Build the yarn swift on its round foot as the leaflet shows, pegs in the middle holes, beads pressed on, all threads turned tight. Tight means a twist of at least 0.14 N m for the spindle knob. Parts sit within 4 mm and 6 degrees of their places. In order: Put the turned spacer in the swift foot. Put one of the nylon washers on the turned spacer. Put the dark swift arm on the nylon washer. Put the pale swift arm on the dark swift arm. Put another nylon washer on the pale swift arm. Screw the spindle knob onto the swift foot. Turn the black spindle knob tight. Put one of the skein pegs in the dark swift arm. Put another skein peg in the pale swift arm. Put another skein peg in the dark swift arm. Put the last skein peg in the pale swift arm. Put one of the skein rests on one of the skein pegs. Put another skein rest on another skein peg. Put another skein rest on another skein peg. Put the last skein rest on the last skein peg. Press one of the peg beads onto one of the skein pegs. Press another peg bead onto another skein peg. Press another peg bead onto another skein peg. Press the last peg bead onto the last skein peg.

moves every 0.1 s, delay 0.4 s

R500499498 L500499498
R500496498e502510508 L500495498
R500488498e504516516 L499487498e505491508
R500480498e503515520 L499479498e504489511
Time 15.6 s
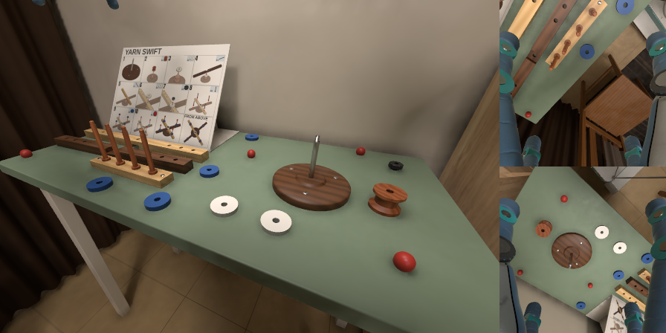C529 R531465286501600499412501548126t500427623i572500623m500572623r428500623e587421241 L431476340500600499588500452126t500573623i573500623m500427623r427500623e374437294 E529528

R500476499e501509518 L499476498e505487512
R500475498e498505515 L499474498e506486512
R500478498e497504513 L500477499e506488512
R500485499e497505511 L501484499e506491512
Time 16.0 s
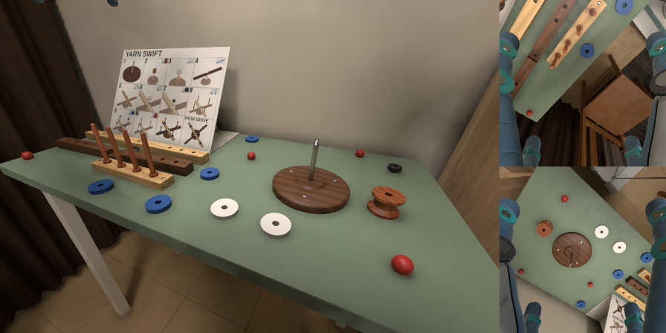C529 R531464286501600499412501548126t500427623i572500623m500572623r428500623e588428245 L431476340500600499587500452126t500573623i573500623m500427623r427500623e374439295 E529528

Re498510509 L500493499e505500512
Le505506511
hold
hold
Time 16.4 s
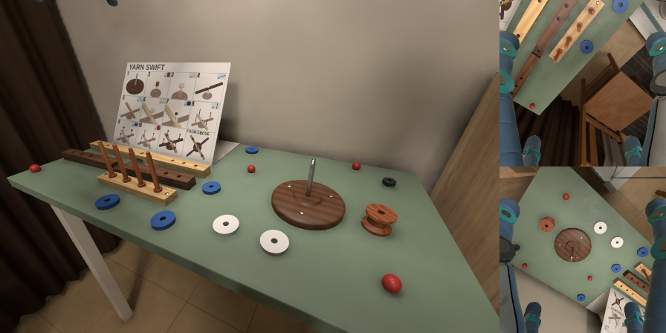C529 R531464287501600499412501548126t500427623i572500623m500572623r428500623e587438250 L432476340500600499587500451126t500573623i573500623m500427623r427500623e374443297 E529528

hold
B501500498
B505500489
B510500477
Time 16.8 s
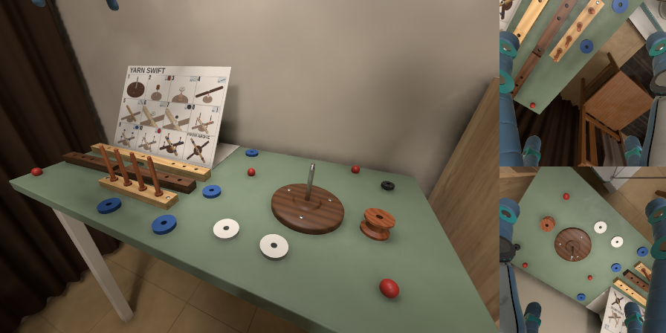C529 R531465287501600499412501548126t500427623i572500623m500572623r428500623e587441251 L432477340500600499587499451126t500573623i573500623m500427623r427500623e374444298 E529528

R501499499 B513499469
B509498477
B507497497
R496497495 B511496514
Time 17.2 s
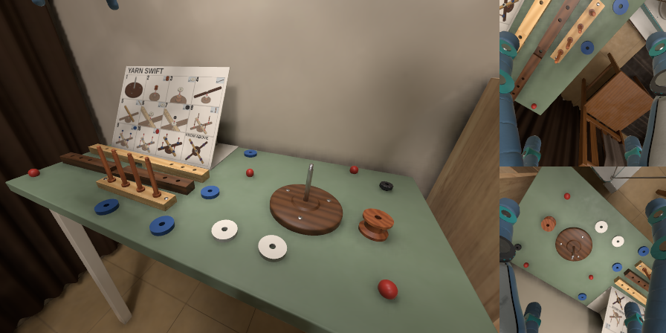C529 R531465286501600500412501548126t500427623i572500623m500572623r428500623e587441251 L431477340500600499587499451126t500573623i573500623m500427623r427500623e374444298 E529528

B514496521
B509496523
hold
L497497495501500500500
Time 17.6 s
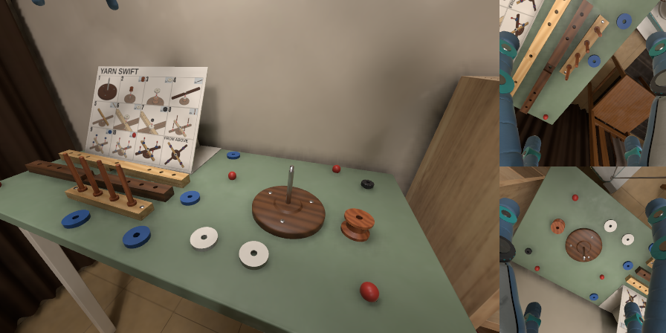C529 R531465286501600500412501548126t500427623i572500623m500572623r428500623e587441252 L431476340500600499587500451126t500573623i573500623m500427623r427500623e374445299 E529528

R501499501 L501499501
hold
hold
hold
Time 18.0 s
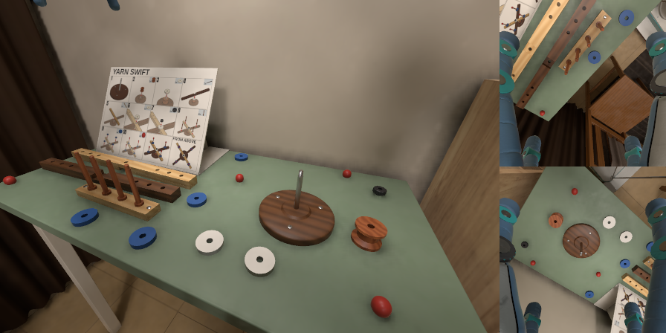C528 R531465287501600500412501547126t500427623i572500623m500572623r428500623e588441254 L432476341500600500587500451126t500573623i573500623m500427623r427500623e376445301 E529528

hold
hold
hold
B500500500
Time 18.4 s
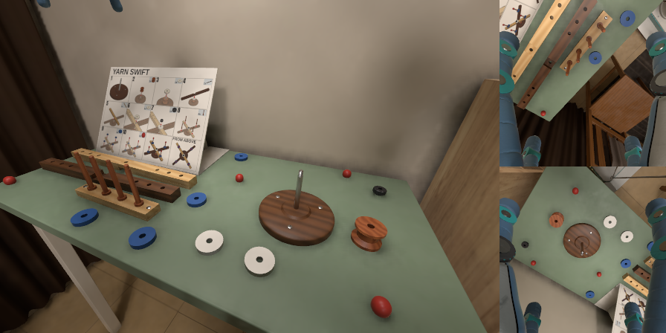C528 R532465288501600499412501548126t500427623i572500623m500572623r428500623e588441253 L432477341500600500587500451126t500573623i573500623m500427623r427500623e376445301 E529528

E506512
E515532
E523549
R500499499 E522547
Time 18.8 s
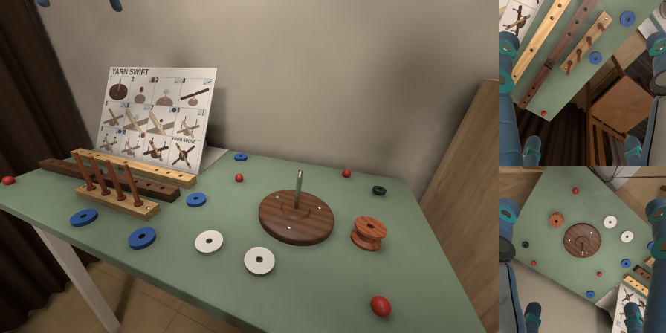C529 R532465288501600499412501548126t500427623i572500623m500572623r428500623e587441253 L432477341500600499587500451126t500573623i573500623m500427623r427500623e375445300 E529528

L499498498
hold
hold
hold
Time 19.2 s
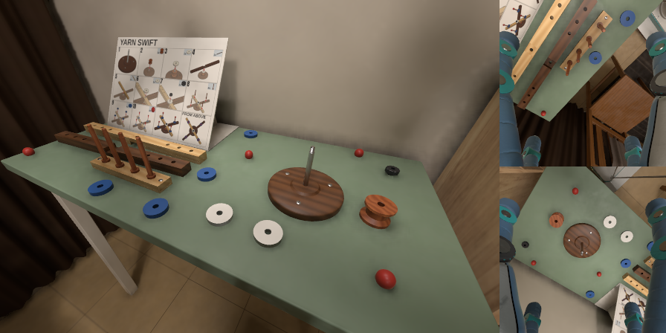C538 R536462286501600499416501554126t500427623i572500623m500572623r428500623e589438247 L441473347500600499584500445126t500573623i573500623m500427623r427500623e381441311 E533537

hold
hold
hold
R502491497e502492495 L501493498
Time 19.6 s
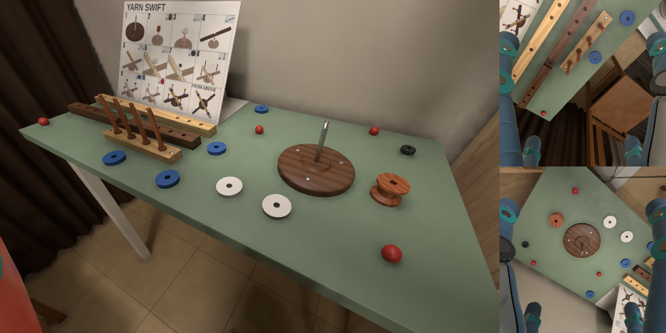C540 R537461286501600499417501556126t500427623i572500623m500572623r428500623e589437246 L443472349500600499582500443126t500573623i573500623m500427623r427500623e383440314 E534540

R506484494501500500500e505482488 L505488496
R519484486e517478476 L516495492501498499500
R532490478e528478464 L529508488501496499500t500496500i496500500m500504500r504500500
R542495473e533480455 L539518486500496500500t500488500i488500500m500512500r512500500
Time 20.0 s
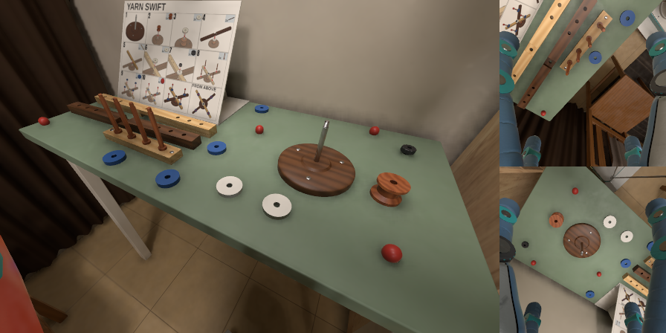C540 R538460286501600499417501556126t500427623i572500623m500572623r428500623e590435245 L444472349500600499582500443126t500573623i573500623m500427623r427500623e383440314 E534540

R545498471e532483451 L543523484500496500500t500488500i488500500m500512500r512500500
R545499470e529486449 L543526483500495500500t500490500i489500500m500511500r511500500
R544499470e527496453 L543526483500495500500t500494500i489500500m500511500r511500500
R545499470e525506458 L544526483500496499500t500495500i489500500m500511500r511500500
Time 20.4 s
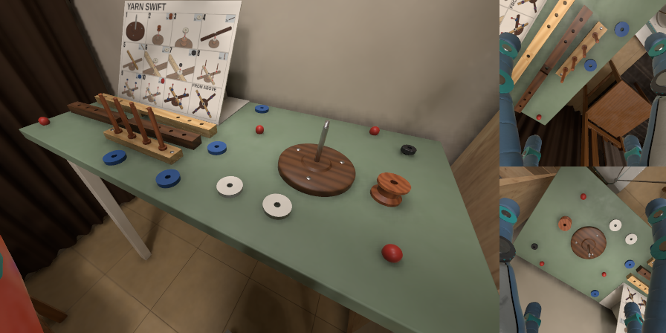C540 R550456278501600500417500556126t500427623i572500623m500572623r428500623e600425231 L454474345500600500585500447122t500568624i567500624m500433624r433500624e389441320 E534540

R546500471500500500500e523511460 L545526484501496499500t500495500i489500500m500511500r511500500
R546499471 L544526484500495499500t500494500i489500500m500511500r511500500
R545499470 L544526482500495499500t500493500i489500500m500511500r511500500
R545499470 L543526483500496500500t500492500i490500500m500510500r510500500
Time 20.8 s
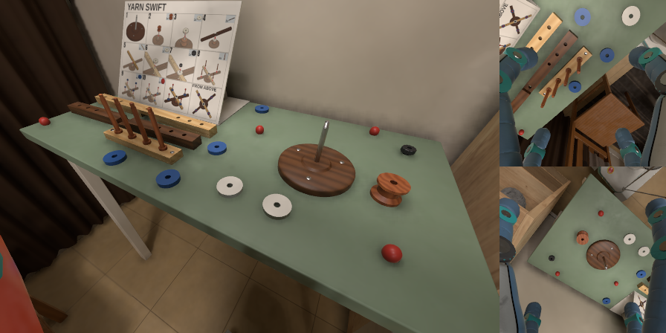C540 R569456266500600500417500556126t500427623i572500623m500572623r428500623e611423210 L473486338500600500588500453096t500556624i553500624m500447624r447500624e402445329 E534540

R543499471 L544526483500496500500t500491500i495500500m500505500r505500500
R535499477 L544526483500495500500t500491500i496500500m500504500r504500500
R524499483 L544526483501495499500t500497499
R512499491 L543526484501496499500t500492498i485500496m500515496r515500496e545514502
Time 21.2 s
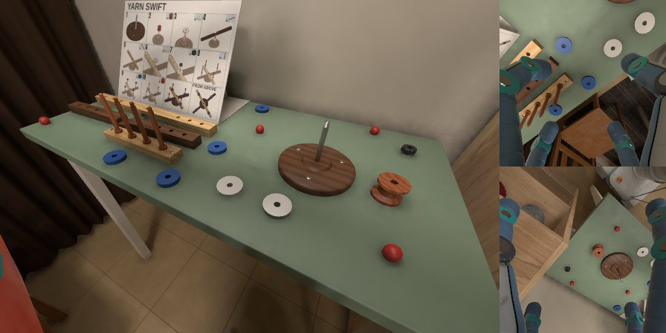C540 R589456254500600500417500556126t500427623i572500623m500572623r428500623e619428192 L492498332500600500591500459076t500548624i541500624m500459624r459500624e420451337 E534540

L543526484500496499500t500497500i499500500m500501500r501500500
L543526483500495499500t500492499i491500498m500509498r509500498
L543528483500495500500t500499501i506500501m500494501r494500501
L543526483500496500500
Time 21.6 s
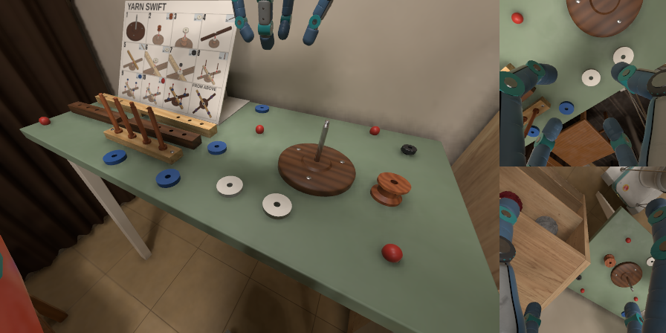C540 R600457247500600500417500556126t500427623i572500623m500572623r428500623e621431182 L511510325500600500594500465061t500540623i535500623m500465623r465500623e440459339 E534540

L543525483501496499500
L543525483501495499500t500501500
L542526484500495499500
L542527484500495499500
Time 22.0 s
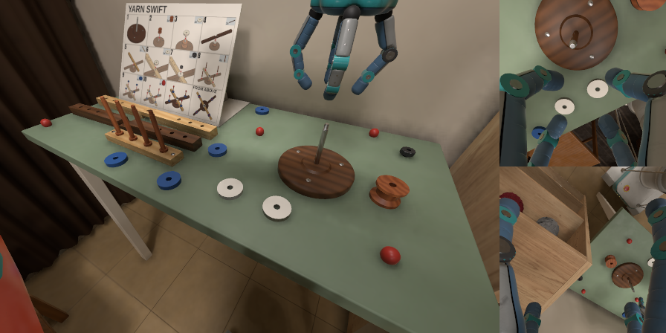C540 R600458247500600500417500556126t500427623i572500623m500572623r428500623e621431182 L530523318499600499596501472056t500536623i534500623m500466623r466500623e459466336 E534540

L539527485501495500500
L528524488
L515519493
L505511497500500499500
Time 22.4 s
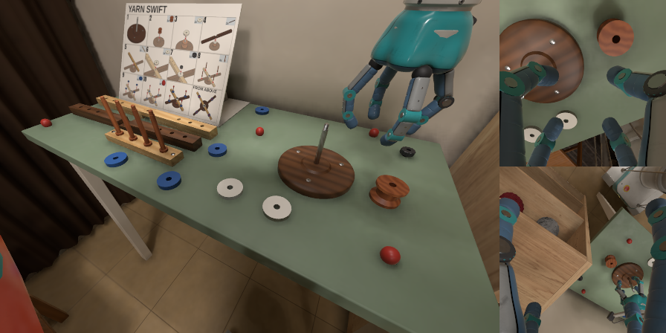C540 R600458247500600500417500556126t500427623i572500623m500572623r428500623e621431182 L549535311500600500598500479060t500537623i536500623m500464623r464500623e478474327 E534540

hold
hold
hold
hold
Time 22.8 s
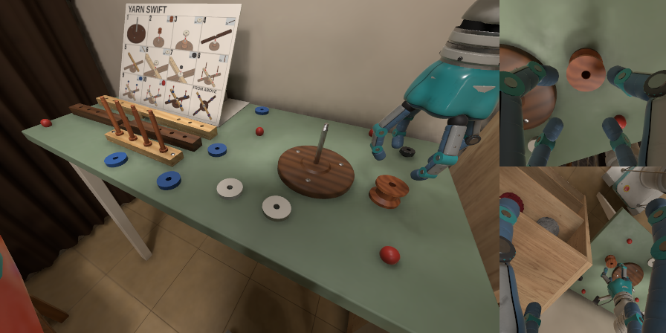C540 R600458247500600500417500556126t500427623i572500623m500572623r428500623e621431182 L557544308499600500598501482060t500537623i536500623m500464623r464500623e486478320 E534540

hold
R499498498 L499497499
L499497498
R499498498
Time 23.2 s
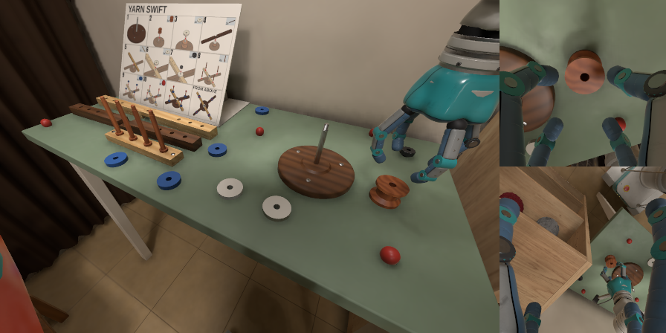C540 R600458247500600500417500556126t500427623i572500623m500572623r428500623e621431182 L557544308500600500598500482060t500537623i536500623m500464623r464500623e486478320 E534540

L499498499
hold
hold
L500508498t500498500i497500500m500503500r503500500
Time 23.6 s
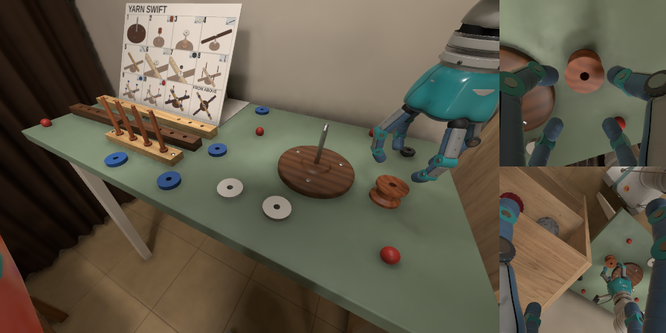C540 R600457247500600500417500556126t500427623i572500623m500572623r428500623e621431182 L557543308500600500598500482060t500537623i536500623m500464623r464500623e486478320 E534540

L500519498t500494499i492500499m500508499r508500499
L500529497t500498500i498500500m500502500r502500500
L500534497t500494499i493500499m500507499r507500499
L500529498t500501501i502500501m500497501r497500501
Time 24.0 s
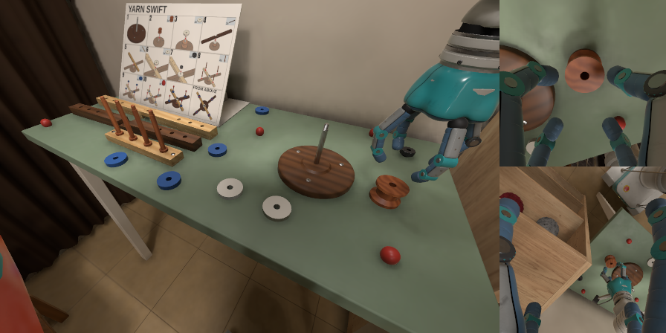C540 R600457247500600500417500556126t500427623i572500623m500572623r428500623e621431182 L557545308500600500598500482059t500536623i536500623m500464623r464500623e486479320 E534540

L499520499
L499509499i504500501
hold
hold
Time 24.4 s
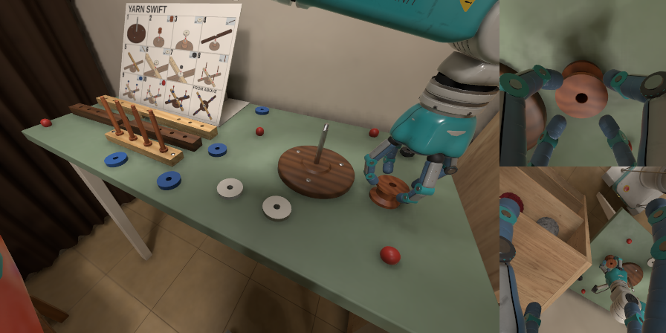C540 R600457247500600500417500556126t500427623i572500623m500572623r428500623e621431182 L557558307500600500598500482048t500531623i530500623m500470622r470500623e487486316 E534540

Lt500495500i495500500m500505500r505500500
Lt500487500i487500500m500513500r513500500
Lt500487500
Lt500486499i487500499m500513499r513500499
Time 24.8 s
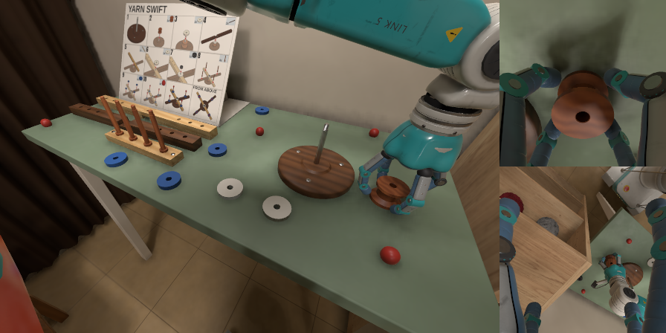C540 R600457247500600500417500556126t500427623i572500623m500572623r428500623e621431182 L557561307500600500598500482055t500534624i534500623m500466623r466500623e487488315 E534540

Lt500493499i494500499m500506499r506500499
Lt500499499i499500499m500501499
Lt500495498i494500498m500508497r506500498
Lt500492496i488500495m500513495r511500495
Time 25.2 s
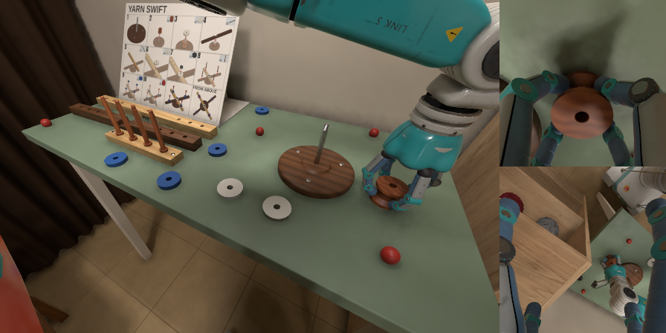C540 R600457247500600500417500556126t500427623i572500623m500572623r428500623e621431182 L557561307500600500598500482030t500520624i522500624m500477624r478500624e487488315 E534540

Lt500491496
hold
hold
L498489499
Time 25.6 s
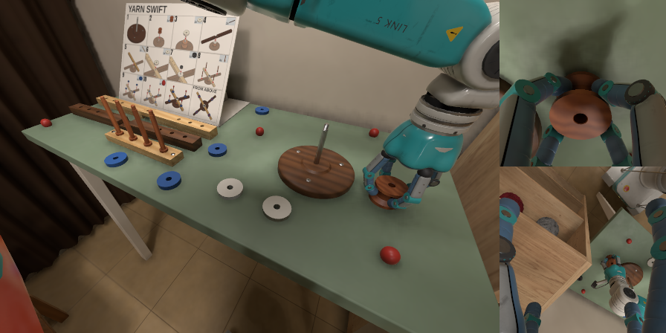C540 R600457247500600500417500556126t500427623i572500623m500572623r428500623e621431182 L557561307500600500598500482029t500520624i521500623m500477624r479500623e487488315 E534540

L495478498
L486468496
L474464494
L464466494
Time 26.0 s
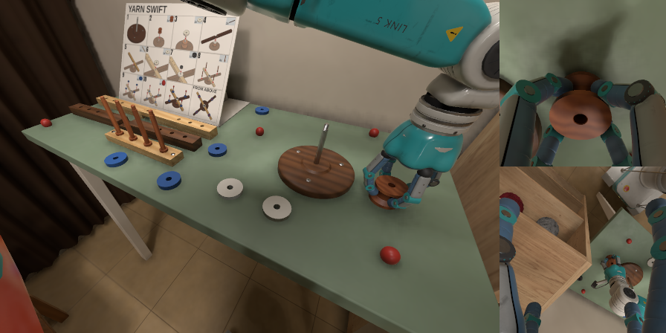C540 R600457247500600500417500556126t500427623i572500623m500572623r428500623e621431182 L557559307500600500598500482028t500519623i521500623m500477624r479500623e487487316 E534540

L458472496
L457474505
L460474517
L466475528
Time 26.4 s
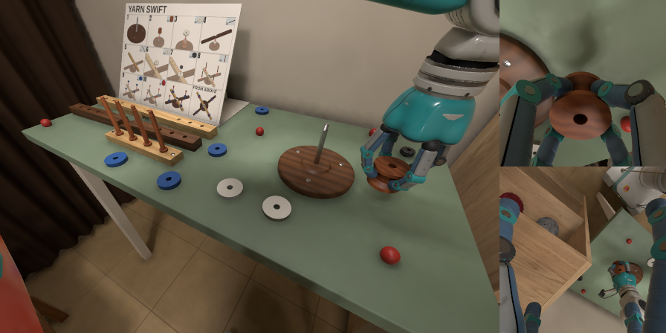C540 R600457247500600500417500556126t500427623i572500623m500572623r428500623e621431182 L547546305500600500598500482028t500519623i521500623m500477624r479500623e478479325 E534540

L472477532
L480482528
L487487520
L493492510
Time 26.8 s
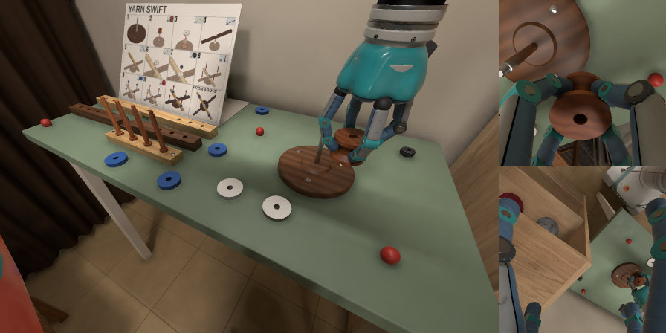C540 R600457247500600500417500556126t500427623i572500623m500572623r428500623e621431182 L531535312500600501598500482028t500519623i521500623m500477624r479500623e462473335 E534540

hold
hold
hold
hold
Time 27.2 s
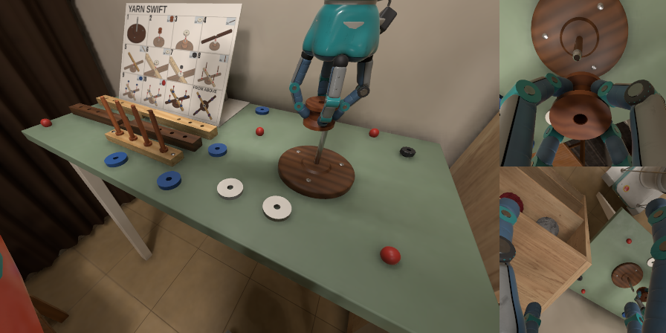C540 R600457247500600500417500556126t500427623i572500623m500572623r428500623e621431182 L525530321500600500598500481028t500519623i521500623m500477624r479500623e454469337 E534540

hold
L500499499
hold
hold
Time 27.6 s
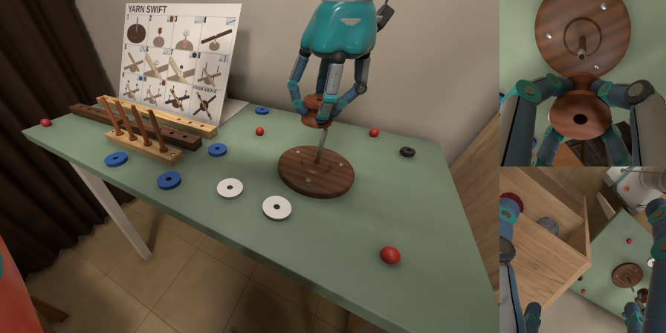C540 R600457247500600500417500556126t500427623i572500623m500572623r428500623e621431182 L524530321500600500598500481028t500519623i521500623m500477624r479500623e454469337 E534540

L506500503
L513501508501500501500
L516501510501500502500
L515501509501500502500
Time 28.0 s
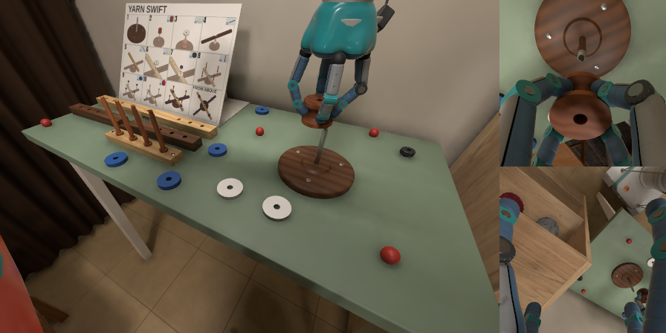C540 R600457247500600500417500556126t500427623i572500623m500572623r428500623e621431182 L525530321500600500598500481028t500519623i521500623m500477624r479500623e454469337 E534540

L509504505
L502508501501500501500
L499510499
L499511499
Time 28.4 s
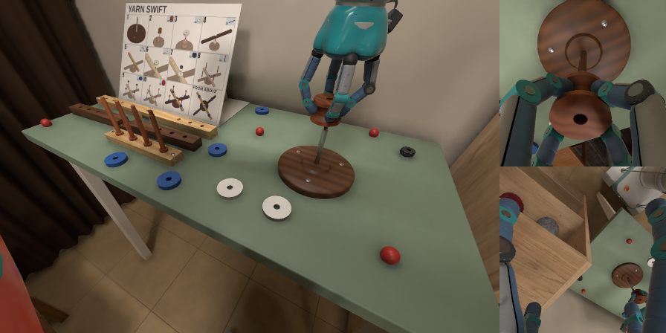C540 R600457247500600500417500556126t500427623i572500623m500572623r428500623e621431182 L531531325497600501598503482028t500519623i521500623m500477624r479500623e460469335 E534540

L499516499
L499522499
L500532499t500493497i489499496r510499496
L500538499i489499496r511499496
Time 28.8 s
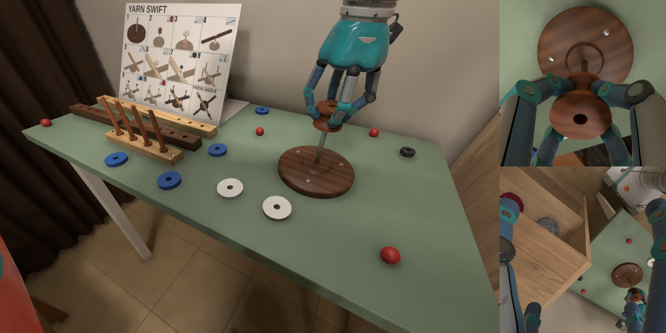C540 R600457247500600500417500556126t500427623i572500623m500572623r428500623e621431182 L532536326496600502598504482028t500519623i521500623m500477624r479500623e461472335 E534540

L499532499i489499496r510499496
L499521499i489499496r511499496
L499510499i489499495r510499496
Li489499495r510499496
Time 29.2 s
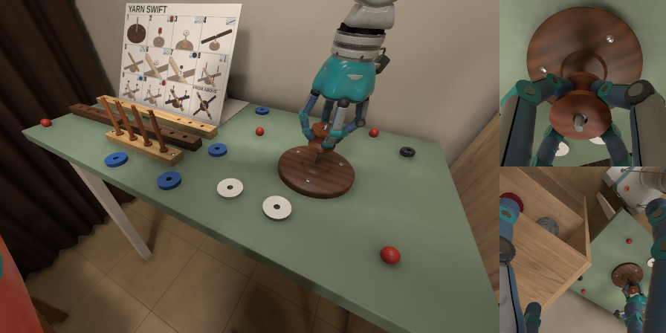C540 R600457247500600500417500556126t500427623i572500623m500572623r428500623e621431182 L532549326496600502598504482028t500519623i521500623m500477624r479500623e463479333 E534540

Li489498495r510498496
Li489498496r511498496
Lt500495498i492499497m500510496r508499497
Lt500498499i497500499m500503499r503500499
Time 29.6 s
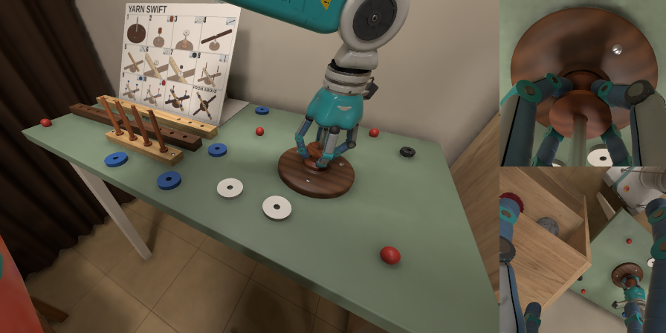C540 R600457247500600500417500556126t500427623i572500623m500572623r428500623e621431182 L531555326497600502598504482028t500519623i521500623m500477624r479500623e463482333 E534540

Lt500501500i501500500m500499500r499500500
Lt500502500i502500500m500498500r498500500
Lt500503500i503500500m500497500r497500500
Lt500504500i504500500m500496500r496500500
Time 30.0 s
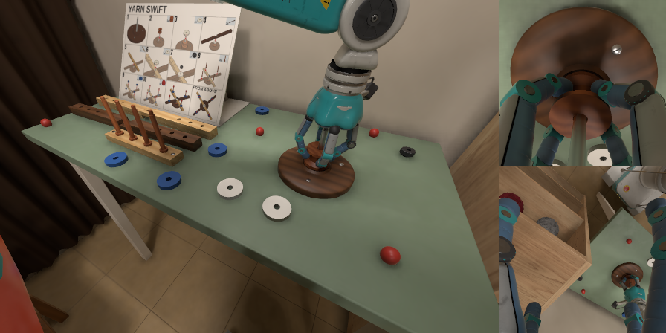C540 R600457247500600500417500556126t500427623i572500623m500572623r428500623e621431182 L531555326497600502598504482029t500520623i521500623m500477624r479500623e463482333 E534540

Lt500511500i509500500m500491500r490500500
Lt500509500m500493500r492500500
hold
hold
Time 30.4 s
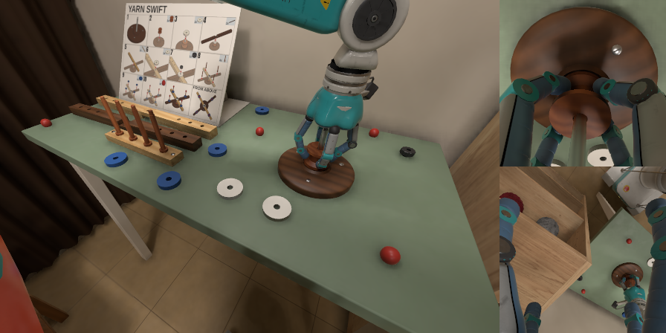C540 R600457247500600500417500556126t500427623i572500623m500572623r428500623e621431182 L531555326497600502598504482036t500523623i524500623m500474624r476500623e463483333 E534540

L500497499t500503500i503500500m500498500r497500500
L500489499500500499500t500504500i504500500m500497500r496500500
L499478498
L497465496499500499500
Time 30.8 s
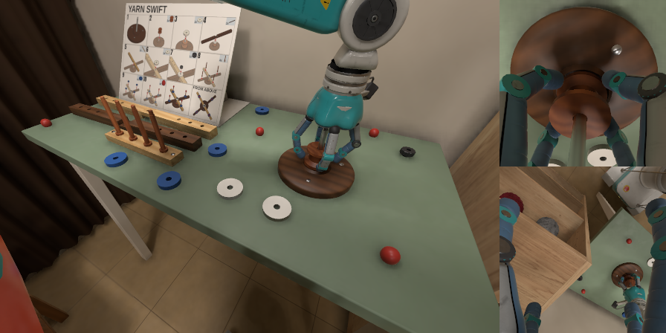C540 R600457247500600500417500556126t500427623i572500623m500572623r428500623e621431182 L531555326497600502598504482051t500532623i532500623m500467624r468500623e463482333 E534540

L494456493499500498500
L488458487499500498500
L481468479499500499500t500501500i501500500m500499500r499500500
L475484471
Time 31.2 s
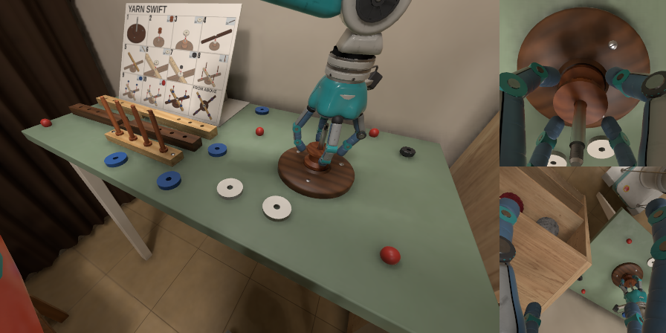C540 R600457247500600500417500556126t500427623i572500623m500572623r428500623e621431182 L531547325498600501598502482057t500536623i535500623m500465624r465500623e461478334 E534540

L470498466
L468509464
L470517465
L475528472500500500500
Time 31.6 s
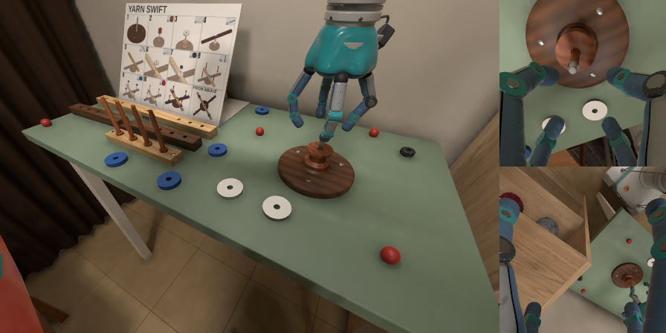C540 R600457247500600500417500556126t500427623i572500623m500572623r428500623e621431182 L524534317500600500598500482059t500536623i536500623m500464624r464500623e454471337 E534540

L483535481
L490533489
L496524495
L499512498
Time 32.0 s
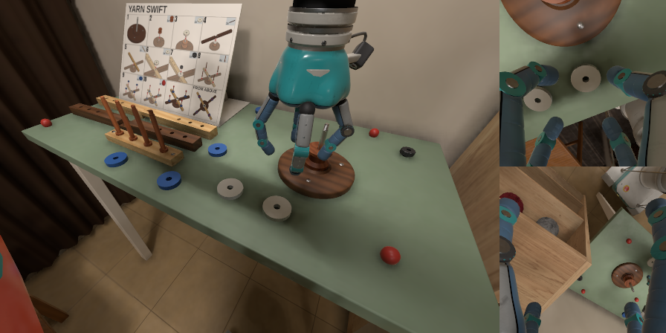C540 R600457247500600500417500556126t500427623i572500623m500572623r428500623e621431182 L511542304500600500598500482059t500537623i536500623m500464624r464500623e448476338 E534540

hold
L500499499
hold
L499501499t500499499i498500499m500502499r501500499
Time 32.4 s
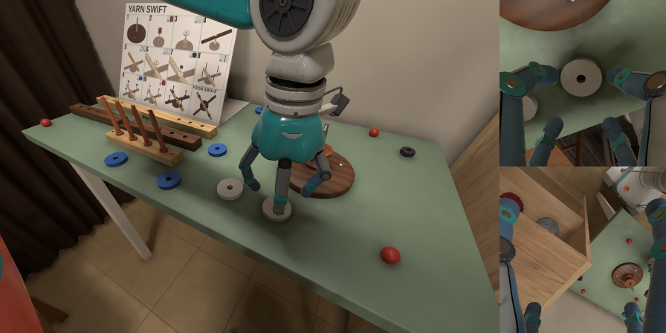C540 R600457247500600500417500556126t500427623i572500623m500572623r428500623e621431182 L509553301500600500598500482059t500537623i536500623m500464624r464500623e447483337 E534540

L499510500t500495499i493500499m500508498r507500499
L499520501t500499500i499500500m500502500r501500500
L499524501t500495499i494500499m500507499r506500499
L499521500t500501500i502500500m500497500r499500500
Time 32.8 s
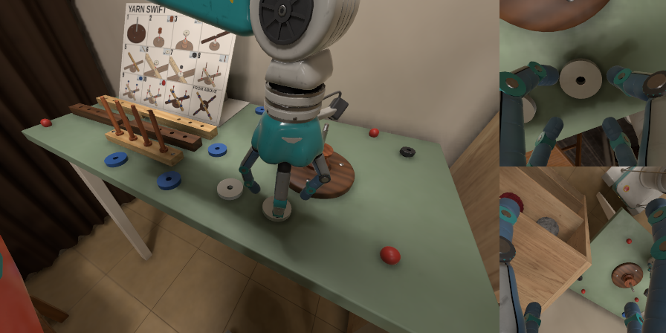C540 R600457247500600500417500556126t500427623i572500623m500572623r428500623e621431182 L509553301500600500598500482059t500536623i536500623m500464624r464500623e447484337 E534540

L499512499m500497500
L500503499r497500501
hold
Lt500493500i492500500m500507501r506500501
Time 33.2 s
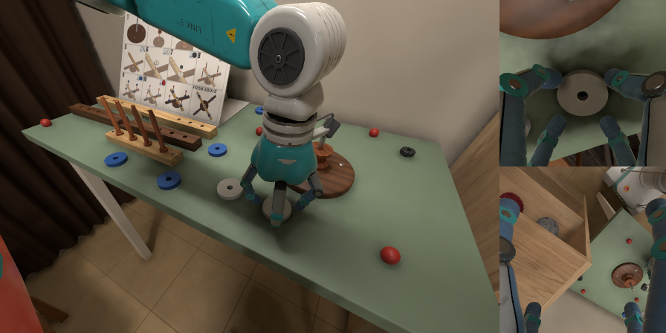C540 R600457247500600500417500556126t500427623i572500623m500572623r428500623e621431182 L509563302500600500598500482049t500532622i531500623m500470623r468500622e447489335 E534540

Lt500489500i489500500m500510501r510500501
Lt500489501i489500501
Lt500499499i496500498m500505498r505500498
Lt500495497i490500496m500512495r511500496
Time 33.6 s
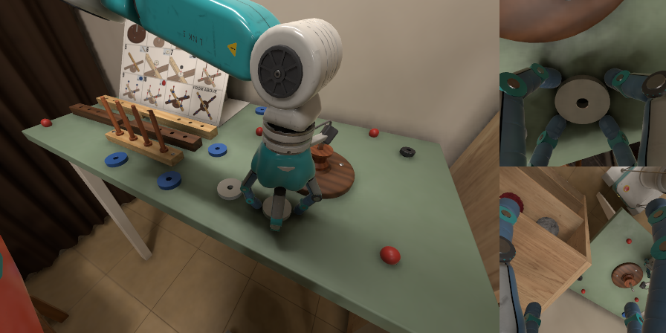C540 R600457247500600500417500556126t500427623i572500623m500572623r428500623e621431182 L509563302500600500598500482051t500533623i533500623m500468623r469500622e447489335 E534540

Lt500491495i485500493m500517493r517500493
Lm500516494r516500494
Lr515500495
Lm500515495
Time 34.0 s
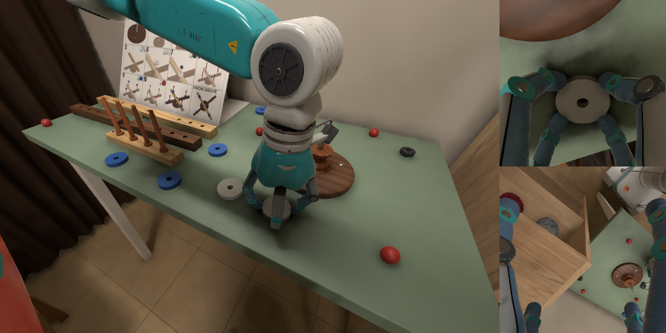C540 R600457247500600500417500556126t500427623i572500623m500572623r428500623e621431182 L509563301500600500598500482044t500529623i528500623m500471623r471500623e447489335 E534540

hold
hold
L500492500
L501481502
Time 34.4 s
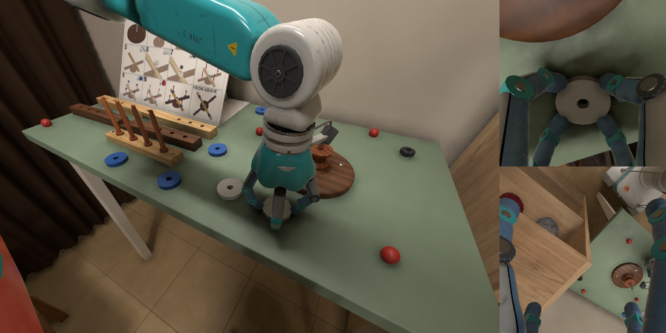C540 R600457247500600500417500556126t500427623i572500623m500572623r428500623e621431182 L509563301500600500598500482043t500528622i527500623m500472622r472500622e447490335 E534540

L506467507
L511460514
L518460521
L522464527
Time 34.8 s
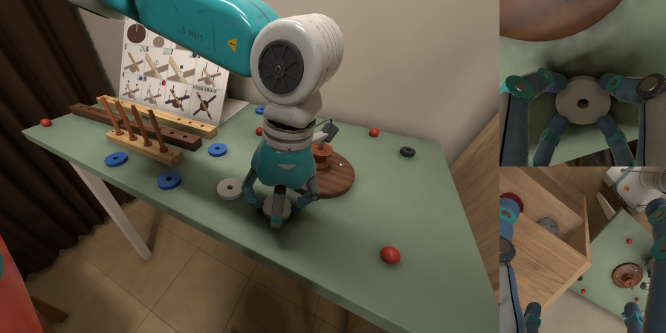C540 R600457247500600500417500556126t500427623i572500623m500572623r428500623e621431182 L509560302500600500598500482043t500528622i527500623m500472622r472500622e447487336 E534540

L524466529
L522468528
L518475522
L512483515
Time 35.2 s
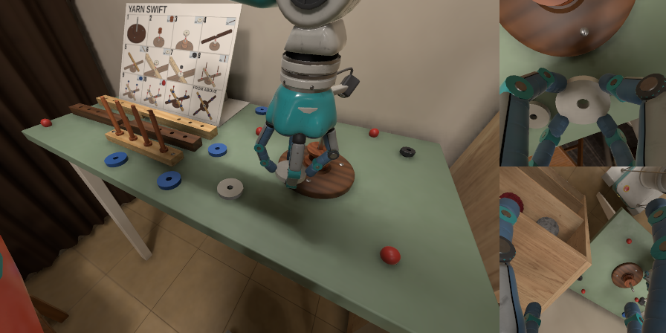C540 R600457247500600500417500556126t500427623i572500623m500572623r428500623e621431182 L516544311500600500598500482043t500528622i527500623m500472622r472500622e449478337 E534540

L506490507
hold
hold
hold
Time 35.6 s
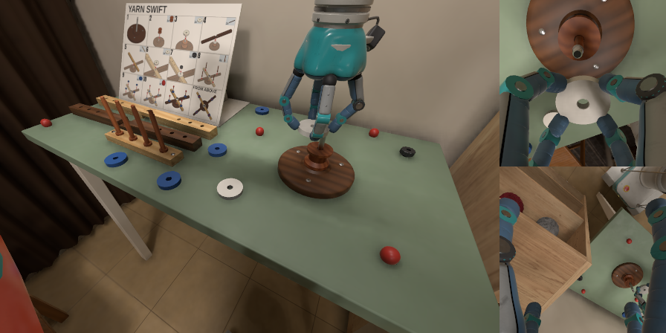C540 R600457247500600500417500556126t500427623i572500623m500572623r428500623e621431182 L524534321500600500598500482043t500528622i527500623m500472622r472500622e453472337 E534540

L505500504
L511500508
L514500510
L513501509
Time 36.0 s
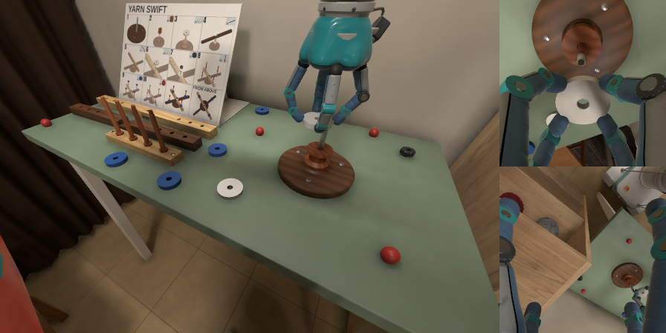C540 R600457247500600500417500556126t500427623i572500623m500572623r428500623e621431182 L525533321500600500598500481043t500528622i527500623m500472622r472500622e454471337 E534540

L508505505
L502509501
L499511499
L499511499
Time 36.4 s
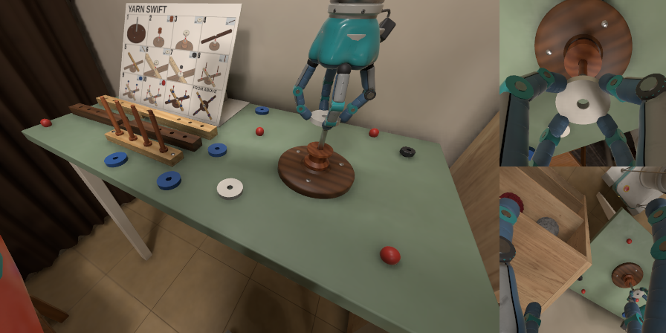C540 R600457247500600500417500556126t500427623i572500623m500572623r428500623e621431182 L530534326500600500598500482043t500528622i527500623m500472622r472500622e458472336 E534540

L500516499
L500522499
L499523499
L499518499
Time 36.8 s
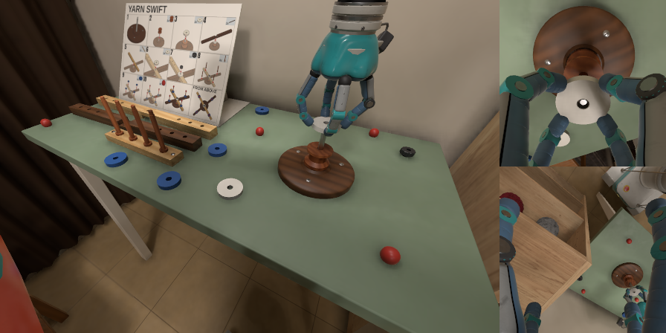C540 R600457247500600500417500556126t500427623i572500623m500572623r428500623e621431182 L531539326500600500598500482043t500528622i527500623m500472622r472500622e459474335 E534540

L499510499
hold
hold
Lt500495499i493500498m500507498r508500498
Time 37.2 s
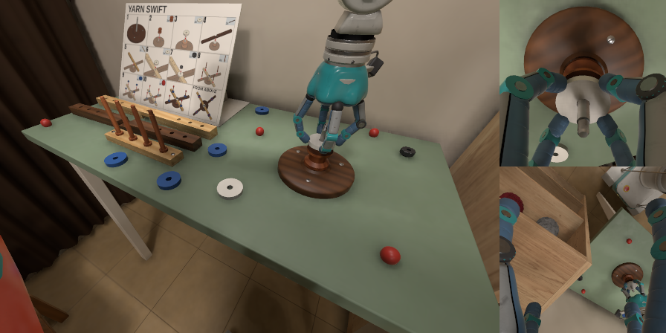C540 R600457247500600500417500556126t500427623i572500623m500572623r428500623e621431182 L531548326500600500598500482043t500528622i527500623m500472622r472500622e459480334 E534540

Lt500499500i499500500m500501500r501500500
Lt500501500i501500500m500499500r499500500
Lt500502500i502500500m500498500r498500500
hold
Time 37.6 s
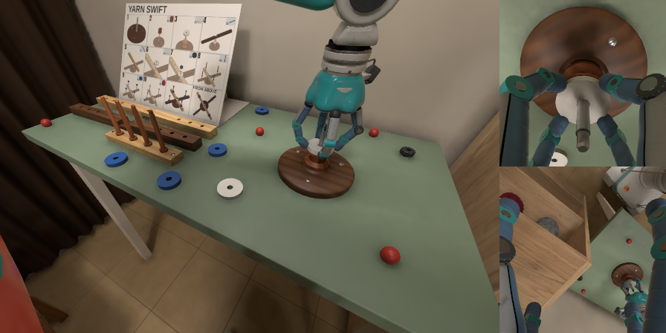C540 R600457247500600500417500556126t500427623i572500623m500572623r428500623e621431182 L531549326500600500598500482043t500528622i528500623m500472623r472500622e459480334 E534540

hold
L500492499t500504500i505500500m500495500r496500500
L499482499t500505500i505500500r495500500
L495469502t500504500
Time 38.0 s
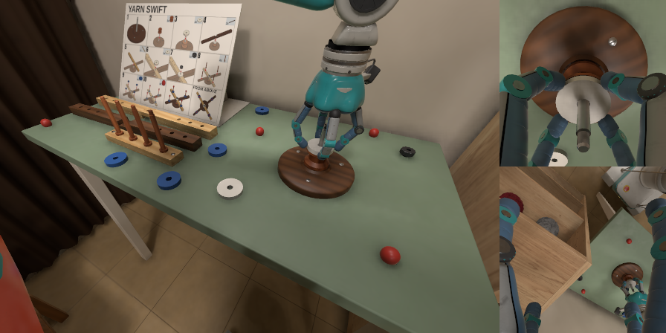C540 R600457247500600500417500556126t500427623i572500623m500572623r428500623e621431182 L531549326500600500598500482047t500530623i530500623m500470623r469500623e459480334 E534540

L487458507i503500500m500498500
L478458513500502500500
L469468518500507501500
L463481522500511501500t500506500i506500500m500494500r494500500
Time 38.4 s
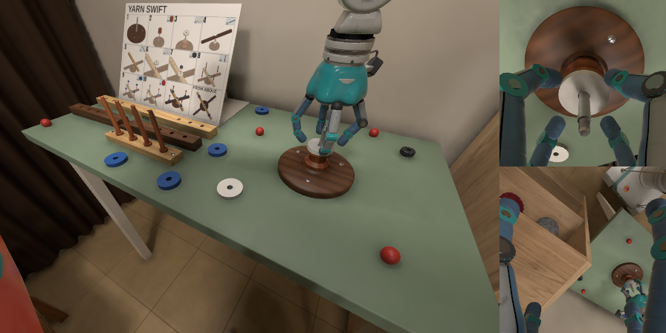C540 R600457247500600500417500556126t500427623i572500623m500572623r428500623e621431182 L530543327500600500598500481056t500535623i534500623m500466623r465500623e458476335 E534540

L458491525500515500500
L454499527500516500500
L452504528500515501500
L452506527500514501500
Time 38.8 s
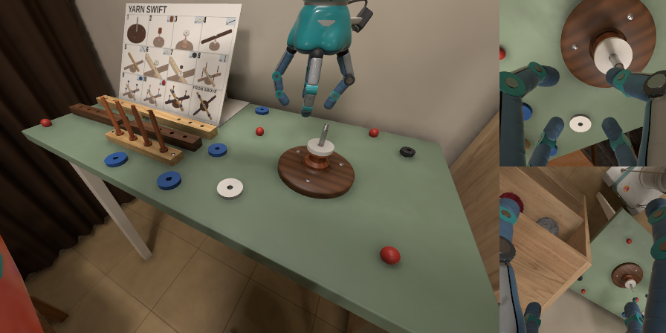C540 R600457247500600500417500556126t500427623i572500623m500572623r428500623e621431182 L518529334500600501596500473059t500537623i537500623m500464623r463500623e445468339 E534540

L451507525500513501500
L450507524500513501500
L449507522500513500500
L448507520500513500500
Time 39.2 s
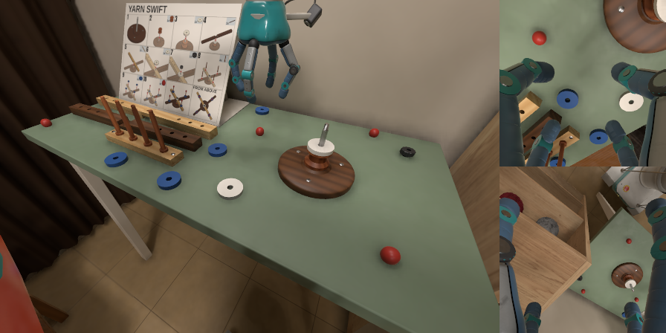C540 R600457247500600500417500556126t500427623i572500623m500572623r428500623e621431182 L498531347500600500588500452068t500541623i541500623m500460623r459500623e426467339 E534540

L448506518500513501500e467493489
L448506517500514501500e468491486
L447506516500514500500e472492486
L446507514500513500500
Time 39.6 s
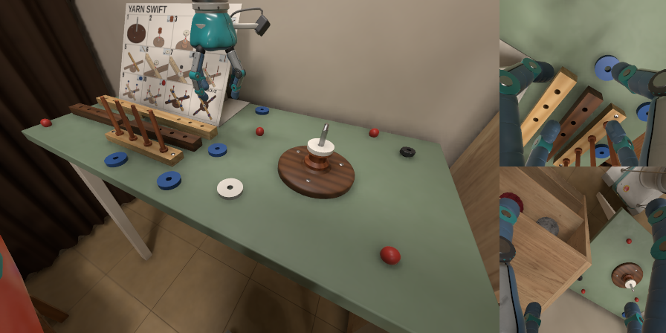C540 R600457247500600500417500556126t500427623i572500623m500572623r428500623e621431182 L477535357500600500577500436068t500541623i541500623m500459623r459500623e408465335 E534540

L446507512500513501500
L445507511500514501500
L445506510500513500500
L446506509500513500500
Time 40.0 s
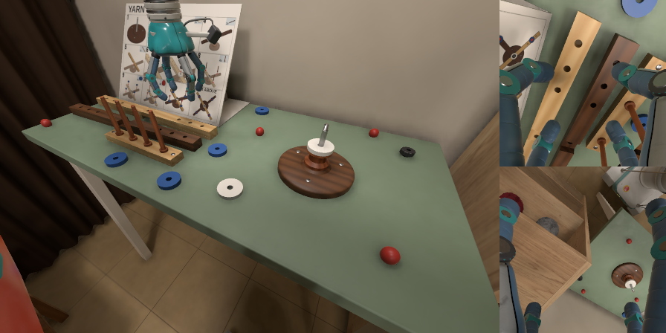C540 R600457247500600500417500556126t500427623i572500623m500572623r428500623e621431182 L454538364500600500563500422068t500541623i541500623m500459623r459500623e394461328 E534540

L448506508500513501500
L457505506500512501500
L470504504500510500500
L479506502500506500500
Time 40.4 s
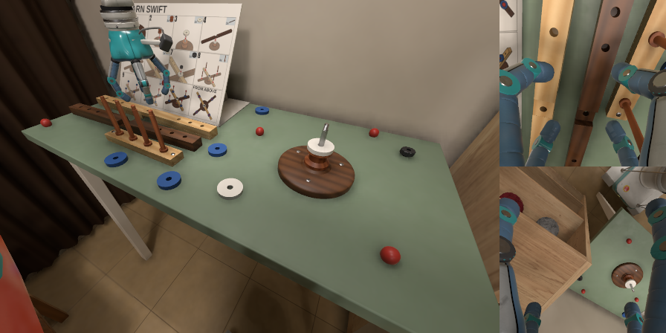C540 R600457247500600500417500556126t500427623i572500623m500572623r428500623e621431182 L431542369500600500547500412068t500541623i541500623m500459623r459500623e384458320 E534540

L483511501
L488511501500501500500
hold
hold
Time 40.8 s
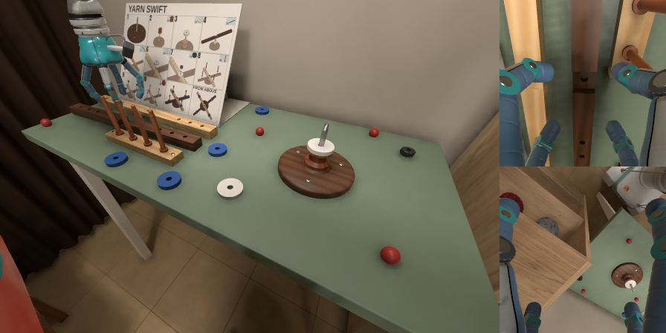C540 R600457247500600500417500556126t500427623i572500623m500572623r428500623e621431182 L417545371500600500534500406068t500541623i541500623m500459623r459500623e381456317 E534540

hold
hold
L502507500t500499500i499500500m500501500r501500500
L504515501500499500500t500495500i493500500m500507500r507500500
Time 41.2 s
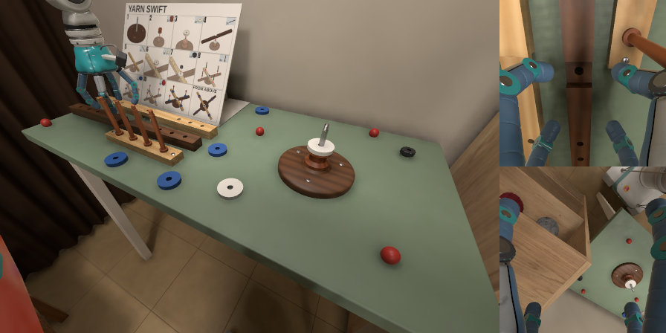C540 R600457247500600500417500556126t500427623i572500623m500572623r428500623e621431182 L414548372500600500533500406068t500541623i541500623m500459623r459500623e380458317 E534540

L503524501t500500501i499500500m500501500r500500501
L501528500t500500501r500500501
L500525499t500501500r498500500
L499517499
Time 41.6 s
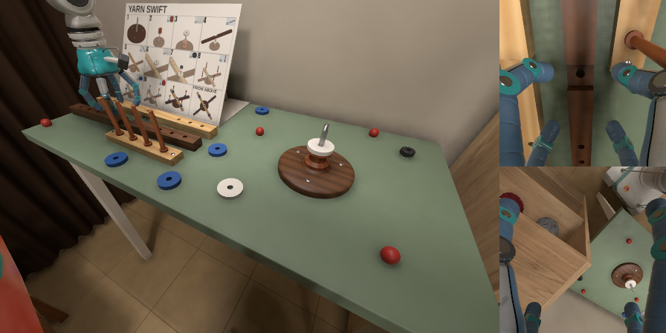C540 R600457247500600500417500556126t500427623i572500623m500572623r428500623e621431182 L415551372500600500533500406066t500540623i540500623m500461623r460500623e381460318 E534540

L499507499
hold
L500499498t500501500
Lt500492500i492500500m500508500r508500500
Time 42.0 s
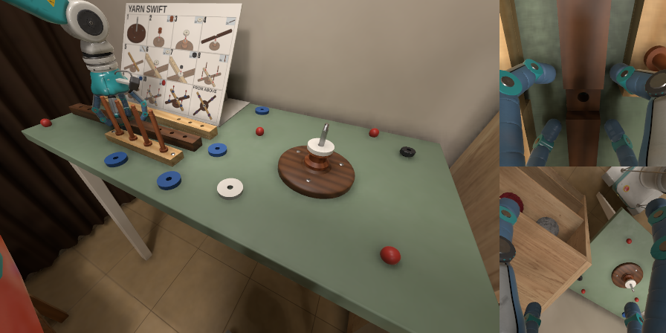C540 R600457247500600500417500556126t500427623i572500623m500572623r428500623e621431182 L415562373500600500534500406065t500539623i540500623m500461623r460500623e384466321 E534540

Lt500488500i488500500m500512500r512500500
Lt500488500i488500500m500512500r512500500
Lt500498500i494500500m500505500r506500500
Lt500495497i492500497m500508497r507500497
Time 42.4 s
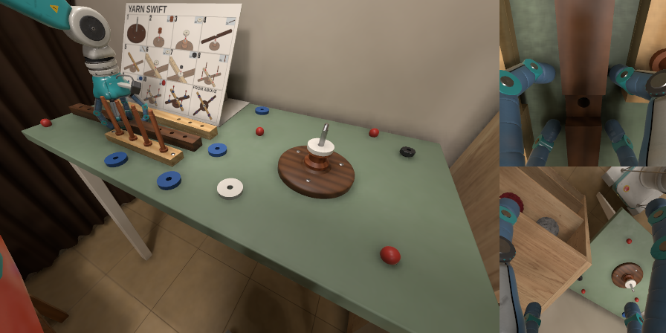C540 R600457247500600500417500556126t500427623i572500623m500572623r428500623e621431182 L415563373500600500534500406062t500537623i538500623m500462623r461500623e384466321 E534540

Lt500486494i480500492m500520492r519500492
Lt500478490i471500485m500530485r529500485
hold
Li473500487r527500487
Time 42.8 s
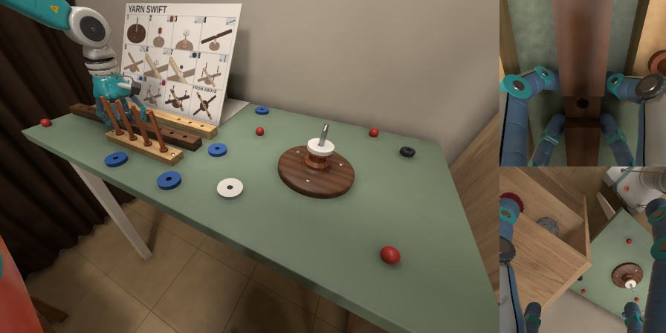C540 R600457247500600500417500556126t500427623i572500623m500572623r428500623e621431182 L415563373500600500534500406047t500530623i530500623m500470623r470500623e384466321 E534540

Lm500527486
hold
hold
hold
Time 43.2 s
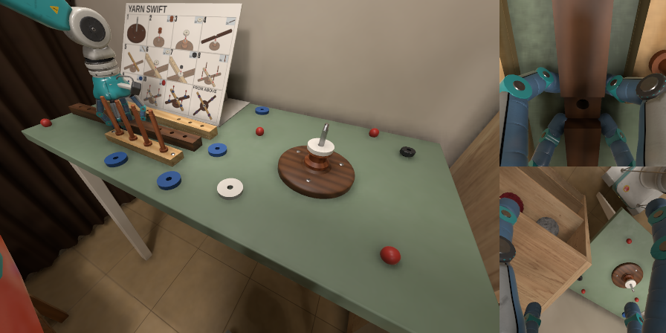C540 R600457247500600500417500556126t500427623i572500623m500572623r428500623e621431182 L415563373500600500534500406042t500528622i528500622m500472622r472500622e384466321 E534540

hold
L500496499
hold
hold
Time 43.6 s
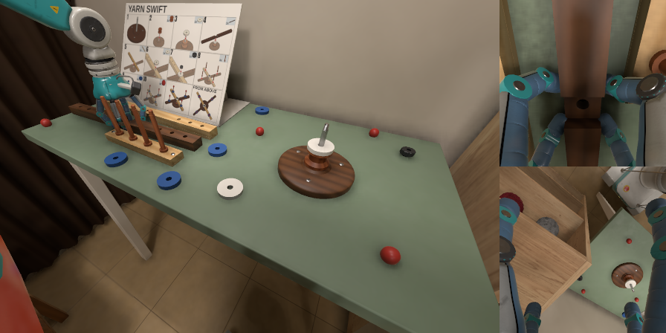C540 R600457247500600500417500556126t500427623i572500623m500572623r428500623e621431182 L415563373500600500534500406042t500528622i528500622m500472622r472500622e384466321 E534540

hold
L499487499
L500473499
L504458498
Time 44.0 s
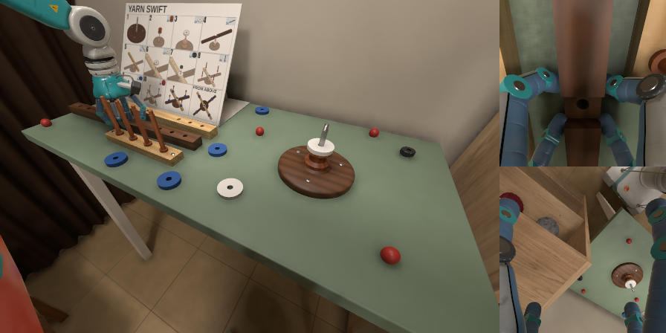C540 R600457247500600500417500556126t500427623i572500623m500572623r428500623e621431182 L415562373500600500534500406042t500528622i528500622m500472622r472500622e384466321 E534540

L509449495
L517448492
L527453488500498500500
L538463485500492500500
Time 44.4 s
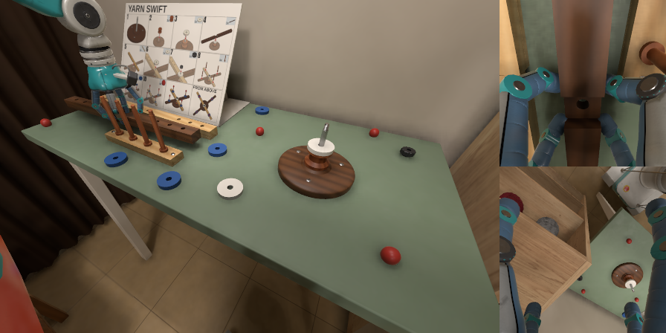C540 R600457247500600500417500556126t500427623i572500623m500572623r428500623e621431182 L416553372500600500534500406042t500528622i528500622m500472622r472500622e382461319 E534540

L545473482500487500500e511495509
L550484480500487500500e515502514
L552491480500488499500e519508518
L552495479500489499500
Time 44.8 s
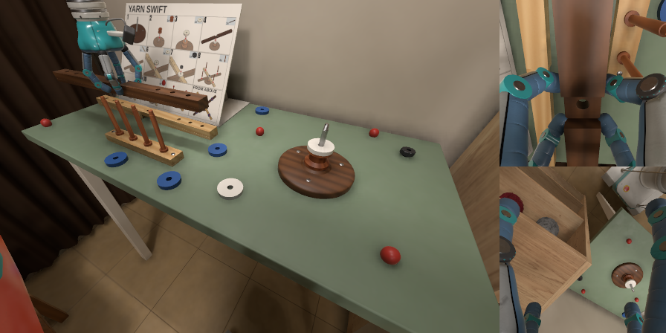C540 R600457247500600500417500556126t500427623i572500623m500572623r428500623e621431182 L427534368500600500538500408042t500528622i528500622m500472622r472500622e381454316 E534540

L552496479500489499500
L553496479500490499500
L553496479500490500500
L553496479500489500500i473501487r526501487
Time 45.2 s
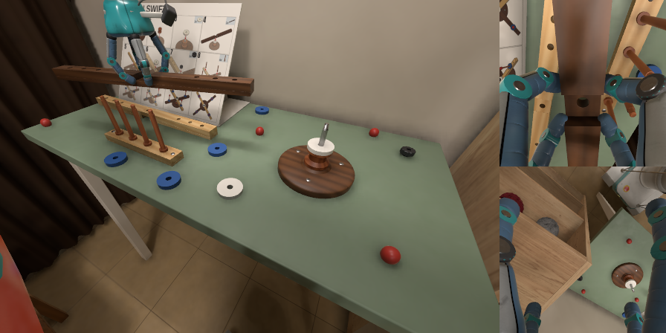C540 R600457247500600500417500556126t500427623i572500623m500572623r428500623e621431182 L448529360500600500554500416042t500527622i528500622m500472622r472500622e388455323 E534540

L552497479500489499500i473501487r526501487
L552497478500490499500i473501486r526501487
L552496479500490499500i473501486r526501487e547509515
L552496479500490499500i473501486r526501487e550507512
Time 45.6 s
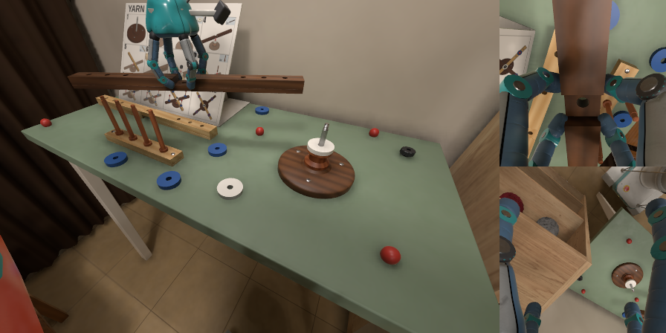C540 R600457247500600500417500556126t500427623i572500623m500572623r428500623e621431182 L471529351500600500567500426042t500527622i528500622m500472622r472500622e401461332 E534540

L552496478500490500500i473501487r526501487e551507509
L551497478500490500500i473501487r526502487e552507506
Re500503504 L550496480501490499500i473502486r526502487
L540496484501490499500i473502486r526502487
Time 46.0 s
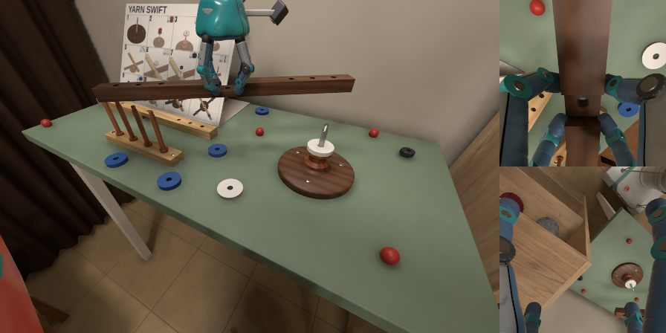C540 R600458247500600500417500556126t500427623i572500623m500572623r428500623e621432182 L493529343500600500577499437042t500527622i528500622m500472622r472500622e420466338 E534540

L530497487500492499500i473502486r526502487
L519506490500496500500i473502486r526502487
L515509494i473502486r526502487
L508507496i473502486r526502487
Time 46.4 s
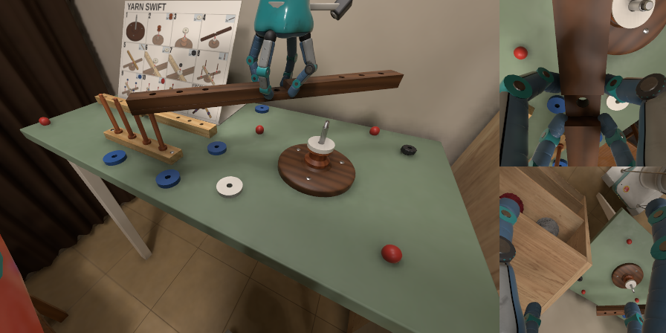C540 R600457247500600500417500556126t500427623i572500623m500572623r428500623e621431182 L514527335500600500586500449042t500527622i528500622m500472622r472500622e441466339 E534540

Li473502486r526502487
Li473502486r526502487
L499498499i473502486r526502487
L500498499500499500500i473502486r526502487
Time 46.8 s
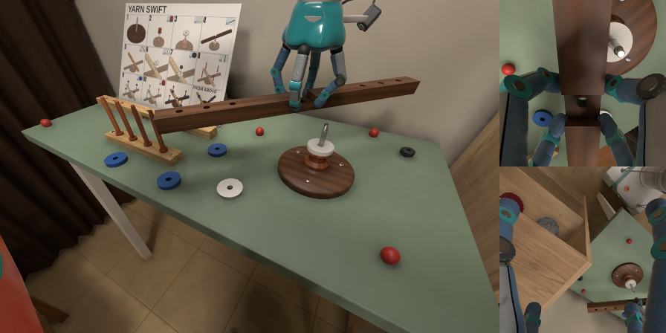C540 R600458247500600500417500556126t500427623i572500623m500572623r428500623e621431182 L521531332500600500588500452042t500527622i528500622m500472622r472500622e448468338 E534540

Li473502486r526502487
Re500505505 L505498496500500500500i473502486r526502487
L514499491i473502486r526502487
L521501486i473502486r526502487
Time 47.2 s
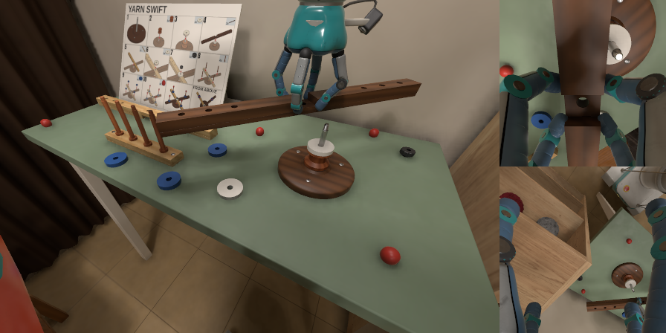C540 R600457247500600500417500556126t500427623i572500623m500572623r428500623e621431182 L521531332500600500588500452042t500527622i528500622m500472622r472500622e448469338 E534540

L524500485500501500500i473502486r526502487
L518503488i473502486r526502487
L508506494i473502486r526502487
L501509498i473502486r526502487
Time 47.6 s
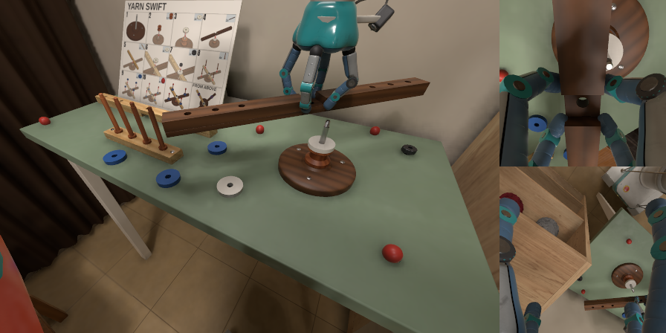C540 R600456247500600500417500556126t500427623i572500623m500572623r428500623e621431182 L526530329500600500588500452042t500527622i528500622m500472622r472500622e454469337 E534540

L499509499i473502486r526502487
L500511499i473502486r526502487
L500515499i473502486r526502487
L499518499i473502486r526502487
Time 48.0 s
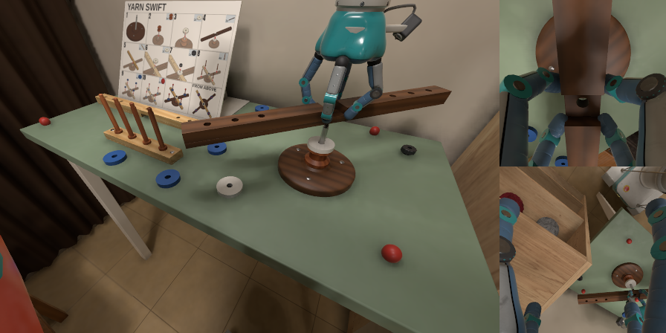C540 R600456247500600500417500556126t500427623i572500623m500572623r428500623e621431182 L531534326500600500588500452042t500527622i528500622m500472622r472500622e459471336 E534540

L499517499i473502486r526502487
L499511499i473502486r526502487
L499504499i473502486r526503487
Li473503486r526503487
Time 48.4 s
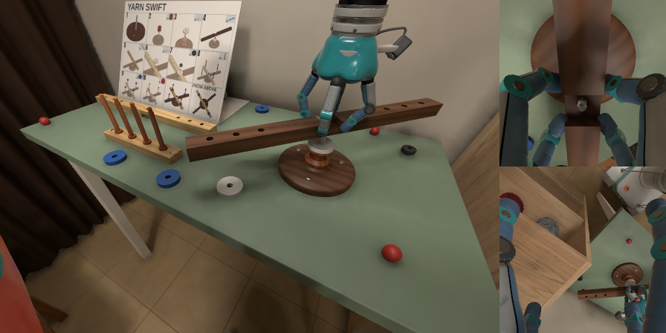C540 R600456247500600500417500556126t500427623i572500623m500572623r428500623e621431182 L531541326500600500588500452042t500527622i528500622m500472622r472500622e459475335 E534540

Li473503486r526503487
Li473503486r526503487
L500498499t500490497i486501495m500515495r514501495
Lt500499500i499500500m500501500r501500500
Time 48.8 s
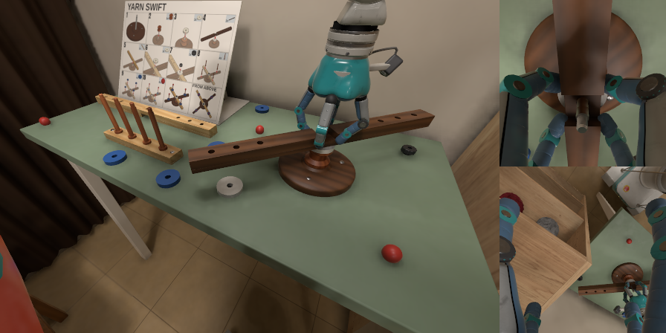C540 R600456247500600500417500556126t500427623i572500623m500572623r428500623e621431182 L531544326500600500588500452042t500527622i528500622m500472622r472500622e459477335 E534540

Lt500501500i501500500m500499500r499500500
Lt500502500i502500500m500497500r497500500
Lt500502500i502500500
hold
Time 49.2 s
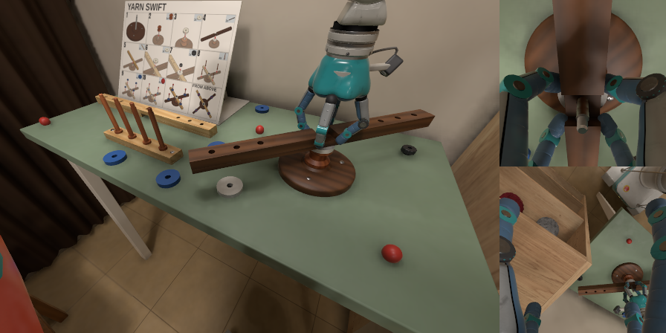C540 R600456247500600500417500556126t500427623i572500623m500572623r428500623e621431182 L531544326500600500588500452043t500528622i529500622m500472622r472500622e460477335 E534540

hold
Lt500501499i500500499
L498493499t500505500i505500500m500495500r496500500
L497482500t500505500i506500500m500493500r495500500
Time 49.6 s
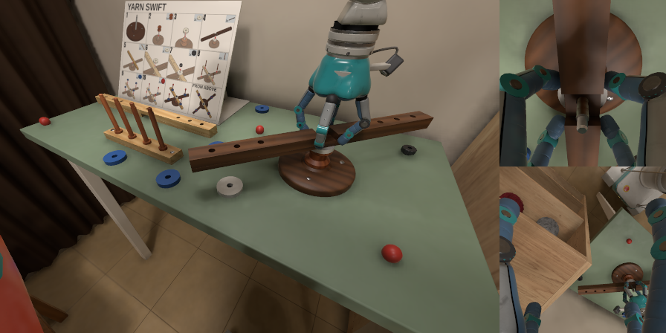C540 R600456247500600500417500556126t500427623i572500623m500572623r428500623e621431182 L531544326500600500588500452049t500531623i532500623m500469622r469500622e460477335 E534540

L490472504t500505501i505500501m500494501r495500501
L478468511m500497501
L466472518500503500500
L457483523500509500500r499500500
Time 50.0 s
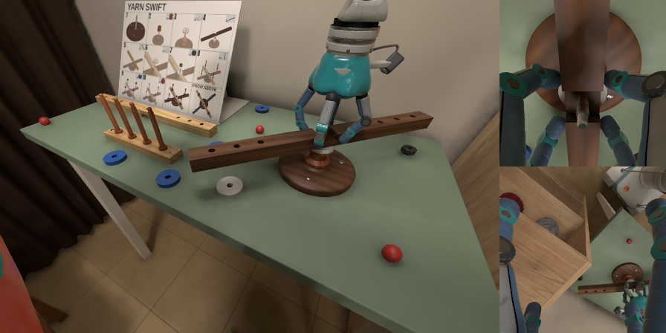C540 R600456247500600500417500556126t500427623i572500623m500572623r428500623e621431182 L531541326500600500588500452056t500535622i535500622m500465622r466500622e459475335 E534540

L452493526500512501500t500504500i504500500m500497500r496500500
L451500527500512501500
L451503526500511500500
L450504526500510500500r498500500
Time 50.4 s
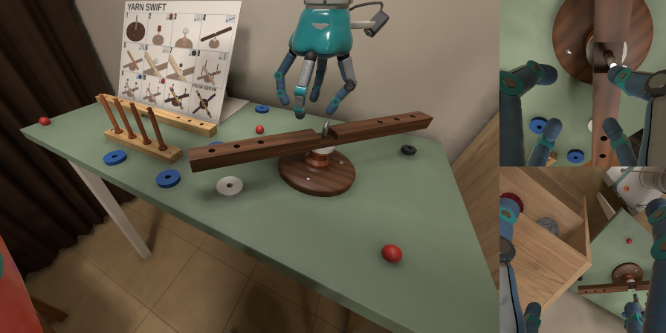C540 R600456247500600500417500556126t500427623i572500623m500572623r428500623e621431182 L518531334500600500585500447062t500537623i538500623m500462623r463500623e445468339 E534540

L450504526500509501500
L451505527500509501500
L452505527500509501500
L451504527500509500500
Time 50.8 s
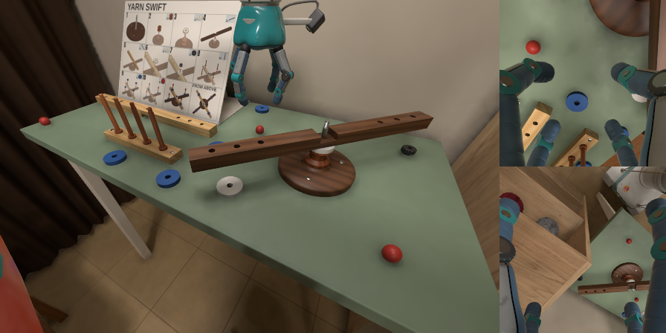C540 R600456247500600500417500556126t500427623i572500623m500572623r428500623e621431182 L497532346501600500575500433068t500541623i541500623m500459623r460500623e424466339 E534540

L450504526500509500500
L450504526500509501500
L451504526500509501500
L451504526500509500500
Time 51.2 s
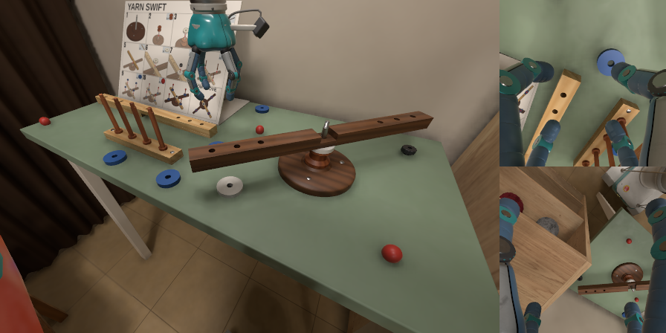C540 R600456247500600500417500556126t500427623i572500623m500572623r428500623e621431182 L476534358500600500565500424068t500541623i541500623m500459623r459500623e408465335 E534540

L451504526500510500500
L451504526500510501500
L451505527500509501500
L451505526500509500500
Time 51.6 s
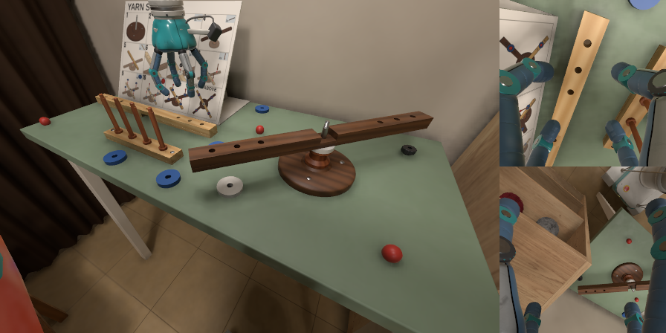C540 R600456247500600500417500556126t500427623i572500623m500572623r428500623e621431182 L455537369500600500555500416068t500541623i541500623m500459623r459500623e396463329 E534540

L451504526500509500500e498501498
L452504525501509500500
L458503522501509501500
L467503517500508501500
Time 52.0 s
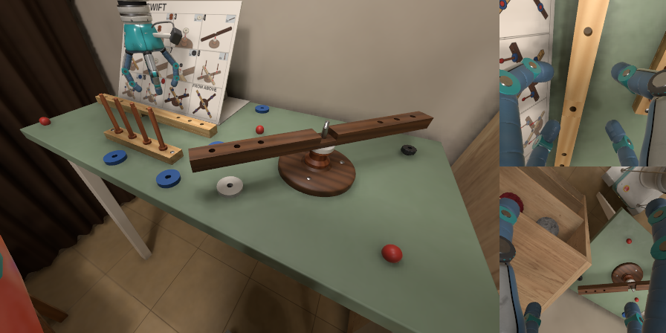C540 R600456247500600500417500556126t500427623i572500623m500572623r428500623e621431182 L434540381500600499543499410068t500541623i541500623m500459623r459500623e391463326 E534540

L476506512500506500500
L483511508500503500500
L489511505
hold
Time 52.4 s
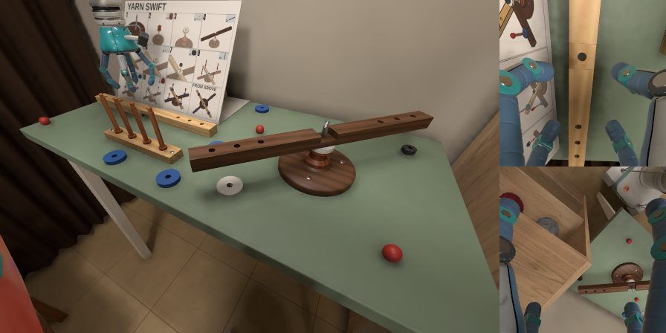C540 R600456247500600500417500556126t500427623i572500623m500572623r428500623e621431183 L417542392500600500531500405068t500541623i541500623m500459623r459500623e391464326 E534540

hold
L500498498
hold
hold
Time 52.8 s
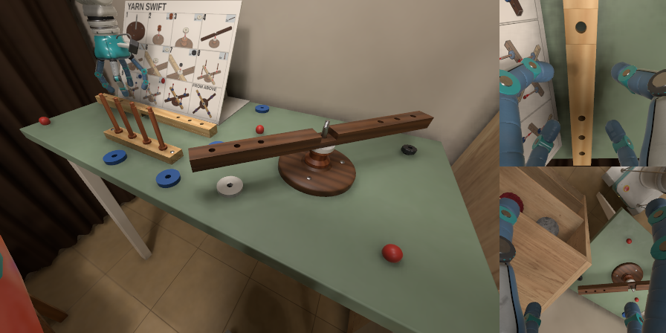C540 R600456247500600500417500556126t500427623i572500623m500572623r428500623e621431182 L412546394500600500528500404068t500541623i541500623m500459623r459500623e393468327 E534540

hold
L500499499
hold
hold
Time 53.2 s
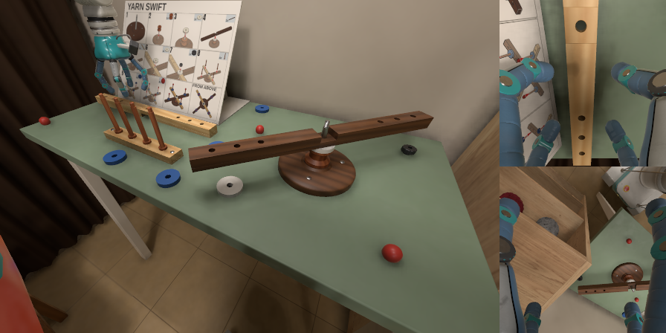C540 R600456247500600500417500556126t500427623i572500623m500572623r428500623e621431183 L412546394500600500528500404068t500541623i541500623m500459623r459500623e393468327 E534540

hold
L501506498t500497500i496500500m500504500r504500500
L502514498t500493499i491500499m500510499r509500499
L502522499t500498500i497500500m500504500r503500500
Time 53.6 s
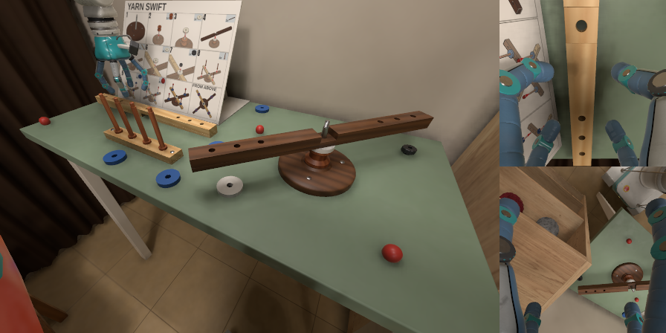C540 R600456247500600500417500556126t500427623i572500623m500572623r428500623e621431183 L412546395500600500529500404068t500541623i541500623m500459623r459500623e393468327 E534540

L500525499t500502500i502500500m500498500r498500500
L500522499
L499515498m500496500
L500507498
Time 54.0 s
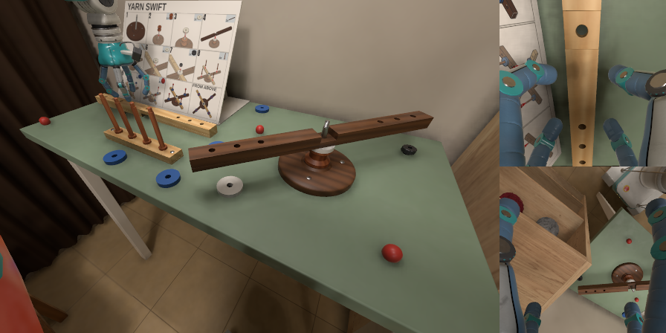C540 R600456247500600500417500556126t500427623i572500623m500572623r428500623e621431183 L412552394500600500529500404058t500536623i536500623m500465623r465500623e394471328 E534540

hold
hold
Lt500496500i496500500m500504500r504500500
Lt500488500i488500500m500512500r512500500
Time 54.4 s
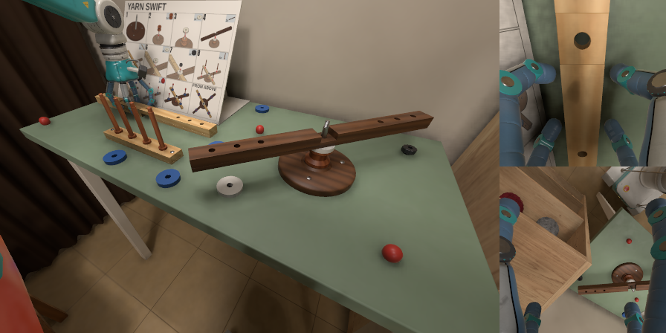C540 R600456247500600500417500556126t500427623i572500623m500572623r428500623e621431183 L412560394500600500529500404066t500540623i539500623m500461623r461500623e396476329 E534540

Lm500512500
Lt500488500i488500500m500512500r512500500
Lt500497499i495500498m500505498r505500498
Lt500487494i479500491m500521491r520500491
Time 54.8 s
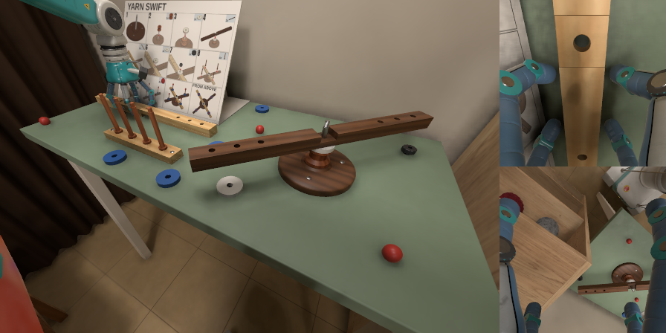C540 R600456247500600500417500556126t500427623i572500623m500572623r428500623e621431183 L412560394500600500529500404058t500535623i536500623m500464623r464500623e396476329 E534540

Lt500476487i465500480m500535479r534500480
Lt500472484i461500475m500539474r539500475
Li462500476m500538476r537500476
hold
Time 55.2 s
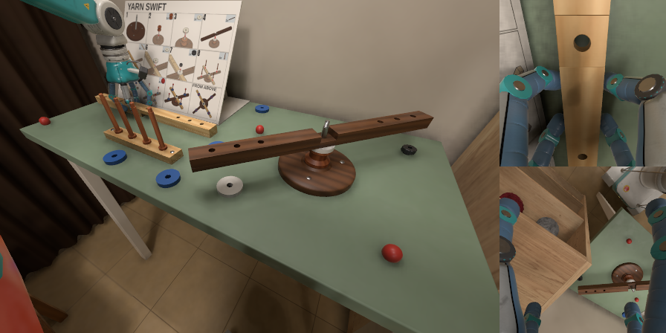C540 R600456247500600500417500556126t500427623i572500623m500572623r428500623e621431183 L412560394500600500529500404044t500529623i529500623m500471623r471500623e396476329 E534540

Lt500474486
hold
hold
hold
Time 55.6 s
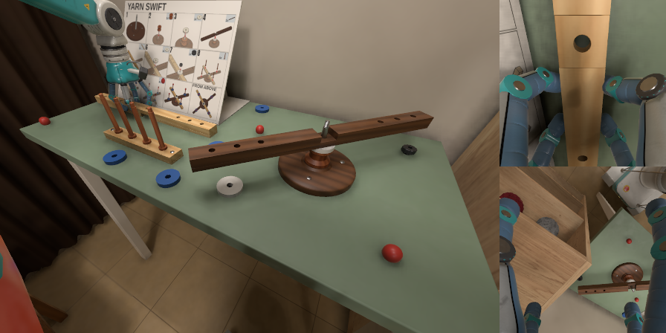C540 R600456247500600500417500556126t500427623i572500623m500572623r428500623e621431183 L412560394500600500529500404041t500527622i528500622m500472622r472500622e396476329 E534540

hold
L500497499
hold
L500497499
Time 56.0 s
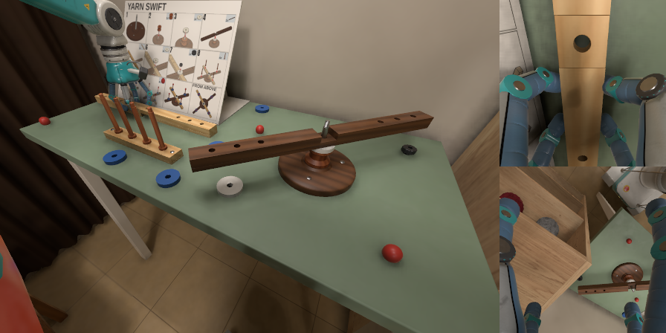C540 R600456247500600500417500556126t500427623i572500623m500572623r428500623e621431183 L412560394500600500529500404041t500527622i528500622m500472622r472500622e396476329 E534540

hold
hold
L500487498
L502474497
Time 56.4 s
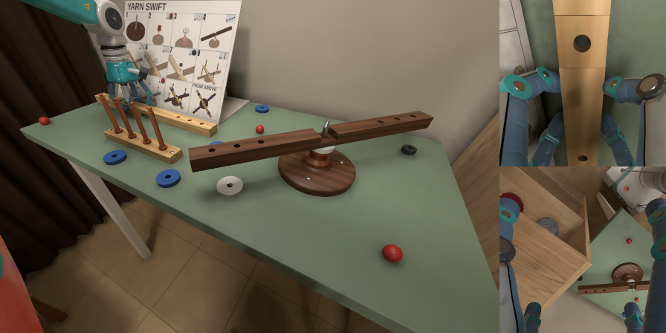C540 R600456247500600500417500556126t500427623i572500623m500572623r428500623e621431183 L412560394500600500529500404041t500527622i528500622m500472622r472500622e397476329 E534540

L506460493
L513453487
L521455480500502500500
L529463473500506500500
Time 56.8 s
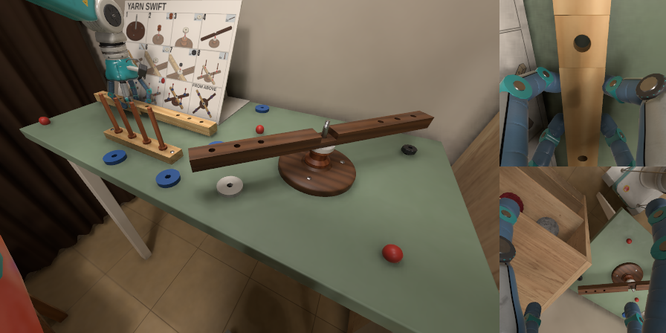C540 R600456247500600500417500556126t500427623i572500623m500572623r428500623e621431182 L413555394500600500529500404041t500527622i528500622m500472622r472500622e395473328 E534540

L535473468500509499500
L539481465499512499500
L541488464499512499500
L542492465500511499500
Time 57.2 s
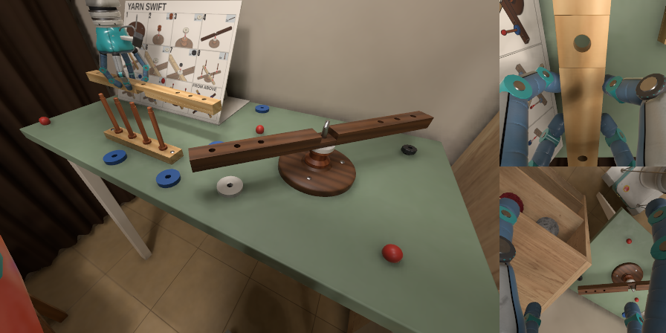C540 R600456247500600500417500556126t500427623i572500623m500572623r428500623e621431183 L421538387499600501525501403041t500527622i528500622m500472622r472500622e389461324 E534540

L543493466500510499500
L544493466499509500500e515501511
L545494468499509500500
L546494470500510499500
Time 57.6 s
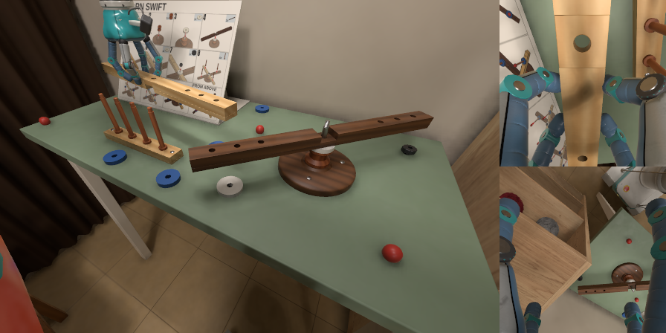C540 R600456247500600500417500556126t500427623i572500623m500572623r428500623e621431183 L438533372500600501508501400041t500527622i528500622m500472622r472500622e387457323 E534540

L547493471500510499500
L548493472499510499500
L549493474499510499500
L549493475499510499500
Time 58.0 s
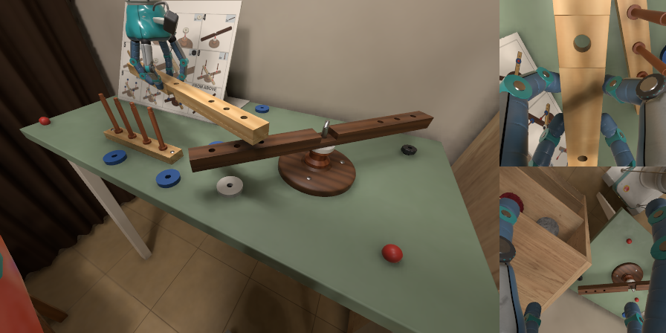C540 R600456247500600500417500556126t500427623i572500623m500572623r428500623e621431183 L457531358500600501494501400041t500527622i528500622m500472622r473500622e393458327 E534540

L549493476499510500500e544507517
L550493477500510500500
L551493479500509499500
L551494480500509499500
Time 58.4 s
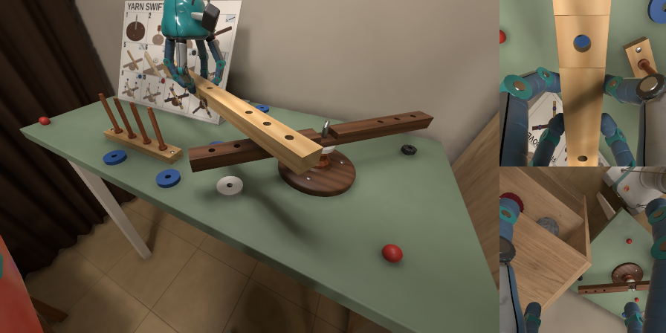C540 R600456247500600500417500556126t500427623i572500623m500572623r428500623e621431183 L478529347500600500479500402041t500527622i528500622m500472622r473500622e406463334 E534540

L550493481500510499500
L548494482500509500500
L538495485500508500500
L528498489499507499500
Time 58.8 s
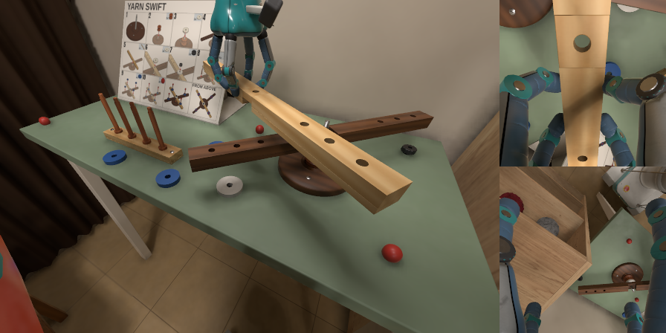C540 R600456247500600500417500556126t500427623i572500623m500572623r428500623e621431182 L500527339500600500465500406041t500527622i528500622m500472622r473500622e427465339 E534540

L519503493499504499500
L513508494
L507506496
L502501498500500500500
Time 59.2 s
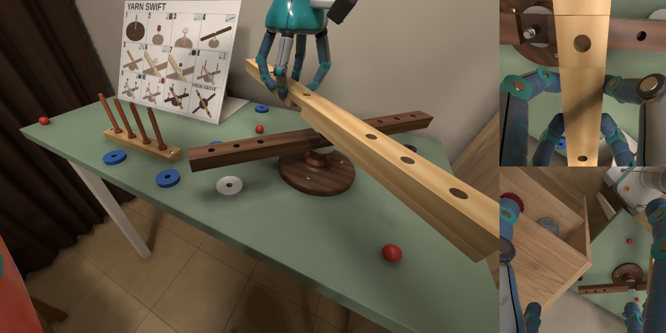C540 R600456247500600500417500556126t500427623i572500623m500572623r428500623e621431183 L516526333500600500454500411041t500527622i528500622m500472622r473500622e443467339 E534540

hold
hold
hold
hold
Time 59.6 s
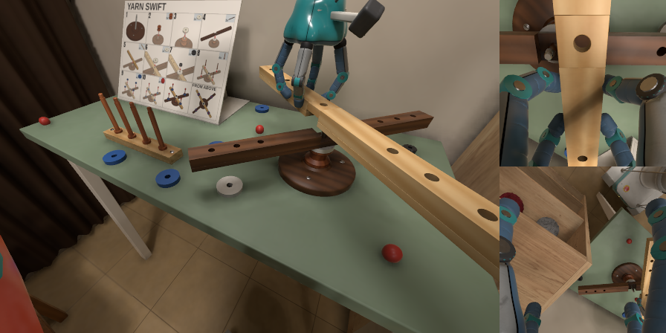C540 R600456247500600500417500556126t500427623i572500623m500572623r428500623e621431182 L520528331500600500453500412041t500527622i528500622m500472622r473500622e448469339 E534540

L499499499
hold
hold
hold
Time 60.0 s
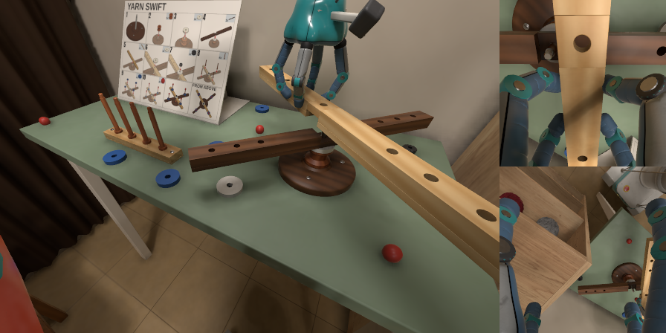C540 R600456247500600500417500556126t500427623i572500623m500572623r428500623e621431182 L520528331500600500453500412041t500527622i528500622m500472622r473500622e448468339 E534540

L506499506
L512501513500501500500
L515502516
L513502516
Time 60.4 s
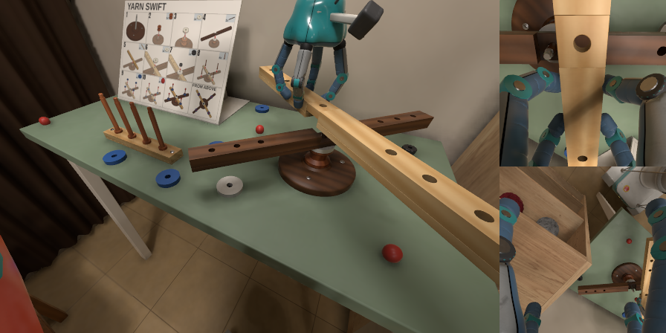C540 R600456247500600500417500556126t500427623i572500623m500572623r428500623e621431182 L520529331500600500453500412041t500527622i528500622m500472622r473500622e448469339 E534540

L508504509
L502507502
L500509499
L499508499
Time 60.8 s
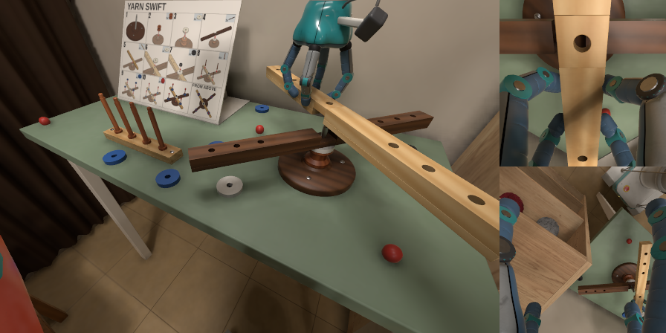C540 R600456247500600500417500556126t500427623i572500623m500572623r428500623e621431182 L526530338500600500452500412041t500527622i528500622m500472622r473500622e453470337 E534540

L499508499
L499507499
L500504499
hold
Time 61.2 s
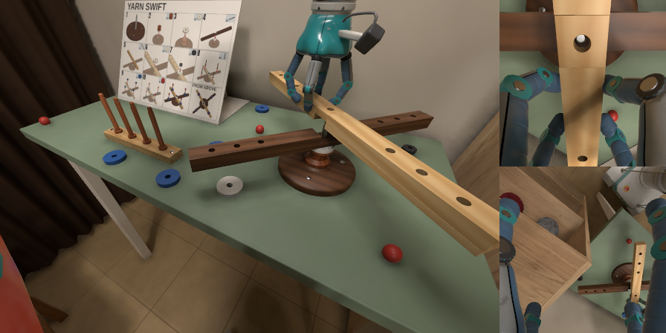C540 R600456247500600500417500556126t500427623i572500623m500572623r428500623e621431182 L527535339500600500452500412041t500527622i528500622m500472622r473500622e454472337 E534540

hold
hold
L499499498
L499501499
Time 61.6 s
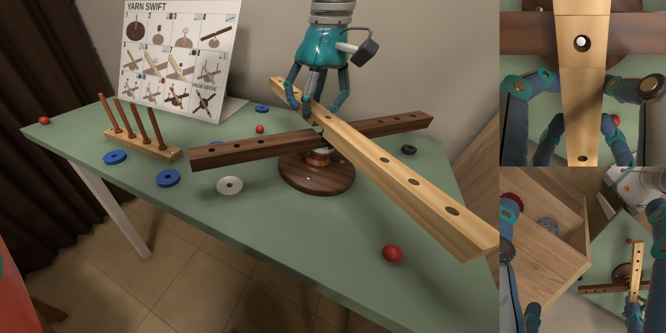C540 R600456247500600500417500556126t500427623i572500623m500572623r428500623e621431182 L527537339500600500452500412041t500527622i528500622m500472622r473500622e454473337 E534540

L499503499
L499504499
L499504498
L499504498
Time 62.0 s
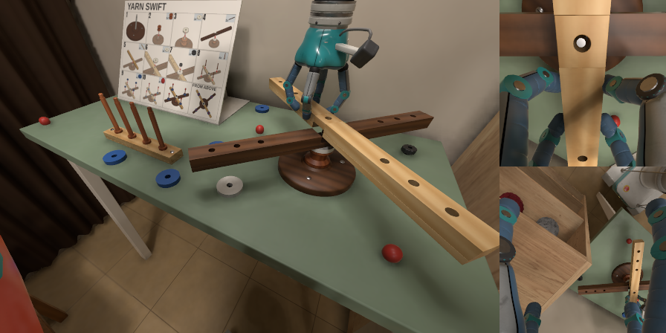C540 R600456247500600500417500556126t500427623i572500623m500572623r428500623e621431183 L527538339500600500452500412041t500527622i528500622m500472622r473500622e454474337 E534540

hold
L499500498500499500500
L500501498
L501501499500501500500
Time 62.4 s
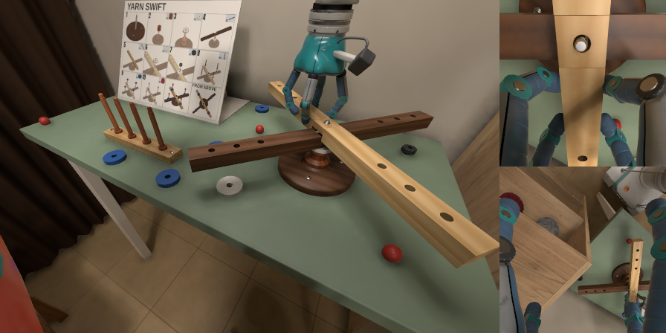C540 R600456247500600500417500556126t500427623i572500623m500572623r428500623e621431182 L527540339500600500452500412041t500527622i528500622m500472622r473500622e454475337 E534540

L501501500500503500500
L500501501500503500500
L499501501
L497501500501499500500i462499475r537499477
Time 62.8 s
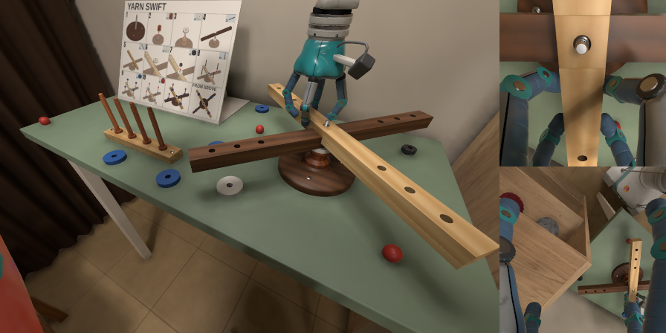C540 R600456247500600500417500556126t500427623i572500623m500572623r428500623e621431183 L527541339500600500453500412041t500527622i528500622m500472622r472500622e455475337 E534540

L496501498501497500500
L496502497500497500500
L497502497
L499502497500501500500
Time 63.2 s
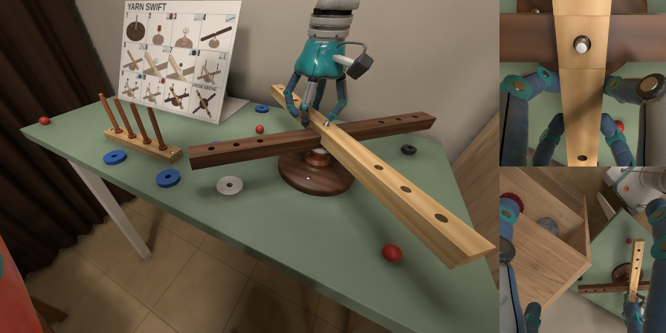C540 R600456247500600500417500556126t500427623i572500623m500572623r428500623e621431183 L527541339500600499451500413041t500527622i528500622m500472622r473500622e455475337 E534540

L501501498501503500500
L502502499501504500500
hold
L499501500500500500500
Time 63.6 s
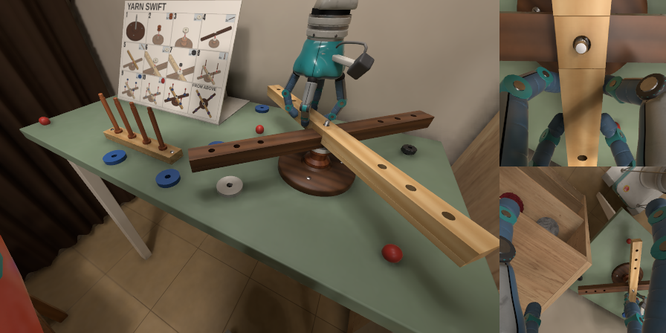C540 R600456247500600500417500556126t500427623i572500623m500572623r428500623e621431183 L527541339500600499453499412041t500527621i528500622m500472622r472500622e454476337 E534540

L498501499500498500500
hold
L498501499
hold
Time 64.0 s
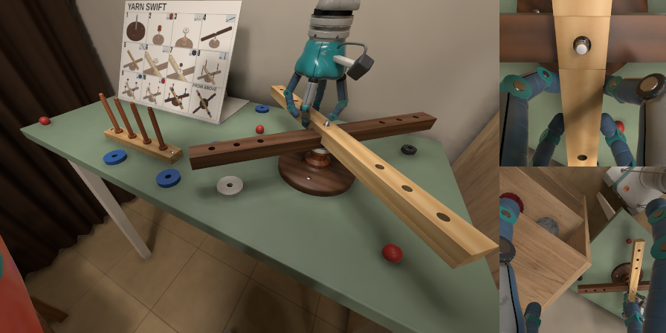C540 R600456247500600500417500556126t500427623i572500623m500572623r428500623e621431183 L527541339500600499450499413041t500527621i528500622m500472622r472500622e455476337 E534540

hold
L499501499501499500500
L499502500502498500500
Lt500475487i462499476r537499477
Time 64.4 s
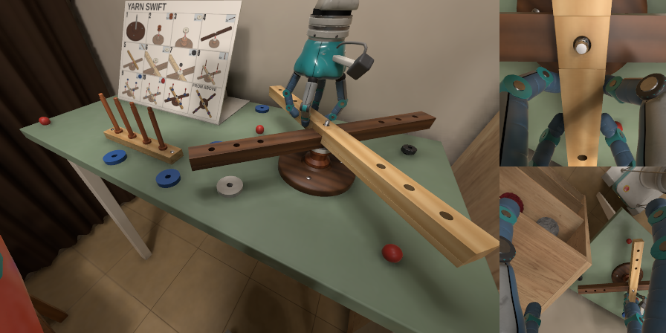C540 R600456247500600500417500556126t500427623i572500623m500572623r428500623e621431183 L527541339500600499452499412041t500527621i528500622m500472622r472500622e455476337 E534540

L499502499502501500500
L499502499501502500500
L498501500501503500500i462499476r537499477
Li462499476r537499477
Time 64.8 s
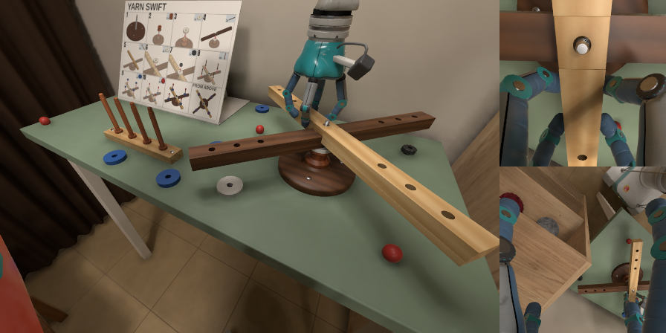C540 R600456247500600500417500556126t500427623i572500623m500572623r428500623e621431183 L527541339500600500453500412041t500527621i528500622m500472622r472500622e455476337 E534540

L496502501501499500500i462499476r537499477
L496502502501497500500i462499476r537499477
L496502502501497500500i462499476r537499477
L498502502i462499476r537499477
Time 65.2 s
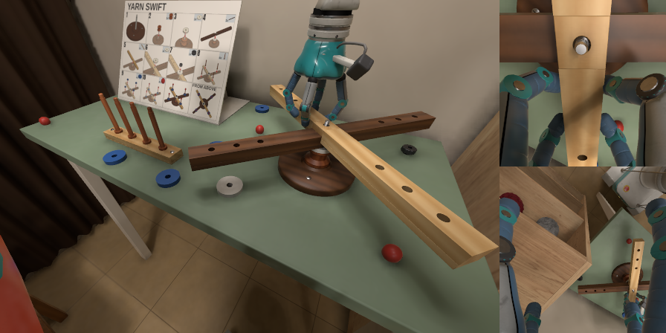C540 R600456247500600500417500556126t500427623i572500623m500572623r428500623e621431183 L527541339500600500450500413041t500527621i528500622m500472622r473500622e455475337 E534540

L500502502501501500500i462499476r537499477
L501502501501503500500i462499476r537499477
L501501500501503500500i462499476r537499477
Li462499476r537499477
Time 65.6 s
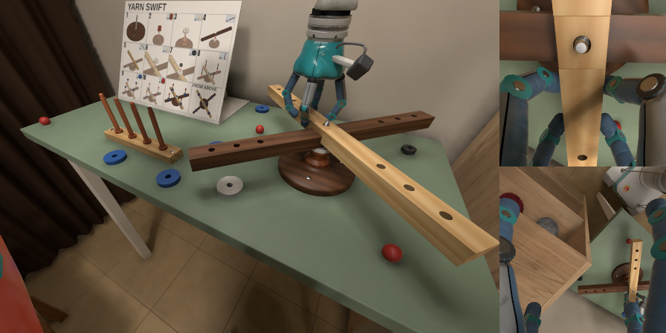C540 R600456247500600500417500556126t500427623i572500623m500572623r428500623e621431183 L527541339500600500453500412041t500527621i528500622m500472622r473500622e454475337 E534540

L498502499501499500500i462499476r537499477
L497502499501498500500i462499476r537499477
L497501500i462499476r537499477
L498501501i462499476m500538475r537499477
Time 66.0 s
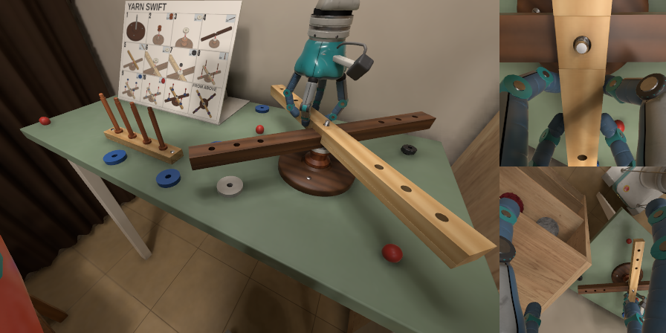C540 R600456247500600500417500556126t500427623i572500623m500572623r428500623e621431183 L527541339500600500450500413041t500527621i528500622m500472622r472500622e455475337 E534540

Li462499476r537498477
Li462499476r537498477
Li462498476r537498477
Li462498476r537498477
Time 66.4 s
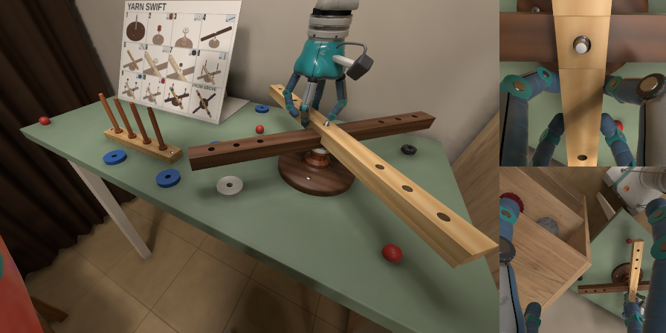C540 R600456247500600500417500556126t500427623i572500623m500572623r428500623e621431183 L527541339500600500451500413041t500527621i528500622m500472622r473500622e455475337 E534540

L497501501501499500500i462498476r537498477
L496502502501497500500i462498476r537498477
L496502503i462498476r537498477
L497502502501500500500i462498476r537498477
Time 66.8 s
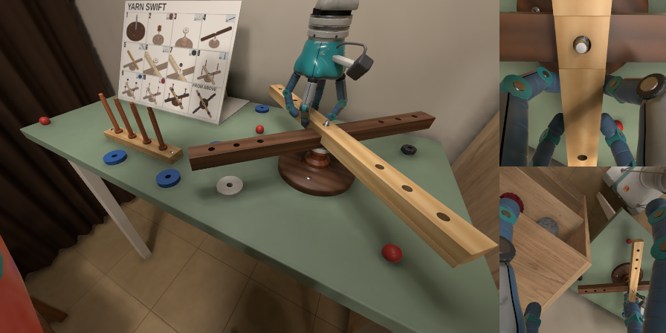C540 R600456247500600500417500556126t500427623i572500623m500572623r428500623e621431183 L527541339500600500451500413041t500527621i528500622m500472622r473500622e455475337 E534540

L498502502501502500500i462498475r537498477
L499502501501503501500i462498475r537498477
L499502501i462498475r537498477
L499501501501499500500i462498475r537498477
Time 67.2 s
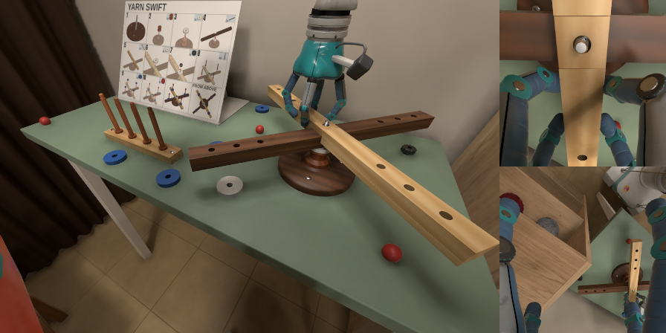C540 R600456247500600500417500556126t500427623i572500623m500572623r428500623e621431183 L527541339500600500453500412041t500527621i528500622m500472622r473500622e454475337 E534540

L499501501501497500500i462498476r537498477
L498502502501497500500i462498476r537498477
L498502503i462498476r537498477
L498501504501500500500i462498476r537498477
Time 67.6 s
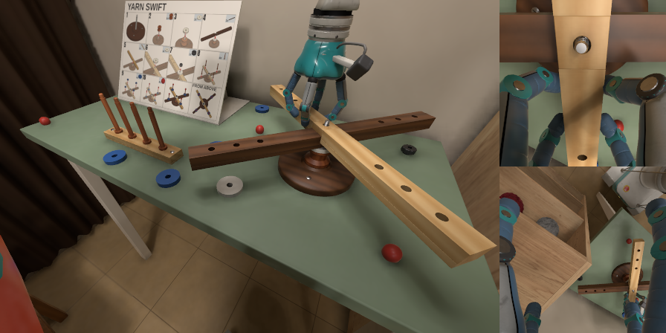C540 R600456247500600500417500556126t500427623i572500623m500572623r428500623e621431183 L527541339500600500451500413041t500527621i528500622m500472622r472500622e455475337 E534540

L498501504501502500500i462498475r537498477
L498502503501503500500i462498475r537498477
Li462498475r537498477
L496501501501498500500i462498475r537498477
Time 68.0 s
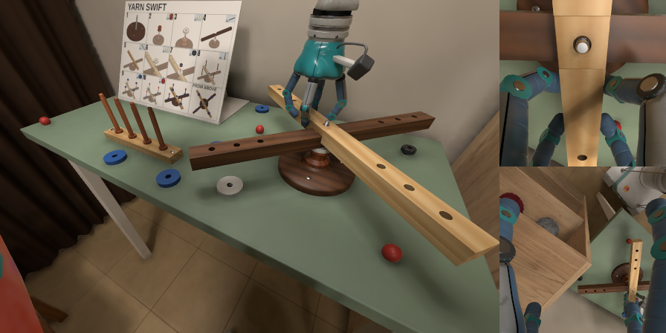C540 R600456247500600500417500556126t500427623i572500623m500572623r428500623e621431183 L527541339500600500452500412041t500527621i528500622m500472622r473500622e455475337 E534540

Li462498475r537498477
L497502502i462498475r537498477
L498502502i462498475r537498477
Li462498475r537498477
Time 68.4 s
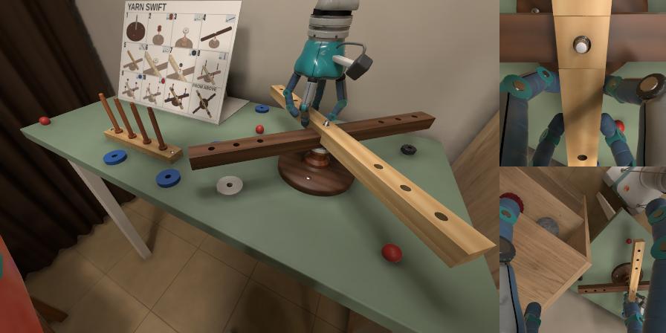C540 R600456247500600500417500556126t500427623i572500623m500572623r428500623e621431183 L527541339500600500451500413041t500527621i528500622m500472622r473500622e455475337 E534540

Li462498475r537498477
Li462498475r537498477
Li462498475r537498477
L498502502501499500500i462498475r537498477
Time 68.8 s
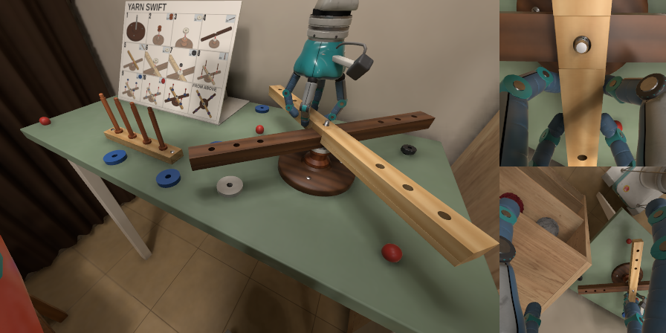C540 R600456247500600500417500556126t500427623i572500623m500572623r428500623e621431183 L527541339500600500452500412041t500527621i528500622m500472622r473500622e455476337 E534540

L498502503502497500500i462498475r537498477
Li462498475r537498477
L499501502502500500500i462498475r537498477
L499502502501502500500i462498475r537498477
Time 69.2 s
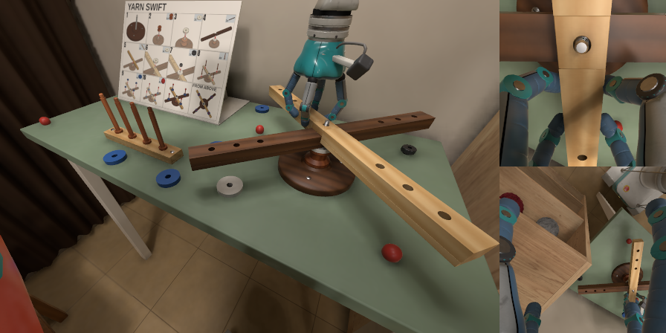C540 R600456247500600500417500556126t500427623i572500623m500572623r428500623e621431183 L527541339500600499452499412041t500527621i528500622m500472622r473500622e455476337 E534540

L498502503501503500500i462498475r537498477
Li462498475r537498477
L496501504501499500500i462498475r537498477
L495501504501497500500i462498475r537498477
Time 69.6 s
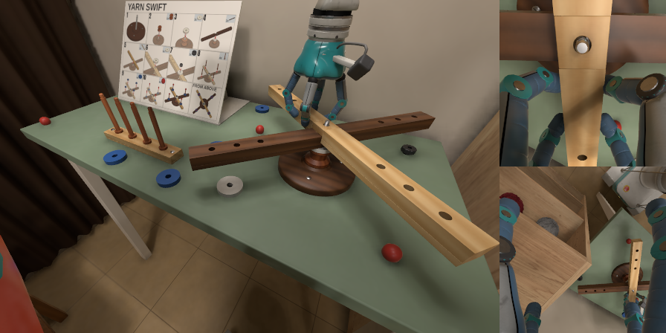C540 R600456247500600500417500556126t500427623i572500623m500572623r428500623e621431183 L527541339500600500452500412041t500527621i528500622m500472622r473500622e455475337 E534540

L496502505502496500500i462498475r537498477
L497502505i462498475r537498477
L499502505501500500500i462498475r537498477
L500502504501502500500i462498475r537498477
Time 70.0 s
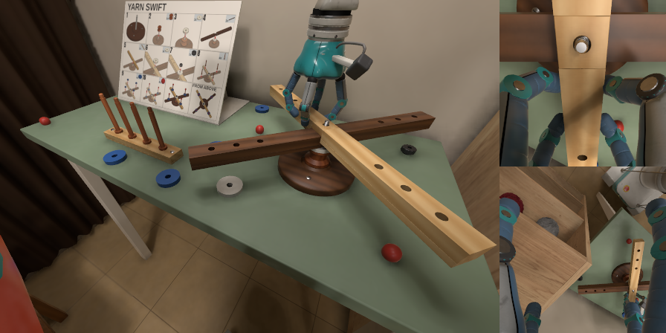C540 R600456247500600500417500556126t500427623i572500623m500572623r428500623e621431183 L527541339500600500452500412041t500527621i528500622m500472622r473500622e454475337 E534540

L501502503502503500500i462498475r537498477
L499502503i462498475r537498477
L497501502501498500500i462498476r537498477
L496502502501497500500i462498475r537498477
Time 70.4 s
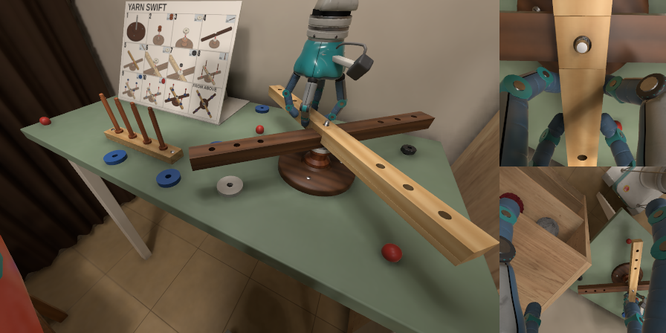C540 R600456247500600500417500556126t500427623i572500623m500572623r428500623e621431183 L527541339500600500451500413041t500527621i528500622m500472622r473500622e455476337 E534540

L497502503i462498475r537498477
Li462498475r537498477
Li462498475r537498477
Li462498475r537498477
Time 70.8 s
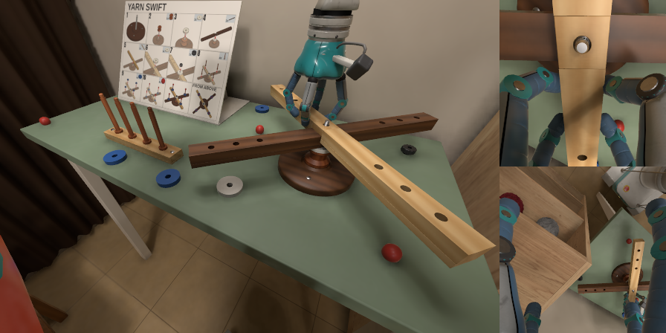C540 R600456247500600500417500556126t500427623i572500623m500572623r428500623e621431183 L527541339500600500451500413041t500527621i528500622m500472622r473500622e455475337 E534540

Li462498475r537498477
Li462498475r537498477
L499494501i462498475r537498477
L498487502i462498475r537498477
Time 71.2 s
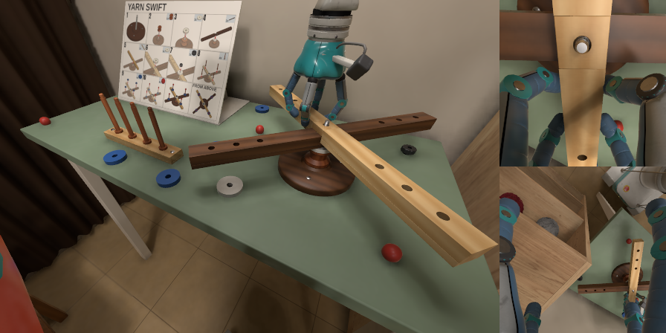C540 R600456247500600500417500556126t500427623i572500623m500572623r428500623e621431183 L527541339500600500451500413041t500527621i528500622m500472622r473500622e455475337 E534540

L498479503i462498475r537498477
L498472503i462498475r537498477
L495474498i462498475r537498477
L491482491500499500500i462498475r537498477
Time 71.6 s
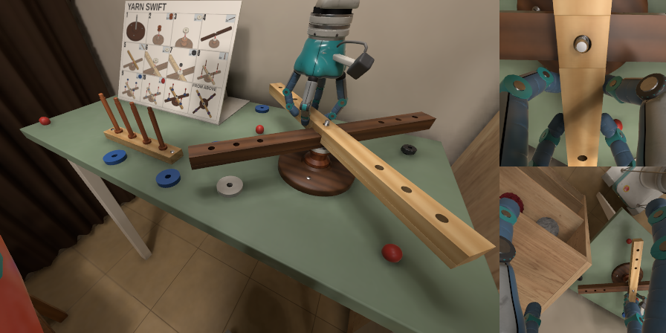C540 R600456247500600500417500556126t500427623i572500623m500572623r428500623e621431182 L527539339500600501452500413041t500527622i528500622m500472622r473500622e455474337 E534540

L487490485i462498475r537498477
L484495481500499500500i462498475r537498477
L486498484i462498475r537498477
L493498492499499500500i462498475r537498477
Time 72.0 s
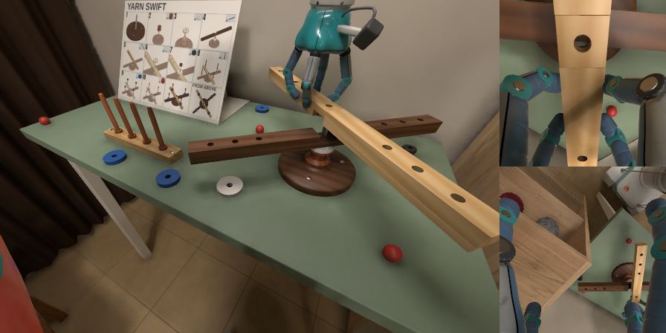C540 R600456247500600500417500556126t500427623i572500623m500572623r428500623e621431182 L525531338500600502452501412041t500527622i528500622m500472622r473500622e452470338 E534540

Li462498475r537498477
Li462498475r537498477
Li462498475r537498477
L503498502500502500500i462498475r537498477
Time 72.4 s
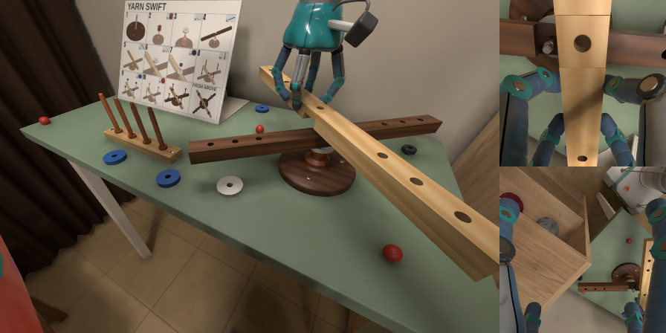C540 R600456247500600500417500556126t500427623i572500623m500572623r428500623e621431183 L520530333500600502453501412041t500527622i528500622m500472622r473500622e448469339 E534540

L511498508500504500500i462498475r537498477
L516498512500506500500i462498475r537497477
L518497513500507500500i462498475r537497477
L514500510500505499500i462498475r537497477
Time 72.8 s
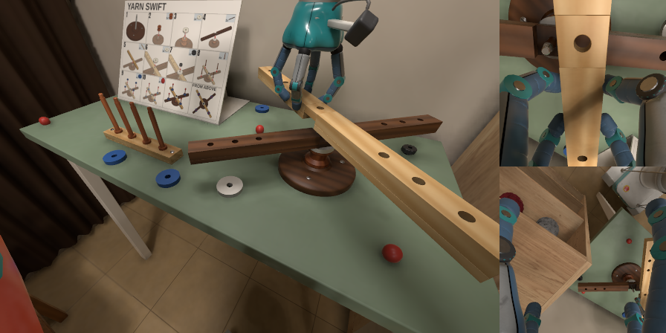C540 R600456247500600500417500556126t500427623i572500623m500572623r428500623e621431183 L521530333499600501453501412041t500527622i528500622m500472622r473500622e448469338 E534540

L506504504i462498475r537497477
L500508500i462498475r537497477
L499509499i462498475r537497477
L499509499i462498475r537497477
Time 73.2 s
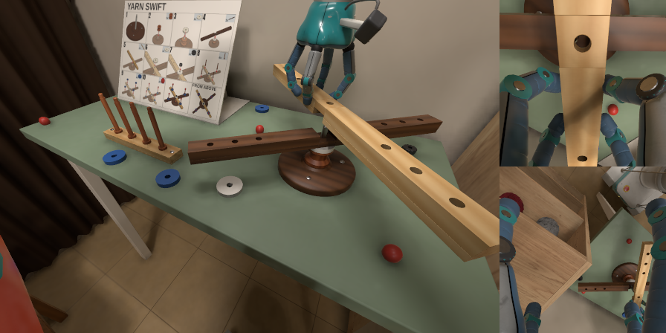C540 R600456247500600500417500556126t500427623i572500623m500572623r428500623e621431183 L528530339500600501445501416041t500527622i528500622m500472622r473500622e455469337 E534540

L499509498i462498475r537497477
L499506498i462497475r537497477
Li462497475r537497477
L500498499i462497475r537497477
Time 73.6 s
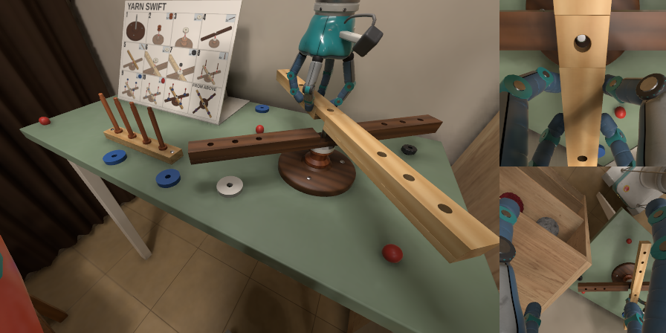C540 R600456247500600500417500556126t500427623i572500623m500572623r428500623e621431182 L528535339500600502445501416041t500527622i528500622m500472622r473500622e455472337 E534540

Li462497475r537497477
Li462497475r537497477
L499499499i462497475r537497477
L499501499i462497475r537497477
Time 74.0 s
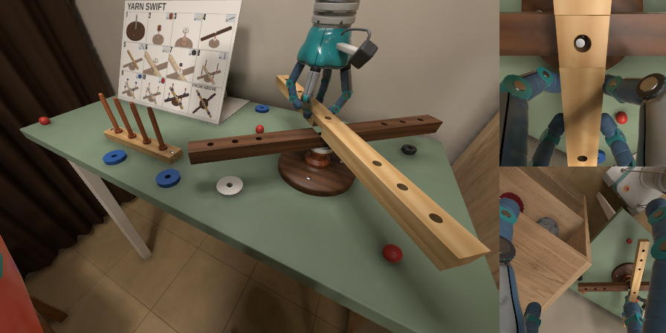C540 R600456247500600500417500556126t500427623i572500623m500572623r428500623e621431182 L528537339500600502445501416041t500527622i528500622m500472622r473500622e455473337 E534540

L499503499i462497475r537497477
L500504499i462497475r537497477
L499504499i462497475r537497477
L499504498i462497475r537497477
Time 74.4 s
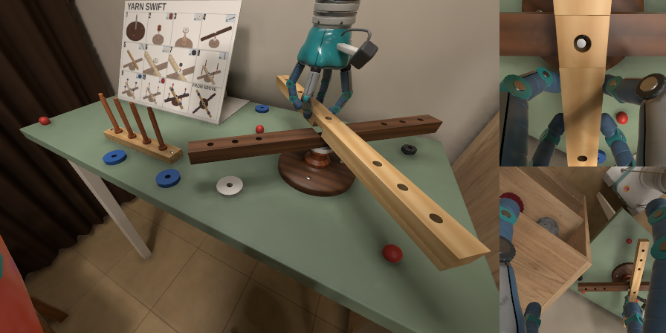C540 R600456247500600500417500556126t500427623i572500623m500572623r428500623e621431182 L528538339500600502445502416041t500527622i528500622m500472622r473500622e455473337 E534540

L499503498i462497475r537497477
L499503497499498500500i462497475r537497477
L500503498i462497475r537497477
L501502499500501500500i462497475r537497477
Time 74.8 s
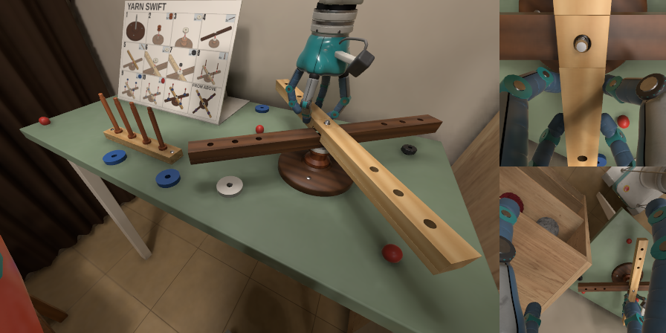C540 R600456247500600500417500556126t500427623i572500623m500572623r428500623e621431182 L528540339500600502445502416041t500527622i528500622m500472622r473500622e455475336 E534540

L501500500501503500500i462497475r537497477
L500498501501504500500i462497475r537497477
L499499500i462497475r537497477
L497501499500499500500i462497475r537497477
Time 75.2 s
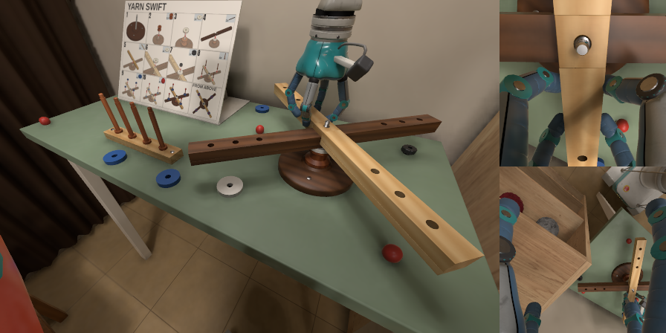C540 R600456247500600500417500556126t500427623i572500623m500572623r428500623e621431182 L528542339500600501446501416041t500527622i528500622m500472622r472500622e456476336 E534540

L496502498499497500500i462497475r537497477
L496503497499497500500i462497475r537497477
L497502497i462497475r537497477
L499501497500501500500i462497475r537497477
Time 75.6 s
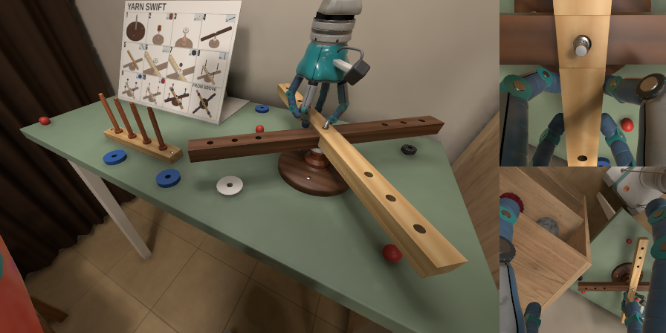C540 R600456247500600500417500556126t500427623i572500623m500572623r428500623e621431183 L528543339500600502444501417041t500527622i528500622m500472622r473500622e456476336 E534540

L501501498500503501500i462497475r537497477
L502501499500504501500i462497475r537497477
L501502499i462497475r537497477
L499502499500500500500i462497475r537497477
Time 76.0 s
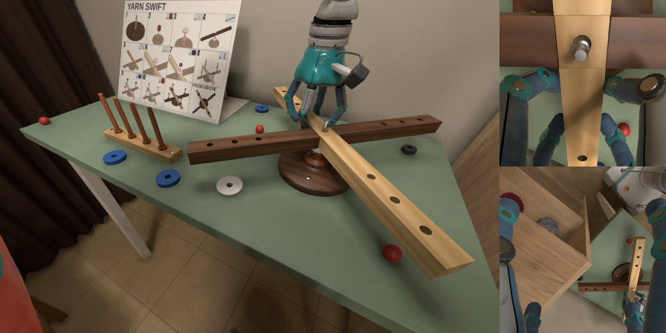C540 R600456247500600500417500556126t500427623i572500623m500572623r428500623e621431182 L528544339500600501446501416041t500527622i528500622m500472622r472500622e455477336 E534540

L498502499500498500500i462497475r537497477
L498502499i462497475r537497477
Li462497475r537497477
Li462497475r537497477
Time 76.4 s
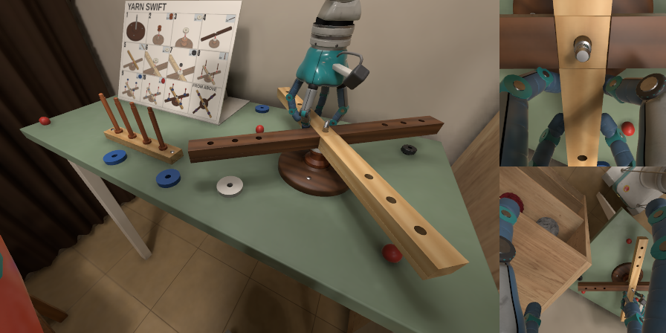C540 R600456247500600500417500556126t500427623i572500623m500572623r428500623e621431183 L529544339500600501444501417041t500527622i528500622m500472622r472500622e456477336 E534540

Li462497475r537497477
Li462497475r537497477
Li462497475r537497477
L498501498501499501500i462497475r537497477
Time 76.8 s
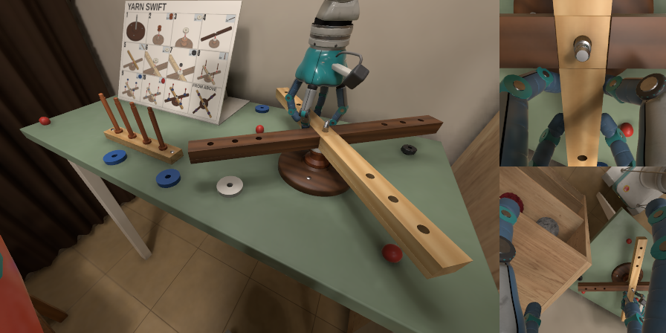C540 R600456247500600500417500556126t500427623i572500623m500572623r428500623e621431183 L528544339501600501445501417041t500527622i528500622m500472622r472500622e456477336 E534540

L497501498501496501500i462497475r537497477
L495501498500493500500i462497475r537497477
L494501497500490500500i462497475r537497477
L493501497501487501500i462497475r537497477
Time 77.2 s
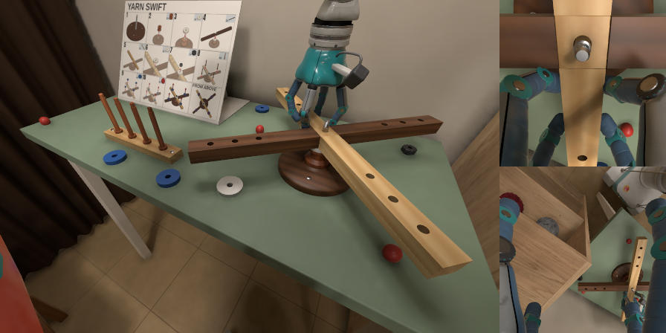C540 R600456247500600500417500556126t500427623i572500623m500572623r428500623e621431183 L528544339500600501445501416041t500527622i528500622m500472622r472500622e456477336 E534540

L492500496501486501500i462497475r537497477
L492500496500485500500i462497476r537497477
L492501496500485500500i462497476r537497477
L493500495500485500500i462497475r537497477
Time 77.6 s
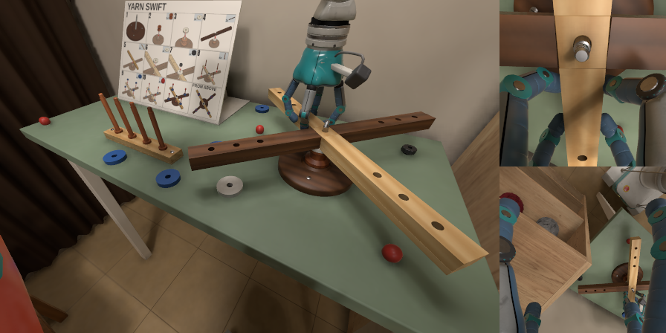C540 R600456247500600500417500556126t500427623i572500623m500572623r428500623e621431183 L527544339500600501457501410041t500527622i528500622m500472622r472500622e454477336 E534540

L493501495500485500500i462497475r537497477
L493501495500485500500i462497475r537497477
L493501495500486500500i462497475r537497477
L495501495500488501500i462497475r537497477
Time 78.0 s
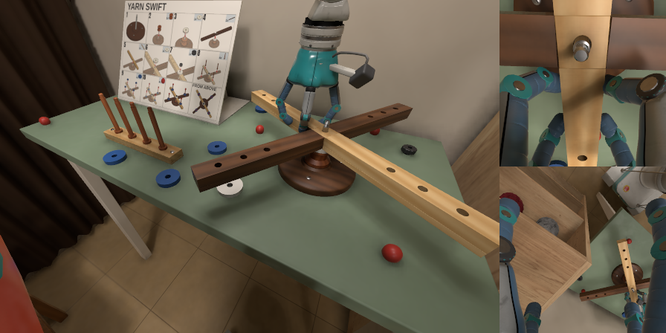C540 R600456247500600500417500556126t500427623i572500623m500572623r428500623e621431183 L524544337500600501478501402041t500527622i528500622m500472622r472500622e451477337 E534540

L496502496500491501500i462497475r537497477
L497502497500495500500i462497475r537497477
Li462497476r537497477
Li462497475r537497477
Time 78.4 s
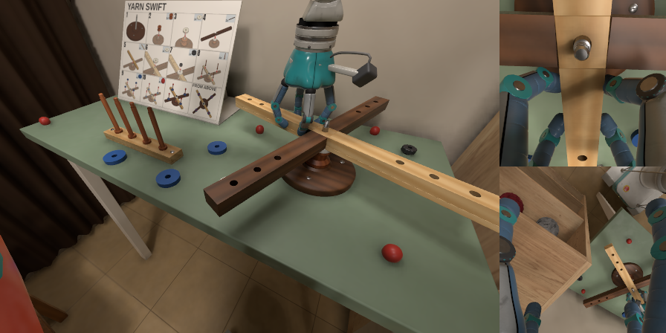C540 R600456247500600500417500556126t500427623i572500623m500572623r428500623e621431183 L522544336500600501498501400041t500527622i528500622m500472622r472500622e449477338 E534540

Li462497475r537497477
Li462497475r537497477
L500498499500500500500i462497475r537497477
Li462497476r537497477
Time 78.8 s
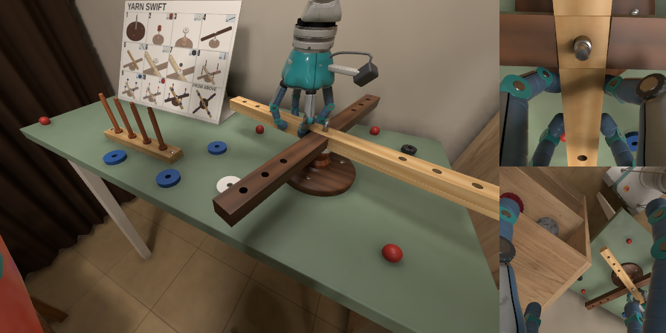C540 R600456247500600500417500556126t500427623i572500623m500572623r428500623e621431183 L521544335501600501502501400041t500527622i528500622m500472622r472500622e449478338 E534540

Li462497475r537497477
Li462497475r537497477
Li462497475r537497477
L499498499i462497475r537497477
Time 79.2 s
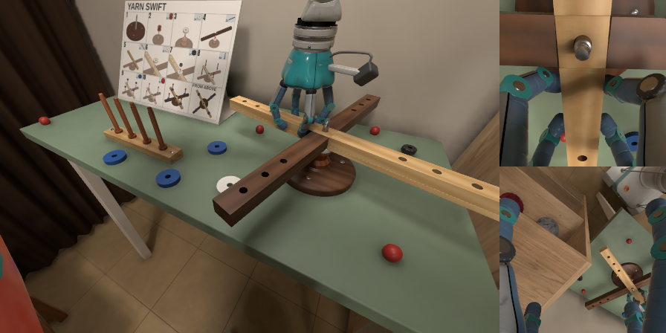C540 R600456247500600500417500556126t500427623i572500623m500572623r428500623e621431183 L521544335500600501502501400041t500527622i528500622m500472622r472500622e449477338 E534540

Li462497475r537497477
Li462497475r537497477
Lt500482492i471498485m500529485r528498486
Lt500495498i491499497m500509497r509499497
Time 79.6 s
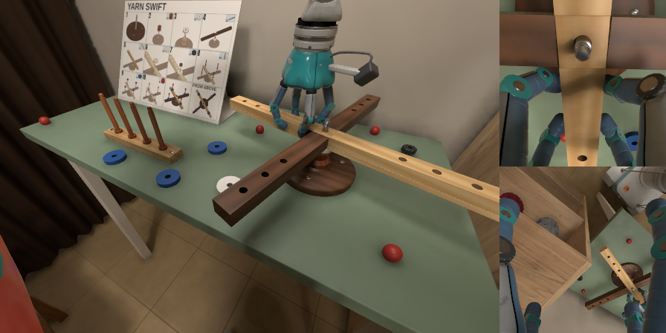C540 R600456247500600500417500556126t500427623i572500623m500572623r428500623e621431183 L521544335500600501502501400041t500527622i528500622m500472622r472500622e449477338 E534540

Lt500501500i501500500m500499500r499500500
L500499499t500502500i502500500m500498500r498500500
L500499499t500502500i502500500m500498500r497500500
hold
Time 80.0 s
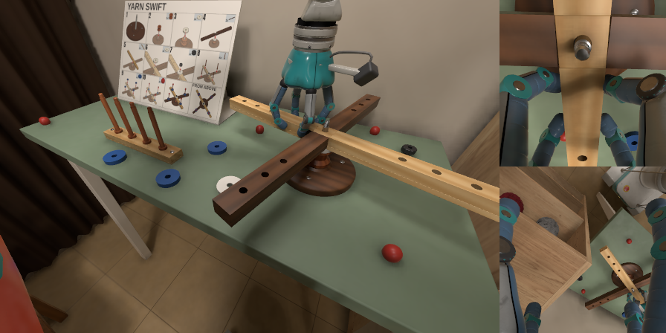C540 R600456247500600500417500556126t500427623i572500623m500572623r428500623e621431183 L521544335500600501502501400042t500528622i528500622m500472622r472500622e449477338 E534540

L499497499
L497490498501500501500
L495482496501499501500
L492480493500498500500
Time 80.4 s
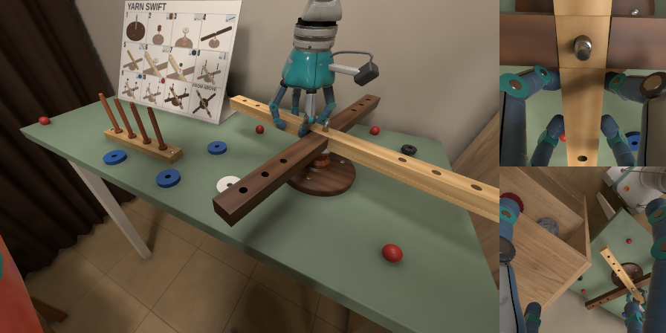C540 R600456247500600500417500556126t500427623i572500623m500572623r428500623e621431183 L521544335500600501502501400049t500531622i531500622m500469622r469500622e449477338 E534540

L489484491499495500500t500503500i503500500m500497500r497500500
L489489492500490500500t500504501i504500501m500496501r496500501
L490493493500485500500t500505501m500496501r496500501
L489496492500482500500i503500501m500497501
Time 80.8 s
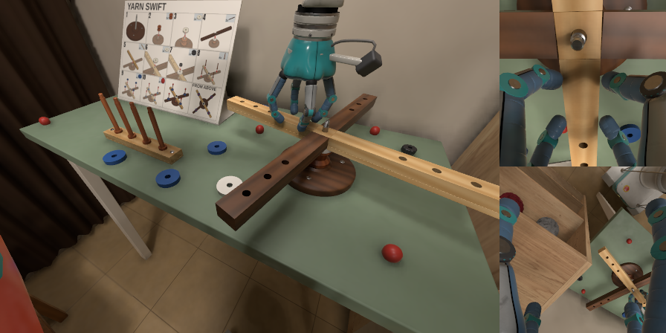C540 R600456247500600500417500556126t500427623i572500623m500572623r428500623e621431183 L519538334500600501503501400049t500531622i532500622m500469622r468500622e447474338 E534540

L487498490500482500500m500498500
L485499489500482500500r499500500
L484500488500481499500t500501500
L483500488500481499500
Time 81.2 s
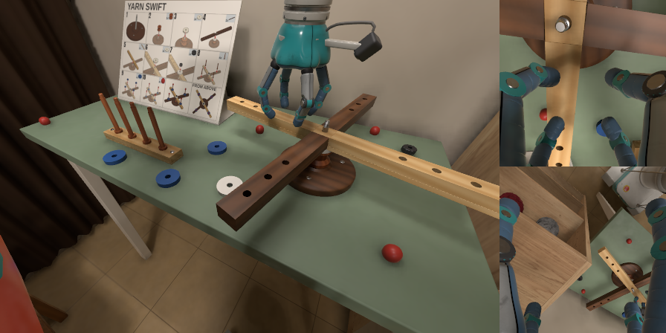C540 R600456247500600500417500556126t500427623i572500623m500572623r428500623e621431183 L515535331499600501523501403057t500535623i535500623m500465623r465500623e443473339 E534540

L483500488500482500500
L483500488500482500500
L483500487500481500500
L483500488500481499500
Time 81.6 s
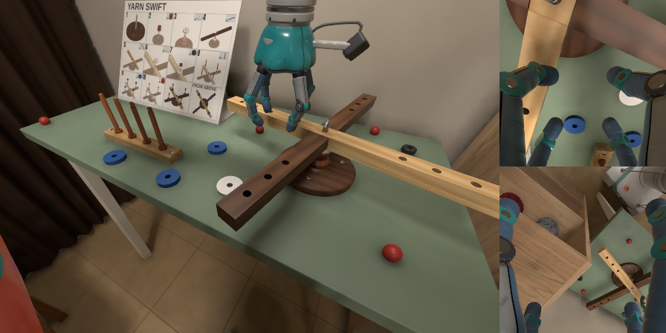C540 R600456247500600500417500556126t500427623i572500623m500572623r428500623e621431183 L508536327500600501549501413060t500537623i536500623m500464623r464500623e437474339 E534540

L483501488500482499500
L484502488500482500500
L485503489500481500500
L487504490500481500500
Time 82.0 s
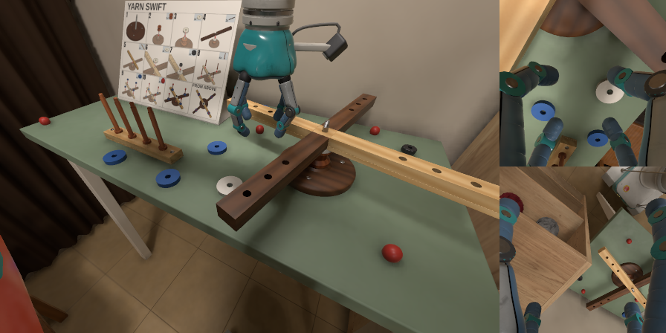C540 R600456247500600500417500556126t500427623i572500623m500572623r428500623e621431183 L501536322500600501571501430060t500537623i536500623m500464623r464500623e431474339 E534540

L489504491500482500500
L490505493500483500500
L491508494500485500500
L489517492500491500500
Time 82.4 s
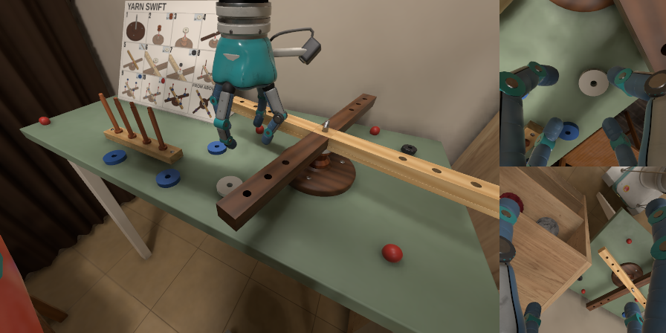C540 R600456247500600500417500556126t500427623i572500623m500572623r428500623e621431183 L495538318499600501588501452060t500537623i536500623m500464623r464500623e426476338 E534540

L487526491
L490528493
L495523496
L498512498e501505499
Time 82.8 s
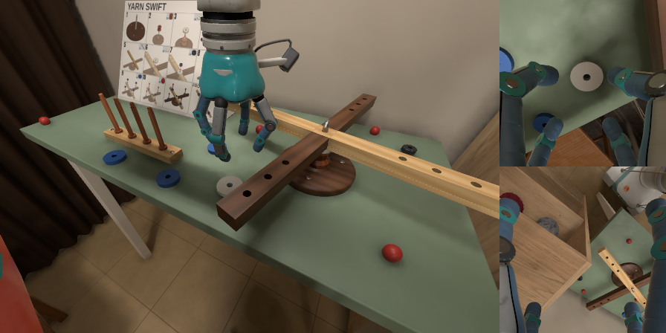C540 R600456247500600500417500556126t500427623i572500623m500572623r428500623e621431183 L491543315499600501596501471060t500537623i536500623m500464623r464500623e422479338 E534540

hold
L500498500
hold
hold
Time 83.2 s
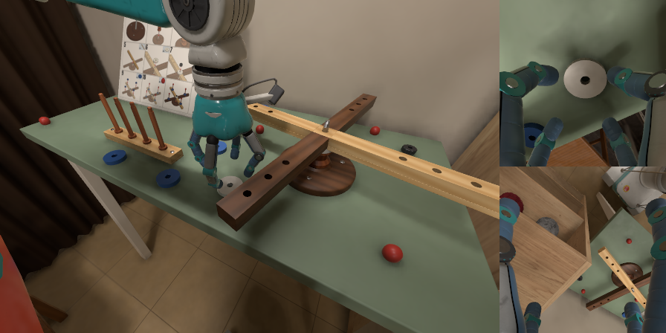C540 R600456247500600500417500556126t500427623i572500623m500572623r428500623e621431183 L488553313499600500596501471060t500537623i536500623m500464623r464500623e421484336 E534540

hold
hold
L500499499
hold
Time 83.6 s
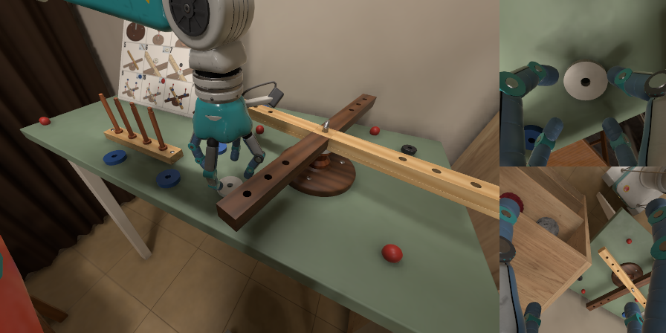C540 R600456247500600500417500556126t500427623i572500623m500572623r428500623e621431182 L488553313499600501596501471060t500537623i536500623m500464623r464500623e421484336 E534540

hold
L500500499i499500500m500501500
L501508498t500498500i496500500m500503500r503500500
L502518497t500494499i491500498m500509498r509500498
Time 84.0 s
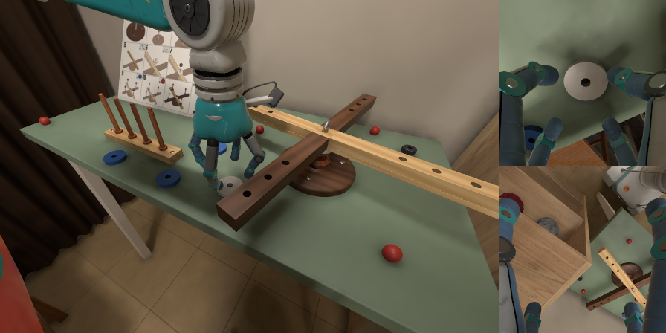C540 R600456247500600500417500556126t500427623i572500623m500572623r428500623e621431183 L488553313499600501596501471060t500537623i536500623m500464623r464500623e421484336 E534540

L501521497t500499500i497500500m500503500r502500500
L500518498t500494499i492500498m500508498r508500498
L499510499t500501501i504500501m500497501r497500501
L499503499
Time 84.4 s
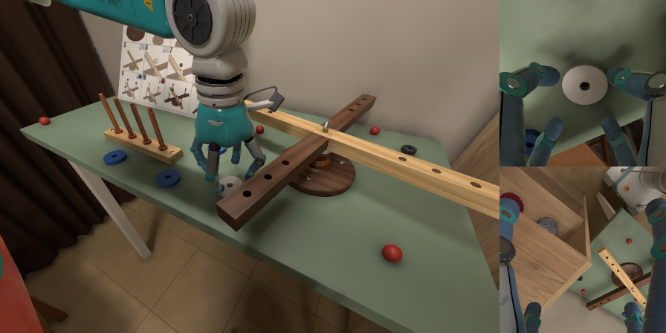C540 R600456247500600500417500556126t500427623i572500623m500572623r428500623e621431183 L489557313499600501596501471055t500535623i533500623m500467623r467500623e422487336 E534540

Lt500503501m500495501r495500502
Lt500498501i496500500m500504500r501500501
Lt500490500i489500500m500511500r509500501
Lt500496499i493500498m500506498r505500499
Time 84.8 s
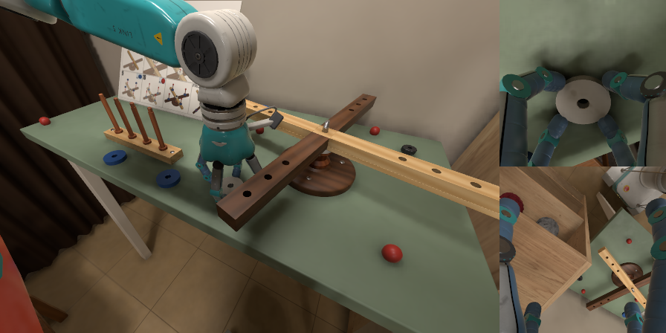C540 R600456247500600500417500556126t500427623i572500623m500572623r428500623e621431183 L489562313499600501596501471050t500532622i532500623m500468623r470500622e422490335 E534540

Lt500491497i488500496m500511496r512500496
Lt500490495i484500493m500516493r517500493
Lm500515495r516500495
Lt500490497r515500495
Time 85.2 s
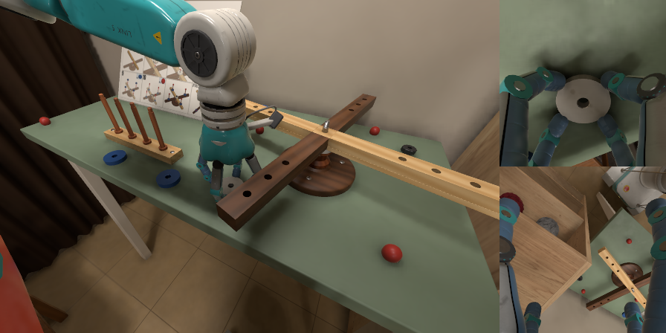C540 R600456247500600500417500556126t500427623i572500623m500572623r428500623e621431183 L489562313500600500596500471043t500529623i528500623m500472623r471500623e422489335 E534540

hold
hold
L500491500
L502480503
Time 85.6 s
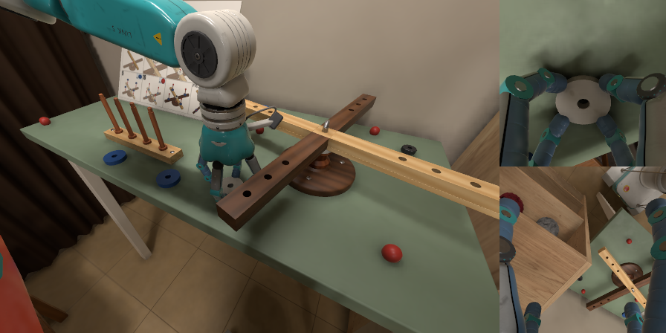C540 R600456247500600500417500556126t500427623i572500623m500572623r428500623e621431183 L489562313499600500596501471042t500528622i527500622m500473622r472500622e422490335 E534540

L510469511
L517464519
L525466526
L531472528
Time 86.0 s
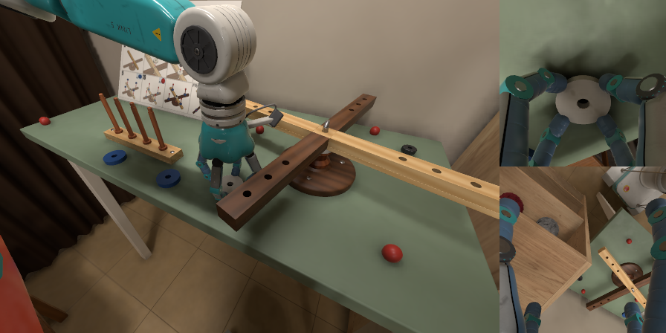C540 R600456247500600500417500556126t500427623i572500623m500572623r428500623e621431182 L489558313499600500596501471042t500528622i527500622m500473622r472500622e422488336 E534540

L537475520
L543475510501499500500
L545477498
L543479490
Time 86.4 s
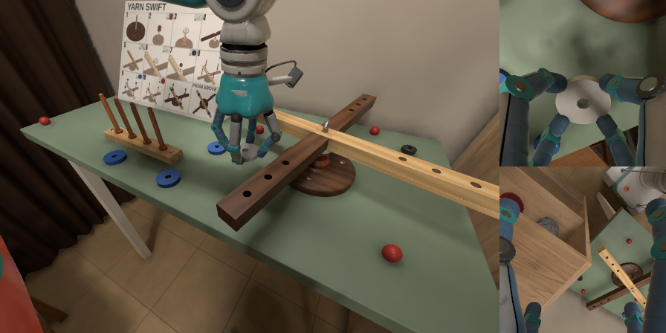C540 R600456247500600500417500556126t500427623i572500623m500572623r428500623e621431183 L499545324499600500596501471042t500528622i527500622m500473622r472500622e429480338 E534540

L534483488500500499500
L523487491
L511493495
L503497498
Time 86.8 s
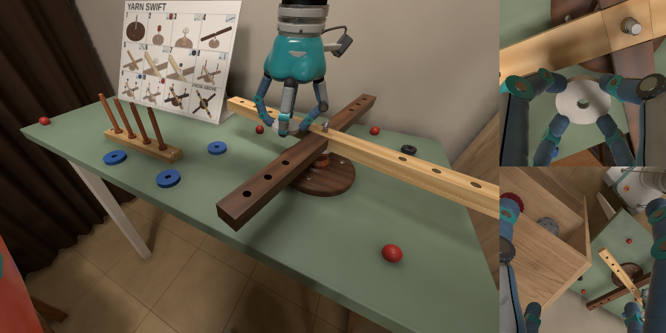C540 R600456247500600500417500556126t500427623i572500623m500572623r428500623e621431183 L518536325499600501596502472042t500528622i527500622m500473622r472500622e447477338 E534540

hold
hold
hold
hold
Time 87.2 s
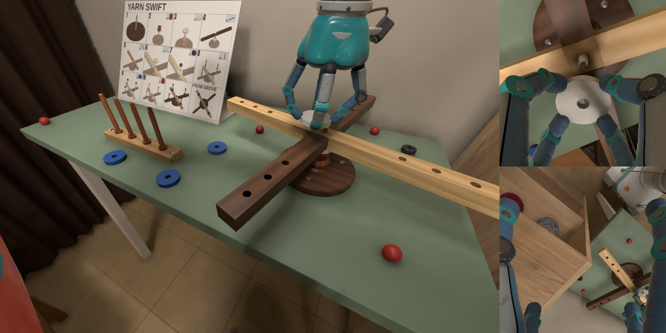C540 R600456247500600500417500556126t500427623i572500623m500572623r428500623e621431182 L524533322499600501596501472042t500528622i527500622m500473622r472500622e453476337 E534540

hold
L499499499
hold
hold
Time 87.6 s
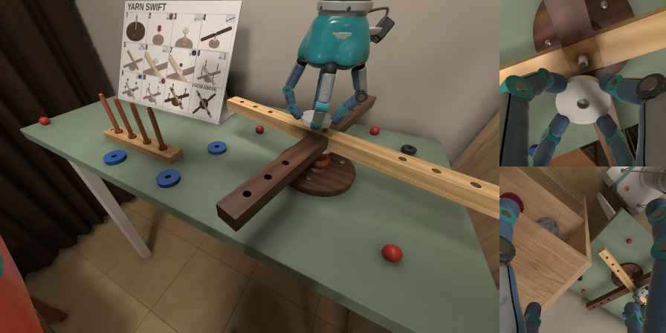C540 R600456247500600500417500556126t500427623i572500623m500572623r428500623e621431182 L524533323499600501596501472042t500528622i527500622m500473622r472500622e453476337 E534540

L506499502
L512498506
L515497507
L514498507
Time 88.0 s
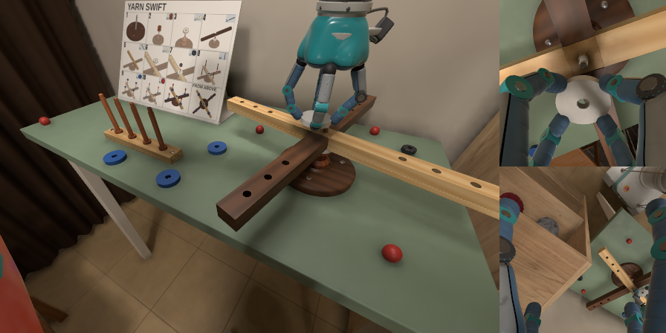C540 R600456247500600500417500556126t500427623i572500623m500572623r428500623e621431183 L524533323499600501596501472042t500528622i527500622m500473622r472500622e453476337 E534540

L508503503
L502508500
L499510499
L499510500
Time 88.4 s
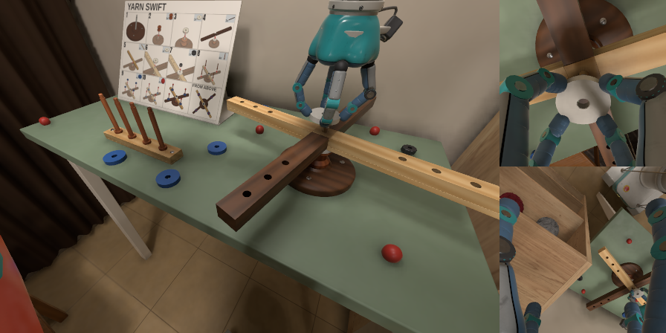C540 R600456247500600500417500556126t500427623i572500623m500572623r428500623e621431183 L530533326499600501596501472042t500528622i527500622m500473622r472500622e458476336 E534540

L500509499
L500508499
L499506499i486499495r515499495
hold
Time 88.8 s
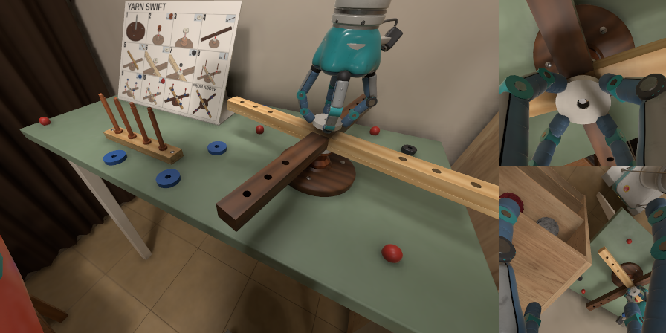C540 R600456247500600500417500556126t500427623i572500623m500572623r428500623e621431183 L531537326499600501596501472042t500528622i527500622m500473622r472500622e458478335 E534540

hold
hold
L500499499
hold
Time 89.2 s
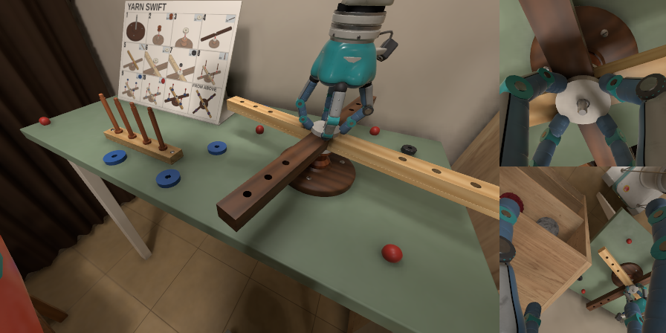C540 R600456247500600500417500556126t500427623i572500623m500572623r428500623e621431183 L531540326500600501596500472042t500528622i527500622m500473622r473500622e459480335 E534540

hold
L499499499
hold
hold
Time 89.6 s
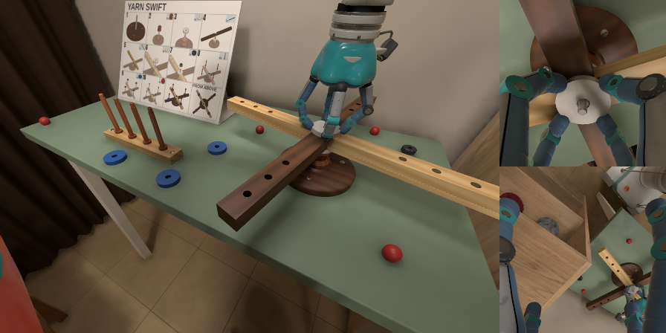C540 R600456247500600500417500556126t500427623i572500623m500572623r428500623e621431183 L531540326500600501596501472042t500528622i527500622m500473622r472500622e459480335 E534540

L500498499
hold
Lt500493498i490499497m500510497r511499497
Lt500498499i497500499m500503499r503500499
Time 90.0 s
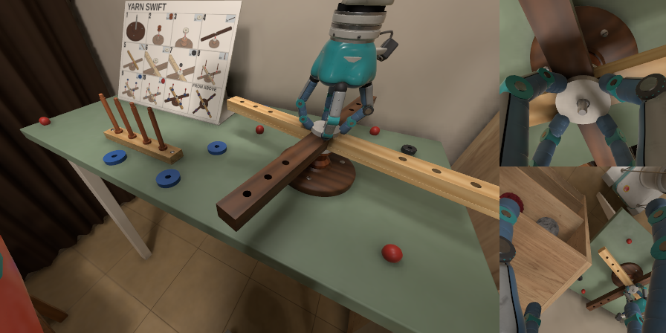C540 R600456247500600500417500556126t500427623i572500623m500572623r428500623e621431183 L531540326500600501596501472042t500528622i527500622m500473622r473500622e459480335 E534540

Lt500501500i501500500m500499500r499500500
Lt500502500i502500500m500498500r498500500
L499499499t500502500m500498500r498500500
hold
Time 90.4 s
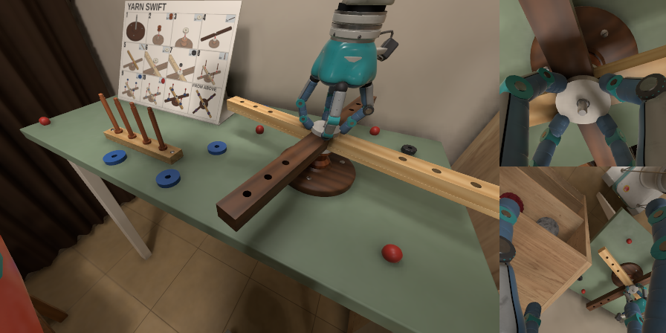C540 R600456247500600500417500556126t500427623i572500623m500572623r428500623e621431183 L531539326499600501596501472042t500528623i528500623m500473622r472500622e459480335 E534540

L499497499t500504500i504500500m500496500r495500500
L499488499t500504500i505500500m500495500r494500500
L499476499t500504500
L499462498i503500500m500497500r497500500
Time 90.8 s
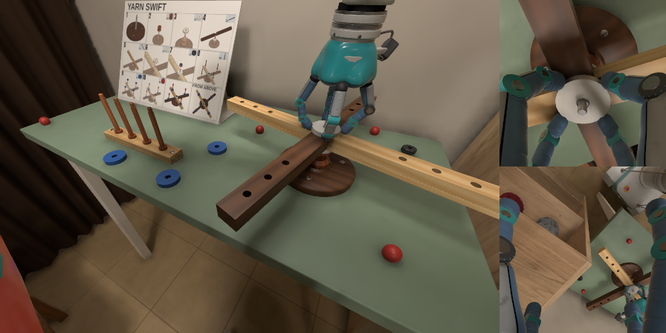C540 R600456247500600500417500556126t500427623i572500623m500572623r428500623e621431183 L531540326500600501596501472047t500531623i530500623m500470623r470500622e459480335 E534540

L499451498r499500501
L500445499
L500444499
L500445499
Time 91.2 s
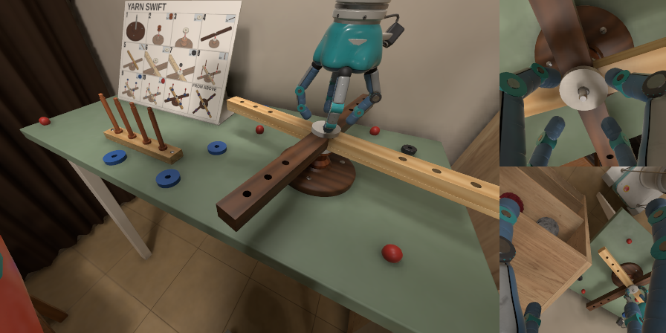C540 R600456247500600500417500556126t500427623i572500623m500572623r428500623e621431182 L531531326500600501596501472056t500535623i534500623m500466623r465500622e458475336 E534540

L500449498
L499458499
L499471499e504481497
L499485499
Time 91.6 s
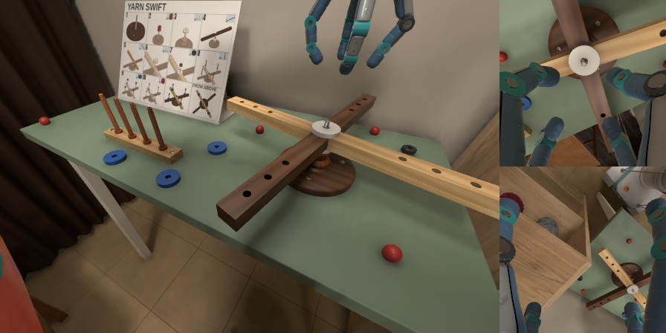C540 R600456247500600500417500556126t500427623i572500623m500572623r428500623e621431183 L531508326500600501596501471057t500535623i535500623m500465623r464500623e459463336 E534540

hold
hold
hold
B500500499
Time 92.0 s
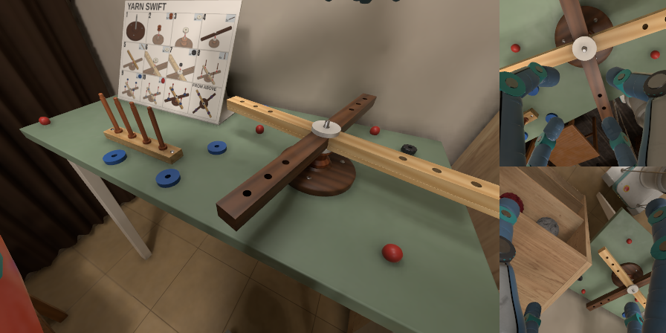C540 R600456247500600500417500556126t500427623i572500623m500572623r428500623e621431183 L531495326499600501596501471057t500535623i535500623m500465623r464500623e460454335 E534540

B500500492
B500500479
R499498497 L500498498 B500500462
B499499449
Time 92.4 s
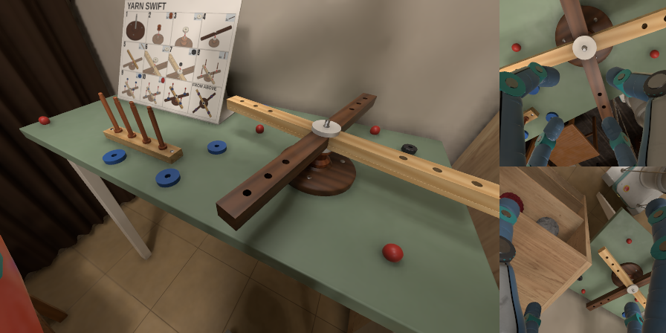C540 R600455247500600500417500556126t500427623i572500623m500572623r428500623e621431183 L531495326499600501596501471057t500535623i535500623m500465623r464500623e460454335 E534540

R498498494 L499497495 B499497441
R497498494 L498497495 B499494435
B499491431
L500499499 B499488428
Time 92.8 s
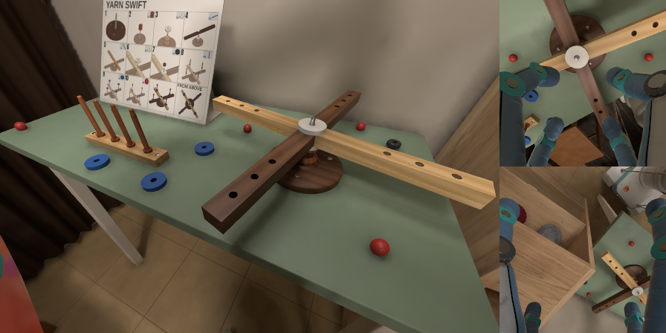C541 R600455246500600500417500556126t500427623i572500623m500572623r428500623e620430180 L530495325499600501596501471057t500535623i535500623m500465623r464500623e458454334 E534540

R501499498 B499485428
B500482431
L499498498 B501479437
B502476448
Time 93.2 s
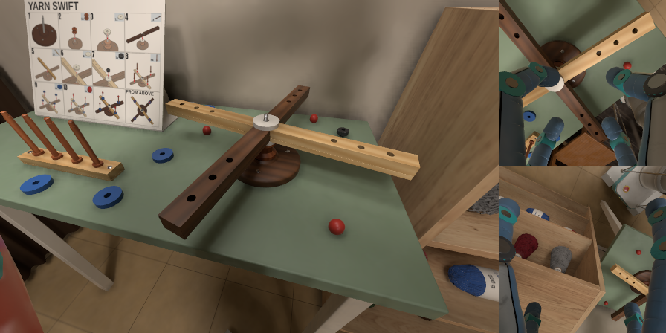C541 R600455245500600500417500556126t500427623i572500623m500572623r428500623e620430180 L530495325499600501596501471057t500535623i535500623m500465623r464500623e459454334 E534540

B503473462
L498499498 B503470477
hold
R498499501
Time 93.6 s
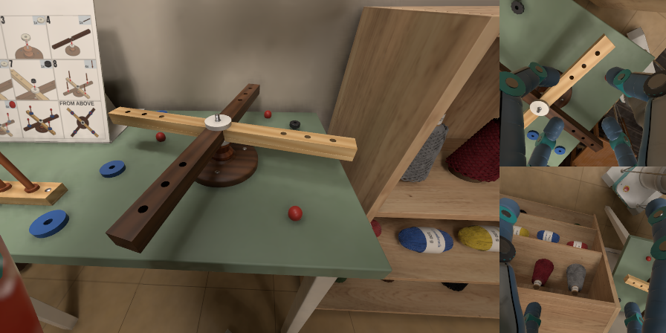C541 R600455245500600500417500556126t500427623i572500623m500572623r428500623e620431180 L530494325499600501596501471057t500535623i535500623m500465623r464500623e459453334 E534540

hold
hold
hold
hold
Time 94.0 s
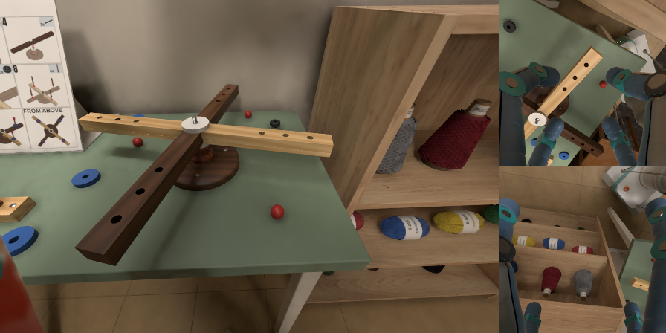C541 R600455245500600500417500556126t500427623i572500623m500572623r428500623e620431180 L530495325499600501596501471057t500535623i535500623m500465623r464500623e459454334 E534540

hold
hold
R499498498
hold
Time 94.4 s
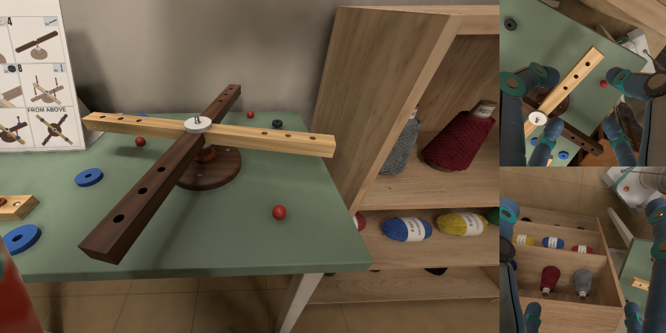C541 R600455246500600500417500556126t500427623i572500623m500572623r428500623e620431180 L530494325499600501596501471057t500535623i535500623m500465623r464500623e459454334 E534540

R499499498 L499498499 B500500501
L498494500
R499499499 L497489501499500499500
L495496509499497499500
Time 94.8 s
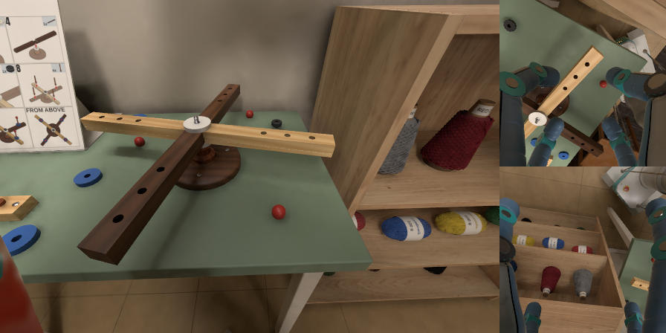C541 R600455246500600500417500556126t500427623i572500623m500572623r428500623e620430180 L530495325499600501596501471057t500535623i535500623m500465623r464500623e459454334 E534540

L494509515499495500500t500498501i497500501m500502501r504500500
R499499500 L492523521500493500500t500491501i496500501m500504501r505500500
L490533525500493500500t500496500i495500500m500504500r505500500
R499499498 L489538529500492500500t500494500i494500500m500505500r505500500
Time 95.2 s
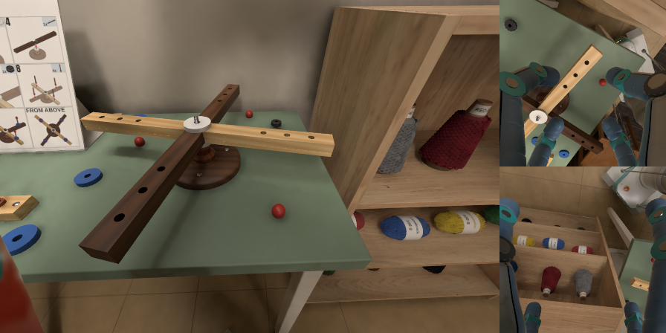C541 R600455246500600500417500556126t500427623i572500623m500572623r428500623e620431180 L529493327500600500596500473057t500535623i535500623m500465623r464500623e457453334 E534540

R499499498 L490540530501492500500i494500500m500506500r505500500
R500499497 L491540530501492500500t500497500r504500500
L489539530500492500500t500496498i494500498m500506498r506500498
R499498498 L488539530500491500500t500499500i499500500m500502500r501500500
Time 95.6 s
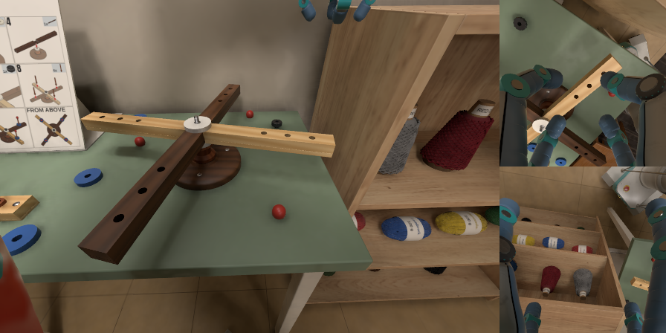C541 R600455246500600500417500556126t500427623i572500623m500572623r428500623e620431181 L526506338500600500599500483048t500529623i530500623m500469623r470500623e452460336 E534540

L489540530501491500500
L489540530501492500500
L489538530501492499500
L490535526500492499500
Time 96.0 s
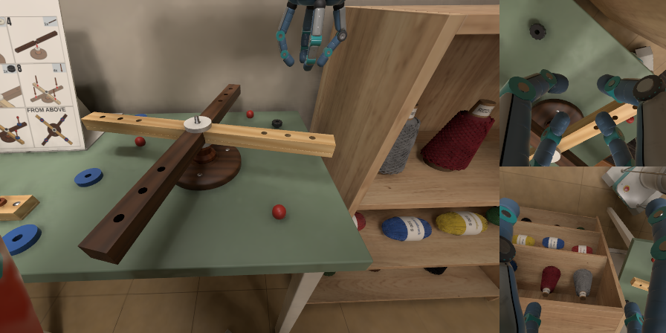C541 R600455246500600500417500556126t500427623i572500623m500572623r428500623e620431180 L522523351500600499600500496037t500525622i525500623m500475622r475500622e449469337 E534540

L491532521500492500500
L494527514
L496521507501498500500
L497512502
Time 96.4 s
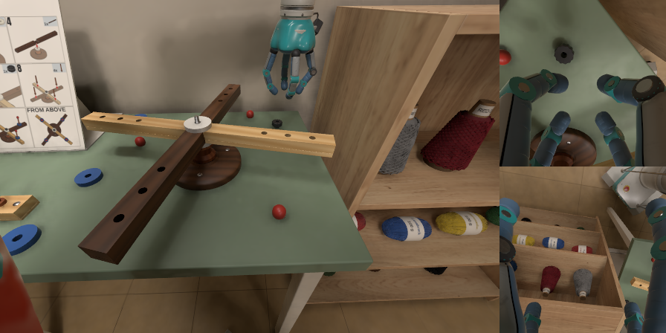C541 R600455246500600500417500556126t500427623i572500623m500572623r428500623e620431180 L518541364500600500600500508039t500526623i526500623m500474623r474500623e449477336 E534540

hold
hold
L499498498
L499499498t500498500i498500500m500502500r502500500
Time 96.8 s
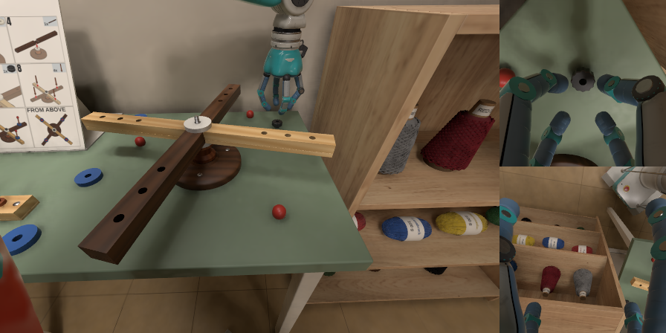C541 R600455246500600500417500556126t500427623i572500623m500572623r428500623e620431180 L516551369500600500599500513039t500526623i526500623m500474623r474500623e452482335 E534540

L499508497t500496498i494500498m500506498r505500498
L499518495t500498500i498500500m500502500r502500500
L499522495
L499519497
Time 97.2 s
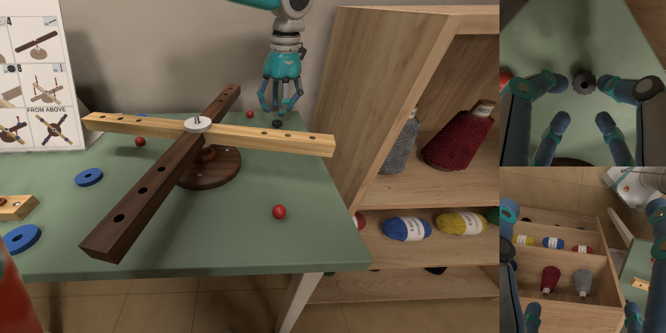C541 R600455246500600500417500556126t500427623i572500623m500572623r428500623e620431180 L516551369500600500599500513038t500526623i526500623m500474623r474500623e452482335 E534540

L499511498
hold
hold
Lt500496500i496500500m500504500r503500500
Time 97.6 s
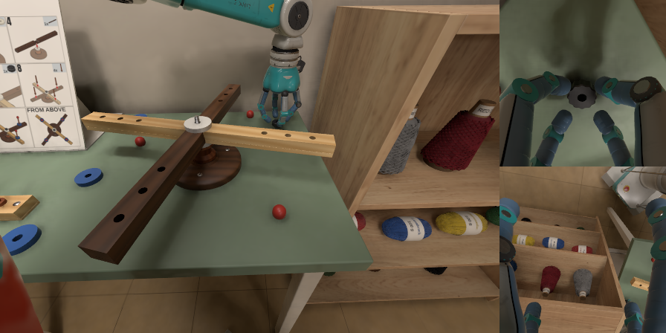C541 R600455246500600500417500556126t500427623i572500623m500572623r428500623e620431180 L517560369500600500599500513034t500524623i524500623m500476623r476500623e453486333 E534540

Lt500488500i488500500m500512500r512500500
Li488500500m500512500r512500500
Lt500497498i495500498m500505498r504500498
Lt500494495i490500493m500511493r508500494
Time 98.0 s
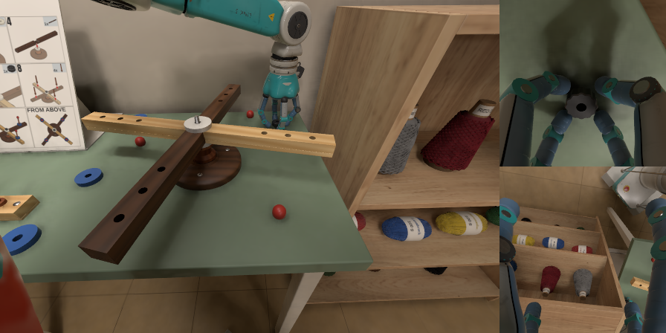C541 R600455246500600500417500556126t500427623i572500623m500572623r428500623e620431180 L517561368500600500599500513033t500523623i523500623m500477623r476500623e454487333 E534540

Lt500489493i484500490m500517490r514500491
Lm500517491
Lm500516492
hold
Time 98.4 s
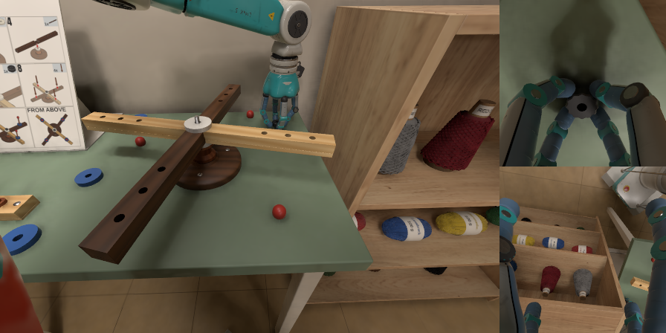C541 R600455246500600500417500556126t500427623i572500623m500572623r428500623e620431180 L517561369500600500599500513023t500518623i518500624m500481624r482500623e454487333 E534540

hold
hold
hold
L499497498
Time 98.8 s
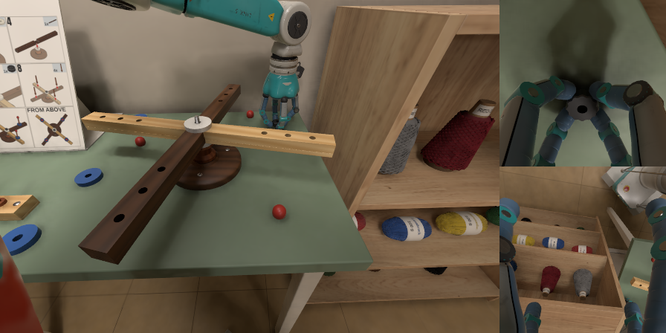C541 R600455246500600500417500556126t500427623i572500623m500572623r428500623e620431180 L517561369500600500599500513022t500517623i518500623m500482623r482500622e454487333 E534540

hold
hold
hold
L498486496
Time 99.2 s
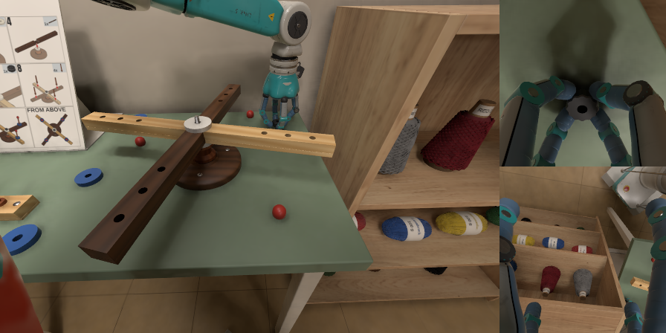C541 R600455246500600500417500556126t500427623i572500623m500572623r428500623e620431180 L517561369500600500599500513022t500517623i518500623m500482623r482500622e454487333 E534540

L496475494
L490468488500498499500
L482469480500495500500
L473471471500490500500
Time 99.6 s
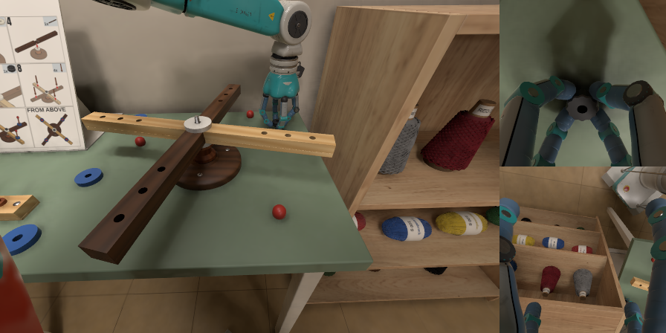C541 R600455246500600500417500556126t500427623i572500623m500572623r428500623e620431180 L517559368500600500599500513022t500517623i518500623m500482623r482500622e453486333 E534540

L467474464500487500500
L464476460500486500500
L463478459499486500500
L463479459499486500500
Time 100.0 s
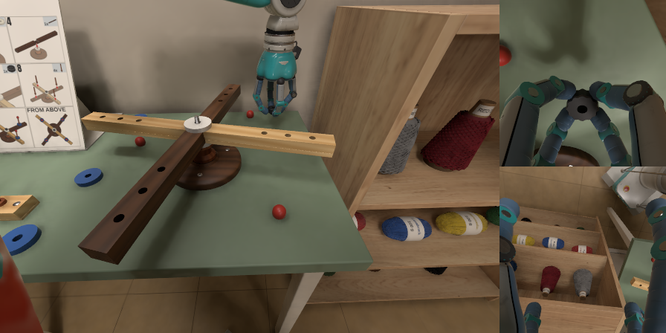C541 R600455246500600500417500556126t500427623i572500623m500572623r428500623e620431180 L510547361500600501598500521022t500517623i518500623m500482623r482500622e440479337 E534540

L463479460499487500500
L463479460499487500500
L464479461499487500500
L471483467500488500500
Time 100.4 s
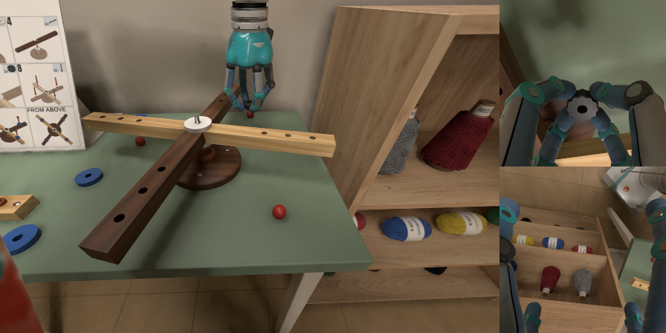C541 R600455246500600500417500556126t500427623i572500623m500572623r428500623e620431180 L494538344500600501592500540022t500517623i518500623m500482623r482500622e421473337 E534540

L478489475500490500500
L484498482499494500500
L489505488
L494504493
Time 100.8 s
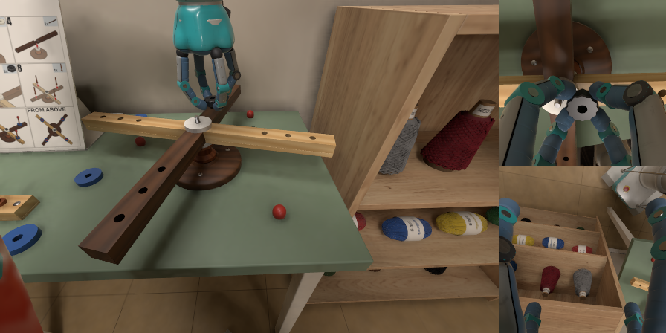C541 R600455246500600500417500556126t500427623i572500623m500572623r428500623e620431180 L479530329500600501583499556022t500517623i518500623m500482623r482500622e406467333 E534540

hold
hold
L500499499
hold
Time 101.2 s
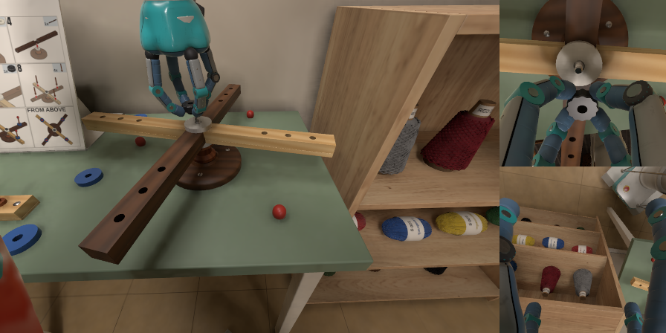C541 R600455246500600500417500556126t500427623i572500623m500572623r428500623e620431180 L474530323500600500580500561022t500517623i518500623m500482623r482500622e402466331 E534540

hold
L499499499m501516491r513500494
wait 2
L500499499
hold
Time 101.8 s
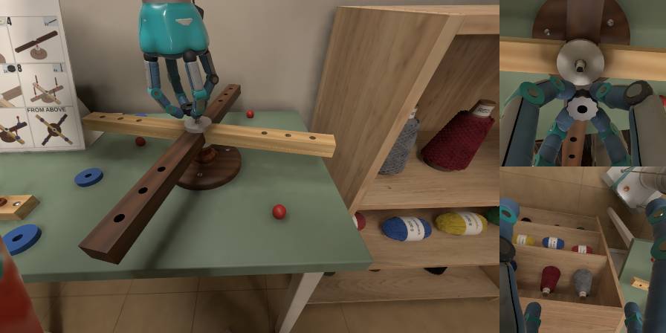C541 R600455246500600500417500556126t500427623i572500623m500572623r428500623e620431180 L474531323500600500580500561022t500517623i518500623m500482623r482500622e402466331 E534540

hold
L499500505
L499501510
L500501513
L500501512
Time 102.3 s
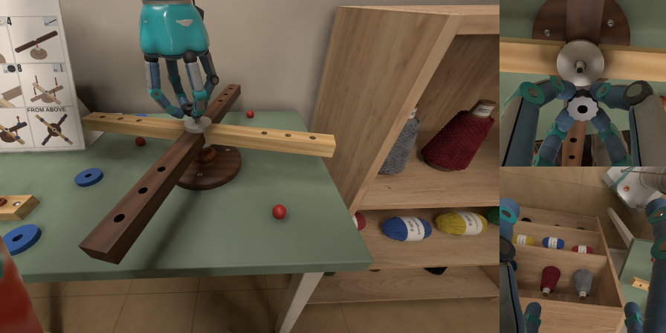C541 R600455246500600500417500556126t500427623i572500623m500572623r428500623e620431180 L474531324500600500580500561022t500517623i518500623m500482622r482500622e402467331 E534540

L500502506
L500504501
L500505499
L500505499m501516492r512501494
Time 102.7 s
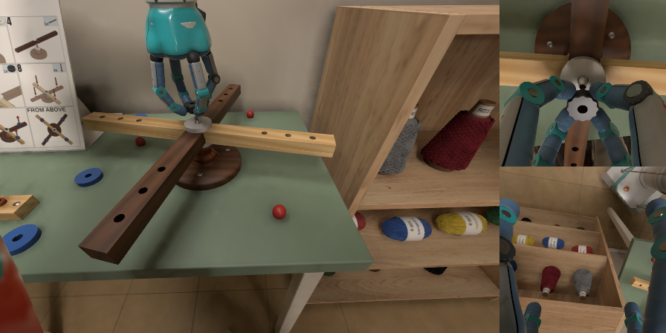C541 R600455246500600500417500556126t500427623i572500623m500572623r428500623e620431180 L474532329500600500580500561022t500517623i518500623m500482622r482500622e401467331 E534540

L499504499
L499504499
hold
hold
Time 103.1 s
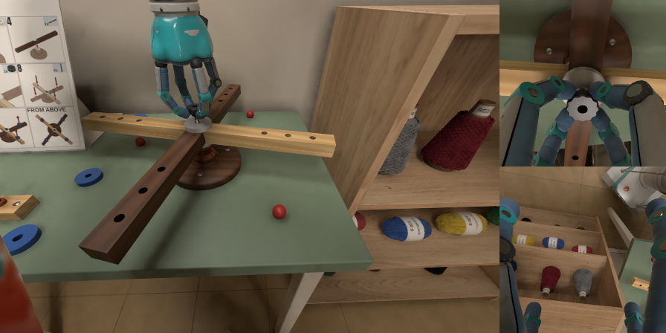C541 R600455246500600500417500556126t500427623i572500623m500572623r428500623e620431180 L475534329500600500580500561022t500517623i518500623m500482622r482500622e402468331 E534540

hold
L499499499501522500500
L500499499501545501500
L500499499500555501500
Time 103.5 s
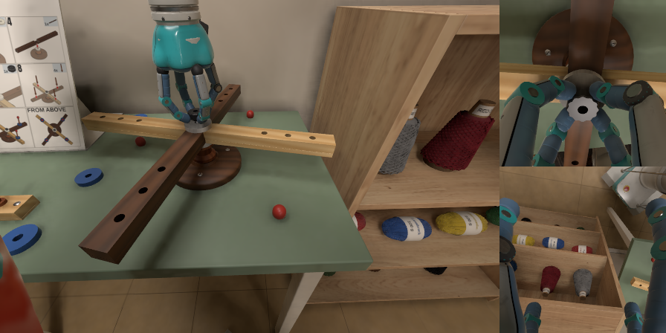C541 R600455246500600500417500556126t500427623i572500623m500572623r428500623e620431180 L475536329500600500580500561022t500517623i517500622m500482622r482500622e402469331 E534540

L499499500500556501500e507496503
L499499500500556501500
L499499500500556501500
L499499500500556501500t500489494i486501493m501516492r513501494
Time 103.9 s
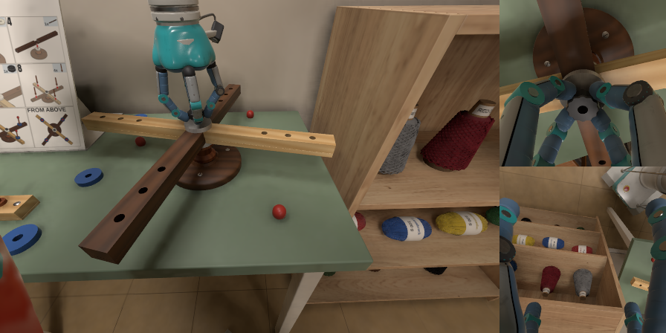C541 R600455246500600500417500556126t500427623i572500623m500572623r428500623e620431180 L475536329500600500599500513022t500517623i517500622m500482622r482500622e402469332 E534540

L499499500500556501500
L499499500500556501500
L499499500500556501500
L499499500500556501500i486501493m501515492r513501494
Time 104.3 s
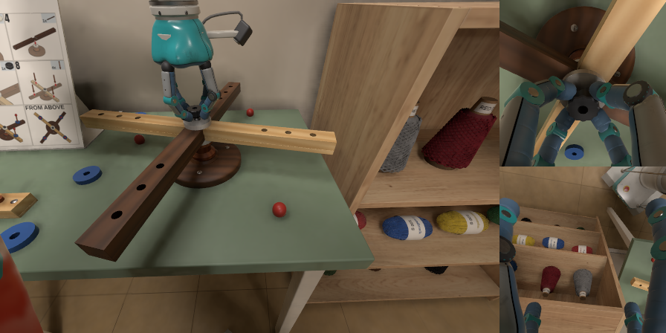C541 R600454246500600500417500556126t500427623i572500623m500572623r428500623e620430181 L475534329500600500577500436022t500518623i517500622m500482622r482500622e402465332 E534540

L499499500500556501500i486501494m501515493r513501495e506498502
L499499500500556500500i486501493m501515493r513501495
L499499500501556500500i486501493m501515493r512501495
L500499500501555501500i485501492m501515492r512501494
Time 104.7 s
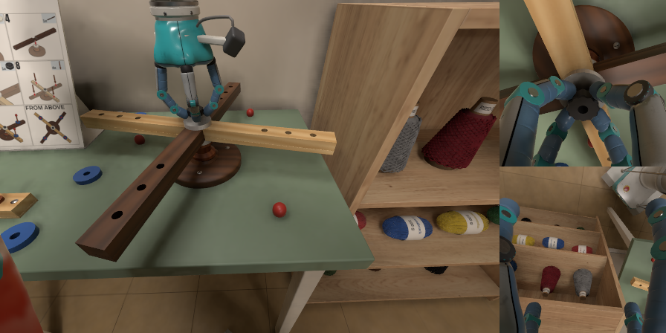C541 R600454246500600500417500556126t500427623i572500623m500572623r428500623e620430181 L475535329500600500505500400022t500518622i517500622m500482622r482500622e402465332 E534540

L500499500500556501500i485501493m501516492r512501494
L500499500500556501500i485501493m501516492r512501494
L500499500500552501500t500492496i489501495m501512495r509501496
L500499500500533500500t500497499i496500499m500504499r503500499
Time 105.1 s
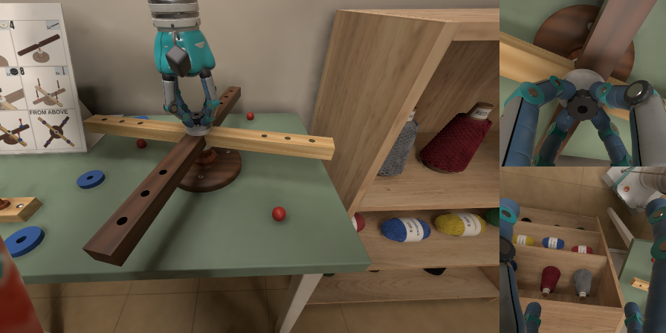C541 R600457246500600500417500556126t500427623i572500623m500572623r428500623e620431180 L475537329500600500430500429022t500517622i518500623m500482622r482500622e403466332 E534540

L500499500500512500500t500501500i501500500m500499500r499500500
L500499500501502500500t500502500i502500500m500498500r498500500
Lt500503500i503500500m500497500r497500500
Lt500503500m500497500r496500500
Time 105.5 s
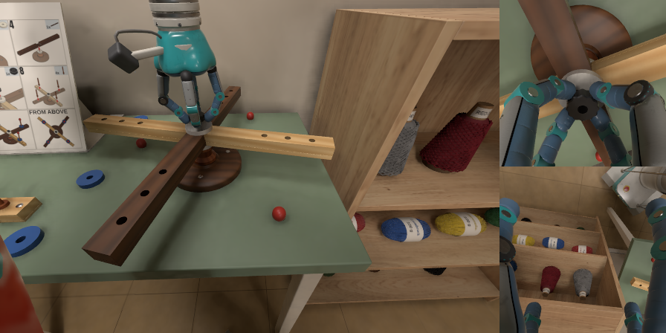C541 R600457246500600500417500556126t500427623i572500623m500572623r428500623e620431180 L475537329500600500401500490023t500518622i518500623m500482623r482500622e403466332 E534540

Lr497500500
Li501500499
hold
Li501500500
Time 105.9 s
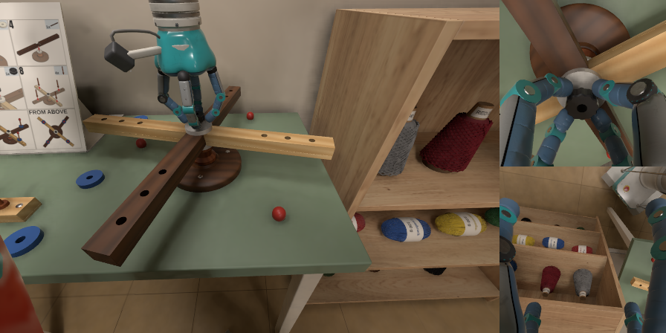C541 R600457246500600500417500556126t500427623i572500623m500572623r428500623e620431180 L475537330500600500400500492029t500521623i522500623m500479623r479500623e403466332 E534540

Lt500501500m500499500r499500500
Li501500500m500498500
Lt500501500i501500500
L499498498500496500500t500501500
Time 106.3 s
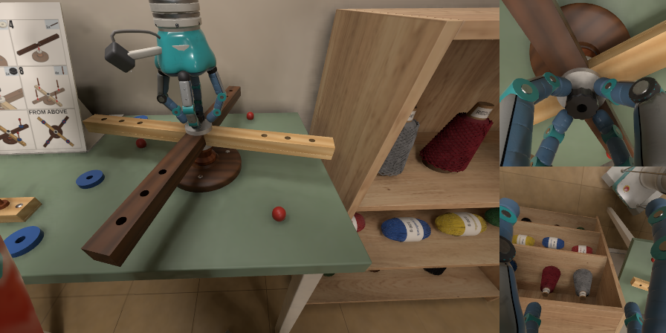C541 R600457246500600500417500556126t500427623i572500623m500572623r428500623e620431180 L475537330500600500400500491031t500522623i522500622m500478623r477500622e403466332 E534540

L499498498500477500500
L499499499500456499500
L500499499500446499500
L499499499500445499500
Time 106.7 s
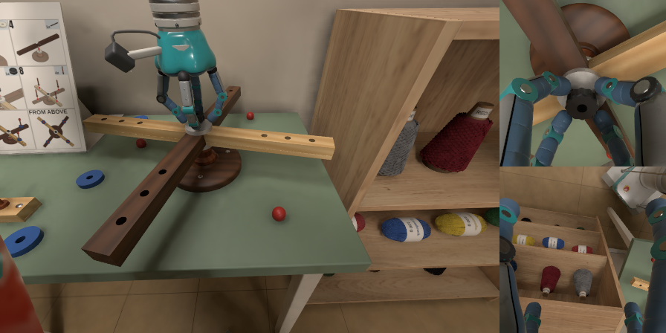C541 R600457246500600500417500556126t500427623i572500623m500572623r428500623e620431180 L475537329500600500401500489034t500524623i523500623m500476623r477500623e403466332 E534540

L500498499500444499500
L499499499500444499500e506502502
L500499499500444499500
L500498499500444499500
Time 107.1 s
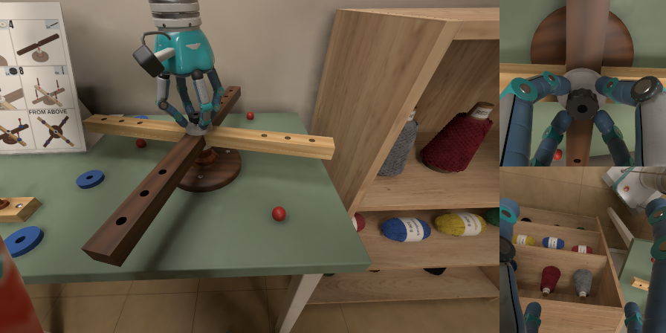C541 R600457246500600500417500556126t500427623i572500623m500572623r428500623e620431180 L475537329500600500432500427035t500524623i524500623m500476623r477500623e402467332 E534540

L499498498500444499500
L499499498500444499500
L499499499500444499500
L500499499500444500500
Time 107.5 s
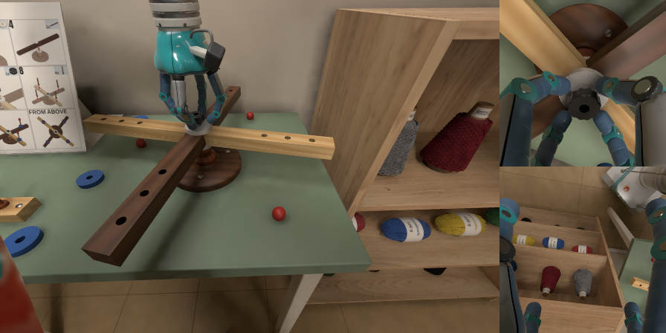C541 R600457246500600500417500556126t500427623i572500623m500572623r428500623e620431180 L475537330500600500508500400035t500524623i524500623m500476623r477500623e402468332 E534540

L500498499500444500500
L500498498501445499500
L499498498501445499500e505502502
L499499499500444499500
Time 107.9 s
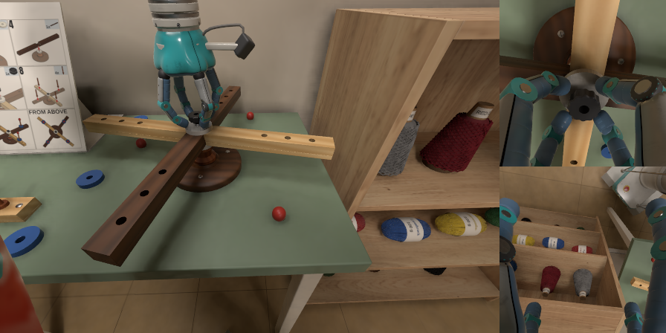C541 R600457246500600500417500556126t500427623i572500623m500572623r428500623e620431180 L475537330500600500579500438035t500524623i524500623m500476623r477500623e402470331 E534540

L500499499500444499500
L500498499500444499500
L499499498500444499500
L499499499500444499500
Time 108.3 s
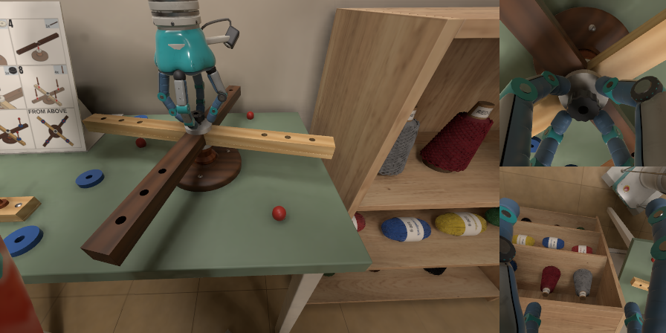C541 R600456246500600500417500556126t500427623i572500623m500572623r428500623e620431180 L475537329500600500599500516035t500524623i524500623m500476623r477500623e402470331 E534540

L500499499500444500500
L500498499500444500500
L499498499500444499500e505504501
L499499498500444499500
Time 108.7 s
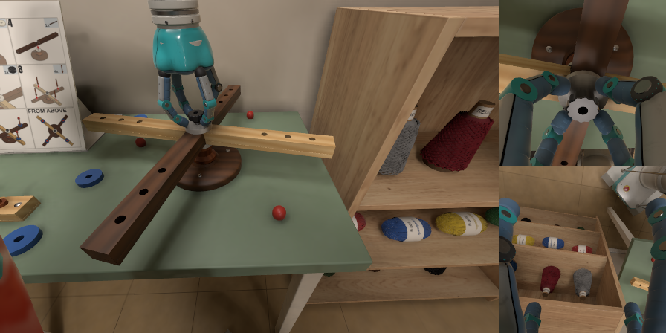C541 R600456246500600500417500556126t500427623i572500623m500572623r428500623e620431180 L475537329501600500556500583035t500524623i524500623m500476623r477500623e401472331 E534540

L499499499500444499500
L500499499500444499500
L500498499500444500500
L499498498500448500500e506505502
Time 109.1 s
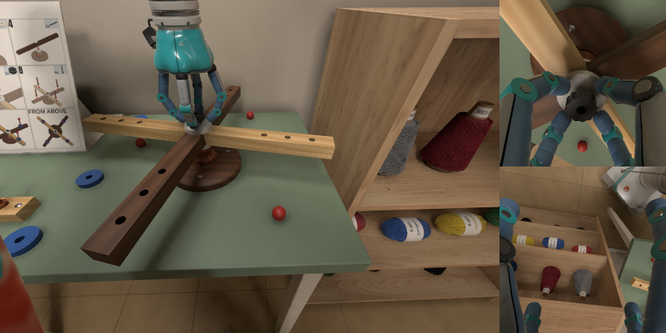C541 R600457246500600500417500556126t500427623i572500623m500572623r428500623e620431180 L475537329500600500476500597035t500524623i524500623m500476623r477500623e401474331 E534540

L499498498501467500500
L500498499501487500500
hold
Lt500497500i497500500m500504500r503500500
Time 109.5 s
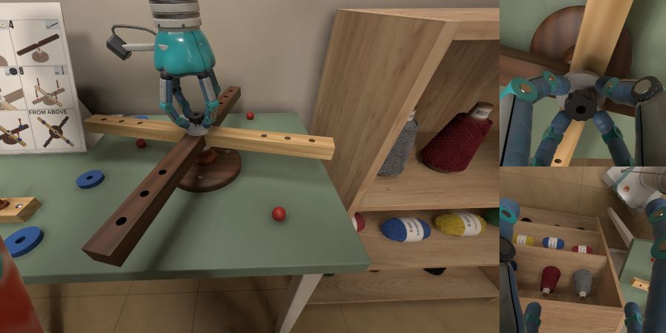C541 R600457246500600500417500556126t500427623i572500623m500572623r428500623e620431180 L475537329500600500414500550035t500524623i524500623m500476623r477500623e401476330 E534540

L499499499t500489500i489500500m500511500r511500500
Lt500489500m500511500
Lt500497500i498500500m500502500r502500500
Lt500498497i494500496m500506496r504500497
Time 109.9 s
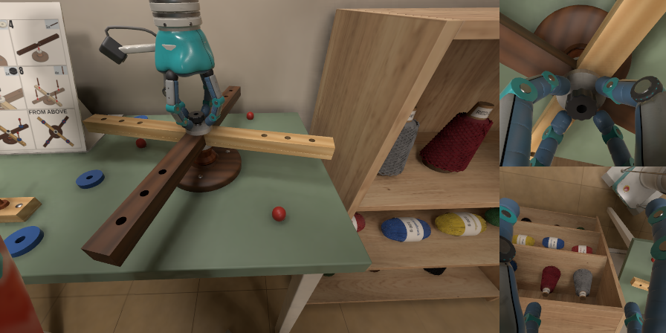C541 R600457246500600500417500556126t500427623i572500623m500572623r428500623e620431180 L475537329500600500408500540034t500523623i523500623m500476623r477500623e401476331 E534540

Lt500494495i487500492m500513492r510500493
Lt500495496i490500494m500511494r508500495
Lm500509495
Li491500496r507500497
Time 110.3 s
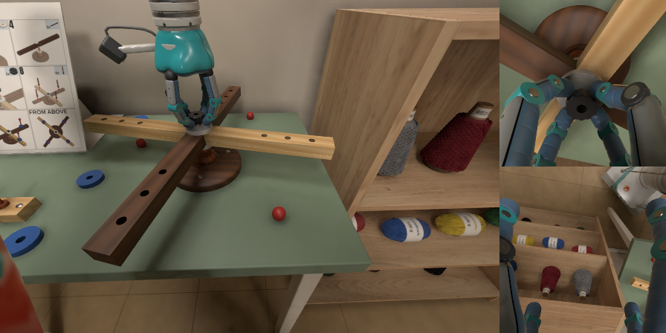C541 R600457246500600500417500556126t500427623i572500623m500572623r428500623e620431180 L475537329500600500408500540024t500518623i520500624m500481624r482500623e401476331 E534540

Lm500509496
hold
L499497499500504500500
L499498499500523500500
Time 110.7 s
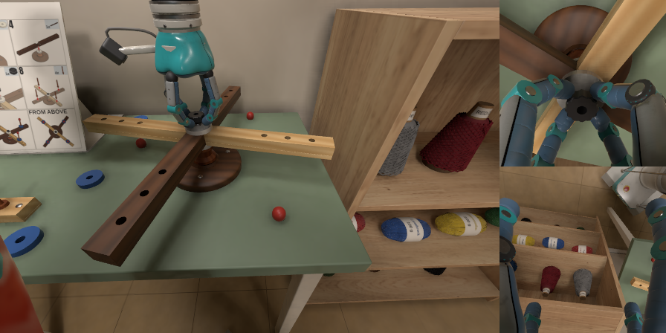C541 R600457246500600500417500556126t500427623i572500623m500572623r428500623e620431180 L475537329500600500409500540023t500518622i519500622m500482622r483500622e401476331 E534540

L499498499500544500500
L499497499500554501500t500496498
L499498499500556501500t500495498i489500495m500511495r509500496
L499498499500556501500t500494497i488500494m500513494r510500495
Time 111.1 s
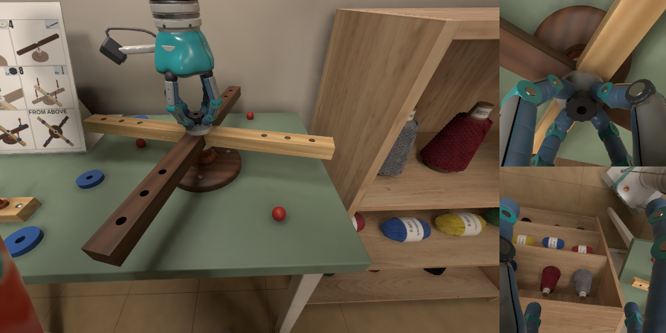C541 R600457246500600500417500556126t500427623i572500623m500572623r428500623e620431180 L475537329500600500415500553023t500518622i519500622m500481622r483500622e401476330 E534540

L499498499500556501500t500492497i486500494m500514493r512500494
L499498499500556501500e506496503
L499497499500556500500i487500494
L499498499500556500500
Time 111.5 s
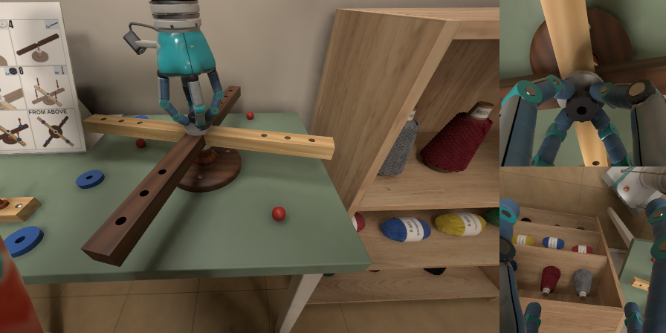C541 R600457246500600500417500556126t500427623i572500623m500572623r428500623e620431180 L475537329500600500479500598023t500518622i518500622m500481622r482500622e401474331 E534540

L499498500500556501500
L499498500501556501500
L499498500501556501500
L499498500500556501500
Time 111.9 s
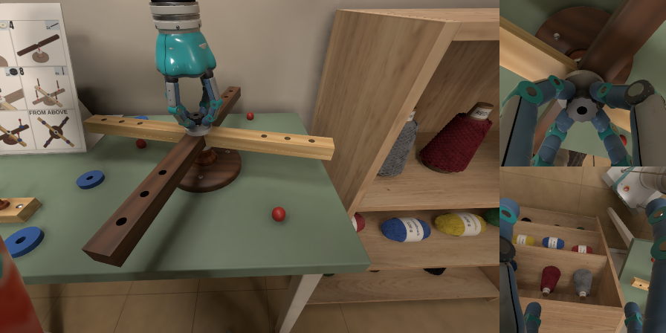C541 R600457246500600500417500556126t500427623i572500623m500572623r428500623e620431180 L475538329500600500558500582022t500517622i518500622m500482622r483500622e401473331 E534540

L499498500500556501500
L499498500500556500500
L499498500500555500500e505497502
L499498500500556501500
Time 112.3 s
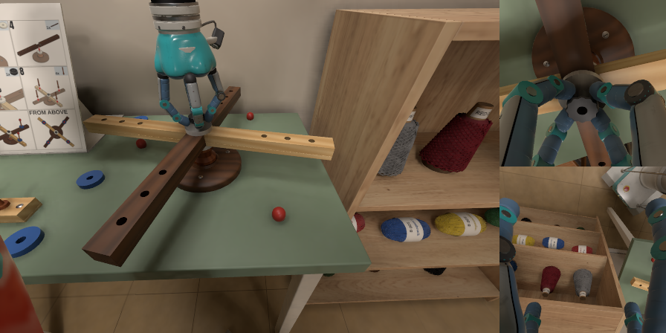C541 R600457246500600500417500556126t500427623i572500623m500572623r428500623e620431180 L475538329500600500599500513022t500517622i518500622m500482622r482500622e402472331 E534540

L500498500501556501500
L500498500501556501500
L500498500500556501500
L500498500500556501500
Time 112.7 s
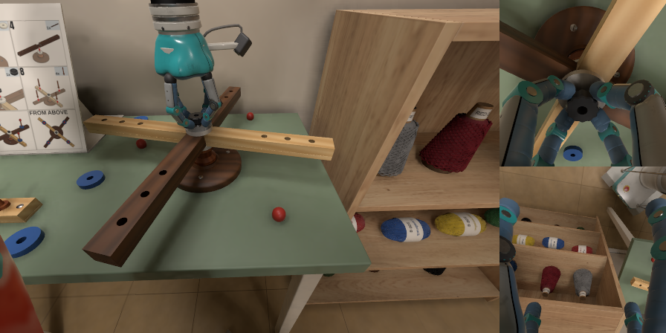C541 R600457246500600500417500556126t500427623i572500623m500572623r428500623e620431180 L475538329500600500577500436022t500518622i518500622m500482622r482500622e402470331 E534540

L500498500500556500500
L500498500500556500500
L500498500500556501500e506498503
L500498500501556501500
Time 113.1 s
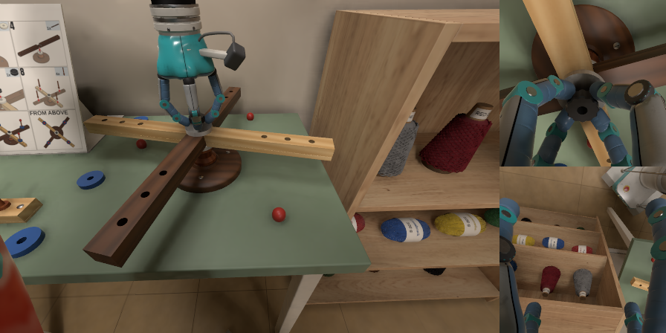C541 R600457246500600500417500556126t500427623i572500623m500572623r428500623e620431180 L475538329500600500505500400022t500518622i518500622m500482622r483500622e402469332 E534540

L500498500501556500500
L500498500500556500500
L500498500500552501500t500494497i490500495m500510496r509500496
L500498499501533501500t500498499i496500499m500503499r503500499
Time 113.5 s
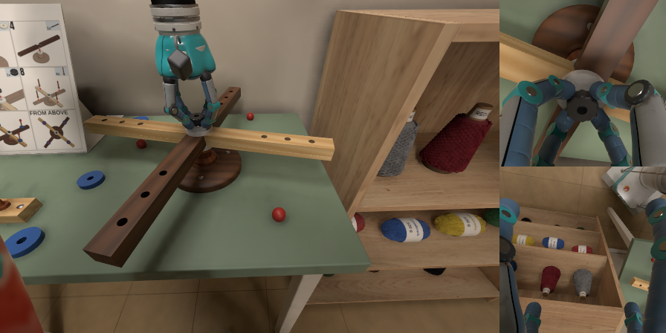C541 R600457246500600500417500556126t500427623i572500623m500572623r428500623e620431180 L474538329500600500430500428022t500518622i518500622m500482622r483500622e402468332 E534540

L500498499501513500500t500501500i501500500m500499500r499500500
Lt500502500i502500500m500498500r498500500
Lt500503500i503500500m500497500r497500500
hold
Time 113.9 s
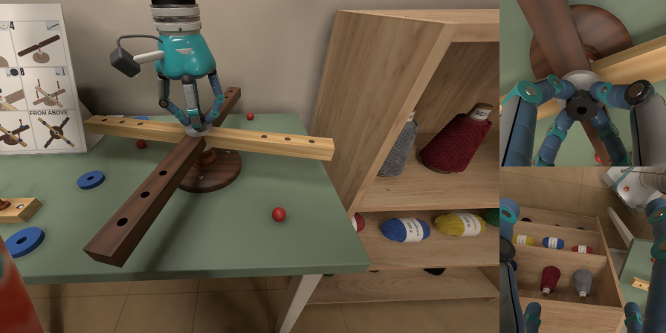C541 R600457246500600500417500556126t500427623i572500623m500572623r428500623e620431180 L474538329500600500401500489023t500518622i519500622m500482622r483500622e402467332 E534540

hold
Lt500502500r498500500
Li501500500m500498500r497500500
Lt500502501r497500501
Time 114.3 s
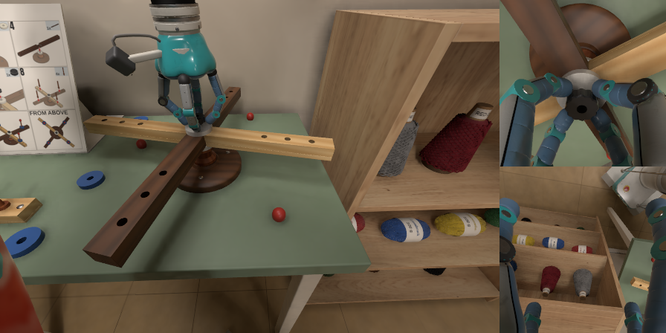C541 R600457246500600500417500556126t500427623i572500623m500572623r428500623e620431180 L475538329500600500400500491029t500521622i522500623m500479623r480500622e402467332 E534540

hold
Li501500501
hold
L500498499500496500500i501500500
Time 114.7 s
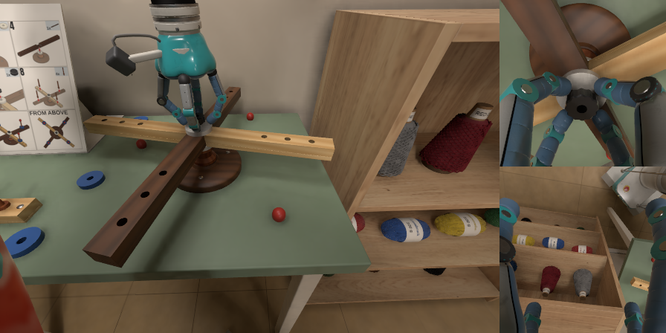C541 R600457246500600500417500556126t500427623i572500623m500572623r428500623e620431180 L475538329500600500400500491033t500523623i523500623m500477623r477500622e402467332 E534540

L500498499500477500500
L499498499500456499500m500499501e505501502
L499499498500446499500
L499498499500445499500
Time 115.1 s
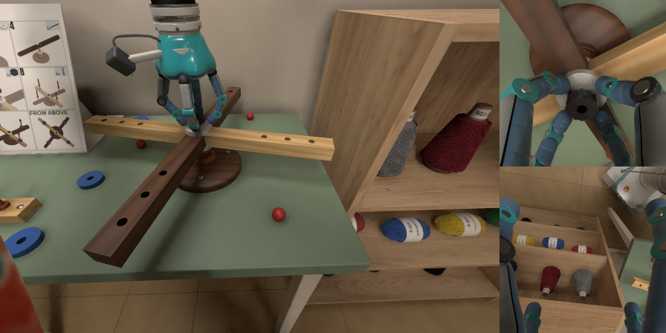C541 R600457246500600500417500556126t500427623i572500623m500572623r428500623e620431180 L475538329500600500401500489034t500524623i524500623m500477623r476500623e403467332 E534540

L499499499500445499500
L500499499500444499500
L500499498500444499500
L500498499500444499500
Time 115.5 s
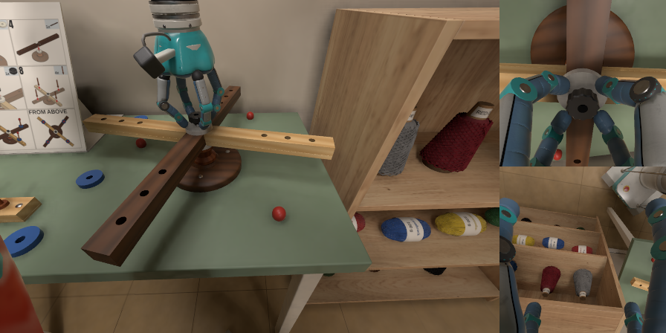C541 R600457246500600500417500556126t500427623i572500623m500572623r428500623e620431180 L475537329500600500432500427035t500524623i524500623m500475623r476500623e402467332 E534540

L499498499500444499500e506502502
L499499498500444499500
L499498498500444499500
L500498499500444499500
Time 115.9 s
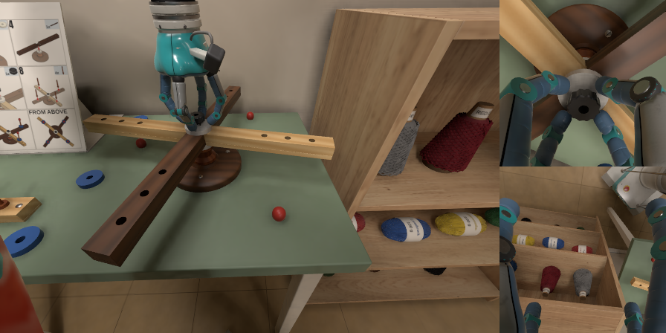C541 R600457246500600500417500556126t500427623i572500623m500572623r428500623e620431180 L475537330500600500508500400035t500524623i524500623m500475624r476500623e402469331 E534540

L499499499500444500500
L500499499500444500500
L500499499500444499500
L499499499501444499500
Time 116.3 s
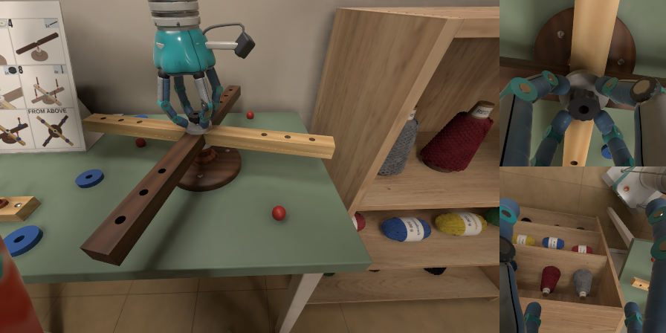C541 R600456246500600500417500556126t500427623i572500623m500572623r428500623e620431180 L475537329500600500579500438035t500524623i524500623m500475624r476500623e402469331 E534540

L499498498501444499500
L500498498500444499500e505503502
L500499499500444499500
L499499499500444499500
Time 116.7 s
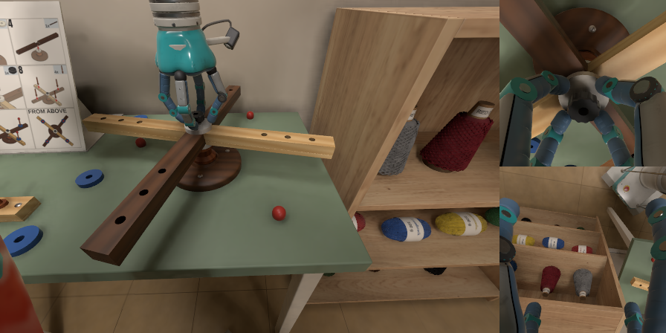C541 R600456246500600500417500556126t500427623i572500623m500572623r428500623e620431180 L474537330500600500599500516035t500524623i524500623m500475624r476500623e401471331 E534540

L499499498500444499500
L499498499500444500500
L500498499500444500500
L500499499500444499500e506504502
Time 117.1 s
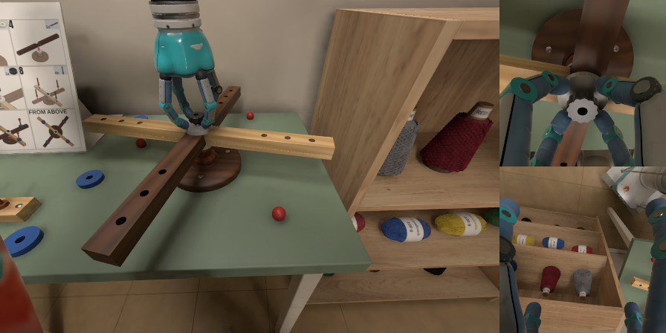C541 R600457246500600500417500556126t500427623i572500623m500572623r428500623e620431180 L475538329500600500555500583035t500524623i524500623m500475624r476500623e401472331 E534540

L500499499500444499500
L500498499500444499500
L499498498500444499500
L499498498500448499500
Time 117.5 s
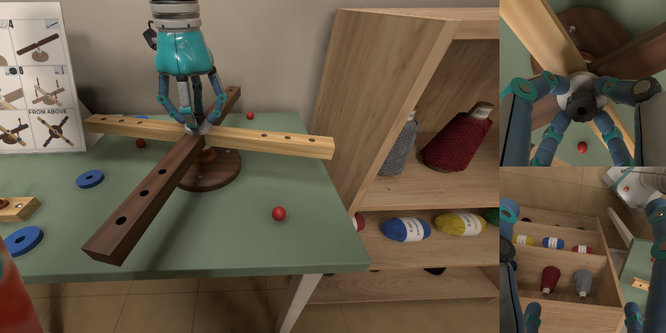C541 R600457246500600500417500556126t500427623i572500623m500572623r428500623e620431180 L475538329500600500476500597035t500524623i524500623m500475624r476500623e401474331 E534540

L499499499500467500500
L500499499
hold
Lt500495500i496500500m500505500r504500500
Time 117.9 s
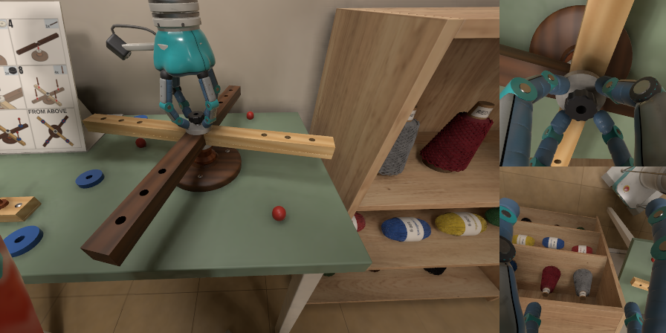C541 R600456246500600500417500556126t500427623i572500623m500572623r428500623e620431180 L475537329500600500413501550035t500524623i524500623m500475624r476500623e401475330 E534540

Lt500487500i489500500m500513500r512500500
Li489500500
Lt500499499i493500500m500507499r505500500
Lt500495497i495500497m500507496r504500497
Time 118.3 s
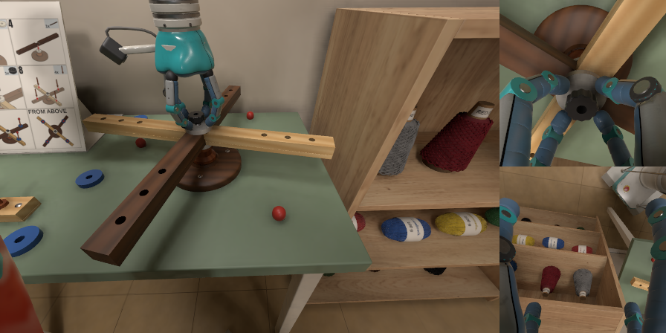C541 R600456246500600500417500556126t500427623i572500623m500572623r428500623e620431180 L475537329500600500409500541033t500523623i524500623m500476624r477500623e401476330 E534540

Lt500490495i489500494m500514493r511500494
Lt500485493i483500491m500519490r516500491
Lt500485493i482500491m500520490r517500491
hold
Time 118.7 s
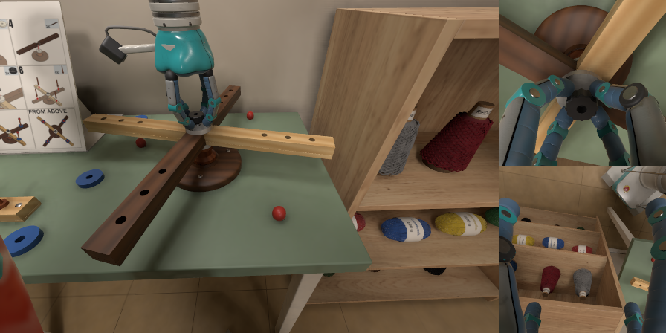C541 R600456246500600500417500556126t500427623i572500623m500572623r428500623e620431180 L475537329500600500409500541024t500518624i519500625m500481625r482500624e401476331 E534540

Lr516500492
hold
hold
hold
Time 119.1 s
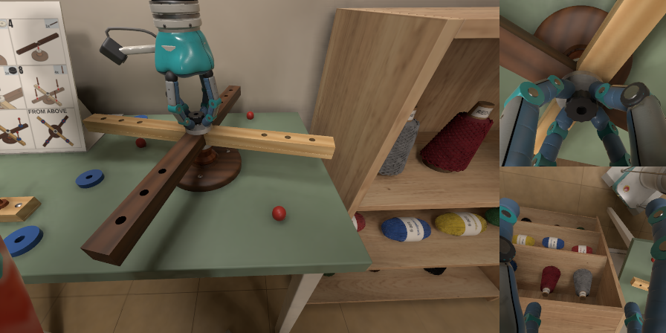C541 R600456246500600500417500556126t500427623i572500623m500572623r428500623e620431180 L475538329500600500409500541021t500517624i518500623m500482624r483500623e401476330 E534540

hold
L500496499
hold
hold
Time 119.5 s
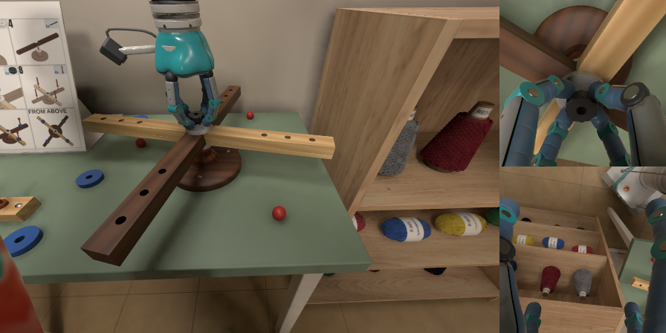C541 R600456246500600500417500556126t500427623i572500623m500572623r428500623e620431180 L475538329500600500409500541021t500517624i518500623m500482624r483500623e401476330 E534540

hold
L500497499501522500500
L500497499501545500500
L500497499500555501500
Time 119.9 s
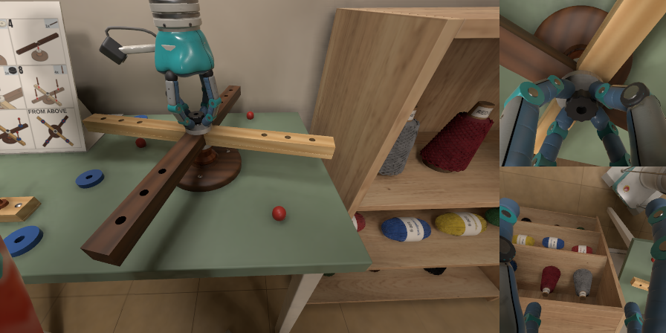C541 R600456246500600500417500556126t500427623i572500623m500572623r428500623e620431180 L475537329500600500409500541022t500517624i519500623m500482624r483500623e401476330 E534540

L500497499500556501500
L499497499500556501500e506494503
L499497499500556500500
L499497499500556501500
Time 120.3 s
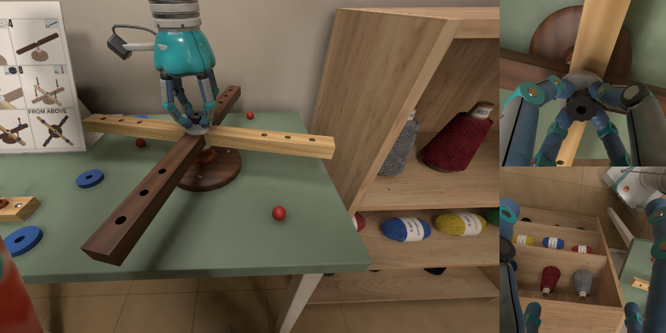C541 R600456246500600500417500556126t500427623i572500623m500572623r428500623e620431180 L475537329500600500441500581022t500517624i518500623m500482624r483500623e401475331 E534540

L499497499500556501500
L499497499500555501500
L499497499500555500500t500487493m500520489
L499497499500556501500
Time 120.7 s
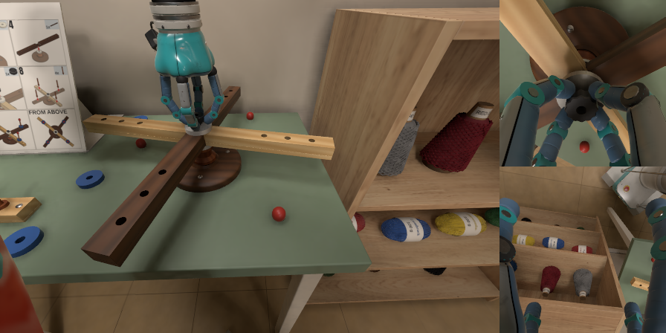C541 R600457246500600500417500556126t500427623i572500623m500572623r428500623e620431180 L475538329500600500520500598022t500517624i518500623m500482624r483500623e401473331 E534540

L499497500500556501500
L499497500500556501500
L499497500501556500500
L499497500501556500500e504497502
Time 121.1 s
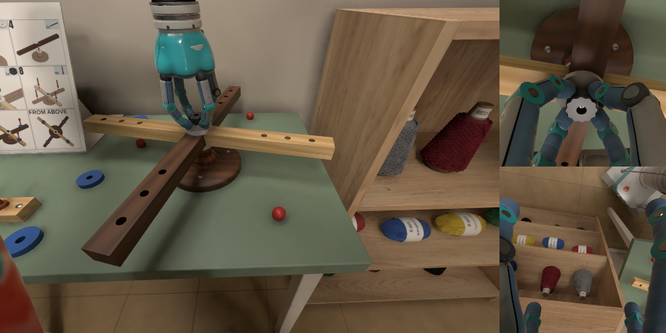C541 R600457246500600500417500556126t500427623i572500623m500572623r428500623e620431180 L475538329500600500585500552022t500517624i518500623m500482624r483500623e402472331 E534540

L499497500500556501500
L499497500500556501500
L500497500500555501500
L500497500501555500500
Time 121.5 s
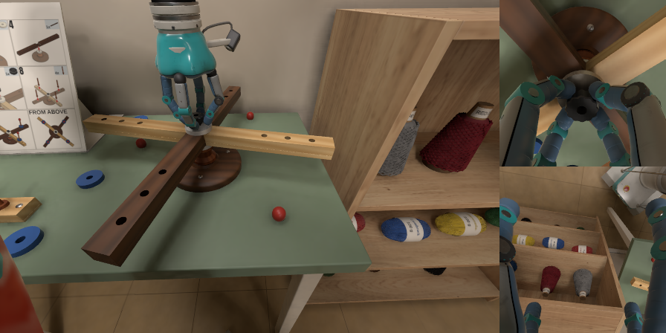C541 R600457246500600500417500556126t500427623i572500623m500572623r428500623e620431180 L475538329500600500596500473022t500517624i518500623m500482624r483500623e402471331 E534540

L500497500501556500500
L500497500500556501500e506497503
L500497500500556501500
L500497500500556501500
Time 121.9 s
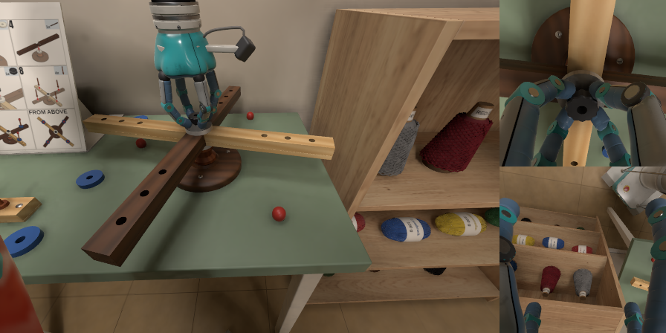C541 R600457246500600500417500556126t500427623i572500623m500572623r428500623e620431180 L475538329500600500546500411022t500517624i518500623m500482624r483500623e402470331 E534540

L500497500501556500500
L500497500501556500500
L500497500500556501500
L501497500500556501500e506498503
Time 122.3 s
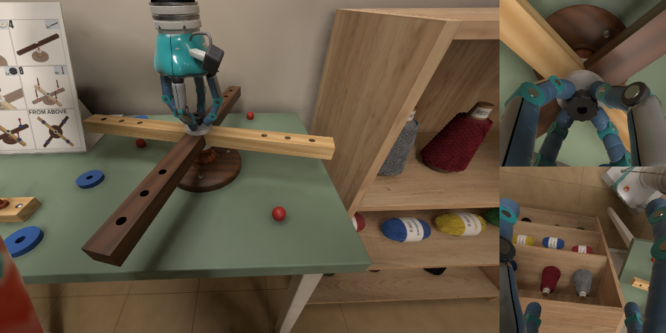C541 R600457246500600500417500556126t500427623i572500623m500572623r428500623e620431180 L474538329500600500466500406022t500517624i518500623m500482624r483500623e402468332 E534540

L500497499500552501500t500490496i487500494m500515493r512500495
L500497499501533500500t500496498i495500498m500505498r504500498
Lt500501500i501500500m500499500r499500500
L500498499500502500500t500502500i502500500m500498500r498500500
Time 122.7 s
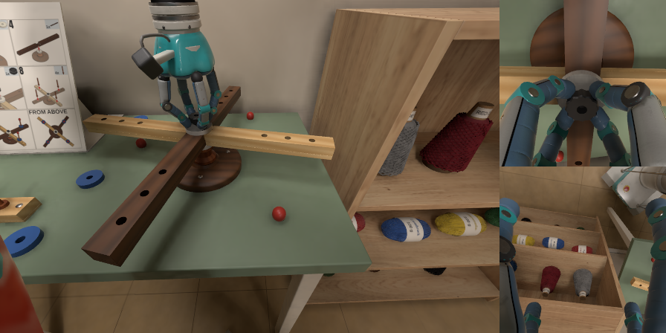C541 R600457246500600500417500556126t500427623i572500623m500572623r428500623e620431180 L474538329500600500408500461022t500517624i518500623m500482624r483500623e402467332 E534540

L500498499t500503500i503500500m500497500r497500500
Lt500504499i504500499m500496499r496500499
Lt500505499i505500499m500495499r495500500
Lt500503499i502500500
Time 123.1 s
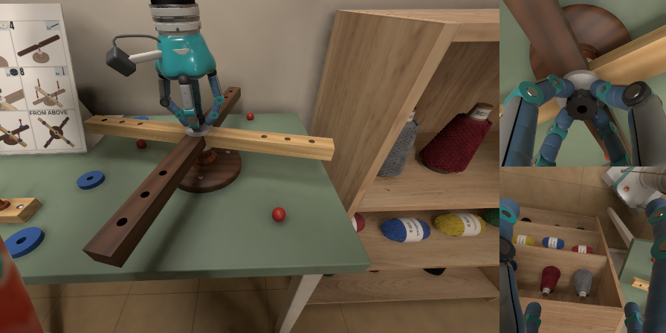C541 R600457246500600500417500556126t500427623i572500623m500572623r428500623e620431180 L475538329500600500401500490026t500520624i520500624m500480624r481500623e403467332 E534540

Lm500498500
hold
hold
hold
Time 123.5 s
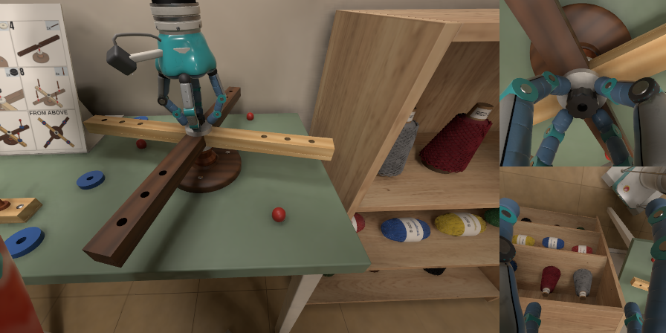C541 R600457246500600500417500556126t500427623i572500623m500572623r428500623e620431180 L475538329500600500401500490035t500524623i524500623m500476623r477500623e403467332 E534540

hold
hold
L499499499
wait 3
L499499499500477500500
L499499499500454499500
L500499498501445499500
L500498498501445499500e504504502
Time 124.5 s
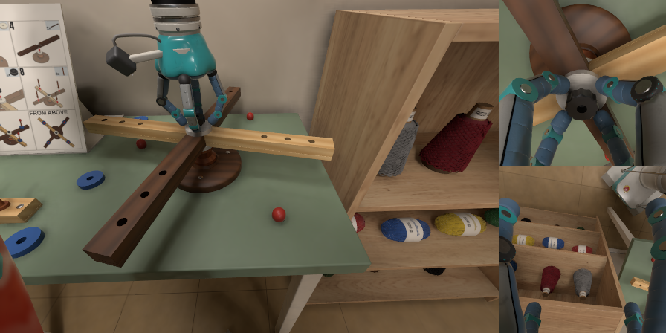C541 R600457246500600500417500556126t500427623i572500623m500572623r428500623e620431180 L475538329500600500401500490036t500524623i524500623m500475624r476500623e403467332 E534540

L500498498500445499500
L500498499500444499500
L499499499500444499500
L499499499500444499500e504502502
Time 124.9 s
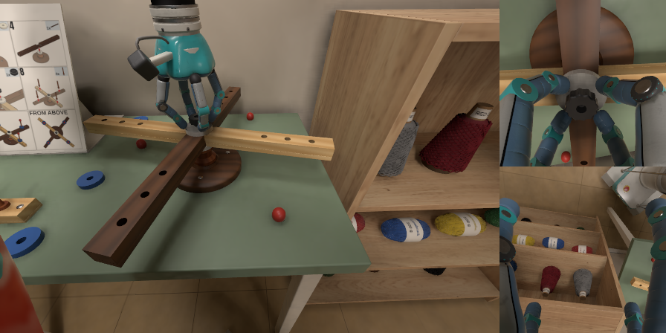C541 R600457246500600500417500556126t500427623i572500623m500572623r428500623e620431180 L475538329500600500426500433036t500524623i524500623m500475624r476500623e402468332 E534540

L499499499500444499500
L500498499500444499500
L500498499500444499500
L499499498500444499500
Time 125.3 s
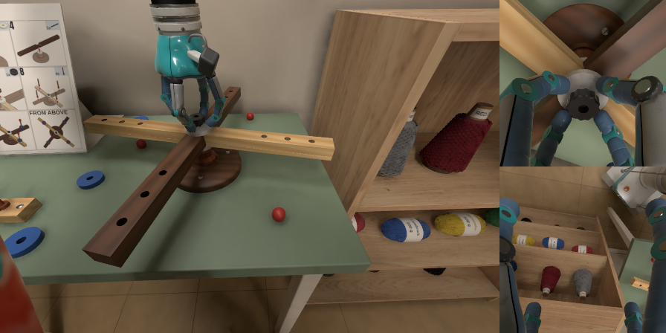C541 R600457246500600500417500556126t500427623i572500623m500572623r428500623e620431180 L474538329500600500499500400036t500524623i524500623m500475624r476500623e402469331 E534540

L499499498500445499500
L500498499500445499500
L500498499500444500500
L500499499500444500500e505505502
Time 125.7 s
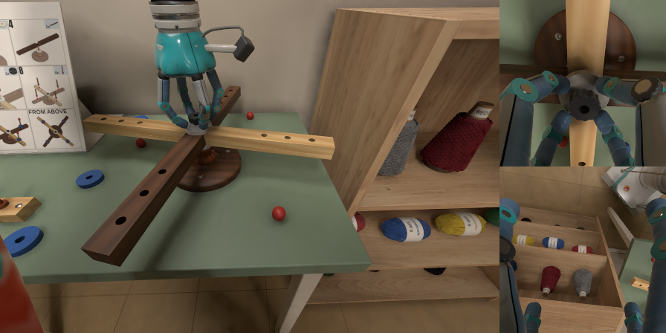C541 R600456246500600500417500556126t500427623i572500623m500572623r428500623e620431180 L474538329500600500573500431036t500524623i524500623m500475624r476500623e402470331 E534540

L499499498501444499500
L499499498501444499500
L499499498500444499500
L500498500500444499500e505505502
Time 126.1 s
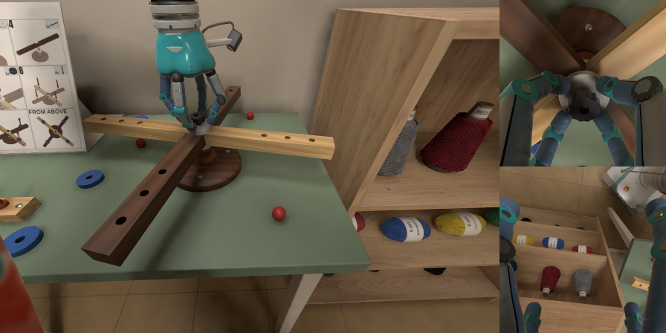C541 R600457246500600500417500556126t500427623i572500623m500572623r428500623e620431180 L475538329500600500600500506036t500524623i524500623m500475624r476500623e402471331 E534540

L500498499500444499500
L500498499500444499500
L499498499500444500500
L499499499500445500500
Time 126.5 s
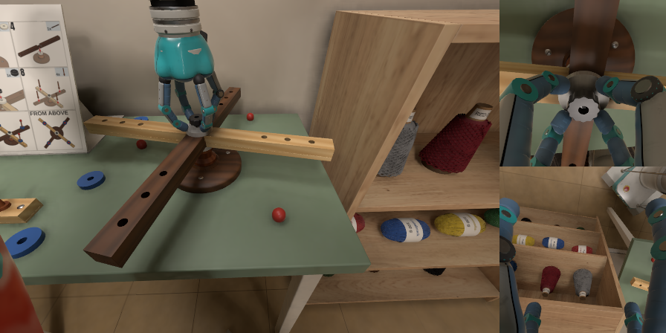C541 R600457246500600500417500556126t500427623i572500623m500572623r428500623e620431180 L474539329500600500563500578036t500524623i524500623m500475624r476500623e401474331 E534540

L500499499500445499500e505503502
L500499498500444499500
L499498498500444499500
L499499498500448499500
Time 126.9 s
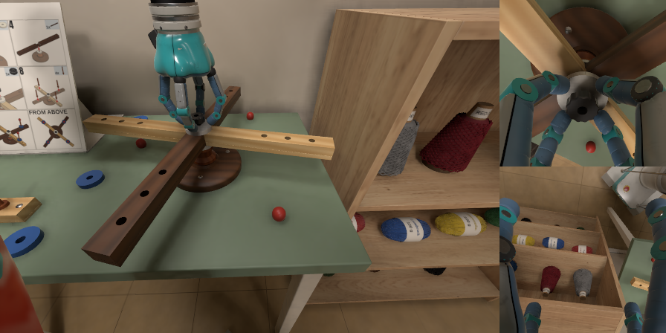C541 R600457246500600500417500556126t500427623i572500623m500572623r428500623e620431180 L474538329500600500486500599036t500524623i524500623m500475624r476500623e401475331 E534540

L499499499500467500500
hold
L500498499500498500500
Lt500496500i495500500m500505500r505500500
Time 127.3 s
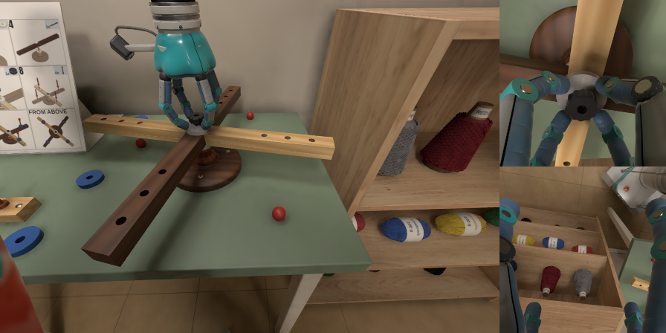C541 R600457246500600500417500556126t500427623i572500623m500572623r428500623e620431180 L474538329500600500418500558036t500524623i524500623m500475624r476500623e401476330 E534540

Lt500488500i487500500m500513500r512500500
Lr512500500
Lt500498499i496500498m500505498r504500498
Lt500496496i490500494m500510494r509500494
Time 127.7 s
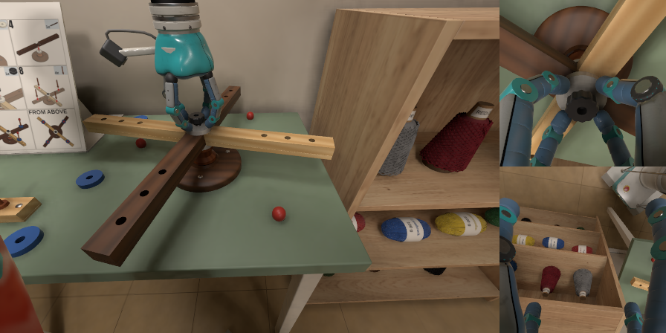C541 R600457246500600500417500556126t500427623i572500623m500572623r428500623e620431180 L474538329500600500408500540036t500524623i524500623m500476624r476500623e401476330 E534540

Lt500492494i485500490m500515490r514500491
Lt500493496i488500493m500512493r511500494
Lt500494497i489500494m500511494r510500495
Li489500495m500511495
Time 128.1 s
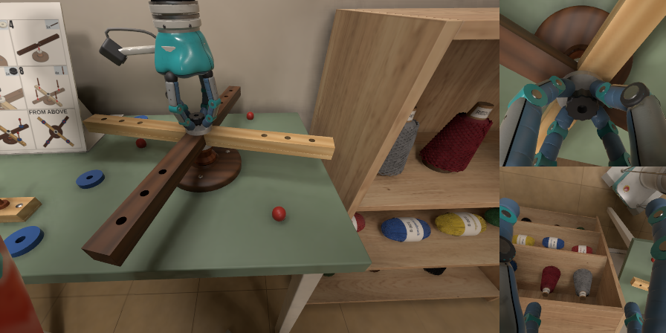C541 R600457246500600500417500556126t500427623i572500623m500572623r428500623e620431180 L475538329500600500409500540024t500518624i519500625m500481625r482500624e401476330 E534540

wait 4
L499497499
hold
hold
L499497499501523500500t500493497i486500494m500514494r513500494
L499497499501546501500i488500495m500512495r511500495
L499497499500555501500i486500494m500514494r513500494
L499497499500555501500t500492496i485500492m500516492r515500493
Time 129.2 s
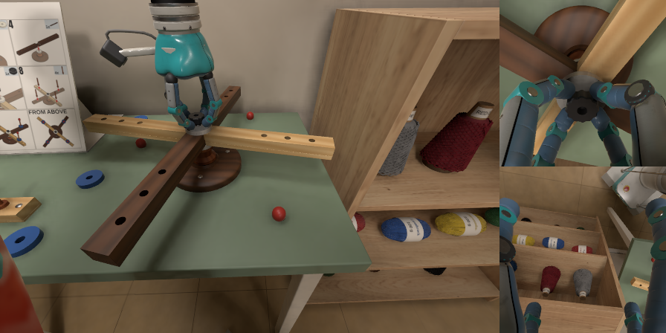C541 R600457246500600500417500556126t500427623i572500623m500572623r428500623e620431180 L475538329500600500409500540023t500518622i518500623m500482623r482500623e401476330 E534540

L499497499500556501500t500491496i484500492r515500492
L499497499500556501500
L499497500500556501500e505495503
L499497499500556500500
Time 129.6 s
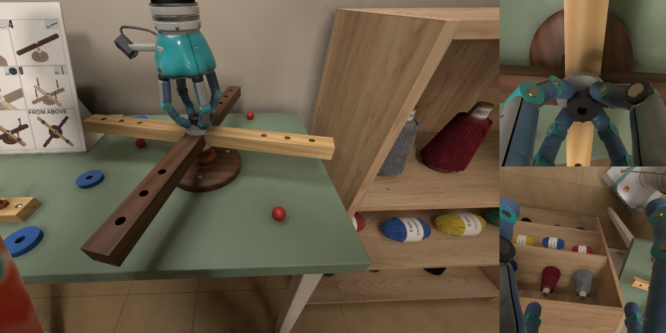C541 R600457246500600500417500556126t500427623i572500623m500572623r428500623e620431180 L474538329500600500459500591023t500518622i518500623m500482623r482500623e401475330 E534540

L499497499500556500500
L499497499500556501500
L499497500501556501500
L499497500501556501500
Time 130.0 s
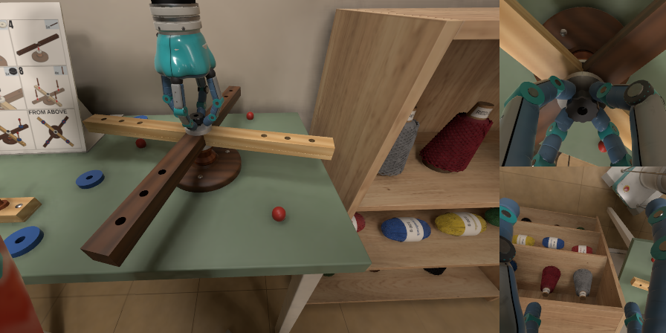C541 R600457246500600500417500556126t500427623i572500623m500572623r428500623e620431180 L475538329500600500539500592022t500517622i518500623m500482623r482500623e401473331 E534540

L499497500500556501500
L499497500500555501500
L499497500500555500500
L499497500500556500500e504496502
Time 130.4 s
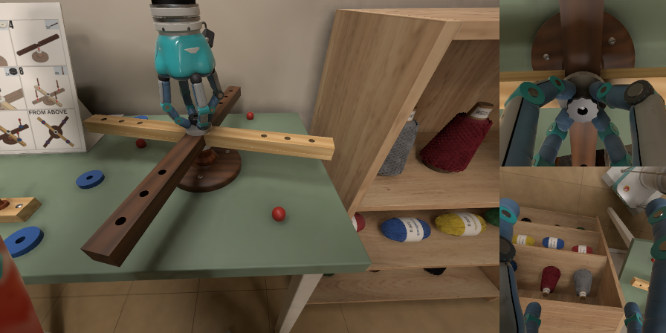C541 R600457246500600500417500556126t500427623i572500623m500572623r428500623e620431180 L475538329500600500594500533022t500518622i517500623m500482623r482500623e401472331 E534540

L499497500501556501500
L499497500501556501500
L499497500500556501500
L499497500500556501500
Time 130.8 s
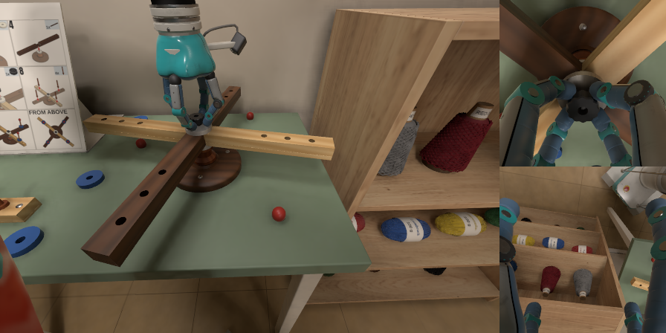C541 R600457246500600500417500556126t500427623i572500623m500572623r428500623e620431180 L475539329500600499589500454022t500518622i518500623m500482623r482500623e402471331 E534540

L499497500500556500500
L499497500500556500500
L499497500501556501500
L500497500501556501500
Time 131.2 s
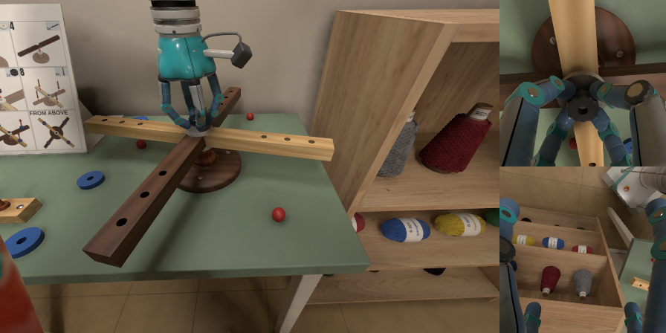C541 R600457246500600500417500556126t500427623i572500623m500572623r428500623e620431180 L475539329500600500526500404022t500518622i518500623m500482623r482500622e402470331 E534540

L500497500500556501500e506497503
L499497500500556501500
L500497500501556501500
L500497500501552500500t500493497i488501495m500511495r511501495
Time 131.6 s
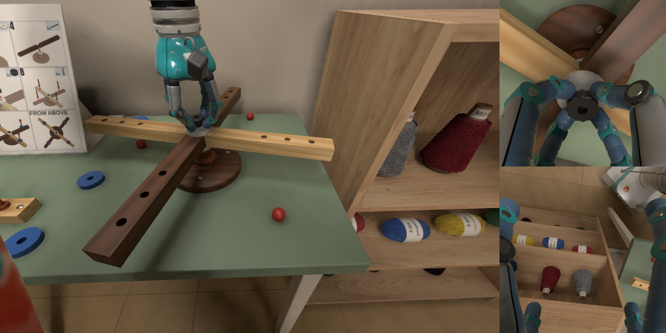C541 R600457246500600500417500556126t500427623i572500623m500572623r428500623e620431180 L474539329500600500447500415022t500518622i518500623m500482623r482500622e402469332 E534540

L499497500500533500500t500497499i496500499m500504499r504500499
Lt500501500i501500500m500499500r499500500
L500498500501502500500t500502500i502500500m500498500r498500500
L500498499t500503499i503500499m500497499r497500499
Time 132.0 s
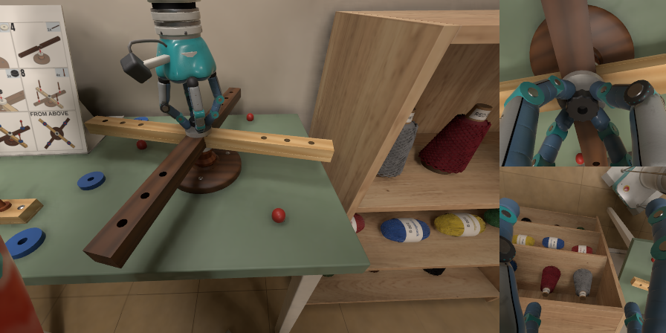C541 R600458246500600500417500556126t500427623i572500623m500572623r428500623e620431180 L475539329500600500402500479022t500518623i518500623m500482623r483500622e402468332 E534540

Lt500503500i502500500m500497500r496500500
Li502500500m500497500
Li502500500
Lt500501500m500498500r498500500
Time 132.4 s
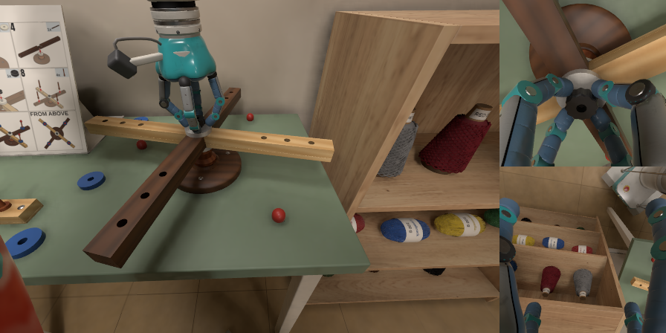C541 R600458246500600500417500556126t500427623i572500623m500572623r428500623e620431180 L475539330500600500400500490027t500520623i521500623m500480623r481500623e402468332 E534540

Lt500502500
Li501500500
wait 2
Lr499500501
hold
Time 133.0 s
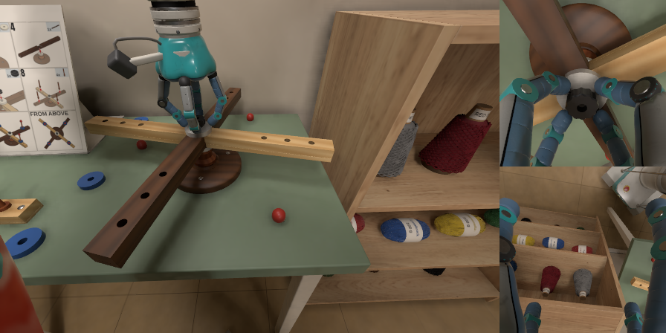C541 R600458246500600500417500556126t500427623i572500623m500572623r428500623e620431180 L475539329500600500400500490035t500524623i524500623m500476623r476500623e402468332 E534540

L499499499
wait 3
L500499498500477500500
L500499498500455500500
L499499499500446499500
L500499499500445499500
L500499499500444499500
L500499499500445499500
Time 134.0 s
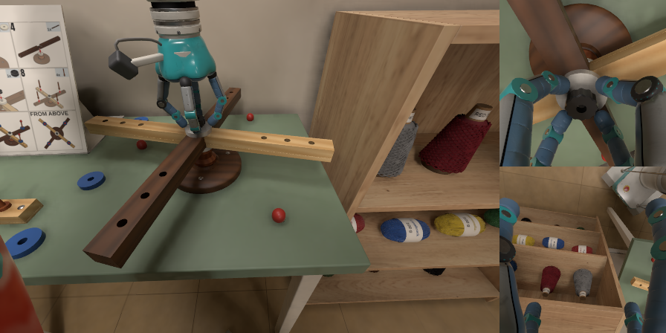C541 R600458246500600500417500556126t500427623i572500623m500572623r428500623e620431180 L475539329500600500405500468035t500524623i524500623m500476623r475500623e403468332 E534540

L499499499500445499500e505502502
L499499499500445499500
L499498499500444500500
L499498498500444500500
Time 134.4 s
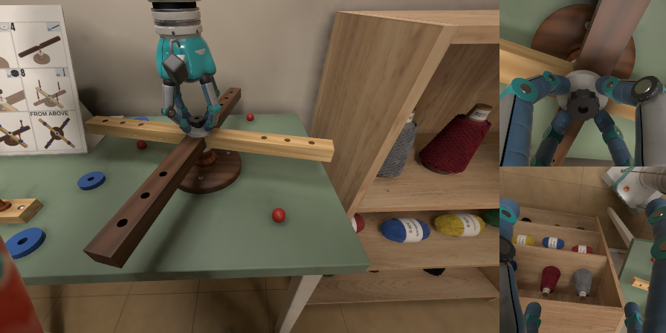C541 R600458246500600500417500556126t500427623i572500623m500572623r428500623e620431180 L475539329500600500458500409035t500524623i524500623m500476623r476500623e402470331 E534540

L500499498501445499500
L500499499501445499500
L499499499500445499500
L499498499500444499500
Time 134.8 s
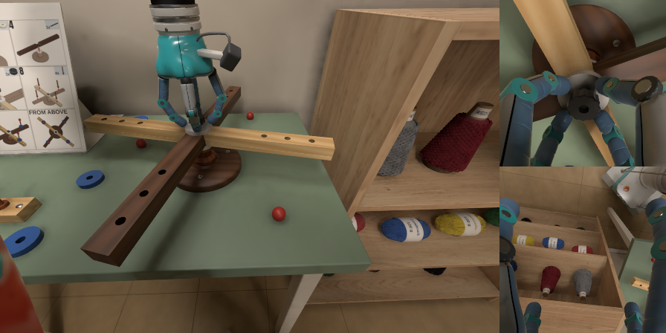C541 R600457246500600500417500556126t500427623i572500623m500572623r428500623e620431180 L474538329500600500537500407035t500524623i524500623m500476623r475500624e402470331 E534540

L500498499500444499500
L500499499500445499500
L499499499500445499500
L499499499500445500500r501500499e505503502
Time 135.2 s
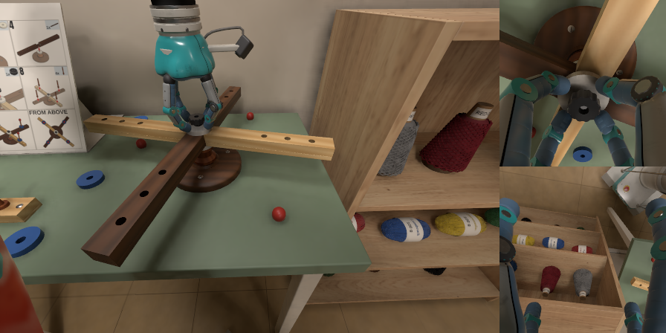C541 R600457246500600500417500556126t500427623i572500623m500572623r428500623e620431180 L474538329500600500593500463035t500524623i524500623m500476623r475500624e401472331 E534540

L500499499500444500500
L500499499501444499500m500499500r502500499
L499499498501445499500
L499499498500445499500
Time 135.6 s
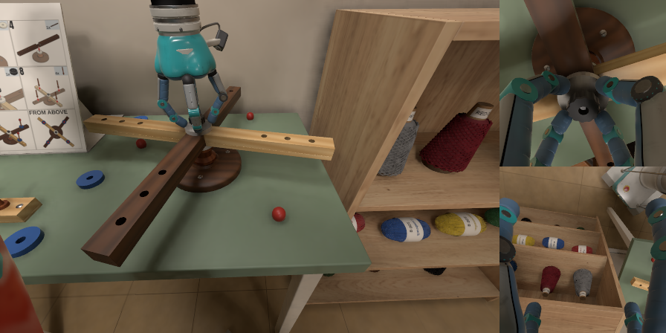C541 R600457246500600500417500556126t500427623i572500623m500572623r428500623e620431180 L474538329500600500590500543034t500524623i524500623m500476623r475500624e401474331 E534540

L500499499500445499500
L500499499500444500500
L499499499500444499500
L499499498500448499500
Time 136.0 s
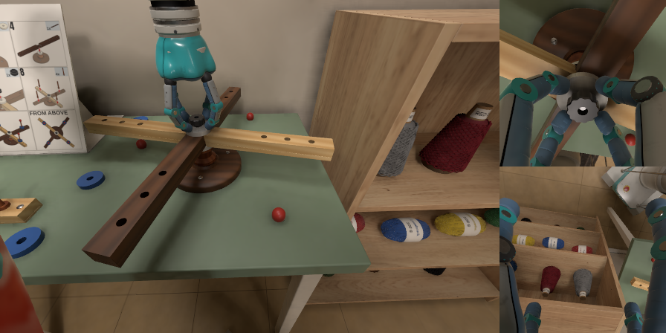C541 R600457246500600500417500556126t500427623i572500623m500572623r428500623e620431180 L475539329500600500530500595035t500524623i524500623m500476623r475500623e401476330 E534540

L499499498500468500500
L500499499500488500500
hold
Lt500496500i497500500m500503500r504500500
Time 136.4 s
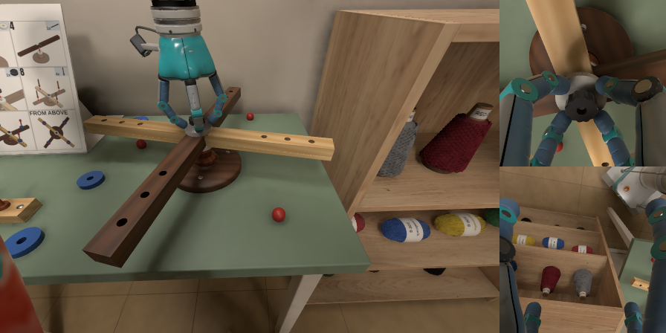C541 R600457246500600500417500556126t500427623i572500623m500572623r428500623e620431180 L474539330500600500451500587035t500524623i524500623m500476623r476500623e400479330 E534540

Lt500489500i489500500m500511500r511500500
Lt500489500i488500500r511500500
Lt500496500i495500500m500505500r504500500
Lt500497497i494500496m500506496r506500496
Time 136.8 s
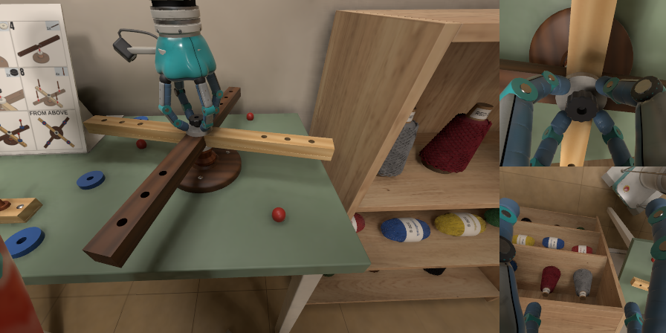C541 R600457246500600500417500556126t500427623i572500623m500572623r428500623e620431180 L475539329500600500435500576035t500524623i524500623m500476623r476500623e401479330 E534540

Lt500493494i488500492m500513492r513500492
Lt500490494i485500491m500516491r516500491
Lt500491495m500515492r515500492
Li486500493m500514493r514500493
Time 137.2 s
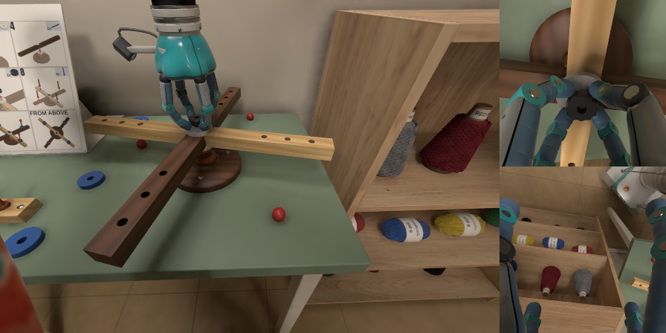C541 R600457246500600500417500556126t500427623i572500623m500572623r428500623e620431180 L475538329500600500435500576024t500518624i519500624m500481624r481500624e401479330 E534540

hold
Lt500492496
L499498499500504500500
L499498499500523500500e505498502
L500498499500544501500
L499498499501555501500
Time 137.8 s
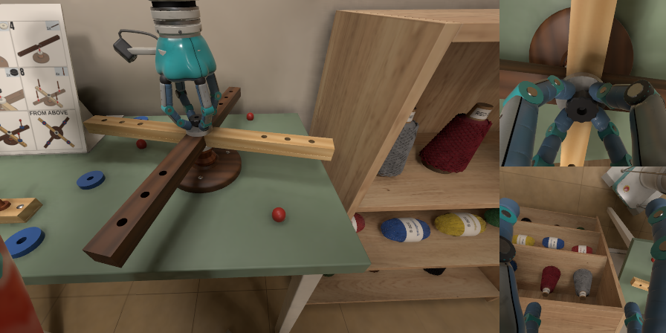C541 R600457246500600500417500556126t500427623i572500623m500572623r428500623e620431180 L475539329500600500436500576022t500517622i518500622m500481622r483500622e401479330 E534540

L499498499500557500500
L499498499500557501500
L499498499500556501500
L499498499500556501500
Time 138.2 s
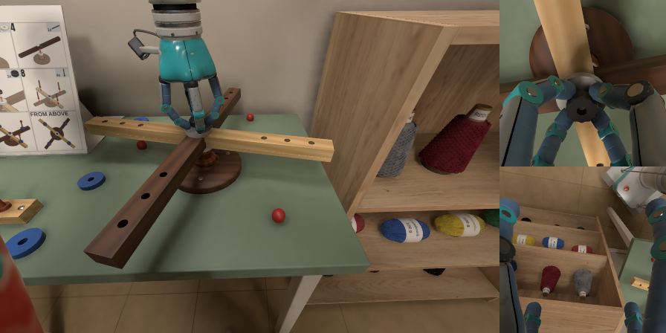C541 R600458246500600500417500556126t500427623i572500623m500572623r428500623e620431180 L475539329500600500484500599022t500517622i518500622m500481622r482500622e401478330 E534540

L499498499500557501500e504496503
L499498499501557501500
L499498499501557500500
L498498499500557501500
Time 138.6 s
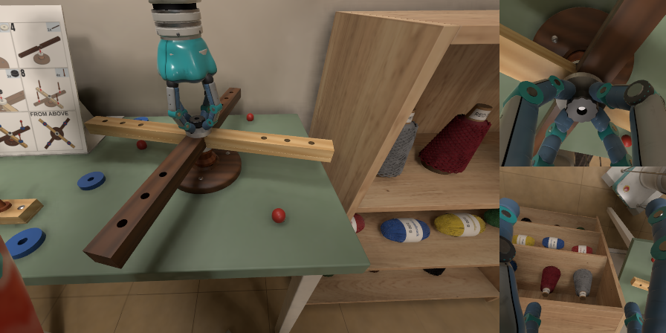C541 R600458246500600500417500556126t500427623i572500623m500572623r428500623e620431180 L475539329500600500562500578022t500517622i518500622m500481622r482500622e401476330 E534540

L498498500500557501500
L499499500500557501500
L499498500501557501500
L499498500501557501500e505496503
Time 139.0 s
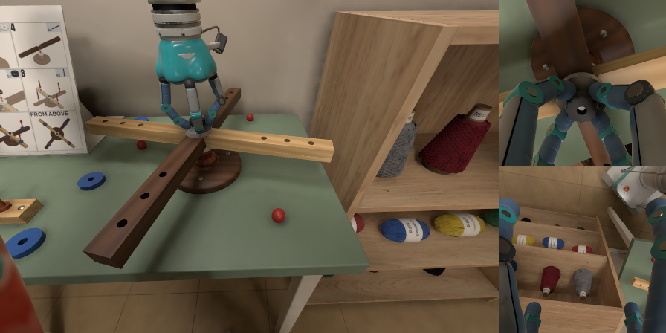C541 R600458246500600500417500556126t500427623i572500623m500572623r428500623e620431180 L475540329500600500600500506022t500517622i518500622m500482622r483500622e401474331 E534540

L499498500500555500500
L499498500500544500500
L499498500501533500500
L499498500501528501500
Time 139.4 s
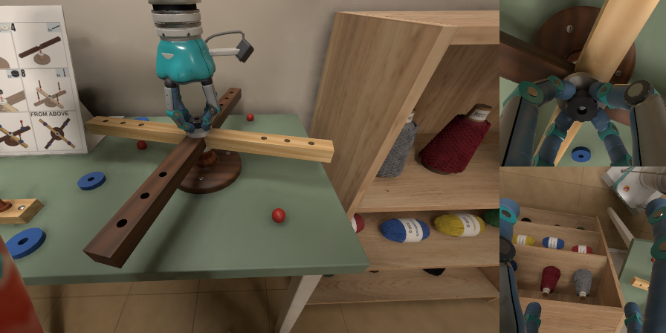C541 R600458246500600500417500556126t500427623i572500623m500572623r428500623e620431180 L475540329500600500571500430022t500517622i518500622m500482622r483500622e402472331 E534540

L499498500500527501500
L499498500500526500500
L499498500501526500500
L500498500501526500500
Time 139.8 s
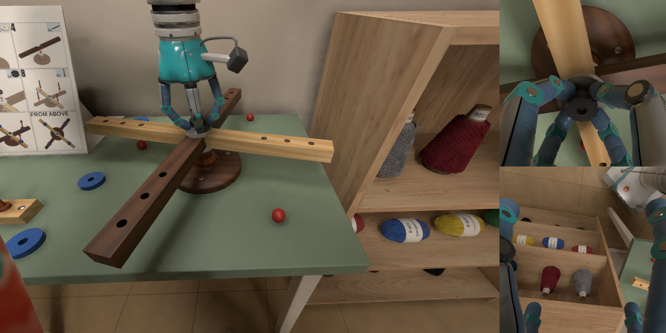C541 R600458246500600500417500556126t500427623i572500623m500572623r428500623e620431180 L475540329500600500524500403022t500517622i518500622m500482622r483500622e402471331 E534540

L500498500500527500500
L500498500500527500500
L500498500501525501500
L500498500501519500500
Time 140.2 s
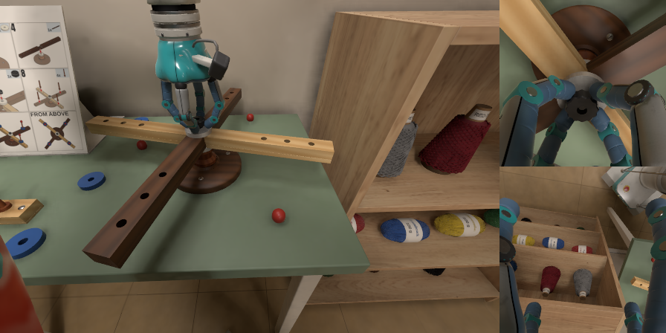C541 R600458246500600500417500556126t500427623i572500623m500572623r428500623e620431180 L475540329500600500485500401022t500517622i518500622m500482622r483500622e402471331 E534540

L499499499500494500500
hold
hold
hold
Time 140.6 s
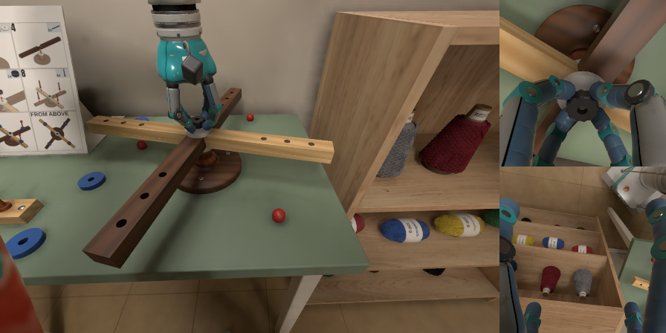C541 R600458246500600500417500556126t500427623i572500623m500572623r428500623e620431180 L475540329500600500453500412022t500518622i518500622m500482622r482500622e402470331 E534540

hold
Lt500494498i491501496m499509496r509501496
Lt500499499i498500499m500502499r502500499
Lt500501500i501500500m500499500r499500500
Lt500503500i502500500m500498500r498500500
Lt500502500r498500500
Li501500500
L500496498t500503500i503500500m500497500r497500500
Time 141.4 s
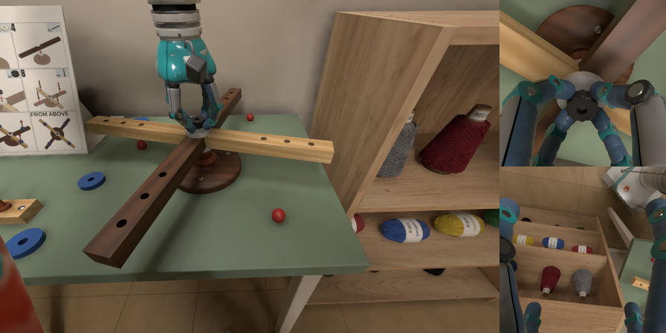C541 R600458246500600500417500556126t500427623i572500623m500572623r428500623e620431180 L474540329500600500463500407026t500519622i520500622m500480622r481500622e402471331 E534540

L500486498i504500500r497500500
L500476499r497500500
L500472499t500502500m500498500r497500500
L499475498t500502501i502500501r497500501
L500485499m500498501
hold
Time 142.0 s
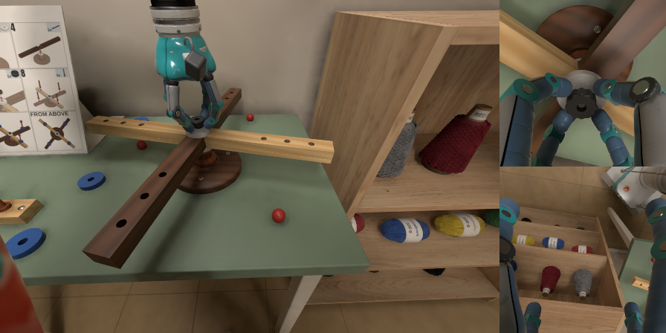C541 R600458246500600500417500556126t500427623i572500623m500572623r428500623e620431180 L474536329500600500463500407032t500522622i523500622m500477622r478500622e402468331 E534540

L500498499
hold
B500500502
B500500509
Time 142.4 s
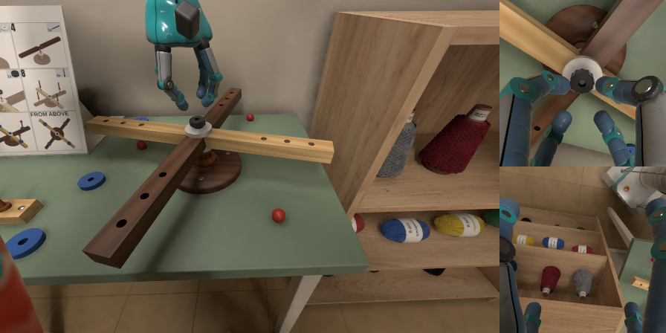C541 R600458246500600500417500556126t500427623i572500623m500572623r428500623e620431180 L474529329500600500463500407036t500525623i525500623m500476623r475500623e401465331 E534540

B499500523
R499499499 B499500540
L497499498500500499500 B499502552
L498499499 B499504560
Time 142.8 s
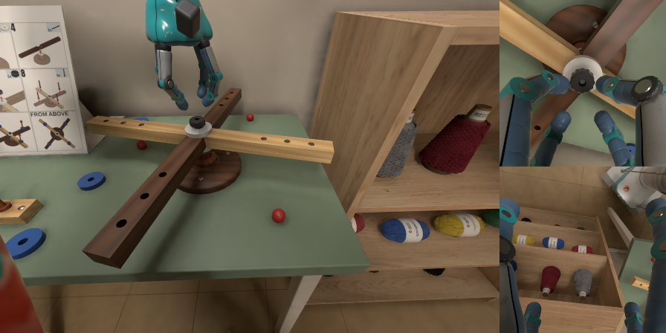C541 R600458246500600500417500556126t500427623i572500623m500572623r428500623e620431180 L474528329500600500463500407037t500525623i525500623m500475623r475500623e401465331 E534540

R500499500 B499506567
B499509572
R499499499 L499499499 B499512572
B499516567
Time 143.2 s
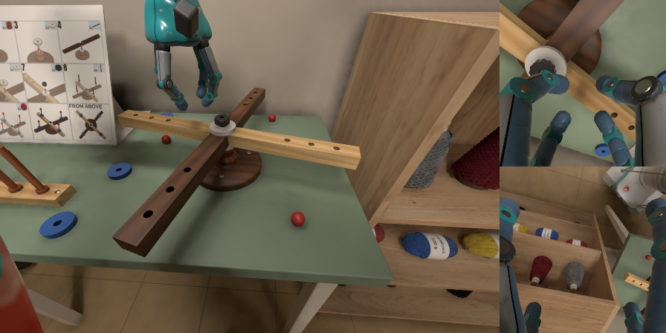C541 R600458246500600500417500556126t500427623i572500623m500572623r428500623e621432180 L474529329501600499463500407037t500525623i525500623m500475623r475500623e401465331 E534540

B498520559
B497523551
B496526544
B496528537
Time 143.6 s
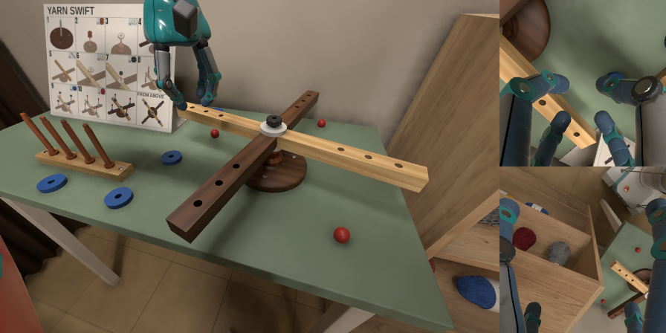C541 R600458246500600500417500556126t500427623i572500623m500572623r428500623e621431180 L474529329501600499463500407037t500525623i525500623m500475623r475500623e400465331 E534540

B495530526
B495532514
L503500503
R499499498
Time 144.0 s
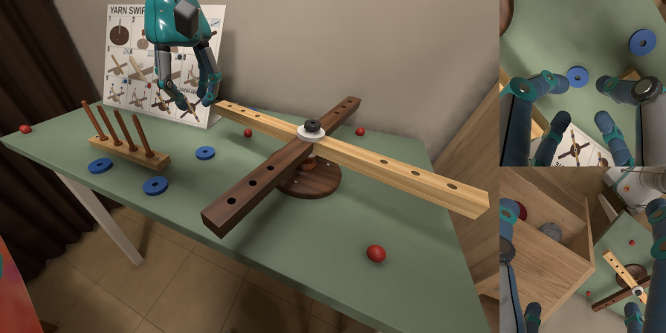C540 R600458247500600501417500556126t500427623i572500623m500572623r428500623e622432183 L475528330501600500463500407037t500525623i525500623m500475623r475500623e402465333 E534540

hold
hold
hold
hold
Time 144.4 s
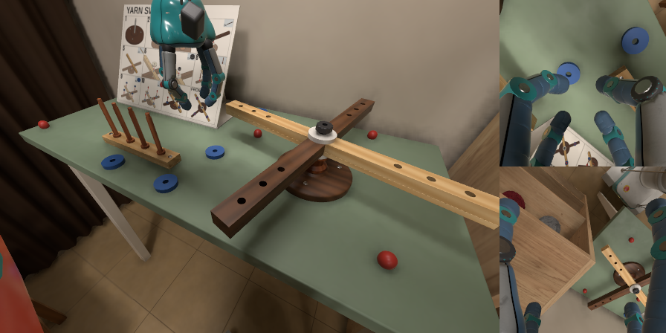C540 R601458248500600500417500556126t500427623i572500623m500572623r428500623e622432183 L475529331500600499463500407037t500525623i525500623m500475623r475500623e403466333 E534540

hold
hold
hold
Re499506502 L497491500 B500500500
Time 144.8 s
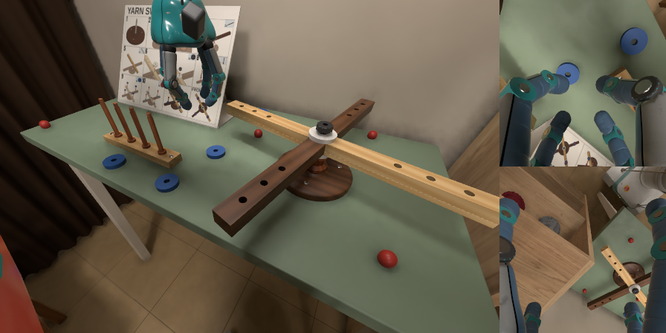C540 R601458248500600500417500556126t500427623i572500623m500572623r428500623e622432183 L475529331500600499463500407037t500525623i525500623m500475623r475500623e403466333 E534540

L493485501500499500500
L491488502500495501500
L485494502501490500500t500496500i496500500m500505500r504500500
L474501504501485500500t500495500i495500500r505500500
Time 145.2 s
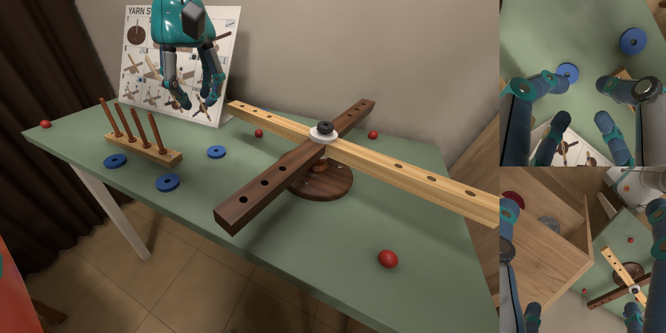C540 R601457248500600500417500556126t500427623i572500623m500572623r428500623e622432184 L475526331501600500463500407037t500525623i525500623m500475623r475500623e403465333 E534540

L468506508500482500500t500495500i495500500m500506500r505500500
L466509510500481500500t500498499i497500499m500504499r504500499
L466509509500481500500t500494497i491500496m500509496r509500496
L472507506500483500500t500498500i497500499m500503499r503500499
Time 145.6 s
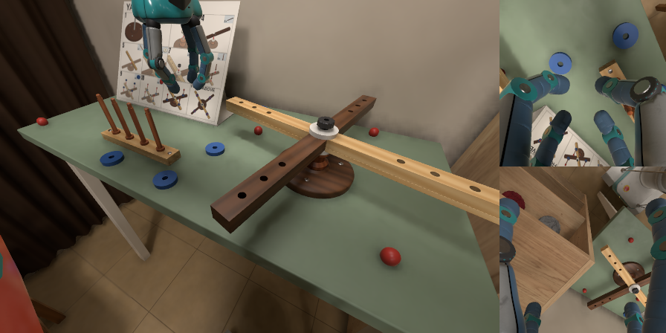C540 R601456247500600500417500556126t500427623i572500623m500572623r428500623e622431184 L468523333500600500476500403031t500522623i523500623m500478623r478500623e396461330 E534540

L480507504500486500500t500495498i493500497m500507497r507500497
L486510503500492500500t500493497i490500495m500510495r510500495
L490513503500497500500t500503501i503500502m500496502r496500502
L494509501t500505503
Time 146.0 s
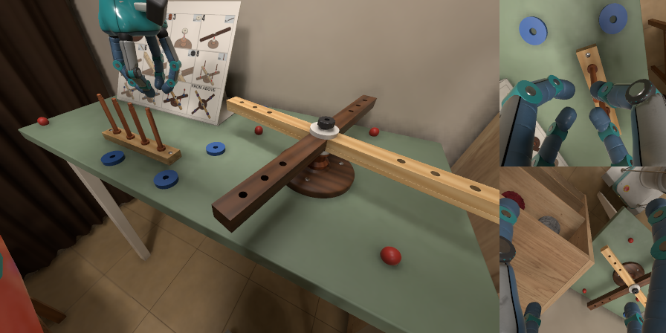C540 R601456248500600500417500556126t500427623i572500623m500572623r428500623e622431184 L455527336500600500503500400018t500516621i516500621m500485621r485500621e386456322 E534540

Lr492500504
hold
hold
hold
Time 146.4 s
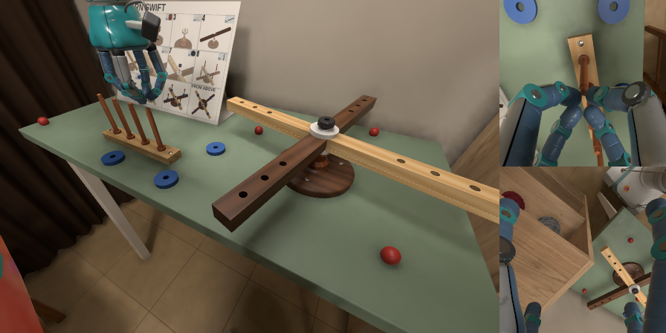C540 R601456248500600500417500556126t500427623i572500623m500572623r428500623e622431184 L450532338500600500511500401018t500517622i515500621m500485622r485500622e384456320 E534540

hold
L500499500
L500499501
hold
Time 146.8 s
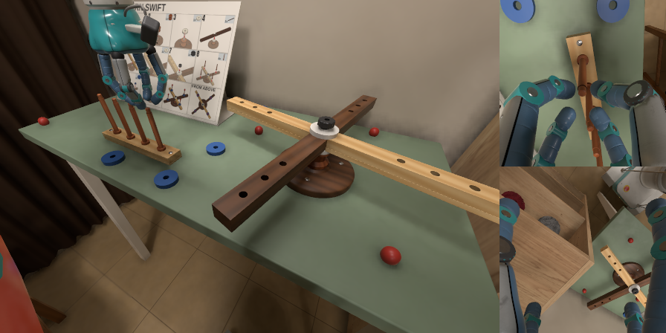C540 R601456248500600500417500556126t500427623i572500623m500572623r428500623e622431184 L450532338500600500511500401024t500519623i518500623m500482623r482500623e383456320 E534540

hold
hold
L500508498t500497499i497500499m500503499r503500499
L500520497t500494498i492500497m500508497r508500497
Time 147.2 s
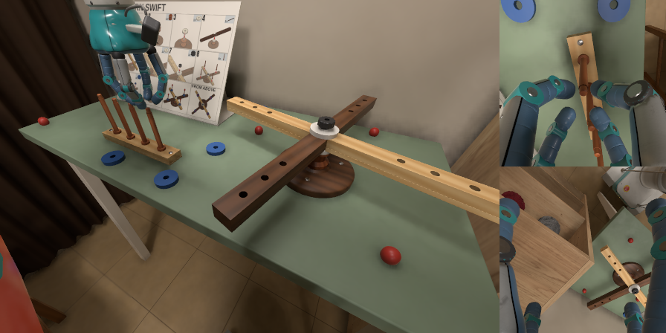C540 R601456248500600500417500556126t500427623i572500623m500572623r428500623e622431184 L450532338500600500511500401024t500519623i518500623m500482623r482500623e384456320 E534540

L500531498t500498499i498500499m500502499r502500499
L500536499t500496498i495500498m500506498r505500498
L499531500t500500501i501500501m500500501r499500501
L499521500t500497499i496500498m500504498r504500498
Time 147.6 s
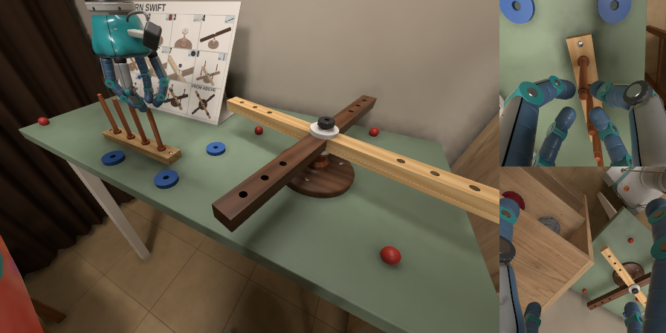C540 R601456248500600500417500556126t500427623i572500623m500572623r428500623e622431184 L451536337500600500510500401019t500516623i516500622m500484622r484500622e384458321 E534540

L500510499t500503502i503500502m500496502r497500502
L500502499
Lt500503501m500496502
Lt500496500i498500501m500502501r502500501
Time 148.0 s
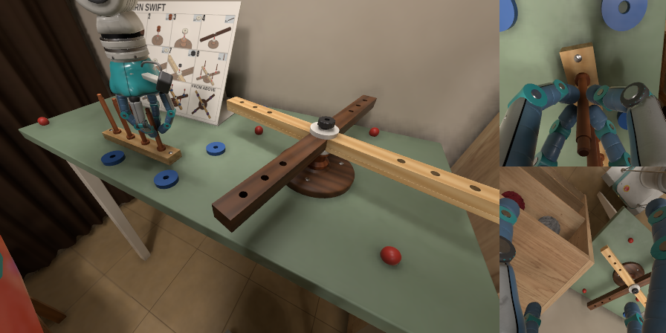C540 R601456248500600500417500556126t500427623i572500623m500572623r428500623e622431184 L451549337500600500511500401013t500514622i513500621m500487621r487500621e386466323 E534540

Lt500495500i496500500m500504500r504500500
Lt500495500i495500500m500505500r505500500
Lt500495500i495500500m500505500r505500500
Lt500495500i495500500m500505500r505500500
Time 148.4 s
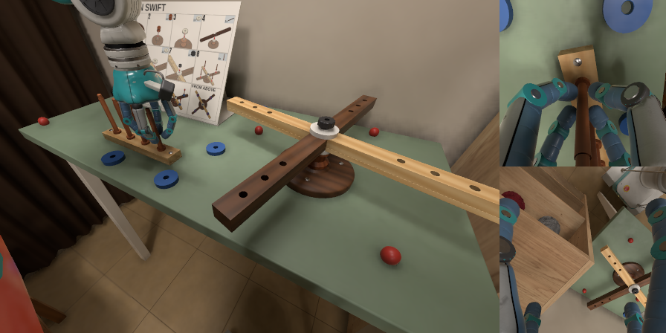C540 R601456248500600500417500556126t500427623i572500623m500572623r428500623e622431184 L451550337500600500511500401018t500515623i515500623m500484623r485500623e386466323 E534540

Li495500500r505500500
Lt500497498i496500497m500505497r505500497
Lt500494496i491500494m500510494r509500494
Lt500491494i486500491m500515491r514500491
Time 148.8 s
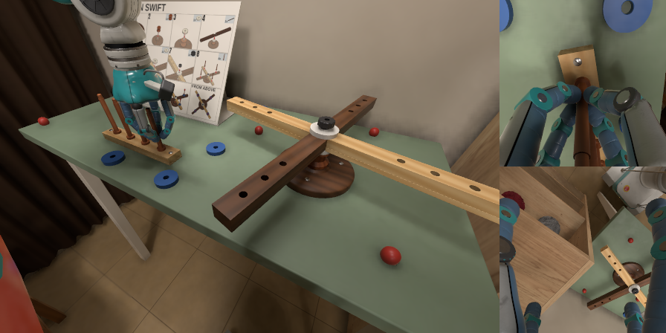C540 R601456248500600500417500556126t500427623i572500623m500572623r428500623e622431184 L451550337500600500511500401007t500510624i511500624m500489624r489500624e386466323 E534540

Li487500492m500514492r513500492
hold
Li488500493
hold
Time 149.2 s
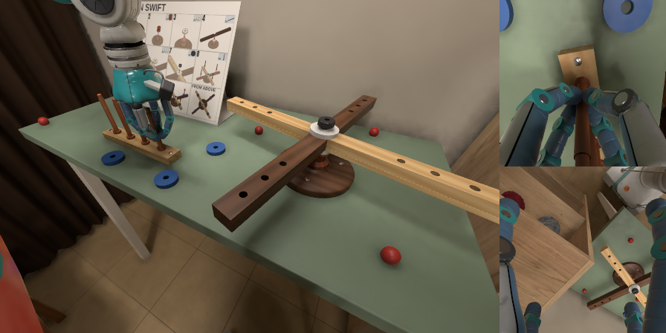C540 R601456248500600500417500556126t500427623i572500623m500572623r428500623e622431184 L451550337500600500511500401005t500509623i509500623m500490623r491500623e386466323 E534540

hold
L500489499
L501479499
L506470495
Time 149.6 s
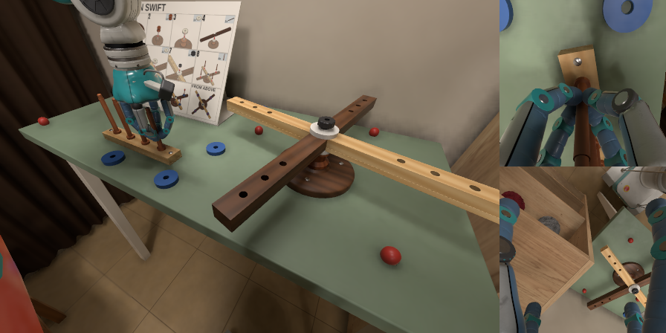C540 R601456248500600500417500556126t500427623i572500623m500572623r428500623e622431184 L451550337500600500511500401005t500509623i509500623m500490623r491500623e386466323 E534540

L513466489e504486502
L525469481
L535476473
L541484468
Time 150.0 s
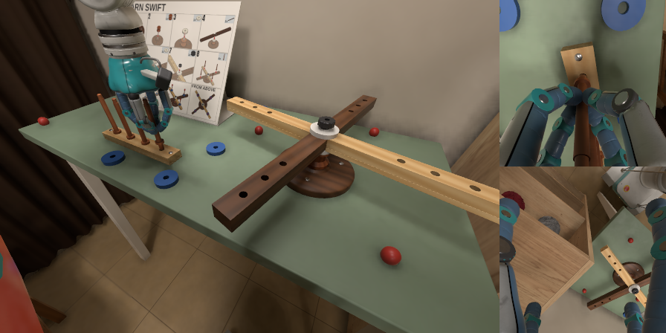C540 R601456248500600500417500556126t500427623i572500623m500572623r428500623e622431184 L452543337500600500511500401005t500509623i509500623m500490623r491500623e385463322 E534540

L543487466
L544488466500499499500
L544489466e552515521
L543489466e557511518
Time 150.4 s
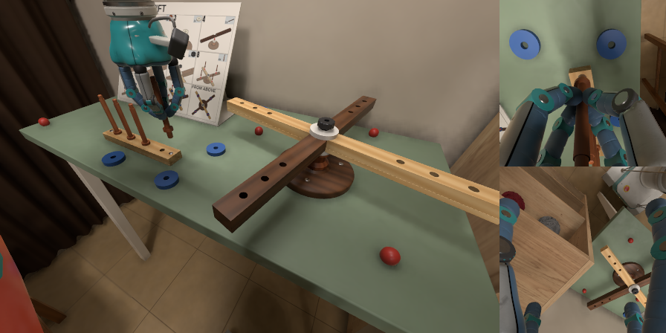C540 R601456248500600500417500556126t500427623i572500623m500572623r428500623e622431184 L465533326500600500510500401005t500509623i509500623m500490623r491500623e394464329 E534540

L543489466
L542489466
L540489468
L533491474
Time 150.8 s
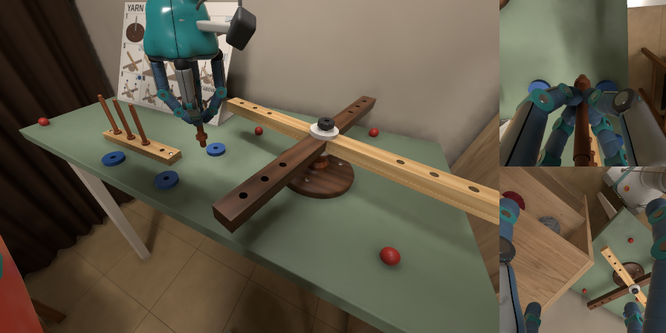C540 R601456248500600500417500556126t500427623i572500623m500572623r428500623e622431184 L484528312500600500511500401005t500509623i509500623m500490623r491500623e416471338 E534540

L523493481499500499500
L511496490
L503498496
L500499499
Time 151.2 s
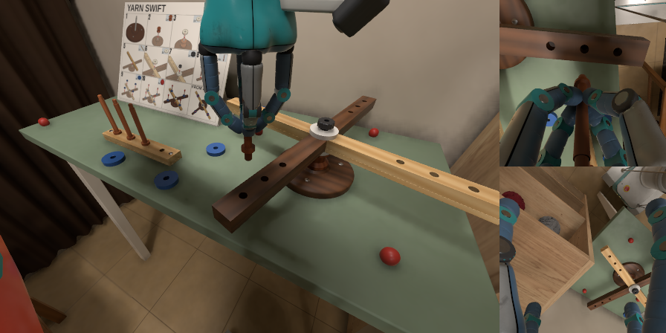C540 R601457248500600500417500556126t500427623i572500623m500572623r428500623e622431184 L500524299499600500511501401005t500509623i509500623m500490623r491500623e440474340 E534540

hold
L499500500
L497506500501500501500
L496512499502500502500
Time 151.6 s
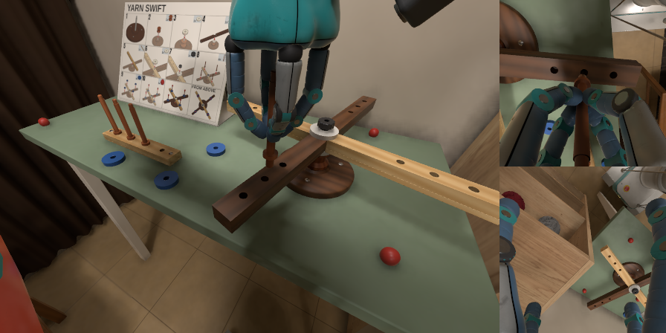C540 R601456248500600500417500556126t500427623i572500623m500572623r428500623e622431184 L503524296500600500511500401005t500509623i509500623m500490623r491500623e445474339 E534540

L497512499502500501500
L498510500
L499509500
L499509499
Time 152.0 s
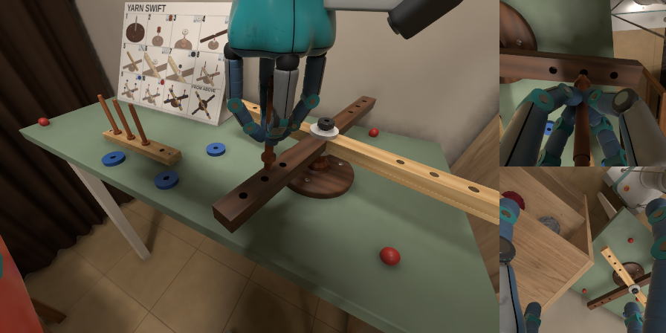C540 R601456248500600500417500556126t500427623i572500623m500572623r428500623e622431184 L502527297499600501511501401005t500509623i509500623m500490623r491500623e445476339 E534540

L500508499
L500508499
hold
hold
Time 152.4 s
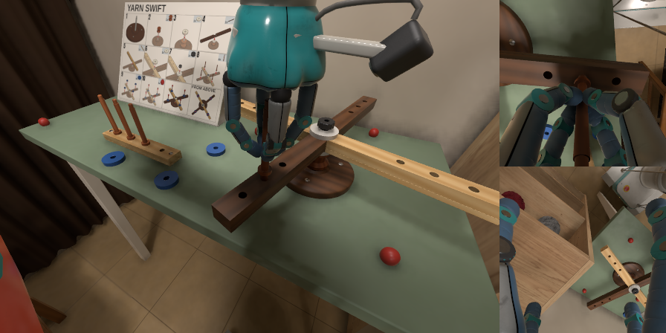C540 R601456248500600500417500556126t500427623i572500623m500572623r428500623e622431184 L502531297499600502511502401005t500509623i509500623m500490623r491500623e444478339 E534540

hold
L505498495
L512498490
L521498484
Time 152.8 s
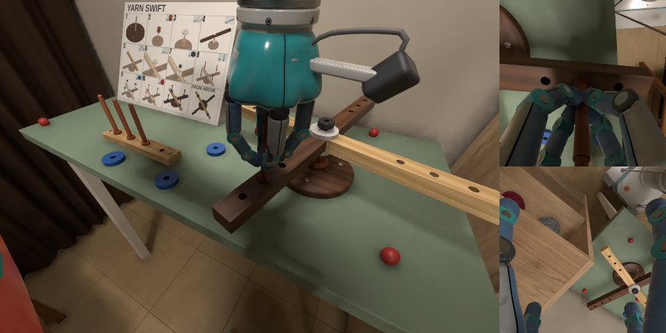C540 R601456248500600500417500556126t500427623i572500623m500572623r428500623e622431184 L502534297499600502511502401005t500508623i509500623m500490623r491500623e444480339 E534540

L528498481
L535499482
L539499484
L542499488
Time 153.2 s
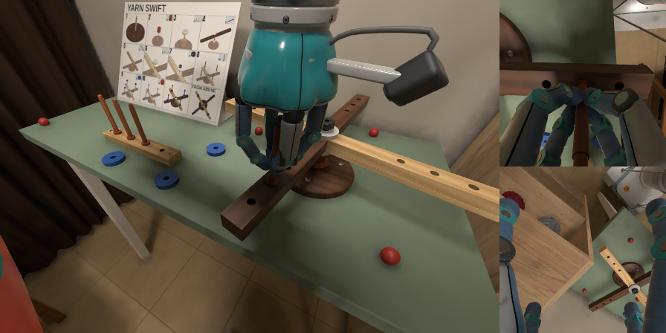C540 R601456248500600500417500556126t500427623i572500623m500572623r428500623e622431184 L507533293499600502511502401005t500509623i509500623m500490623r491500623e451481337 E534540

L542499493
L540499499
L536499502
L528499503
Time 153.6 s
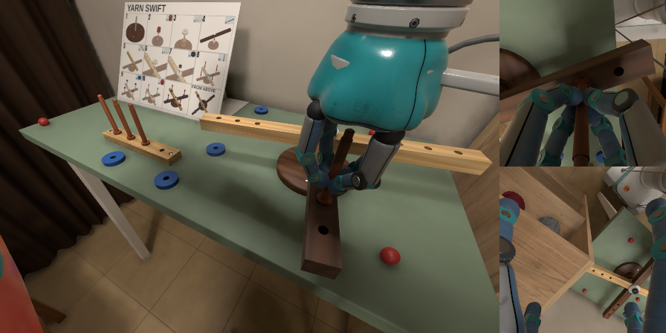C540 R601456248500600500417500556126t500427623i572500623m500572623r428500623e622431184 L523533286498600502511502401005t500509623i509500623m500490623r491500623e468481332 E534540

L519499503
L509499502
hold
L500499500
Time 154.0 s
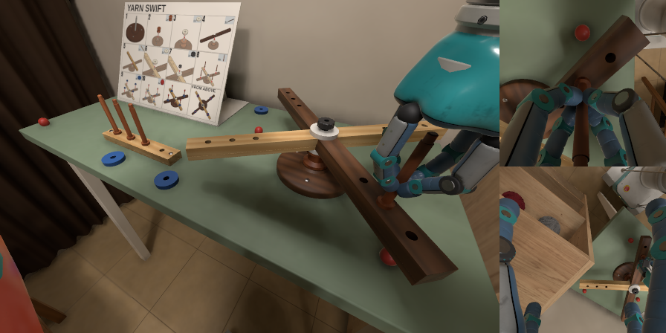C540 R601457248500600500417500556126t500427623i572500623m500572623r428500623e622431184 L539533287498600502511502401005t500509623i509500623m500490623r491500623e479480326 E534540

hold
Lt500493496i492500496m500511494r509500495
Lt500498499i497500499m500504499r503500499
Lt500501500i501500500m500499500r499500500
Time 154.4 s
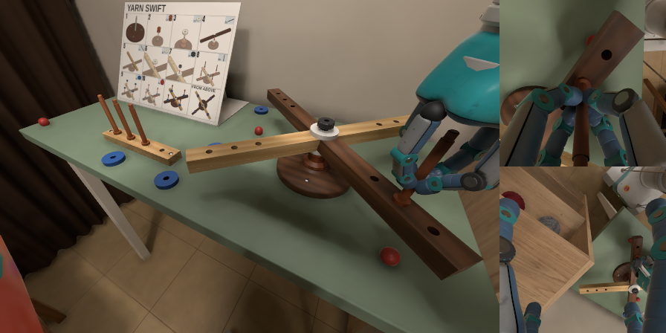C540 R601456248500600500417500556126t500427623i572500623m500572623r428500623e622431184 L541533287499600502511502401005t500509623i509500623m500490623r491500623e480480325 E534540

Lt500502500i502500500m500498500r498500500
Lt500503499i503500499m500497499r497500499
Lt500503500
Lt500502500i502500500m500498500r498500500
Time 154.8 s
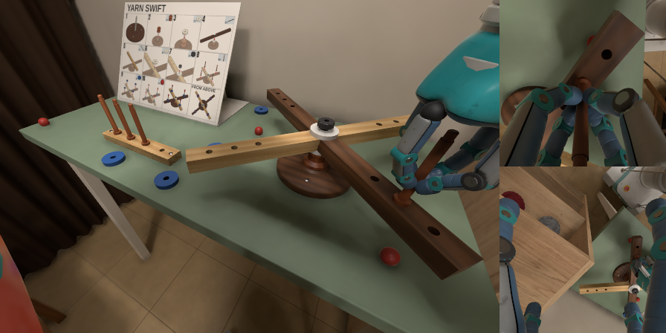C540 R601456248500600500417500556126t500427623i572500623m500572623r428500623e622431184 L542533287499600502511502401007t500510623i510500623m500489624r490500623e480480325 E534540

Lt500502500
L499497499t500505500i505500501m500496500r495500501
L499488499m500496500
L500476499
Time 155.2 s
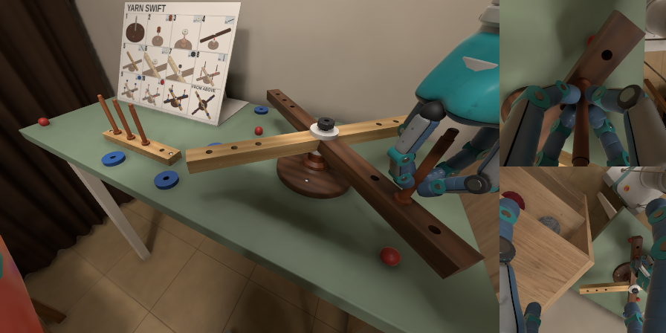C540 R601456248500600500417500556126t500427623i572500623m500572623r428500623e622431184 L541534287499600502511502401013t500513623i513500622m500487623r487500622e480480325 E534540

L500462499
L498451500499500500500
L494447503499500499500
L488449506499500499500e489464509
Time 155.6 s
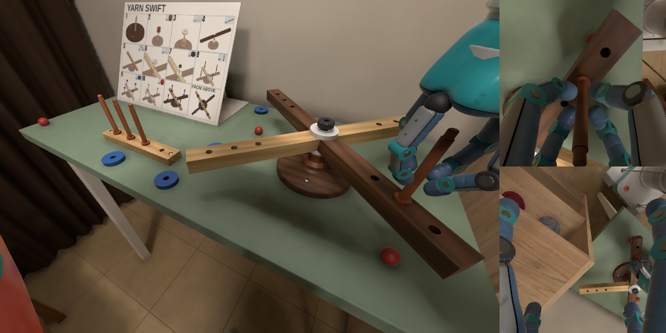C540 R601456248500600500417500556126t500427623i572500623m500572623r428500623e622431184 L541529287499600502511502401021t500517623i517500623m500483623r483500623e481477325 E534540

L476457512499499500500e477466515
L465468518499497500500t500501500i501500500m500499500r499500500
L458484522500495500500
L454499524500494500500
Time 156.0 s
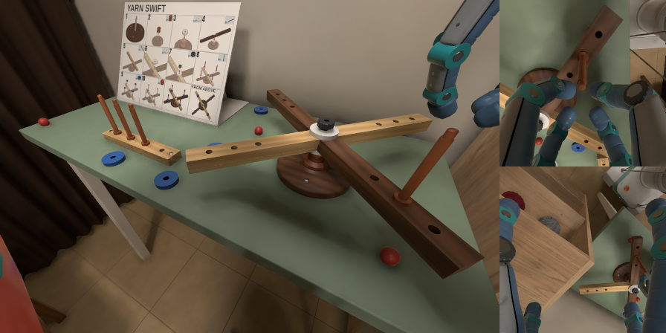C540 R601456248500600500417500556126t500427623i572500623m500572623r428500623e622431184 L539508289500600501511501401022t500518623i518500623m500483623r482500623e479464328 E534540

L453508525500495500500m500499500
L454513525500495501500
L454514525500495501500
L454514524500496500500
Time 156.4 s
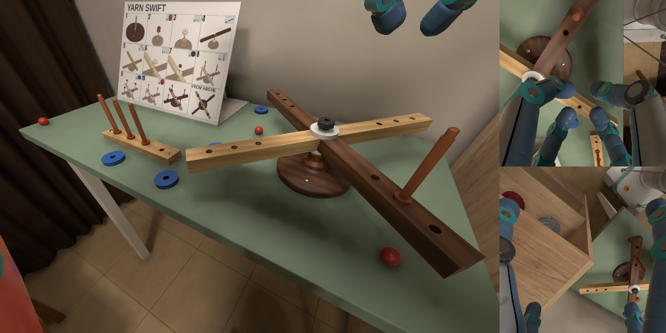C540 R601456248500600500417500556126t500427623i572500623m500572623r428500623e622431184 L522500298500600500517500401023t500518623i518500623m500482623r482500623e462459336 E534540

L454515524500496500500
L454515524500495501500
L454514525500495501500
L454514525500496500500
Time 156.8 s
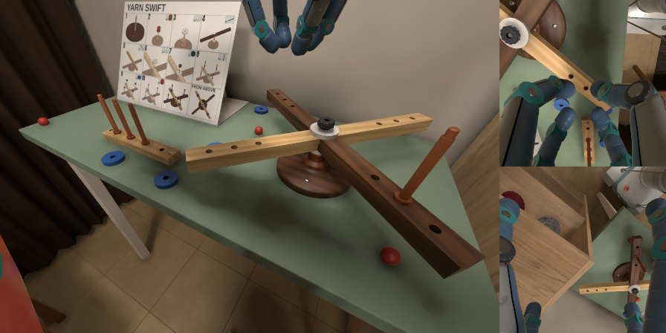C540 R601456248500600500417500556126t500427623i572500623m500572623r428500623e622431184 L503507309500600500524500403024t500519623i519500623m500481623r482500623e438463340 E534540

L454515524501496500500
L454515524501496501500
L454514524500496501500
L453514525500495500500
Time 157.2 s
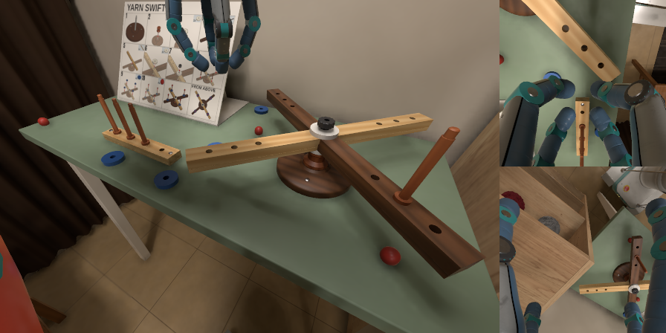C540 R601456248500600500417500556126t500427623i572500623m500572623r428500623e622431184 L483513320500600500530499405024t500519623i519500623m500481623r482500623e412464337 E534540

L453514525500495500500
L454515524500496501500
L455515524500496501500
L458516522501495500500
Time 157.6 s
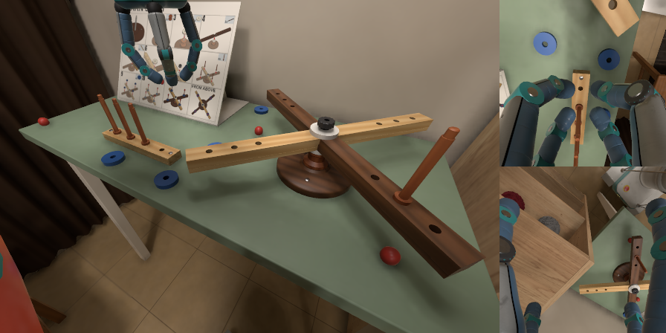C540 R601456248500600500417500556126t500427623i572500623m500572623r428500623e622431184 L464520330500600500537500407024t500519623i519500623m500481623r482500623e391460326 E534540

L468517516
L481516509
L492510504
hold
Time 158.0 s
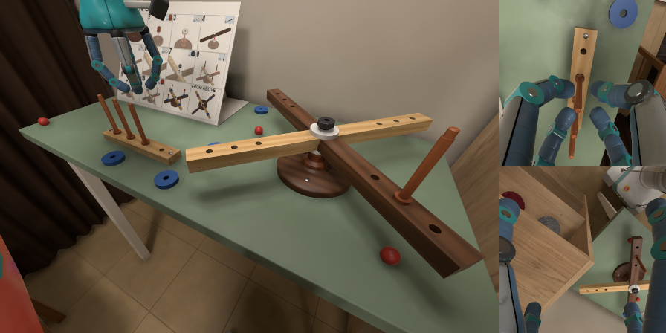C540 R601456248500600500417500556126t500427623i572500623m500572623r428500623e622431184 L445528341500600500543500410024t500519623i519500623m500481623r482500623e380453316 E534540

hold
hold
hold
L500508500t500498500i498500500m500503500r502500500
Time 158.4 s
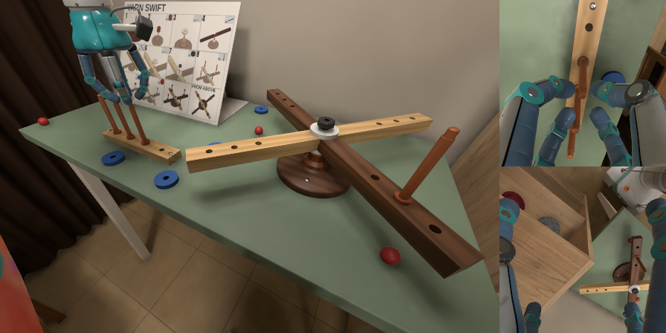C540 R601456248500600500417500556126t500427623i572500623m500572623r428500623e622431184 L440533343500600500544500410024t500519623i519500623m500481623r482500623e378453314 E534540

L499520500t500497499i494500498m500505498r506500498
L498531499t500498500i498500500m500502500r502500500
L499535499t500498499i496500498m500504498r504500498e506517509
L500530499t500501501i501500501m500498501r499500501
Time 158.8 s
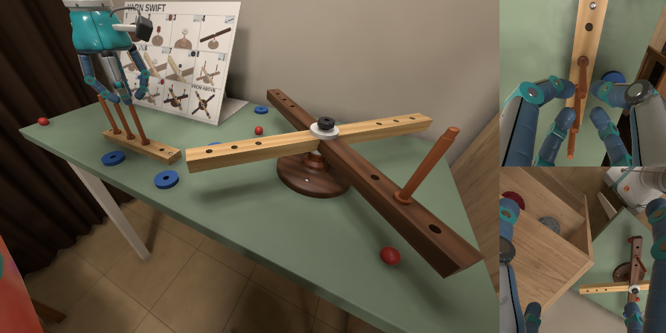C540 R601456248500600500417500556126t500427623i572500623m500572623r428500623e622431184 L440534343500600501544500410023t500518623i518500623m500482623r482500623e379453314 E534540

L500520500500500500500t500500501m500499501
L499510500r498500501
hold
hold
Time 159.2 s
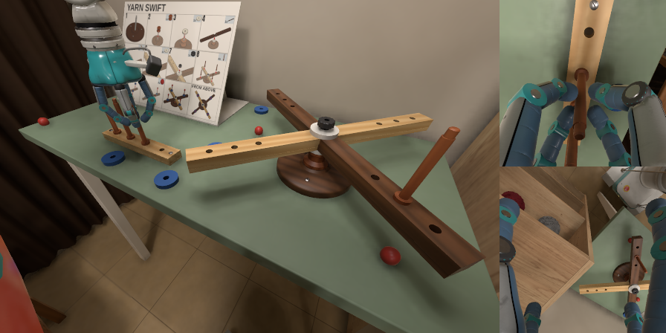C540 R601456248500600500417500556126t500427623i572500623m500572623r428500623e622431184 L440547343500600500544500410017t500516622i515500622m500485622r486500622e380460318 E534540

Lt500495500i495500500m500504500r505500500
Lt500494500i494500500m500505500
Lt500494500i494500500m500505500r506500500
Lt500494500i494500500m500506500r506500500
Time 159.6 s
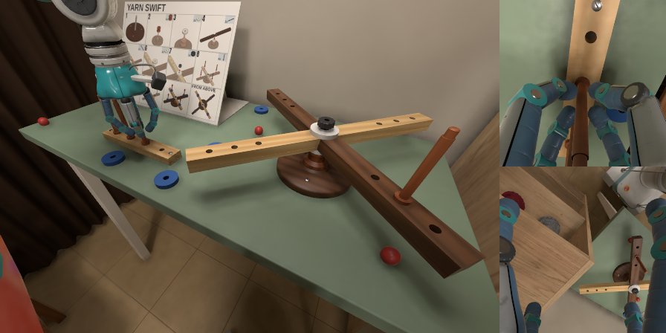C540 R601456248500600500417500556126t500427623i572500623m500572623r428500623e622431184 L440550343500600500544500410019t500516623i516500623m500483623r484500623e381462318 E534540

Lt500494500i494500500m500506500r506500500
Lt500498499i497500499m500503499r503500499
Lt500495496i492500495m500508495r508500495
Lt500492494i487500491m500513492r513500492
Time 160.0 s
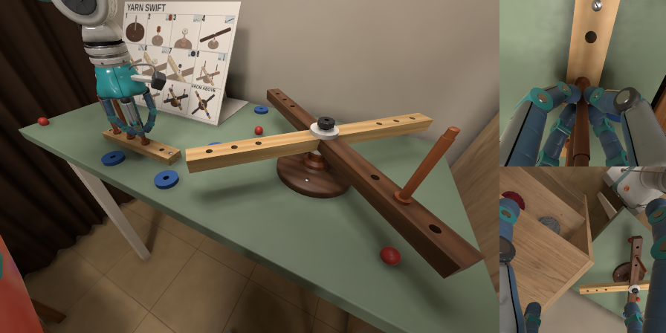C540 R601456248500600500417500556126t500427623i572500623m500572623r428500623e622431184 L440550343500600500544500410008t500510624i511500624m500488624r489500624e381462318 E534540

Lt500490494i485500491m500514491r514500491
Lt500491495i486500492m500513492
hold
hold
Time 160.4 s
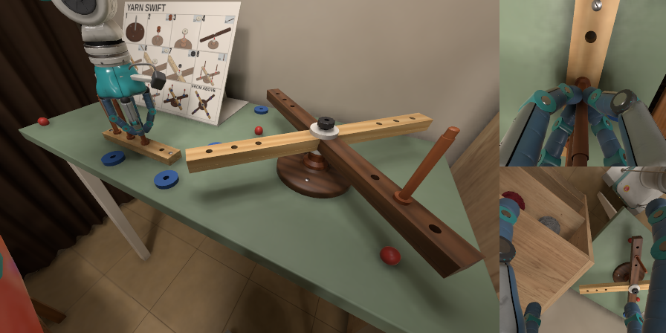C540 R601456248500600500417500556126t500427623i572500623m500572623r428500623e622431184 L440550343500600500544500410006t500508623i509500624m500490623r490500624e381462318 E534540

L500490499
L501481499
L504472497
L510468494
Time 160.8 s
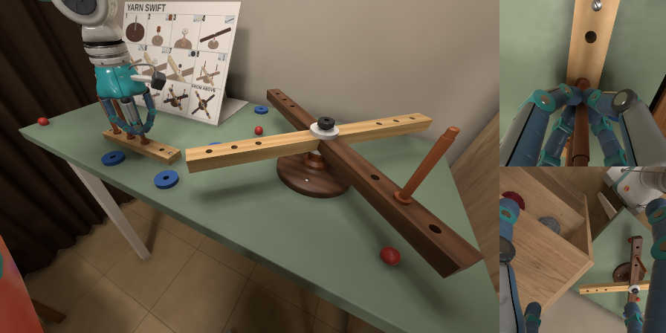C540 R601456248500600500417500556126t500427623i572500623m500572623r428500623e622431184 L440550343500600500544500410005t500508623i509500623m500490623r491500623e381462318 E534540

L522469488
L534474482
L541481478
L543486476
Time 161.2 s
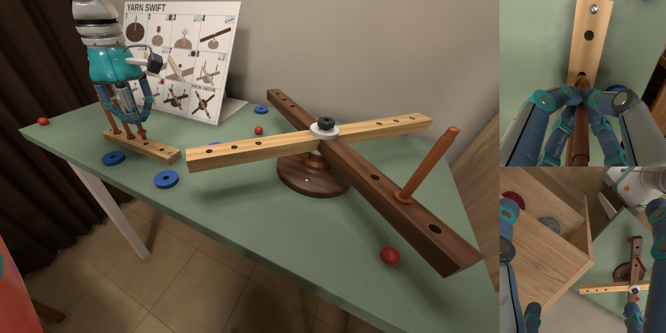C540 R601456248500600500417500556126t500427623i572500623m500572623r428500623e622431184 L442540342500600500544500410005t500508623i509500623m500490623r491500623e380457317 E534540

L544488476
L544488476e535517525
L544489476500499499500e541516523
L544489475e545514522
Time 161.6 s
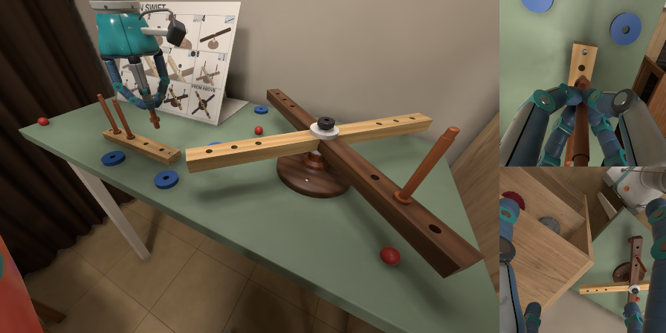C540 R601456248500600500417500556126t500427623i572500623m500572623r428500623e622431184 L458532333500600500544500410005t500508623i509500623m500490623r491500623e388462324 E534540

L543489475
L540489477
L533489482
L522494486
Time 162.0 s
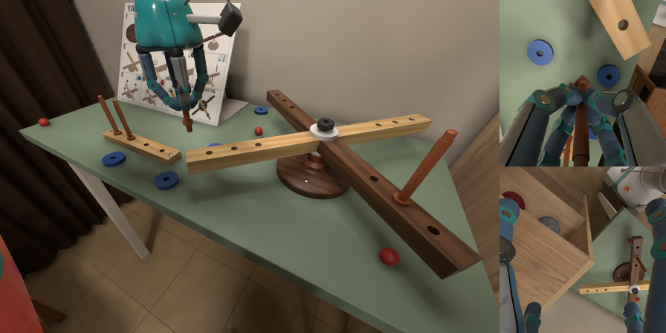C540 R601456248500600500417500556126t500427623i572500623m500572623r428500623e622431184 L477527323500600500544500410005t500508623i509500623m500490623r491500623e405469334 E534540

L511496492
hold
L500499500
hold
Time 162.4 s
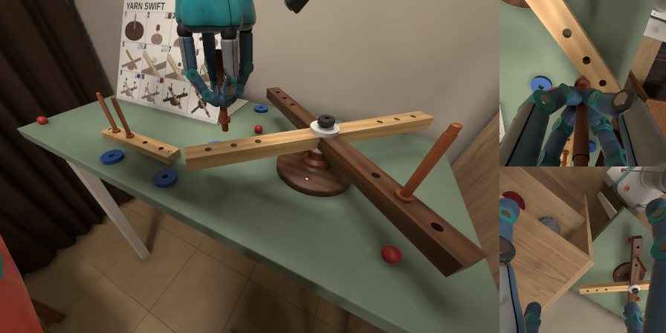C540 R601455248500600500417500556126t500427623i572500623m500572623r428500623e621431184 L490523315500600500544501410005t500508623i509500623m500490623r491500623e422471339 E534540

L500500499
L500507498
L500515498
L500516499
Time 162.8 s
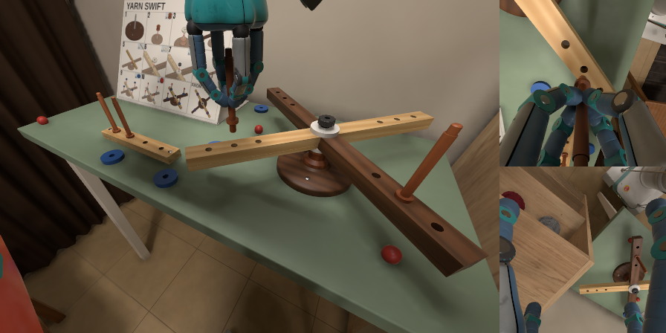C540 R601455248500600500417500556126t500427623i572500623m500572623r428500623e621431184 L492523315500600500544500410005t500508623i509500623m500490623r491500623e423471339 E534540

L499514499
L499512499
L499510499
L500506499
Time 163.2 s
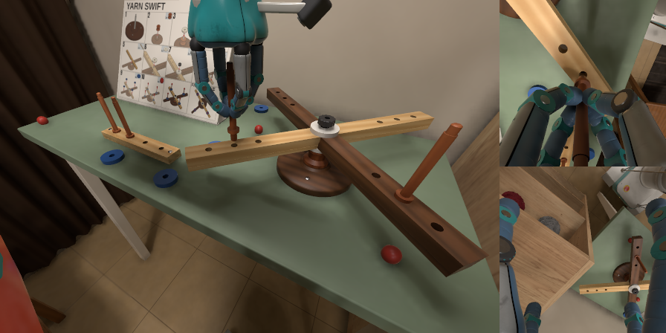C540 R601455248500600500417500556126t500427623i572500623m500572623r428500623e621431184 L492528314500600500544500410005t500508623i509500623m500490623r491500623e424475339 E534540

hold
hold
hold
L502498493
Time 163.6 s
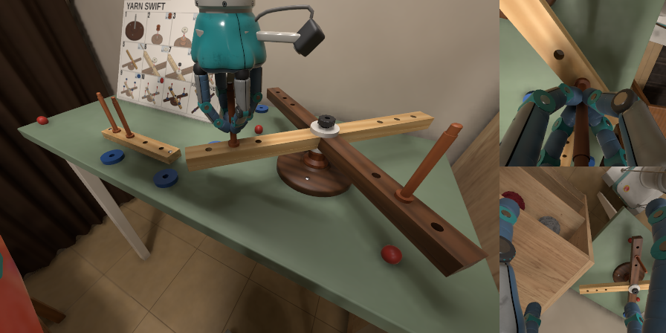C540 R601455248500600500417500556126t500427623i572500623m500572623r428500623e622431184 L492532314500600500544500410005t500508623i509500623m500490623r491500623e423477339 E534540

L505498485
L511498475
L517498468
L523498465
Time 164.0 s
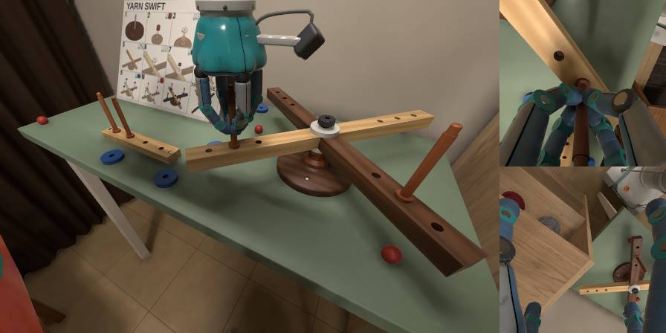C540 R601455248500600500417500556126t500427623i572500623m500572623r428500623e622431184 L492532313500600500544500410005t500508623i509500623m500490623r491500623e424478339 E534540

L528499466
L532499469
L535499472
L538499477
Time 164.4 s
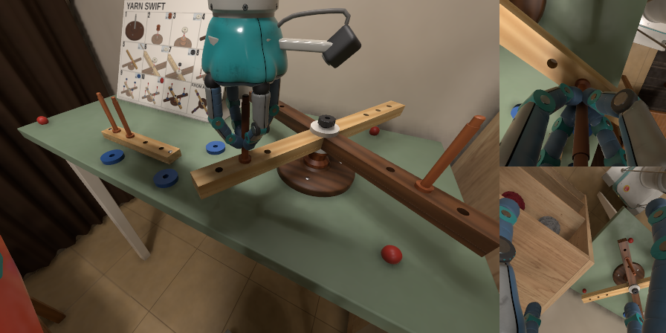C540 R601455248500600500417500556126t500427623i572500623m500572623r428500623e621431184 L499532301500600500544500410005t500508623i509500623m500490623r491500623e437481339 E534540

L541499482
L543498488
L543498492
L541499497
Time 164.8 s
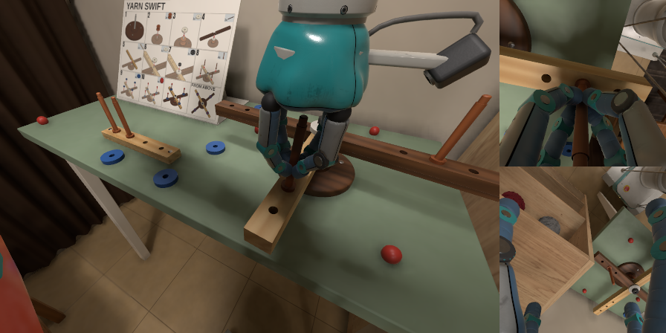C540 R601455248500600500417500556126t500427623i572500623m500572623r428500623e621431184 L514532289499600501544501410005t500508623i509500623m500490623r491500623e458484335 E534540

L537499502
L529499504
L519500503
L509500502
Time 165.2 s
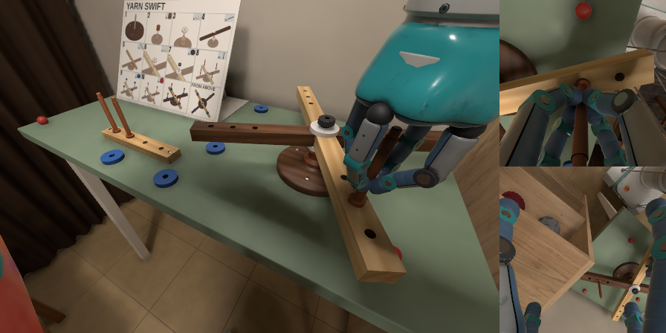C540 R601455248500600500417500556126t500427623i572500623m500572623r428500623e621431184 L532532286499600500544501410005t500508623i509500623m500490623r491500623e474483328 E534540

hold
L500499499
hold
Lt500493496i489500494m500509495r510500495
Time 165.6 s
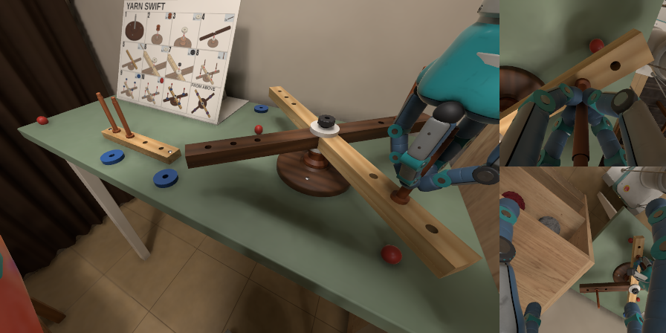C540 R601455248500600500417500556126t500427623i572500623m500572623r428500623e621431184 L541532287499600500544501410005t500508623i509500623m500490623r491500623e480482325 E534540

Lt500498499i496500498m500503499r503500499
Lt500501500i501500500m500499500r499500500
Lt500502500i502500500m500498500r498500500
Lt500503500i503500500m500497500r497500500
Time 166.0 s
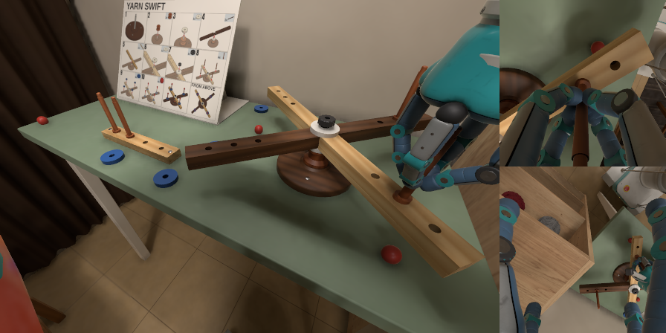C540 R601455248500600500417500556126t500427623i572500623m500572623r428500623e621431184 L541533287500600500544501410005t500508623i509500623m500490623r491500623e480482325 E534540

Lt500503500i503500500m500497500r497500500
hold
Lt500502500i502500500m500500499
L499497500t500504500i504500500m500498500r497500500
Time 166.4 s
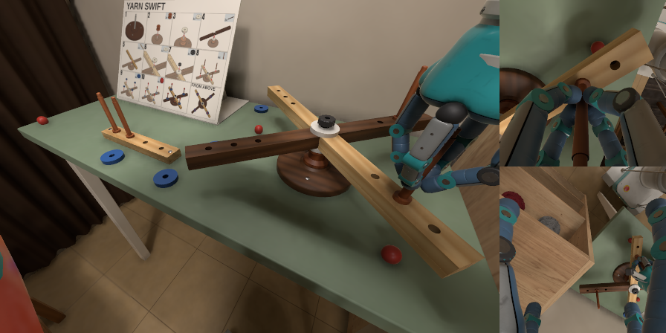C540 R601455248500600500417500556126t500427623i572500623m500572623r428500623e621431184 L541533287500600500544501410010t500511623i511500624m500487623r488500623e480482325 E534540

L499487500t500505500i504500500m500497500r496500500
L499474500
L497460502
L492451506e493468509
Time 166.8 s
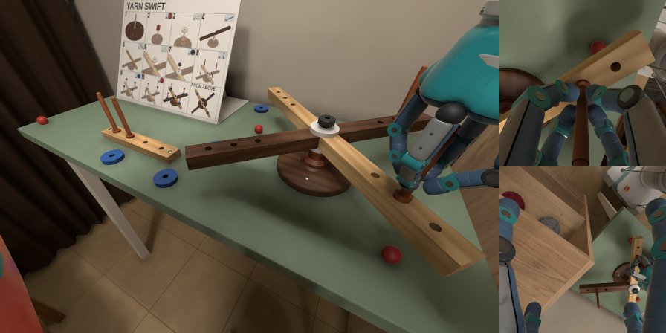C540 R601455248500600500417500556126t500427623i572500623m500572623r428500623e621431184 L541532287500600500544501410015t500514623i514500623m500486623r486500623e480482325 E534540

L484452513m500499500e485464513
L477460518500498500500t500501500i502500500m500498500r499500500e475469517
L473474521499492500500e470474517
L471484523499485500500e466479516
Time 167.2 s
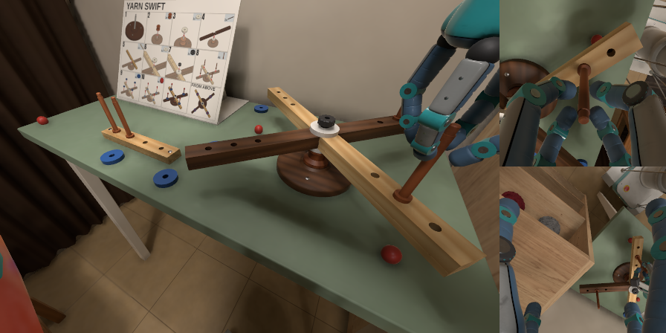C540 R601456248500600500417500556126t500427623i572500623m500572623r428500623e621431184 L540518289500600500544501410022t500518623i517500624m500483623r483500623e479473327 E534540

L466493527500482500500
L461501531500482500500
L457506533500483500500
L455507534500484500500
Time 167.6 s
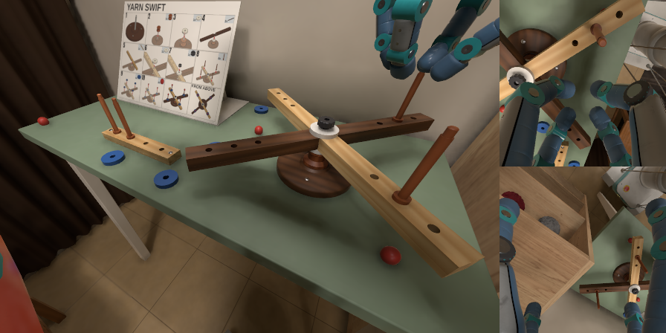C540 R601456248500600500417500556126t500427623i572500623m500572623r428500623e622431184 L529507298500600500554500416024t500519623i519500624m500481623r482500623e467462334 E534540

L454507532500484500500
L453508531500485501500
L452508529500485501500
L452508528500484500500
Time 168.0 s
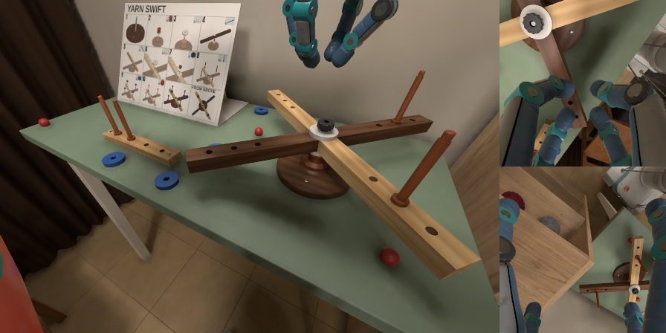C540 R601457248500600500417500556126t500427623i572500623m500572623r428500623e622432184 L512509312501600500574500432024t500519623i519500624m500481623r482500623e445463340 E534540

L450508526500484500500
L449508525500485500500
L449508523501485501500
L448508522501484501500
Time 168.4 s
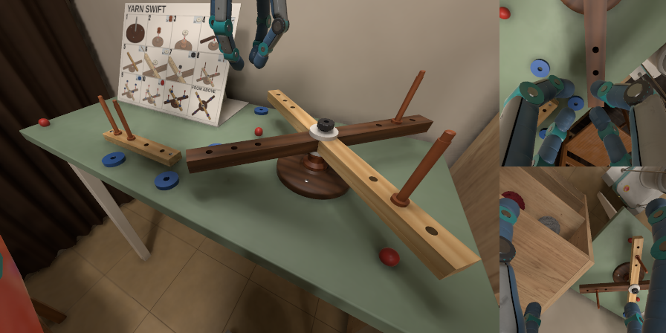C540 R601457248500600500417500556126t500427623i572500623m500572623r428500623e622432184 L491513325500600500587500452024t500519623i519500624m500481623r482500623e420463339 E534540

L448508521500484500500
L447508519500485500500
L446508518500485500500
L447508517500485500500
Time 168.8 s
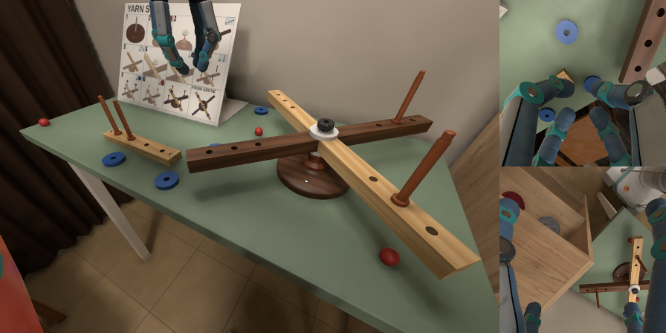C540 R601457248500600500417500556126t500427623i572500623m500572623r428500623e622432184 L470517335500600500596500473024t500519623i519500624m500481623r482500623e397460330 E534540

L454508515500484500500
L461509512500484501500
L466512510500488501500
L471516508500493500500
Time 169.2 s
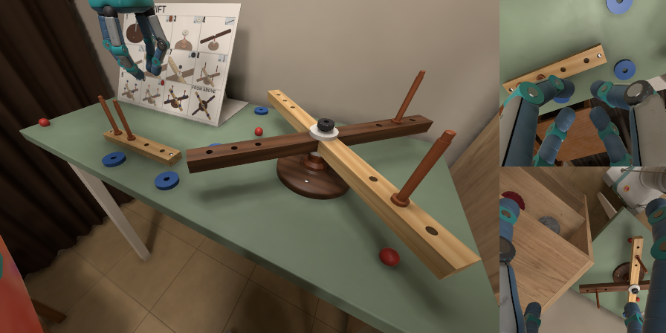C540 R601457248500600500417500556126t500427623i572500623m500572623r428500623e622432184 L447521344500600500600500496024t500519623i519500624m500481623r482500623e381452317 E534540

L479519506
L487520504
L494513502
L498504500
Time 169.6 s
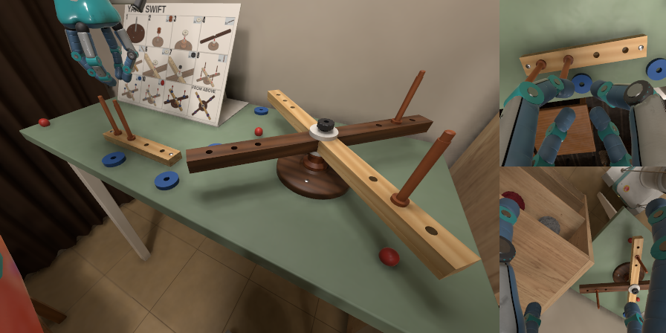C540 R601457248500600500417500556126t500427623i572500623m500572623r428500623e622432184 L433527348500600499599500514024t500519623i519500624m500481623r482500623e377447310 E534540

hold
L500499499
L500501499t500498500i497500500m500503500r502500500
L500509499t500496498i494500497m500505498r506500497
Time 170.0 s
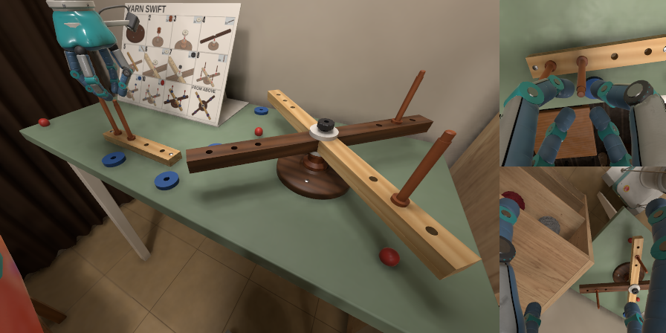C540 R601457248500600500417500556126t500427623i572500623m500572623r428500623e622432184 L429533349500600500599500514024t500519623i519500624m500481623r482500623e376448310 E534540

L499519499t500498500i498500500m500502500r502500500
L499530500t500497499i495500498m500503499r504500498
L499535500t500502501i501500501m500498501r498500501
L500531500t500501501m500500501r499500501
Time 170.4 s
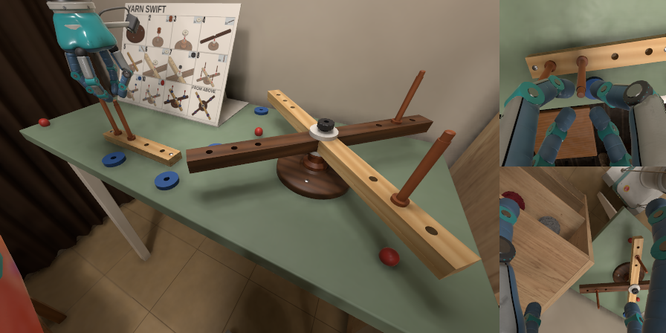C540 R601457248500600500417500556126t500427623i572500623m500572623r428500623e622432184 L429535349500600500599500514020t500517623i517500623m500483623r484500623e376449311 E534540

L500521500r498500501
L500509499
L499502499
hold
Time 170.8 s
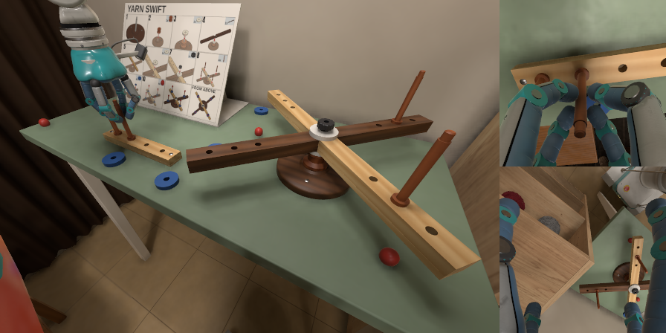C540 R601457248500600500417500556126t500427623i572500623m500572623r428500623e622432184 L429548349500600499599500514020t500516623i515500623m500484623r485500623e378456314 E534540

Lt500495500i496500500m500505500r504500500
Lt500494500i495500500r505500500
Lt500494500i495500500m500506500r505500500
Lt500494500i495500500m500506500r505500500
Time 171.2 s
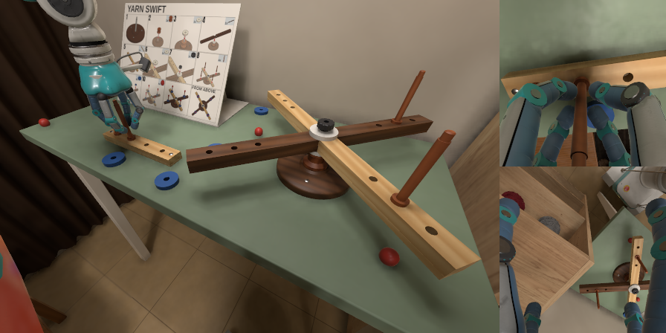C540 R601457248500600500417500556126t500427623i572500623m500572623r428500623e622432184 L429551349500600500599500514019t500517624i516500623m500484623r484500623e378458315 E534540

Lt500494500i495500500m500506500r505500500
Lt500499499m500501499r505500500
Lt500496498i496500498m500506497r503500498
Lt500492496i491500495m500511494r508500495
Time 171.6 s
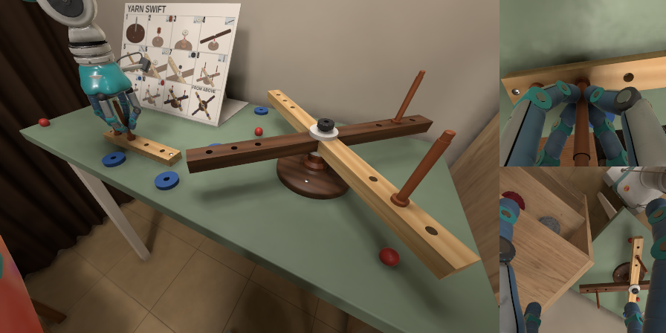C540 R601457248500600500417500556126t500427623i572500623m500572623r428500623e622432184 L429551349500600500599500514008t500510624i511500624m500489624r489500623e378458315 E534540

Lt500489494i486500492m500516492r512500492
Lt500489494i486500492m500516491r514500492
Li486500492
Lr513500493
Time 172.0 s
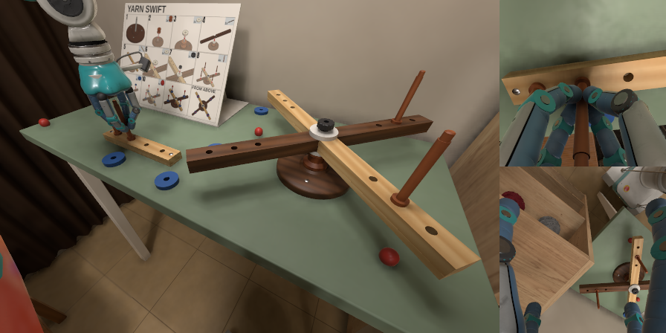C540 R601457248500600500417500556126t500427623i572500623m500572623r428500623e622432184 L429551349500600500599500514006t500509624i510500624m500490624r490500623e378458315 E534540

hold
hold
L500489499
L501478499
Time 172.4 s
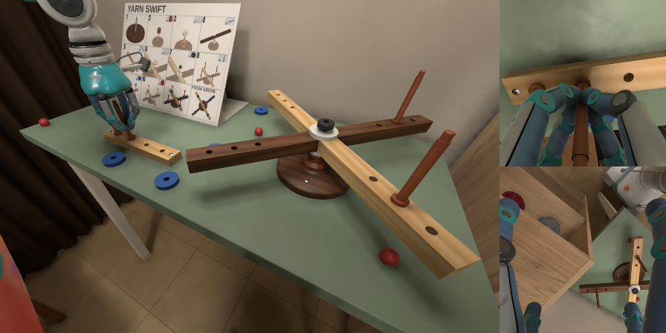C540 R601457248500600500417500556126t500427623i572500623m500572623r428500623e622432184 L429551349500600500599500514005t500508624i509500623m500490624r491500623e378458315 E534540

L508468495
L518464490
L532469483
L543478477
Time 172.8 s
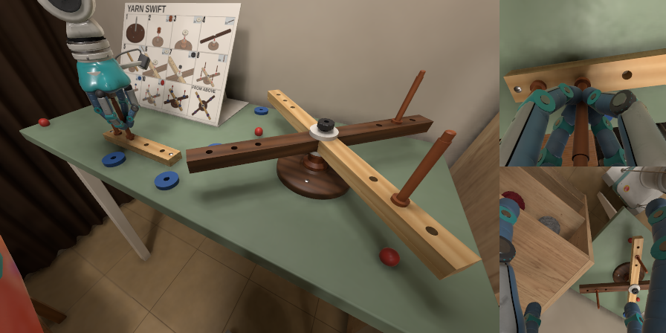C540 R601457248500600500417500556126t500427623i572500623m500572623r428500623e622432184 L429547349500600500599500514005t500508624i509500623m500490624r491500623e378456314 E534540

L549484473
L550487473e522518524
L550489472e529519527
L551489472
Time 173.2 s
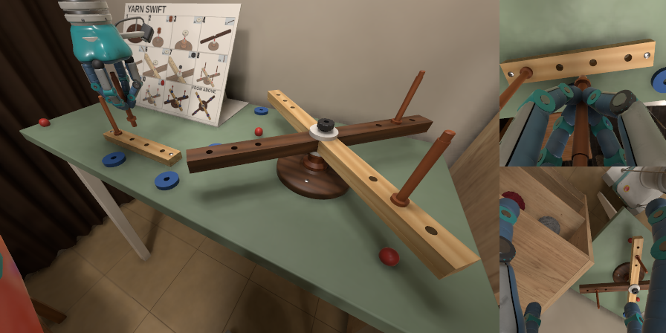C540 R601457248500600500417500556126t500427623i572500623m500572623r428500623e622432184 L442535342500600500599500514005t500508624i509500623m500490624r491500623e380454316 E534540

L551489472500500499500
L550489472
L550489472
L548489473
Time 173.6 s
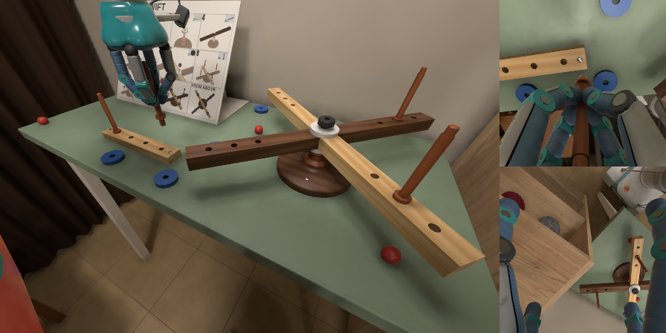C540 R601456248500600500417500556126t500427623i572500623m500572623r428500623e622431184 L463529331499600500599501514005t500508624i509500623m500490624r491500623e392461327 E534540

L539491478
L527493484
L514496491
hold
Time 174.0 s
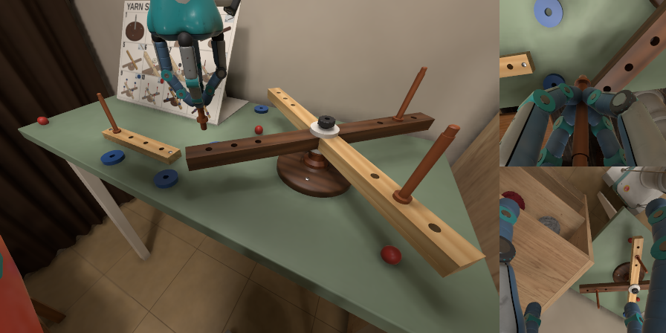C540 R601456248500600500417500556126t500427623i572500623m500572623r428500623e621431184 L484524319500600500599500514005t500508624i509500623m500490624r491500623e414469337 E534540

hold
hold
hold
L500507499501499501500
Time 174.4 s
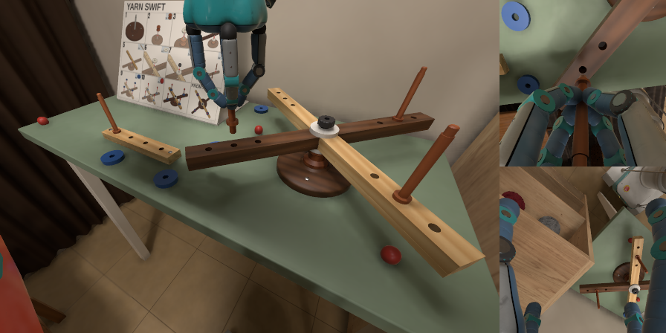C540 R601456248500600500417500556126t500427623i572500623m500572623r428500623e621431184 L492523315500600500599500514005t500508624i509500623m500490624r491500623e423471339 E534540

L500515499
L500516499501500501500
L500513500
L500512500
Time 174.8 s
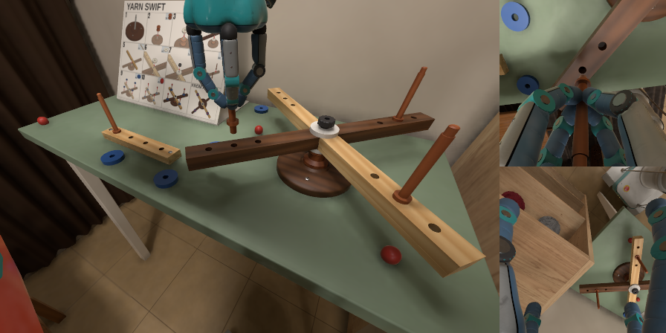C540 R601456248500600500417500556126t500427623i572500623m500572623r428500623e622431184 L492524315499600500599501514005t500508624i509500623m500490624r491500623e424472339 E534540

L499511499
L499506499
hold
hold
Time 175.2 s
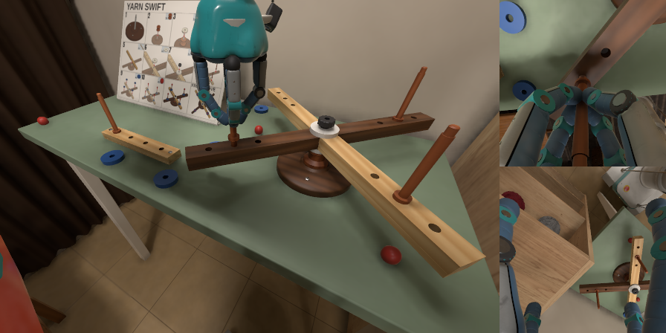C540 R601456248500600500417500556126t500427623i572500623m500572623r428500623e622431184 L492531315498600501599502514005t500508624i509500623m500490624r491500623e424476339 E534540

hold
hold
Lt500495497i493500496m500508496r506500497
Lt500499500i499500500m500501500r501500500
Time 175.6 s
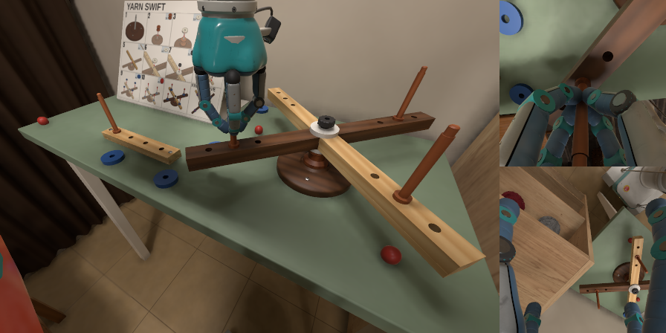C540 R601456248500600500417500556126t500427623i572500623m500572623r428500623e621431184 L492533315498600501599502514005t500508624i509500623m500490624r491500623e424477339 E534540

Lt500501500i501500500m500498500r499500500
Lt500503500i503500500m500497500r497500500
Lt500504499i504500499m500497499r496500499
Lt500505499i504500499m500496499r495500499
Li502500500m500498500r498500500
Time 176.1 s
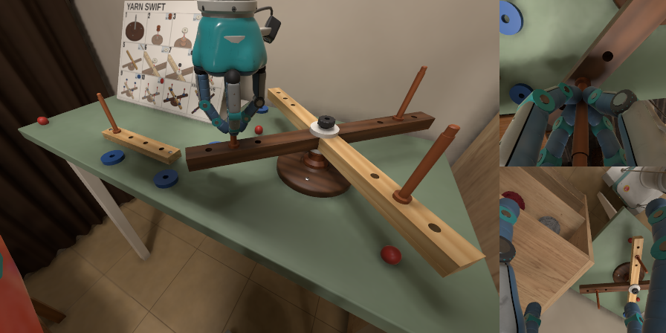C540 R601456248500600500417500556126t500427623i572500623m500572623r428500623e622431184 L492533315498600501599501514008t500510624i511500624m500489625r490500624e424477339 E534540

Lt500501500i501500500m500499500
L500493499t500503500i504500500m500496500r496500501
L500482499m500497499
L498467501i503500500r497500500e496478502
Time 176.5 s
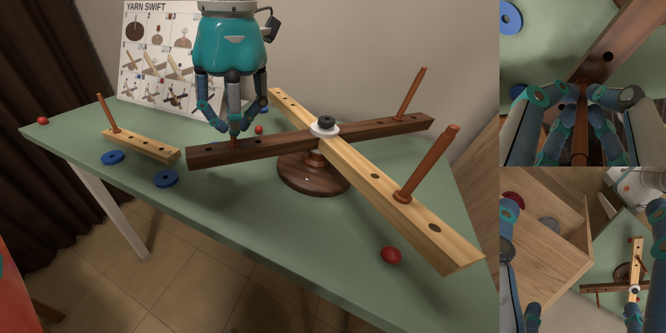C540 R601456248500600500417500556126t500427623i572500623m500572623r428500623e621431184 L492533315498600501599501514016t500515623i514500623m500486624r486500623e424477339 E534540

L494454503499500499500
L486450507
L475456512499500499500
L464470519t500501500i501500500m500499500r499500500
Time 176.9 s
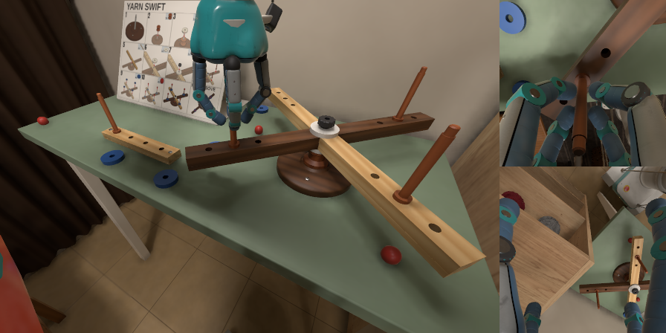C540 R601456248500600500417500556126t500427623i572500623m500572623r428500623e621431184 L491526315498600501599501514021t500517623i517500623m500483623r483500623e424472339 E534540

L455489524
L451504526
L451512526
L452515526
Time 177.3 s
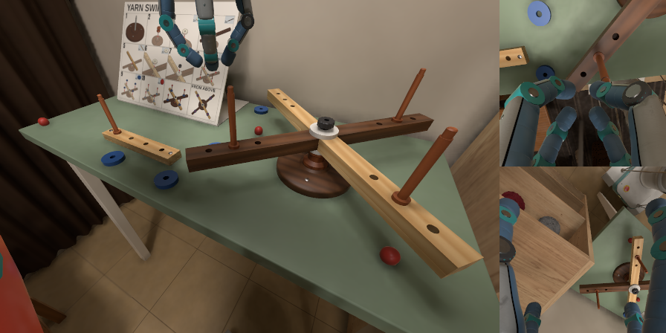C540 R601456248500600500417500556126t500427623i572500623m500572623r428500623e621431184 L482509321500600500599500514022t500518623i518500623m500482623r482500623e411461336 E534540

L452516526
L451516525501500501500
L451516525
L452516526500501501500
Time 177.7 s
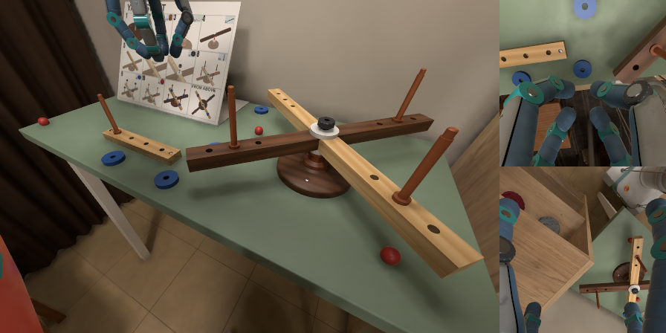C540 R601456248500600500417500556126t500427623i572500623m500572623r428500623e622431184 L461513332501600500599499514023t500518623i519500623m500482623r482500623e389455324 E534540

L452516526
L452516526
L452517525
L460518520
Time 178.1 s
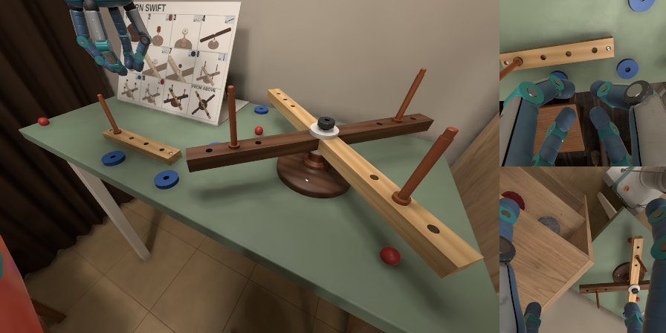C540 R601456248500600500417500556126t500427623i572500623m500572623r428500623e622431184 L441521343500600500599500514024t500518623i519500623m500482623r482500623e378448312 E534540

L473518513
L486514507
L495507503
hold
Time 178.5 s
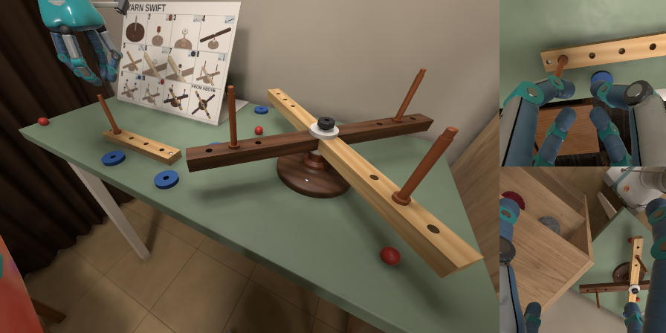C540 R601456248500600500417500556126t500427623i572500623m500572623r428500623e622431184 L422528354500600500599500514024t500518623i519500623m500482623r482500623e375444307 E534540

hold
hold
L500508498t500498499i497500499m500502499r503500499
L500519498t500494498i492500497m500507497r508500497
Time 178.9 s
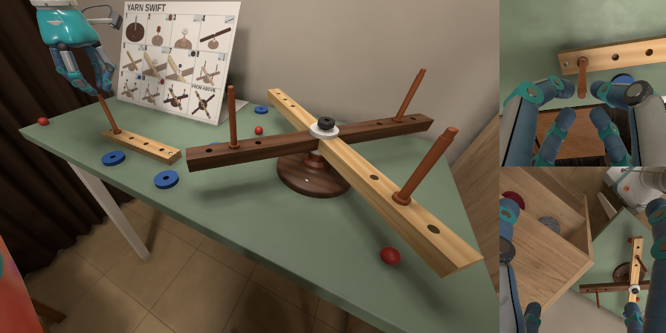C540 R601456248500600500417500556126t500427623i572500623m500572623r428500623e622431184 L418533356500600500599500514024t500518623i519500623m500482623r482500623e375446307 E534540

L499530498t500499499i498500499m500501499r502500499
L499535500t500497499i495500498m500505499r505500498
L499531500t500501501i502500502m500498502r498500502
L500521500t500499500i498500500m500501500r502500500
L500509499t500495498i494500497m500506497r507500497
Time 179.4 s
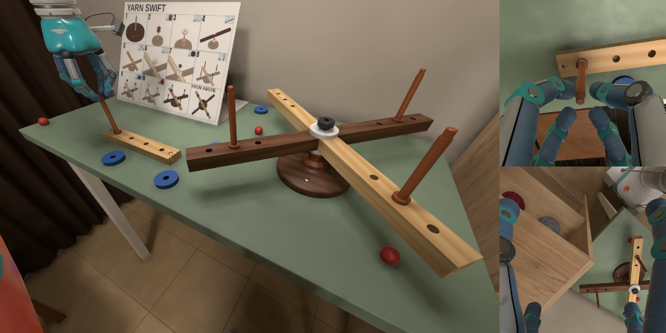C540 R601456248500600500417500556126t500427623i572500623m500572623r428500623e622431184 L418538355500600500599500514017t500515622i515500622m500485621r486500622e375449310 E534540

Lt500501501i502500501m500499501r498500501
Lm500497502
Lt500500501m500499502r495500502
Lt500496501m500503501r498500501
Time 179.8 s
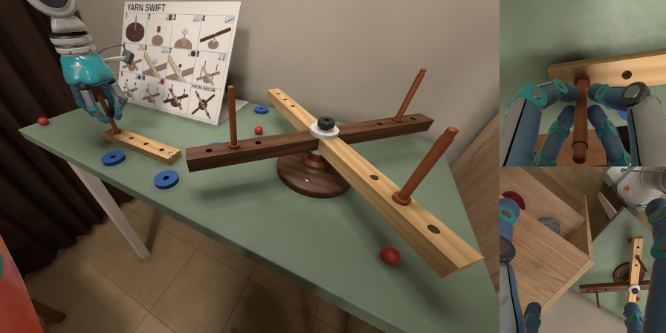C540 R601456248500600500417500556126t500427623i572500623m500572623r428500623e622431184 L418550355500600500599500514016t500515622i514500622m500486622r487500622e376455312 E534540

Lt500495500
Lt500495500m500505500
Lt500495500m500505500
hold
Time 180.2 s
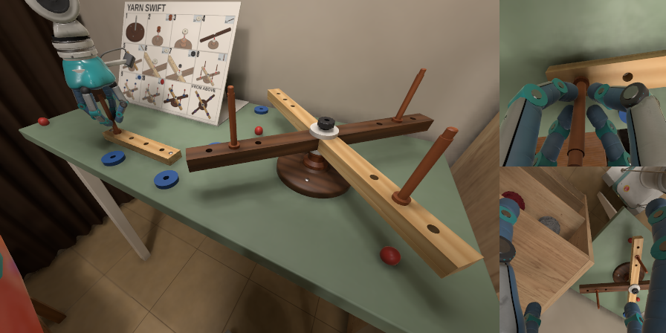C540 R601456248500600500417500556126t500427623i572500623m500572623r428500623e622431184 L418550355500600500599500514015t500514623i516500623m500486623r485500623e376455312 E534540

Lt500497498i495500498m500506497r506500498
Lt500494495i490500495m500511493r511500495
Lt500492494i487500493m500514491r513500493
Li490500495
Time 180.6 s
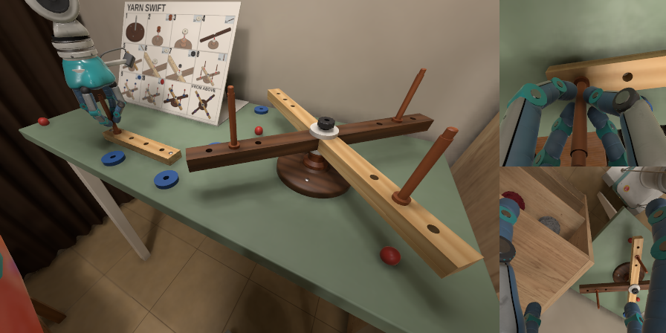C540 R601456248500600500417500556126t500427623i572500623m500572623r428500623e622431184 L418550355500600500599500514007t500509624i516500623m500489624r484500623e376455312 E534540

Li492500496m500512493r506500497
hold
hold
L500490500
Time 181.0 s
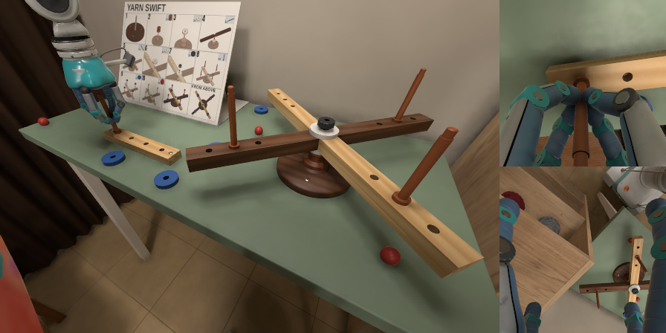C540 R601456248500600500417500556126t500427623i572500623m500572623r428500623e622431184 L418550355500600500599500514005t500509623i511500621m500491623r492500620e376455312 E534540

L501481500
L508475500
L518476501
L533481503e509506512
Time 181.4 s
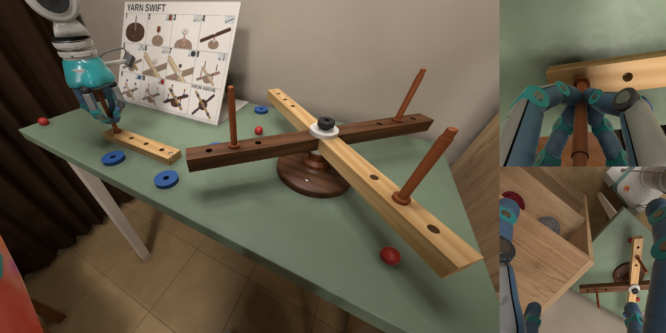C540 R601456248500600500417500556126t500427623i572500623m500572623r428500623e622431184 L418550355500600500599500514005t500509622i511500621m500491623r492500620e376454312 E534540

L546487505e516515521
L553489505
L553490505
L553489505
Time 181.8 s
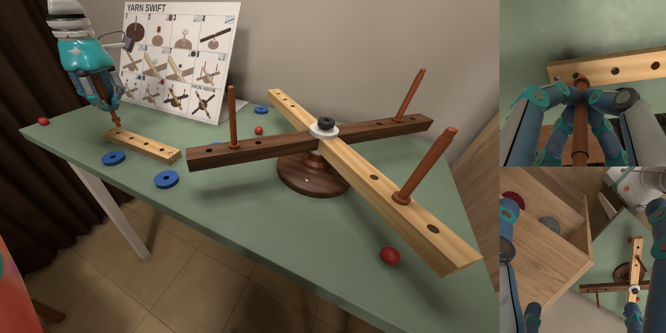C540 R601456248500600500417500556126t500427623i572500623m500572623r428500623e622431184 L424541356500600500599500514005t500509622i511500621m500491623r492500620e377453313 E534540

L553489505
L553490505
L553490505
L553489504
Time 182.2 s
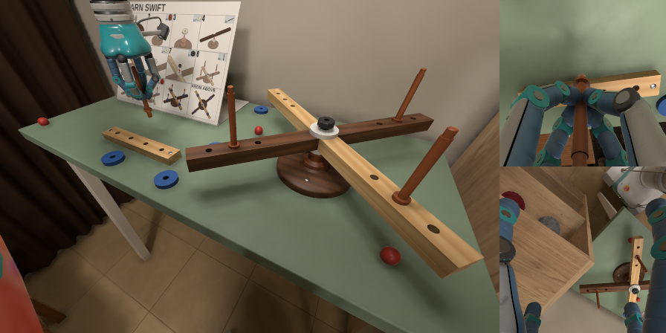C540 R601456248500600500417500556126t500427623i572500623m500572623r428500623e622431184 L446536358500600500599500514005t500509622i511500621m500491623r492500620e388462324 E534540

L553489504501499499500i493501497r505501497
L553490504
L553490504500500500500
L553489505
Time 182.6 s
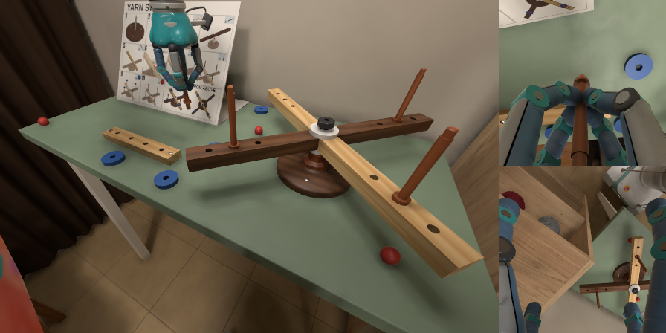C540 R601456248500600500417500556126t500427623i572500623m500572623r428500623e622431184 L469532360500600500599501514005t500509622i511500621m500491623r492500620e404469334 E534540

L552489505
L552489504
L549490504
L540491503
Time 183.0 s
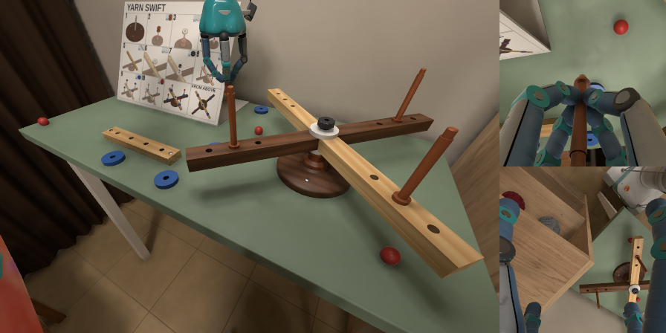C540 R601456248500600500417500556126t500427623i572500623m500572623r428500623e622431184 L492528362500600500599500514005t500509622i511500621m500491623r492500620e426472340 E534540

L528494502
L514496500
hold
Lt500491495i492501496r504501497
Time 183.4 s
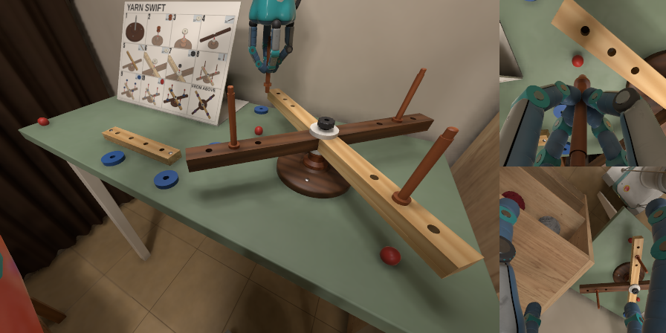C540 R601456248500600500417500556126t500427623i572500623m500572623r428500623e621431184 L513524364499600500599501514005t500509622i511500621m500491623r492500620e447471339 E534540

Li492501496r504501497
Li493501496m500513492r505501497
Li493501496r505501498
L500502498501500500500t500494497i497501499m500509495r501501500
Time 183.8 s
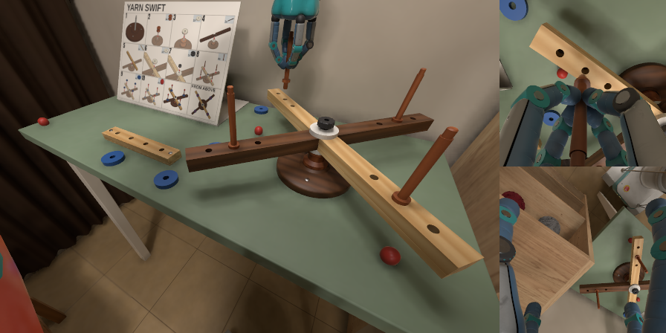C540 R601456248500600500417500556126t500427623i572500623m500572623r428500623e622431184 L519523365500600500599500514005t500509622i511500621m500491623r492500620e451471339 E534540

L502509496502500501500i497501499r501501500
L503513495503500501500i497501499r501501500
L502511497i496501498r502501499
L500509499i496501498r502501499
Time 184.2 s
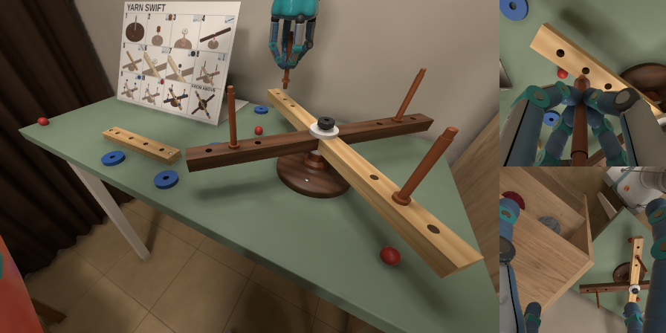C540 R601456248500600500417500556126t500427623i572500623m500572623r428500623e622431184 L519524365500600501599500514005t500509623i511500621m500490623r491500620e451471339 E534540

L499508499i496502498r502501499
L499508499i496502498r502501499
L499508499i496502498r502502499
L499506500i496502498r502502499
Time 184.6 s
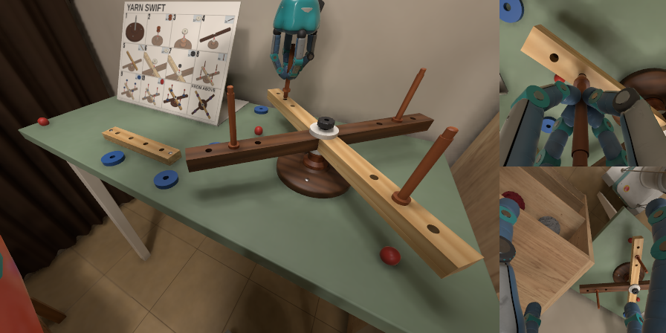C540 R601456248500600500417500556126t500427623i572500623m500572623r428500623e622431184 L520529364499600503599501514005t500509623i511500621m500490623r491500621e451474338 E534540

L500502500i496502498r502502499
Li496502498r502502499
Li496502498r502502499
Li496502498r502502499
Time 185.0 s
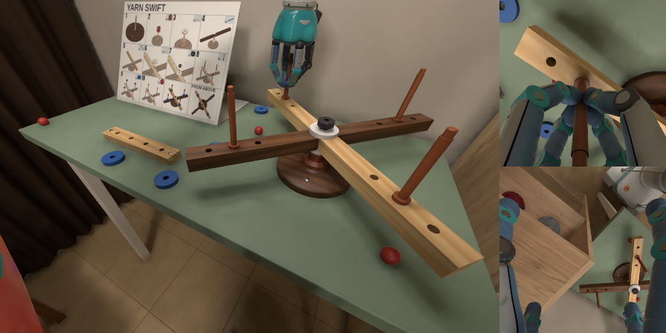C540 R601456248500600500417500556126t500427623i572500623m500572623r428500623e622431184 L520533364499600503599501514005t500509623i511500621m500490623r491500621e451476338 E534540

L499499499i496502498r502502499
Lt500495498i497501499m500506497r501501500
Lt500498499i499500500m500502499
Lt500501500i501500500m500499500r499500500
Lt500502500i502500500m500498500r498500500
Lt500502500r497500500
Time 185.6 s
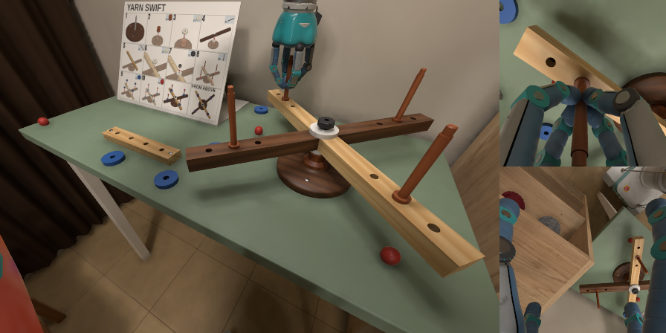C540 R601456248500600500417500556126t500427623i572500623m500572623r428500623e622431184 L520533364499600503599501514006t500509623i511500621m500490623r491500621e451476338 E534540

Lr498500500
L500496499t500504500i504500500m500496500r497500500
L499487499t500506500i504500501m500495500r496500501
L498475498499500500500i503500501m500495500r496500502
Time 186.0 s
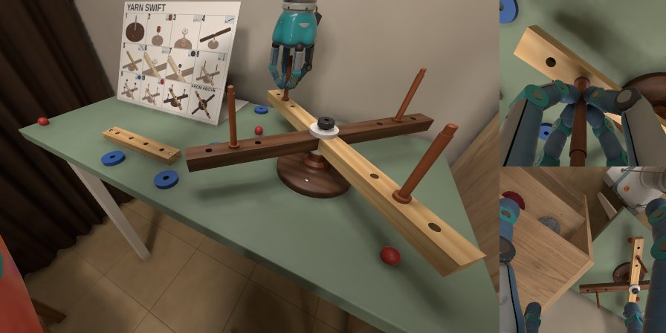C540 R601456248500600500417500556126t500427623i572500623m500572623r428500623e622431184 L520533364499600503599501514010t500511623i513500622m500488623r489500621e451476338 E534540

L492462494498500499500r496500502
L485457488498499499500i501500501
L477466482498495499500r498500501
L471482478499490499500t500504500i505500500m500495500r495500500
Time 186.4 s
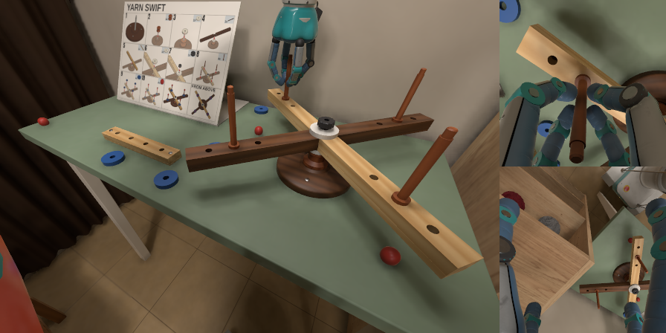C540 R601456248500600500417500556126t500427623i572500623m500572623r428500623e622431184 L519529363499600503599501514019t500517623i517500622m500484623r486500622e451473339 E534540

L465498473499487500500t500513500i513500500m500487500r487500500
L459508469499486500500t500516500i516500500m500483500r483500500
L457514467500486500500
L457517466500487500500
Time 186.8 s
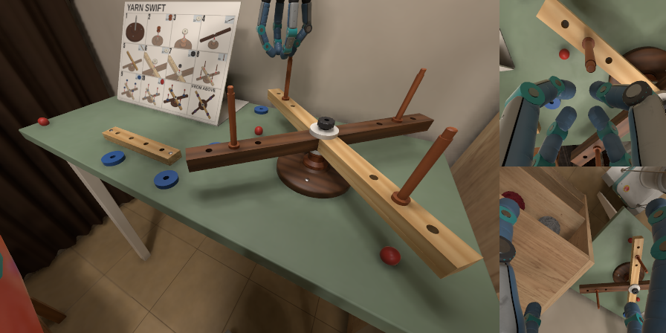C540 R601456248500600500417500556126t500427623i572500623m500572623r428500623e622431184 L510515357500600501598500521023t500518623i518500623m500482623r482500623e439467340 E534540

L457518467499487500500m500497500
L457518467499487500500t500501500e456498488
L457517467500488500500i501500500e458495486
L458518467500488500500e460496484
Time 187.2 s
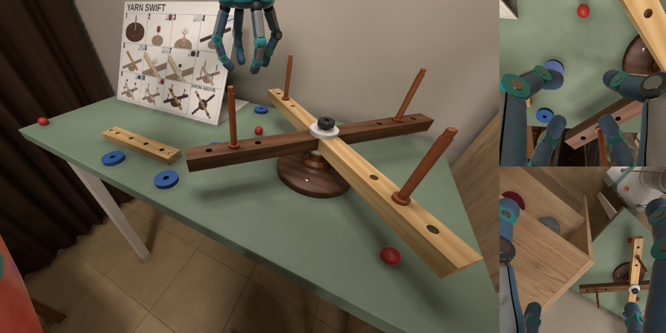C540 R601456248500600500417500556126t500427623i572500623m500572623r428500623e622431184 L493521343500600501591500541054t500534623i533500623m500466623r467500623e420469339 E534540

L459522469499485500500e465496483
L462525472499484500500e469497483
L468533475500490500500
L475537481500496500500
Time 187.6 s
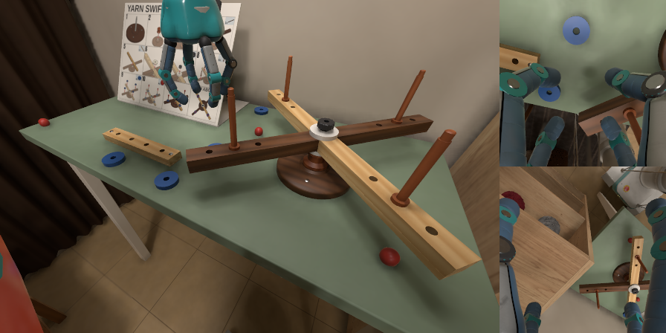C540 R601457248500600500417500556126t500427623i572500623m500572623r428500623e622432184 L474530329500600501582500557056t500535623i534500623m500466623r466500623e402469333 E534540

L484535488
L492528494
L498515498
L499504499
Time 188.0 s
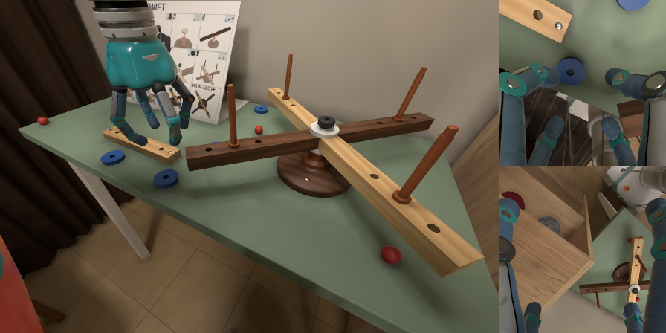C540 R601456248500600500417500556126t500427623i572500623m500572623r428500623e622431184 L460543319500600500572500569056t500535623i535500623m500466623r466500623e391469327 E534540

hold
hold
L500511501t500498500i498500500m500502500r502500500
L499523502t500496499i495500499m500505499r505500499
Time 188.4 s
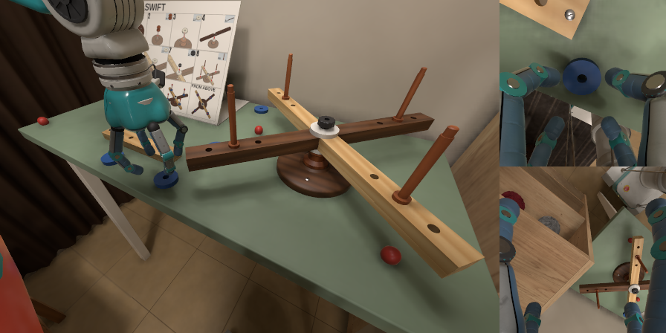C540 R601456248500600500417500556126t500427623i572500623m500572623r428500623e622431184 L458551317500600500572500570056t500535623i535500623m500466623r466500623e390473326 E534540

L499527501t500498500i498500500m500502500r502500500
L499522501t500496499i494500499m500506499r506500499
L500512500t500500501i501500501m500499501r499500501
hold
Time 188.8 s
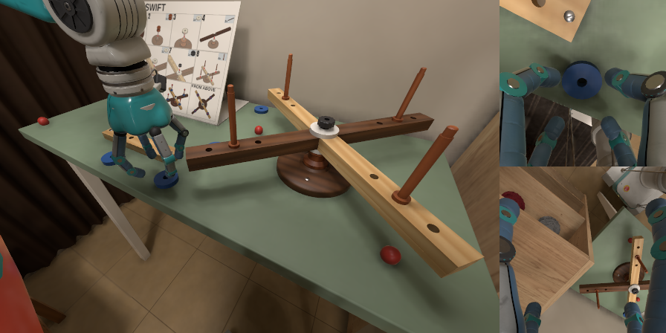C540 R601456248500600500417500556126t500427623i572500623m500572623r428500623e622431184 L458556318500600500572500570052t500533623i533500623m500467623r467500623e391476326 E534540

Lr497500501
L499501500t500496500i497500500m500502501r502500501
Lt500489500i489500500m500510501r510500501
Lt500495499i493500499m500506499r505500499
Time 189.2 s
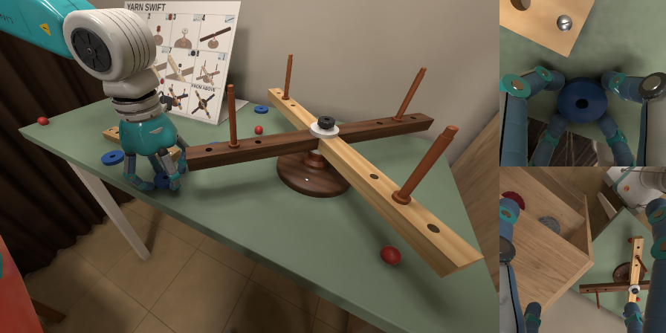C540 R601456248500600500417500556126t500427623i572500623m500572623r428500623e622431184 L458561318500600500572500570048t500531623i531500623m500470622r471500622e391480326 E534540

Lt500492497i488500496m500513496r513500496
Lt500490495i484500493m500517493r517500493
hold
hold
L499490500
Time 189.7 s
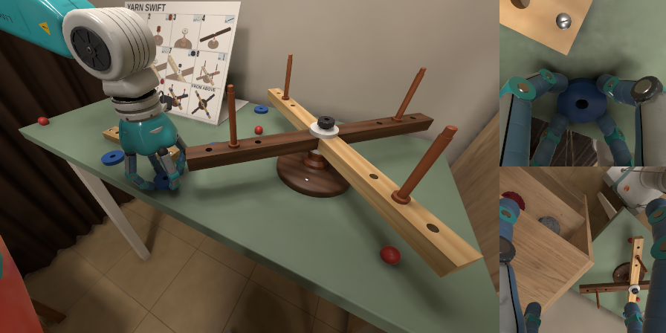C540 R601456248500600500417500556126t500427623i572500623m500572623r428500623e622431184 L458561318500600499572500569040t500526624i526500623m500472623r473500623e391480326 E534540

L499477500
L501461500r515500494
L502450500
L507446502
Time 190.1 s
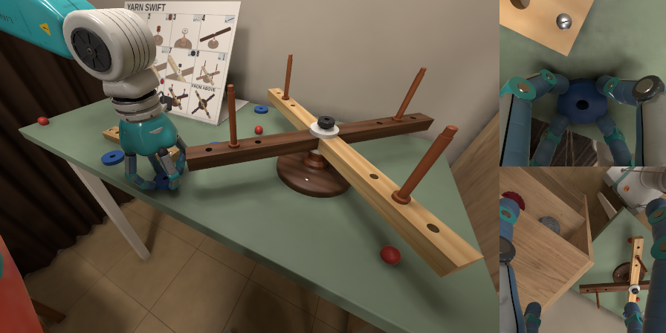C540 R601456248500600500417500556126t500427623i572500623m500572623r428500623e622431184 L458561318500600499572500570038t500525623i525500623m500474622r474500622e391480326 E534540

Re500499500 L513447505e507474505
Re500499501 L523452509500501500500e517482511
L531458513500504500500
L539466516499509500500
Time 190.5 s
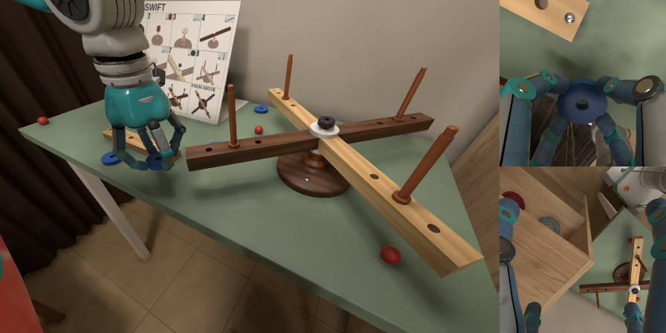C540 R601456248500600500417500556126t500427623i572500623m500572623r428500623e622431184 L459544318500600500572500570038t500525623i525500623m500474622r474500622e390469326 E534540

L544474518500513500500
L547482519500514500500
L549488519500513500500
L551491517500512500500
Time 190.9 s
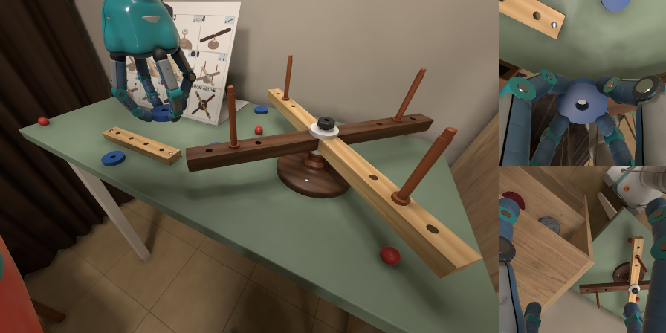C540 R601456248500600500417500556126t500427623i572500623m500572623r428500623e622431184 L470526323500600500575500566038t500525623i525500623m500474622r474500622e400464332 E534540

L552492513501512500500
L552492503501514500500
L551492492501515500500
L546492478500515500500
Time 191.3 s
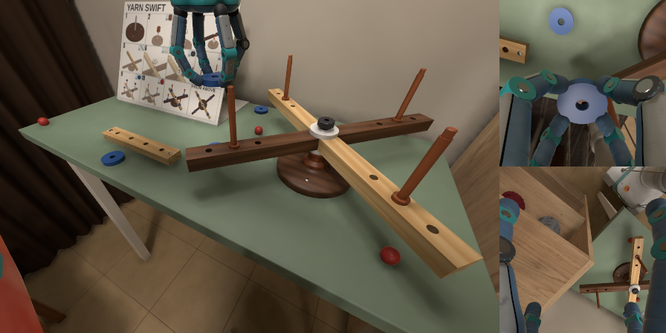C540 R601456248500600500417500556126t500427623i572500623m500572623r428500623e622431184 L490519331500600499587500550038t500525623i525500623m500474622r474500622e421468339 E534540

L540492466500515499500
L532492456500514499500
L525493451500512500500
L520493449500511500500
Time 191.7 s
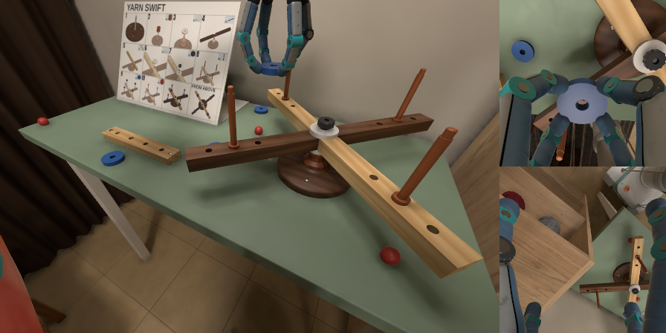C540 R601456248500600500417500556126t500427623i572500623m500572623r428500623e622431184 L513516331499600500595501531038t500525623i525500623m500474622r474500622e443469340 E534540

L518493448500511499500
L517493448500511499500
L516494451500510500500
L513496461500509500500
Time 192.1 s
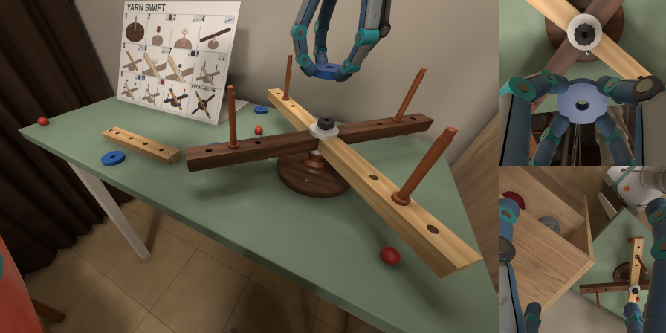C540 R601456248500600500417500556126t500427623i572500623m500572623r428500623e622431184 L526513312499600500599501511038t500525623i525500623m500474622r474500622e460468337 E534540

L509499473500508500500
L506504481
L505509485499502499500
L503507491
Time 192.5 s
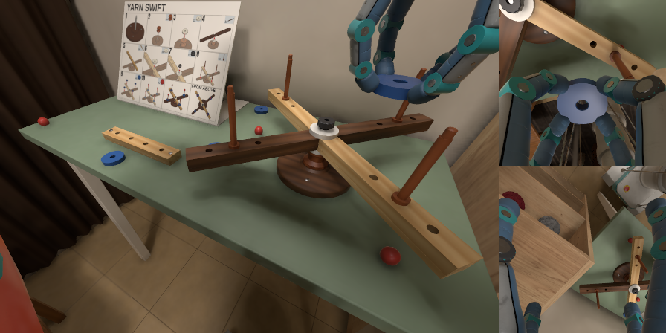C540 R601456248500600500417500556126t500427623i572500623m500572623r428500623e622431184 L533511291500600500600500496038t500525623i525500623m500474622r474500622e474467331 E534540

L500502497500500500500
hold
hold
hold
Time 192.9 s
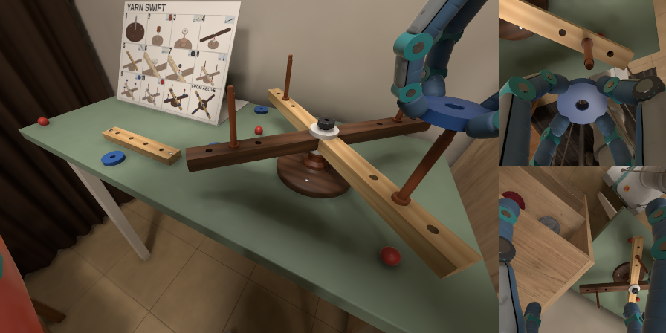C540 R601456248500600500417500556126t500427623i572500623m500572623r428500623e622431184 L535514284500600500599500489038t500525623i525500623m500474622r474500622e478468328 E534540

hold
L499498499
hold
hold
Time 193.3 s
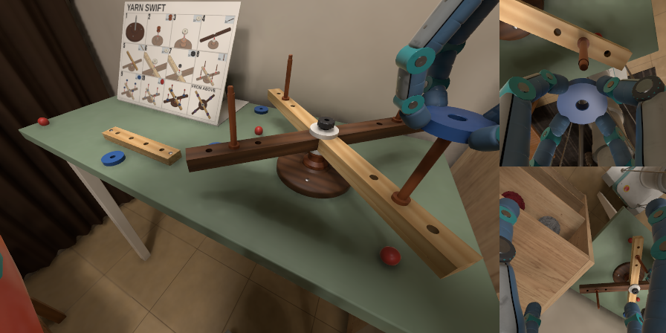C540 R601456248500600500417500556126t500427623i572500623m500572623r428500623e622431184 L535514283500600500599500490038t500525623i525500623m500474622r474500622e478468328 E534540

hold
L504499504
L510500508
L513500509
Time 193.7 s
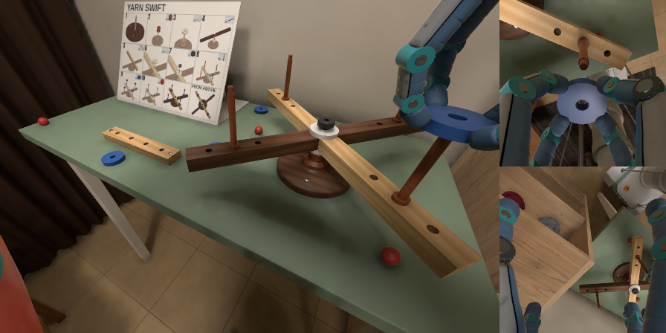C540 R601456248500600500417500556126t500427623i572500623m500572623r428500623e622431184 L535514283500600500599500490038t500525623i525500623m500474622r474500622e478468328 E534540

L512500509
L507504505
L502508501
L500511499
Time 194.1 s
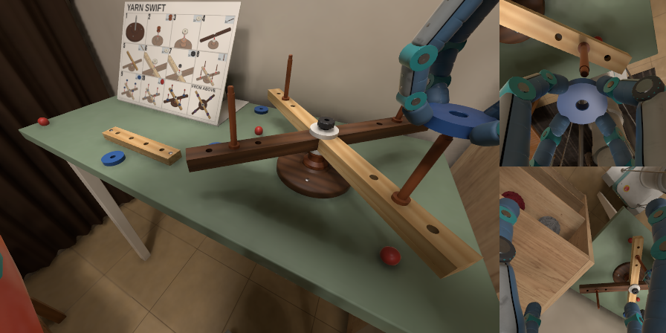C540 R601456248500600500417500556126t500427623i572500623m500572623r428500623e622431184 L538514286500600500599500490038t500525623i525500623m500474622r474500622e479468327 E534540

L499511499
L499515499
L499522500
L499532500
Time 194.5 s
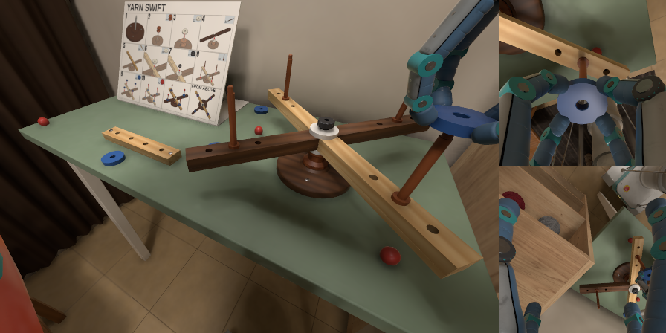C540 R601456248500600500417500556126t500427623i572500623m500572623r428500623e622431184 L541517288500600500599500490038t500525623i525500623m500474622r474500622e480470327 E534540

L500538500
L500532499
L499521499
L499510499
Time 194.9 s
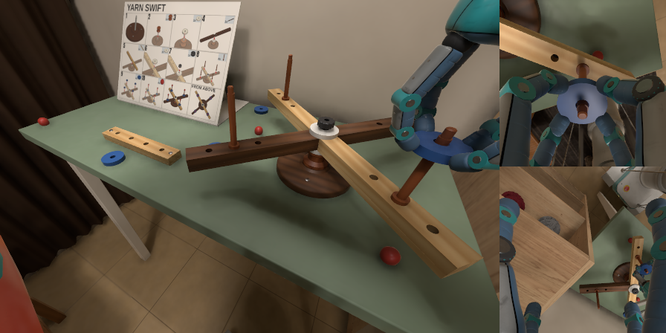C540 R601456248500600500417500556126t500427623i572500623m500572623r428500623e622431184 L541525288500600500599500490038t500525623i525500623m500474622r474500622e479475327 E534540

hold
hold
hold
Lt500495498i492500497m500508497r508500497
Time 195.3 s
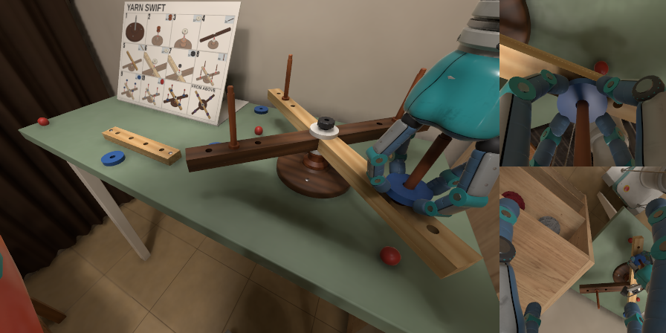C540 R601456248500600500417500556126t500427623i572500623m500572623r428500623e622431184 L541538288500600500599500490038t500525623i525500623m500474622r474500622e479481326 E534540

Lt500501500i499500500m500501500r501500500
Lt500501500i501500500m500499500r499500500
Lt500502500i503500500m500497500r497500500
Lt500502500
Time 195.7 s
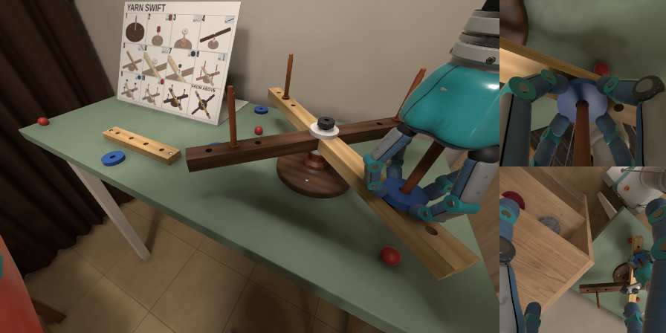C540 R601456248500600500417500556126t500427623i572500623m500572623r428500623e622431184 L541538288500600500599500490038t500525623i525500623m500474622r474500622e479481326 E534540

hold
L499493500t500505500i505500500m500496500r496500500
L499482500t500505500
L498468501r497500500
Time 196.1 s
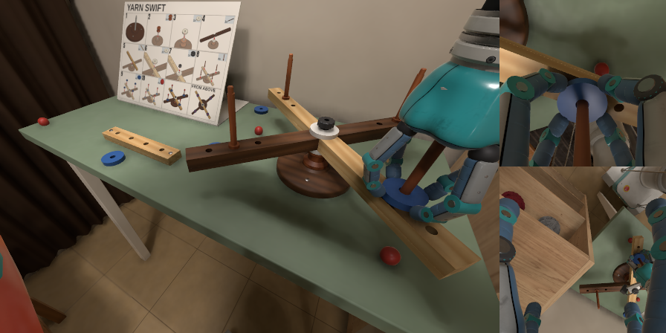C540 R601456248500600500417500556126t500427623i572500623m500572623r428500623e622431184 L541538288500600500599500490043t500527623i528500623m500471623r472500623e479481326 E534540

L495455502i502500500r498500500
L487450507t500501500
L476453514
L466463521500497501500t500501500i502500500m500498500r498500500
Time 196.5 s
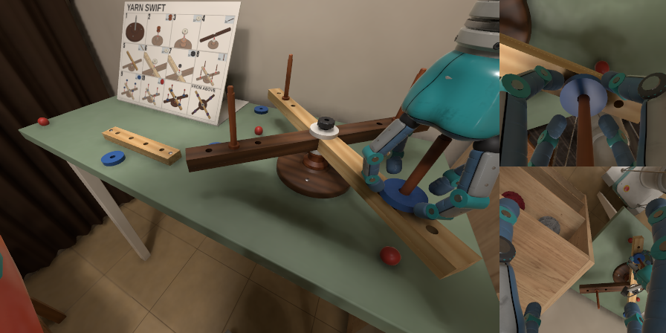C540 R601456248500600500417500556126t500427623i572500623m500572623r428500623e622431184 L541533288500600500599500490051t500532623i532500623m500468623r468500623e479477327 E534540

L459476526500494501500t500501500
L454489528500493500500i501500500
L452498529500493500500
L452503529500494500500
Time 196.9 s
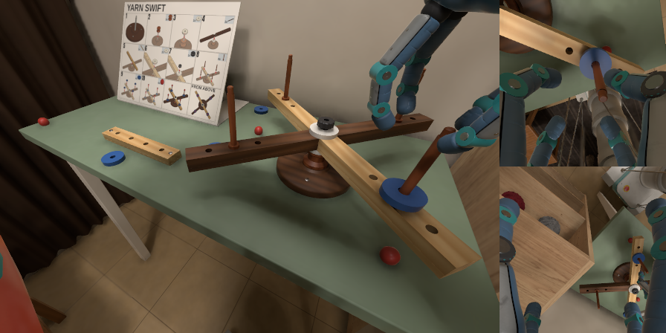C540 R601456248500600500417500556126t500427623i572500623m500572623r428500623e622431184 L533514293501600500600499490053t500534623i533500623m500467623r467500623e470467333 E534540

L451505528500495501500
L450505526500495501500
L450506524500495501500
L449506523500495500500
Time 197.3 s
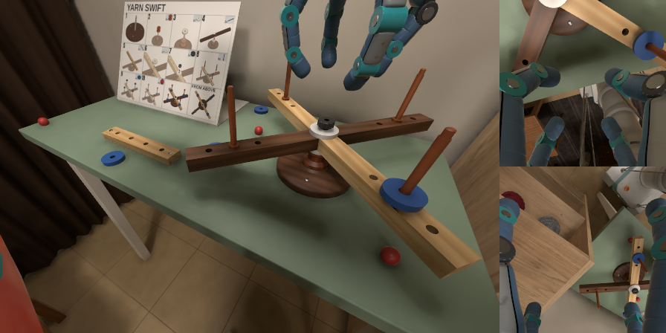C540 R601456248500600500417500556126t500427623i572500623m500572623r428500623e622431184 L514510305501600500600499500056t500534623i535500623m500465623r465500623e447466340 E534540

L448505521500495500500
L447505519500494500500
L446505518500494501500
L446505516500495501500
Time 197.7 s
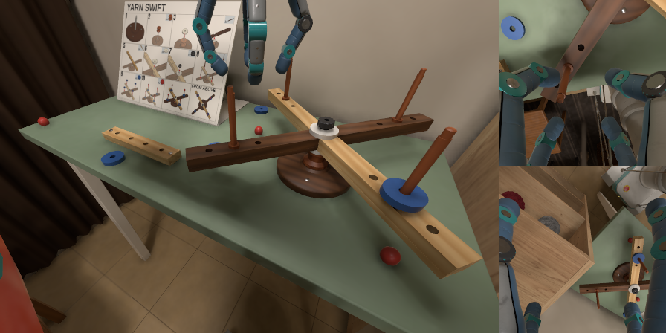C540 R601456248500600500417500556126t500427623i572500623m500572623r428500623e622431184 L493513316500600500600500508056t500534623i535500623m500465623r465500623e421466339 E534540

L446505514500495501500
L445506512501495500500
L444507511501495500500
L445510510500494501500
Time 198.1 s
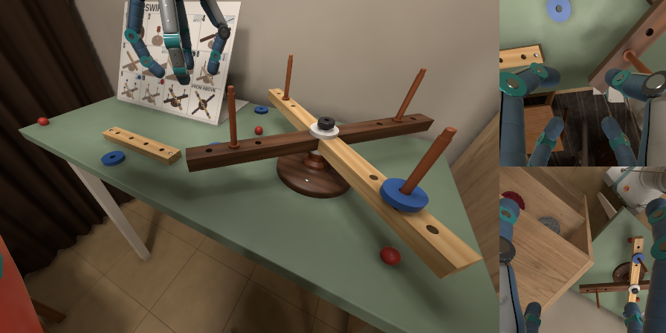C540 R601456248500600500417500556126t500427623i572500623m500572623r428500623e622431184 L470516325500600500599500516056t500534623i535500623m500465623r465500623e395460329 E534540

L448516510500493501500
L453526509500494500500
L460535507500497500500
L469543505
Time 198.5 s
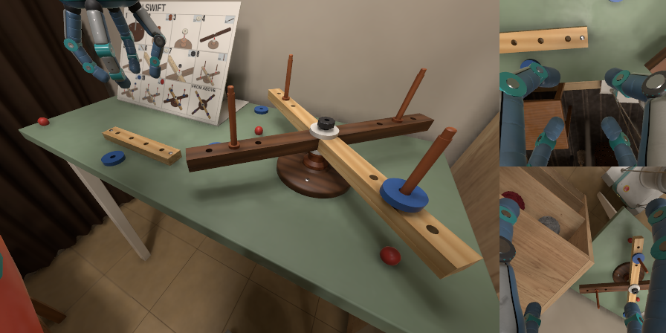C540 R601456248500600500417500556126t500427623i572500623m500572623r428500623e622431184 L447520330500600500597500524056t500534623i535500623m500465623r465500623e377446311 E534540

L479549503
L488546502
L495536501
L499522500
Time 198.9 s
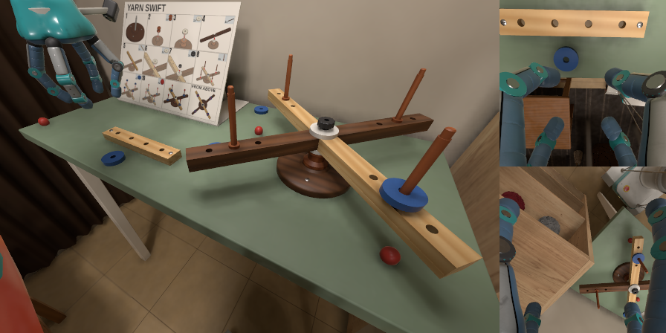C540 R601456248500600500417500556126t500427623i572500623m500572623r428500623e622431184 L429533334500600500595500531056t500534623i535500623m500465623r465500623e374442304 E534540

hold
L500500499
hold
hold
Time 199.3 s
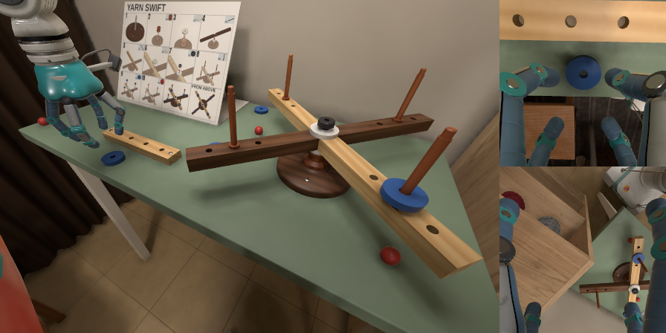C540 R601456248500600500417500556126t500427623i572500623m500572623r428500623e622431184 L424551334500600500595500531056t500534623i535500623m500465623r465500623e375451309 E534540

L500511500t500499500i498500500m500502500r502500500
L501522501t500495499i492500499m500508499r508500499
L501526501t500499500i498500500m500502500r502500500
L500521500t500494499i492500498m500508498r508500498
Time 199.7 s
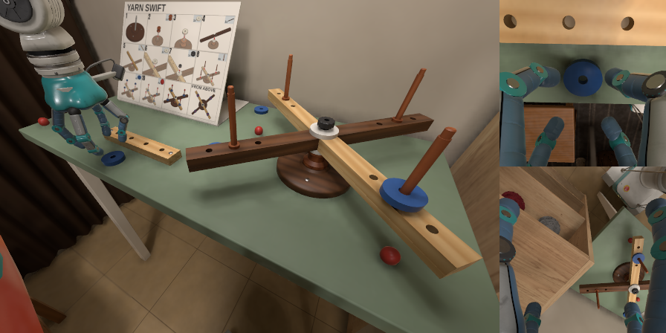C540 R601456248500600500417500556126t500427623i572500623m500572623r428500623e622431184 L424552334500600500595500531056t500534623i535500623m500465623r465500623e375451309 E534540

L500512499t500501501i502500501m500498501r498500501
Lm500498501r498500501
Li504500501r496500502
Lt500493501i493500501m500507501r506500502
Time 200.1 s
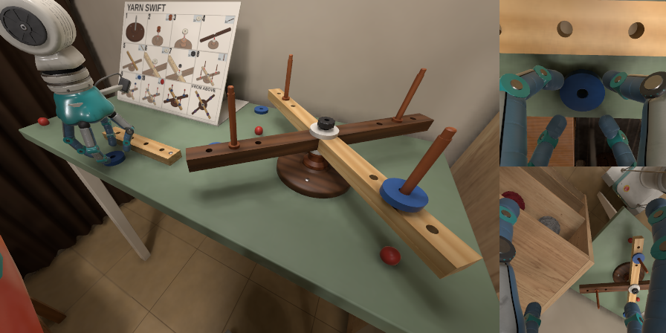C540 R601456248500600500417500556126t500427623i572500623m500572623r428500623e622431184 L425561335500600500595500531049t500532623i530500623m500469622r469500622e376459312 E534540

Lt500498500i497500499m500502500r501500500
Lt500493498i490500497m500509498r509500498
Lt500489496i484500494m500516494r516500494
Lt500488496i483500494m500517494r517500494
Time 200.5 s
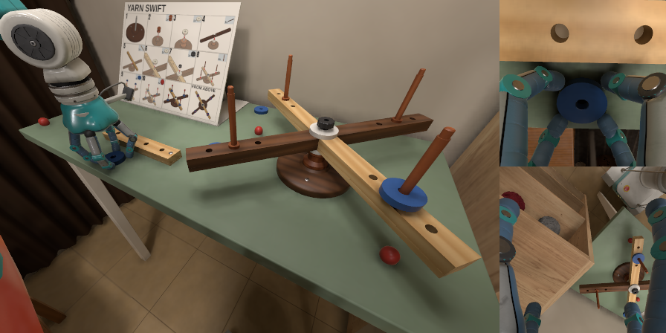C540 R601456248500600500417500556126t500427623i572500623m500572623r428500623e622431184 L425562335500600500595500531046t500530623i530500623m500470623r471500622e376459313 E534540

hold
hold
L500490500
L504478500
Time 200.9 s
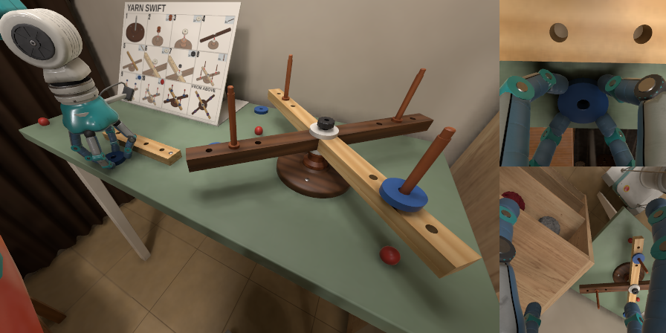C540 R601456248500600500417500556126t500427623i572500623m500572623r428500623e622431184 L425562335500600500595500531038t500526622i525500622m500475622r474500622e376460313 E534540

L516466500500501500500
L528461499500503500500
L538462499500506500500e510498510
L544466498500507500500
L547469496500507500500
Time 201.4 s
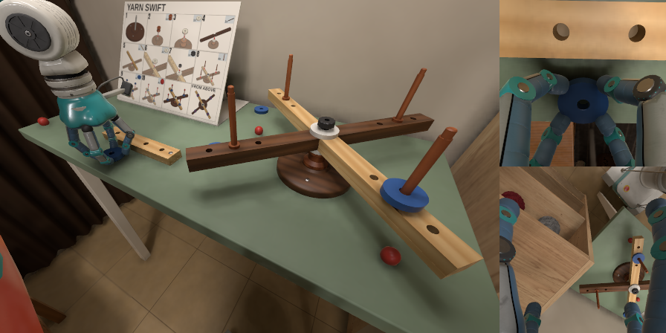C540 R601456248500600500417500556126t500427623i572500623m500572623r428500623e622431184 L426557335500600500595500531038t500526623i525500622m500475622r474500622e376455311 E534540

L546470492500507500500
L545469488500507500500
L544469484500507500500
L543470480500507500500
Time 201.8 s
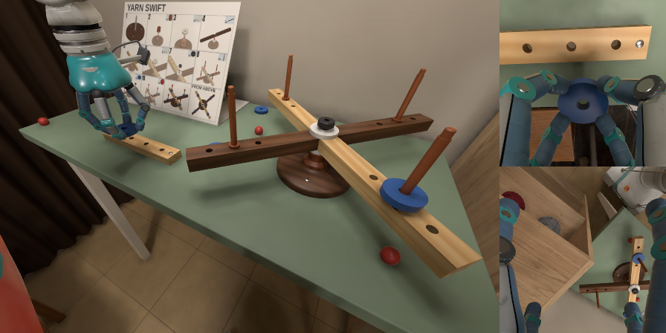C540 R601456248500600500417500556126t500427623i572500623m500572623r428500623e622431184 L443541334500600500597500522038t500526623i525500622m500475622r474500622e381457317 E534540

Re500500501 L541470477500507500500e536506523
L539470473499506499500e540502521
L536471471499506499500
L532474471500507500500
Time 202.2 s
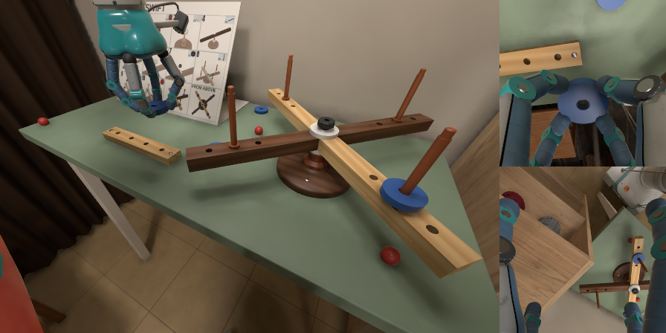C540 R601456248500600500417500556126t500427623i572500623m500572623r428500623e622431184 L462529329500600500599500512038t500526623i525500622m500475622r474500622e393463328 E534540

L527479474500507500500
L520491481
L513501488
hold
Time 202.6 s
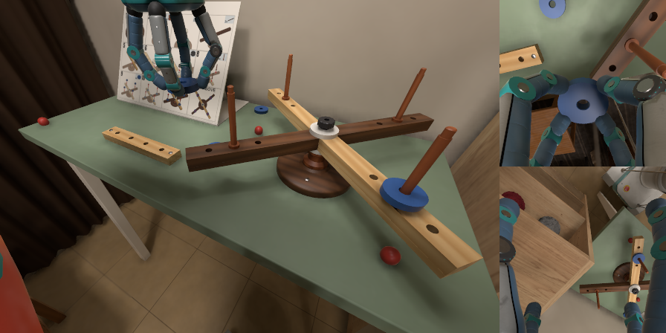C540 R601456248500600500417500556126t500427623i572500623m500572623r428500623e622431184 L478516317500600500600500502038t500526623i525500622m500475622r474500622e410463336 E534540

L501500498
hold
hold
L505500504
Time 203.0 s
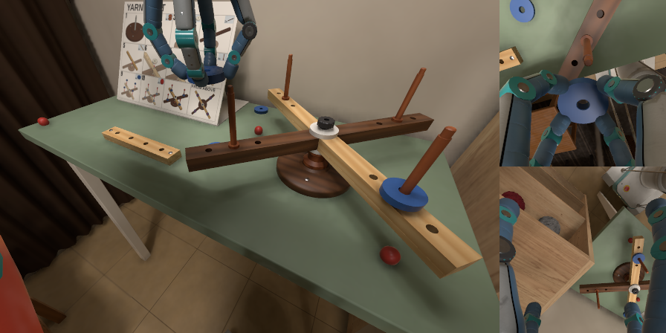C540 R601456248500600500417500556126t500427623i572500623m500572623r428500623e622431184 L486514310500600500600500497038t500526623i525500622m500475622r474500622e419464339 E534540

L510500509
L512500511
L511501511
L507505506
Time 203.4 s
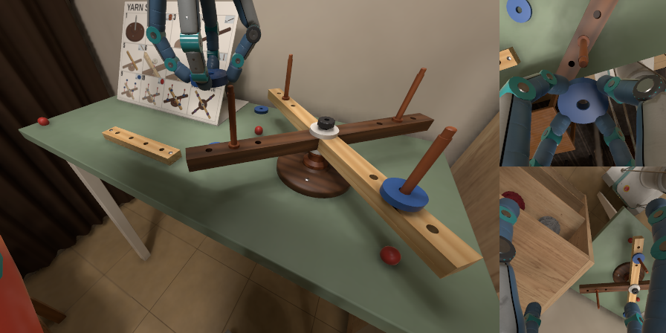C540 R601456248500600500417500556126t500427623i572500623m500572623r428500623e622431184 L486514310500600500600500497038t500526623i525500622m500475622r474500622e420465339 E534540

L502509502
L500510499
L499511499
L499516499
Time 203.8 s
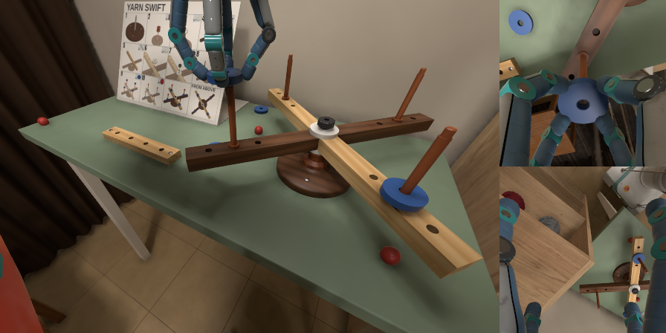C540 R601456248500600500417500556126t500427623i572500623m500572623r428500623e622431184 L491515315500600500600500497038t500526623i525500622m500475622r474500622e423466339 E534540

L499522500
L500531500
L500537500
L499533499
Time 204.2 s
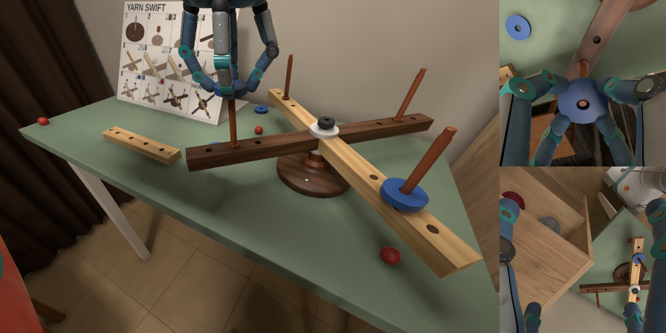C540 R601456248500600500417500556126t500427623i572500623m500572623r428500623e622431184 L491520315500600500600500497038t500526623i525500622m500475622r474500622e423470339 E534540

L499522499
L499510499
hold
hold
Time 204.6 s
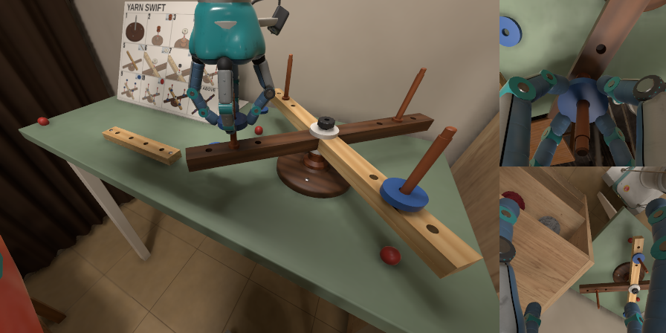C540 R601456248500600500417500556126t500427623i572500623m500572623r428500623e622431184 L491534315500600500600500497038t500526623i525500622m500475622r474500622e422478338 E534540

L501499500i497500499r504500499
hold
hold
L500499500
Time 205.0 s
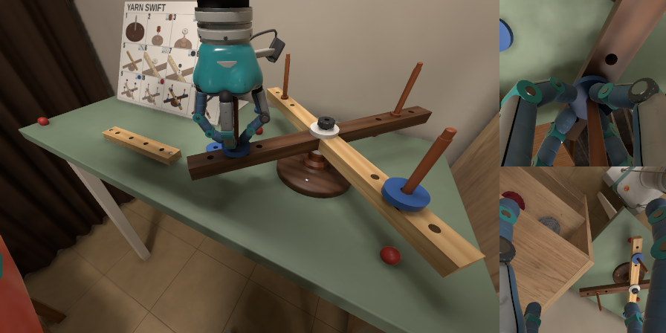C540 R601456248500600500417500556126t500427623i572500623m500572623r428500623e622431184 L491538315500600500600500497020t500516619i512500618m500483620r486500618e422480338 E534540

hold
hold
hold
L500499500
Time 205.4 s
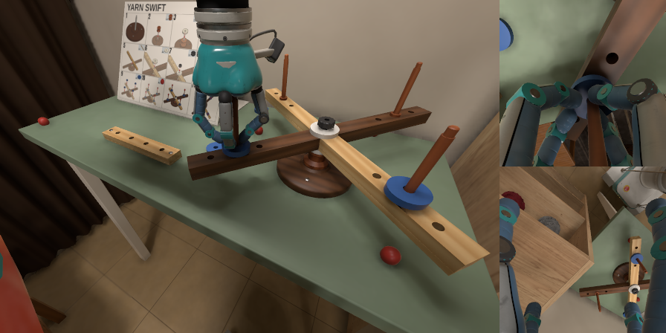C540 R601456248500600500417500556126t500427623i572500623m500572623r428500623e622431184 L491538315500600500600500497019t500515619i510500617m500483620r486500619e422480338 E534540

hold
hold
hold
hold
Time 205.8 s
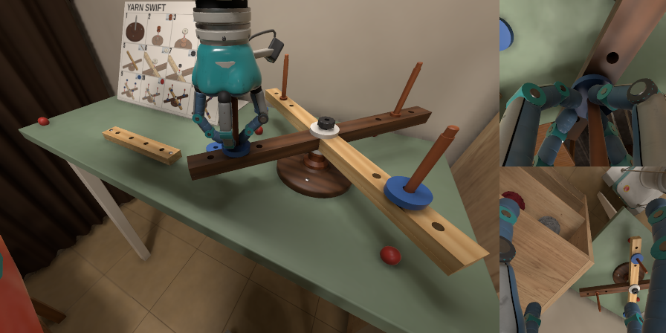C540 R601456248500600500417500556126t500427623i572500623m500572623r428500623e622431184 L491538315500600500600500497019t500516619i510500617m500484620r486500619e422480338 E534540

Lt500501501i502500501m500505498r502500499
Lt500506503i509500504m500497501r495500502
Lt500512504i517500505m500489503r487500504
Lt500514504i518500505m500486503r484500504
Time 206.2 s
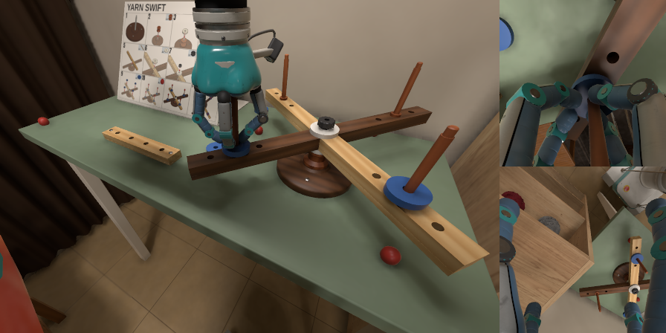C540 R601456248500600500417500556126t500427623i572500623m500572623r428500623e622431184 L491538315500600500600500497019t500516619i510500617m500484620r486500619e422480338 E534540

Lt500513503r485500504
Lt500511502r487500502
Lt500508502r490500502
Lt500502500i501500500r492500501
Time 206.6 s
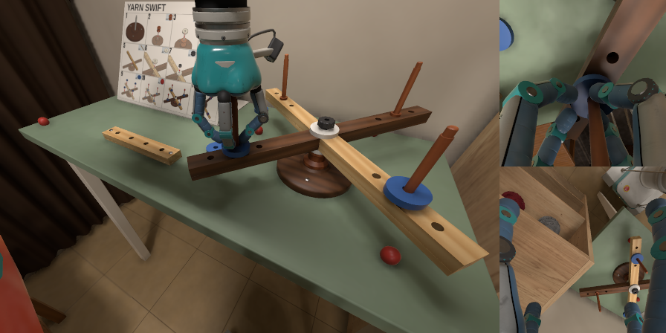C540 R601456248500600500417500556126t500427623i572500623m500572623r428500623e622431184 L491538315500600500600500497030t500521621i521500621m500479621r480500621e422479338 E534540

L500494499t500501500i504500500m500496501r490500501
L501485499t500500499m500496500r495500500
L502472500m500497500r500500499
L501460500r504500500
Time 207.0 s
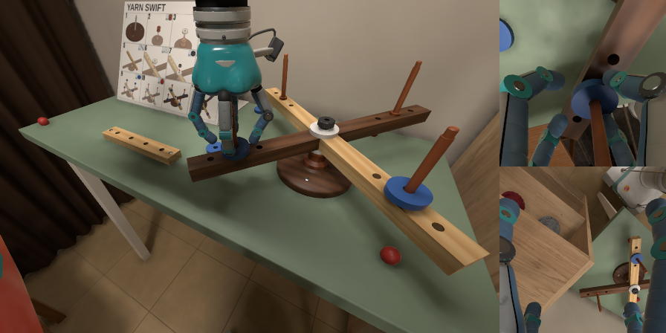C540 R601456248500600500417500556126t500427623i572500623m500572623r428500623e622431184 L491538315500600500600500497050t500534624i530500623m500470623r467500623e422480338 E534540

L500453499r504500500
L499451499r503500500
L500457499
L500467499
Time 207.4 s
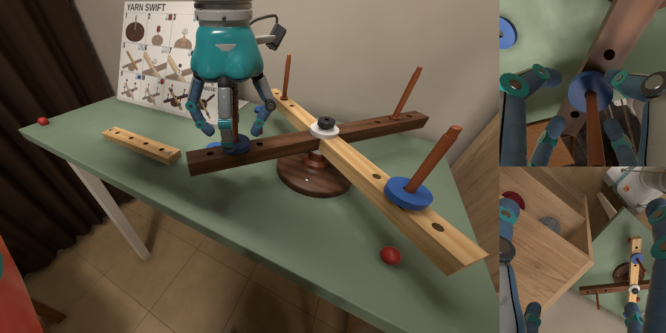C540 R601456248500600500417500556126t500427623i572500623m500572623r428500623e622431184 L491530315500600500600500497054t500534623i534500623m500467623r462500623e422474339 E534540

L500479499
hold
hold
L499499500
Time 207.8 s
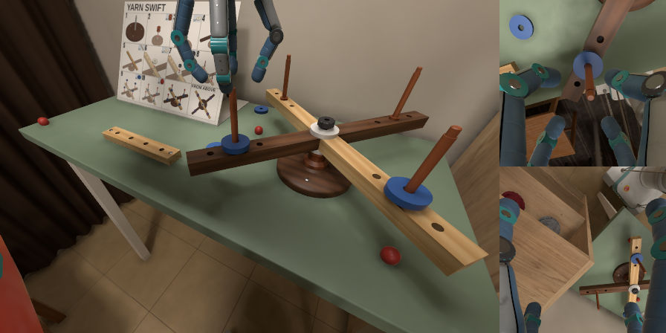C540 R601456248500600500417500556126t500427623i572500623m500572623r428500623e622431184 L491512315500600500600500497054t500534623i534500623m500467623r466500623e423464340 E534540

hold
B500500495
L500499499 B500500482
B499500462
R500499497 B499499448
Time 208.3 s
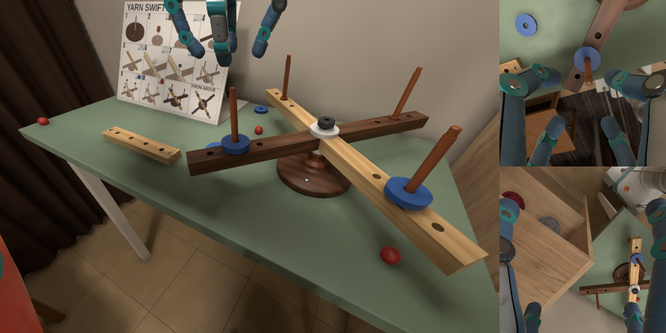C540 R601456248500600500417500556126t500427623i572500623m500572623r428500623e622431184 L491508315500600500600500497054t500534623i534500623m500467623r466500623e423463339 E534540

L500498498 B499497441
L499497495 B498495444
B499492460
B500489479
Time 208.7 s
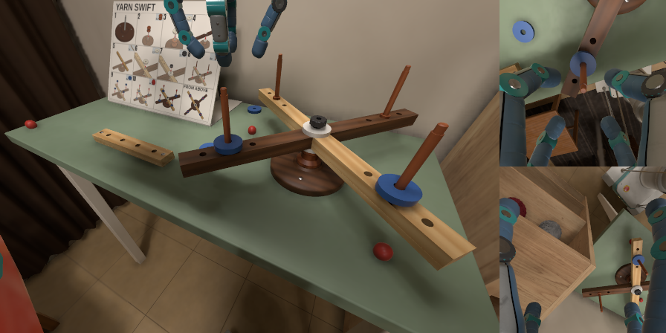C540 R601456247500600500417500556126t500427623i572500623m500572623r428500623e620431180 L491508315500600500600500497054t500534623i534500623m500467623r466500623e425463340 E534540

hold
R499499501 L499499499
L498498497
hold
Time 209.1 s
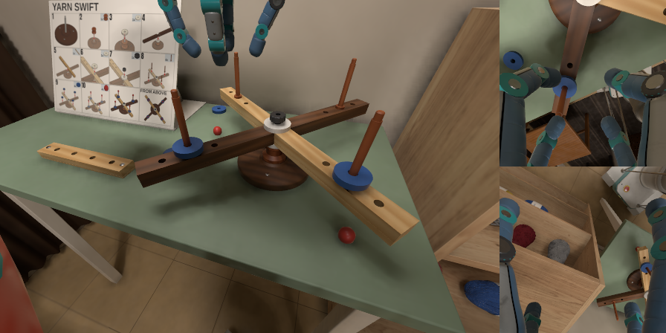C541 R600456245500600500417500556126t500427623i572500623m500572623r428500623e620431180 L490508313500600500600500497054t500534623i534500623m500467623r466500623e422463338 E534540

hold
hold
R500499498
hold
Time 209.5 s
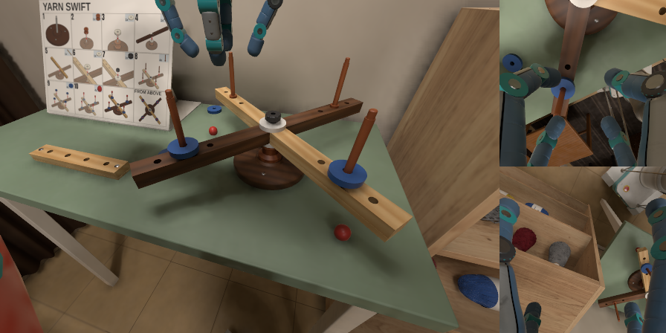C541 R600456246500600500417500556126t500427623i572500623m500572623r428500623e620431181 L490508313500600500600500497054t500534623i534500623m500467623r466500623e421463338 E534540

hold
L499493500 B500500500
L498489503
L492496509
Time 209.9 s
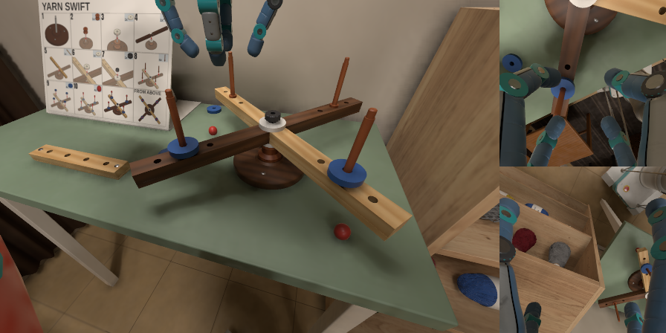C541 R600456246500600500417500556126t500427623i572500623m500572623r428500623e620431180 L490508313500600500600500497054t500534623i534500623m500467623r466500623e421463337 E534540

L489509519t500501500i501500500m500499500
L485522527
R499499499 L481529528
L476533526m500499500
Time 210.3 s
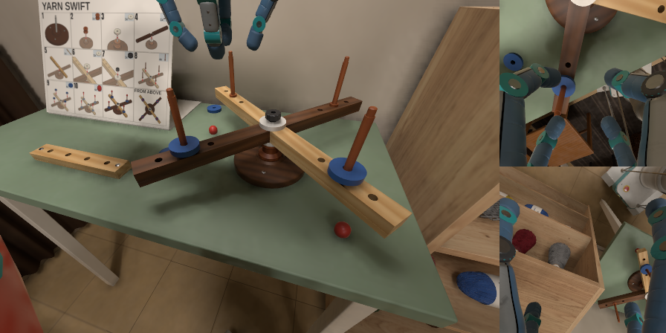C541 R600456246500600500417500556126t500427623i572500623m500572623r428500623e620431181 L489506315500600500600500497054t500534623i534500623m500467623r466500623e419461337 E534540

L474535525
L471535521
L468535515501500501500
L465534510
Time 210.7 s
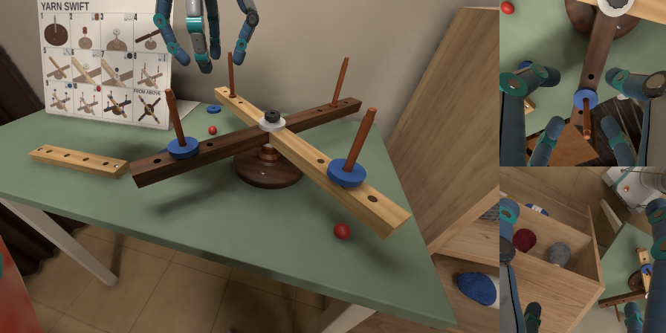C541 R600456246500600500417500556126t500427623i572500623m500572623r428500623e620431181 L483516326500600500600500497056t500535623i535500623m500466623r466500623e408466334 E534540

L464533506
L464533503
L466532500
L475527499
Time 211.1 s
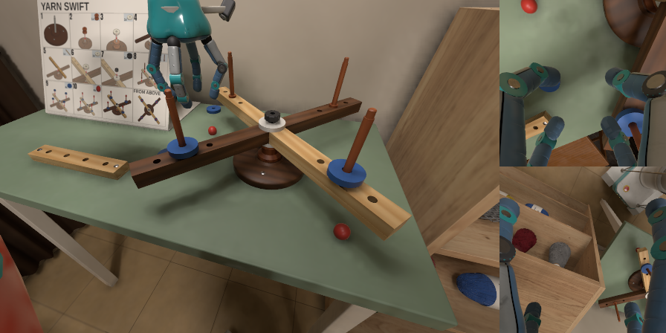C541 R600456246500600500417500556126t500427623i572500623m500572623r428500623e620431181 L470532334500600500600500497056t500535623i535500623m500465623r466500623e395469328 E534540

L486521499
L495511499
hold
hold
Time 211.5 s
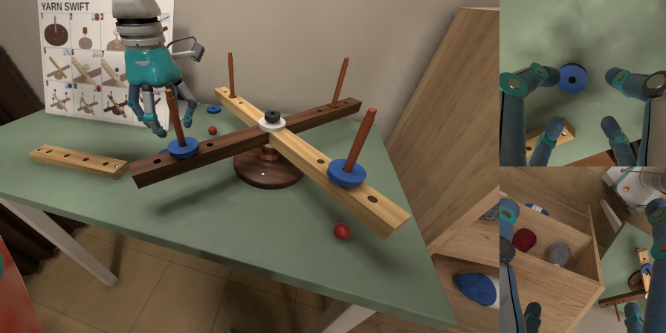C541 R600456246500600500417500556126t500427623i572500623m500572623r428500623e620431181 L456546336500600500600500498056t500535623i535500623m500465623r466500623e386469322 E534540

hold
L500498499500501500500
hold
L500505500t500498500i497500499m500503500r503500499
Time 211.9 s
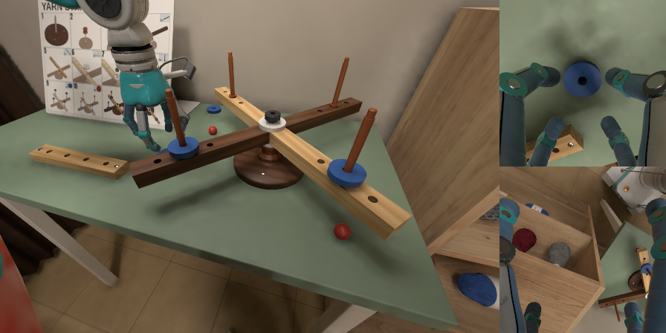C541 R600456246500600500417500556126t500427623i572500623m500572623r428500623e620431180 L454551336500600500600500498056t500535623i535500623m500465623r466500623e386470322 E534540

L500517500t500494499i491500498m500508498r509500498
R499499498 L500525499t500499500i497500500m500502500r503500500
L500525499t500494499i491500498m500508498r508500498
L500517499t500501501i503500501m500498501r497500501
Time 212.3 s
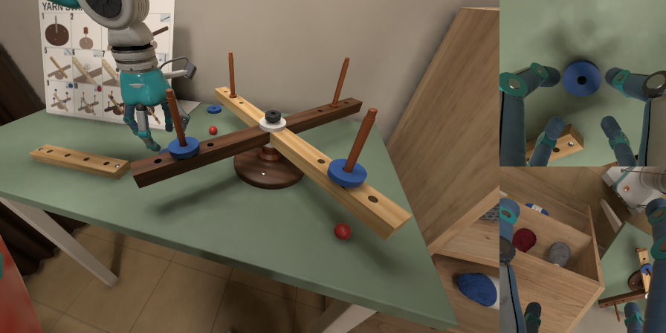C541 R600456246500600500417500556126t500427623i572500623m500572623r428500623e620431181 L454551336500600500600500497056t500535623i535500623m500465623r466500623e386471322 E534540

L500507499
Lt500503501i505500501r495500501
Lt500493501i492500501m500507501r506500502
Lt500499500i497500500m500502500r501500500
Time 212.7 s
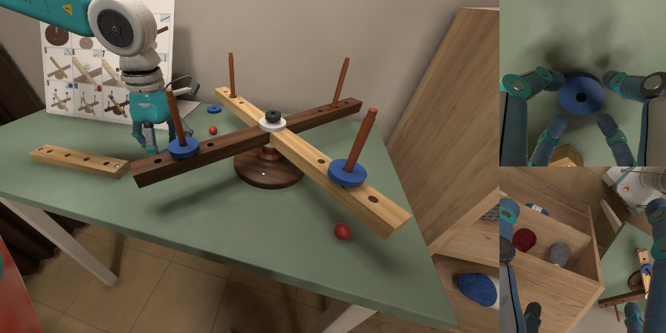C541 R600456246500600500417500556126t500427623i572500623m500572623r428500623e620431180 L454561336500600500600500497045t500530622i528500622m500472622r472500622e388477323 E534540

Lt500494498i490500497m500510497r509500498
Lt500490496i484500494m500516494r516500494
Lt500488496i484500494m500517494r517500494
L498501499m500515495
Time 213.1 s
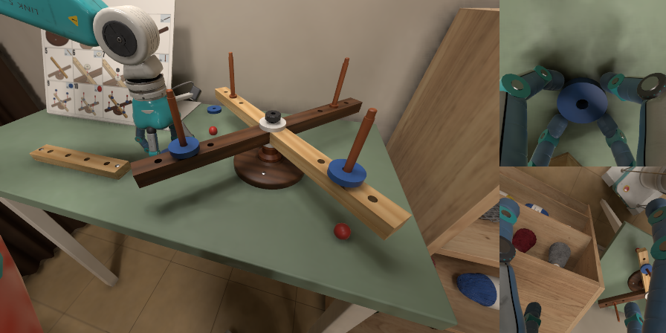C541 R600456246500600500417500556126t500427623i572500623m500572623r428500623e620431181 L454561336500600500600500497042t500527623i528500624m500472623r472500623e388477323 E534540

hold
hold
L499491499
L503480499e506493505
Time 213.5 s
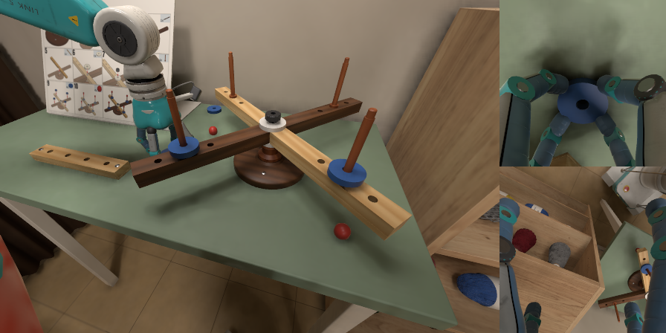C541 R600456246500600500417500556126t500427623i572500623m500572623r428500623e620431181 L455562336500600500600500497038t500526622i526500622m500474622r474500622e388477323 E534540

L516469501e514493510
L528464501e520497514
L538466502e530504518
L544471502e538510520
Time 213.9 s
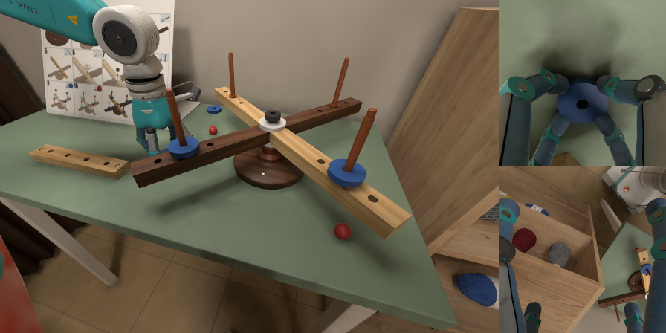C541 R600456246500600500417500556126t500427623i572500623m500572623r428500623e620431180 L454560336500600500600500497038t500525622i526500622m500474622r475500622e388475323 E534540

L547475503500499500500e543511520
L548476503e547508519
L548476503
L547476502
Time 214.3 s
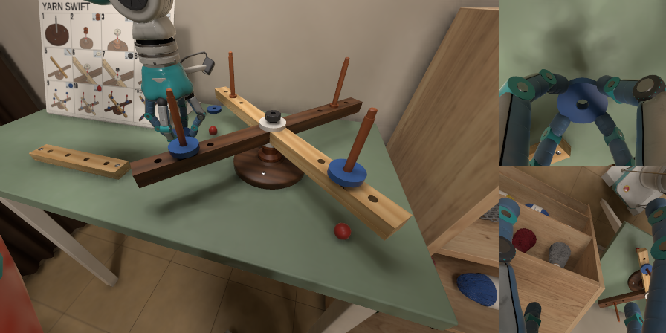C541 R600456246500600500417500556126t500427623i572500623m500572623r428500623e620431180 L467546337500600500600500496038t500525622i526500622m500474622r475500622e398475329 E534540

L547476502
L547477503
L547477503
L547477503
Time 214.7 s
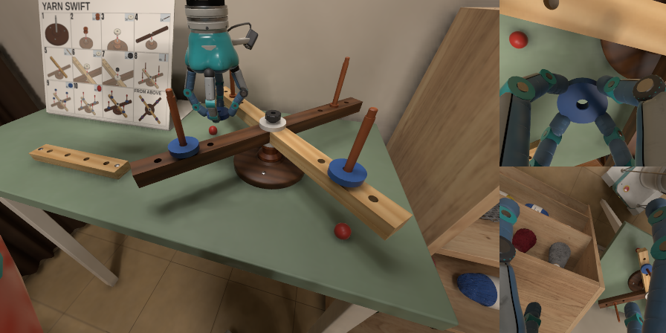C541 R600456246500600500417500556126t500427623i572500623m500572623r428500623e620431180 L488536339500600500600500497038t500525622i526500622m500474622r475500622e417476336 E534540

L547476502
L547476502
L546477502
L543479502
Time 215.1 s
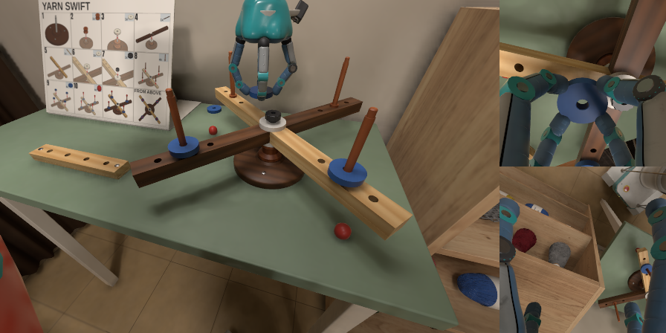C541 R600456246500600500417500556126t500427623i572500623m500572623r428500623e620431180 L508527341499600500600501497038t500525622i526500622m500474622r475500622e437474338 E534540

L535482501
L524487501
L511493500
hold
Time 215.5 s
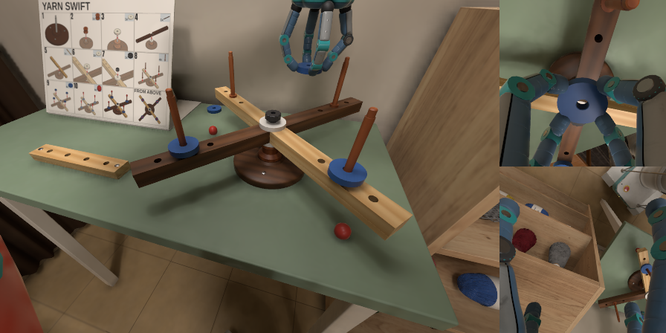C541 R600456246500600500417500556126t500427623i572500623m500572623r428500623e620431180 L529518342499600500600501497038t500525622i526500622m500474622r475500622e458469335 E534540

L499498499500500499500
hold
L500498499
L503499505
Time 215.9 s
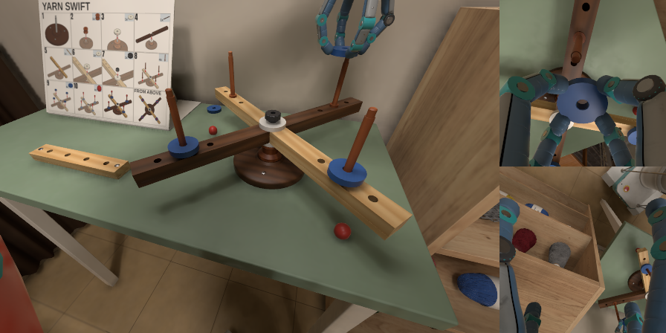C541 R600456246500600500417500556126t500427623i572500623m500572623r428500623e620431180 L538513343499600500600501497038t500525622i526500622m500474622r475500622e465467332 E534540

L507499511
L510500513
L509500512
L505504507
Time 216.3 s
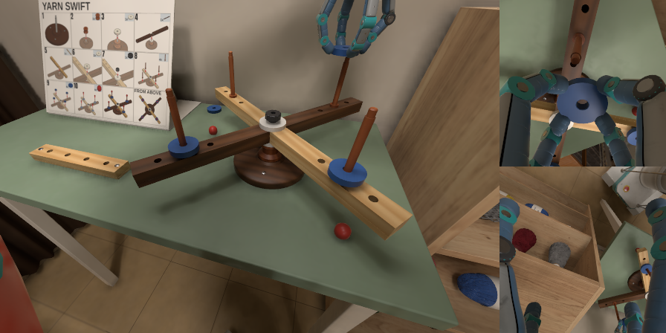C541 R600456246500600500417500556126t500427623i572500623m500572623r428500623e620431180 L538513344500600500600500497038t500525622i526500622m500474622r475500622e465467332 E534540

L501508501
L499510498
L498511498
L498515498
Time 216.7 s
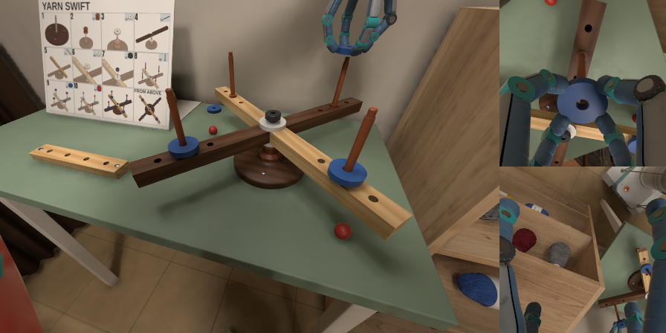C541 R600456246500600500417500556126t500427623i572500623m500572623r428500623e620431180 L542514350500600500600500497038t500525622i526500622m500474622r475500622e471466330 E534540

L498521498
L498531498
L499538498
L499532498
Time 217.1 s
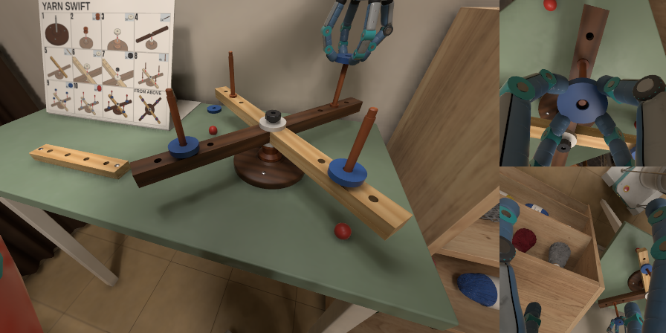C541 R600456246500600500417500556126t500427623i572500623m500572623r428500623e620431180 L543519350500600500600500497038t500525622i526500622m500474622r475500622e471469330 E534540

L498521498
L498509498
hold
hold
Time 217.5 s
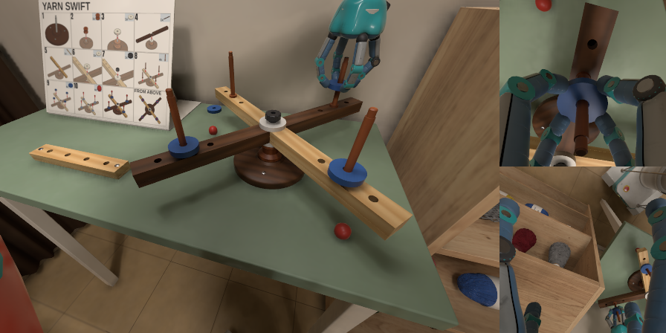C541 R600456246500600500417500556126t500427623i572500623m500572623r428500623e620431180 L543534350500600500600500497038t500525622i526500622m500474622r475500622e471476328 E534540

Li486501495m500516494r515501494
Li486501495r515501494
L498498497i485501495r515501494
Li485501495r515501494
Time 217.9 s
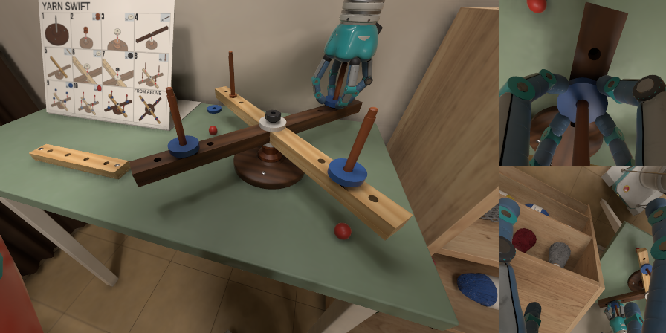C541 R600456246500600500417500556126t500427623i572500623m500572623r428500623e620431180 L543538350500600500600500497038t500525622i526500622m500474622r475500622e471478328 E534540

Li485501495r515501494
Li485501494m500515494r515501494
Li485501494r515501494
Li485501494r515501494
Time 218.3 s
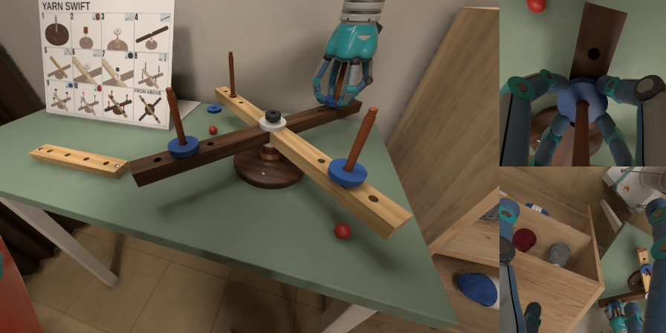C541 R600456246500600500417500556126t500427623i572500623m500572623r428500623e620431180 L543538350500600500600500497038t500525622i526500623m500474622r475500622e471478328 E534540

Lt500495498i492501497m500508497r508501497
Lt500501500i500500501m500501500r501500500
Lt500502500i501500500m500499500r499500500
Lt500502500i502500500m500497500r498500500
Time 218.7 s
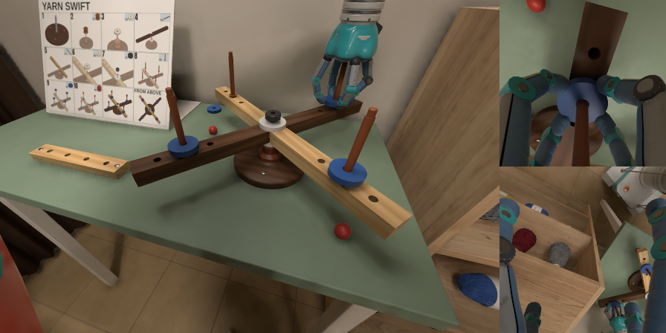C541 R600456246500600500417500556126t500427623i572500623m500572623r428500623e620431180 L543538350500600500600500497038t500525622i526500623m500474622r475500622e471478328 E534540

Lm500498500r498500500
hold
L499492498t500504500i505500500m500496500r496500500
L499482498t500505500m500495500r495500500
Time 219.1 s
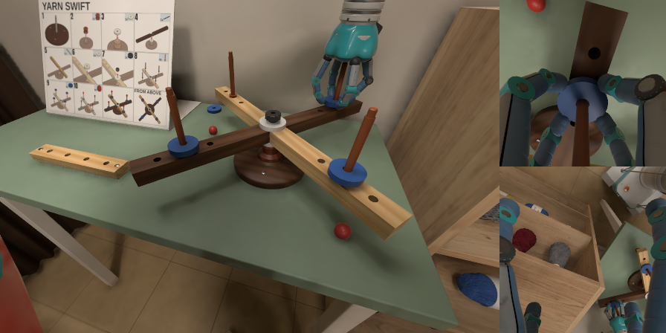C541 R600456246500600500417500556126t500427623i572500623m500572623r428500623e620431180 L543538350500600500600500497042t500528623i528500623m500473623r473500623e471478328 E534540

L497468499
L494455500
L488449505i501500500
L479452511500502500500r499500501
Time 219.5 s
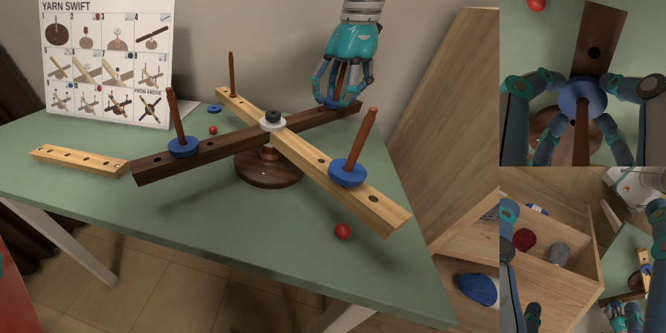C541 R600456246500600500417500556126t500427623i572500623m500572623r428500623e620431180 L543536350500600500600500497047t500530623i530500623m500470623r470500623e471476329 E534540

L468463517500505501500t500502501i502500500m500499501r498500501
L459478522500509501500m500499500
L454492525499511500500t500501500m500499500r499500500
L453502527499510500500
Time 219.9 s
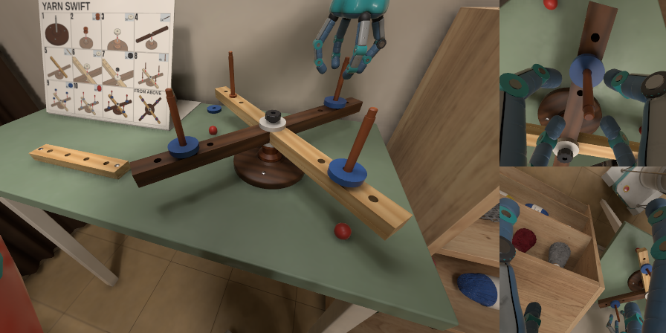C541 R600456246500600500417500556126t500427623i572500623m500572623r428500623e620431180 L539518352500600500600500497053t500533623i533500623m500467623r467500623e466467332 E534540

L453506527500509500500
L453508527500509500500
L453509527500509501500
L453509526500509501500
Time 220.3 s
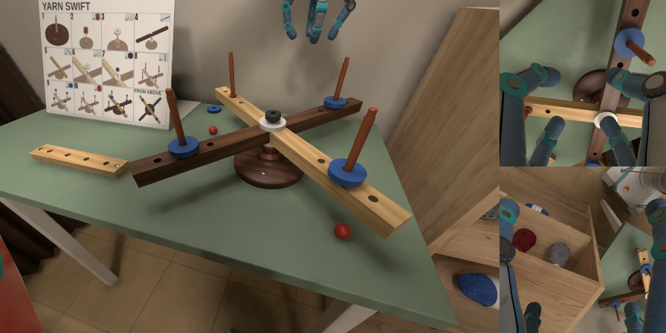C541 R600456246500600500417500556126t500427623i572500623m500572623r428500623e620431180 L522510362500600500599500483056t500535623i535500623m500466623r465500623e450464337 E534540

L453508526500509500500
L453509527500509500500
L454513526500510500500
L457520524500511500500
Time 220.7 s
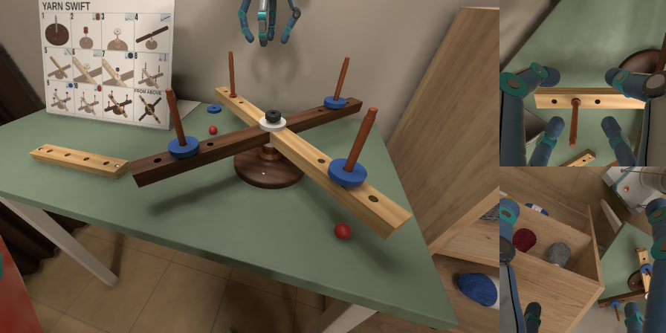C541 R600456246500600500417500556126t500427623i572500623m500572623r428500623e620431180 L503515375500600500596500470056t500535623i535500623m500466623r465500623e436466338 E534540

L462529520500510501500
L469538516501506501500
L477544511
L485548506
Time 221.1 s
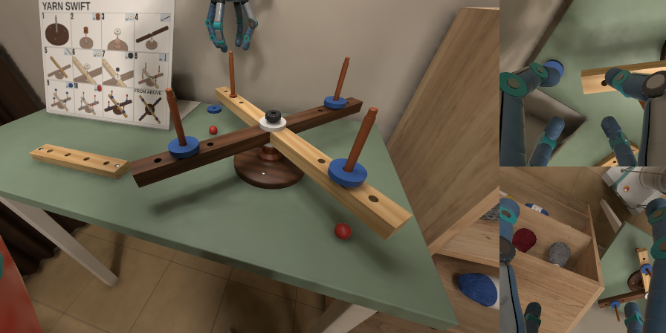C541 R600456246500600500417500556126t500427623i572500623m500572623r428500623e620431180 L483520387500600499590499457056t500535623i535500623m500466623r465500623e425468338 E534540

L492544502
L497534499
L499520498
L499508498500500500500
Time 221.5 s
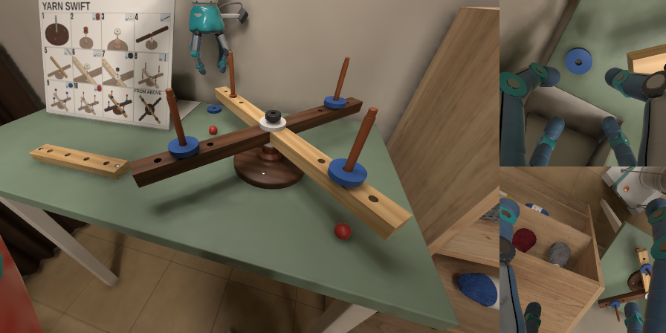C541 R600456246500600500417500556126t500427623i572500623m500572623r428500623e620431180 L471538394500600500587500451056t500535623i535500623m500466623r465500623e424476337 E534540

hold
L500498497
hold
hold
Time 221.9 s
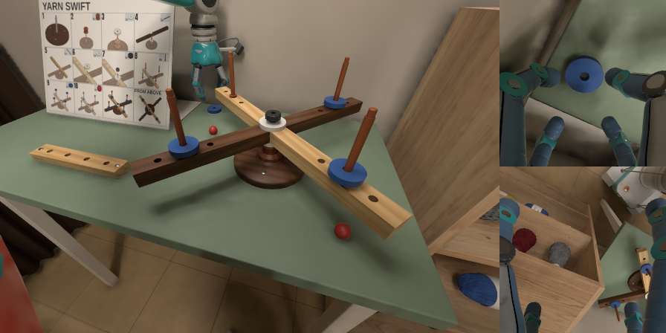C541 R600456246500600500417500556126t500427623i572500623m500572623r428500623e620431180 L470551395500600500587500451056t500535623i534500623m500466623r465500623e426481337 E534540

hold
hold
L500498498
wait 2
L502509497t500498500i498500500m500502500r503500500
L503520496t500497500i494500499m500505499r506500499
L502524496t500492498i489500497m500512497r512500497
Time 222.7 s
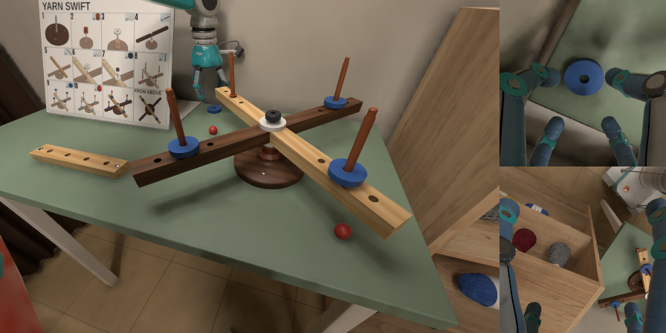C541 R600456246500600500417500556126t500427623i572500623m500572623r428500623e620431180 L470551395500600500587500451056t500535623i534500623m500466623r465500623e426481337 E534540

L500520497t500488496i483500494m500517494r517500494
L498511497t500501501i503500501m500497501r497500501
Li508500503
Lt500505502i505500503m500502503r495500503
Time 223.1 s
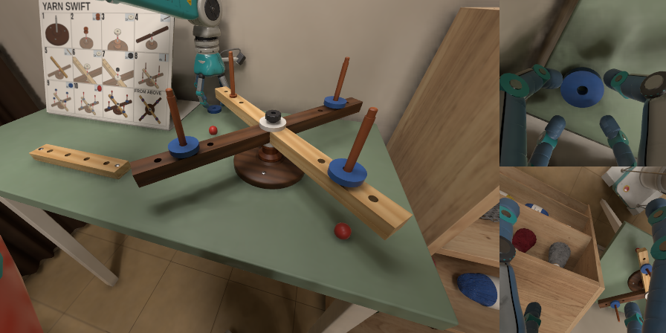C541 R600456246500600500417500556126t500427623i572500623m500572623r428500623e620431180 L472559394500600500587500451047t500531623i529500622m500470622r471500622e429485336 E534540

Lt500498500i498500500m500501501r502500500
Lt500494498i490500497m500509497r510500497
Lt500492497i488500496m500509496r513500496
Lt500491497i489500496m500510496r512500496
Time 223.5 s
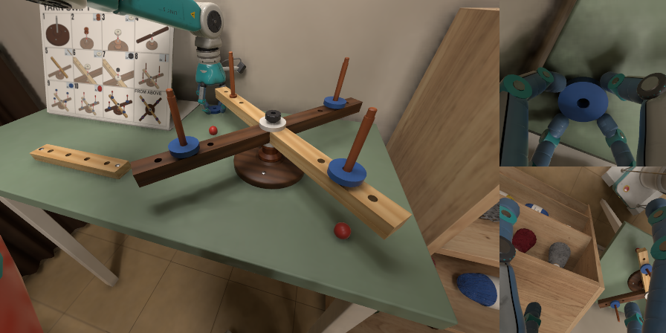C541 R600456246500600500417500556126t500427623i572500623m500572623r428500623e620431180 L472562395500600500587500451046t500530623i529500623m500471623r470500623e430487336 E534540

L498499497i488500496m500510497r512500496
Lt500491498i487500496m500511496r513500496
Lt500490497i486500495m500512495r514500495
hold
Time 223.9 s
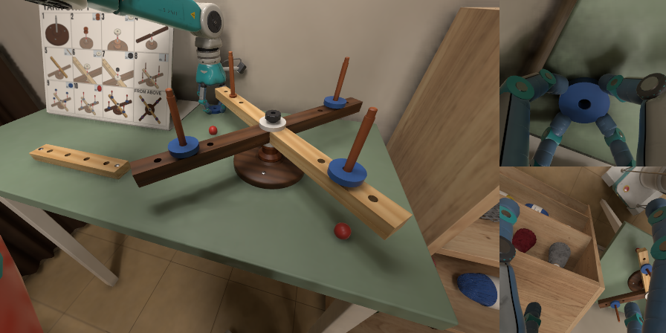C541 R600456246500600500417500556126t500427623i572500623m500572623r428500623e620431181 L472562395500600500587500451039t500527622i526500622m500475622r474500622e430487336 E534540

L498494497
L498485497
L498471495
L496458490
L493452482
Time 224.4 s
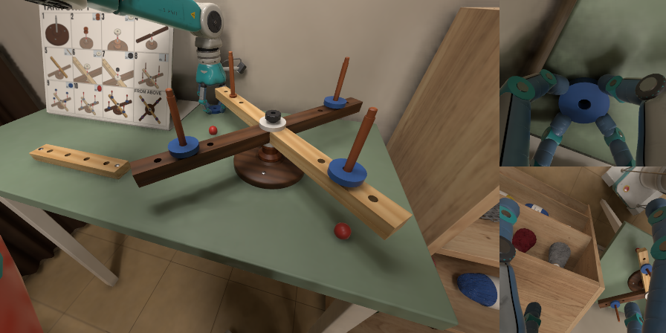C541 R600456246500600500417500556126t500427623i572500623m500572623r428500623e620431180 L472561394500600500587500451038t500527622i525500622m500476622r474500622e430487336 E534540

L490454474
L490458468e472484495
L491462464
L498464463
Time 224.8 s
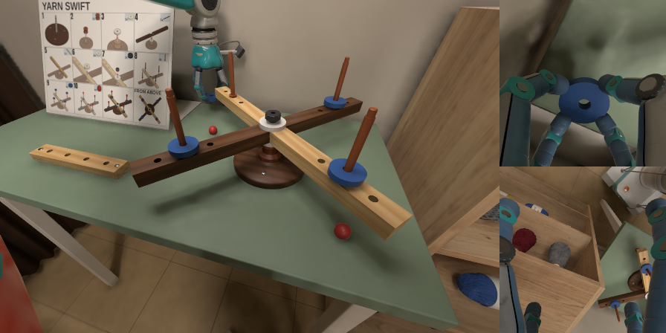C541 R600456246500600500417500556126t500427623i572500623m500572623r428500623e620431180 L470546391500600500587500450038t500527622i525500622m500476622r474500622e420478336 E534540

L509464465
L521464468500500499500
L527466471
L526471475
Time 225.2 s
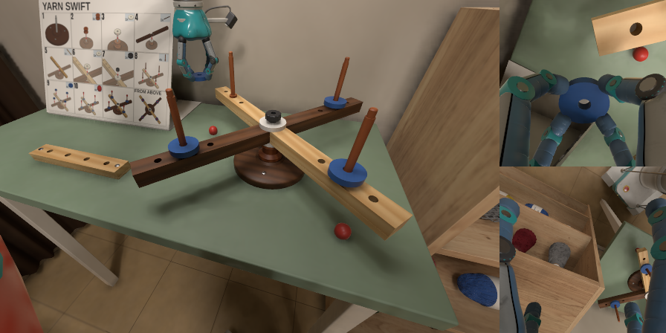C541 R600456246500600500417500556126t500427623i572500623m500572623r428500623e620431180 L467530377499600500587501450038t500527622i525500622m500476622r474500622e406470333 E534540

L521478481
L513486489
L505493494
hold
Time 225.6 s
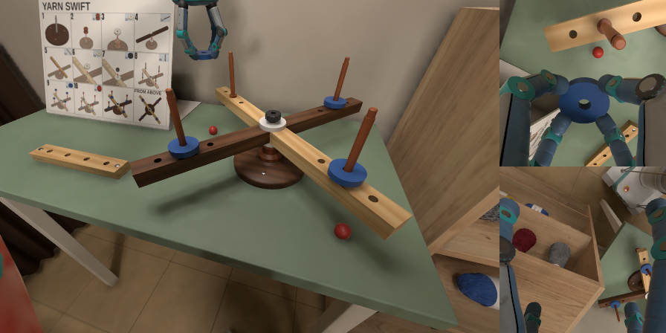C541 R600456246500600500417500556126t500427623i572500623m500572623r428500623e620431180 L477517365500600501587500450038t500527622i525500622m500476622r474500622e408465334 E534540

hold
hold
hold
hold
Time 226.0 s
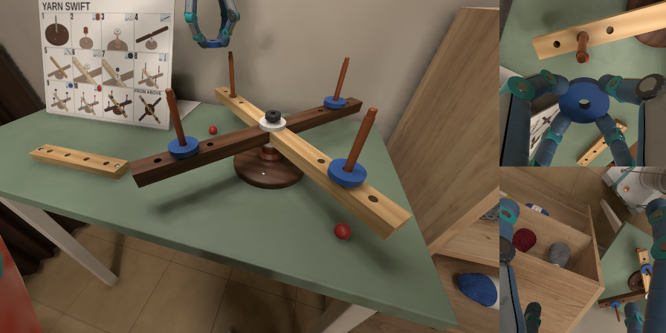C541 R600456246500600500417500556126t500427623i572500623m500572623r428500623e620431180 L480513362500600500587500450038t500527622i525500622m500476622r474500622e411464335 E534540

L499499499
hold
L499499499
hold
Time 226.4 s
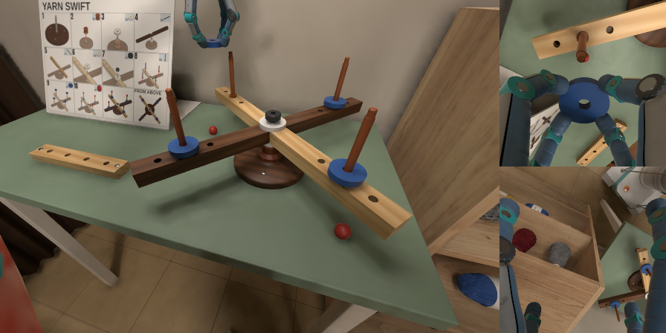C541 R600456246500600500417500556126t500427623i572500623m500572623r428500623e620431180 L480513362500600500587500450038t500527622i525500622m500476622r474500622e411464335 E534540

hold
L507500501
L515500504
L519501505
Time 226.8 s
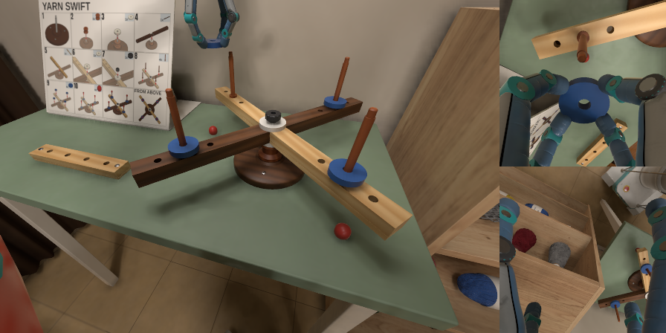C541 R600456246500600500417500556126t500427623i572500623m500572623r428500623e620431180 L480513362500600500587500450038t500527622i525500622m500476622r474500622e410464335 E534540

L517502504
L510504502i486499495m500511497r515499495
L503507500
L500510498
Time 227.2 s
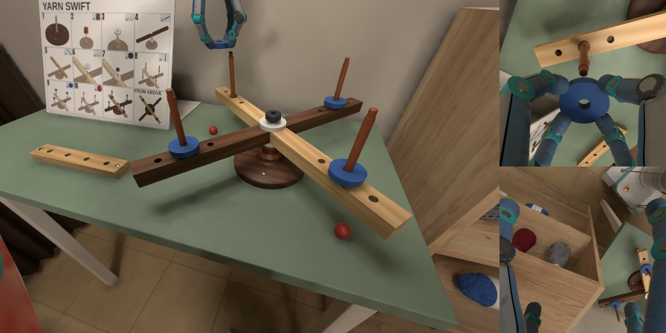C541 R600456246500600500417500556126t500427623i572500623m500572623r428500623e620431180 L485514364500600500587500450038t500527622i525500622m500476622r474500622e416465336 E534540

L499512498
L499515499
L499521499
L499531498
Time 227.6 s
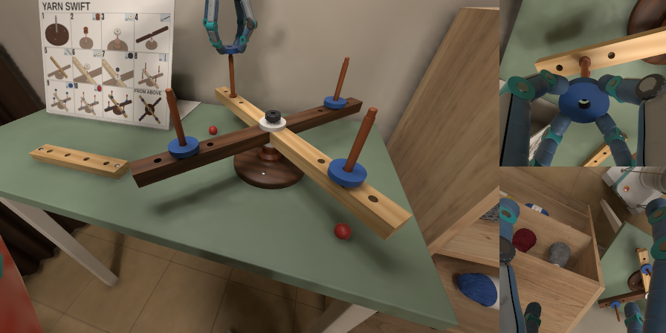C541 R600456246500600500417500556126t500427623i572500623m500572623r428500623e620431180 L488518365500600500587500450038t500527622i525500622m500475622r474500622e419467337 E534540

L499538499
L499532499
L499521498
L499509498
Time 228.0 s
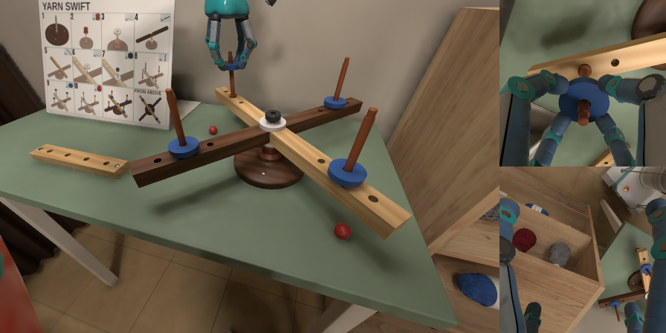C541 R600456246500600500417500556126t500427623i572500623m500572623r428500623e620431180 L488528365500600500587500450038t500527622i525500622m500475622r474500622e419472337 E534540

hold
L500499499i486499494m500512495r515499494
Li486499494r515499494
L501498499i486499494r515499494
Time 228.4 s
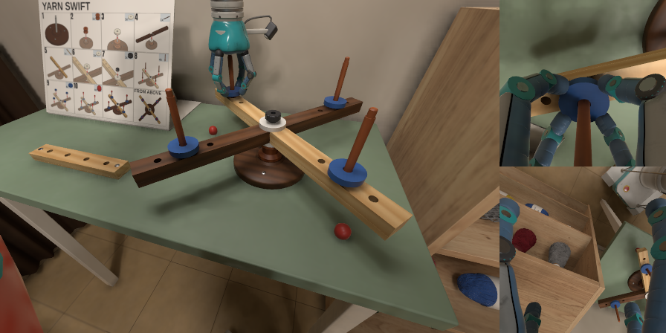C541 R600456246500600500417500556126t500427623i572500623m500572623r428500623e620431180 L488538365500600500587500450038t500527622i525500622m500475622r474500622e419477336 E534540

L505498501i486499495r515499495
L511497503i486499495r515499495
L519497506i486499495r515499494
L525498508i486499495r515499494
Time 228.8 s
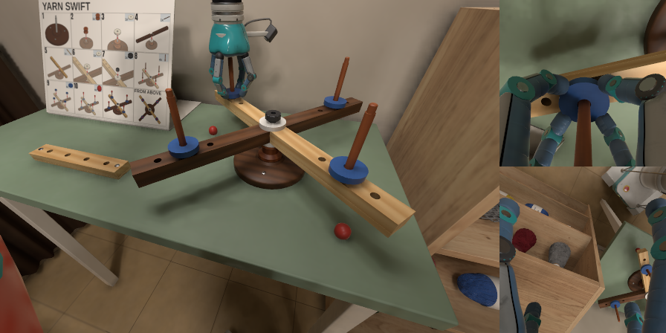C541 R600456246500600500417500556126t500427623i572500623m500572623r428500623e620431180 L488538365500600500587500450038t500527622i525500622m500476622r474500622e419477336 E534540

L529499507i486499495r515499494
L528499505i486499495r515499494
L523499503i486499495r515499494
L516499501i486499495r515499494
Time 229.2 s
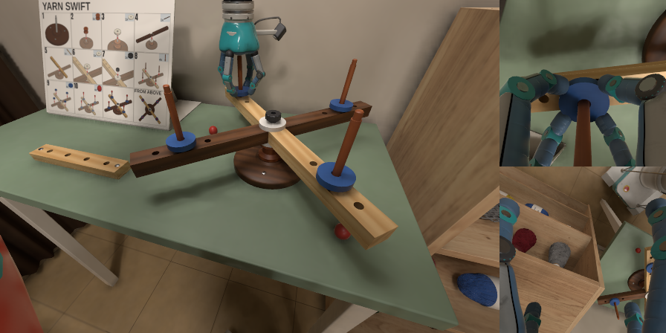C541 R600456246500600500417500556126t500427623i572500623m500572623r428500623e620431180 L496538368500600500587500450038t500527622i525500622m500475622r474500622e428477337 E534540

L507499499i486498495r515498494
Li486498494r515498494
L499498498i486498494r515498494
Li486498495r515498494
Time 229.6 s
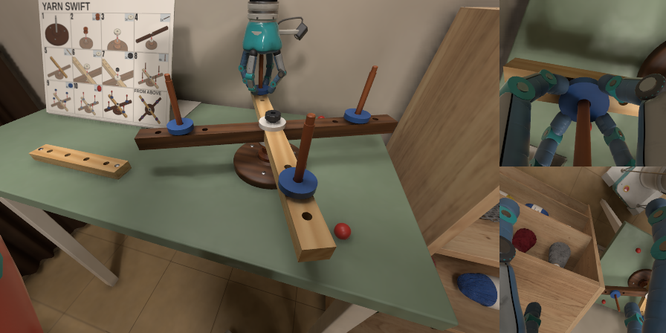C541 R600456246500600500417500556126t500427623i572500623m500572623r428500623e620431180 L506538370500600500587500450038t500527622i525500622m500475622r474500622e439478337 E534540

Lt500493498i489499496m500509497r511499496
Lt500498499i496500499m500503499r504500499
Lt500501500i501500500m500499500r499500500
Lt500502500i502500500m500498500r498500500
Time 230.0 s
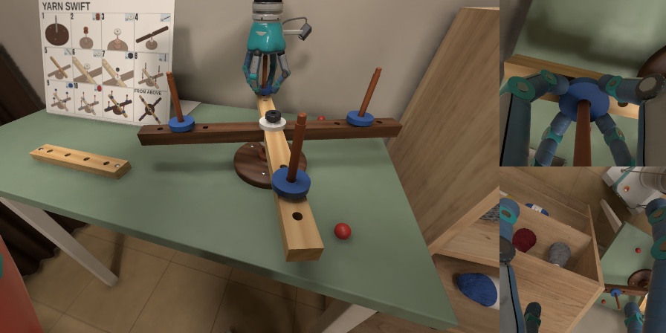C541 R600456246500600500417500556126t500427623i572500623m500572623r428500623e620431180 L507538370500600500587500450038t500527622i525500622m500475622r474500622e440478337 E534540

Li502500500m500498500
Lt500501500
L499496499t500503500i503500500m500497500r497500500
L499487499i504500500m500495500r496500500
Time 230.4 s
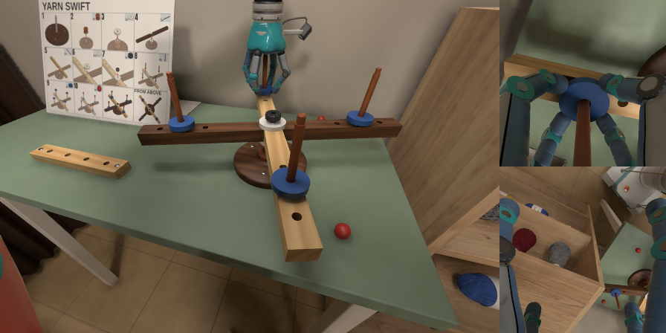C541 R600456246500600500417500556126t500427623i572500623m500572623r428500623e620431180 L507538370500600500587500450042t500529622i527500622m500474622r472500623e439478337 E534540

L498474498t500503500i505500500m500495500r496500500
L494459496
L487450494t500501501i502500501m500497501r498500501
L474452491
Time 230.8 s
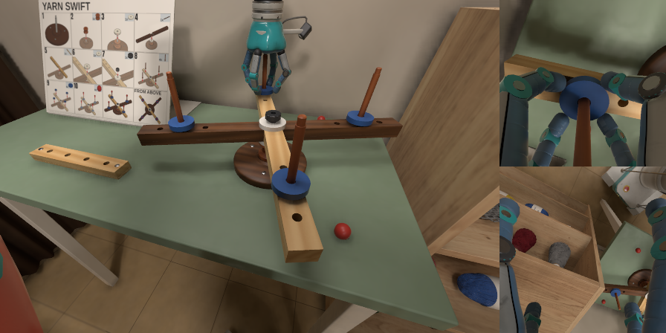C541 R600456246500600500417500556126t500427623i572500623m500572623r428500623e620431180 L507536370500600500587500450047t500531622i530500622m500471622r470500623e439477337 E534540

L462461487499498500500t500497500i497500500m500503500r503500500
L452475484499494500500t500495500i495500500m500505500r505500500
L447488482500490500500t500495500i495500500m500505500r506500500
L445499482500490500500t500495500i495500500m500505500r505500500
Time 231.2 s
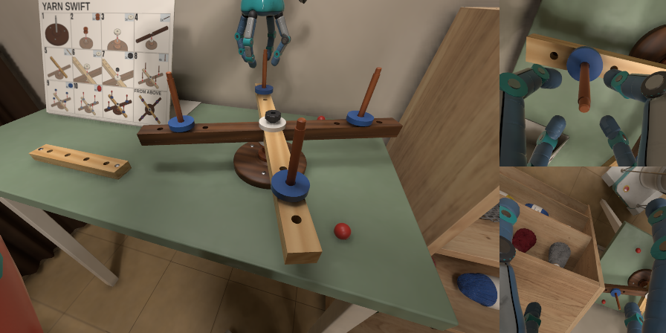C541 R600456246500600500417500556126t500427623i572500623m500572623r428500623e620431180 L501518369500600501587500450053t500533623i533500623m500467623r467500623e432468338 E534540

L444505483499492500500t500495500i495500500m500505500r505500500
L445508483499493500500t500499499i498500499m500502499r503500499
L445509483500493500500t500495498i492500497m500508497r508500497
L445509484500493500500t500499499i498500499m500502499r503500499
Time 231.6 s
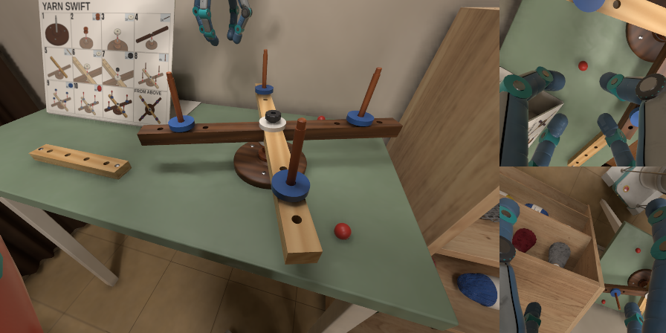C541 R600456246500600500417500556126t500427623i572500623m500572623r428500623e620431180 L479512362500600501592500461043t500528623i528500623m500472623r472500623e410464334 E534540

L444509485500493500500t500495499i493500498m500507498r507500498
L444509486500494501500t500492497i489500496m500511496r511500496
L443509487500494501500t500491497i487500495m500513495r513500495
L443509487500493500500t500503502i503500502m500497502r497500502
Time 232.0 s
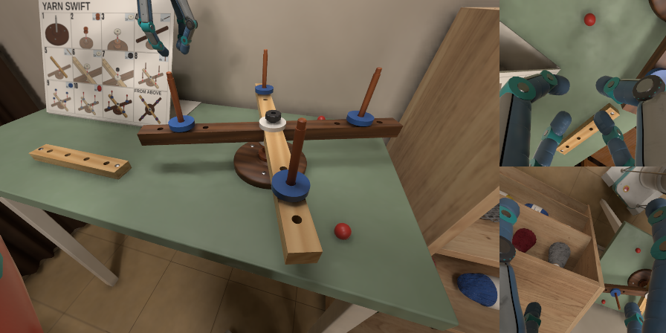C541 R600456246500600500417500556126t500427623i572500623m500572623r428500623e620431180 L456517355500600500596500471032t500523622i522500621m500478621r478500622e388458323 E534540

L443509488499493500500t500507504i510500505m500490505r489500505
L443509489499494500500
L443509490500494500500t500503501r494500502
L443509490500493500500
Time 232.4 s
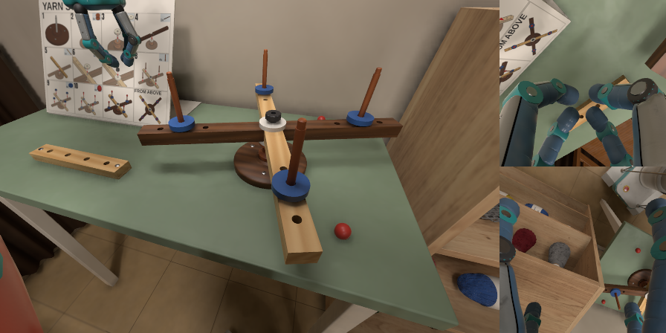C541 R600456246500600500417500556126t500427623i572500623m500572623r428500623e620431180 L432521350500600501598500481017t500517620i513500618m500487618r488500619e375445306 E534540

L443509490500493500500i501500500
L443509491500493500500e497495490
L443509492500494500500
L443509493500494500500
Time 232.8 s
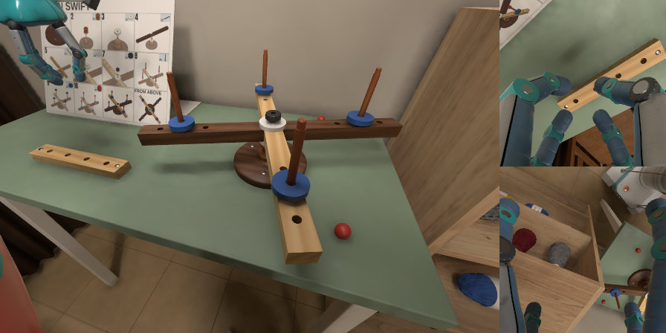C541 R600456246500600500417500556126t500427623i572500623m500572623r428500623e620431181 L408526346500600500600500491034t500523623i523500623m500477623r477500623e372432293 E534540

L442510493500493501500
L443509495500493501500
L443509495500494500500
L443509496500494500500
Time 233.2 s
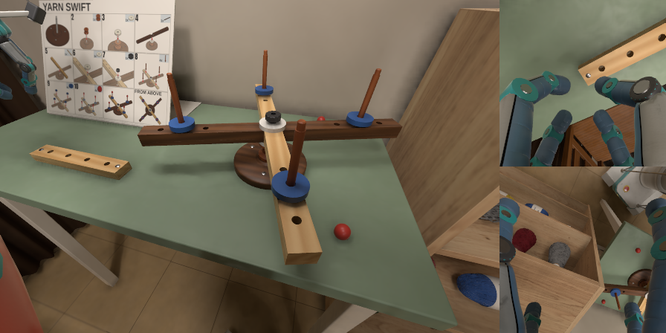C541 R600456246500600500417500556126t500427623i572500623m500572623r428500623e620431180 L384531344501600500600499501034t500524623i524500623m500476623r477500623e371429287 E534540

L443509497500493500500
L444509497500493500500
L444511497500493500500
L446517496500493500500
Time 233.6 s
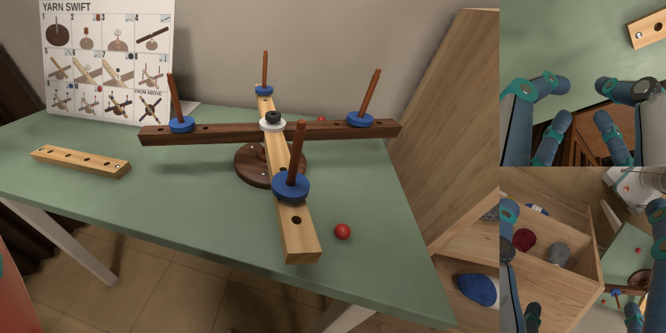C541 R600456246500600500417500556126t500427623i572500623m500572623r428500623e620431180 L359536342500600500599500511034t500524623i524500623m500476623r477500623e370432288 E534540

L451522497500494501500
L466524499
L481522499
L492513498
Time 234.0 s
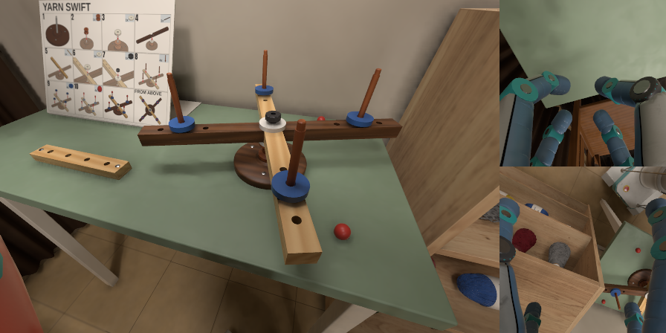C541 R600456246500600500417500556126t500427623i572500623m500572623r428500623e620431180 L335541341501600500598499522034t500524623i524500623m500476623r477500623e369441296 E534540

L497504499
hold
hold
L501511501t500499500i499500500m500501500r501500500
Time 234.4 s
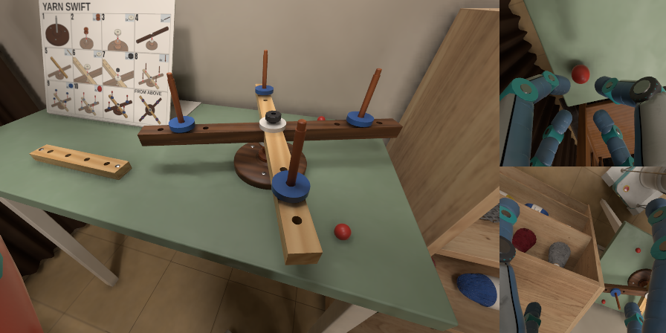C541 R600456246500600500417500556126t500427623i572500623m500572623r428500623e620431180 L326550341500600500597500524034t500524623i524500623m500476623r477500623e370453303 E534540

L502524503t500496499i494500498m500506498r506500498
L501528502t500498500i498500500m500502500r502500500
L499523500t500497499i495500498m500505498r505500498
L499513498t500501500i501500500m500499500r499500500
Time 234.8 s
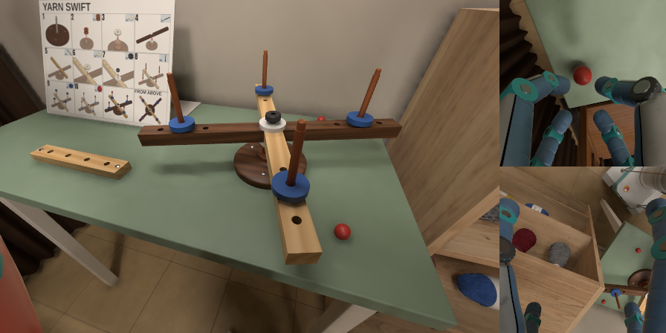C541 R600456246500600500417500556126t500427623i572500623m500572623r428500623e620431181 L326552342499600500597501525034t500523623i524500623m500476623r477500623e370454304 E534540

Lt500500501i501500501m500499501r499500501
Lt500501501m500498501r498500501
Lt500497501i498500501m500502501r502500501
Lt500495500i495500500m500505500r505500500
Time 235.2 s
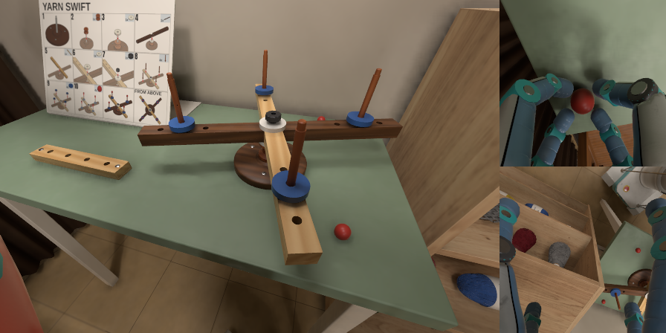C541 R600456246500600500417500556126t500427623i572500623m500572623r428500623e620431180 L326562342500600500597500525027t500520622i520500622m500481622r481500622e371463307 E534540

Lt500494500i495500500m500505500
Lt500494500i495500500m500506500r505500500
Lt500494500i495500500m500505500r505500500
Lt500499500i494500500m500501500r505500500
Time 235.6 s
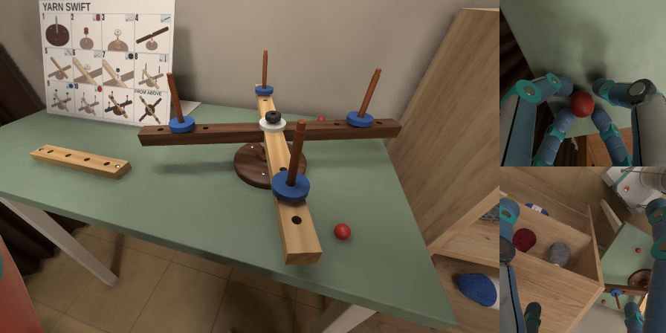C541 R600456246500600500417500556126t500427623i572500623m500572623r428500623e620431180 L326562342499600500597500525025t500519624i519500623m500481623r481500623e371463307 E534540

Lt500496497i495500497m500506497r505500497
Lt500493495i490500494m500511494r510500494
Lt500492496i490500494m500512494r510500494
hold
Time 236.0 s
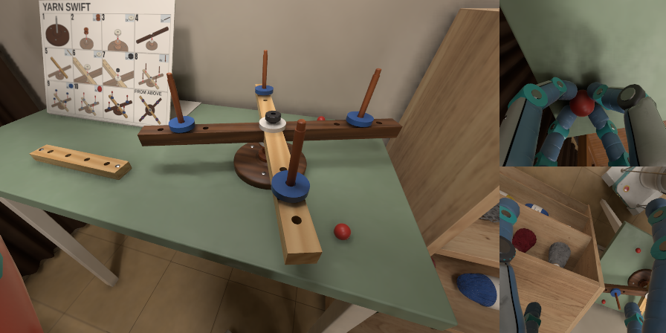C541 R600456246500600500417500556126t500427623i572500623m500572623r428500623e620431180 L326562342499600500597500525018t500515624i516500624m500483624r484500624e371463307 E534540

hold
L501489499
L505478498
L519469495
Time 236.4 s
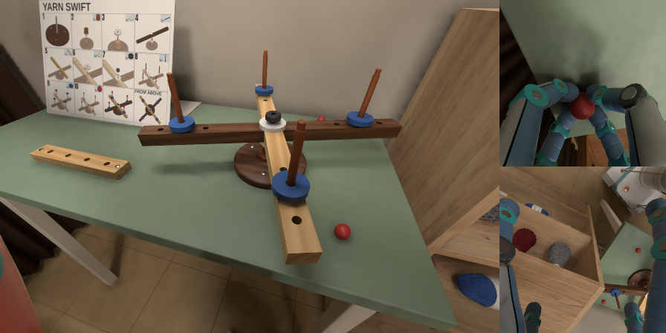C541 R600456246500600500417500556126t500427623i572500623m500572623r428500623e620431180 L326562342499600500597500525015t500513623i514500623m500485623r486500623e371463307 E534540

L533468493
L544473492
L549480493500500499500
L551483493
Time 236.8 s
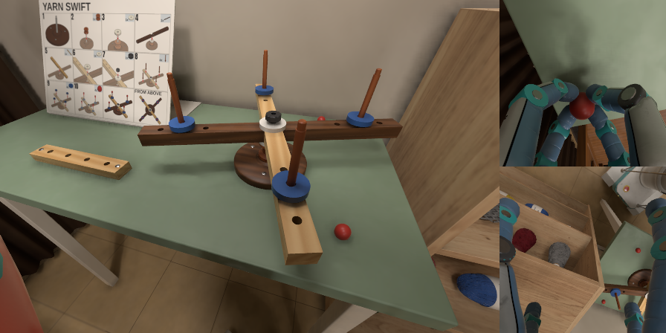C541 R600456246500600500417500556126t500427623i572500623m500572623r428500623e620431180 L330555342499600500597501525015t500513623i514500623m500485623r486500623e370453303 E534540

L551484492500500500500e500482483
L552484491
L552484492
L551484492
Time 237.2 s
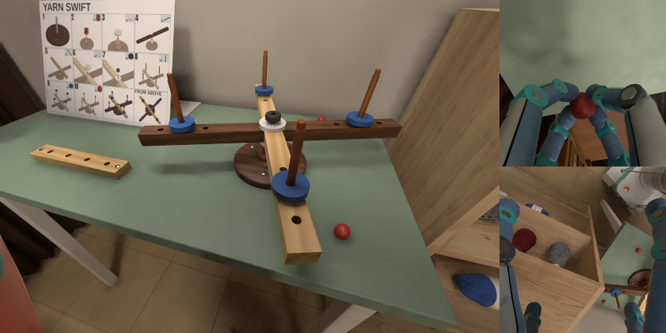C541 R600456246500600500417500556126t500427623i572500623m500572623r428500623e620431180 L351545339500600500597500524015t500513623i514500623m500485623r486500623e369437292 E534540

L552485492
L552485491
L552484491501499499500
L552484492
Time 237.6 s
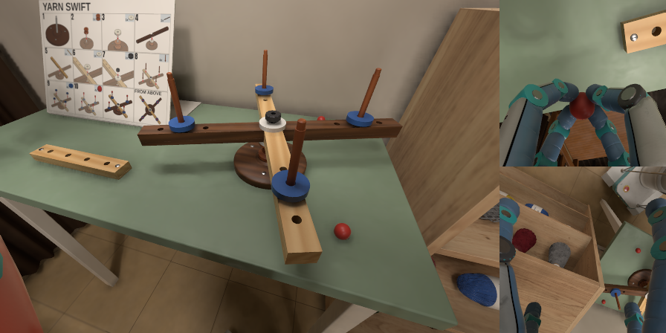C541 R600456246500600500417500556126t500427623i572500623m500572623r428500623e620431180 L373539336499600500597501524015t500513623i514500623m500485623r486500623e370430286 E534540

L552484492
L552485492e498512514
L552484492
L552484492
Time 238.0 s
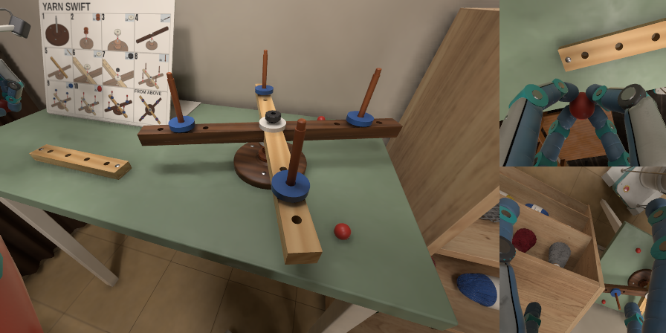C541 R600456246500600500417500556126t500427623i572500623m500572623r428500623e620431181 L396532333500600501597500525015t500513623i514500623m500485623r486500623e372426285 E534540

L552484491
L553484492
L553485492
L552485492500499499500
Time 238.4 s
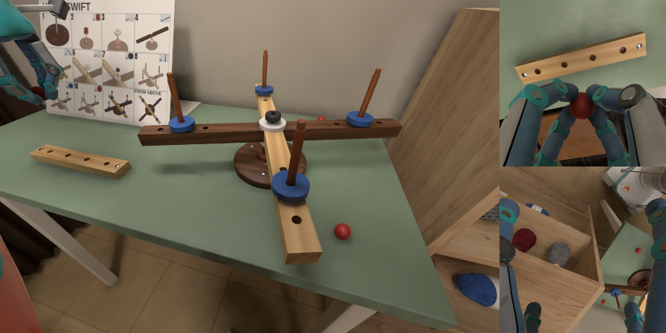C541 R600456246500600500417500556126t500427623i572500623m500572623r428500623e620431180 L418526329499600500597500524015t500513623i514500623m500485623r486500623e371430289 E534540

L552484491
L552484491
L550485492e540537550
L541487494e540528540
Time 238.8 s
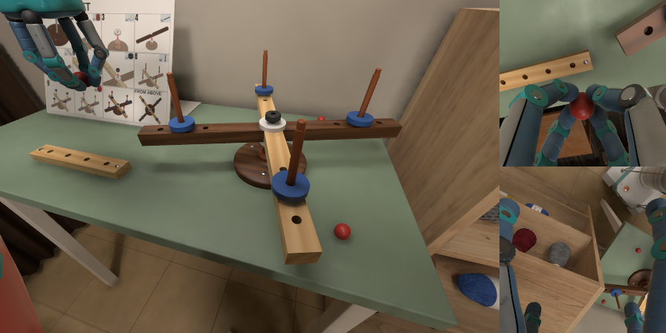C541 R600456246500600500417500556126t500427623i572500623m500572623r428500623e620431180 L441520326499600500597501524015t500513623i514500623m500485623r486500623e374442304 E534540

L529490494e533518528
L514495496500500499500e520512515
L504498498
hold
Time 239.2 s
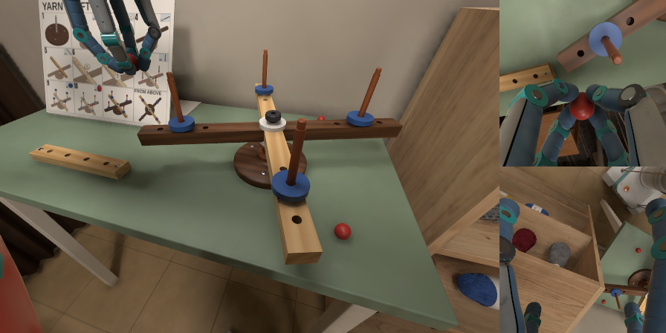C541 R600456246500600500417500556126t500427623i572500623m500572623r428500623e620431180 L461513323499600500597501524015t500513623i514500623m500485623r486500623e387455322 E534540

hold
L501500503
L504502508
L506503511
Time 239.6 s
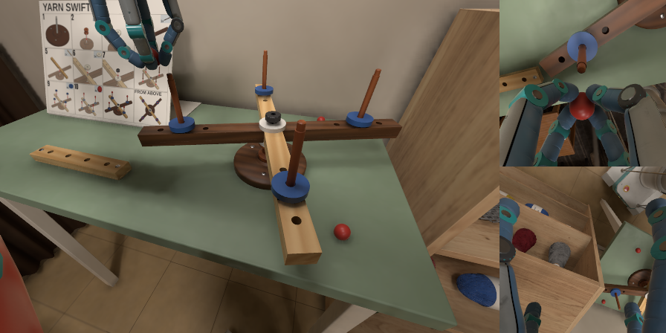C541 R600456246500600500417500556126t500427623i572500623m500572623r428500623e620431180 L465513323500600500597500524015t500513623i514500623m500485623r486500623e391458325 E534540

L506503510
L503503506
L500504501
L499505499
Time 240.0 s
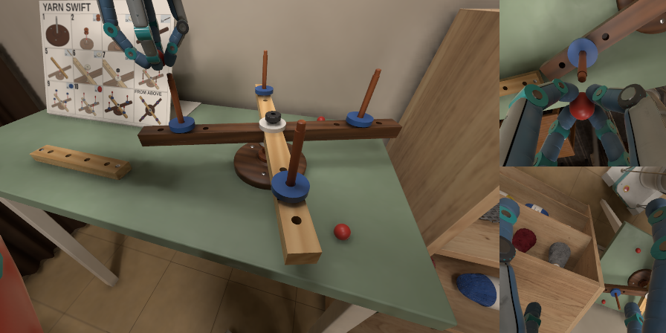C541 R600456246500600500417500556126t500427623i572500623m500572623r428500623e620431180 L467514326500600500597500524015t500513623i514500623m500485623r486500623e393459326 E534540

L500506498
L500505498
L499504499
L499502499
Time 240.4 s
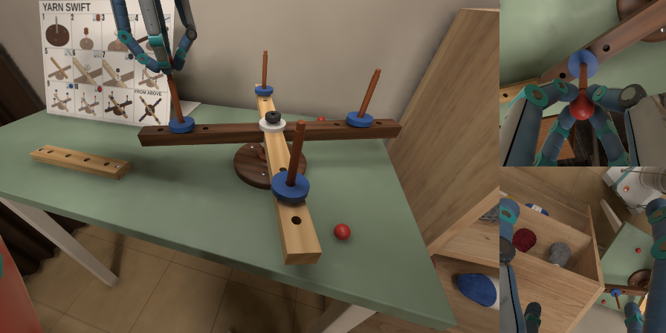C541 R600456246500600500417500556126t500427623i572500623m500572623r428500623e620431180 L468516328500600500597500524015t500513623i514500623m500485623r486500623e394461327 E534540

hold
hold
Lt500495498i493500497m500508496r506500497
Lt500498499i498500499m500503499r502500499
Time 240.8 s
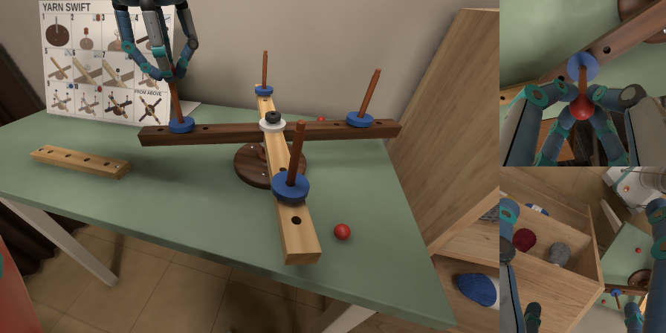C541 R600456246500600500417500556126t500427623i572500623m500572623r428500623e620431180 L468519328500600500597500524015t500513623i514500623m500485623r486500623e394462327 E534540

Lt500501500i501500500m500499500r499500500
Lt500502500i502500500m500498500r498500500
Lt500503500i503500500m500497500r497500500
Lt500504500i504500500m500496500r496500500
Lt500505500i504500500m500496500r496500500
hold
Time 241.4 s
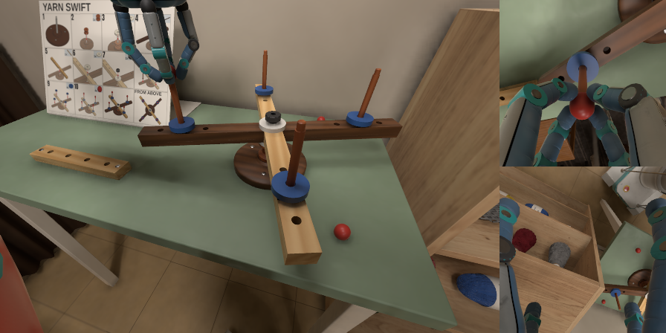C541 R600456246500600500417500556126t500427623i572500623m500572623r428500623e620431180 L468519328500600500597500524018t500515623i516500623m500484623r484500623e394462327 E534540

Li502500500r498500500
Lt500501500
hold
L499493499
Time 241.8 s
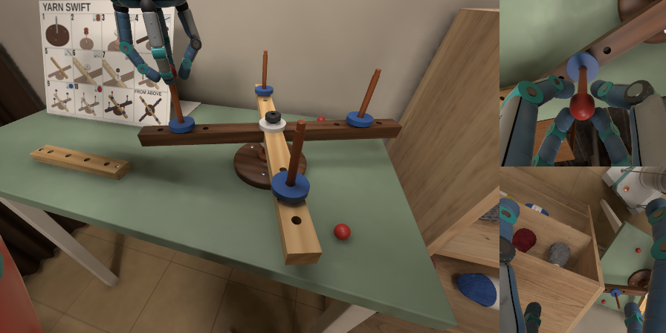C541 R600456246500600500417500556126t500427623i572500623m500572623r428500623e620431180 L468519328500600500597500524028t500520623i520500623m500479623r480500623e394462327 E534540

L499488498
L500485498
L500486499
L500490499
hold
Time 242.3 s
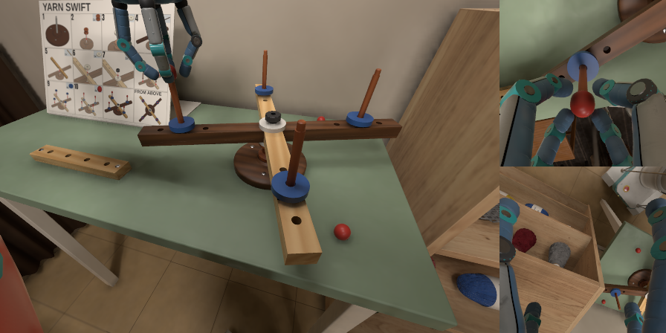C541 R600456246500600500417500556126t500427623i572500623m500572623r428500623e620431180 L468517328500600500597500524029t500521623i521500623m500479623r479500623e394461327 E534540

hold
Lt500496500i496500500m500504500r503500500
Lt500495500m500505500r504500500
Lt500495500i495500500m500505500r504500500
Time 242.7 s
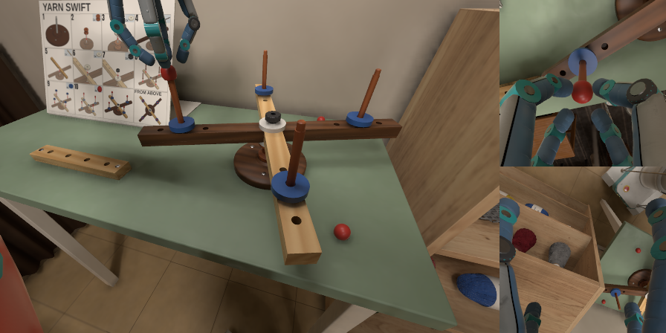C541 R600456246500600500417500556126t500427623i572500623m500572623r428500623e620431180 L468513328500600500597500524029t500521623i521500623m500479623r479500623e394460327 E534540

Lt500495500i495500500m500505500r504500500
Lt500495500i495500500m500505500r504500500
Lt500495500i495500500m500505500r504500500
Lt500495500i495500500m500506500r505500500
Lt500495500i495500500m500506500r505500500
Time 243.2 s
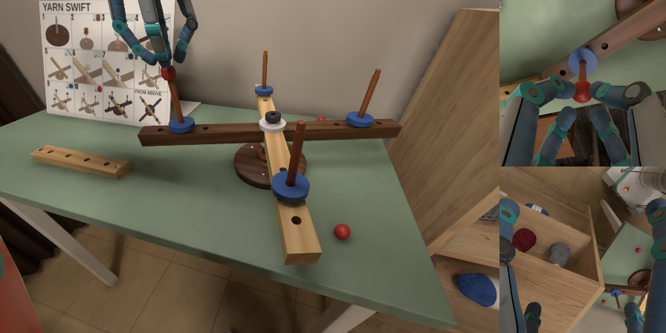C541 R600456246500600500417500556126t500427623i572500623m500572623r428500623e620431180 L468513328500600500597500524019t500516623i517500623m500484623r483500623e394460327 E534540

Lt500495500i495500500m500506500r505500500
Lt500495500i494500500m500506500r505500500
L499499499t500495500i494500500m500506500r505500500
L498503499t500496499i494500499m500505499r506500500
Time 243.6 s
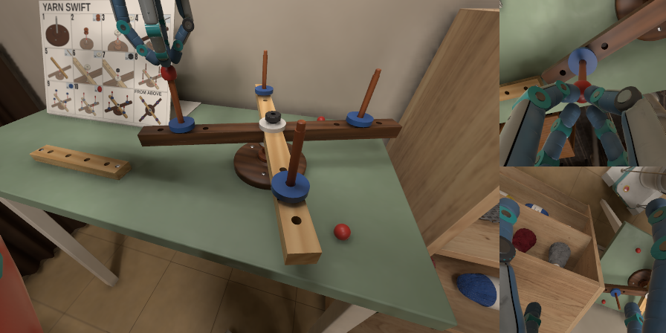C541 R600456246500600500417500556126t500427623i572500623m500572623r428500623e620431180 L468513328500600500597500524007t500510623i511500623m500489624r487500623e394460327 E534540

L497507499i495500498m500505498r504500499
L496508499t500492495i488500493m500512493r510500494
L497508499t500491495i487500493m500513493r511500493
L498509498i488500493
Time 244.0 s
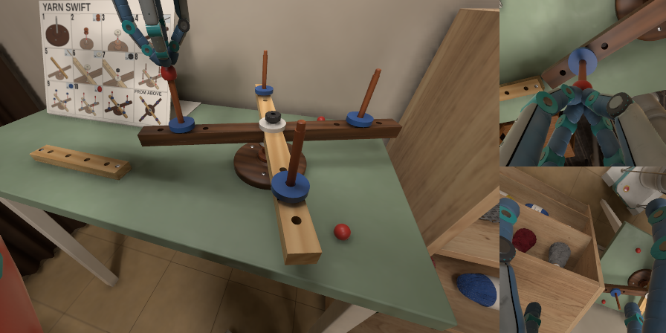C541 R600456246500600500417500556126t500427623i572500623m500572623r428500623e620431180 L468513328500600500597500524000t500506625i509500625m500493625r491500624e394460327 E534540

L499511498
L499510499m500512493
hold
hold
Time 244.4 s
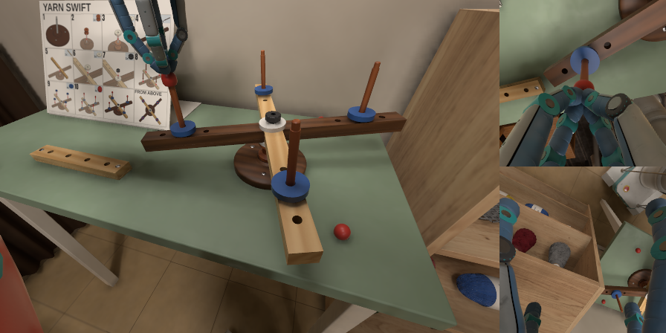C541 R600456246500600500417500556126t500427623i572500623m500572623r428500623e620431181 L467516328500600501597500524000t500506624i508500625m500494625r492500624e393461327 E534540

L499497499
L500486501
L502478510
L505478518t500492496r509500495
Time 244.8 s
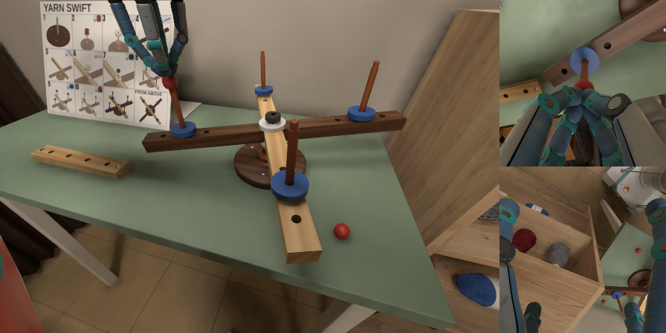C541 R600456246500600500417500556126t500427623i572500623m500572623r428500623e620431181 L467517328500600501597499524000t500506624i508500624m500493624r492500624e393461327 E534540

L507496529t500499498i495500496m500505496r503500497
L509516538t500510499i507500498m500492499r492500499
L509529542t500517500i515500499m500483499r485500500
L509534541t500516500i515500500m500483500r486500500
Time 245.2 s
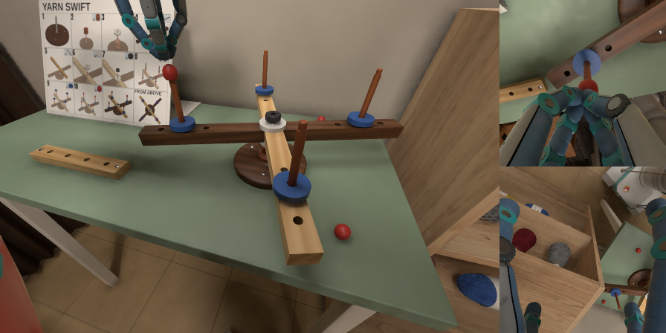C541 R600456246500600500417500556126t500427623i572500623m500572623r428500623e620431180 L468510332500600500597500524000t500505624i507500624m500494624r492500624e394459327 E534540

L508540536e524523511
L507546529
L505550520501500500500
L502552512
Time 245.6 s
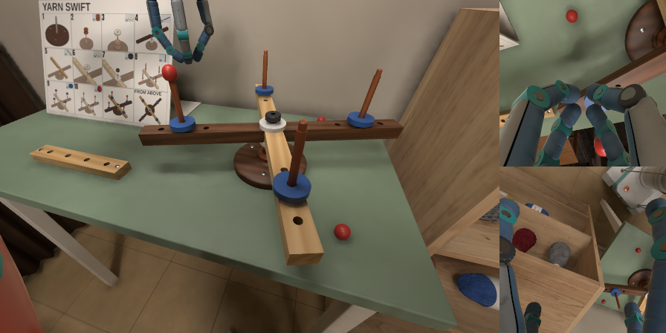C541 R600456246500600500417500556126t500427623i572500623m500572623r428500623e620431180 L472520350500600500597500524024t500520624i518500623m500482623r481500623e400466331 E534540

L500543505
L500531501
L500515499
L500504498
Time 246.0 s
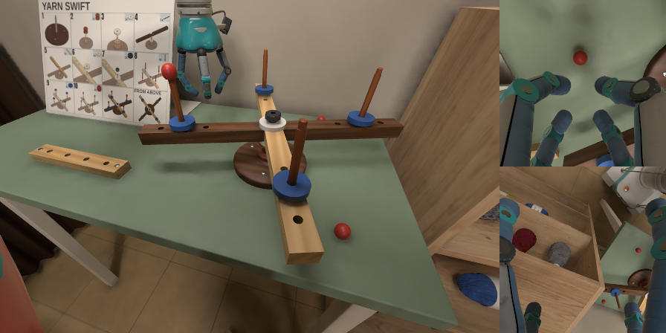C541 R600456246500600500417500556126t500427623i572500623m500572623r428500623e620431180 L475541359500600499597500525034t500524623i524500623m500476623r477500623e406476333 E534540

hold
hold
L499510499t500499500i499500500m500501500
L498521500t500495499i493500498m500506498r505500499
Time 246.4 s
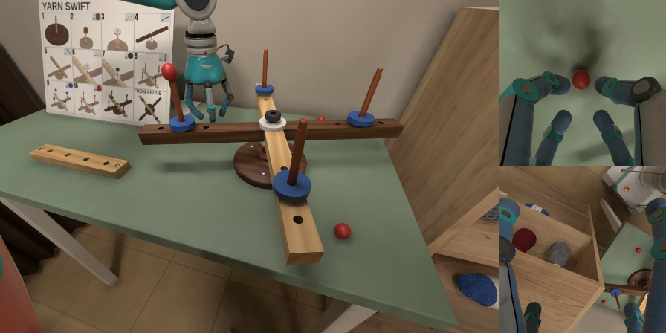C541 R600456246500600500417500556126t500427623i572500623m500572623r428500623e620431180 L475550360500600500597500525034t500524623i524500623m500476623r477500623e407480332 E534540

L498525499t500498500i498500500m500503500r502500500
L499520499t500496498i495500498m500505498r505500498
L499512499t500501500i501500500m500499500r500500501
Lm500499501r499500501
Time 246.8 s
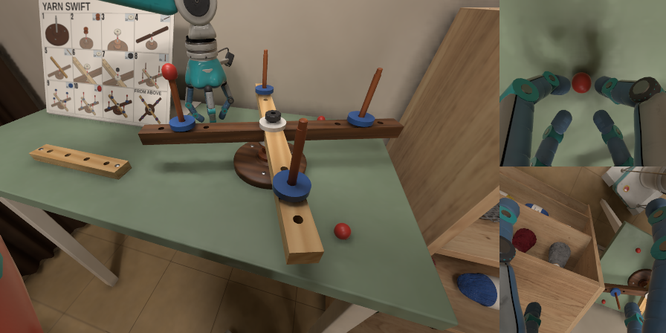C541 R600456246500600500417500556126t500427623i572500623m500572623r428500623e620431180 L475555360500600500597500525031t500522623i522500623m500477623r477500623e408483332 E534540

Li502500501m500498501
Lt500497501i498500501m500502501r503500501
Li496500500m500505500r505500500
Lt500495500i495500500m500505500r505500500
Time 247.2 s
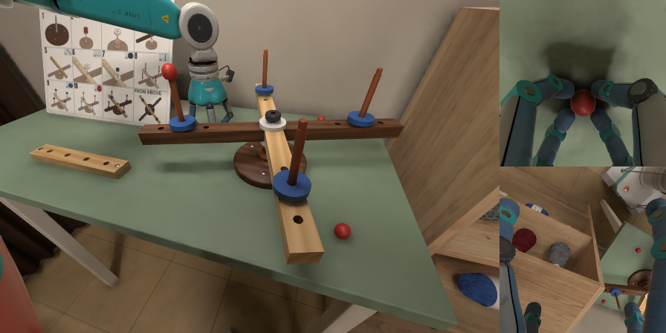C541 R600456246500600500417500556126t500427623i572500623m500572623r428500623e620431180 L475561360500600500597500525028t500521623i520500622m500480622r480500623e409486332 E534540

Lt500494500i495500500m500506500r506500500
Lt500494500i495500500m500505500r506500500
Lt500499499i499500499m500502499r502500499
Lt500496497i494500496m500507496r507500496
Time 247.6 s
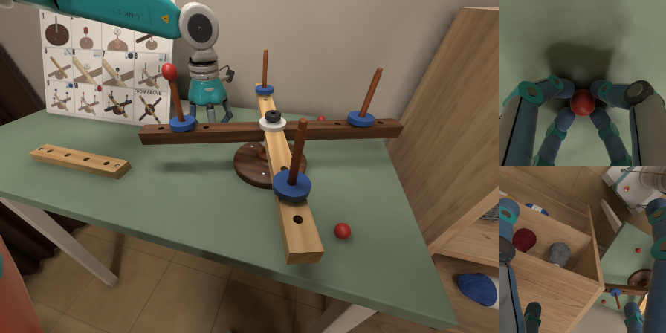C541 R600456246500600500417500556126t500427623i572500623m500572623r428500623e620431180 L475561360500600500597500525022t500518623i518500623m500482623r483500623e409486332 E534540

Lt500493495i489500494m500512493r511500493
Lm500510495r510500495
Li491500496
Lt500494497
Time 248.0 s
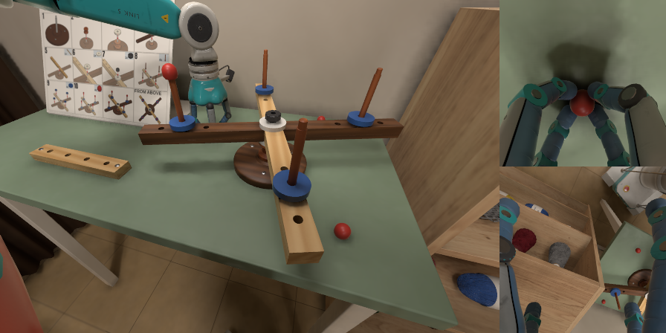C541 R600456246500600500417500556126t500427623i572500623m500572623r428500623e620431180 L475561360500600500597500525018t500516623i516500623m500484623r485500624e409486332 E534540

hold
hold
L500487498
L502475499
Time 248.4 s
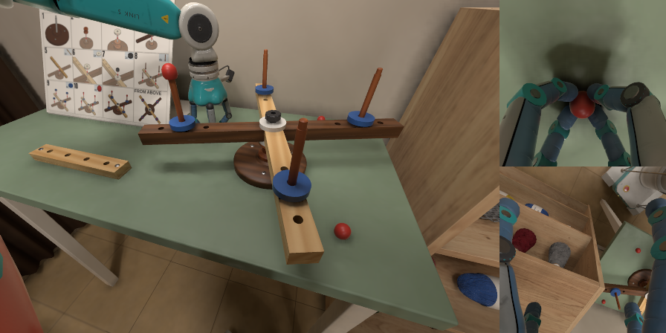C541 R600456246500600500417500556126t500427623i572500623m500572623r428500623e620431180 L475561360500600500597500525016t500515622i515500622m500485623r486500623e409486332 E534540

L506461500
L511452500
L519448502
L525451503
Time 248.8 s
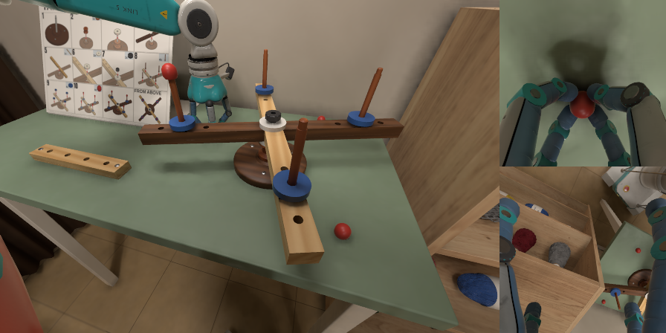C541 R600456246500600500417500556126t500427623i572500623m500572623r428500623e620431180 L475556360501600500597499525016t500515622i515500622m500485623r486500623e408484332 E534540

L531454504
L534456505
L536457505
L534459504
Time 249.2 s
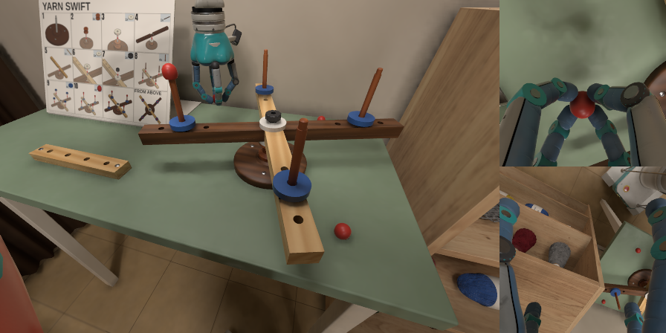C541 R600456246500600500417500556126t500427623i572500623m500572623r428500623e620431180 L483536362500600500597500525016t500515622i515500622m500485623r486500623e413476335 E534540

L527467503
L519476502
L509487500
L502495499
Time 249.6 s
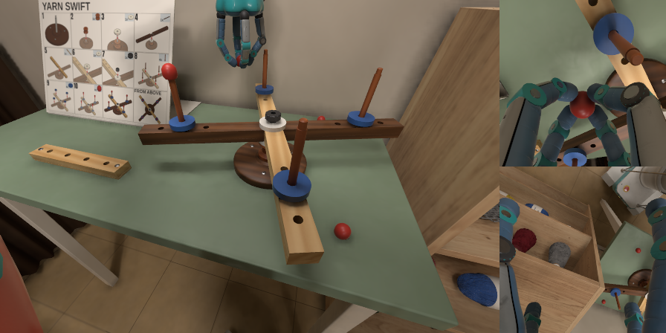C541 R600456246500600500417500556126t500427623i572500623m500572623r428500623e620431180 L498519364500600500597500524016t500515622i515500622m500485623r486500623e427470338 E534540

L499498499
hold
L500499499
L503500502
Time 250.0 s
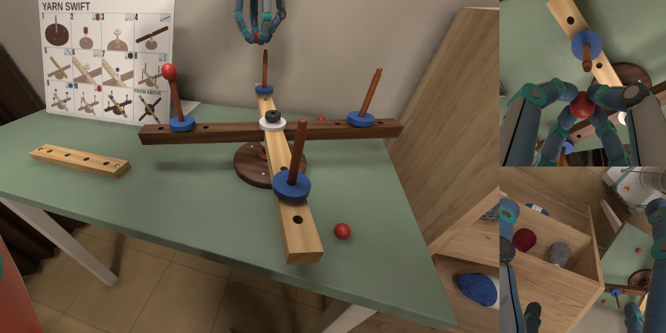C541 R600456246500600500417500556126t500427623i572500623m500572623r428500623e620431180 L503513365500600500597500524016t500515622i515500622m500485623r486500623e433467339 E534540

L506501506
L508502508
L508503508
L505503504
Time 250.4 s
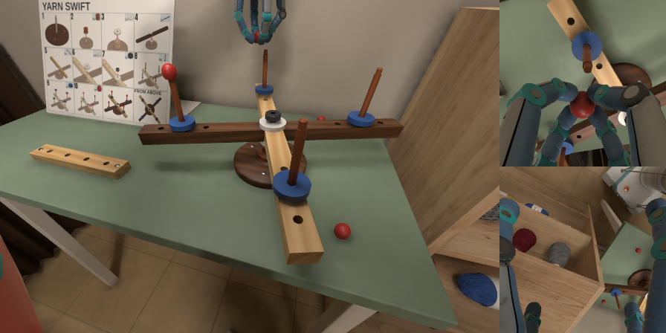C541 R600456246500600500417500556126t500427623i572500623m500572623r428500623e620431180 L503513366500600500597500524016t500515622i515500622m500485623r486500623e434467339 E534540

L501504500
L499505498
L499506498
L499505498
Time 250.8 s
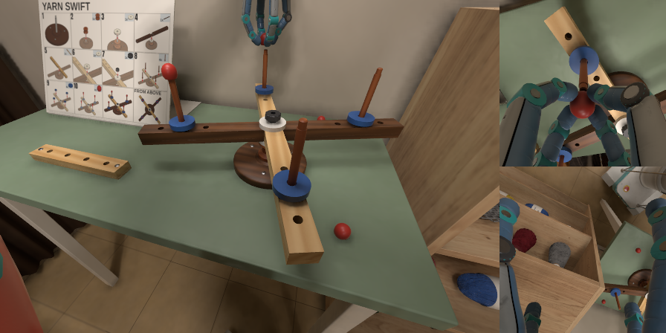C541 R600456246500600500417500556126t500427623i572500623m500572623r428500623e620431180 L507514370500600500597500524016t500515622i515500622m500485623r486500623e439467338 E534540

L499504498
L499502498
hold
hold
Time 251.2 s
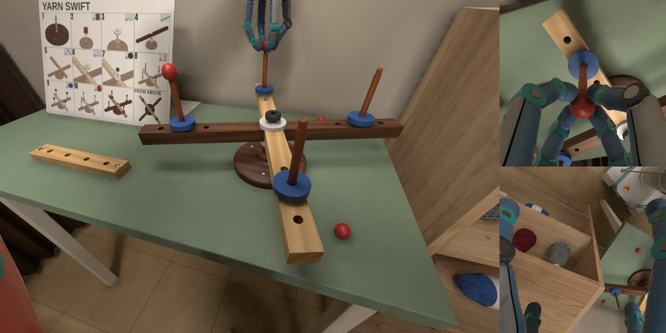C541 R600456246500600500417500556126t500427623i572500623m500572623r428500623e620431180 L507517370500600500597500524016t500515622i515500622m500485623r486500623e439469338 E534540

hold
Lt500497499i495500498m500505498r505500498
Lt500501500i499500500m500501500r501500500
Lt500502500i502500500m500499500r499500500
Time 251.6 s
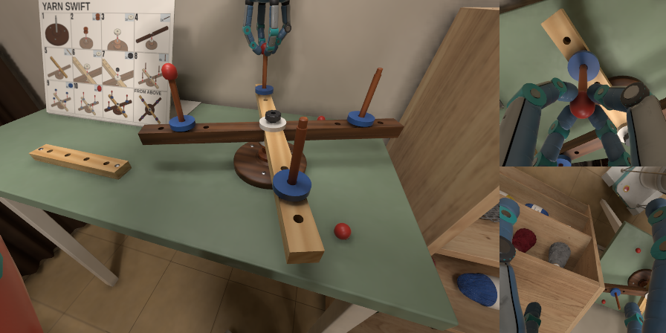C541 R600456246500600500417500556126t500427623i572500623m500572623r428500623e620431180 L507518370500600500597500524016t500515622i515500622m500485623r486500623e439469338 E534540

Lt500503500i503500500m500497500r497500500
Lt500503500i504500500m500496500r496500500
Lt500503500m500495500r495500500
Lt500503500i503500500r496500500
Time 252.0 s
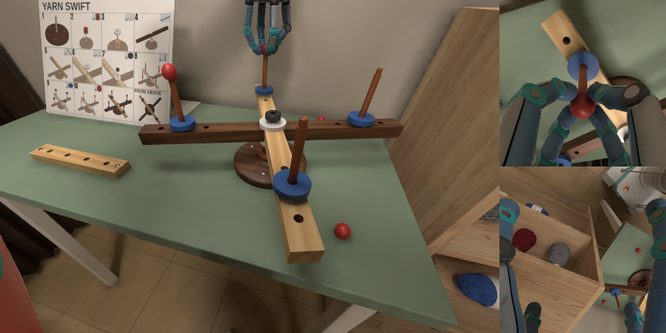C541 R600456246500600500417500556126t500427623i572500623m500572623r428500623e620431180 L507518370500600500597500524019t500516623i516500623m500484623r485500623e439469338 E534540

Lm500497500r497500500
L500495499
L500490498t500501500
L499486498
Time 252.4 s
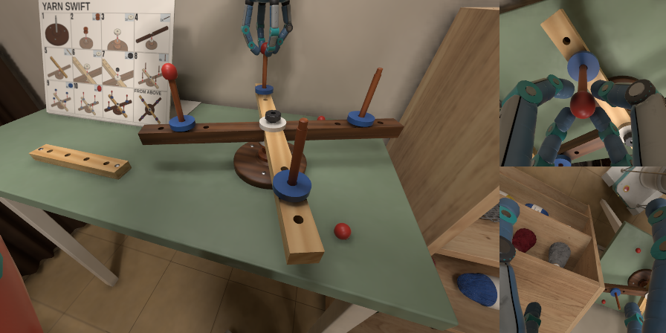C541 R600456246500600500417500556126t500427623i572500623m500572623r428500623e620431180 L507518370500600500597500524027t500520623i520500623m500480623r480500623e439469338 E534540

L499485498
L499488498i501500500
hold
hold
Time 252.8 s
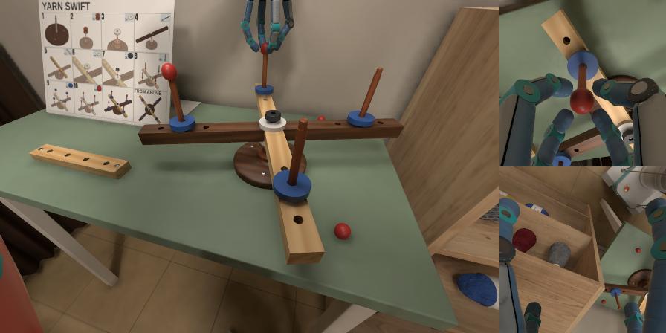C541 R600456246500600500417500556126t500427623i572500623m500572623r428500623e620431180 L507515370500600500597500524030t500521623i521500623m500478623r479500623e439468338 E534540

Lt500497500i497500500m500504500r504500500
Lt500496500r505500500
Li496500500m500504500
Lt500496500i496500500m500505500r505500500
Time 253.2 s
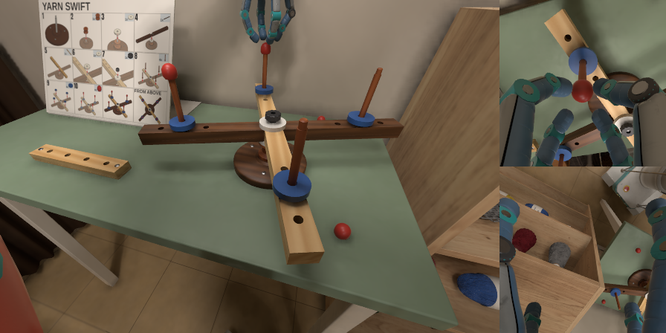C541 R600456246500600500417500556126t500427623i572500623m500572623r428500623e620431180 L507513370500600500597500524030t500521623i522500623m500478623r479500623e439467338 E534540

Lt500496500i496500500m500505500r505500500
Lt500496500i496500500m500505500r505500500
Lt500496500i496500500m500505500r505500500
Lt500496500i496500500m500505500r505500500
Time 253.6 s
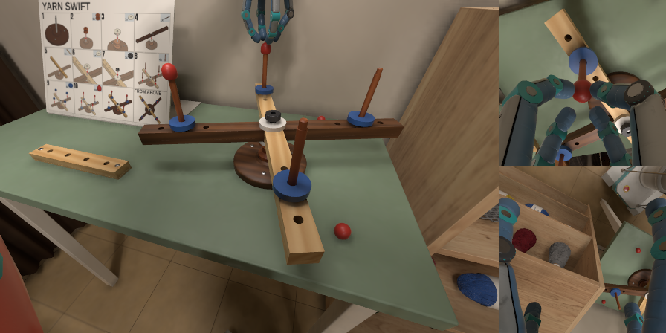C541 R600456246500600500417500556126t500427623i572500623m500572623r428500623e620431180 L507513370500600500597500524021t500517623i518500623m500483623r483500623e439467338 E534540

Lt500496500i496500500m500505500r505500500
Lt500496501i496500501m500505500r506500500
Lt500496501i496500501m500505500r506500500
Lt500495500i495500500m500506500r506500499
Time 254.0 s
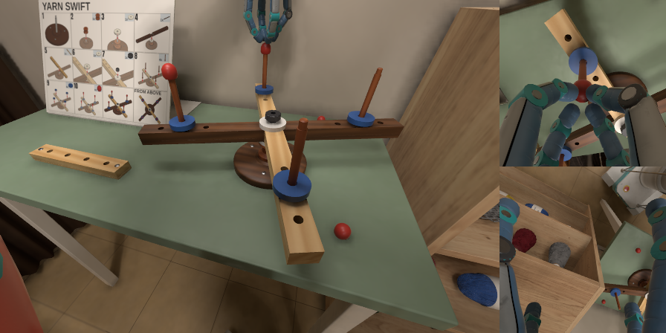C541 R600456246500600500417500556126t500427623i572500623m500572623r428500623e620431180 L507513370500600500597500524011t500512623i514500623m500488623r489500623e439467338 E534540

L499499499t500494499i493500499m500506499r505500499
L499502500t500496499m500504498r504500498
L499507500t500494497i492500496m500509495r510500495
L499509501
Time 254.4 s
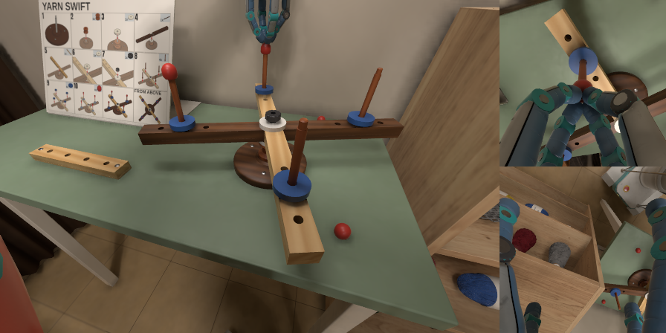C541 R600456246500600500417500556126t500427623i572500623m500572623r428500623e620431180 L507513370500600500597500524003t500508624i510500624m500492625r493500625e439467338 E534540

L499509501t500491495i489500493m500513493r515500494
L499510499i489500494
L499512498t500492496
L499512498499500501500
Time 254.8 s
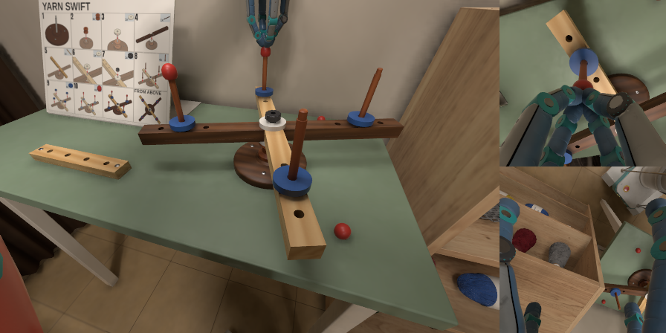C541 R600456246500600500417500556126t500427623i572500623m500572623r428500623e620431180 L507515371500600500597500524000t500507624i508500624m500493624r493500625e439468338 E534540

hold
L498511498
hold
L498509498
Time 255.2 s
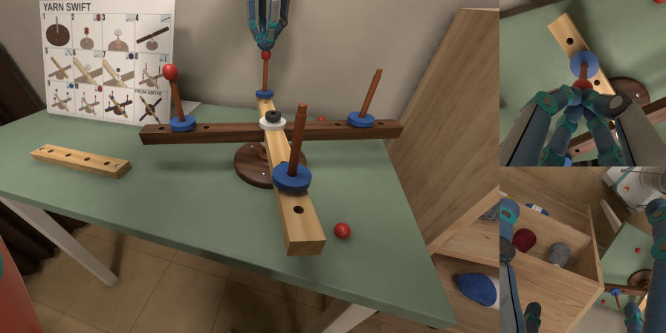C541 R600456246500600500417500556126t500427623i572500623m500572623r428500623e620431181 L507516371501600501597499525000t500506624i508500624m500493624r493500626e440468339 E534540

L499499497
L500488493
L504479481
L508475468m500511494
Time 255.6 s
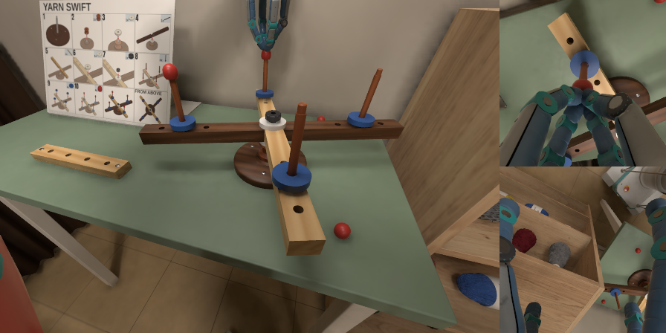C541 R600456246500600500417500556126t500427623i572500623m500572623r428500623e620431181 L507516371501600501597499525000t500506624i508500624m500493624r493500626e440468339 E534540

L512488456500499500500t500498497i496500496m500505496r507500495
L515503449500498500500t500509499i508500499m500492499r493500498
L516514446500498500500t500516499i515500499m500484499r484500497
L516518446t500515500i515500501m500484500r484500498
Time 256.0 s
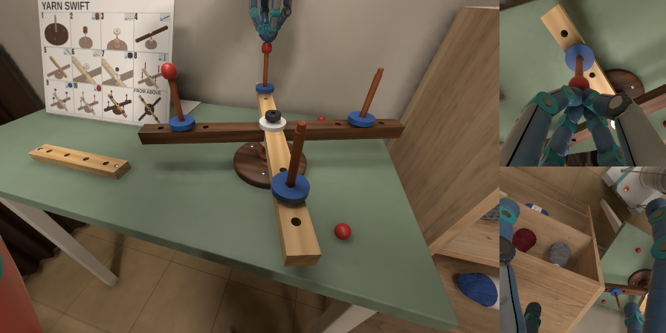C541 R600456246500600500417500556126t500427623i572500623m500572623r428500623e620431180 L509509364500600500597500524000t500506624i507500624m500494624r494500626e439465338 E534540

L515520446500499499500i511500501r487500499
L515520447500498499500
L515520447
L515519447499499500500
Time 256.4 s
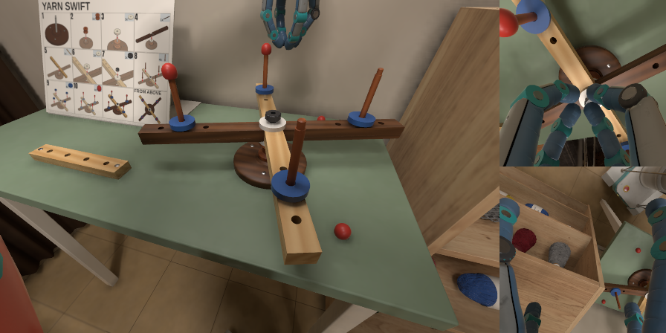C541 R600456246500600500417500556126t500427623i572500623m500572623r428500623e620431180 L515514342499600501596500527024t500520623i518500623m500482623r483500623e442469338 E534540

L515519447499499500500
L515520447500499500500
L515523448500498500500
L514528451
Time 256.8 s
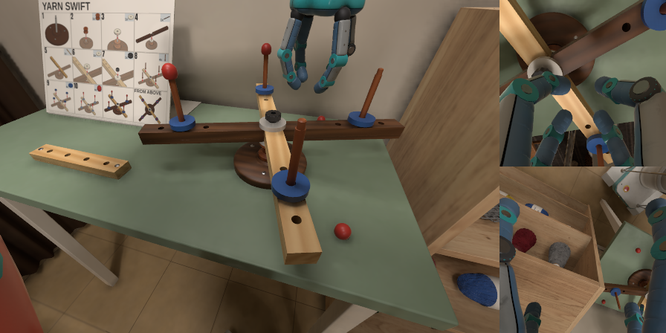C541 R600456246500600500417500556126t500427623i572500623m500572623r428500623e620431180 L522523320500600500596500529034t500523623i524500623m500477623r476500623e450475336 E534540

L512535458
L509540466
L505537479
L502528490
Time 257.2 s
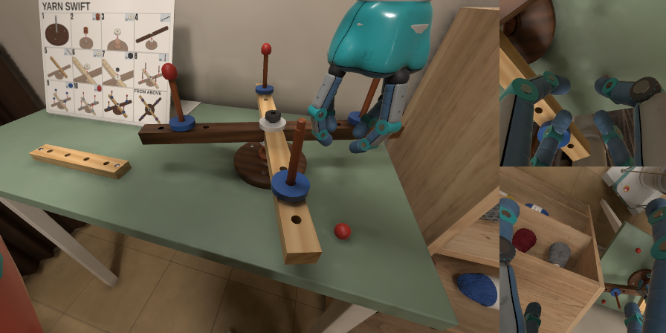C541 R600456246500600500417500556126t500427623i572500623m500572623r428500623e620431180 L528533298499600500595501531034t500523623i524500623m500476623r476500623e463483331 E534540

L500515496
hold
L499499499
hold
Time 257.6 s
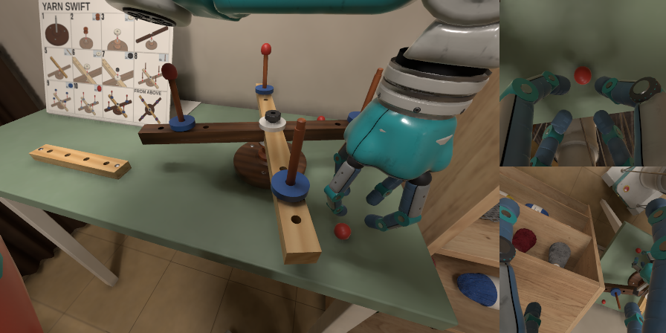C541 R600456246500600500417500556126t500427623i572500623m500572623r428500623e620431180 L531549288499600500595501531034t500523623i524500623m500476623r476500623e469492325 E534540

L499500500t500498500i497500500m500502500r502500500
L498510500t500496499i494500498m500506498r505500499
L498520501t500498500i498500500m500502500r502500500
L498523501t500497499i496500499m500505499r504500499
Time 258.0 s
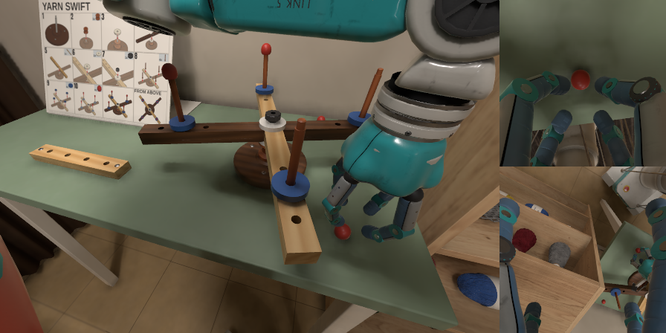C541 R600456246500600500417500556126t500427623i572500623m500572623r428500623e620431180 L531550288500600500595500531034t500523623i524500623m500476623r476500623e469493325 E534540

L499520500t500501501i501500501m500499501r500500501
L499512499t500501500
hold
Li501500500m500499500
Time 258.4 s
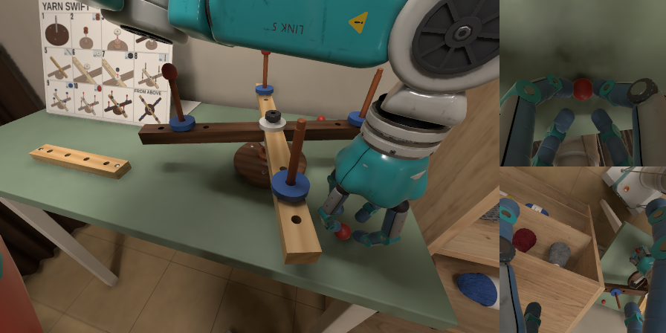C541 R600456246500600500417500556126t500427623i572500623m500572623r428500623e620431180 L531558289499600500595501531027t500520623i520500623m500480623r479500623e467497324 E534540

Lt500496500i495500500m500505500r504500500
Lr505500500
Lt500496500i495500500m500506500r506500500
Lt500495501i494500500m500506500r506500500
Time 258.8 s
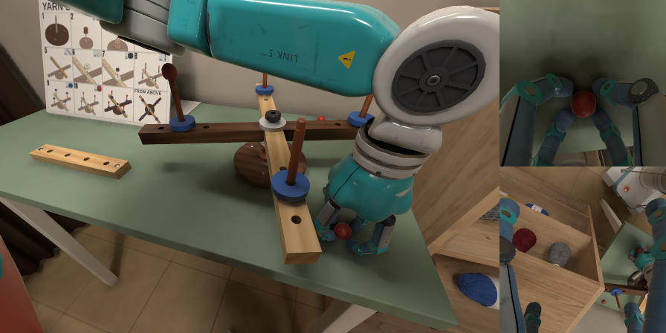C541 R600456246500600500417500556126t500427623i572500623m500572623r428500623e620431180 L531561289500600500595500531029t500521623i521500623m500479623r479500623e467498324 E534540

Li494500500m500506500r506500500
Lt500499499i496500498m500504498r504500498
Lt500496496i491500495m500509495r509500495
Lt500493495i489500493m500512493r512500493
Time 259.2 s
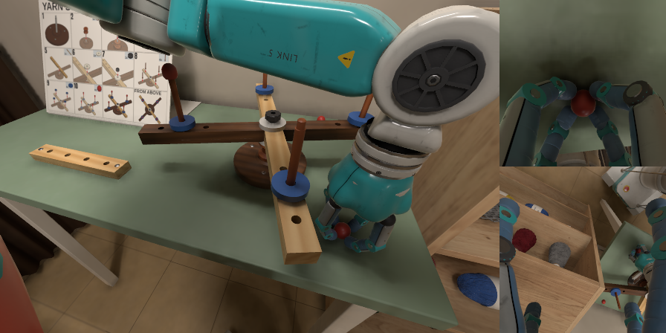C541 R600456246500600500417500556126t500427623i572500623m500572623r428500623e620431180 L531561289500600500595500531019t500517623i516500624m500484624r484500624e467498324 E534540

Lm500510494r511500494
Li491500496m500508496
Lt500495498i491500496r509500496
hold
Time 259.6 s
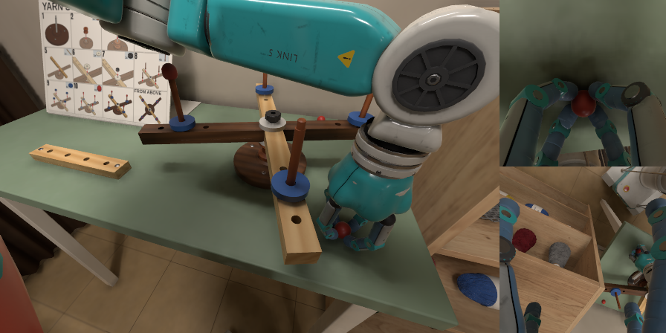C541 R600456246500600500417500556126t500427623i572500623m500572623r428500623e620431180 L530561289500600500595500531016t500516622i514500623m500487623r486500623e467498324 E534540

hold
L500489498
L499477498
L498463496
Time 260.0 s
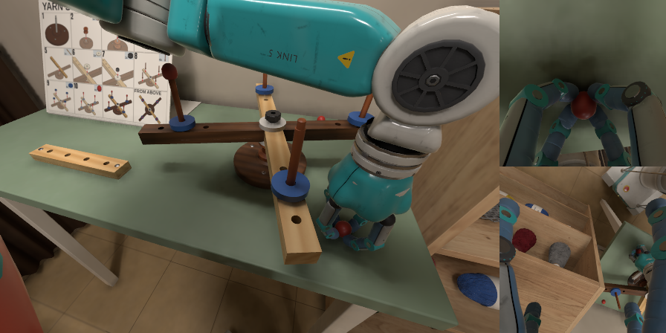C541 R600456246500600500417500556126t500427623i572500623m500572623r428500623e620431180 L530561289500600500595500531015t500516622i514500623m500487622r486500623e467498324 E534540

L496455494
L493451489500499500500
L490452483
L486456477
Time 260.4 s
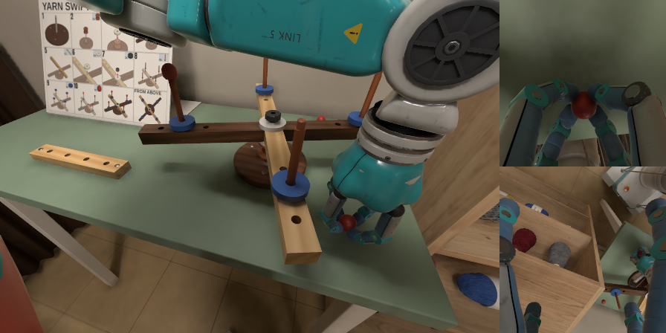C541 R600456246500600500417500556126t500427623i572500623m500572623r428500623e620431180 L530552288500600500595500531015t500516622i514500623m500487622r486500623e468494325 E534540

L482462476500500500500e505479503
L478467482e498472508
L474469493
L470470506
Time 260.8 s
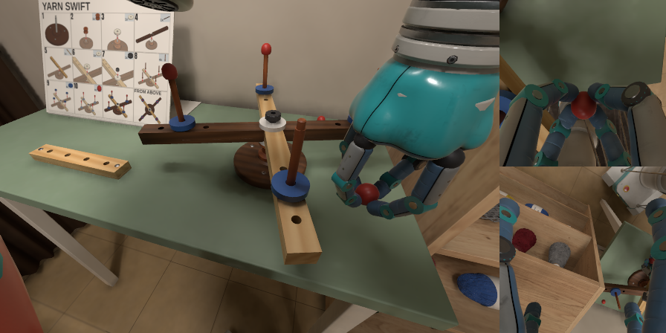C541 R600456246500600500417500556126t500427623i572500623m500572623r428500623e620431180 L526533282500600500595500532015t500516622i514500623m500487622r486500623e470485327 E534540

L469471516e467478517
L474476517e466473516
L482483512e473480511
L491491505
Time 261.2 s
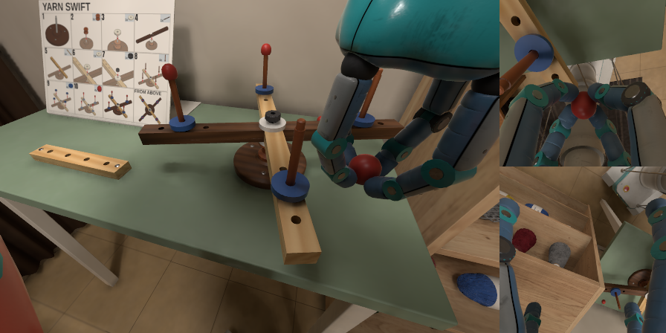C541 R600456246500600500417500556126t500427623i572500623m500572623r428500623e620431180 L515520280500600500595500532015t500516622i514500623m500487622r486500623e466475331 E534540

L497496500i491501496r509501496
Li491501496r509501496
Li491501496r509501496
L500499499t500494497i491501496r509501496
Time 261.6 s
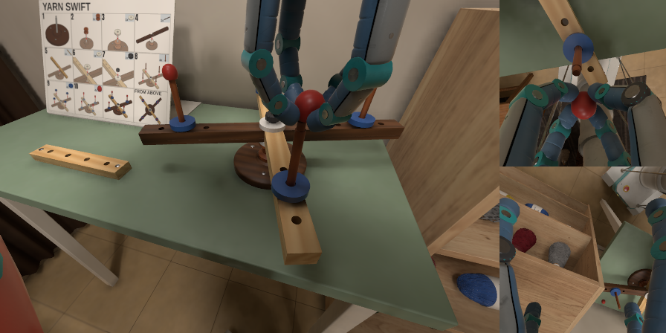C541 R600456246500600500417500556126t500427623i572500623m500572623r428500623e620431180 L507513285500600500595500532015t500516622i514500623m500487622r486500623e456467336 E534540

L501501503i491502496m500507497r509502496
L502503508i491502496r509502496
L502503510i491502496r509502496
L502503509i491502495r509502495
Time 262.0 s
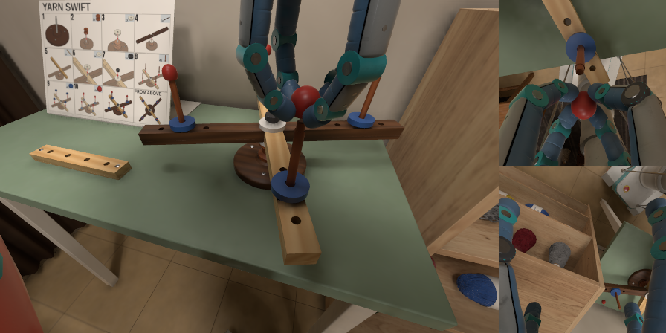C541 R600456246500600500417500556126t500427623i572500623m500572623r428500623e620431180 L507513285500600500595500531015t500515622i514500623m500487622r486500623e456466335 E534540

L501504505i491502495r509502495
L500505501i491502496r509502496
L500505499i491502496r509502496
L500505498i491502496r509502496
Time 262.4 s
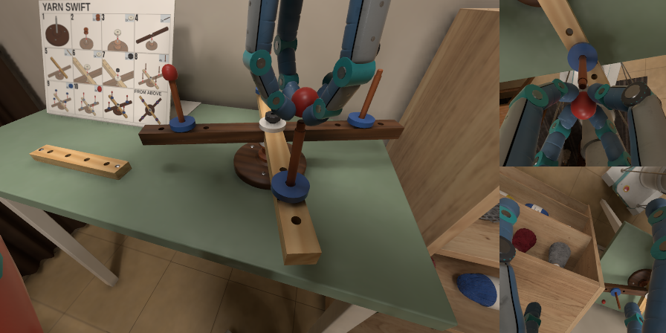C541 R600456246500600500417500556126t500427623i572500623m500572623r428500623e620431180 L508515289500600500595500531015t500515622i514500623m500487623r486500623e454468336 E534540

L500505498i491502496r510502496
L499505499i491502496r510502496
L499503499i491502496r510502496
Li491502496r509502495
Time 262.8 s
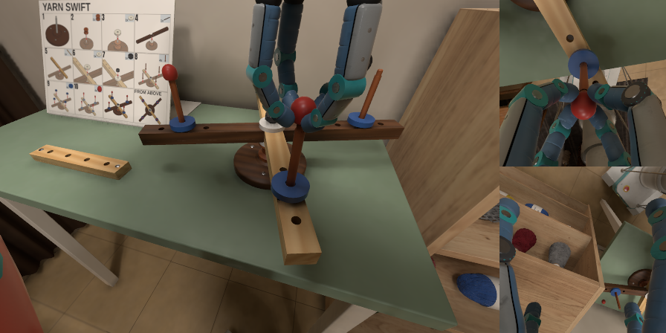C541 R600456246500600500417500556126t500427623i572500623m500572623r428500623e620431180 L508517290500600500595500531015t500515622i514500622m500487623r486500623e453469336 E534540

Li491502496r509502495
Li491502496r509502495
Lt500496498i493501497m500506497r507501497
Lt500499499i498500499m500502499r503500499
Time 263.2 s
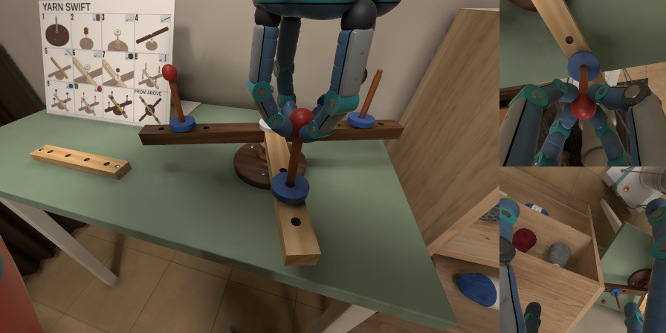C541 R600456246500600500417500556126t500427623i572500623m500572623r428500623e620431180 L508519290500600500595500532015t500515622i514500623m500487623r486500623e453470336 E534540

Lt500501500i501500500m500499500r499500500
Lt500502500i502500500m500498500r498500500
Lt500503500i503500500m500497500r497500500
Lt500504500i504500500m500496500r496500500
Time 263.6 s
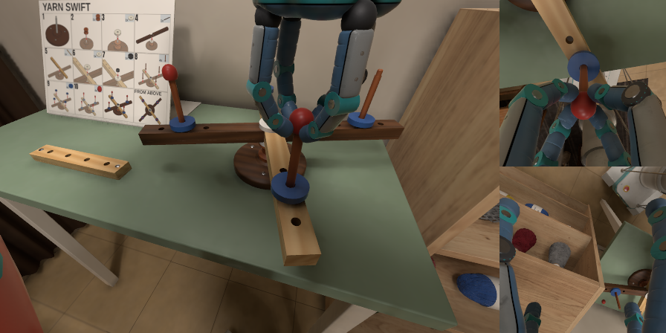C541 R600456246500600500417500556126t500427623i572500623m500572623r428500623e620431180 L508519290500600500595500532016t500516622i515500623m500486623r486500623e453470336 E534540

Lt500502500i504500500m500494500r495500500
Lt500502500i504500500
L499497498
L499492498t500501500
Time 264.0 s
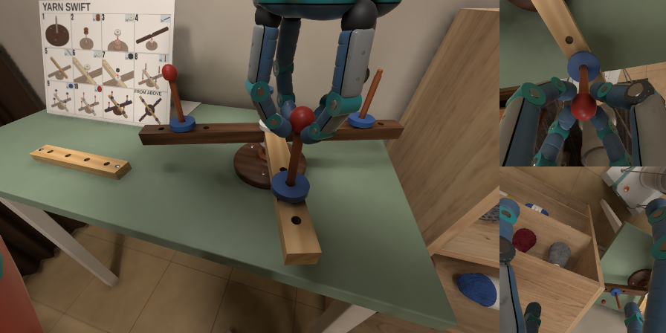C541 R600456246500600500417500556126t500427623i572500623m500572623r428500623e620431180 L508519290500600500595500532022t500519622i518500623m500483623r483500623e453470336 E534540

L500487499t500501501r499500500
L500485499
L499485498
L499490498
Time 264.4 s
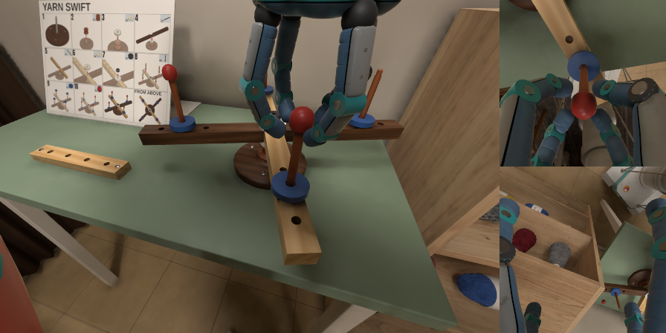C541 R600456246500600500417500556126t500427623i572500623m500572623r428500623e620431180 L508518290500600500595500531029t500521622i521500623m500479623r479500623e453470336 E534540

hold
hold
Lt500496500i497500500m500503500r504500500
Lt500495500i496500500m500504500
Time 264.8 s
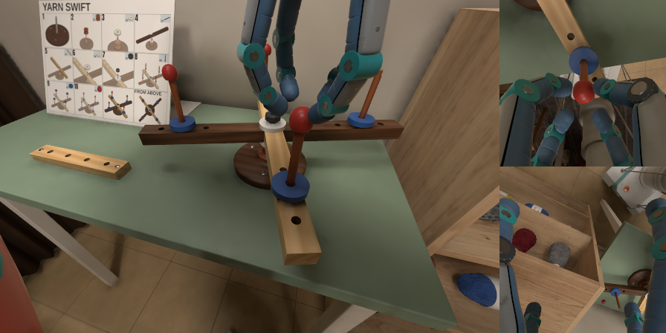C541 R600456246500600500417500556126t500427623i572500623m500572623r428500623e620431180 L508513290500600500595500532030t500522623i521500623m500479623r479500623e453467336 E534540

Lt500495500m500504500r505500500
Lt500495500i496500500m500504500r505500500
Lt500495500i496500500m500504500r505500500
Lt500495500i496500500m500504500r505500500
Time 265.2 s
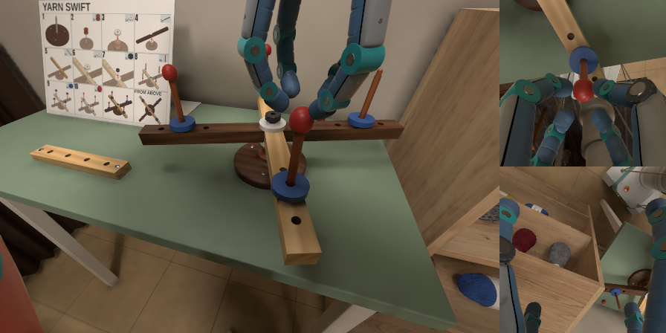C541 R600456246500600500417500556126t500427623i572500623m500572623r428500623e620431180 L508513290500600500595500532025t500519623i520500623m500481623r481500623e454467336 E534540

Lt500495500i495500500m500505500r505500500
Lt500495500i495500500m500505500r505500500
Lt500495500i495500500m500505500r505500500
Lt500495500i495500500m500505500r505500500
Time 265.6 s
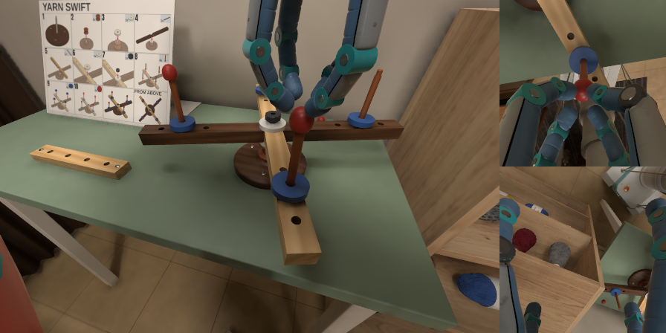C541 R600456246500600500417500556126t500427623i572500623m500572623r428500623e620431180 L508513290500600500595500532014t500513623i515500623m500485623r486500623e454467336 E534540

Lt500495500i495500500m500505500r506500500
Li495500500m500505500r506500500
Li494500500m500506500r506500499
L500503497t500495497i495500497m500505497r507500496
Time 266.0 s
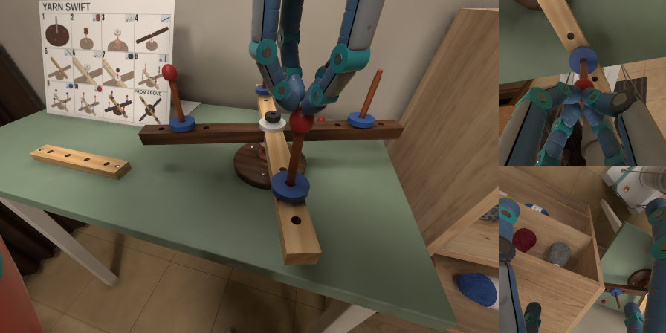C541 R600456246500600500417500556126t500427623i572500623m500572623r428500623e620431180 L508513290500600500595500531004t500507624i510500623m500490623r491500624e454467336 E534540

L500507496t500493497i492500496m500507496r510500495
L499509496m500507496
L499509497t500493497i492500496m500507496r510500495
L499510498t500491495i488500494m500511494r514500493
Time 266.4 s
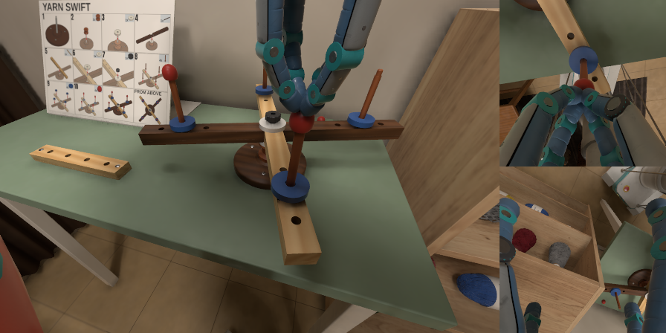C541 R600456246500600500417500556126t500427623i572500623m500572623r428500623e620431180 L508514290500600500595500532000t500506625i508500625m500493625r492500625e454467336 E534540

L499511499
L499511499
L498510500
hold
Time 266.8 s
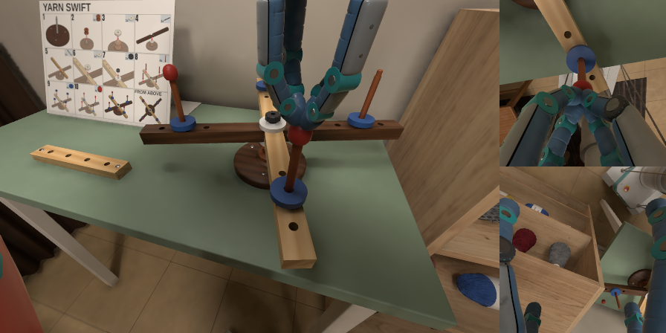C541 R600456246500600500417500556126t500427623i572500623m500572623r428500623e620431181 L509516289500600500595499531000t500505624i508500624m500493624r492500625e454469336 E534540

hold
L498499500
L498490501
L499484504500498500500
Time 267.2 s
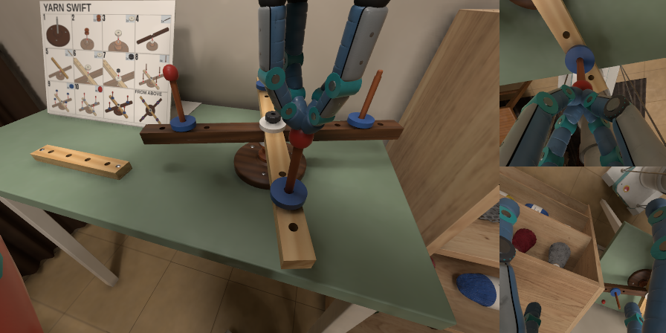C541 R600456246500600500417500556126t500427623i572500623m500572623r428500623e620431181 L509517289501600501595499531000t500505624i508500624m500493624r492500625e454469336 E534540

L499482506500496500500i490500494m500510495r513500493
L499486509500491500500t500501498i499500497m500500498r503500496
L499491511500486500500t500519500i517500500m500482500r484500499
L499495515500483500500t500529501i528500500m500470500r471500499
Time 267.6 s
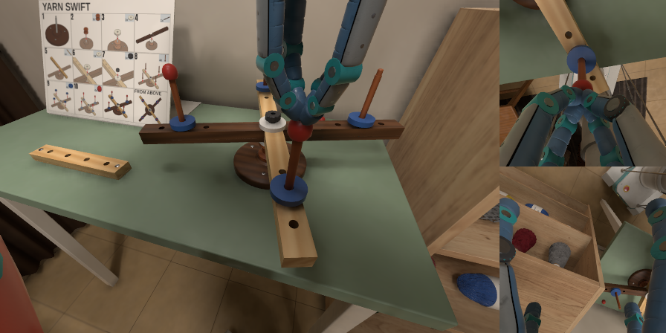C541 R600456246500600500417500556126t500427623i572500623m500572623r428500623e620431180 L508513290500600500595500532000t500505624i508500624m500494624r493500625e454467336 E534540

L499498517500482500500t500527499i527500500m500472500r472500499
L499504517500482500500t500517498
L499509515500483500500
L499515512500485500500t500503500r496500500
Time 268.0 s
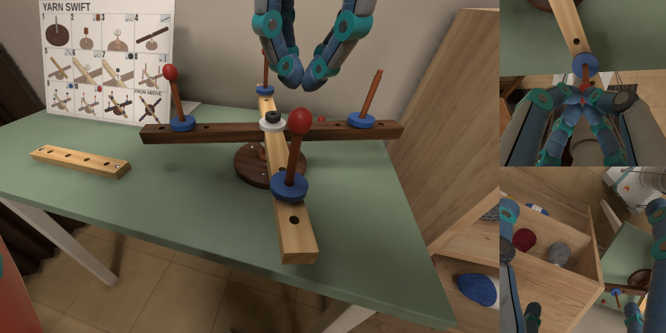C541 R600456246500600500417500556126t500427623i572500623m500572623r428500623e620431180 L508509295500600500587500549027t500521625i520500624m500481623r482500624e450464337 E534540

L500520509501489499500
L499531506501494500500
L499540505
L499537502
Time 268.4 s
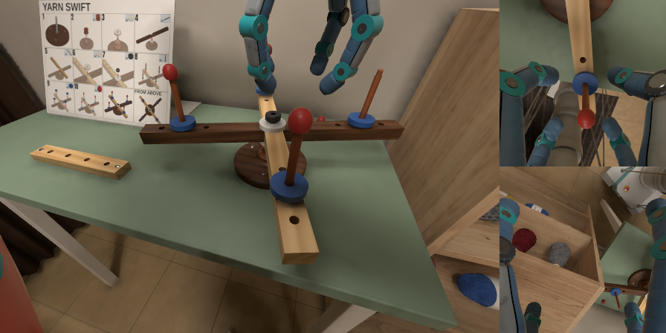C541 R600456246500600500417500556126t500427623i572500623m500572623r428500623e620431180 L508513302500600500572501569061t500538623i537500623m500463623r463500623e445466338 E534540

L499527500
L500513499
hold
hold
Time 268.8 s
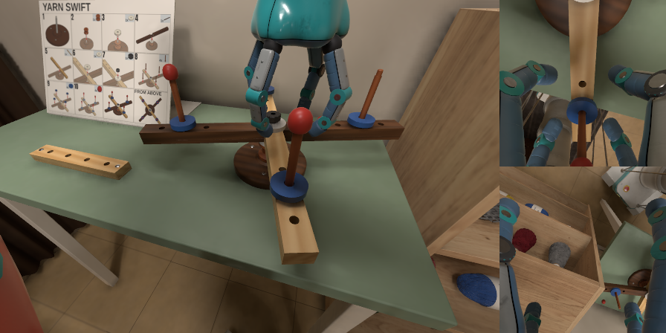C541 R600456246500600500417500556126t500427623i572500623m500572623r428500623e620431180 L508528305499600500568500573062t500538623i537500623m500463623r463500623e443475337 E534540

hold
hold
L499508498500501500500
L499518499
L499523499
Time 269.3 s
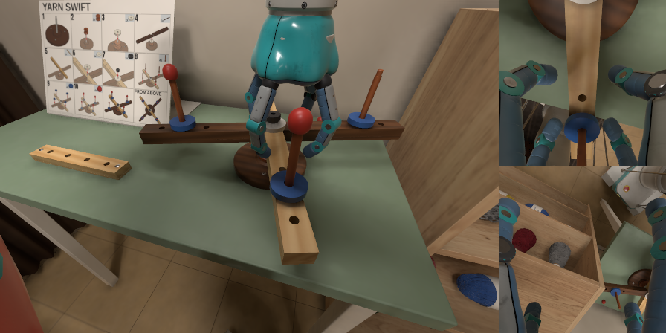C541 R600456246500600500417500556126t500427623i572500623m500572623r428500623e620431180 L508532305500600500568500573062t500538623i537500623m500463623r463500623e443477337 E534540

L499521499
L499513498
hold
hold
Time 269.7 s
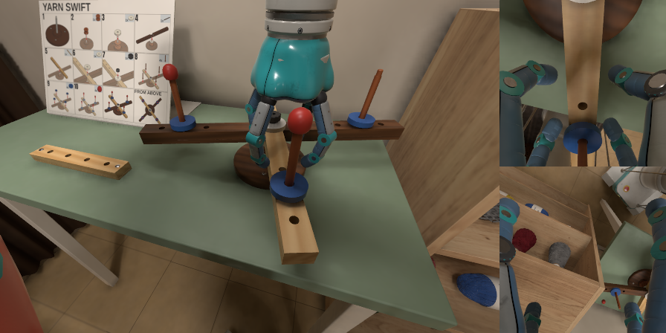C541 R600456246500600500417500556126t500427623i572500623m500572623r428500623e620431180 L508539305500600500569500573062t500538623i537500623m500463623r463500623e443481336 E534540

Lt500495500i496500500m500504500r504500500
Li495500500m500505500r505500500
Lt500495500i495500500r505500500
Lt500497499i496500499m500504499r504500499
Lt500493498i491500498m500509498r509500498
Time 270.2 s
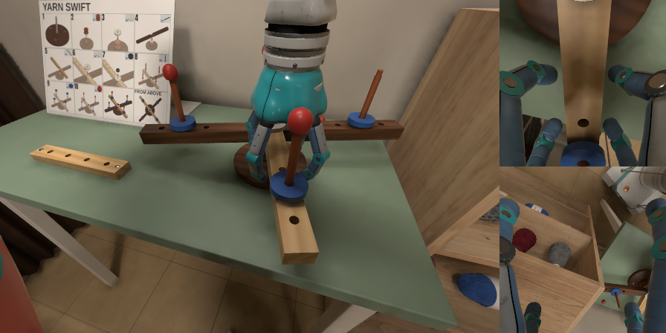C541 R600456246500600500417500556126t500427623i572500623m500572623r428500623e620431180 L508542305500600500569500572062t500538623i537500623m500463623r463500623e443483336 E534540

L501499499500498500500t500499500i499500500m500501500r501500500
L504499499500496500500m500499501
L506498500500493500500t500502501i502500501r498500501
L508498500500490500500
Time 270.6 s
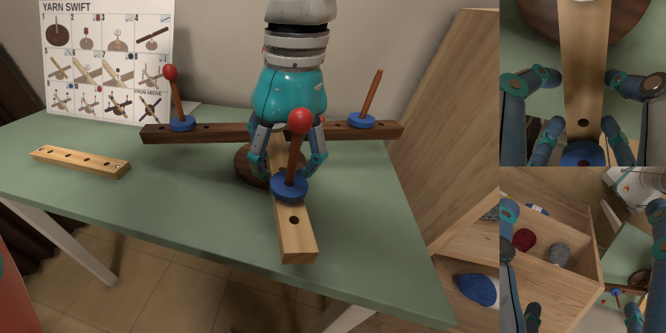C541 R600456246500600500417500556126t500427623i572500623m500572623r428500623e620431180 L508542305500600500569500572050t500532623i532500623m500468622r468500623e443483336 E534540

L511499500500487499500
L513499501500485499500
L513499502500484500500t500499500
L512498503500484500500
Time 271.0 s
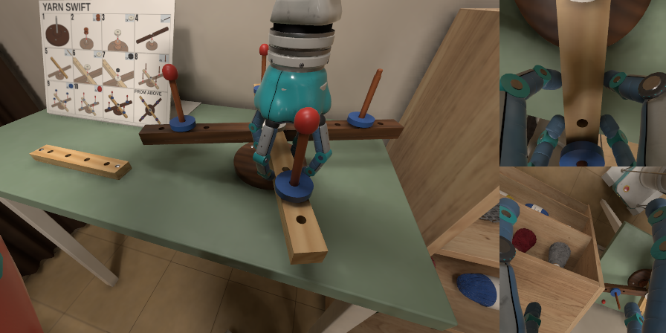C541 R600456246500600500417500556126t500427623i572500623m500572623r428500623e620431180 L510542305499600500563500578051t500532623i532500623m500468623r468500623e445484336 E534540

L511498503501486500500
L509498502501488500500
L506498502500491500500
L504499501500494499500
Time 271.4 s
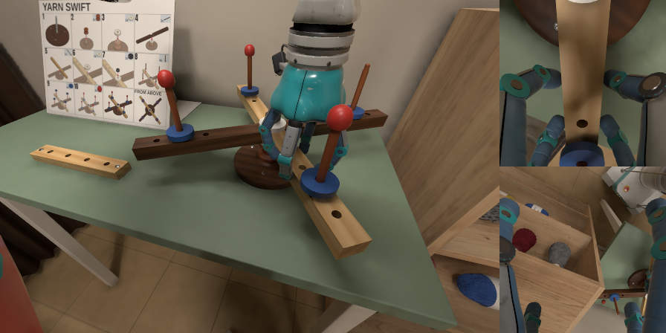C541 R600456246500600500417500556126t500427623i572500623m500572623r428500623e620431180 L516542306500600500544500590051t500532624i532500623m500468623r468500623e449485335 E534540

hold
hold
hold
hold
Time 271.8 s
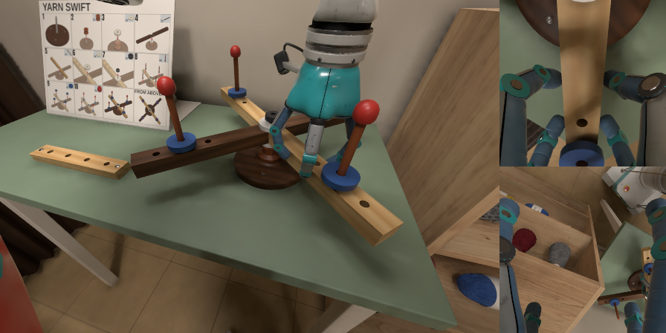C541 R600456246500600500417500556126t500427623i572500623m500572623r428500623e620431180 L519542308500600500529500596051t500532624i532500623m500468623r468500623e451486334 E534540

Lt500506500i506500500m500495500r494500500
hold
Lm500495500
hold
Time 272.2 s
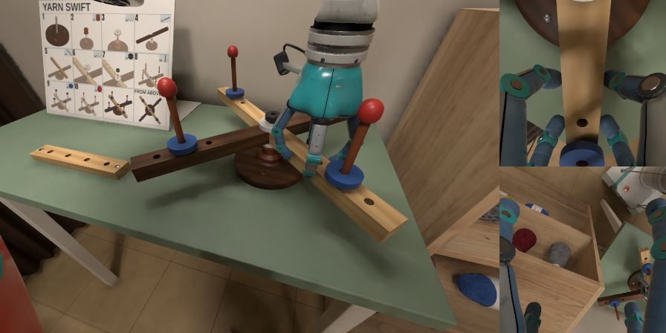C541 R600456246500600500417500556126t500427623i572500623m500572623r428500623e620431180 L520542308500600500528500596051t500532624i532500623m500468623r468500623e451486334 E534540

hold
hold
L500492499
L500480499
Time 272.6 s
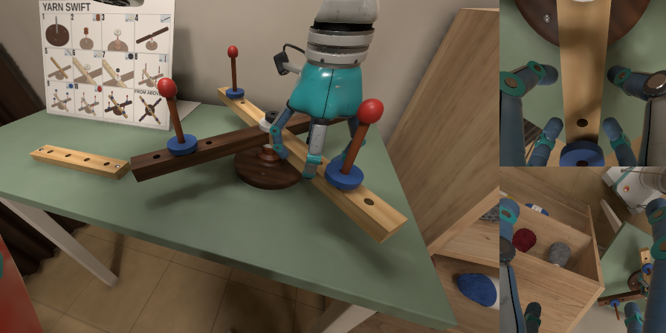C541 R600456246500600500417500556126t500427623i572500623m500572623r428500623e620431180 L520542308500600500528500596062t500537624i538500623m500463623r462500624e451486334 E534540

L500465499
L500451498
L499442498e506467504
L499440498
L500447498
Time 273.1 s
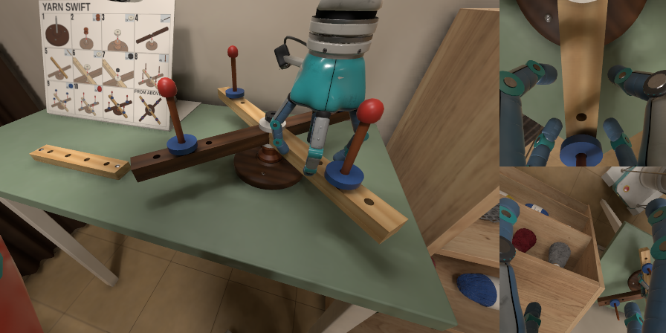C541 R600456246500600500417500556126t500427623i572500623m500572623r428500623e620431180 L520537308500600500528500596062t500537624i538500623m500462623r462500623e452482335 E534540

L500458499e504471500
L499473499e501473500
L499488499
hold
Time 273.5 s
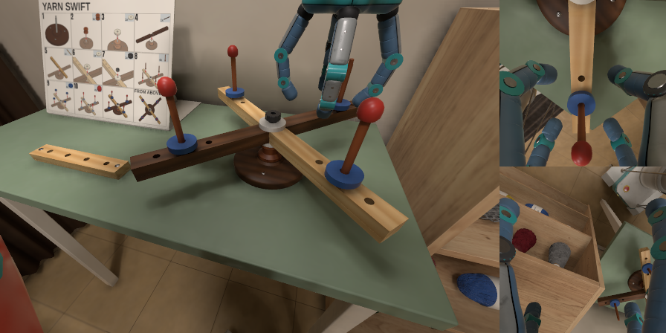C541 R600456246500600500417500556126t500427623i572500623m500572623r428500623e620431180 L520513308500600501528499596062t500537624i538500623m500462623r462500623e453468336 E534540

L500499499
hold
B500500496
B500500483
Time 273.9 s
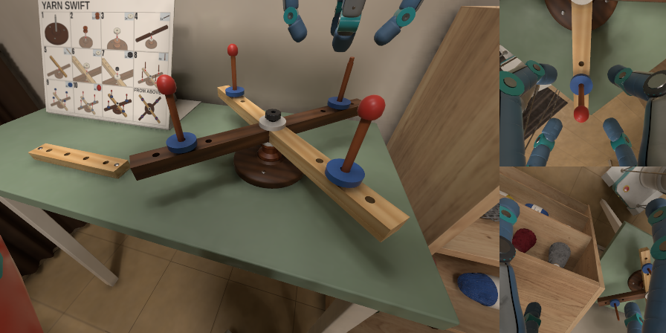C541 R600455246500600500417500556126t500427623i572500623m500572623r428500623e620431181 L520504308500600501528500596062t500537624i538500623m500462623r462500623e453460336 E534540

B500500464
R500498497 L500498497 B499499448
R500499496 L501498497 B499497440
B499495437
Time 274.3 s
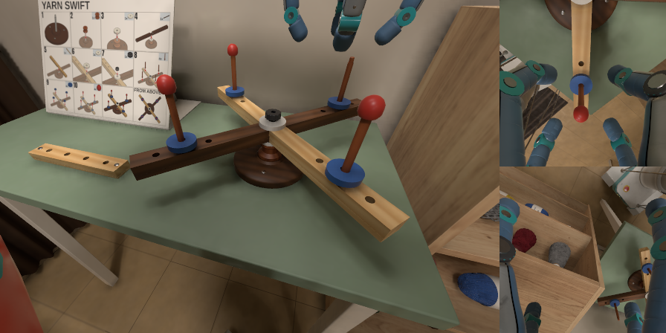C541 R600455246500600500417500556126t500427623i572500623m500572623r428500623e620431179 L520504308500600500528500596062t500537624i538500623m500462623r462500623e454460337 E534540

R500499499 B499492439
B499489446
B500486459
B501484474
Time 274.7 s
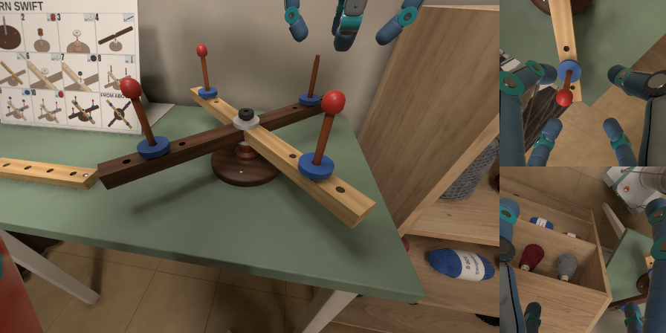C541 R600455245500600500417500556126t500427623i572500623m500572623r428500623e619431177 L520504308500600500528500596062t500537624i538500623m500462623r462500623e456460337 E534540

L499499499
R499499500 L499499499
hold
hold
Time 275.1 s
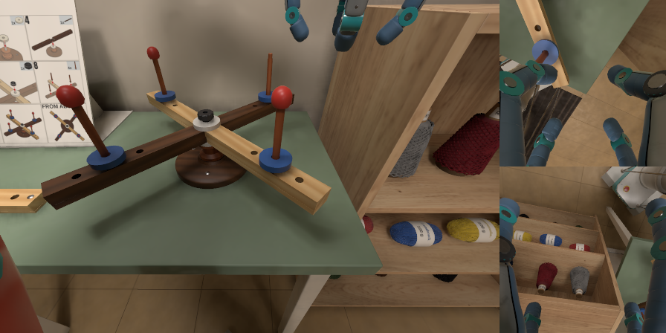C541 R600455245500600500417500556126t500427623i572500623m500572623r428500623e620431180 L520504308500600501528500596062t500537624i538500623m500462623r462500623e454460336 E534540

hold
hold
L498491502 B500500500
R499499498 L497484506
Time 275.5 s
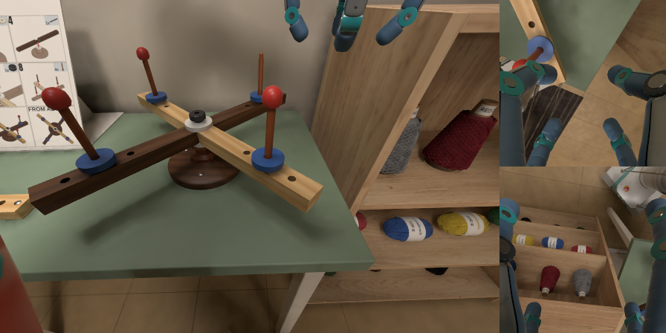C541 R600455246500600500417500556126t500427623i572500623m500572623r428500623e620431180 L520504308500600501528500596062t500537624i538500623m500462623r462500623e453460336 E534540

L495486511500497500500
L493495521499493500500t500495500i495500500m500504500r505500500
L490502535499490500500t500487500i488500500m500512500r513500500
L486505546500489500500t500487500i488500500m500512500
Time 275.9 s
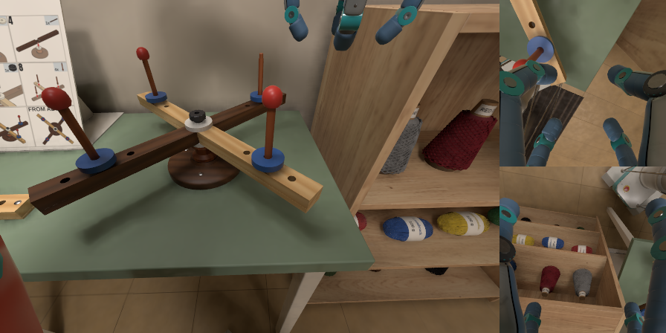C541 R600455246500600500417500556126t500427623i572500623m500572623r428500623e620431180 L520502309500600500528500596062t500537624i538500623m500462623r462500623e452458336 E534540

L484507551501488500500t500494500i494500500m500508500r506500500
L483508552501487500500t500497500i494500500m500506500r505500500
L484508553500487500500t500495498i494500498m500505498r506500498
L484507553500487500500t500499500i497500500m500502500r503500500
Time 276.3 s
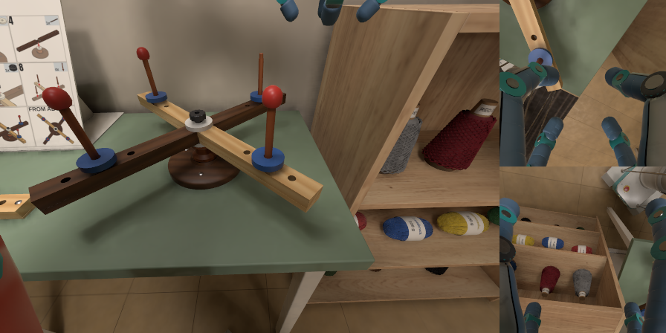C541 R600455246500600500417500556126t500427623i572500623m500572623r428500623e620431180 L517501320500600499518501598048t500529624i531500624m500468623r469500624e444458338 E534540

L484507552501487500500i499500500r501500500
L484508552501487500500
L484510551501486500500
L485515549501486500500
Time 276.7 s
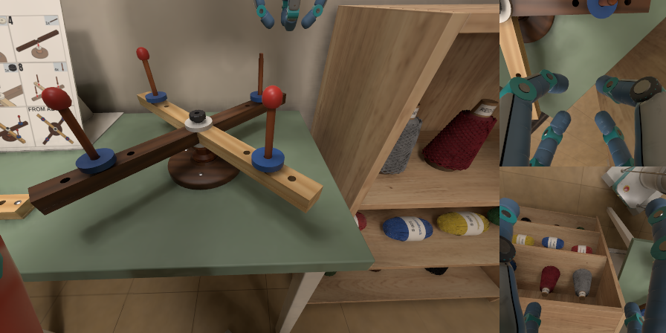C541 R600455246500600500417500556126t500427623i572500623m500572623r428500623e620431180 L510505344500600499499501600033t500523623i524500623m500476623r477500623e436460338 E534540

L487526543500487500500
L488536536500489500500
L492545525501494500500
L494551515
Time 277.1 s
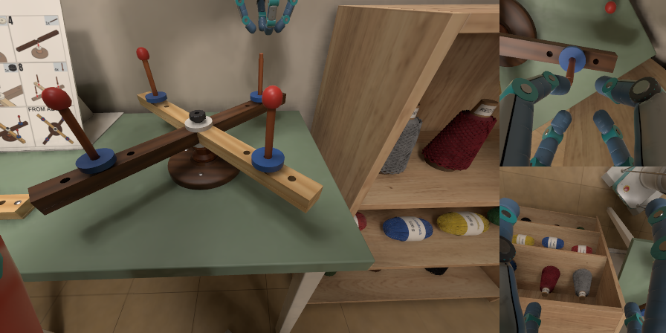C541 R600455246500600500417500556126t500427623i572500623m500572623r428500623e620431180 L504509367500600500479500598035t500524624i524500623m500476623r477500623e435462338 E534540

L497553506
L498551501
L498542499
L499529498
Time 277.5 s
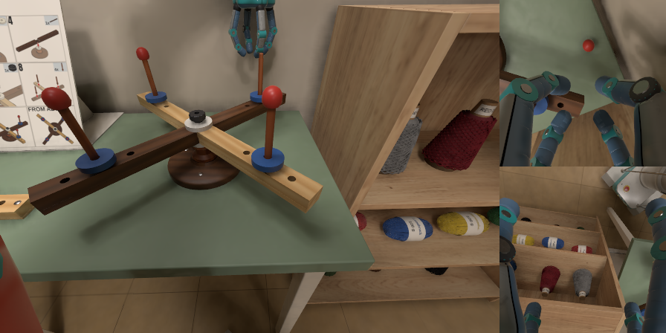C541 R600455246500600500417500556126t500427623i572500623m500572623r428500623e620431180 L500527381500600499467501594035t500524624i524500623m500476623r477500623e439471338 E534540

L499514498
L499504498500500500500t500500499
hold
hold
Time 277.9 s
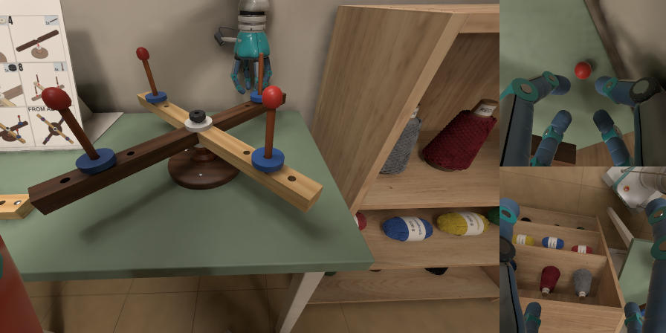C541 R600455246500600500417500556126t500427623i572500623m500572623r428500623e620431180 L500547383500600500467500594035t500524624i524500623m500476623r477500623e442481337 E534540

L498509498m500501500r501500500
L497521498t500497499i494500498m500506498r506500498
L497525498t500494498i489500496m500511496r511500496
L498520498
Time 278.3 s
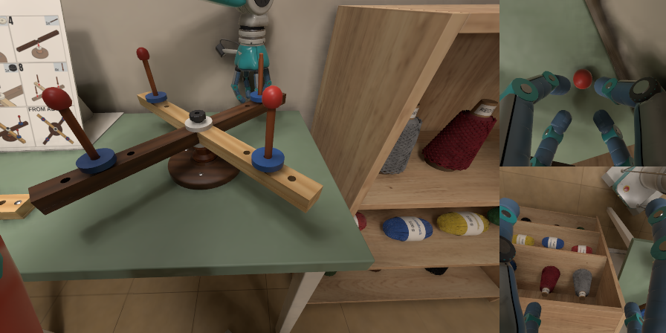C541 R600455246500600500417500556126t500427623i572500623m500572623r428500623e620431180 L500550383500600500466500594034t500523623i524500623m500476623r477500623e442481337 E534540

L498510497t500496499m500507498
L499501497t500503502i506500503m500494503r494500503
Li507500504m500493504r492500504
Lt500500502i506500503m500494503r494500503
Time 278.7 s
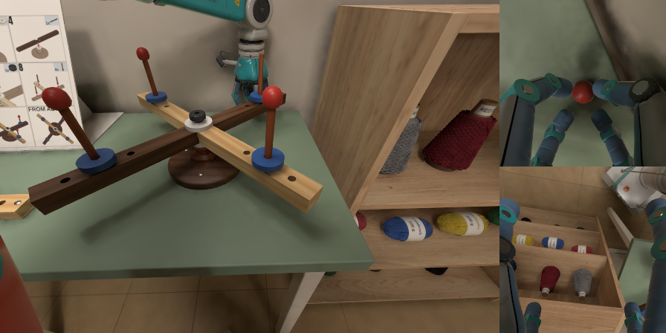C541 R600455246500600500417500556126t500427623i572500623m500572623r428500623e620431180 L499558383500600500466500594023t500519621i517500621m500483621r484500621e445486335 E534540

L499498497t500497501i502500501m500498501r498500501
Lt500496501
Lt500495500
Lt500494500
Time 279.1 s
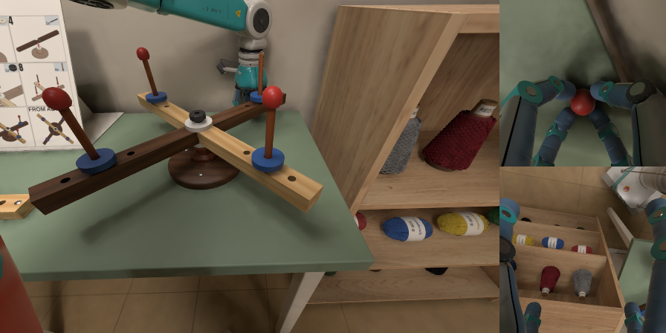C541 R600455246500600500417500556126t500427623i572500623m500572623r428500623e620431180 L499561383500600500466500594027t500520623i520500623m500480623r480500623e445487335 E534540

Lt500494499
Lt500498499i498500499m500503499r503500499
Lt500497498i492500497m500509497r508500497
Lt500494497i488500495m500513495r512500495
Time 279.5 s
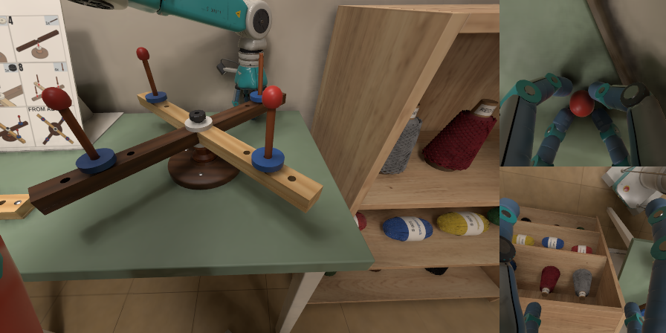C541 R600455246500600500417500556126t500427623i572500623m500572623r428500623e620431180 L499561383500600500466500594023t500515623i521500624m500479624r479500624e445487335 E534540

Lt500494497
Lt500494497i494500498m500508497
Lr505500498
hold
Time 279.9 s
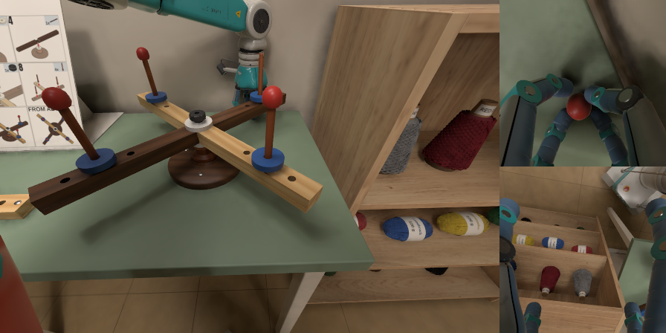C541 R600455246500600500417500556126t500427623i572500623m500572623r428500623e620431180 L499561383500600500466500594017t500512623i517500622m500481623r483500622e445487335 E534540

hold
L499487497
L501475497
L505461495
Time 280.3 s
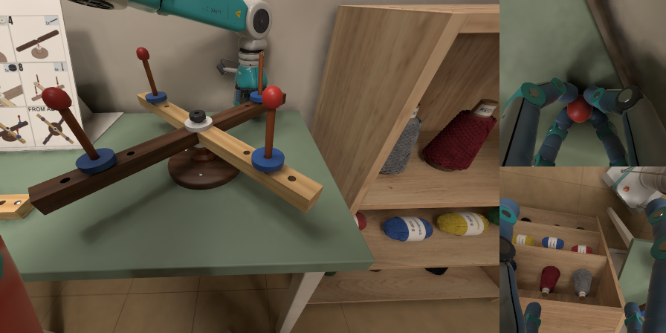C541 R600455246500600500417500556126t500427623i572500623m500572623r428500623e620431180 L499561383500600500466500594015t500511622i515500621m500482623r485500621e445487335 E534540

L510453491
L517451487
L523453483i495501497r505501497
L524456479i495501497r506501497
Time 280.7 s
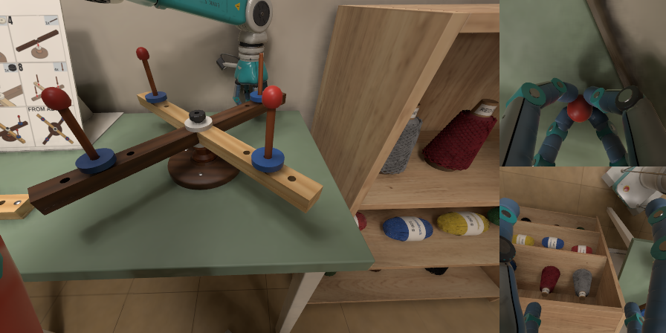C541 R600455246500600500417500556126t500427623i572500623m500572623r428500623e620431180 L500554383500600500466500594015t500511622i515500621m500482623r485500621e443482336 E534540

L522457474i495502498r505502498
L510458469i495502498r505502498
L498459466i494502498r505502498
L490463466i494502498r505502498
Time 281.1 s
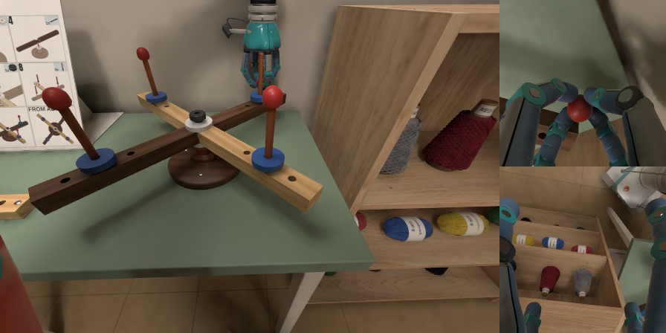C541 R600455246500600500417500556126t500427623i572500623m500572623r428500623e620431180 L508534378500600500467500594015t500511622i515500621m500482623r486500621e445473337 E534540

L488469468i494502498r506502498
L490482476i494502497r506502497
L493496485i494502497r506502497
L496501492i494502497r506502497
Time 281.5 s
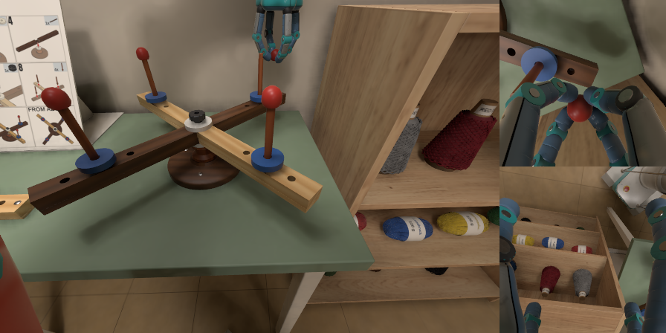C541 R600455246500600500417500556126t500427623i572500623m500572623r428500623e620431180 L511517365500600500467500594015t500511622i515500621m500482623r485500621e440465338 E534540

Li494502497r505502497
Li494502497r505502498
Li494502497r506502498
L499499499i494503497r506503498
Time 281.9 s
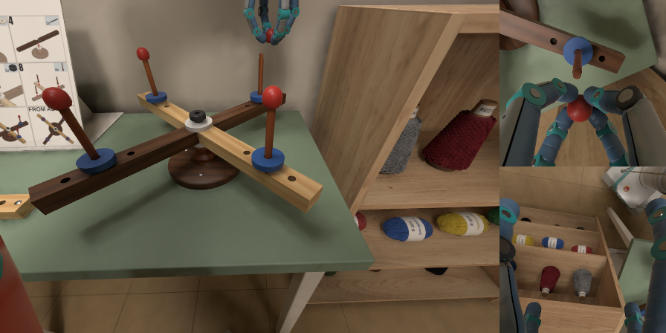C541 R600455246500600500417500556126t500427623i572500623m500572623r428500623e620431180 L507512356500600500467500594015t500511622i515500621m500482623r486500621e435463339 E534540

L496501501i495503497r506503497
L492502503i495503497m499507497r506503497
L490503504i495503497r506503497
L491503503i494503498r506503497
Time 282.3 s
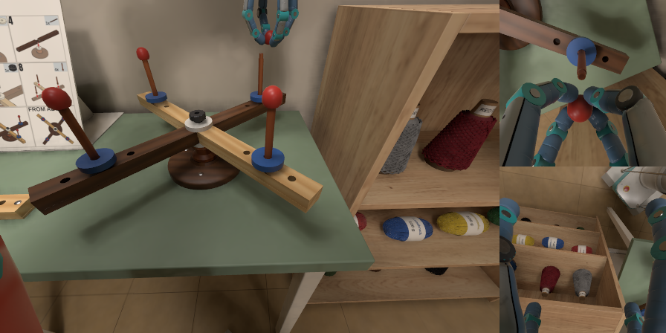C541 R600455246500600500417500556126t500427623i572500623m500572623r428500623e620431180 L507512356499600500467500594015t500511622i515500621m500482623r485500622e435463339 E534540

L495504501i494503498r506503497
L498505500i494503498r506503497
L499505499i494503497r506503497
L499505499i494503497r506503497
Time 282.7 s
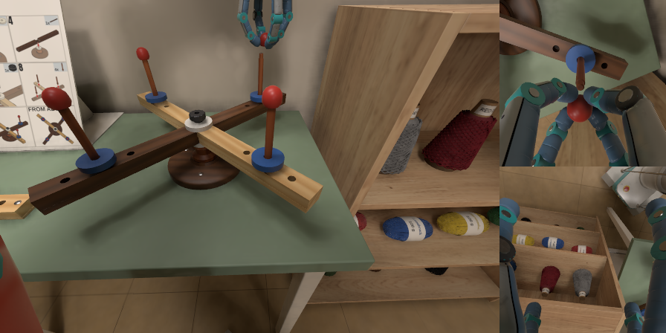C541 R600455246500600500417500556126t500427623i572500623m500572623r428500623e620431180 L504513358500600500467500594015t500511622i515500621m500482623r486500621e432464338 E534540

L499505498i494503497r506503497
L499505498i494503497r506503497
Li494503497r506503497
Lt500494497i494503498m499506498r506503497
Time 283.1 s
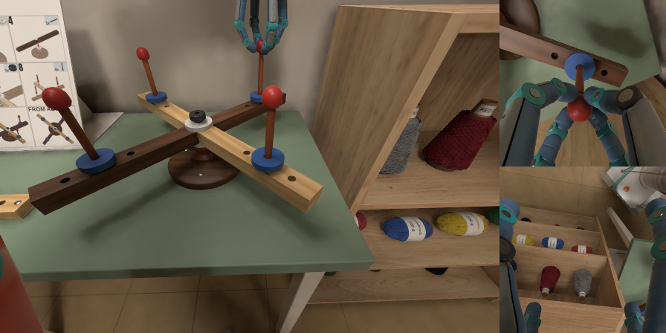C541 R600455246500600500417500556126t500427623i572500623m500572623r428500623e620431180 L503516359500600500467500594015t500511622i515500621m500482623r486500621e432465338 E534540

Li494503498r506503497
Li494503497r506503497
Li494503497r506503497
Li494503497r506503497
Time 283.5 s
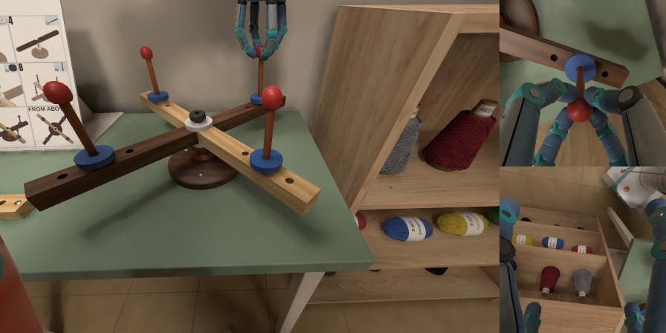C541 R600455246500600500417500556126t500427623i572500623m500572623r428500623e620431180 L503518359499600500467500594015t500511622i515500621m500482623r486500621e432466338 E534540

Li494503497r506504497
Li494503497r506504497
Lt500497499i497502499m500504499r503502499
Lt500499500i499500500m500501500r501500500
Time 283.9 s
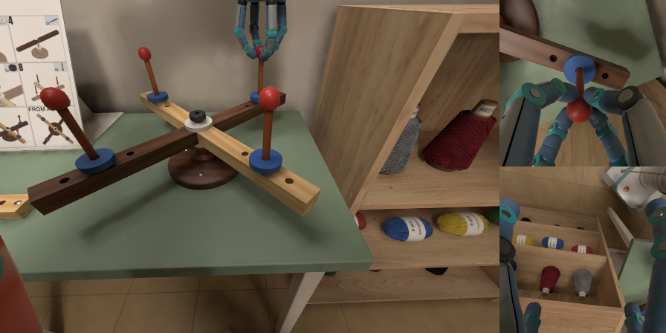C541 R600455246500600500417500556126t500427623i572500623m500572623r428500623e620431180 L503518359500600500467500594015t500510622i515500621m500482623r486500621e432466338 E534540

Lt500501500i501500500m500499500r499500500
Lt500503500i503500500m500497500r497500500
Lt500504500i504500500m500496500r496500500
Lt500504500i504500500m500496500r496500500
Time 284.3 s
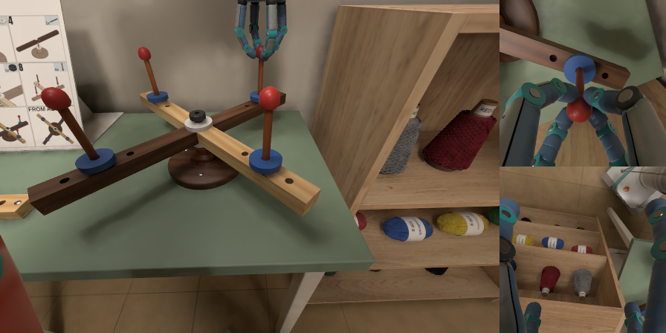C541 R600455246500600500417500556126t500427623i572500623m500572623r428500623e620431180 L503518359500600500467500594016t500511623i515500622m500482623r486500621e432466338 E534540

Lt500507500m500499500
Li501500501m500501500r498500501
Li501500501
Lt500502500i501500501r499500501
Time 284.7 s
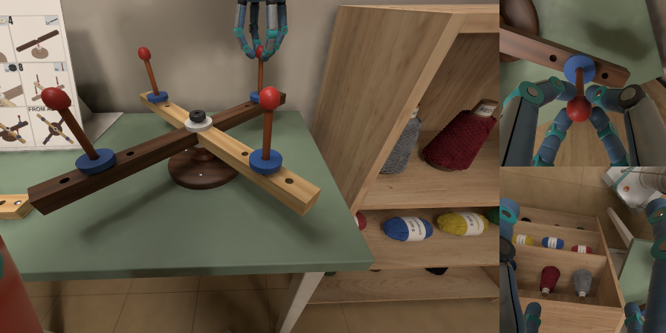C541 R600455246500600500417500556126t500427623i572500623m500572623r428500623e620431180 L503518359500600500467500594022t500514623i518500622m500479623r482500622e432466338 E534540

L500496498r499500501
L500491497
L500486496
L500484496
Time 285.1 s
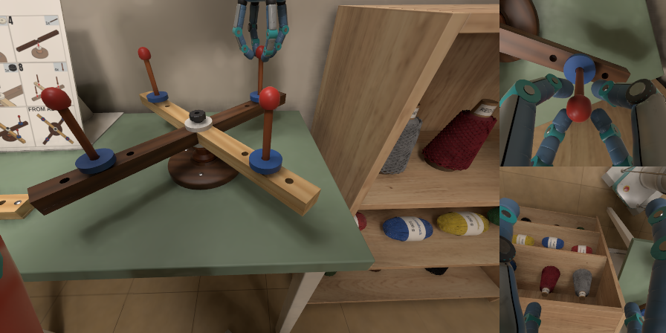C541 R600455246500600500417500556126t500427623i572500623m500572623r428500623e620431180 L503518359500600500467500594028t500520623i520500623m500479623r480500622e432466338 E534540

L500487497
hold
L499497499
Lt500497501i497500501m500504500r504500500
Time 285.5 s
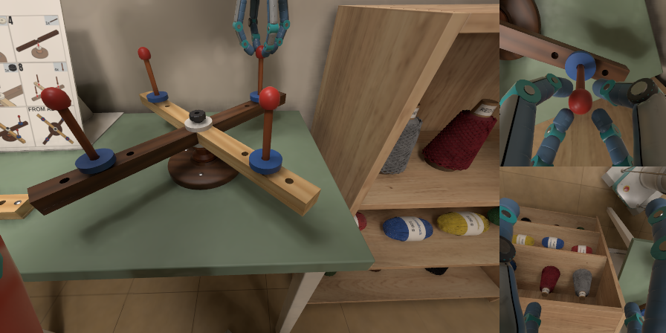C541 R600455246500600500417500556126t500427623i572500623m500572623r428500623e620431180 L504515358500600500467500594029t500521623i521500623m500479623r479500623e432464338 E534540

Lt500496501i496500501m500506500r505500500
Lt500495500i495500500r506500500
Lt500494500i494500500m500506500r506500500
Lt500494500i494500500m500506500r506500500
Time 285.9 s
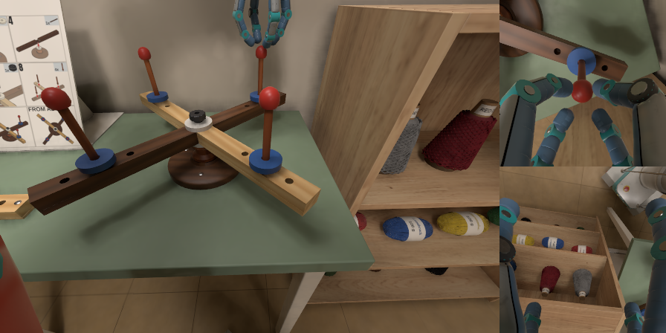C541 R600455246500600500417500556126t500427623i572500623m500572623r428500623e620431180 L504512358500600500467500594029t500521623i521500623m500479623r479500623e432463338 E534540

Lt500494500i494500500m500506500r506500500
Lt500494499i493500499m500507499r506500499
Lt500494499i493500499m500507499r506500499
Lt500495500i494500500m500506500r506500500
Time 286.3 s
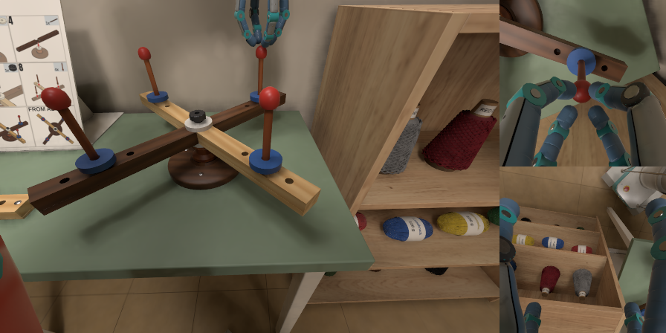C541 R600455246500600500417500556126t500427623i572500623m500572623r428500623e620431180 L504512358500600500467500594016t500515624i515500624m500485624r485500624e432463338 E534540

Lt500495500i494500500m500506500r505500500
L499499498t500497500i496500499m500503499r504500499
L500502499t500494497i491500495m500509495r509500495
L501506500t500494497i490500495m500510495
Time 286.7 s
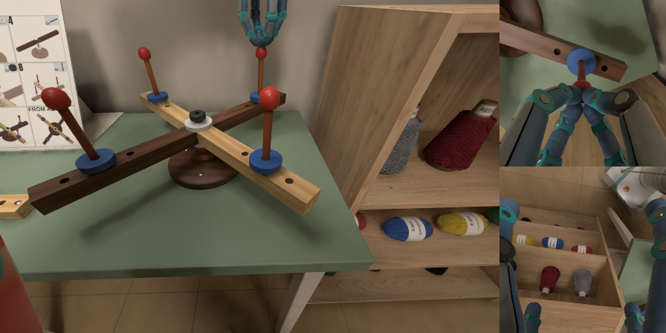C541 R600455246500600500417500556126t500427623i572500623m500572623r428500623e620431180 L504512358500600500467500594003t500508623i509500624m500492624r491500623e432463338 E534540

L501509500t500492496i488500494m500512494r512500494
L501509500t500492496i487500494m500513494
L500509500
L499511499500500500500m500512493
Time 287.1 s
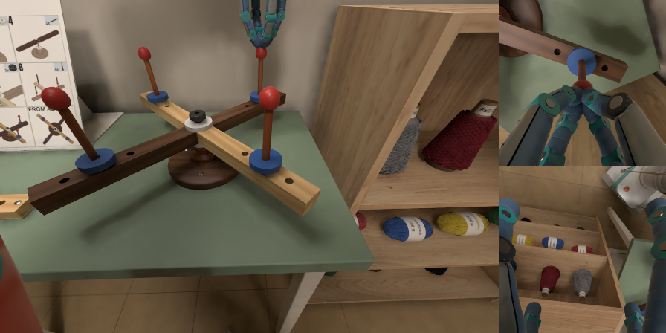C541 R600455246500600500417500556126t500427623i572500623m500572623r428500623e620431180 L504513358500600500467500594000t500506624i507500625m500493624r493500624e432464339 E534540

L498510499
Li487500493
L498510499
hold
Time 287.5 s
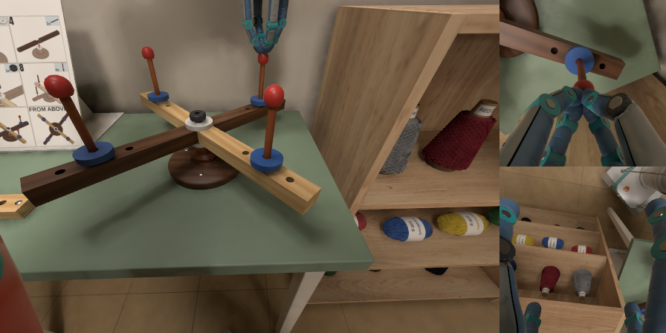C541 R600455246500600500417500556126t500427623i572500623m500572623r428500623e620431181 L505515359500600500467500594000t500506624i507500625m500494625r493500624e433465339 E534540

hold
L497498498
L496485496
L494467491
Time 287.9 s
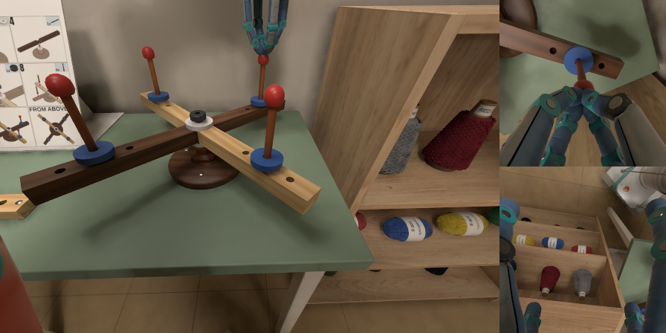C541 R600456246500600500417500556126t500427623i572500623m500572623r428500623e620431181 L505516359501600501467500594000t500506624i507500625m500494624r493500624e433465339 E534540

L490452484i488500493m500511494r511500494
L485449477t500504499i500500497m500499498r499500498
L482453475t500525501i523500500m500477501r477500501
L485463479t500538499i536500499m500462499r463500499e493481497
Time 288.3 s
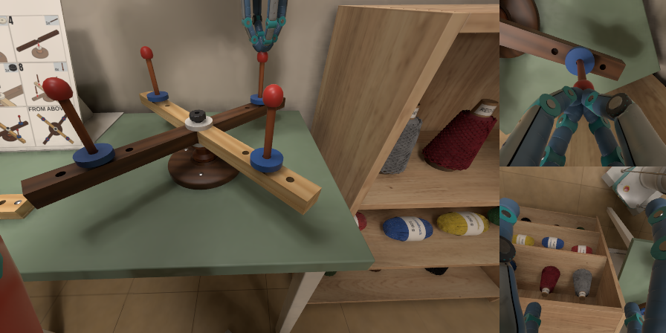C541 R600455246500600500417500556126t500427623i572500623m500572623r428500623e620431180 L504512358500600500467500594000t500506624i507500625m500494624r493500624e431462338 E534540

L489473484t500531499i536500499m500464499r465500499e494480496
L494485490t500519498r477500498
hold
hold
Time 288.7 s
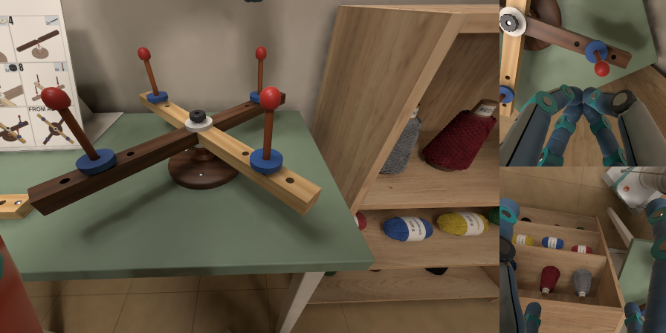C541 R600455246500600500417500556126t500427623i572500623m500572623r428500623e620431180 L498492349500600500467500594023t500520625i516500624m500484624r483500624e425452337 E534540

Li502500500m500498500
L499498498
L499495498
L499495499t500496500i496500500m500504500r504500500
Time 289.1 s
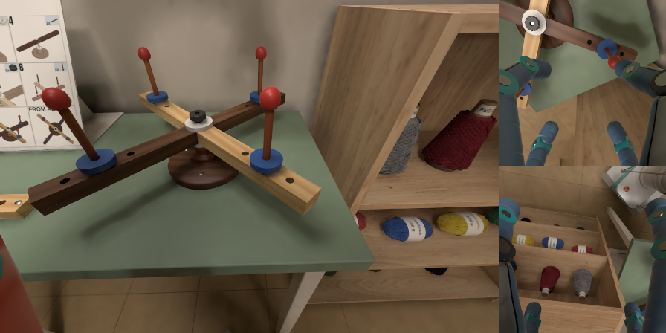C541 R600455246500600500417500556126t500427623i572500623m500572623r428500623e620431180 L496487346500600500467500594078t500546623i546500623m500455623r455500623e424449336 E534540

L498508499500504500500t500495500i495500500m500505500r505500500
L497525499500509500500t500495500i495500500m500505500r505500500
L496542500500511500500t500495500i495500500m500505500r505500500
L496551500500512500500t500496500i495500500m500505500r505500500
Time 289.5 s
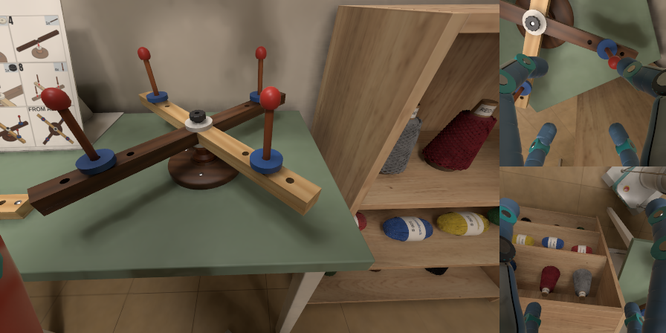C541 R600455246500600500417500556126t500427623i572500623m500572623r428500623e620431180 L496486346500600500467500594079t500546623i547500623m500454623r454500623e424448336 E534540

L496555500500513500500t500496499i493500499m500507499r507500499
L496554499500512500500t500498500i497500500m500502500r502500500
L496548499501511500500t500494499i492500499m500508499r508500499
L497542499501511500500t500500501i501500501m500499501r499500501
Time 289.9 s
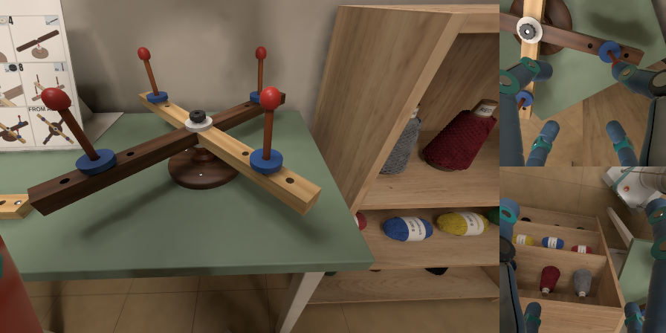C541 R600455246500600500417500556126t500427623i572500623m500572623r428500623e620431180 L495499347500600500479500598067t500540623i541500623m500459623r459500623e421456337 E534540

L498533499t500501500m500498500
L498526499500502500500
L499514499m500498500r498500500
hold
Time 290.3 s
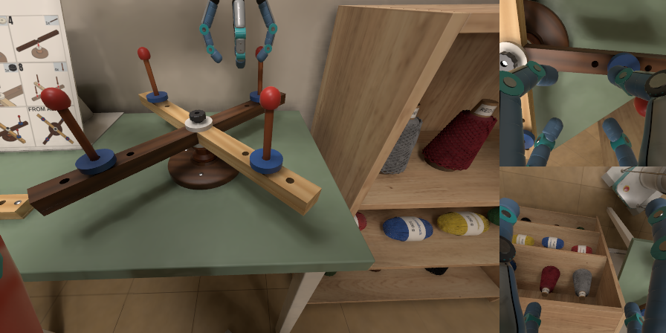C541 R600455246500600500417500556126t500427623i572500623m500572623r428500623e620431180 L493522347499600500497500600056t500535623i535500622m500466623r465500622e420466337 E534540

hold
hold
hold
L499508498
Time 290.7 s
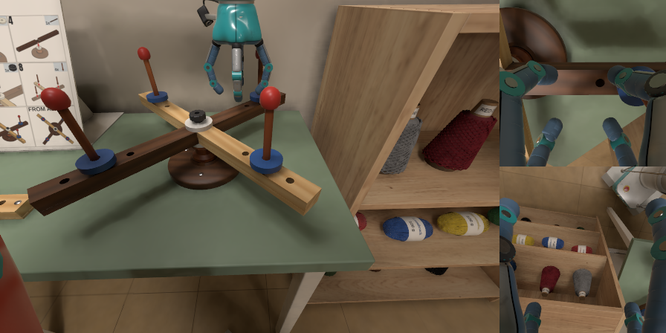C541 R600455246500600500417500556126t500427623i572500623m500572623r428500623e620431180 L493531347500600500501500600062t500537623i537500623m500463623r463500623e420470337 E534540

L499518498
L499524498
L500522499
L499513498
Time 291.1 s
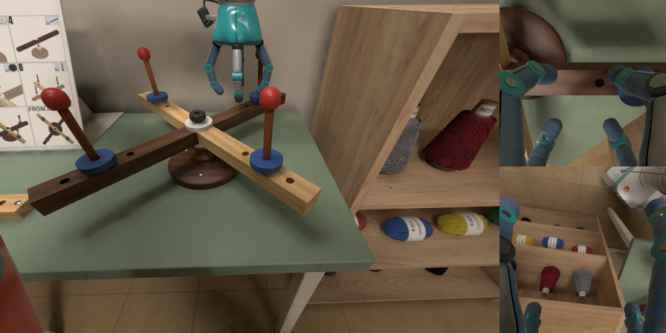C541 R600455246500600500417500556126t500427623i572500623m500572623r428500623e620431180 L493532347500600500500500600062t500537623i537500623m500462623r462500623e420470337 E534540

hold
hold
Lt500496500i495500500m500504500r504500500
Lm500505500r505500500
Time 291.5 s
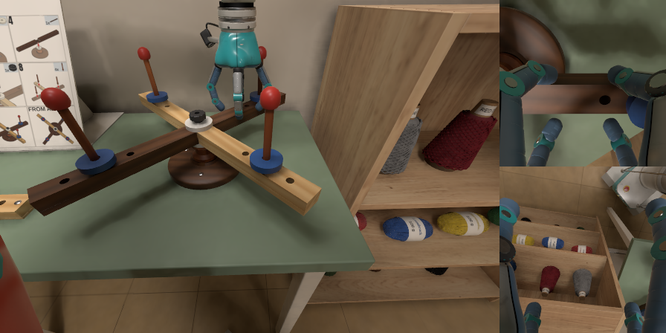C541 R600455246500600500417500556126t500427623i572500623m500572623r428500623e620431180 L493541347500600500500500600062t500537623i537500624m500462623r462500623e420475337 E534540

Lt500496500i495500500m500505500r505500500
Li496500499m500504499r504500499
Lt500494499i491500498m500509498r509500498
Lt500499500i497500499m500502500r503500500
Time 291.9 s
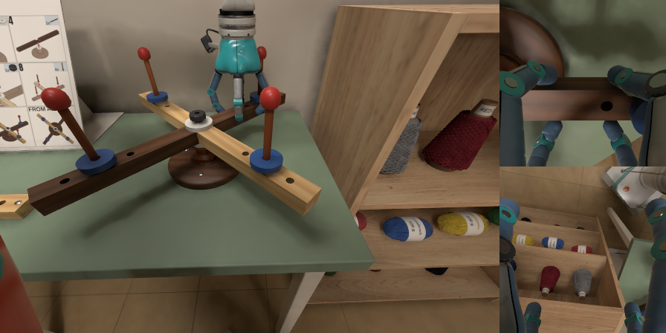C541 R600455246500600500417500556126t500427623i572500623m500572623r428500623e620431180 L493542347500600500500500600058t500535623i536500624m500464623r464500623e420475337 E534540

Lt500496499i493500498m500506499r506500499
L499498500500498500500t500501501i502500501m500498501r498500501
L498498501500497500500
Lm500497501
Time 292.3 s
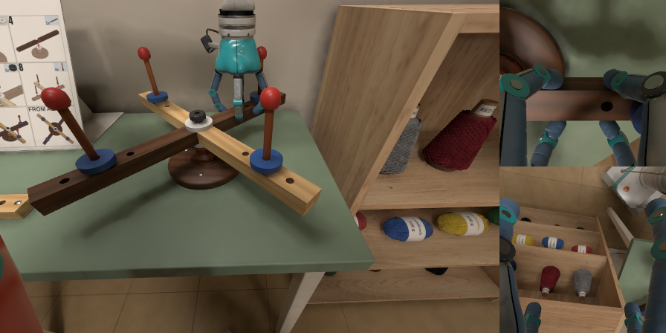C541 R600455246500600500417500556126t500427623i572500623m500572623r428500623e620431180 L493542347500600500500500600048t500531623i530500623m500470622r470500622e420475337 E534540

Li501500500r498500500
Lm500499500r499500500
Li500500499m500501500r500500499
Lr501500500
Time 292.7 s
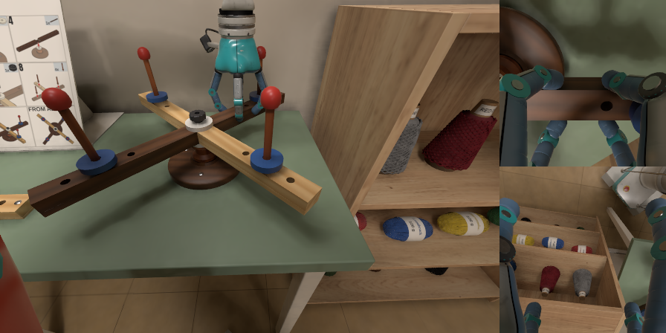C541 R600455246500600500417500556126t500427623i572500623m500572623r428500623e620431180 L493542347500600500498500600050t500532623i532500624m500468623r468500623e420475337 E534540

hold
L499499499500499500500
L498499500500498500500
hold
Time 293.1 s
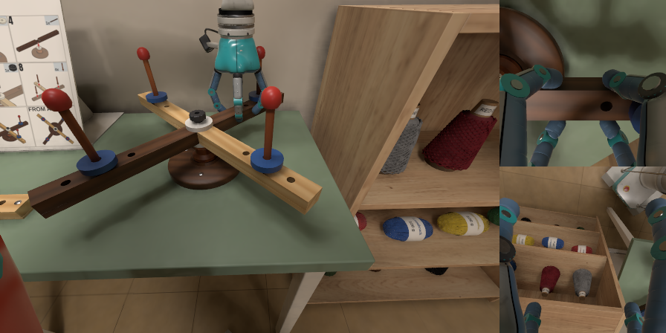C541 R600455246500600500417500556126t500427623i572500623m500572623r428500623e620431180 L492542347500600500498500600051t500532624i532500623m500468623r468500623e420475337 E534540

L499498499
hold
hold
Lt500506500i506500501m500494500r494500500
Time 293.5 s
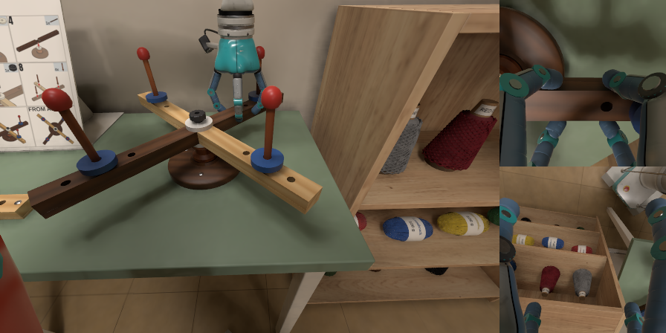C541 R600455246500600500417500556126t500427623i572500623m500572623r428500623e620431180 L492542348500600500496500600050t500532624i532500623m500468623r468500623e420475337 E534540

hold
Li505500500
hold
hold
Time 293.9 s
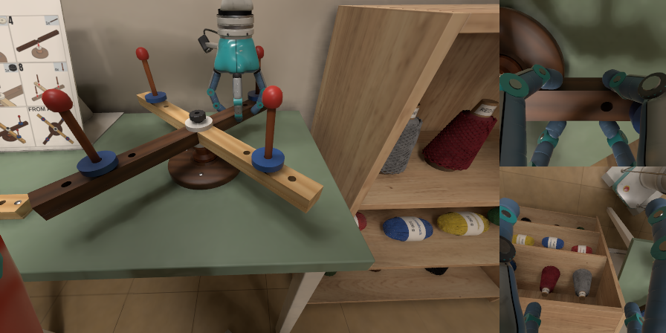C541 R600455246500600500417500556126t500427623i572500623m500572623r428500623e620431180 L492542348500600500496500600051t500532624i532500623m500468623r468500623e420475337 E534540

hold
L499493499
L499482498
L498469496
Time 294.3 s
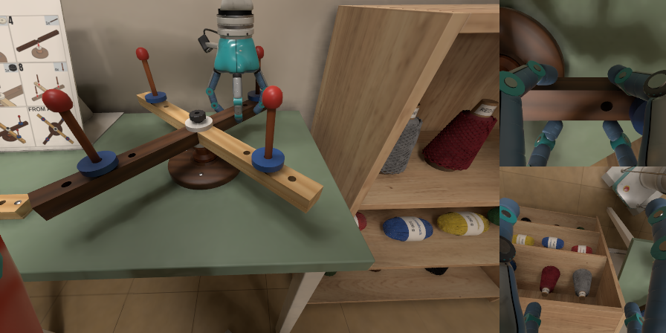C541 R600455246500600500417500556126t500427623i572500623m500572623r428500623e620431180 L492542348500600500496500600062t500538624i538500623m500463624r463500623e420475337 E534540

L496456493
L494449490500499499500t500508500i508500500m500492500r492500500e496476500
L492446487t500509500i509500500m500491500r491500500e495473500
L491446485
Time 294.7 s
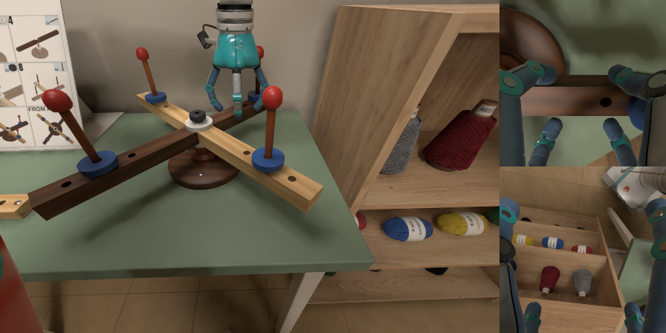C541 R600455246500600500417500556126t500427623i572500623m500572623r428500623e620431180 L492537347500600500496500600062t500538624i538500623m500462624r462500623e419472337 E534540

L491447484
L490448485
L490448485
L491454486
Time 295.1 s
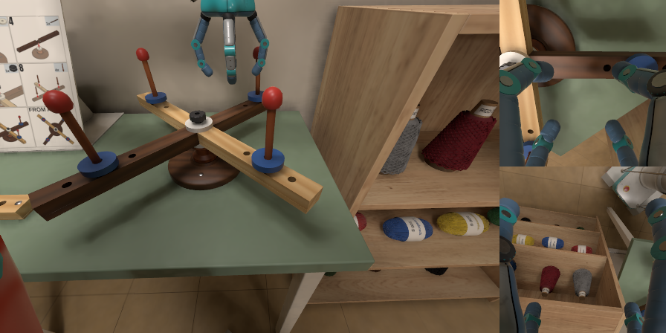C541 R600456246500600500417500556126t500427623i572500623m500572623r428500623e620431180 L489516343500600500495500600076t500545624i544500623m500456624r456500624e414460336 E534540

L493465488
L496478492
L498490496
hold
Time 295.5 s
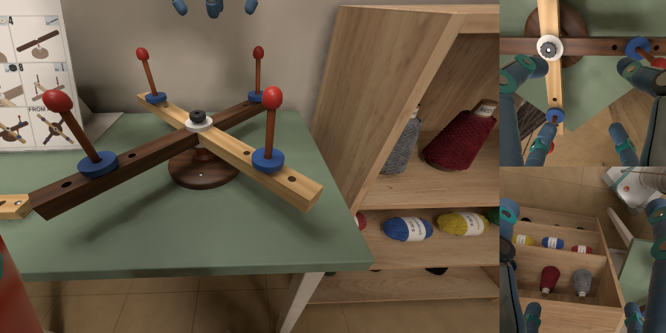C541 R600455246500600500417500556126t500427623i572500623m500572623r428500623e620431180 L485495337500600500495500600080t500547624i547500623m500454624r454500623e411450334 E534540

hold
hold
hold
L500498499
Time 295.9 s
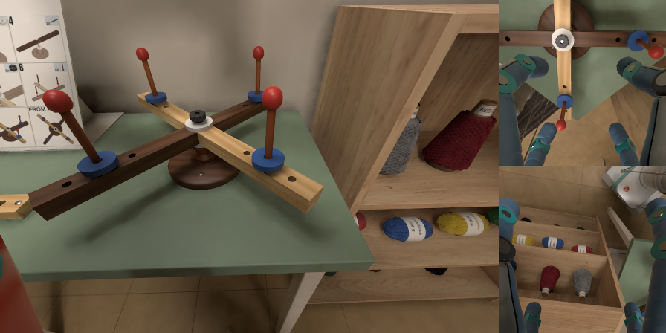C541 R600455246500600500417500556126t500427623i572500623m500572623r428500623e620431180 L484487335500600500496500600080t500547624i547500623m500454624r454500623e411448333 E534540

hold
hold
hold
hold
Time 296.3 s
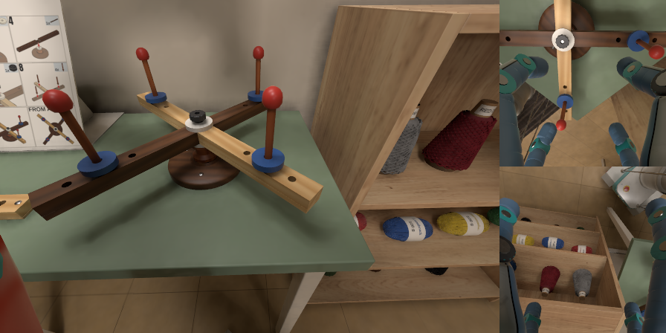C541 R600455246500600500417500556126t500427623i572500623m500572623r428500623e620431180 L484487335500600500495500600080t500547624i547500623m500454624r454500623e411448333 E534540

hold
hold
hold
hold
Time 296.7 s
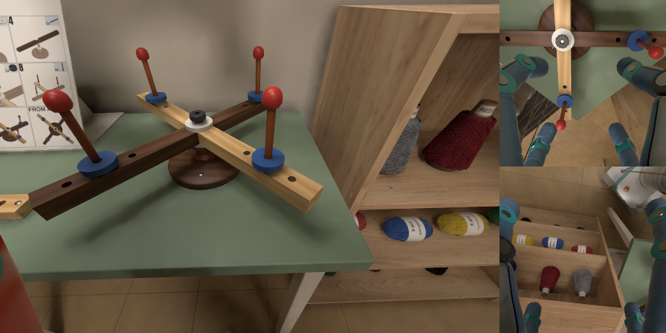C541 R600455246500600500417500556126t500427623i572500623m500572623r428500623e620431180 L484487335500600500496500600080t500547624i547500623m500454624r454500623e411448333 E534540

hold
hold
hold
hold
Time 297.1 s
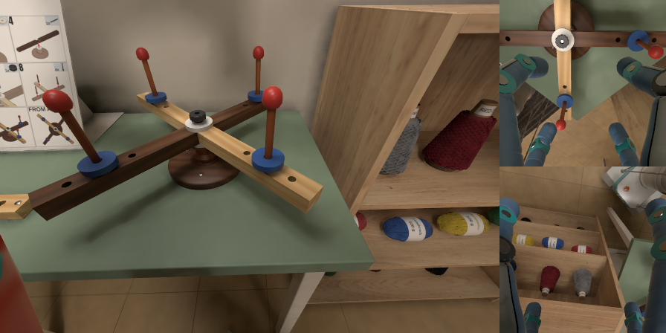C541 R600455246500600500417500556126t500427623i572500623m500572623r428500623e620431180 L484487335500600500496500600080t500547624i547500623m500454624r454500623e411448333 E534540

done
